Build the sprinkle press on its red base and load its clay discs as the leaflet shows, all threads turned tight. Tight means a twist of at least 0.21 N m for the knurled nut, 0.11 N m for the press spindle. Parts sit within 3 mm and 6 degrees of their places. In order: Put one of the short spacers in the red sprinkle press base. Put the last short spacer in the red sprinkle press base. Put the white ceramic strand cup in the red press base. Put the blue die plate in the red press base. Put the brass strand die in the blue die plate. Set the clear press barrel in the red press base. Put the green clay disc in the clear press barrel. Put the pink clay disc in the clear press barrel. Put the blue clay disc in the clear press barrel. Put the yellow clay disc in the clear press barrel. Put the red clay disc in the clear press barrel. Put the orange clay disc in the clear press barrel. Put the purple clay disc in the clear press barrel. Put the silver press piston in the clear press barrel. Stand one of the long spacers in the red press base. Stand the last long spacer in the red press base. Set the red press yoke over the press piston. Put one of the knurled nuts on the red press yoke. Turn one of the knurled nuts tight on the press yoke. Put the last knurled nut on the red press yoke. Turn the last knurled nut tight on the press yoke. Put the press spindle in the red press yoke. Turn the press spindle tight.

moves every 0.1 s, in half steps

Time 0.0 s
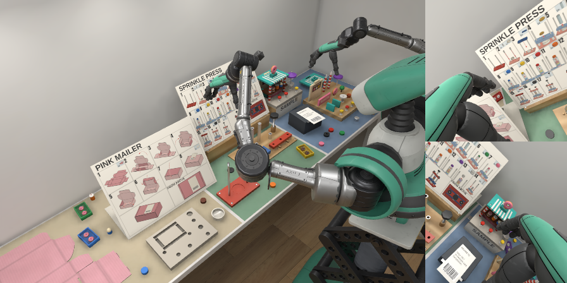C540 R609681576500600501425499566096t515488623i521606624m504606625r487607622l472604602e707659543 L504675513500600500576500434096t515512623i521394624m504394625r487393622l472396602e521669423

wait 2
Li501500500r500511501l500502501
Li502500500m501500500r500542494l502524507
Li502500500m502500500r502563467l506554496
Lr503551448l507561468
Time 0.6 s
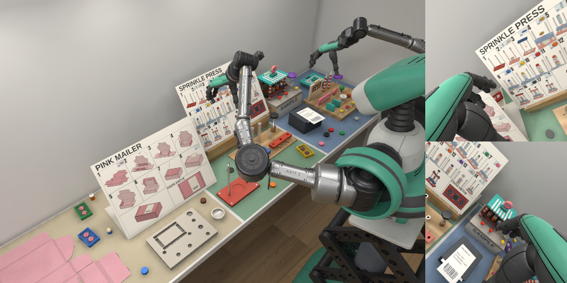C540 R609681576500600501425499566096t515488623i521606624m504606625r487607622l472604602e707659543 L504675513500600501576500434096t515512623i523395624m505394625r488437613l474423609e521669423

Ll505539455
Ll501511465
Ll500499484
Lr500499495l500499494
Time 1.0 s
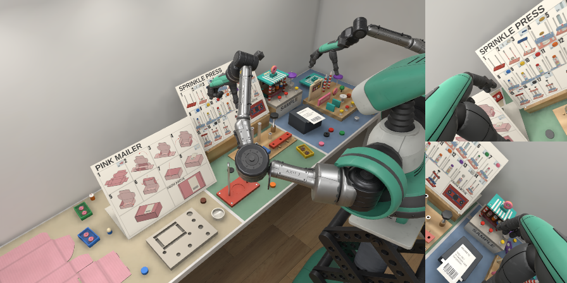C540 R609681576500600501425499566096t515488623i521606624m504606625r487607622l472604602e707659543 L504675513500600501576500434096t515512623i523394624m506394625r490461571l478462564e521669423

hold
Ri501500500r500489501l500498501
Ri502500500m501500500r500458494l502476507
Ri502500500m502500500r502437467l506446496
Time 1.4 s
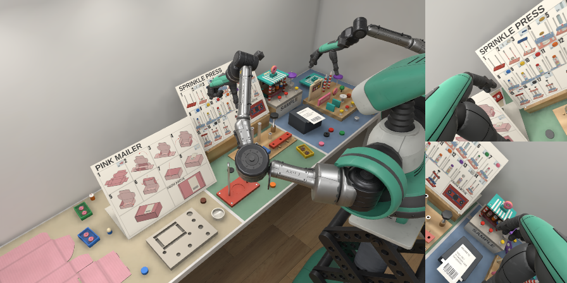C540 R609681576500600501425499566096t515488623i522605624m504606625r487590622l472598605e707659543 L504675513500600501576500434096t515512623i523394624m506394625r490460566l478461560e521669423

Rm502500500r503449447l507439468
Rr502477457l505461455
Rl501489465
Rr500500496l500500486
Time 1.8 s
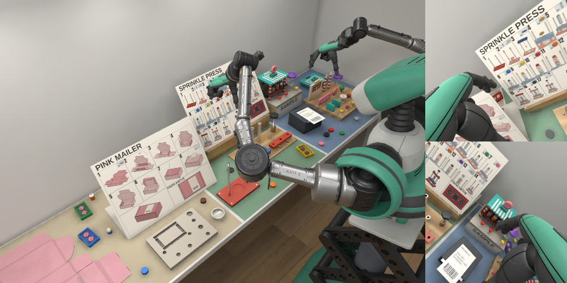C540 R609681576500600501425499566096t515488623i523606624m506606625r490539572l479537570e707659543 L504675513500600501576500434096t515512623i523394624m506394625r490460566l478461560e521669423

Rr500500498l501500497
Rr500500498l501500498
R504500502500504500500r500500498
R508504507498510501500r500500498e503502498
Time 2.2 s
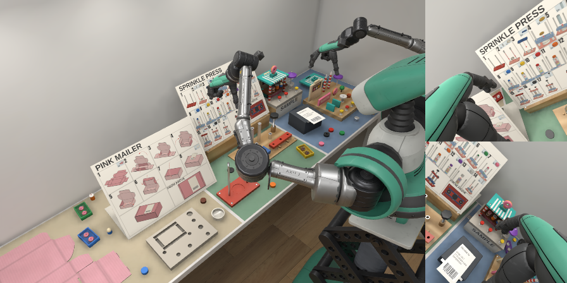C540 R610681576500600501425499567096t515488623i523606624m506606625r490539569l479538562e707659543 L504675513500600501576500434096t515512623i523394624m506394625r490460566l478461560e521669423

R513506510497518502500r500500498l500500498e506502495
R518508514497526502500e508502494
R523510517497532502500e508502494
R529514521495538504500r500501499l500501499e511502492
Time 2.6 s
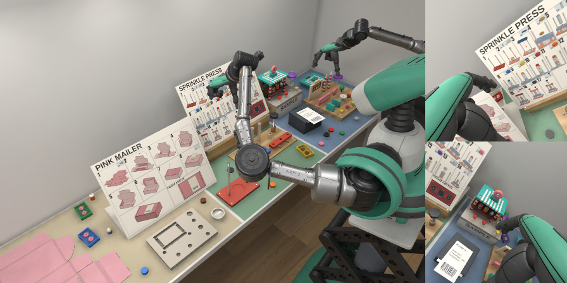C540 R613683579497600498440500580096t515488623i523606624m506606625r490539567l479538560e709660542 L504675513500600501576500434096t515512623i523394624m506394625r490460566l478461560e521669423

R531516524495544506500e516508491
R535518526496548508500e516512491
R536518528497550510500e516514491
R536518528497552512500e516516491
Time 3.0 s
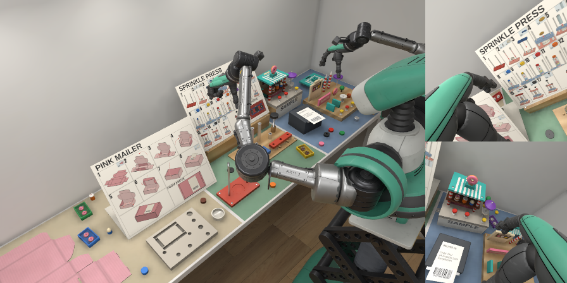C540 R620686584490599497470499595096t515488623i523606624m506606625r490540566l479539559e712662540 L504675513500600501576500434096t515512623i523394624m506394625r490460566l478461560e521669423

R536520528497554512500e512516493
R535520526498554514500e511518494
R533520523499552516500e511520494
R529516521503550518500e509522496
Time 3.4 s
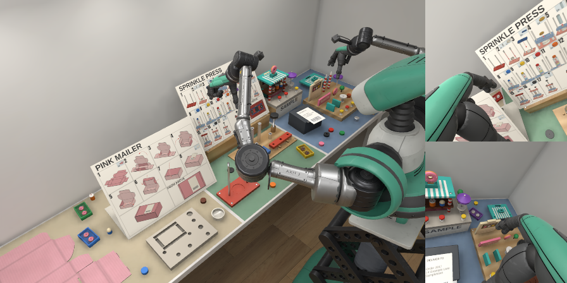C540 R626690590478598502506499600096t515488623i523606624m506606625r490540566l479539559e714665538 L504675513500600501576500434096t515512623i523394624m506394625r490460566l478461560e521669423

R526516521503548518500e506522498
R522514519503544518500e504520499
R519512515504538515500e503518500
R515508513504532515500e504518499
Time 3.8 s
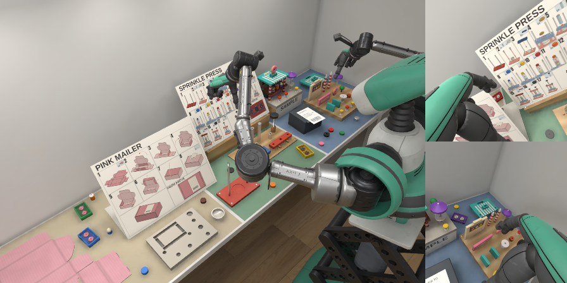C540 R630693594469594513535499594096t515488623i523606624m506606625r490540566l479539559e716669537 L504675513500600501576500434096t515512623i523394624m506394625r490460566l478461560e521669423

R513508510504526512500e500512500
R510506507503522510500e500508500
R506504505502516506500e501508502
R502500503501508504500
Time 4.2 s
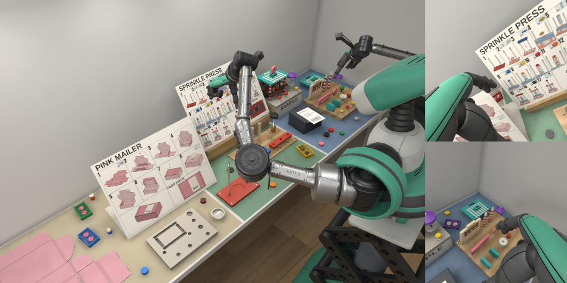C540 R632694595464591519547500588096t515488623i523606624m506606625r490540566l479539559e716671537 L504675513500600501576500434096t515512623i523394624m506394625r490460566l478461560e521669423

hold
R502500499
hold
hold
hold
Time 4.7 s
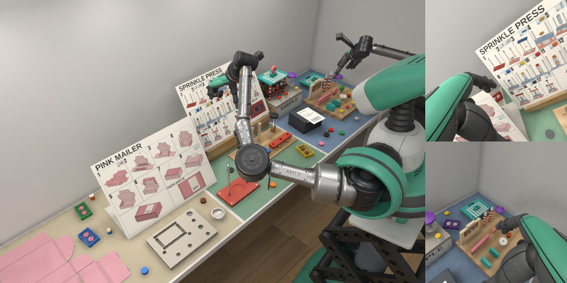C540 R632694595464591519548500588096t515488623i523606624m506606625r490540566l479539559e716672537 L504675513500600501576500434096t515512623i523394624m506394625r490460566l478461560e521669423

R500482500t500505501i500491501m500494500 L495502481501504502500t500495501i501509501m500506500
R500468500t500511501i500486501m500489500 L493506460505510504500t500489501i501514501m500511500
R499460498t500511501i501486500m500488500 L485510434508516504500t500488501i500514500m500512500
R499464498t500513500i501489500m500488500 L479514416511520504500t500487500i500511500m500512500
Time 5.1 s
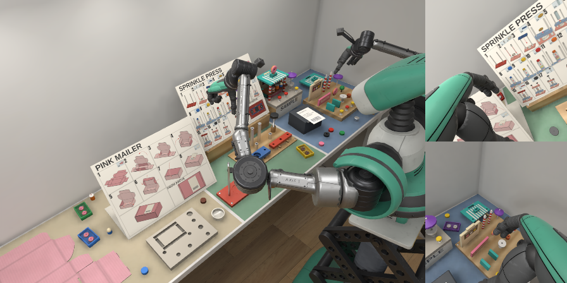C540 R632688595464591519548500588079t515499624i524590625m506595625r490540566l479539559e715672538 L501676504498600504570505429078t515501624i524410625m506405625r490460566l478461560e518673414

R499476498t500512500i500488500m500488500 L475516401512522506500t500488500i500512500m500512500
Rt500512500i500487500m500488500 L474518397512524506500t500487500i500513500m500512500
Rt500513500i500488500m500488500 L476518395512524506500t500487500i500512500m500512500
Rt500511500i500488500m500488500 L476518395512524506500t500489500i500505500m500512500e531514363
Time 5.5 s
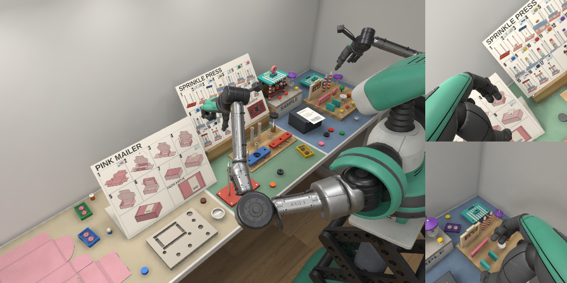C540 R632686595464591519547500588048t515514624i524575625m506579625r490540566l479539559e714672539 L496680484494599514557515419048t515485624i524425625m506421625r490460566l478461560e519680389

Rt500510500i500495500m500488500 L474518394513524508500t500491500i500505500m500505500e546500362
Rt500509500i500495500m500495500 L472518393512526506500t500498500m500505500e560488364
Rt500503500i500497500m500495500 L472518393512526506500t500497500
Rt500503500m500497500 L472520393512524506500t500497499i500502499m500503499r500500499l500500499
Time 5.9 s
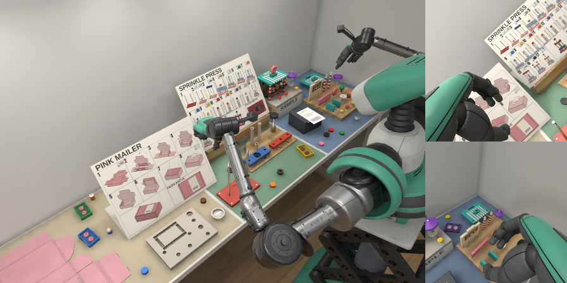C540 R632686595464591519547500588032t515523624i524569625m506570625r490540566l479539559e714672539 L490684463492597524541525412037t515479624i524428625m506427625r490460566l478461560e530678362

Rt500503499m500497499 L474520394512524506500t501486497i499507499m500507498r500500497l501500498
Rt501515497i499493499m500493498r500500498l500500498 L473518395513524508500t500498500i500501500m500501500r499500500l500500499
Rt500501500i500499500m500499500r500500499l501500500 L475516401512522506500t500492499i500504500m500504500r500500499l500499499
Rt501509498i499495499m500495499r500500498l500500499 L476514413510520507500t499507502i500496501m500497501r500500501l500500501
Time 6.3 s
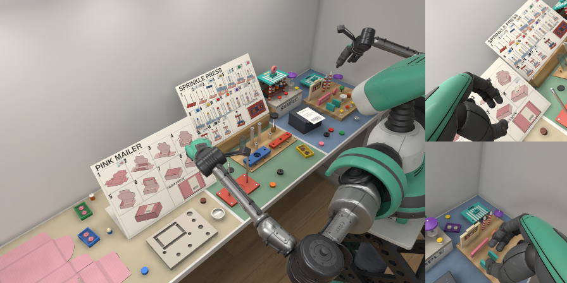C540 R632686595464591519547500588018t516532623i523564625m506565624r490540565l479539558e714672539 L486687446492594532528533410027t516473623i523431625m506430625r490460565l478461559e546668345

Rt499494501i500504500m500503501r500500501l500500501 L482510433508516504500r500500501
L488508454505512504500
Ri501504501 L495504476
hold
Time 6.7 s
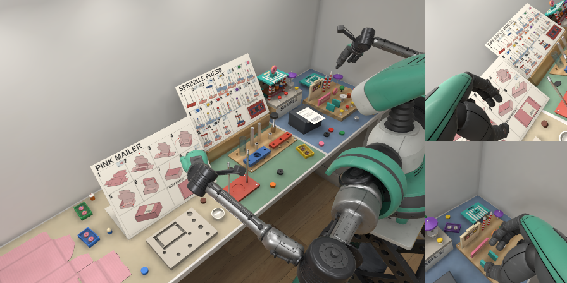C540 R632686595464591519548500588027t515526624i524568625m506568625r490540566l478539559e714672539 L483689435492593537519538409035t515478625i523428626m506428625r490460566l479461560e551667342

L500500500500502500500
hold
hold
hold
B499502499
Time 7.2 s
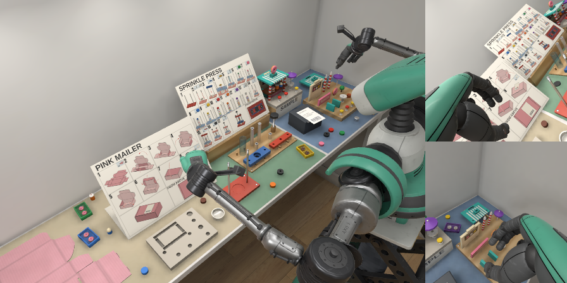C540 R632686595464591519548500588027t515526624i524568626m506568625r490540566l478539559e714672539 L483689435492593537518538409035t515478625i523428626m506428625r490460566l479461560e551667342

B497508497
B494516494
B491526491
B488534488
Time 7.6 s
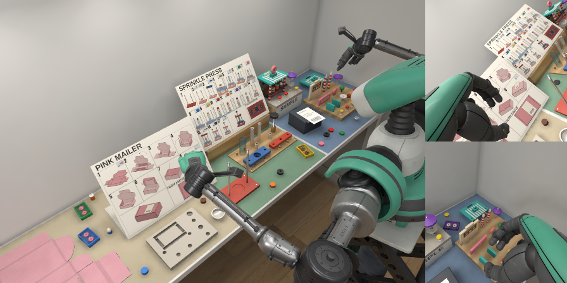C540 R633687592464591519548501587027t515526624i524568626m506568625r490540566l478539559e713672532 L482689434493593537517537409035t515478625i523428626m506428625r490460566l479461560e547667338

B486541486
B485545484
B484548483
B483549482
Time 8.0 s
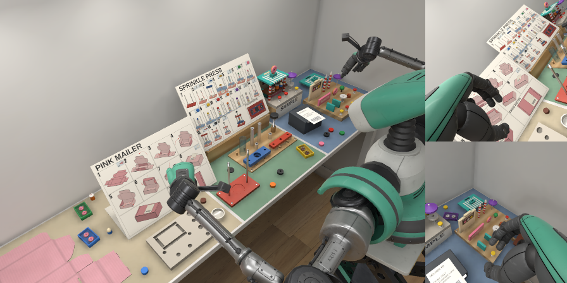C540 R632686573465591521552500585027t515526624i524568626m506568625r490540566l478539559e710672512 L473689422495593537513538408035t515478625i523428626m506428625r490460566l479461560e536667325

B483548483
B484546483
B486542485
B487536487
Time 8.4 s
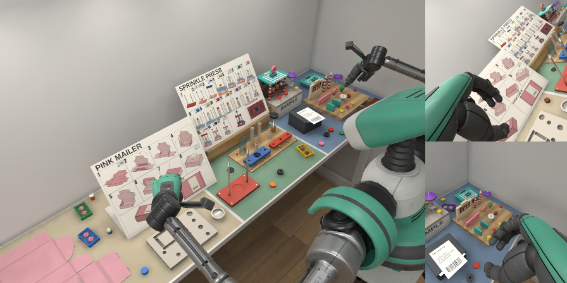C540 R630686554466591523556500583027t515526624i524568626m506568625r490540566l478539559e706672490 L465689411496593538508538408035t515478625i523428626m506428625r490460566l479461560e523667311

B490529490
L504498505 B493521492
B496512496
hold
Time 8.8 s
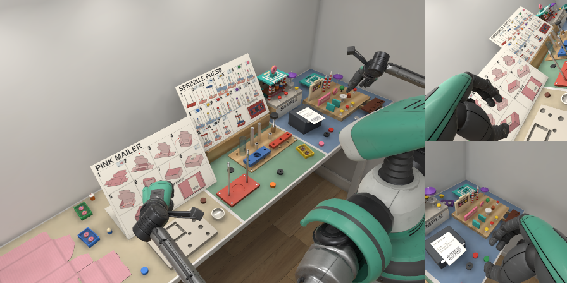C540 R629686545467591524558500581027t515526624i524568626m506568625r490540566l478539559e704672479 L461689406497593538506538408035t515478625i523428626m506428625r490460566l479461560e517667305

hold
hold
hold
hold
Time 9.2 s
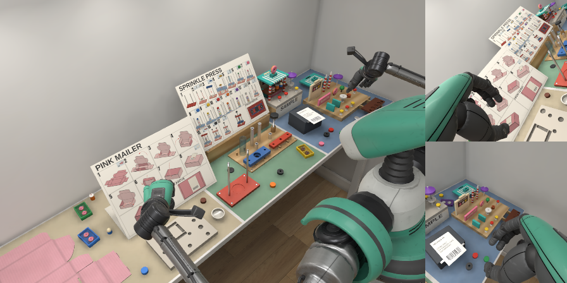C540 R630687546467591523558501581027t515526624i524568626m506568625r490540566l478539559e704672479 L462689406497593537506537408035t515478625i523428626m506428625r490460566l479461560e517667305

hold
hold
hold
R483510501 L510506513500506500500
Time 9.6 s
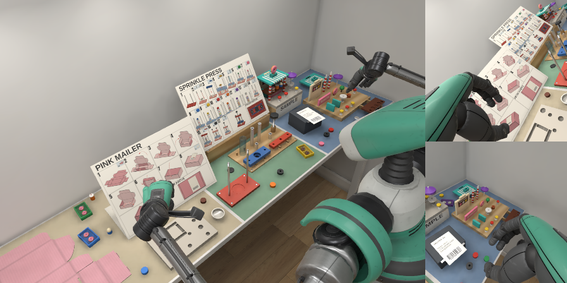C540 R629686546467591523558500581027t515526624i524568626m506568625r490540566l478539559e704672479 L461689406497593537506538408035t515478625i523428626m506428625r490460566l479461560e517667304

R460520497500498500500 L519514525500514500500
R432532496 L529524541500524500500
R413540498500496500500 L536528551500530500500
R400548498500496500500 L541530557500534500500
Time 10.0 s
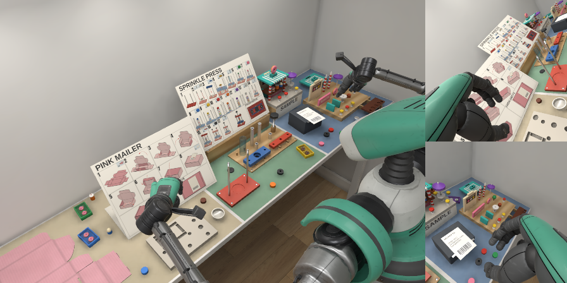C540 R618692545466591523557500582027t515526624i524568626m506568625r490540566l478539559e697674487 L467693413502593537493538408035t515478625i523428626m506428625r490460566l479461560e512670308

R396552496500496500500 L543532560500534500500
R395552494500496500500 L545532559500534500500
R395550494 L545532559500534500500
R396550496501496502500 L542530556500532500500
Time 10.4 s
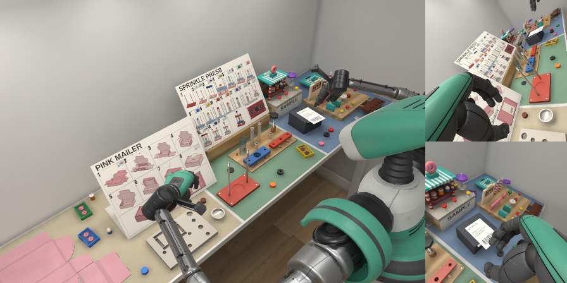C540 R599701545466592522555500584027t515526624i524568626m506568625r490540566l478539559e681680498 L475698423510593536474537411035t515478625i523428626m506428625r490460566l479461560e504676317

R395552494501496502500e413524534 L540528553500530500500
R396552496500496500500 L531522541500524500500
R396548496500496500500 L523514530500518500500
R395550494500496500500 L511508514
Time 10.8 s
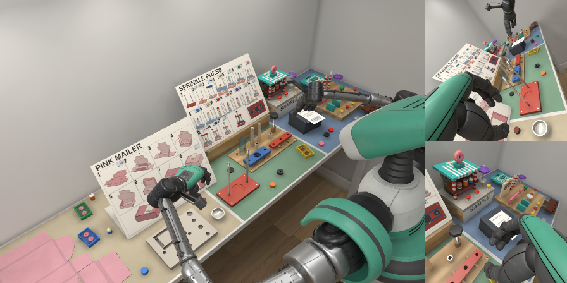C540 R575713544466592521553500585027t515526624i524568626m506568625r490540566l478539559e662685504 L483704433517593533456537418035t515478625i523428626m506428625r490460566l479461560e499681326

R395550494501496502500
R395550494501496502500
R398550495501496502500e409518496
R401550495501496502500e413514491
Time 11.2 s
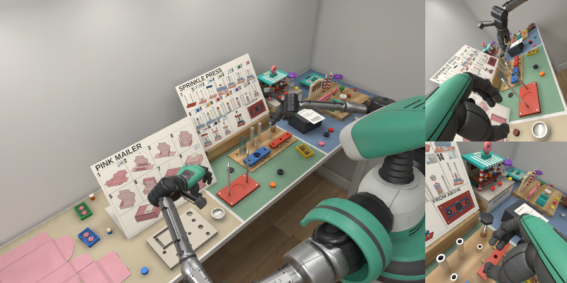C540 R554723543465592520550500586027t515526624i524568626m506568625r490540566l478539559e643690505 L484704434517593533455537419035t515478625i523428626m506428625r490460566l479461560e499681327

R412550497501496502500
R439554499
R467560500
R490564500 L503498500
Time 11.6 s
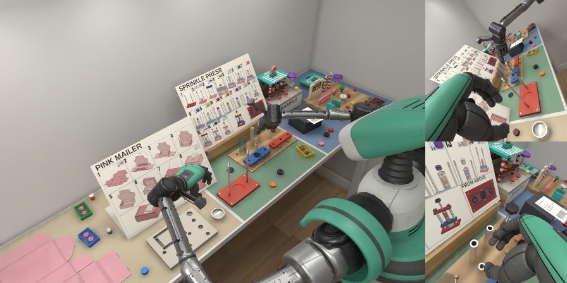C540 R540734543465591520549500587027t515526624i524568626m506568625r490540566l478539559e630694502 L483704434517593533455537419035t515478625i523428626m506428625r490460566l479461560e499681327

R500566500
R503558500
R500546500e500512497
R500524500
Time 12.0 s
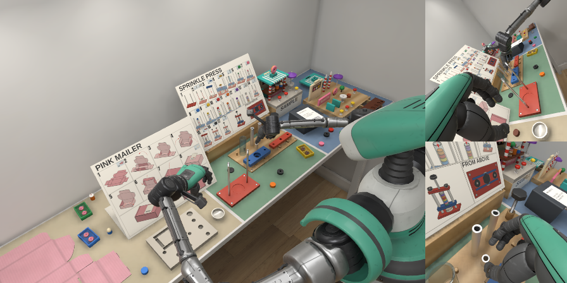C540 R540746543464591520549500587027t515526624i524568626m506568625r490540566l478539559e630699501 L484704434517593533455537419035t515478625i523428626m506428625r490460566l479461560e499681327

R500508500
hold
hold
hold
R495512506
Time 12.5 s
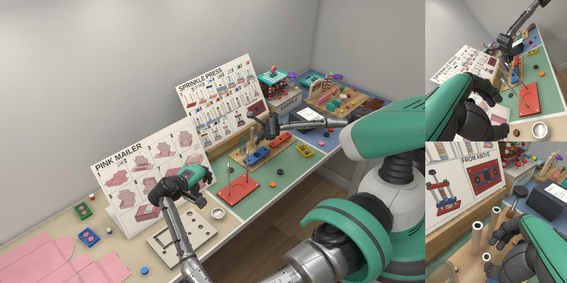C540 R540747543464591520549500587027t515526624i524568626m506568625r490540566l478539559e630699501 L484704434517593533455537419035t515478625i523428626m506428625r490460566l479461560e499682327

R492524513
R492534513
R496534508
R498534501
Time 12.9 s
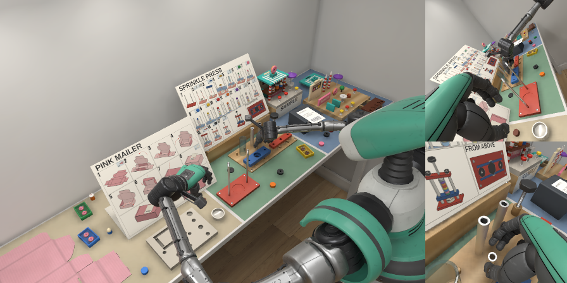C540 R539753545464591520549500587027t515526624i524568626m506568625r490540566l478539559e628701500 L484704434517593533455537419035t515478625i523428626m506428625r490460566l479461560e499682327

R500528500
R500516500
R500506500
hold
Rt500502501i500496500m500498501
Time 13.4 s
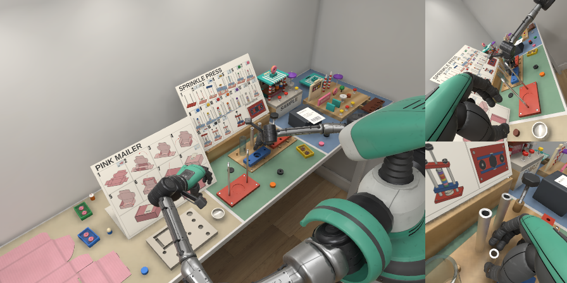C540 R539757545464591520549500587027t515526624i524568626m506568625r490540566l478539559e627702499 L484704434517593533455537419035t515478625i523428626m506428625r490460566l479461560e499682327

Rt500504500i500494499m500496500 L500500500
Rt500504500i500494500m500495500
Rt500505500i500495500m500494500
Ri500496500m500495500
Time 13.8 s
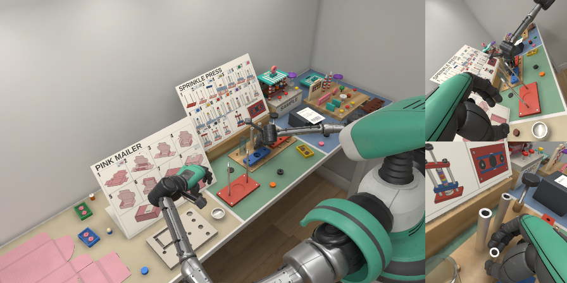C540 R539757545464591520549500587018t515530624i524562626m506563625r490540566l478539559e627702499 L484704434517593533455537419035t515478625i523428626m506428625r490460566l479461560e499682327

Rt500504500i500494500m500495500
Rt500504500i500495500m500495500
Rt500505500i500494500m500495500
Rt500502499i499498499m500499499
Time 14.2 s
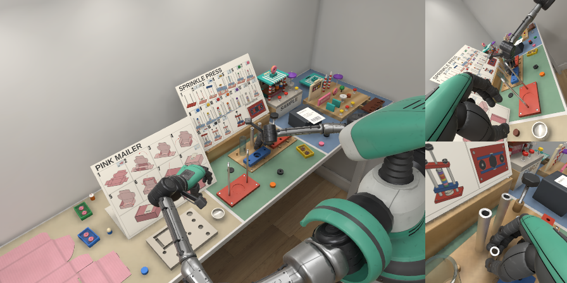C540 R539757545464591520549500587010t515533625i524556626m506558626r490540566l478539559e627702499 L484704434517593533455537419035t515478625i523428626m506428625r490460566l479461560e499682327

Rt501508497i499497498m500498498r500500499l501500499
Rt501513495i498495497m500495497r500500497l501500497
Rt501510497i499496498m500496498
R500496500r500500497
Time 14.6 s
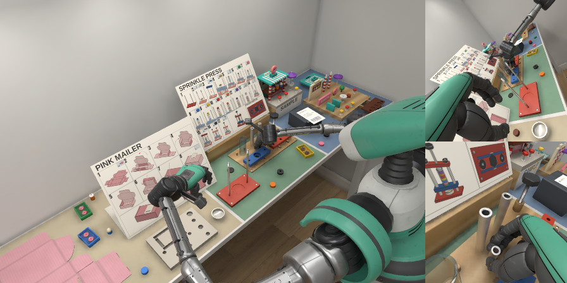C540 R539757545464591520549500587007t515535624i524556625m506558625r490540564l479539557e627702499 L484704434517593533455537419035t515478625i523428626m506428625r490460566l479461560e499682327

R500484500t500508498i499495499r500500497l501500498
R500468500l501500498
R500462500r500500497l500500498
R501464502r500500497l500500498
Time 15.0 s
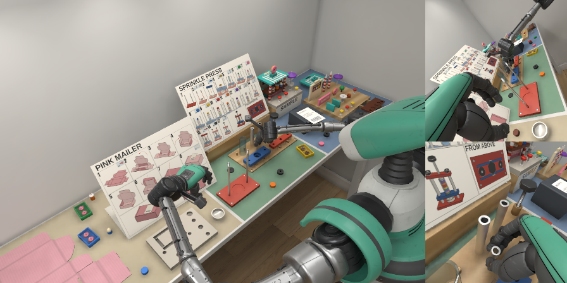C540 R539752545464591520549500587008t515534624i524556625m506558625r490540561l479540555e628701500 L484704434517593533455537419035t515478625i523428626m506428625r490460566l479461560e499682327

R501478502
Ri499496498r500501498l500501498
hold
hold
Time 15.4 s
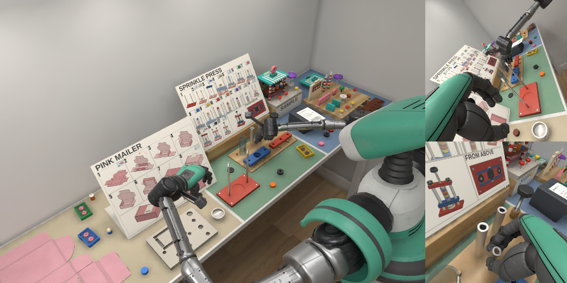C540 R539750545464591520549500587007t515535624i524556625m506558625r490540558l479540552e628700500 L484704434517593533455537419035t515478625i523428626m506428625r490460566l479461560e499682327

R499478498r500501499l500501499e501484504
R499454498
R499424498500498500500
R501414494500494500500r499501499l500501499
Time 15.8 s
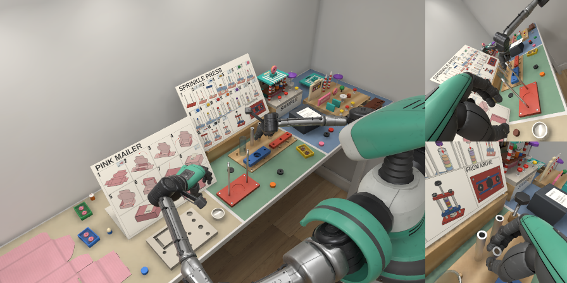C540 R539742545464591520548500588007t515535624i524556625m506558625r490541557l478541551e628696501 L484704434517593533455537419035t515478625i523428626m506428625r490460566l479461560e499681327

R497420482502482499500
R493444470502470496500
R488464461502462496500r500502499e526480511
R487472460502458496500
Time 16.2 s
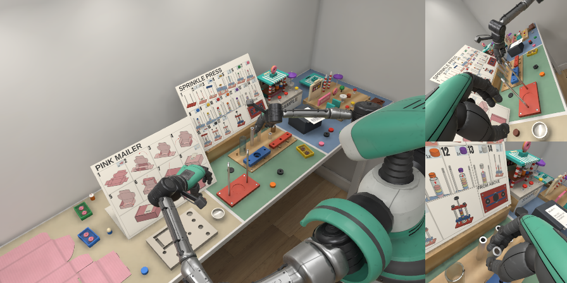C540 R537729540463592514532498595007t515535624i524556625m506558625r490542556l478542551e632692503 L484704434517593533455537419035t515478625i523428626m506428625r490460566l479461560e499681327

R489476458502458496500
R489476458502458496500
R489476458500460497500
R489476458500460497500
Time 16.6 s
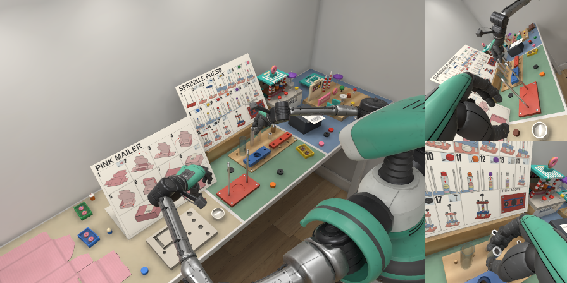C540 R534725531463593505504496600007t515535624i524556625m506558625r490543556l478542551e637690505 L484704434517593533455537419035t515478625i523428626m506428625r490460566l479461560e499681327

R489478458502460496500
R489476458503458498500
R489476458503458498500e515484503
R487476460500460497500
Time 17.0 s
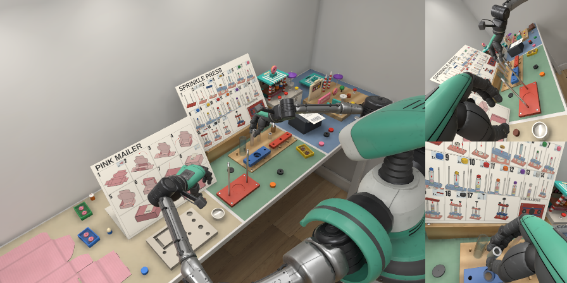C540 R532720522465594496475495597007t515535624i524556625m506558625r490543556l478542551e641688505 L484704434517593533455537419035t515478625i523428626m506428625r490460566l479461560e499681327

R487476460502460496500
R489478458502460496500
R489476458502458496500
R487476460500458497500
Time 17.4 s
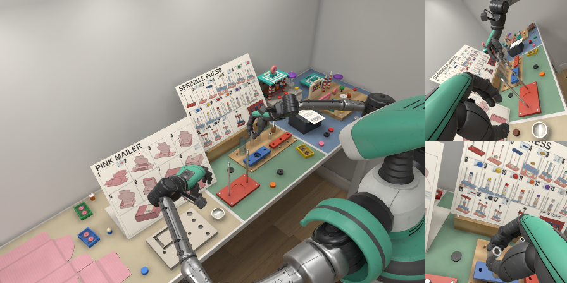C540 R530716515470595489452494588007t515535624i524556625m506558625r490543556l478542551e641686506 L484704434517593533455537419035t515478625i523428626m506428625r490460566l479461560e499681327

R487476460500460497500
R486476458500460497500
R486476458502460496500
R486476458503460498500e488486501
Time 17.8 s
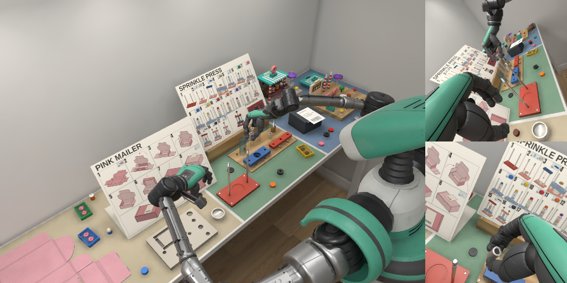C540 R527711505477596482427496568007t515535624i524556625m506558625r490543556l478542551e640684506 L484704434517593533455537419035t515478625i523428626m506428625r490460566l479461560e499681327

R487476457503458498500
R487478457500458497500
R486482458500460497500
R487492460500462497500
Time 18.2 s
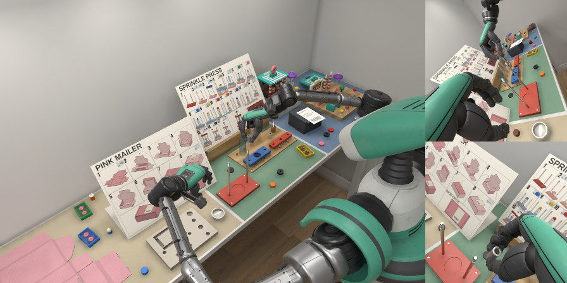C540 R524707496485596478411497545007t515535624i524556625m506558625r490543556l478542551e636682506 L484704434517593533455537419035t515478625i523428626m506428625r490460566l479461560e499682327

R491512472502472499500
R496526485502486499500
R499524496
R502510499500498500500
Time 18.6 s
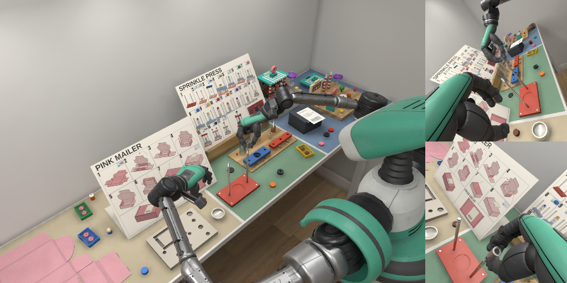C540 R523711492490597477405497532007t515535624i524556625m506558625r490543556l478542551e634684505 L484704434517593533455537419035t515478625i523428626m506428625r490460566l479461560e499682327

hold
hold
R500498500
Ri499497499
hold
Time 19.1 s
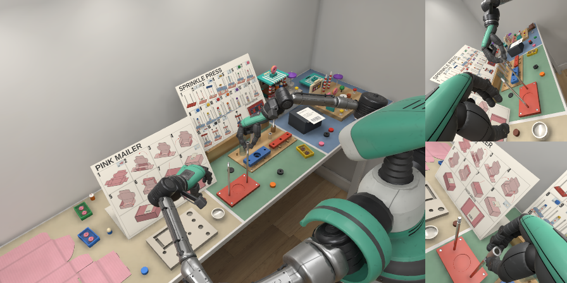C540 R523711492490597477405497532007t515535624i524556625m506558625r490543556l478542551e634685505 L484704434517593533455537419035t515478625i523428626m506428625r490460566l479461560e499682327

R501500494504500499500
R500502490506500498500
R500512490506500498500
R499524496
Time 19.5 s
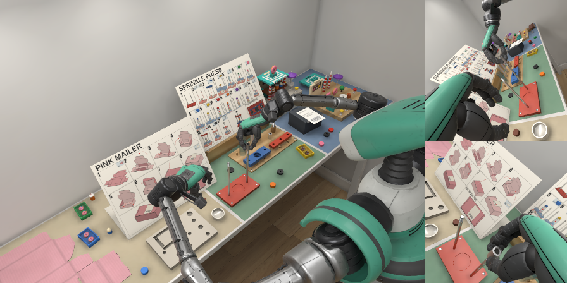C540 R523712491491598480405497532007t515535624i524556625m506558625r490543556l478542551e634684505 L484704434517593533455537419035t515478625i523428626m506428625r490460566l479461560e499682327

R500534500
R501542502498500501500
R502550503488500504500
R502560503478500507500e523532497
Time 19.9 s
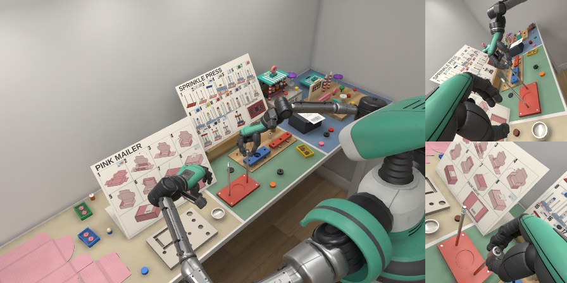C540 R523721491489596476405497532007t515535624i524556625m506558625r490543556l478542551e635689505 L484704434517593533455537419035t515478625i523428626m506428625r490460566l479461560e499682327

R502564506473500508500
R501570504476500508500
R501578502485500507500
R501582502
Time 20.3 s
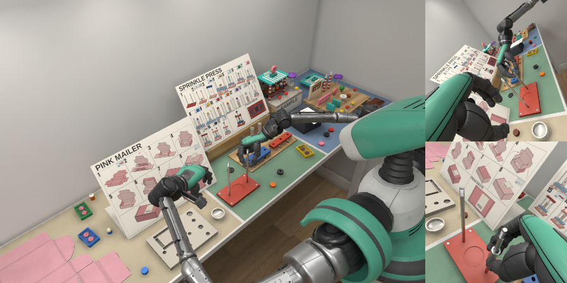C540 R523736491485591462405497532007t515535624i524556625m506558624r490543556l478542551e639696503 L484704434517593533455537419035t515478625i523428626m506428625r490460566l479461560e499681327

R500584500
R500584500
R502572499
R500558500e498516494
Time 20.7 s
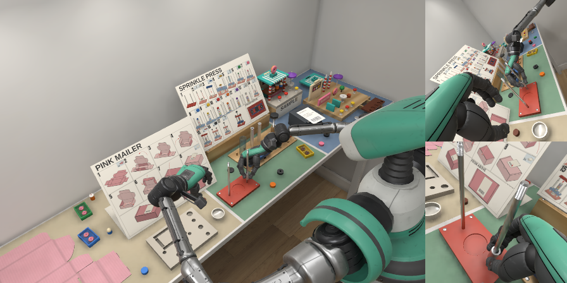C540 R523750491485591463405497532008t515535624i524556625m506558624r490543556l478542551e639703501 L484704434517593533455537419035t515478625i523428626m506428625r490460566l479461560e499681327

R500540500
R500526500
R500512500
hold
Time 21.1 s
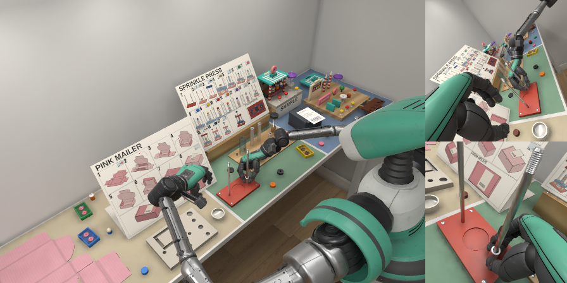C540 R523757492485591463405497532007t515535624i524556625m506558624r490543556l478542551e638705500 L484704434517593533455537419035t515478625i523428626m506428625r490460566l479461560e499682327

hold
Rt500504499i500498500m500498500
Rt500499500i500499500m500499500
Ri500501500m500501500
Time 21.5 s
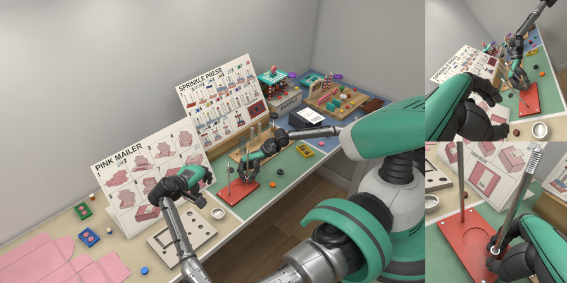C540 R523757492485592463405497532009t515533624i524557626m506558625r490543556l478542551e638705500 L484704434517593533455537419035t515478625i523428626m506428625r490460566l479461560e499682327

Rt500499500i500502500m500502500
Rt500498500i500503500m500503500
R502500499t500497500i500503500m500503500
Rt500492500i500509500m500509500r500498504l500498503
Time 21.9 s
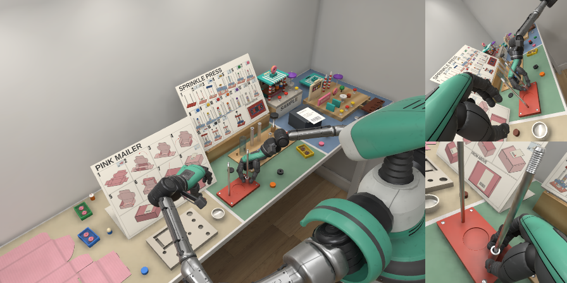C540 R523757491485591463405497532015t515531624i524560626m506561624r490543556l478542551e638705500 L484704434517593533455537419035t515478625i523428626m506428625r490460566l479461560e499682327

Rt500494500i500509500m500510501l500499503
Rm500509501r500498507l501498506
Rm500504501r500500504l501499503
Rr500500504
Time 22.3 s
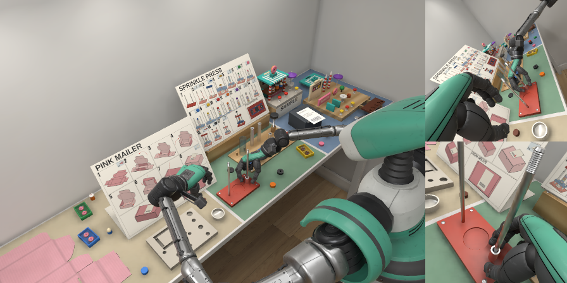C540 R523757491485591463405497532029t515525624i524568626m506570625r490541563l478540556e638705500 L484704434517593533455537419035t515478625i523428626m506428625r490460566l479461560e499682327

Rr500500502l500500502
R501490504r500500502
R504474512r500500502
R507452520m500499500l500500502
R511434527m500498500r500499501
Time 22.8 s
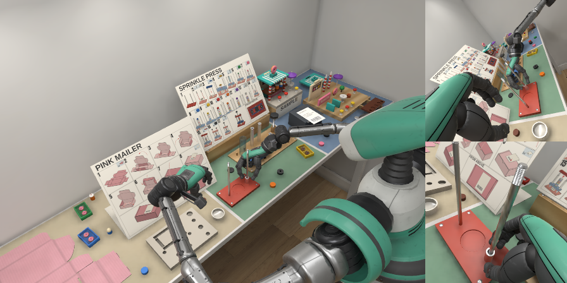C540 R524752494484591463405497532029t515525624i524568626m506571625r490541565l478540558e639703501 L484704434517593533455537419035t515478625i523428626m506428625r490460566l479461560e499682327

R513426530r500499501
R512422536502498499500l501499501
R517438542507492500500i500499500m500499500
R524458555515482503500
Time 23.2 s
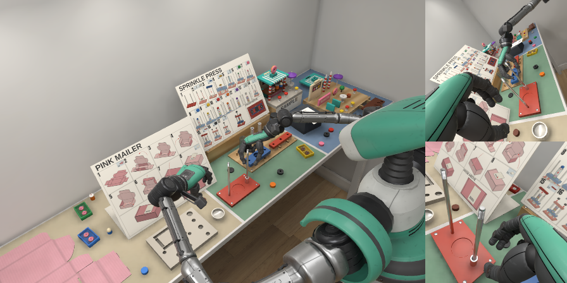C540 R526739499485592463405497531028t515525624i524568626m506569625r490540566l479539560e642698503 L484704434517593533455537419035t515478625i523428626m506428625r490460566l479461560e499682327

R529480561521474504500
R528488564524470505500e508486504
R528492564524470505500
R528492564524470505500
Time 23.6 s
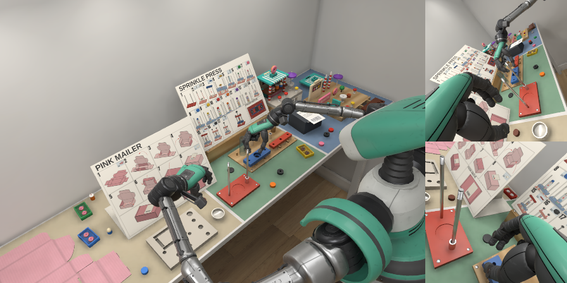C540 R533735514488596476401491510028t515525624i524567626m506568625r490540566l479539560e644695504 L484704434517593533455537419035t515478625i523428626m506428625r490460566l479461560e499681327

R530494563524468505500
R530494563525468503500
R530494563525470503500
R530492563526470505500
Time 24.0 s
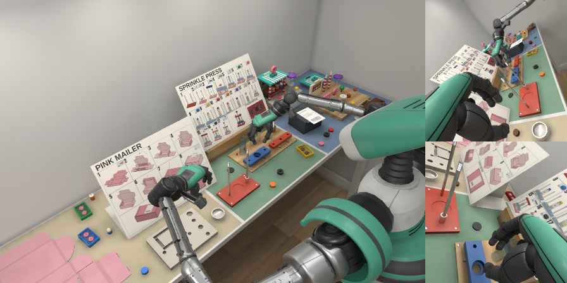C540 R539734527490599490402488487027t515525624i524567626m506568625r490540566l479539560e644695504 L484704434517593533455537419035t515478625i523428626m506428625r490460566l479461560e499681327

R530492563525470506500
R530492563524468505500
R530494563525470503500
R528492564525470503500
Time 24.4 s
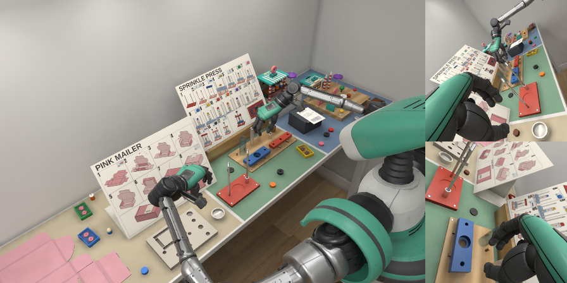C540 R544732538487599502406489467027t515525624i524567626m506568625r490540566l479539560e643694504 L484704434517593533455537419035t515478625i523428626m506428625r490460566l479461560e499681327

R531494564525470503500e485482504
R531492564525468503500
R531494564526470505500
R530496563526470505500
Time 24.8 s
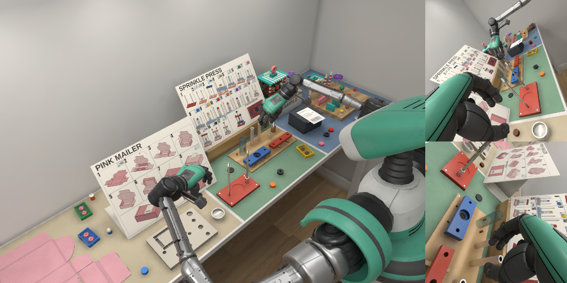C540 R551731553482597518417495444027t515525624i524567626m506568625r490540566l479539560e639691505 L484704434517593533455537419035t515478625i523428626m506428625r490460566l479461560e499681327

R527512555522474503500
R518534537514482502500
R510554520508490501500
R503564508
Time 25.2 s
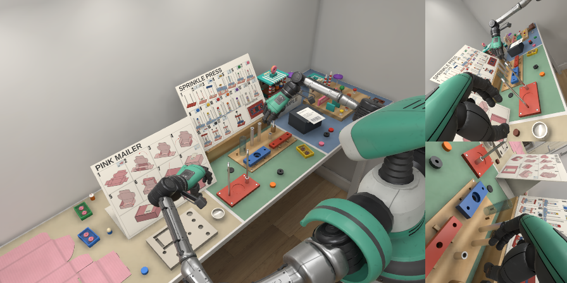C540 R555736562477594526426500433027t515525624i524567626m506568625r490540566l479539560e634691504 L484704434517593533455537419035t515478625i523428626m506428625r490460566l479461560e499681327

R501560502
R500550500
R500534500
R499516498
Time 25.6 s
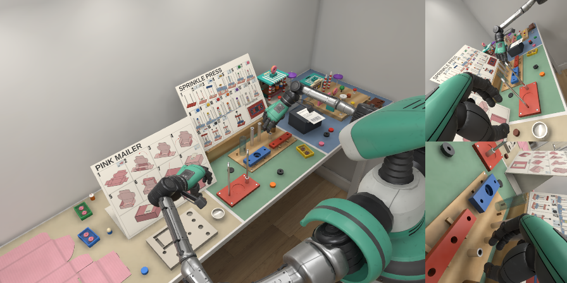C540 R555747562477594526426500433027t515525624i524567626m506568625r490540566l479539560e632695503 L484704434517593533455537419035t515478625i523428626m506428625r490460566l479461560e499681327

hold
hold
hold
hold
R505510496
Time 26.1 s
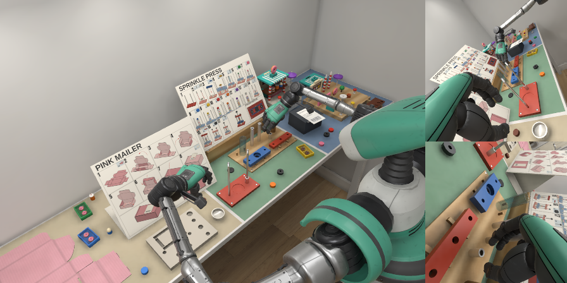C540 R555747562477594526426500433027t515525624i524567626m506568625r490540566l479539560e632695503 L484704434517593533455537419035t515478625i523428626m506428625r490460566l479461560e499681327

R508520494
R508528494
R503526498
R502528499
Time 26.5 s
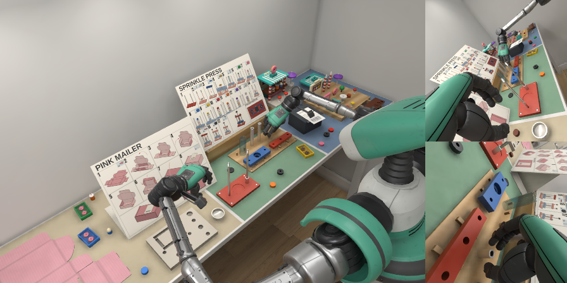C540 R556753561477594526426500433027t515525624i524567626m506568625r490540566l479539560e634697502 L484704434517593533455537419035t515478625i523428626m506428625r490460566l479461560e499681327

R500524500
hold
hold
hold
R502500499t500504500i500494500m500495500
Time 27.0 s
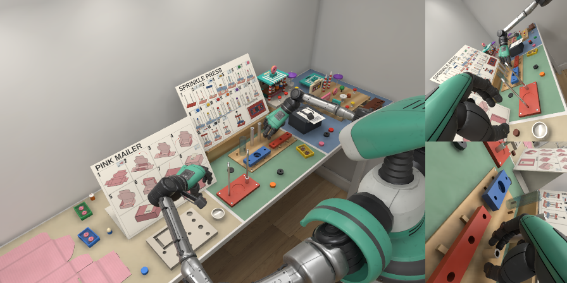C540 R556755561477594526426500433027t515525624i524567626m506568625r490540566l479539560e632698502 L484704434517593533455537419035t515478625i523428626m506428625r490460566l479461560e499681327

hold
Rt500504500i500494500m500495500
Rt500504500i500494500m500495500
Rt500504500i500494500m500495500
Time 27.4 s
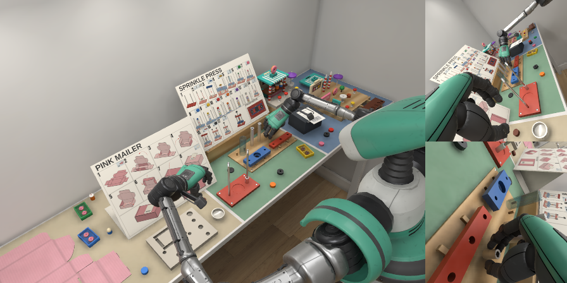C540 R556756561477594526426500433014t515531624i524559626m506561625r490540566l479539560e633699502 L484704434517593533455537419035t515478625i523428626m506428625r490460566l479461560e499681327

Rt500504500i500494500m500495500
Rt500504500i500493500m500495500
Rt500501500i500496500m500499500
Rt501506498i499497498m500497498r500500499l500500499
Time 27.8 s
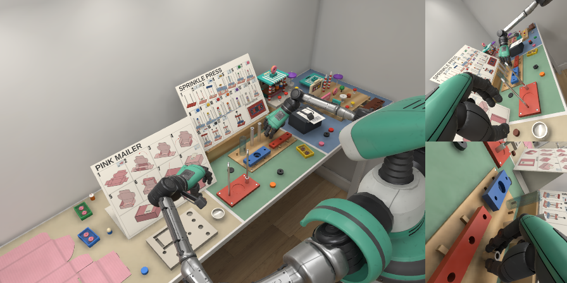C540 R556755561477594526426500433009t515532625i525554626m506558626r490540566l479539560e633699502 L484704434517593533455537419035t515478625i523428626m506428625r490460566l479461560e499681327

Rt501512496i498496497m500495497r500500497l500500497
Rt501513496l501500497
Rt501509497i499497499r500500497
R500490500r500500497l501501497
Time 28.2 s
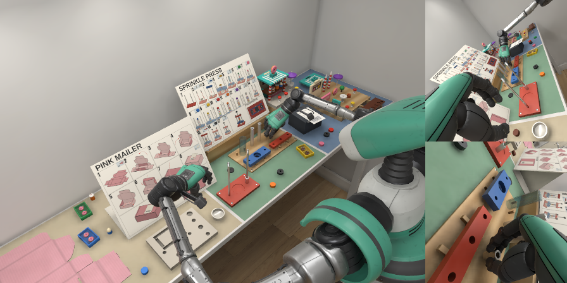C540 R556756561477594526426500433007t515534624i524554625m507558625r490540563l479539557e633699502 L484704434517593533455537419035t515478625i523428626m506428625r490460566l479461560e499681327

R500474500m499495498
R500464500r500500497l500500498
R500462500r500500497l500500498e510480507
R500472500
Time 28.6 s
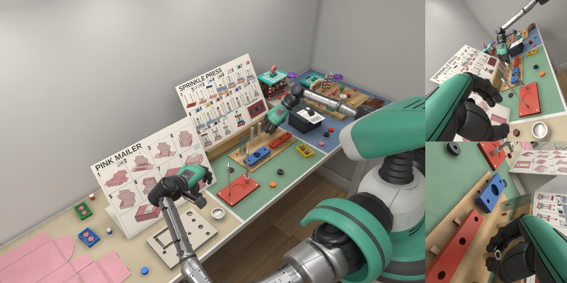C540 R556749561477594526426501433007t515534624i524554626m506558625r490540559l479539554e634697503 L484704434517593533455537419035t515478625i523428626m506428625r490460566l479461560e499681327

R500484500t500509498i499495498r500501497l500501498
hold
R500498500m500494497l500501499
Rt500510497r499501499l500501499
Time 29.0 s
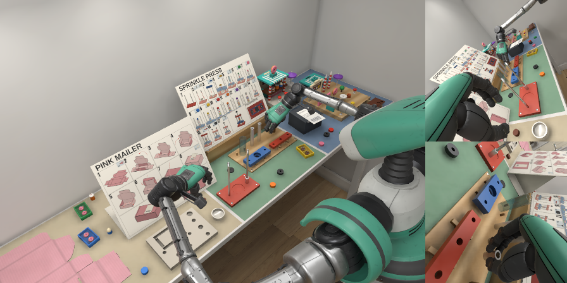C540 R556748561477594526426500433007t515534624i524554625m506558625r490541557l479541552e635695503 L484704434517593533455537419035t515478625i523428626m506428625r490460566l479461560e499681327

hold
hold
R500478500r500502499l500501499 L490498490500494500500
R499456498500502500500 L477500480500484500500
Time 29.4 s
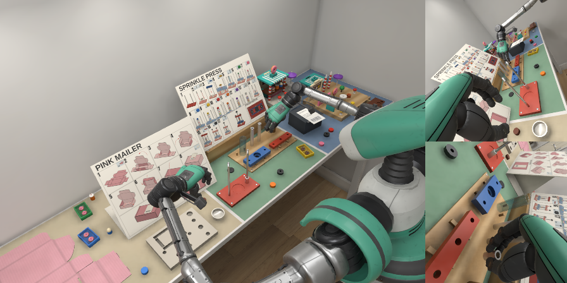C540 R556746561477594526426500433007t515534624i524554625m506558625r490542556l478542551e635695503 L482704433517593533458537417035t515478625i523428626m506428625r490460566l479461560e499681326

R495428494500508500500t501511496 L467500470500474500500
R493418485497518500500 L462498463500470500500
R482426466498528501500m500493497 L460498460500470500500
R471446449498536501500 L461500462500470500500
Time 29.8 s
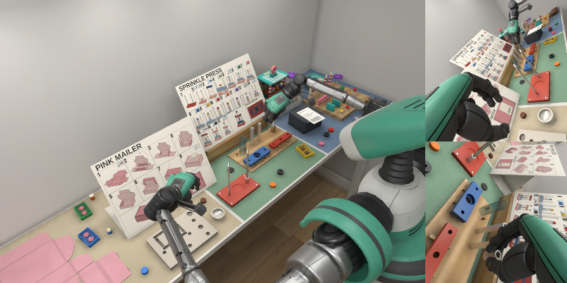C540 R554731557481594529417500444007t515534624i524554625m506558625r490543556l478542551e642691505 L474704426510593536475537411035t515478625i523428626m506428625r490460566l479461560e503677319

R462464436498538501500 L467500470501474502500
R460468435497540502500t501512496e531488504 L476500478501480502500
R459474433496540501500e524484502 L486500488
R459476433497540502500
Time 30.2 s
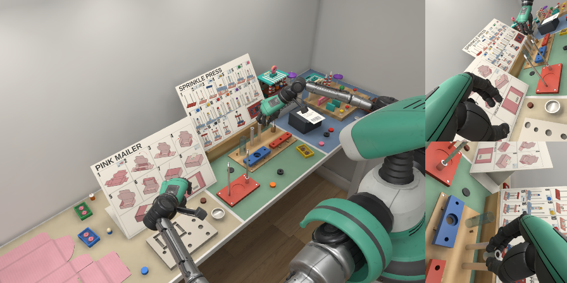C540 R546725544489594532405499469006t515534624i524554625m507558625r490543556l478542551e649690505 L470704422505593537485538409035t515478625i523428626m506428625r490460566l479461560e507674314

R459478433497540502500
R459478433497540502500
R459476433497540500500
R459476433497542500500
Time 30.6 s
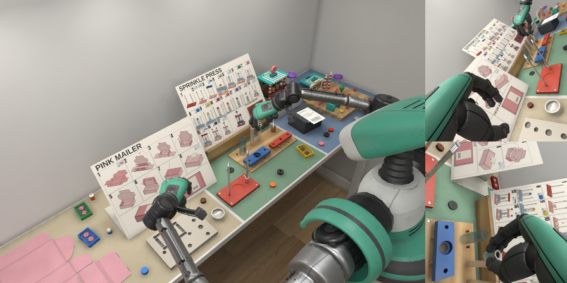C540 R538721531497594533400498497006t515534624i524554625m507558625r490543556l478542551e647688506 L470704423505593537485538409035t515478625i523428626m506428625r490460566l479461560e507674314

R459478433498542501500
R459478433498542501500
R460478435497540500500e435486494
R459476436497540500500e430480490
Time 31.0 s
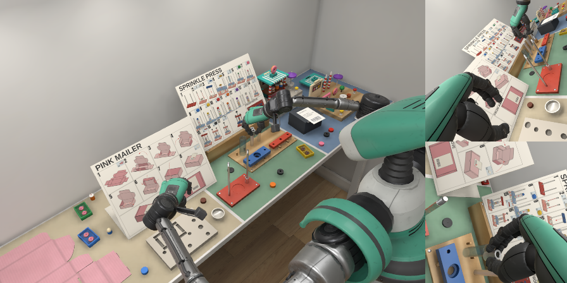C540 R530716518505595531403497525006t515534624i524554625m507558625r490543556l478542551e636686505 L470704423505593537485538409035t515478625i523428626m506428625r490460566l479461560e507674314

R459478436498540501500
R458478434498542501500
R460478435498542501500
R460476435498540501500
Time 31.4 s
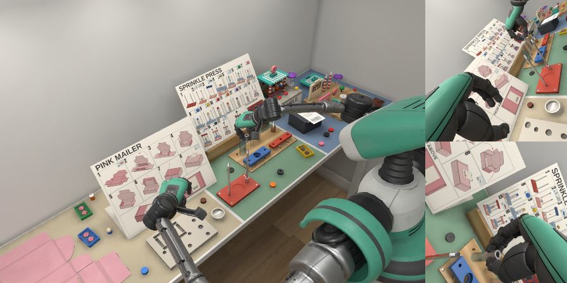C540 R522712505513595528414496551006t515534624i524554625m507558625r490543556l478542551e620683501 L470704423505593537485538409035t515478625i523428626m506428625r490460566l479461560e507674314

R460476435498540501500
R459476436497540500500
R459478436499540498500
R459478436500540500500
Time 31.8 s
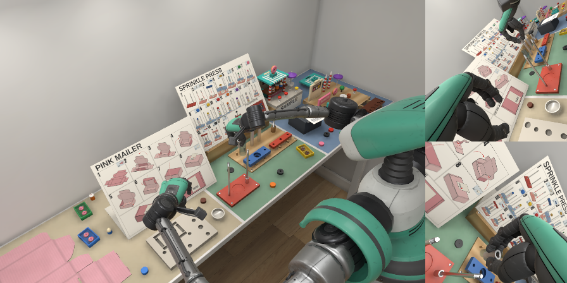C540 R514707492519596522432497573006t515534624i524554625m507558625r490543556l478542551e603679492 L470704423505593537485538409035t515478625i523428626m506428625r490460566l479461560e507674314

R460478435498540501500e422466431
R462478436498540501500e429452426
R461484439498540501500e435446418
R464496442500536500500e443456415
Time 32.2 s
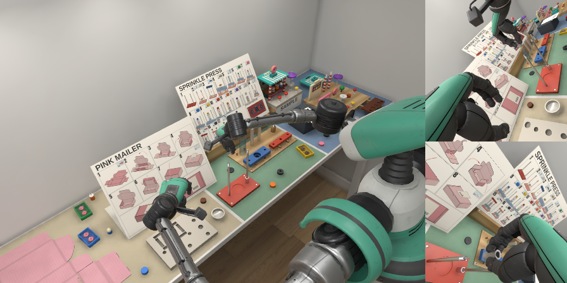C540 R506704479524596514455498589006t515534624i524554625m507558625r490543556l478542551e588671477 L470704423505593537485538409035t515478625i523428626m506428625r490460566l479461560e507674314

R475512461500524500500e464472439
R490528480500512500500e484490472
R499522498
Rm499492496
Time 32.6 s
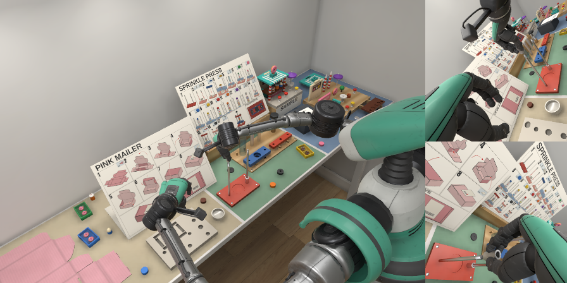C540 R504708475525596513463497593006t515534624i524554625m507558625r490543556l478542551e583668469 L470705423505593537485538409035t515478625i523428626m506428625r490460566l479461560e507674314

hold
hold
hold
hold
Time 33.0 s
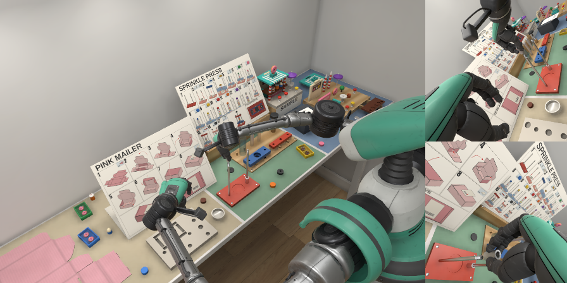C540 R504708475525596513462498593006t515534624i524554625m506558625r490543556l478542551e583668469 L470704422505593537485538409035t515478625i523428626m506428625r490460566l479461560e507674314

R500508497498500504500
R502518493499500508500
R502528493498500507500
R502530499498500504500
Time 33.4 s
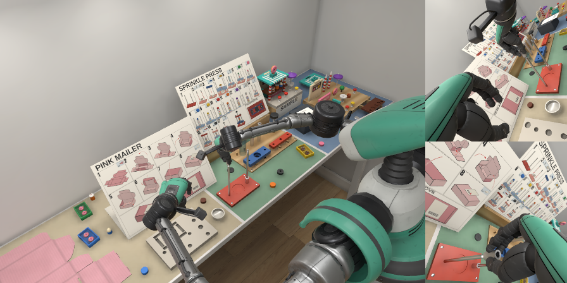C540 R504712474521597511463497593006t515534624i524554625m506558625r490543556l478542551e585670472 L470704423505593537485538409035t515478625i523428626m506428625r490460566l479461560e507674314

R500534500498500507500
R503534500496500511500
R507530502491500522500
R507524502486500531500t500511497
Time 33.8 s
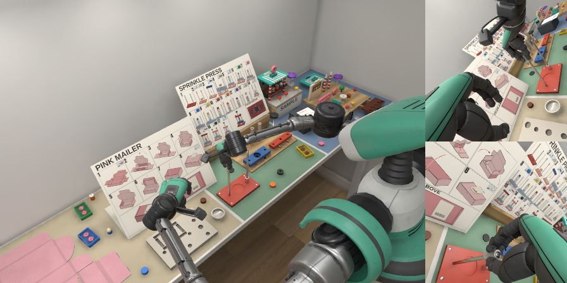C540 R504719474510599508463497593006t515534623i524554625m506558625r490543556l478542551e587674476 L470705422505593537485538409035t515478625i523428626m506428625r490460566l479461560e507674314

R508520504485500537500e550524560
R508520504483500538500e552524556
R508522501485498537500
R508524501484498535500
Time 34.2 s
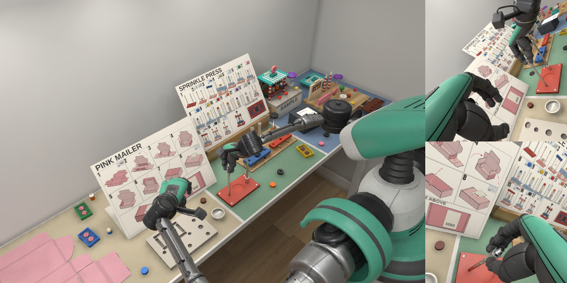C540 R504723474484599498463496593006t515534624i524553625m506558624r490543556l478542551e598679487 L470704423505593537485538409035t515478625i523428626m506428625r490460566l479461560e507674314

R508524501484498535500
R508526501484500535500
R506530501487500530500
R504538499490500520500
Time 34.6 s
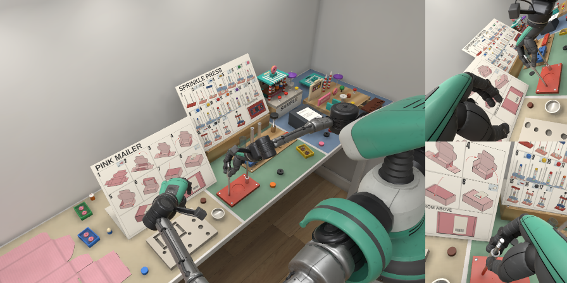C540 R504727474465593489463497593006t515535624i524554625m506558625r490543556l478542551e608687494 L470705423505593537485538409035t515478625i523428626m506428625r490460566l479461560e507674314

R503556498e516528505
R502574499e506530498
R500586497e502534493
R500584497500500500500e502536489
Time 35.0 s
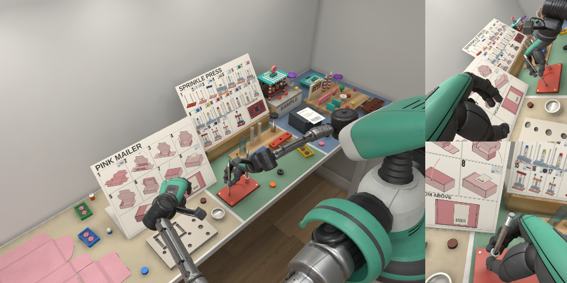C540 R504741474461591487463497593006t515535624i524554625m506559625r490543556l478542551e610694494 L470705423505593537485538409035t515478625i523428626m506428625r490460566l479461560e507674314

R502572499e500530490
R502558499
R502544499
R502528499
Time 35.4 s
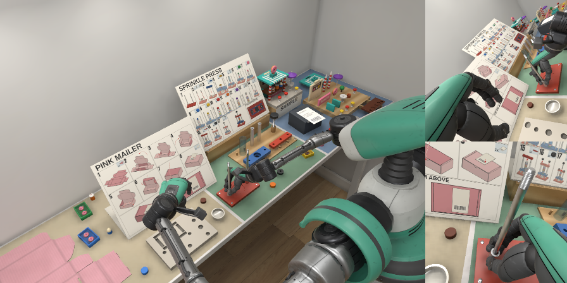C540 R504753474461591487463497593006t515535624i524554625m506559625r490543556l478542551e610699493 L470705423505593537485538409035t515478625i523428626m506428625r490460566l479461560e507674314

R502514499
hold
hold
hold
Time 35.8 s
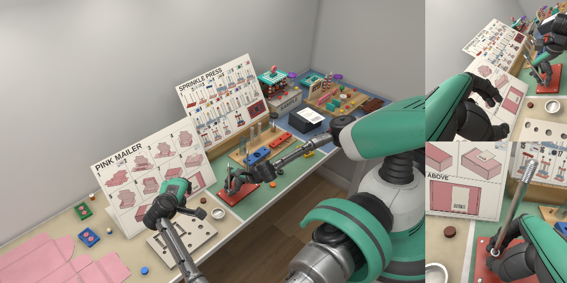C540 R504754474460591487463497593006t515535624i524554625m506559625r490543556l478542551e610700492 L470704423505593537485538409035t515478625i523428626m506428625r490460566l479461560e507674314

Rt499508498i499496499m500494498
Rt500503499i500499499m500498499
Rt500499500i500501500m500501500
Ri500501500m500501500
Rt500498500i500502500m500502500
Rt500497500i500502500m500502500
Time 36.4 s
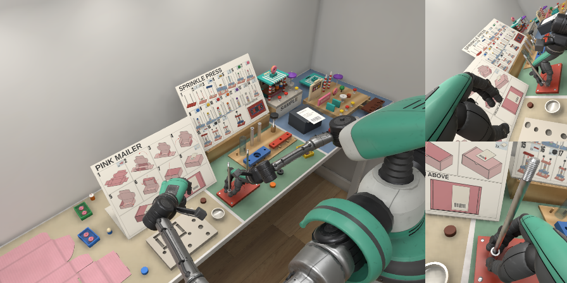C540 R505755474461591487463497593010t515534624i525557626m506561625r490543556l478542551e610700492 L470704423505593537485538409035t515478625i523428626m506428625r490460566l479461560e507674314

Rt500494500i500507500m500506500r500499501l500499501
Rt500493500i501513499m500509500r500499502
Ri499510499m500507500r500498506l501498505
Ri499505500m500502501r500499504l501499504
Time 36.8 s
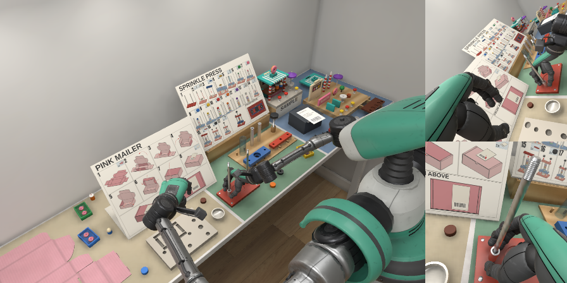C540 R505755474461591487463497593027t515527624i525568625m506569625r490542558l478541552e610700492 L470704423505593537485538409035t515478625i523428626m506428625r490460566l479461560e507674314

R500496500r500499507l501499506 L501502502498498501500t500502500i500498500m500498500
R500478500 L510514510496496501500t500507500i500493500m500493500
R500456500r500499503l501499503 L520528523492492503500t500512500i500488500m500488500
R501432502r500500502l500500502e500468510 L533550537486488505500t500511500i500489500m500489500
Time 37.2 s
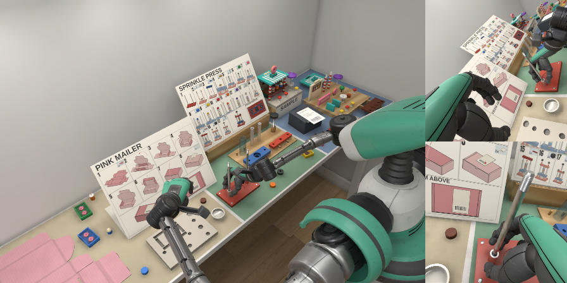C540 R504751474461591487463497593028t515526624i524568625m506569626r490540565l479539558e610699493 L471707424503594535487535407048t515484625i523422626m506421625r490460566l479461560e507674314

R501418502l500500501e498460511 L542566549480482507500
R498410501r500500501l500500501e498458511 L550578555477480510500
R500410500e496462508 L550580560477478510500
R500410500e496460508 L552582561477478510500
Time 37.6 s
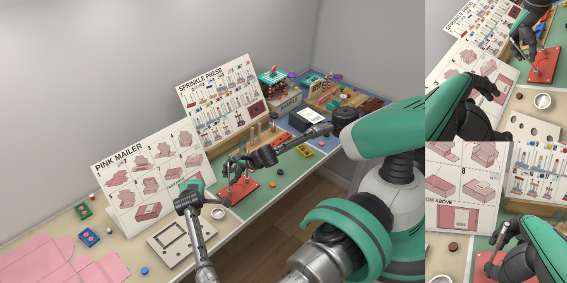C540 R505736474461591487463497593028t515526624i524568625m506569626r490540566l479539560e610691495 L479720433495597523497522403061t515491625i523415626m506415625r490460566l479461560e503679320

R500410500e494458505 L550582562477478510500
R500412500 L552584561478478511500
R498410501t500496501i500503500m500503500 L549580561478478511500e474556588
R504414502503496500500 L540576550482480509500e482550582
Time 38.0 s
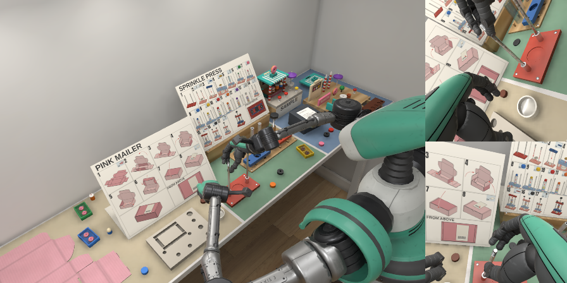C540 R505716474461591487463497593029t515525624i524569625m506569626r490540566l479539560e609683496 L490739446486599504512506401062t515491625i523415626m506415625r490460566l479461560e497691335

R510420507504492502500i500503500 L529566538486484508500
R528448517507480502500 L517558519
R544476525512470503500 L509544508497498502500
R554496532515464503500 L503526500498500501500
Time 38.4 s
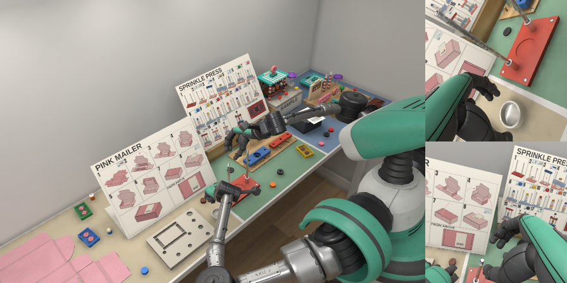C540 R509705477461591487452492587034t515522625i524572625m506572626r490540566l479539560e616679500 L494751451483598496519500402062t515491625i523415626m506415625r490460566l479461560e496698345

R557498532515462506500e594504534
R555498533515462506500e597502529
R554500532514462505500
R554502532514462505500
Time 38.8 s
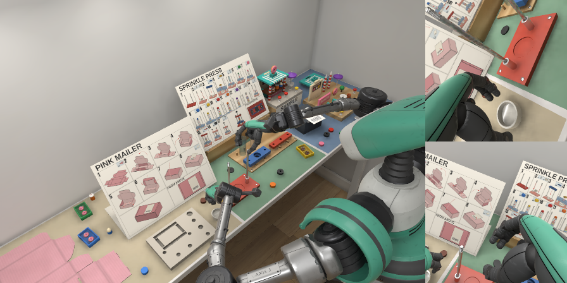C540 R521705484462591487432481570034t515522625i524572625m506572626r490540566l479539560e635680505 L494752451483598496519499402062t515491625i523415626m506415625r490460566l479461560e496698345

R554498532514462505500
R555498533514462505500
R555498533514462505500
R555500533516462505500
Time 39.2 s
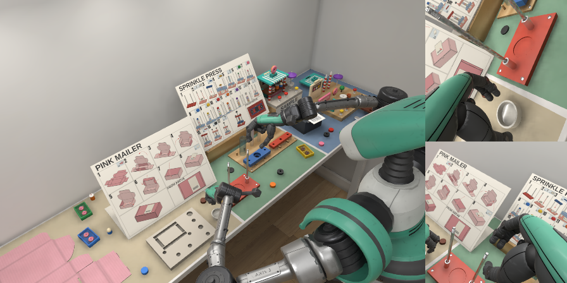C540 R532705490463592486416473548034t515522625i524572625m506572626r490540566l479539560e653681506 L494752451483598496519499402062t515491625i523415626m506415625r490460566l479461560e496698345

R554498532516462505500
R554500532514462505500
R553498533514462505500
R554498534515462503500
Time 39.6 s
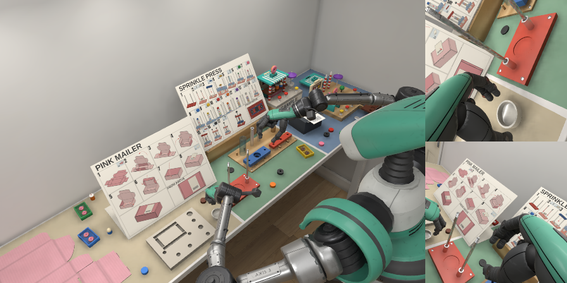C540 R543705496463592486408467521034t515522625i524572625m506572626r490540566l479539560e667680504 L494752451483598496519500402062t515491625i523415626m506415625r490460566l479461560e496698345

R555498533516462505500
R554500532516460505500
R554500532515460503500
R553500533515460503500
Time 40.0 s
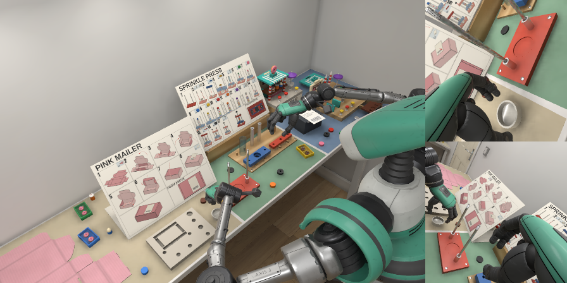C540 R554704503464592487407463493034t515522625i524572625m506572626r490540566l479539560e675681501 L494752451483598496519500402062t515491625i523415626m506415625r490460566l479461560e496698345

R551498531514462505500
R548498526512466506500
R540498523511472504500e514494495
R522500513507482502500e504494499
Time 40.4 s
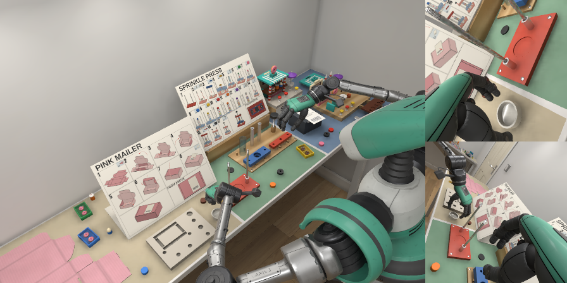C540 R563704508464592487412462471034t515522625i524572625m506572626r490540566l479539560e679681499 L494752451483598496519499402062t515491625i523415626m506415625r490460566l479461560e496698345

hold
hold
hold
R502500499
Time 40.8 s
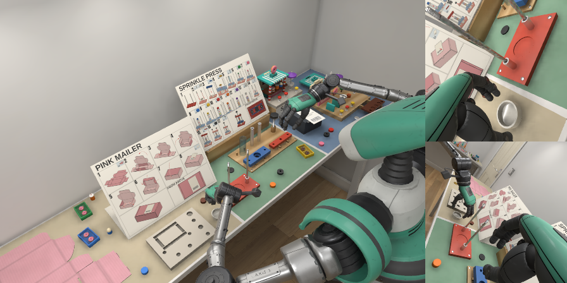C540 R564704509464592487414462465034t515522625i524572625m506572626r490540566l479539560e679681499 L494752451483598496519499402062t515491625i523415626m506415625r490460566l479461560e496698345

L500506500
L498520501
L498530501
L498532501
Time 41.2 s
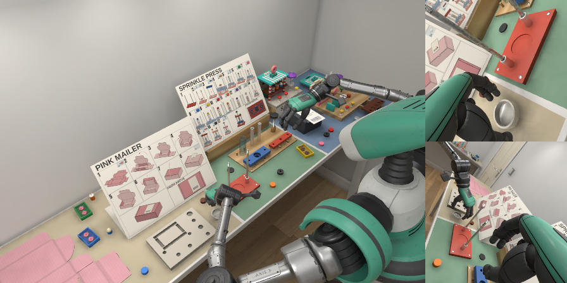C540 R565704509464592487414462465034t515522625i524572625m506572626r490540566l479539560e679681499 L494755451483598496519499402062t515491625i523415626m506415625r490460566l479461560e496699345

L501524502
hold
hold
L499498498
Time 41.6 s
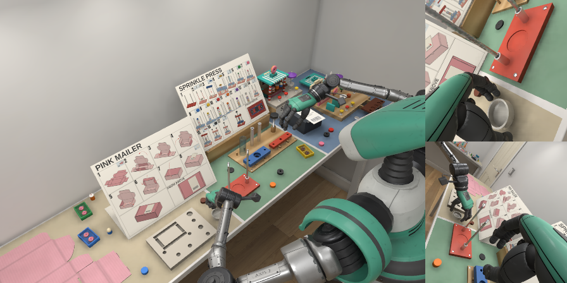C540 R565704509464593487414462465034t515522625i524572625m506572626r490540566l479539560e679681499 L494759451483598496519499402062t515491625i523415626m506415625r490460566l479461560e496701345

Lt500496500i500504500m500505500
hold
Li500504500m500505500
Lt500496500i500504500m500505500
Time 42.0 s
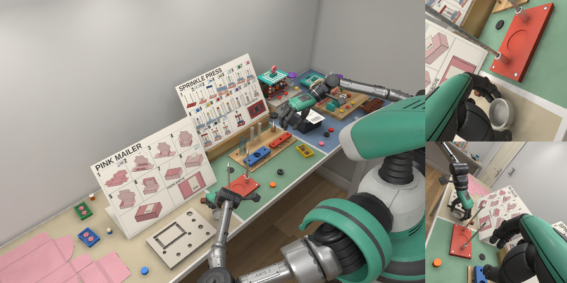C540 R565704509464593487414462465034t515522625i524572625m506572626r490540566l479539560e679681499 L494759451483598496519499402054t515488625i523419626m506420625r490460566l479461560e496701345

Li500505500m500505500
Lt500497500i500505500m500505500
Lt500496500i500505500m500505500
Lt500500499i500505500m501500500
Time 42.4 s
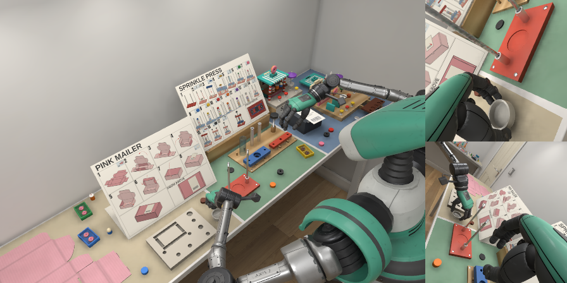C540 R565704509464593487414462465034t515522625i524572625m506572626r490540566l479539560e679681499 L494759451483598496519499402047t515486625i523424626m506425625r490460566l479461560e496701345

Li500501500m501500500
Lt500494499i500502499m500502499r500500499l500500499
Lt501489499i500503499m500505499r500500497l501500498
Lt501487499i500505499m500506499l501500497
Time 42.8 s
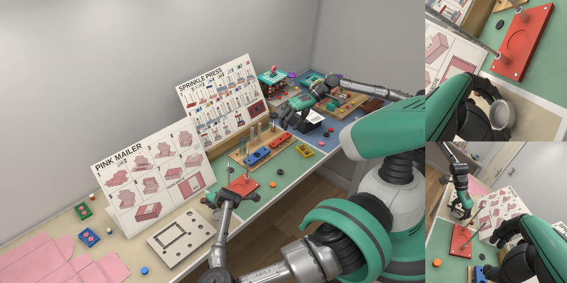C540 R565704509464593487414462465034t515522625i524572625m506572626r490540566l479539560e679681499 L494759451483598496519499402045t515485624i524425625m506425625r490460565l479461559e496701345

L500494500i500506499r500500497
L500484500i499507499m500507498r500500497l501500497
L500474500r500500497
L500474500r500500497l501499498
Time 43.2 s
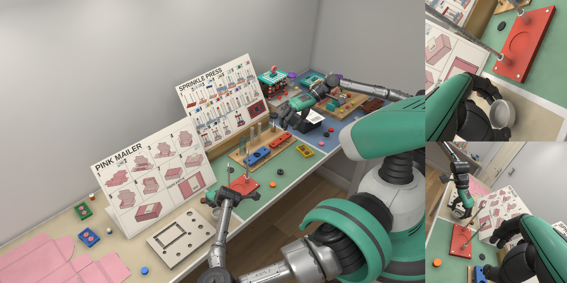C540 R565704509464593487414462465034t515522625i524572625m506572626r490540566l479539560e679681499 L494756451483598496519500402044t515485624i524426625m507426625r490460561l479461555e496700345

L503482500t501488498r500499497l500500498
L503490500
Lm500506499r500499497l500500498
hold
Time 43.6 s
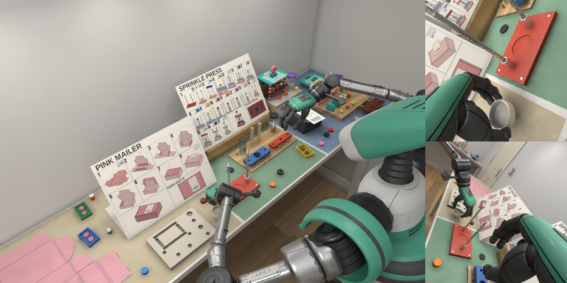C540 R565704509464593487414462465034t515522625i524572625m506572626r490540566l479539560e679681499 L494753451483598496519499402044t515485624i524426625m507426625r490459558l479461553e496699345

hold
L500480500r500499499l500499499
L500456500
L498426501
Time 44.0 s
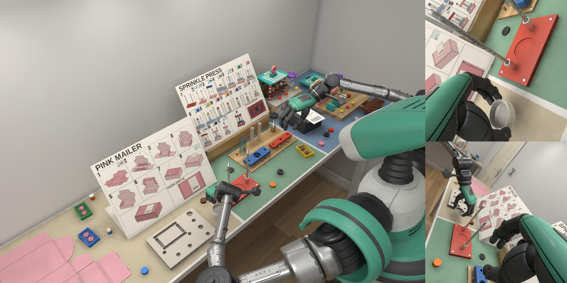C540 R565704509464593487414462465034t515522625i524572625m506572626r490540566l479539560e679681499 L494750451483598496519500402044t515485624i524426625m507426625r490458557l479460552e496698345

L500408500500498500500r499499499l500499499e491466502
L500394500
L500388500500496500500
L504386505500492500500
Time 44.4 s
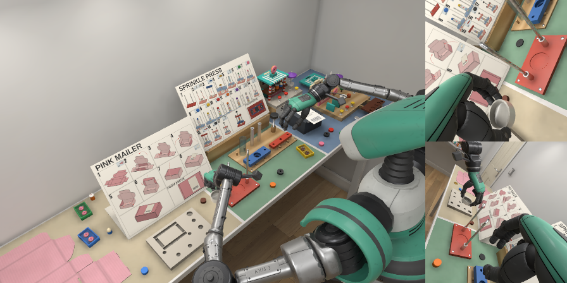C540 R565704509464593487414462465034t515522625i524572625m506572626r490540566l479539560e679681499 L494730451482598496521500402044t515485624i524426625m507426625r490458556l478459551e494692346

L508386514500488500500
L522400536498484501500
L536418561498480501500
L553444583498478501500e498484627
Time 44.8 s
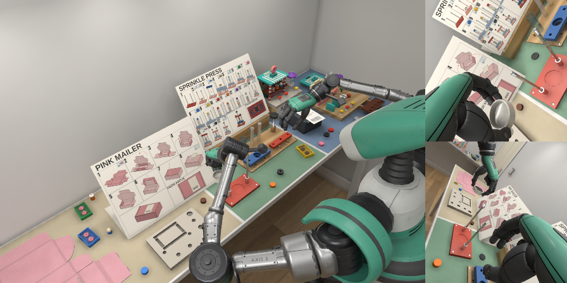C540 R565704509465593487414462465034t515522625i524572625m506572626r490540566l479539560e679681499 L498710458483598494531500405044t515485624i524426625m507426625r490458556l478459551e492688359

L559466594500476500500e509482631
L561480597500476500500e522482631
L557488592501476502500
L547508572501480502500
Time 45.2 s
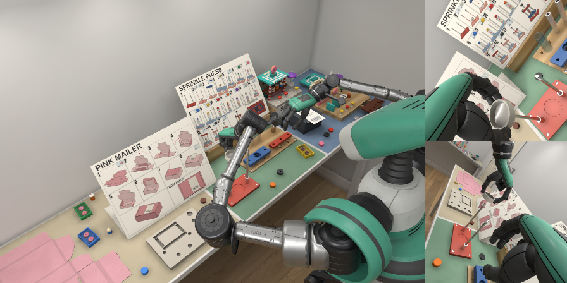C540 R565704509465593487414462465034t515522625i524572625m506572626r490540566l479539560e679681499 L510704476484598491546499411044t515485624i524426625m507426625r490458556l478459551e496685385

L535530549501486502500
L517550525
R499498498 L506562508
L499568498
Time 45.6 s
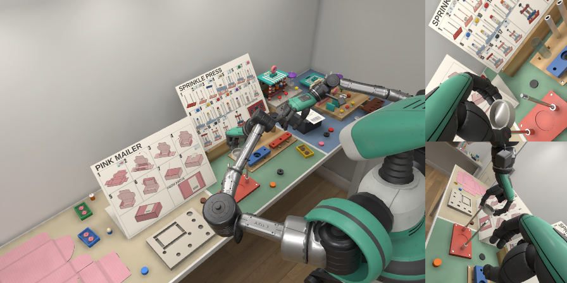C540 R565704509464593487414462465034t515522625i524572625m506572626r490540566l479539560e679681499 L514713483484598490552500415044t515485624i524426625m507426625r490458556l478459551e499688392

L499568498
L500566500e500524487
L502568499e502522489
L500566497
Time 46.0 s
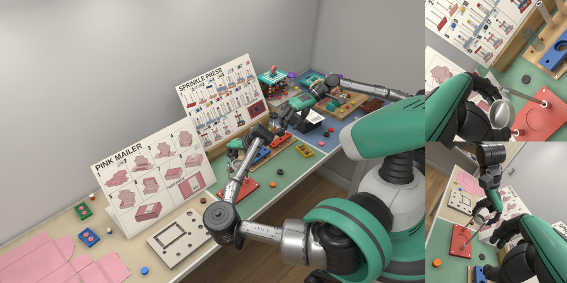C540 R565704509464592487414462465034t515522625i524572625m506572626r490540566l479539560e679681499 L514727483484598490552500414044t515485624i524426625m507426625r490458556l478459551e499693389

L500568497
L500566500t500488499r500499500l500499500
L500566500
L502568499
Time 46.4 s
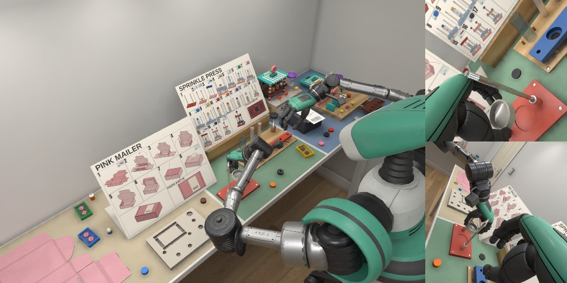C540 R565704509464593487414462465034t515522625i524572625m506572626r490540566l479539560e679681499 L514741483484598490552500414044t515485624i524426625m507426625r490457556l478458551e501699388

L502566499
L500556500e505516496
L500544500
L500524500
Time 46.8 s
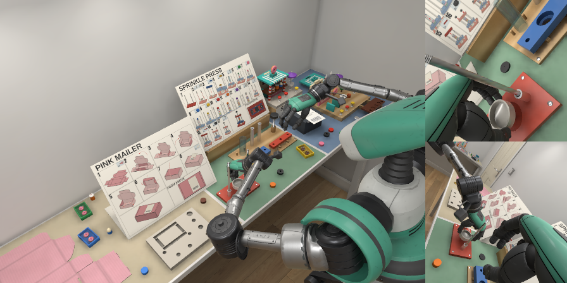C540 R565704509464593487414462465034t515522625i524572625m506572626r490540566l479539560e679681499 L514752483484598490552500414044t515485624i524426625m507426625r490457556l478458551e502703387

hold
hold
hold
hold
L499506498498500501500
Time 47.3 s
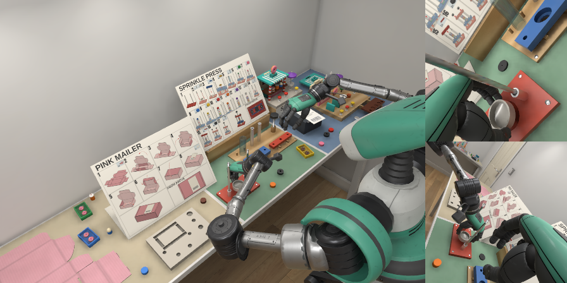C540 R565704509464593487414462465034t515522625i524572625m506572626r490540566l479539560e679681499 L514754483484598491552500414044t515485624i524426625m507426625r490457556l478458551e502704387

L497512500
L498516501498500501500
L500514500
hold
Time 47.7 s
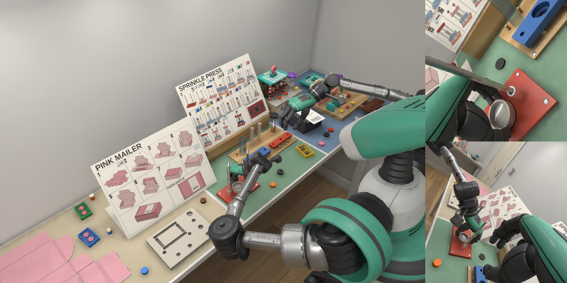C540 R565704509464593487414462465034t515522625i524572625m506572626r490540566l479539560e679681499 L514756483483598490552500414044t515485624i524426625m507426625r490457556l478458551e503705387

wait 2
Lt500491499i500504500m500505499
Lt500497500i500501500m500502500
Lt500501500i500499500m500499500
L500502500t500501500i500499500m500499500
Lt500502500i500498500m500498500
Lt500502500i500497500m500497500
Lt500505500i500492500m500493500r500501501l500501501
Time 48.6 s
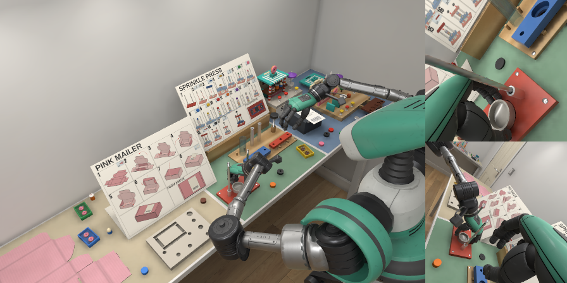C540 R565704509464592487414462465034t515522625i524572625m506572626r490540566l479539560e679681499 L514757483483598490552500414049t515487625i524424625m507423626r490457556l478458551e503705387

Lt500505500i500489500m500493500r500501502l501503503
Lt500503500i500489500r500502506l501503504
Li500492500r500501504l501501505
R498502501502502499500t500498500i500501500m500502500 L500496500t500499500r500501507l501500504
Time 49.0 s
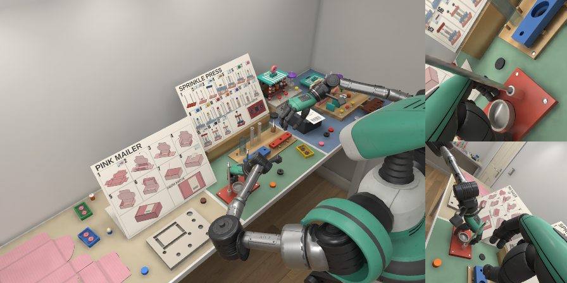C540 R565704509464592487414462465034t515522625i524572625m506572626r490540566l479539560e679681499 L514757483483598490552500414062t515491625i523413625m507416626r490459561l478461555e503705387

R489510506502514496500t500493500i500507500m500507500 L500478500
R478520511502528493500t500490500i500510500m500510500 L498456501i500501500r500501503l500500502
R472526513504536492500 L498432501i500504500r500500502l500500502
R470528513506538491500 L500418500
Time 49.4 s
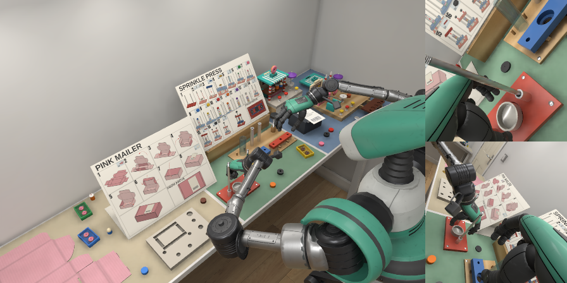C540 R561708511467594493408466478052t515513625i524581625m506581626r490540566l479539560e679681499 L514749483483598490552500414061t515491625i523413625m507416626r490460565l478461558e502703387

R470528513506538491500 L500410500i500503500e489462508
R468528514504538492500 L500410500e490458510
R468528514504538492500 L500410500
R469528516506540491500 L501408502500502500500t500498500i500503500m500503500
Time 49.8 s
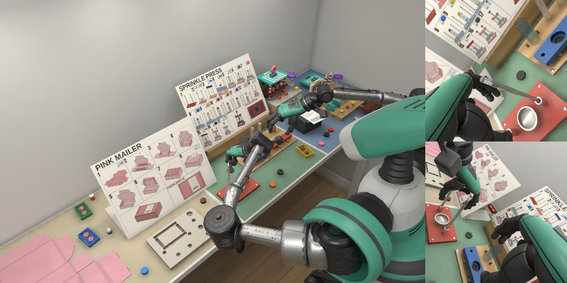C540 R555714515472596504404472503055t515512625i524582625m506582626r490540566l479539560e675680501 L514731483483598490552500414060t515491625i523416625m507416625r490460566l478461559e500695389

R469528516506540491500 L499404498502506499500t500492500i500508500m500509500
R468528514506540491500 L497400492506514498500t500489500i500512500m500511500
R467530515506540491500 L485418474509524496500t500498500i500501500m500501500
R467528515506540491500 L472442453512532493500t501494499i500503500m499503499r500500498l501500499
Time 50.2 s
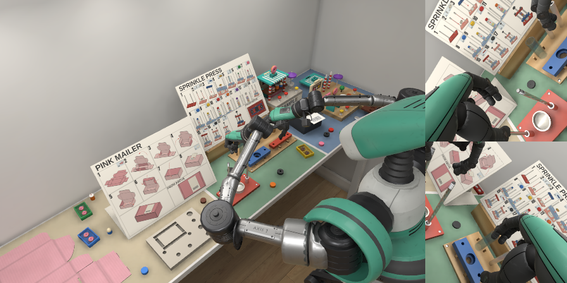C540 R549720519481597514407478528055t515512625i524582625m506582626r490540566l479539560e666681504 L513713481484599495543502410043t515482625i523425625m507425626r490460566l478461559e497689386

R467528515506540491500 L461464439514536492500t500498500i500503500m500503500r500501500l500500501e469496393
R468530517506540491500 L459476436514538492500t500496500l500500501
R468530517506538491500 L458486434514538492500i500501500m500501500r500500501l500500501
R469530519506538491500 L459490433514538492500t500493499i500503499m500503499r500499499l501500499
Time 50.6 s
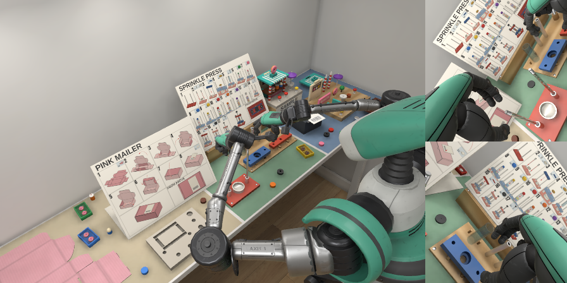C540 R543725522491598520416482552055t515512625i524582625m506582626r490540566l479539560e653684506 L505707469489599508519510402037t515479624i523427625m507428625r490460566l478461560e492689364

R468532517504538489500 L458494431514538492500t500499500i500501500m500501500r500499500l501500500
R469538516504538489500 L458494431514538492500t500496499i500503499m500503499r500500499l500500499
R476548511504530492500e438512494 L456496433514538492500t500502500i500499500m500499500r500500501l500500501
R485558507502520496500e460516493 L456496433514538492500
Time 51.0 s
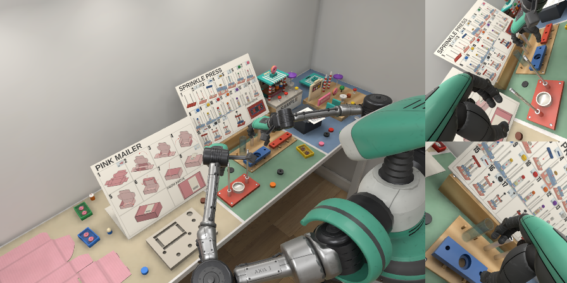C540 R537733526503597523431485571055t515512625i524582625m506582626r490540566l479539560e639687505 L497706456497598519494519402031t515476624i523430625m506430625r490460566l479461559e494688343

R494566505502510499500e480522493 L456496433514538492500m500498501
R500566503 L456494433514538492500
R503558500 L456496433514538492500
R500546497 L457496437514536492500
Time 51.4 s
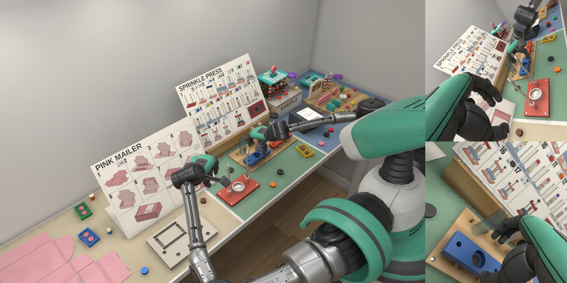C540 R537745526505597524434485574055t515512625i524582625m506582626r490540566l479539560e636692504 L490705445507596527473528408035t515478624i523428625m507428625r490460566l479461560e498686331

R499526498 L463496445512532493500
L473498458511526494500
L486498475506516498500
L496500491502506499500
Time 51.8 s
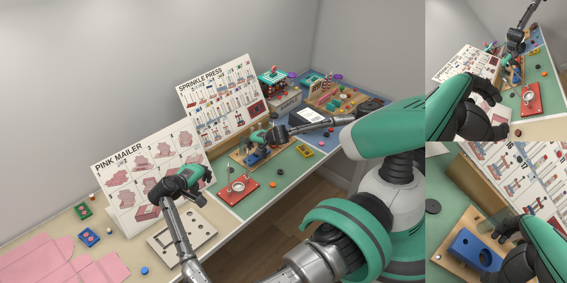C540 R536749526505597524434485573055t515512625i524582625m506582626r490540566l479539560e636693504 L483704435517593534456538418035t515478624i523428625m507428625r490460566l479461560e499686328

hold
hold
hold
R501514502500502500500
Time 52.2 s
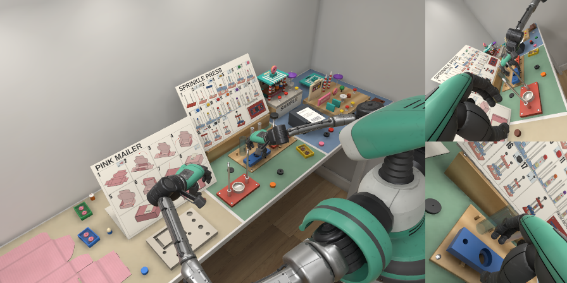C540 R536749526505597524434485573055t515512625i524582625m506582626r490540566l479539560e636693504 L483704435518593533456538419035t515478624i523428625m507428625r490460566l479461560e499686328

R501526502
R501534502
R500528500
R500518500
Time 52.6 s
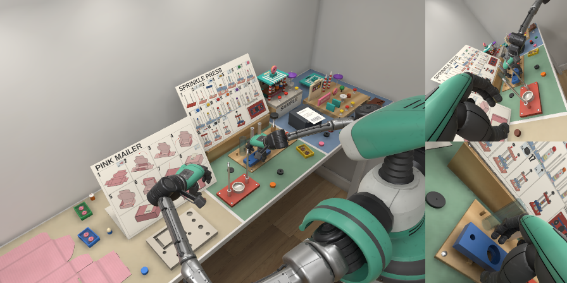C540 R536755527505597524434485574055t515512625i524582625m506582626r490540566l479539560e635696503 L483704435518593533456538418035t515478624i523428625m507428625r490460566l479461560e499686328

hold
R500500500
Rt500504500i500497500m500497500
Rt500506500i500495500m500494500
Ri500495500
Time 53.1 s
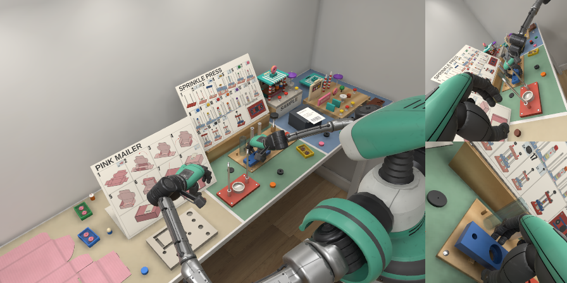C540 R536756527505597524434485574047t515516625i524578625m506578626r490540566l479539560e635696503 L483704435518593533456538418035t515478624i523428625m507428625r490460566l479461560e499686328

Rt500505500i500495500m500494500
Rt500504500i500495500m500494500
Rt500500499i500495500m500497500
Rt500502499i500499500m500498499
Rt501509498i499498499m500496498r500500499l500500499
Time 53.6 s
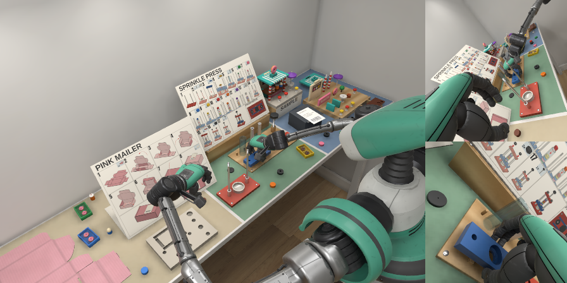C540 R536756527505597524434485574042t515517624i524574626m506574626r490540566l479539560e635696503 L483704435518593533456538418035t515478624i523428625m507428625r490460566l479461560e499686328

Rt501517498i499495499m500493498r500500497l500500497
Rt502520497i499493499m500492498l501500497
R500496500t501518497i499492499m500491498r500500497
R500488500i499491498m500490497r500500497l501501498
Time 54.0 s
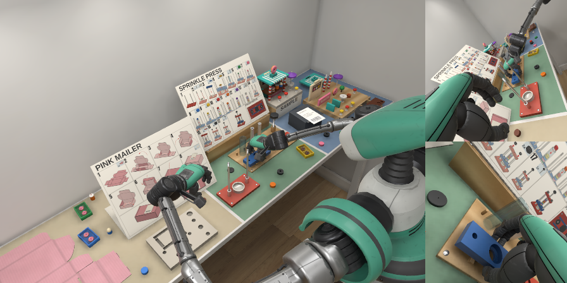C540 R536756527505597524434485574039t515520624i524574625m506574626r490540563l479539557e635696503 L483704435518593533456538418035t515478624i523428625m507428625r490460566l479461560e499686328

R500478500l500500498
R500472500r500500497l500500498
R500474500t501518496r500500497l500500498e501484504
R500482500
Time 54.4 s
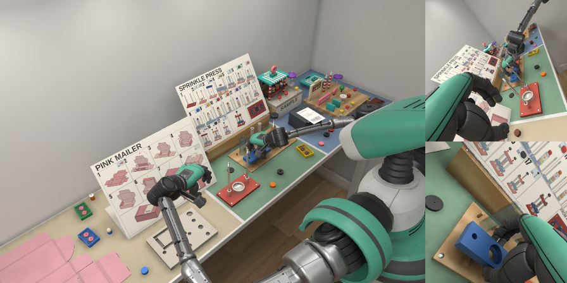C540 R536752527505597524434485574039t515519625i524573625m506574625r490540560l479540554e635695503 L483704435518593533456538418035t515478624i523428625m507428625r490460566l479461560e499686328

Rr500501497l500501498
R502498499
hold
Rt500518496r499501499l500501499 L502498499
R500488500
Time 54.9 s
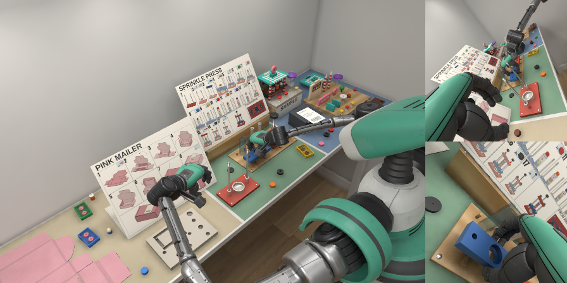C540 R536751527505597524434485574039t515519625i524573625m506574625r490541557l479541552e635694503 L483704435518593533456538418035t515478624i523428625m507428625r490460566l479461560e499686328

R500468500
R500442500r500501499l500501499
R499420498
R484410492e485464504
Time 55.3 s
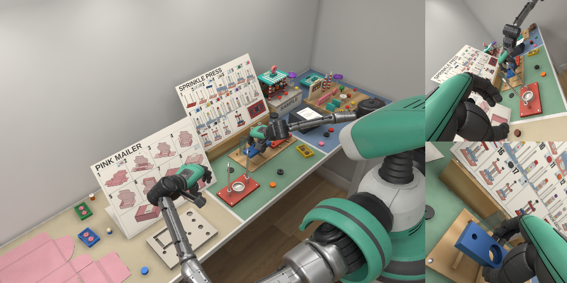C540 R536744527505597524434485574039t515519625i524573625m506574625r490542556l478542551e636690504 L483704435518593533456538418035t515478624i523428625m507428625r490460566l479461560e499686328

R457414483e456464498
R432424474e432468489
R419434466e417474480
R421436452e418474475
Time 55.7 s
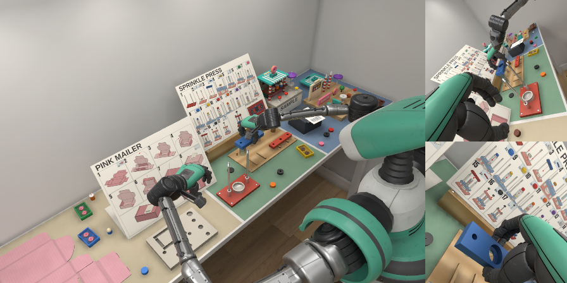C540 R527728523505597523434486574039t514519625i524573625m506574625r490542556l478542551e625684503 L483704435518593533456537418035t515478624i523428625m507428625r490460566l479461560e499686328

R433440435499498498500e425474471
R452440421e439474473
R469442410e452474476
R485448401e461478479
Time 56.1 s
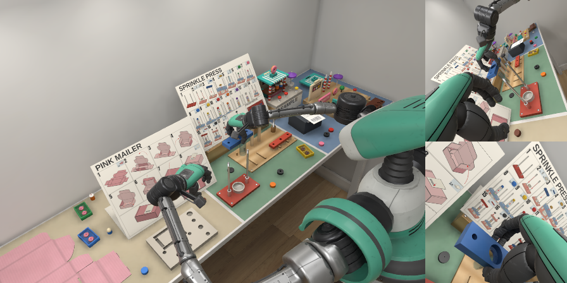C540 R515716510506597523434487574039t514519625i524573625m506574625r490542556l478542551e612679497 L483704435518593533456538418035t515478624i523428625m507428625r490460566l479461560e499686328

R495450398e468478481
R501458402499498498500
R502474410
R500492434
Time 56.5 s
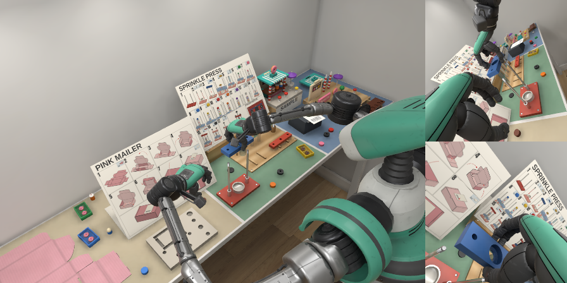C540 R513707488506597523433487573039t514519625i524573625m506574625r490542556l478542551e605675494 L483704434518593533456538418035t515478624i523428625m507428625r490460566l479461560e499686328

R501516464
R502524489
R502516499
hold
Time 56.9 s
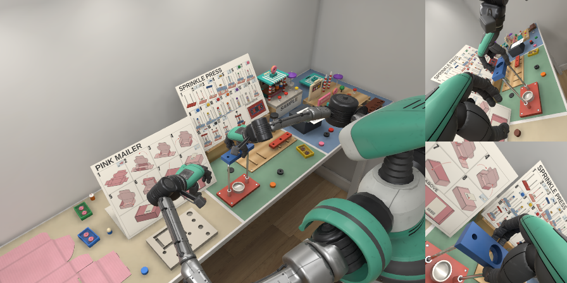C540 R513710483506597523433487573039t514519625i524573625m506574625r490542556l478542551e604677492 L483704435518593533456538418035t515478624i523428625m507428625r490460566l479461560e499686328

hold
R502498499
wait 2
R502508496500502500500
R502516493500504500500
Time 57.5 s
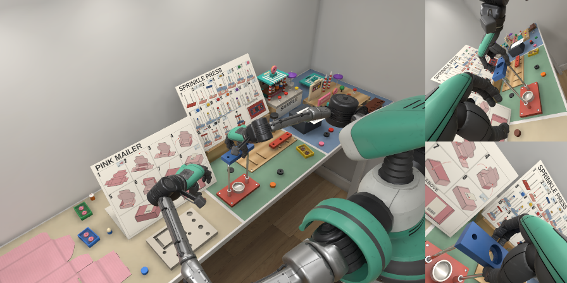C540 R513710483506597522433487573039t514519625i524573625m506574625r490542556l478542551e604677492 L483704435518593533456538418035t515478624i523428625m507428625r490460566l479461560e499686328

R501524492
R500524497
R500524500
R500520500
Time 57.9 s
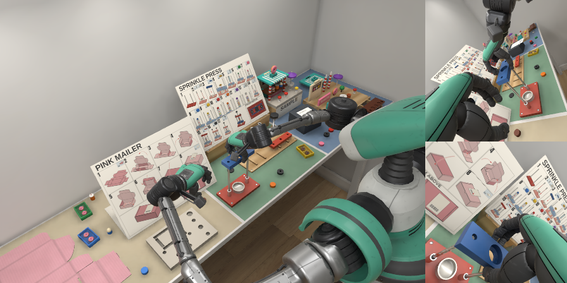C540 R513715482506597522434487574039t514519625i524573625m506574625r490542556l478542551e603680492 L483704434518593533456538418035t515478624i523428625m507428625r490460566l479461560e499686328

R502512499
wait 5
Rt502518496i500493499r500501500
R502496499
hold
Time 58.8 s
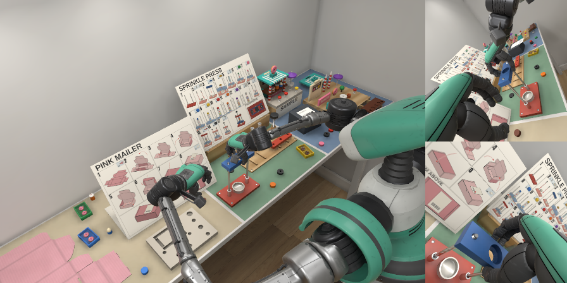C540 R514717482506597522434487574039t515519624i524574625m506574625r490543556l478542551e603681492 L483704435518593533456538418035t515478624i523428625m507428625r490460566l479461560e499686328

hold
hold
R500516500e500500500
R500538500
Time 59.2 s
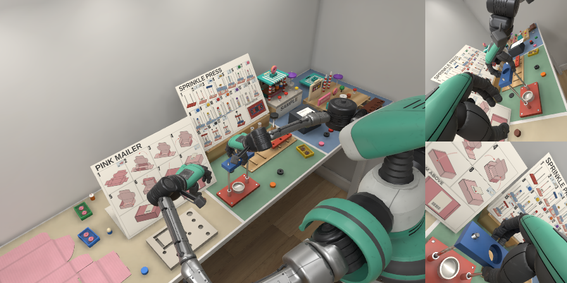C540 R514718482506597522434487574039t515519624i524574625m506574625r490543556l478542551e603681492 L483704435518593533456538418035t515478624i523428625m507428625r490460566l479461560e499686328

R502556499
R502562499
R502564499
R502566499
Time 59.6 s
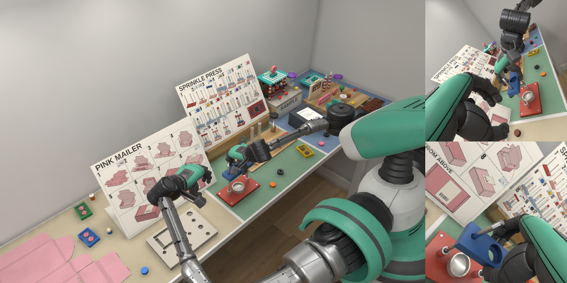C540 R514732483506597522434487574039t515520624i524574625m506574625r490543556l478542551e604686492 L483704435518593533456538418035t515478624i523428625m507428625r490460566l479461560e499686328

R502564499e499524496
R500564497e498522494
R502558499
R502550499500500500500
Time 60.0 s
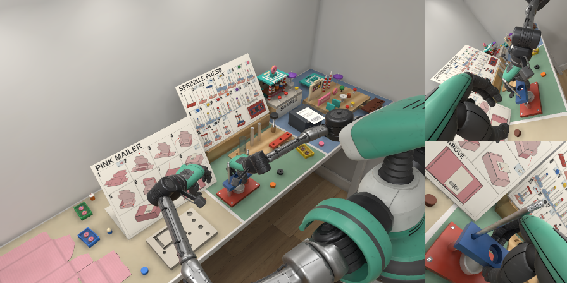C540 R514745483506597522434487574039t515520624i524574625m506574625r490543556l478542551e604692491 L483704435518593533456538418035t515478624i523428625m507428625r490460566l479461560e499686328

R502538499
R500524497
R502512499
hold
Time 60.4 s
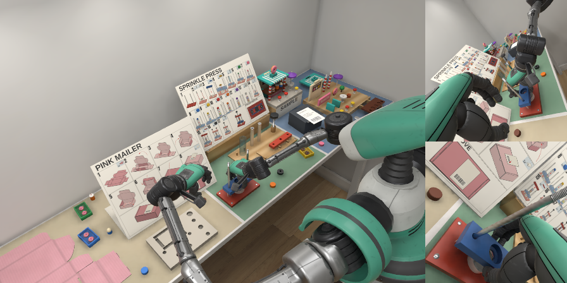C540 R513750482506597523434487574039t515520624i524574625m506574625r490543556l478542551e604695490 L483704435518593533456538418035t515478624i523428625m507428625r490460566l479461560e499686328

hold
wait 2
Lt500504501i500495502m499504498
Lt500513502i498486502m499517487
Lt500524501i496474500m499527469
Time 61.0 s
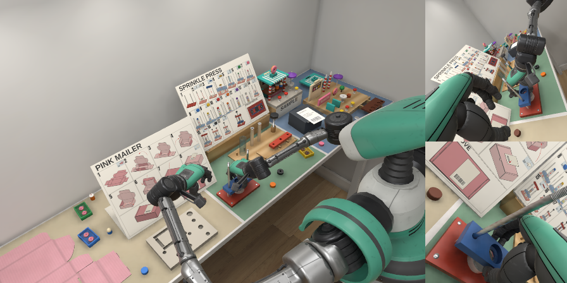C540 R514750483506597523434487574039t515520624i524574625m507574625r490543556l478542551e604695490 L483704435518593533456538418040t515482625i523422627m506434622r490460566l479461560e499686328

Lt500527499i494476499m500523460
Lt501519498i495485498m501510468
Lt500512497i495493498m501502480
Li497495498
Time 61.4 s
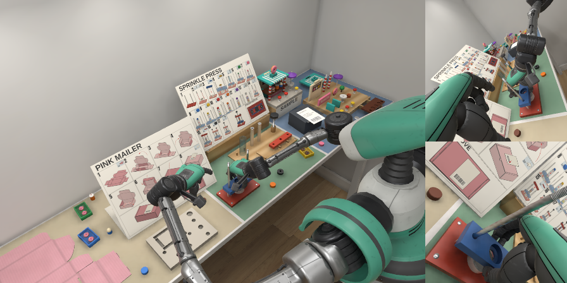C540 R514750483506597523434487574039t515520624i524574625m507574625r490543556l478542551e604695490 L483704435518593533456538418069t515510624i516397625m506456577r490460566l479461560e499686328

Lm500500495
Lm500500498
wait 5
Rt500510499i500495500m499494499
Rt500501500i500499500m500499500
Rt500499500i500501500m500501500
Rt500499500i500501500m500501500
Rt500498500i500502500m500502500
R500500500t500497500i500502500m500502500
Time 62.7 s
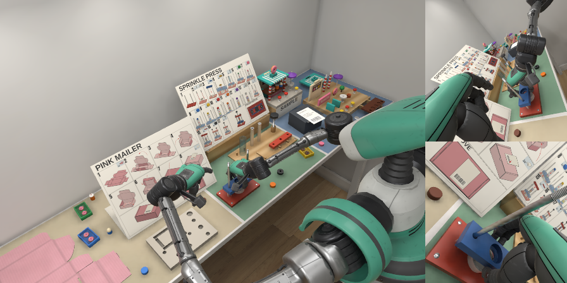C540 R514750482507597523434487574044t515518625i525577626m506577626r490543556l478542551e604695490 L483704434518593533456538418072t515512623i515394623m506456574r490460566l479461560e499686328

Rt500494500i499506500m500506500r500499502l500499501
Ri499505500m500504500r500500504l501498505
Ri499503500r500499504l501497505
Rr500498506l501498505
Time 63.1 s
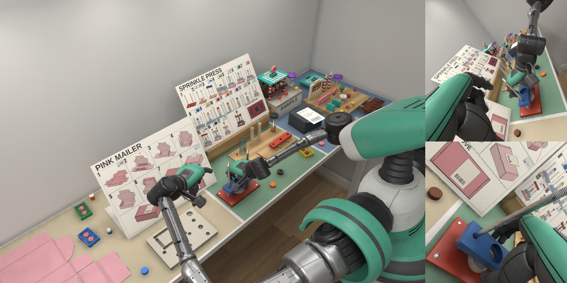C540 R514750482507597523434487574054t515512625i524582626m506581626r490542560l479540555e604695490 L483704434518593533456538418072t515512623i515394623m506456574r490460566l479461560e499686328

R500490500r500498505l500500503 L495504494t500489502i500512502
R500470500r500500503l500500503 L482514483496498501500t500484501i500517500
R500446500r500500502 L466526465492494503500t500484498i500517496
R500426500r500500502e499464508 L450538450490490503500t500488491i500513488
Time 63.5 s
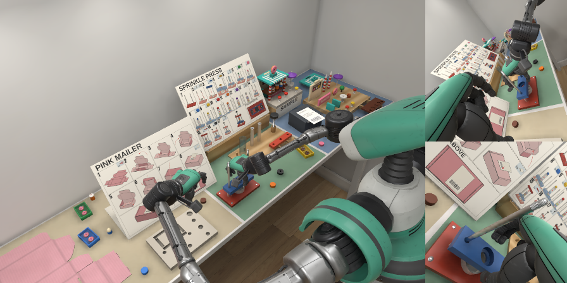C540 R514744483506597523434487574054t515512625i524582626m506581626r490541564l478539559e604693491 L480707431516594531457535417049t515497624i515411623m506456574r490460566l479461560e499685327

R500416500l501500501e499460508 L441546439488490504500t501488484i501512484
R500410500e498456507 L434552432486488505500t501491486i501510488
R500412500 L431554429485488507500i501503494
R500412500 L430554430484488505500t500496496i500502499
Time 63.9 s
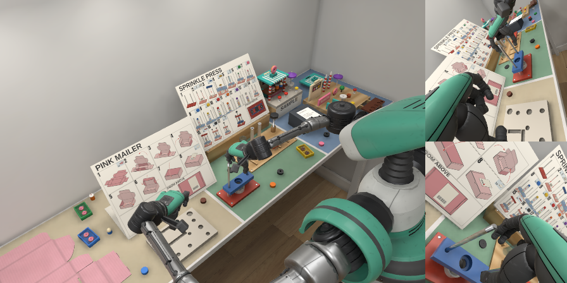C540 R514727482506597523434487574054t515512625i524582626m506581626r490541566l479539559e604684492 L466717418511596524463526411030t516485608i516424608m506456574r490460566l479461560e501682322

R504414502500496500500t500505500i500495500m500494500 L430554430485488504500t499500501i500501500
R509418506500488503500 L430554430486488505500t500498500i501504499m500500499r500500499l500500499
R521432511499478506500t500505500i500495500m500494500 L431554429485488507500i500501500m500500501
R539454518496468508500t500504500i500495500m500495500e571486544 L432554431485488507500t501498498i500499500m500500501
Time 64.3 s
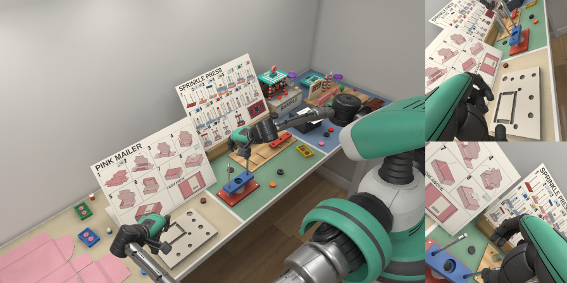C540 R515711483503597523429486569045t515516625i524577626m506576626r490541566l479539559e607679495 L452728404507599515470517406026t516483607i517427607m506456574r490460566l479461559e502683322

R553472527494462509500t500504500i500495500e596498550 L431554432484488505500
R559484531494462509500t500504500e609508548 L431554432484488505500i500499500
R559490531494462509500t500504499i500497499m500497499e612514538 L431552432485488507500e488516524
R559494531494462509500t500502500i500499500m500500499e615514528 L430554430485488507500e486518531
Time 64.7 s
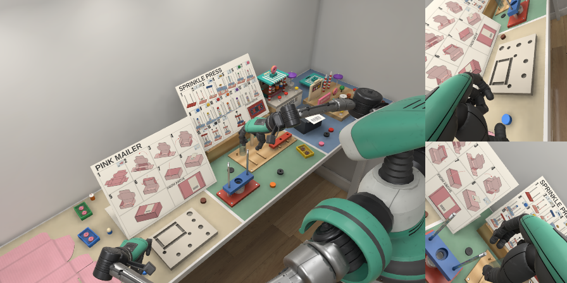C540 R527707489489598518413482546034t515522624i523571625m506571625r490541566l479539559e628679504 L436741388502600504479505402026t517482606i516425607m506456575r490460566l479461559e500687326

R560494530494460509500 L433554435486490505500e483518541
R560494532496460511500i500501500m500501500 L444554447488492504500e485522544
R560496532494460509500 L459552463491494504500e491520537
R560496532494462509500 L480546480e495518526
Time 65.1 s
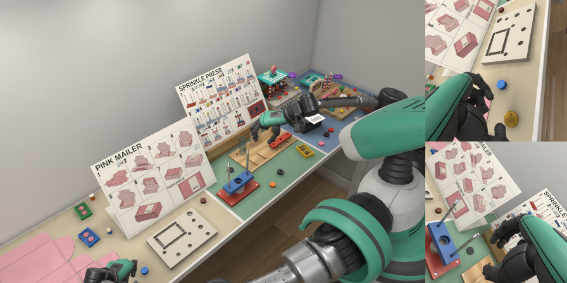C540 R539706495479597511405477520035t515522625i523572625m506572625r490541566l479539559e651682506 L425752378500600497484497401026t517482606i516425607m506456575r490460566l479461559e497691334

R560496532494462509500 L492534493497498502500e500514513
R560496532494462509500 L499518498
R558496534494460509500
R558496534494460509500
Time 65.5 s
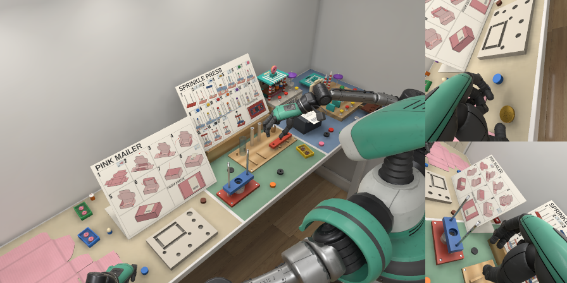C540 R549705500472596503404472499035t515522625i524572625m506572625r490541566l479539559e669682503 L425755377499600497485496401026t517482606i516425607m506456575r490460566l479461559e497693336

R557496535496462511500
R558496534496462511500
R554496532496462508500
R548496526496466508500
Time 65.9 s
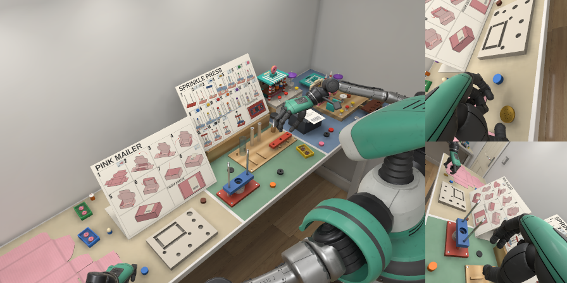C540 R562704507466593491411464472035t515522625i523572625m506572625r490541566l479539559e678683499 L425755377499600496485496401026t517482606i516425607m506456575r490460566l479461559e497693336

R535498519496476505500
hold
R504498502500496500500
R499498498500498500500
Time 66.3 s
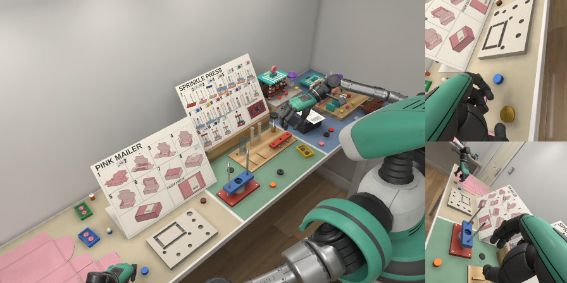C540 R565704509465593487414462466035t515522625i523572625m506572625r490541566l479539559e679684499 L425755377499600496485496401026t517482606i516425607m506456575r490460566l479461559e497693336

hold
hold
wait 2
L503510500
L506520501
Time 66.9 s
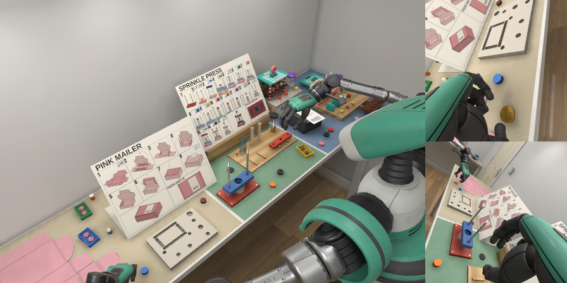C540 R565704509465593487414462465035t515522625i523572625m506572625r490541566l479539559e679684499 L425755377499600496485496401026t517482606i516425607m506456575r490460566l479461559e497693336

L506526501
L502526499
L502526499
L500526500
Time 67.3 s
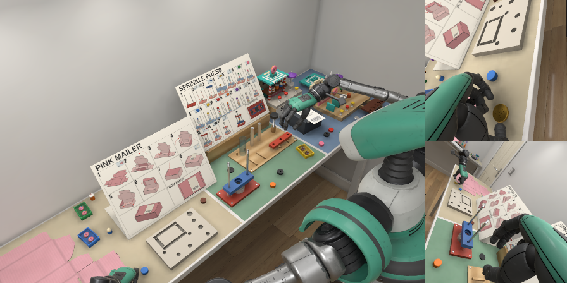C540 R565704509465593487414462465035t515522625i523572625m506572625r490541566l479539559e679684499 L426761377499600496485496401026t517482606i516425607m506456575r490460566l479461559e497695337

L500524500
L500522500
L500514500
hold
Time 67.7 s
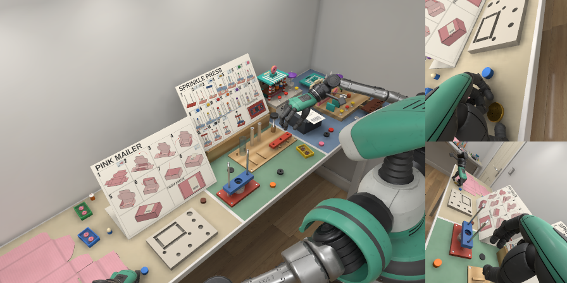C540 R565704509465593487414462465035t515522625i523572625m506572625r490541566l479539559e679684499 L426765378499600497485497401026t517482606i517426607m506456575r490460566l479461559e497697339

R500500500
Lt500498500i500502501
Lt500496500i500504501
L500504497
Lt500497500i500504501
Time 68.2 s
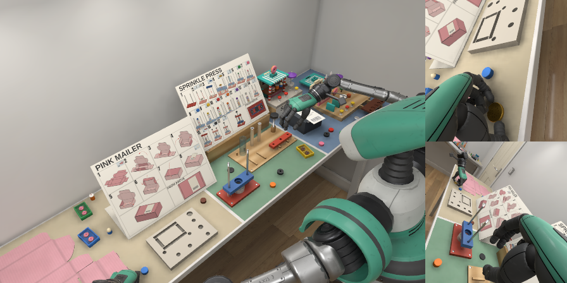C540 R565704509465593487414462465035t515522625i523572625m506572625r490541566l479539559e679684499 L426765378499600497485497401021t516478606i517429606m506456575r490460566l479461559e497697339

Li500504501
Li500504501
Lt501497500i501504501
Lt501496500i500504501
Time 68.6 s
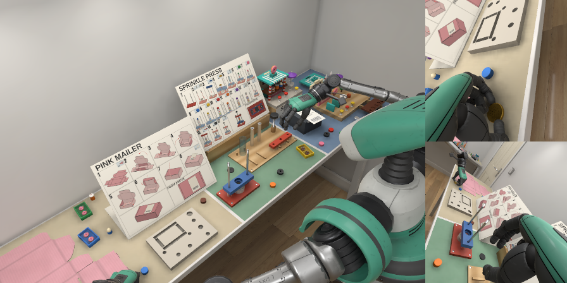C540 R565704509465593487414462465035t515522625i523572625m506572625r490541566l479539559e679684499 L426765378499600497485497401016t517476606i518433607m506456575r490460566l479461559e497697339

L500504497t501496500i501504501
Lt500499500i500501500m500500499
L500504497t500497499i500503499m500500497r500500499l500500499
L500498497t500496498i500504498r500500497l500500498
L500492497m500500497l501500497
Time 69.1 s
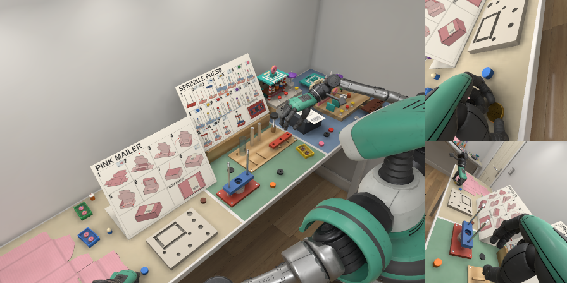C540 R565704509465593487414462465035t515522625i523572625m506572625r490541566l479539559e679684499 L426765377499600497485497401015t517475607i517433607m506456572r490460564l478461558e497697338

L500486500t500496498i501506498m500500497r500500497
L500482500t500495498m500500497r500499498l500499498
L500480500i501507498m500500497r500499498l500499498
L500482500
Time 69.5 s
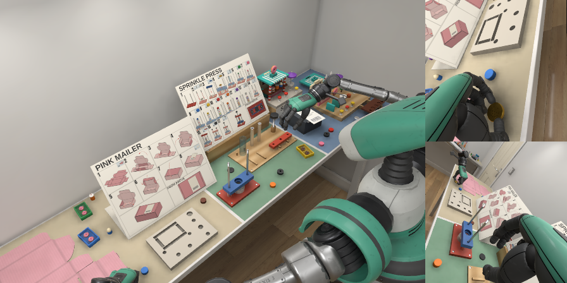C540 R565704509465593487414462465035t515522625i523572625m506572625r490541566l479539559e679684499 L426762377499600496485496401015t517474607i517433608m506456569r490459561l478460555e497696337

Lt500493497i501508497m500500498r500499498l500500498
Lt500492497i502509496m500499498
hold
Lt500491496i502511495m500500498r499499498l500499499
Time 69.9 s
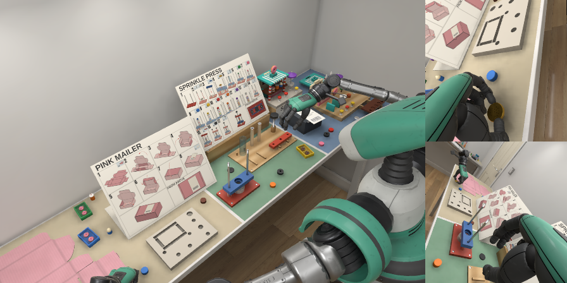C540 R565704509465593487414462465035t515522625i523572625m506572625r490541566l479539559e679684499 L425761377499600496485496401015t517474607i518433608m506456567r490458559l478460554e497695337

hold
L503488500t501489496i502512495m500500498r500499498l500499499
L505470504
L521460517501496502500
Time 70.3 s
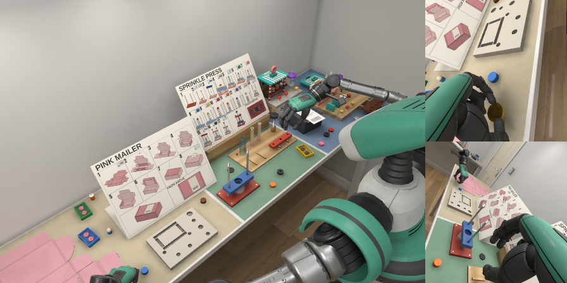C540 R565704509465593487414462465035t515522625i523572625m506572625r490541566l479539559e679684499 L426758378499600496485496401015t517474607i518434608m506456564r490457557l478459552e497694335

L546464540500492503500t500488495m500499499r500500498l501500499
L569476558500490503500
L582484571501490502500
L587488575501488502500
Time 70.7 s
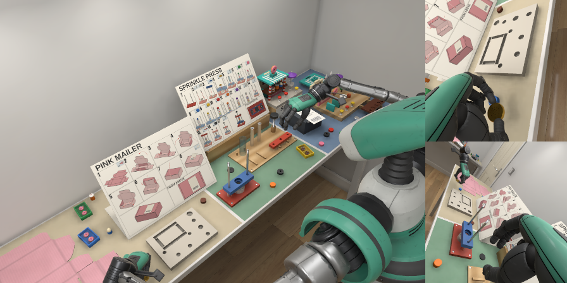C540 R565704509465593487414462465035t515522625i523572625m506572625r490541566l479539559e679684499 L437753388497600496491496401016t517474607i518434608m506455563r490457556l479459551e502687322

L588490576501486502500
L588490576501488502500
L588488576501488502500
L587488575502488503500
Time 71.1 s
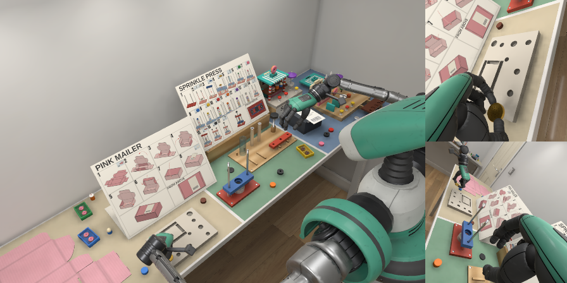C540 R565704509465593487414462465035t515522625i523572625m506572625r490541566l479539559e679684499 L455751403496600495500495400016t517474607i518434608m506455563r490457556l479459551e504680318

L587488575502486503500
L587488575501488502500
L585488576501488502500
L585488576500488503500
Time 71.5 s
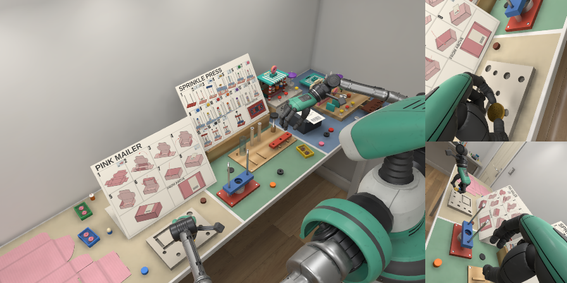C540 R565704509465593487414462465035t515522625i523572625m506572625r490541566l479539559e679684499 L473749417494600496508496400016t517474607i518434608m506455563r490457556l479459551e504682318

L585490576500486503500e483536533
L587488575500486503500
L587488575501486502500
L587490575501488502500
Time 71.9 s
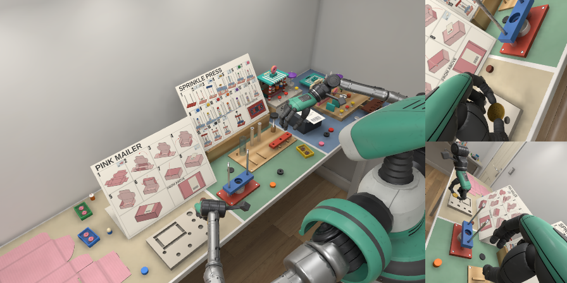C540 R565704509465593487414462465035t515522625i523572625m506572625r490541566l479539559e679684499 L490747432493600495518496402016t517474607i518434608m506455563r490457556l479459551e500690327

L585490576500488503500
L585490576500488503500
L587488575500486503500
L586488573500486503500
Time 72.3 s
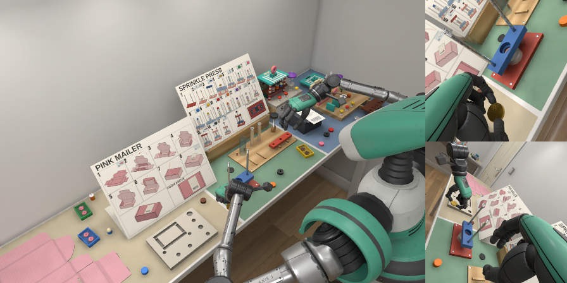C540 R565704509465593487414462465035t515522625i523572625m506572625r490541566l479539559e679684499 L505745446492600494525497403016t517474607i518434608m506455563r490457556l479459551e498704344

L587488575500488503500t502488495m500500499
L583490575501488504500
L575490579501488504500e522528619
L542496579500490503500
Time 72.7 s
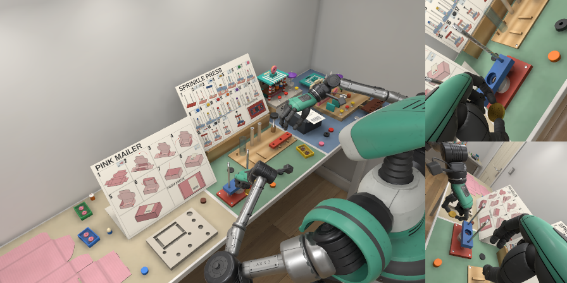C540 R565704509465593487414462465035t515522625i523572625m506572625r490541566l479539559e679684499 L524743462490599493535497406016t517474607i518434608m506455562r490457556l479459551e501713367

L494500578
L456508571
L440508566
L447514556
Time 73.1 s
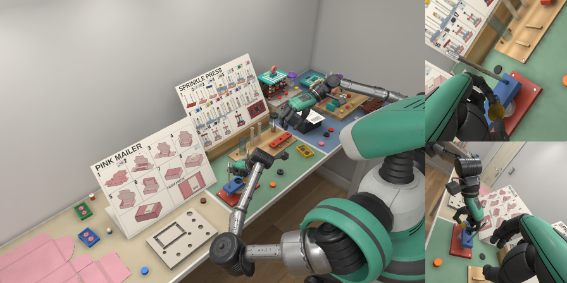C540 R565704509465593487414462465035t515522625i523572625m506572625r490541566l479539559e679684499 L521743476490599492537497407016t518474607i518434608m506455562r490457556l479459551e504713380

L462520536
L481522517
hold
hold
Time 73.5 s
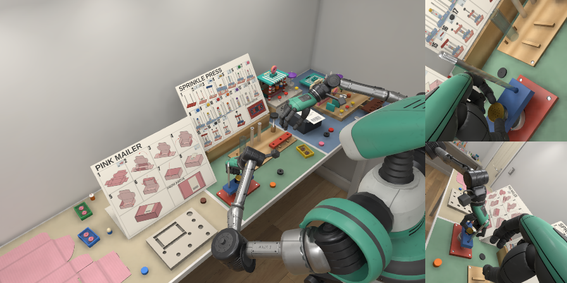C540 R565704509465593487414462465035t515522625i523572625m506572625r490541566l479539559e679684499 L514747483490599493537497407016t518474607i518434608m506455562r490457556l479459551e505713382

hold
hold
L497506500502500499500
L496512501500500497500
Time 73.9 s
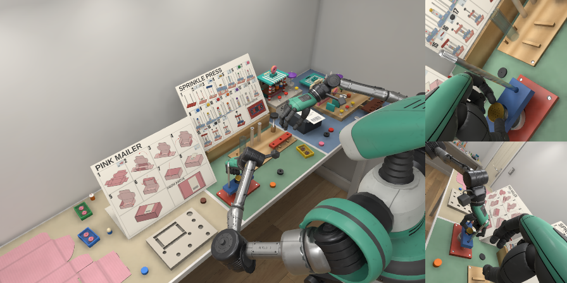C540 R565704509465593487414462465035t515522625i523572625m506572625r490541566l479539559e679684499 L514747483490599493537497407016t518474607i518434608m506455562r490457556l479459551e505713382

L497514500500500497500
L500510500
L499506498
hold
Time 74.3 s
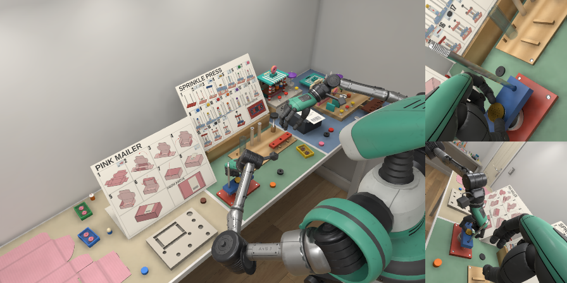C540 R565704509465593487414462465035t515522625i523572625m506572625r490541566l479539559e679684499 L514750483491599493537497407016t518474607i518434608m506455562r490457556l479459551e505714381

hold
hold
Lt500494498i500506498
Lt500499500i500501500
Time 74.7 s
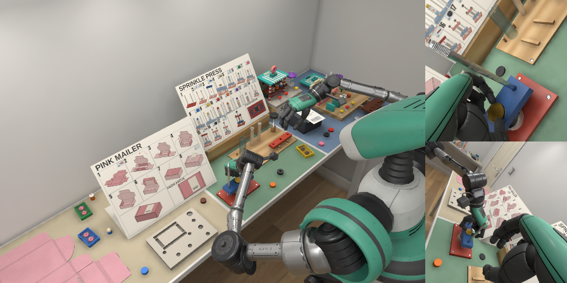C540 R565704509465593487414462465035t515522625i523572625m506572625r490541566l479539559e679684499 L514750483491599493537497407016t518475607i518434608m506455562r490457556l479459551e505714381

Lt500501500i500499500
Lt500502500i500498500
Lt500503500i500497500
Lt500504500i500496501
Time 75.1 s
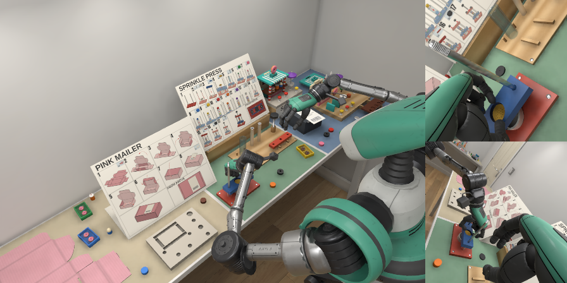C540 R565704509465593487414462465035t515522625i523572625m506572625r490541566l479539559e679684499 L513750482491599493537497407018t517476608i518433608m506455562r490457556l479459551e505714381

Lt499503499i499493500m500501504r500500503l500501502
Li498493500m500502507r500501504l500502505
Li498494500m500501508r500502507
Lm500501507
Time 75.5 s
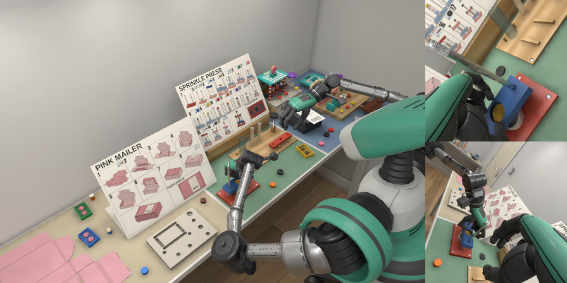C540 R565704509465593487414462465035t515522625i523572625m506572625r490541566l479539559e679684499 L513750482491599493537497407024t517479607i516425607m506456570r490459562l478461556e505714381

R492504503500504497500t500496500i500504500m500505500 L502490499i499498500m500500505r500499503l500500502
R478510511501512494500 L503472498r500500502
R461516522500520490500 L512460486i500501500r500500502l500500502
R449522529500528487500m500501500 L530462467i500503500e488490484
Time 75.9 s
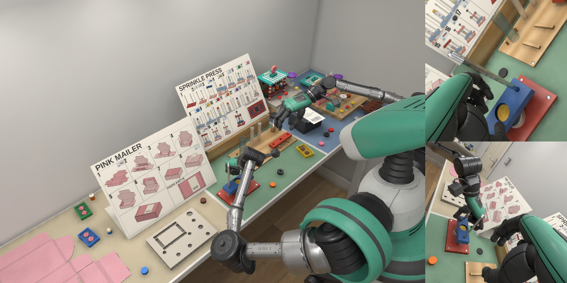C540 R561706511467594489410466472043t515518625i524576625m506576625r490541566l479539559e676684500 L514745482491599494537497407025t516480607i516424608m506457574r490459564l478461557e504713381

R441526532499532486500t500499500 L547472449r500501501l501500502e488494474
R440528533499534486500 L552478440r500501501
R441526535501534484500e445492517 L551476441i500501500
R441526535502534486500 L547466446499502498500t500497499i501504499m500500499r500500499l500500499
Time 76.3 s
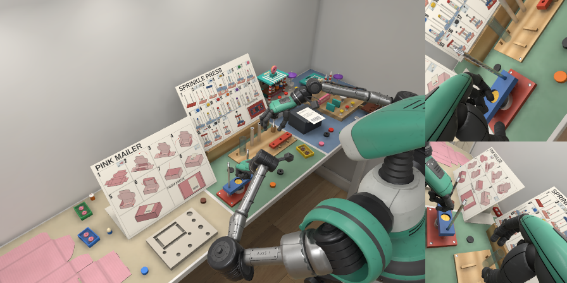C540 R548712519477597495403477496044t515518625i524576625m506577625r490541566l479539559e665684504 L525739469491599494537498407023t516479606i517427608m506457574r490460566l479461559e502712375

R439526536502534486500 L526452455503510498500t500499500i500501500m500500501r499500500l500501500
R438528534501534484500 L494440462508520497500r500500501
R438528534501534484500 L461438462512528493500m500500501r500500501l500500501
R438528534501534484500 L443444458514532492500
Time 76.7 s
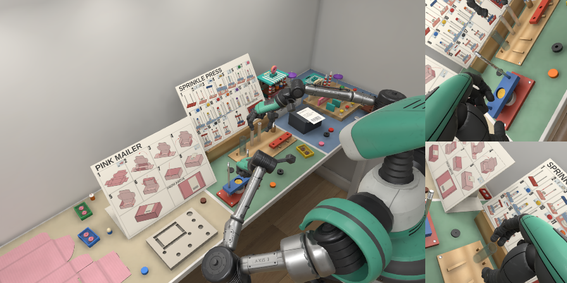C540 R537718527486599499403487518044t515518625i524576625m506577625r490541566l479539559e651683506 L523728462493600501523503403021t516478606i517428607m506457574r490460566l479461560e499709366

R438528534501536484500 L438452454515532493500
R439528536501536484500 L436458453516534495500
R444532535502532486500 L435462454516534495500
R450540530502528486500e422494484 L434462452517534492500
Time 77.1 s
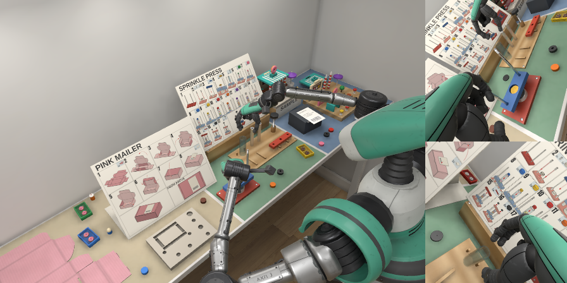C540 R525724534497600500408497540044t515518625i524576625m506577625r490541566l479539559e634683505 L510720453498599513500513401021t516478606i517428607m506457574r490460566l478461560e497701345

R461542522503520490500 L435462454517534492500
R480540513502512496500 L435462454518534494500
R495532504 L435464454516534495500
R501516502 L435464454516534495500
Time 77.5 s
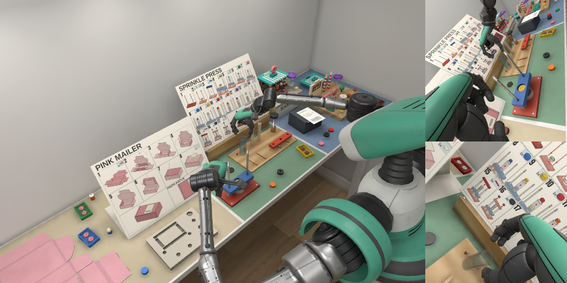C540 R522731536500600501412500547044t515518625i524576625m506577625r490541566l479539559e625684503 L498713445505597523481524405021t516478606i517428607m506457574r490460566l478461560e499693331

L436464456515534493500
L436464456515534493500e500496497
L445468461514530495500
L459474469512524496500
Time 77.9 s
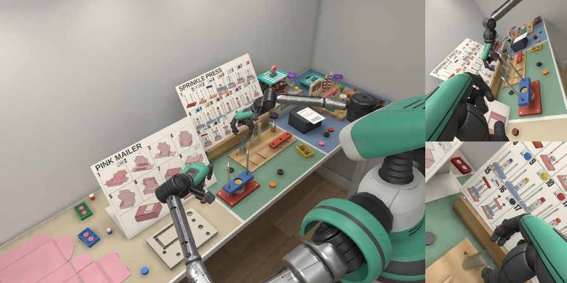C540 R521731536500600501412499547044t515518625i524576625m506577625r490541566l479539559e626684503 L486706437515594531461535414021t516478606i517428607m506457574r490460566l478461560e499692329

L475486481508516497500
hold
L499498498
hold
hold
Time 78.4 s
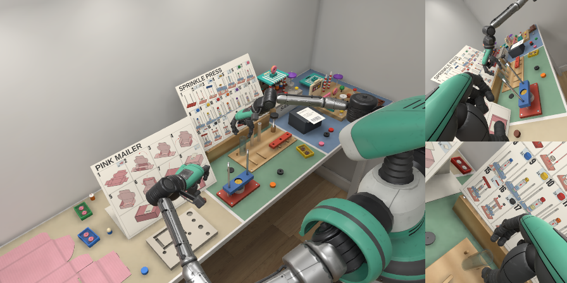C540 R522732536500600501412499547044t515518625i524576625m506577625r490541566l479539559e626684503 L483704434519592533456538419021t516478606i517428607m506457574r490460566l478461560e499693331

R502510499
R503524500
R503534500
R501532502
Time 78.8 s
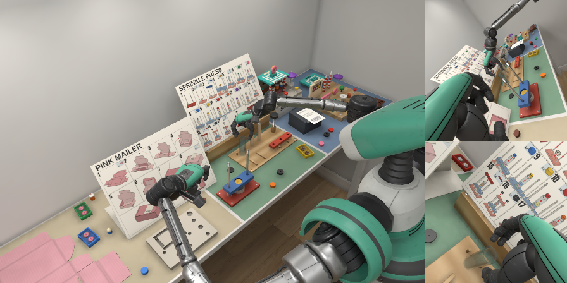C540 R522736536500600501412499547044t515518625i524576625m506577625r490541566l479539559e626686503 L483704434519593533456538419021t516478606i517428607m506457574r490460566l478461560e499693331

R500530500
R500526500
R500516500
hold
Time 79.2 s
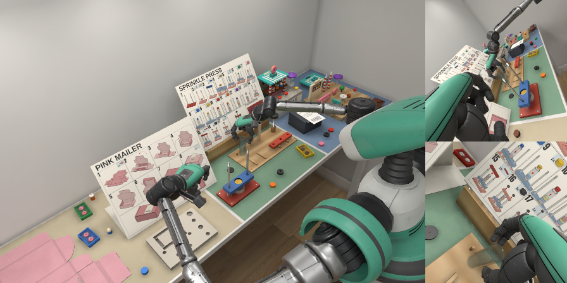C540 R522740536500600501412499547044t515518625i524576625m506577625r490541566l479539559e625688502 L483704434519593533456538419021t516478606i517428607m506457574r490460566l478461560e499693331

hold
Rt500504500i500498500m500497500
Rt500506500i500496500m500495500
Ri500496500
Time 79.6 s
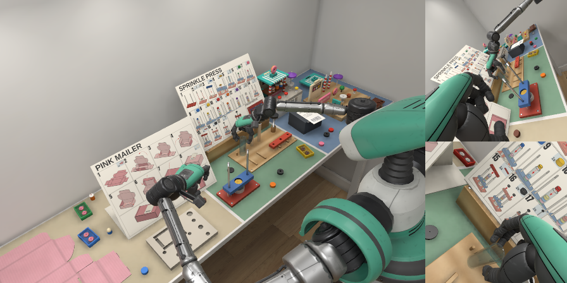C540 R522741536500600501412499547036t515522625i524573625m506573625r490541566l479539559e626688502 L483704434519593533456538419021t516478606i517428607m506457574r490460566l478461560e499693331

Rt500505500i500496500m500495500
Rt500505500i500496500m500495500
Rt500505500i500496500m500495500
Rt500505500i500496500m500495500
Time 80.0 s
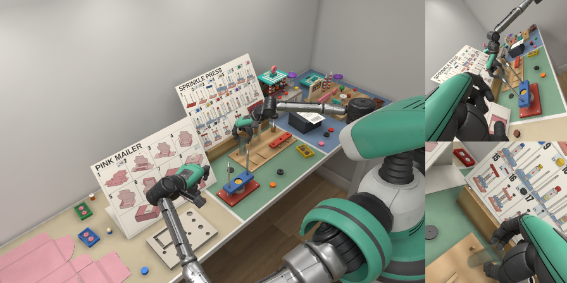C540 R522741536500600501412499547027t515526625i524569625m506568625r490541566l479539559e626688502 L483704434519593533456538419021t516478606i517428607m506457574r490460566l478461560e499693331

Rt500500499i500496500m500495500
Rt500505499i500499500m500499500
Rt501512497i500497499m500497498r500500498l500500498
Rt502519495i499495498m500495497r500500497
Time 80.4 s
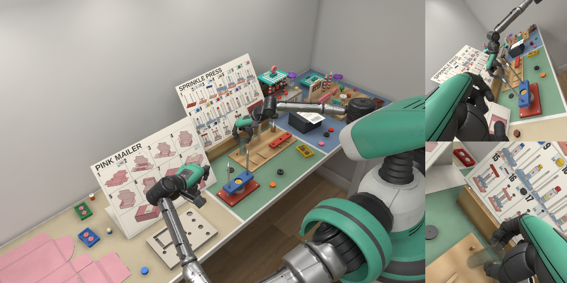C540 R522741536500600501412499547025t515528624i524568625m506567625r490541565l479539558e626688502 L483704434519593533456538419021t516478606i517428607m506457574r490460566l478461560e499693331

Rt502518495i499493498m500492497l500500497
R502498499t501517495i499492498m499491497r500500497
R500488497i499491498r500500497l501501498
R500478500l501501498
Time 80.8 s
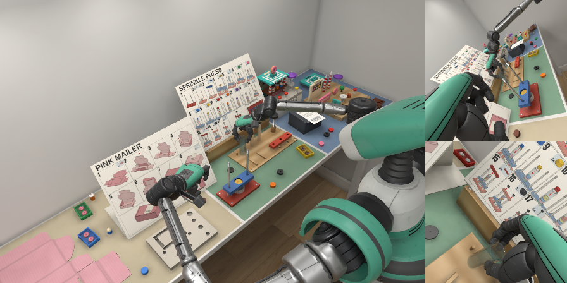C540 R522740536500600501412499547023t515529624i524568625m506567625r490541562l479540556e626688503 L483704434519593533456538419021t516478606i517428607m506457574r490460566l478461560e499693331

R498472501r500500497l501501498
R500476500
R500484500r500501497l500500498
hold
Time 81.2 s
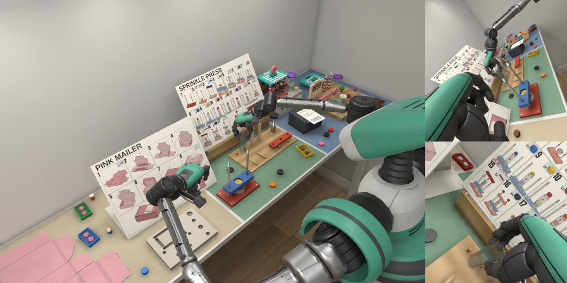C540 R522736536500600501412499547023t515529624i524568625m506566625r490541558l479540553e626686503 L483704434519593533456538419021t516478606i517428607m506457574r490460566l478461560e499693331

Rr500501498l500500498
hold
Rr499501498l500501499
R498490494499498498500
R493476485497496500500
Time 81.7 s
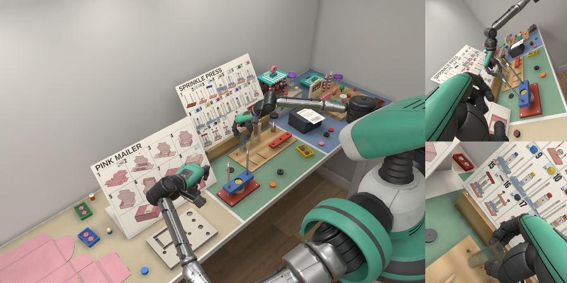C540 R522735536500600501411500546023t515529624i524568625m506566625r490542556l478541551e625686503 L483704434519593533456538419021t516478606i517428607m506457574r490460566l478461560e499693331

R482462463496490498500e486480498
R470460437493484498500e476478495
R459460416492478496500
R453466402491476494500
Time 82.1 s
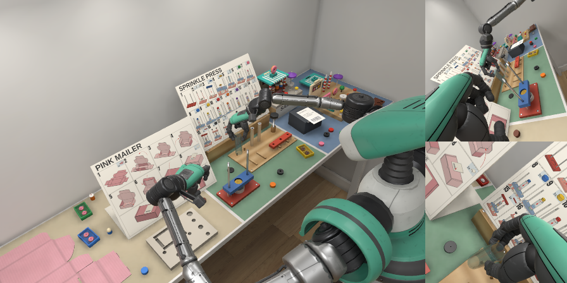C540 R515727522502600496407503535023t515529624i524568625m506566625r490542556l478541551e621683502 L483704434519593533456538419021t516478606i517428607m506457574r490460566l478461560e499693331

R451470399489476496500
R451474399489476496500
R459476400489478496500
R472480398492480496500e464486482
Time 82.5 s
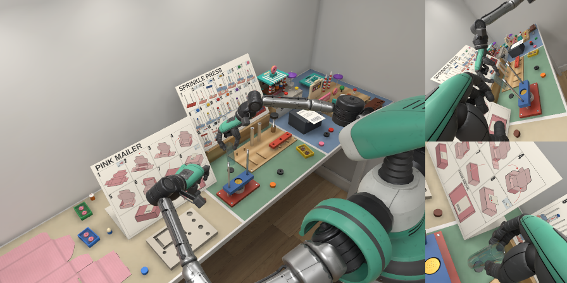C540 R506722502507599490402509520023t515529624i524568625m506566625r490542556l478541551e611681497 L483704434519593533456538419021t516478606i517428607m506457574r490460566l478461560e499693331

R499490406493484498500
R531500419
R548514441
R539524463
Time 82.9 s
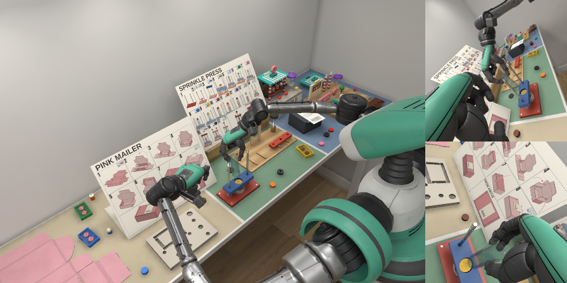C540 R511723487508599489401509514023t515529624i524568625m506566625r490542556l478541551e614681499 L483704434519593533456538419021t516478606i517428607m506457574r490460566l478461560e499693331

R520522480
R507514492499500498500
hold
hold
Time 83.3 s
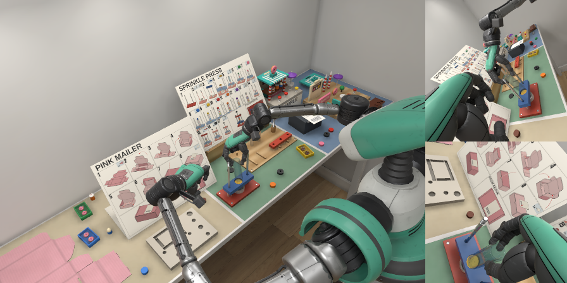C540 R513726485508599488402510514023t515529624i524568625m506566625r490542556l478541551e617683500 L483704434519593533456538419021t516478606i517428607m506457574r490460566l478461560e499693331

hold
R500504500499500498500
R500512500
R500516500497500500500
R498512501
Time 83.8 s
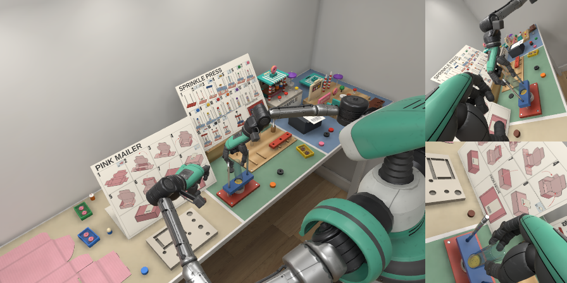C540 R513728485509599487402511514023t515529624i524568625m506566625r490542556l478541551e616684500 L483704434519593533456538419021t516478606i517428607m506457574r490460566l478461560e499693331

R496506505
R495502506
R498502501505500504500
R505500494510500507500
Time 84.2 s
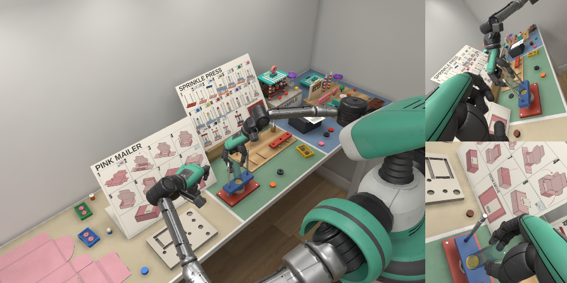C540 R512729486508599488401510514023t515529624i524568625m506566625r490542556l478541551e616685499 L483704434519593533456538419021t516478606i517428607m506457574r490460566l478461560e499693331

R510500490513500510500
R512498489512500513500
R512500489512500513500
R512500489511500512500e519494508
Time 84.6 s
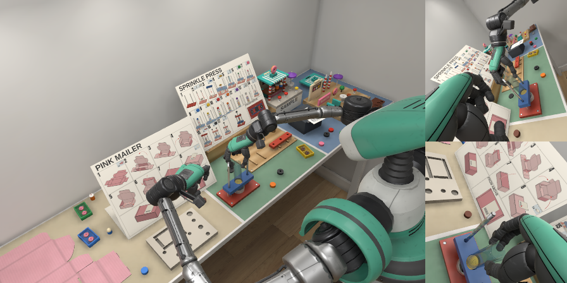C540 R513729484500600497401500515023t515529624i524568625m506566625r490542556l478541551e621685501 L483704434519593533456538419021t516478606i517428607m506457574r490460566l478461560e499693331

R507504492
R504506495
L500500500
hold
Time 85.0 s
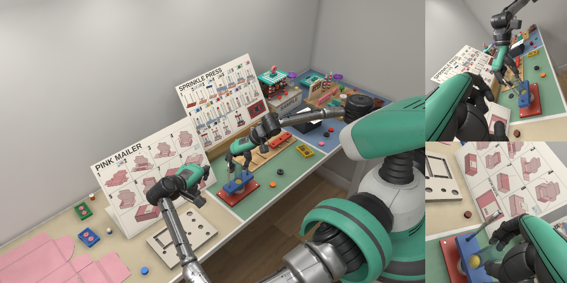C540 R514730483497600500401497515023t515529624i524568625m506566625r490542556l478541551e622684502 L483704434519593533456538419021t516478606i517428607m506457574r490460566l478461560e499693331

R500500500
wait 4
R500502500
hold
Rt501516496i498491498m501492497r500501500
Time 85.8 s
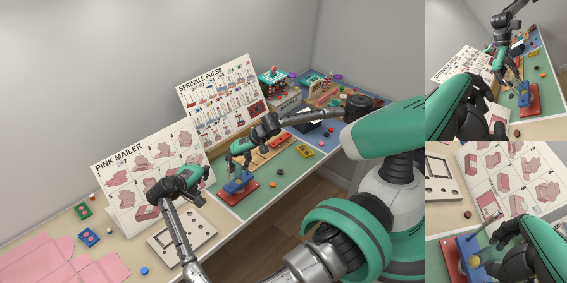C540 R514730483497600499401497515023t515529624i524568625m506566625r490542556l478541551e622685502 L483704434519593533456538419021t516478606i517428607m506457574r490460566l478461560e499693331

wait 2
Rt500508498i500496499m500496499
Rt500501500i501500500m499500500r500499500
Rt500499500i500501500m499501500
Rt500499500i500502500m499502500
Rt500499500i500502500m500502500
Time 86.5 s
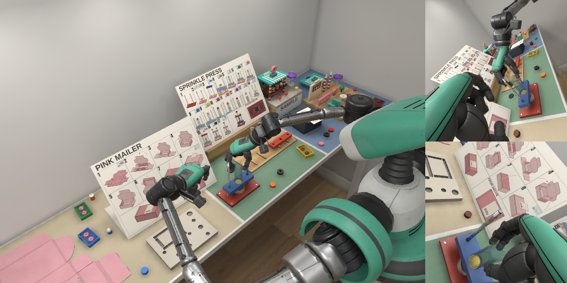C540 R514730483497600499401497515027t515526625i524569625m506568625r490542556l478541551e622685502 L483704434519593533456538419021t516478606i517428607m506457574r490460566l478461560e499693331

Rt500498500i500503500m500503500
Rt500493500i500507500m500506500r500499502l500499501
Ri500505500r500499506l501497503
Ri500502500r500499506l500498505
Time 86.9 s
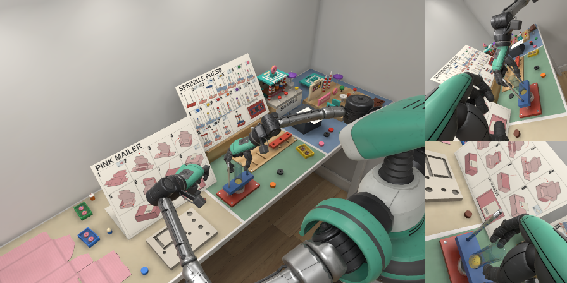C540 R514730483497600499401497515036t515522625i524574625m506572625r490541558l478541552e622685502 L483704434519593533456538419021t516478606i517428607m506457574r490460566l478461560e499693331

Rr500499503
Rr500500502l500500503
Rr500500502
R500488500r500500502l501500502
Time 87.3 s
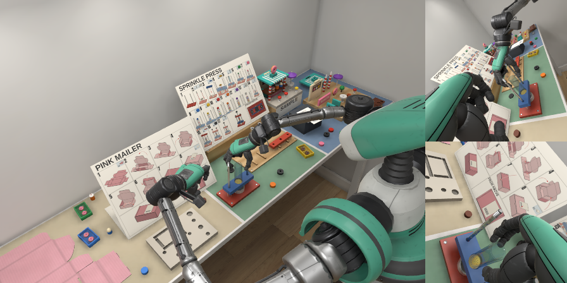C540 R514730483497600499401497515040t515519625i524574625m506574625r490540564l478539557e622685502 L483704434519593533456538419021t516478606i517428607m506457574r490460566l478461560e499693331

R500468500r500500502
R500444500r500500502l500500502
R500426500
R500416500l500500501
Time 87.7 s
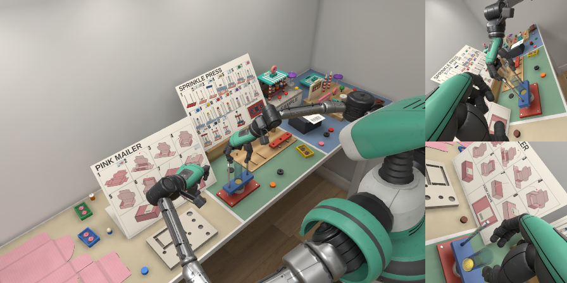C540 R514719483497600499401497515040t515519625i524574625m506574625r490540566l478539559e622681502 L483704434519593533456538419021t516478606i517428607m506457574r490460566l478461560e499693331

R500412500
R503412500e493456498
R503412500e492454496
R521438514502498499500t500502500
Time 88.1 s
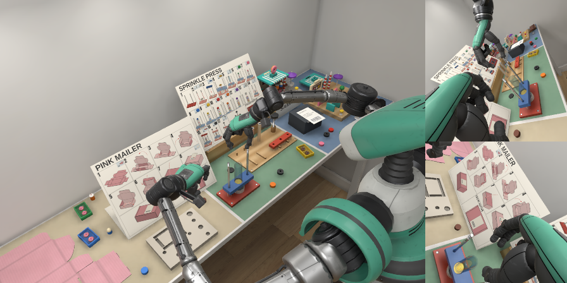C540 R515701483497600499401497515040t515519625i524574625m506574625r490540566l478539560e621673502 L483704434519593533456538419021t516478606i517428607m506457574r490460566l478461560e499693331

R552478536502496499500t501507499i500497500m500498500l501500499
R580514555500494500500t500503500i500498500l501500500
R590532562500492500500t500504499
R593536563500492500500t500509498i499496499m500495499r500500498l500501499
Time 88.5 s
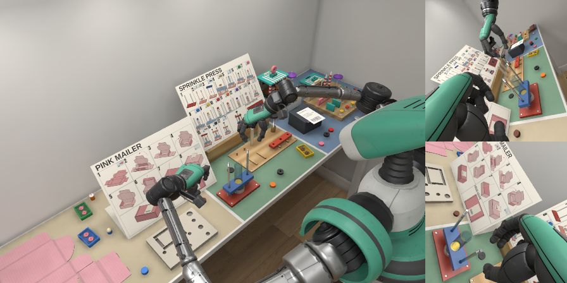C540 R530704494497600500401497510033t515524624i524572625m506572625r490540566l479539559e634675505 L483704435519593533456538419021t516478606i517428607m506457574r490460566l478461560e499693331

R592536561499492498500t500501500i500499500m501499500r500500501l500501500e600518509
R592534561499492498500t500505499i500497499m500497499r500500499l500500499e600514502
R590536562500494497500t500494501i500501500m500501500r500500501l500500501e595512496
R592536561500494497500
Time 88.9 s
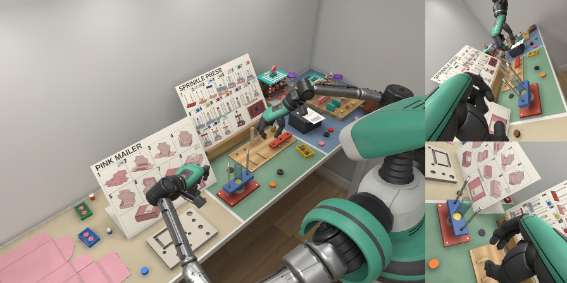C540 R546710505498600500400498506027t515528623i523570624m506570624r490540565l479539559e654679506 L483704434519592533456538419021t516478606i517428607m506457574r490460566l478461560e499693331

R592536561500492500500i500501501m500501501l500500501
R590534562500492500500
R590536562499492498500
R590534562500494497500
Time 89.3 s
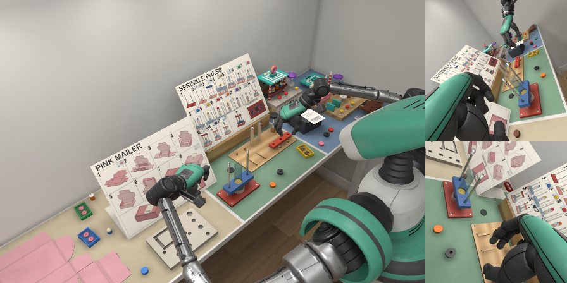C540 R567718518498600500400498500033t515523624i523571625m506571625r490540566l479539560e671681502 L483704434519593533456538419021t516478606i517428607m506457574r490460566l478461560e499693331

R593536563500494497500
R591536564502492499500
R591536564500492500500
R590534562500492500500
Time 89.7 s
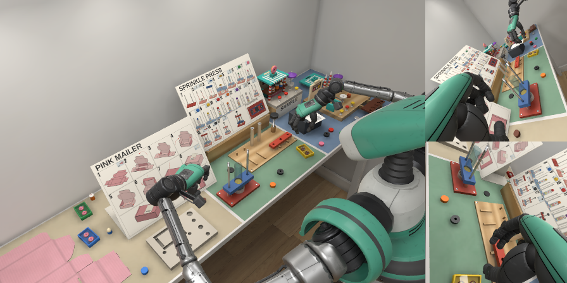C540 R586726531498600500400499495033t515523624i523571625m506571625r490540566l479539560e683681497 L483704434519593533456538419021t516478606i517428607m506457574r490460566l478461560e499693331

R592536561500492497500
R590536562500492497500
R590536562502494499500
R590534562500494500500
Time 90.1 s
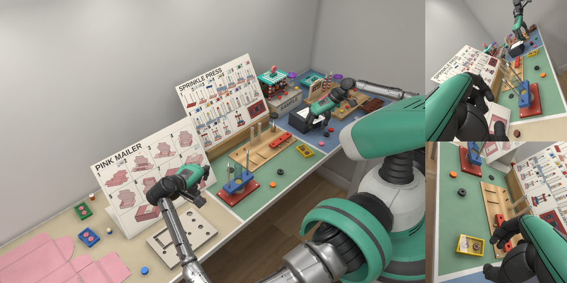C540 R604733543499600501401499490033t515523624i523571625m506571625r490540566l479539560e689681493 L483704434519593533456538419021t516478606i517428607m506457574r490460566l478461560e499693331

R593534563502492499500
R592536561502492499500
R590536562502492499500
R590536562500492497500e484504512
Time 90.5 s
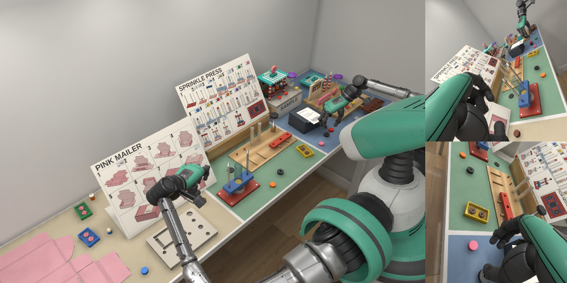C540 R620739554499600501401500485033t515523624i523571625m506571625r490540566l479539560e690681492 L483704434519593533456538419021t516478606i517428607m506457574r490460566l478461560e499693331

R590536562500492497500
R583536560502494499500
R572542548502494499500
R551542534
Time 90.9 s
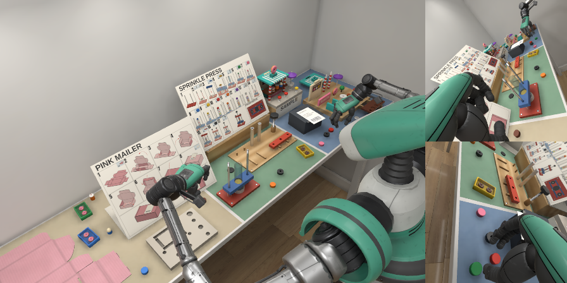C540 R639748566500600501402500480033t515523624i523571625m506571625r490540566l479539560e684684496 L483704434519593533456538419021t516478606i517428607m506457574r490460566l478461560e499693331

R529542518
R510534507
hold
hold
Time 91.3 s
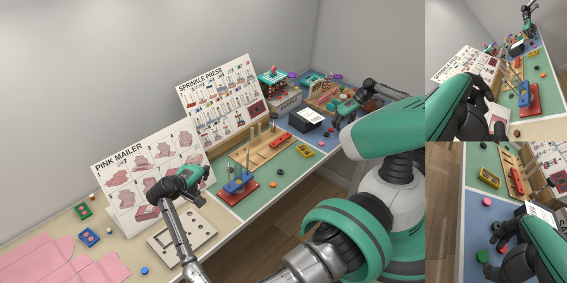C540 R641754568500600501402501480033t515523624i523571625m506571625r490540566l479539560e681687497 L483704434519593533456538419021t516478606i517428607m506457574r490460566l478461560e499693331

hold
hold
R502514496
R504528492
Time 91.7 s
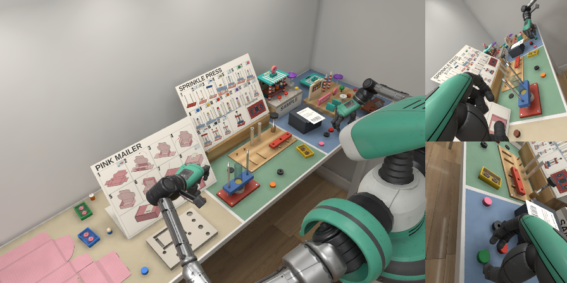C540 R641755567501600501402501480033t515523624i523571625m506571625r490540566l479539560e681687497 L483704434519593533456538419021t516478606i517428607m506457574r490460566l478461560e499693331

R504536495
R503530498
R500518500
hold
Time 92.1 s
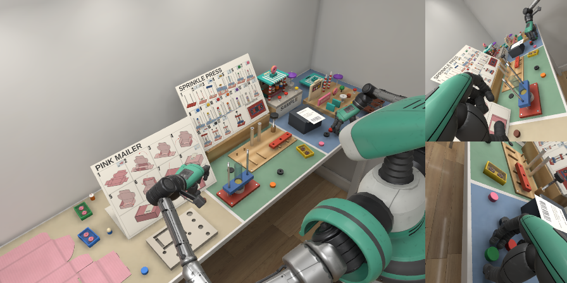C540 R641760567500600501402501480033t515523624i524570625m506571625r490540566l479539560e680689497 L483704434519593533456538419021t516478606i517428607m506457574r490460566l478461560e499693331

hold
Rt500503500i500497500m500497500
Rt500505500i500495500m500495500
Ri500495500m500495500
Rt500504500i500495500m500495500
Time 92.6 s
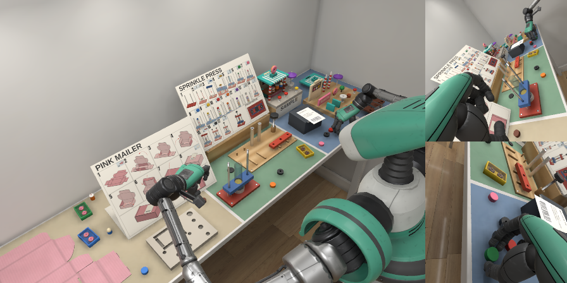C540 R641760567500600501402501480024t515527624i524566625m506566625r490540566l479539560e680689497 L483704434519593533456538419021t516478606i517428607m506457574r490460566l478461560e499693331

Rt500504500i500495500m500495500
Ri500495500m500495500
Rt500499500i500494500m500495500
Rt500502499i500498499m500499499
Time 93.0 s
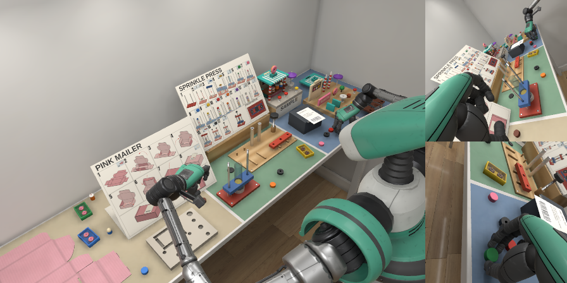C540 R641760567500600501402501480019t515527625i524562626m506561626r490540566l479539560e680689497 L483704434519593533456538419021t516478606i517428607m506457574r490460566l478461560e499693331

Rt500508498i499497498m500498498r500500498l500500498
Rt501514497i499497499m500497498r500500497l501500497
Ri499496499
R500490500i499495498m500495498r500500497l501501497
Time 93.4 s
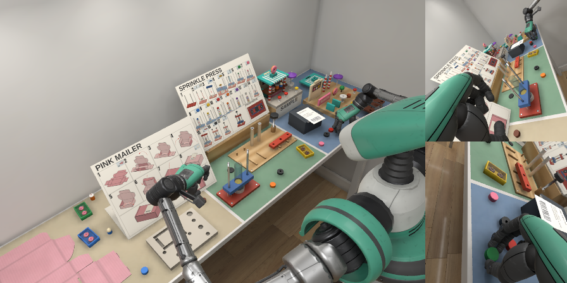C540 R642760567501600501402501480017t515530624i524563626m506562625r490540563l479539557e680689497 L483704434519593533456538419021t516478606i517428607m506457574r490460566l478461560e499693331

R500480500i499494498r500500497
R500474500t501510497l500500498
R499476498r500500497l500500498
hold
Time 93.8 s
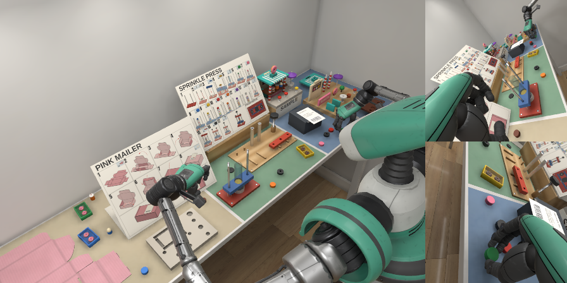C540 R641756567501600501402501480017t515530624i524562625m506562625r490540560l479540554e682687497 L483704434519593533456538419021t516478606i517428607m506457574r490460566l478461560e499693331

R500494500r500501497l500501498
hold
hold
R500498500r499501498l500501498
hold
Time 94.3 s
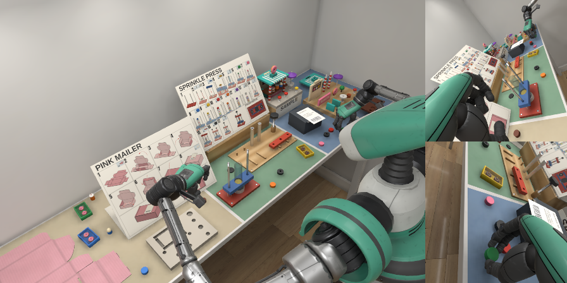C540 R641756567501600501402501480017t515530624i524562625m506562625r490542557l478541551e682687497 L483704434519593533456538419021t516478606i517428607m506457574r490460566l478461560e499693331

hold
R500498500r500502499
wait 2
R485494487500502500500
R468488471500504500500
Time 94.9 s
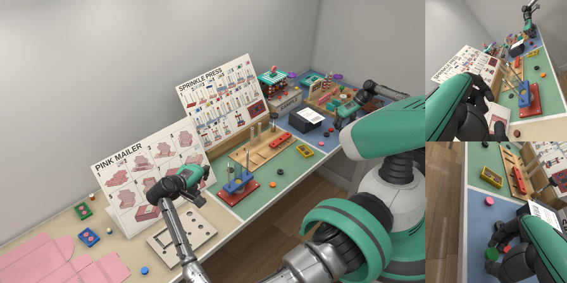C540 R641755566501600501402501480017t515530624i524562625m506562625r490543555l478542551e683687496 L483704435519593533456538419021t516478606i517428607m506457574r490460566l478461560e499693331

R447480450500506500500
R434474437498508501500
R423472428498510501500
R419470426498512501500
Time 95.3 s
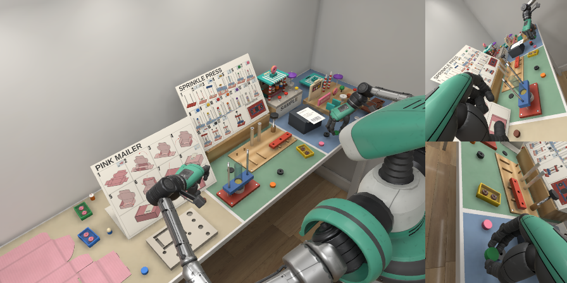C540 R628751555501600501401501486017t515530624i524562625m506562625r490543555l478542551e691682492 L483704434519593533456538419021t516478606i517428607m506457574r490460566l478461560e499693331

R416470423500512500500
R416470423500510500500
R416470423498510501500
R417470425498512501500
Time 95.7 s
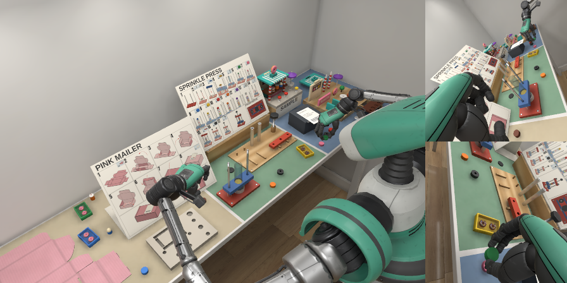C540 R613746542501600501400501492017t515530624i524562625m506562625r490543555l478542551e694679489 L483704434519593533456538419021t516478606i517428607m506457574r490460566l478461560e499693331

R417470425498512501500
R416470423498510501500
R416470423498510501500
R417470425500512500500
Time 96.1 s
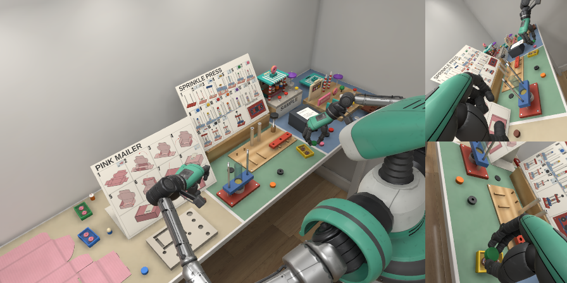C540 R594739525501600501400501501017t515530624i524562625m506562625r490543555l478542551e693680490 L483704434519593533456538419021t516478606i517428607m506457574r490460566l478461560e499693331

R417470425500512500500e464508525
R417470425498512501500e455504530
R417470425498510501500e449510532
R419472423498510501500e437516533
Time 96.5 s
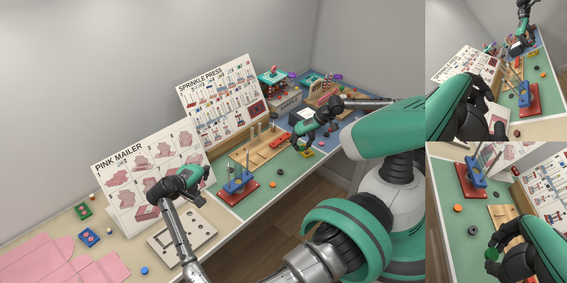C540 R579734512501600501400501508017t515530624i524562625m506562625r490543555l478542551e684682496 L483704434519593533456538419021t516478606i517428607m506457574r490460566l478461560e499693331

R419472423500512500500
R417470425500512500500
R417470425500512500500
R417470425500512500500m500497499
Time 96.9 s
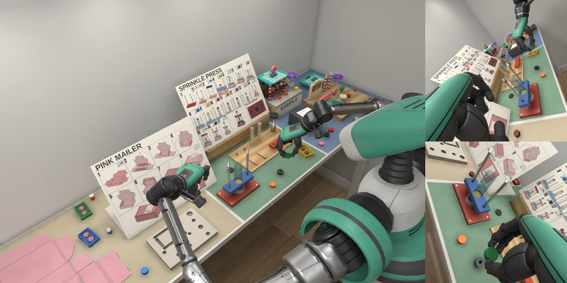C540 R561727495501600500401501517016t515530624i524563625m506561625r490543555l478542551e668685503 L483704434519593533456538419021t516478606i517428607m506457574r490460566l478461560e499693331

R417470425500512500500e390502521
R417470425500510500500
R417470425500510500500
R419472426500512500500
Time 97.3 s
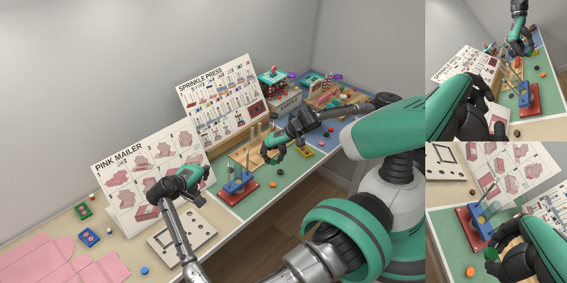C540 R544721480501600500403501524016t515530624i524563625m506561625r490543555l478542551e646686506 L483704434519593533456538418021t516478606i517428607m506457574r490460566l478461560e499693331

R416472433500512500500
R416474446500510500500e391484480
R420486488e420486481
R427498533e451494485
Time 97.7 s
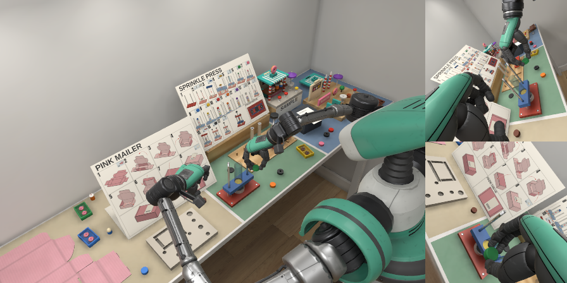C540 R527717470502600500405502531016t515530624i524563625m506561625r490543555l478542551e624683503 L483704434519593533456538419021t516478606i517428607m506457574r490460566l478461560e499693331

R434506562500502503500e469502489
R441510568e474502489
R458518550
R474524532
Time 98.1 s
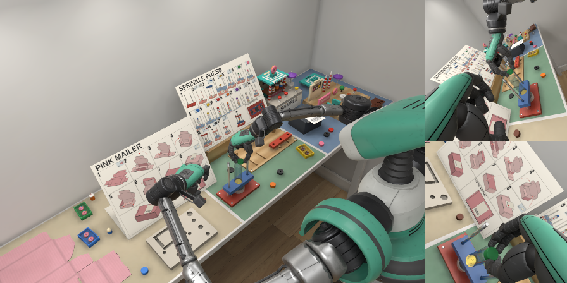C540 R516718481501600500405501532016t515530624i524563625m506561625r490543555l478542551e618684500 L483704435519593533456538419021t516478606i517428607m506457574r490460566l478461560e499693331

R491518514
R498508507
hold
hold
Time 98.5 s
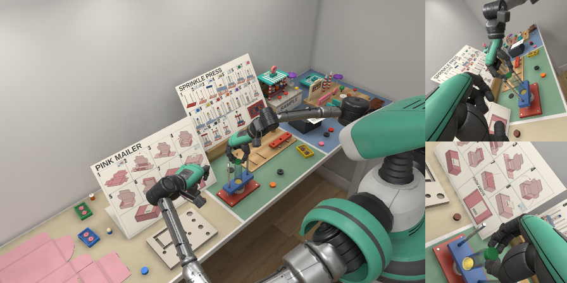C540 R514721483501600500405501531016t515530624i524563625m506561625r490543555l478542551e618685500 L483704434519593533456538419021t516478606i517428607m506457574r490460566l478461560e499693331

hold
R503508500501500504500
R506514501499500508500t502511497i499493498
R506514501
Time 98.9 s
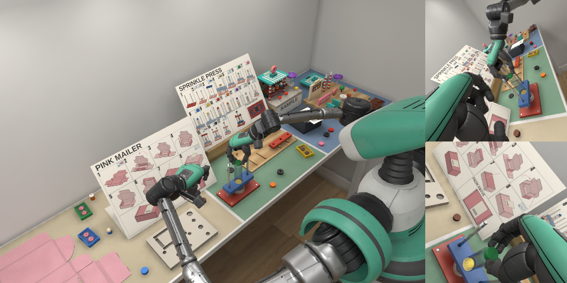C540 R514723483497600500405498531016t515530624i524563625m506561625r490543555l478542551e619686501 L483704434519593533456538419021t516478606i517428607m506457574r490460566l478461560e499693331

hold
hold
hold
Rt501506499i499497499m500499500
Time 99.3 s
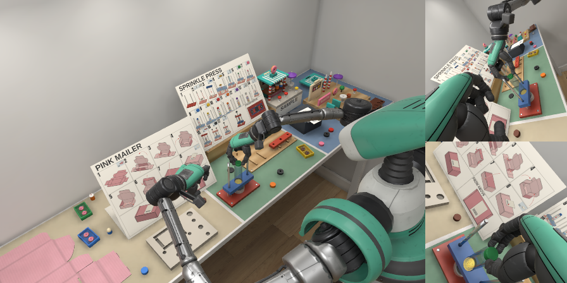C540 R514723483497600500405497531016t516530624i524563625m506561625r490543555l478542551e620687501 L483704434519593533456538419021t516478606i517428607m506457574r490460566l478461560e499693331

Rt499500500i500499500m500499500
Rt500499500i500501500m500501500
Rt500498500i500502500m500502500
Rt500498500i500502500m500503500
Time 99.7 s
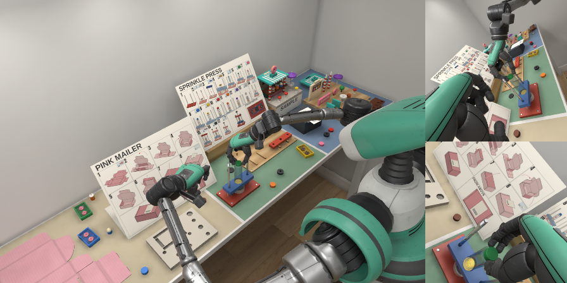C540 R514723483497600500405497531021t515528624i524565626m506563625r490543555l478542551e620687501 L483704434519593533456538419021t516478606i517428607m506457574r490460566l478461560e499693331

Rt500498500i500503500m500503500
Rt500495500i500506500m500507500r500498504l500499503
hold
Rm500505500r500498507l501498506
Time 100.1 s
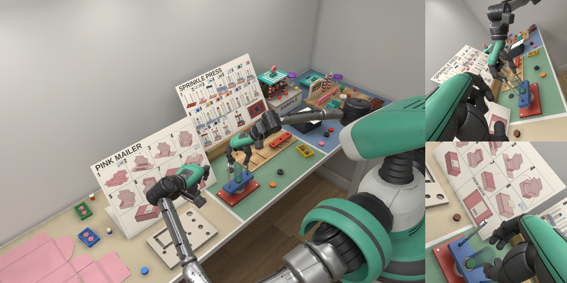C540 R514723483497600500405497531031t515524624i524570626m506569625r490541559l478541553e620687501 L483704434519593533456538419021t516478606i517428607m506457574r490460566l478461560e499693331

Rr500500504l500499504
R505492494r500500504l500500503
R513480485r500500502l500500502
R528474471r500500502
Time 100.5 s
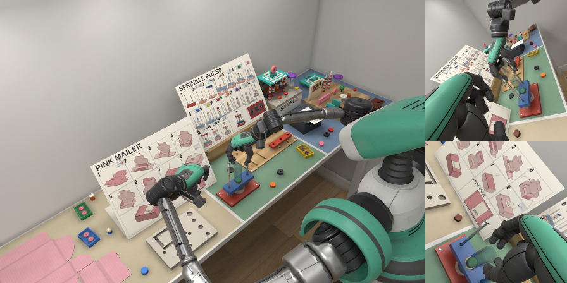C540 R515722482497600500405497531033t515523624i524571626m506571625r490541564l478540557e621686501 L483704434519593533456538419021t516478606i517428607m506457574r490460566l478461560e499693331

R543482455r500500502
R554490442l501500501
R559492435r500499501e523496507
R563496460r500499501e536494511
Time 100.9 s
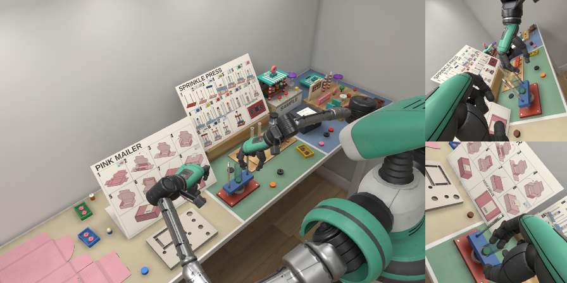C540 R526719470496600500405497531033t515523624i524571626m506571625r490541566l479540559e625686503 L483704434519593533456538419021t516478606i517428607m506457574r490460566l478461560e499693331

R568508501500502500500l500499501
R576520540499504498500
R580524565499504498500
R579526578500504497500
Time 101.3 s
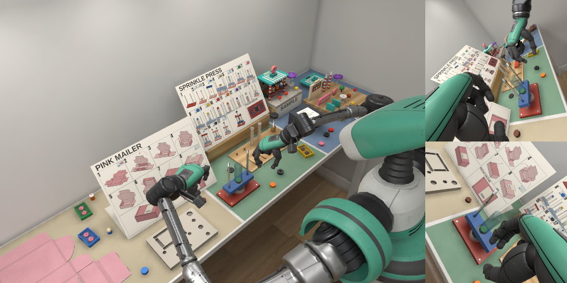C540 R541722478496600500406497534033t515523624i524571626m506571625r490540566l479539560e641687505 L483704435519593533456538419021t516478606i517428607m506457574r490460566l478461560e499693331

R578526579500504497500
R578526579500504497500e606490494
R578526579499506498500
R578526579
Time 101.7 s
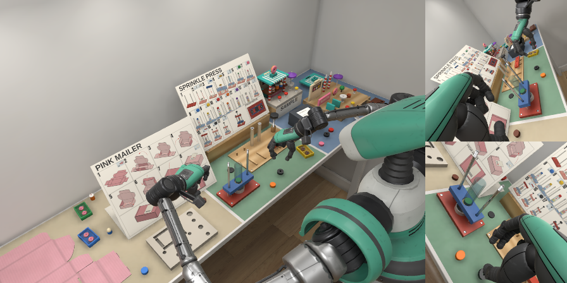C540 R557728494498600500407498537033t515523624i524571626m506571625r490540566l479539560e662686504 L483704434519592533456538419021t516478606i517428607m506457574r490460566l478461560e499693331

R578528576500504500500
R578528579502504499500
R578526579502506499500
R578526579500506497500
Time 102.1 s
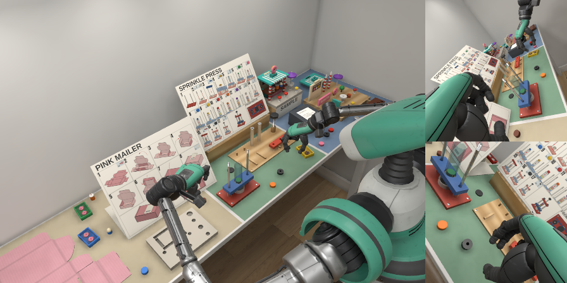C540 R573733510498600501408498540033t515523624i524571626m506571625r490540566l479539560e680684498 L483704434519593533456538419021t516478606i517428607m506457574r490460566l478461560e499693331

R578526579500506497500
R578528579500506500500
R578528579500506500500
R578526579
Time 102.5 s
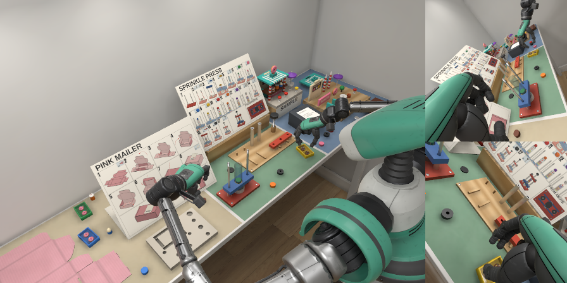C540 R589739526499600500410499543033t515523624i524571626m506571625r490540566l479539560e691681492 L483704434519593533456538419021t516478606i517428607m506457574r490460566l478461560e499693331

R578526579502504499500
R578526579502506499500
R578528579
R571528574499504498500
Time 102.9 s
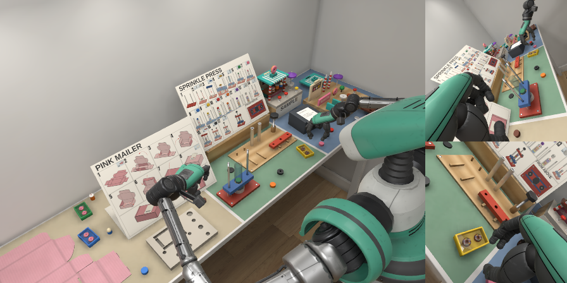C540 R605745542499600501411499546033t515523624i524571626m506571625r490540566l479539560e696678487 L483704434519593533456538419021t516478606i517428607m506457574r490460566l478461560e499693331

R563534563502504499500
R543538543502504499500
R523542520
R508532507
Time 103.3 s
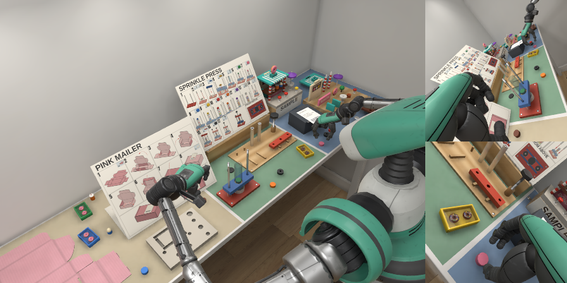C540 R612752549500600501412500547033t515523624i524571626m506571625r490540566l479539560e696679487 L483704434519593533456538419021t516478606i517428607m506457574r490460566l478461560e499693331

hold
R500502500
hold
hold
R500514500
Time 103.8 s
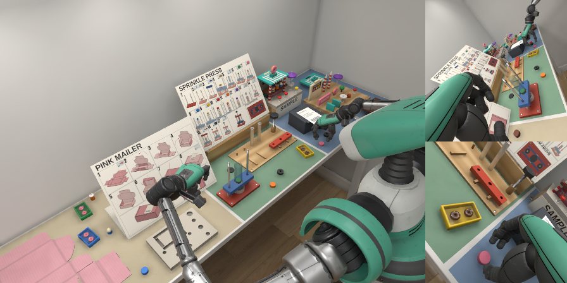C540 R613753549500600501412500548033t515523624i524571626m506571625r490540566l479539560e696679488 L483704434519593533456538419021t516478606i517428607m506457574r490460566l478461560e499693331

R502528499
R502534499
R502530499
R500518500
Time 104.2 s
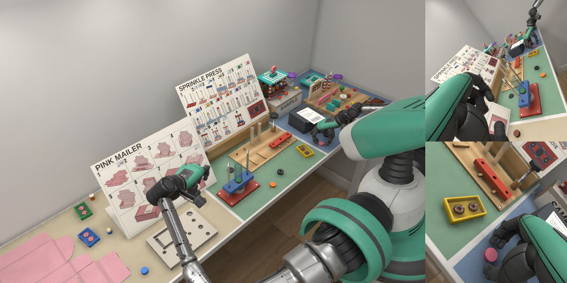C540 R613760549500600501412500547033t515523624i524571626m506571625r490540566l479539560e695681488 L483704434519593533456538419021t516478606i517428607m506457574r490460566l478461560e499693331

hold
R500500500
Rt500503500i500496500m500498500
Rt500505500i500494500m500496500
Ri500494500m500496500
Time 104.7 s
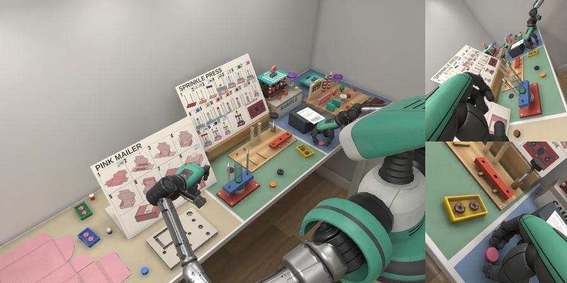C540 R613760549500600501412500547030t515524624i524569626m506570625r490540566l479539560e695681489 L483704434519593533456538419021t516478606i517428607m506457574r490460566l478461560e499693331

Rt500504500i500494500m500496500
Rt500504500i500494500m500496500
Rt500504500i500494500m500496500
Rt500499500i499498499m500496500
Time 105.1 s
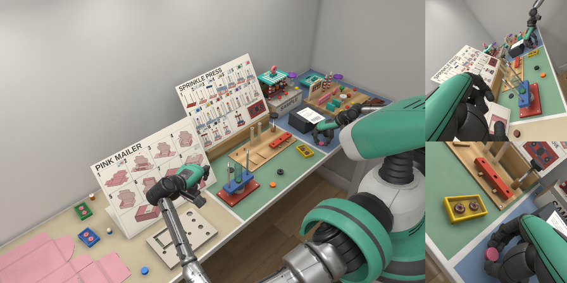C540 R613760549500600501412500547019t515529625i525562626m506564625r490540566l479539560e695681489 L483704434519593533456538419021t516478606i517428607m506457574r490460566l478461560e499693331

Rm500496500
Rm500495500
Rt500503499i500498500m500501500
Rt501509498i500496499m500500499r500500499l500501499
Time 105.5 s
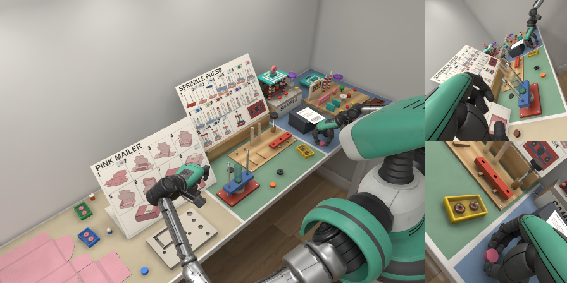C540 R613760549500600501412500547019t515527625i524562625m506561625r490540566l479539560e695681489 L483704434519593533456538419021t516478606i517428607m506457574r490460566l478461560e499693331

Rt501511498i500495499m500499499r500500497l501500497
R500498500m500497499l501501497
R500488500i499495499r500500497
R500478500t500508498m500496498r500500497l501500498
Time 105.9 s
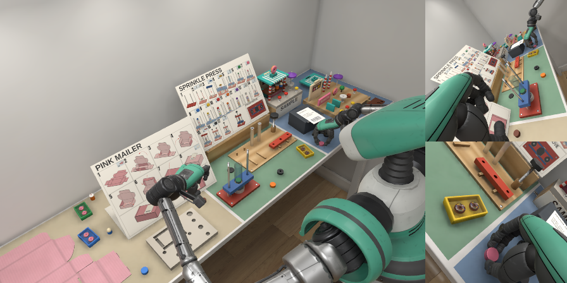C540 R613760549500600501412500547017t515529624i525562626m506562625r490540563l479540557e695681489 L483704434519593533456538419021t516478606i517428607m506457574r490460566l478461560e499693331

R500474500r500500497l500500498
R500476500r500500497l500500498
Rt501508498r500500497l500500498
R500494500t501509498l500501498
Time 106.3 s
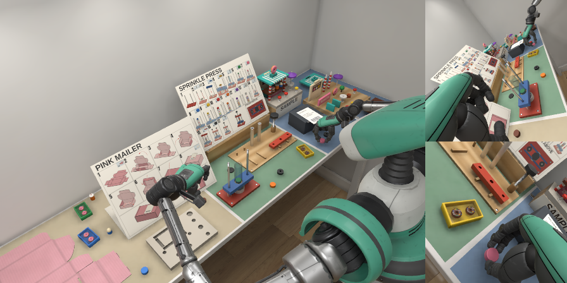C540 R613755549500600501412500548017t514529624i524561626m506562625r490540560l479540554e696680488 L483704434519593533456538419021t516478606i517428607m506457574r490460566l478461560e499693331

Rr500501497l500501498
Ri499494498l500501498
hold
R492496493t502510498m500496499r499501499l500501499
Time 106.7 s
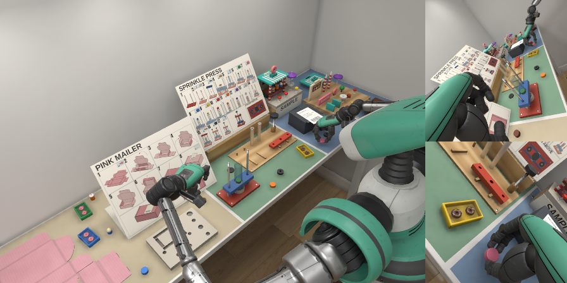C540 R613755549500600501412500547017t514529624i524561626m506561625r490541557l478541552e696680488 L483704434519593533456538419021t516478606i517428607m506457574r490460566l478461560e499693331

R479488479500498500500t502510497
R460480460t502511497r500502499
R444472442498496501500
R431468429498496501500i498494498m500495498
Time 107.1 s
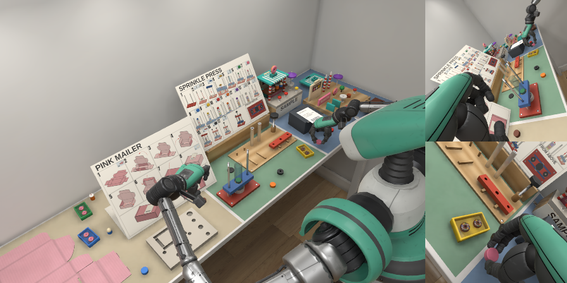C540 R606752542500600501411500546017t515529624i524561626m506562625r490542556l478542551e695680488 L483704434519593533456538419021t516478606i517428607m506457574r490460566l478461560e499693331

R423462423498494501500
R419462421
R419462421497494500500e468510524
R421462419e461508527
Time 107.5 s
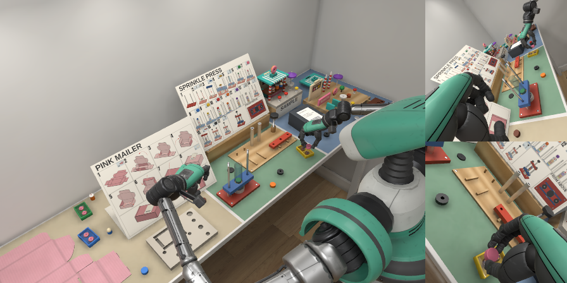C540 R590745527500600500410500543017t515529624i524561626m506561625r490543556l478542551e691681491 L483704434519593533456538419021t516478606i517428607m506457574r490460566l478461560e499693331

R422462421498494501500
R421464419498494501500
R422462421498494501500
R421462419498496501500
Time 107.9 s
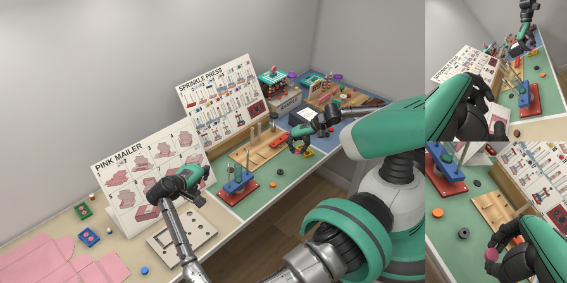C540 R574737511499600499408500540017t515529624i524561626m506561625r490543556l478542551e682684497 L483704434519593533456538419021t516478606i517428607m506457574r490460566l478461560e499693331

R421462422498496501500
R421462422500494500500e413508531
R421462422500494500500e408504527
R422462421498494501500e401502522
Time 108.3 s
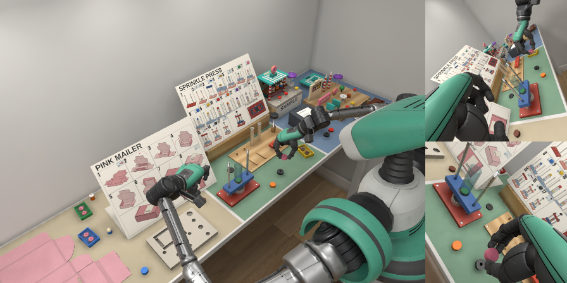C540 R558729495499600499407499537017t515529624i524561626m506561625r490543556l478542551e665686504 L483704434519593533456538419021t516478606i517428607m506457574r490460566l478461560e499693331

R422464421498496501500e397504516
R422462421498496501500e393500508
R419460421498496501500e390494501
R421462422498494501500e388490492
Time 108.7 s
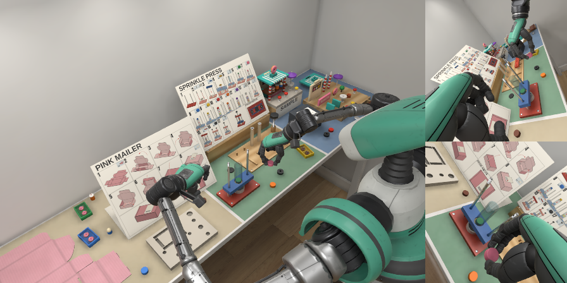C540 R543723481498600497406499535017t515529624i524561626m506561625r490543556l478542551e643686506 L483704435519593533456538419021t516478606i517428607m506457574r490460566l478461560e499693331

R420464428e391488485
R420472458501496502500
R422488507
R429502549
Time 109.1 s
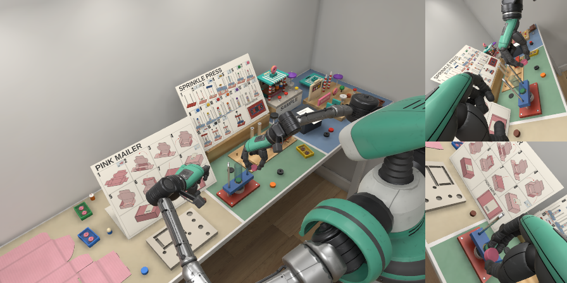C540 R525717471499600498405499532017t515529624i524561626m506561625r490543556l478542551e625684503 L483704434519593533456538419021t516478606i517428607m506457574r490460566l478461560e499693331

R435508570
R447514563
R464522542500500503500
R483522523
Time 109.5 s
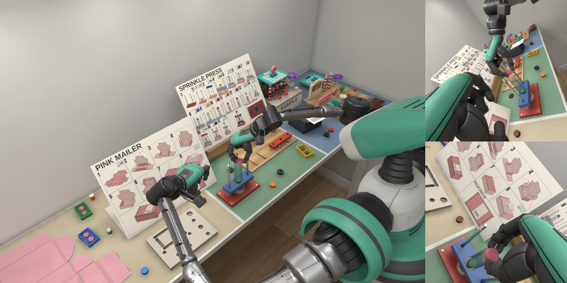C540 R515719481499600497405500531017t515529624i524561626m506561625r490543556l478542551e619686501 L483704435519593533456538419021t516478606i517428607m506457574r490460566l478461560e499693331

hold
hold
R501500502
hold
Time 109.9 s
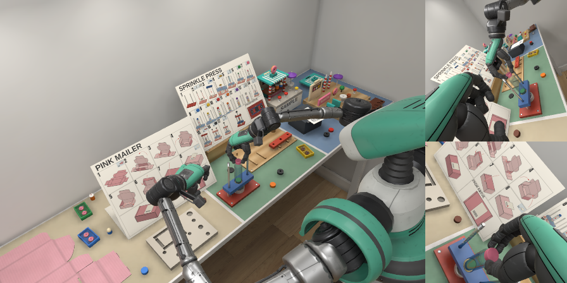C540 R514721483498600497405499531017t515529624i524561626m506561625r490543556l478542551e619686500 L483704434519593533456538419021t516478606i517428607m506457574r490460566l478461560e499693331

hold
hold
R502506499503500500500
R500514497504500499500e500496500
R500512497
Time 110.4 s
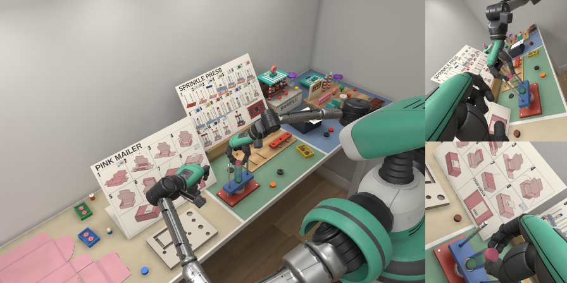C540 R514723483498600499405499531017t515529624i524561626m506561625r490543556l478542551e619687500 L483704434519593533456538419021t516478606i517428607m506457574r490460566l478461560e499693331

hold
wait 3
Rt500511497i499494498 Lt501502503i500496506m500500504
Lt501510513i501486515m499497520
Lt501521517i504475516m498475542
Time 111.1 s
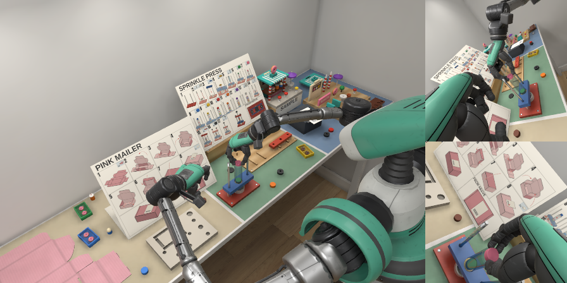C540 R514723483498600499405498531017t514529624i524561625m506561625r490543556l478542551e619686500 L483704434519593533456538419027t517481611i516422615m506457581r490460566l478461560e499693331

Lt499528513i504476510m500452544
Lt500523504i506483502m501443528
Lt498512499
Lt498505498i503496499m501481500
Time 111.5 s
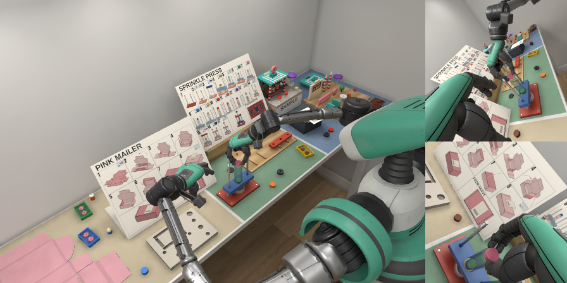C540 R514723483498600499405499531017t514529624i524561625m506561625r490543556l478542551e619686500 L483704434519593533456538419096t517510624i523396625m506400626r490460566l478461560e499693331

hold
hold
Lt500501500m500499500
hold
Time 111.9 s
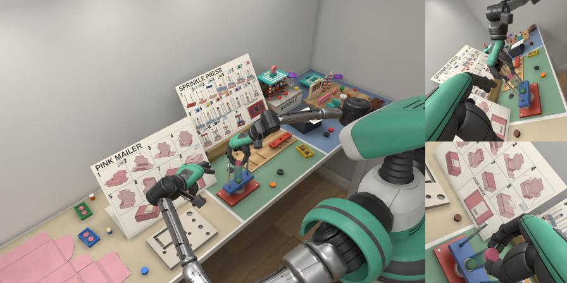C540 R514723483498600499405499531017t514529624i524561625m506561625r490543556l478542551e619686500 L483704434519593533456538419096t515512623i524394624m506394625r490460566l478461560e499693331

hold
hold
Rt501508498i500495498m499496498
Rt500503500i500498500m500499500
Rt500499500i500501500m500501500
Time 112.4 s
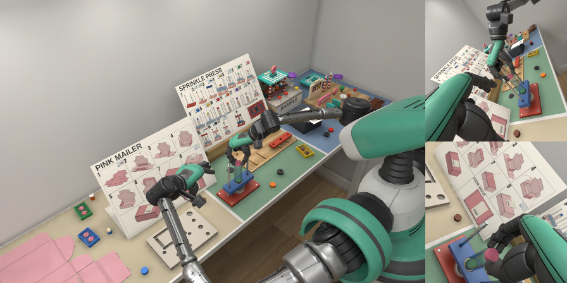C540 R514723483498600499405499531017t514529624i524561625m506561625r490543556l478542551e619686500 L483704434519593533456538419096t515512623i524394624m506394625r490460566l478461560e499693331

Rt500499500i499502500m501502500
Rt500498500i499502500m500502500
Rt500498500i500503500m500503500
Rt500495500i500507500m500506500r500499501l500499501
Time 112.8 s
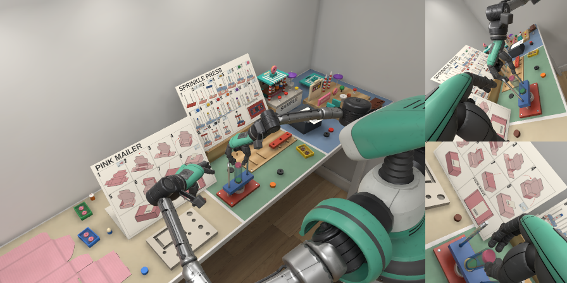C540 R514723483498600499405498531023t514526625i524565626m506565625r490543556l478542551e619686500 L483704434519593533456538419096t515512623i524394624m506394625r490460566l478461560e499693331

Rt501496500i500507500m500507500r500497503l500500503
Rm500505500r500498506l500499503
Rr500499504l501497504
R502496499r500500503l501498505 L499502498t500492502i500503501m500503500
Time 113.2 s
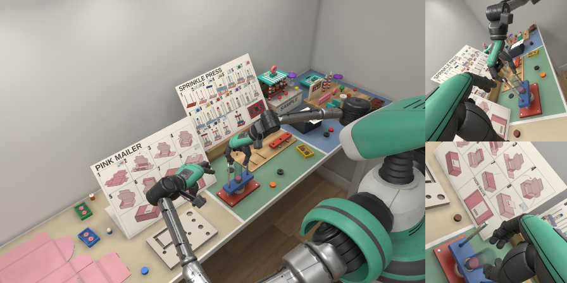C540 R514723483498600499405499531033t515523625i524571626m506571625r490540561l479539555e619686500 L483704434519593533456538419096t515512623i524394624m506394625r490460566l478461560e499693331

R502480499r500500502 L487510490497494502500t500487501i500508501m500508500
R503460500t500499500i500501500m500501500r500500502l500501503 L474522479494486502500t500484501i500511501m500512500
R511438504501494504500r500500502l500500502 L456536465490478500500t500488500i500512500m500512500
R524428512500486507500r500500502 L443548455487472500500t500489500i500511500m500512500
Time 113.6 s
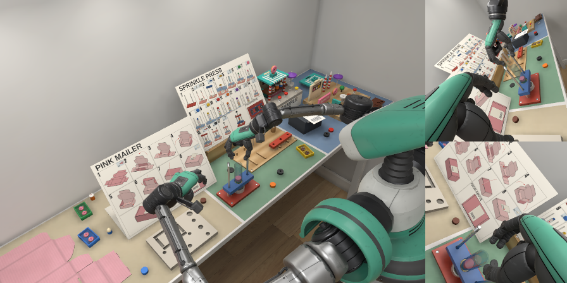C540 R515714483496600499404497529034t515522625i524572626m507572625r490540564l479539559e620684501 L476710430515594530465534413073t515495624i524408625m506407625r490460566l478461560e500691327

R551440527500476513500r500500502 L434556450484468502500t500488500i500512500m500512500
R576462540499470516500 L433558448484466502500t500488500i500512500m500512500
R594482547501468517500e624514524 L430560448484464502500t500489500i500512500m500512500
R596488547499466518500e628512513 L430560448482464503500t500491500i500512500m500512500
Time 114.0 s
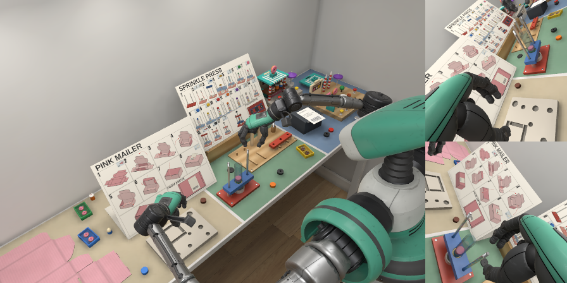C540 R527707490487599499401488512035t515522624i524572626m507572625r490540565l479539560e638684506 L464720420509597524484525404047t515483624i524421625m506421625r490460566l478461560e503684320

R596492547499466518500 L429560446482464503500t500498500i500502500m500502500
R595492549499466518500 L428560444482464503500t500502500i500501500m500501500
R595494549499466518500 L429562446484466502500t500502500i500501500m500501500
R593496550499464518500 L430560448484466502500t500493499i500506499m500506499r500500499l501500499
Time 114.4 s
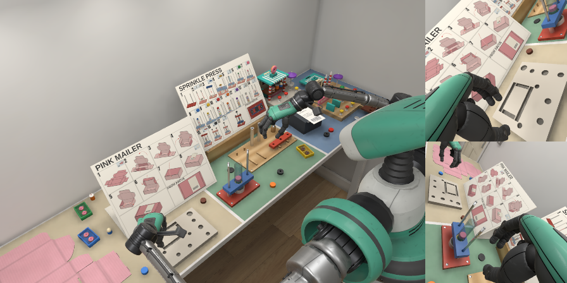C540 R548705500474596494405473486035t515522624i524572626m507572625r490540565l479539560e662686504 L447734408503599512511512401040t515481624i524427625m506426625r490460566l478461560e504682318

R590496549499466518500 L430562448484464502500t500498500i500502500m500502500r499500500l501500500
R582496545499470516500 L431560449482466503500t500496500i500502500m500502500r500500499
R567496535500476513500 L442560456484472502500t501490498i499505499m500505499r500499498l500500498
R547498525499482508500 L453558468488478501500t500497500i500502500m500502500r500499500l500500499
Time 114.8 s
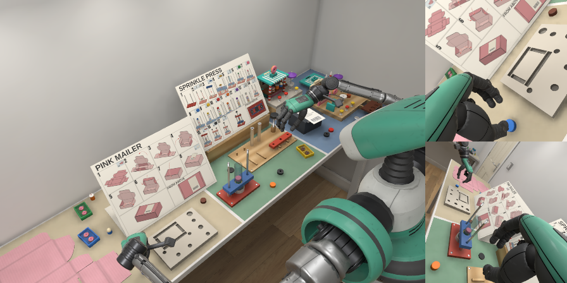C540 R562704507466593489412464469035t515522625i524572626m507572625r490540565l479539560e676687499 L435745399500600503530503405030t515474624i523430625m506430625r490460565l479461559e503687320

R524500515498490504500 L473552481494486502500t500503500i500499500m500499500r500500501l500500501
R509500506 L490542493
L499524498498498501500l500500501
hold
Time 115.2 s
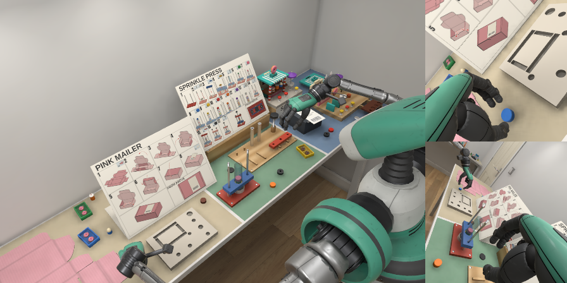C540 R565704509465593487414463466035t515522625i524572626m507572625r490540565l479539560e678687499 L432754396500600500536500407033t515477624i524429625m506429625r490460566l479461560e503691322

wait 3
R500500500
R500502500
hold
hold
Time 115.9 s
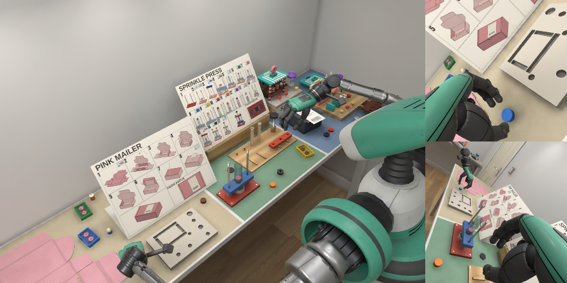C540 R565704509465593487414463466035t515522625i524572626m507572625r490540565l479539560e678687499 L432754396499600500536500407034t515477624i524429625m506429625r490460566l478461560e503691322

hold
L503512500
L504526502
L506534501
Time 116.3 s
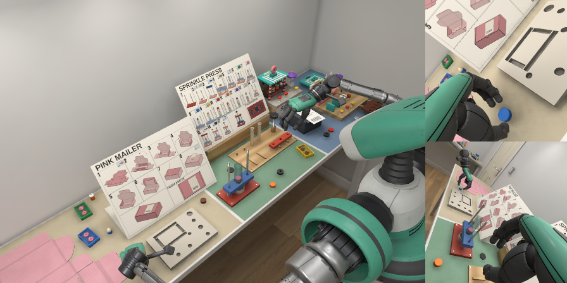C540 R565704509465593487414463466035t515522625i524572626m507572625r490540565l479539560e678687499 L432757397499600500536500407034t515477624i524429625m506429625r490460566l478461560e503692322

R500500500 L503528500
L500516500
L500506500
hold
Lt500498500i500502500m500502500
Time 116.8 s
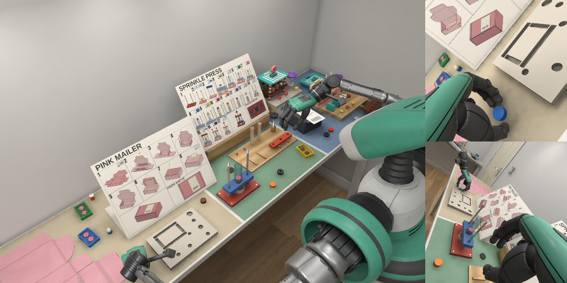C540 R565705509465593487414463466035t515522625i524572626m507572625r490540565l479539560e678687499 L432760397499600500536500407034t515477624i524429625m506429625r490460566l478461560e503693323

Lt500496500i500504500m500504500
Lt500496500m500504500
Lt500496500i500504500m500504500
Lt500497500i500504500m500504500
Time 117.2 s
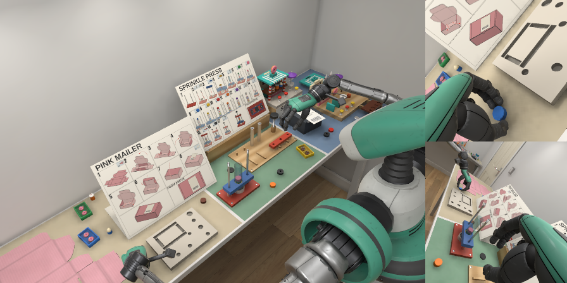C540 R565705509465593487414463466035t515522625i524572626m507572625r490540565l479539560e678687499 L432760397499600500536500407025t515473624i524433625m506433625r490460566l478461560e503693323

Lt500497500i500504500m500504500
Lt500497500i500504500m500504500
Lt500497500i500504500m500505500
Lt500501500i500504500m500499500
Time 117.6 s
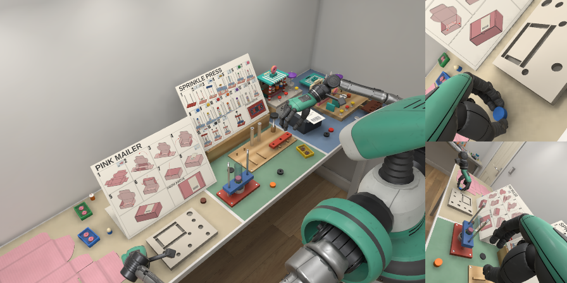C540 R565705509465593487414463466035t515522625i524572626m507572625r490540565l479539560e678687499 L432760397499600500536500407019t515471624i524438625m506437626r490460566l478461560e503693323

Lt500499500i500500499m500501500
Lt500494499i500501500m500502499r500500499l500500499
Lt501490497i499502499m500505498r500500497l501500497
L500498500t500492498m500504498
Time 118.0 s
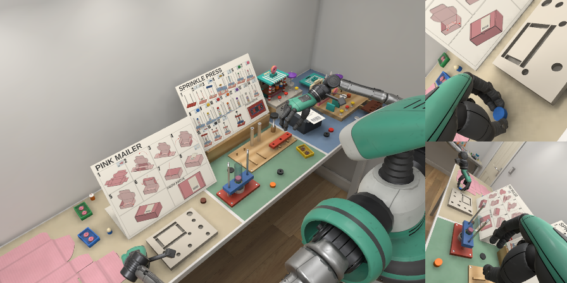C540 R565705509465593487414463466035t515522625i524572626m507572625r490540565l479539560e678687499 L432760397499600500536500407018t516470624i524438625m506437625r490460565l479461559e503693323

L500488500i499503499r500500497l501499497
L500478500r500500497l501500497
L500474500l500500498
L500476500r500500497l500500498
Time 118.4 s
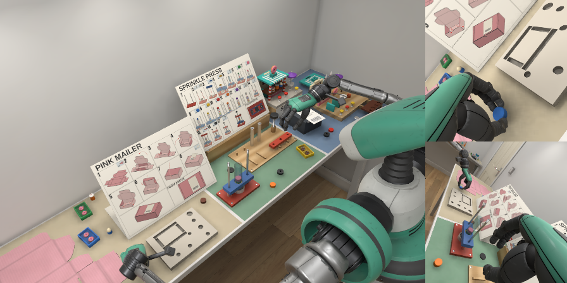C540 R565704509465593487414463466035t515522625i524572626m507572625r490540565l479539560e678687499 L432757397499600500536500407018t516470624i523438625m506437625r490460561l479461555e503692322

hold
L500494500r500499497l500499498
hold
hold
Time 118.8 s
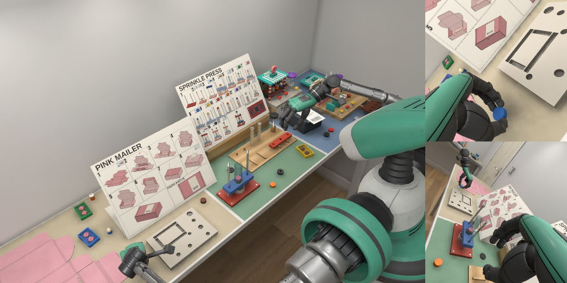C540 R565705509465593487414463466035t515522625i524572626m507572625r490540565l479539560e678687499 L432755397499600500536500407018t516470624i523438625m506437625r490459558l479460553e503691322

L516492511r500499499l500499499
L535484526500502500500
L559474541500504500500
L576470553r499499499
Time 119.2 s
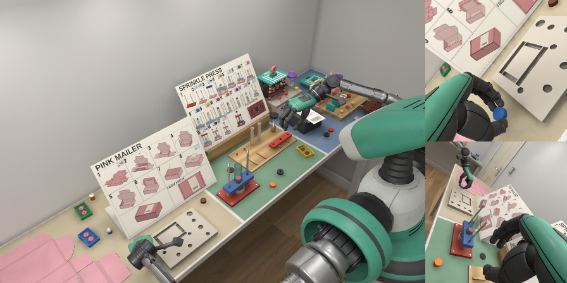C540 R565705509465593487414463466035t515522625i524572626m507572625r490540565l479539560e678687499 L440751402499600500535500406018t516470624i523438625m506437625r490458557l478459552e504688320

L587466562500504500500
L591464567502506499500t500492498i500504499m500505499l500499499
L591462567502506499500t500491498r500499499
L591462567t500489497i500505498m500506498
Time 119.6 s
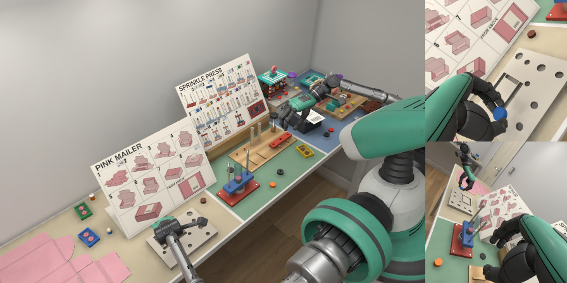C540 R565705509465593487414463466035t515522625i524572626m507572625r490540565l479539560e678687499 L459744415499600500532500405017t516470624i524439625m506437626r490457556l478458551e504683318

L591462567500504500500
L591462567502506499500m500507497e492524516
L591462567502506499500e487532530
L592462568e485540539
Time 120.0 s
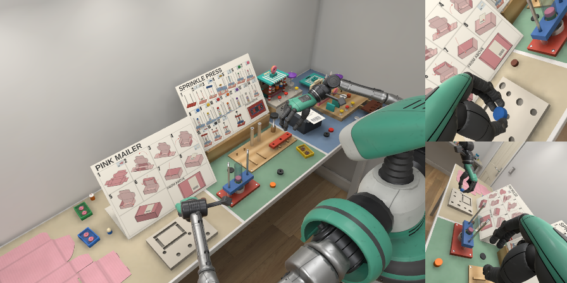C540 R565705509465593487414463466035t515522625i524572626m507572625r490540565l479539560e678687499 L477737429499600500529501404017t515470624i524439625m507438625r490457556l478458551e503687322

L592462568499504498500e483552551
L592462565499506498500
L592462565502506499500
L591462567502506499500
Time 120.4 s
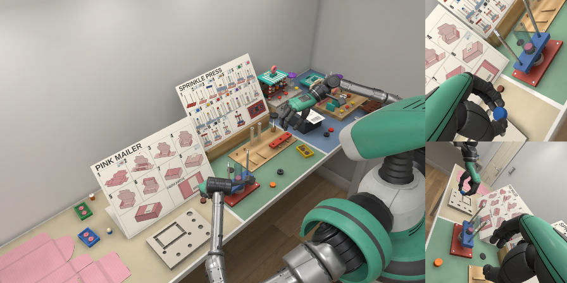C540 R565705509465593487414463466035t515522625i524572626m507572625r490540565l479539560e678687499 L493730440500600500526500403017t515470624i524439625m507438625r490457556l478458551e499698333

L592464568500506500500
L592462568500506500500
L592462565
L591462567500504500500
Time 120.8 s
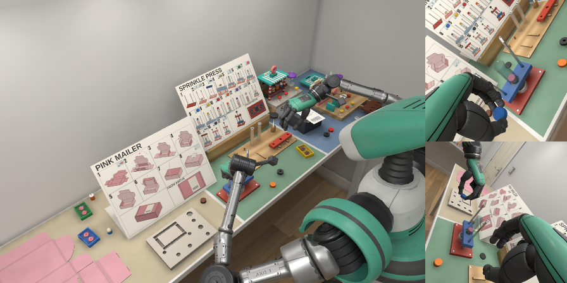C540 R565705509465593487414463466035t515522625i524572626m507572625r490540565l479539560e678687499 L514722455500600500523501403017t515470624i524439625m507438625r490457556l478458551e498706353

L589464568500506500500
L576466570
L531480574
L483494576500502500500
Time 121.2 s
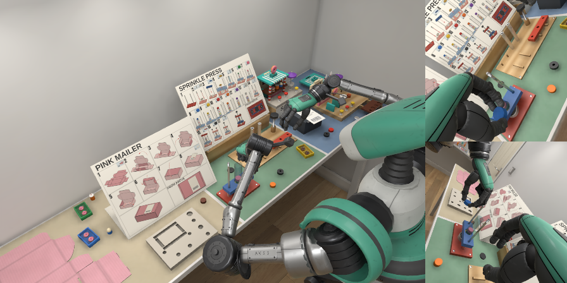C540 R565704509465593487414463466035t515522625i524572626m507572625r490540565l479539560e678687499 L525717469500600500520500402017t515470624i524440624m507438625r490457556l478458551e499707374

L449506574t501489497i499504499
L439510569
L450518550
L467524530
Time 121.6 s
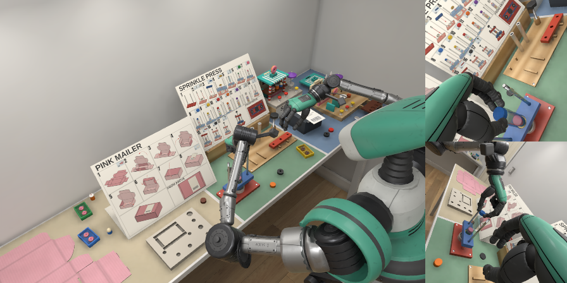C540 R565705509465593487414463466035t515522625i524572626m507572625r490540565l479539560e678687499 L516719482500600499519499402017t516470624i524440625m507438625r490457556l478458551e501706383

L484520512
hold
hold
hold
hold
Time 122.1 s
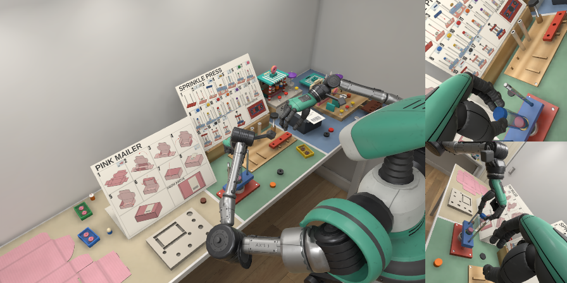C540 R565704509465593487414463466035t515522625i524572626m507572625r490540565l479539560e678687499 L515721483500600500519500402017t516470624i524440625m507438625r490457556l478458551e502707383

L499506496504500505500
L498514494504500509500
hold
hold
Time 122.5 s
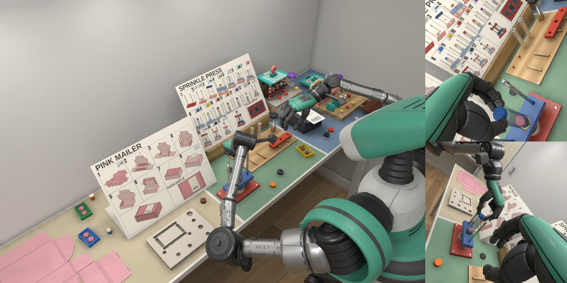C540 R565705509465593487414463466035t515522625i524572626m507572625r490540565l479539560e678687499 L514723482496600502519503402017t516470624i524440625m507438625r490457556l478458551e501708381

hold
Lt501491498i499503500m499505498
Lt500497499i500501500m500502499
Lt500501500i500499500m500499500
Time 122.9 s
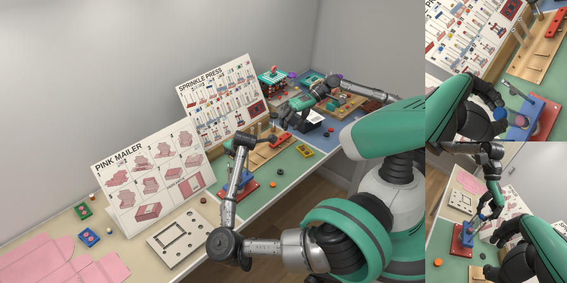C540 R565705509465593487414463466035t515522625i524572626m507572625r490540565l479539560e678687499 L514723482496600502519503402017t516470624i524439625m506437625r490457556l478458551e501708381

Lt500501500
Lt500502500i500498500m500498500
Lt500502500i500497500m500498500
Lt500506500i500493500m500493500r500501501l500501501
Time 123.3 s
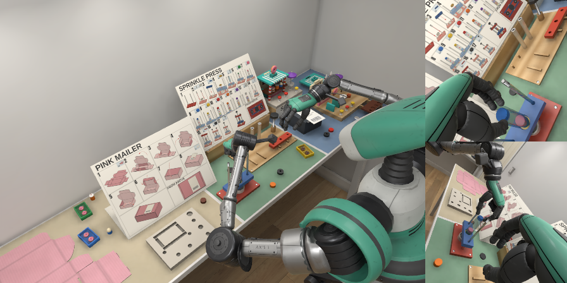C540 R565705509465593487414463466035t515522625i524572626m507572625r490540565l479539560e678687499 L514723482496600502519503402023t515473624i524436625m506435626r490457556l478458551e501708381

Lt500505500i500493500r500500503l500500503
Lt500503500r500501504l500501504
Lr500503504l501502506
R500496500t500501500i500499500m500499500 L500498500i499499500r500502506l501502503
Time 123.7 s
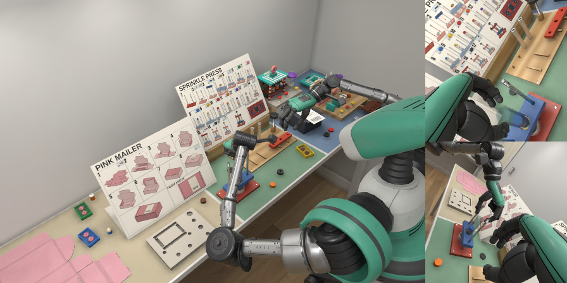C540 R565705509465593487414463466035t515522625i524572626m507572625r490540565l479539560e678687499 L514723482496600502519503402033t515477624i524430625m506429626r490460561l478460556e501708381

R500484500 L500480500e494486502
R500468500 L499460498t500501500i500498500m500499499l500500502
R502462499e495486504 L494436489504506499500r500500502
R502466499e495486504 L486428475508514497500m500499500
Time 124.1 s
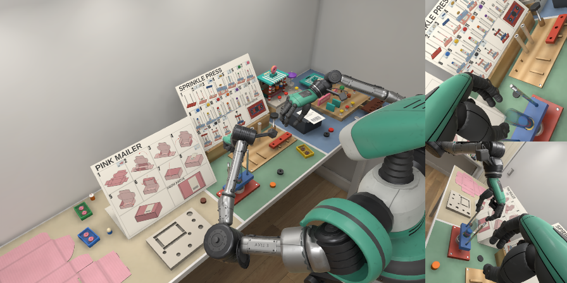C540 R565699509465593487414463466033t515523624i524571626m506571625r490540565l479539560e677686499 L514714481496600504517504402035t515478624i524428625m506428625r490460565l478460559e500704382

R500478497 L468438451512522496500
L453464428515530496500l501501501
R499498498 L445482414516534495500
L444488410518536494500
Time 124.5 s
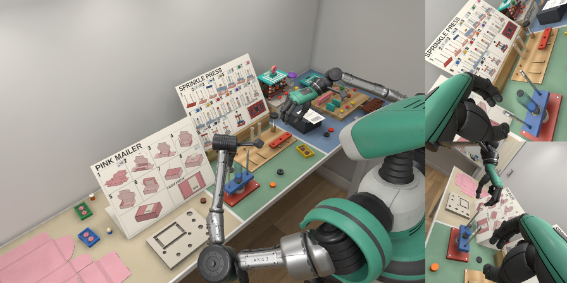C540 R565697509465593487414463466033t515523624i524571626m506571625r490540565l479539560e677685499 L505707467501599514497514401035t515478624i524428625m506428625r490460566l479461560e496703366

L444492410518534494500
L442494411518534494500
L441494412516534495500
L441494412516536495500
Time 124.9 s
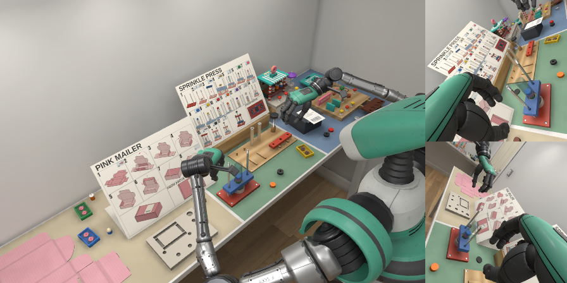C540 R565697509465593487414463466033t515523624i524571626m506571625r490540565l479539560e677685499 L493705450509596526474527407035t515478624i524428625m506428625r490460566l479461560e498703346

L443494415516534495500
L448496422516532495500
L459498436512524496500
L470500455508518497500
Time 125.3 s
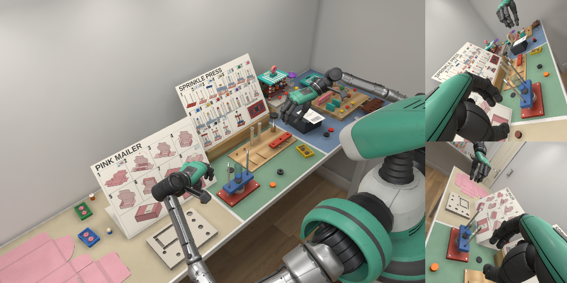C540 R565697509465593487414463466033t515523624i524571626m506571625r490540565l479539560e677685499 L484704436517593533458537417035t515478624i524428625m506428625r490460566l479461560e500703336

L485500477
hold
hold
hold
B501499500
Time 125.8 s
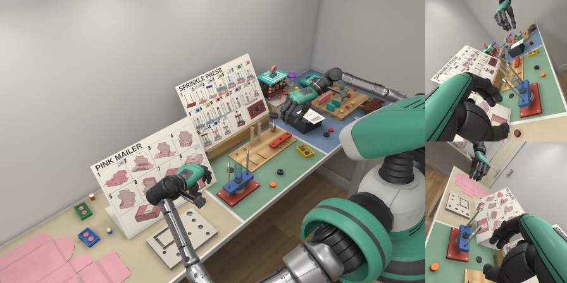C540 R565697509465593487414463466033t515523624i524571626m506571625r490540565l479539560e677685499 L483704434518593533456538419035t515478624i524428625m506428625r490460566l479461560e500703336

B505495500
B511489500
B518483500
B524477500
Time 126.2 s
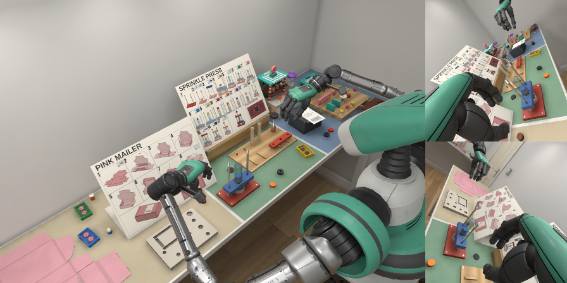C540 R565697515465593487414463466033t515523624i524571626m506571625r490540565l479539560e677685505 L483704440518593533456538419035t515478624i524428625m506428625r490460566l479461560e501703341

B529472500
B533468500
B537464499
B540461499
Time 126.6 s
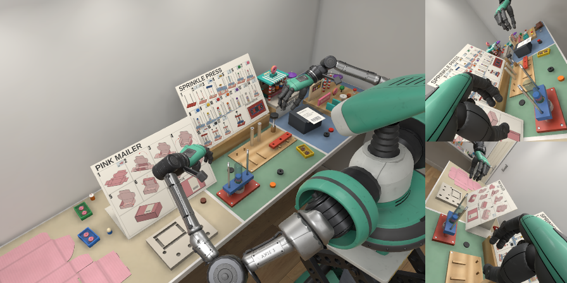C540 R566697534465593487414463466033t515523624i524571626m506571625r490540565l479539560e678685523 L484704460518593533456538419035t515478624i524428625m506428625r490460566l479461560e501703359

B542459500
B543459500
B544458500
B543459499
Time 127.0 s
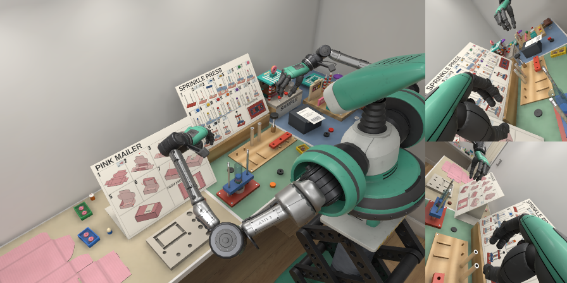C540 R567697559465593487414463466033t515523624i524571626m506571625r490540565l479539560e679685546 L485704485518593533456538419035t515478624i524428625m506428625r490460566l479461560e502703383

B541460500
B539463500
B535466500
B531470499
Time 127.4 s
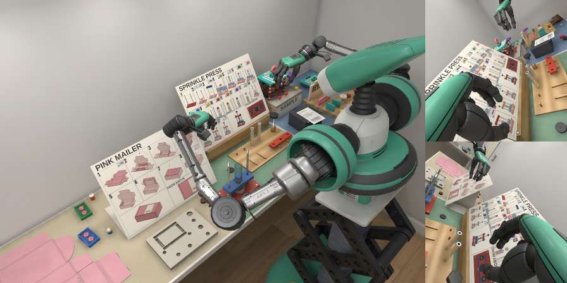C540 R568697580465593487414463466033t515523624i524571626m506571625r490540565l479539560e680685568 L486704506518593533456537419035t515478624i524428625m506428625r490460566l479461560e503703405

B526475500
B521480500
B514486500
B508492500
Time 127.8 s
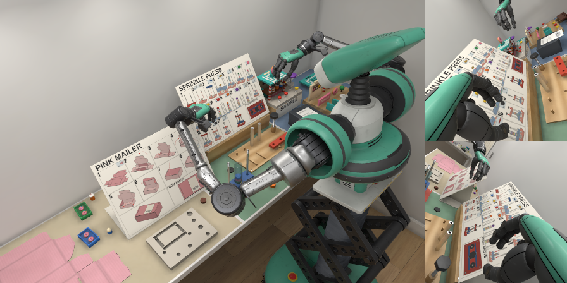C540 R569697591465593486414463466033t515523624i524571626m506571625r490540565l479539560e681685581 L486704517518593533456537419035t515478624i524428625m506428625r490460566l479461560e503703418

hold
hold
hold
hold
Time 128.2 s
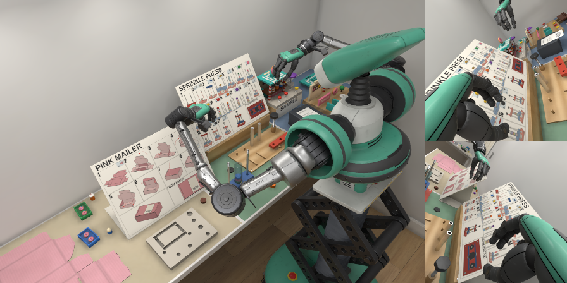C540 R569697591465593487414463466033t515523624i524571626m506571625r490540565l479539560e681685582 L486704516518593533456538419035t515478624i524428625m506428625r490460566l479461560e504703418

hold
R509504521499510498500
R515508539496522495500
R522512556497532492500
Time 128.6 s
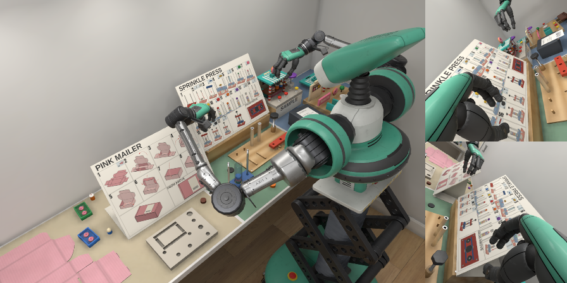C540 R570698596466593488410464475033t515523624i524571626m506571625r490540565l479539560e682684581 L486704517518593533456538419035t515478624i524428625m506428625r490460566l479461560e503703418

R526516563496536491500
R528516569496540491500
R527518572496540491500
R527516572497540490500
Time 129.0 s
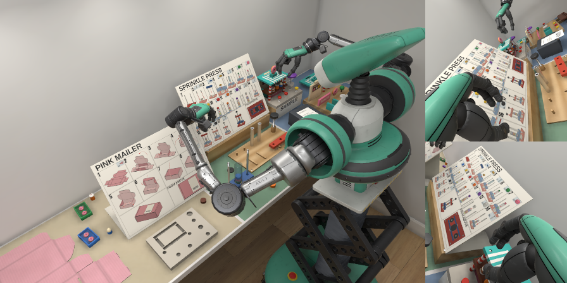C540 R576702610469595494405469501033t515523624i524571626m506571625r490540565l479539560e686683579 L486704517518593533456538419035t515478624i524428625m506428625r490460566l479461560e504703418

R526516571497540490500
R526514571497540492500
R528516569497540492500
R528516569496540491500
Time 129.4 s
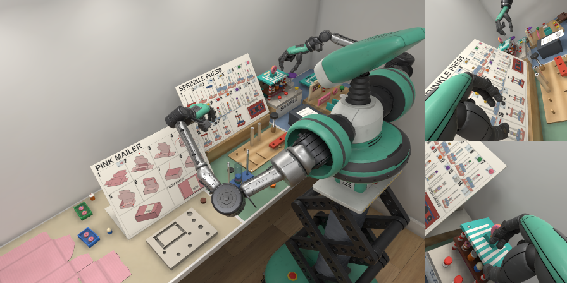C540 R581704623473596499407475525033t515523624i524571626m506571625r490540565l479539560e688682578 L486704517518593533456538419035t515478624i524428625m506428625r490460566l479461560e503703418

R526516571497540490500
R524516572497540490500
R526516571497540490500
R526516571496540491500
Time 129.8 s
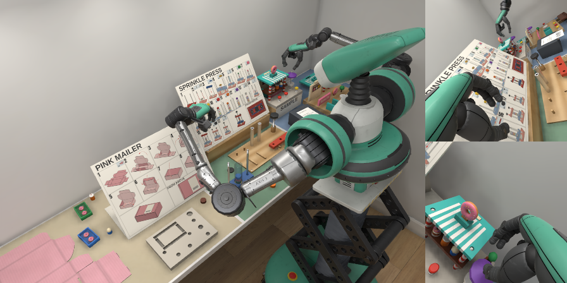C540 R588708639481598502418483554033t515523625i524571626m506571625r490540565l479539560e686682579 L486704517518593533456538419035t515478624i524428625m506428625r490460566l479461560e503703418

R526516571497538492500e478500511
R526516571498538491500e477498513
R526516571497540490500e472498513
R526522571497540490500
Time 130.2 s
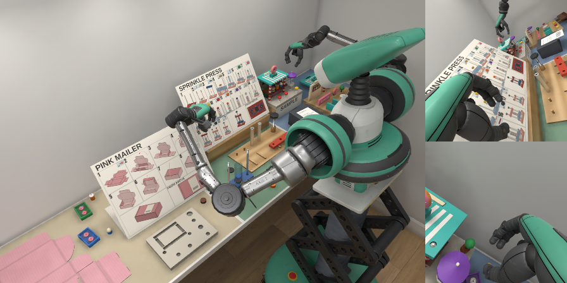C540 R593712654488599503435490575033t515523624i524571626m506571625r490540565l479539560e681682582 L486704517518593533456538419035t515478624i524428625m506428625r490460566l479461560e503703418

R523526570497540490500
R522538566497540490500
R522550561496540491500
R518568554497538492500
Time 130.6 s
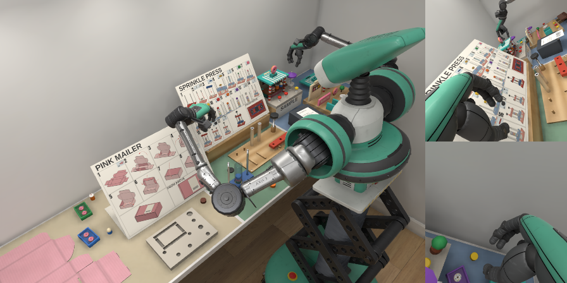C540 R599720667495600502457496590033t515523624i524571626m506571625r490540565l479539560e673684585 L486704517518593533456538419035t515478624i524428625m506428625r490460566l479461560e503703418

R517586545498536491500
R511596532498532491500
R506596518498524494500
R502580506499516496500
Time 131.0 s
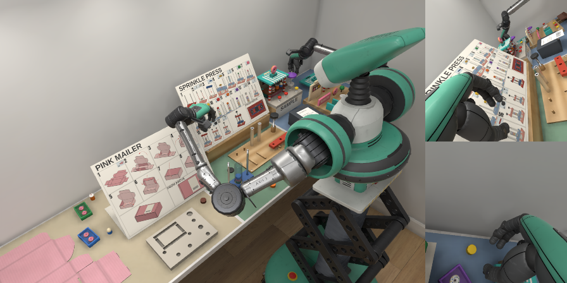C540 R601739672500600501476499597033t515523624i524571626m506571625r490540565l479539560e666689586 L486704517518593533456538419035t515478624i524428625m506428625r490460566l479461560e503703418

R500558500500510497500
R499528498
hold
R502500499
hold
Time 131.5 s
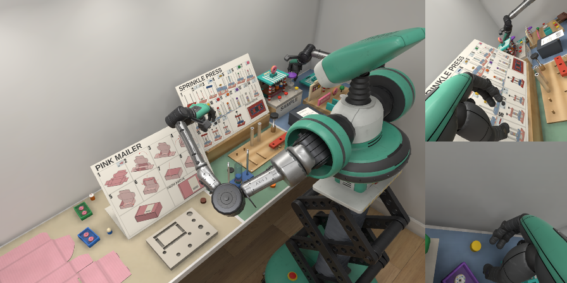C540 R601744672501600501479499598033t515523625i524571626m506571625r490540565l479539560e664692586 L486704517518593533456538419035t515478624i524428625m506428625r490460566l479461560e503703418

hold
R512488489
R522474476e541482494
R537456459
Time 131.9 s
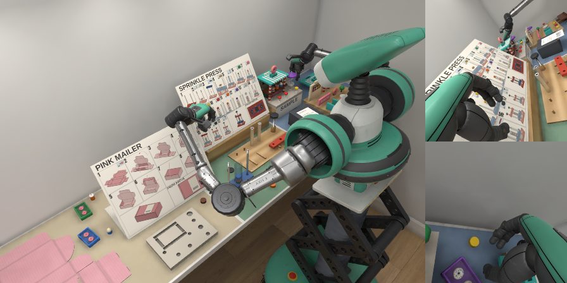C540 R603741669501600501479499598033t515523624i524571626m506571625r490540565l479539560e668690585 L486704517518593533456538419035t515478624i524428625m506428625r490460566l479461560e503703418

R548444448
R557436439
R559432435497500500500
R560430434
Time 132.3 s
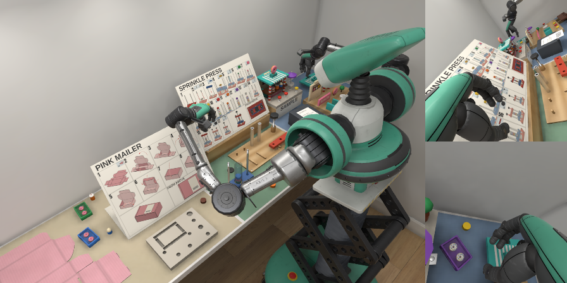C540 R613730659501600502479498598033t515523625i524571626m506571625r490540565l479539560e684684580 L486704517518593533456538419035t515478624i524428625m506428625r490460566l479461560e504703418

R556432438
R539442458
R513456485
R480480523
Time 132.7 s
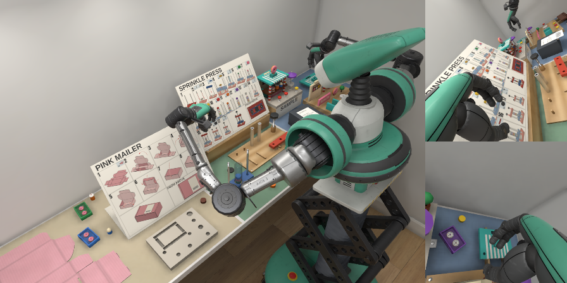C540 R621718651501600501479499598033t515523625i524571626m506571625r490540565l479539560e694679574 L487704517518593533456538419035t515478624i524428625m506428625r490460566l479461560e504703418

R453502551
R437516566
R436516568e415520540
R436514568e411512535
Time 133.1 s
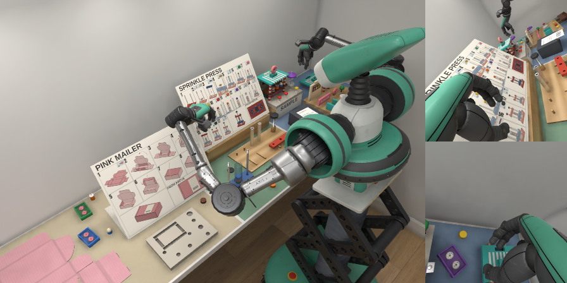C540 R609721663501600500479501598033t515523625i524571626m506571625r490540565l479539560e680683582 L486704517518593533456538419035t515478624i524428625m506428625r490460566l479461560e504703418

R439512569503500500500
R438518567
R443522564
R458536544
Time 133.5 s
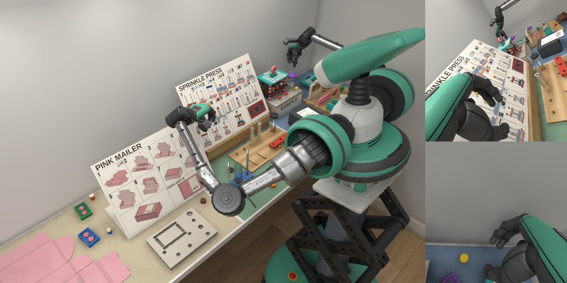C540 R598724675501600500479501598033t515523625i524571626m506571625r490540565l479539560e660685588 L486704517518593533456538419035t515478624i524428625m506428625r490460566l479461560e503703418

R477550525
R493560510
R498564504
R501566502
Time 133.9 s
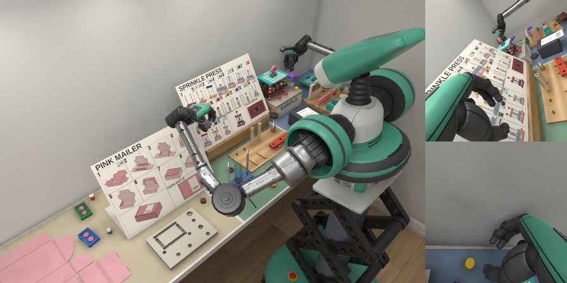C540 R595735678501600500479500598032t515523625i524571626m506570625r490540565l479539560e654689588 L486704517518593533456538419035t515478624i524428625m506428625r490460566l479461560e503703418

R500566500m500501500
R500564500
R500564500
R500556500
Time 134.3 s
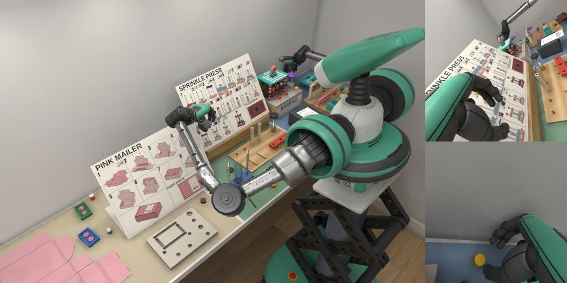C540 R596750678501600501479499598033t515523625i524571626m506571625r490540565l479539560e653694587 L486704517518593533456538419035t515478624i524428625m506428625r490460566l479461560e503703418

R500544500
R499524498
hold
R500500500
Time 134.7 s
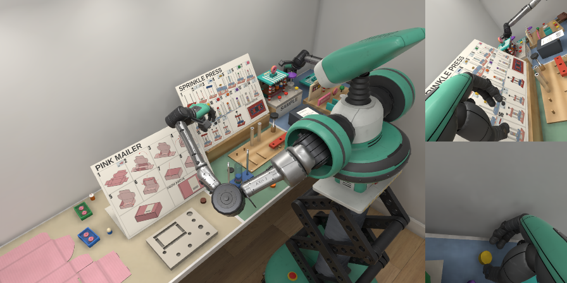C540 R595754678501600501479499598033t515523625i524571626m506571625r490540565l479539560e651696586 L486704517518593533456538419035t515478624i524428625m506428625r490460566l479461560e503703418

hold
hold
hold
R500498500
R500496500m500501501
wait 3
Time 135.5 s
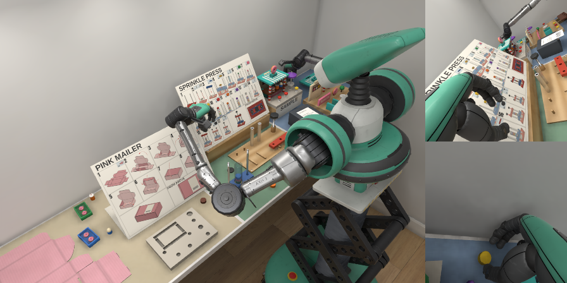C540 R595754678501600501479499598033t515523625i524571626m506571626r490540565l479539560e651696586 L486704517518593533456538419035t515478624i524428625m506428625r490460566l479461560e503703418

R500514500
R500526500
R502534499m500500499
R500528500e492504499
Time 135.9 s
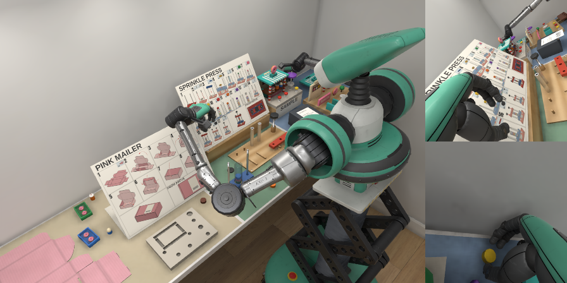C540 R596759678501600501479500598033t515523625i524571626m506571625r490540565l479539560e650697586 L486704517518593533456538419035t515478624i524428625m506428625r490460566l479461560e503703418

R500518500e494500499
hold
hold
Rt500503500i500496500m500498500
Rt500505500i500494500m500496500
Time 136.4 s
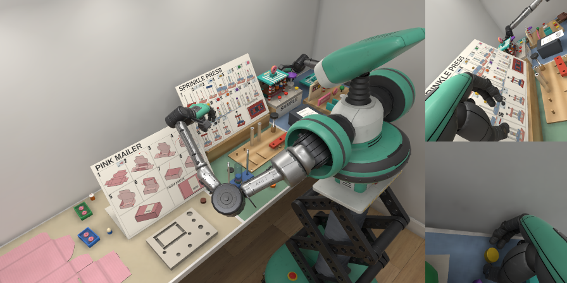C540 R595760678501600501479499598033t515523624i524571626m506571625r490540565l479539560e649697586 L486704517518593533456538419035t515478624i524428625m506428625r490460566l479461560e503703418

Ri500494500m500496500
Rt500505500i500494500m500496500
Rt500505500i500494500m500496500
Rt500505500i500494500m500496501
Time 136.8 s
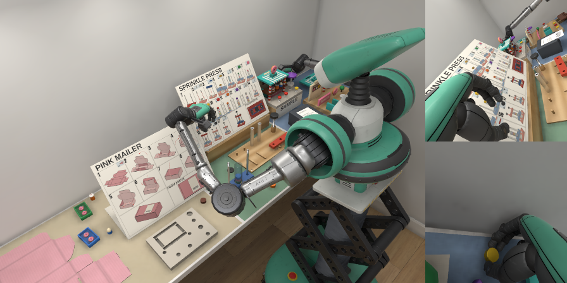C540 R595760678501600501479500598021t515528625i524563626m506565625r490540565l479539560e649697586 L486704517518593533456538419035t515478624i524428625m506428625r490460566l479461560e503703418

Rt500501499i500499499m500495500
Rm500495500
Rm500494499
Rt500505499i500497499m500499499
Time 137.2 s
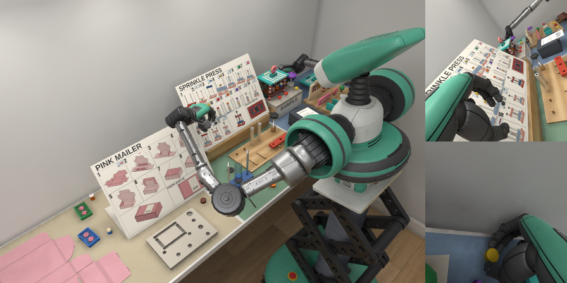C540 R595760678501600501479500598019t515527624i524562625m506561626r490540565l479539560e649697586 L486704517518593533456538419035t515478624i524428625m506428625r490460566l479461560e503703418

Rt501510498i499495499m500498498r500500499l500500498
Rt501515497i499493499m500497498r500500497l501500497
Rm500496498
R500490500t501512497m500495498r500500497l501501497
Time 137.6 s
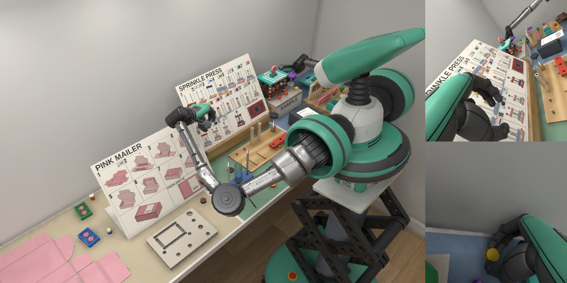C540 R595760678501600501479500598017t515529624i524561626m506561625r491540563l479539557e649697586 L486704517518593533456538419035t515478624i524428625m506428625r490460566l479461560e503703418

R500480500r500500497
R500474500l500500498
R500474500r500500497l500500498
R500466500
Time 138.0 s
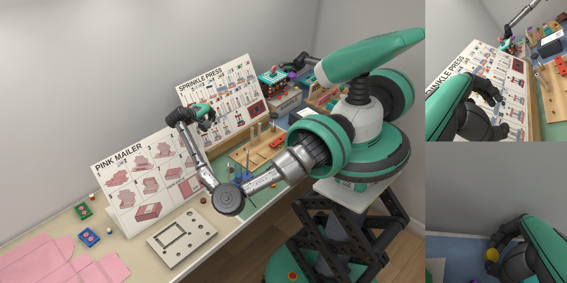C540 R595756678501600501479499598017t515529624i524561626m507561625r491540560l479539554e651696586 L486704517518593533456538419035t515478624i524428625m506428625r490460566l479461560e503703418

R501452502r499501497l500501498
R502432503
R502414503
R502402503i498493497r500501499l500501499
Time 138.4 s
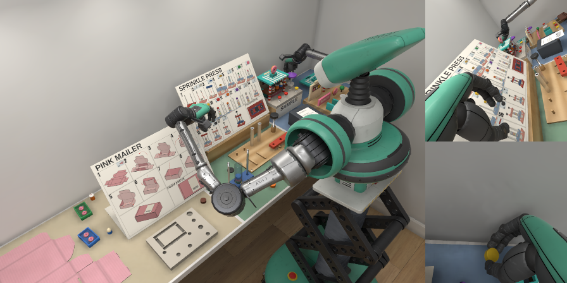C540 R596743679501600501479499598017t515529624i524561626m507561625r490541557l479541552e653692587 L486704517518593533456538419035t515478624i524428625m506428625r490460566l479461560e503703418

R507400500
R519412483e540466503
R538430464i499493498r500501499l500501499
R555454443
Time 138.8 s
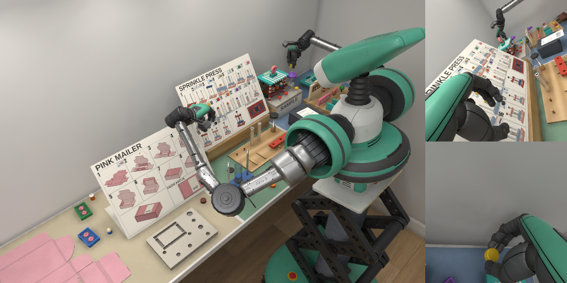C540 R599726676501600501479499598017t515529624i523561625m507561625r490542557l478542552e661686587 L486704517518593533456538419035t515478624i524428625m506428625r490460566l479461560e503703418

R565472430
R570482424
R570484424
R569484422
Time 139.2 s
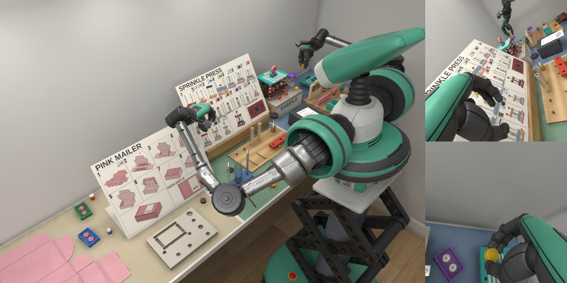C540 R613721662501600502479498598017t515529624i524561625m507561625r490542556l478542551e682683581 L486704517518593533456538419035t515478624i524428625m506428625r490460566l479461560e503703418

R565484423
R543482422497496500500
R512480420497490500500
R464480427497484500500
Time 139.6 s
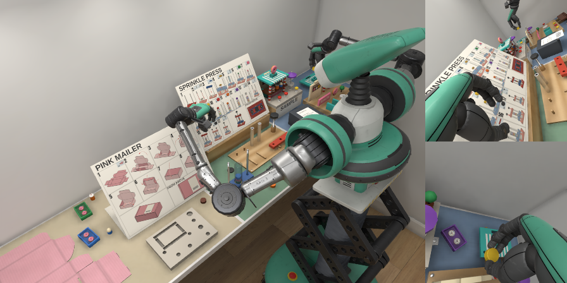C540 R621717646501600502476498597017t515529624i524561625m507561625r490542556l478542551e697678572 L486704517518593533456538419035t515478624i524428625m506428625r490460566l479461560e503703418

R427480437497480500500
R406480443497476500500
R405478444497476500500
R405476444498478501500e447510533
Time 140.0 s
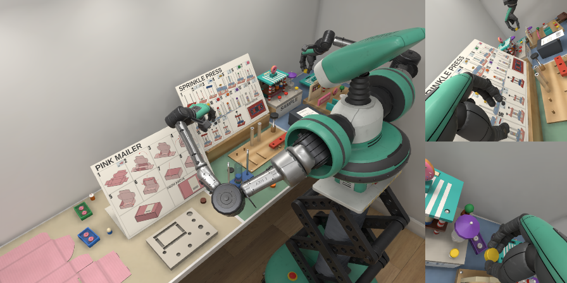C540 R605713634501600501462500593017t515529624i524561625m507561625r490542556l478542551e691680576 L486704517518593533456538419035t515478624i524428625m506428625r490460566l479461560e503703418

R406476443500478500500e446506531
R406478443500478500500
R406478443500476500500
R405478444498478501500
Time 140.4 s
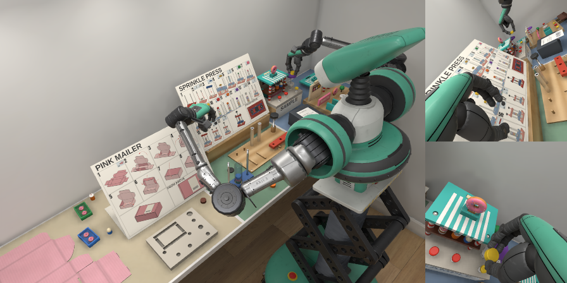C540 R586708623501600501448500586017t515529624i524561625m507561625r490542556l478542551e679681583 L486704517518593533456538419035t515478624i524428625m506428625r490460566l479461560e504703418

R406478446498478501500
R413478448500480500500
R421480452500480500500
R439486463500486500500t502512497i499492498m499496499r500501500e450496510
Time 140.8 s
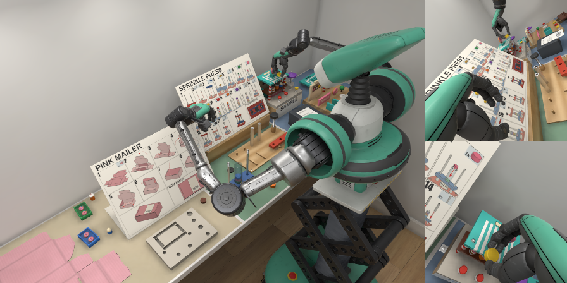C540 R568704613501600501436500577017t515529624i524561625m507561625r490542556l478542551e664683587 L486704517518593533456538419035t515478624i524428625m506428625r490460566l479461560e504703418

R458490474500490503500
R480494487
R494496495500498500500t502510498i498493498
Rt502508498i499494498m500498499
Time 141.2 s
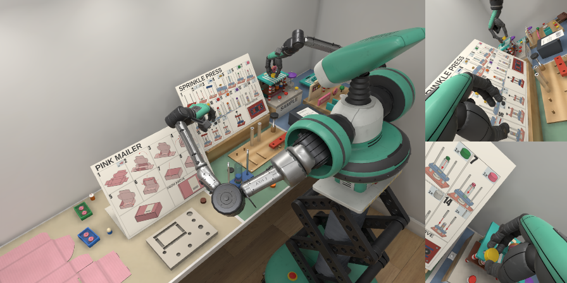C540 R562703609500600501433500574017t515529624i524561626m506561625r490543556l478542551e660682588 L486704517518593533456538419035t515478624i524428625m506428625r490460566l479461560e504703418

hold
Ri499494498
hold
hold
B496503500
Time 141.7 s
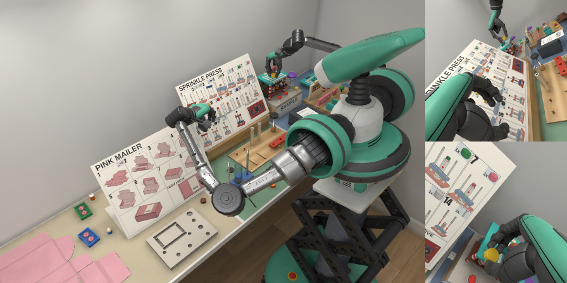C540 R562703609501600501433500574017t515529624i524561626m506561625r490543556l478542551e659682588 L486704517518593533456538419035t515478624i524428625m506428625r490460566l479461560e504703418

B490507500
B483512500
B476516500
R502496493 B469520500
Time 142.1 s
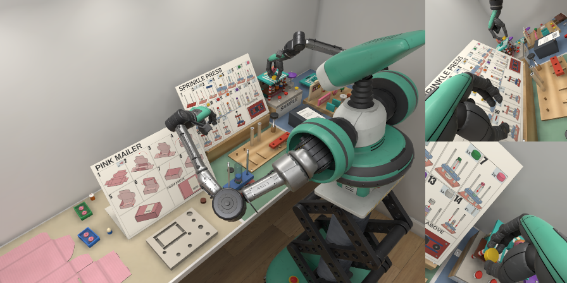C540 R563703603501600500433500574017t515529624i524561626m506561625r490543556l478542551e660682581 L487704510518593533456537419035t515478624i524428625m506428625r490460566l479461560e504703411

B463524500
B459528500
B455531500
B452533501
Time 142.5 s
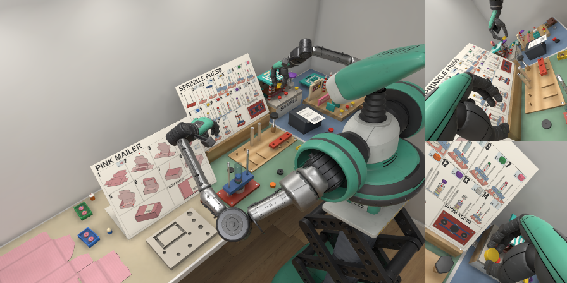C540 R566703584501600501433500574017t515529624i524561626m506561625r490543556l478542551e663682562 L490704491518593533456537419035t515478624i524428625m506428625r490460566l479461560e507703392

B449534501
B448534500
B448534500
Rt500508498 B449534500
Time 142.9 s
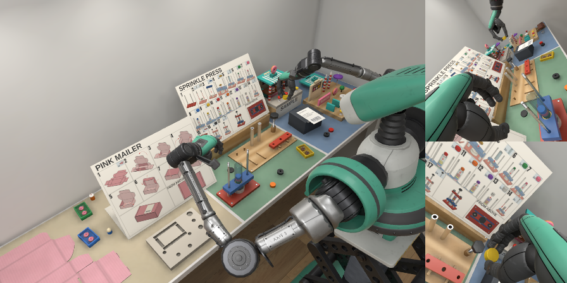C540 R569703561501600501433500574017t515529624i524561626m506561625r490543556l478542551e666682537 L493704469518593533456538419035t515478624i524428625m506428625r490460566l479461560e511703367

B451533500
B454531500
B459528501
B464525501
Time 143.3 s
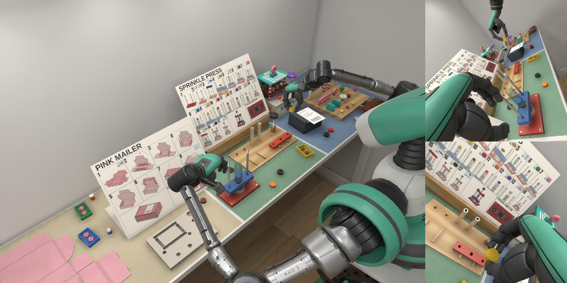C540 R572703538501600501433500574017t514529624i524561626m506562625r490543556l478542551e669682515 L496704445518593533456538419035t515478624i524428625m506428625r490460566l479461560e514703345

B469521500
B475516500
B482512500
B490507500
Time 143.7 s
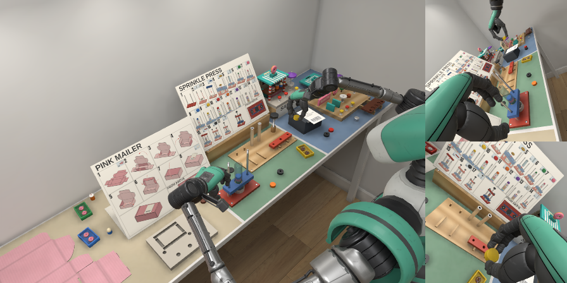C540 R574702523501600501433500574017t514529624i524561626m506562625r490543556l478542551e671682502 L498704430518593533456538419035t515478624i524428625m506428625r490460566l479461560e515703332

hold
hold
hold
hold
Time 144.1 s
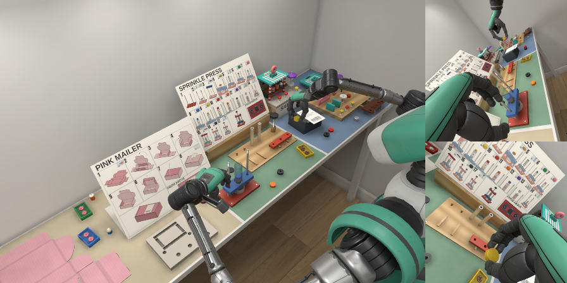C540 R574703523501600501433500574017t514529624i524561626m506562625r490543556l478542551e671682501 L498704430518593533456538418035t515478624i524428625m506428625r490460566l479461560e515703331

hold
hold
hold
hold
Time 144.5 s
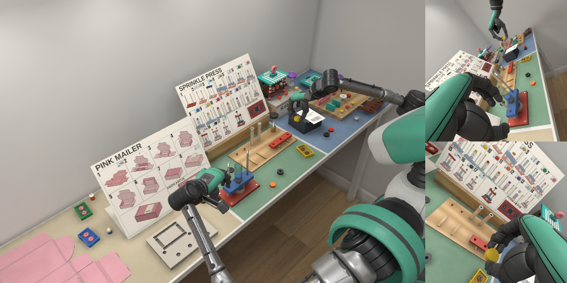C540 R574703522501600501433500574017t514529624i524561626m506562625r490543556l478542551e671682501 L498704429518593533456538419035t515478624i524428625m506428625r490460566l479461560e515703331

R484502489500496500500 L484500505
R467502477500492500500 L464500509
R443504461500486500500 L445502517
R426506453500482500500t502508498 L436504518
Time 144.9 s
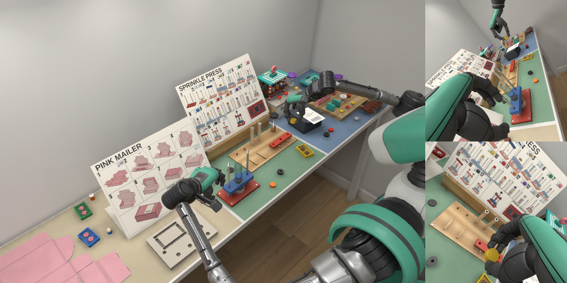C540 R570703519501600501430500572017t514529624i524561626m506562625r490543556l478542551e666683501 L494704431518593533456538419035t515478624i524428625m506428625r490460566l479461560e514703336

R415508444500480503500 L442502516500500503500
R410508441500478503500 L457500513
R409508436500478503500e423498491 L479498506
R410506438501478502500
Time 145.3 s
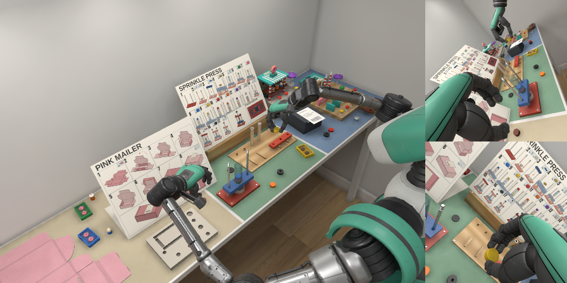C540 R550705507500600500419500559017t515529624i524561626m506562625r490543556l478542551e651684501 L483705434518593533455537419035t515478624i524428625m506428625r490460566l479461560e512702344

R410506438501478502500t502509498i499493498 L499498498500500500500
R408508439500478503500t502510497m501497499
R408510439500478503500t502512497i498492497
R408510439500478503500
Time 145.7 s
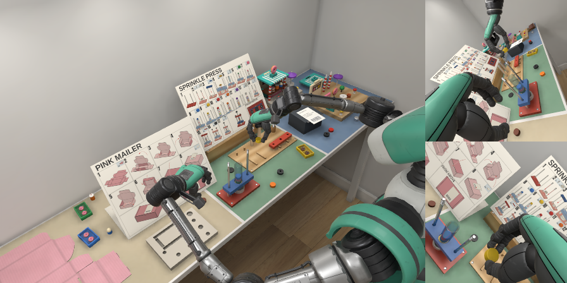C540 R531707495499600500411499546017t515529624i524561626m507562625r490543556l478542551e634684496 L483704434518593533455537419035t515478624i524428625m506428625r490460566l479461560e512702344

R408514439500478503500e423496461
R416522443500478503500e433498461
R443542461500484503500
R473558481500492503500
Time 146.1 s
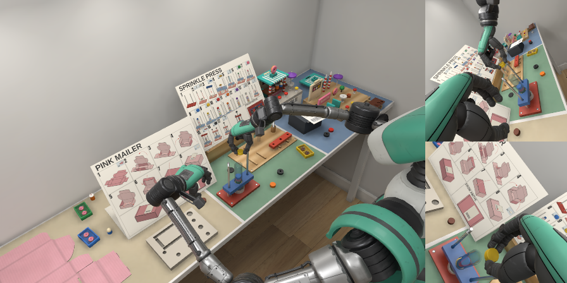C540 R516710484499600500406499534017t515529624i524561625m507562625r490543556l478542551e621684489 L483704434518593533455537419035t515478624i524428625m506428625r490460566l479461560e512702344

R493558498
R500544500t501508498i499494498m499498499
R500524500
R502510499500498500500
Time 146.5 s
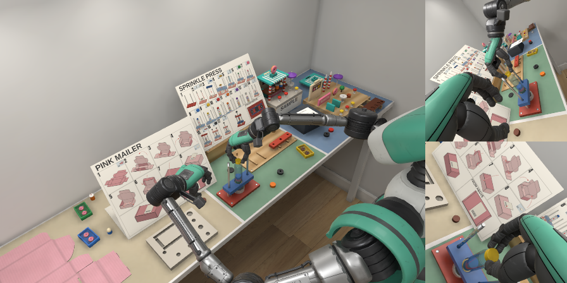C540 R514721483498600500405498532017t515529624i524561625m506562625r490543556l478542551e621689488 L483704434518593533455537419035t515478624i524428625m506428625r490460566l479461560e512702344

hold
hold
hold
R500506500
R502512499501500502500
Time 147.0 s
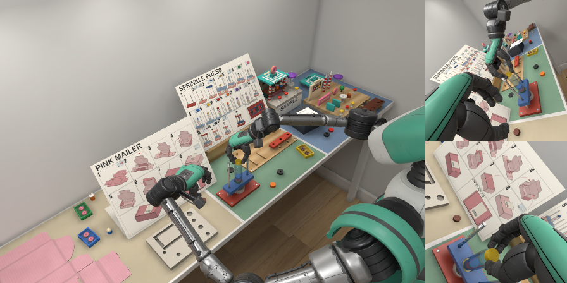C540 R514722483498600500405498531017t515529624i524561625m506562625r490543556l478542551e621689488 L483704434518593533455537419035t515478624i524428625m506428625r490460566l479461560e512702344

hold
hold
hold
Rt501506499i499495499m500498500
Rt500502500i500498500m500499500
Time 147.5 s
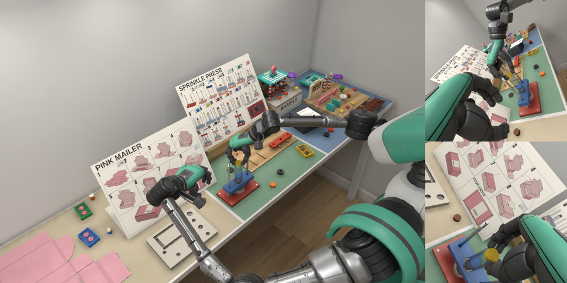C540 R514723483497600500405498531017t515529624i524561625m506562625r490543556l478542551e622690488 L483704434518593533455537419035t515478624i524428625m506428625r490460566l479461560e512702344

Rt500499500i500501500m500501500
Rt500499500m500502500
Rt500498500i500502500m500502500
Rt500498500i500503500m500503500
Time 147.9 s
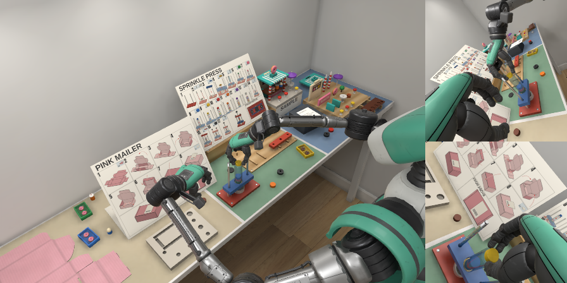C540 R514723483498600500405498531021t514527625i524563626m506563626r490543556l478542551e622690488 L483704434518593533455537419035t515478624i524428625m506428625r490460566l479461560e512702344

Rt500495500i500507500m500506500r500499501l500499501
Rt500496500i500507500m500507500r500500503l500500503
Rr500499504l500499504
Rr500497504l501498506
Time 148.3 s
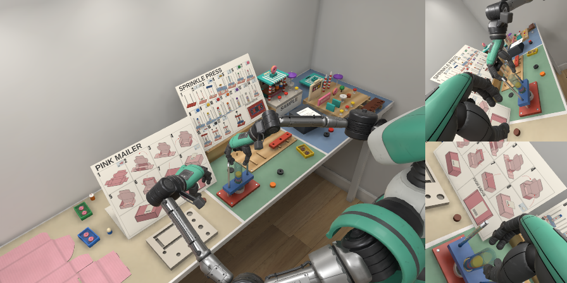C540 R514723483498600500405498531032t514523625i524570626m506570626r490542559l478542554e622690488 L483704434518593533455537419035t515478624i524428625m506428625r490460566l479461560e512702344

Rt501500500r500497504
Rr500498504l500499502
R502496499r500500502l500500502
R500480500r500500502
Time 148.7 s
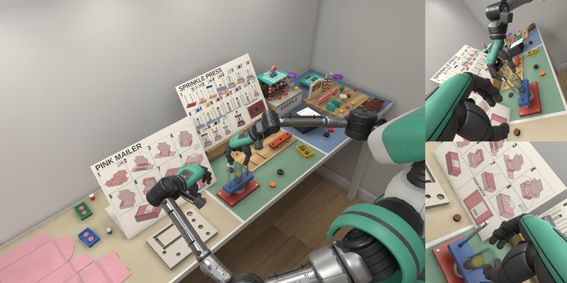C540 R514723483498600500405498531033t515523625i524570626m506571626r490539563l478540558e622690488 L483704434518593533455537419035t515478624i524428625m506428625r490460566l479461560e512702344

R500460500r500500502
R500436500r500500502l501499501
R504426502500502500500r500501501
R521438517500508500500e511468512
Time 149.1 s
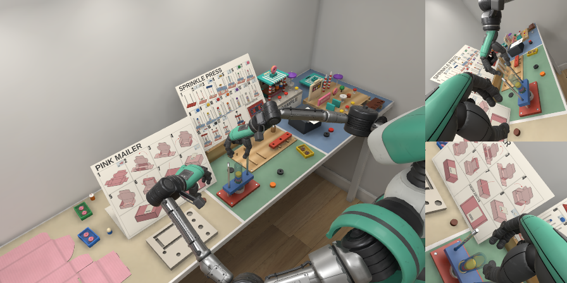C540 R514712483497600500405498531033t515523625i524570626m506571626r490540566l479539560e620685488 L483704434518593533455537419035t515478624i524428625m506428625r490460566l479461560e512702344

R543460533500514500500e534480525
R566488553500522500500e557496535
R581508564499528498500
R589518571499530498500
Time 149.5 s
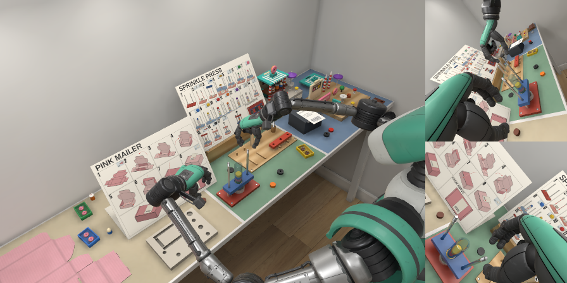C540 R523708491497600501409497542033t515523625i524570626m506571626r490540566l479539560e630684494 L483704434518593533456537419035t515478624i524428625m506428625r490460566l479461560e512702344

R588518569499530498500
R588520569499530498500
R586518567499530498500e576508520
R588518569500530497500e578502516
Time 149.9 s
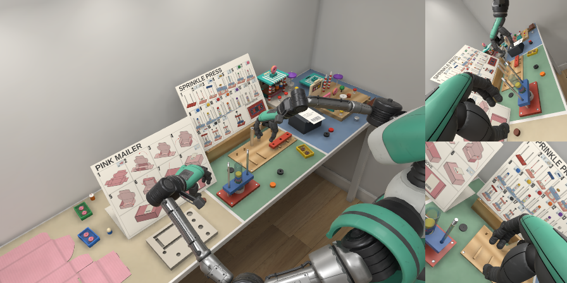C540 R543712506497600500422498562033t515523625i524570626m506571626r490540566l479539560e646687499 L483704434518593533456537419035t515478624i524428625m506428625r490460566l479461560e512702344

R588518569500530497500e575500513
R588518569500530497500
R588520569499530498500
R586516570500530500500
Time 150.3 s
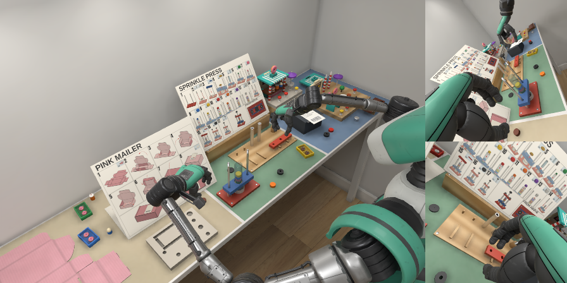C540 R561716520498600501436498577033t515523625i524570626m506571626r490540566l479539560e662687501 L483704434518593533455537419035t515478624i524428625m506428625r490460566l479461560e512702344

R588518569499530498500
R586518567500530497500
R588518569500530497500e560492492
R586520570500530500500e558490491
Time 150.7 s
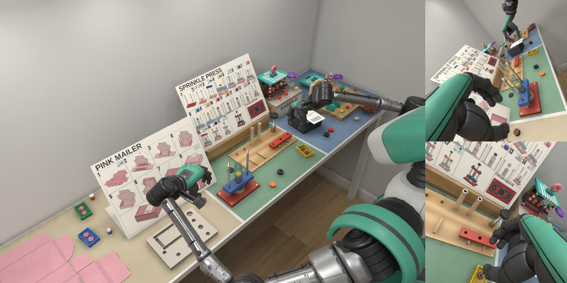C540 R579720534499600501454499589033t515523625i524570626m506571626r490540566l479539560e675687500 L483704434518593533455537419035t515478624i524428625m506428625r490460566l479461560e512702344

R586518570500530500500
R588520569499530498500
R588518569500530497500
R588518569502530499500
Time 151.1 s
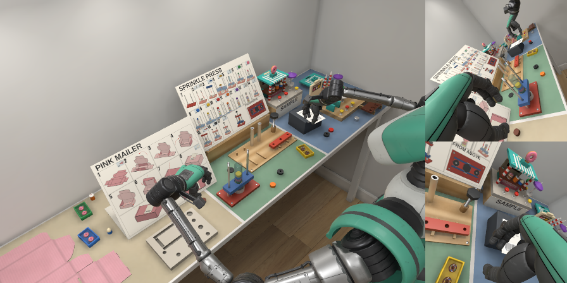C540 R597723548499600500473500596033t515523625i524570626m506571626r490540566l479539560e685686497 L483704434518593533455537419035t515478624i524428625m506428625r490460566l479461560e512702344

R588518569502530499500
R586516570500530500500
R586518570499530498500
R585520569499530498500e521490491
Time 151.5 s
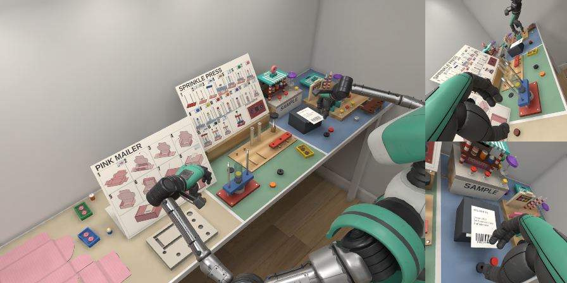C540 R614727562500600500494500600033t515523625i524570626m506571626r490540566l479539560e691686495 L483704434518593533455537419035t515478624i524428625m506428625r490460566l479461560e512702344

R585526566502530499500
R570536555502526499500
R553550540502520499500
R527560522500512500500
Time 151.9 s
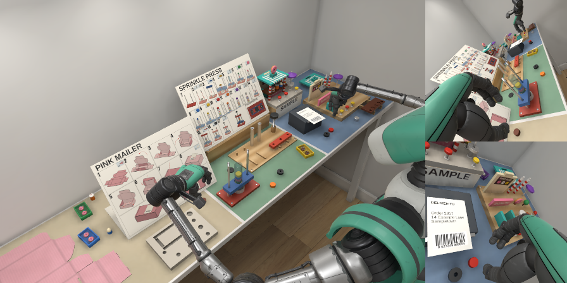C540 R629734573500600500512500599033t515523625i524570626m506571626r490540566l479539560e693686494 L483704434518593533455537419035t515478624i524428625m506428625r490460566l479461560e512702344

R512566509 L500500500
R500566500
R502562499
R500554497
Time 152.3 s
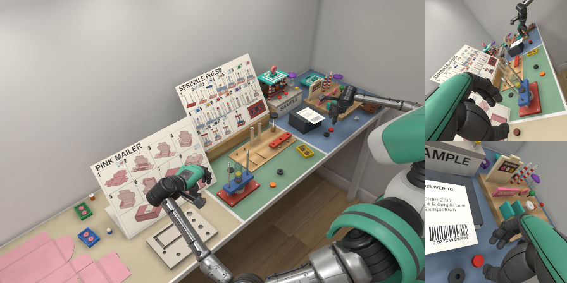C540 R630748574500600500514500599033t515523625i524570626m506571626r490540566l479539560e692689494 L483704434518593533455537419035t515478624i524428625m506428625r490460566l479461560e512702344

R499544498
R500524500
R500510500
hold
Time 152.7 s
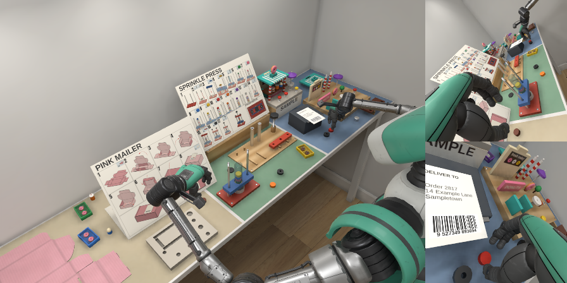C540 R630754574500600500514500599033t515523625i524570626m506571626r490540566l479539560e691691494 L483704434518593533455537419035t515478624i524428625m506428625r490460566l479461560e512702344

hold
R502512499
R502526499
R502534499
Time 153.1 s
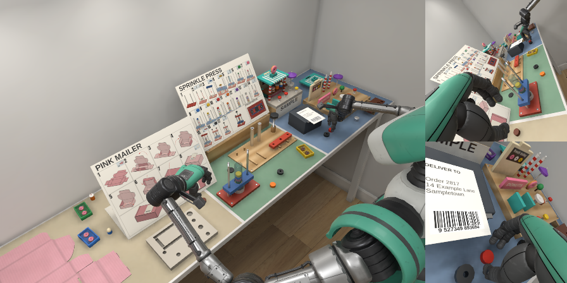C540 R630757574500600500514500599033t515523625i524570626m506571626r490540566l479539560e691692494 L483704434518593533455537419035t515478624i524428625m506428625r490460566l479461560e512702344

R500530500
R499518498
R499506498
Ri500501500
Rt500503500i500496500m500497500
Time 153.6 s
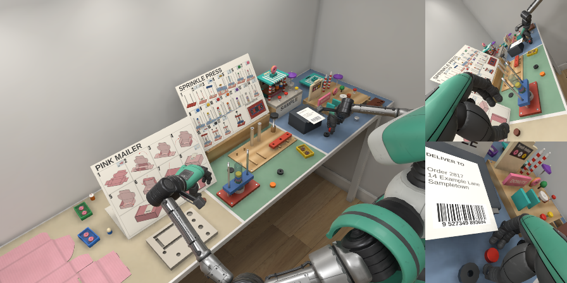C540 R630760574500600500514500599033t515523625i524570626m506571625r490540566l479539560e690693494 L483704434518593533455537419035t515478624i524428625m506428625r490460566l479461560e512702344

Rt500506500i500494500m500495500
Rm500495500
Rt500505500i500493500m500495500
Rt500505500i500493500m500495500
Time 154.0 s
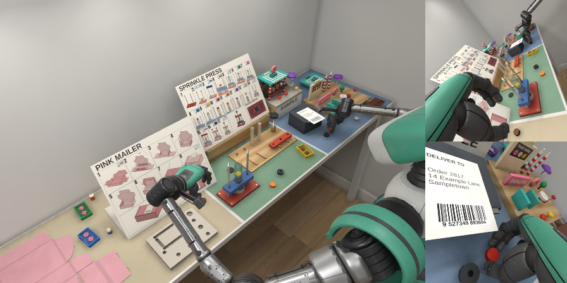C540 R630760574500600500514499599022t515528625i524565626m506565626r490540566l479539560e690693494 L483704434518593533455537419035t515478624i524428625m506428625r490460566l479461560e512702344

Ri500493500m500495500
Rt500500499i499497499
Rt500505498i499496498m500498498
Rt501511497i499495498m500497498r500500498l500500498
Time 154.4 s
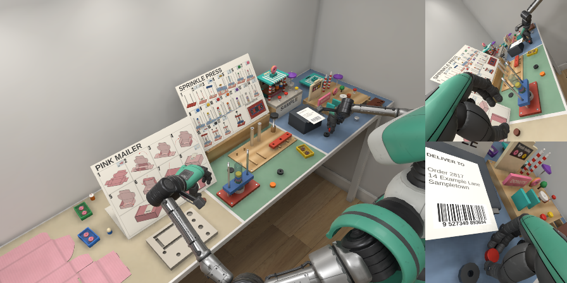C540 R630760574500600500514500599018t515529624i524561626m506562625r490540566l479539560e690693494 L483704434518593533455537419035t515478624i524428625m506428625r490460566l479461560e512702344

Rt501515496i499494498m500496498r500500497
R500500500t501513497l501500497
R500490500r500500497
R500480500i499493498r500500497l501501497
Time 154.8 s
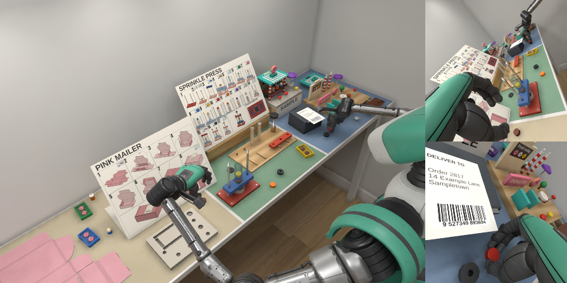C540 R630759574500600500514500599017t515530624i524561626m506563625r491540562l479539556e690693494 L483704434518593533455537419035t515478624i524428625m506428625r490460566l479461560e512702344

R501472502
R500476500r499500497l500500498
R500484500l500500498
R500494500r500501497l500500498
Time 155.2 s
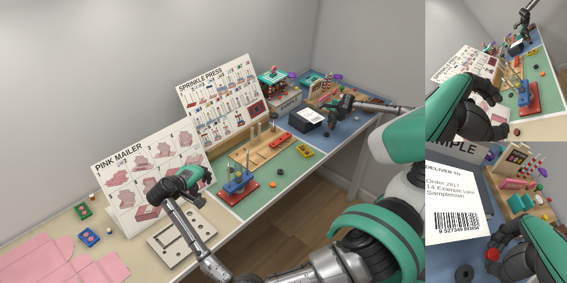C540 R630755574500600500514500599016t515530624i524561626m506563625r490540559l479540554e691692494 L483704434518593533455537419035t515478624i524428625m506428625r490460566l479461560e512702344

hold
Rm500495498l500501498
hold
R500488500r499501499
R500468500
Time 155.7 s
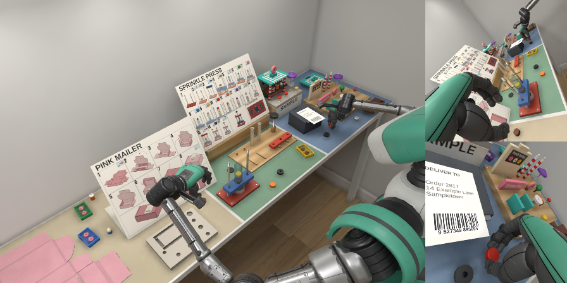C540 R630755574500600500514500599016t515530624i524561626m506563625r490541557l479541551e691692494 L483704434518593533455537419035t515478624i524428625m506428625r490460566l479461560e512702344

R500442500r499501499l500501499
R498418497
R482418483500494500500e508472501
R455436457500482500500
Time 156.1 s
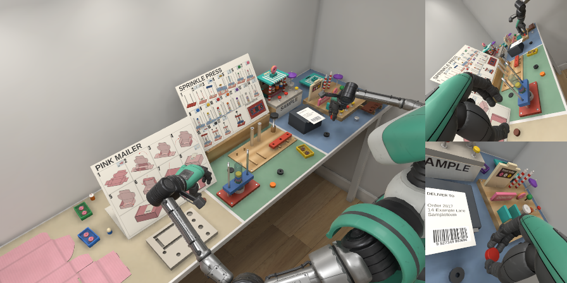C540 R629741573500600501513499599016t515530624i524561626m506563625r490542556l478542551e693688494 L483704434518593533455537419035t515478624i524428625m506428625r490460566l479461560e512702344

R434460432499474498500 L500500500
R422474421500470500500
R418480419500468500500
R418484419500468500500
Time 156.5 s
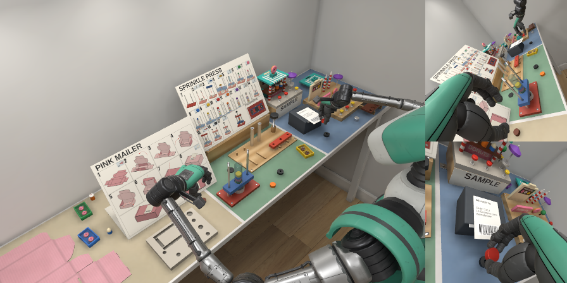C540 R612734556500600501491499600016t515530624i524561626m506563625r490542556l478542551e693686494 L483704434518593533455537419035t515478624i524428625m506428625r490460566l479461560e512702344

R418484419498468501500
R418484419498468501500
R419482421498468501500e468502511
R418482419500468500500e462502513
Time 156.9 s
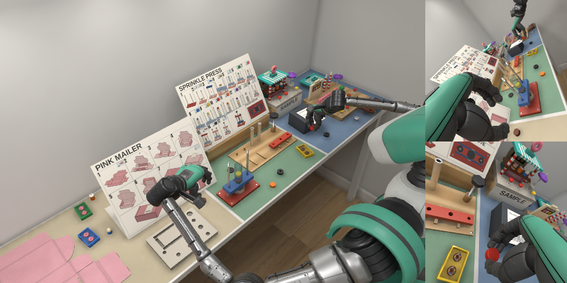C540 R596731540500600501469499595016t515530624i524561626m506563625r490542556l478542551e688688496 L483704434518593533455537419035t515478624i524428625m506428625r490460566l479461560e512702344

R418482419500470500500e455504514
R418484419500470500500
R419480421498468501500
R418482419498468501500
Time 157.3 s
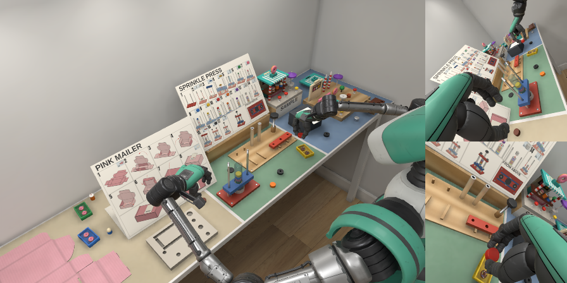C540 R581728526500600501452499588016t515530624i524561626m506563625r490542556l478542551e678689499 L483704434518593533455537419035t515478624i524428625m506428625r490460566l479461560e512702344

R418482419498468501500
R418482419500468500500e433502508
R419482421500468500500e434500505
R419484421501470502500e428500502
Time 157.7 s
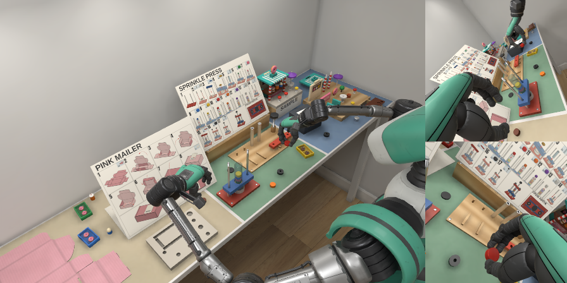C540 R564724510500600501433499575016t515530624i524561626m506563625r490542556l478542551e665690500 L483704434518593533455537419035t515478624i524428625m506428625r490460566l479461560e512702344

R419484421500470503500e428502497
R418482419498468501500e425500494
R419480421498468501500e422498489
R418484419500468500500e421496485
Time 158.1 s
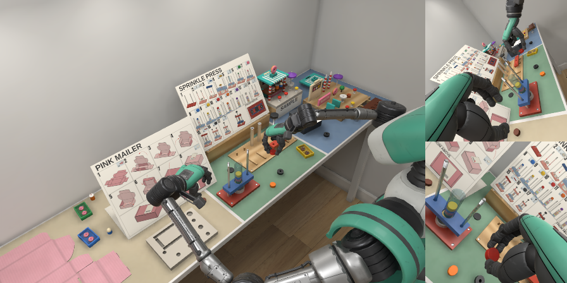C540 R545720492500600500417499556016t515530624i524561626m506563625r490542556l478542551e650690499 L483704434518593533455537419035t515478624i524428625m506428625r490460566l479461560e512702344

R419482421501470502500e420494481
R418482419500470503500e419492476
R418484429500470503500
R416486446501472502500
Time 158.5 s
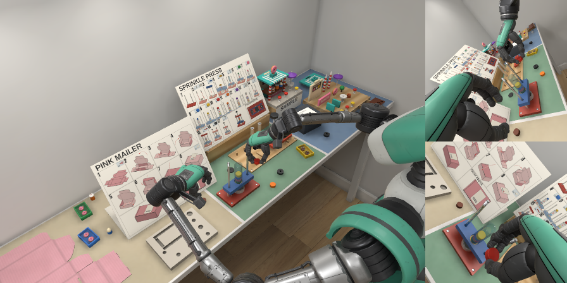C540 R529717477499600501407499537016t515530624i524561626m506563625r490542556l478542551e633689495 L483705434518593533455537419035t515478624i524428625m506428625r490460566l479461560e512702344

R420494481500480500500
R429504522498490501500t502512497r500501500
R447516546
R466524541
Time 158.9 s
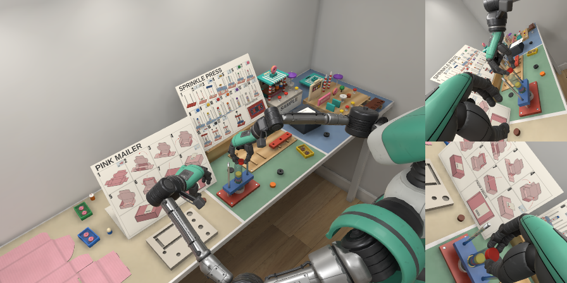C540 R515719481500600500405500531016t516530624i524561626m506562625r490543556l478542551e622688489 L483704434518593533455537419035t515478624i524428625m506428625r490460566l479461560e512702344

R484522525
R496512511
R500502503t501508498i499495499m500497499
hold
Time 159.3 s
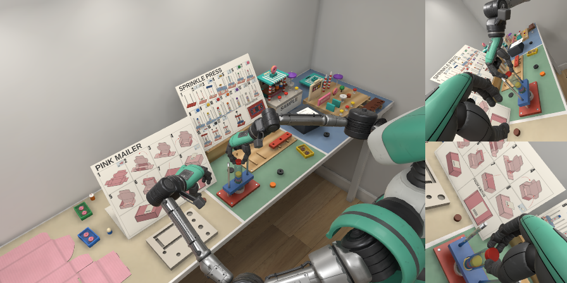C540 R514721483499600500405499531017t516530624i525562626m506563625r490543556l478542551e621689488 L483704434518593533455537419035t515478624i524428625m506428625r490460566l479461560e512702344

hold
R501508502501500502500l500500501
R501514502
R500512500
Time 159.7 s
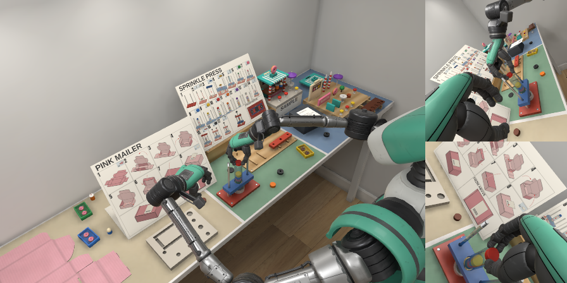C540 R514723483498600501405498531017t516530624i525562626m506563625r490543556l478542551e621690488 L483704434518593533455537419035t515478624i524428625m506428625r490460566l479461560e512702344

R500504500
hold
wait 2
Rt500504499i499497499m500498499
Rt499500500i500499500m500499500
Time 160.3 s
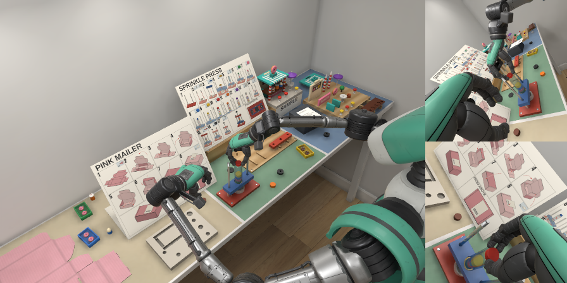C540 R514723483498600501405498531018t516530624i524562626m506563625r490543556l478542551e621690488 L483704434518593533455537419035t515478624i524428625m506428625r490460566l479461560e512702344

Rt500499500i500501500m500501500
Rt500499500i500502500m500502500
Rt501498500i500503500m500503500
Rt500498500i500503500m500503500
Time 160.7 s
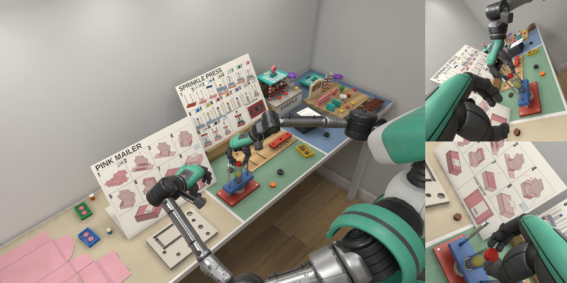C540 R514723483498600501405498531022t516527625i525564626m506565625r490543556l478542551e621690488 L483704434518593533455537419035t515478624i524428625m506428625r490460566l479461560e512702344

Rt500494500i500508500m500506500r500499502l501498502
Rt499496500r500498506l500499503
Ri499504499r500499505l501498506
hold
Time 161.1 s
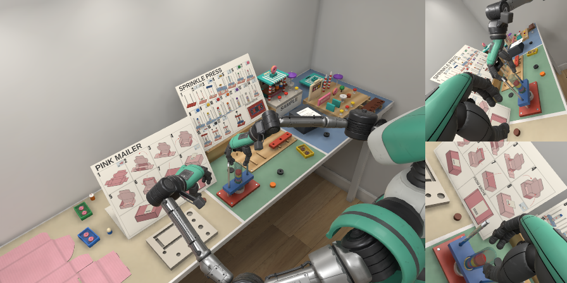C540 R514723483498600501405498531032t515523625i524571626m506570625r490541561l478540555e621690488 L483704434518593533455537419035t515478624i524428625m506428625r490460566l479461560e512702344

Rr500500502l500500503
Rr500500502l500500502
R505492494r500500502
R513480485r500500502
R528474471l501500501e515488513
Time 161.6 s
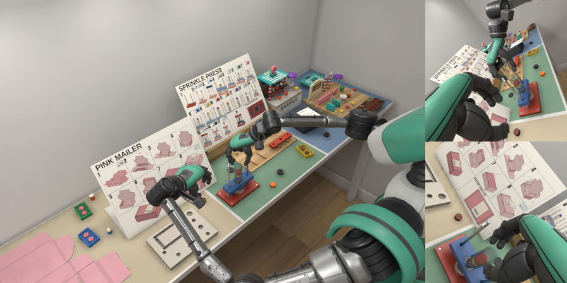C540 R515722482498600501405498531033t515523625i524571625m506571625r490541564l478539559e622690489 L483705434518593533455537419035t515478624i524428625m506428625r490460566l479461560e512702344

R545480453
R557488439r500499501
R562494436
R561510458500504497500r500499501
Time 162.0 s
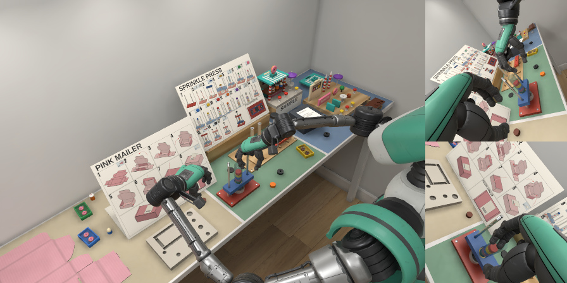C540 R523719472498600501405497531033t515523625i524571625m506571625r490541565l479539559e628690492 L483704434518593533455537419035t515478624i524428625m506428625r490460566l479461560e512702344

R560538497500508497500
R559566535498512497500
R560578555498512497500e570528520
R559582561499514498500e572526516
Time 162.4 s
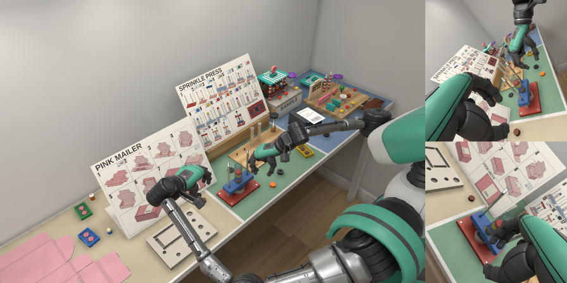C540 R537730475499600500407499538033t515523625i524571625m506571625r490540566l479539559e639695496 L483704434518593533456537419035t515478624i524428625m506428625r490460566l479461560e512702344

R557580562500514497500e570524512
R552580556500512497500e562526506
R542574546499510498500e550524502
R529564531500508500500e534520499
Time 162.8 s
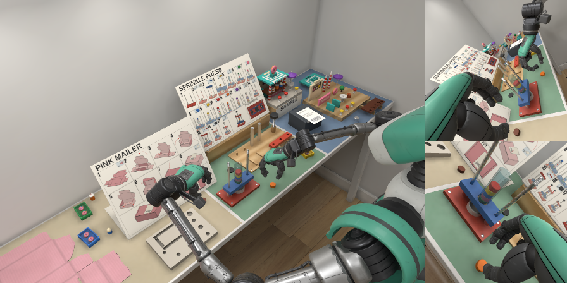C540 R546744485500600501411500545033t515523625i524571625m506571625r490540566l479539559e652700497 L483704434518593533456537419035t515478624i524428625m506428625r490460566l479461560e512702344

R515554516
R504536505
R500518500
R500502500500500500500
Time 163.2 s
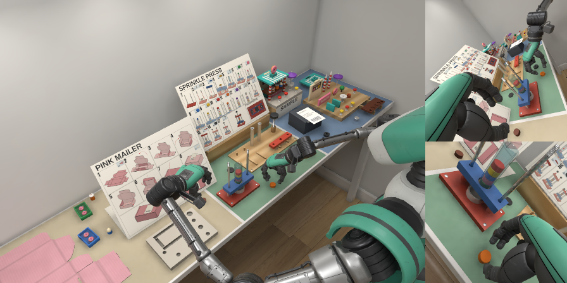C540 R549754488500600501412500547033t515523625i524571625m506571625r490540566l479539559e654703497 L483704434518593533455537419035t515478624i524428625m506428625r490460566l479461560e512702344

R500498500
hold
R500502500
R500514500
R498526501
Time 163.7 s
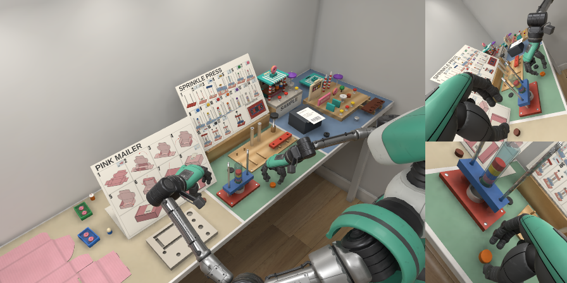C540 R549755488500600501412500547033t515523625i524571625m506571625r490540566l479539559e654703496 L483704434518593533455537419035t515478624i524428625m506428625r490460566l479461560e512702344

R498532501
R500530500
R502518499
R502508499
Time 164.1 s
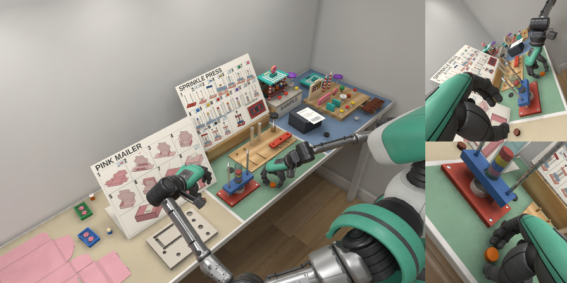C540 R549760488500600501412500547033t515523625i524571625m506571625r490540566l479539559e654706495 L483704434518593533455537419035t515478624i524428625m506428625r490460566l479461560e512702344

hold
Rt500504500i500498500m500497500
R500500500t500506500i500496500m500495500
Ri500496500m500495500
Rt500506500i500496500m500495500
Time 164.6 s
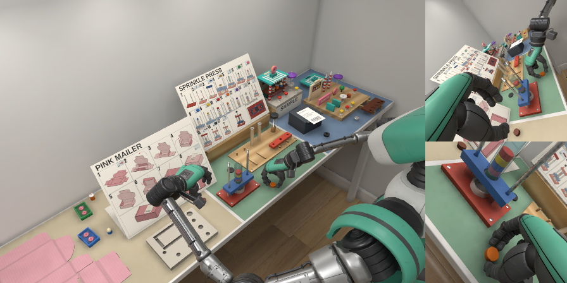C540 R549760488500600501412500547025t515527625i524567625m506566625r490540566l479539559e654706495 L483704434518593533455537419035t515478624i524428625m506428625r490460566l479461560e512702344

Rt500505500i500496500m500495500
Rt500505500i500496500m500495500
Rt500501499i500495500m500497500
R500502500t500504499i500499500
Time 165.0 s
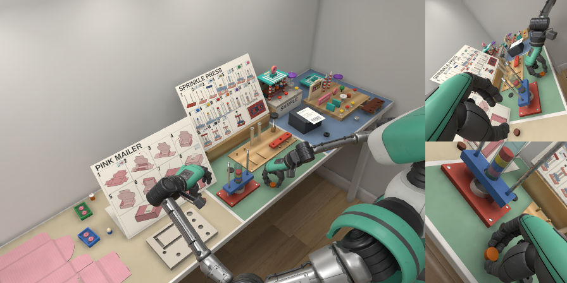C540 R549760488500600500412500547019t515529625i524564625m506563626r490540566l479539559e654706495 L483704434518593533455537419035t515478624i524428625m506428625r490460566l479461560e512702344

Rt501509497i499498499m500497498r500500499l500500499
Rt501514497i499497499m500496498r500500497l500500497
R500500500t501514496i499496498m500495497l501500497
R500490500i499495499r500500497
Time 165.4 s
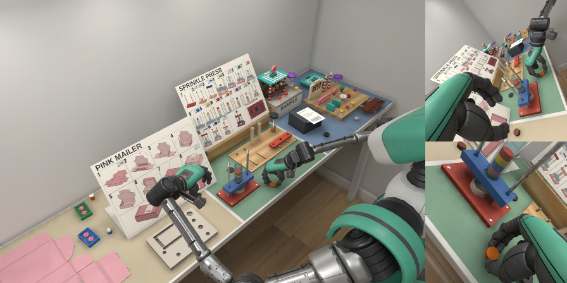C540 R549760488500600501412500547017t515531624i524564625m506562625r490540563l479539557e654706495 L483704434518593533455537419035t515478624i524428625m506428625r490460566l479461560e512702344

R500480500m500494498r500500497l501501498
R500474500t500511497i499494498l500500498
R500476500t500507498i500495498m500495498r500500497l500500498
R500484500m500495498r500501497l500500498
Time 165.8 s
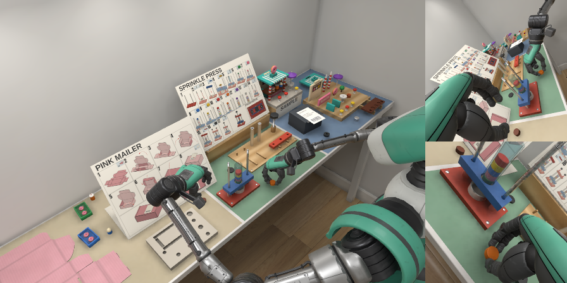C540 R549756488500600501412500547017t515531624i524564625m506563625r490540560l479539555e654704496 L483704434518593533455537419035t515478624i524428625m506428625r490460566l479461560e512702344

R500492500l500501498
Rt500509498i499497500m500496499r500501498l500501498
hold
hold
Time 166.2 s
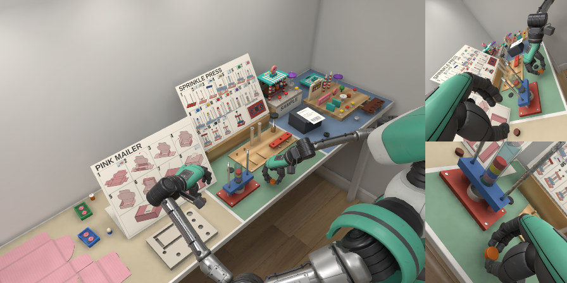C540 R549755488500600501412500547017t515531624i524564625m506563625r490541558l478540552e654704496 L483704434518593533455537419035t515478624i524428625m506428625r490460566l479461560e512702344

R493484490500498500500t500508498i499495499m500495498r500501499l500501499
R484466482500496500500
R471442469500492500500e467476503
R465428461500490500500
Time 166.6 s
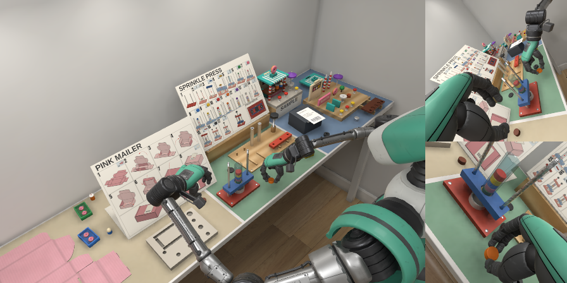C540 R546750485500600500411500545017t515531625i524564626m506563625r490542557l478541551e651702496 L483704434518593533455537419035t515478624i524428625m506428625r490460566l479461560e512702344

R458414451500490500500
R457412450500490500500
R454408450500488500500
R455410451502488499500
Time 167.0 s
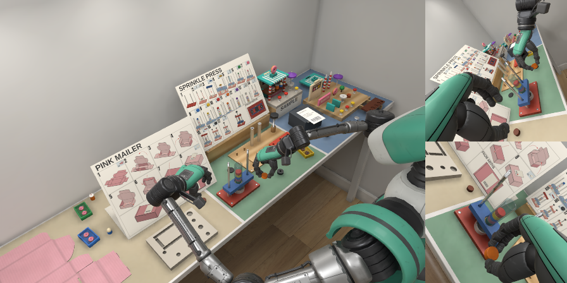C540 R537732475500600501407500538017t515531625i524564626m506563625r490542557l478541551e640696495 L483705434518593533455537419035t515478624i524428625m506428625r490460566l479461560e512702344

R452412456500488500500e436456486
R448422472500490500500
R440450508
R437482543500496500500
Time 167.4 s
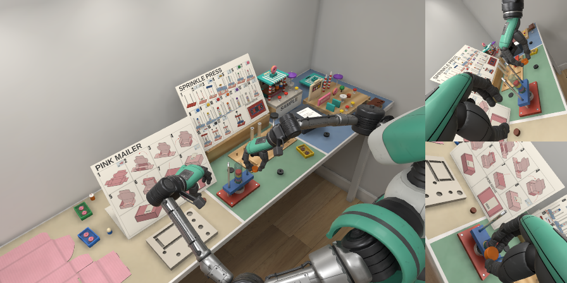C540 R527717470501600501405501532017t515531625i524564626m506563625r490542557l478541551e628688492 L483704434518593533455537419035t515478624i524428625m506428625r490460566l479461560e512702344

R438504564r499501499
R443512564t500510497i499495498
R458518547t500511497i499494498m499494498
R475522529
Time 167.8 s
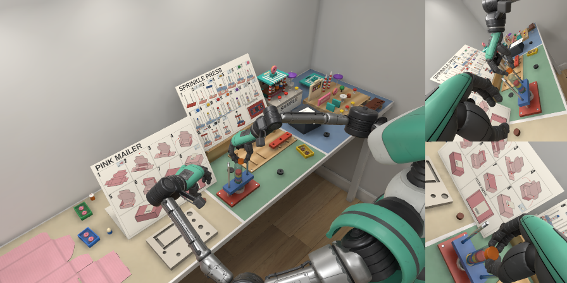C540 R516719482502600500405501531017t515531624i523564625m506563625r490542556l478542551e621687488 L483705434518593533455537419035t515478624i524428625m506428625r490460566l479461560e512702344

R490518513
hold
R501502502501502502500
hold
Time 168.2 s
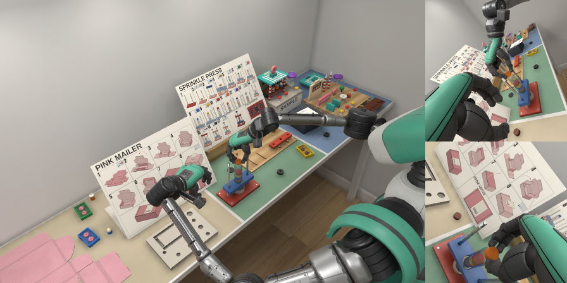C540 R514721483501600501405501531017t515531624i523564625m506562625r490542556l478542551e620688488 L483704434518593533455537419035t515478624i524428625m506428625r490460566l479461560e512702344

R501500502501500502500
hold
R502498499
hold
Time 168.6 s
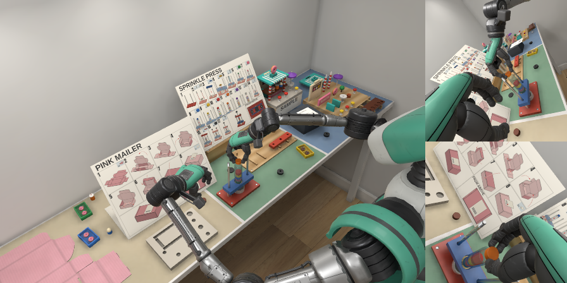C540 R514721483500600501405500531017t515531624i523564625m506562625r490542556l478542551e621689488 L483704434518593533455537419035t515478624i524428625m506428625r490460566l479461560e512702344

hold
hold
R499508498498500501500
R499514498498500504500
R500512497
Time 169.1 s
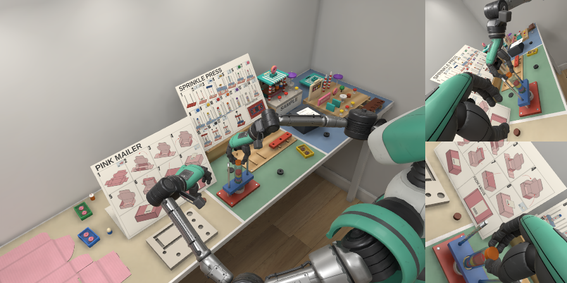C540 R514723483499600501405499531017t515531624i523564625m506562625r490542556l478542551e621690488 L483704434518593533455537419035t515478624i524428625m506428625r490460566l479461560e512702344

R502504499
hold
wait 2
Rt500506499i500497499m500497499
Rt499500500i500499500m500499500
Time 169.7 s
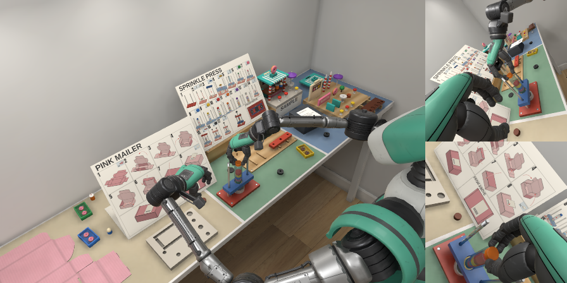C540 R514723483499600501405499531017t515531625i524564625m506562625r490542556l478542551e621690488 L483704434518593533455537419035t515478624i524428625m506428625r490460566l479461560e512702344

Rt500499500i500501500m500501500
Rt500499500i500502500m500502500
Rt500499500i500503500m500503500
Rt500498500i500503500m500503500
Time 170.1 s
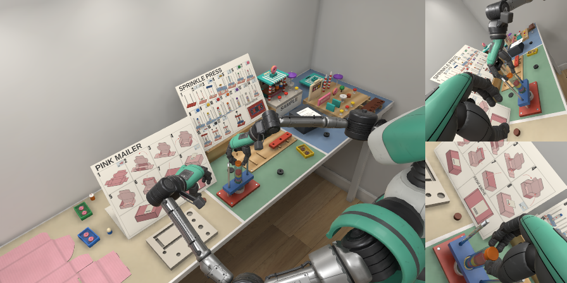C540 R514723483499600501405499531021t515529625i524566625m506564626r490542556l478542551e621690488 L483704434518593533455537419035t515478624i524428625m506428625r490460566l479461560e512702344

Rt500494500i500506500m500507500r500500503l500499502
Ri500504500r500499504l501497503
Rm501504500r501497504l501498505
Rr500499505l501499503
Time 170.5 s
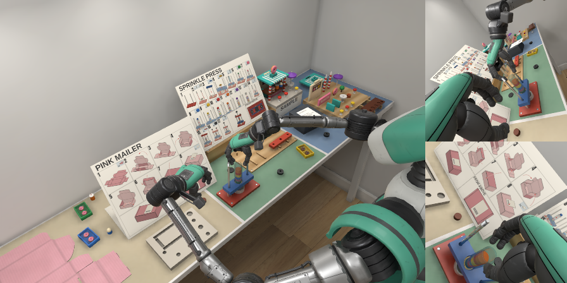C540 R514723483499600501405499531032t515524625i524571625m506571626r490541560l479539554e621690488 L483704434518593533455537419035t515478624i524428625m506428625r490460566l479461560e512702344

hold
Rr500500504l500500502
R500490500r500500502 L500490500i500499500
R500470500r500500502l500500502e497480502 L500476500t500495499i499502500m500503499r500500499l500500499
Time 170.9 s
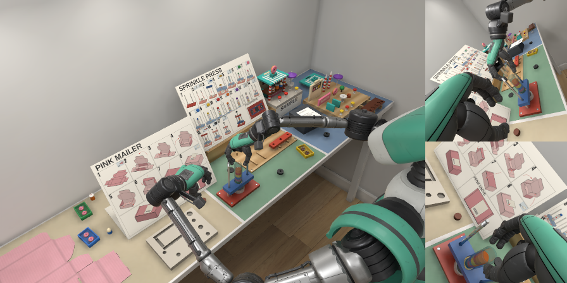C540 R514723483499600501405499531033t515523625i524571625m506571626r490540565l478539557e621690488 L483704434518593533455537419035t515478624i524428625m506428625r490460566l479461560e512702344

R505444504500496503500t500499500i500501500m500501500l501500502 L500464500t500498500i500501500m500502500r500500501l500499500
R516424508499490506500r500500501 L502462499i499500500m500501500r500499500l500499500
R537420519499482508500 L502470499t500495500i500502500m500502500r500499499l500500499
R565430533500474513500 Lt500501500i500499500m500501500r500499500l500501500
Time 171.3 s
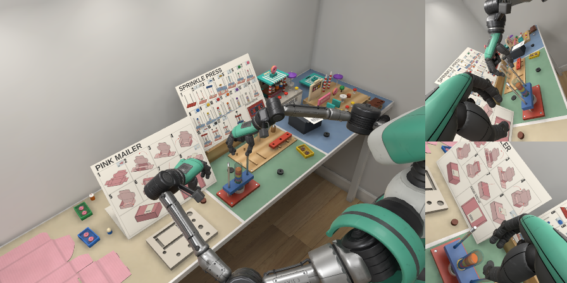C540 R516712484496600500404496527034t515523625i524572625m507572626r490541566l479539559e625685491 L483698434518593533456537419032t515476624i523429625m506430625r490460566l479460559e511700346

R587448545499468518500 Lt500496500i500502500m500503500r500500499
R595458549499466518500 Lt500502500m500500501r500501501
R595462549499466518500e607514532 Lm500499500
R595462549499464518500e603510522 Lm500499500
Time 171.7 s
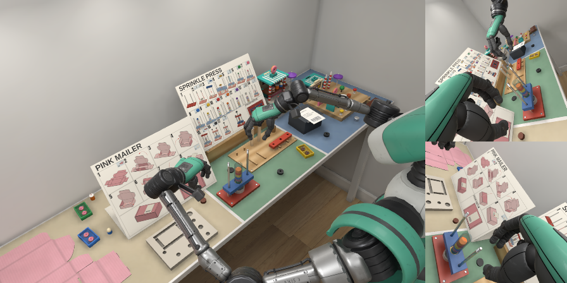C540 R532701492484599498401485506035t515522625i524572625m507572626r490541566l479539559e645688499 L483697434518593533455537419028t515474624i523431625m506431626r490460566l478461559e510700346

R595464549497464520500
R596464550497464520500
R593466550498466517500
R588468546499468516500
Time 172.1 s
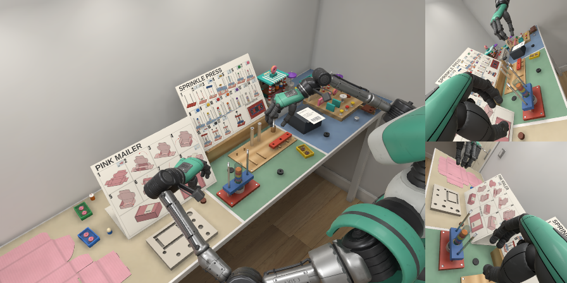C540 R553693503471595492407470479035t515522625i524572625m507572626r490541566l479539559e663691500 L483697434518593533456537419030t515475624i523431625m506431625r490460566l478461559e510700346

R573474540498472514500
R555480529498480511500
R533488517499486506500
R515494506
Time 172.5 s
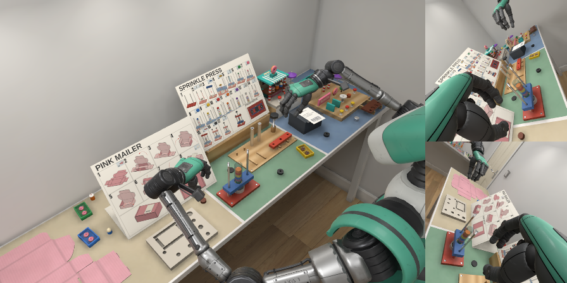C540 R565688508465593487414463466035t515522625i524572625m507572626r490541566l479539559e670692500 L483697434518593533455537419030t515475624i523431625m506431625r490460566l478461559e510700346

hold
R500500500
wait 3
R500500500
hold
R500500500
hold
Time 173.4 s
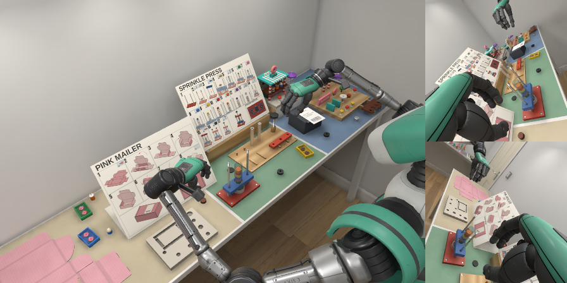C540 R565688509466593486414463465035t515522625i524572625m507572626r490541566l479539559e670692500 L483697434518593533455537419030t515475624i523431625m506431625r490460566l478461559e510699346

hold
Lt500502501i500498501
Lt499509502i499490502m499509494
Lt500519502i497476502m499522478
Lt500530499i495473500m499522463
Lt501525498i494476497m498513461
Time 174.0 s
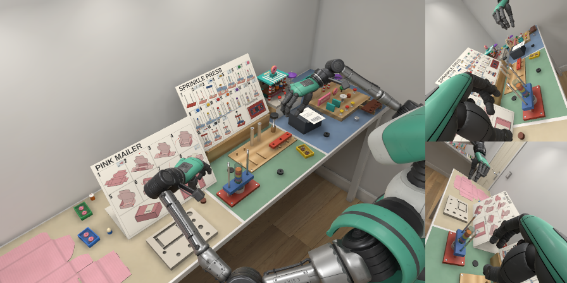C540 R565688509466593486414463465035t515522625i524572625m507572626r490541566l479539559e670692500 L483697434518593533455537419049t515494626i522410628m505451603r490460566l478461559e510699346

Li494485496m500506473
Lt500509498m501502490
Li498497499m501501494
Lm501500497
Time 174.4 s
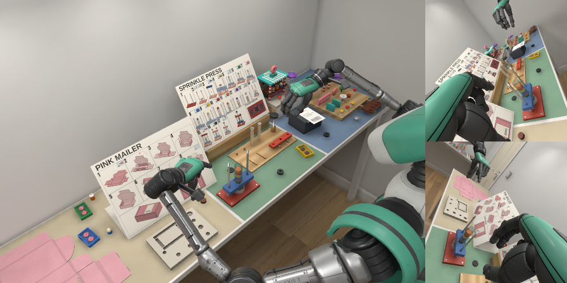C540 R565688509466593486414463465035t515522625i524572625m507572626r490541566l479539559e670692500 L483697434518593533455537419071t515512623i516395624m506456577r490460566l478461559e510699346

hold
B503503500
B507508500
B513515500
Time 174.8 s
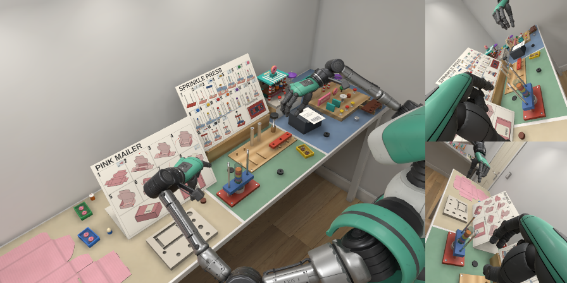C540 R564688509465593486414463465035t515522625i524572625m507572626r490541566l479539559e668692500 L482696434517593533455537419072t515512623i515395624m506456575r490460566l478461559e509699346

B518520500
B523525499
B527529499
B530533499
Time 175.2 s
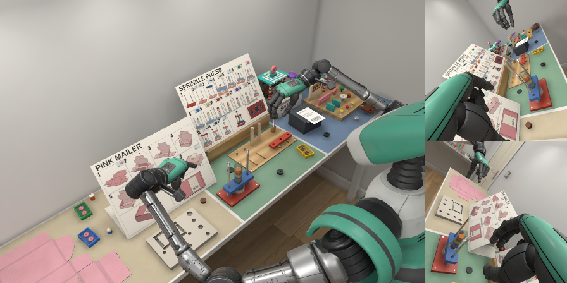C540 R551688509465593487414463465035t515522625i524572625m507572626r490541566l479539559e656692500 L469697434518593533455537419072t515512623i515395624m506456575r490460566l478461559e496700347

R500500500 B533537500
B536540499
B539543499
B541545499
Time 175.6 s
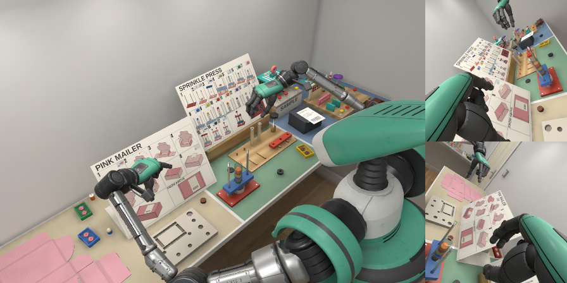C540 R533688509465593487414463465035t515522625i524572625m507572626r490541566l479539559e635692500 L451697435518593533455537419072t515512623i515395624m506456575r490460566l478461559e475699347

B543547499
B543547499
B543547499
B542546500
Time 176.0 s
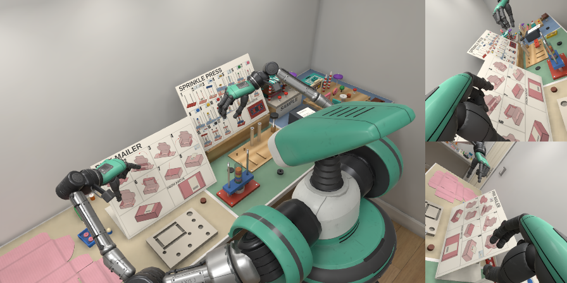C540 R505688510466593487414463466035t515522625i524572625m507572626r490541566l479539559e610692500 L422697436518593533455537419072t515512623i515395624m506456575r490460566l478461559e449699348

B541545499
B539543499
B537541499
B534538500
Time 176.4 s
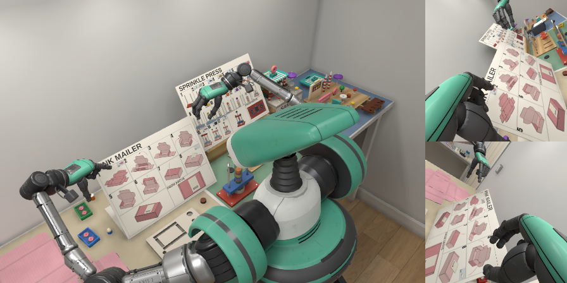C540 R484688510466593487414463466035t515522625i524572625m507572626r490541566l479539559e586692500 L401697436518593533455537419072t515512623i515395624m506456575r490460566l478461559e425699348

B531534499
B527529499
B523525499
B518520500
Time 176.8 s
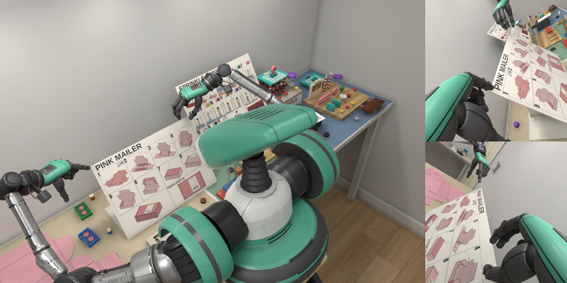C540 R464689511466593487413463466035t515522625i524572625m507572626r490541566l479539559e570692501 L381697437518593533455537419072t515512623i515395624m506456575r490460566l478461559e409699349

B513515500
B508509500
hold
hold
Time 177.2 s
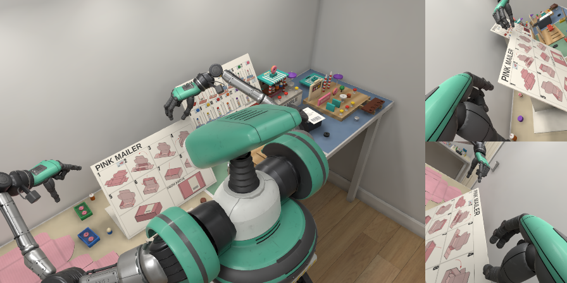C540 R458688511466593487413463466035t515522625i524572625m507572626r490541566l479539559e564692501 L375697437518593533455537419072t515512623i515395624m506456575r490460566l478461559e403699349

hold
hold
hold
R500500500 L499504498t500499500
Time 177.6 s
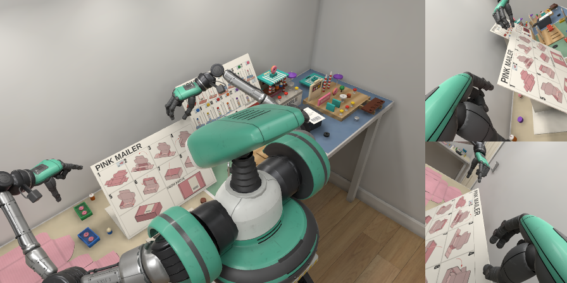C540 R459688511465593487414463466035t515522625i524572625m507572626r490541566l479539559e564692501 L376697437518593533455537419072t515512623i515395624m506456575r490460566l478461559e403699349

R517502499 L502518493500506507500t500494501i500505501
R542504499 L509534488499514516500t500489501i500511501
R569510498 L513554480498520524500t500485501i500512501
R586512497 L515566476496524528500t500487500i500513500
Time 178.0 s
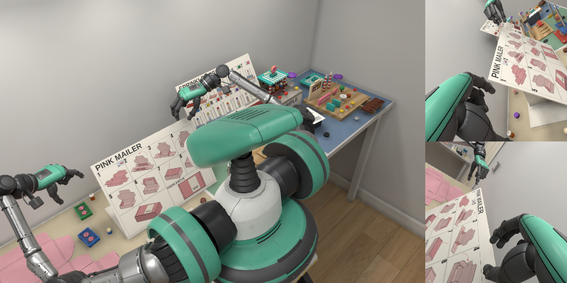C540 R464689511465593487413463466035t515522625i524572625m507572626r490541566l479539559e571692499 L377702436513594532447534422059t515504624i515403625m506456575r490460566l478461559e404701347

R599516498 L513570475497524530500t500487500i500513500
R606516497 L513570475497526530500t500486500i500513500
R609516498 L513572475497526530500t500486500i500513500
R609516498499498498500 L513574475497526530500t500488500i500512500
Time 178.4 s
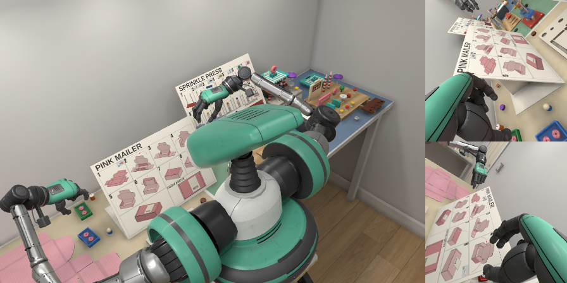C540 R487693510465593487414463466035t515522625i524572625m507572626r490541566l479539559e592688492 L379718430497596529427518434031t515484624i515421625m506456575r490460566l478461559e406704340

R609516498 L512574476497524530500t500495500i500506500
R609516498e592364420 L508570484498524527500i500504500m500500499r500500499l501499500
R609516498e570372417 L491556514499518521500t500501500i500501500r500499500
R610514499e552416420 L473540551500510513500t500497500i500503500
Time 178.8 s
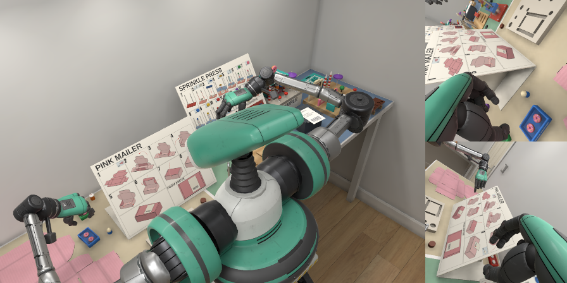C540 R509696509466593487414463465035t515522625i524572625m507572626r490541566l479539559e610665477 L379732428484594529416502446022t515479624i515428625m506456574r490460566l479461559e408707337

R608516500e544460429 L463524576499504506500i500503500
R608518500e538492438 L460516586t500498500i500501500m500500501
R608518500e536506442 L458510587t500498500i500502500
R610516499e533518445 L460512583t500493499i500506499m500500499r500500498l500500499
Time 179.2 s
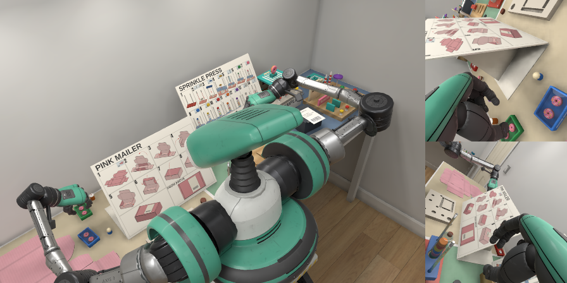C540 R530699509465593487414463466035t515522625i524572625m507572626r490541566l479539559e619660463 L371736444482594529415500448019t515477624i516430625m506457574r490459566l479461559e406708356

R610516496e530528450 L471512577t500498500i500501500m499500500r500501500l500501500
R609518498e526534452 L487516572t500501500m500500501
R602516498500498497500e520522457 L507516565m500500501r500500501l500500501
R590516499 L521522557i499498500
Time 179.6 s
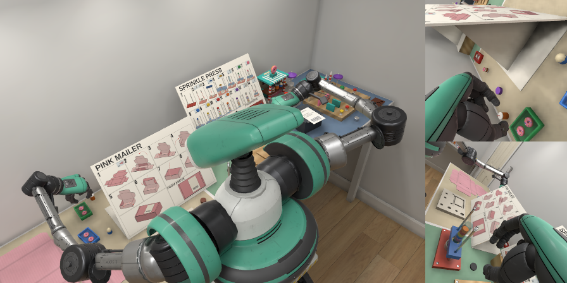C540 R551703508465593487414463466035t515522625i524572625m507572626r490541566l479539559e624665452 L368740458483594529415500448016t515475624i516432625m506457575r490460566l479461559e407705372

R570512500 L527522555
R548508501499498498500e504508489 L528524554
R526504501e502510499 L531522554
L530524553
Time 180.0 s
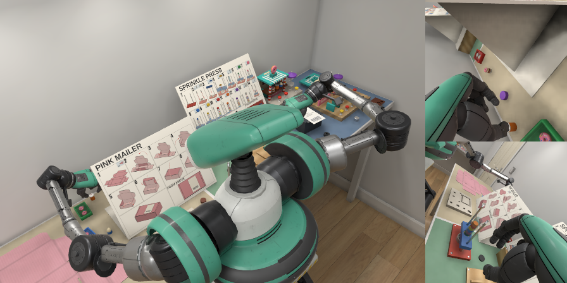C540 R562705508466593487414463465035t515522625i524572625m507572626r490541566l479539559e625666449 L374744469482594529415500447018t515476624i515431625m506457575r490460566l479461560e409707380

L531524554
L529524551
L527518545
L521514534
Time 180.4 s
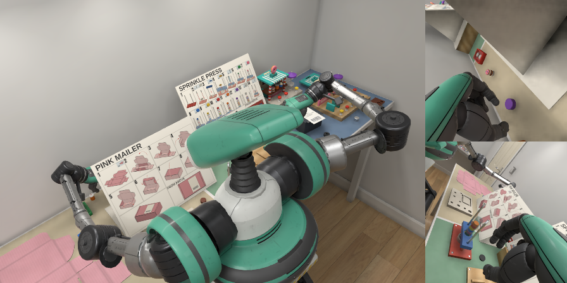C540 R562705508466593486414463465035t515522625i524572625m507572626r490541566l479539559e625666449 L380749480482594529415500447018t515476624i515431625m506457575r490460566l479461560e413707388

L513508520
hold
hold
hold
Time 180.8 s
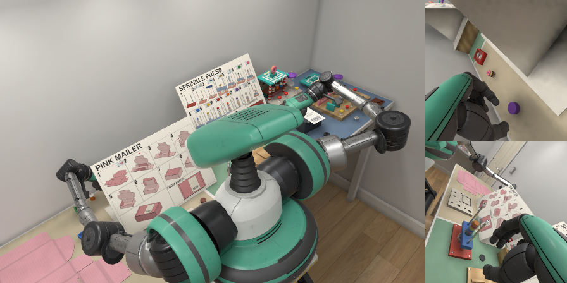C540 R562705508466593486414464465035t515522625i524572625m507572626r490541566l479539559e625666449 L382750482482594529415500447018t515476624i515431625m506457575r490460566l479461560e414706390

hold
L504512502
L509526506
L512538506
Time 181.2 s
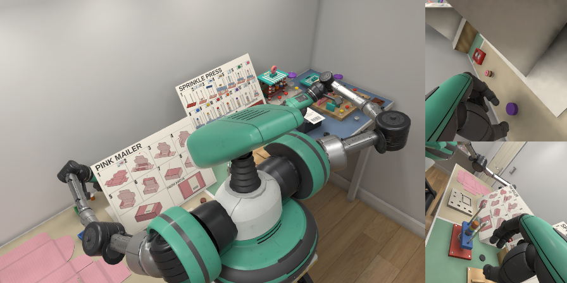C540 R562705508466593486414464465035t515522625i524572625m507572626r490541566l479539559e625666449 L383753483482594529415500448018t515476624i515431625m506457575r490460566l479461560e414707390

L509536506
L505534504
L503528500
L502518499
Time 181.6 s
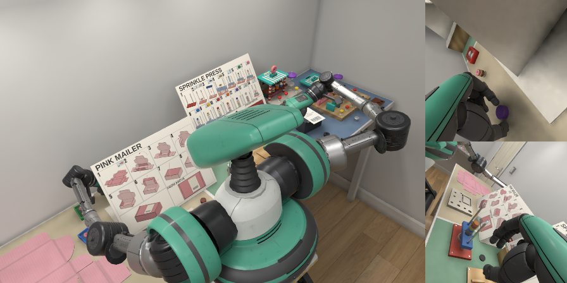C540 R562705508466593486414464465035t515522625i524572625m507572626r490541566l479539559e625666449 L384759484482594529415500448018t515476624i515431625m506457575r490460566l479461560e416709391

hold
hold
Lt500497500i500502500
Lt500495500i500504500
hold
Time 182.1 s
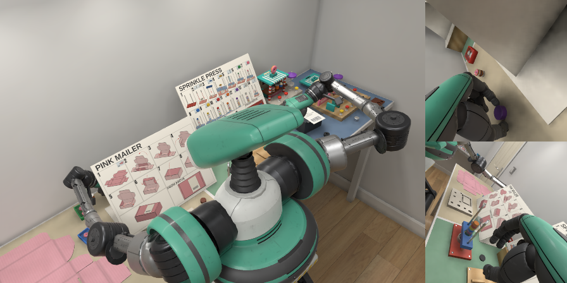C540 R562705508466593486414463465035t515522625i524572625m507572626r490541566l479539559e625666449 L384760484482594529415500447016t514474624i515432625m506457574r490460566l479461560e416709391

Lt500495500i500505500
Lt501496500i501505500
L499502498498500501500t501496500i501505500
Lt501499499i501503499
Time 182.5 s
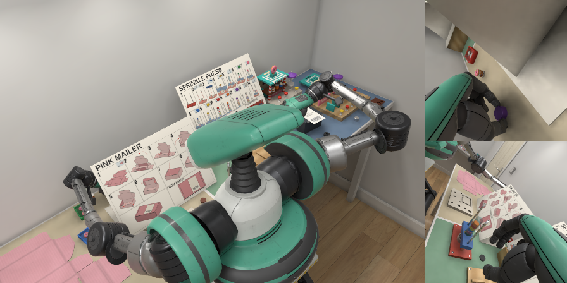C540 R562705508466593486414463465035t515522625i524572625m507572626r490541566l479539559e625666449 L384760484482594529415500447010t515470625i515434626m506457574r490460566l479461560e416709391

Lt501495498i501507498m500500498r500500498l500500499
Lt501491497i502511497m500500497r500500497l500500497
Lt501489497i502511497m500500497l501500497
L499500498m500500497r500500497
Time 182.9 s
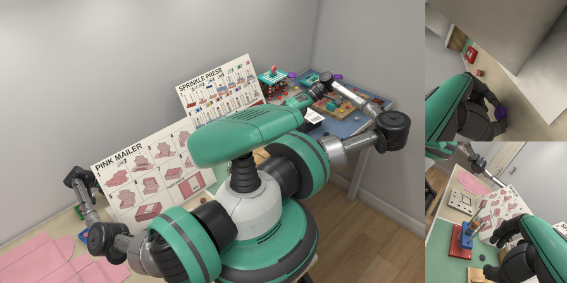C540 R562705508466593486414463465035t515522625i524572625m507572626r490541566l479539559e625666449 L384760484482594529415500447009t515470624i516435625m506456572r490460564l479461557e416709391

L497492500m500500497r500500497l501499498
L497482500m500500497l500500498
L499474498t500494499i500507498m500500497r500500497l500500498
L498474497t500497499i500504499m500500497l500500498
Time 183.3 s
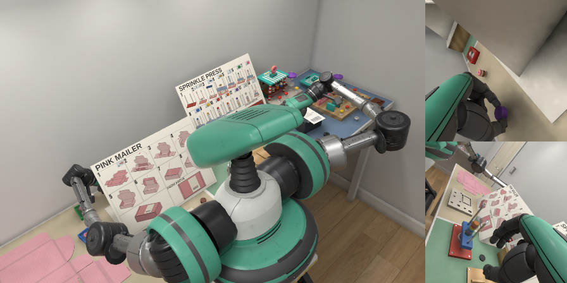C540 R562705508466593486414464465035t515522625i524572625m507572626r490541566l479539559e625666449 L384757483482594529415499447009t515470624i516436625m506456568r490460561l479460555e416709391

L488476484m500500497r500499498
L474476472t500496499m500499499l500499499
L456472453
L446464438e473484461
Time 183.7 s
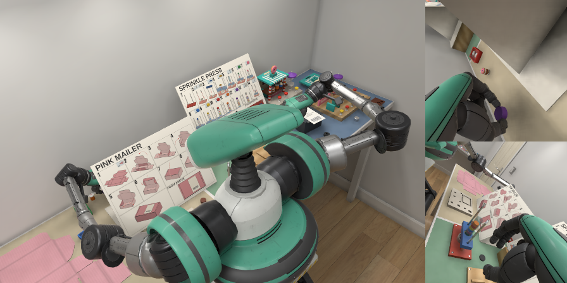C540 R562705508466593486414463465035t515522625i524572625m507572626r490541566l479539559e625666449 L380753480481594529415499447010t515471624i516436625m506456566r491459559l479460553e413708387

L446458426e470486447
L455456418e473492438
L483460412
L511464406t501494499i500505499r499499500
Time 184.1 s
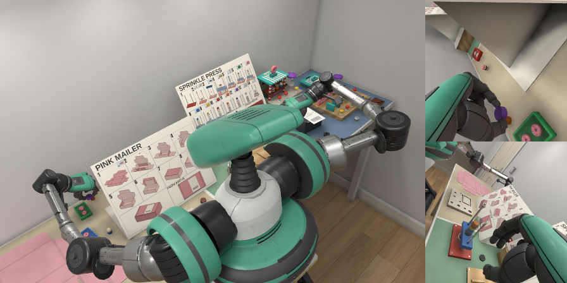C540 R562705508466593486414463465035t515522625i524572625m507572626r490541566l479539559e625666449 L370744463481594529415499447011t515471624i516436625m506455566r491459559l479459553e408707374

L530468404t501493499i500506499
L535468403t501492498i501507498m500500499r499499499l500499499
L535468403t501491498i502509498m500500498r500499498l500499498
L535468403t501491498i502511497m500500497
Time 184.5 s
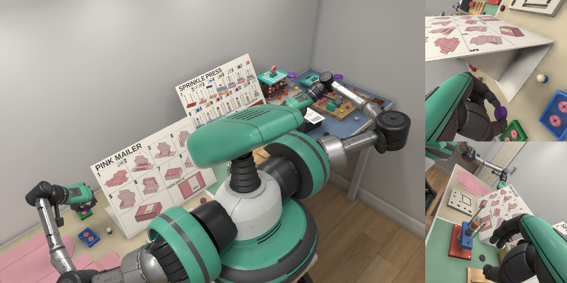C540 R562705508466593486414463465035t515522625i524572625m507572626r490541566l479539559e625666449 L376737443481594529415499447010t515470624i516435625m507455565r490458558l478459552e407710352

L533468405500500497500t501490497r500499498
L535468403t501489497i501511497
L537468407500498497500e518450391
L547470419499496498500
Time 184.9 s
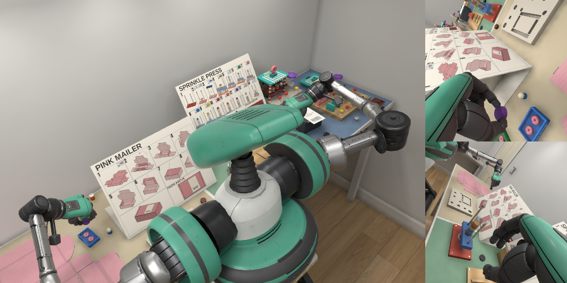C540 R562705508466593486414463465035t515522625i524572625m507572626r490541566l479539559e625666449 L383731424481594529415499447009t515470624i516436625m507455563r490457556l478458551e410704330

L567482472499486498500
L586498527499474498500
L596506563500468497500
L596508570502468499500
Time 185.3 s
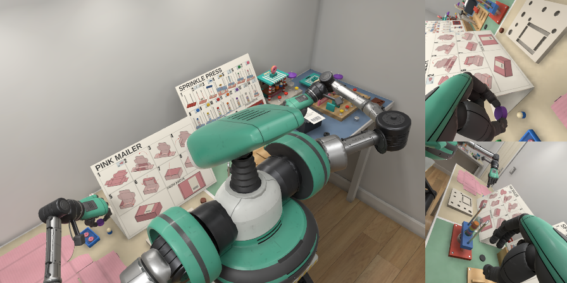C540 R562705508466593486414463465035t515522625i524572625m507572626r490541566l479539559e625666449 L399729424477594525424499435009t515470624i515436625m507456563r490457556l478458551e412698321

L594508571502468499500
L596508570500466500500
L596506573500466500500
L596506573503468500500
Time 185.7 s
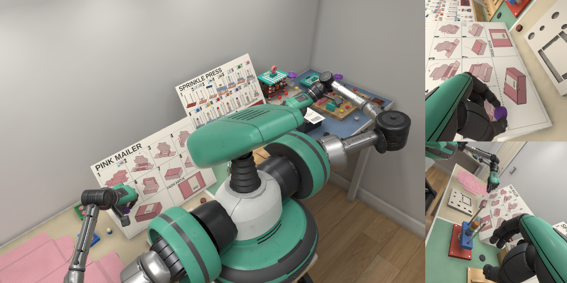C540 R562705508466593486414464465035t515522625i524572625m507572626r490541566l479539559e625666449 L418731438472594519441499420009t515470624i515436625m507456563r490457556l478458551e411707331

L590506569503470500500
L582506561503472500500
L564504547500478500500t501491498i501509498m500499500
L544502532500484500500t501492498i501508498
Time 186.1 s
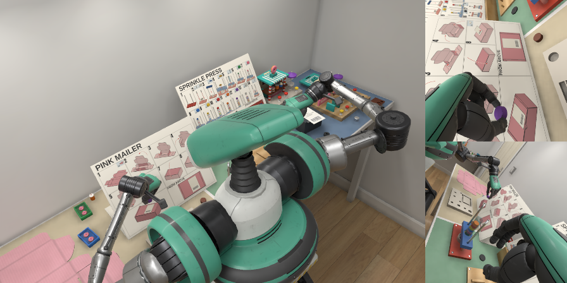C540 R562705508466593486414464465035t515522625i524572625m507572626r490541566l479539559e625666449 L434733450469594514457499410009t515470624i515436625m507455563r490457556l478458551e413718349

L522500516t501494499i501507498
Lt500496499i500505498m500501501r500500501
L500500500503500500500m500501502r500501502l501501501
Li500505499m500501503l501501502
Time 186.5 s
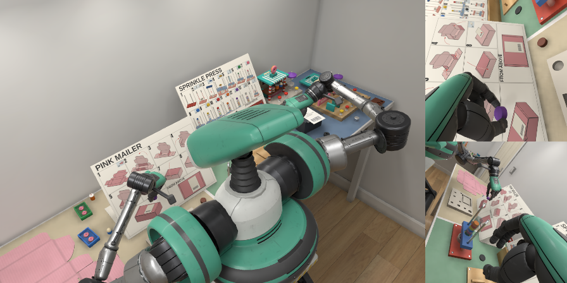C540 R562705508466593486414464465035t515522625i524572625m507572626r490541566l479539559e625666449 L437733452468594513460499408010t515470624i515436625m507455563r490457557l478458551e413720352

Lr500501502
hold
B499499500
B496495500
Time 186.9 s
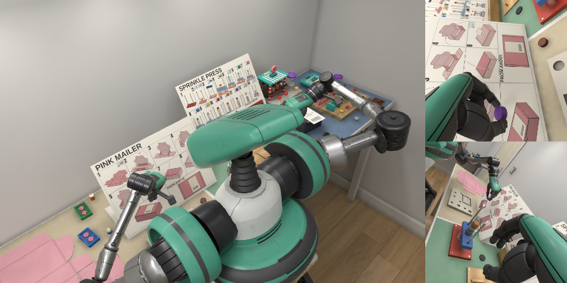C540 R562705508466593486414463465035t515522625i524572625m507572626r490541566l479539559e625666449 L437733452468594514460500408010t515470624i515435625m507456566r490458559l479459553e414720352

B492490500
B487484500
B483480500
B479475501
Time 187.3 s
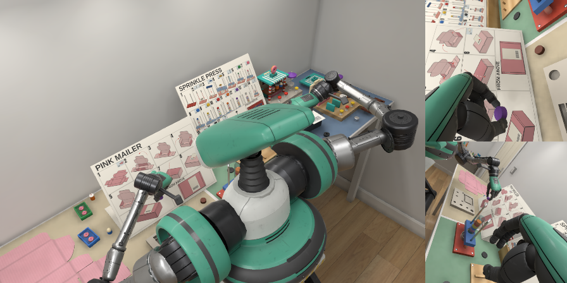C540 R569705508466593486414464465035t515522625i524572625m507572626r490541566l479539559e633666449 L444733452468594514460500408010t515470624i515435625m507456566r490458559l479459553e421720352

B475471501
B472467501
B470464500
B468462501
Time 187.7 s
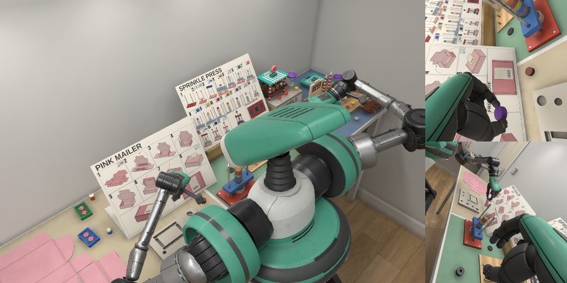C540 R586705509466593486414464464035t515522625i524572625m507572626r490541566l479539559e649666450 L460733452468594514460500408010t515470624i515435625m507456566r490458559l479459553e438720352

B467460501
B466460501
B466460500
B467461500
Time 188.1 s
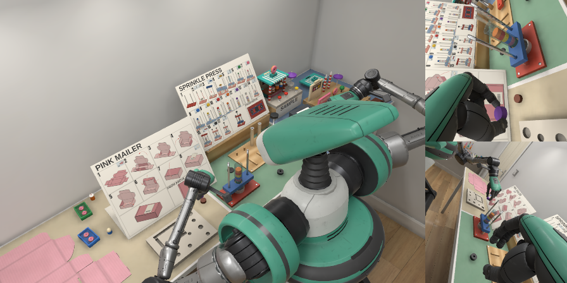C540 R604705509466593486414463464035t515522625i524572625m507572626r490541566l479539559e670666450 L479733453468594514461500408010t515470624i515435625m507456566r490458559l479459553e459720352

B468462501
B470464501
B472467501
B476470500
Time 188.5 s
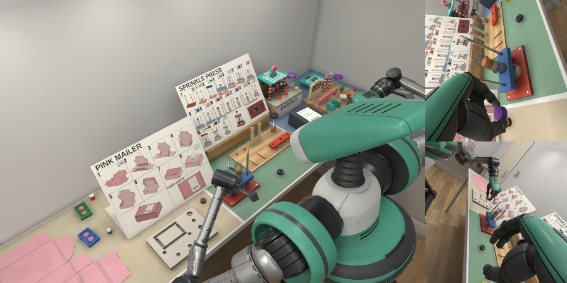C540 R626705510466593486414463464035t515522625i524572625m507572626r490541566l479539559e689666451 L501733453468594514461500408010t515470624i515435625m507456566r490458559l479459553e478720353

B479474500
R497498500 B483479500
B486484501
B491490501
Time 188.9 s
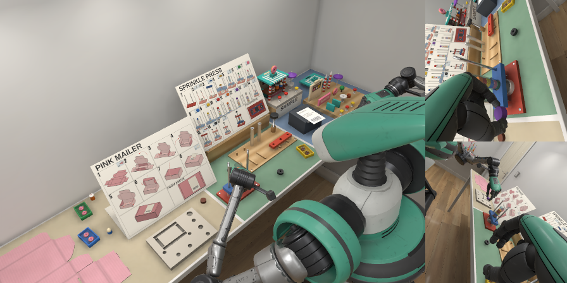C540 R637705510466593486414463464035t515522625i524572625m507572626r490541566l479539559e701666452 L512733453468594514461500408010t515470624i515435625m507456566r490458559l479459553e489720353

B495495500
hold
hold
hold
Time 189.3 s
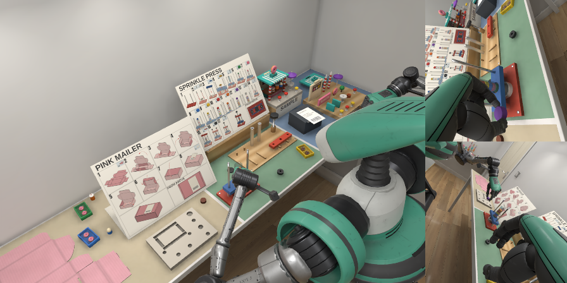C540 R639704510466593486414463464035t515522625i524572625m507572626r490541566l479539559e702666451 L514733453468594514461500408010t515470624i515435625m507456566r490458559l479459553e491720353

hold
hold
R482500499 L508488511500488500500
R458500497 L517476525500476500500
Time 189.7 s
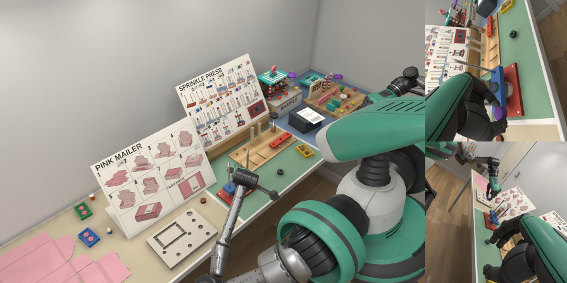C540 R638704510466593486414463464035t515522625i524572625m507572626r490541566l479539559e702666452 L514732453468594513463500407010t515470624i515435625m507456566r490458559l479459553e491720354

R429500496 L522468536500468500500
R412500497 L523466540498464501500
R398500495 L526462541498462501500
R391500495 L526462541498462501500
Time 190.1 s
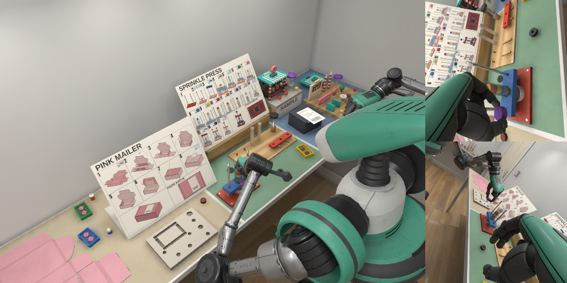C540 R621705509467593486414464464035t515522625i524572625m507572626r490541566l479539559e700667458 L519726461466594504487500401010t515470624i515435625m507456566r490458559l479459553e494722372

R388500495 L525462539498462501500
R388500495 L523464540498462501500
R390500494 L512468549500466500500
R388500495 L495476556501472502500
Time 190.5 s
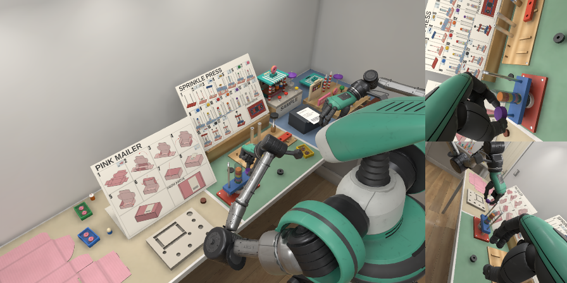C540 R599705509467593486414464464035t515522625i524572625m507572626r490541566l479539559e694670470 L523719469466594494512499401010t515470624i515435625m507456566r490458559l479459553e500719391

R387498493501502502500 L472490562501482502500
R388500495 L456506558
R395500494 L460520543t499494498i501507498
R406500496 L475524524t500492498i502509498r500499499l500500499
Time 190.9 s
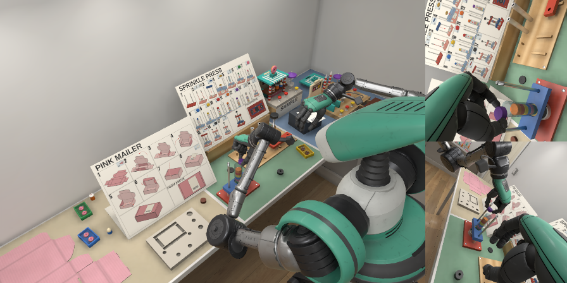C540 R577705508467593486414464464035t515522625i524572625m507572626r490541566l479539559e684675484 L517719480466594491521499402010t515470624i515435625m507456566r490458559l479459553e501715397

R426498496 L489518508t500491498i502510497m500499499r500499498l500499499
R450498498 Lt501495499i501506499
R474498499 Li500505499r499500500
Lm500501501r500501501l500501501
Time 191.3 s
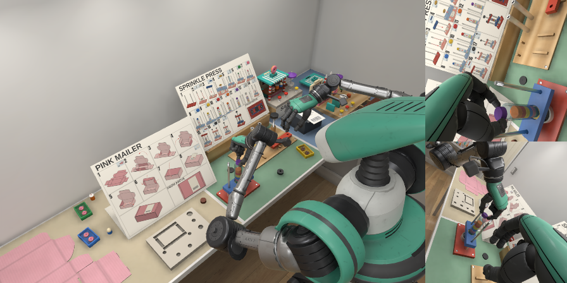C540 R566705507466593486414464464035t515522625i524572625m507572626r490541566l479539559e677678490 L515721481466594492520499402010t514470624i516436625m507455565r490458557l478459552e501716396

hold
Lm500501502r500500501
hold
L501504502
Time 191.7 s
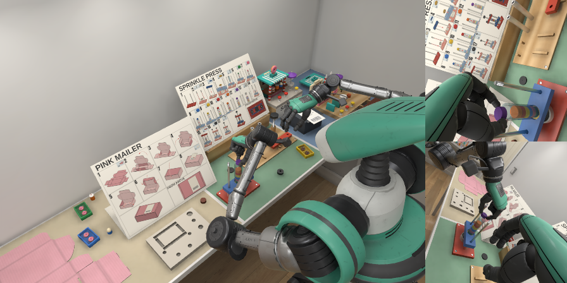C540 R566705507466593487414463465035t515522625i524572625m507572626r490541566l479539559e677678490 L515721481466594492520499402010t514470624i515435625m507457566r490458559l478460553e501716396

L501512504506500501500
L501514504
L498508501506500501500
hold
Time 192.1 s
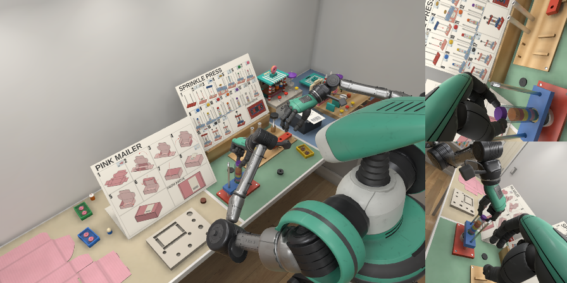C540 R566705507466593487414463465035t515522625i524572625m507572626r490541566l479539559e677678490 L515723482466594495520503402010t514470624i515435625m507457567r490458559l478460553e501718395

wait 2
Lt500498499i500503499
Lt499500500i500501500
Lt500501500i500499500
Lt500501500i500498500
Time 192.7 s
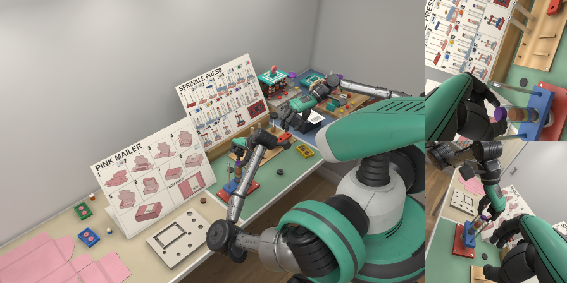C540 R566705507466593487414463465035t515522625i524572625m507572626r490541566l479539559e677678490 L515723482466594496520503402012t514472624i515434626m507456567r490458559l478460553e501718394

Lt500502500i500497500
Lt500503500i500497500
Lt501505500i500496500m500500502r500500502l500500502
Lm500501504r500501505l501502503
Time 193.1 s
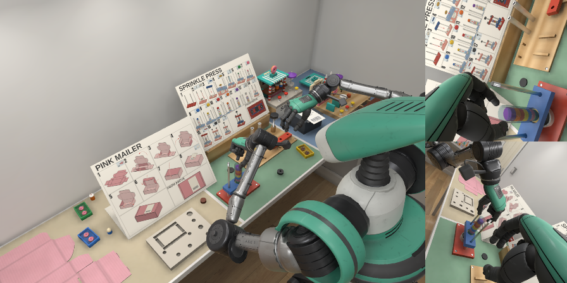C540 R566705507466593487414463465035t515522625i524572625m507572626r490541566l479539559e677678490 L515723482466594496520503402018t514476624i515430626m507457568r490458560l478460554e501718394

Lm500500506l501502503
Lr500502503l501501503
R508502507500506500500i500499500m500499500 L500490500r500500502
R522508519499514498500 L500472500m499500502r500500502
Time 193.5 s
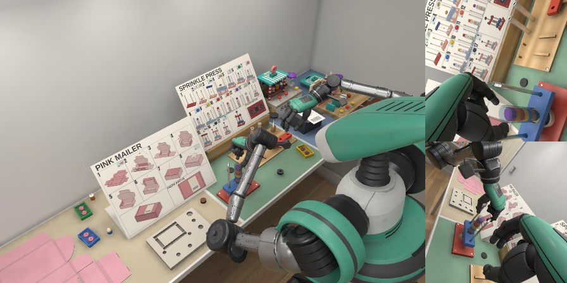C540 R566705508466593488413463467034t515522625i524571625m507572626r490541566l479539559e677678490 L515722482466594496520503402020t515477624i515429626m507457573r490460565l479461558e501717394

R539516531496524495500 L498448497500502497500t500501500i500499500r500500502l500500502
R551520541494532495500 L494430489504508495500
R559522548494538495500 L481432472507516492500
R560524550495540494500 L467452450510524487500
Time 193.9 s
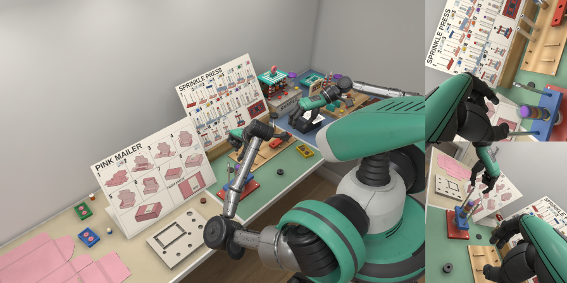C540 R577709517466594491407465489034t515522625i524571625m506571626r490541566l479539559e685674483 L513710479469595501513505401021t515478624i515428626m506457574r490460566l478461560e499714395

R559524548495538494500 L455472431512530483500
R558524549495538494500 L449484423511532482500
R559522551495538494500 L449488423512532483500
R560524552495540494500e525486466 L450492425512530483500
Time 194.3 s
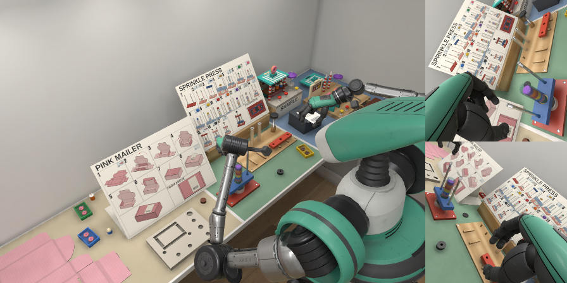C540 R587714526468595496406469512034t515522625i524571625m506571626r490541566l479539559e691670476 L505707466481597513494512401021t515478624i515428626m506457574r490460566l478461560e493719377

R560526552495540494500e521488469 L450494425512530483500
R559524551495538494500e516490475 L447496424511530482500e499514406
R559524551495538494500 L447494424513532480500e506510415
R559522551497538492500 L447494424514532482500e513510428
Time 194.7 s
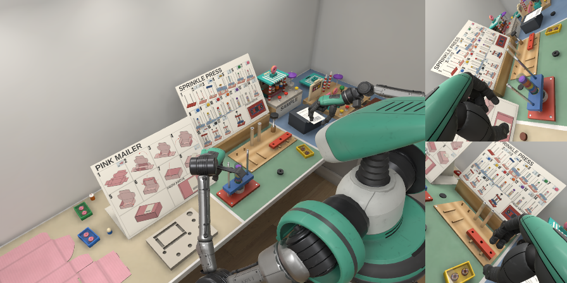C540 R601719538472596501413474541034t515522625i524571625m506571626r490541566l479539559e694668470 L494705450499596526473525407021t515478624i515428626m506457574r490460566l478461560e493722358

R560526550495540494500 L450496425512532483500e514512446
R559524551495540494500 L450496428512530483500e512510463
R559524551495538494500 L454498437509526486500
R559524551494538492500 L464500452506520488500
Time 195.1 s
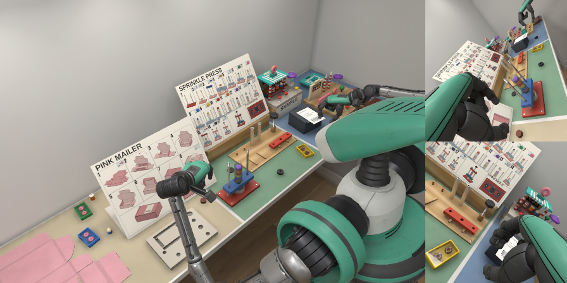C540 R613724548477597504426479564034t515522625i524571625m506571626r490541566l479539559e695665468 L485704436514593533459536416021t515478624i515428626m506457574r490460566l478461560e495725349

R560524552495538494500 L477500470504514492500
R560526552495540494500
R560524552495540494500 L500500497499502498500
R559524551495538494500
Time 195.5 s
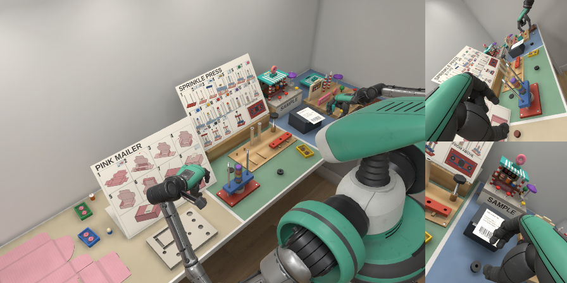C540 R624729557481598506443485581034t515522625i524571625m506571626r490541566l479539559e694662469 L483704434518592534456538419021t515478624i515428626m506457574r490460566l478461560e495725348

R557524552495538494500 L500500500
R557524552495538494500
R557524552497540492500
R559524551497540492500
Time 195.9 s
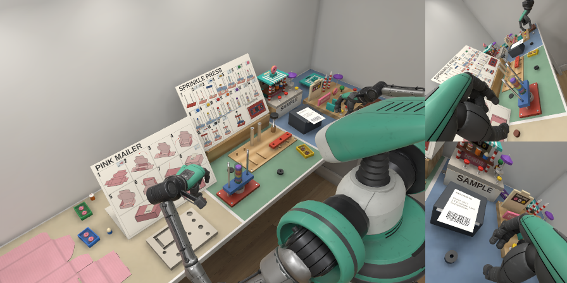C540 R638735569488599507469490595034t515522625i524571625m506571626r490541566l479539559e691662473 L483704434518593533456538418021t515478624i515428626m506457574r490460566l478461560e495724348

R560524552495540494500
R560524552495538494500
R558526554494538492500
R558524554494540492500
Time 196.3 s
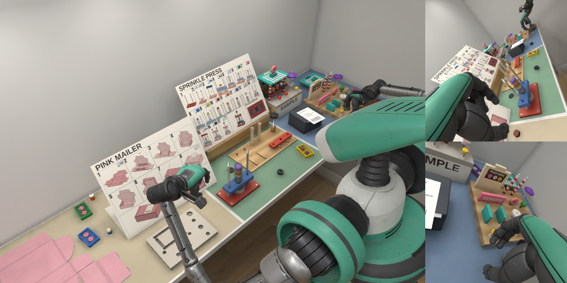C540 R648739578493600505492494599034t515522625i524571625m506571626r490541566l479539559e689667478 L483704434518593533456538418021t515478624i515428626m506457574r490460566l478461560e495724348

R558524554495540494500
R558522554497538492500
R556528550495536494500
R551534547496534495500
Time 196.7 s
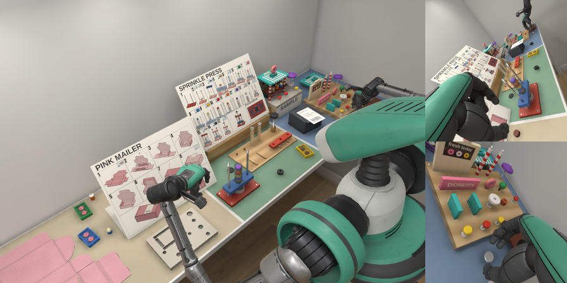C540 R662745589498600502522499598034t515522625i524571625m506571626r490541566l479539559e683676484 L483704434518593533456538418021t515478624i515428626m506457574r490460566l478461560e495724348

R537540535496526495500
R519542518499514496500
R506532505500506497500
hold
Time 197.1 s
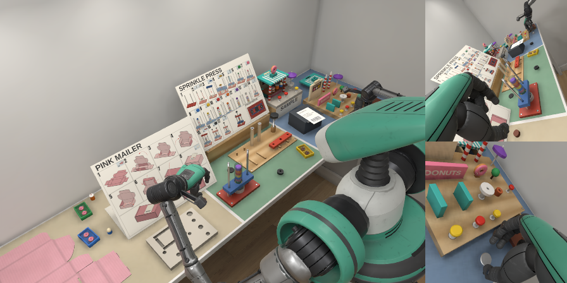C540 R666752593500600501531499595034t515522625i524571625m506571626r490541566l479539559e678684488 L483704434518593533456538418021t515478624i515428626m506457574r490460566l478461560e495724348

R500502500
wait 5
R500498500
hold
hold
hold
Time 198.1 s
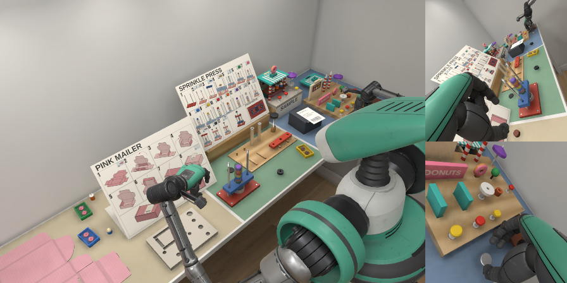C540 R666752593501600501531499595034t515522625i524571625m506571626r490541566l479539559e678684488 L483704434518593533456538418021t515478624i515428626m506457574r490460566l478461560e495724348

R502514496
R505528494
R504536495
R500532497
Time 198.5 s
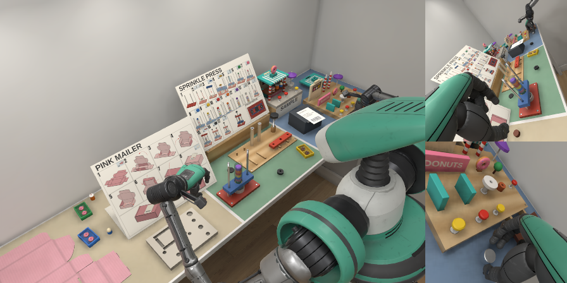C540 R666757592500600501531499595034t515522625i524571625m506571626r490541566l479539559e678685488 L483704434518593533456538418021t515478624i515428626m506457574r490460566l478461560e495724348

R499520498
hold
hold
Rt500504500i500497500m500496500
Rt500507500i500495500m500494500
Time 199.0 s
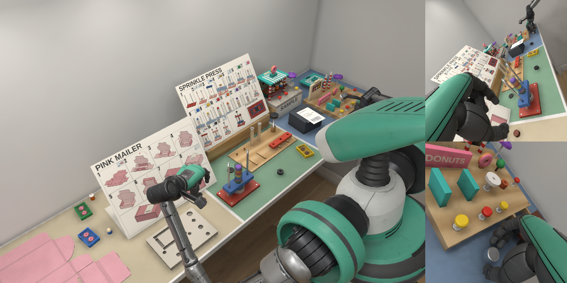C540 R666759592501600501531499595032t515523625i524570625m506570626r490541566l479539559e677686489 L483704434518593533456538418021t515478624i515428626m506457574r490460566l478461560e495724348

Ri500495500m500494500
Rt500506500i500495500m500494500
Rt500505500i500495500m500494500
Rt500506500i500495500m500494500
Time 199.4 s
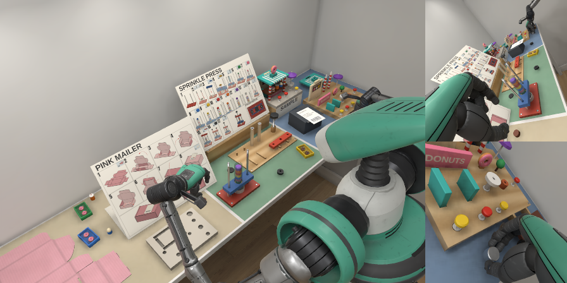C540 R666759592501600501531499595019t515530625i524564626m507563626r490541566l479539559e677686489 L483704434518593533456538418021t515478624i515428626m506457574r490460566l478461560e495724348

Rt500503499i500499500m500498499
Rt501508498i499498499m500497498
Rt501512496i499496498m499495497r500500497l500500498
Rt501514496i499494498m499493497
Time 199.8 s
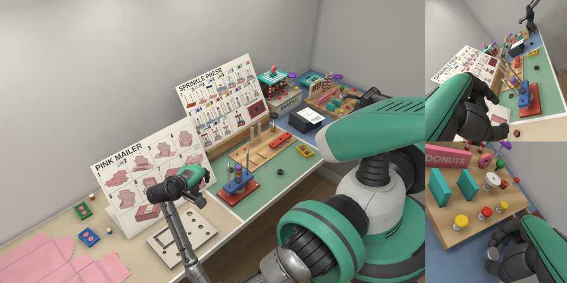C540 R666759592501600501531499595017t515531625i524564625m506563626r490541565l479539559e677686489 L483704434518593533456538418021t515478624i515428626m506457574r490460566l478461560e495724348

R500498500t501513496r500500497l501500497
R500488500r500500497l501501497
R500478500
R500474500r500500497l500500498
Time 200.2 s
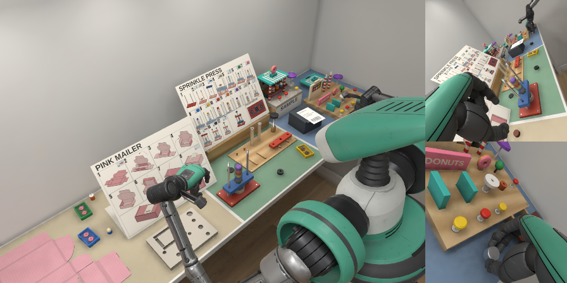C540 R666758592501600501531499595016t515532625i524564625m506562626r490541562l479540555e678685488 L483704434518593533456538418021t515478624i515428626m506457574r490460566l478461560e495724348

R500478500r500500497l500500498
R500486500
Rr500501497l500501498
hold
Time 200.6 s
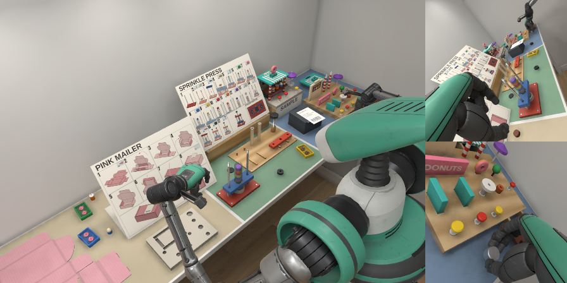C540 R666754592501600501531499595016t515532624i524564625m506562626r490540559l479540553e678684488 L483704434518593533456538418021t515478624i515428626m506457574r490460566l478461560e495724348

hold
R485494487500494500500r500501499l500501499
R467488470500488500500
R447484450500482500500
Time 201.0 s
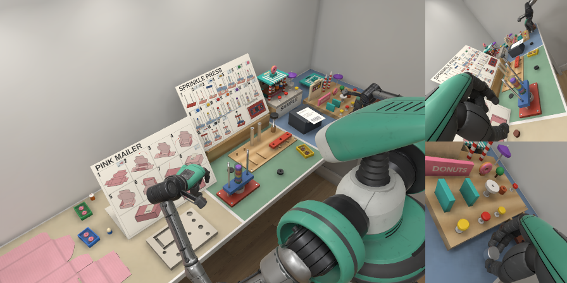C540 R663754590501600501527499596016t515532624i524564625m506562626r490542557l478541551e680682487 L483704434518593533456538418021t515478624i515428626m506457574r490460566l478461560e495724348

R432480436498478501500t500511496i499493498r499501499
R420478428498474501500
R413474425498474501500
R412476424498472501500e519466478
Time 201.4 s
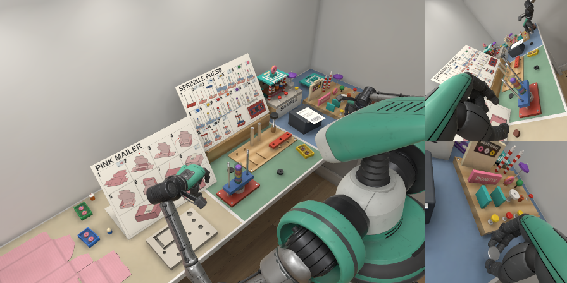C540 R648749577501600501511498599016t514531624i524563625m506562626r490543556l478541551e686672482 L483704434518593533456538418021t515478624i515428626m506457574r490460566l478461560e495724348

R412476424498472501500e515476481
R413474423498472501500
R413476423498472501500
R412474424498472501500
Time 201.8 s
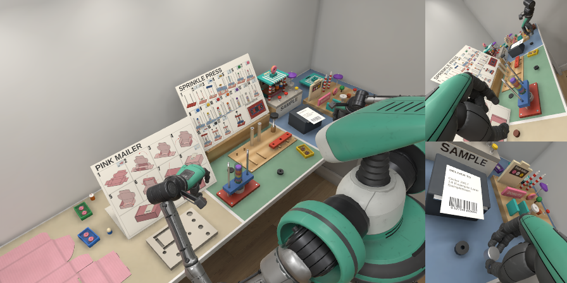C540 R631744562500600501492499600016t514531624i524563625m506562626r490543556l478541551e688667478 L483704434518593533456538418021t515478624i515428626m506457574r490460566l478461560e495724348

R412474424498472501500
R415474424498472501500
R415476424498470501500
R412476424498470501500
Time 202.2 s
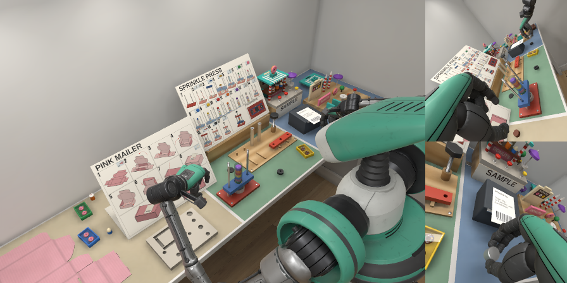C540 R613739546500600501473499596016t514531624i524563625m506562626r490543556l478541551e689666477 L483704434518593533456538418021t515478624i515428626m506457574r490460566l478461560e495724348

R412474424498472501500
R413474425500472500500
R415476424500472500500
R415476424498472501500
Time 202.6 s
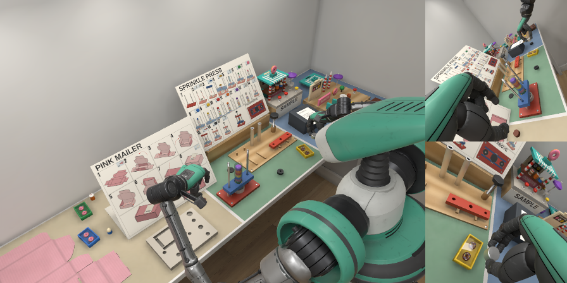C540 R598735533500600501457499590016t514531624i524563625m506562626r490543556l478541551e686670481 L483704434518593533456538418021t515478624i515428626m506457574r490460566l478461560e495724348

R415476424498472501500
R413476425498472501500
R413476425500472500500
R414474427500472500500
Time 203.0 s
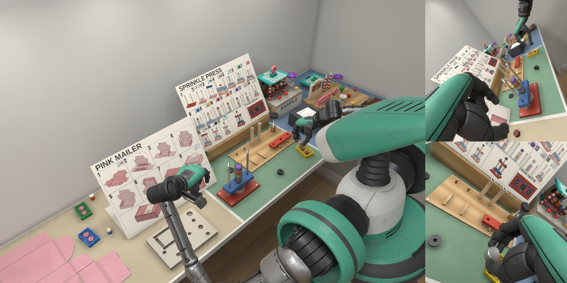C540 R580730518499600500440499580016t514531624i524563625m506562626r490543556l478541551e679681488 L483704434518593533456538418021t515478624i515428626m506457574r490460566l478461560e495724348

R415474424500472500500e430560540
R415474424498472501500e419554539
R413474425498472501500e409552536
R413476425498472501500e401548532
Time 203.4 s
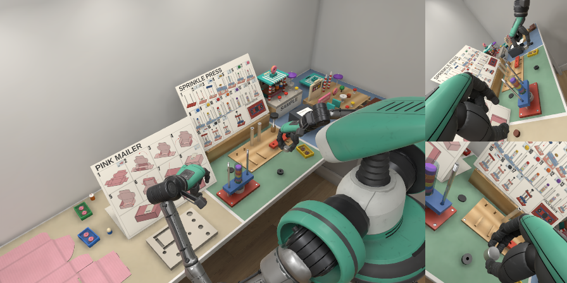C540 R560725501499600500424499565016t514531624i524563625m506562626r490543556l478541551e663692496 L483704434518593533456538418021t515478624i515428626m506457574r490460566l478461560e495724348

R413476425500472500500
R415476424500472500500
R415476424501472502500
R415476424500472503500
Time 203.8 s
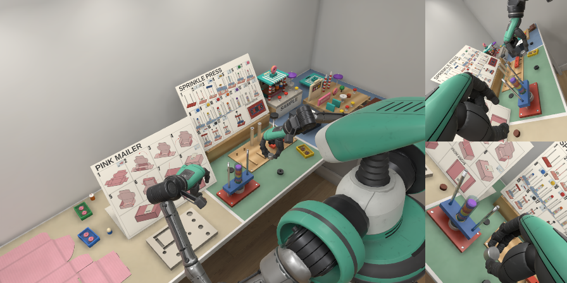C540 R543720486499600500413499549016t514531624i524563625m506562626r490543556l478541551e642699500 L483704434518593533456538418021t515478624i515428626m506457574r490460566l478461560e495724348

R414476427498474501500
R414478440498476501500
R414484463501478502500
R421496505501486502500e438490492
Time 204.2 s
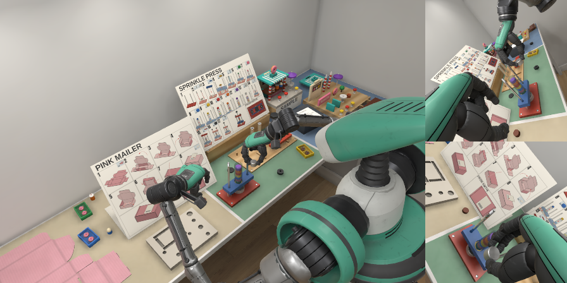C540 R525716475499600500406500533016t514531624i524563625m506562626r490543556l478541551e621701500 L483704434518593533456538418021t515478624i515428626m506457574r490460566l478461560e495724348

R433508538e464490495
R455518547
R475524534
R491518517
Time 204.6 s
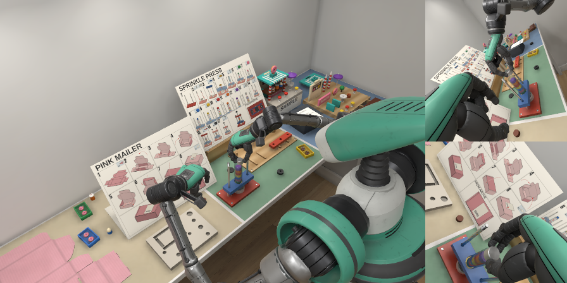C540 R515719481500600500405500531016t514531624i524563625m506562626r490543556l478541551e615700499 L483704434518593533456538418021t515478624i515428626m506457574r490460566l478461560e495724348

hold
hold
hold
R500500500
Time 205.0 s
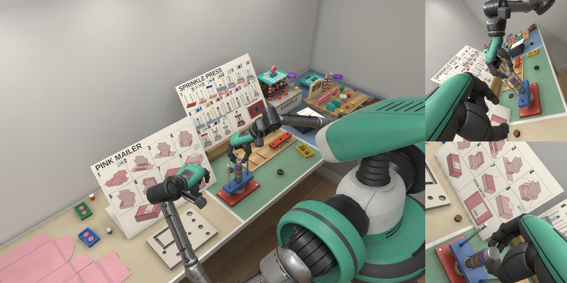C540 R515720482499600500405499531016t514531624i524563625m506562626r490543556l478541551e615700499 L483704434518593533456538418021t515478624i515428626m506457574r490460566l478461560e495724348

R500504503
R498510504500500503500
R499514506
R501514504
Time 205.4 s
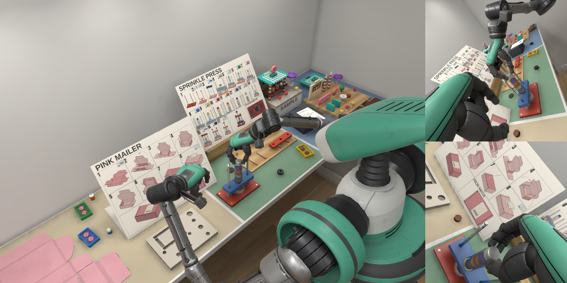C540 R514722483498600500405498531016t514531624i524563625m506562626r490543556l478541551e616701498 L483704434518593533456538418021t515478624i515428626m506457574r490460566l478461560e495724348

R500510503
hold
R500500500
hold
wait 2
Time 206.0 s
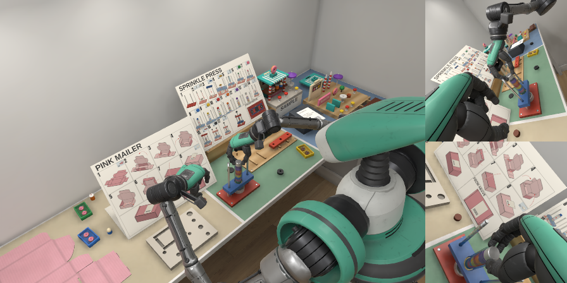C540 R514723483498600500405498531016t514531624i524563625m506562626r490543556l478541551e617702498 L483704434518593533456538418021t515478624i515428626m506457574r490460566l478461560e495724348

Rt501508498i499495498m500495498
Rt500503499i500498499m500498499
Rt500499500i500501500m500501500
Rt500499500i500502500m500502500
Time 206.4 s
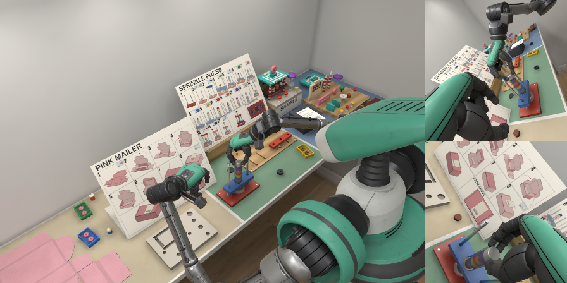C540 R514723483498600500405498531019t514529624i524564625m506563626r490543556l478541551e617702498 L483704434518593533456538418021t515478624i515428626m506457574r490460566l478461560e495724348

Rt500499500i500502500m500502500
Rt500498500i500503500m500503500
Rt500495500i500505500m500507500r500499501l500499501
Rt501495500i500505500r501497503l500499504
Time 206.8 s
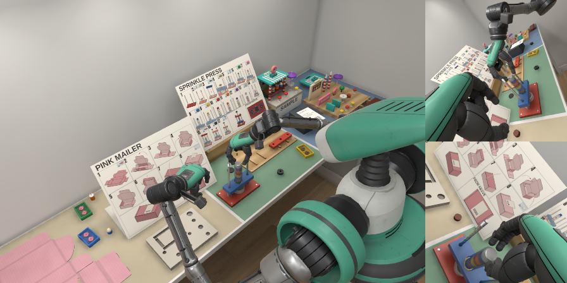C540 R514723483498600500405498531027t514526624i524568625m506568626r490542557l478541552e617702498 L483704434518593533456538418021t515478624i515428626m506457574r490460566l478461560e495724348

Rt501496500r500498506l500499503
Rr500499504l501499506
R500496500r500500503
R497482502r500500502l501499504
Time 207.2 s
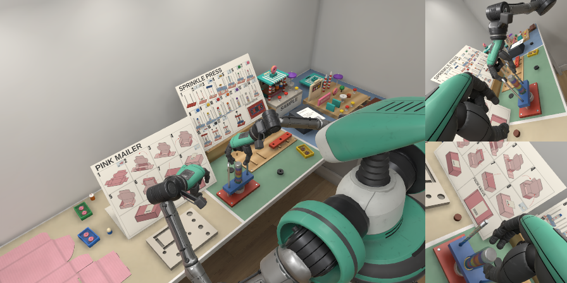C540 R514723483498600500405498531032t515524624i524571625m506571626r490540562l478539557e617702498 L483704434518593533456538418021t515478624i515428626m506457574r490460566l478461560e495724348

R490468510r500500502
R475462527r500500502
R461468545t500502500i500498500m500497499r500500503
R459474559i499500500m500498499
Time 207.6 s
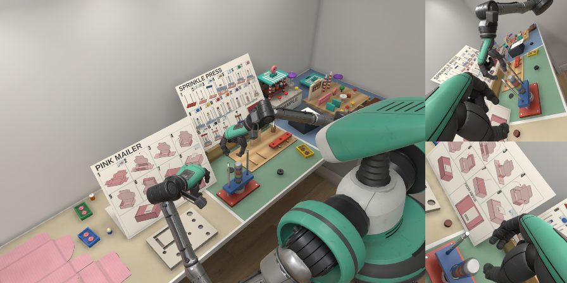C540 R510716488498600500405498531032t515524624i524570625m506570625r490540564l479539559e612698498 L483704434518593533456538418021t515478624i515428626m506457574r490460566l478461560e495724348

R468482567501502502500t501507499i499498500m500496499r500501500l500500499
R499494578501504502500t500499500i500501500m501500500r500500501l500500501
R529506588500508500500t500503500i500498500m500499500r500500499l500501500
R547514595500510500500t499498501m500500501r500500501l500500501
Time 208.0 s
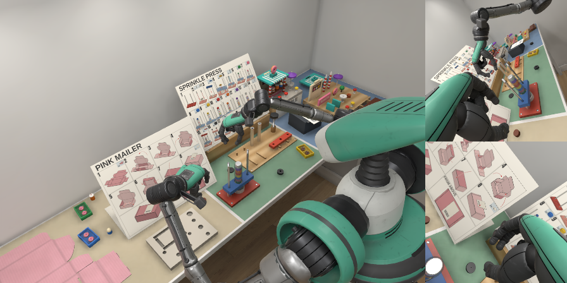C540 R510715506498600499406498534026t515527624i524569625m506568625r490540565l479539559e613697499 L483704434518593533456538418021t515478624i515428626m506457574r490460566l478461560e495724348

R548516596500510500500t500502500i500499500m500499500e550498512
R548516596502508499500t500499500i500499500m500500501e547494512
R547514595502508499500t500499500
R547514595502508499500
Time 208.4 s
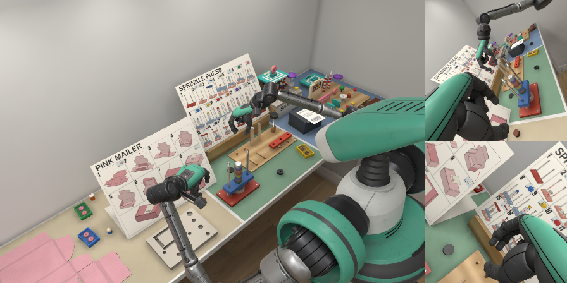C540 R519718522499600500408499539026t515527624i523568625m506568626r490540566l478539560e622696501 L483704434518593533456538418021t515478624i515428626m506457574r490460566l478461560e495724348

R547514595502510499500m500500499
R548514596502510499500
R547516592500508500500
R541524580500508500500
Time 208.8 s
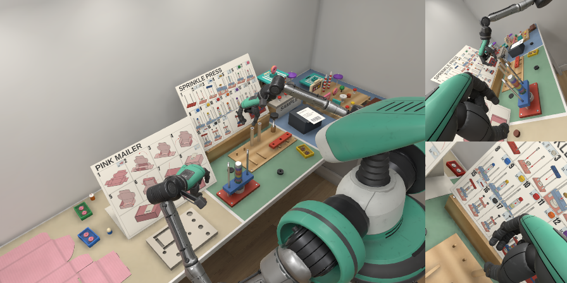C540 R529722544499600500411499545027t515526624i523567625m506568625r490540566l478539560e627696502 L483704434518593533456538418021t515478624i515428626m506457574r490460566l478461560e495724348

R530530563502506499500
R518534537502504499500
R509532516
R502522503
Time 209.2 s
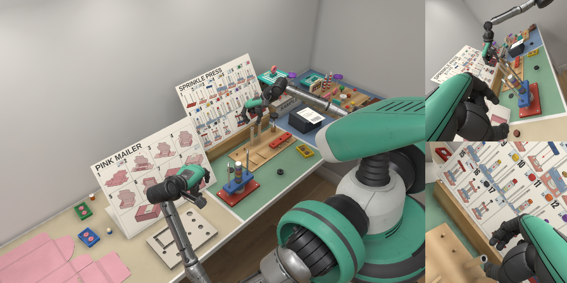C540 R533728550500600500412500547027t515526624i523567625m506568625r490540566l478539560e628697502 L483704434518593533456538418021t515478624i515428626m506457574r490460566l478461560e495724348

hold
R499500498
hold
hold
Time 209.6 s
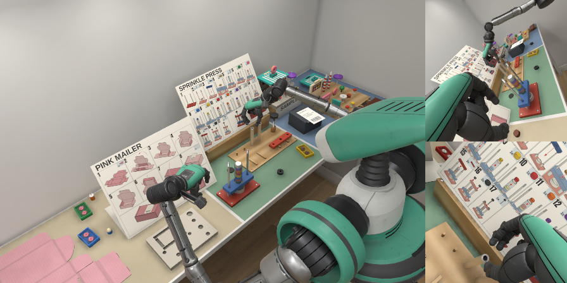C540 R533729550500600501412499547027t515526624i523567625m506568625r490540566l478539560e628698501 L483704434518593533456538418021t515478624i515428626m506457574r490460566l478461560e495724348

R503510498
R505522496
R505530496
R502532499
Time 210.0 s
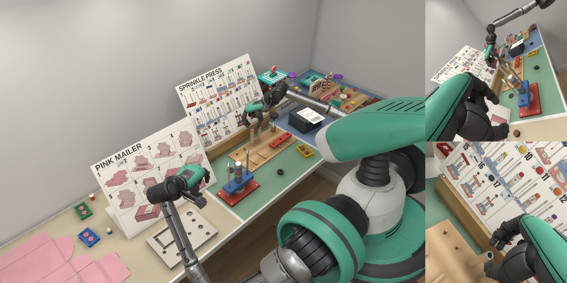C540 R533733550500600501412500547027t515526624i523567625m506568625r490540566l478539560e629699501 L483704434518593533456538418021t515478624i515428626m506457574r490460566l478461560e495724348

R500530500
R499524498
R500514500
R500506500
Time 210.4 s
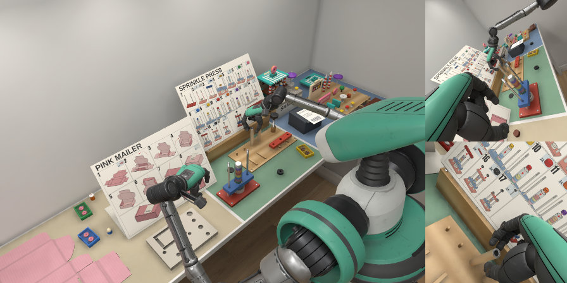C540 R533738550500600501412500547027t515526624i523567625m506568625r490540566l478539560e629701500 L483704434518593533456538418021t515478624i515428626m506457574r490460566l478461560e495724348

hold
Rt500503500i500499500m500498500
Rt500505500i500496500m500496500
hold
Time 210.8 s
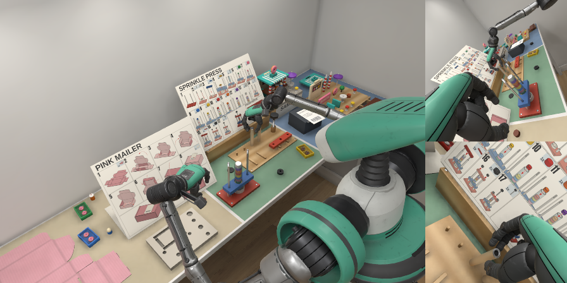C540 R533738550500600501412500547023t515528624i523566625m506566625r490540566l478539560e629701500 L483704434518593533456538418021t515478624i515428626m506457574r490460566l478461560e495724348

Rt500504500i500496500m500496500
Rt500504500i500496500m500496500
Rt500504500i500496500m500496500
Rt500504500i500496500m500496500
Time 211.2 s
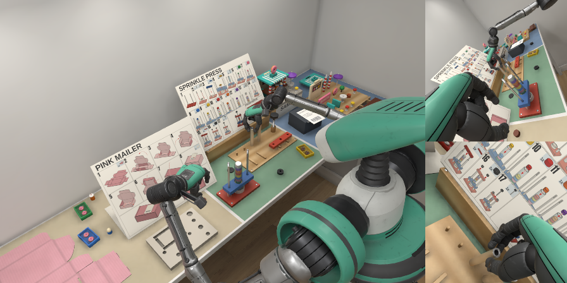C540 R533738550500600501412499547011t515534624i523560625m506560625r490540566l478539560e629701500 L483704434518593533456538418021t515478624i515428626m506457574r490460566l478461560e495724348

Rt500504500i500496500m500496500
Rt500499500i500496500m500496500
Rt500501500i500499500m501500500
Rt500508498i500498499m500498499r500500499l501500499
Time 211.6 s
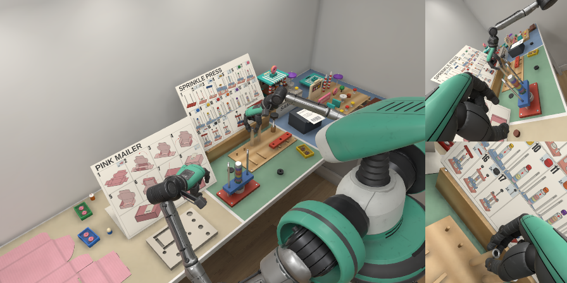C540 R533738550500600501412499547010t515533625i524558625m507559625r490540566l478539560e629701500 L483704434518593533456538418021t515478624i515428626m506457574r490460566l478461560e495724348

Rt501516495i499496498m500496498r500500497l501500497
R502496499t502519493i499493497m499492496
R502484499t502516494r500500497l501500497e501488504
R500468500i498491497m499491496r500500497l501500497e500482507
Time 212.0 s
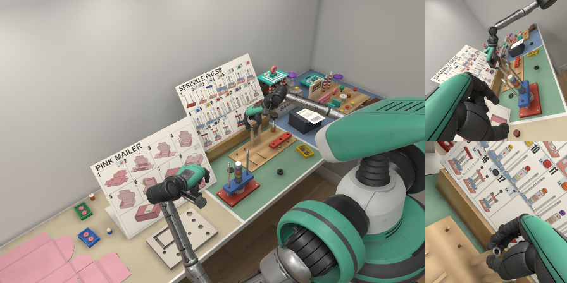C540 R533737550500600501412500547006t516537624i524558625m506559625r490540563l479539557e630701501 L483704434518593533456538418021t515478624i515428626m506457574r490460566l478461560e495724348

R500454500r500500497
R499450498r500500497l500500498
R500452500r500500497l500500498
R499464498
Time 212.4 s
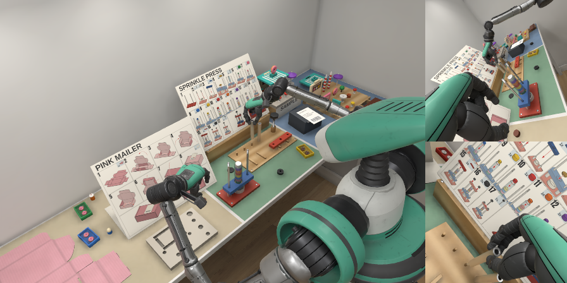C540 R533727550500600501412499547006t516537624i524558625m505558625r490540559l479539554e629697502 L483704434518593533456538418021t515478624i515428626m506457574r490460566l478461560e495724348

R502480499t501516494r500501498l500501498
hold
R500498500
Rr499501499l500501499
hold
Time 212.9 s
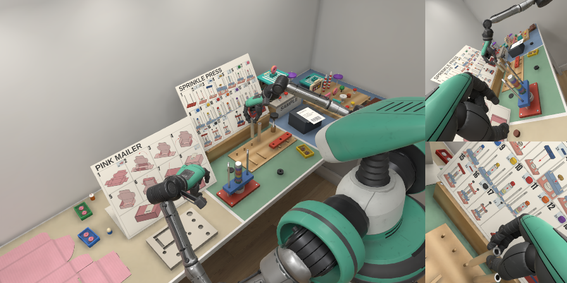C540 R533725550500600501412499547006t516537624i524558625m505558625r490541557l479541552e629696502 L483704434518593533456538418021t515478624i515428626m506457574r490460566l478461560e495724348

R498492491
R496482475500498500500r500501499l500501499
R495466454500496500500
R492452433500494500500
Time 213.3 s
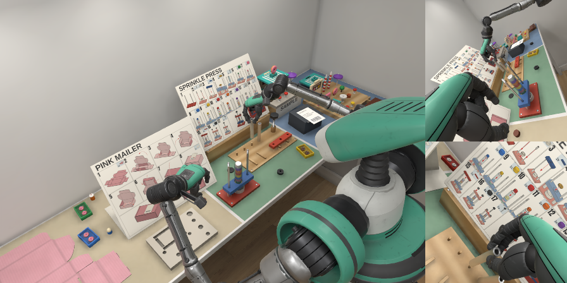C540 R532721544500600501411499546006t516537624i524558625m505558625r490542556l478542551e630696502 L483704434518593533456538418021t515478624i515428626m506457574r490460566l478461560e495724348

R488440418500492503500
R487436410500492503500
R487434407498492501500
R486434405500492500500
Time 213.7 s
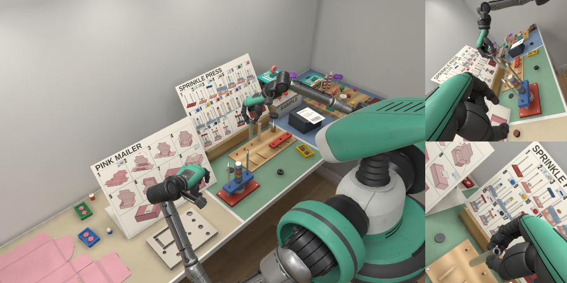C540 R530710528498600501409498542006t516537624i524558625m505558625r490542556l478542551e630694503 L483704434518593533456538418021t515478624i515428626m506457574r490460566l478461560e495724348

R486432405500492503500t500515495r500501500
R487434407500492503500e480476503
R487432407498492501500e472472503
R487432407500492500500
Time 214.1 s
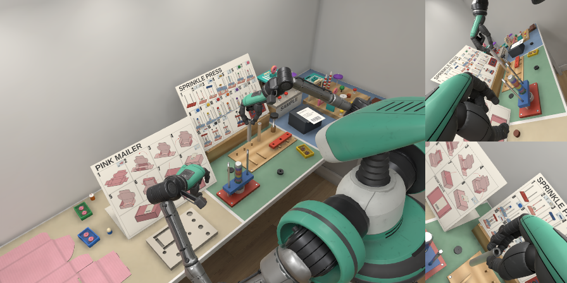C540 R526695507496600501407496536006t515537624i524557625m505558625r490543556l478542551e626689503 L483704434518593533456538418021t515478624i515428626m506457574r490460566l478461560e495724348

R487440410500492500500
R487450417500492503500
R489474436498494501500
R495506464
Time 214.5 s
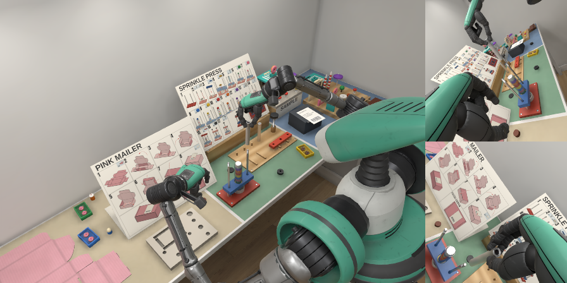C540 R524687492495600501405495532006t515537624i524557625m505558625r490543556l478542551e619685503 L483704434518593533456538418021t515478624i515428626m506457574r490460566l478461560e495724348

R498524487500498500500
hold
hold
hold
hold
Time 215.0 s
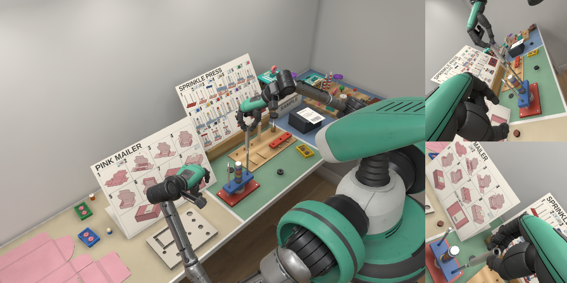C540 R524690491495600501405495531006t515537624i524557625m505558625r490543556l478542551e619687503 L483704434518593533456538418021t515478624i515428626m506457574r490460566l478461560e495724348

R502510499499500498500
R503520498499500496500
R502528496
R500530497
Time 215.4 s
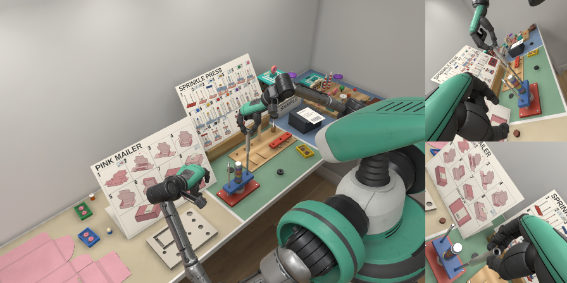C540 R524693491497600501405497531006t515537624i524557625m505558625r490543556l478542551e620688503 L483704434518593533456538418021t515478624i515428626m506457574r490460566l478461560e495724348

R500542500
R500554500
R502570499
R502578499
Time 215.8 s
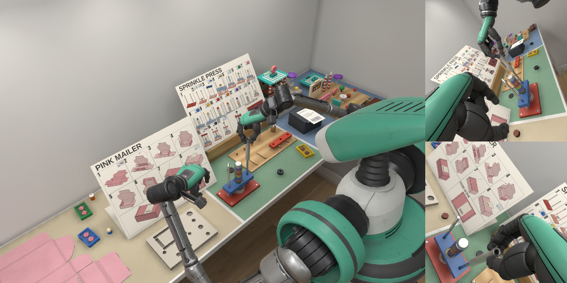C540 R524706491497600501405497531006t515537624i524557625m505558625r490543556l478542551e623694502 L483704434518593533456538418021t515478624i515428626m506457574r490460566l478461560e495724348

R502582499e528530494
R502580499
R502568499
R500554497
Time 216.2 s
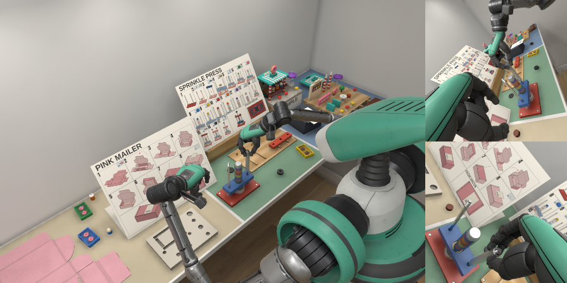C540 R524721491497600501405497531006t515537624i524558625m505558625r490543556l478542551e627700501 L483704434518593533456538418021t515478624i515428626m506457574r490460566l478461560e495724348

R502538499
R502526499
hold
hold
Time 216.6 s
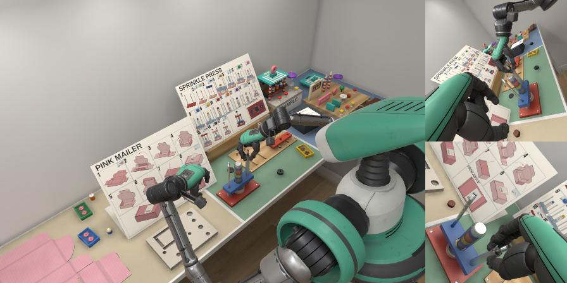C540 R524725491497600501405497531006t514537624i524558625m505558625r490543556l478542551e629702500 L483704434518593533456538418021t515478624i515428626m506457574r490460566l478461560e495724348

hold
Rt501511496i499494498m500494497
Rt500504499i500498499m500498499
Rt500499500i500501500m500501500
Rt500499500i500501500m500501500
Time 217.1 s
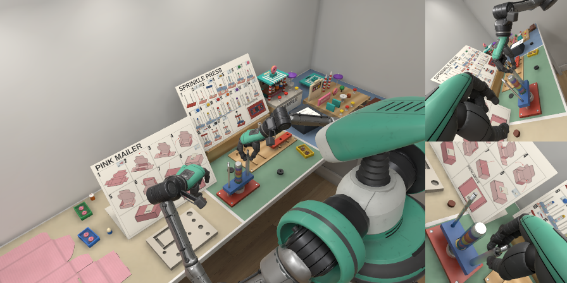C540 R524725491497600501405497531008t514536624i524559625m505560625r490543556l478542551e629702500 L483704434518593533456538418021t515478624i515428626m506457574r490460566l478461560e495724348

Rt500498500i500502500m500501500
R500502500t500498500i500502500m500502500
Rt500494500i500506500m500505500r500499501l500499501
Rt501491500i500508500m500510500r500498504
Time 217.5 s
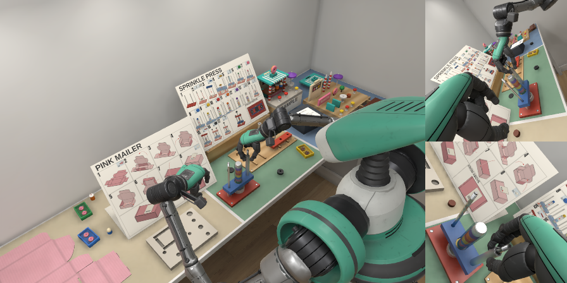C540 R524726491497600501405497531014t514533624i524562625m505563625r490543556l478542551e629702500 L483704434518593533456538418021t515478624i515428626m506457574r490460566l478461560e495724348

Rm501507500l501498505
Rm501503500r500499507l501499504
R500498500t500498500l501498504
Rm500499500r500500504l500499504
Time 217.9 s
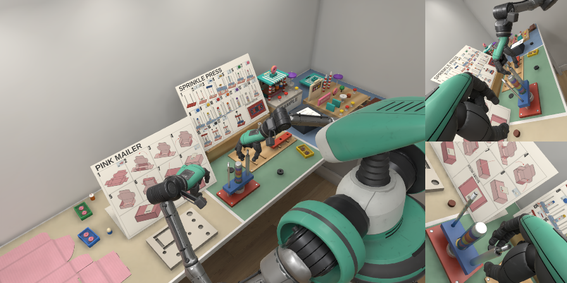C540 R524726491497600501405497531027t515526624i524568625m506569625r490541562l479540555e629702500 L483704434518593533456538418021t515478624i515428626m506457574r490460566l478461560e495724348

R500494500r500500502l500500504
R500478500r500500502
R500458500
R500438500
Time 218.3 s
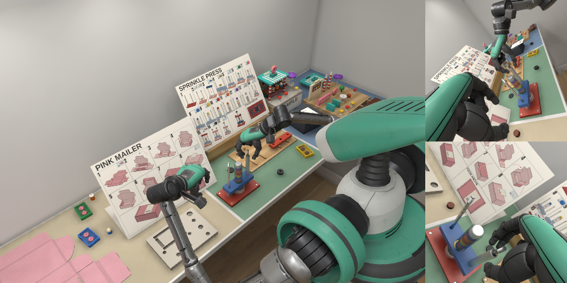C540 R524722491497600501405497531028t515526624i524568625m506568625r490541566l478539559e628701500 L483704434518593533456538418021t515478624i515428626m506457574r490460566l478461560e495724348

R502428503t500501500
R507438525500502500500t500501500
R513462553499504498500t500500501
R519492581499506498500t500499500
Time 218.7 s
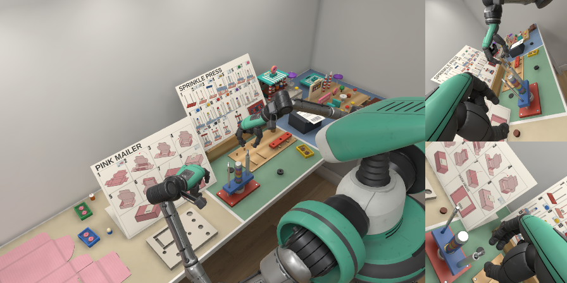C540 R525710495497600501405497532027t515526624i524568625m506568625r490541566l479539560e627696502 L483704434518593533456538418021t515478624i515428626m506457574r490460566l478461560e495724348

R525512599499508498500
R528524607500508500500e540496503
R528524607500508500500e534494502
R527522608502508499500e524496502
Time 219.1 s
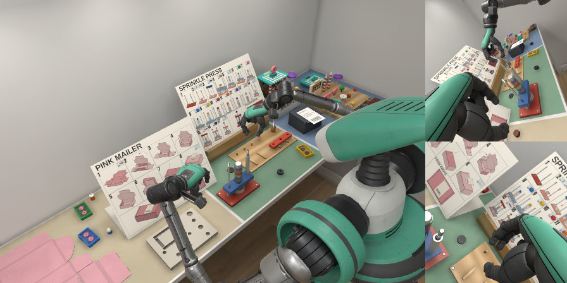C540 R530713513498600500407498537028t515525624i524568625m506568625r490541566l479539560e634695502 L483704434518593533456538418021t515478624i515428626m506457574r490460566l478461560e495724348

R527522608500508497500e516498501
R527524608502508499500
R527522608500508500500
R528522607502508499500
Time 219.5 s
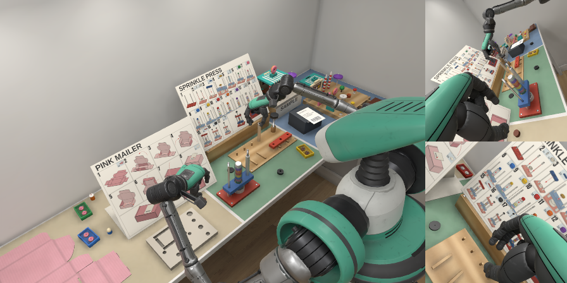C540 R536718538499600500409499542028t515525624i524568625m506568625r490541566l479539560e636695502 L483704434518593533456538418021t515478624i515428626m506457574r490460566l478461560e495724348

R526522603502508499500
R522528589502508499500
R517534572
R511536544502504499500
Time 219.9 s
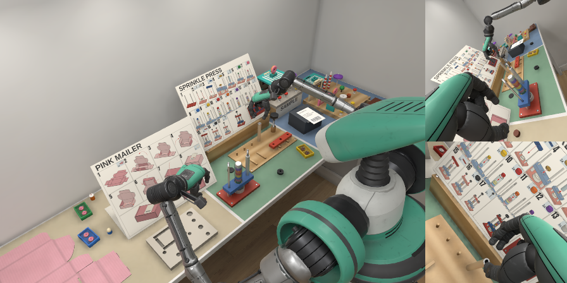C540 R541723554500600500411500546028t515525624i524568625m506568625r490541566l479539560e633695502 L483704434518593533456538418021t515478624i515428626m506457574r490460566l478461560e495724348

R505536519
R501524504
hold
hold
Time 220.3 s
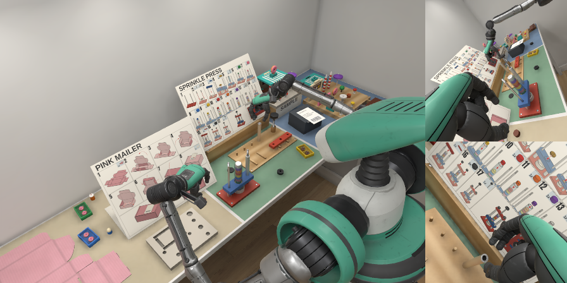C540 R542729559501600501412500547028t515525624i524568625m506568625r490541566l479539560e632696502 L483704434518593533456538418021t515478624i515428626m506457574r490460566l478461560e495724348

hold
R502510496
R505522494
R506532495
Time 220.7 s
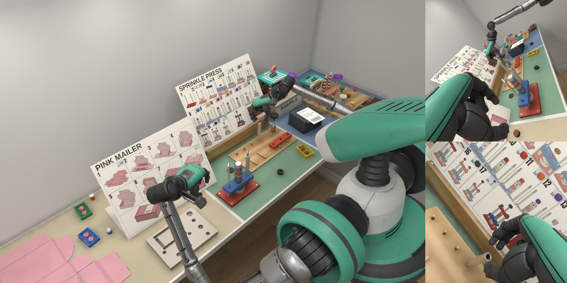C540 R542732558501600501412500547028t515525624i524568625m506568625r490541566l479539560e633697502 L483704434518593533456538418021t515478624i515428626m506457574r490460566l478461560e495724348

R504530499
R500530500
R499524498
R499516498
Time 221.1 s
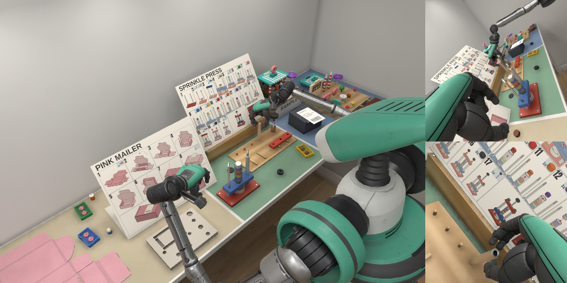C540 R542737558501600501412500547028t515525624i524568625m506568625r490541566l479539560e633699501 L483704434518593533456538418021t515478624i515428626m506457574r490460566l478461560e495724348

hold
hold
Rt500503500i500498500m500497500
Rt500505500i500496500m500495500
Ri500496500m500495500
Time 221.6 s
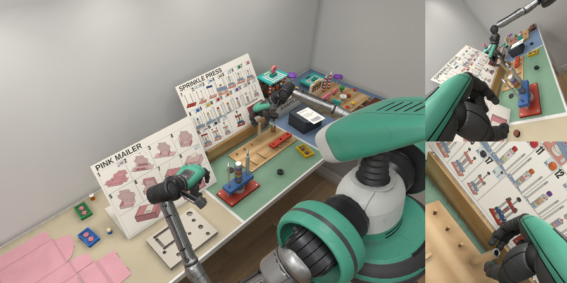C540 R542738558501600501412500547025t515527624i524567625m506567625r490541566l479539560e633700501 L483704434518593533456538418021t515478624i515428626m506457574r490460566l478461560e495724348

Rt500504500i500496500m500495500
Rt500504500i500496500m500495500
Ri500495500m500495500
Rt500504500i500495500m500495500
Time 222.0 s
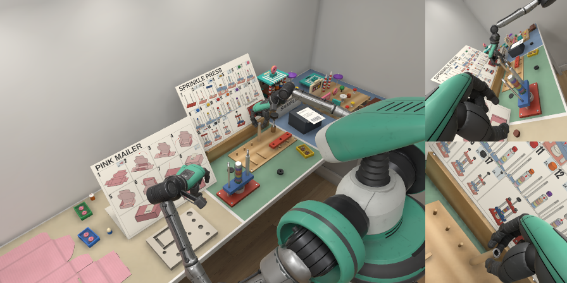C540 R542738558501600501412500547013t515532624i524561625m506560625r490541566l479539560e633700501 L483704434518593533456538418021t515478624i515428626m506457574r490460566l478461560e495724348

Rt500504500i500495500m500495500
Rt500502500i500495500m500499500
Rt500499500i500495500
Rt500505498i499499499m500497498
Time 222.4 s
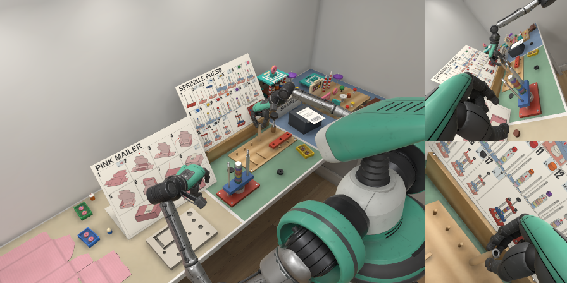C540 R542738558501600501412500547009t515533625i525556626m506558626r490541566l479539560e633700501 L483704434518593533456538418021t515478624i515428626m506457574r490460566l478461560e495724348

Rt501512496i498497498m500493497r500500498l500500498
R500498500t501515496i498497498m500493497r500500497l501500497
R500484500t501513496i499495498
R500468500r500500497l501501497
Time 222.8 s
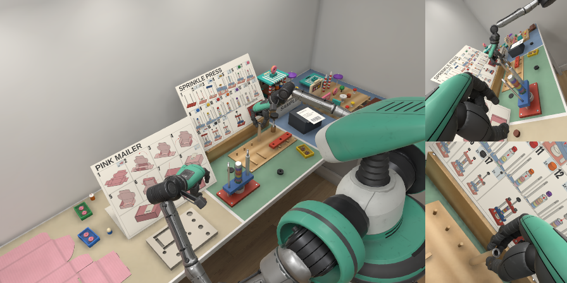C540 R542737558501600501412500547007t515535624i524557625m507557625r490540564l479539557e633699501 L483704434518593533456538418021t515478624i515428626m506457574r490460566l478461560e495724348

R500454500i499494498m499493497r500500497e502478506
R500448500l500500498
R500452500r500500497l500500498
R499464498
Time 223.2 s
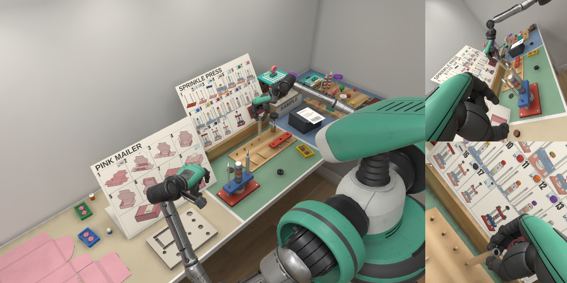C540 R542728558500600501412500547006t516536624i524557625m506557625r490540560l479540554e633695502 L483704434518593533456538418021t515478624i515428626m506457574r490460566l478461560e495724348

R502480499r500501497l500501498
hold
hold
Rt500511497r499501498l500501498
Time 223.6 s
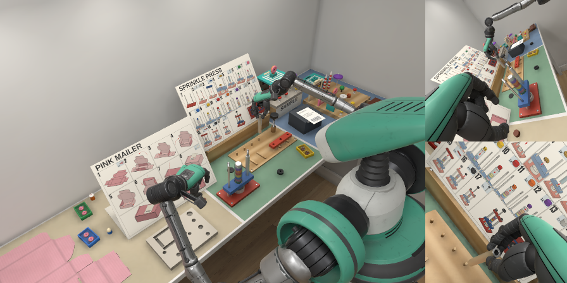C540 R542725558501600501412500547006t516536624i524557625m506557625r490541558l479541552e633695502 L483704434518593533456538418021t515478624i515428626m506457574r490460566l478461560e495724348

hold
R496496491
R489488476500498500500
R480478455
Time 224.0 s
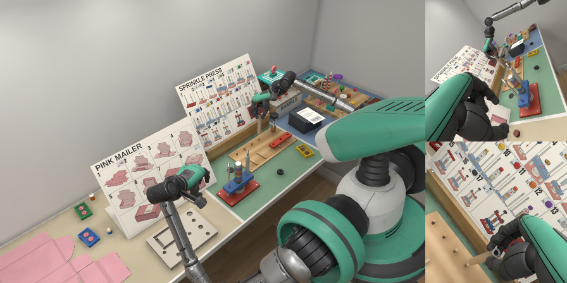C540 R541724556501600501412500547006t515535624i524557625m506557625r490542556l478542551e633695502 L483704434518593533456538418021t515478624i515428626m506457574r490460566l478461560e495724348

R472466436501496502500
R465460421501494502500
R462456413500494500500t500513496i499494498m500493497r500501500
R461454409500494500500t501515495i499493498m500492497
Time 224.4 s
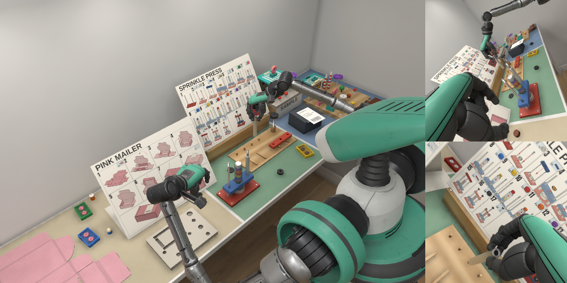C540 R535717542500600502410499544006t515535624i524557625m506557625r490542556l478542551e633694503 L483704434518593533456538418021t515478624i515428626m506457574r490460566l478461560e495724348

R460452407498494501500t501517494i498492497m500491496
R461454409498494501500e474486502
R460454407500494500500
R461454409t501516494
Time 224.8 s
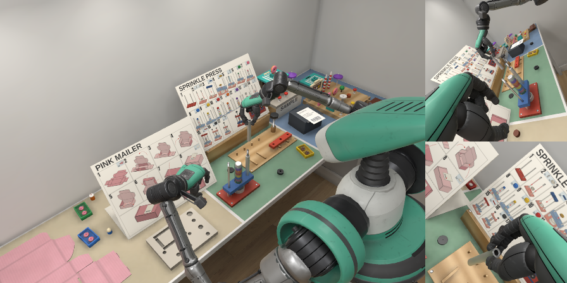C540 R527708523499600502409499541006t515536624i524557625m506557626r490543556l478542551e627692503 L483704434518593533456538418021t515478624i515428626m506457574r490460566l478461560e495724348

R460452407500494500500
R461452409500494500500
R461454409500494500500t500513495i499493497m499492496
R461454409500494500500t500511496i499495498m500493497
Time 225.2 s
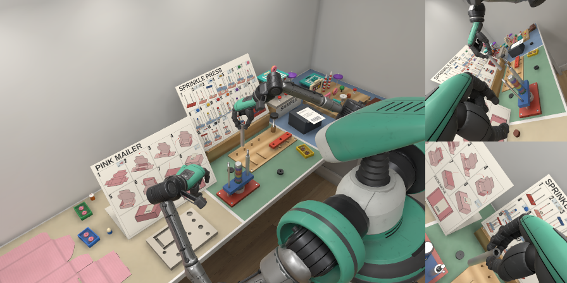C540 R519700507499600502407499538006t515536624i524557625m506557626r490543556l478542551e617689502 L483704434518593533456538418021t515478624i515428626m506457574r490460566l478461560e495724348

R461454409500494500500
R458454409501494502500m500494497e441470485
R459454410501494502500e441466482
R463460415
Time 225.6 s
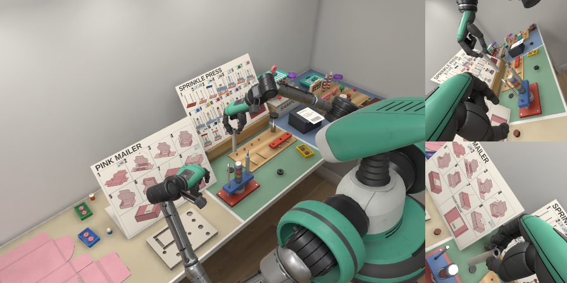C540 R511691489499600503406498534006t515535624i524557625m507557626r490543556l478542551e605683499 L483704434518593533456538418021t515478624i515428626m506457574r490460566l478461560e495724348

R468472421498496501500
R475494441498496501500
R487516470
R496524491
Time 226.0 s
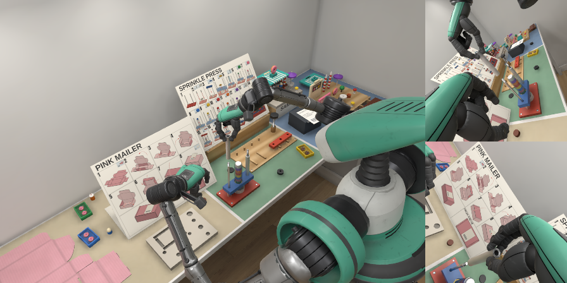C540 R505688475498600502405497531006t515535624i524557625m506557625r490543556l478542551e598681496 L483704434518593533456538418021t515478624i515428626m506457574r490460566l478461560e495724348

R500516500
hold
hold
hold
R500510497504500499500
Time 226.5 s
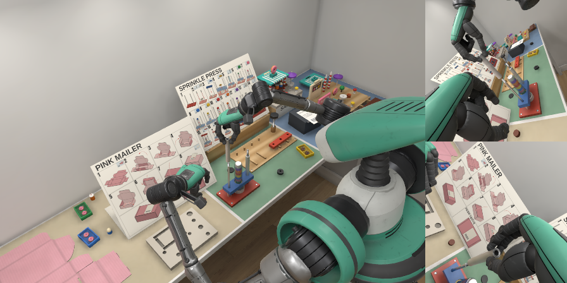C540 R504690475498600502405497531006t515535624i524557625m506557625r490543556l478542551e598683496 L483704434518593533456538418021t515478624i515428626m506457574r490460566l478461560e495724348

R502520496506500498500
R502528496
R502530499
R500542500
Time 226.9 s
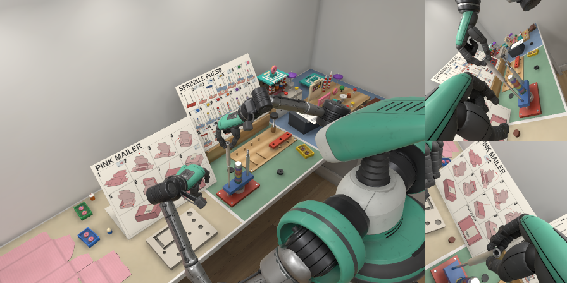C540 R505694474499600505405497531006t515535624i524557625m506557625r490543556l478542551e599685496 L483704434518593533456538418021t515478624i515428626m506457574r490460566l478461560e495724348

R500554500
R502570499
R502578499
R502582499e521534501
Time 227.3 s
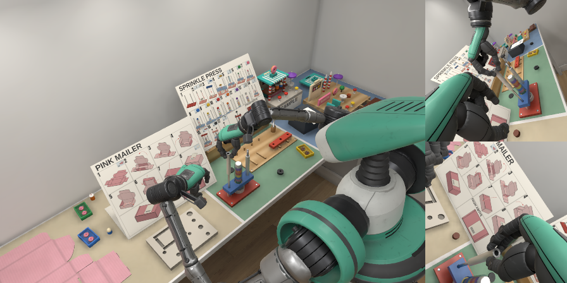C540 R505708474499600505405498531006t515535624i524557625m506557625r490543556l478542551e602692496 L483704434518593533456538418021t515478624i515428626m506457574r490460566l478461560e495724348

R502578499
R502566499
R502554499
R502538499t501513496i499494498m499492496
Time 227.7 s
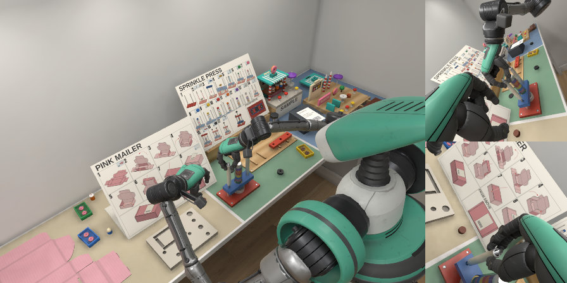C540 R505722474499600505405497531006t515535624i524557625m506557626r490543556l478542551e605698496 L483704434518593533456538418021t515478624i515428626m506457574r490460566l478461560e495724348

R502526499
R500512500
Rt501513496
Rm500492497
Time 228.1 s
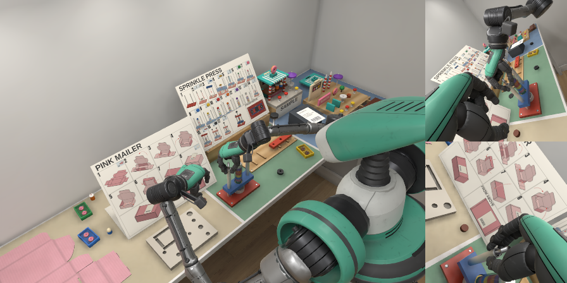C540 R505725474499600505405497531006t515536624i524557625m505557625r490543556l478542551e606699496 L483704434518593533456538418021t515478624i515428626m506457574r490460566l478461560e495724348

Rt501511497m500494498
hold
Rt500505498i499497499m500497498
Rt500501500i500501500m500500499
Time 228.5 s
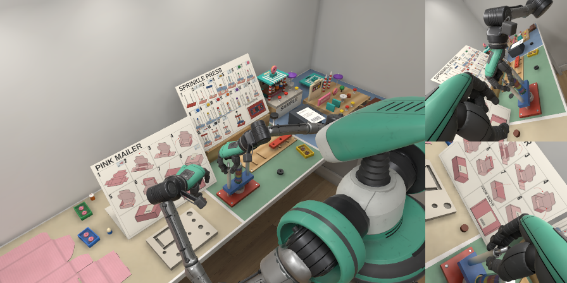C540 R505725474499600505405497531007t515535624i524557625m505557625r490543556l478542551e606699496 L483704434518593533456538418021t515478624i515428626m506457574r490460566l478461560e495724348

Rt500499500m500501500
Rt500499500i500502500m500501500
Rt500498500i500502500m500502500
Rt500498500i500503500m500503500
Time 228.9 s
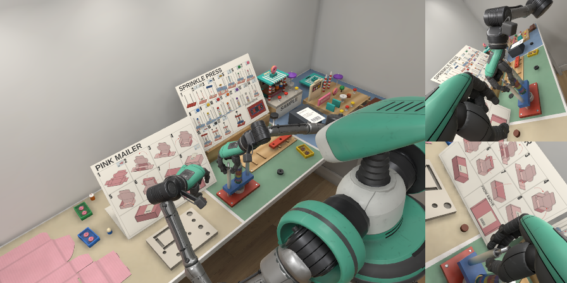C540 R505725474499600505405497531011t515533624i524559625m505559625r490543556l478542551e606699496 L483704434518593533456538418021t515478624i515428626m506457574r490460566l478461560e495724348

Rt500492500i500509500m500511500r500499502l500499503
Rm500509500r500498506
Rm501506500r500500505l501498506
Rr500499503l500499504
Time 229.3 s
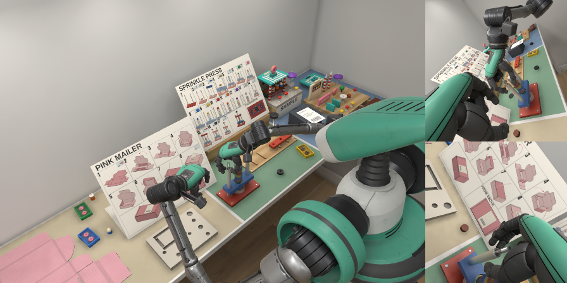C540 R505725474499600505405497531027t515526624i524568625m506568625r490541561l478540555e606699496 L483704434518593533456538418021t515478624i515428626m506457574r490460566l478461560e495724348

Rr500500502l500500503
Rr500500502l500500502
R502488499r500500502
R502468499r500500502
R500444500r500500502l501500501
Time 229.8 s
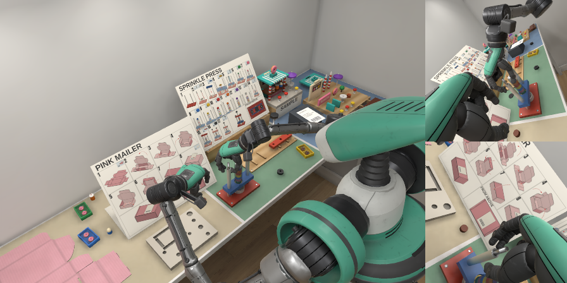C540 R505723474499600505405497531028t515525624i524568625m506568625r490541564l478540558e605698496 L483704434518593533456538418021t515478624i515428626m506457574r490460566l478461560e495724348

R500428500r500500502
R500416500
R500412500r500499501l500499501e480454503
R500412500e481452502
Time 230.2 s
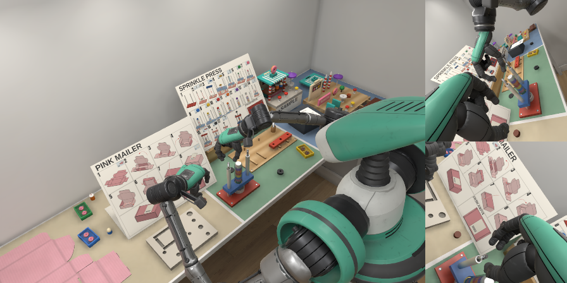C540 R505709474499600505405497531028t514525624i524568625m506568625r490541566l479540559e602691496 L483704434518593533456538418021t515478624i515428626m506457574r490460566l478461560e495724348

R501414502e483452501
R515440519500504500500t501494500i500506500m500506500
R536488548500510500500i500507500m500507500
R554528572500514500500
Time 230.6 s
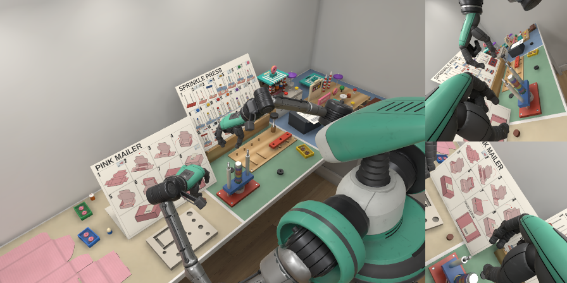C540 R508696478499600505406497534037t515521624i524573625m506573625r490540566l479539560e603686498 L483704433518593533456538418021t515478624i515428626m506457574r490460566l478461560e495724348

R563546583497514500500m500502500
R564550584497514500500t500499500
R563552583497516500500
R562552581500516500500
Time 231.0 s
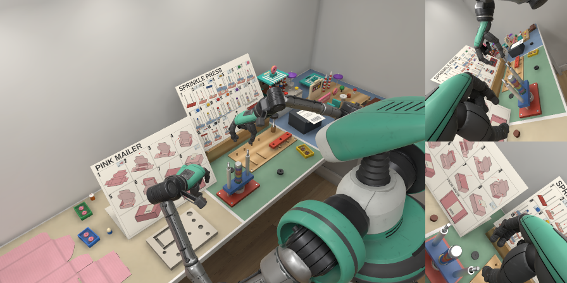C540 R521706495499600503410498543041t515519624i524575625m506575625r490540566l479539560e619692502 L483704434518593533456538418021t515478624i515428626m506457574r490460566l478461560e495724348

R562550581500516500500
R563550583499516498500e581510504
R565552582499516498500e578504501
R563552583499516498500
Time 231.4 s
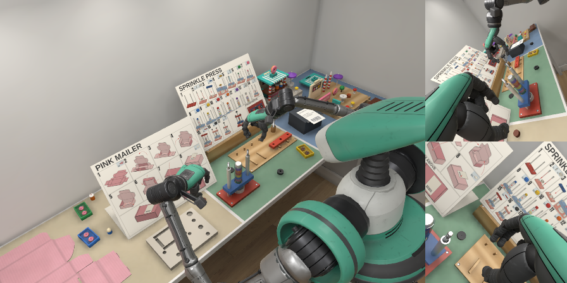C540 R532714509499600503415498552041t515519624i524575625m506575625r490540566l479539560e636695502 L483704434518593533456538418021t515478624i515428626m506457574r490460566l478461560e495724348

R562550581499516498500
R563550583498516501500
R563550583498516501500
R563552583500516500500
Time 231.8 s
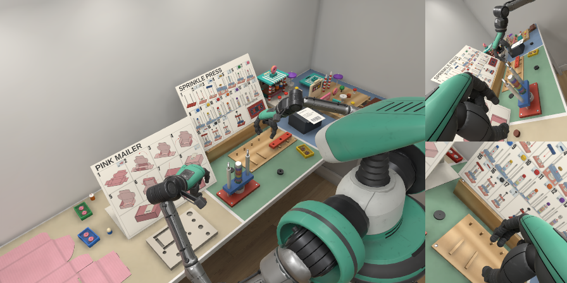C540 R546726528500600502422499562041t515519624i524575625m506575625r490540566l479539560e649696500 L483704434518593533456538418021t515478624i515428626m506457574r490460566l478461560e495724348

R562550581499516498500
R563550583500516500500
R563550583498516501500
R559552574500514500500
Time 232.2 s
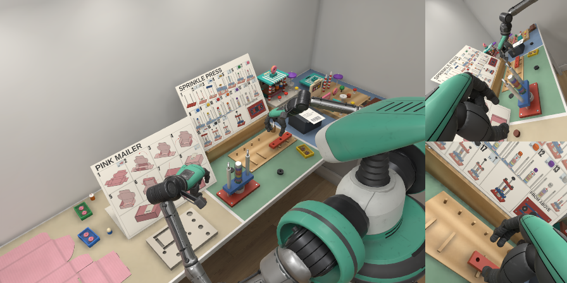C540 R559737544500600501429500570041t515519624i524575625m506575625r490540566l479539560e657696498 L483704434518593533456538418021t515478624i515428626m506457574r490460566l478461560e495724348

R550552562500512500500e518498494
R533550543500508500500e509500496
R517544522
R504534505
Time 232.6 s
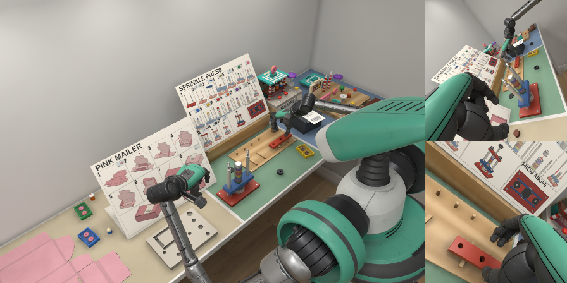C540 R566746553500600500433500574041t515519624i524575625m506575625r490540566l479539560e659696497 L483704434518593533456538418021t515478624i515428626m506457574r490460566l478461560e495724348

R500518500
R500504500
hold
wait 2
R502512499
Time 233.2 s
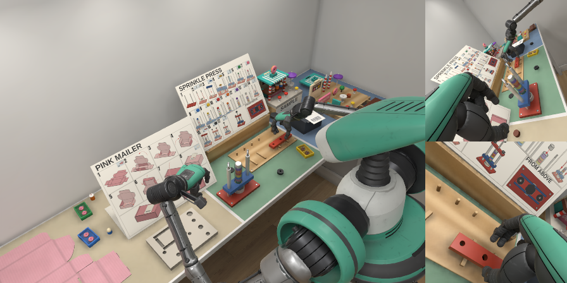C540 R566749554500600500433500574041t515519624i524575625m506575625r490540566l479539560e659697497 L483704434518593533456538418021t515478624i515428626m506457574r490460566l478461560e495724348

R502528499500502500500
R502536499
R502532499
R502520499
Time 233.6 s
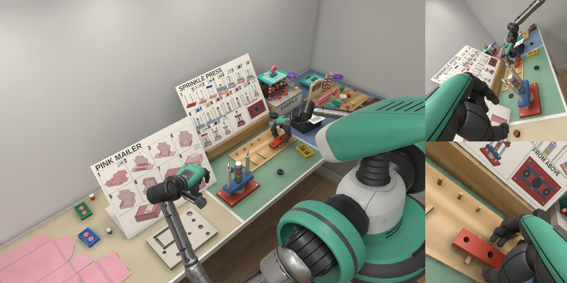C540 R567755554500600500434500575041t515519624i524575625m506575625r490540566l479539560e658699496 L483704434518593533456538418021t515478624i515428626m506457574r490460566l478461560e495724348

hold
hold
Rt500503500i500498500m500497500
Rt500505500i500495500m500495500
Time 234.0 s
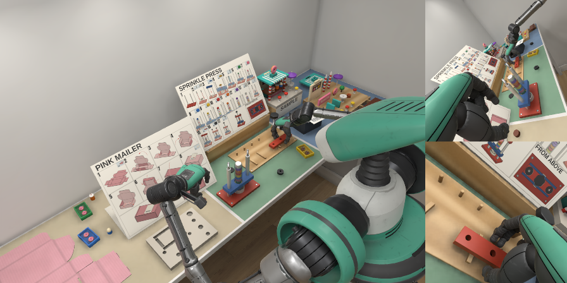C540 R567756553500600500434500575038t515520624i524574625m506573625r490540566l479539560e658699496 L483704434518593533456538418021t515478624i515428626m506457574r490460566l478461560e495724348

Rm500495500
Rt500504500i500496500m500495500
Rt500504500i500496500m500495500
Ri500496500m500495500
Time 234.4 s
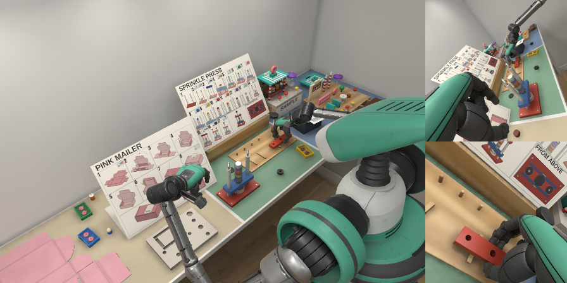C540 R567756553500600500434500575028t515525624i524568625m506568626r490540566l479539560e658699496 L483704434518593533456538418021t515478624i515428626m506457574r490460566l478461560e495724348

Rt500499500i500496500m500500499
Rt500503499i499499500m500498499
Rt500510498i499497499m500495498r500500498l500501498
Rt501517496i499495499m499492498r500500497l501500497
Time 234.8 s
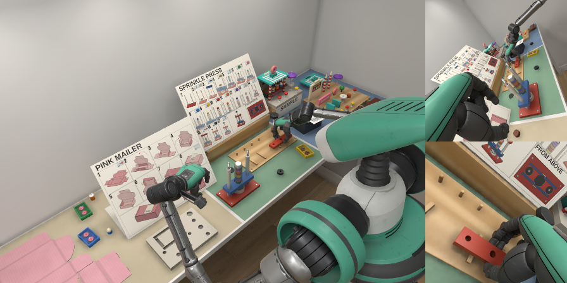C540 R567756553500600500434500575027t515525624i524567625m507567625r490540566l478539559e658699496 L483704434518593533456538418021t515478624i515428626m506457574r490460566l478461560e495724348

R500498500t501518495i499493498m499491497r500500497l501501497
R500488500i499492498r500500497l501501497
R500478500m500491497r500500497
R500472500r500500497l500500498
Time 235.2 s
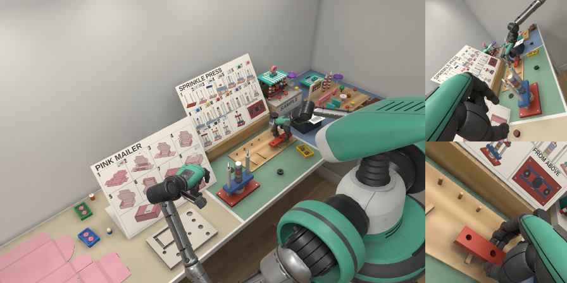C540 R567754553500600500434500575025t515527624i523567625m506567625r490540561l479540555e659699496 L483704434518593533456538418021t515478624i515428626m506457574r490460566l478461560e495724348

R500476500r500500497l500500498
R501482502
Rr500501497l500501498
hold
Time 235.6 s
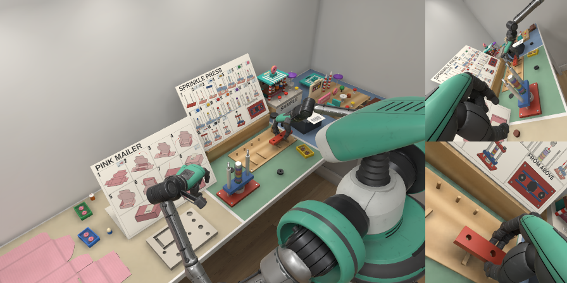C540 R567751554500600500434500575025t515527624i523567625m506567625r490541558l479541553e659698496 L483704434518593533456538418021t515478624i515428626m506457574r490460566l478461560e495724348

hold
Rm500490497r500501499l500501498
hold
R500500497
Rr499501499
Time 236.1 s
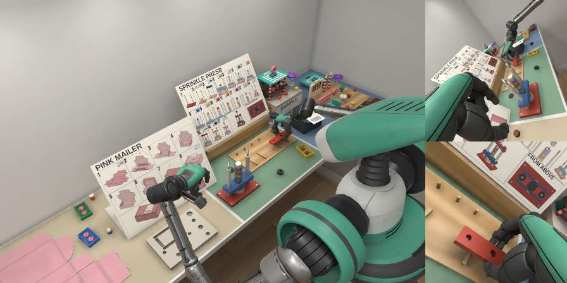C540 R567751554500600500434500575025t515527624i524567625m507566626r490542557l478542551e659698496 L483704434518593533456538418021t515478624i515428626m506457574r490460566l478461560e495724348

hold
hold
R500478500
R500456500
R500428500
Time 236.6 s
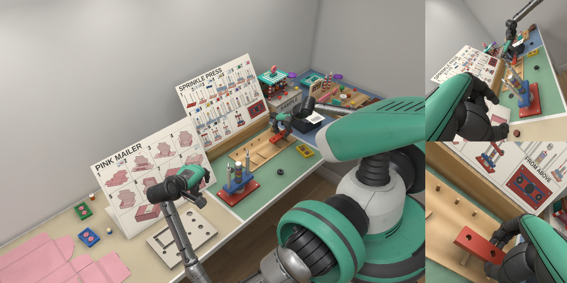C540 R567747553500600500434500575025t515527624i524567625m507566626r490542556l478542551e659697496 L483704434518593533456538418021t515478624i515428626m506457574r490460566l478461560e495724348

R495416496
R469416483
R442432466500498500500
R419448453e442502519
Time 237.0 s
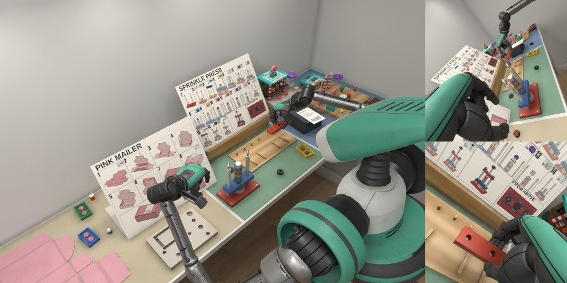C540 R562732550500600500434500575025t515527624i524567625m507566626r490542556l478542551e656694498 L484704434518593533456538418021t515478624i515428626m506457574r490460566l478461560e495724348

R412458447e433502518
R409462443
R412462441
R418462435
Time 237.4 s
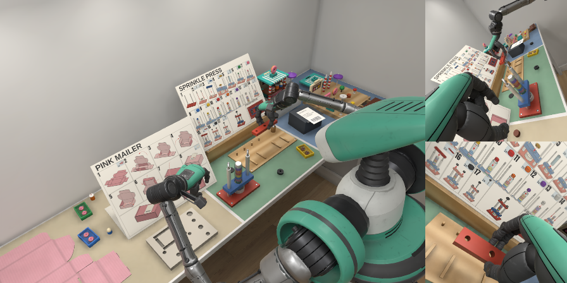C540 R544724540500600500433500575025t515527624i524567625m507566626r490542556l478542551e641695502 L483704434518593533456538418021t515478624i515428626m506457574r490460566l478461560e495724348

R423462428503498500500
R431462422
R439462416
R447462410e442488499
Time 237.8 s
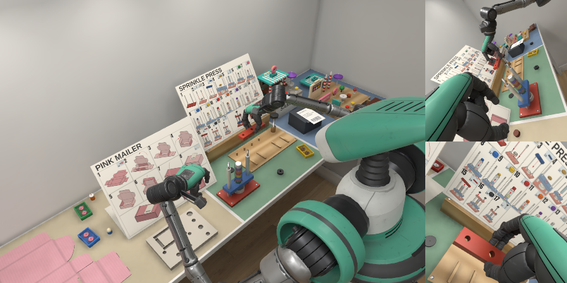C540 R529717525500600502433499574025t515527624i524567625m507566626r490542556l478542551e628695502 L483704434518593533456538418021t515478624i515428626m506457574r490460566l478461560e495724348

R455464404
R464466399
R467466397t501516496m499490496r500501500
R470466397
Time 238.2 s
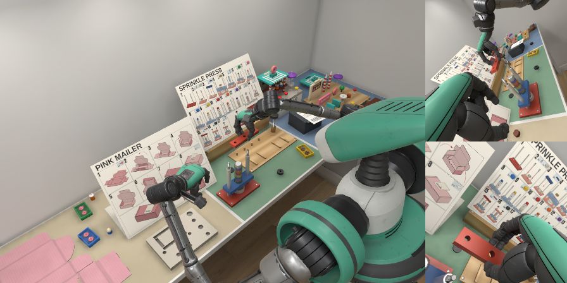C540 R521710505499600502433498574025t515527624i524567625m507566626r490543556l478542551e616693501 L483704434518593533456538418021t515478624i515428626m506457574r490460566l478461560e495724348

R471468399500498500500
R474478407
R478492421
R485512451500500500500e477502490
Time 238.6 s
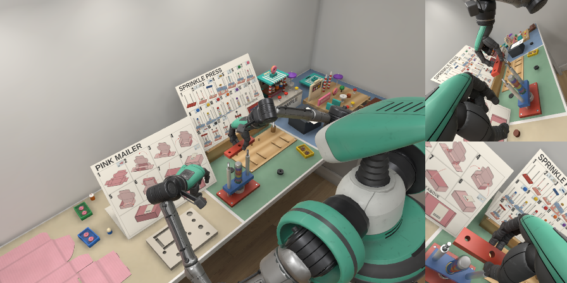C540 R515706486499600502432498574025t515526624i523567625m507566625r490543556l478542551e605692498 L483704434518593533456538418021t515478624i515428626m506457574r490460566l478461560e495724348

R494526479e496506495
R500522497
hold
hold
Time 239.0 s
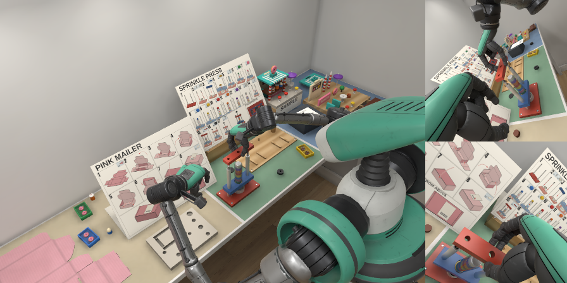C540 R514710484499600502432498574025t515526624i523567625m507566625r490543556l478542551e605693497 L483704434518593533456538418021t515478624i515428626m506457574r490460566l478461560e495724348

hold
R502506499496500505500
R502514499493498508500
R502520499495498506500
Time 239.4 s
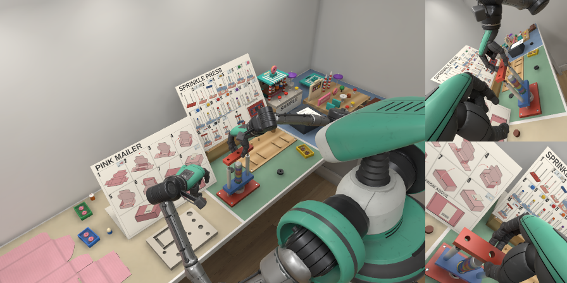C540 R514712483497600500432498573025t515526624i523567625m507566625r490543556l478542551e606695497 L483704434518593533456538418021t515478624i515428626m506457574r490460566l478461560e495724348

R500520500
R500522500
R502520499
R502512499
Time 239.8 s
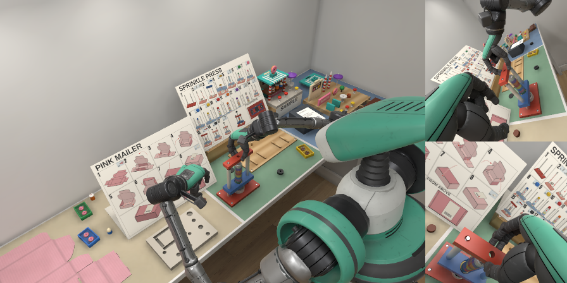C540 R514716483495600499432498573025t515526624i523567625m507566625r490543556l478542551e608697497 L483704434518593533456538418021t515478624i515428626m506457574r490460566l478461560e495724348

hold
hold
hold
R500504500
R500510500498500501500
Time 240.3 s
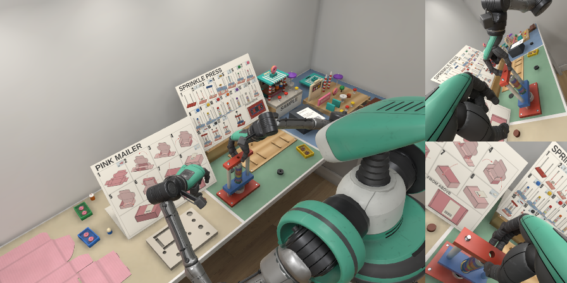C540 R514717483495600499432497573025t515526624i523567625m507566625r490543556l478542551e608698497 L483704434518593533456538418021t515478624i515428626m506457574r490460566l478461560e495724348

R500514500
R500512500
hold
R501502502
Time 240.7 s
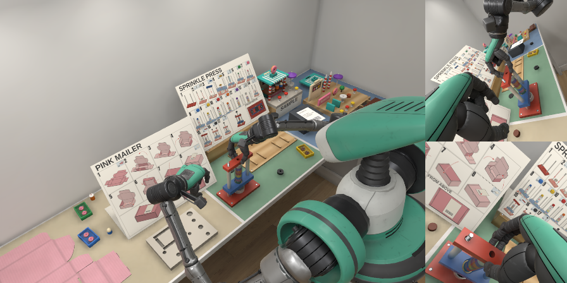C540 R514719483495600499432498573025t515526624i523567625m507566625r490543556l478542551e609699497 L483704434518593533456538418021t515478624i515428626m506457574r490460566l478461560e495724348

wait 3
R500502500t500508498i500497499m499495498
Rt501500500i500500501m500499500
Rt500499500i500501500m500501500
Rt500499500i500502500m500502500
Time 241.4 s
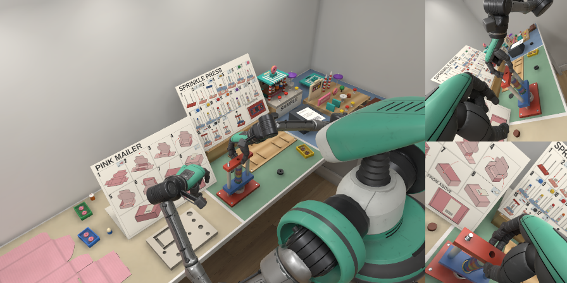C540 R514719484495600499432498573028t516524624i524567626m506567625r490543556l478542551e609699497 L483704434518593533456538418021t515478624i515428626m506457574r490460566l478461560e495724348

Rt500499500i500502500m500503500
Rt500498500i500503500m500503500
Rt500494500i500506500m500507500r500498503l500499503
Rt500495500r500497504
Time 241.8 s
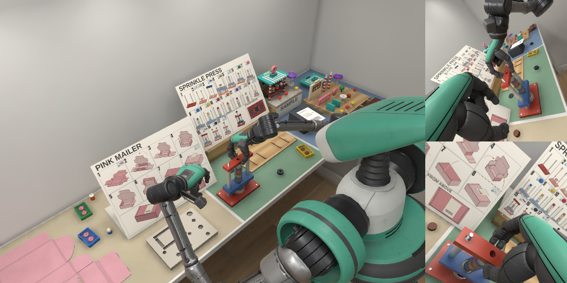C540 R514720484495600499432498573034t515522624i524571626m506571625r490543557l478542551e609699497 L483704434518593533456538418021t515478624i515428626m506457574r490460566l478461560e495724348

Rm500504500r500498507l501498506
Rl500499503
R500488500r500500504l501498503
R500468500l501499503
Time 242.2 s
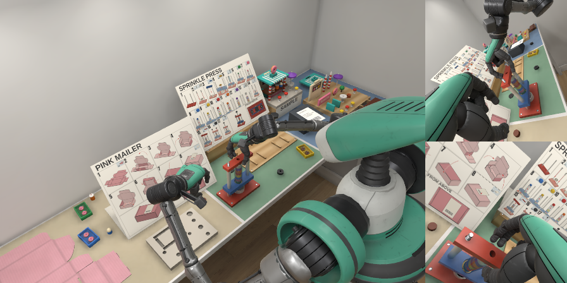C540 R514719484495600499432498573041t515519624i524575626m506575625r490540564l478540556e609699497 L483704434518593533456538418021t515478624i515428626m506457574r490460566l478461560e495724348

R500444500r500500502
R500428500r500500502
R511430504500492500500t500502500i500499500m500499500l500500501e498466511
R534452515502482499500t500508499i500496499m500496499r500500499l500501500
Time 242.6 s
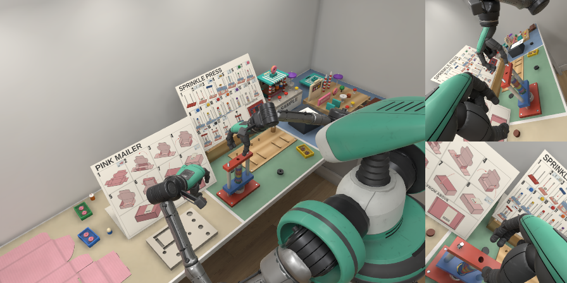C540 R514708484495600498432498573041t515519624i524575626m506575625r490540566l479539559e607694498 L483704434518593533456538418021t515478624i515428626m506457574r490460566l478461560e495724348

R555482526502472499500t500503500i500498500m500498500r501500500l500500501
R568504534502464499500t500508499i500496499m500496499r500500499l500500499
R572518536500460500500t499497500i500501500m500501500r500500501l500500501
R572520536502460499500
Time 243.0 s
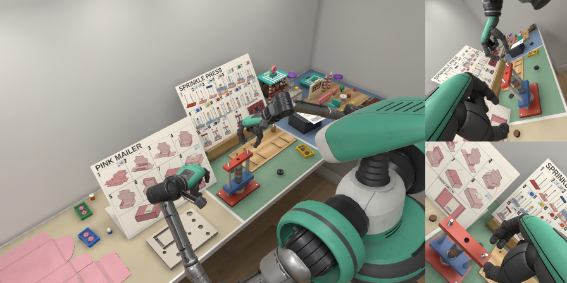C540 R527706490496600499416497554031t515525624i524571625m506571625r490540565l479539559e623695502 L483704434518593533456538418021t515478624i515428626m506457574r490460566l478461560e495724348

R571520534502460499500
R571520534500460497500
R572524536500460497500
R572526536502460499500
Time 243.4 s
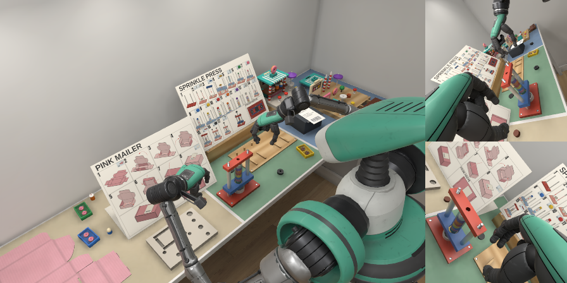C540 R541710497498600499404498529037t515521624i524573625m506573625r490540566l478539560e643696501 L483704434518593533456538418021t515478624i515428626m506457574r490460566l478461560e495724348

R568534534502460499500
R564542532502460499500e580484479
R557560529500462497500
R549578525502464499500
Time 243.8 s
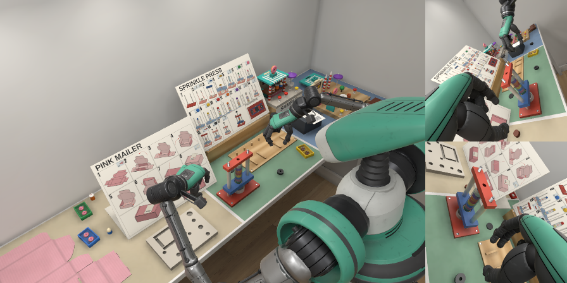C540 R554719503499600500400499502037t515521624i524573625m506573625r490540566l478539560e660693497 L483704434518593533456538418021t515478624i515428626m506457574r490460566l478461560e495724348

R535598516502468499500
R519608508500474500500
R506606501500482500500
R500596500502488499500
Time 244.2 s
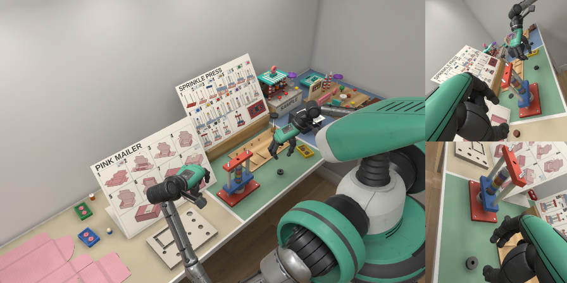C540 R559737505499600500401499484037t515521624i524573625m506573625r490540566l478539560e665697494 L483704434518593533456538418021t515478624i515428626m506457574r490460566l478461560e495724348

R499576498502492499500
R500558500
R500536500
R501516502
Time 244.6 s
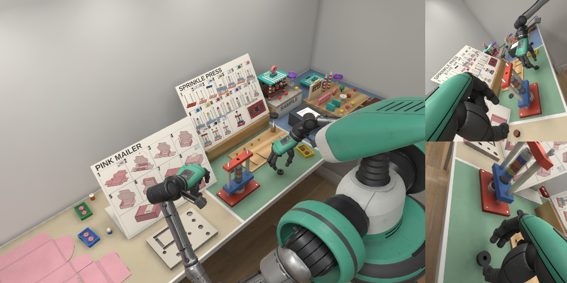C540 R559752505500600500402500480037t515521624i524573625m506573625r490540566l478539560e664701493 L483704434518593533456538418021t515478624i515428626m506457574r490460566l478461560e495724348

hold
hold
hold
R500514500
R503528500
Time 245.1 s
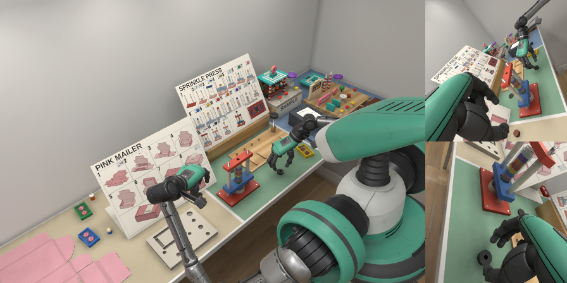C540 R559753505500600501402500480037t515521624i524573625m506573625r490540566l478539560e664701493 L483704434518593533456538418021t515478624i515428626m506457574r490460566l478461560e495724348

R503536500
R500530500
R499520498
hold
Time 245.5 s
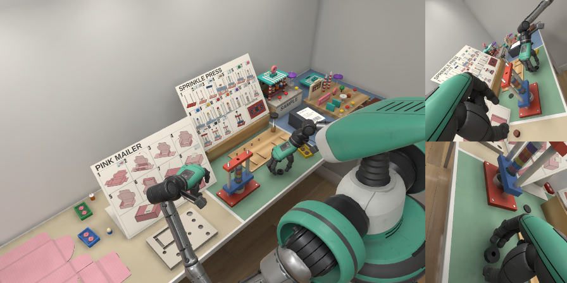C540 R559760505500600500402500480037t515521624i524573625m506573625r490540566l478539560e663703492 L483704434518593533456538418021t515478624i515428626m506457574r490460566l478461560e495724348

hold
Rt500502500i500499500m500498500
Rt500504500i500496500m500496500
hold
Rt500504500i500496500m500496500
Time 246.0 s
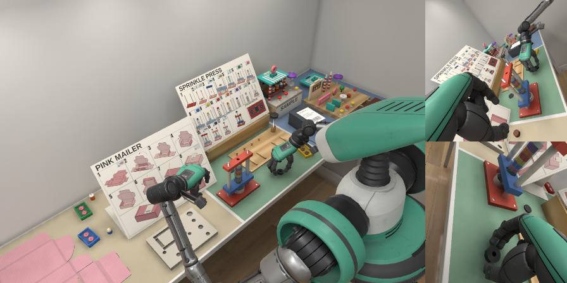C540 R559760505500600500402500480030t515524624i524569625m506569625r490540566l478539560e663703492 L483704434518593533456538418021t515478624i515428626m506457574r490460566l478461560e495724348

Ri500496500m500496500
Rt500503500m500496500
Ri500496500m500496500
Rt500503500i500496500m500496500
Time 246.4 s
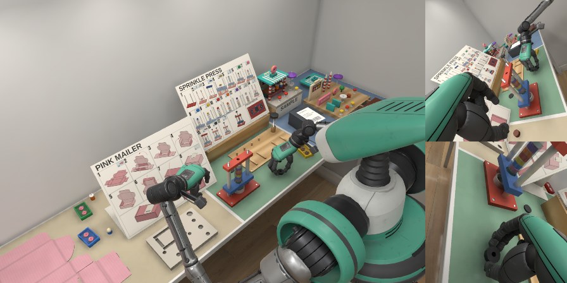C540 R559760505500600500402500480023t515527624i524565625m506565625r490540566l478539560e663703492 L483704434518593533456538418021t515478624i515428626m506457574r490460566l478461560e495724348

Rt500500501m500501500
Rt500499500i500496500m500501500
Rt500503500i500499500m500498500
Rt501510497i499497499m500494498r500500498l501500498
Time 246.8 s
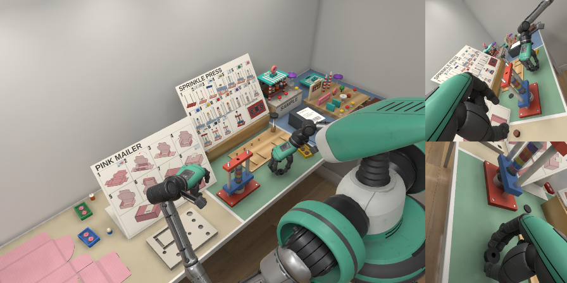C540 R559760505500600500402500480022t515526625i524563625m506564625r490540566l478539560e663703492 L483704434518593533456538418021t515478624i515428626m506457574r490460566l478461560e495724348

R500498500t501511497r500500497l501500497
R500488500t501508498m500496499
R500478500t501509498i500496499m500496499r500500497l501500497
R500474500t501510497i500495498m500494498r500500497
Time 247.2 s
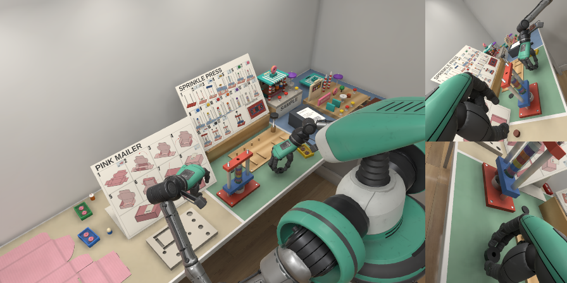C540 R559758505500600500402500480020t515528624i523563625m507564625r490540563l479539557e663703492 L483704434518593533456538418021t515478624i515428626m506457574r490460566l478461560e495724348

R502478499l500500498
R502486499t501512497i499494498m499493497r500500497l500500498
Rl500500498
Rr500501497l500501498
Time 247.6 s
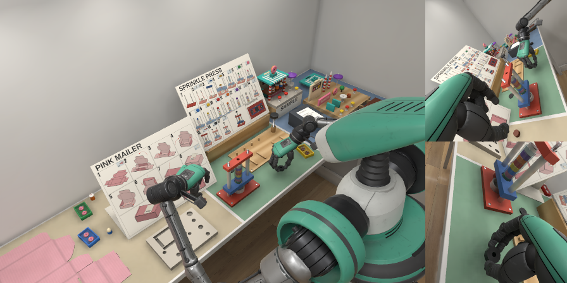C540 R559755505500600500402500480020t515528624i524562625m506564625r490540560l479539554e664702493 L483704434518593533456538418021t515478624i515428626m506457574r490460566l478461560e495724348

Rt501513497l500501498
Rr500501498
R500488500t501514497m500493498l500501499
R500470500500502500500r499501499l500501499
R498442501500504500500t500514496
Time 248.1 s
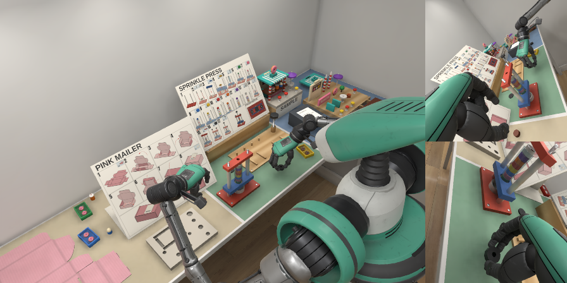C540 R559753505500600500402500480019t515529624i524563625m506564625r490541557l479541552e664701493 L483704434518593533456538418021t515478624i515428626m506457574r490460566l478461560e495724348

R497418500500506500500i499493499m500492497r499501499l500501499e503470510
R492402496500510500500
R481394492500512500500t501515496i499493498r500501499
R466394485500516500500m499491496
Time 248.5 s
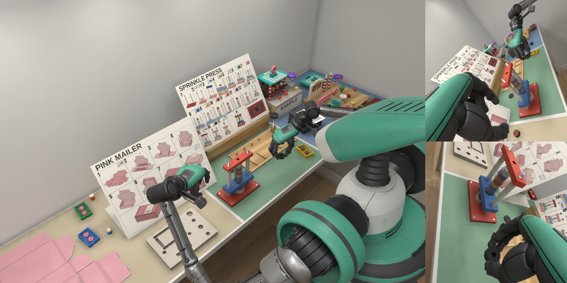C540 R558734505500600501401500486019t515529624i524562625m506564625r490542556l478542551e663696495 L483704434518593533456538418021t515478624i515428626m506457574r490460566l478461560e495724348

R450400480500520500500t501516495
R434412472499522498500r500501500
R421424469499524498500
R413436465500524500500
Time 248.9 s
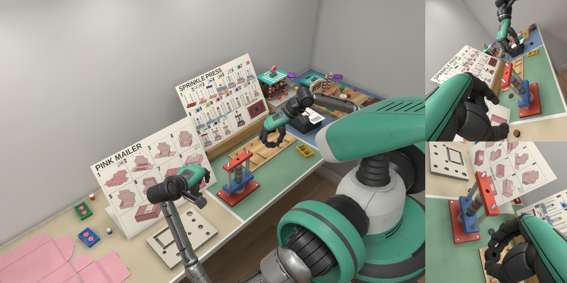C540 R546716500500600500400500501019t515529624i524562625m506563625r490543556l478542551e649696500 L483704434518593533456538418021t515478624i515428626m506457574r490460566l478461560e495724348

R408444462500526500500
R411454462500524500500
R418464465502524499500
R438486474501518502500
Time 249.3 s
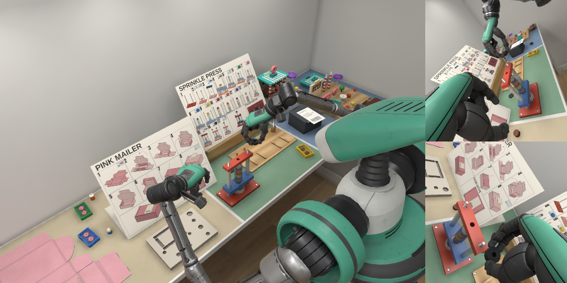C540 R528706493501600500402501518019t515529624i524562625m506563625r490543556l478542551e627695502 L483704434518593533456538418021t515478624i515428626m506457574r490460566l478461560e495724348

R465512484501510502500
R489526496
R500518500
hold
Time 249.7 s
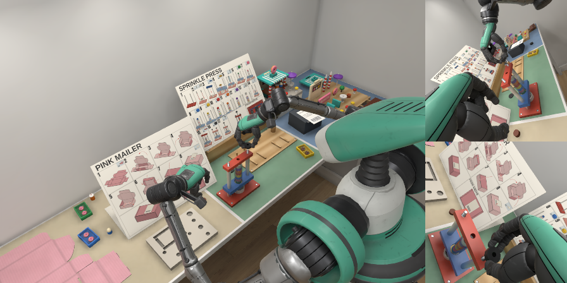C540 R523709491500600500403500523019t515529624i524562625m506563625r490543556l478542551e622696501 L483704434518593533456538418021t515478624i515428626m506457574r490460566l478461560e495724348

hold
hold
R500508500501500502500e508498501
R500516500
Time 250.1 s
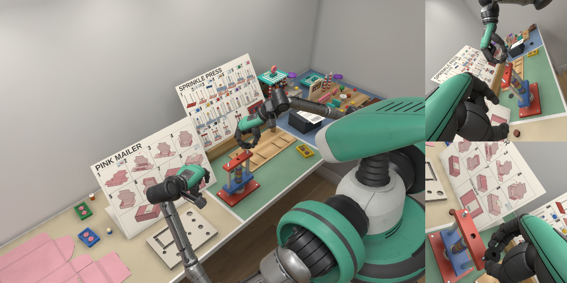C540 R523710491500600500403500523019t515529624i524562625m506563625r490543556l478542551e623696502 L483704434518593533456538418021t515478624i515428626m506457574r490460566l478461560e495724348

R502520499500500503500
R502520499
R500518500
R500514500
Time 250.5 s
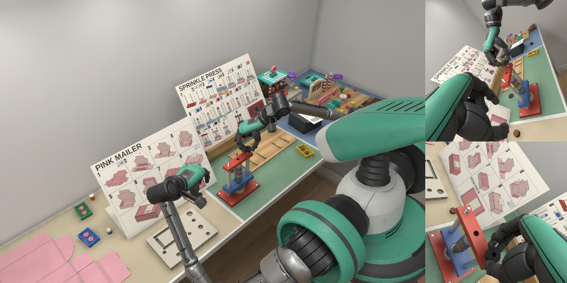C540 R523714491499600500403499523019t515529624i524562625m506563625r490543556l478542551e625697501 L483704434518593533456538418021t515478624i515428626m506457574r490460566l478461560e495724348

R500508500
hold
hold
R500502500500540497500
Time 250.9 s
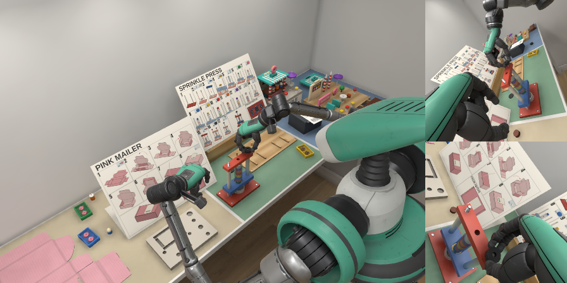C540 R523715491499600500403499523019t515529624i524562625m505563625r490543556l478542551e625698501 L483704434518593533456538418021t515478624i515428626m506457574r490460566l478461560e495724348

R501502502500580497500t500514496m501492497
R501502502500604497500
R500502503500606497500
R501502502502606499500e420490481
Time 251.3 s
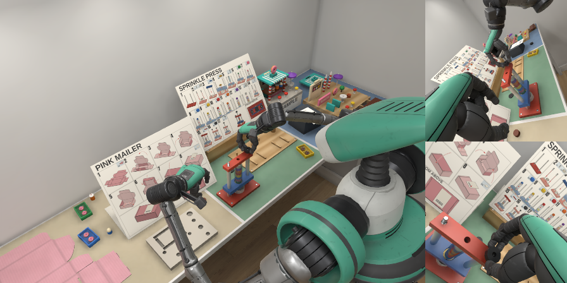C540 R523715491500600500427500568019t514529624i524562625m507564625r490543556l478542551e615698499 L483704434518593533456538418021t515478624i515428626m506457574r490460566l478461560e495724348

R501502502502606499500e423460485
R502502499500602497500e432404496
R503504500500598497500t501511497i499495499m499494498e442360496
R504504502500600497500t501504499i499498499m500497499e443350481
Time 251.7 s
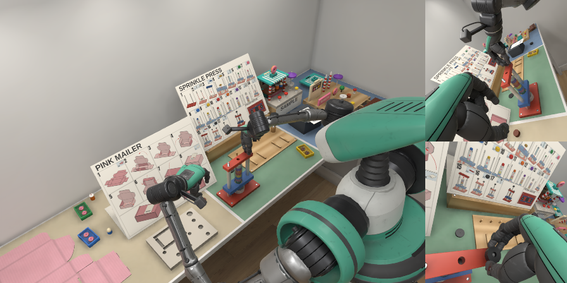C540 R523715491500600500497500600019t514529624i524562625m507564625r490543556l478542551e601681498 L483704434518593533456538418021t515478624i515428626m506457574r490460566l478461560e495724348

R506502501502598499500t500499500i500501500m501500500e440366460
R504500502500536500500t500499500m500501500e481382472
R504500502497454500500t500499500i500502500m500502500e538408501
R504500502497398500500t500498500i500502500m500502500
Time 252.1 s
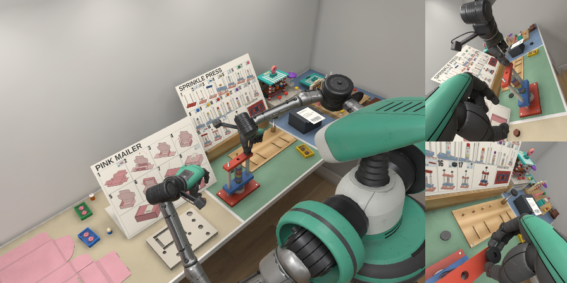C540 R523715491500600501522499598023t515526624i524563625m507565625r490543556l478542551e598657494 L483704434518593533456538418021t515478624i515428626m506457574r490460566l478461560e495724348

R504498499497380500500t499497500i500504500m500504500
R502498499498376501500
R498496497498376501500t500499500
R498498497500376503500e595526526
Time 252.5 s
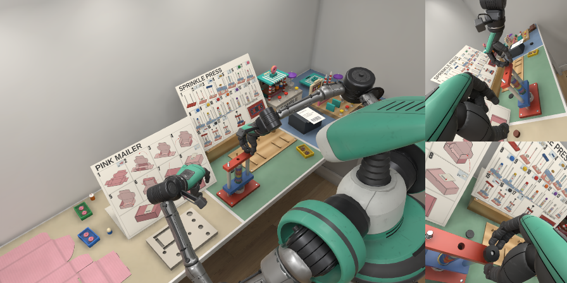C540 R524715491501600500444501583030t514523624i524567625m507569625r490543556l478542551e617658501 L483704434518593533456538418021t515478624i515428626m506457574r490460566l478461560e496724348

R498496497500378503500i500501500r500499501l500499501
R499496498500384503500i500502500r500500503
R497494500499392506500r500500504l501497503
R498494501499396506500r500499504l501498505
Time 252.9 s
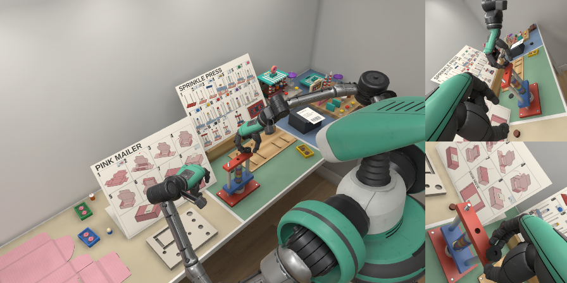C540 R523715491502600501402502518030t514524624i524569625m507569625r490543559l478540552e630664504 L483704434518593533456538418021t515478624i515428626m506457574r490460566l478461560e495724348

R498496501500398503500m499501500r500500504l501499503
R498496501500398503500t501500500r500497504l500500502
R497498500498392501500r500498504l500500502
R498498501498384501500r500498503
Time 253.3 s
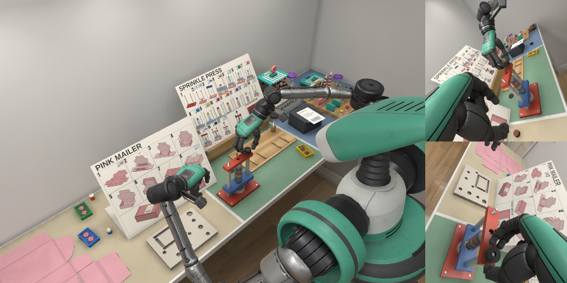C540 R523715491501600501409501458031t515524624i524569625m506570625r490541563l478539556e625672504 L483704434518593533456538418021t515478624i515428626m506457574r490460566l478461560e495724348

R499498498498378501500r500500502
R499500498498378501500t500502500i499499500m500498500l501500503
R499500498500378500500t500504500i499497500m500496500
R499498498500394500500t500504500m500496500
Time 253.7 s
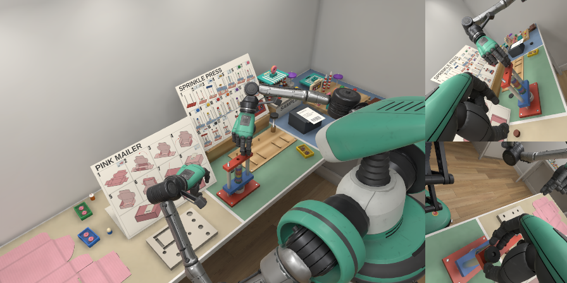C540 R523715491500600500470500405029t515524624i524569625m506569625r490540566l479539559e605676499 L483704434518593533456538418021t515478624i515428626m506457574r490460566l478461560e495724348

R500498497500472500500t500504500i500497500m500496500e473492488
R502500499502558499500t500499500i500497500m500496500
R505500504502610499500i500497501m500496501
R504498502502620499500i500497500m500496500e616496537
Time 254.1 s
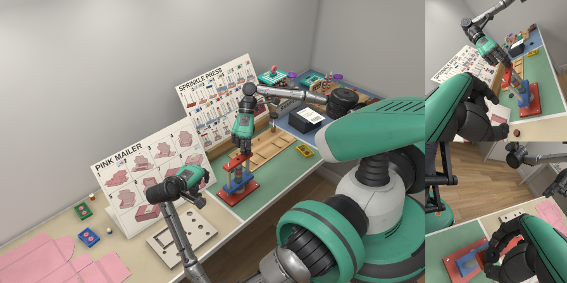C540 R523715491501600500464501407024t515525624i523564625m506564626r490540566l479539560e609676501 L483704434518593533456538418021t515478624i515428626m506457574r490460566l478461560e495724348

R503498500503622500500t500501500i500501500m500499500
R500500500501622502500t500507499i500498499m500496498r500500499l500500499
R498500501500614503500t501512498i499496499m500494497r500500497l500500497e576466507
R501498502500606503500t501514496i499494498m500492496l501500497
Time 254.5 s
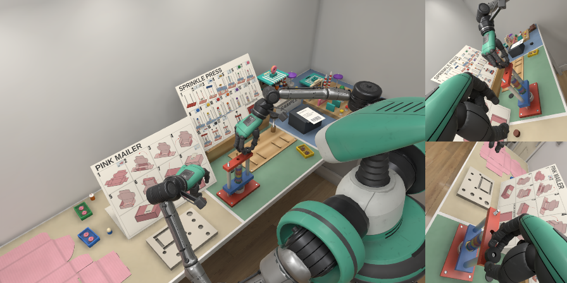C540 R523715491501600501407501462021t515527624i524563625m506564626r490540565l479539559e627672505 L483704434518593533456538418021t515478624i515428626m506457574r490460566l478461560e495724348

R501498502501602502500r500500497
R500500500501600502500t501513497i499494499m499491497r500500497l501501497e503478498
R500500500500602500500
R501500502500610500500i499493498r500500497l500500498
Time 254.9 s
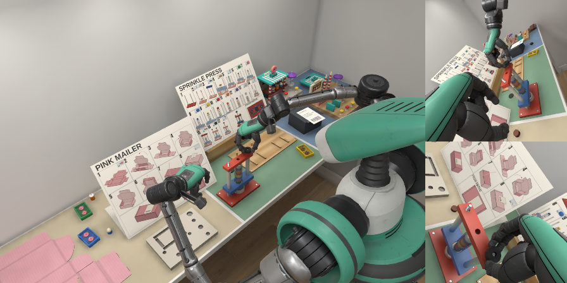C540 R523715491500600500405500530020t515529624i523563625m506564626r490540561l479540555e629666504 L483704434518593533456538418021t515478624i515428626m506457574r490460566l478461560e495724348

R501500502502618499500r500500497l500500498
R501500502502622499500
R501500502502622499500e402476474
R504500502502622499500r500501498l500501498
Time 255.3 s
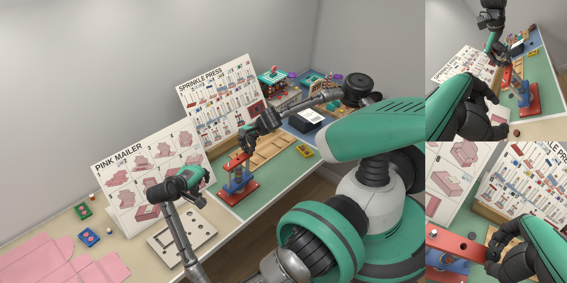C540 R523715491500600500457500590019t515528624i523563625m506563626r490540558l479540553e613663501 L483704434518593533456538418021t515478624i515428626m506457574r490460566l478461560e495724348

R504500502502620499500t500509498i500496499m500495498r500501499l500501499e399478456
R506502501500620497500t500502500i500499500m500499500r500500501l500500501e406462446
R504500499502594499500t500499500i500501500m500501500r500499501l500499501e430436440 Le500500500
R503500500502512499500t500499500i500502500m500502500e490434470
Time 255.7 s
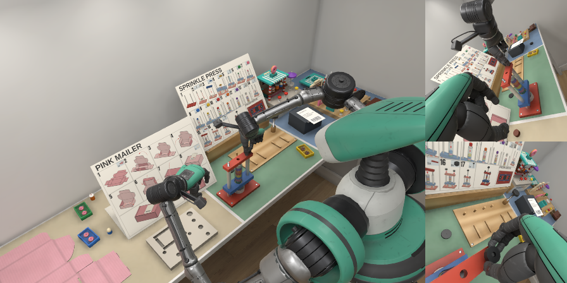C540 R523715491500600500533500594022t516527625i524563625m506564626r491540558l478540553e595655491 L483704434518593533456538418021t515478624i515428626m506457574r490460566l478461560e495724348

R501500502500430500500t500499500i499502500m500502500e553450510
R504500502498386501500t500498500i500503500m500503500
R503496500498378501500t499497499i500504500m500504500
R502498499498376501500t499497499i500503500
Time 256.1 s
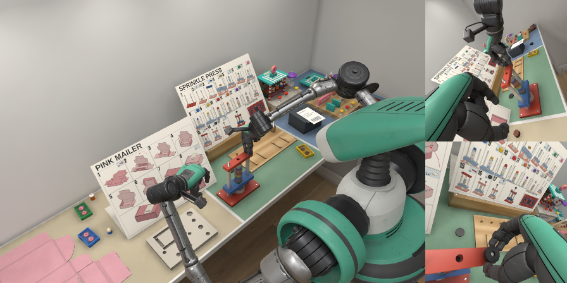C540 R523715492500600501484500599026t516525625i524566625m506567626r491540558l478540553e609649496 L483704434518593533456538418021t515478624i515428626m506457574r490460566l478461560e495724348

R498498497498376501500t499499500i500502500m500503500r500500502l501500502
R498498497500380503500i500501500l500500503
R499496498500384503500i500501500r500501505e576534520
R499496498498390504500r500500504
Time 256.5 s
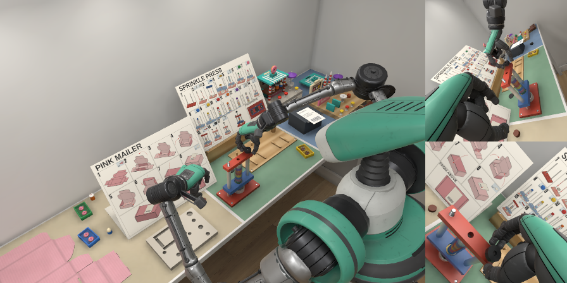C540 R523715491502600500412501547031t515523625i524569625m506570626r491540561l478540555e626656502 L483704434518593533456538418021t515478624i515428626m506457574r490460566l478461560e495724348

R497494500498398504500l500500502
R498496501499402506500r500500502
R498496501501402504500e493560510
R498498501500400503500r499500502l501499503e469576509
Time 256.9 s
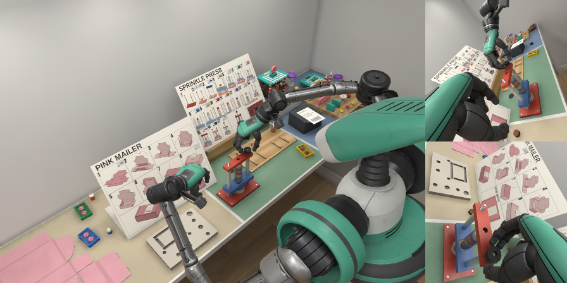C540 R523715491501600501402501480031t515523625i524569625m506570626r491540565l478540557e630664504 L483704434518593533456538418021t515478624i515428626m506457574r490460566l478461560e495724348

R498498501498394501500
R500500500498386501500
R500498500498380501500
R499500498500378500500t500504500i500498501m500496500e389510469
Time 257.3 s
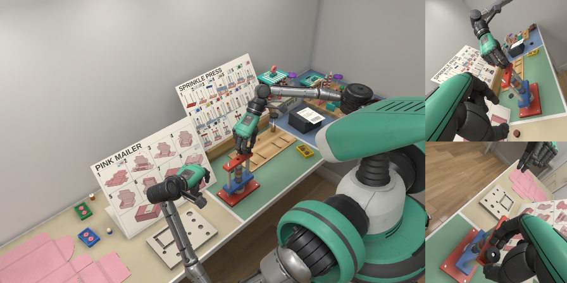C540 R523715491500600501443501418031t515523625i524569625m506570626r490540566l479539560e616675503 L483704434518593533456538418021t515478624i515428626m506457574r490460566l478461560e495724348

R499500498500378500500t500506500i500496501m500494500
R499498498500390500500t500506500i500495500m500494499
R502498499500430500500t500501500i500493500m500494500
Ri500493500m500494500
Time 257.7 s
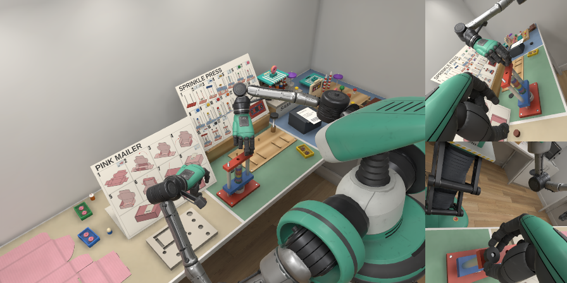C540 R523715491500600499511499401023t516526625i524564626m506564625r490540566l479539560e596675495 L483704434518593533456538418021t515478624i515428626m506457574r490460566l478461560e495724348

Ri500499500m500495500
R501500502t500507499i500497499m500499499
Rt501514497i499495498m500498498r500501498l500501498
R500500503502528499500t501516496i499493498m500496497r500500497l501500497e527496515
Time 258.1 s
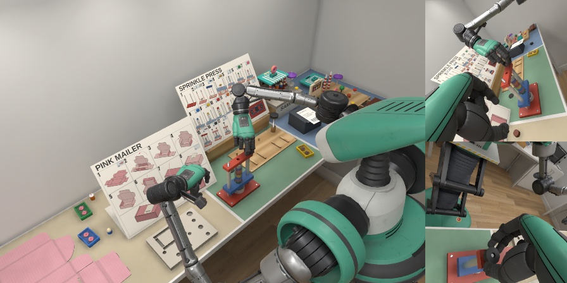C540 R523715491500600500512500401021t516527625i524563626m506562626r490540566l479539559e595675495 L483704434518593533456538418021t515478624i515428626m506457574r490460566l478461560e495724348

R500500500502572499500t501512497i499494498l501500497
R502500499500606500500r500500497l501501497e606502547
R503498500501620502500t502513497i499493498m500495498r500500497l501500497
R503498500501622502500t502514496i498492498m500494498r500500497l500500498
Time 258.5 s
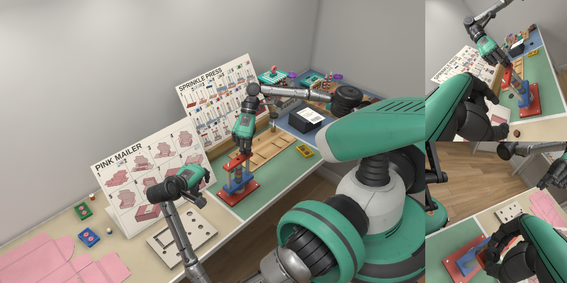C540 R523715491501600501463501407020t514528625i524563626m506562625r490540562l479540556e612675502 L483704434518593533456538418021t515478624i515428626m506457574r490460566l478461560e495724348

R500500500500622500500t503515495i498492497m500493497r500500497l500500498e605476518
R500500500498616501500t504515496i498491497r500501497l500500498
R502500499500608503500l500501498
R502500499501604502500r500501498l500501498
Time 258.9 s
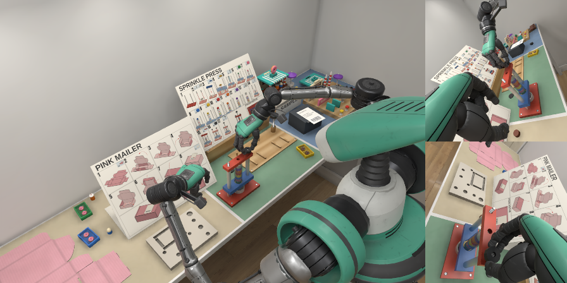C540 R523715491501600501404501472019t514528624i524563626m506562625r490540558l479540553e629669504 L483704434518593533456538418021t515478624i515428626m506457574r490460566l478461560e495724348

R502500499500602500500
R502500499500602500500
R502500499502606499500t504515496r500501499l500501499e466482495
R502502499502614499500
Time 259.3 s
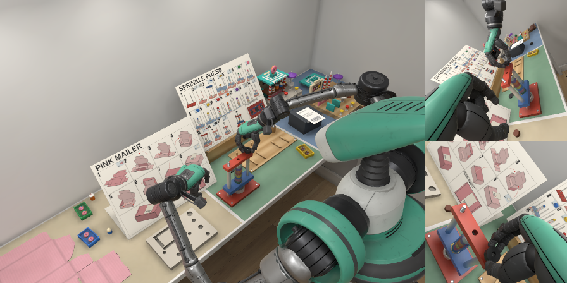C540 R523715491501600500409501541019t514529624i524563626m506563625r490541557l478541551e628663504 L483704434518593533456538418021t515478624i515428626m506457574r490460566l478461560e495724348

R503502500503620500500
R503500500504622499500r500501499e401478475
R502500499503622498500e393474466
R502500499502622499500t502512497i499492498m499495499e396478459
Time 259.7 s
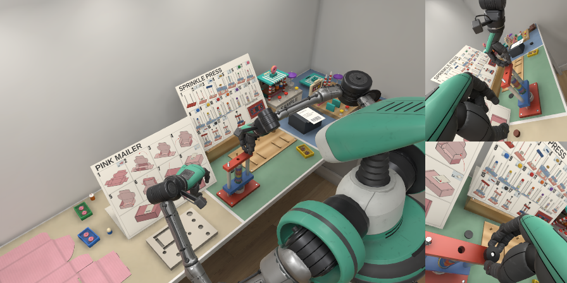C540 R523715491500600500469500595019t516528624i524563626m507562625r490542556l478542551e611660500 L483704434518593533456538418021t515478624i515428626m506457574r490460566l478461560e495724348

R502502499502622499500t501505499i499497499m500498499e400468448
R503502500500616497500t500499500i500501500m500501500r500499500e408452435 Le500500500
R501500502502546496500e459450459
R501500502502456499500t500499500i500502500m500502500
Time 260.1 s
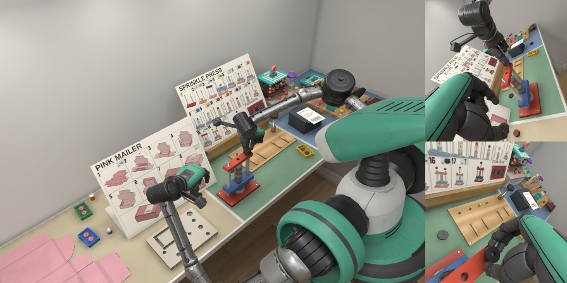C540 R523715491500600500535500594022t515526625i524564626m506563625r490541556l478542551e595652490 L483704434518593533456538418021t515478624i515428626m506457574r490460566l478461560e495724348

R501500502500396500500t501498500i500503500m500503500
R503498500498380501500t500496500i500505500m500505500r500500501l500500501
R500496500498380501500t500496500m500505501r500498503l500500503
R499498498498380501500t499498500r500499505l500499503e603518537
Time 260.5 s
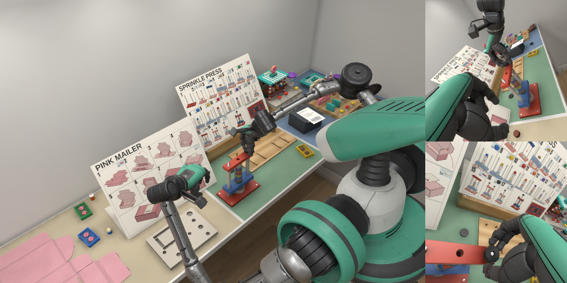C540 R523715491501600500461500592030t516523625i524569626m506568625r490541557l478541552e612652498 L484704434518593533456538418021t515478624i515428626m506457574r490460566l478461560e495724348

R498500497498380501500t500501500m500502500l501498506
R499498498500382503500r499502505l501499503
R500498500500390503500t500501500r500501504e564532514
R498496501498398504500r500500504l500500502
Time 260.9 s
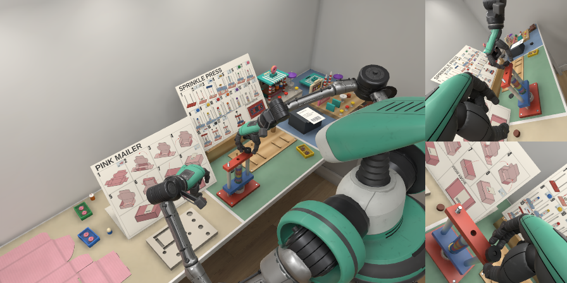C540 R523715491501600501407501536031t515524625i524570626m506570625r490541563l479540556e628657502 L483704434518593533456538418021t515478624i515428626m506457574r490460566l478461560e495724348

R497496500497402502500r500500502
R497494500500402503500r500499501
R498496501500402503500r500500501l500500501e477572510
R500498500498398501500
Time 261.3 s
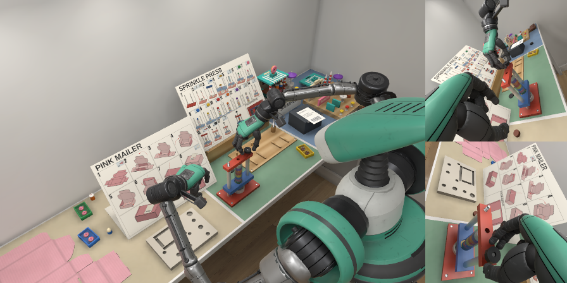C540 R523715491500600502405501470031t515524625i524570626m506570625r490540566l478540558e629667504 L483704434518593533456538418021t515478624i515428626m506457574r490460566l478461560e495725349

R500502500497388500500
R499500498498382501500l501499501
R499500498498378501500t500502500i500498500
R500500500501378502500t500506500i500494500m500496501
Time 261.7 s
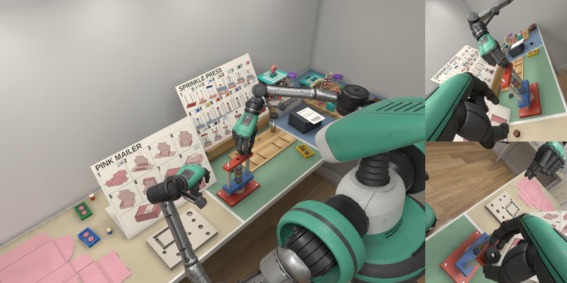C540 R523715491500600500454500411031t515524625i524570626m506570625r490541566l479539559e613676502 L483704434518593533456538418021t515478624i515428626m506457574r490460566l478461560e495725348

R500500497500382500500i500494500e382492451
R500498497502446499500t500506500i500493500m500495500
R499496498503534498500t499500499i500493499m500494499
R501500502503598498500t498501499i500493499m500494499e597502539
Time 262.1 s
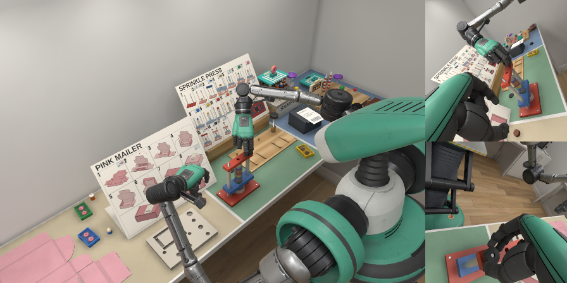C540 R523715491500600501489501401022t516526625i525562626m506564625r490541566l479539560e602675498 L483704434518593533456538418021t515478624i515428626m506457574r490460566l478461560e495724348

R502500503500618500500i499499499m500495500
R502498503501622502500t501505499i499498499m500500499
R500500503501622502500t502510498i498495499m500497498r500500498l500500499e602474518
R500500503501616502500t503515497i498492498m499494497r500500497l500500497
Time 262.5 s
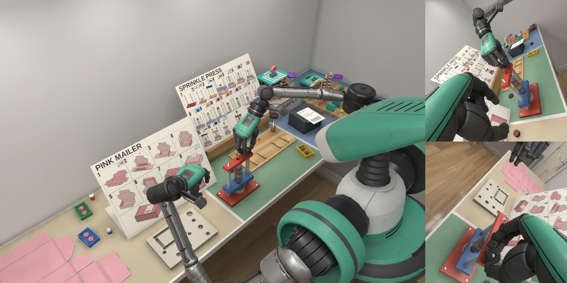C540 R523715491501600501420501440021t514527624i524562626m506563625r490541566l479539559e623673504 L483704434518593533456538418021t515478624i515428626m506457574r490460566l478461560e495724348

R501500502500608500500t503516496i498490497m499492497l501500497
R501500502500602500500r500500497
R501500502500600500500m500492497r500500497l501501497
R501500502502600499500t502514496e490478497
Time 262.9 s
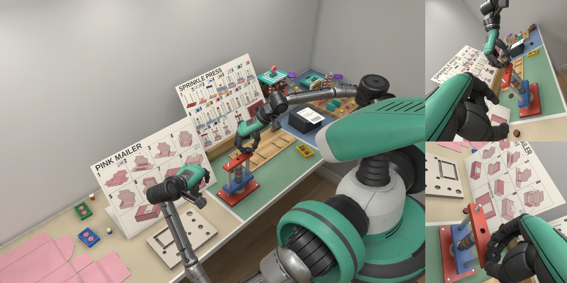C540 R523715491500600500400500508019t515528624i524562626m506563625r490540562l480539556e631666504 L483704434518593533456538418021t515478624i515428626m506457574r490460566l478461560e495724348

R503502500502608499500r500500497l500500498
R503502500502616499500r500500497l500500498
R504502502502622499500
R504502502502622499500r500501497l500501498e399474473
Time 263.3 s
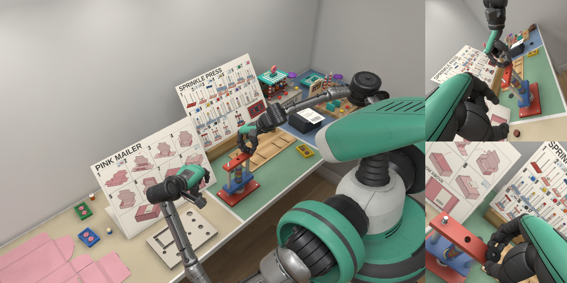C540 R523715491499600500434500575019t515528624i525562626m506563625r491540559l479540553e620663503 L483704434518593533456538418021t515478624i515428626m506457574r490460566l478461560e495724348

R504502502502622496500e393476466
R504500502502622496500t501511497i498491497m500494498e396482459
R504502499500622497500t500505499i499497499m500498499r500500501e396470446
R504502499500616497500t499500500i500501500m500501500r500499501l500499501e410450435 Le500500500
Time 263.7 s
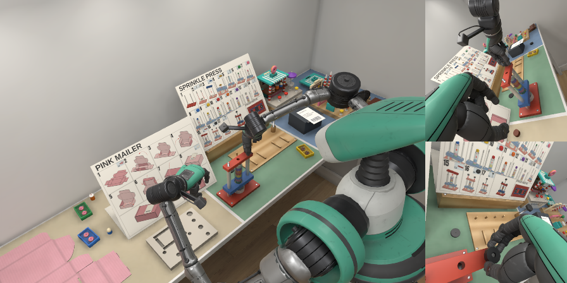C540 R523715491499600500512500599020t515527624i525562626m506562625r491541557l479540552e600658495 L483704434518593533456538418021t515478624i515428626m506457574r490460566l478461560e495724348

R504500499502578499500t500499500i500502500m500502500r500499501e440460450
R502498499502534499500t500499500i500502500m500503500
Rt501499500i500503500m500503500
Rt501496500i500506500m500505500r500500501l500500501
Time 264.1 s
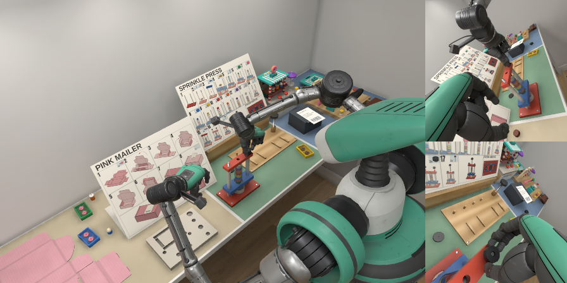C540 R524715491500600501546499589025t514525624i525565626m506565625r491540558l479539553e593653489 L483704434518593533456538418021t515478624i515428626m506457574r490460566l478461560e495725348

Rt501496500i500506500r500500502l500500502
Ri499504500m500503501r499501504l500501504
R500498500500496500500t500501500i499501500r499500504l500500504
R500498500500458500500m500501500r500500504
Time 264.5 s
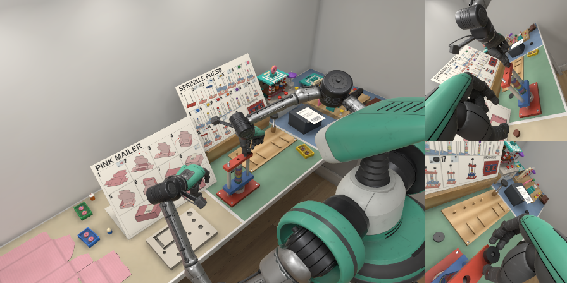C540 R523715491500600501545499589033t515522624i524570626m506569626r490541562l478540556e593653489 L483704434518593533456538418021t515478624i515428626m506457574r490460566l478461560e495725348

R498498501498414501500r500499503l500500502e560482530
R500498500498386501500t500501500r500500502
R502498499498380501500r500500502l501500502e597492542
R500500497498380501500
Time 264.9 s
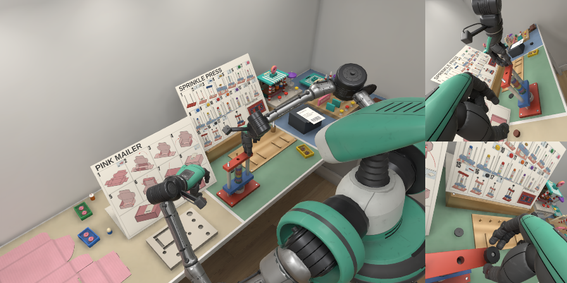C540 R523715491501600500479500598031t515523625i524570626m506570625r490540565l478540558e607650496 L483704434518593533456538418021t515478624i515428626m506457574r490460566l478461560e495725348

R499500498498380501500e602514535
R502500499498382501500
R500498500500384503500
R500498500498392504500e562534516
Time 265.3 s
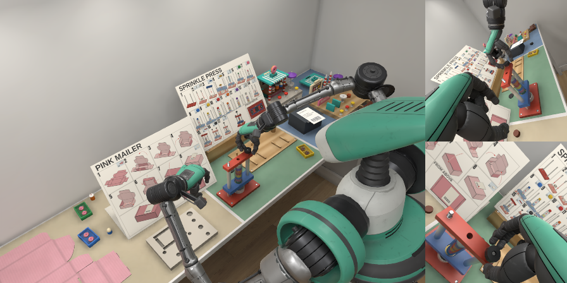C540 R523715491501600501414501551031t515524624i524570626m506570625r490540566l479539559e626655502 L483704434518593533456538418021t515478624i515428626m506457574r490460566l478461560e495724348

R498498501498400504500
R498498501498406501500
R497498500498406501500
R499498498498404501500e480574510
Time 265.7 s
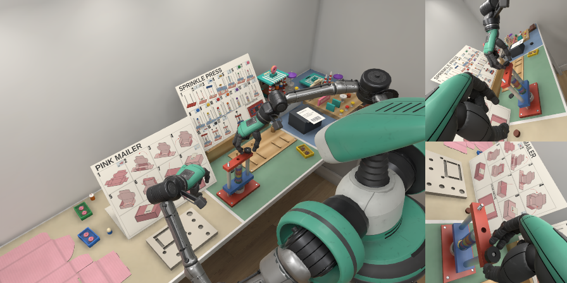C540 R523715491501600501401501487031t515524624i524570626m506570625r490540566l479539559e630662504 L483704434518593533456538418021t515478624i515428626m506457574r490460566l478461560e495725349

R500498500498396501500
R501500502498388501500
R500502500498382501500
R499500498500380500500t500502500i500497500m500499500
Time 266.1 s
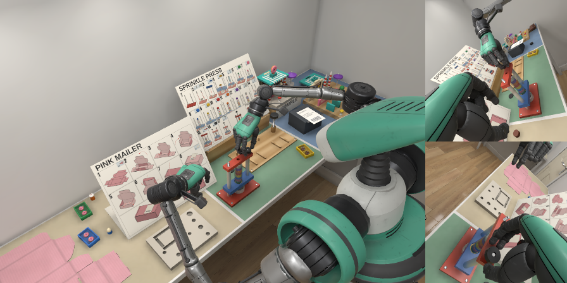C540 R523715491500600501437500423031t515524624i524570626m506570625r490540566l479539559e618674503 L484704434518593533456538418021t515478624i515428626m506457574r490460566l478461560e496724348

R499500498500378500500t500505500i500493500m500495500
R500500497500382500500t500505500e381492452
R500500497502444499500t500505500i500493499m500495500
R500496500503534498500t499500500i500493500m500495500
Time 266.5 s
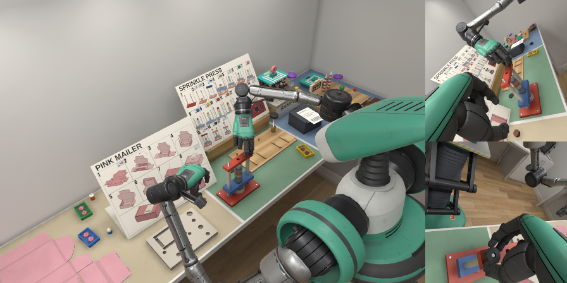C540 R523715490500600500501500400023t516526625i524563626m506565625r490540566l479539559e599675497 L483704434518593533456538418021t515478624i515428626m506457574r490460566l478461560e495724348

R501498502503598498500i500498499m500495500
R502498503501620502500m500495500e616494540
R501500502501622502500t501507499i499495499m500499499
R501500502501622502500t503513497i499492498m500496497r500500498l500500498
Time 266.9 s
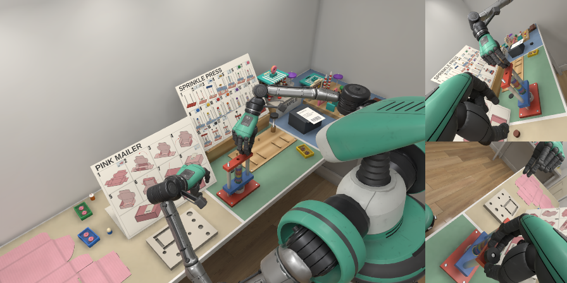C540 R523715491501600501434501425022t514526625i524563626m506563626r490540566l479539559e619674503 L483704434518593533456538418021t515478624i515428626m506457574r490460566l478461560e495724348

R501500502500616500500t503517495i498490497m500493496r500500497e577466509
R501500502500608500500i498490497m500492497l501500497
R501500502501602502500t504516496r500500497
R503500500503600500500m499492497r500500497l501500498
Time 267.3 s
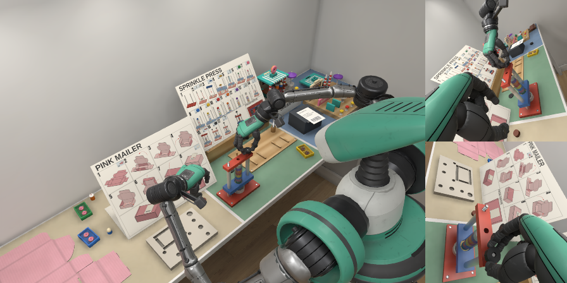C540 R523715491501600500400501491019t514528624i524562626m507563625r490540563l479539557e630667504 L483704434518593533456538418021t515478624i515428626m506457574r490460566l478461560e495725348

R503500500502602499500r500500497l500500498e490482497
R503502500502608499500
R501502502502616499500t504514496i498488496r500500497l500500498
R503502500504620499500e414474483
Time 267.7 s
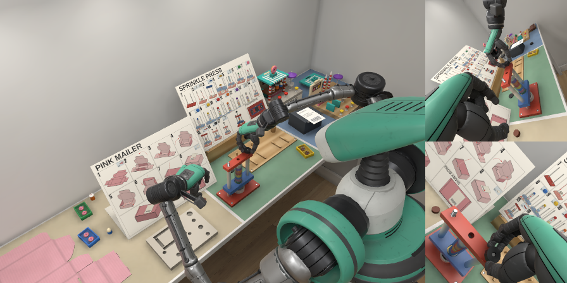C540 R523715491500600499420501560019t514528624i525562626m506563625r491540560l479540554e625664503 L483704434518593533456538418021t515478624i515428626m506457574r490460566l478461560e495724348

R503500500503622498500r500501497l500501498e398468472
R502500499503622498500e394466463
R502500499503622498500t503512497i498491497m500494497
R502500499503622498500t501505499i499497499m500498499r500500501e396468446
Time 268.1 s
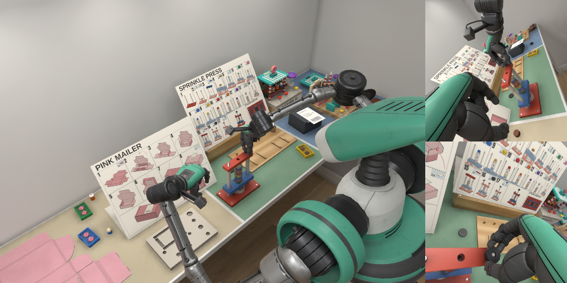C540 R523715491499600499481500598019t515528624i525562626m506562625r491541557l479540552e605659497 L483704434518593533456538418021t515478624i515428626m506457574r490460566l478461560e495724348

R502500499502612496500t499500500i500501500m500501500r500499501l500499501e409450433
R502498499503538498500t500499500i500501500m500501500e464444459
R502498499502450499500t500499500i500502500m500502500
R504500502500394500500t501498500i500502500m500502500
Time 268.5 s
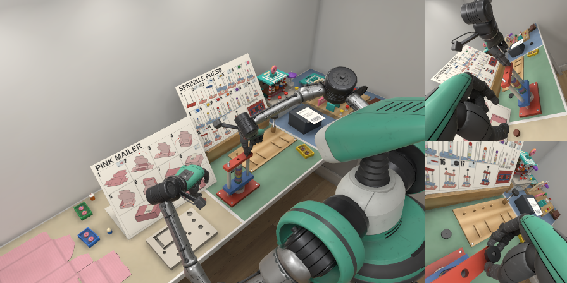C540 R523715491500600500528499596023t514527624i525565626m506564625r491540558l478540553e598650491 L483704434518593533456538418021t515478624i515428626m506457574r490460566l478461560e495724348

R502498503498380501500t500495500i500505500m500505500r500500501l500500501
R500498500498380501500t500497500i499506499m500506500r500500502l500500502
R499498498500380503500i499504499m500503500r499501505e603520537
R499500498500382503500
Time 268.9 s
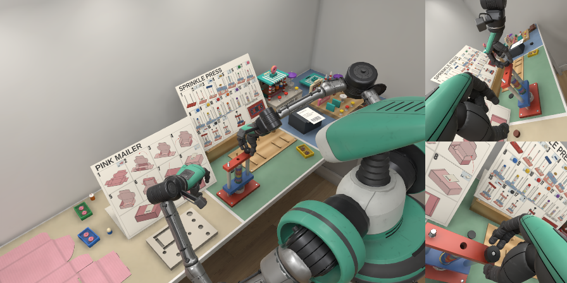C540 R523715491501600500441500581032t514523624i524571625m506570625r490540561l478540555e617652499 L483704434518593533456538418021t515478624i515428626m506457574r490460566l478461560e495724348

R501500502500384503500i499499500r500500503l500500502
R501498502500392503500r500500502
R500498503500400503500t501501500r500500502e538530511
R498498501498406501500r500500502l501500502
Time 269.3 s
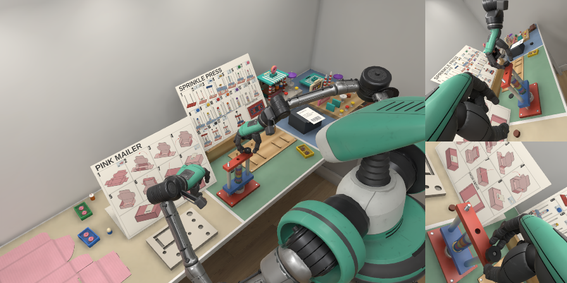C540 R523715491501600501402500518031t515523624i524570625m506570625r490540564l478539557e630659503 L483704434518593533456538418021t515478624i515428626m506457574r490460566l478461560e495724348

R497498502498406501500
R498498501498406501500r500500501e480574510
R498498501498398501500l500500502
R501502502500388500500
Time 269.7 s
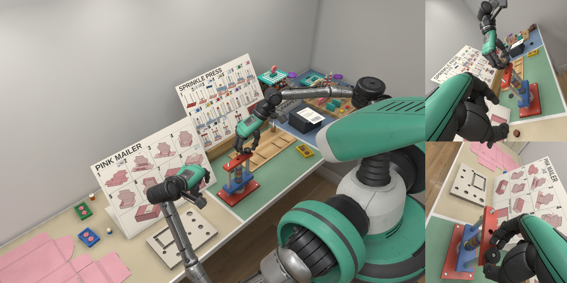C540 R523715491500600501407501462031t515524624i523570625m506570625r490540566l479539558e627671504 L483704434518593533456538418021t515478624i515428626m506457574r490460566l478461560e495724348

R499498498498380501500
R500500497500378500500t500501500i500499500m500499500
R500500497500378500500t500505500i500495500m500495500
R500500497500382500500e384494453
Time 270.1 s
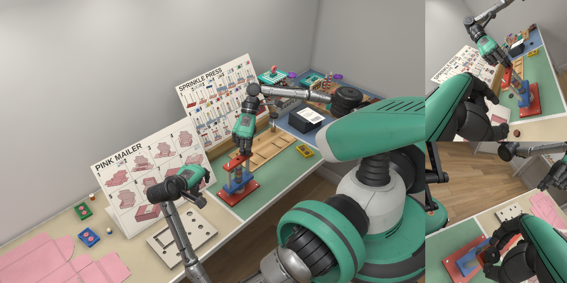C540 R523715491500600500474500403028t515525624i523568625m506568625r490540566l479539560e607676500 L483704434518593533456538418021t515478624i515428626m506457574r490460566l478461560e495724348

R499498498500446500500t500505500i500495500m500495500
R498498501502534499500t499500500i500495500m500495500
R502500503503598498500i500495500m500495500e595500539
R504500502502618499500i500499500m500495500
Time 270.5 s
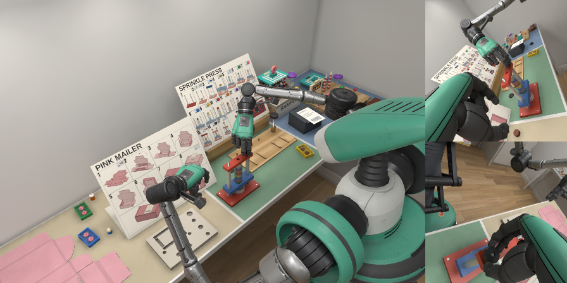C540 R523715491500600500480500402022t515526625i524563626m506562625r490540566l479539560e608676501 L483704434518593533456538418021t515478624i515428626m506457574r490460566l478461560e495724348

R503498500502622499500t501505499i500498499m500499499
R501500502500622500500t502511498i499496499m500496498r500500499l500500499e602472518
R500502503501616502500t502515496i499494498m500492496r500500497l501500497
R500500503501608502500t502516496i499493498m500490496
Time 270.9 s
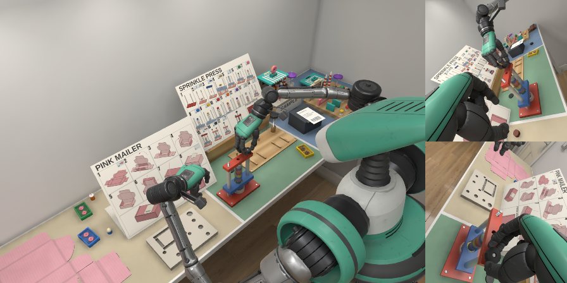C540 R523715491501600500414501449020t515528625i524562625m506564626r490540566l478539559e627671504 L483704434518593533456538418021t515478624i515428626m506457574r490460566l478461560e495724348

R501500502501602502500r500500497l501500497
R501502502500600500500t502514496m499490496r500500497l501500498
R501502502500602500500l500500498e488482497
R501502502502608499500r500500497l500500498
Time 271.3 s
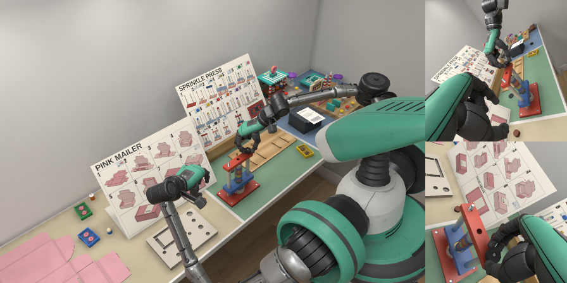C540 R523715491500600500403500525019t516529624i524562625m506563626r490540561l479539555e630665504 L483704434518593533456538418021t515478624i515428626m506457574r490460566l478461560e495724348

R501502502502616499500
R501500502502620499500r500501497l500501498
R503500500502622499500e399474473
R503500500502622496500e395470464
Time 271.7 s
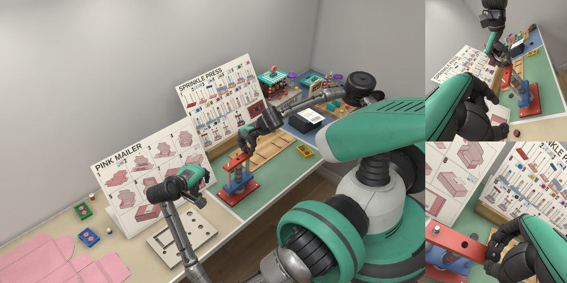C540 R523715491499600500452500587019t516529624i524562625m506563626r490540558l479540553e615661501 L483704434518593533456538418021t515478624i515428626m506457574r490460566l478461560e495724348

R503500500500622497500t500511497i499495498m500492497r500501499l500500499
R503500500500620497500t500504499i500498499m500497499r500500499e399470446
R503500498502614499500t499500500i500501500m500501500r500500501l500500501e410450435 Le501500502
R503498498502578499500t500499500i500501500m500502500l500500501e441456449
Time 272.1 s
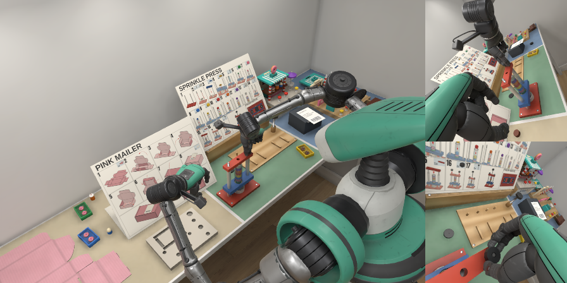C540 R523715491500600500531500595021t516527624i524562625m506564626r490541558l478540552e596655491 L483704434518593533456538418021t515478624i515428626m506457574r490460566l478461560e495724349

R503498498502536499500t500499500i500502500m500502500
Rt500498500i500502500m500502500
Rt500495500i499505500m500505500
Rt499496500i499506500r500499503l500500502
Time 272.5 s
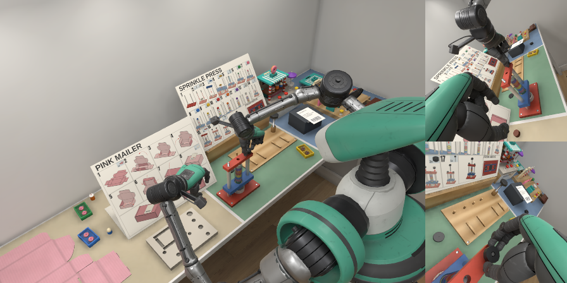C540 R523715491500600501546499589027t516525624i524566625m506567626r490541559l478540553e592653488 L483704434518593533456538418021t515478624i515428626m506457574r490460566l478461560e495725349

Rt499498500m500503500r500498503l500500503
R498500501500474500500t499501500i500502500r500498503l500500503
R498500501498430501500r500500502e548482524
R501500502498396501500i500499500r500500502l500500502
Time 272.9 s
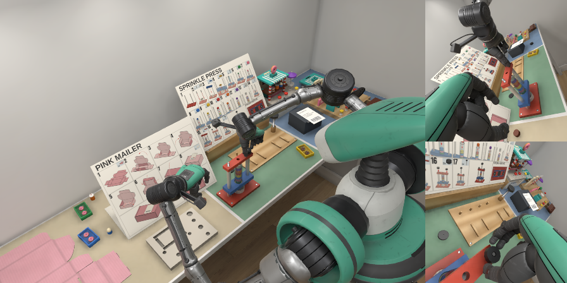C540 R523715491500600500527499596032t515524624i524570625m507570626r491539562l478540556e596651490 L483704434518593533456538418021t515478624i515428626m506457574r490460566l478461560e495725349

R503498500498382501500r500501504l501499503
R502500499498380501500e603500542
R500498500498378501500m500499499
R499498498500380503500
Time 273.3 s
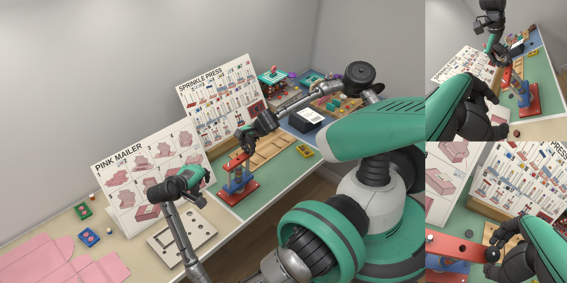C540 R523715491501600500448500585031t515524624i524570625m507570626r491540566l479539559e615651498 L483704434518593533456538418021t515478624i515428626m506457574r490460566l478461560e495725349

R500498500500382503500e591532527
R500500500500388503500
R500498500498398501500
R500498500497404502500
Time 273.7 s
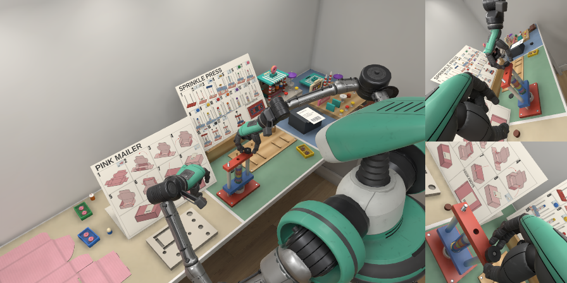C540 R523715491501600501403501525030t515524624i524569625m506569625r491540566l479539559e629657502 L483704434518593533456538418021t515478624i515428626m506457574r490460566l478461560e495725349

R498498501497408502500
R498498501498408501500e490560510
R497498500498404501500e468572507
R500500500498394501500
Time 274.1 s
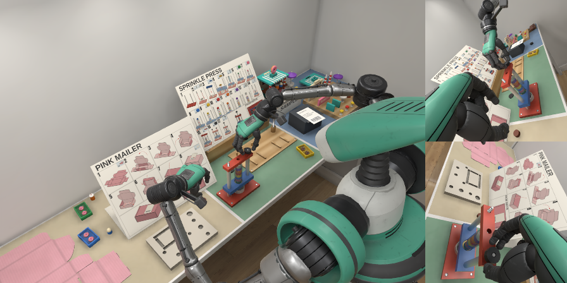C540 R523715491501600501405501470030t515524624i524569625m506569625r491540566l479539559e628669504 L483704434518593533456538418021t515478624i515428626m506457574r490460566l478461560e495724349

R500502500498386501500
R500500500501380502500
R499500498501378502500t500504500i500496500m500497500e391508470
R499498498500378500500t500505500i500495500m500496500
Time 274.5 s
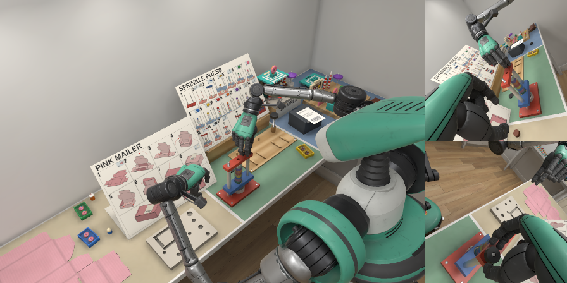C540 R523715491500600501454501411030t515524624i524569625m506569625r491540566l479539559e610675501 L483704434518593533456538418021t515478624i515428626m506457574r490460566l478461560e496724349

R500498497500406500500t500505500i500495500m500496500
R500498497502490499500t500499500i500495500m500496500
R501500502503570498500i500495500m500496500e570498530
R502500503502614499500i500495500m500496500
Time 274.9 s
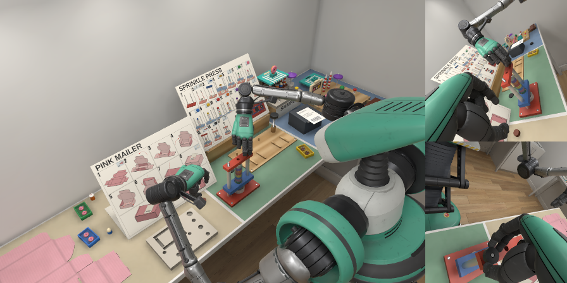C540 R523715491500600501480501402023t515525625i524563626m506563625r491540566l479539559e605675500 L483704434518593533456538418021t515478624i515428626m506457574r490460566l478461560e495724349

R504500502502622499500i500500499m500496501
R501500502500622500500t500505499i499498499m500499499e605478523
R500500503500620500500t501510498i499496499m499496498r499501498l500500499
R500502503501612502500t501515496i499493498m499493496r500500497l500500497
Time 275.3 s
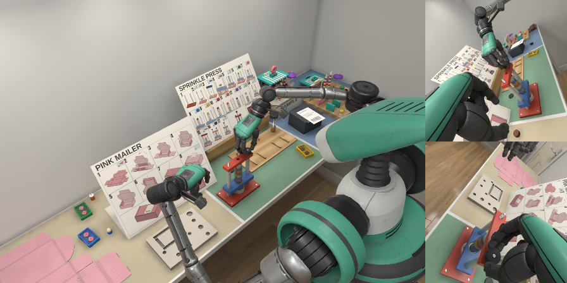C540 R523715491501600500414501448021t515527624i524561625m507564626r490540566l479539559e625672504 L483704434518593533456538418021t515478624i515428626m506457574r490460566l478461560e495725349

R500502503501606502500t501514496i499492498m499492497
R501500504501600502500m500492497r500500497
R502500503503598500500r500500497l501501498
R502502503502600499500r500500497l501501498e479480496
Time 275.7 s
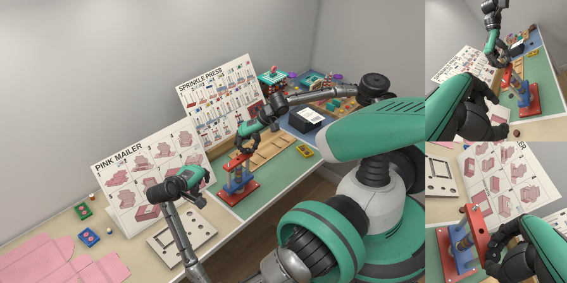C540 R523715491500600500401500516019t516529624i524561625m507564625r490540562l479540556e630665504 L483704434518593533456538418021t515478624i515428626m506457574r490460566l478461560e495725349

R501502502502608499500t500512497i498492497m499491497r500500497l501501498
R502502503502616499500r500500497l500500498
R502502503502622499500
R504502502502622499500r500501498l500500498e396472469
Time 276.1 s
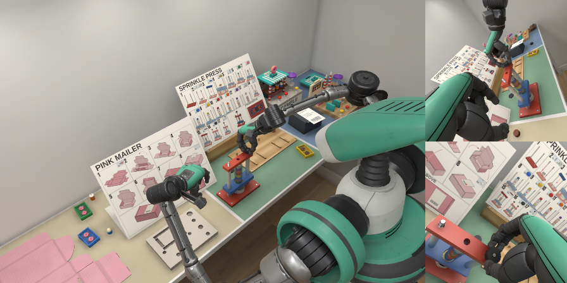C540 R522715491499600500441500581019t516528624i524561625m506564625r491540559l479540553e618662502 L483704434518593533456538418021t515478624i515428626m506457574r490460566l478461560e495724349

R504500502502622496500
R504500499502622496500t499508498i499495498m500495498e394480453
R504502499500622497500t500502500i500499500m500499500r500499501l500500501e402470444
R505500496502586499500t500499500i500501500m500501500e433450445
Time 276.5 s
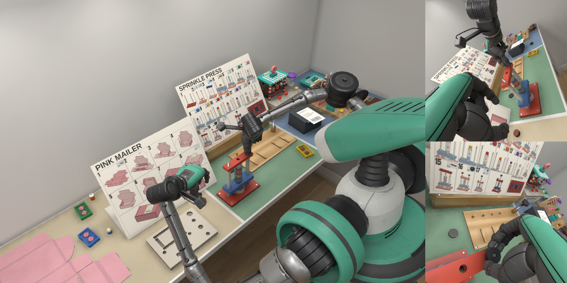C540 R523715491499600500521500598020t516528624i524561625m506564625r491541558l479541552e598657493 L483704434518593533456538418021t515478624i515428626m506457574r490460566l478461560e495725349

R503498498502500499500t500499500i500502500m500502500e496448478
R504500499499422498500t500498500i500502500m500502500e555462516
R506502501499386498500t500497500i500502500m500502500
R503498500498380501500t500496500i500503500m500504500
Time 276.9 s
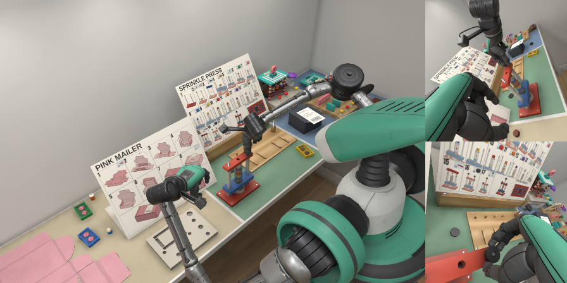C540 R523715491500600501492499600025t517525624i524564625m506566626r491540559l479540553e604649494 L483704434518593533456538418021t515478624i515428626m506457574r490460566l478461560e496724349

R499500498498378501500i500503500
R498498497498378501500t500500499
R499498498498380501500t500501500i500502500m500501500r500500501l500500501e595532529
R500496500500384503500t499501500i500502500r500500503l500500502
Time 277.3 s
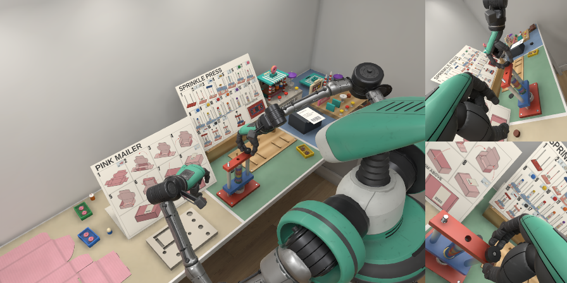C540 R523716491501600500421501562030t517524624i524568625m506569626r491540559l478540553e623654501 L483704434518593533456538418021t515478624i515428626m506457574r490460566l478461560e495725349

R500496500500394503500r500500504
R498494501498402504500i500501500l500500502
R498496501498406504500t499500500
R498498501500404503500r500500502l500500502
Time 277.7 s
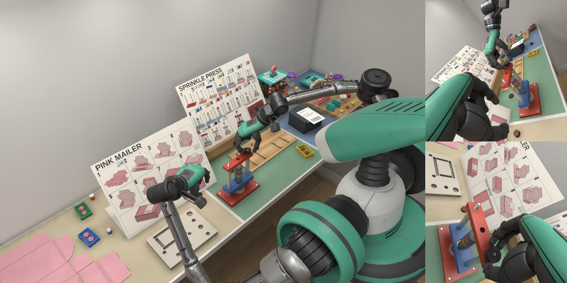C540 R523716491501600501400501504031t516524624i524569625m506570626r491540563l478540556e630662504 L483704434518593533456538418021t515478624i515428626m506457574r490460566l478461560e495725349

R500498500500402503500e470572507
R499498498498394501500r499501503l501499503
R500500500498384501500
R499500498500378500500
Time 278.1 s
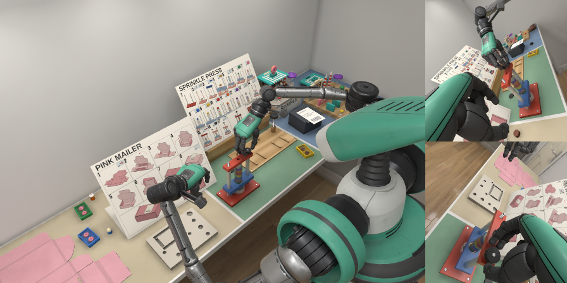C540 R523715491500600501421501439031t515524624i524569625m506570626r490540565l479540558e621674504 L483704434518593533456538418021t515478624i515428626m506457574r490460566l478461560e496724349

R499500498500378500500t500503500i500496500m500496500e391510470
R499500498500380500500t500504500i500495500m500494500
R500498500500400500500t500504500i500495500
R500498500502480499500t500499500i500495500m500494500e477494490
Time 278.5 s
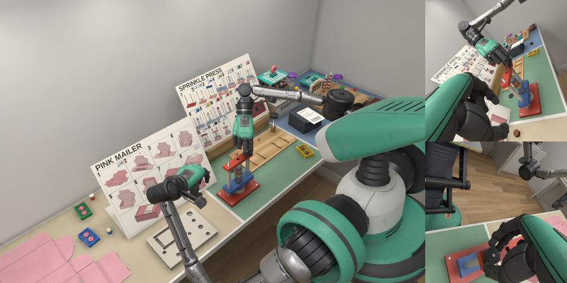C540 R523716491500600499498499400024t516525624i524565625m506565626r490540566l479539559e600676497 L483704434518593533456538418021t515478624i515428626m506457574r490460566l478461560e495724349

R500498500504564499500i500495500m500494500
R504500502504612499500i500494500m500494500
R504500502500620500500t500504500i499499500m500498499e615492536
R501500504500622500500t500509498i499497498m500495497r500500498l500500499
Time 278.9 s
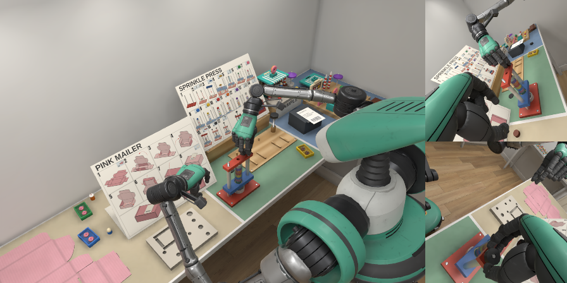C540 R523715490500600501453501412022t515524624i524560626m506562627r490540566l479539559e615675503 L483704434518593533456538418021t515478624i515428626m506457574r490460566l478461560e496724349

R499500506500620500500t501514497i498495498m500492496r500500497l500500497
R500500503501614502500t501513497i499493498m499490496
R502500503501606502500i499493498r500500497l501500497e550452500
R502500503501602502500r500500497
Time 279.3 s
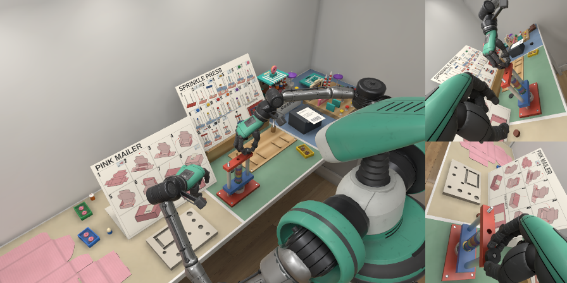C540 R523716491501600500402501480019t516528624i524560625m506563626r490540563l479540556e630669504 L483704434518593533456538418021t515478624i515428626m506457574r490460566l478461560e495725349

R502500503503602500500m500490496l501501498e502470496
R502502503502606499500t500511497r500500497l500500498
R504502502502612499500
R504500502502618499500r500501497l500500498
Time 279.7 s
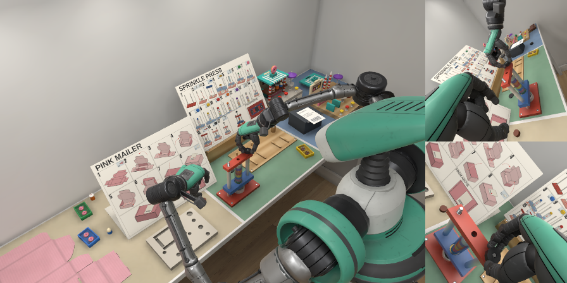C540 R523715491500600499409501541019t516528624i524561625m506564626r490540560l479540554e626663504 L483704434518593533456538418021t515478624i515428626m506457574r490460566l478461560e496724348

R503500500504622499500
R503500500503622498500e397474470
R503500500503622498500r500501498l500501499
R504500499503622498500t500506499i499496499m500494498r500501499e396476453
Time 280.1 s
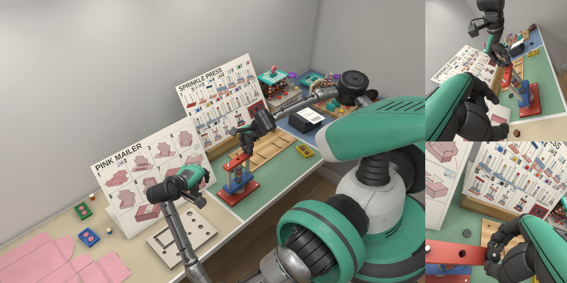C540 R523715491500600499478501598019t516528624i524561625m506563626r490541557l479540552e608660499 L483704434518593533456538418021t515478624i515428626m506457574r490460566l478461560e496724349

R503500498503622498500t500501500i500499500m500499500r500500501l500500501e400460441
R503500498503604498500t500499500i500501500m500501500r500499501l500499501e419450436 Le499500498
R503498498503562498500i500502500m500502500
Rt500498500i500502500m500502500
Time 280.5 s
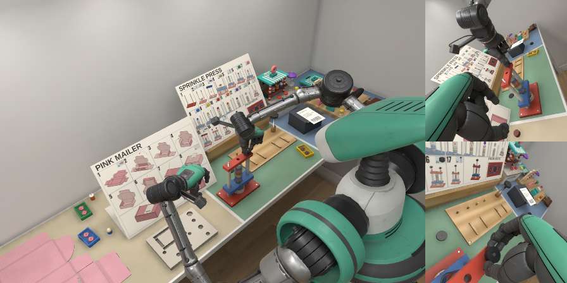C540 R523715491500600500542500591022t516527624i525562626m507565627r490541558l478540553e593653489 L483704434518593533456538418021t515478624i515428626m506457574r490460566l478461560e495724348

Rt500497500i499502500m500502500
Rt499496500i499507499m500505499r500500502l501500502
Rt499498500i499507499m500504499l501498503
Rm500502499r500501504l501498503
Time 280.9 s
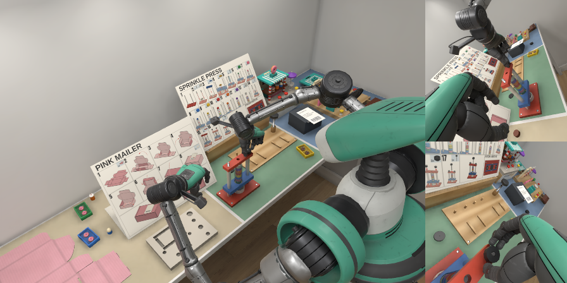C540 R523716491500600500545500589031t516524624i524569625m507570626r490540560l479539554e592653488 L483704434518593533456538418021t515478624i515428626m506457574r490460566l478461560e495724348

Ri500501500r500500504l501499503
R500498503r500500504
Rl500500502
Ri500499500r500500502
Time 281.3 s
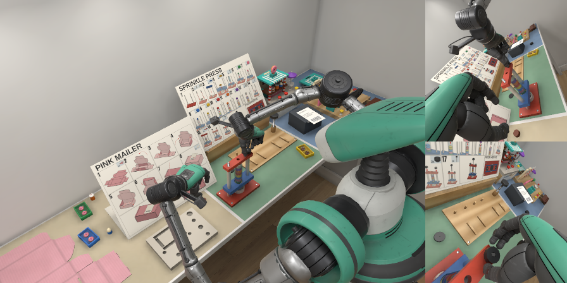C540 R523715491500600500545499589032t515523624i524571625m507570625r490541564l479538558e592653488 L483704434518593533456538418021t515478624i515428626m506457574r490460566l478461560e495724348

R500498500r500500502l500500501
Rl500501501
R500498500500498500500
R500500500500464500500l500501501
R501500502498418501500e559478528
R501500502498388501500
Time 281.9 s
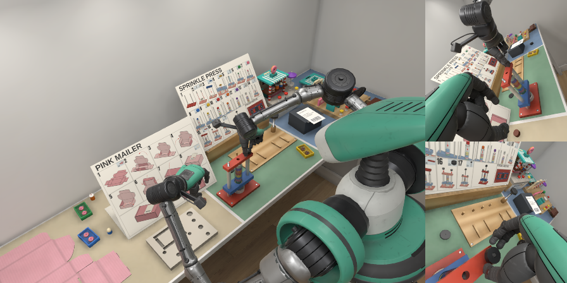C540 R523715491500600500522500598032t515523624i524570625m507570625r490541566l479539559e597651491 L483704434518593533456538418021t515478624i515428626m506457574r490460566l478461560e495724348

R503498500498380501500
R502500499498380501500e601504541
R502500499500380503500
R500500497500382503500
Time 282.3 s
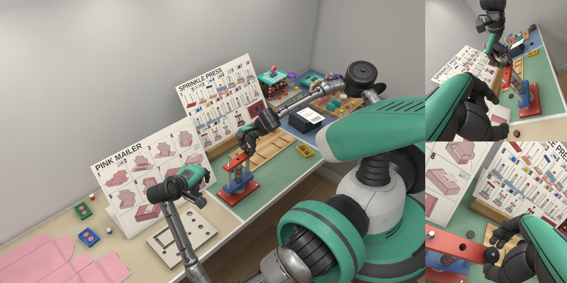C540 R523715492501600501443500582032t515523624i524570625m507570625r490541566l479539559e617651499 L483704434518593533456538418021t515478624i515428626m506457574r490460566l478461560e495724348

R500500497498384501500e584532524
R500498500498390501500
R498498501498400504500
R498498501497406502500
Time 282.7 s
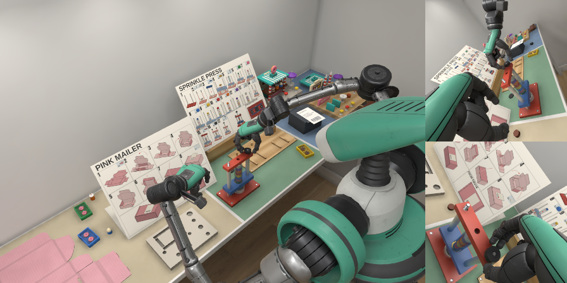C540 R523715491501600501402501520032t515523624i524570625m507570625r490541566l479539559e630658503 L483704434518593533456538418021t515478624i515428626m506457574r490460566l478461560e495724348

R498498501498408501500
R498498501498408501500e480566510
R498500501498402501500e465576507
R500502500498392501500
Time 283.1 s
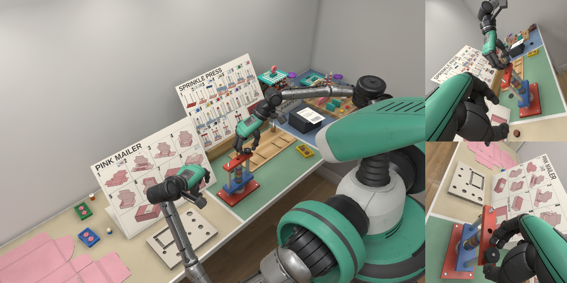C540 R523716491501600501410501457032t515523624i524570625m507570625r490541566l479539559e627670504 L483704434518593533456538418021t515478624i515428626m506457574r490460566l478461560e495725348

R499498498498382501500
R500500497500378500500
R499500498500378500500t500504500i500496500m500495500e385504464
R499500498500380500500
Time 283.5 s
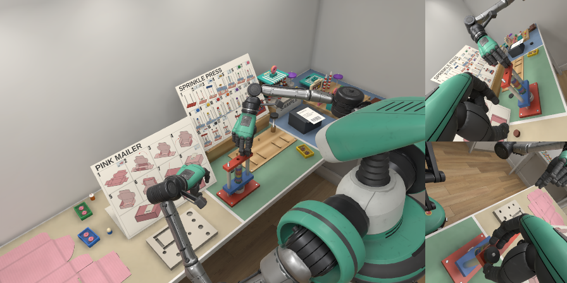C540 R523715491500600500460500408031t515524624i524570625m507570625r490541566l479539559e608676501 L483704434518593533456538418021t515478624i515428626m506457574r490460566l478461560e495724348

Rt500504500i500496500m500495500
R500498500502514499500t500499500i500496500m500495500
R502500503503584498500i500496500m500495500e582496535
R504500502502612499500i500496500m500495500
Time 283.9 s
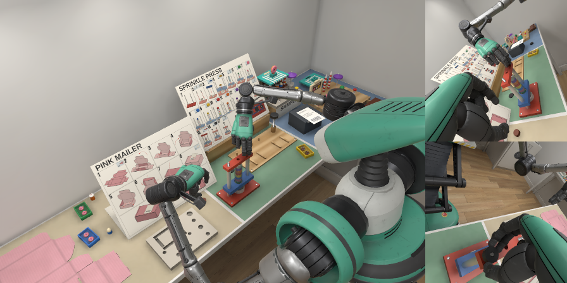C540 R523716491500600500476501403024t515525624i524564625m507563626r490541566l479539559e606675500 L483704434518593533456538418021t515478624i515428626m506457574r490460566l478461560e495724348

R503498500502616499500t500502500i499500500m500499500
R501500502501616502500t501512497i499496499m499494497r500500499l500500499e600480522
R500500503501612502500t502523493i498491497m499488494r500500497l500500497
R501500504501608502500t503529489i498487495m499484492l501500497
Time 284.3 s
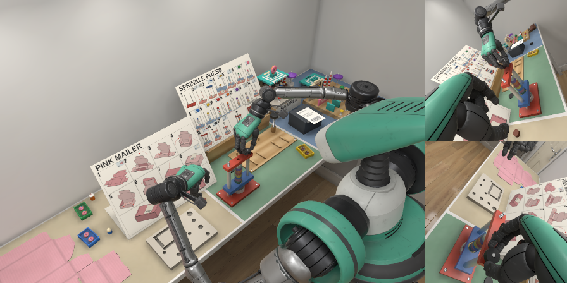C540 R523715491501600501420501440021t516527624i524563625m507563626r490541565l479539559e625672504 L483704434518593533456538418021t515478624i515428626m506457574r490460566l478461560e495725348

R501500502501602502500t502527490m499485493r500500497
R501500502501600502500i498487495m499484493r500500497l501501498e522456496
R501500502500600500500l500500498
R501500502500606500500r499500497l500500498e476482495
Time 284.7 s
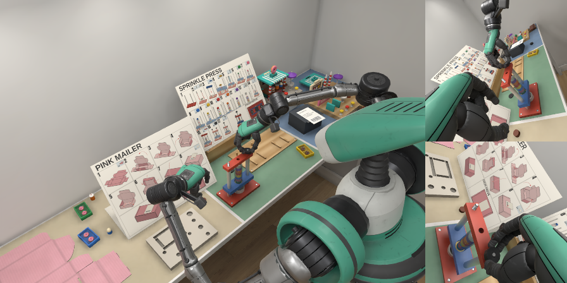C540 R523715491500600500401500515018t516529624i524562625m507563625r491541561l479540555e630664504 L483704434518593533456538418021t515478624i515428626m506457574r490460566l478461560e495725349

R501500502502610499500r499500497l500500498
R501500502502614499500
R501500502502610499500r500501497l500501498
R501498502500576500500e441482485
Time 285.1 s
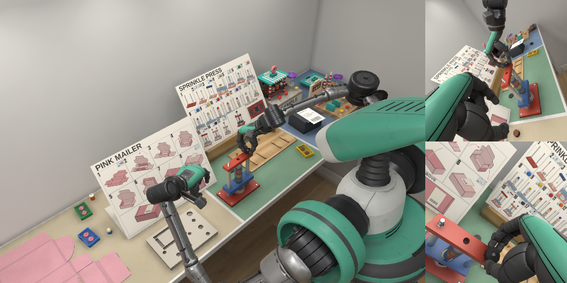C540 R523715491500600500439500579018t516529624i524562625m507563625r490540558l478540553e618662502 L483704434518593533456538418021t515478624i515428626m506457574r490460566l478461560e495724348

R501498502500534500500
Rt502527490r500501499l500501499
hold
hold
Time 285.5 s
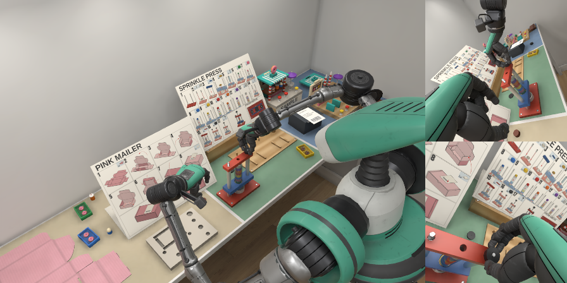C540 R523715491500600500452500588018t516529624i524561624m507563625r490542556l478541551e615660501 L483704434518593533456538418021t515478624i515428626m506457574r490460566l478461560e495725348

R501498502502538499500r500502499
R501498502502570499500
R500498500500560500500
R500498500500526500500
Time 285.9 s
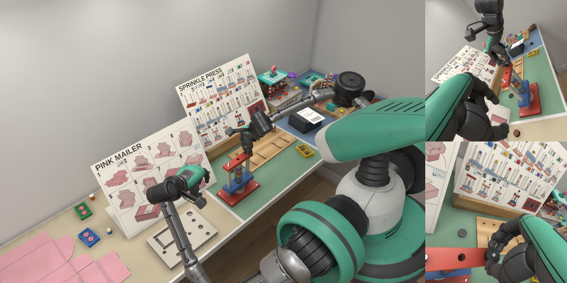C540 R523715491500600501479499598018t515529624i524561624m507563625r490543556l478542551e607660498 L483704434518593533456538418021t515478624i515428626m506457574r490460566l478461560e495725348

R503498500
hold
hold
R501498502500540500500e468494484
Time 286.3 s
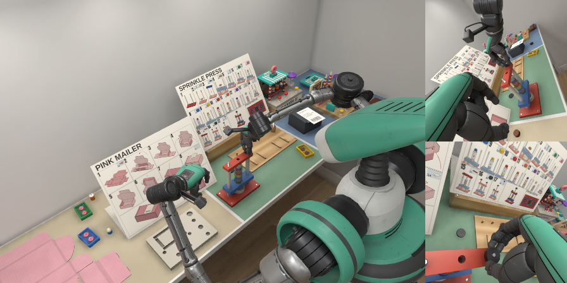C540 R523715491500600501484499599018t514529624i524561624m507563626r490543556l478542551e606660498 L483704434518593533456538418021t515478624i515428626m506457574r490460566l478461560e495725348

R503498500500572500500e443480468
R503498500502560499500
R503498500502526499500
hold
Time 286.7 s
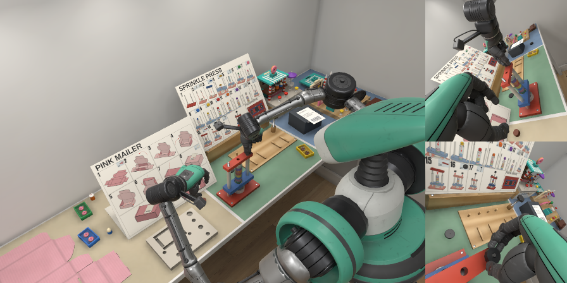C540 R523715491500600501519499598018t512529624i524561624m507563626r490543556l478542551e598658494 L483704434518593533456538418021t515478624i515428626m506457574r490460566l478461560e495725349

Rt506527490
R503498500
Rt503514496i499494498m499492497
Rt499500500i500499500m500499500
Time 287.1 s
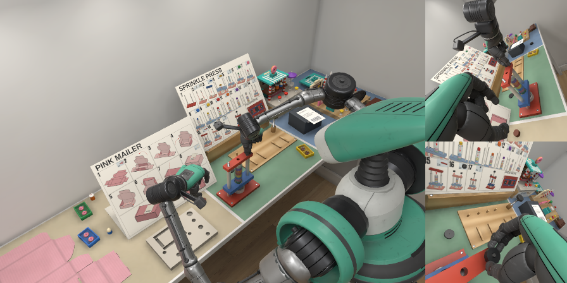C540 R523715491500600501520499598019t513528624i524561624m507563626r490543556l478542551e598658494 L483704434518593533456538418021t515478624i515428626m506457574r490460566l478461560e495725349

Rt499499500i500501500m500501500
Rt500499500i500502500m500502500
Rt500499500i500502500m500502500
Rt500499500i500503500m500503500
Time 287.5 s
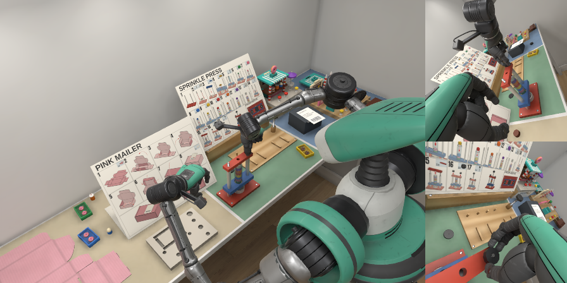C540 R523715491500600501520499598024t513525624i525564625m507565626r490543556l478542551e598658494 L483704434518593533456538418021t515478624i515428626m506457574r490460566l478461560e495725349

Rt501497500i499506500m500505500r500498504l501498502
Rm500504499r500499503l501498503
Rt502499500r500498507l500498505
Rr500499504l500499504
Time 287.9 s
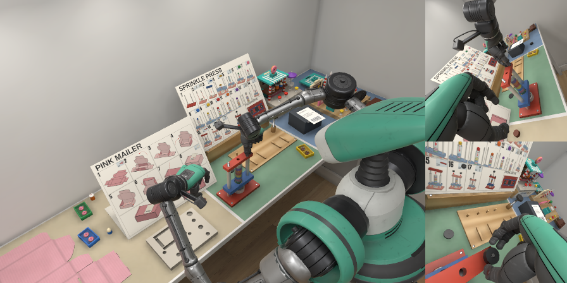C540 R523715491500600501520499598031t514523624i524569625m507570625r490541561l478539555e598658494 L483704434518593533456538418021t515478624i515428626m506457574r490460566l478461560e495725349

R500500500498476501500r500500504
R500500500498436501500r500500502l501500502e549488521
R500498500498404501500r500500502
R503498500500392500500l500500502
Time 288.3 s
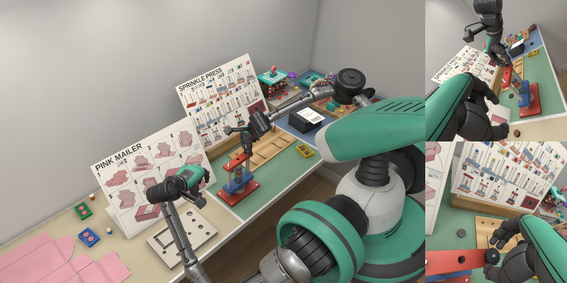C540 R522715491500600500474500597031t515523624i524569625m507570625r490541564l479539558e606656497 L483704434518593533456538418021t515478624i515428626m506457574r490460566l478461560e495724348

R503500500500390500500r500500502e595512533
R502500499498390501500r500499501
R500500497498388501500r500499501e586522520
R502502499498388501500
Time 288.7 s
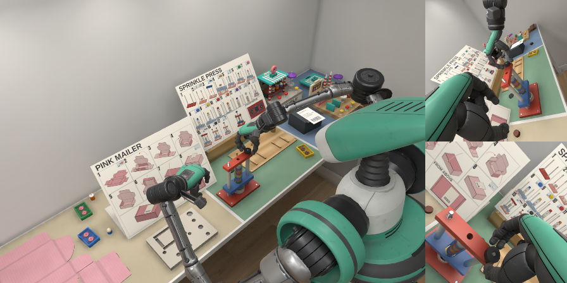C540 R523715491501600501414501551031t515523624i524569625m507570625r490540566l478539559e624660503 L483704434518593533456538418021t515478624i515428626m506457574r490460566l478461560e495724348

R500498500500392503500
R500500500497398502500
R498498501497402502500
R498498501498402501500
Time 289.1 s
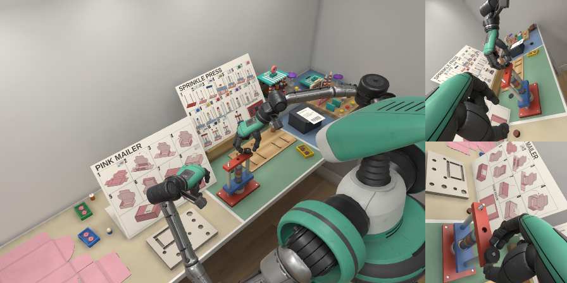C540 R523715491501600501401501484031t515523624i524569625m507570625r490540566l478539559e630666504 L483704434518593533456538418021t515478624i515428626m506457574r490460566l478461560e496724348

R498498501498400501500t500502500m500498500e466534501
R499500498498396501500t500504500i500497500m500495500
R499500498498398501500
R500500497498432501500t500504500m500495500
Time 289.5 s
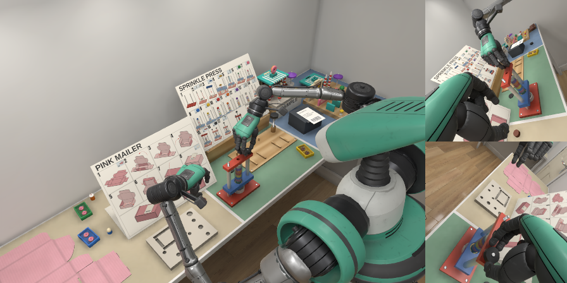C540 R523715491501600501429501430025t515526624i524567625m507566625r490540566l478539559e620673504 L483704434518593533456538418021t515478624i515428626m506457574r490460566l478461560e495724348

R500498500501478502500t500503500i500497500m500495500
R501498502503540500500t500499500i500497501m500495500e532484506
R501500502502586499500m500501500
R503500500500606500500i500496500
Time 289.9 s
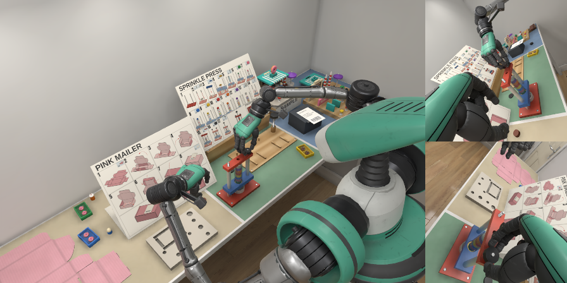C540 R523716491501600501414501450024t515525624i524564626m507564626r490540566l478539559e624672504 L483704434518593533456538418021t515478624i515428626m506457574r490460566l478461560e495724348

R503500500498604501500t501511498i499496499m499494498r500500499e553456500
R500498500500576503500t502522494i498491497m499488496r500500497l501501498
R498498501500538503500t503530489i498487495m499483493
Rr500500497l501501497
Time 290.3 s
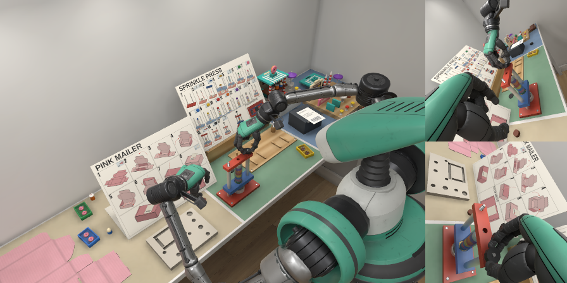C540 R523716491500600500400500491018t514529624i524561625m507563626r490540563l479540557e631665504 L483704433518593533456538418021t515478624i515428626m506457574r490460566l478461560e495724348

R500498503500502500500t505529489m499483492r500500497
Rl500500498
Rr500500497l500500498
R500498503500508500500l500500498
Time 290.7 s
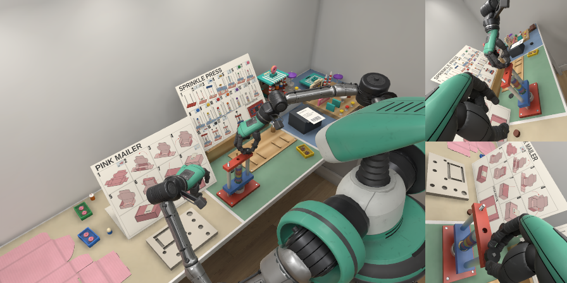C540 R523716491500600500400500491018t514529624i524561625m507563626r491540560l479540554e631665504 L483704434518593533456538418021t515478624i515428626m506457574r490460566l478461560e495724348

R500500503500540500500r500501497l500501498
R500500503502568499500
R500498503502556499500m498482492r499501498l500501498
R500498503500526500500t506525491i498490497m499483493r499501498
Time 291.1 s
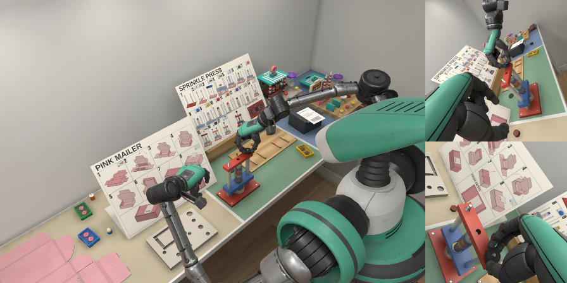C540 R523715491500600501403500524018t512529624i524561624m506564626r490541557l478541552e630662503 L483704433518593533456538418021t515478624i515428626m506457574r490460566l478461560e495724348

Rt507527490m499483492l500501498
Rt508529489i498490496m499482492r500501499
R501500504500502500500r500502499
hold
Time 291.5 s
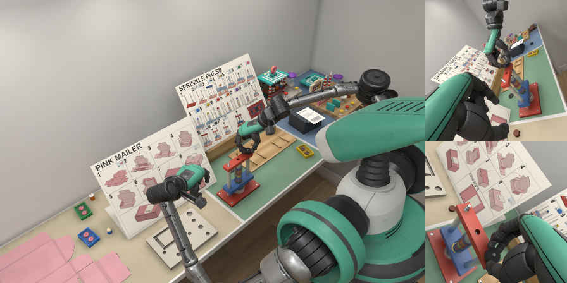C540 R523715491500600501403499526017t513529624i525561625m505563626r490543556l478542551e630662503 L483704434518593533456538418021t515478624i515428626m506457574r490460566l478461560e495724348

hold
R500500503499540498500
R500498503499572498500e464474492
R500498503500562500500t508528489i496488496
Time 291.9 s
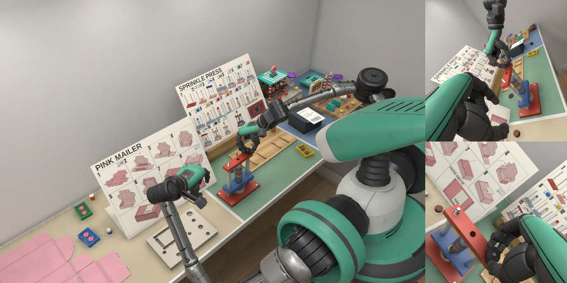C540 R523715491500600501415500552016t511530624i525561624m504562626r490543556l478542551e627660503 L483704434518593533456538418021t515478624i515428626m506457574r490460566l478461560e495724348

hold
hold
Rt512528489
hold
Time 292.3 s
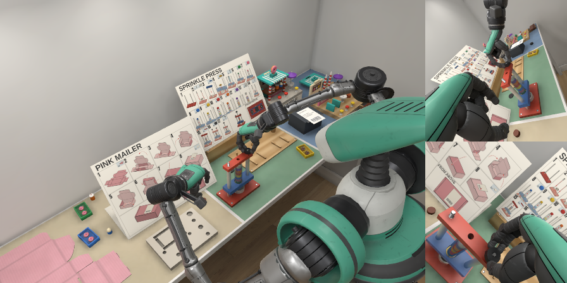C540 R523715491500600501418499557017t512530624i524561625m504562626r490543556l478542551e625658502 L483704434518593533456538418021t515478624i515428626m506457574r490460566l478461560e495724348

R501498504500522500500
R501498504499560498500
R500498503500570500500
R500498503502544499500e467484490
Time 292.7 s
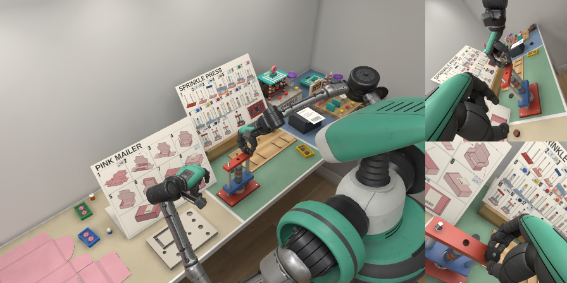C540 R523715491499600501440499580017t512530624i524561625m504562626r490543556l478542551e619657501 L483704434518593533456538418021t515478624i515428626m506457574r490460566l478461560e495724348

hold
hold
Rt513529489m501483492
R502498503499510498500
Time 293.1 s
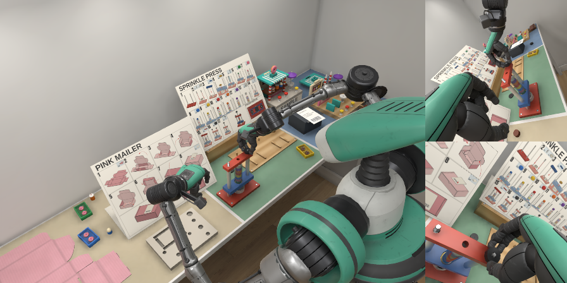C540 R523715491500600501442499581017t512529624i524561625m505562626r490543556l478542551e617656500 L483704434518593533456538418021t515478624i515428626m506457574r490460566l478461560e495724348

R502498503499542498500
R502498503499570498500
R501498502500560500500
hold
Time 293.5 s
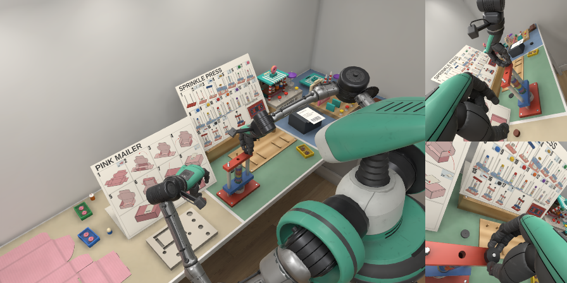C540 R523715491500600501473499596018t511529624i524561625m507562626r490543556l478542551e610655498 L483704434518593533456538418021t515478624i515428626m506457574r490460566l478461560e495724348

Rt516530488i497487495
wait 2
Rt508516496i499493498m499492497
Rt499500500i500499500m500501500
Rt500499500i500501500m500501500
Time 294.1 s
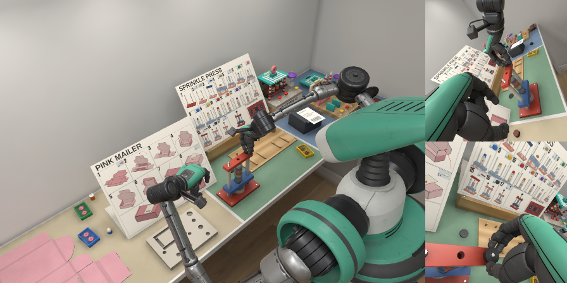C540 R523715492500600501473499596019t511528624i524562625m507562626r490543556l478542551e609655498 L483704434518593533456538418021t515478624i515428626m506457574r490460566l478461560e495724348

Rt500499500i500502500m500502500
Rt501499500i500502500m500502500
Rt501498500i500503500m500503500
Rt503493500i500508500m500509500r500498504l500498503
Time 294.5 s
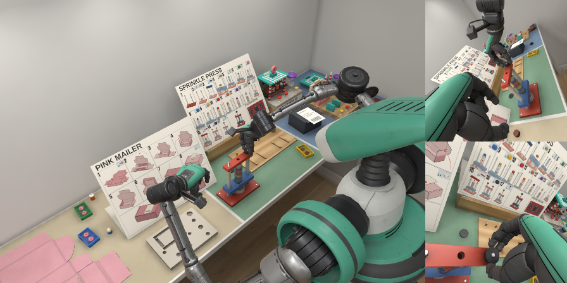C540 R523715491500600501474499596025t511525624i524565625m507565626r490543556l478542551e609655498 L483704434518593533456538418021t515478624i515428626m506457574r490460566l478461560e495724348

Rt503494500m500508499l500499503
Rt503497500r500498507l501498506
Ri500502500r500500504l500500504
Rr500500504l500500503
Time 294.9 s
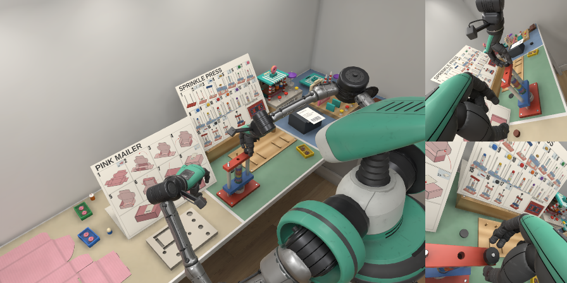C540 R523715491500600501474499596036t514521624i524572625m507572625r490541562l478540557e609655498 L483704434518593533456538418021t515478624i515428626m506457574r490460566l478461560e495724348

Rr500500502l500500502
R501488502t501500500r500500502
R502470503r500500502e508482497
R519466515500506500500i500501500l501500501
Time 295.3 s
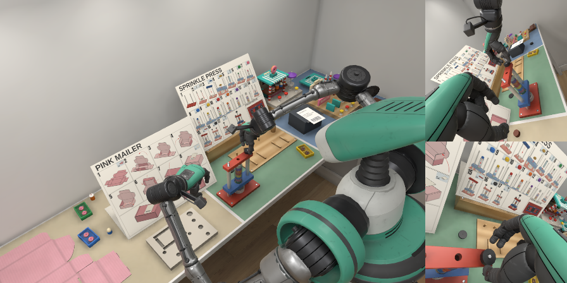C540 R523712492500600501474499597036t515521624i524572625m507572625r490541565l478540558e609654498 L483704434518593533456538418021t515478624i515428626m506457574r490460566l478461560e495724348

R548484534501512502500r500499501
R576506553500516503500r500499501l500499501
R588518563500518503500l500499501e587512522
R591524567500520503500e591512517
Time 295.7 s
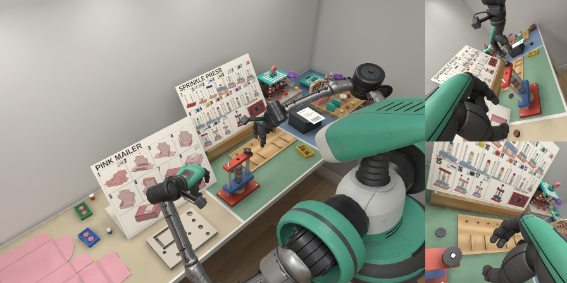C540 R536712501498600501484499599037t515521624i524573625m507572625r490540566l478539559e622655501 L483704434518593533456538418021t515478624i515428626m506457574r490460566l478461560e495724348

R589524568501520502500
R588524566500520503500
R590522565500520503500
R590524565500520503500e588526496
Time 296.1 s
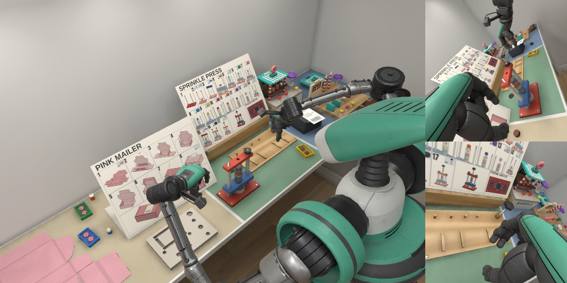C540 R556718516495600501499499600037t515521624i524573625m507572625r490540566l479539560e641659502 L483704434518593533456538418021t515478624i515428626m506457574r490460566l478461560e495725349

R591524567501520502500e586526490
R591522567501520502500e583524484
R590524565501520502500e577530482
R588520566502520503500e575528476
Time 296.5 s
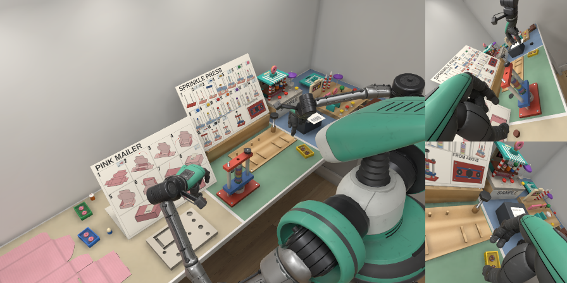C540 R574722529494600502513499599037t515521624i524573625m507572625r490540566l479539560e658665499 L483704434518593533456538418021t515478624i515428626m506457574r490460566l478461560e495724348

R588524566502520503500
R591522567501520504500
R591524567500520503500
R591522567501520502500
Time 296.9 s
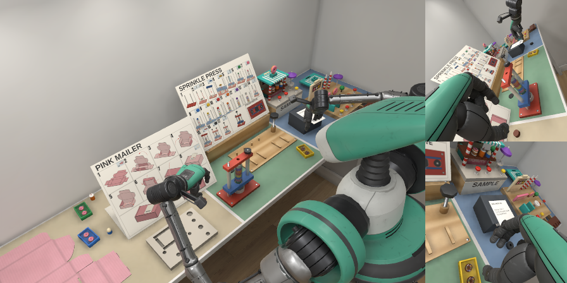C540 R592727542492600503526499596037t515521624i524573625m507572625r490540566l479539560e671671494 L483704434518593533456538418021t515478624i515428626m506457574r490460566l478461560e495724348

R588524566501520502500
R588522566502520503500
R588524566501518504500
R587524565502518503500
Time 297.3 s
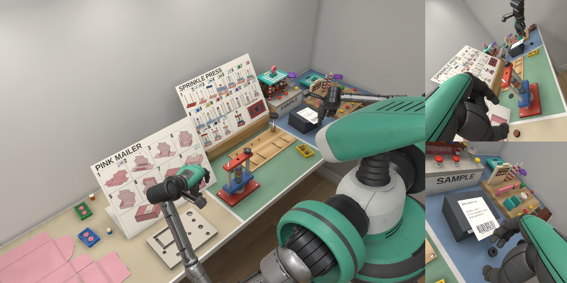C540 R610732556490599505539499592037t515521624i524573625m507572625r490540566l479539560e679675488 L483704434518593533456538418021t515478624i515428626m506457574r490460566l478461560e495724348

R582526561501518502500
R564532547501516502500
R539546528
R518558511500504500500
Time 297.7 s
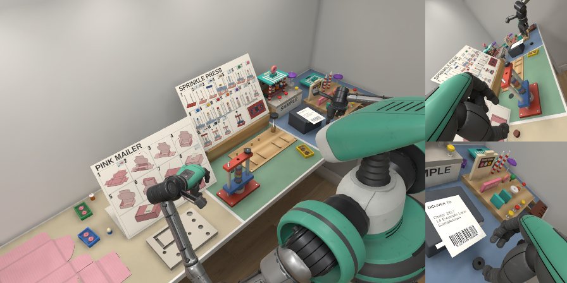C540 R622740564489599506547500588037t515521624i524573625m507572625r490540566l479539560e682677486 L483704434518593533456538418021t515478624i515428626m506457574r490460566l478461560e495724348

R507564502
R501560502
R500552500
R499534498
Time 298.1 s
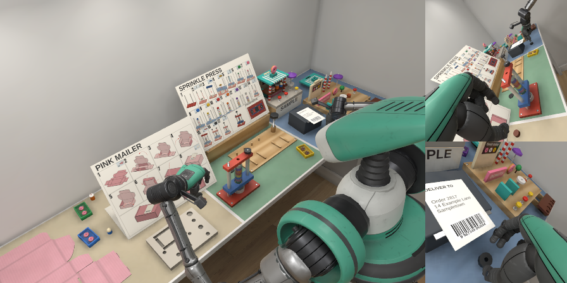C540 R622751564490599506547500588037t515521624i524573625m507572625r490540566l479539560e680678488 L483704434518593533456538418021t515478624i515428626m506457574r490460566l478461560e495724348

R499516498
hold
hold
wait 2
R503512500
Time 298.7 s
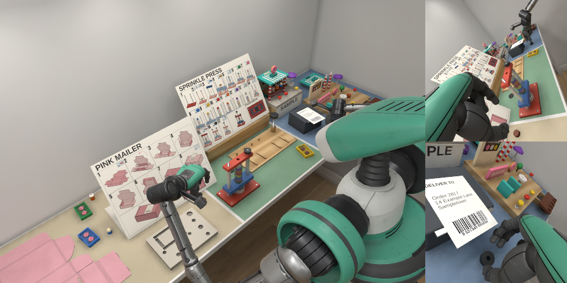C540 R622753564490599506547499588037t515521624i524573625m507572625r490540566l479539560e679678488 L483704434518593533456538418021t515478624i515428626m506457574r490460566l478461560e495724348

R503526500
R503534500
R500530500
R502518499
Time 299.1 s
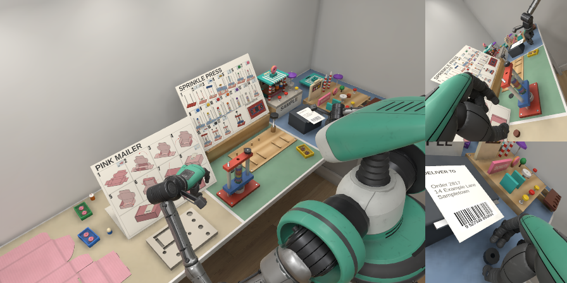C540 R622758565490599506547499588037t515521624i524573625m507572625r490540566l479539560e678678489 L483704434518593533456538418021t515478624i515428626m506457574r490460566l478461560e495724348

hold
hold
Rt500503500i500497500m500498500
Rt500505500i500495500m500496500
Ri500495500m500496500
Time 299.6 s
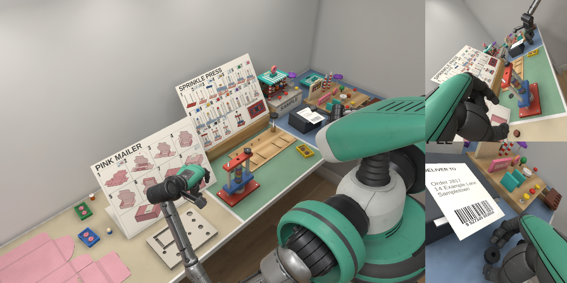C540 R622759564490599506547499588032t515523624i524570625m507571625r490540566l479539560e677678489 L483704434518593533456538418021t515478624i515428626m506457574r490460566l478461560e495724348

Rt500504500i500495500m500496500
Rt500504500i500495500m500496500
Rt500504500i500495500m500496500
Rt500504500i500495500m500496500
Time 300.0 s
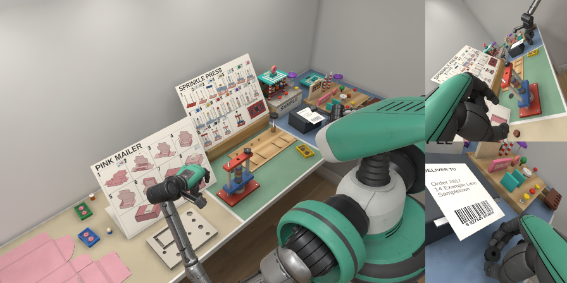C540 R622759564490599506547499588023t515527624i524565626m507566625r490540566l479539560e677678489 L483704434518593533456538418021t515478624i515428626m506457574r490460566l478461560e495724348

Rt500499500i499500500m500495500
Rt500504499i499498499m499499499
Rt501512497i499495498m499497498r500500498l500500498
Rt501517495i499492498m499496498r500500497l501500497
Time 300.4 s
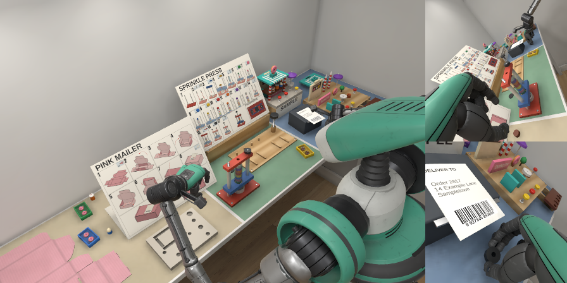C540 R622759564490599506547499588021t515528624i523564625m506564625r490540566l478539559e677678489 L483704434518593533456538418021t515478624i515428626m506457574r490460566l478461560e495724348

Rt501513497i499494499m500496499
R500498500i499493498r500500497l501501497
R500488500t501511497m500495498r500500497
R500478500i499492498r500500497l501500498
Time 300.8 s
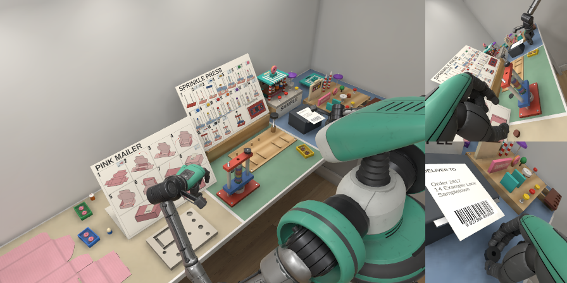C540 R623759564490599506547499588020t515529624i524564626m506564625r490540562l479540555e678678489 L483704434518593533456538418021t515478624i515428626m506457574r490460566l478461560e495724348

R500474500r500500497l500500498
R500478500
R500486500r500501497l500500498
hold
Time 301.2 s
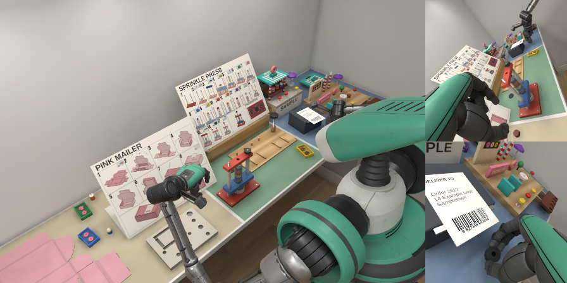C540 R622754564490599506547499588020t515529624i524564626m506564625r490540559l479540553e679678488 L483704434518593533456538418021t515478624i515428626m506457574r490460566l478461560e495724348

Rl500501498
hold
Rr499501499
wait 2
R502500499r500501499l500501499
hold
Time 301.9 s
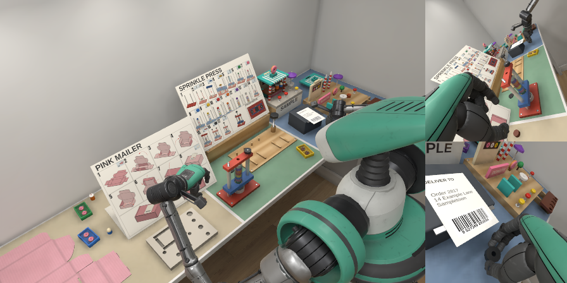C540 R623754564490599506547499588020t515529624i524564626m506564625r490542556l478541551e679678488 L483704434518593533456538418021t515478624i515428626m506457574r490460566l478461560e495724348

hold
hold
R500480500 L490500490500492500500
R500456500 L479500479500484500500
R500426500 L469500469500476500500
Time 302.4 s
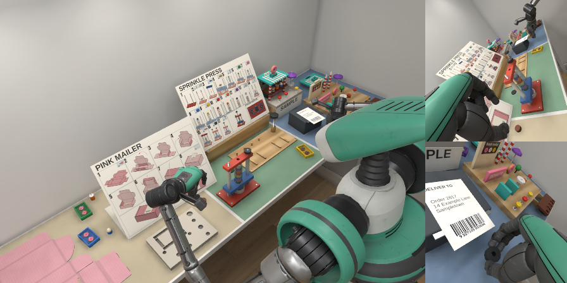C540 R623749564490599506547499588020t515529624i524564626m506564625r490542556l478542551e680678487 L480704431516593534462538415021t515478624i515428626m506457574r490460566l478461560e496725346

R499408498 L464500462500472500500
R496394498500496500500 L461500462498470501500
R491392494500490500500t502513496i499491497r500501500 L461500462498470501500
R466410475500478500500t502515496m500494498 L467500470498474501500
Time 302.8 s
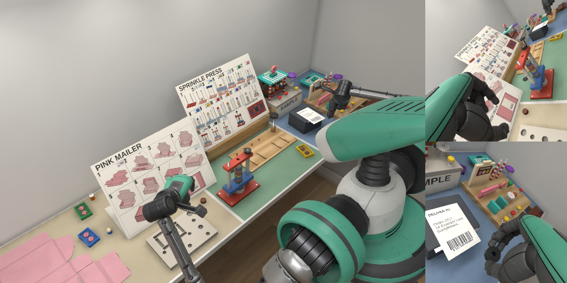C540 R621728563489599506543499590020t515529624i524564626m506564625r490543556l478542551e683677485 L472704424508593537480537409021t515478624i515428626m506457574r490460566l478461560e499726340

R439434453498466501500t502516496i498490497 L476500478500480500500
R419458436498460501500i498490497 L488500487
R411472432498460501500t502516495m500494498
R410480431500460500500 L500500500
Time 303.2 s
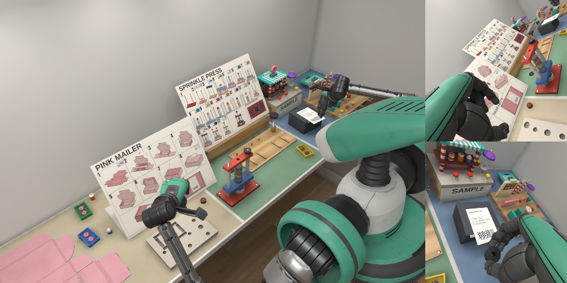C540 R607720553488599503521500598020t515529624i523564626m506564625r490543556l478542551e683676485 L470704422506593537486538408021t515478624i515428626m506457574r490460566l478461560e501726337

R410484431498460501500
R408484429498460501500
R408484429498460501500e473486523
R408484429498460501500e470478523 Le502496499
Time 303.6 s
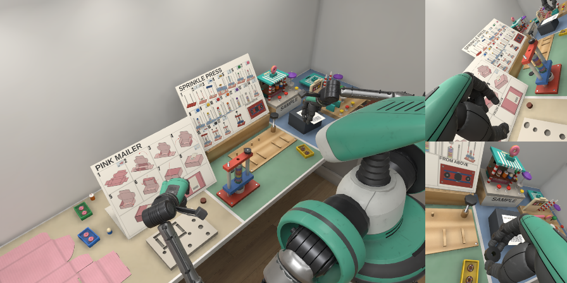C540 R586717537488599499490500599020t515529624i523564626m506564625r490543556l478542551e679674488 L470704422506593537486537408021t515478624i515428626m506457574r490460566l478461560e501726337

R411484429498460501500e467478525
R411484429498460501500e461478527
R410484431498460501500e455478530
R408482432500460503500e448474527
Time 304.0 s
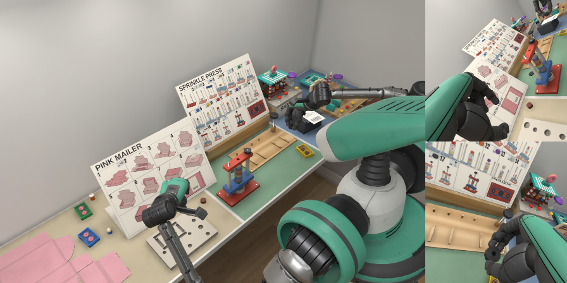C540 R568714523488599495463501593020t515529624i523564626m506564625r490543556l478542551e670669494 L470704422506593537486537408021t515478624i515428626m506457574r490460566l478461560e501726337

R410484431498460501500e443472524
R408482429497460502500e437472526
R410484431498460501500e433476524
R408484429500460503500e427476520
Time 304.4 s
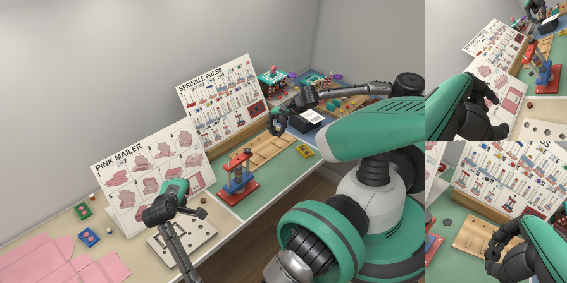C540 R552711510490599491441501581020t515529624i523564626m506564625r490543556l478542551e657664499 L470704422505593537486537408021t515478624i515428626m506457574r490460566l478461560e500726337

R410484431500460503500e425478517 L500500500
R410482431498460501500e420478513
R410484431498460501500e417484510
R408482429498460504500e415484504
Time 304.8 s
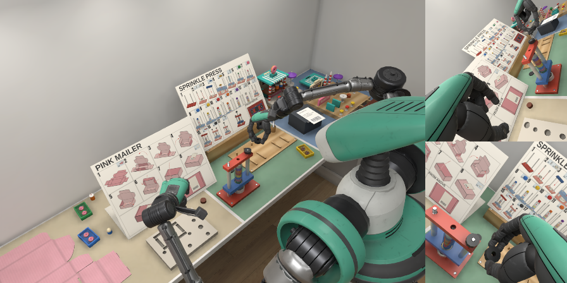C540 R531707494493599488419501559020t515529624i523564626m506564625r490543556l478542551e641659502 L470704422505593537486537408021t515478624i515428626m506457574r490460566l478461560e500726337

R410486431498460504500e412488499
R410482431500460503500e411490495
R411484432498462501500e407496490
R417492437498464501500e415502487
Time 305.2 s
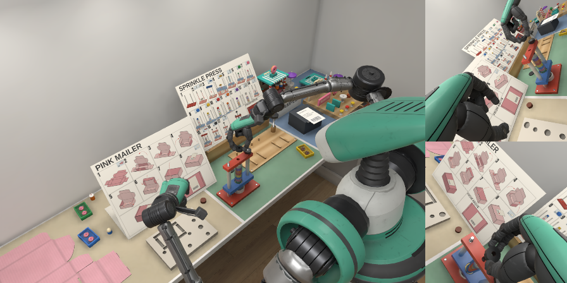C540 R513704480496599485406502534020t515529624i523564626m506564625r490543556l478542550e623657502 L470704422505593537486537408021t515478624i515428626m506457574r490460566l478461560e500726337

R430504448500470503500e426506486
R457518467500482503500
R483532485498492501500
R499526498
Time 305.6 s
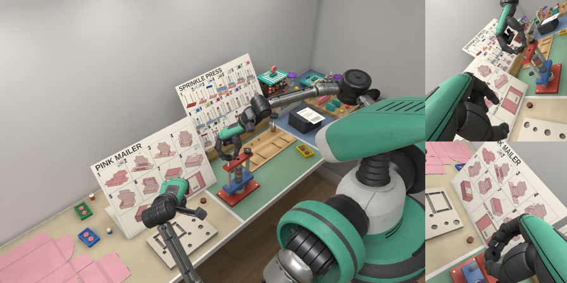C540 R505709474498599484403501523020t515529624i523564626m506564625r490543556l478542551e612659500 L470704422506593537486537408021t515478624i515428626m506457574r490460566l478461560e501726337

hold
hold
R500498500501500502500
hold
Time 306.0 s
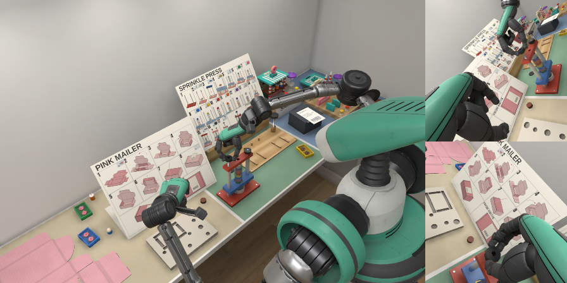C540 R505709475497599484403501523020t515529624i523564626m506564625r490543556l478542550e612660500 L470704422506593537486537408021t515478624i515428626m506457574r490460566l478461560e501726337

hold
R500508500504500502500
R499516498508500504500
R499520498
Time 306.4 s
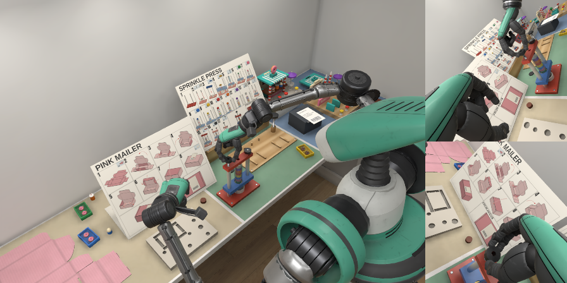C540 R504711475495599488403498523020t515529624i523564626m506564625r490543556l478542550e612660500 L470704422506593537486537408021t515478624i515428626m506457574r490460566l478461560e501726337

R500520500
R500518500
R502514499
R502508499
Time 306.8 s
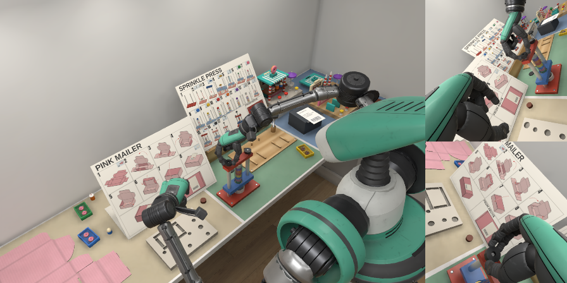C540 R504714475495599488403498522020t515529624i523564626m506564625r490543556l478542551e612661500 L470704422506593537486537408021t515478624i515428626m506457574r490460566l478461560e501726337

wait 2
Rt501508498i499495498m500497499
Rt500499500i500499500m500499500
Ri500501500m500501500
Rt500499500i500502500m500502500
Rt500498500i500502500m500502500
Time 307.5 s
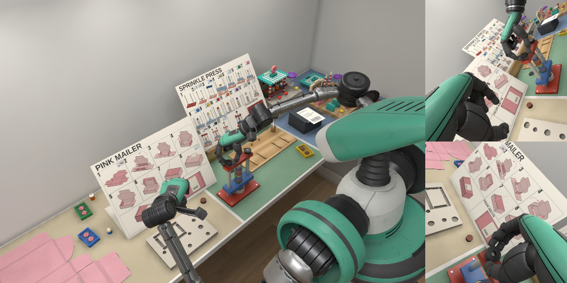C540 R504715475495599488403498523023t515527624i524566626m506565625r490543556l478542550e612662501 L470704422506593537486537408021t515478624i515428626m506457574r490460566l478461560e501726337

R500500500t500497500i500503500m500503500
Rt500495500i500505500m500506500r500498503l500499503
Rm500505500r500497504
Rm500503500r500498506l501498506
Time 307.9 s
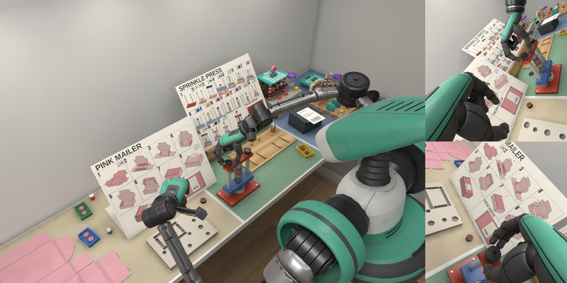C540 R504715475495599488403498523033t515523624i524571626m506571625r490540559l478541553e612662501 L470704422506593537486537408021t515478624i515428626m506457574r490460566l478461560e501726337

Rl501499503
R500492500l500500502
R500480500r500500502l500500502
R500470500r500500502
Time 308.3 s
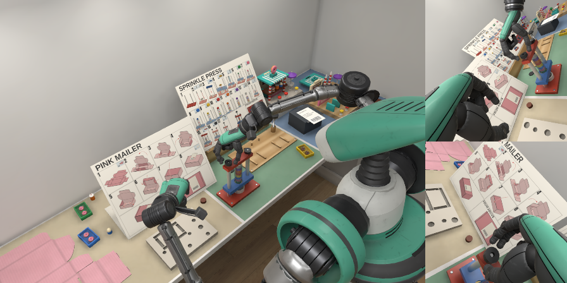C540 R504713475495599488403498523034t515522624i524571626m506572625r490540563l478540556e612661500 L470704422506593537486537408021t515478624i515428626m506457574r490460566l478461560e501726337

R500470500r500500502
R502478499r500500502l500500502
Rr500500502
hold
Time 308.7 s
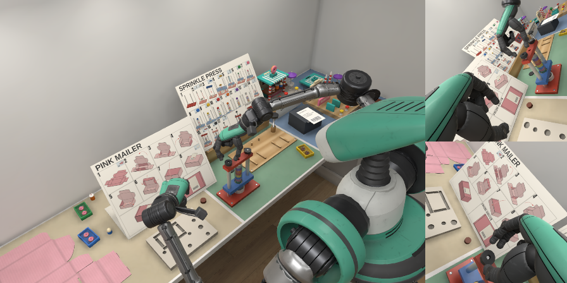C540 R505709475495599488403498523034t515522624i524571626m506572625r490540566l478540559e612660500 L470704422506593537486537408021t515478624i515428626m506457574r490460566l478461560e501726337

hold
R500500500503486500500l501499500
R500500500506472501500e498506501
R498498501506464501500
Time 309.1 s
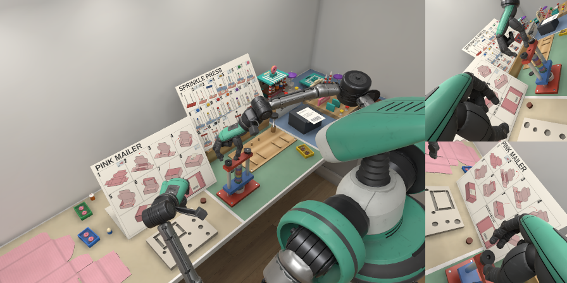C540 R505709475496599490401498511034t515522624i524571626m506572625r490540566l479539559e612660500 L470704422506593537486537408021t515478624i515428626m506457574r490460566l478461560e501726337

R498500501506462501500
R499498498506460501500
R499498498507460500500
R499498498508462501500
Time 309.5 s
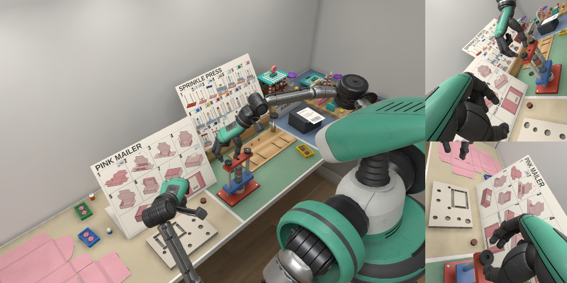C540 R504709475499600493401498487034t515522624i524571626m506572625r490540566l479539559e611664501 L470704422506593537486537408021t515478624i515428626m506457574r490460566l478461560e500726337

R499500498507462502500e489514498
R502500499506462501500
R500500500506462501500
R499500498507464500500
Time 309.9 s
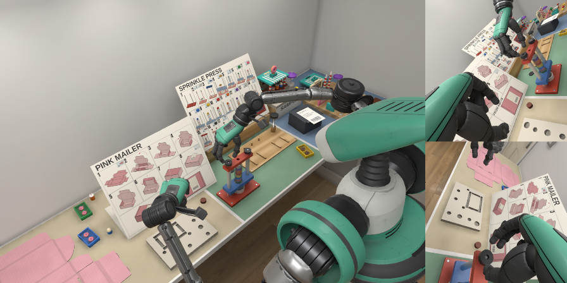C540 R504709475499600498409499458034t515522624i524571626m506572625r490540566l479539559e609667500 L470704422506593537486537408021t515478624i515428626m506457574r490460566l478461560e500726337

R499500498506468501500
R500498500503478500500
hold
hold
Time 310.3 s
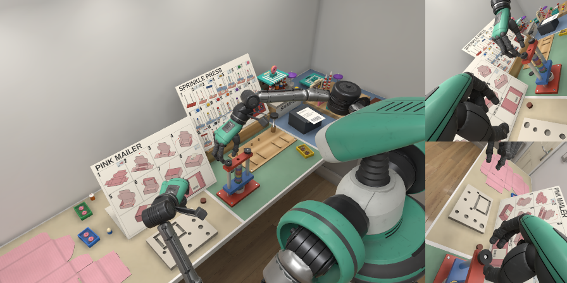C540 R504709475500600500415500447034t515522624i524571626m506572625r490540566l479539559e606669500 L470704422506593537486537408021t515478624i515428626m506457574r490460566l478461560e500726337

hold
R500512497
R500524497502500499500
R502530499e500502500
R501524502e503500500
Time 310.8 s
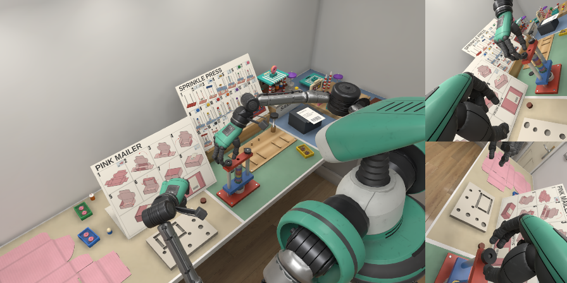C540 R504713474500600501415501447034t515522624i524571626m506572625r490540566l479539559e606670500 L470704422506593537486537408021t515478624i515428626m506457574r490460566l478461560e500726337

R501514502e504504502
hold
hold
Rt500502500i500496499m500498500
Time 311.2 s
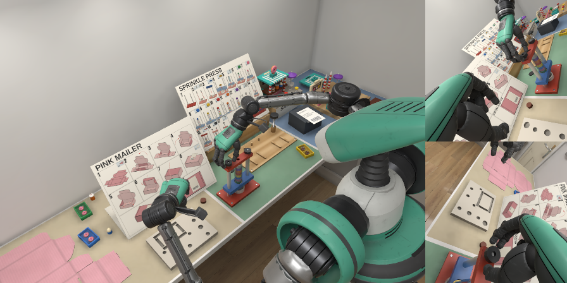C540 R504715475500600501415501447034t515522624i524571626m506572625r490540566l479539559e606671500 L470704422506593537486537408021t515478624i515428626m506457574r490460566l478461560e500726337

Rt500504500i500494499m500496500
Ri500495500m500496500
Rt500504500i500497500m500496500
Rt500503500i500497500m500495500
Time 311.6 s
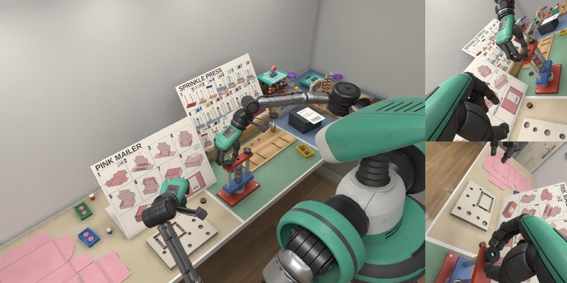C540 R504714475500600501415501447025t515526624i524566625m506567625r490540566l479539559e606671500 L470704422506593537486537408021t515478624i515428626m506457574r490460566l478461560e500726337

Rt500503500i500496500
Rt500499500i500501500m500495500
Rt500501500i499500500m500499500
Rt501506499i499498499m500498499r500500499
Rt501511498i500495499m500497498r500500497l500500497
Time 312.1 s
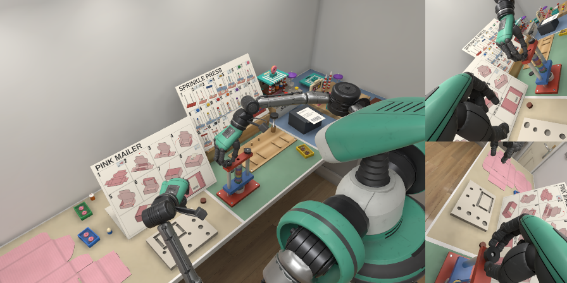C540 R504715475500600501415501447022t515528624i523565625m506564625r490540566l479539559e606671500 L470704422506593537486537408021t515478624i515428626m506457574r490460566l478461560e500726337

Rt501508498i500496499l501500497
Rt501509498i500496499m500496499r500500497
R499500498t501508498r500500497l501501497
Rt501509498i499495499m499495499
Rr500500497l500500498
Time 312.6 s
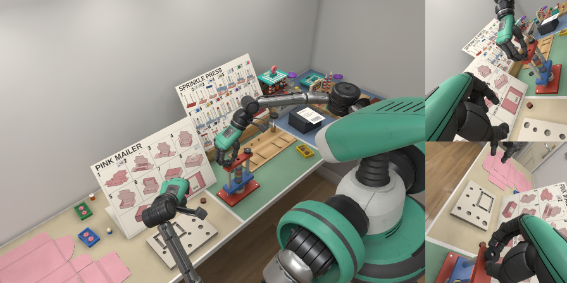C540 R504715475500600501415501447020t515528624i524564625m507563625r490540562l479539555e606671500 L470704422506593537486537408021t515478624i515428626m506457574r490460566l478461560e500726337

Rr500500497l500500498
hold
hold
R500502500500538500500r500501498l500501499
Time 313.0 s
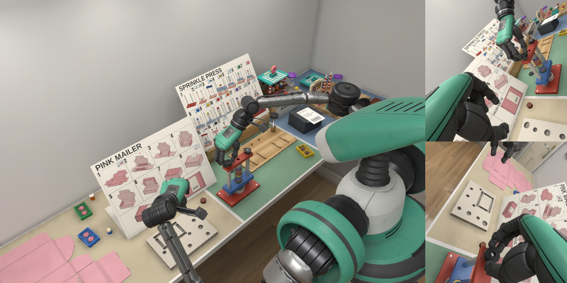C540 R504715475500600501415501447020t515528624i523564625m506563625r490540559l479540553e606671500 L470704422506593537486537408021t515478624i515428626m506457574r490460566l478461560e500726337

R502502499500576500500
R502502499500596500500t501512497m500496498l500501499
R502502499500598500500t502513497i499494499r499501499l500501499e502438489
R502502499502600499500t503514496i499493498m500494497
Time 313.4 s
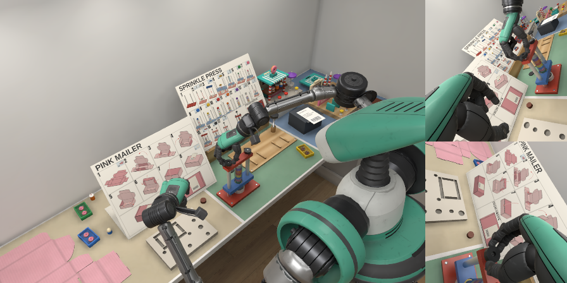C540 R504715475500600501400500502020t514529624i523564625m506563625r490541557l479541552e609661500 L470704422506593537486537408021t515478624i515428626m506457574r490460566l478461560e500726337

R500502500502604499500r499501499l500501499
R500504500502608499500r500502499
R501504502502608499500e430468455
R501502502502608499500
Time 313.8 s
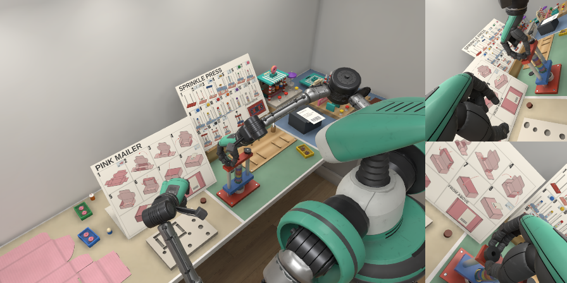C540 R504715475500600500426500567019t515529624i523564625m506563625r490543556l478542551e600653493 L470704422505593537486537408021t515478624i515428626m506457574r490460566l478461560e500726337

R501502502502608499500
R500504503502610499500e417500437
R500502503502610499500t501513496m500495498
R500502503502608499500t501507498i500497499m500498499e424532440 Le500502503
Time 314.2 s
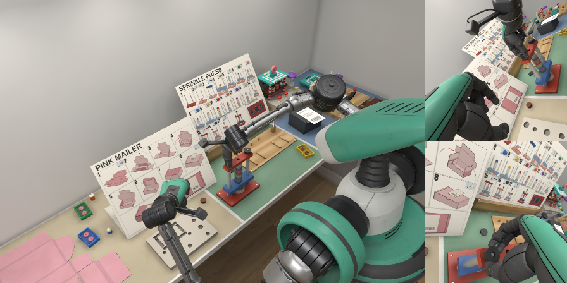C540 R504714475499600501501499600020t514528624i523563625m506562624r490543556l478542551e585652482 L470704422506593537486537408021t515478624i515428626m506457574r490460566l478461560e500727337

R498500501502606499500t500501500i500501500m500501500e431566449
R501502502500554497500t501500500i500502500m500502500
R501502502499470498500t502500500i500503500m500502500
R501500502499404498500t502499500i500503500m500502500e561472557
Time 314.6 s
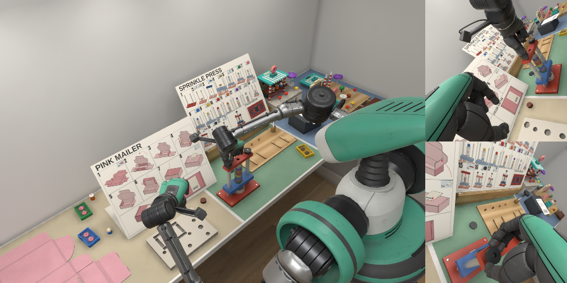C540 R504715475500600501525499597023t514526624i523565625m506564624r490543556l478542551e578660478 L470704422506593537486537408021t515478624i515428626m506457574r490460566l478461560e501726338

R503498500498382501500t502498500i500504500m500503500
R504498499499380498500
R502498499497378500500t500498499m500502500
R500500497498378501500
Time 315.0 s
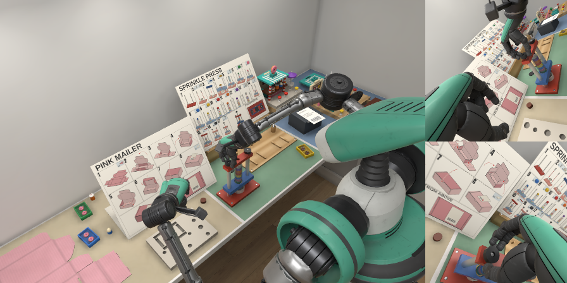C540 R504715475501600501446500584029t515524624i524568625m506567624r490543556l478542551e594657491 L470704422506593537486537408021t515478624i515428626m506457574r490460566l478461560e500727338

R500500497498378501500t499500500i500501500m500502500r500499502l500499501
R500498497498382501500t500501501m500502501r500498506l501498505e570532540
R500496500498388501500t500501501r500499504l500498504
R498496501497394502500r500497504l501499506
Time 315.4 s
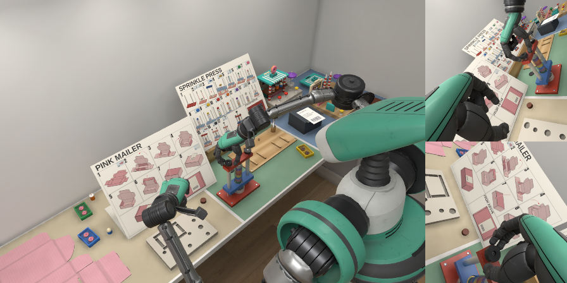C540 R505715475501600502402501520030t515524624i524569625m506569625r490541560l478540554e608663500 L470704422506593537486537408021t515478624i515428626m506457574r490460566l478461560e500726338

R497498500497396502500m500501500r500498504
R496498501498398501500l501500504
R497498500498394501500l500500502
R500498500498390501500r500500502
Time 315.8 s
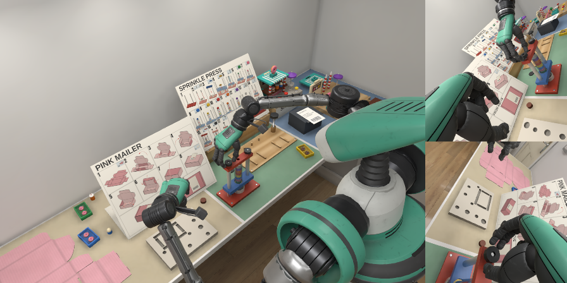C540 R504715475501600501418501442031t515524624i524569625m506570625r490539564l479539559e606673500 L470704422506593537486537408021t515478624i515428626m506457574r490460566l478461560e500726338

R500500500498384501500r500501501
R500500500498380501500t500502500m500498500r500501501
R499500498500382500500t500505500i500497501m500495500r500501501
R499500498500388500500t500505500
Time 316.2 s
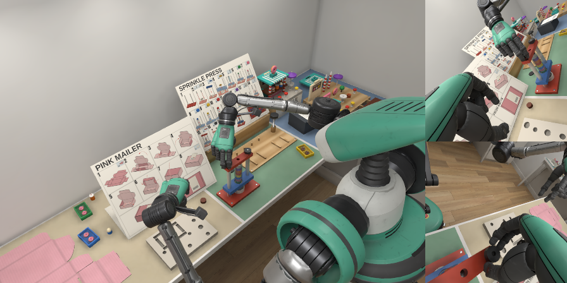C540 R504715475500600500485500401026t515527625i524568626m506567625r490540566l478539559e588678490 L470704422505593537486537408021t515478624i515428626m506457574r490460566l478461560e500726338

R499498498502442499500t500505500i500496500m500495500e439478446
R502498499502524499500t500505500i500494500m500495500
R502498503502588499500t499501500i500494500m500495500e590506575
R505500504500614500500i500499500m500495500
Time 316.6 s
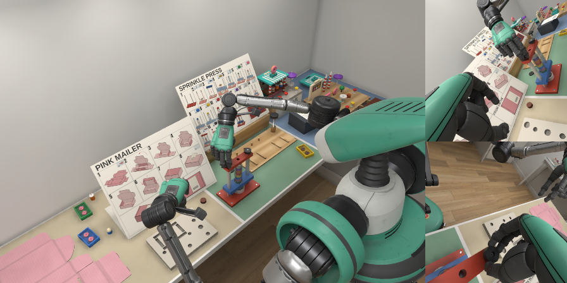C540 R504715474500600501466501406021t514527625i524564626m506563626r490540566l478539559e588677490 L470704422506593537486537408021t515478624i515428626m506457574r490460566l478461560e500727338

R503500500500618500500t502506499i500497499m500498499
R500500500501616502500t503512497i499495498m500495497r500500498l500500499e592476548
R500500500501612502500t503517495i499492497m500492496r500500497l501500497
R503500500501606502500t503518495
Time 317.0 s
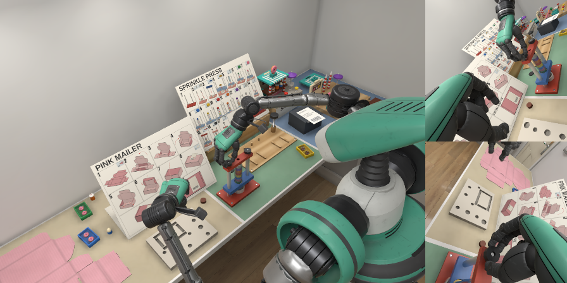C540 R504715475501600501414501450019t514528625i524563625m506562625r490540564l479539558e606673500 L470704422506593537486537408021t515478624i515428626m506457574r490460566l478461560e500727338

R502500499500602500500t503517495r500500497
R502500499500600500500i498492498r500500497l500500498e508438494
R502500499501600502500l500500498
R502500499503604500500r500500497l500501498e465442474
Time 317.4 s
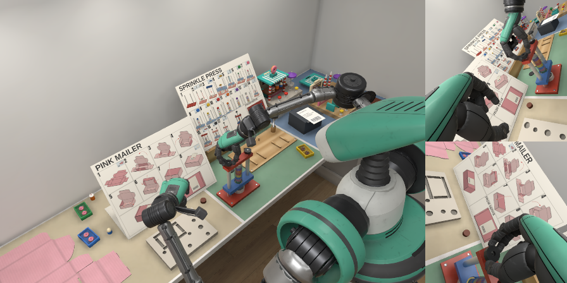C540 R504715475500600500403500525019t514530624i524564626m506563625r490540561l479540555e609662500 L470704422506593537486537408021t515478624i515428626m506457574r490460566l478461560e501726338

R500502500502612499500
R500502500502618499500t503515496m500491496r500501497l500501498
R500502503504622499500e413478445
R500502503503622498500
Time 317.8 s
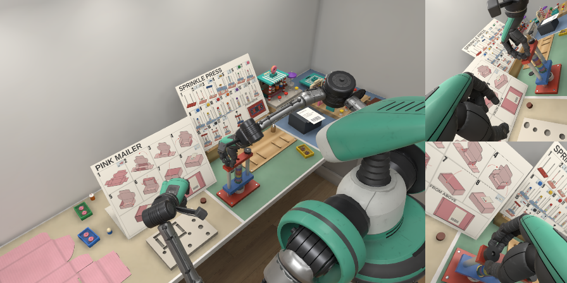C540 R505715475500600500443500582019t515529625i524564626m507562625r490541558l479541553e596655492 L470704422506593537486537408021t515478624i515428626m506457574r490460566l478461560e501726338

R500500503503622498500m499492497r499501498l500501498
R500500503502622499500t501509498i499496499m499496499r500501499l500500499e414518430
R498500501503622498500t500501500i500501500m501500500r500500501l500500501e418542429
R501500502503580498500t501500500m501501500
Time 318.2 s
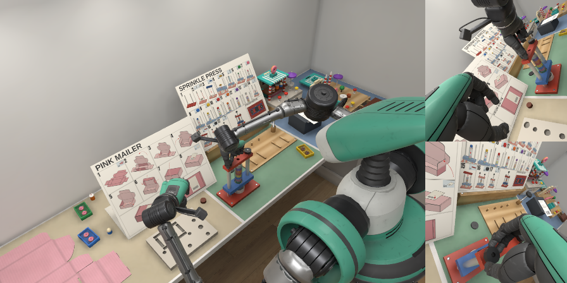C540 R505715474500600500531500595021t514527625i524564625m507563625r490541557l478541552e579659479 L470704422505593537486537408021t515478624i515428626m506457574r490460566l478461560e501726338

R501502502502492499500t501500500i500503500m501502500e504502505
R500500503500418500500t501499500i500503500m500502500e554470547
R502498503500384500500t501498500i500503500m500503500
R503500500500380500500t500497499i500504500m499506500r500500502l501499502
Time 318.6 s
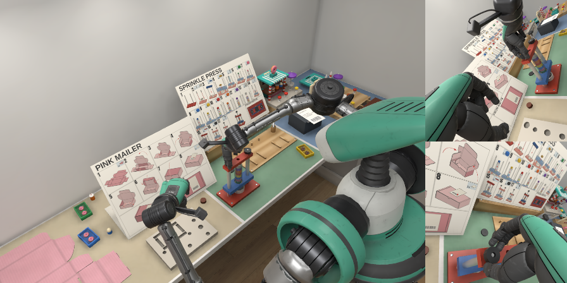C540 R505715475500600500479500598027t515525625i524567625m507566625r490541558l478541553e585657484 L470704422506593537486537408021t515478624i515428626m506457574r490460566l478461560e501727338

R500498500500378500500r500499504l501498503
R499498498500378500500r500499504l500499502
R499498498500378500500t501500500m500501500r500499504l500500502
R500498500498382501500t500501500r499501503l500500502e574528541
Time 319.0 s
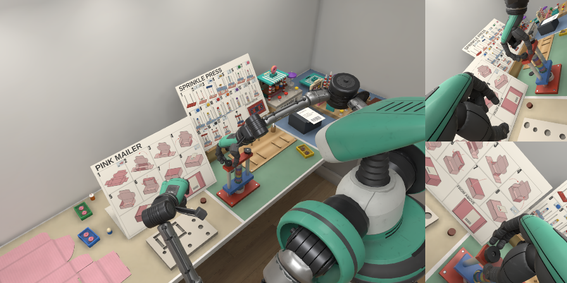C540 R504715474501600501413500550032t515523624i524570625m506570625r490540563l478540556e602660496 L470704422506593537486537408021t515478624i515428626m506457574r490460566l478461560e500727338

R500498500498388501500r500500502
R498496501498394501500r500500502l500500502
R498498501498396501500
R497498502498398501500
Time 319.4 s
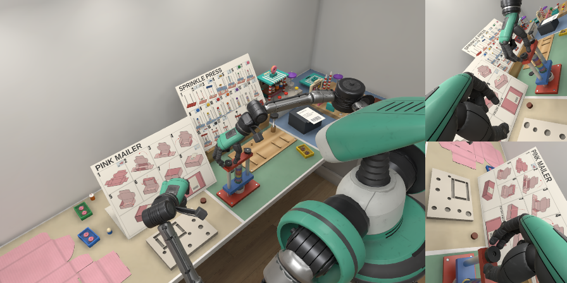C540 R505715474501600501402501479031t515524624i524570625m506570625r490540566l478540559e609667501 L470704422506593537486537408021t515478624i515428626m506457574r490460566l478461560e501726338

R498498501498396501500l501500501e470562493
R497498500498390501500
R500500500498384501500
R499500498498382501500i500499500m500499500
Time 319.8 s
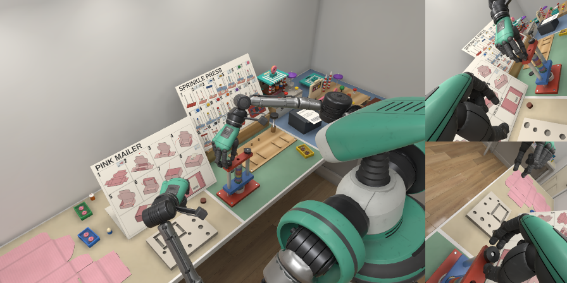C540 R504715475501600501436501423031t515524624i524570625m506570625r490540566l479540559e600678497 L470704422505593537486537408021t515478624i515428626m506457574r490460566l478461560e500726338

R499500498500382500500t500505500i500495500m500495500
R499500498500386500500l500499500
R500500500502408499500i500495500m500495500e407468410
R502498499502448499500t500504500i500494500m500495500
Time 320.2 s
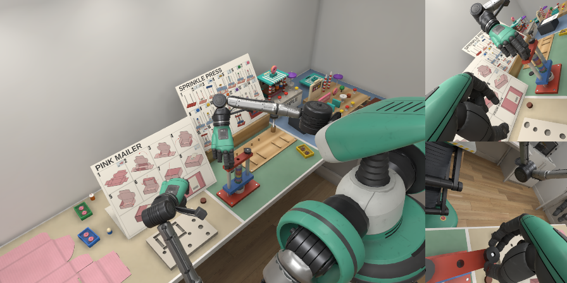C540 R504715474500600500510500401023t515527625i524565626m506565625r490540566l479539559e579676482 L470704422506593537486537408021t515478624i515428626m506457574r490460566l478461560e500726338

Rt499500500i500500499m500495500
R501500502503498500500t499504499i500498499m500499499
Rt500510497i499497499m500498498r500500498l500501499
Rt500512497i499495499m500497498r500500497l501500497
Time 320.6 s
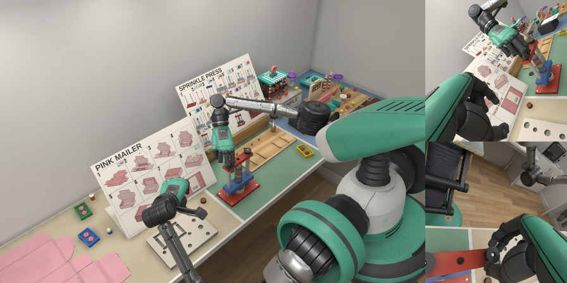C540 R504715474500600501513501401021t516528624i524564625m506564625r490540565l479539559e577674479 L470704422506593537486537408021t515478624i515428626m506457574r490460566l478461560e501726338

R501498502502506499500l501500497
R501498502500538500500i499494499m500495499r500500497l501500497
R501498502500578500500r500500497
R503498500501606502500t501511497i499494498m500494498r500500497l500500498e607512592
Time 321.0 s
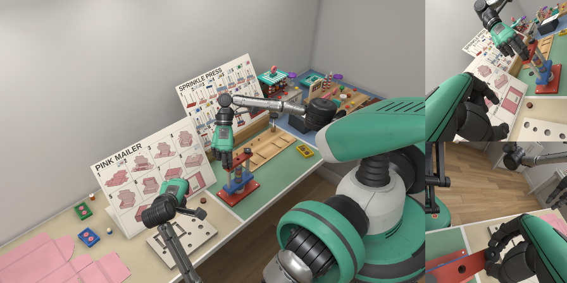C540 R504715474501600501479501402020t515528624i524564626m506564626r490540561l479539555e584676487 L470704422506593537486537408021t515478624i515428626m506457574r490460566l478461560e501726338

R501500502501616502500t501512497i499493498r500500497l500500498
R500500500498618501500t502513497i499492498m499493497l500500498e603486560
R500498500498614501500r500501497l500501498
R501500502501608502500t502514496
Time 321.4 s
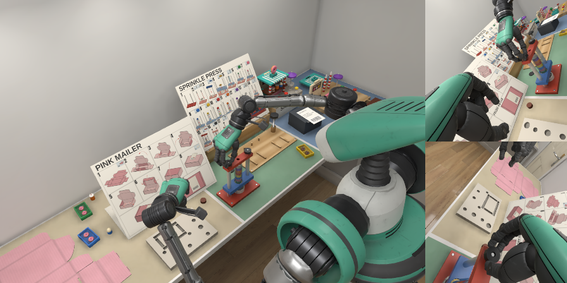C540 R504715474501600501416501446020t515529624i524563626m506563625r491540558l479540553e604674499 L470704422506593537486537408021t515478624i515428626m506457574r490460566l478461560e501726338

R501500502501604502500l500501499
R501500502500602500500r499501499l500501499e522444503
R500500500500600500500e499462496
R500502500500602500500
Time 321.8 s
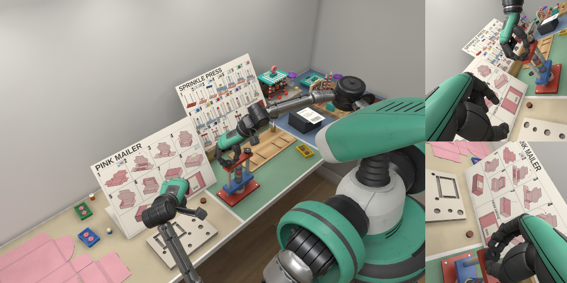C540 R504715475501600501401500513019t514529624i524563626m505563625r490541557l478541552e609665500 L470704422506593537486537408021t515478624i515428626m506457574r490460566l478461560e500727338

R501500502500608500500t503513496i498492497r500502499l500501499
R501502502500614500500
R501502502502620499500
R501500502502622499500e410486445
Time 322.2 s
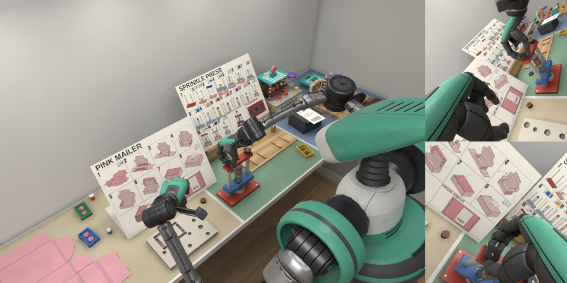C540 R504715475500600501439500580019t516529624i524563625m505563625r490543556l478542551e599662495 L470704422506593537486537408021t515478624i515428626m506457574r490460566l478461560e500726338

R501500502502622499500e410484435
R501500502502620499500t501512497i499493498m501496499
R501500502502620499500t500506499i500497500m500498500e416500423
R501500502502618499500t500501500i500501500m500501500
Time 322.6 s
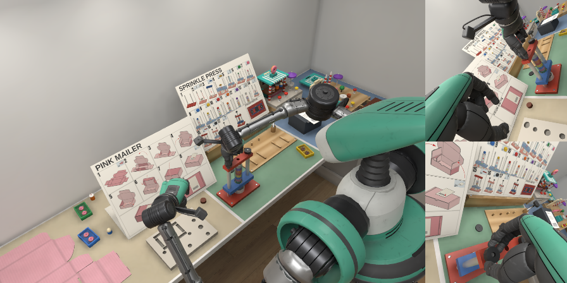C540 R504715475500600500508500600020t515528624i524563625m506563625r490543556l478542551e581660482 L470704422506593537486537408021t515478624i515428626m506457574r490460566l478461560e501726338

R501500502502554499500t501500500i500502500e465500461
R501502502500464500500t501499500i500503500m500502500e523474517
R502500503498400501500t501498500i500503500m500502500
R504500502498382501500t500497500i500504500m500504500
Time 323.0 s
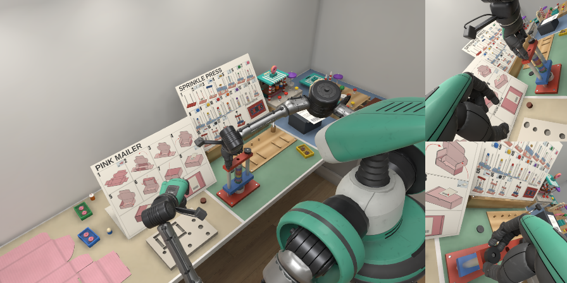C540 R504715475500600501493499600026t517525625i524566625m506565625r490543556l478542551e582657481 L470704422506593537486537408021t515478624i515428626m506457574r490460566l478461560e500727338

R503498500500378500500
R499498498498378501500t499498499
R498498497498378501500t499500500i500501500m500502500r500498504l500498504
R499498498498378501500r500499504l500499503e583524550
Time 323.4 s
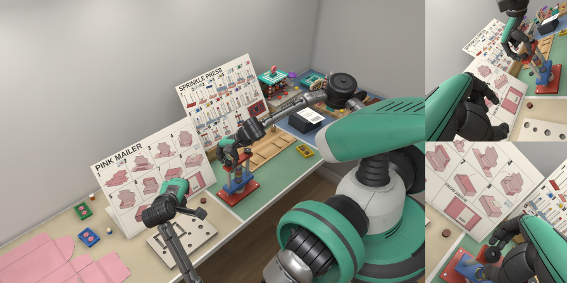C540 R504715475501600501422500562031t515523624i524569625m506569625r490542558l478541553e599659494 L470704422506593537486537408021t515478624i515428626m506457574r490460566l478461560e500727338

R502496499498384501500r500498507l501498506
R500496500498392504500i500501500m501501500l501500503
R500498500498396504500r500500503l500500503
R498498501500398503500r500500502l500500502
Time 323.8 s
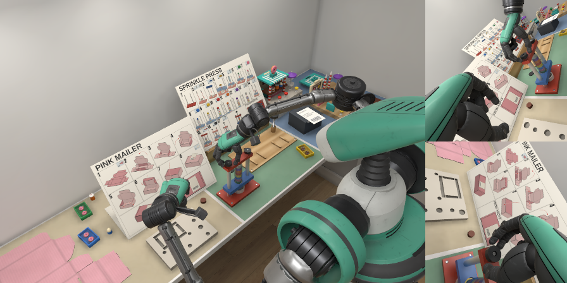C540 R505715474501600501400501493031t515524625i524570625m506570625r490541563l478540557e609665500 L470704422506593537486537408021t515478624i515428626m506457574r490460566l478461560e501726338

R497496502498398501500r500500502
R497496500498394501500
R499498498498390501500r500500502l500500501
R500500500498384501500
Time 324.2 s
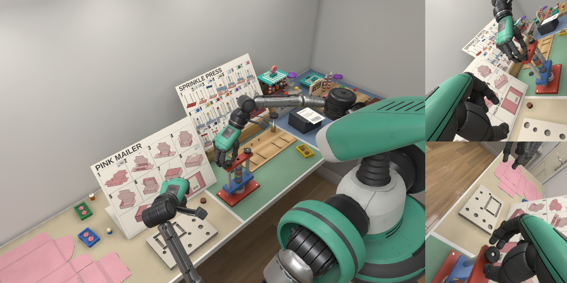C540 R504715475501600501424502435031t515524625i524570625m507570625r490541565l478540558e603675499 L470704422506593537486537408021t515478624i515428626m506457574r490460566l478461560e501726338

R500500500498380501500t500502500i499499500m500499500l501499501
R500500500500382500500t500506500i499495500m500495500
R502500499500388500500i500495500
R502498499502444499500t500505500i500495500m500495500
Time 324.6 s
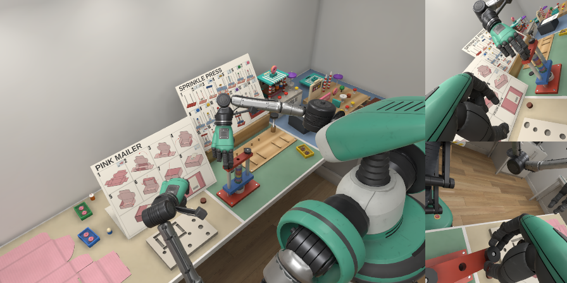C540 R505715474500600500502500400023t516527625i524565625m507566625r490541566l479539559e583677485 L470704422506593537486537408021t515478624i515428626m506457574r490460566l478461560e501726338

R499498498503526500500t499500500i500495500m500495500e527496525
R500500503503592500500t499501499i500495500m500495500
R504500502500616500500i500499500m500495500
R501498502500618500500t501508498i499498499m500498499r500500499e603492562
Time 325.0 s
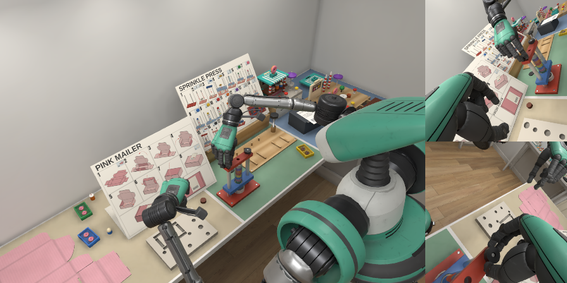C540 R504715474500600501455501411022t515526625i524563626m507564626r490541567l479539559e594678494 L470704422506593537486537408021t515478624i515428626m506457574r490460566l478461560e500727338

R500500503500616500500t502513497i499496498m499494497r500500497l500500498
R500500503501612502500t502517496i499493498m499492496
R501500502501606502500m499491496r500500497l501500497e553450517
R501500502501602502500t501515496r500500497
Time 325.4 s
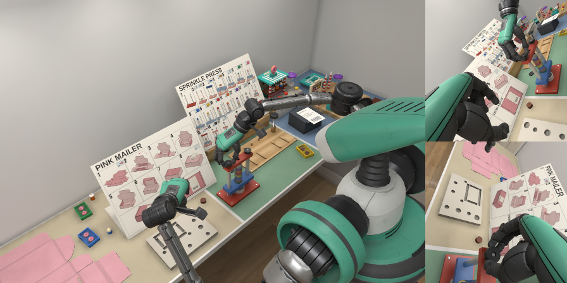C540 R504715474501600501405501467019t516529624i524563625m506564626r490540564l479539557e608671501 L470704422506593537486537408021t515478624i515428626m506457574r490460566l478461560e500727338

R501502502500600500500t501514496r500500497l501501497e506464498
R501502502500600500500r500500497
R501502502500604500500
R501502502500614500500r500500497l500500498
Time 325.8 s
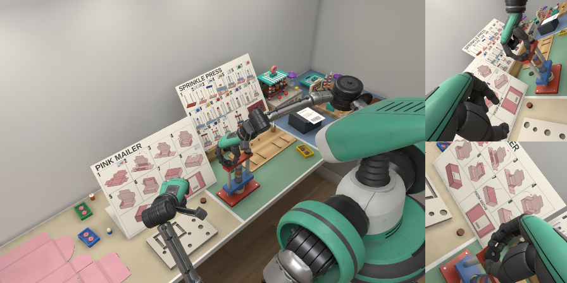C540 R504715475500600501410500544019t517529624i524563626m506564625r491540560l480540554e606664499 L470704422506593537486537408021t515478624i515428626m506457574r490460566l478461560e500727338

R500502503502620499500
R500502503502622499500
R502502503502622499500r499501498l500501499e413482438
R502502503502622499500
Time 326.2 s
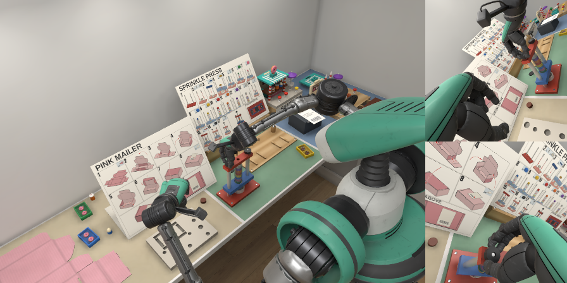C540 R504715475499600501473499596019t517528624i524562625m506563625r490541558l479540552e591661490 L470704422506593537486537408021t515478624i515428626m506457574r490460566l478461560e501726338

R502502503502620499500t500507499i499497499m500496499r500500499e415498424
R501502502502620499500t500501500i500501500m500501500r501499501l500499501e419512421
R503500500502596499500t500500499i500502500m500502500
R503502500500552500500t500500499i500503500m500503500r500500501
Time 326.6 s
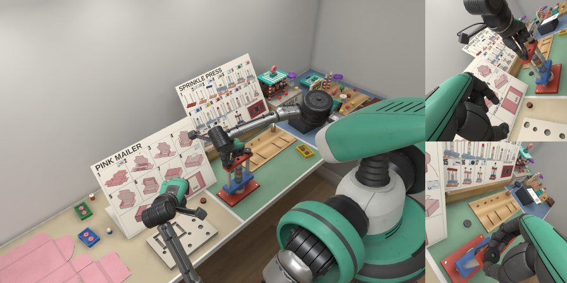C540 R504715475500600502539499592022t516526625i524563625m506564625r491540558l479540553e575662476 L470704422506593537486537408021t515478624i515428626m506457574r490460566l478461560e500727338

Rt501499500i500503500m500502500
Rt501499500i500503500m500503500
Rt500497500i500505500m500504500r500500502l500500502
R499500498499492498500r500500504l501499503
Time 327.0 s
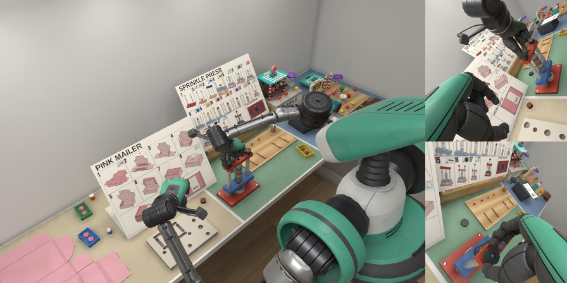C540 R505715475500600501545499589029t517524624i524567625m506568625r491540559l478540553e575663475 L470704422505593537486537408021t515478624i515428626m506457574r490460566l478461560e500726338

R499498498499454498500t499498500r500499504l500499505
R499496498500412500500t499501500e553472553
R501496502498386501500r499500502l500501503
R503498500498380501500l501500502e583476570
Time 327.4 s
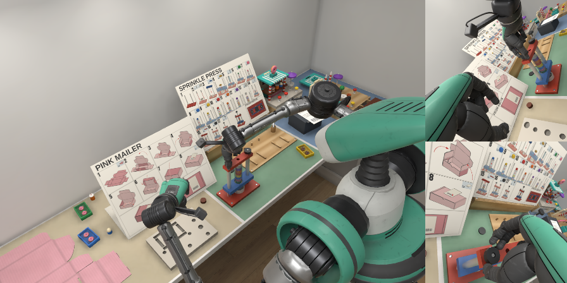C540 R504715475500600501487499599031t516523624i524570625m506570625r490540563l478539559e583659483 L470704422506593537486537408021t515478624i515428626m506457574r490460566l478461560e500727338

R502500499497380500500r500500502
R500500497499380498500r500500502l500500501
R499500498498380501500e587516555
R500500500498380501500r500501501
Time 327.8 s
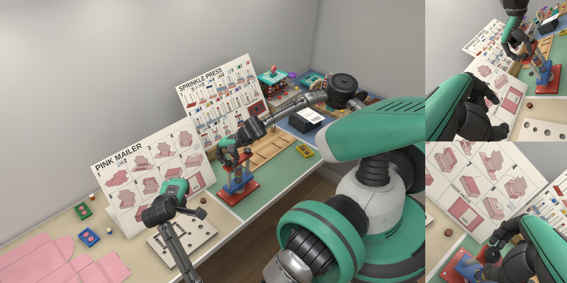C540 R504715475501600501418500557031t515524624i524570625m506570625r490540566l478539560e600660495 L470704422506593537486537408021t515478624i515428626m506457574r490460566l478461560e500727338

R500498500497386502500
R500500500497392502500
R498500501497396502500
R497500502498398501500
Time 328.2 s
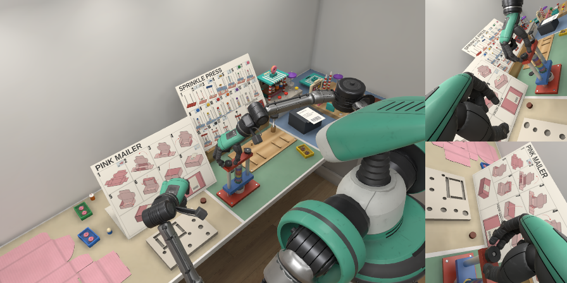C540 R504715474500600502401501485031t515524624i524570625m506570625r490540566l478539560e610667501 L470704422506593537486537408021t515478624i515428626m506457574r490460566l478461560e501726338

R497498502498398501500
R500498500498394501500e453558485
R500500500499388498500
R500502500500382500500
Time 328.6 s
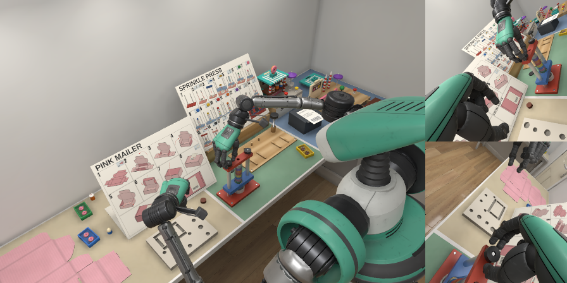C540 R505715475501600501429501429031t515524624i524570625m506570625r490540566l478539560e602677498 L470704422505593537486537408021t515478624i515428626m506457574r490460566l478461560e501726338

R499500498500380500500t500504500i500496500m500496500
R502500499500384500500t500505500i500495500m500495500
R500500497500402500500i500495500m500495500e403472418
R502498499502476499500t499504500i500495500m500495500
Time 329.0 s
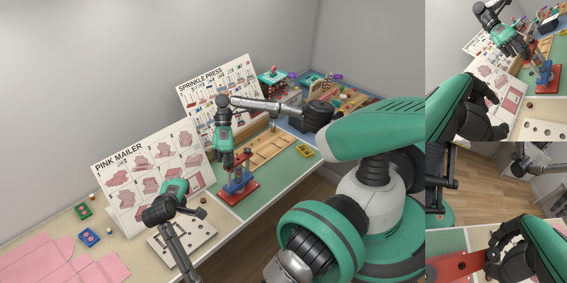C540 R504715474500600500504500400023t516526625i524565625m506564625r490540566l478539560e582677484 L470704422506593537486537408021t515478624i515428626m506457574r490460566l478461560e501726338

R500498500502556499500t499500500i500495500m500495500
R502498503502606499500i500495500m500495500e605508581
R502498503500618500500t501505499i499499499m500499499
R501500502500618500500t502511498i499497499m500496498r500500499l500500498
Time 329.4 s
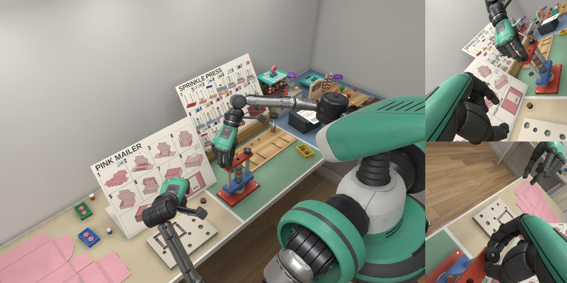C540 R504715474501600501439501420021t515527625i524563626m506564626r490540566l478539560e596677495 L470704422505593537486537408021t515478624i515428626m506457574r490460566l478461560e501726338

R500500503501614502500t501515496i498494497m500493496r500500497l501500497e583468540
R500500503501608502500t501515496i499492498m500491497
R501500502501604502500i499493498r500500497l501501497
R500500500500602500500r500500497e517442499
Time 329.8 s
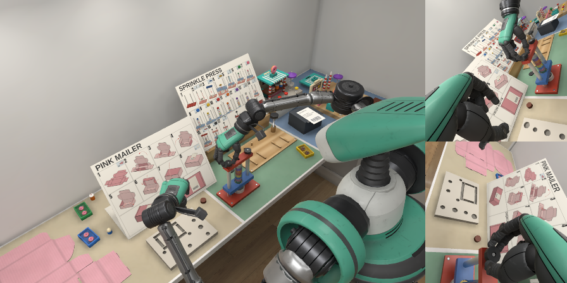C540 R504715474500600501404501474019t515529624i524562625m507564626r490540563l479539557e609669501 L470704422506593537486537408021t515478624i515428626m506457574r490460566l478461560e501726338

R501500502500600500500m499491496l500500498e496432488
R501500502500602500500r500500497l500500498
R501500502500608500500
R501500502502616499500r500501497l500501498
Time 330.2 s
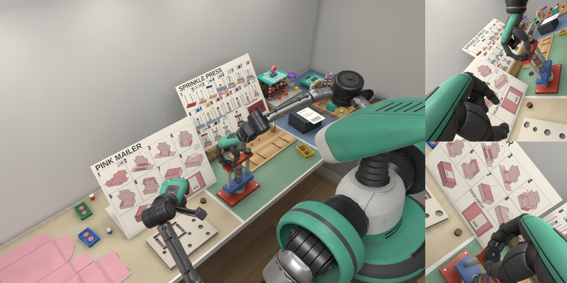C540 R504715474500600501414500551019t515529624i524562625m506564626r490540559l479540554e605658497 L470704422506593537486537408021t515478624i515428626m506457574r490460566l478461560e500727338

R502500503502620499500e420472451
R502500503502622499500
R502500503502622499500t500514496m500492497r499501498l500501498
R502500503502622499500t500511497i499495498m500494498e412512431
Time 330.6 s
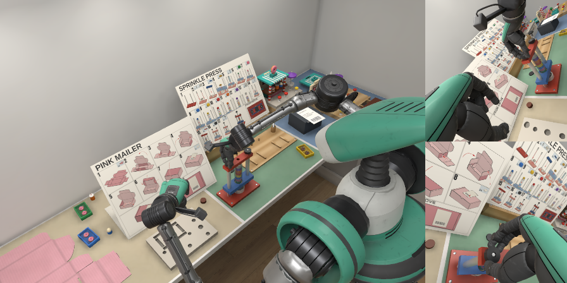C540 R504715475500600500481500598019t516528624i524562625m506563625r490541557l478541552e589656487 L470704422506593537486537408021t515478624i515428626m506457574r490460566l478461560e501726338

R501498502503620500500t500504499i500498499m500498499r500501500l501500500
R503498500503610500500t501500500i500501500m500501500r501499501l500499501e430542438
R503498500500536500500t501500500i500502501m500502500
R503500500499450498500t501499500i500503500m500502500e531488531
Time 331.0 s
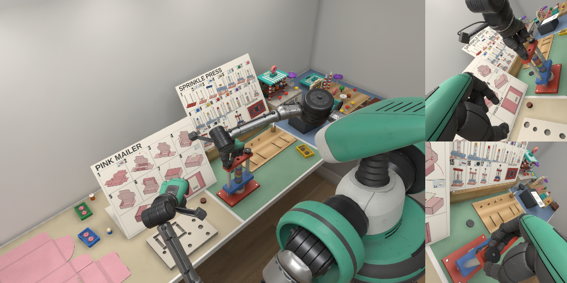C540 R504715475500600500528500596023t516526625i524563626m506565626r491541558l478540552e576662477 L470705422506593537486537408021t515478624i515428626m506457574r490460566l478461560e501727338

R504500502500394500500t500498500i500503500m500502500
R504500502500380500500t500496500i500506500m500505500r500500501l501500501
R503498500498378501500t499496500r499500503l501499504
R499498498498378501500t499499500r499499504l500499503
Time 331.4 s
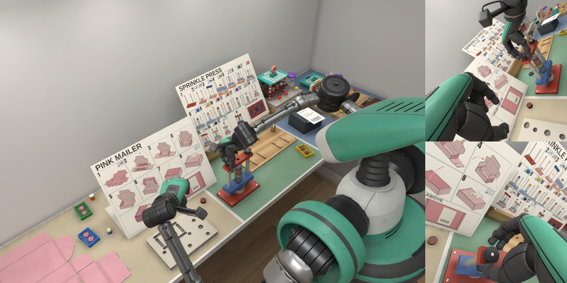C540 R505715475501600501460500592031t516523625i524569625m506569626r491541559l479540554e591658489 L470704422506593537486537408021t515478624i515428626m506457574r490460566l478461560e500727338

R499500498498378501500r500498503e589518558
R500500497498378501500i499500500r500499503l500500502
R502498499498384501500e564526534
R500498500500392503500r500500502
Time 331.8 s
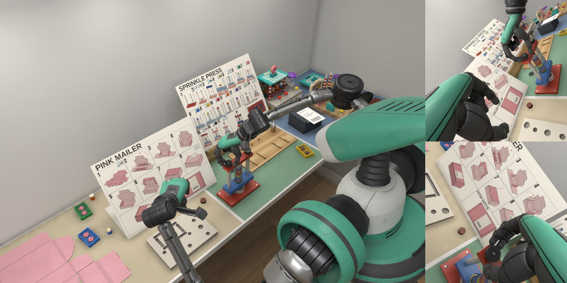C540 R505715474502600501406501533032t515523625i524570626m506570626r490539563l478539557e606662499 L470704422506593537486537408021t515478624i515428626m506457574r490460566l478461560e501727338

R498498501498396504500r500500502l500500502
R499498498497398502500
R498498501498398501500r500501501
R497496500498394501500r500501501l501500501e460562487
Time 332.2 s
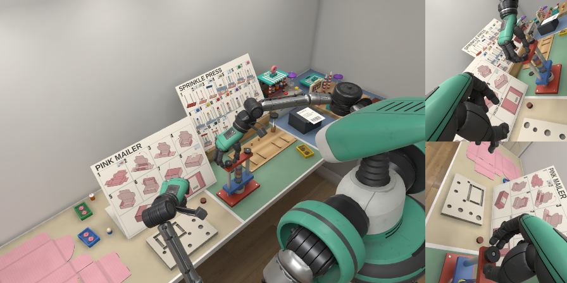C540 R504715475501600502407502464031t515523625i523569626m506570626r490539565l478539559e608671501 L470704422506593537486537408021t515478624i515428626m506457574r490460566l478461560e500727338

R500498500498388501500
R502500499498382501500
R500500500498380501500t500504500i500497500m500497500
R499500498500384500500t500506500i500495500m500494500
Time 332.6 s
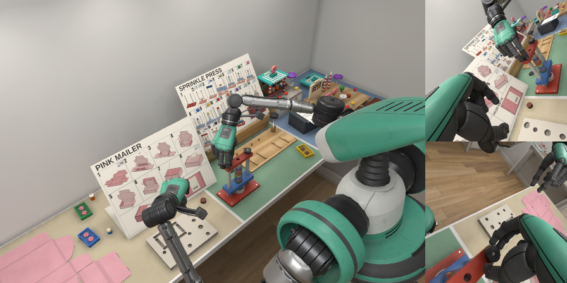C540 R505715475500600501460501408030t515524625i523569626m506570626r490540566l479539559e593679493 L470704422505593537486537408021t515478624i515428626m506457574r490460566l478461560e500727338

R500500497500394500500i500495500
R500498497503460500500t500505500i500494500m500494500e462484466
R500498500503542500500t499500500i500494500m500494500
R502498503502600499500i500494500m500494500e598510579
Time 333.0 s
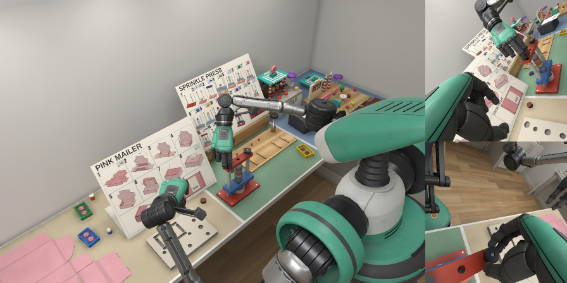C540 R504715474500600501480501402022t515525625i524563626m506562626r490540566l479539559e585677487 L470704422506593537486537408021t515478624i515428626m506457574r490460566l478461560e500726338

R502500503500616500500t500506499i500498499m500499499
R501500502500620500500t502512497i499496498m500496497r500500499
R500502503501618502500t503516496i499494498m500492496r500500497l500500497e590474545
R500500503501614502500t503517496i499492498m499490496
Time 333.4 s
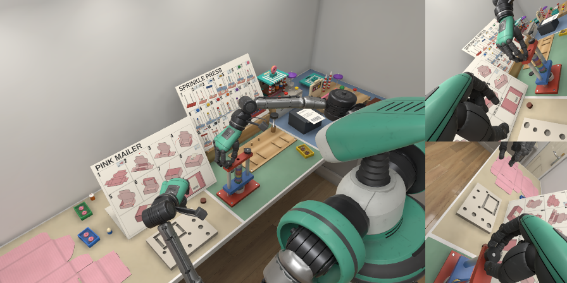C540 R504715474501600501421501439020t515528625i524562626m507563626r490540565l479539558e604677499 L470704422506593537486537408021t515478624i515428626m506457574r490460566l478461560e501727338

R501500502501606502500t502516496r500500497
R501500502500602500500i498492497r500500497l501501498
R501500502500602500500m500490496l501501498e498476497
R501500502500604500500r500500497l500501498
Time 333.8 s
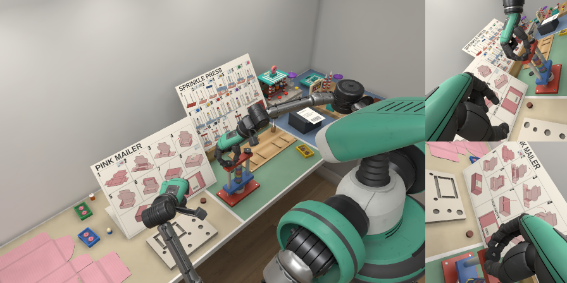C540 R504715474501600500401500515019t515529625i524562625m506563626r491540561l479540555e609669501 L470704422506593537486537408021t515478624i515428626m506457574r490460566l478461560e501726338

R501500502503612500500
R501500502502618499500r500501497l500500498
R501500502502622499500
R501500502502622499500l500501498e412478444
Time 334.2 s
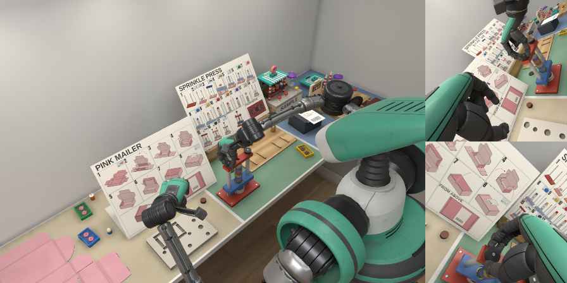C540 R504715474500600500443500582019t516529625i524562625m506563626r491541558l479541553e597666495 L470704422506593537486537408021t515478624i515428626m506457574r490460566l478461560e501726338

R502500503502620499500r499501499e410482435
R504500502502620499500t501512497i499493498m500492497e414482427
R504500502502620499500t500505499i500498499m500497499r500501500l500499500e418492422
R503498500503616500500t499500500i500501500m500501500r501499501l500499501
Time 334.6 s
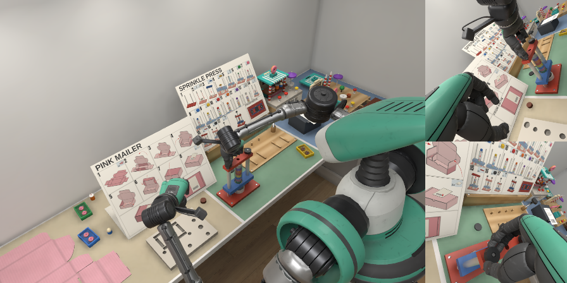C540 R504715475500600500522500598020t516527625i524562625m507563626r490541557l478541552e580662481 L470704422506593537486537408021t515478624i515428626m506457574r490460566l478461560e501726338

R503498500503578500500t500499500i500502500m500502500
R503500500502534499500i500502500m500502500
Rt501498500i500503500m500502500
R500498500500500500500t500496499i500506500m500505500l501500501
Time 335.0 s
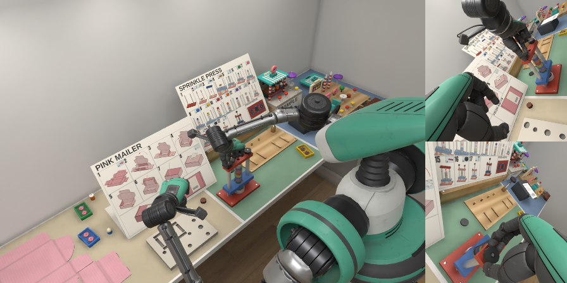C540 R505715475500600501546499589025t516525625i524565625m507565626r491540558l478541553e574665475 L470704422506593537486537408021t515478624i515428626m506457574r490460566l478461560e500727338

Rr499500503l501499503
Rt499498499r499499504l500499504
R500500500500486500500t499501500i499501500l500499504
R500500500498444501500r500500502l500499504e533470533
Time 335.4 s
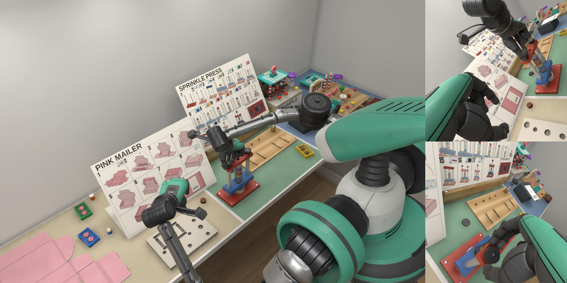C540 R504715474500600501540499592032t515523624i524570625m507570626r490539562l478539557e575664475 L470704422506593537486537408021t515478624i515428626m506457574r490460566l478461560e500727338

R501500502498404501500r500500502e558450554
R503500500500384500500r500500502
R503500500499380498500r500500502
R500500500497380500500r500500502
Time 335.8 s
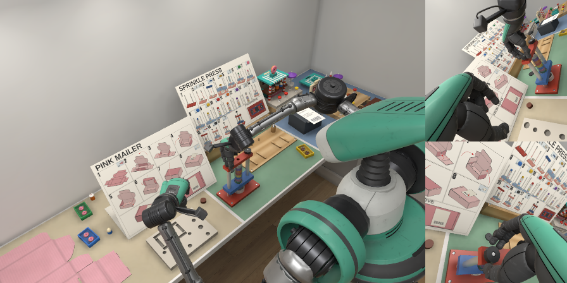C540 R504715475501600501462499593031t515524624i523570625m507570626r490539564l478539559e588658487 L470704422506593537486537408021t515478624i515428626m506457574r490460566l478461560e501726338

R500498500498380501500
R502498499498380501500r500501501e587520555
R502498499498382501500r500501501
R500498500497390502500
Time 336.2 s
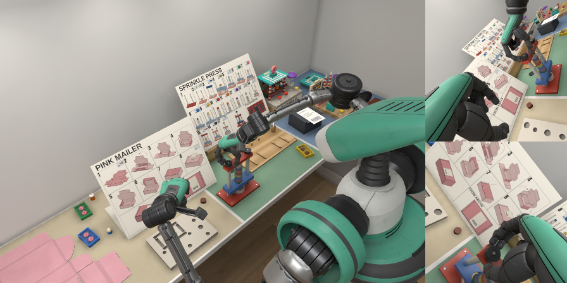C540 R505715474501600502406500535031t515524624i523570625m507570626r490540566l478539559e605661498 L470704422506593537486537408021t515478624i515428626m506457574r490460566l478461560e501727338

R498498501497396502500e539532521
R497500502498400501500
R497500502498402501500
R498500501497398500500
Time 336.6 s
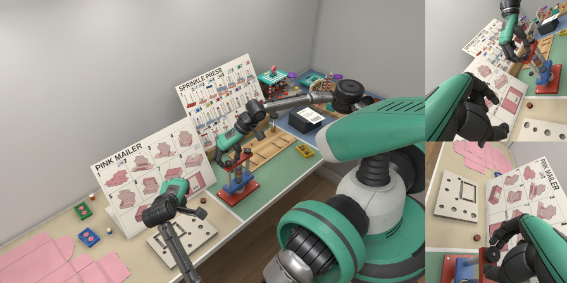C540 R504715475501600502405501467031t515524624i523570625m507570626r490540566l478539559e609669501 L470704422506593537486537408021t515478624i515428626m506457574r490460566l478461560e501726338

R498500501497392500500
R500500500498386501500
R500500500498382501500
R502498499500382500500t500505500i500496500m500494500
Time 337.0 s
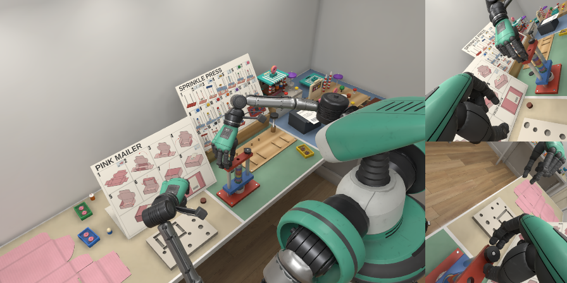C540 R504715475500600500456501410031t515524624i523570625m507570626r490540566l478539559e597677495 L470704422505593537486537408021t515478624i515428626m506457574r490460566l478461560e501726338

R500500497500384500500i500495500
R500500497500408500500t500505500i500495500m500494499
R500500500502484499500t500500499i500495500m500494499e483490485
R501500502504562499500i500495500m500499500
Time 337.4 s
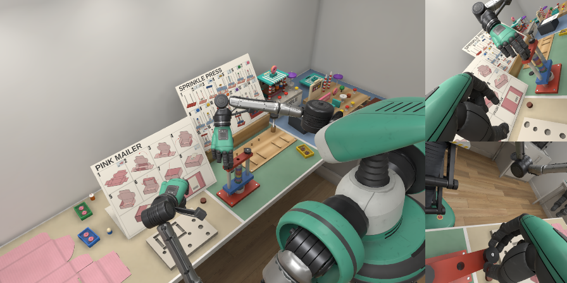C540 R504716474500600500499500400022t516526625i523564625m507563625r490540566l478539559e581676484 L470705422506593537486537408021t515478624i515428626m506457574r490460566l478461560e500726338

R502498503503608500500t499501500i500497500
R502498503501620502500t502513498i499496499m499495498r500500499l500500499e610500572
R501500502500618500500t503524494i498491497m499489495r500500497l501501498
R498500501500614500500t504530489i498486494m499483492l501501497
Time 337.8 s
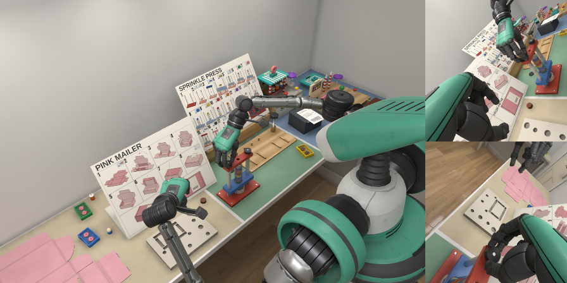C540 R505716474501600501424502435019t515529624i523563626m506564626r490540564l479539558e601676498 L470704422506593537486537408021t515478624i515428626m506457574r490460566l478461560e501726338

R498500501501608502500r500500497e561456524
R500498500501604502500t504529489i498485495m499482493r500500497l500500498
R501500502501600502500r500500497l500500498
R500500500500600500500m499482492r500500497l500500498e494474495
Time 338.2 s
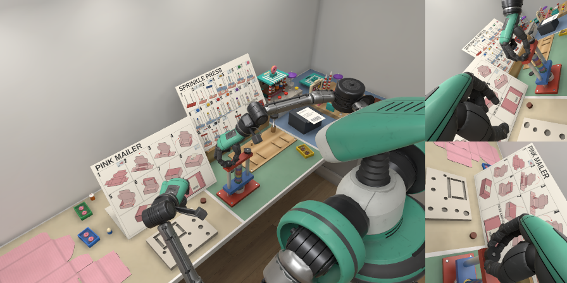C540 R504715475501600501400501501018t516529624i524562625m506563626r490540561l479540555e609667501 L470704422506593537486537408021t515478624i515428626m506457574r490460566l478461560e501727338

R500500500500602500500
R501500502500610500500t502529489r500501497l500501498
R501500502500616500500
R501500502502622499500
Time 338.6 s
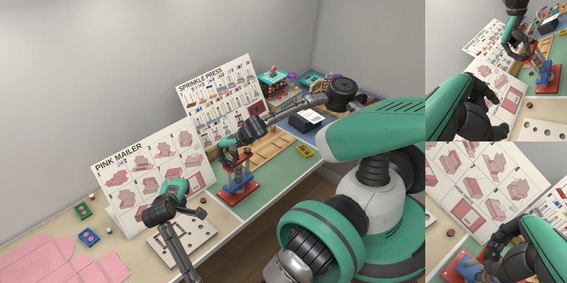C540 R504715475500600500428500570018t516529625i524562626m506562626r490541558l478541553e601664497 L470704422506593537486537408021t515478624i515428626m506457574r490460566l478461560e500727338

R501500502502622499500r499501498l500501498e411482442
R501500502503622500500e411482432
R501500502503620500500t502523492i498489496m499487494r500501499
R503500500502620499500t500508498i499497499m500496498r500500501l500500501e419506423
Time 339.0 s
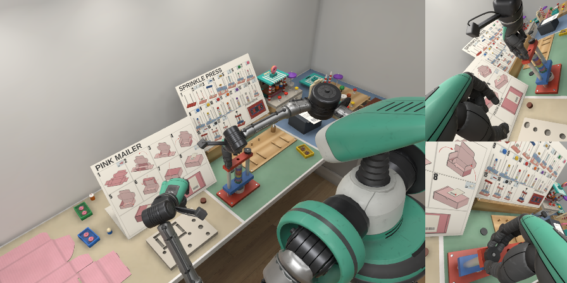C540 R504715475500600501493499600018t516529625i524561625m506562626r490542556l478542551e584662485 L470704422505593537486537408021t515478624i515428626m506457574r490460566l478461560e501726338

R503498500502606499500t501500500i500501500m500501500r501499501
R503498500502528499500t500499500i500502500m500502500e483490478
R501500502500442500500t500499500i500502500m500502500l500499501
R502500503498390501500t500498500i500502500m500502500e574468567
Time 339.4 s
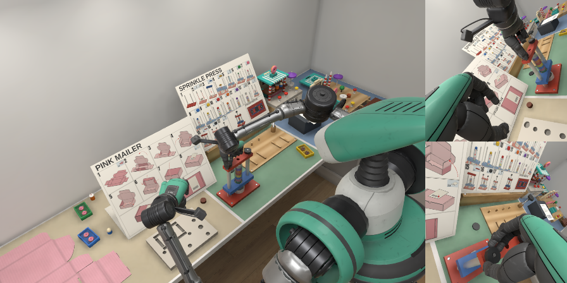C540 R504715475500600501508499600024t517526625i524564626m506565626r491541557l478541553e579660480 L470705422506593537486537408021t515478624i515428626m506457574r490460566l478461560e500727338

R503500500497380500500t499496500i500506500m500505500r500500501
R502498499497378500500t499496500m500505500r500498503l500500502
R500500497498376501500t499498500r499499506l500500503
R499500498498376501500t499500500l501500503
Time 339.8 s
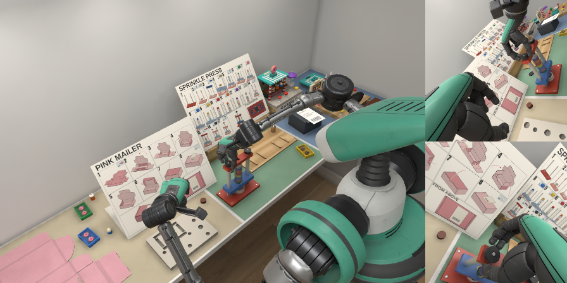C540 R504716475501600501432500573032t516522625i524570626m506570626r490539562l478540555e596659493 L470704422506593537486537408021t515478624i515428626m506457574r490460566l478461560e501726338

R500498500498378501500l500500503e581526547
R500496500500384503500t500501500i499500500r500500502l500500502
R502498499498390504500r500500502l500500502
R499498498498394504500r500500502
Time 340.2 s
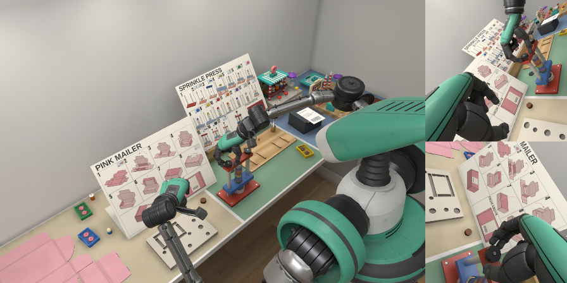C540 R505716474501600501400501504032t515523625i524570626m506570626r490540565l478540558e608665500 L470704422506593537486537408021t515478624i515428626m506457574r490460566l478461560e501727338

R498498501497398502500
R497498502498398501500l501499501
R498498501498394501500e459540486
R500498500498390501500
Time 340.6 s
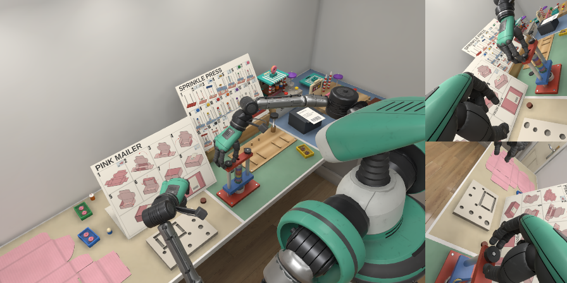C540 R504716475501600501422502437032t515523625i523570626m506570626r490540566l479540559e605674500 L470704422505593537486537408021t515478624i515428626m506457574r490460566l478461560e501726338

R500498500498386501500
R500500497498382501500t500505500i500496500m500495500
R500500497500384503500t500507500i500494500m500494500e390492425
R502500499501396502500i500494500m500493500
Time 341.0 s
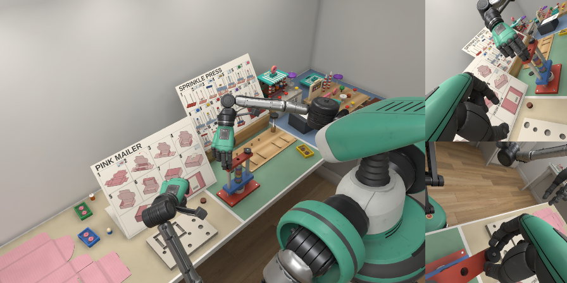C540 R505716474500600500490500400024t516527625i523565626m506566626r490540566l479539559e587677489 L470704422505593537486537408021t515478624i515428626m506457574r490460566l478461560e500727338

R500498500503466500500t499501499i500494499m500493499
R500498500502548499500t499504499i500497499m500497499
R502498503502602499500t500518495i499494498m500494497r500501499l500500499e596508580
R502498503500616500500t503529491i498490497m499490495r500500497l500500497
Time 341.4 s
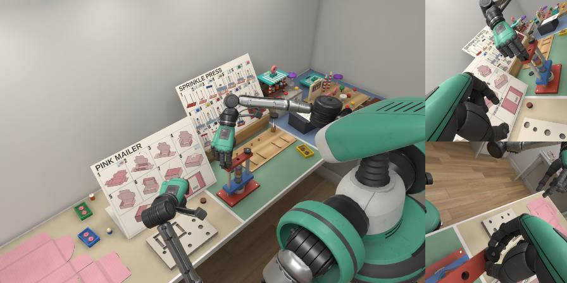C540 R504716474500600501469501405020t514528625i524563625m506563626r490540566l479539559e590677491 L470704422506593537486537408021t515478624i515428626m506457574r490460566l478461560e500727338

R501498502500616500500t505532487i498486495m499486493
R500498500501614502500t506530488i498485495m499485493r500500497e587468542
R500498497501610502500i498484494r500500497l501501498
R500498497501604502500l501501498
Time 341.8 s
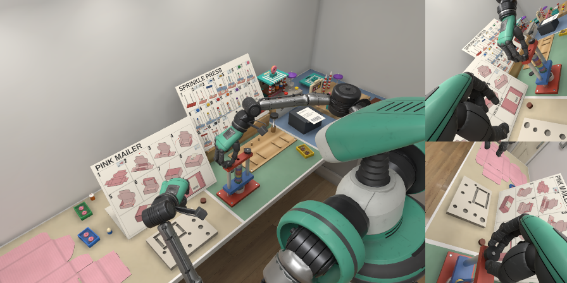C540 R504716475501600501407501463018t514530624i524563625m506562625r490540561l479540555e607672500 L470704422506593537486537408021t515478624i515428626m506457574r490460566l478461560e500727338

R500498497500600500500r500500497l501501498
R500498497500598500500l500500498e502464496
R500498497501598502500r500501497l500500498
R499498498503604500500
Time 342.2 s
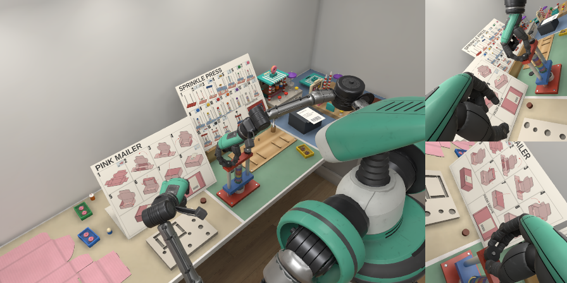C540 R504716475500600500402500521018t514530624i524563625m506562625r490540559l479541553e608665500 L470704422506593537486537408021t515478624i515428626m506457574r490460566l478461560e501726338

R499498498503610500500t506530488l500501498
R499498498503604500500
R500498500503592500500r500501499
R498498501503584498500
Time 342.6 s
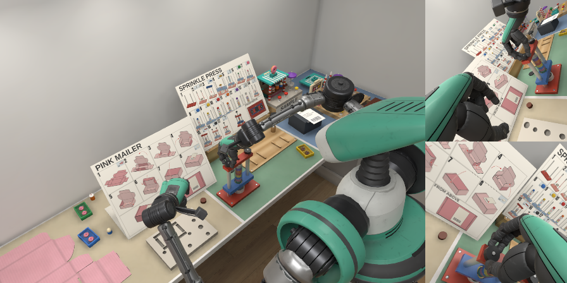C540 R505716475499600500439499579018t514530624i524563625m506562625r490541557l478541551e597661494 L470704422506593537486537408021t515478624i515428626m506457574r490460566l478461560e501727338

R498498501503580498500e435492454
R498498501502554499500t506530488i497484495r499501499
R498498501502524499500
hold
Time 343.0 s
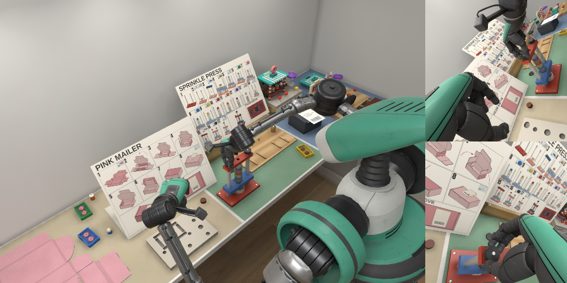C540 R505716474500600501472499596018t515530624i524563625m506562625r490542556l478542551e588660488 L470704422506593537486537408021t515478624i515428626m506457574r490460566l478461560e501727338

hold
R498498501
hold
hold
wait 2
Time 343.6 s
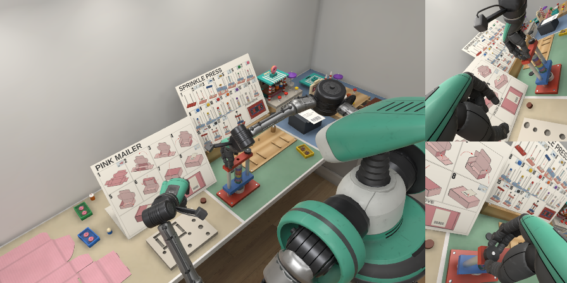C540 R505716474500600501473499596018t516530625i524563626m506562625r490542556l478542551e588660488 L470704422506593537486537408021t515478624i515428626m506457574r490460566l478461560e501727338

hold
hold
hold
hold
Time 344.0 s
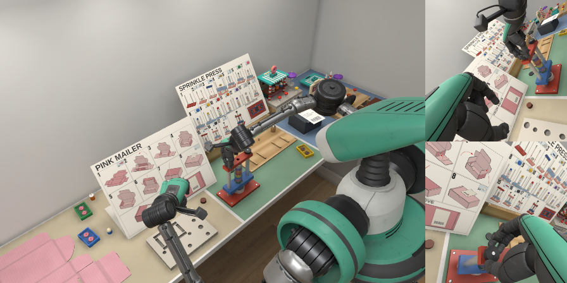C540 R505716474500600501473499596018t516530625i524563626m506562625r490542556l478542551e588660488 L470704422506593537486537408021t515478624i515428626m506457574r490460566l478461560e501727338

R498496501500538500500i497483494m500487495r500501500
R498496501502572499500
R497496500502562499500
hold
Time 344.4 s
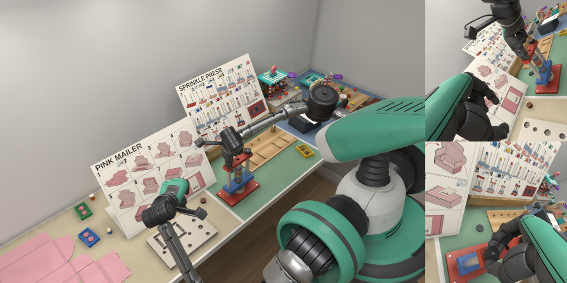C540 R505715474500600501505499600018t515530625i524563626m506562626r490543556l478542551e582662483 L470704422506593537486537408021t515478624i515428626m506457574r490460566l478461560e501727338

hold
hold
hold
R498498501502540499500e475496471
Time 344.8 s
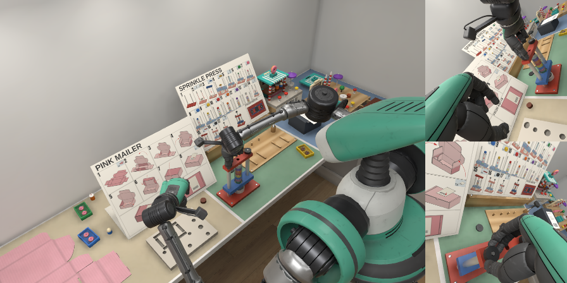C540 R505716474500600501508499600018t515529625i524563626m506562626r490543556l478542551e581662482 L470704422506593537486537408021t515478624i515428626m506457574r490460566l478461560e501727338

R498498501500572500500
R498496501502560499500
R498498501500526500500
hold
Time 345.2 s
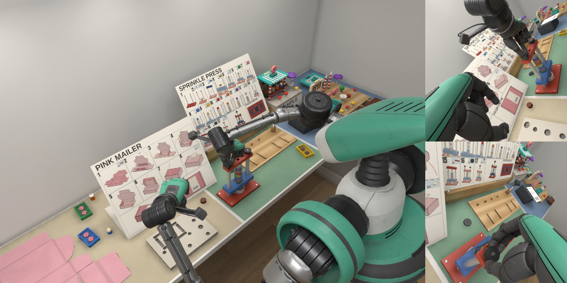C540 R505716474500600501541499591018t515530625i524563626m506562626r490543556l478542551e575664476 L470704422506593537486537408021t515478624i515428626m506457574r490460566l478461560e501727338

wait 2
Rt504516495i498491497m500493497
Rt499500500i500499500m500499500
Rt500499500i500501500m500501500
Rt500499500i500502500m500502500
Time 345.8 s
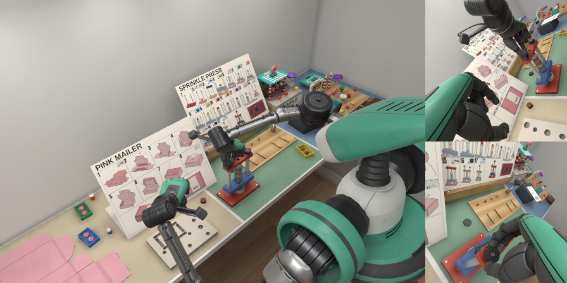C540 R505715474499600501541499591022t514527625i524564626m506563626r490543556l478542551e575664476 L470704422506593537486537408021t515478624i515428626m506457574r490460566l478461560e501727338

R500498500t501499500i500503500m500502500
Rt501499500i500503500m500503500
Rt501495499i500505499m500507499r500499502l500500502
Rt501496499m500506499r500498506l500499503
Rt500498500i500502500m500503500r500499505l501497504
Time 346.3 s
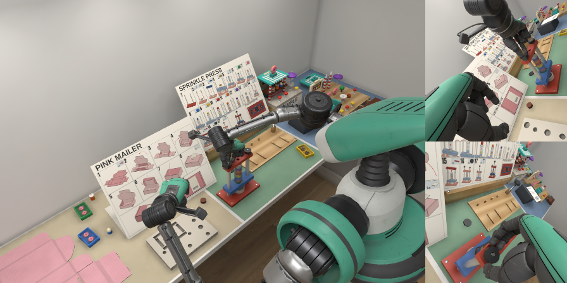C540 R504715474500600501541499591032t515523624i524569625m506570625r490542559l478541553e575664476 L470704422506593537486537408021t515478624i515428626m506457574r490460566l478461560e501727338

Rt500501500l501498505
R500500500500476500500r500500502l500500503e512488513
R498498501500432500500r500500502l500500503e541456534
R501498502499396498500r500500502
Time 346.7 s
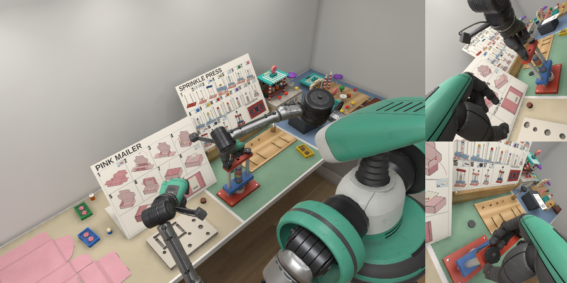C540 R504715474500600501522499597031t515523624i524570625m506570626r490541563l478540557e578660479 L470705422506593537486537408021t515478624i515428626m506457574r490460566l478461560e501727338

R503498500499382498500r500500502
R502500499499382498500l501500501
R500498500498382501500r500500501
R499500498498380501500r500499501e590512559
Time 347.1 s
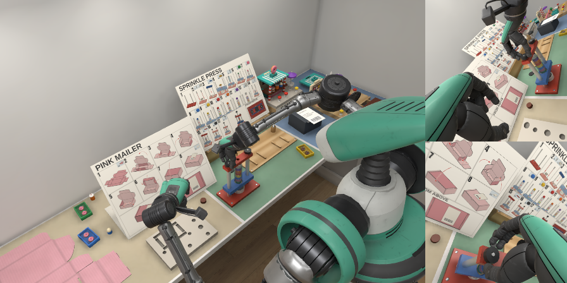C540 R504715475501600501453499588031t515524624i524570625m506570626r490541565l479539559e594658492 L470704422506593537486537408021t515478624i515428626m506457574r490460566l478461560e501726338

R502500499498380501500
R502498499498384501500r500499501
R500498500497392502500
R497498502497400502500
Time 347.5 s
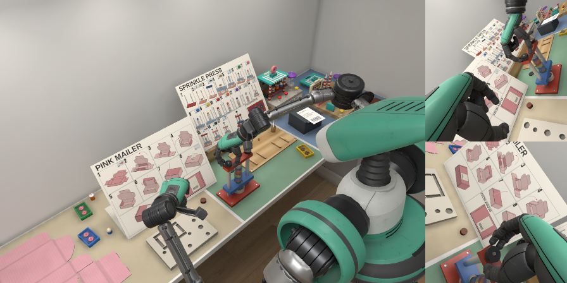C540 R504715474501600502402501518031t515524624i524570625m506570626r490540566l479539559e608663500 L470704422506593537486537408021t515478624i515428626m506457574r490460566l478461560e501726338

R497500502498402501500e513540510
R500500503498402501500t500501500i500499500m500498499
R498498501498396501500t500505500i500495500m500494499e466564491
R500498500497388500500i500495500
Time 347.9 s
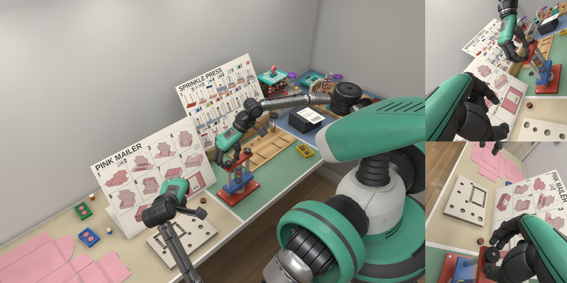C540 R504716475500600502409501460030t515524624i524569625m506569625r490540566l479539559e607673500 L470704422506593537486537408021t515478624i515428626m506457574r490460566l478461560e500727338

R502500499498414501500t500504500i500495500m500495500
R500502497498458501500t500504500m500501500
R500500500500520500500t500507498i500497499m500497499
R501500502502572499500t501518495i499492497m500493497r500500497l500500498
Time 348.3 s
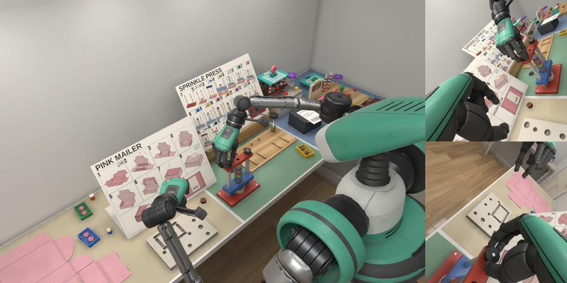C540 R504716474500600500437500423022t516527625i524564626m506565625r490540566l479539559e601678498 L470704422506593537486537408021t515478624i515428626m506457574r490460566l478461560e501726338

R501500502503600500500t502527490i498488496m499488495
R500500500501606502500t503519494i498491497m499490496r500500497l501500497e545452516
R497498500498590501500t504517494r500500497
R498498501498552501500t506517494l501501498
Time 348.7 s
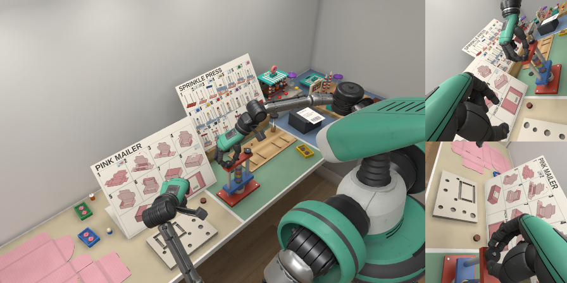C540 R505716474500600501403500477018t512530624i524563625m506565625r490540563l479539557e610670501 L470704422506593537486537408021t515478624i515428626m506457574r490460566l478461560e501726338

R497498502500520500500t507519494i498491497m500490496r500500497l500500498
R498498501500504500500t508522492i498490496m500489495r500500497l500500498
Rt509525491i498489496m500488495l500500498
R498498501500502500500t509527490i497488496m500487494r500501497l500501498
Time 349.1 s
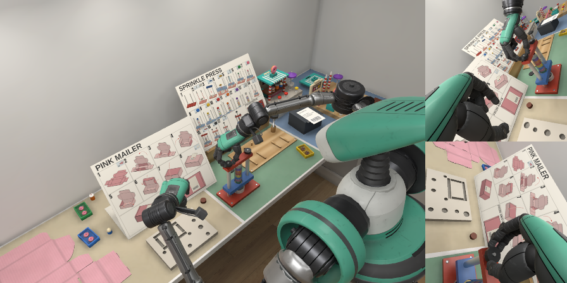C540 R504716474500600501400500492018t512530623i524562624m506564624r490540559l479540553e610669501 L470704422506593537486537408021t515478624i515428626m506457574r490460566l478461560e501726338

R498498501500532500500l500501498
R498498501499568498500t509527490
R498498501500564500500e483472491
Rt510527490r500501499l500501499
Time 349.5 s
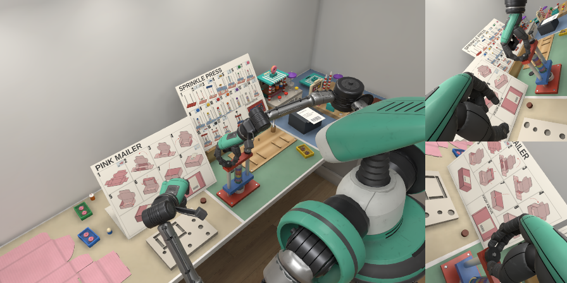C540 R504715474500600501403499525018t511530624i524562625m507564624r490541557l479541552e608666500 L470704422506593537486537408021t515478624i515428626m506457574r490460566l478461560e501726338

hold
R500498503500502500500t513527489r499502499
hold
hold
R500500503499540498500t514527489
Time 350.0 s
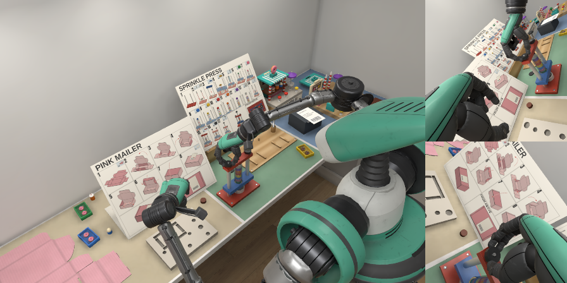C540 R504715474499600501403499526018t511530623i524562625m507564624r490542556l478541551e608665500 L470704422506593537486537408021t515478624i515428626m506457574r490460566l478461560e500727338

R500498503499572498500
R499498498500562500500
hold
R499498498502508499500t515527489i497486495m498488495
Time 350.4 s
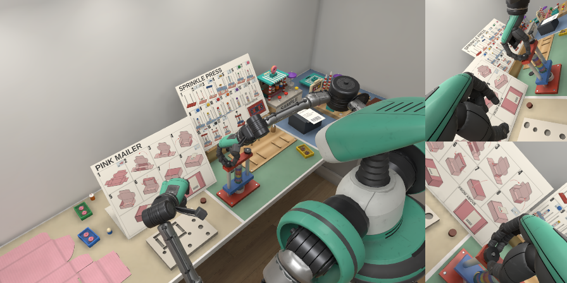C540 R504715475499600501418499557018t511530623i524562625m507563624r490543556l478541551e603663497 L470704422506593537486537408021t515478624i515428626m506457574r490460566l478461560e500727338

hold
hold
Rt517528489m500489495
R500498500499522498500e484486489
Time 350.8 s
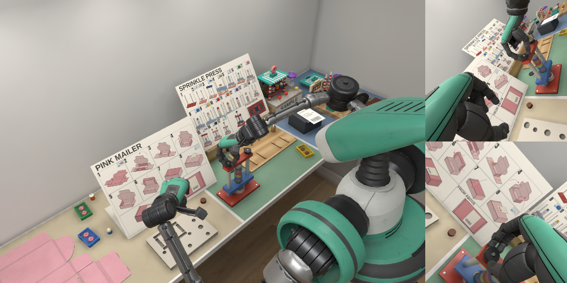C540 R504715475500600502418499558017t511530623i523563625m506562624r490543556l478541551e602663497 L470704422506593537486537408021t515478624i515428626m506457574r490460566l478461560e500727338

R500498500499560498500
R499498498500568500500
R498498497501544502500
R499498498
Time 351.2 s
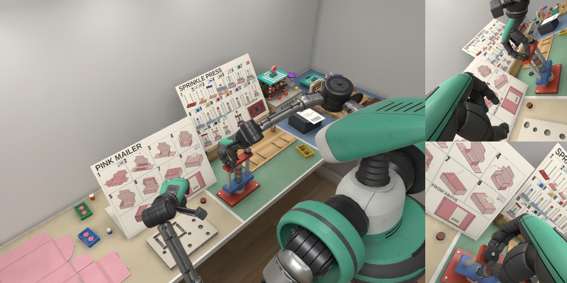C540 R504715475500600501442499581017t511530623i523562625m506562624r490543556l478541551e596661493 L470704422506593537486537408021t515478624i515428626m506457574r490460566l478461560e500727338

hold
hold
R499498498499542498500
R499498498499574498500e444496460
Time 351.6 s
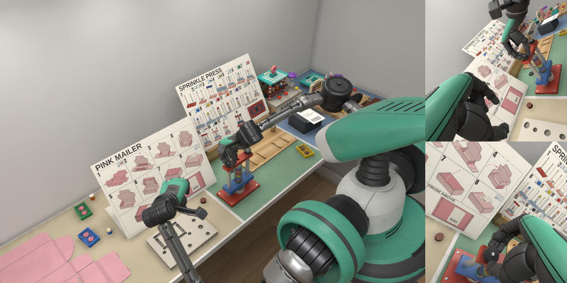C540 R505715475500600501449499586017t510530623i523563625m506562624r490543556l478541551e594661492 L470704422505593537486537408021t515478624i515428626m506457574r490460566l478461560e500727338

R498498497502562499500
R498498497502528499500
R495498496500508500500t521528489i497484494m499493497
hold
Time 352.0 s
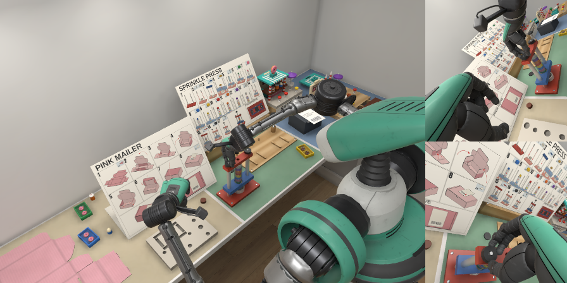C540 R505715475500600501474499597014t510531623i523563625m506558622r490543556l478541551e588660488 L470704422505593537486537408021t515478624i515428626m506457574r490460566l478461560e501726338

R492498496
R493498498498522501500m500497499
R493498498498558501500
R493498498500568500500
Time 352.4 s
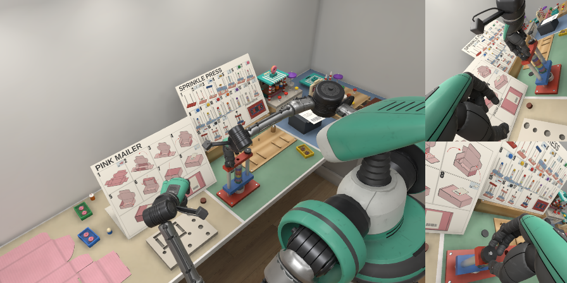C540 R506715475500600501490499600013t509532623i523563625m505557622r490543556l478541551e585661485 L471704422505593537486537408021t515478624i515428626m506457574r490460566l478461560e501726338

R490498497500544500500
R490498500500516500500t510527490i499484495m500492497
hold
hold
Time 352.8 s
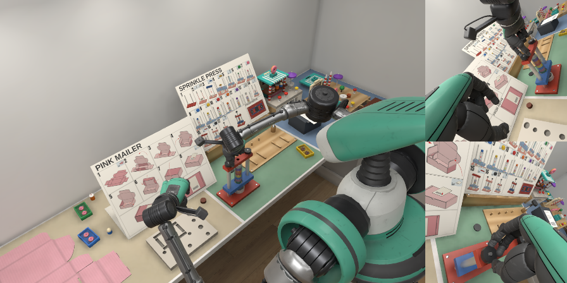C540 R506715475500600501509499600008t505536622i525562625m505555622r490543556l478541551e581663482 L470704422505593537486537408021t515478624i515428626m506457574r490460566l478461560e501726338

R492500499i497484495m500492497
R492502499498494501500t512516495i497490497m500498499r500500502l500499501
R492502499498458501500t511500500i499500499m501507502r500499503l501498505e527486522
R492502499497418500500t509489502i499507500m501514503r500498508
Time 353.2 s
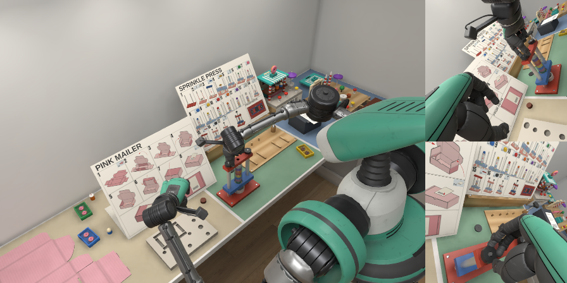C540 R506715475500600501500499600009t505535622i524563625m505556622r490542558l478540552e583662484 L470704422505593537486537408021t515478624i515428626m506457574r490460566l478461560e501726338

R492502499497396500500t510488502i500508500m501515503r500499505
R493502498497390500500t511489502i499507500l500500502e579504558
R498502497500390500500t509493501i500503500m500503500r500500502l500500502
R502500499500390500500t502498500e578516546
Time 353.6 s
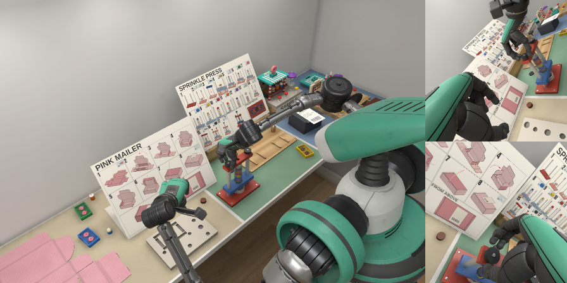C540 R504716475501600501433500575034t517522624i524571625m506570625r490541563l478539557e597661494 L470705422506593537486537408021t515478624i515428626m506457574r490460566l478461560e500727338

R503498498498390501500t498502500i500499500r500500502l500500502
R502498499498392501500r500500502e557526529
R500500500498396501500l501500502
R498500501498400501500
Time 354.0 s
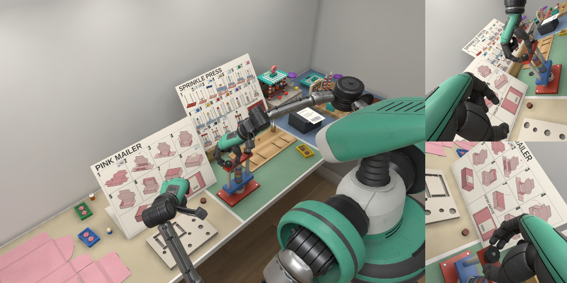C540 R504716475501600502402500519032t516523624i524570625m506570625r490541565l478539559e608666500 L470704422506593537486537408021t515478624i515428626m506457574r490460566l478461560e500727338

R500498500497430502500
R500498500497468502500
hold
hold
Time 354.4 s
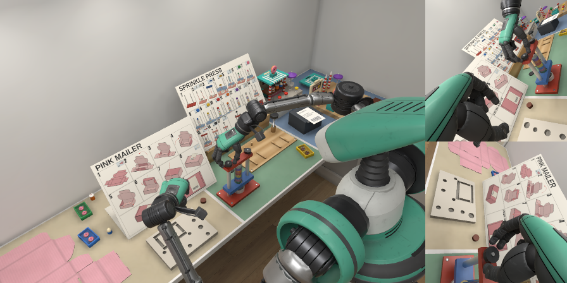C540 R504716475500600501402500479031t515524624i524570625m506570625r490541566l479539560e610671501 L470704422506593537486537408021t515478624i515428626m506457574r490460566l478461560e500727338

hold
hold
Rt500502500i500499500m500499500
Rt500505500i500495500m500496500
R499500498m500496500
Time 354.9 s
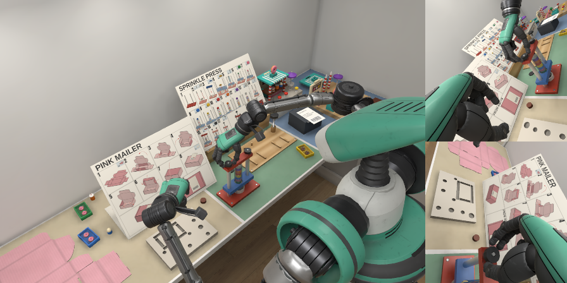C540 R504716475500600501402500480026t515526624i524567625m506568625r490541566l479539560e610671501 L470704422506593537486537408021t515478624i515428626m506457574r490460566l478461560e500727338

Rt500505500i500495500m500496500
Rt499500500i500495500m500496500
Ri500495500m500496500
Ri500501500m500496501
Rm500498500
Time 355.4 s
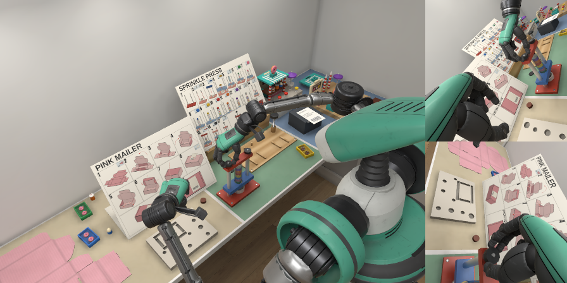C540 R504716474500600501402500480023t515526625i524564626m506563626r490541566l479539560e609671501 L470704422506593537486537408021t515478624i515428626m506457574r490460566l478461560e500727338

Rt501512497i499494498m500497498r500500499l500500499
Rt502522494i498488497m500493496r500500497l500500497
R500500500500502500500t502520494i499489497
R500500500500530500500t502522493i498488496m500491496r500500497l501500497
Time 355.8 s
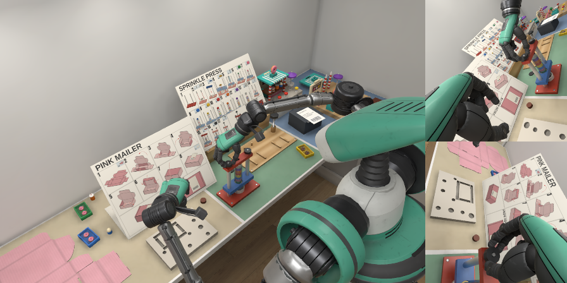C540 R504716475500600501402500480019t515528624i524563626m506562625r490541564l479539557e609671501 L470704422506593537486537408021t515478624i515428626m506457574r490460566l478461560e500727338

R500500500502566499500r500500497l501501498e498480497
R500500500502594499500l501501498
R501500502502610499500t506521494i498489497r500500497l500500498
R501500504500596500500t511523492m499488495l500500498
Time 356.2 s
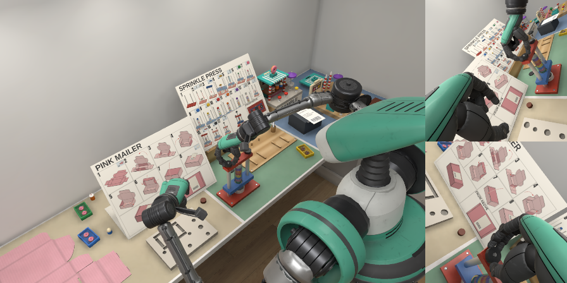C540 R504716474500600501410500544017t505530623i524560625m507565625r490541560l479540554e606666499 L470704422506593537486537408021t515478624i515428626m506457574r490460566l478461560e501726338

R501498504501558502500t515526491i498489496m498485494r500501497l500500498
Rt518529489i498489495m498483492r500501497l500501498
Ri498490496m498482492l500501498
Rt516529489i497491497r500501498
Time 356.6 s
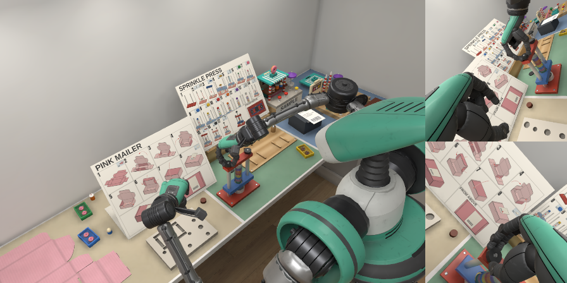C540 R504716474499600501418499557016t509530623i525558624m508565625r490541557l478541552e602665497 L470704422506593537486537408021t515478624i515428626m506457574r490460566l478461560e501727338

Rt513523492i498493497m498485493
Rt505509498i499497499m499494498r500501500
Rt499500500i500500499m500501500r500499501l500500501
Rt499499500i500501500
Rt500498500i500502500m500501500
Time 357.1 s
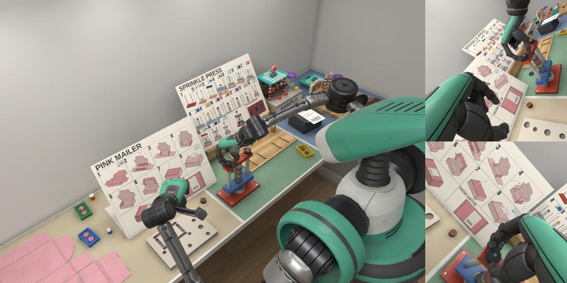C540 R504715474500600502418499557021t508528624i525560625m508567626r490541557l478541552e602665497 L470704422506593537486537408021t515478624i515428626m506457574r490460566l478461560e501726338

R502500506t500498500i500502500m500502500
R502500506t501496500i500506500m500505500r500500501l500499501
Rt503493500i499511500m499506500r500500502l501499504
Rt505495500i498512500m499504499r500501504l500500503
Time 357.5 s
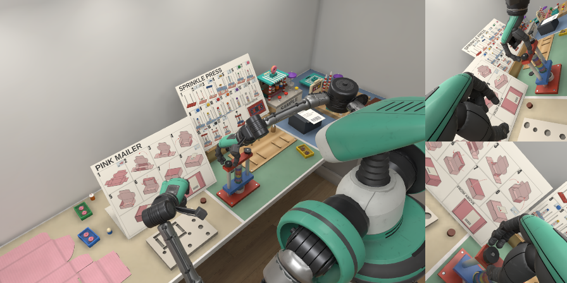C540 R504716475500600502418499558030t509524624i525567625m507571626r490541558l478540554e602665497 L470704422506593537486537408021t515478624i515428626m506457574r490460566l478461560e501726338

Rt505497500i499506500r500500504l500500503
R499496498r500500504l500500503
R499482498r500500502l500500502
R500462500i500499501r500500502l500500502
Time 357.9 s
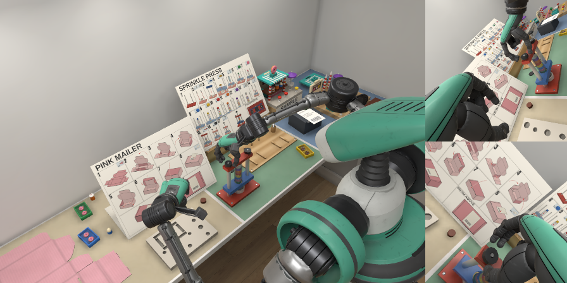C540 R504713475500600501418499558037t514521624i524573625m507573625r490541563l478540558e602664497 L470704422506593537486537408021t515478624i515428626m506457574r490460566l478461560e501727338

R500438500r500500502l501500501
R502426503t501496500i500503500m500503500
R513436520500498500500t501494501i500506500m500506501r500499501l501499501
R527460545500496500500r500499501
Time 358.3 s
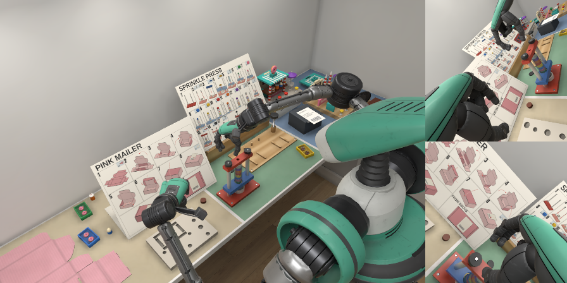C540 R505702476500600501418499557043t515518624i524576625m507576625r490541565l479540559e604660497 L470704422506593537486537408021t515478624i515428626m506457574r490460566l478461560e501726338

R540492573499494498500t500497500e561504524
R548512589499492498500e573514527
R553524596500492500500e581524527
R554524597500492500500e577528522
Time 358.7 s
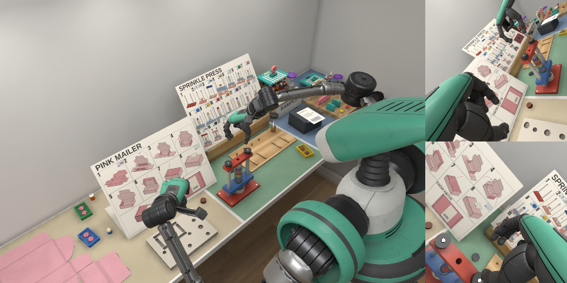C540 R515703495500600501415499553049t515515624i524579626m507579626r490540566l479539559e617662502 L470704422506593537486537408021t515478624i515428626m506457574r490460566l478461560e501727338

R554522597500492500500e575526516
R554522597500492500500e568524511
R554524597500494500500e565520506
R554524597500494500500e555520503
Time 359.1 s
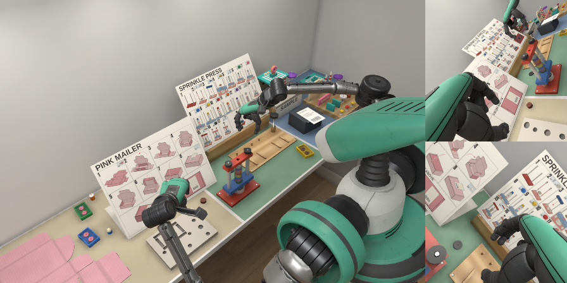C540 R526708514500600501412500548049t515515624i524579626m507579626r490540566l479539559e631667504 L470704422506593537486537408021t515478624i515428626m506457574r490460566l478461560e501727338

R554524597500492500500e553516500
R553526596500492500500
R551522597501492502500
R554524597500492500500
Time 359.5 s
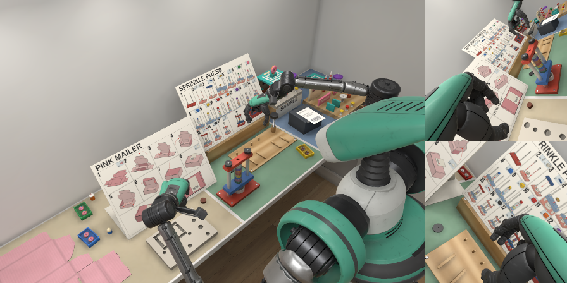C540 R537713534500600501410500543049t515515624i524579626m507579626r490540566l479539559e641671504 L470704422506593537486537408021t515478624i515428626m506457574r490460566l478461560e501726338

R554524597500494500500
R554522597500494500500
R552524598501492502500
R552522598503492500500e498510501
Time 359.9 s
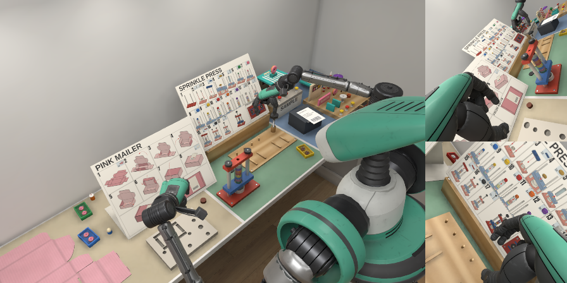C540 R548718553500600500408500538049t515515624i524579626m507579626r490540566l479539559e644675504 L470704422506593537486537408021t515478624i515428626m506457574r490460566l478461560e501726338

R554524597502492499500e488508501
R553524596502492499500e477510503
R546528583
R536534568501494502500
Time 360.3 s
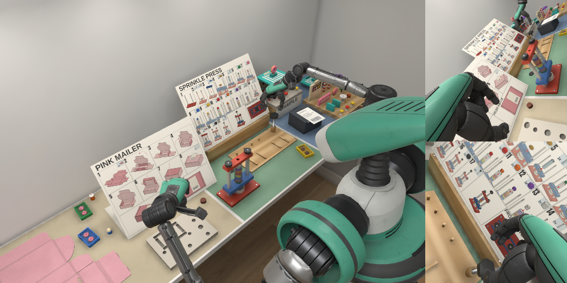C540 R558723571500600500406500534049t515515624i524579626m507579626r490540566l479539559e640677504 L470704422505593537486537408021t515478624i515428626m506457574r490460566l478461560e501726338

R523538543
R510536520
R504526505502500499500
hold
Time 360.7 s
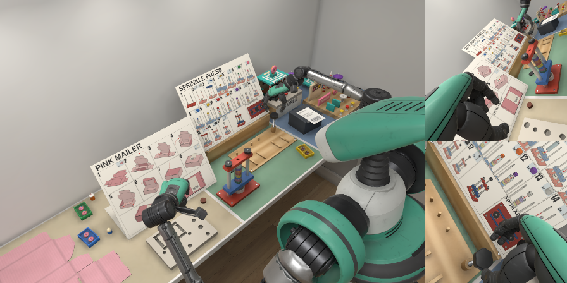C540 R560729575500600500405500532049t515515624i524579626m507579626r490540566l479539559e636680505 L470704422506593537486537408021t515478624i515428626m506457574r490460566l478461560e501727338

hold
hold
R503512498500498500500
R505524494
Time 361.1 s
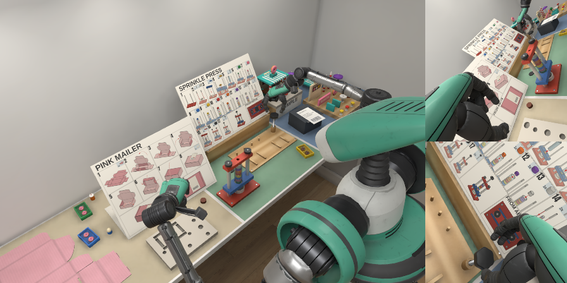C540 R561730575500600501405500532049t515515624i524579626m507579626r490540566l479539559e637681505 L470704422506593537486537408021t515478624i515428626m506457574r490460566l478461560e501726338

R505532494500498500500
R502530496
R502520499
hold
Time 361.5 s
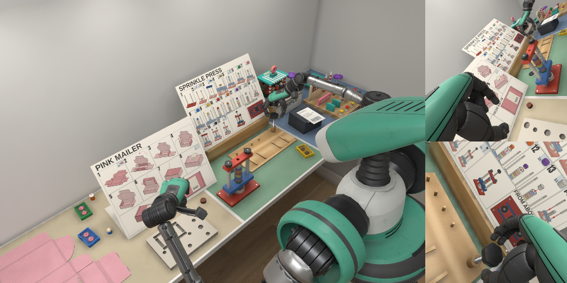C540 R561736574500600501405500531049t515515624i524579626m507579626r490540566l479539559e637683504 L470704422506593537486537408021t515478624i515428626m506457574r490460566l478461560e501726338

hold
Rt500503501i500497500m500496500
Rt500506501i500494500m500494500
Rt500505500
Rt500506500i500494500m500494500
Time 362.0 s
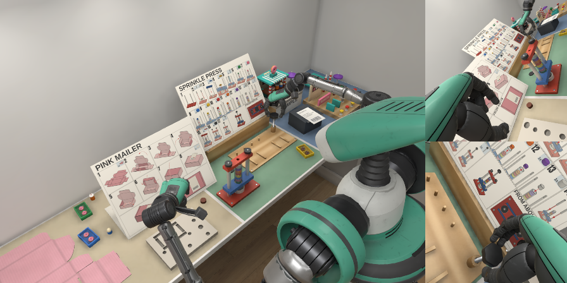C540 R561736574500600501405500531039t515519625i524574626m507574626r490540566l479539559e638683504 L470704422506593537486537408021t515478624i515428626m506457574r490460566l478461560e501726338

Rt500506500i500494500m500494500
Rt500505500i500494500m500494500
Rt500502499i499499499m500498499
Rt501509498i499497499m499496498r500500499
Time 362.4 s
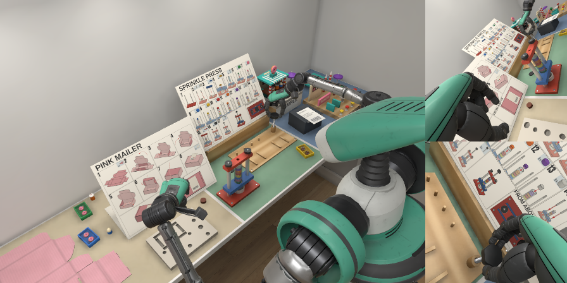C540 R561736574500600501405500531034t515521625i524569626m507570626r490540566l479539559e638683504 L470704422506593537486537408021t515478624i515428626m506457574r490460566l478461560e501726338

Rt501516496i499494498m499494497r500500497l500500497
Rt501520495i499491498m499491497
R500494500m500491497r500500497l501500497
R500480500t501515497i499493499m500492498r500500497l501501498
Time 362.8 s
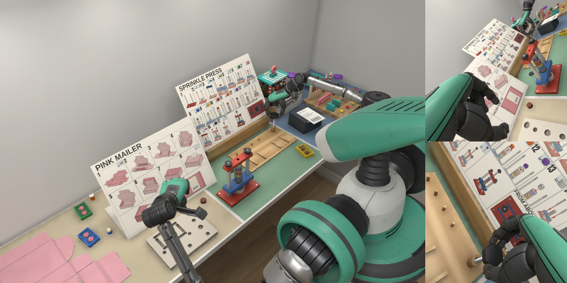C540 R561736574500600501405500531032t515523624i524569625m506570625r490540563l479539556e638683504 L470704422506593537486537408021t515478624i515428626m506457574r490460566l478461560e501726338

R500462500t501512498i499494499m500493498l501501498
R500446500r500500497l500500498
R500438500t501513497l500500498
R500444500t501516496i499493498m500492497r500501497l500500498e500472503
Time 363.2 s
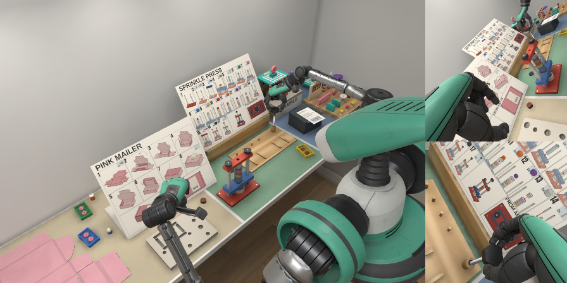C540 R561727574500600501405500531032t515523625i524569625m506570626r491540559l479540554e638680504 L470704422506593537486537408021t515478624i515428626m506457574r490460566l478461560e501726338

R500456500t501517496i499492498m500491497l500501498
R500476500t501518496
Rr499501499l500501499
Ri499492498r499501499l500501499
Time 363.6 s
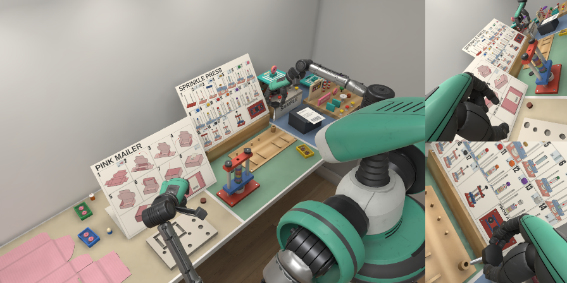C540 R561721574500600501405500531031t515523624i524569625m506570625r490542557l478541551e638677505 L470704422506593537486537408021t515478624i515428626m506457574r490460566l478461560e500727338

R502498499
hold
R500486500r500501499
R500468500500498500500
R500440500500496500500
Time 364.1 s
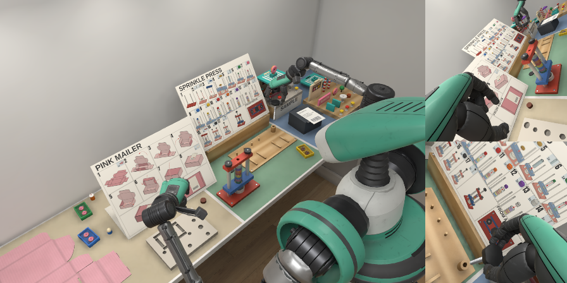C540 R561717574500600501405500530031t515523624i524569625m506570625r490542556l478542551e638676505 L470704422506593537486537408021t515478624i515428626m506457574r490460566l478461560e500727338

R500414500500494500500
R495398494500490500500
R489390483500488500500
R481396462502484499500
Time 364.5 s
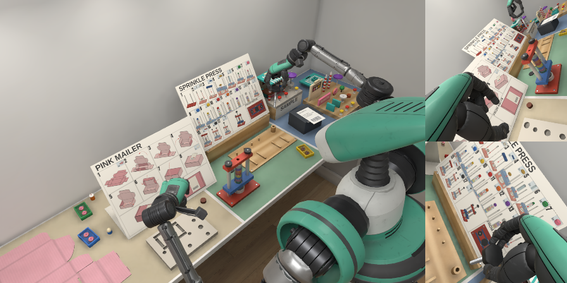C540 R560697572500600501403499524031t515523624i524569625m506570625r490542556l478542551e634670505 L470704422506593537486537408021t515478624i515428626m506457574r490460566l478461560e500727338

R470410440502480499500e496462495
R459436420499476498500e505472494
R454462407499474498500 Le503498498
R450482398499474498500
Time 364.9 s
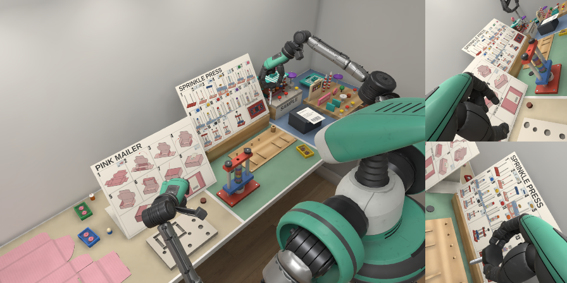C540 R552686556501600502400501507031t515523624i524569625m506570625r490542556l478542551e634664504 L470704422506593537486537408021t515478624i515428626m506457574r490460566l478461560e500727338

R448492396498474501500
R447504394498474501500
R446502396498474501500
R446500396499474498500
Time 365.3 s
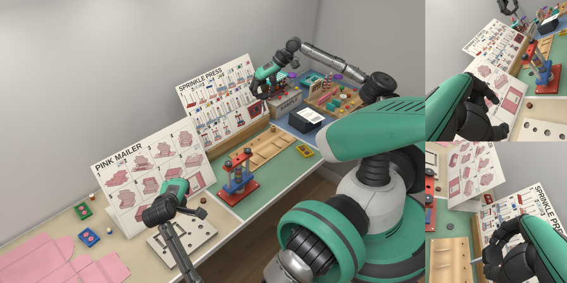C540 R542686538500600502400500492031t515523624i524569625m506570625r490542556l478542551e635664504 L470704422506593537486537408021t515478624i515428626m506457574r490460566l478461560e501726338

R448500396497474500500
R448500396498474501500
R448500396498476501500
R447498394500474500500e462490496
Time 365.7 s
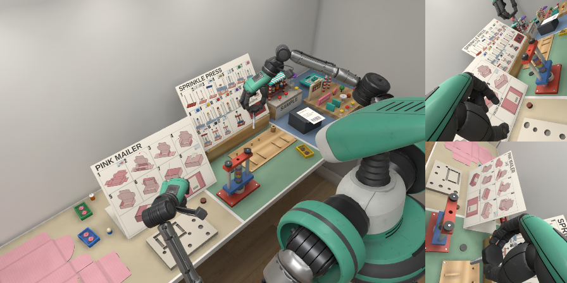C540 R531686517500600501403500474031t515523624i524569625m506570625r490542556l478542551e629665504 L470704422506593537486537408021t515478624i515428626m506457574r490460566l478461560e501726338

R447500394500474500500
R447500397500474500500
R447500397498476501500
R451502402498476501500
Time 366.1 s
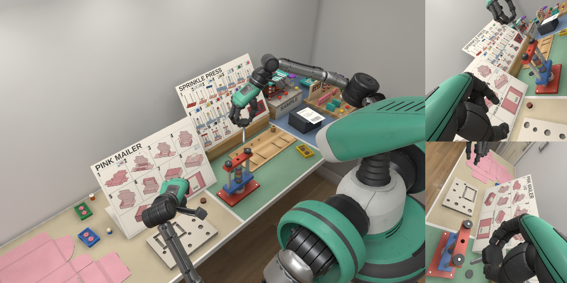C540 R519686494500600501411501455031t515523624i524569625m506570625r490542556l478542551e620664503 L470704422506593537486537408021t515478624i515428626m506457574r490460566l478461560e501726338

R457510414500478500500e449498489
R470522437500484500500e467504493
R485532467e486510498
R496530491e501510502
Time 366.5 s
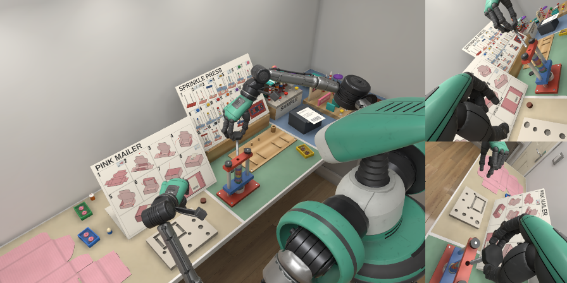C540 R513691483500600501415501447031t515523624i524569625m506570625r490542556l478542551e612665501 L470704422506593537486537408021t515478624i515428626m506457574r490460566l478461560e500727338

R502516499
Rt502515497i499493499m500492498
R500498500t502512497i499494499m500494498
hold
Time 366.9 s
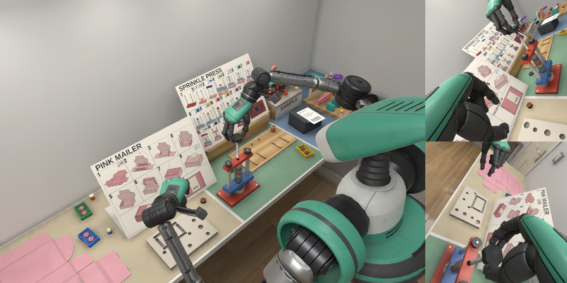C540 R513692483500600501415501447032t515523624i524569625m506570626r490542556l478542551e613665501 L470704422506593537486537408021t515478624i515428626m506457574r490460566l478461560e501726338

R500500500
R503508498t501513497
R506516498498500501500
R504520499
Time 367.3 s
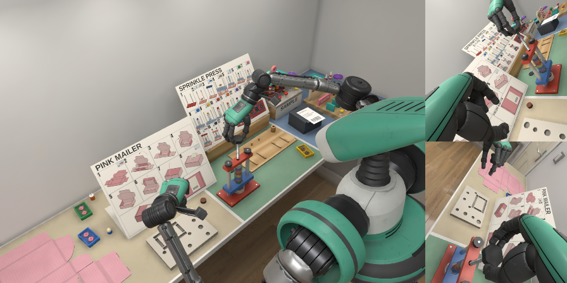C540 R514695483500600501415500447032t515523624i524569625m506570625r490542556l478542551e614666502 L470704422506593537486537408021t515478624i515428626m506457574r490460566l478461560e501726338

R500518500
R499516498
R500514500t501514497m500493498
R502508499t501516496i499492498m500492497
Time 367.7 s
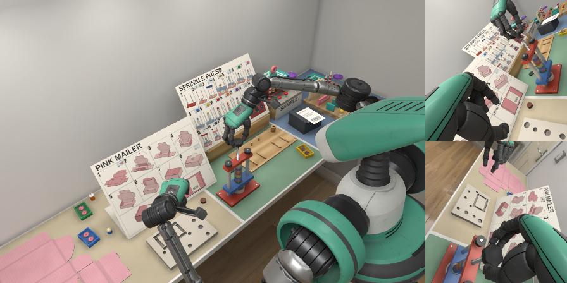C540 R514698483500600501415500447032t515523624i524569625m506570625r490542556l478542551e614668502 L470704422506593537486537408021t515478624i515428626m506457574r490460566l478461560e501726338

Rt501518496m500491497
R500500500
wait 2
R498500501502540499500t500516496
R498500501502582499500
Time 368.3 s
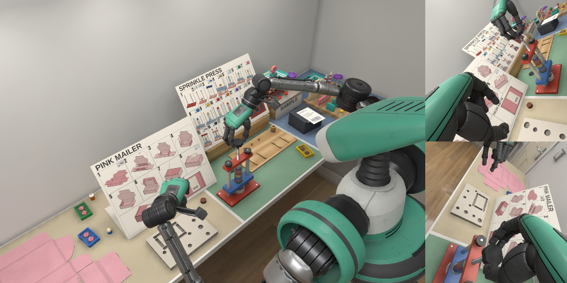C540 R514698483500600501414500449031t515523624i524569625m507570625r490542556l478542551e615668502 L470704422506593537486537408021t515478624i515428626m506457574r490460566l478461560e501726338

R500500503502606499500t500515497i499493499m499493498e532448499
R500502503500606500500i499494499
R500502503500608500500
R501502504500608500500t500514497
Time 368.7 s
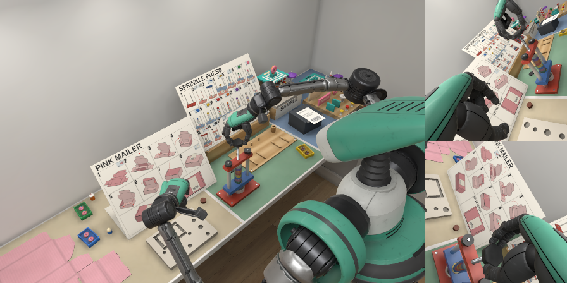C540 R513698483500600501403500525032t515523624i524569626m506570625r490542556l478542551e618658501 L470704422506593537486537408021t515478624i515428626m506457574r490460566l478461560e501726338

R501502504500608500500e451458475
R501502504500608500500
R502502503502608499500e422462457
R502502503502608499500
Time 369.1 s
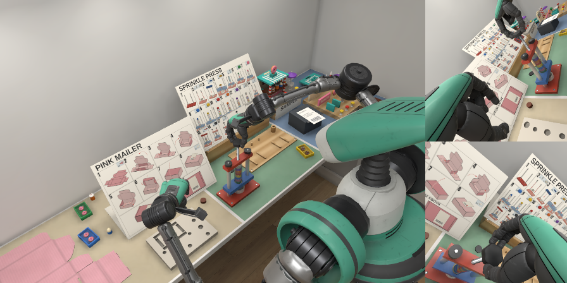C540 R513698483499600501446499584032t515523624i524569626m506570625r490542556l478542551e607650495 L470704422506593537486537408021t515478624i515428626m506457574r490460566l478461560e501726338

R502502503502608499500m500494498
R504504505499608498500t499510498i499495499m500495499e418490445
R505504504499608498500t500504500i500499500m500499500e422474431
R504502502499594498500t500501500i500501500m500501500e436462426
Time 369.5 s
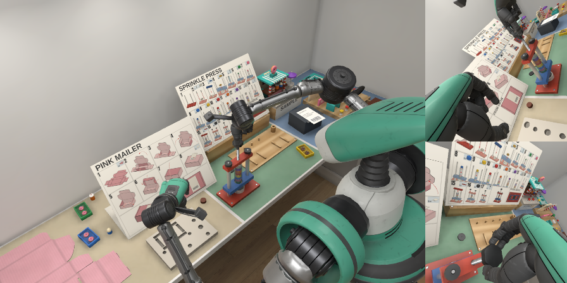C540 R513698483500600501517499599033t515521625i524568625m506569625r490542556l478542551e591646484 L470704422506593537486537408021t515478624i515428626m506457574r490460566l478461560e500726338

R503502500500522500500t501500500i500502500m500502500e488460464
R501502502500440500500t501500500i500503500m500503500
R501500502497390500500t501499500i500503500m500503500
R503498500497380500500t499497499i500506500m500505500r500499501l500499501
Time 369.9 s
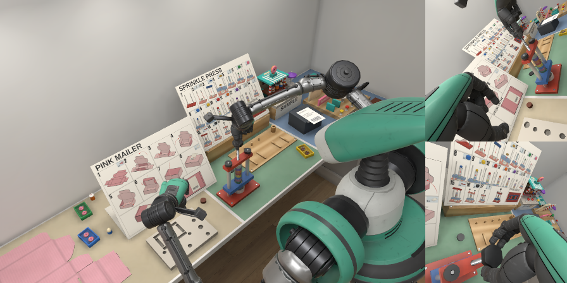C540 R513698483500600501498499600038t517518625i524572626m506572625r490542556l478542551e595641484 L470704422506593537486537408021t515478624i515428626m506457574r490460566l478461560e500727338

R502498499497378500500r500497503l500498504
R499500496498378501500i500503500r500498506l500499503e595526559
R498500497498378501500t499500500l501499505
R499498496498378501500r500500503l501499504
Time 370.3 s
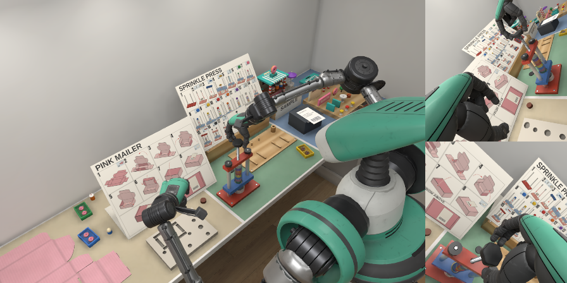C540 R514698483501600501432500573044t515517624i524576626m506576625r490540560l478540554e613645495 L470704422506593537486537408021t515478624i515428626m506457574r490460566l478461560e501726338

R499498498498382501500r500500502l501499504e555554536
R499496498497386502500t500501500r500500502l500500502
R497494500497388502500r500500502l500500502
R497496500497390502500r500500502e479578516
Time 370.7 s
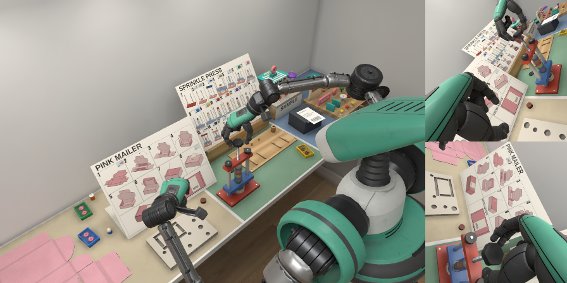C540 R514698483502600501400502502044t515517624i524576626m506576625r490540564l479539559e620657501 L470704422506593537486537408021t515478624i515428626m506457574r490460566l478461560e501727338

R497498500497388502500r500500502
R499500498497384502500
R499498498498380501500
R499498498498378501500i500499500m500499500e396514459
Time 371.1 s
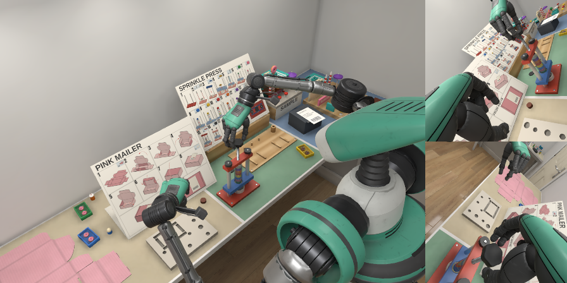C540 R514698483500600501435501424044t515518624i524576626m506576625r490540566l479539560e607668500 L470704422505593537486537408021t515478624i515428626m506457574r490460566l478461560e500727338

R499500498500378500500t500505500i500494500m500495500
R500500500500380500500
R499500498500438500500i500494500m500495500
R499498498502526499500t500504500i500494500m500495500e525498516
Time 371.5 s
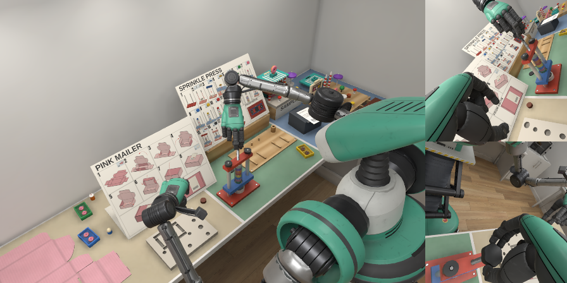C540 R513698482500600500501500400035t515520624i524570626m506571625r490540566l479539560e587668489 L470705422506593537486537408021t515478624i515428626m506457574r490460566l478461560e501726338

R502498503504594499500t500499500i500500499m500495500
R505498504502618499500i500501500m500495500e614498564
R504500502498622501500t501504499i499496499m500498499
R501500502500622503500t501509499i499493499m500495498r500501498l500500498
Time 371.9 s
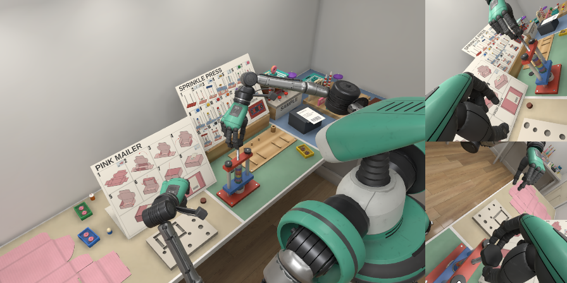C540 R513698483501600501436502423034t515520624i524570626m506570626r490540566l479539560e607668500 L470704422506593537486537408021t515478624i515428626m506457574r490460566l478461560e500727338

R501500502501620502500t501514498i499491498m500493497r500500497l501500497e587458519
R501500502501616502500i499491498m500492497r500500497
R501500502501612502500r500500497l501501497
R501500502501610502500r500500497
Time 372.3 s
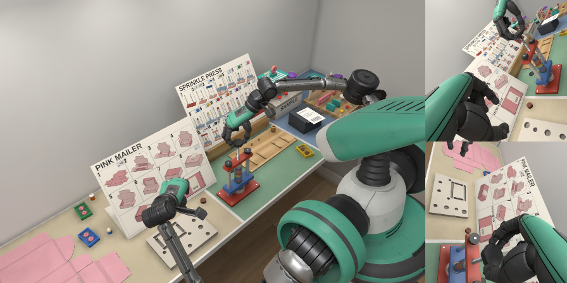C540 R513698483501600501400501492031t515523624i524569625m506569626r490540562l479539556e619659502 L470704422506593537486537408021t515478624i515428626m506457574r490460566l478461560e501726338

R501500502501612502500r500500497l500500498
R501502502501616502500r500500497l500500498e463440471
R501502502503620500500
R502502503503622500500r500501497l500501498
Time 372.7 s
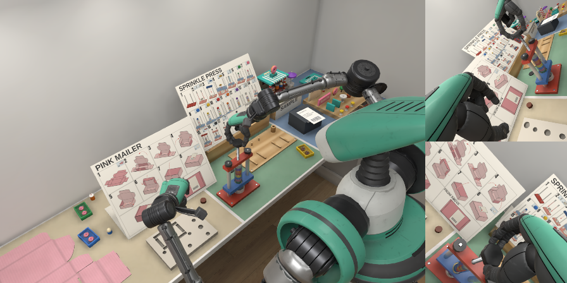C540 R513698483500600500424500565031t515522624i524569625m507569625r490540559l479540554e613648497 L470705422506593537486537408021t515478624i515428626m506457574r490460566l478461560e501727338

R502502503502622499500e410468448
R502502503502622499500
R503500500503622498500t501508498i499495499m500496499l500500499
R503502500503622498500t500502500i500499500m500499500r500500501l500500501e408504435
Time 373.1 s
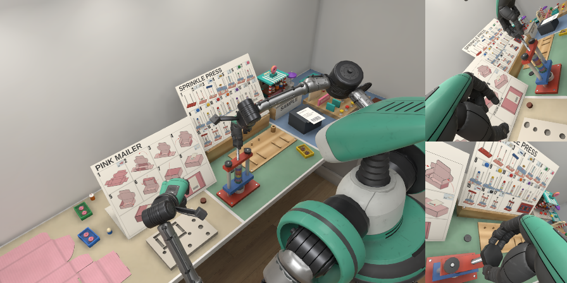C540 R513698483499600500487500599032t515522625i524568625m507569625r490541557l479541552e595645486 L470704422505593537486537408021t515478624i515428626m506457574r490460566l478461560e501726338

R503502500503594498500t499500500i500501500m500501500l500500501e431494439
R501500502502510499500t500499500i500502500m500502500e491478479
R501500502500428500500t500499500i500503500m500503500
R504498502498386501500t500498500i500503500m500503500
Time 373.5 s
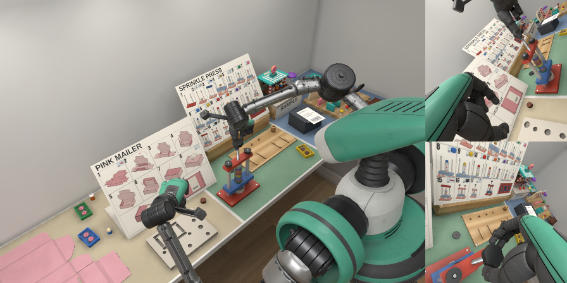C540 R513699483501600500514500599036t515519625i525570625m507571626r490541558l478541553e591642482 L470705422506593537486537408021t515478624i515428626m506457574r490460566l478461560e500727338

R503498500498378501500t500496500i500505500m500505500r500499502l500500501
R500498500500378503500t500497500r500498503l500500502
R498498497500378503500t500499500i499503500r500498503
R498496497500378503500t500501500r500500502l500500502e582540548
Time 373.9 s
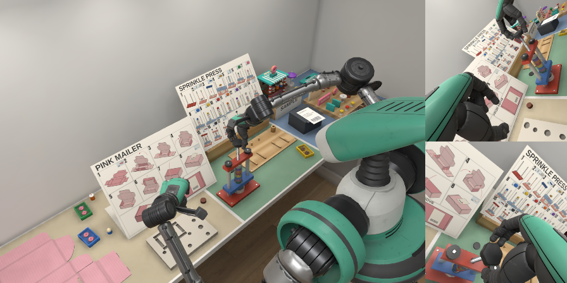C540 R514699483501600500437500577044t515516625i524575625m507576626r490539561l478541555e610646494 L470704422506593537486537408021t515478624i515428626m506457574r490460566l478461560e501727338

R499496498500378503500r500500502
R500496500500382503500r500500502l500500502
R498498501500388503500r500500502
R497496502500390503500r500501503l501499503
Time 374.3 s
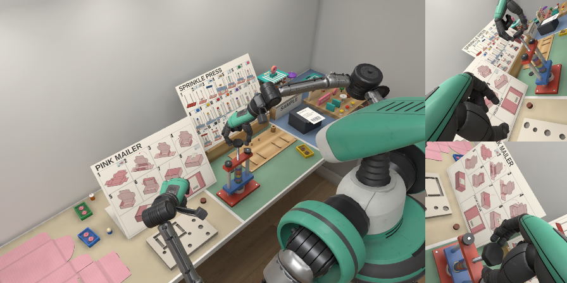C540 R514699483501600501401501517043t515518625i524576625m507576626r491539563l478541557e620656501 L470704422506593537486537408021t515478624i515428626m506457574r490460566l478461560e501727338

R498496501498390501500e473574511
R500498500498386501500l501499502
R500500500498382501500
R498500501498380501500
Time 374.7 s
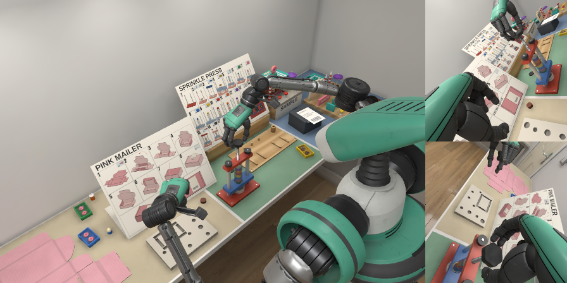C540 R514698483501600501418501443043t515518625i524576625m507576626r491540566l479539559e611668501 L470704422505593537486537408021t515478624i515428626m506457574r490460566l478461560e501726338

R499500498500380500500t500502500i500498500m500498500
R499500498500380500500t500506500i500495500m500494500
R499500498500382500500i500495500e384478420
R500498497500416500500t500505500i500495500m500494500
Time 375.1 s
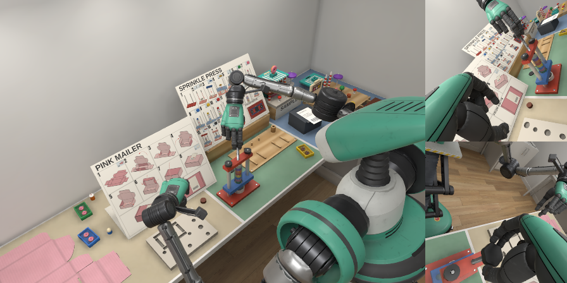C540 R513699483500600500496500400035t516521625i524572625m507571626r491540566l479539559e589669490 L470704422505593537486537408021t515478624i515428626m506457574r490460566l478461560e501726338

R502496499502460499500t499500500i500495500m500499500
Rt500505499i500498500m500498499
Rt500510498i500498499m500497499r499500498l500500498
Rt501515497i499495499m500494498r500500497
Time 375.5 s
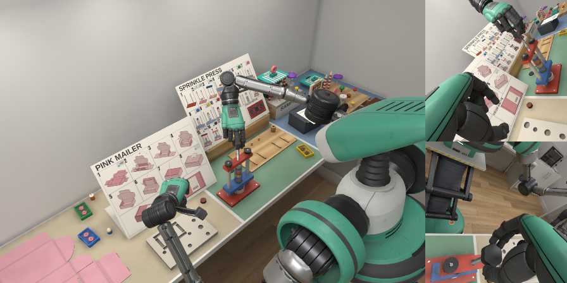C540 R514698482500600500514500401033t515522625i524570626m507570625r490540565l479539559e584667486 L470704422506593537486537408021t515478624i515428626m506457574r490460566l478461560e501726338

R500500500503518500500i499494498l500500497
R500500500503560500500t502514497i499493499m499492498r500500497
R501500502501600502500r500500497l501501498
R501498502500618500500i499493499m499493498r500500497l501501498e616510570
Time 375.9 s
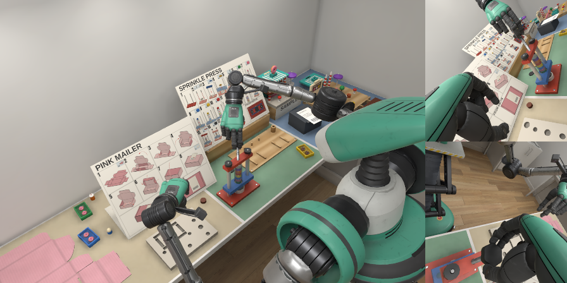C540 R513699483500600502488502401032t516522625i524570625m506569625r490540562l479539556e594670494 L470704422506593537486537408021t515478624i515428626m506457574r490460566l478461560e501726338

R501500502498622501500t501514497r500500497l501501498
R500500500500622500500l500500498
R501498502501620502500r500501497l500500498e589470525
R501500502501614502500
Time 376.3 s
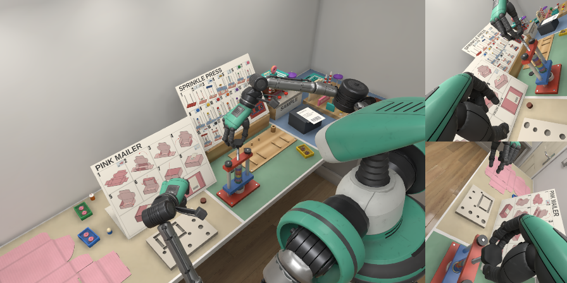C540 R513699483501600501413502451032t515523625i523570626m506569625r491540558l479540553e614667502 L470704422506593537486537408021t515478624i515428626m506457574r490460566l478461560e500727338

R502500499500610503500l500501498e543444500
R502500499500610500500
R501500502502610499500r499501499
R501502502502614499500
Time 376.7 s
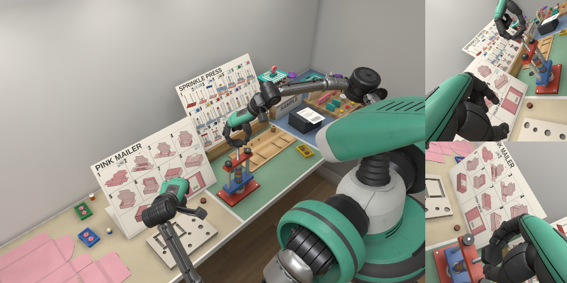C540 R513698483500600500401500515032t515523625i523570626m506569625r491541557l479541551e619657501 L470704422506593537486537408021t515478624i515428626m506457574r490460566l478461560e501726338

R501502502503618500500e440450468
R501502502503622500500r500502499
R501502502503622498500
R501502502502622496500e401474442
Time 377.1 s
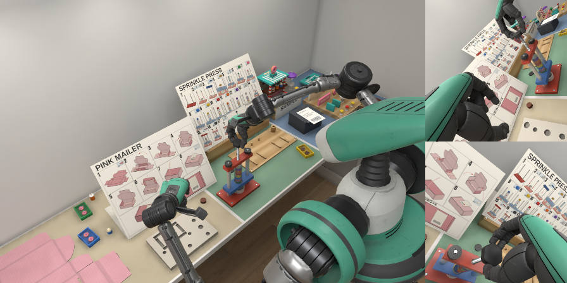C540 R513698483499600500442499582032t515523625i523570626m506569625r490542556l479541551e606649494 L470704422506593537486537408021t515478624i515428626m506457574r490460566l478461560e501726338

R501502502502622496500t501511498i499494499m500495499
R501502502503622498500t500504500i500498500m500498500e408490432
R501502502503612498500t500499500i500501500m500501500r500499500e419480423
R501500502502538499500i500502500m500502500e476466458
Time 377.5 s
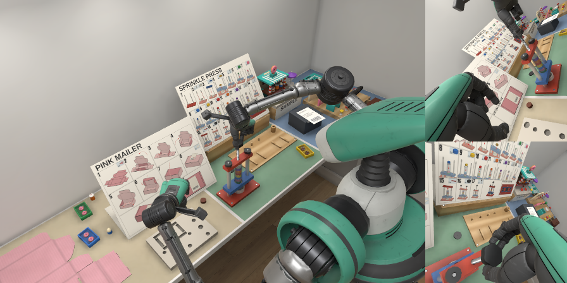C540 R514699483500600500530500595033t515521625i524570626m506569625r490543556l479541551e588646482 L470704422506593537486537408021t515478624i515428626m506457574r490460566l478461560e501726338

R501498502500450500500t501499500i500503500m500502500
R502498503500394500500t501498500i500503500m500502500
R504498502500380500500t500496500i500505500m500505500r500500501l500500501
R502498499500380500500r500498503l500500503
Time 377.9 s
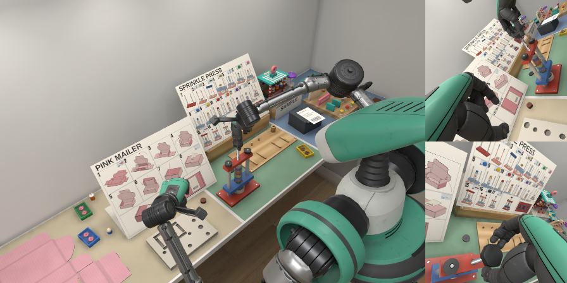C540 R514699483500600501489499599039t516519625i524573626m506572625r490542556l479541551e599643488 L470704422506593537486537408021t515478624i515428626m506457574r490460566l478461560e500727338

R499498498500380500500i500502500r500499506l500499503
R499498498498378501500t499500500r500499504l501498505e590538552
R500498500498378501500r500500503
R500498500498382501500t500501500r500500502l500500503
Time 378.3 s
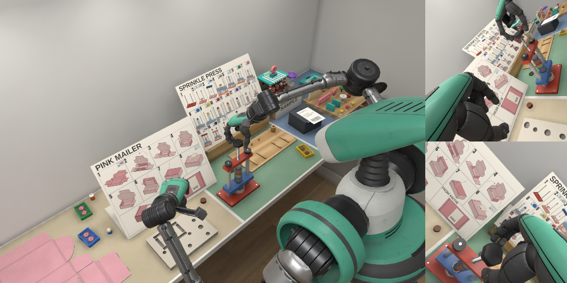C540 R514699483501600501413500550044t515517625i524576626m506576625r490541562l479539556e616649498 L470704422506593537486537408021t515478624i515428626m506457574r490460566l478461560e500727338

R498498501498388501500r500500502l500500502
R497498502498390501500r500500502l500500502e509556518
R496498501498390501500r500500502e484568512
R497498500498388501500r500500502
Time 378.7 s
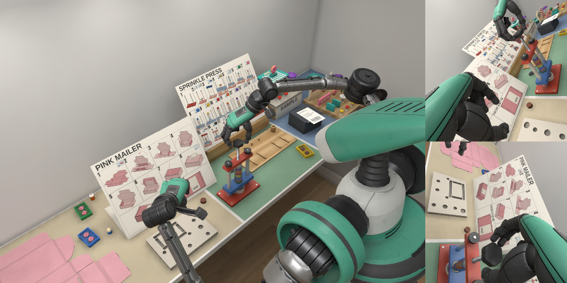C540 R514699483501600502401501485044t515517625i524576626m506576625r490541564l479539559e618661502 L470704422506593537486537408021t515478624i515428626m506457574r490460566l478461560e500727338

R500498500498384501500l500500501
R500500500498382501500r500500501
R500500500498380501500
R499500498500378500500t500506500i500494500m501495500e386498443
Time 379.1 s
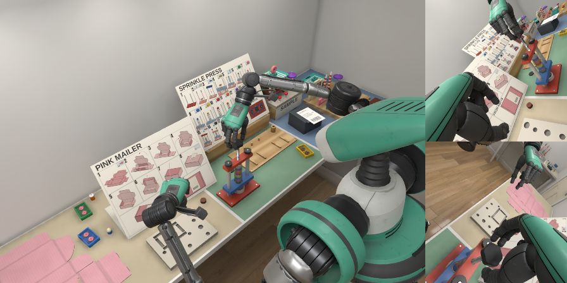C540 R514699483500600501451501413044t515517625i524576626m506576625r490541566l478539560e603670498 L470704422505593537486537408021t515478624i515428626m506457574r490460566l478461560e501727338

R502502499502378499500
R500500497502428499500t500506500i500494500m500495500
R502500499502518499500t500506500i500498500m500499500
R501498502502590499500t500505498i500497499m500499499e586506557
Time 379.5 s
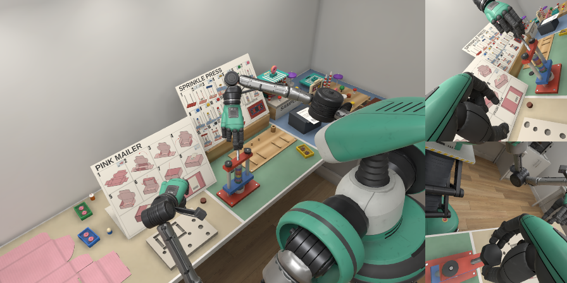C540 R513699482500600501493501400035t516521625i524570626m506571626r490541566l478539560e590669491 L469705422506593537486537408021t515478624i515428626m506457574r490460566l478461560e500726338

R504498502500618500500t500510498i500495499m500497499r500500498l501500498
R503498500500622500500t502514497i499492498m500494498r500500497e609490550
R500498500500622500500l501500497
R499498498500620500500t503512497i498491498m500493498r500500497e586460520
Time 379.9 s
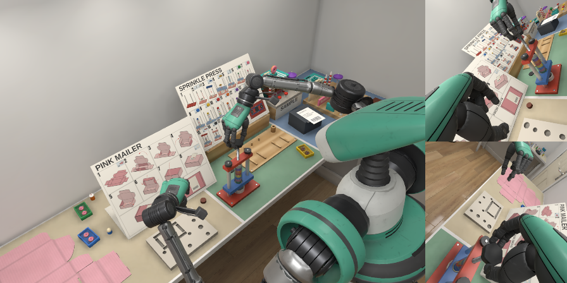C540 R514699483501600501430501429032t514524624i524571626m506571625r490541563l479539558e611668501 L470704422506593537486537408021t515478624i515428626m506457574r490460566l478461560e501727338

R502498499501616502500r500500497l500500498
R502498499501610502500t503513497l500500498
R502500499501608502500r500500497l500500498
R500500500501610502500
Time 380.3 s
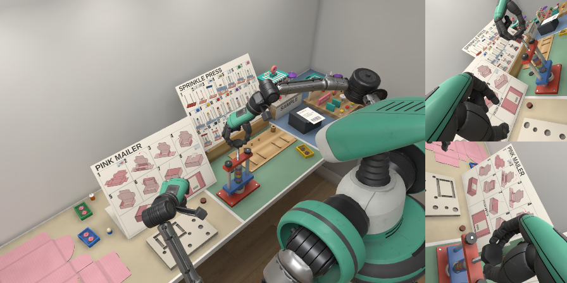C540 R513699483501600501400501509032t515523624i524570626m506570625r491540560l479539555e620658502 L470704422506593537486537408021t515478624i515428626m506457574r490460566l478461560e501726338

R500500500500616500500r499501497l500501498e463446475
R500500500502620499500
R500500500503620498500e423450455
R501500502503620498500r500501498l500501498
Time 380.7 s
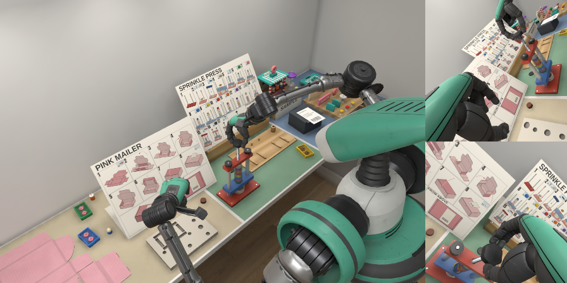C540 R514699483500600500437500578032t515523624i524570625m506570625r490541557l478541553e609648496 L470704422506593537486537408021t515478624i515428626m506457574r490460566l478461560e500727338

R501500502503622498500
R501500502503622498500t501510498i499494499m500496499r500501499l500500499e403492438
R501500502503622498500t500503500i500498500m500499500r500500501l500499501e405496431
R501500502502612499500t500499500i500501500m500501500r500499501e420488428
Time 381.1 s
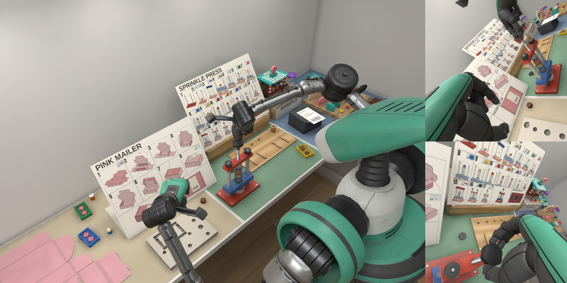C540 R514699483499600500515500599033t515522625i524570626m506569625r490542556l478541552e591646484 L470704422505593537486537408021t515478624i515428626m506457574r490460566l478461560e500727338

R501500502502572499500i500502500m500502500
Rt501499500i500503500m500503500
Rt501499500i500503500m500503500
Rt501497500i500504500m500504500
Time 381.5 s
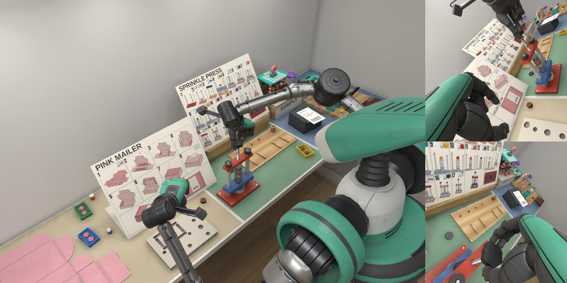C540 R514699483500600501545499589038t515519625i524573626m506572625r490541557l478540552e585645478 L470704422506593537486537408021t515478624i515428626m506457574r490460566l478461560e500727338

hold
R499500498500492500500t501498500
R499498498499454498500t500499500i500501500r500500501l501500501e528484517
R499496498499412498500t500501500r500499503l501499504
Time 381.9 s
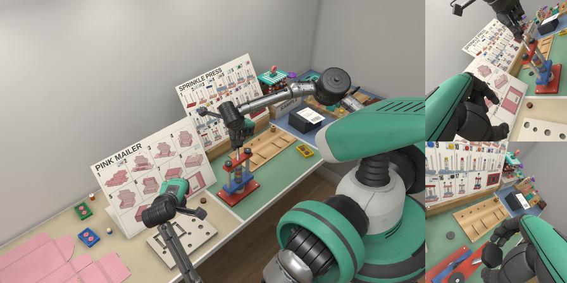C540 R514699483500600501542499591043t516517625i524575626m507575625r490541557l478540553e587644479 L470704422506593537486537408021t515478624i515428626m506457574r490460566l478461560e500727338

R501496502500386500500r500499506e584480554
R502498499498380501500t499501500m500501500l500500502
R502498499498380501500r500499503l500500502e598506559
R499500498498380501500r500500502
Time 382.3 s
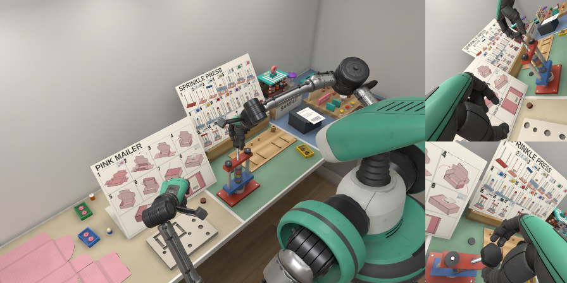C540 R513699483501600501457500590043t515518625i524576626m507576625r490540563l478540556e604642490 L470704422506593537486537408021t515478624i515428626m506457574r490460566l478461560e501727338

R499500498498380501500r500500502
R500500500498380501500l500500502e575550546
R501498502498386501500r500501502
R501498502497392502500
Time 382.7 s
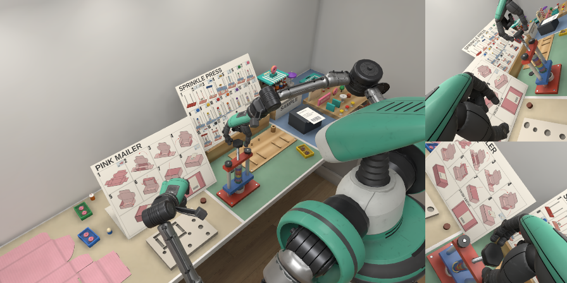C540 R513699483501600502405500530043t515518625i524576626m507576625r490540565l478539559e618651499 L470704422506593537486537408021t515478624i515428626m506457574r490460566l478461560e500727338

R498498501497396502500l501500501
R498498501498396501500e484572515
R498500501498392501500
R500502500497386500500
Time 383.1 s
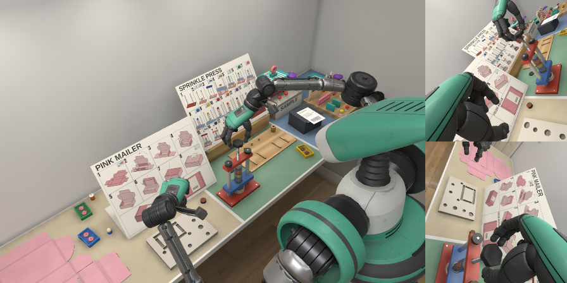C540 R513698483500600502405501468043t515518625i524576626m507576625r490540566l479539560e616664502 L470704422505593537486537408021t515478624i515428626m506457574r490460566l478461560e501726338

R500500500498382501500
R499500498500380500500e401516462
R499500498500380500500t500506500i500494500m500495500
R500500497502378499500
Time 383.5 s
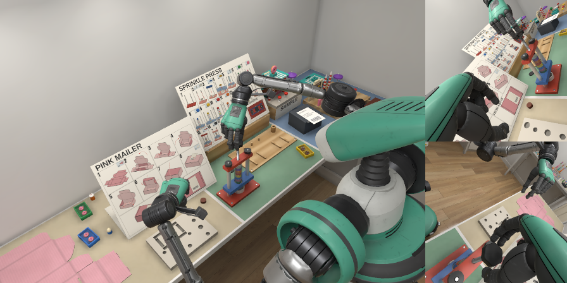C540 R514699483500600501468501405041t515519625i524575626m507575625r490540566l479539560e598669496 L470704422505593537486537408021t515478624i515428626m506457574r490460566l478461560e501726338

R502500499500420500500i500494500
R502498499502508499500t500500499m500495501e509496506
R501498502503584498500t500501499i500500499m500496500e584500554
R504498502502616499500m500495500
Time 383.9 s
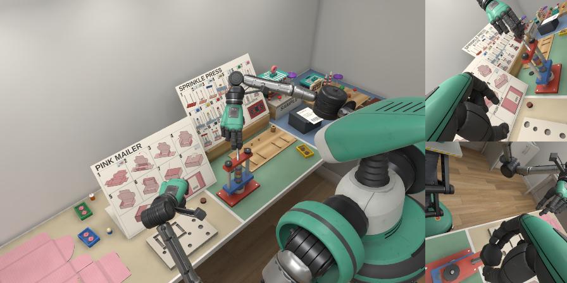C540 R513699482500600501486501401034t515520624i524570626m507570626r490540566l479539560e595668494 L469705422506593537486537408021t515478624i515428626m506457574r490460566l478461560e501727338

R504498502500622500500t501504500i500497500m500499499
R500498500501622502500t501509499i499494499m500496498r500500498l500500498e605476536
R500500500501620502500t501513498i499491499m499492497r500500497
R500500500500616503500l501500497
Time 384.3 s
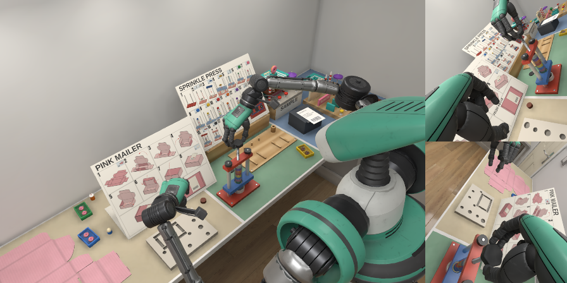C540 R513699483501600502412502452033t515522624i524569625m507570625r490540565l479539558e615665502 L470704422506593537486538408021t515478624i515428626m506457574r490460566l478461560e501726338

R501500502500612503500t501513497r500500497
R501500502500610500500r500500497l501500498e513438488
R500500500502610499500m500492497l500500498
R500500500502614499500r500500497l500500498
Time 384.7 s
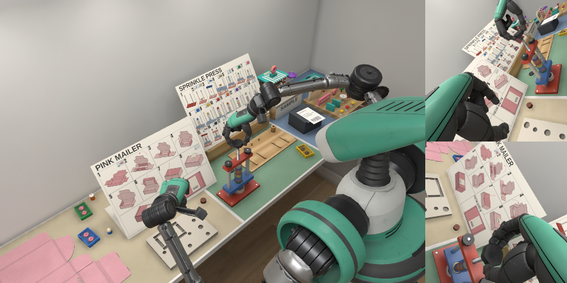C540 R513699483501600500403501526032t515522624i524569626m506570625r490540561l479539555e619654500 L470704422506593537486537408021t515478624i515428626m506457574r490460566l478461560e501727338

R501500502503618500500e443448465
R501500502503620500500r500500497l500501498
R501500502502622499500e412462447
R501500502502622499500
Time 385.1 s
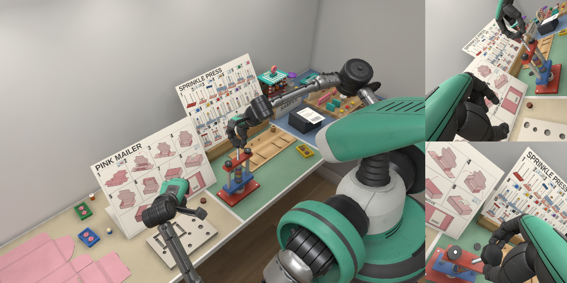C540 R513699483500600501444500583032t515522624i524569626m506569625r491540559l479540553e605645492 L470704422506593537486537408021t515478624i515428626m506457574r490460566l478461560e501727338

R501500502502622499500t500510499i499495499m500495499r500501499l500500499
R501500502502620499500t500503500i500498500m500498500r500501500l500499500e406504436
R502500499502604499500t501500500i500501500m500501500r500500501l500500501e426496436
R502498499502528499500t501500500i500502500m500502500
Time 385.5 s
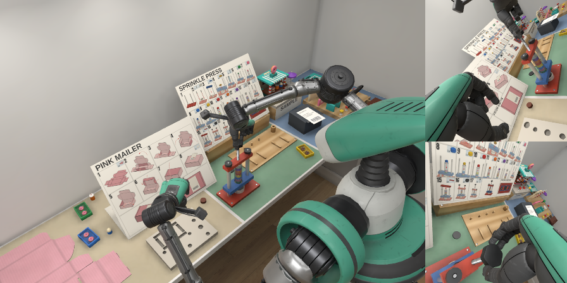C540 R513699483500600500531500595034t515520625i524569626m506570626r491541558l479540553e588644480 L470704422506593537486537408021t515478624i515428626m506457574r490460566l478461560e500727338

R500500500500442500500t501499500i500503500m500502500e541478521
R503500500498390501500t500498500i500503500m500502500
R506500501498380501500t500496500i500504500m500504500
R503498500498378501500
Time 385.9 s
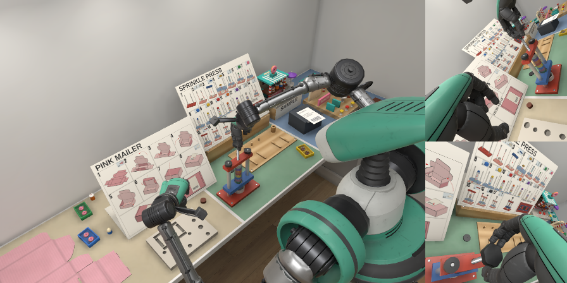C540 R513699483501600501487500599038t516519625i524572626m506572626r491540559l479540554e599642487 L470704422506593537486537408021t515478624i515428626m506457574r490460566l478461560e501726338

R499498498498378501500t500499500i500504500r500500502l500500502
R498498497498378501500i500502500r499500504e591540554
R499498498500378503500
R500498500500384503500t499501500r500500504l500500502
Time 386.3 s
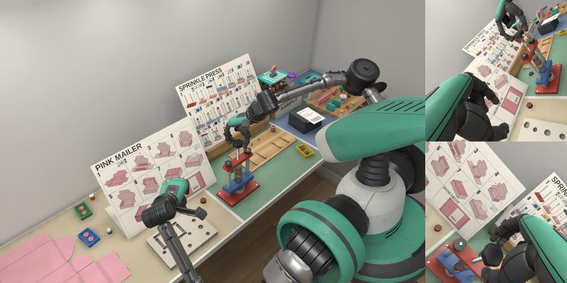C540 R513699483502600501413501549043t516517625i524576626m507575626r490540562l478540555e616649498 L470704422506593537486537408021t515478624i515428626m506457574r490460566l478461560e501727338

R500498500500390503500r500500502e538554527
R498498501498394504500r500500502l500500502
R498496501497394502500r500500502l500500502e487578515
R498498501498392501500
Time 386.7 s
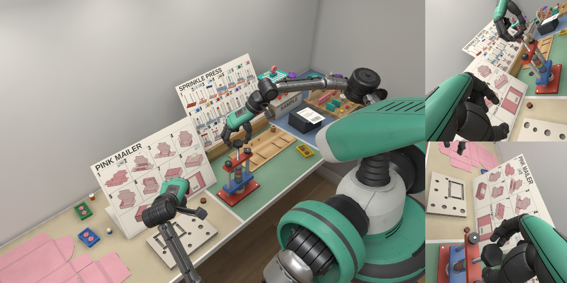C540 R513699483501600501401501486043t515518625i524576626m506575626r490540565l478540557e618661502 L470704422506593537486537408021t515478624i515428626m506457574r490460566l478461560e501727338

R500500500498386501500
R500500500498382501500l501499501
R502500499498380501500
R502500499500378500500t500505500i500494500m500494500
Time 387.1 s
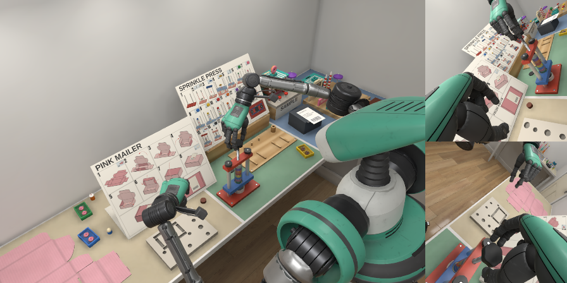C540 R514699483500600500449500414043t515518625i524576626m506575626r490540566l479539559e603671499 L470704422505593537486537408021t515478624i515428626m506457574r490460566l478461560e501726338

R500500500501378502500e383486428
R499500498502420499500t500505500i500493500m500494500
R499498498502508499500t500505500m500499500
R501498502503584498500t500505499i499497499m500498499e581508554
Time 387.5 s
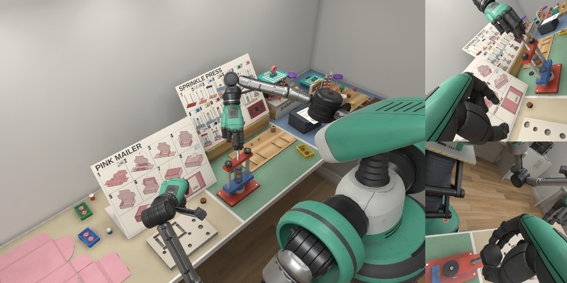C540 R513699482500600501495501400034t515521625i524570626m506569626r490540566l479539559e589669491 L469705422506593537486537408021t515478624i515428626m506457574r490460566l478461560e501726338

R505498504503616500500t500511498i499496499m500496499r500500498l500500498
R504498502501622502500t502514497i499493498m500494498r500500497e614494554
R502498499501622502500t503513497i499492498l501500497
R500498497498620501500t504511497m499493497r500500497e588466523
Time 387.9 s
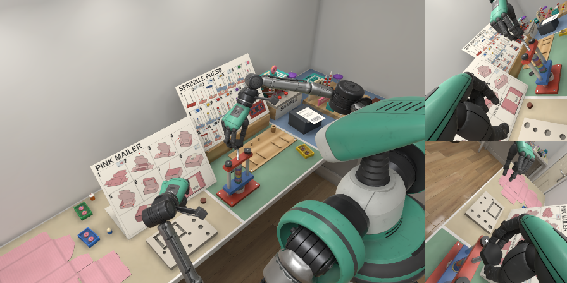C540 R513699483501600502424502435031t513523624i524570626m507570625r490540564l479539557e611669501 L470704422506593537486537408021t515478624i515428626m506457574r490460566l478461560e501727338

R502498499500616503500r500500497l501501498
R502498499501612502500t504512497m500494498r500500497l500500498
R500498497501610502500r500500497l500500498
R500498497501612502500e487442482
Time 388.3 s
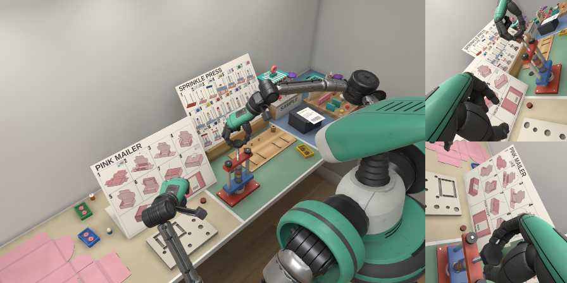C540 R513699483501600501400501507031t514523624i524570625m506569625r490540560l479539554e619660502 L470704422506593537486537408021t515478624i515428626m506457574r490460566l478461560e500727338

R500498497501614502500r500501497l500501498
R500498497503618500500
R499498498503622500500e420456458
R499498498503622500500r499501498l500501498
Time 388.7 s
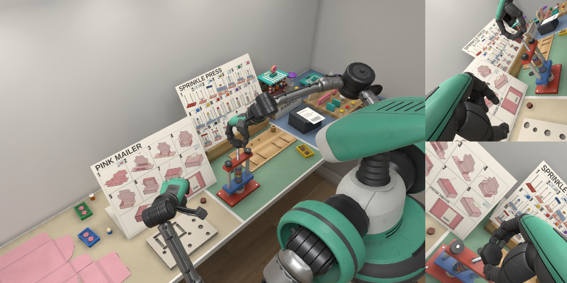C540 R514699483500600500436500577031t515523624i524570625m506569625r491541558l479540552e609650496 L470704422506593537486537408021t515478624i515428626m506457574r490460566l478461560e501727338

R499498498503622500500e402472441
R497498500502622499500t502510498i499495499m500496499r500501499l500500499
R498498501503622498500t501503500i500498500m500499500r500500501l500500501e407486427
R500498500503614498500t500499500i500501500m500501500e419478421
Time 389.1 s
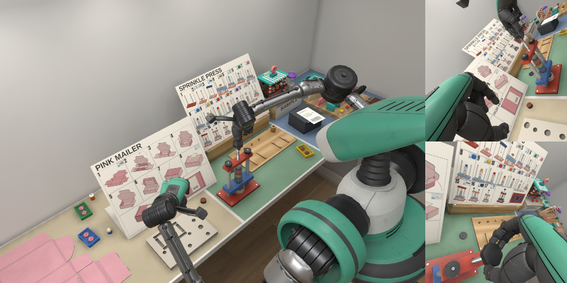C540 R514699483500600499503501600032t514522624i524570625m506569625r490542556l478541551e591647485 L470704422505593537486537408021t515478624i515428626m506457574r490460566l478461560e501726338

R497496500504576499500i500502500r500499501l500500501
R498496501t501498500i500502500m500502500e478488471
Rt501498500i500502500m500502500
Rt501496500i500503500m500503500
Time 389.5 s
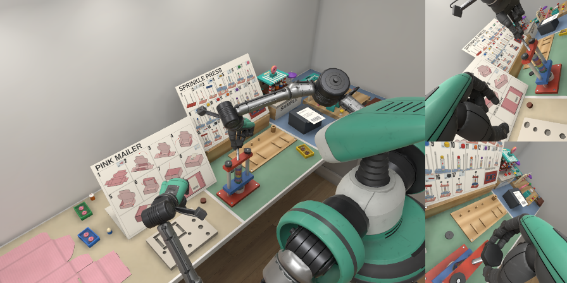C540 R514699483500600501545499589037t514519624i524572626m506571625r490541558l478541552e585644477 L470704422506593537486537408021t515478624i515428626m506457574r490460566l478461560e500727338

R500498500500500500500i500503500
R500498500500488500500
R500500500500446500500t500501500m500502500r500500502l500500502
R501500502500404500500t500501500i500501500r500500506l501497503e570476545
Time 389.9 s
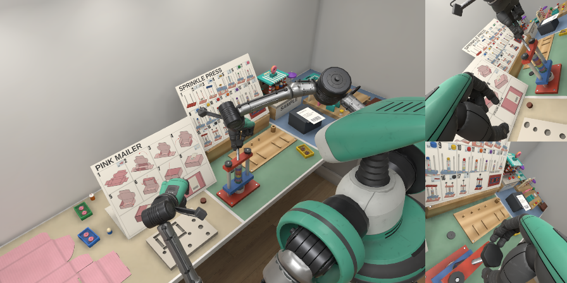C540 R513699483500600501532499595043t515517624i524575626m506574625r490541558l478541553e587643479 L470705422506593537486537408021t515478624i515428626m506457574r490460566l478461560e501727338

R503498500498384501500l501498504
R503498500498380501500r500499503l501499503
R500500500498380501500r500500502e594516561
R500500500498380501500r500500502l500500502
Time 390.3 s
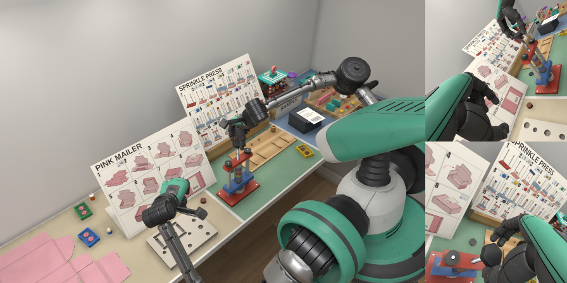C540 R513699483500600501453500588043t515518624i524576626m507576625r490540563l479539557e605643491 L470704422506593537486537408021t515478624i515428626m506457574r490460566l478461560e501727338

R499500498498380501500r500500502e589538551
R502500499498380501500r500500502l500500502
R500498500498386501500
R500498503498392501500
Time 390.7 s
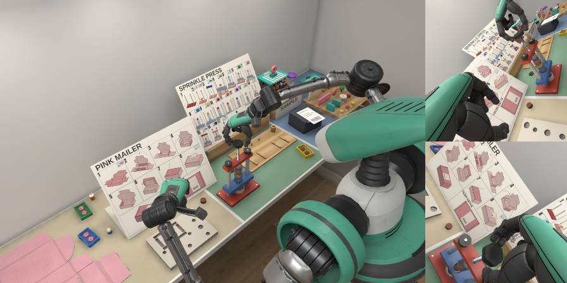C540 R514699483501600501404501526043t515518624i524576626m507576625r490540566l478539559e619652499 L470704422506593537486537408021t515478624i515428626m506457574r490460566l478461560e500727338

R498500501498396501500
R498500501498396501500
R498500501498392501500
R500500500498386501500
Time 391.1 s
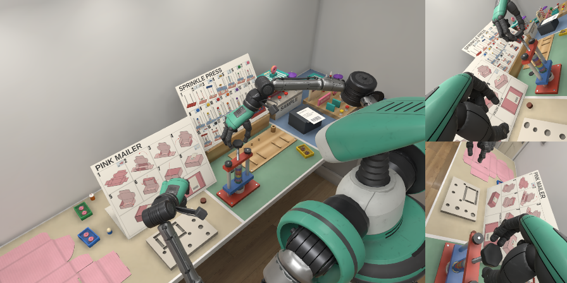C540 R513699483500600502410501456043t515518624i524576626m507576625r490540566l478539559e616664502 L470704422505593537486537408021t515478624i515428626m506457574r490460566l478461560e500727338

R500500500497382500500
R499500498500378500500i500499500m500499500
R499500498500378500500t500504500i500494500m500495500
R500502497500380500500e380488425
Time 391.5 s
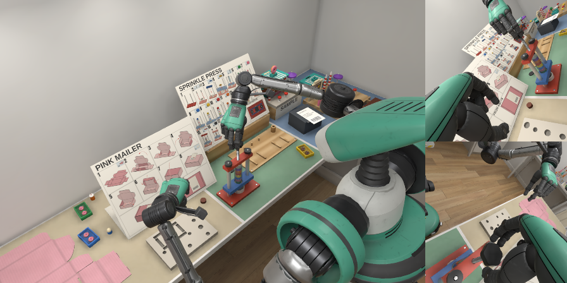C540 R513699483500600501472501404040t515519624i524574626m506574625r490540566l479539559e596669495 L470704422505593537486537408021t515478624i515428626m506457574r490460566l478461560e500727338

R502500499502438499500t500504500i500494500m500495500
R502498499502526499500t500504500i500494500m500495500
R502500503503594498500t499500500i500494500m500495500
R505498504502618499500i499499500m500498500e613500562
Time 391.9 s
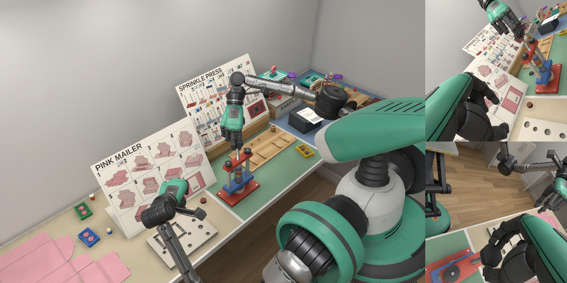C540 R513699482500600501472501404034t514520624i525569626m507569626r490540566l479539559e596669495 L470704422506593537486537408021t515478624i515428626m506457574r490460566l478461560e501727338

R502498503500622500500t502508499i499496499m500496499r500500499
R500500503501622502500t502515497i498492497m499493497r500500497l501501498e604474534
R498500501501620502500t502519496i498489497m499489496
R501500502501616502500r500500497l501500497e562446506
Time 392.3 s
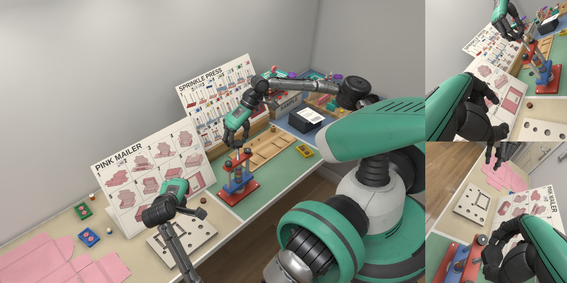C540 R513699483501600501411502455031t515522624i524568625m506569625r490540564l479540557e615665502 L470704422506593537486537408021t515478624i515428626m506457574r490460566l478461560e500727338

R501500502500612503500i498489498r500500497l500500498
R501500502501610502500t500518496r500500497l500500498
R501500502500610500500i499488497r500500497l500500498
R501500502502614499500e460440470
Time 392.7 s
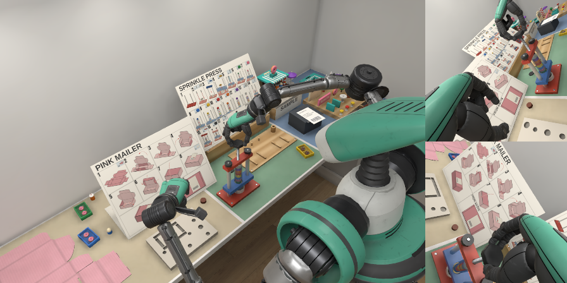C540 R513699483500600500405500530031t515523624i524568626m506569626r490540560l479540555e619654500 L470704422506593537486537408021t515478624i515428626m506457574r490460566l478461560e501727338

R502500503502618499500r500501497l500501498
R502500503503622500500
R502500503502622499500e409468446
R501500502502622499500i497489497r499501498l500501498
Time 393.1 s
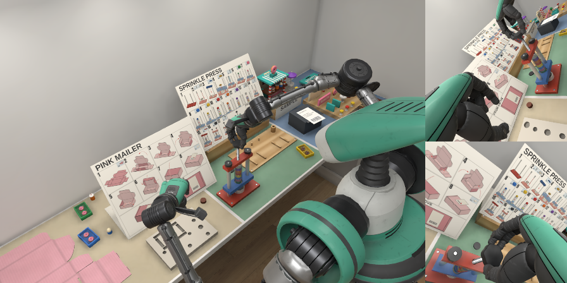C540 R513699483500600500457500590031t515522624i525567626m506569626r491541558l479541553e604645492 L470704422506593537486537408021t515478624i515428626m506457574r490460566l478461560e501727338

R503500500502620499500t500512497i498493498m500494498r500501499l500500499
R503500500502620499500t500503500i500499500m500499500r500500501l500500501e410506438
R503500500502592499500t500499500i501501500m500501500e432494441
R503498500502510499500i501502500m500502500l500500501e494476479
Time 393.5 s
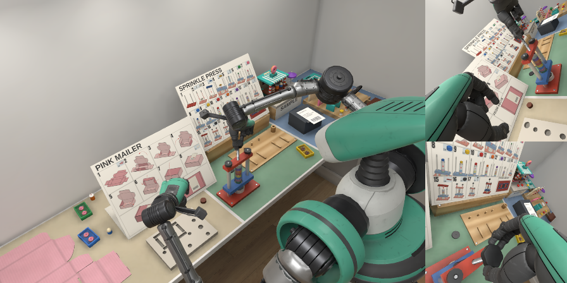C540 R513699483500600500533500594033t514521625i525568626m506570626r490541558l478541553e587644480 L470704422506593537486537408021t515478624i515428626m506457574r490460566l478461560e501726338

R503500500500430500500t500499500i500502500m500502500
R503498500498386501500t500498500i500503500m500503500
R503500500498378501500t500495500i499507500m500505500r500499502l500500501
R502498499498378501500r500499504l500500502
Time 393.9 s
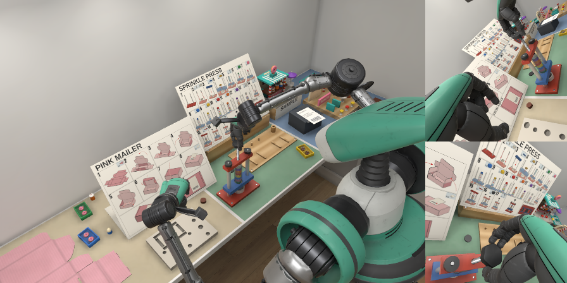C540 R513699483500600500483500599038t515519625i525571626m506572626r490541558l478541553e600642488 L470704422506593537486537408021t515478624i515428626m506457574r490460566l478461560e501727338

R499498498498378501500t500499500r500499504l501498505
R499498498500378503500r500500504e586540550
R500498500500380503500i499500500r500501503
R502498499500386503500r500500502l500500502
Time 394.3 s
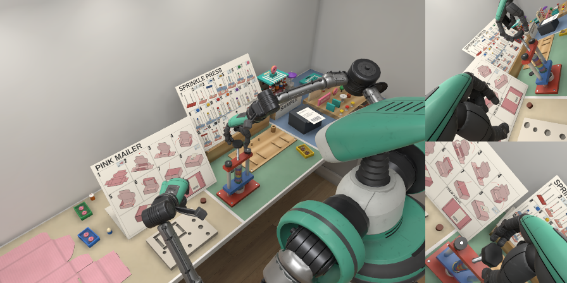C540 R513699483501600501411501545044t515517625i524576626m506576626r491540564l479539558e617650498 L470704422506593537486537408021t515478624i515428626m506457574r490460566l478461560e501727338

R500498500500390503500r500500502
R497498500498394501500
R496496501498394501500e480578513
R498498501497390502500
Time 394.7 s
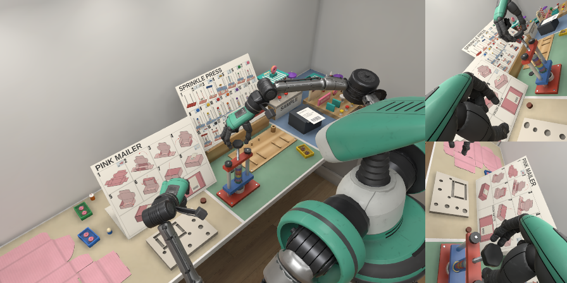C540 R513699483501600502402502482044t515517625i524576626m506576626r491540566l479539559e618662502 L470704422506593537486537408021t515478624i515428626m506457574r490460566l478461560e501727338

R501502502498386501500
R500498500498382501500
R500500497500380500500t500501500i500498500m501499500
R500500500500378500500t500506500i500494500m501494500e385496442
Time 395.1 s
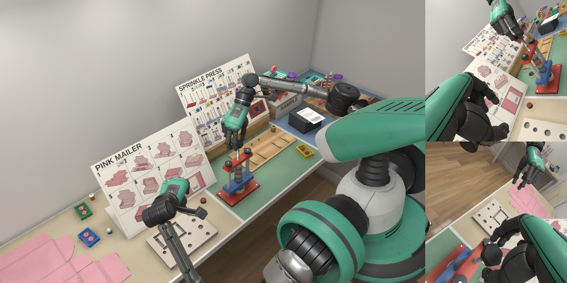C540 R514699483500600501452501412043t515517625i524576626m506576626r491540566l479539559e602671498 L470704422505593537486537408021t515478624i515428626m506457574r490460566l478461560e500727338

R500500500500380500500i500493500
R500498500500434500500t500505500i500493500m500494500
R502500499502520499500t500500499i500497499m500498499
R502500503503586498500t501508498i500496498m499497498r500500499l500500499e585506556
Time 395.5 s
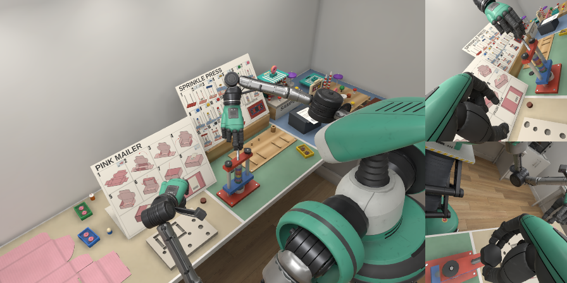C540 R513700482500600501493501400034t515520625i524569626m507570626r491540566l479539559e590670491 L469705422506593537486537408021t515478624i515428626m506457574r490460566l478461560e501727338

R504500502502610499500t502516497i499493498m499494498r500500497l500500497
R503498500500612500500t503520496i499490498m499491497l501500497
R502498499501612502500t503518496m500491497r500500497e599484538
R502498499501612502500i499489498m500490497r499500497l501501498
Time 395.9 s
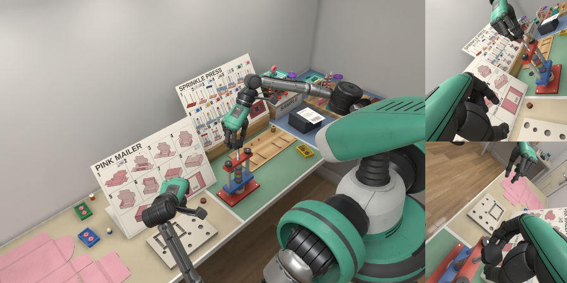C540 R513700483501600501427501432031t514523624i524569625m506569625r491540563l479539556e610669501 L470704422506593537486537408021t515478624i515428626m506457574r490460566l478461560e501727338

R502498499501614502500m500491497l500500498
R502498499500606503500r500500497l500500498e545454503
R502498499501594502500t503518496i498489497r500501497l500500498
R500498497501584502500
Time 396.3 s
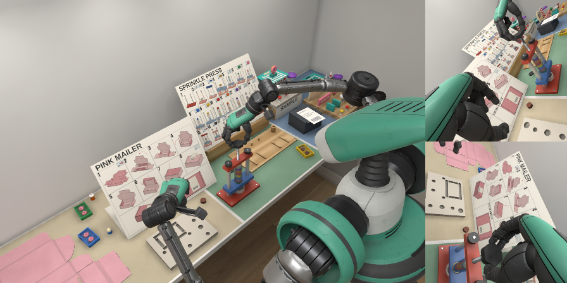C540 R513700483500600501400500497031t514523624i524569626m506569625r490540559l479540554e620661502 L470705422506593537486537408021t515478624i515428626m506457574r490460566l478461560e500727338

R500498497501582502500t504518496r500501498l500501498
R500498500501562502500e488462487
R500498500501532502500
Rr500501499l500501499
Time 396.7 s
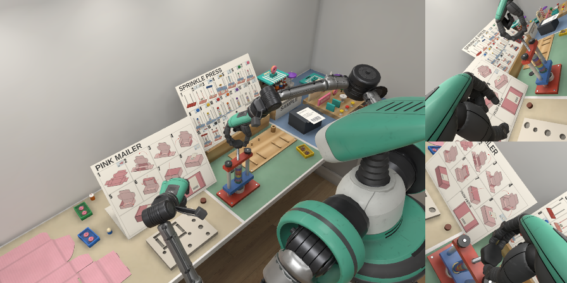C540 R513699483500600501407500537031t515522624i524569625m506569625r490541557l478540552e618655500 L470704422505593537486537408021t515478624i515428626m506457574r490460566l478461560e501726338

hold
hold
Rr499501499
hold
R500498497
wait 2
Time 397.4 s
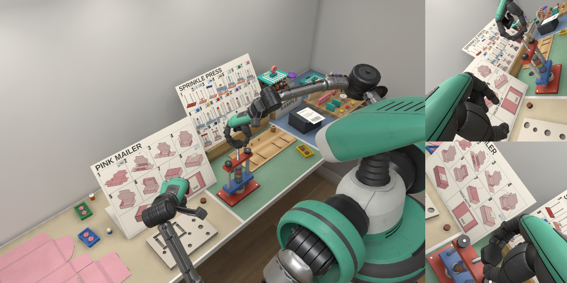C540 R513699483500600501407499538031t515522624i524569625m506569625r490543556l478541551e618655500 L470704422506593537486537408021t515478624i515428626m506457574r490460566l478461560e501727338

R500498497500540497500
R500498497502572499500
R500496497503562500500
hold
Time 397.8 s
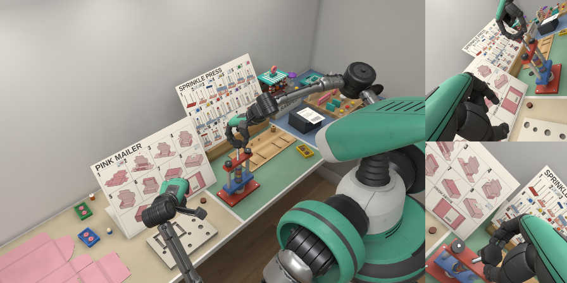C540 R513699483500600501426499567031t514523624i524569625m506569625r490543556l478541551e613651498 L470704422506593537486537408021t515478624i515428626m506457574r490460566l478461560e501726338

R500498500500506500500
hold
hold
R500498497500538500500
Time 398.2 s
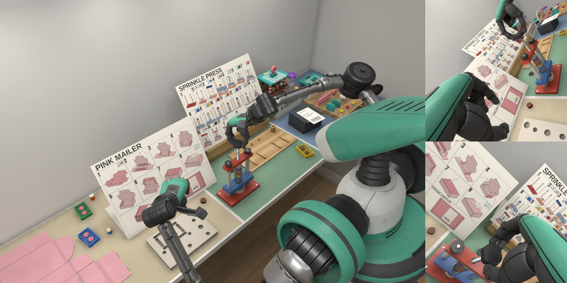C540 R514699483500600501427500568031t515523624i524569625m506569625r490543556l478541551e612651497 L470704422506593537486537408021t515478624i515428626m506457574r490460566l478461560e501726338

R500498497500572500500e447476470
R499498498503562500500
hold
R500498500500506500500
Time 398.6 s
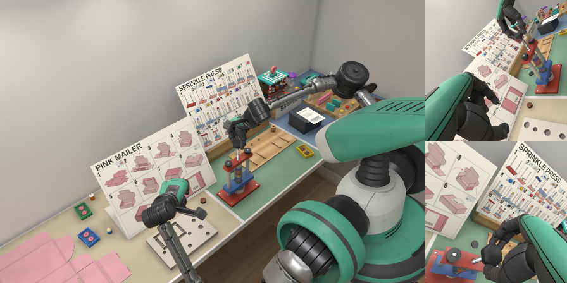C540 R514699483500600501454499589031t514523624i524569625m506569625r490543556l478541551e605648493 L470704422506593537486537408021t515478624i515428626m506457574r490460566l478461560e501727338

hold
hold
R499498498500538500500
R502498499500570500500
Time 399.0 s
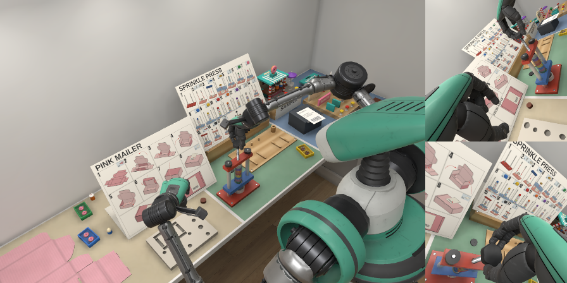C540 R514699483500600500468500595031t514523624i524569625m506569625r490543556l478541551e603648493 L470704422505593537486537408021t515478624i515428626m506457574r490460566l478461560e501727338

R499498498502560499500
R499498498502528499500
hold
R503498500
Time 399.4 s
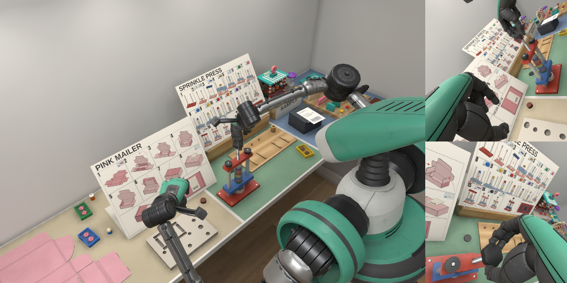C540 R513699483500600501486499599031t512523624i524569625m506570625r490543556l478541551e597648489 L470704422506593537486537408021t515478624i515428626m506457574r490460566l478461560e501727338

hold
R502498499500522500500e486490485
R502498499500558500500t507519495
R502498499502568499500e453494461
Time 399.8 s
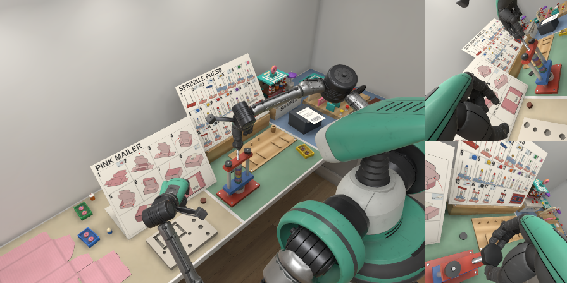C540 R514699483500600500510500599031t512523624i524569625m506570625r490543556l478541551e593647486 L470704422506593537486537408021t515478624i515428626m506457574r490460566l478461560e500727338

R502498499502542499500
hold
Rt509518496
R503498500500502500500
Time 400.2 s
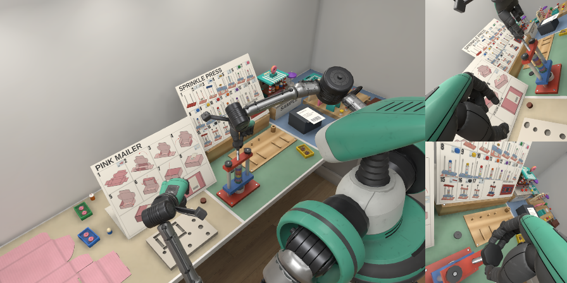C540 R513699483500600501521499598031t512523624i525569625m506570625r490543556l478541551e589647483 L470704422506593537486537408021t515478624i515428626m506457574r490460566l478461560e501727338

hold
Rt507514497i498492498m500493498
Rt502505499i499497499m500498499
Rt500499500i500501500m500501500
Rt500499500i500501500m500501500
Rt500499500i500502500m500502500
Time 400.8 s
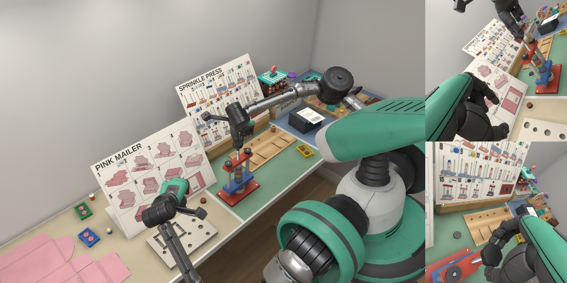C540 R514699483500600501521499598035t512521624i525570625m506571625r490543556l478541551e589647483 L470704422506593537486537408021t515478624i515428626m506457574r490460566l478461560e501727338

R500498500t500498500i500502500m500503500
Rt501496500i500506500m500505500r500499501l500499501
Rt502496500i499505500r500499504l500499504
Rt502498500i499503500l500499503
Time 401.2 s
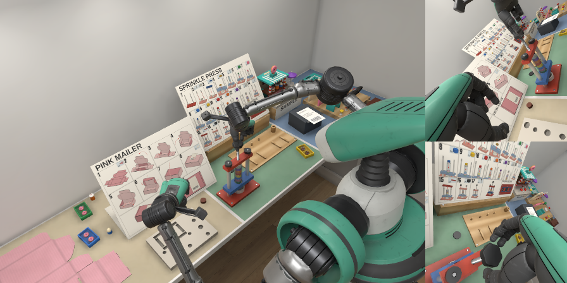C540 R514699483500600501522499598043t513517624i525576625m506576625r490541559l478540554e589647483 L470704422506593537486537408021t515478624i515428626m506457574r490460566l478461560e501727338

Rt502500500r500499507l501499506
R500500500500492500500l501499504
R500500500500458500500r500499505l501499504
R500500500498418501500r500500502e563490540
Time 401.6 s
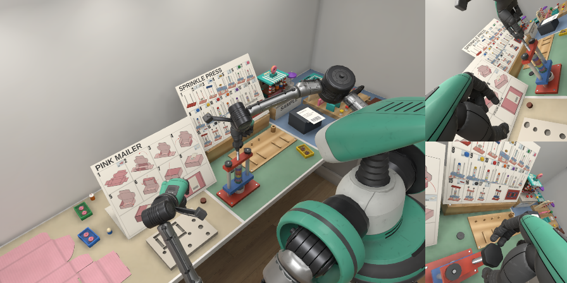C540 R513699483500600501504499600043t515518624i524576625m506576625r490540565l479539559e591646485 L470705422506593537486537408021t515478624i515428626m506457574r490460566l478461560e501727338

R503498500498394501500
R503498500498388501500r500500501
R502498499500388500500e590522552
R500500500500388500500
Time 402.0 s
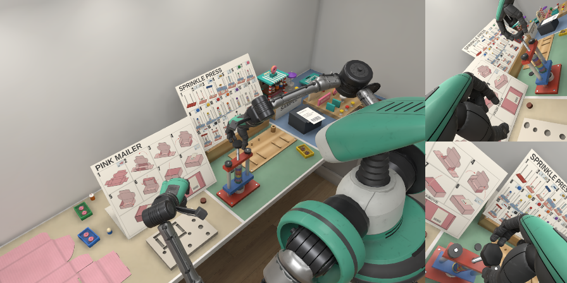C540 R514699483501600501433499574043t515518624i524576625m506576625r490540566l479539559e608648495 L470704422506593537486537408021t515478624i515428626m506457574r490460566l478461560e500727338

R499498498498388501500
R500500500498390501500t500503500i500497500m500497500e559544531
R500498500498392501500t500505500i500495500m500495500
R500498500498398501500i500495500m500495500
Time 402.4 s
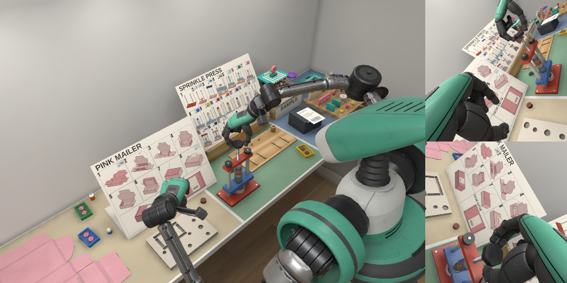C540 R514699482501600502400501508037t515521624i524572625m506573625r490540566l479539559e619656501 L470704422506593537486537408021t515478624i515428626m506457574r490460566l478461560e500727338

R498498501497430502500t500504500i500495500m500495500
R498500501497474502500t500500501i500495500m501500500
R500500500498530501500t500501500i499499500m500499500
R502500499500576500500t501510498i499496499m500497499r500500498l500500499e499456488
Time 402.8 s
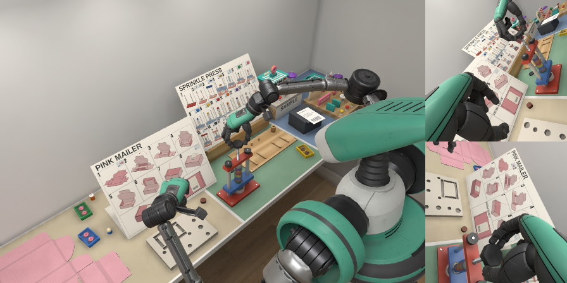C540 R513699483500600501400500502035t515521625i524570626m507571625r490540566l479539559e620660502 L470704422506593537486537408021t515478624i515428626m506457574r490460566l478461560e500727338

R502500499502604499500t502517496i499493498m499492498r500500497l501500497
R500498500502614499500t502518496i499492498m499491497
R500498503501586502500t503515496r500500497l501501497
R501498504501544502500t508516497i498492498m500490497r500500497l501501497
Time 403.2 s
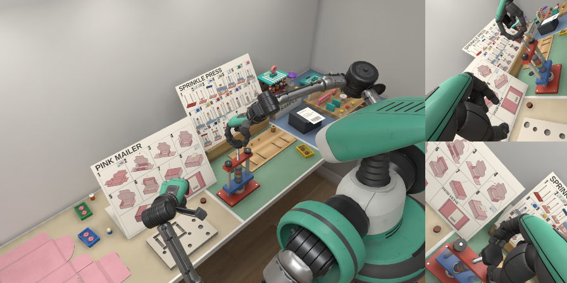C540 R513699483500600501421499561031t509524624i525569625m506570625r490540562l479540556e614651498 L470704422506593537486537408021t515478624i515428626m506457574r490460566l478461560e501726338

Rt511516497i498492498
Rt511517496m500492497r500500497l500500498
Rt511517496l500500498
R499500498500512500500e488488491
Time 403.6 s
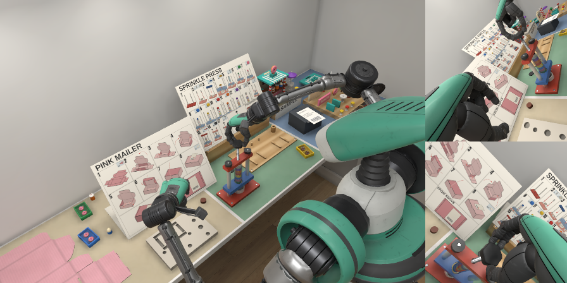C540 R514699483500600501422499562030t510524624i525569625m506569625r490540559l479540553e614650498 L470704422506593537486537408021t515478624i515428626m506457574r490460566l478461560e501726338

R500500497499548498500t511517496i497491498m500493498r500501498l500501498
R500498497500570500500
R498498497500554500500t513517496i497489497m500495498r500501498
hold
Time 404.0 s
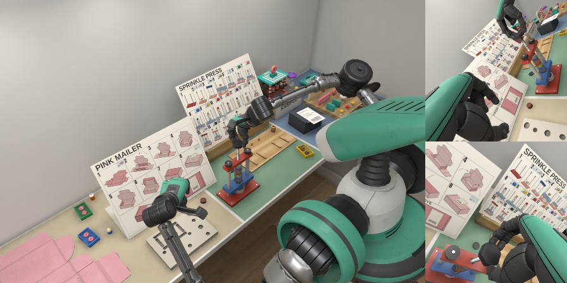C540 R514699483500600501448499585029t509524624i524569625m506567624r490541557l478541552e607647494 L470704422506593537486537408021t515478624i515428626m506457574r490460566l478461560e501727338

R496498495
Rt515517496r500501499l500501499
Rt513515497i499491498
Rt506507499i499496499m500498499
Rt499500500i499500500m500501500r500499501l500499501
Rt499499500i500501500m500501500
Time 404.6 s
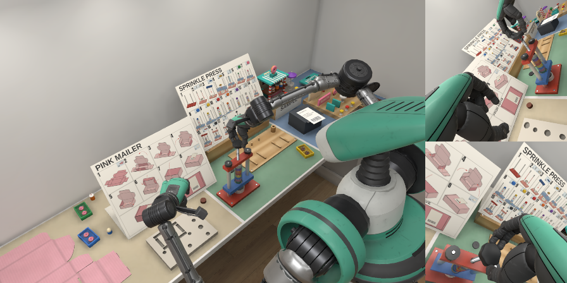C540 R514699483500600501448499586031t510523624i524570625m506569624r490542556l478542551e607647494 L470704422505593537486537408021t515478624i515428626m506457574r490460566l478461560e501727338

Rt500499500i500502500m500501500
Rt501498500i500502500m500502500
Rt501497500i500504500m500503500
Rt503494500i500505500m500506500r500500502l501499503
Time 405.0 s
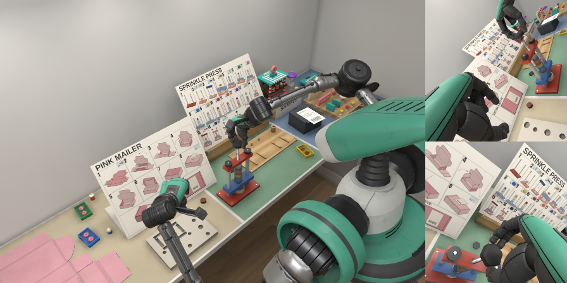C540 R513699483500600501448499586037t510521624i523573625m506572625r490541557l478541552e606647494 L470704422506593537486537408021t515478624i515428626m506457574r490460566l478461560e501727338

Rt504496501r500499506
Rm500504501
Rt503500500r500500503l500499505
R500486500t502500500r500500502
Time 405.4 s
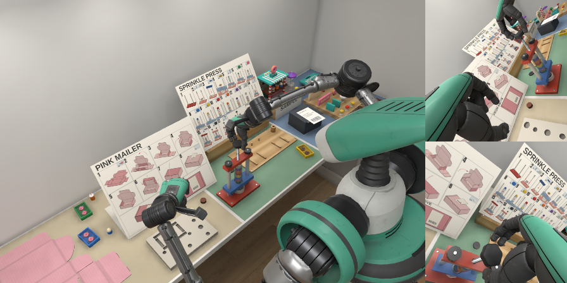C540 R513699483500600501448499586045t514517625i524577625m506577625r490540563l479539556e606647494 L470704422506593537486537408021t515478624i515428626m506457574r490460566l478461560e501727338

R503468500r500500502
R527460502t501494500i500506500m500506500e526480501
R559464505t500488500i500511500m500511500r500500502l501500501
R588470511t500484500i500516500m500516500
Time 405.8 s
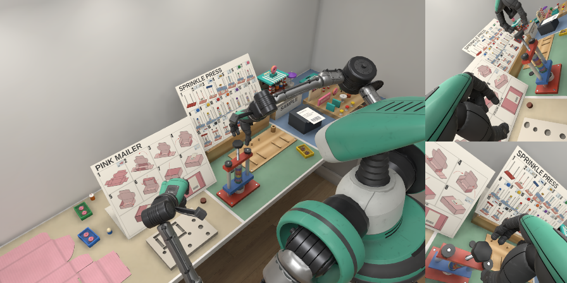C540 R518693483500600501448499586056t515512625i524583626m506583626r490540565l479539559e612644494 L470704422506593537486537408021t515478624i515428626m506457574r490460566l478461560e501726338

R602476512500498500500
R608480513t500493500
R608480510e606506510
R601480511e604508504
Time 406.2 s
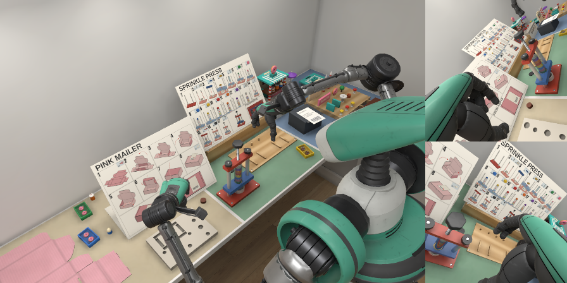C540 R539688486499600501448499585080t515499625i524594626m506594625r490540566l479539560e632645498 L470704422506593537486537408021t515478624i515428626m506457574r490460566l478461560e501727338

R593484510
R576486507500498497500
R558490506
R531494504
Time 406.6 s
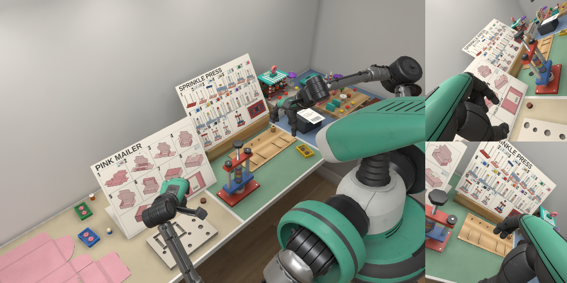C540 R555686487499600501447499585080t515499625i524594626m506594625r490540566l479539560e648648498 L470704422506593537486537408021t515478624i515428626m506457574r490460566l478461560e501727338

hold
hold
hold
hold
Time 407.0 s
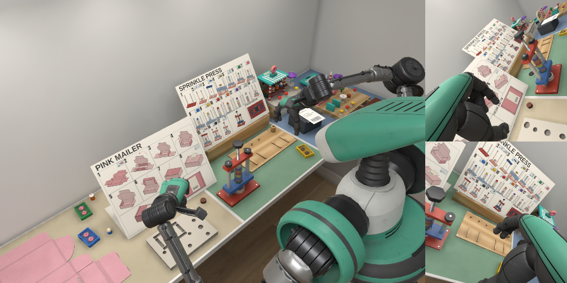C540 R557685487500600501447499585080t515499625i524594626m506594625r490540566l479539560e649649497 L470704422506593537486537408021t515478624i515428626m506457574r490460566l478461560e501727338

hold
R501500502
hold
hold
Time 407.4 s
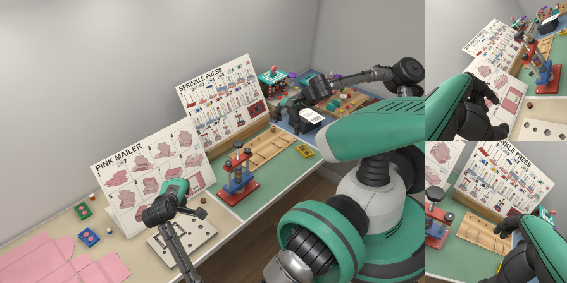C540 R557685488500600501447499585080t515499625i524594626m506594625r490540566l479539560e649649497 L470704422506593537486537408021t515478624i515428626m506457574r490460566l478461560e501727338

hold
hold
hold
hold
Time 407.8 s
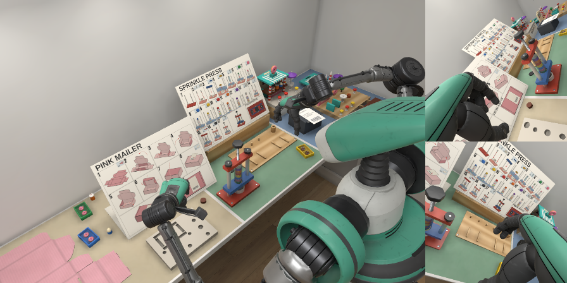C540 R557685488500600501447499585080t515499625i524594626m506594625r490540566l479539560e649649497 L470704422506593537486537408021t515478624i515428626m506457574r490460566l478461560e501727338

done
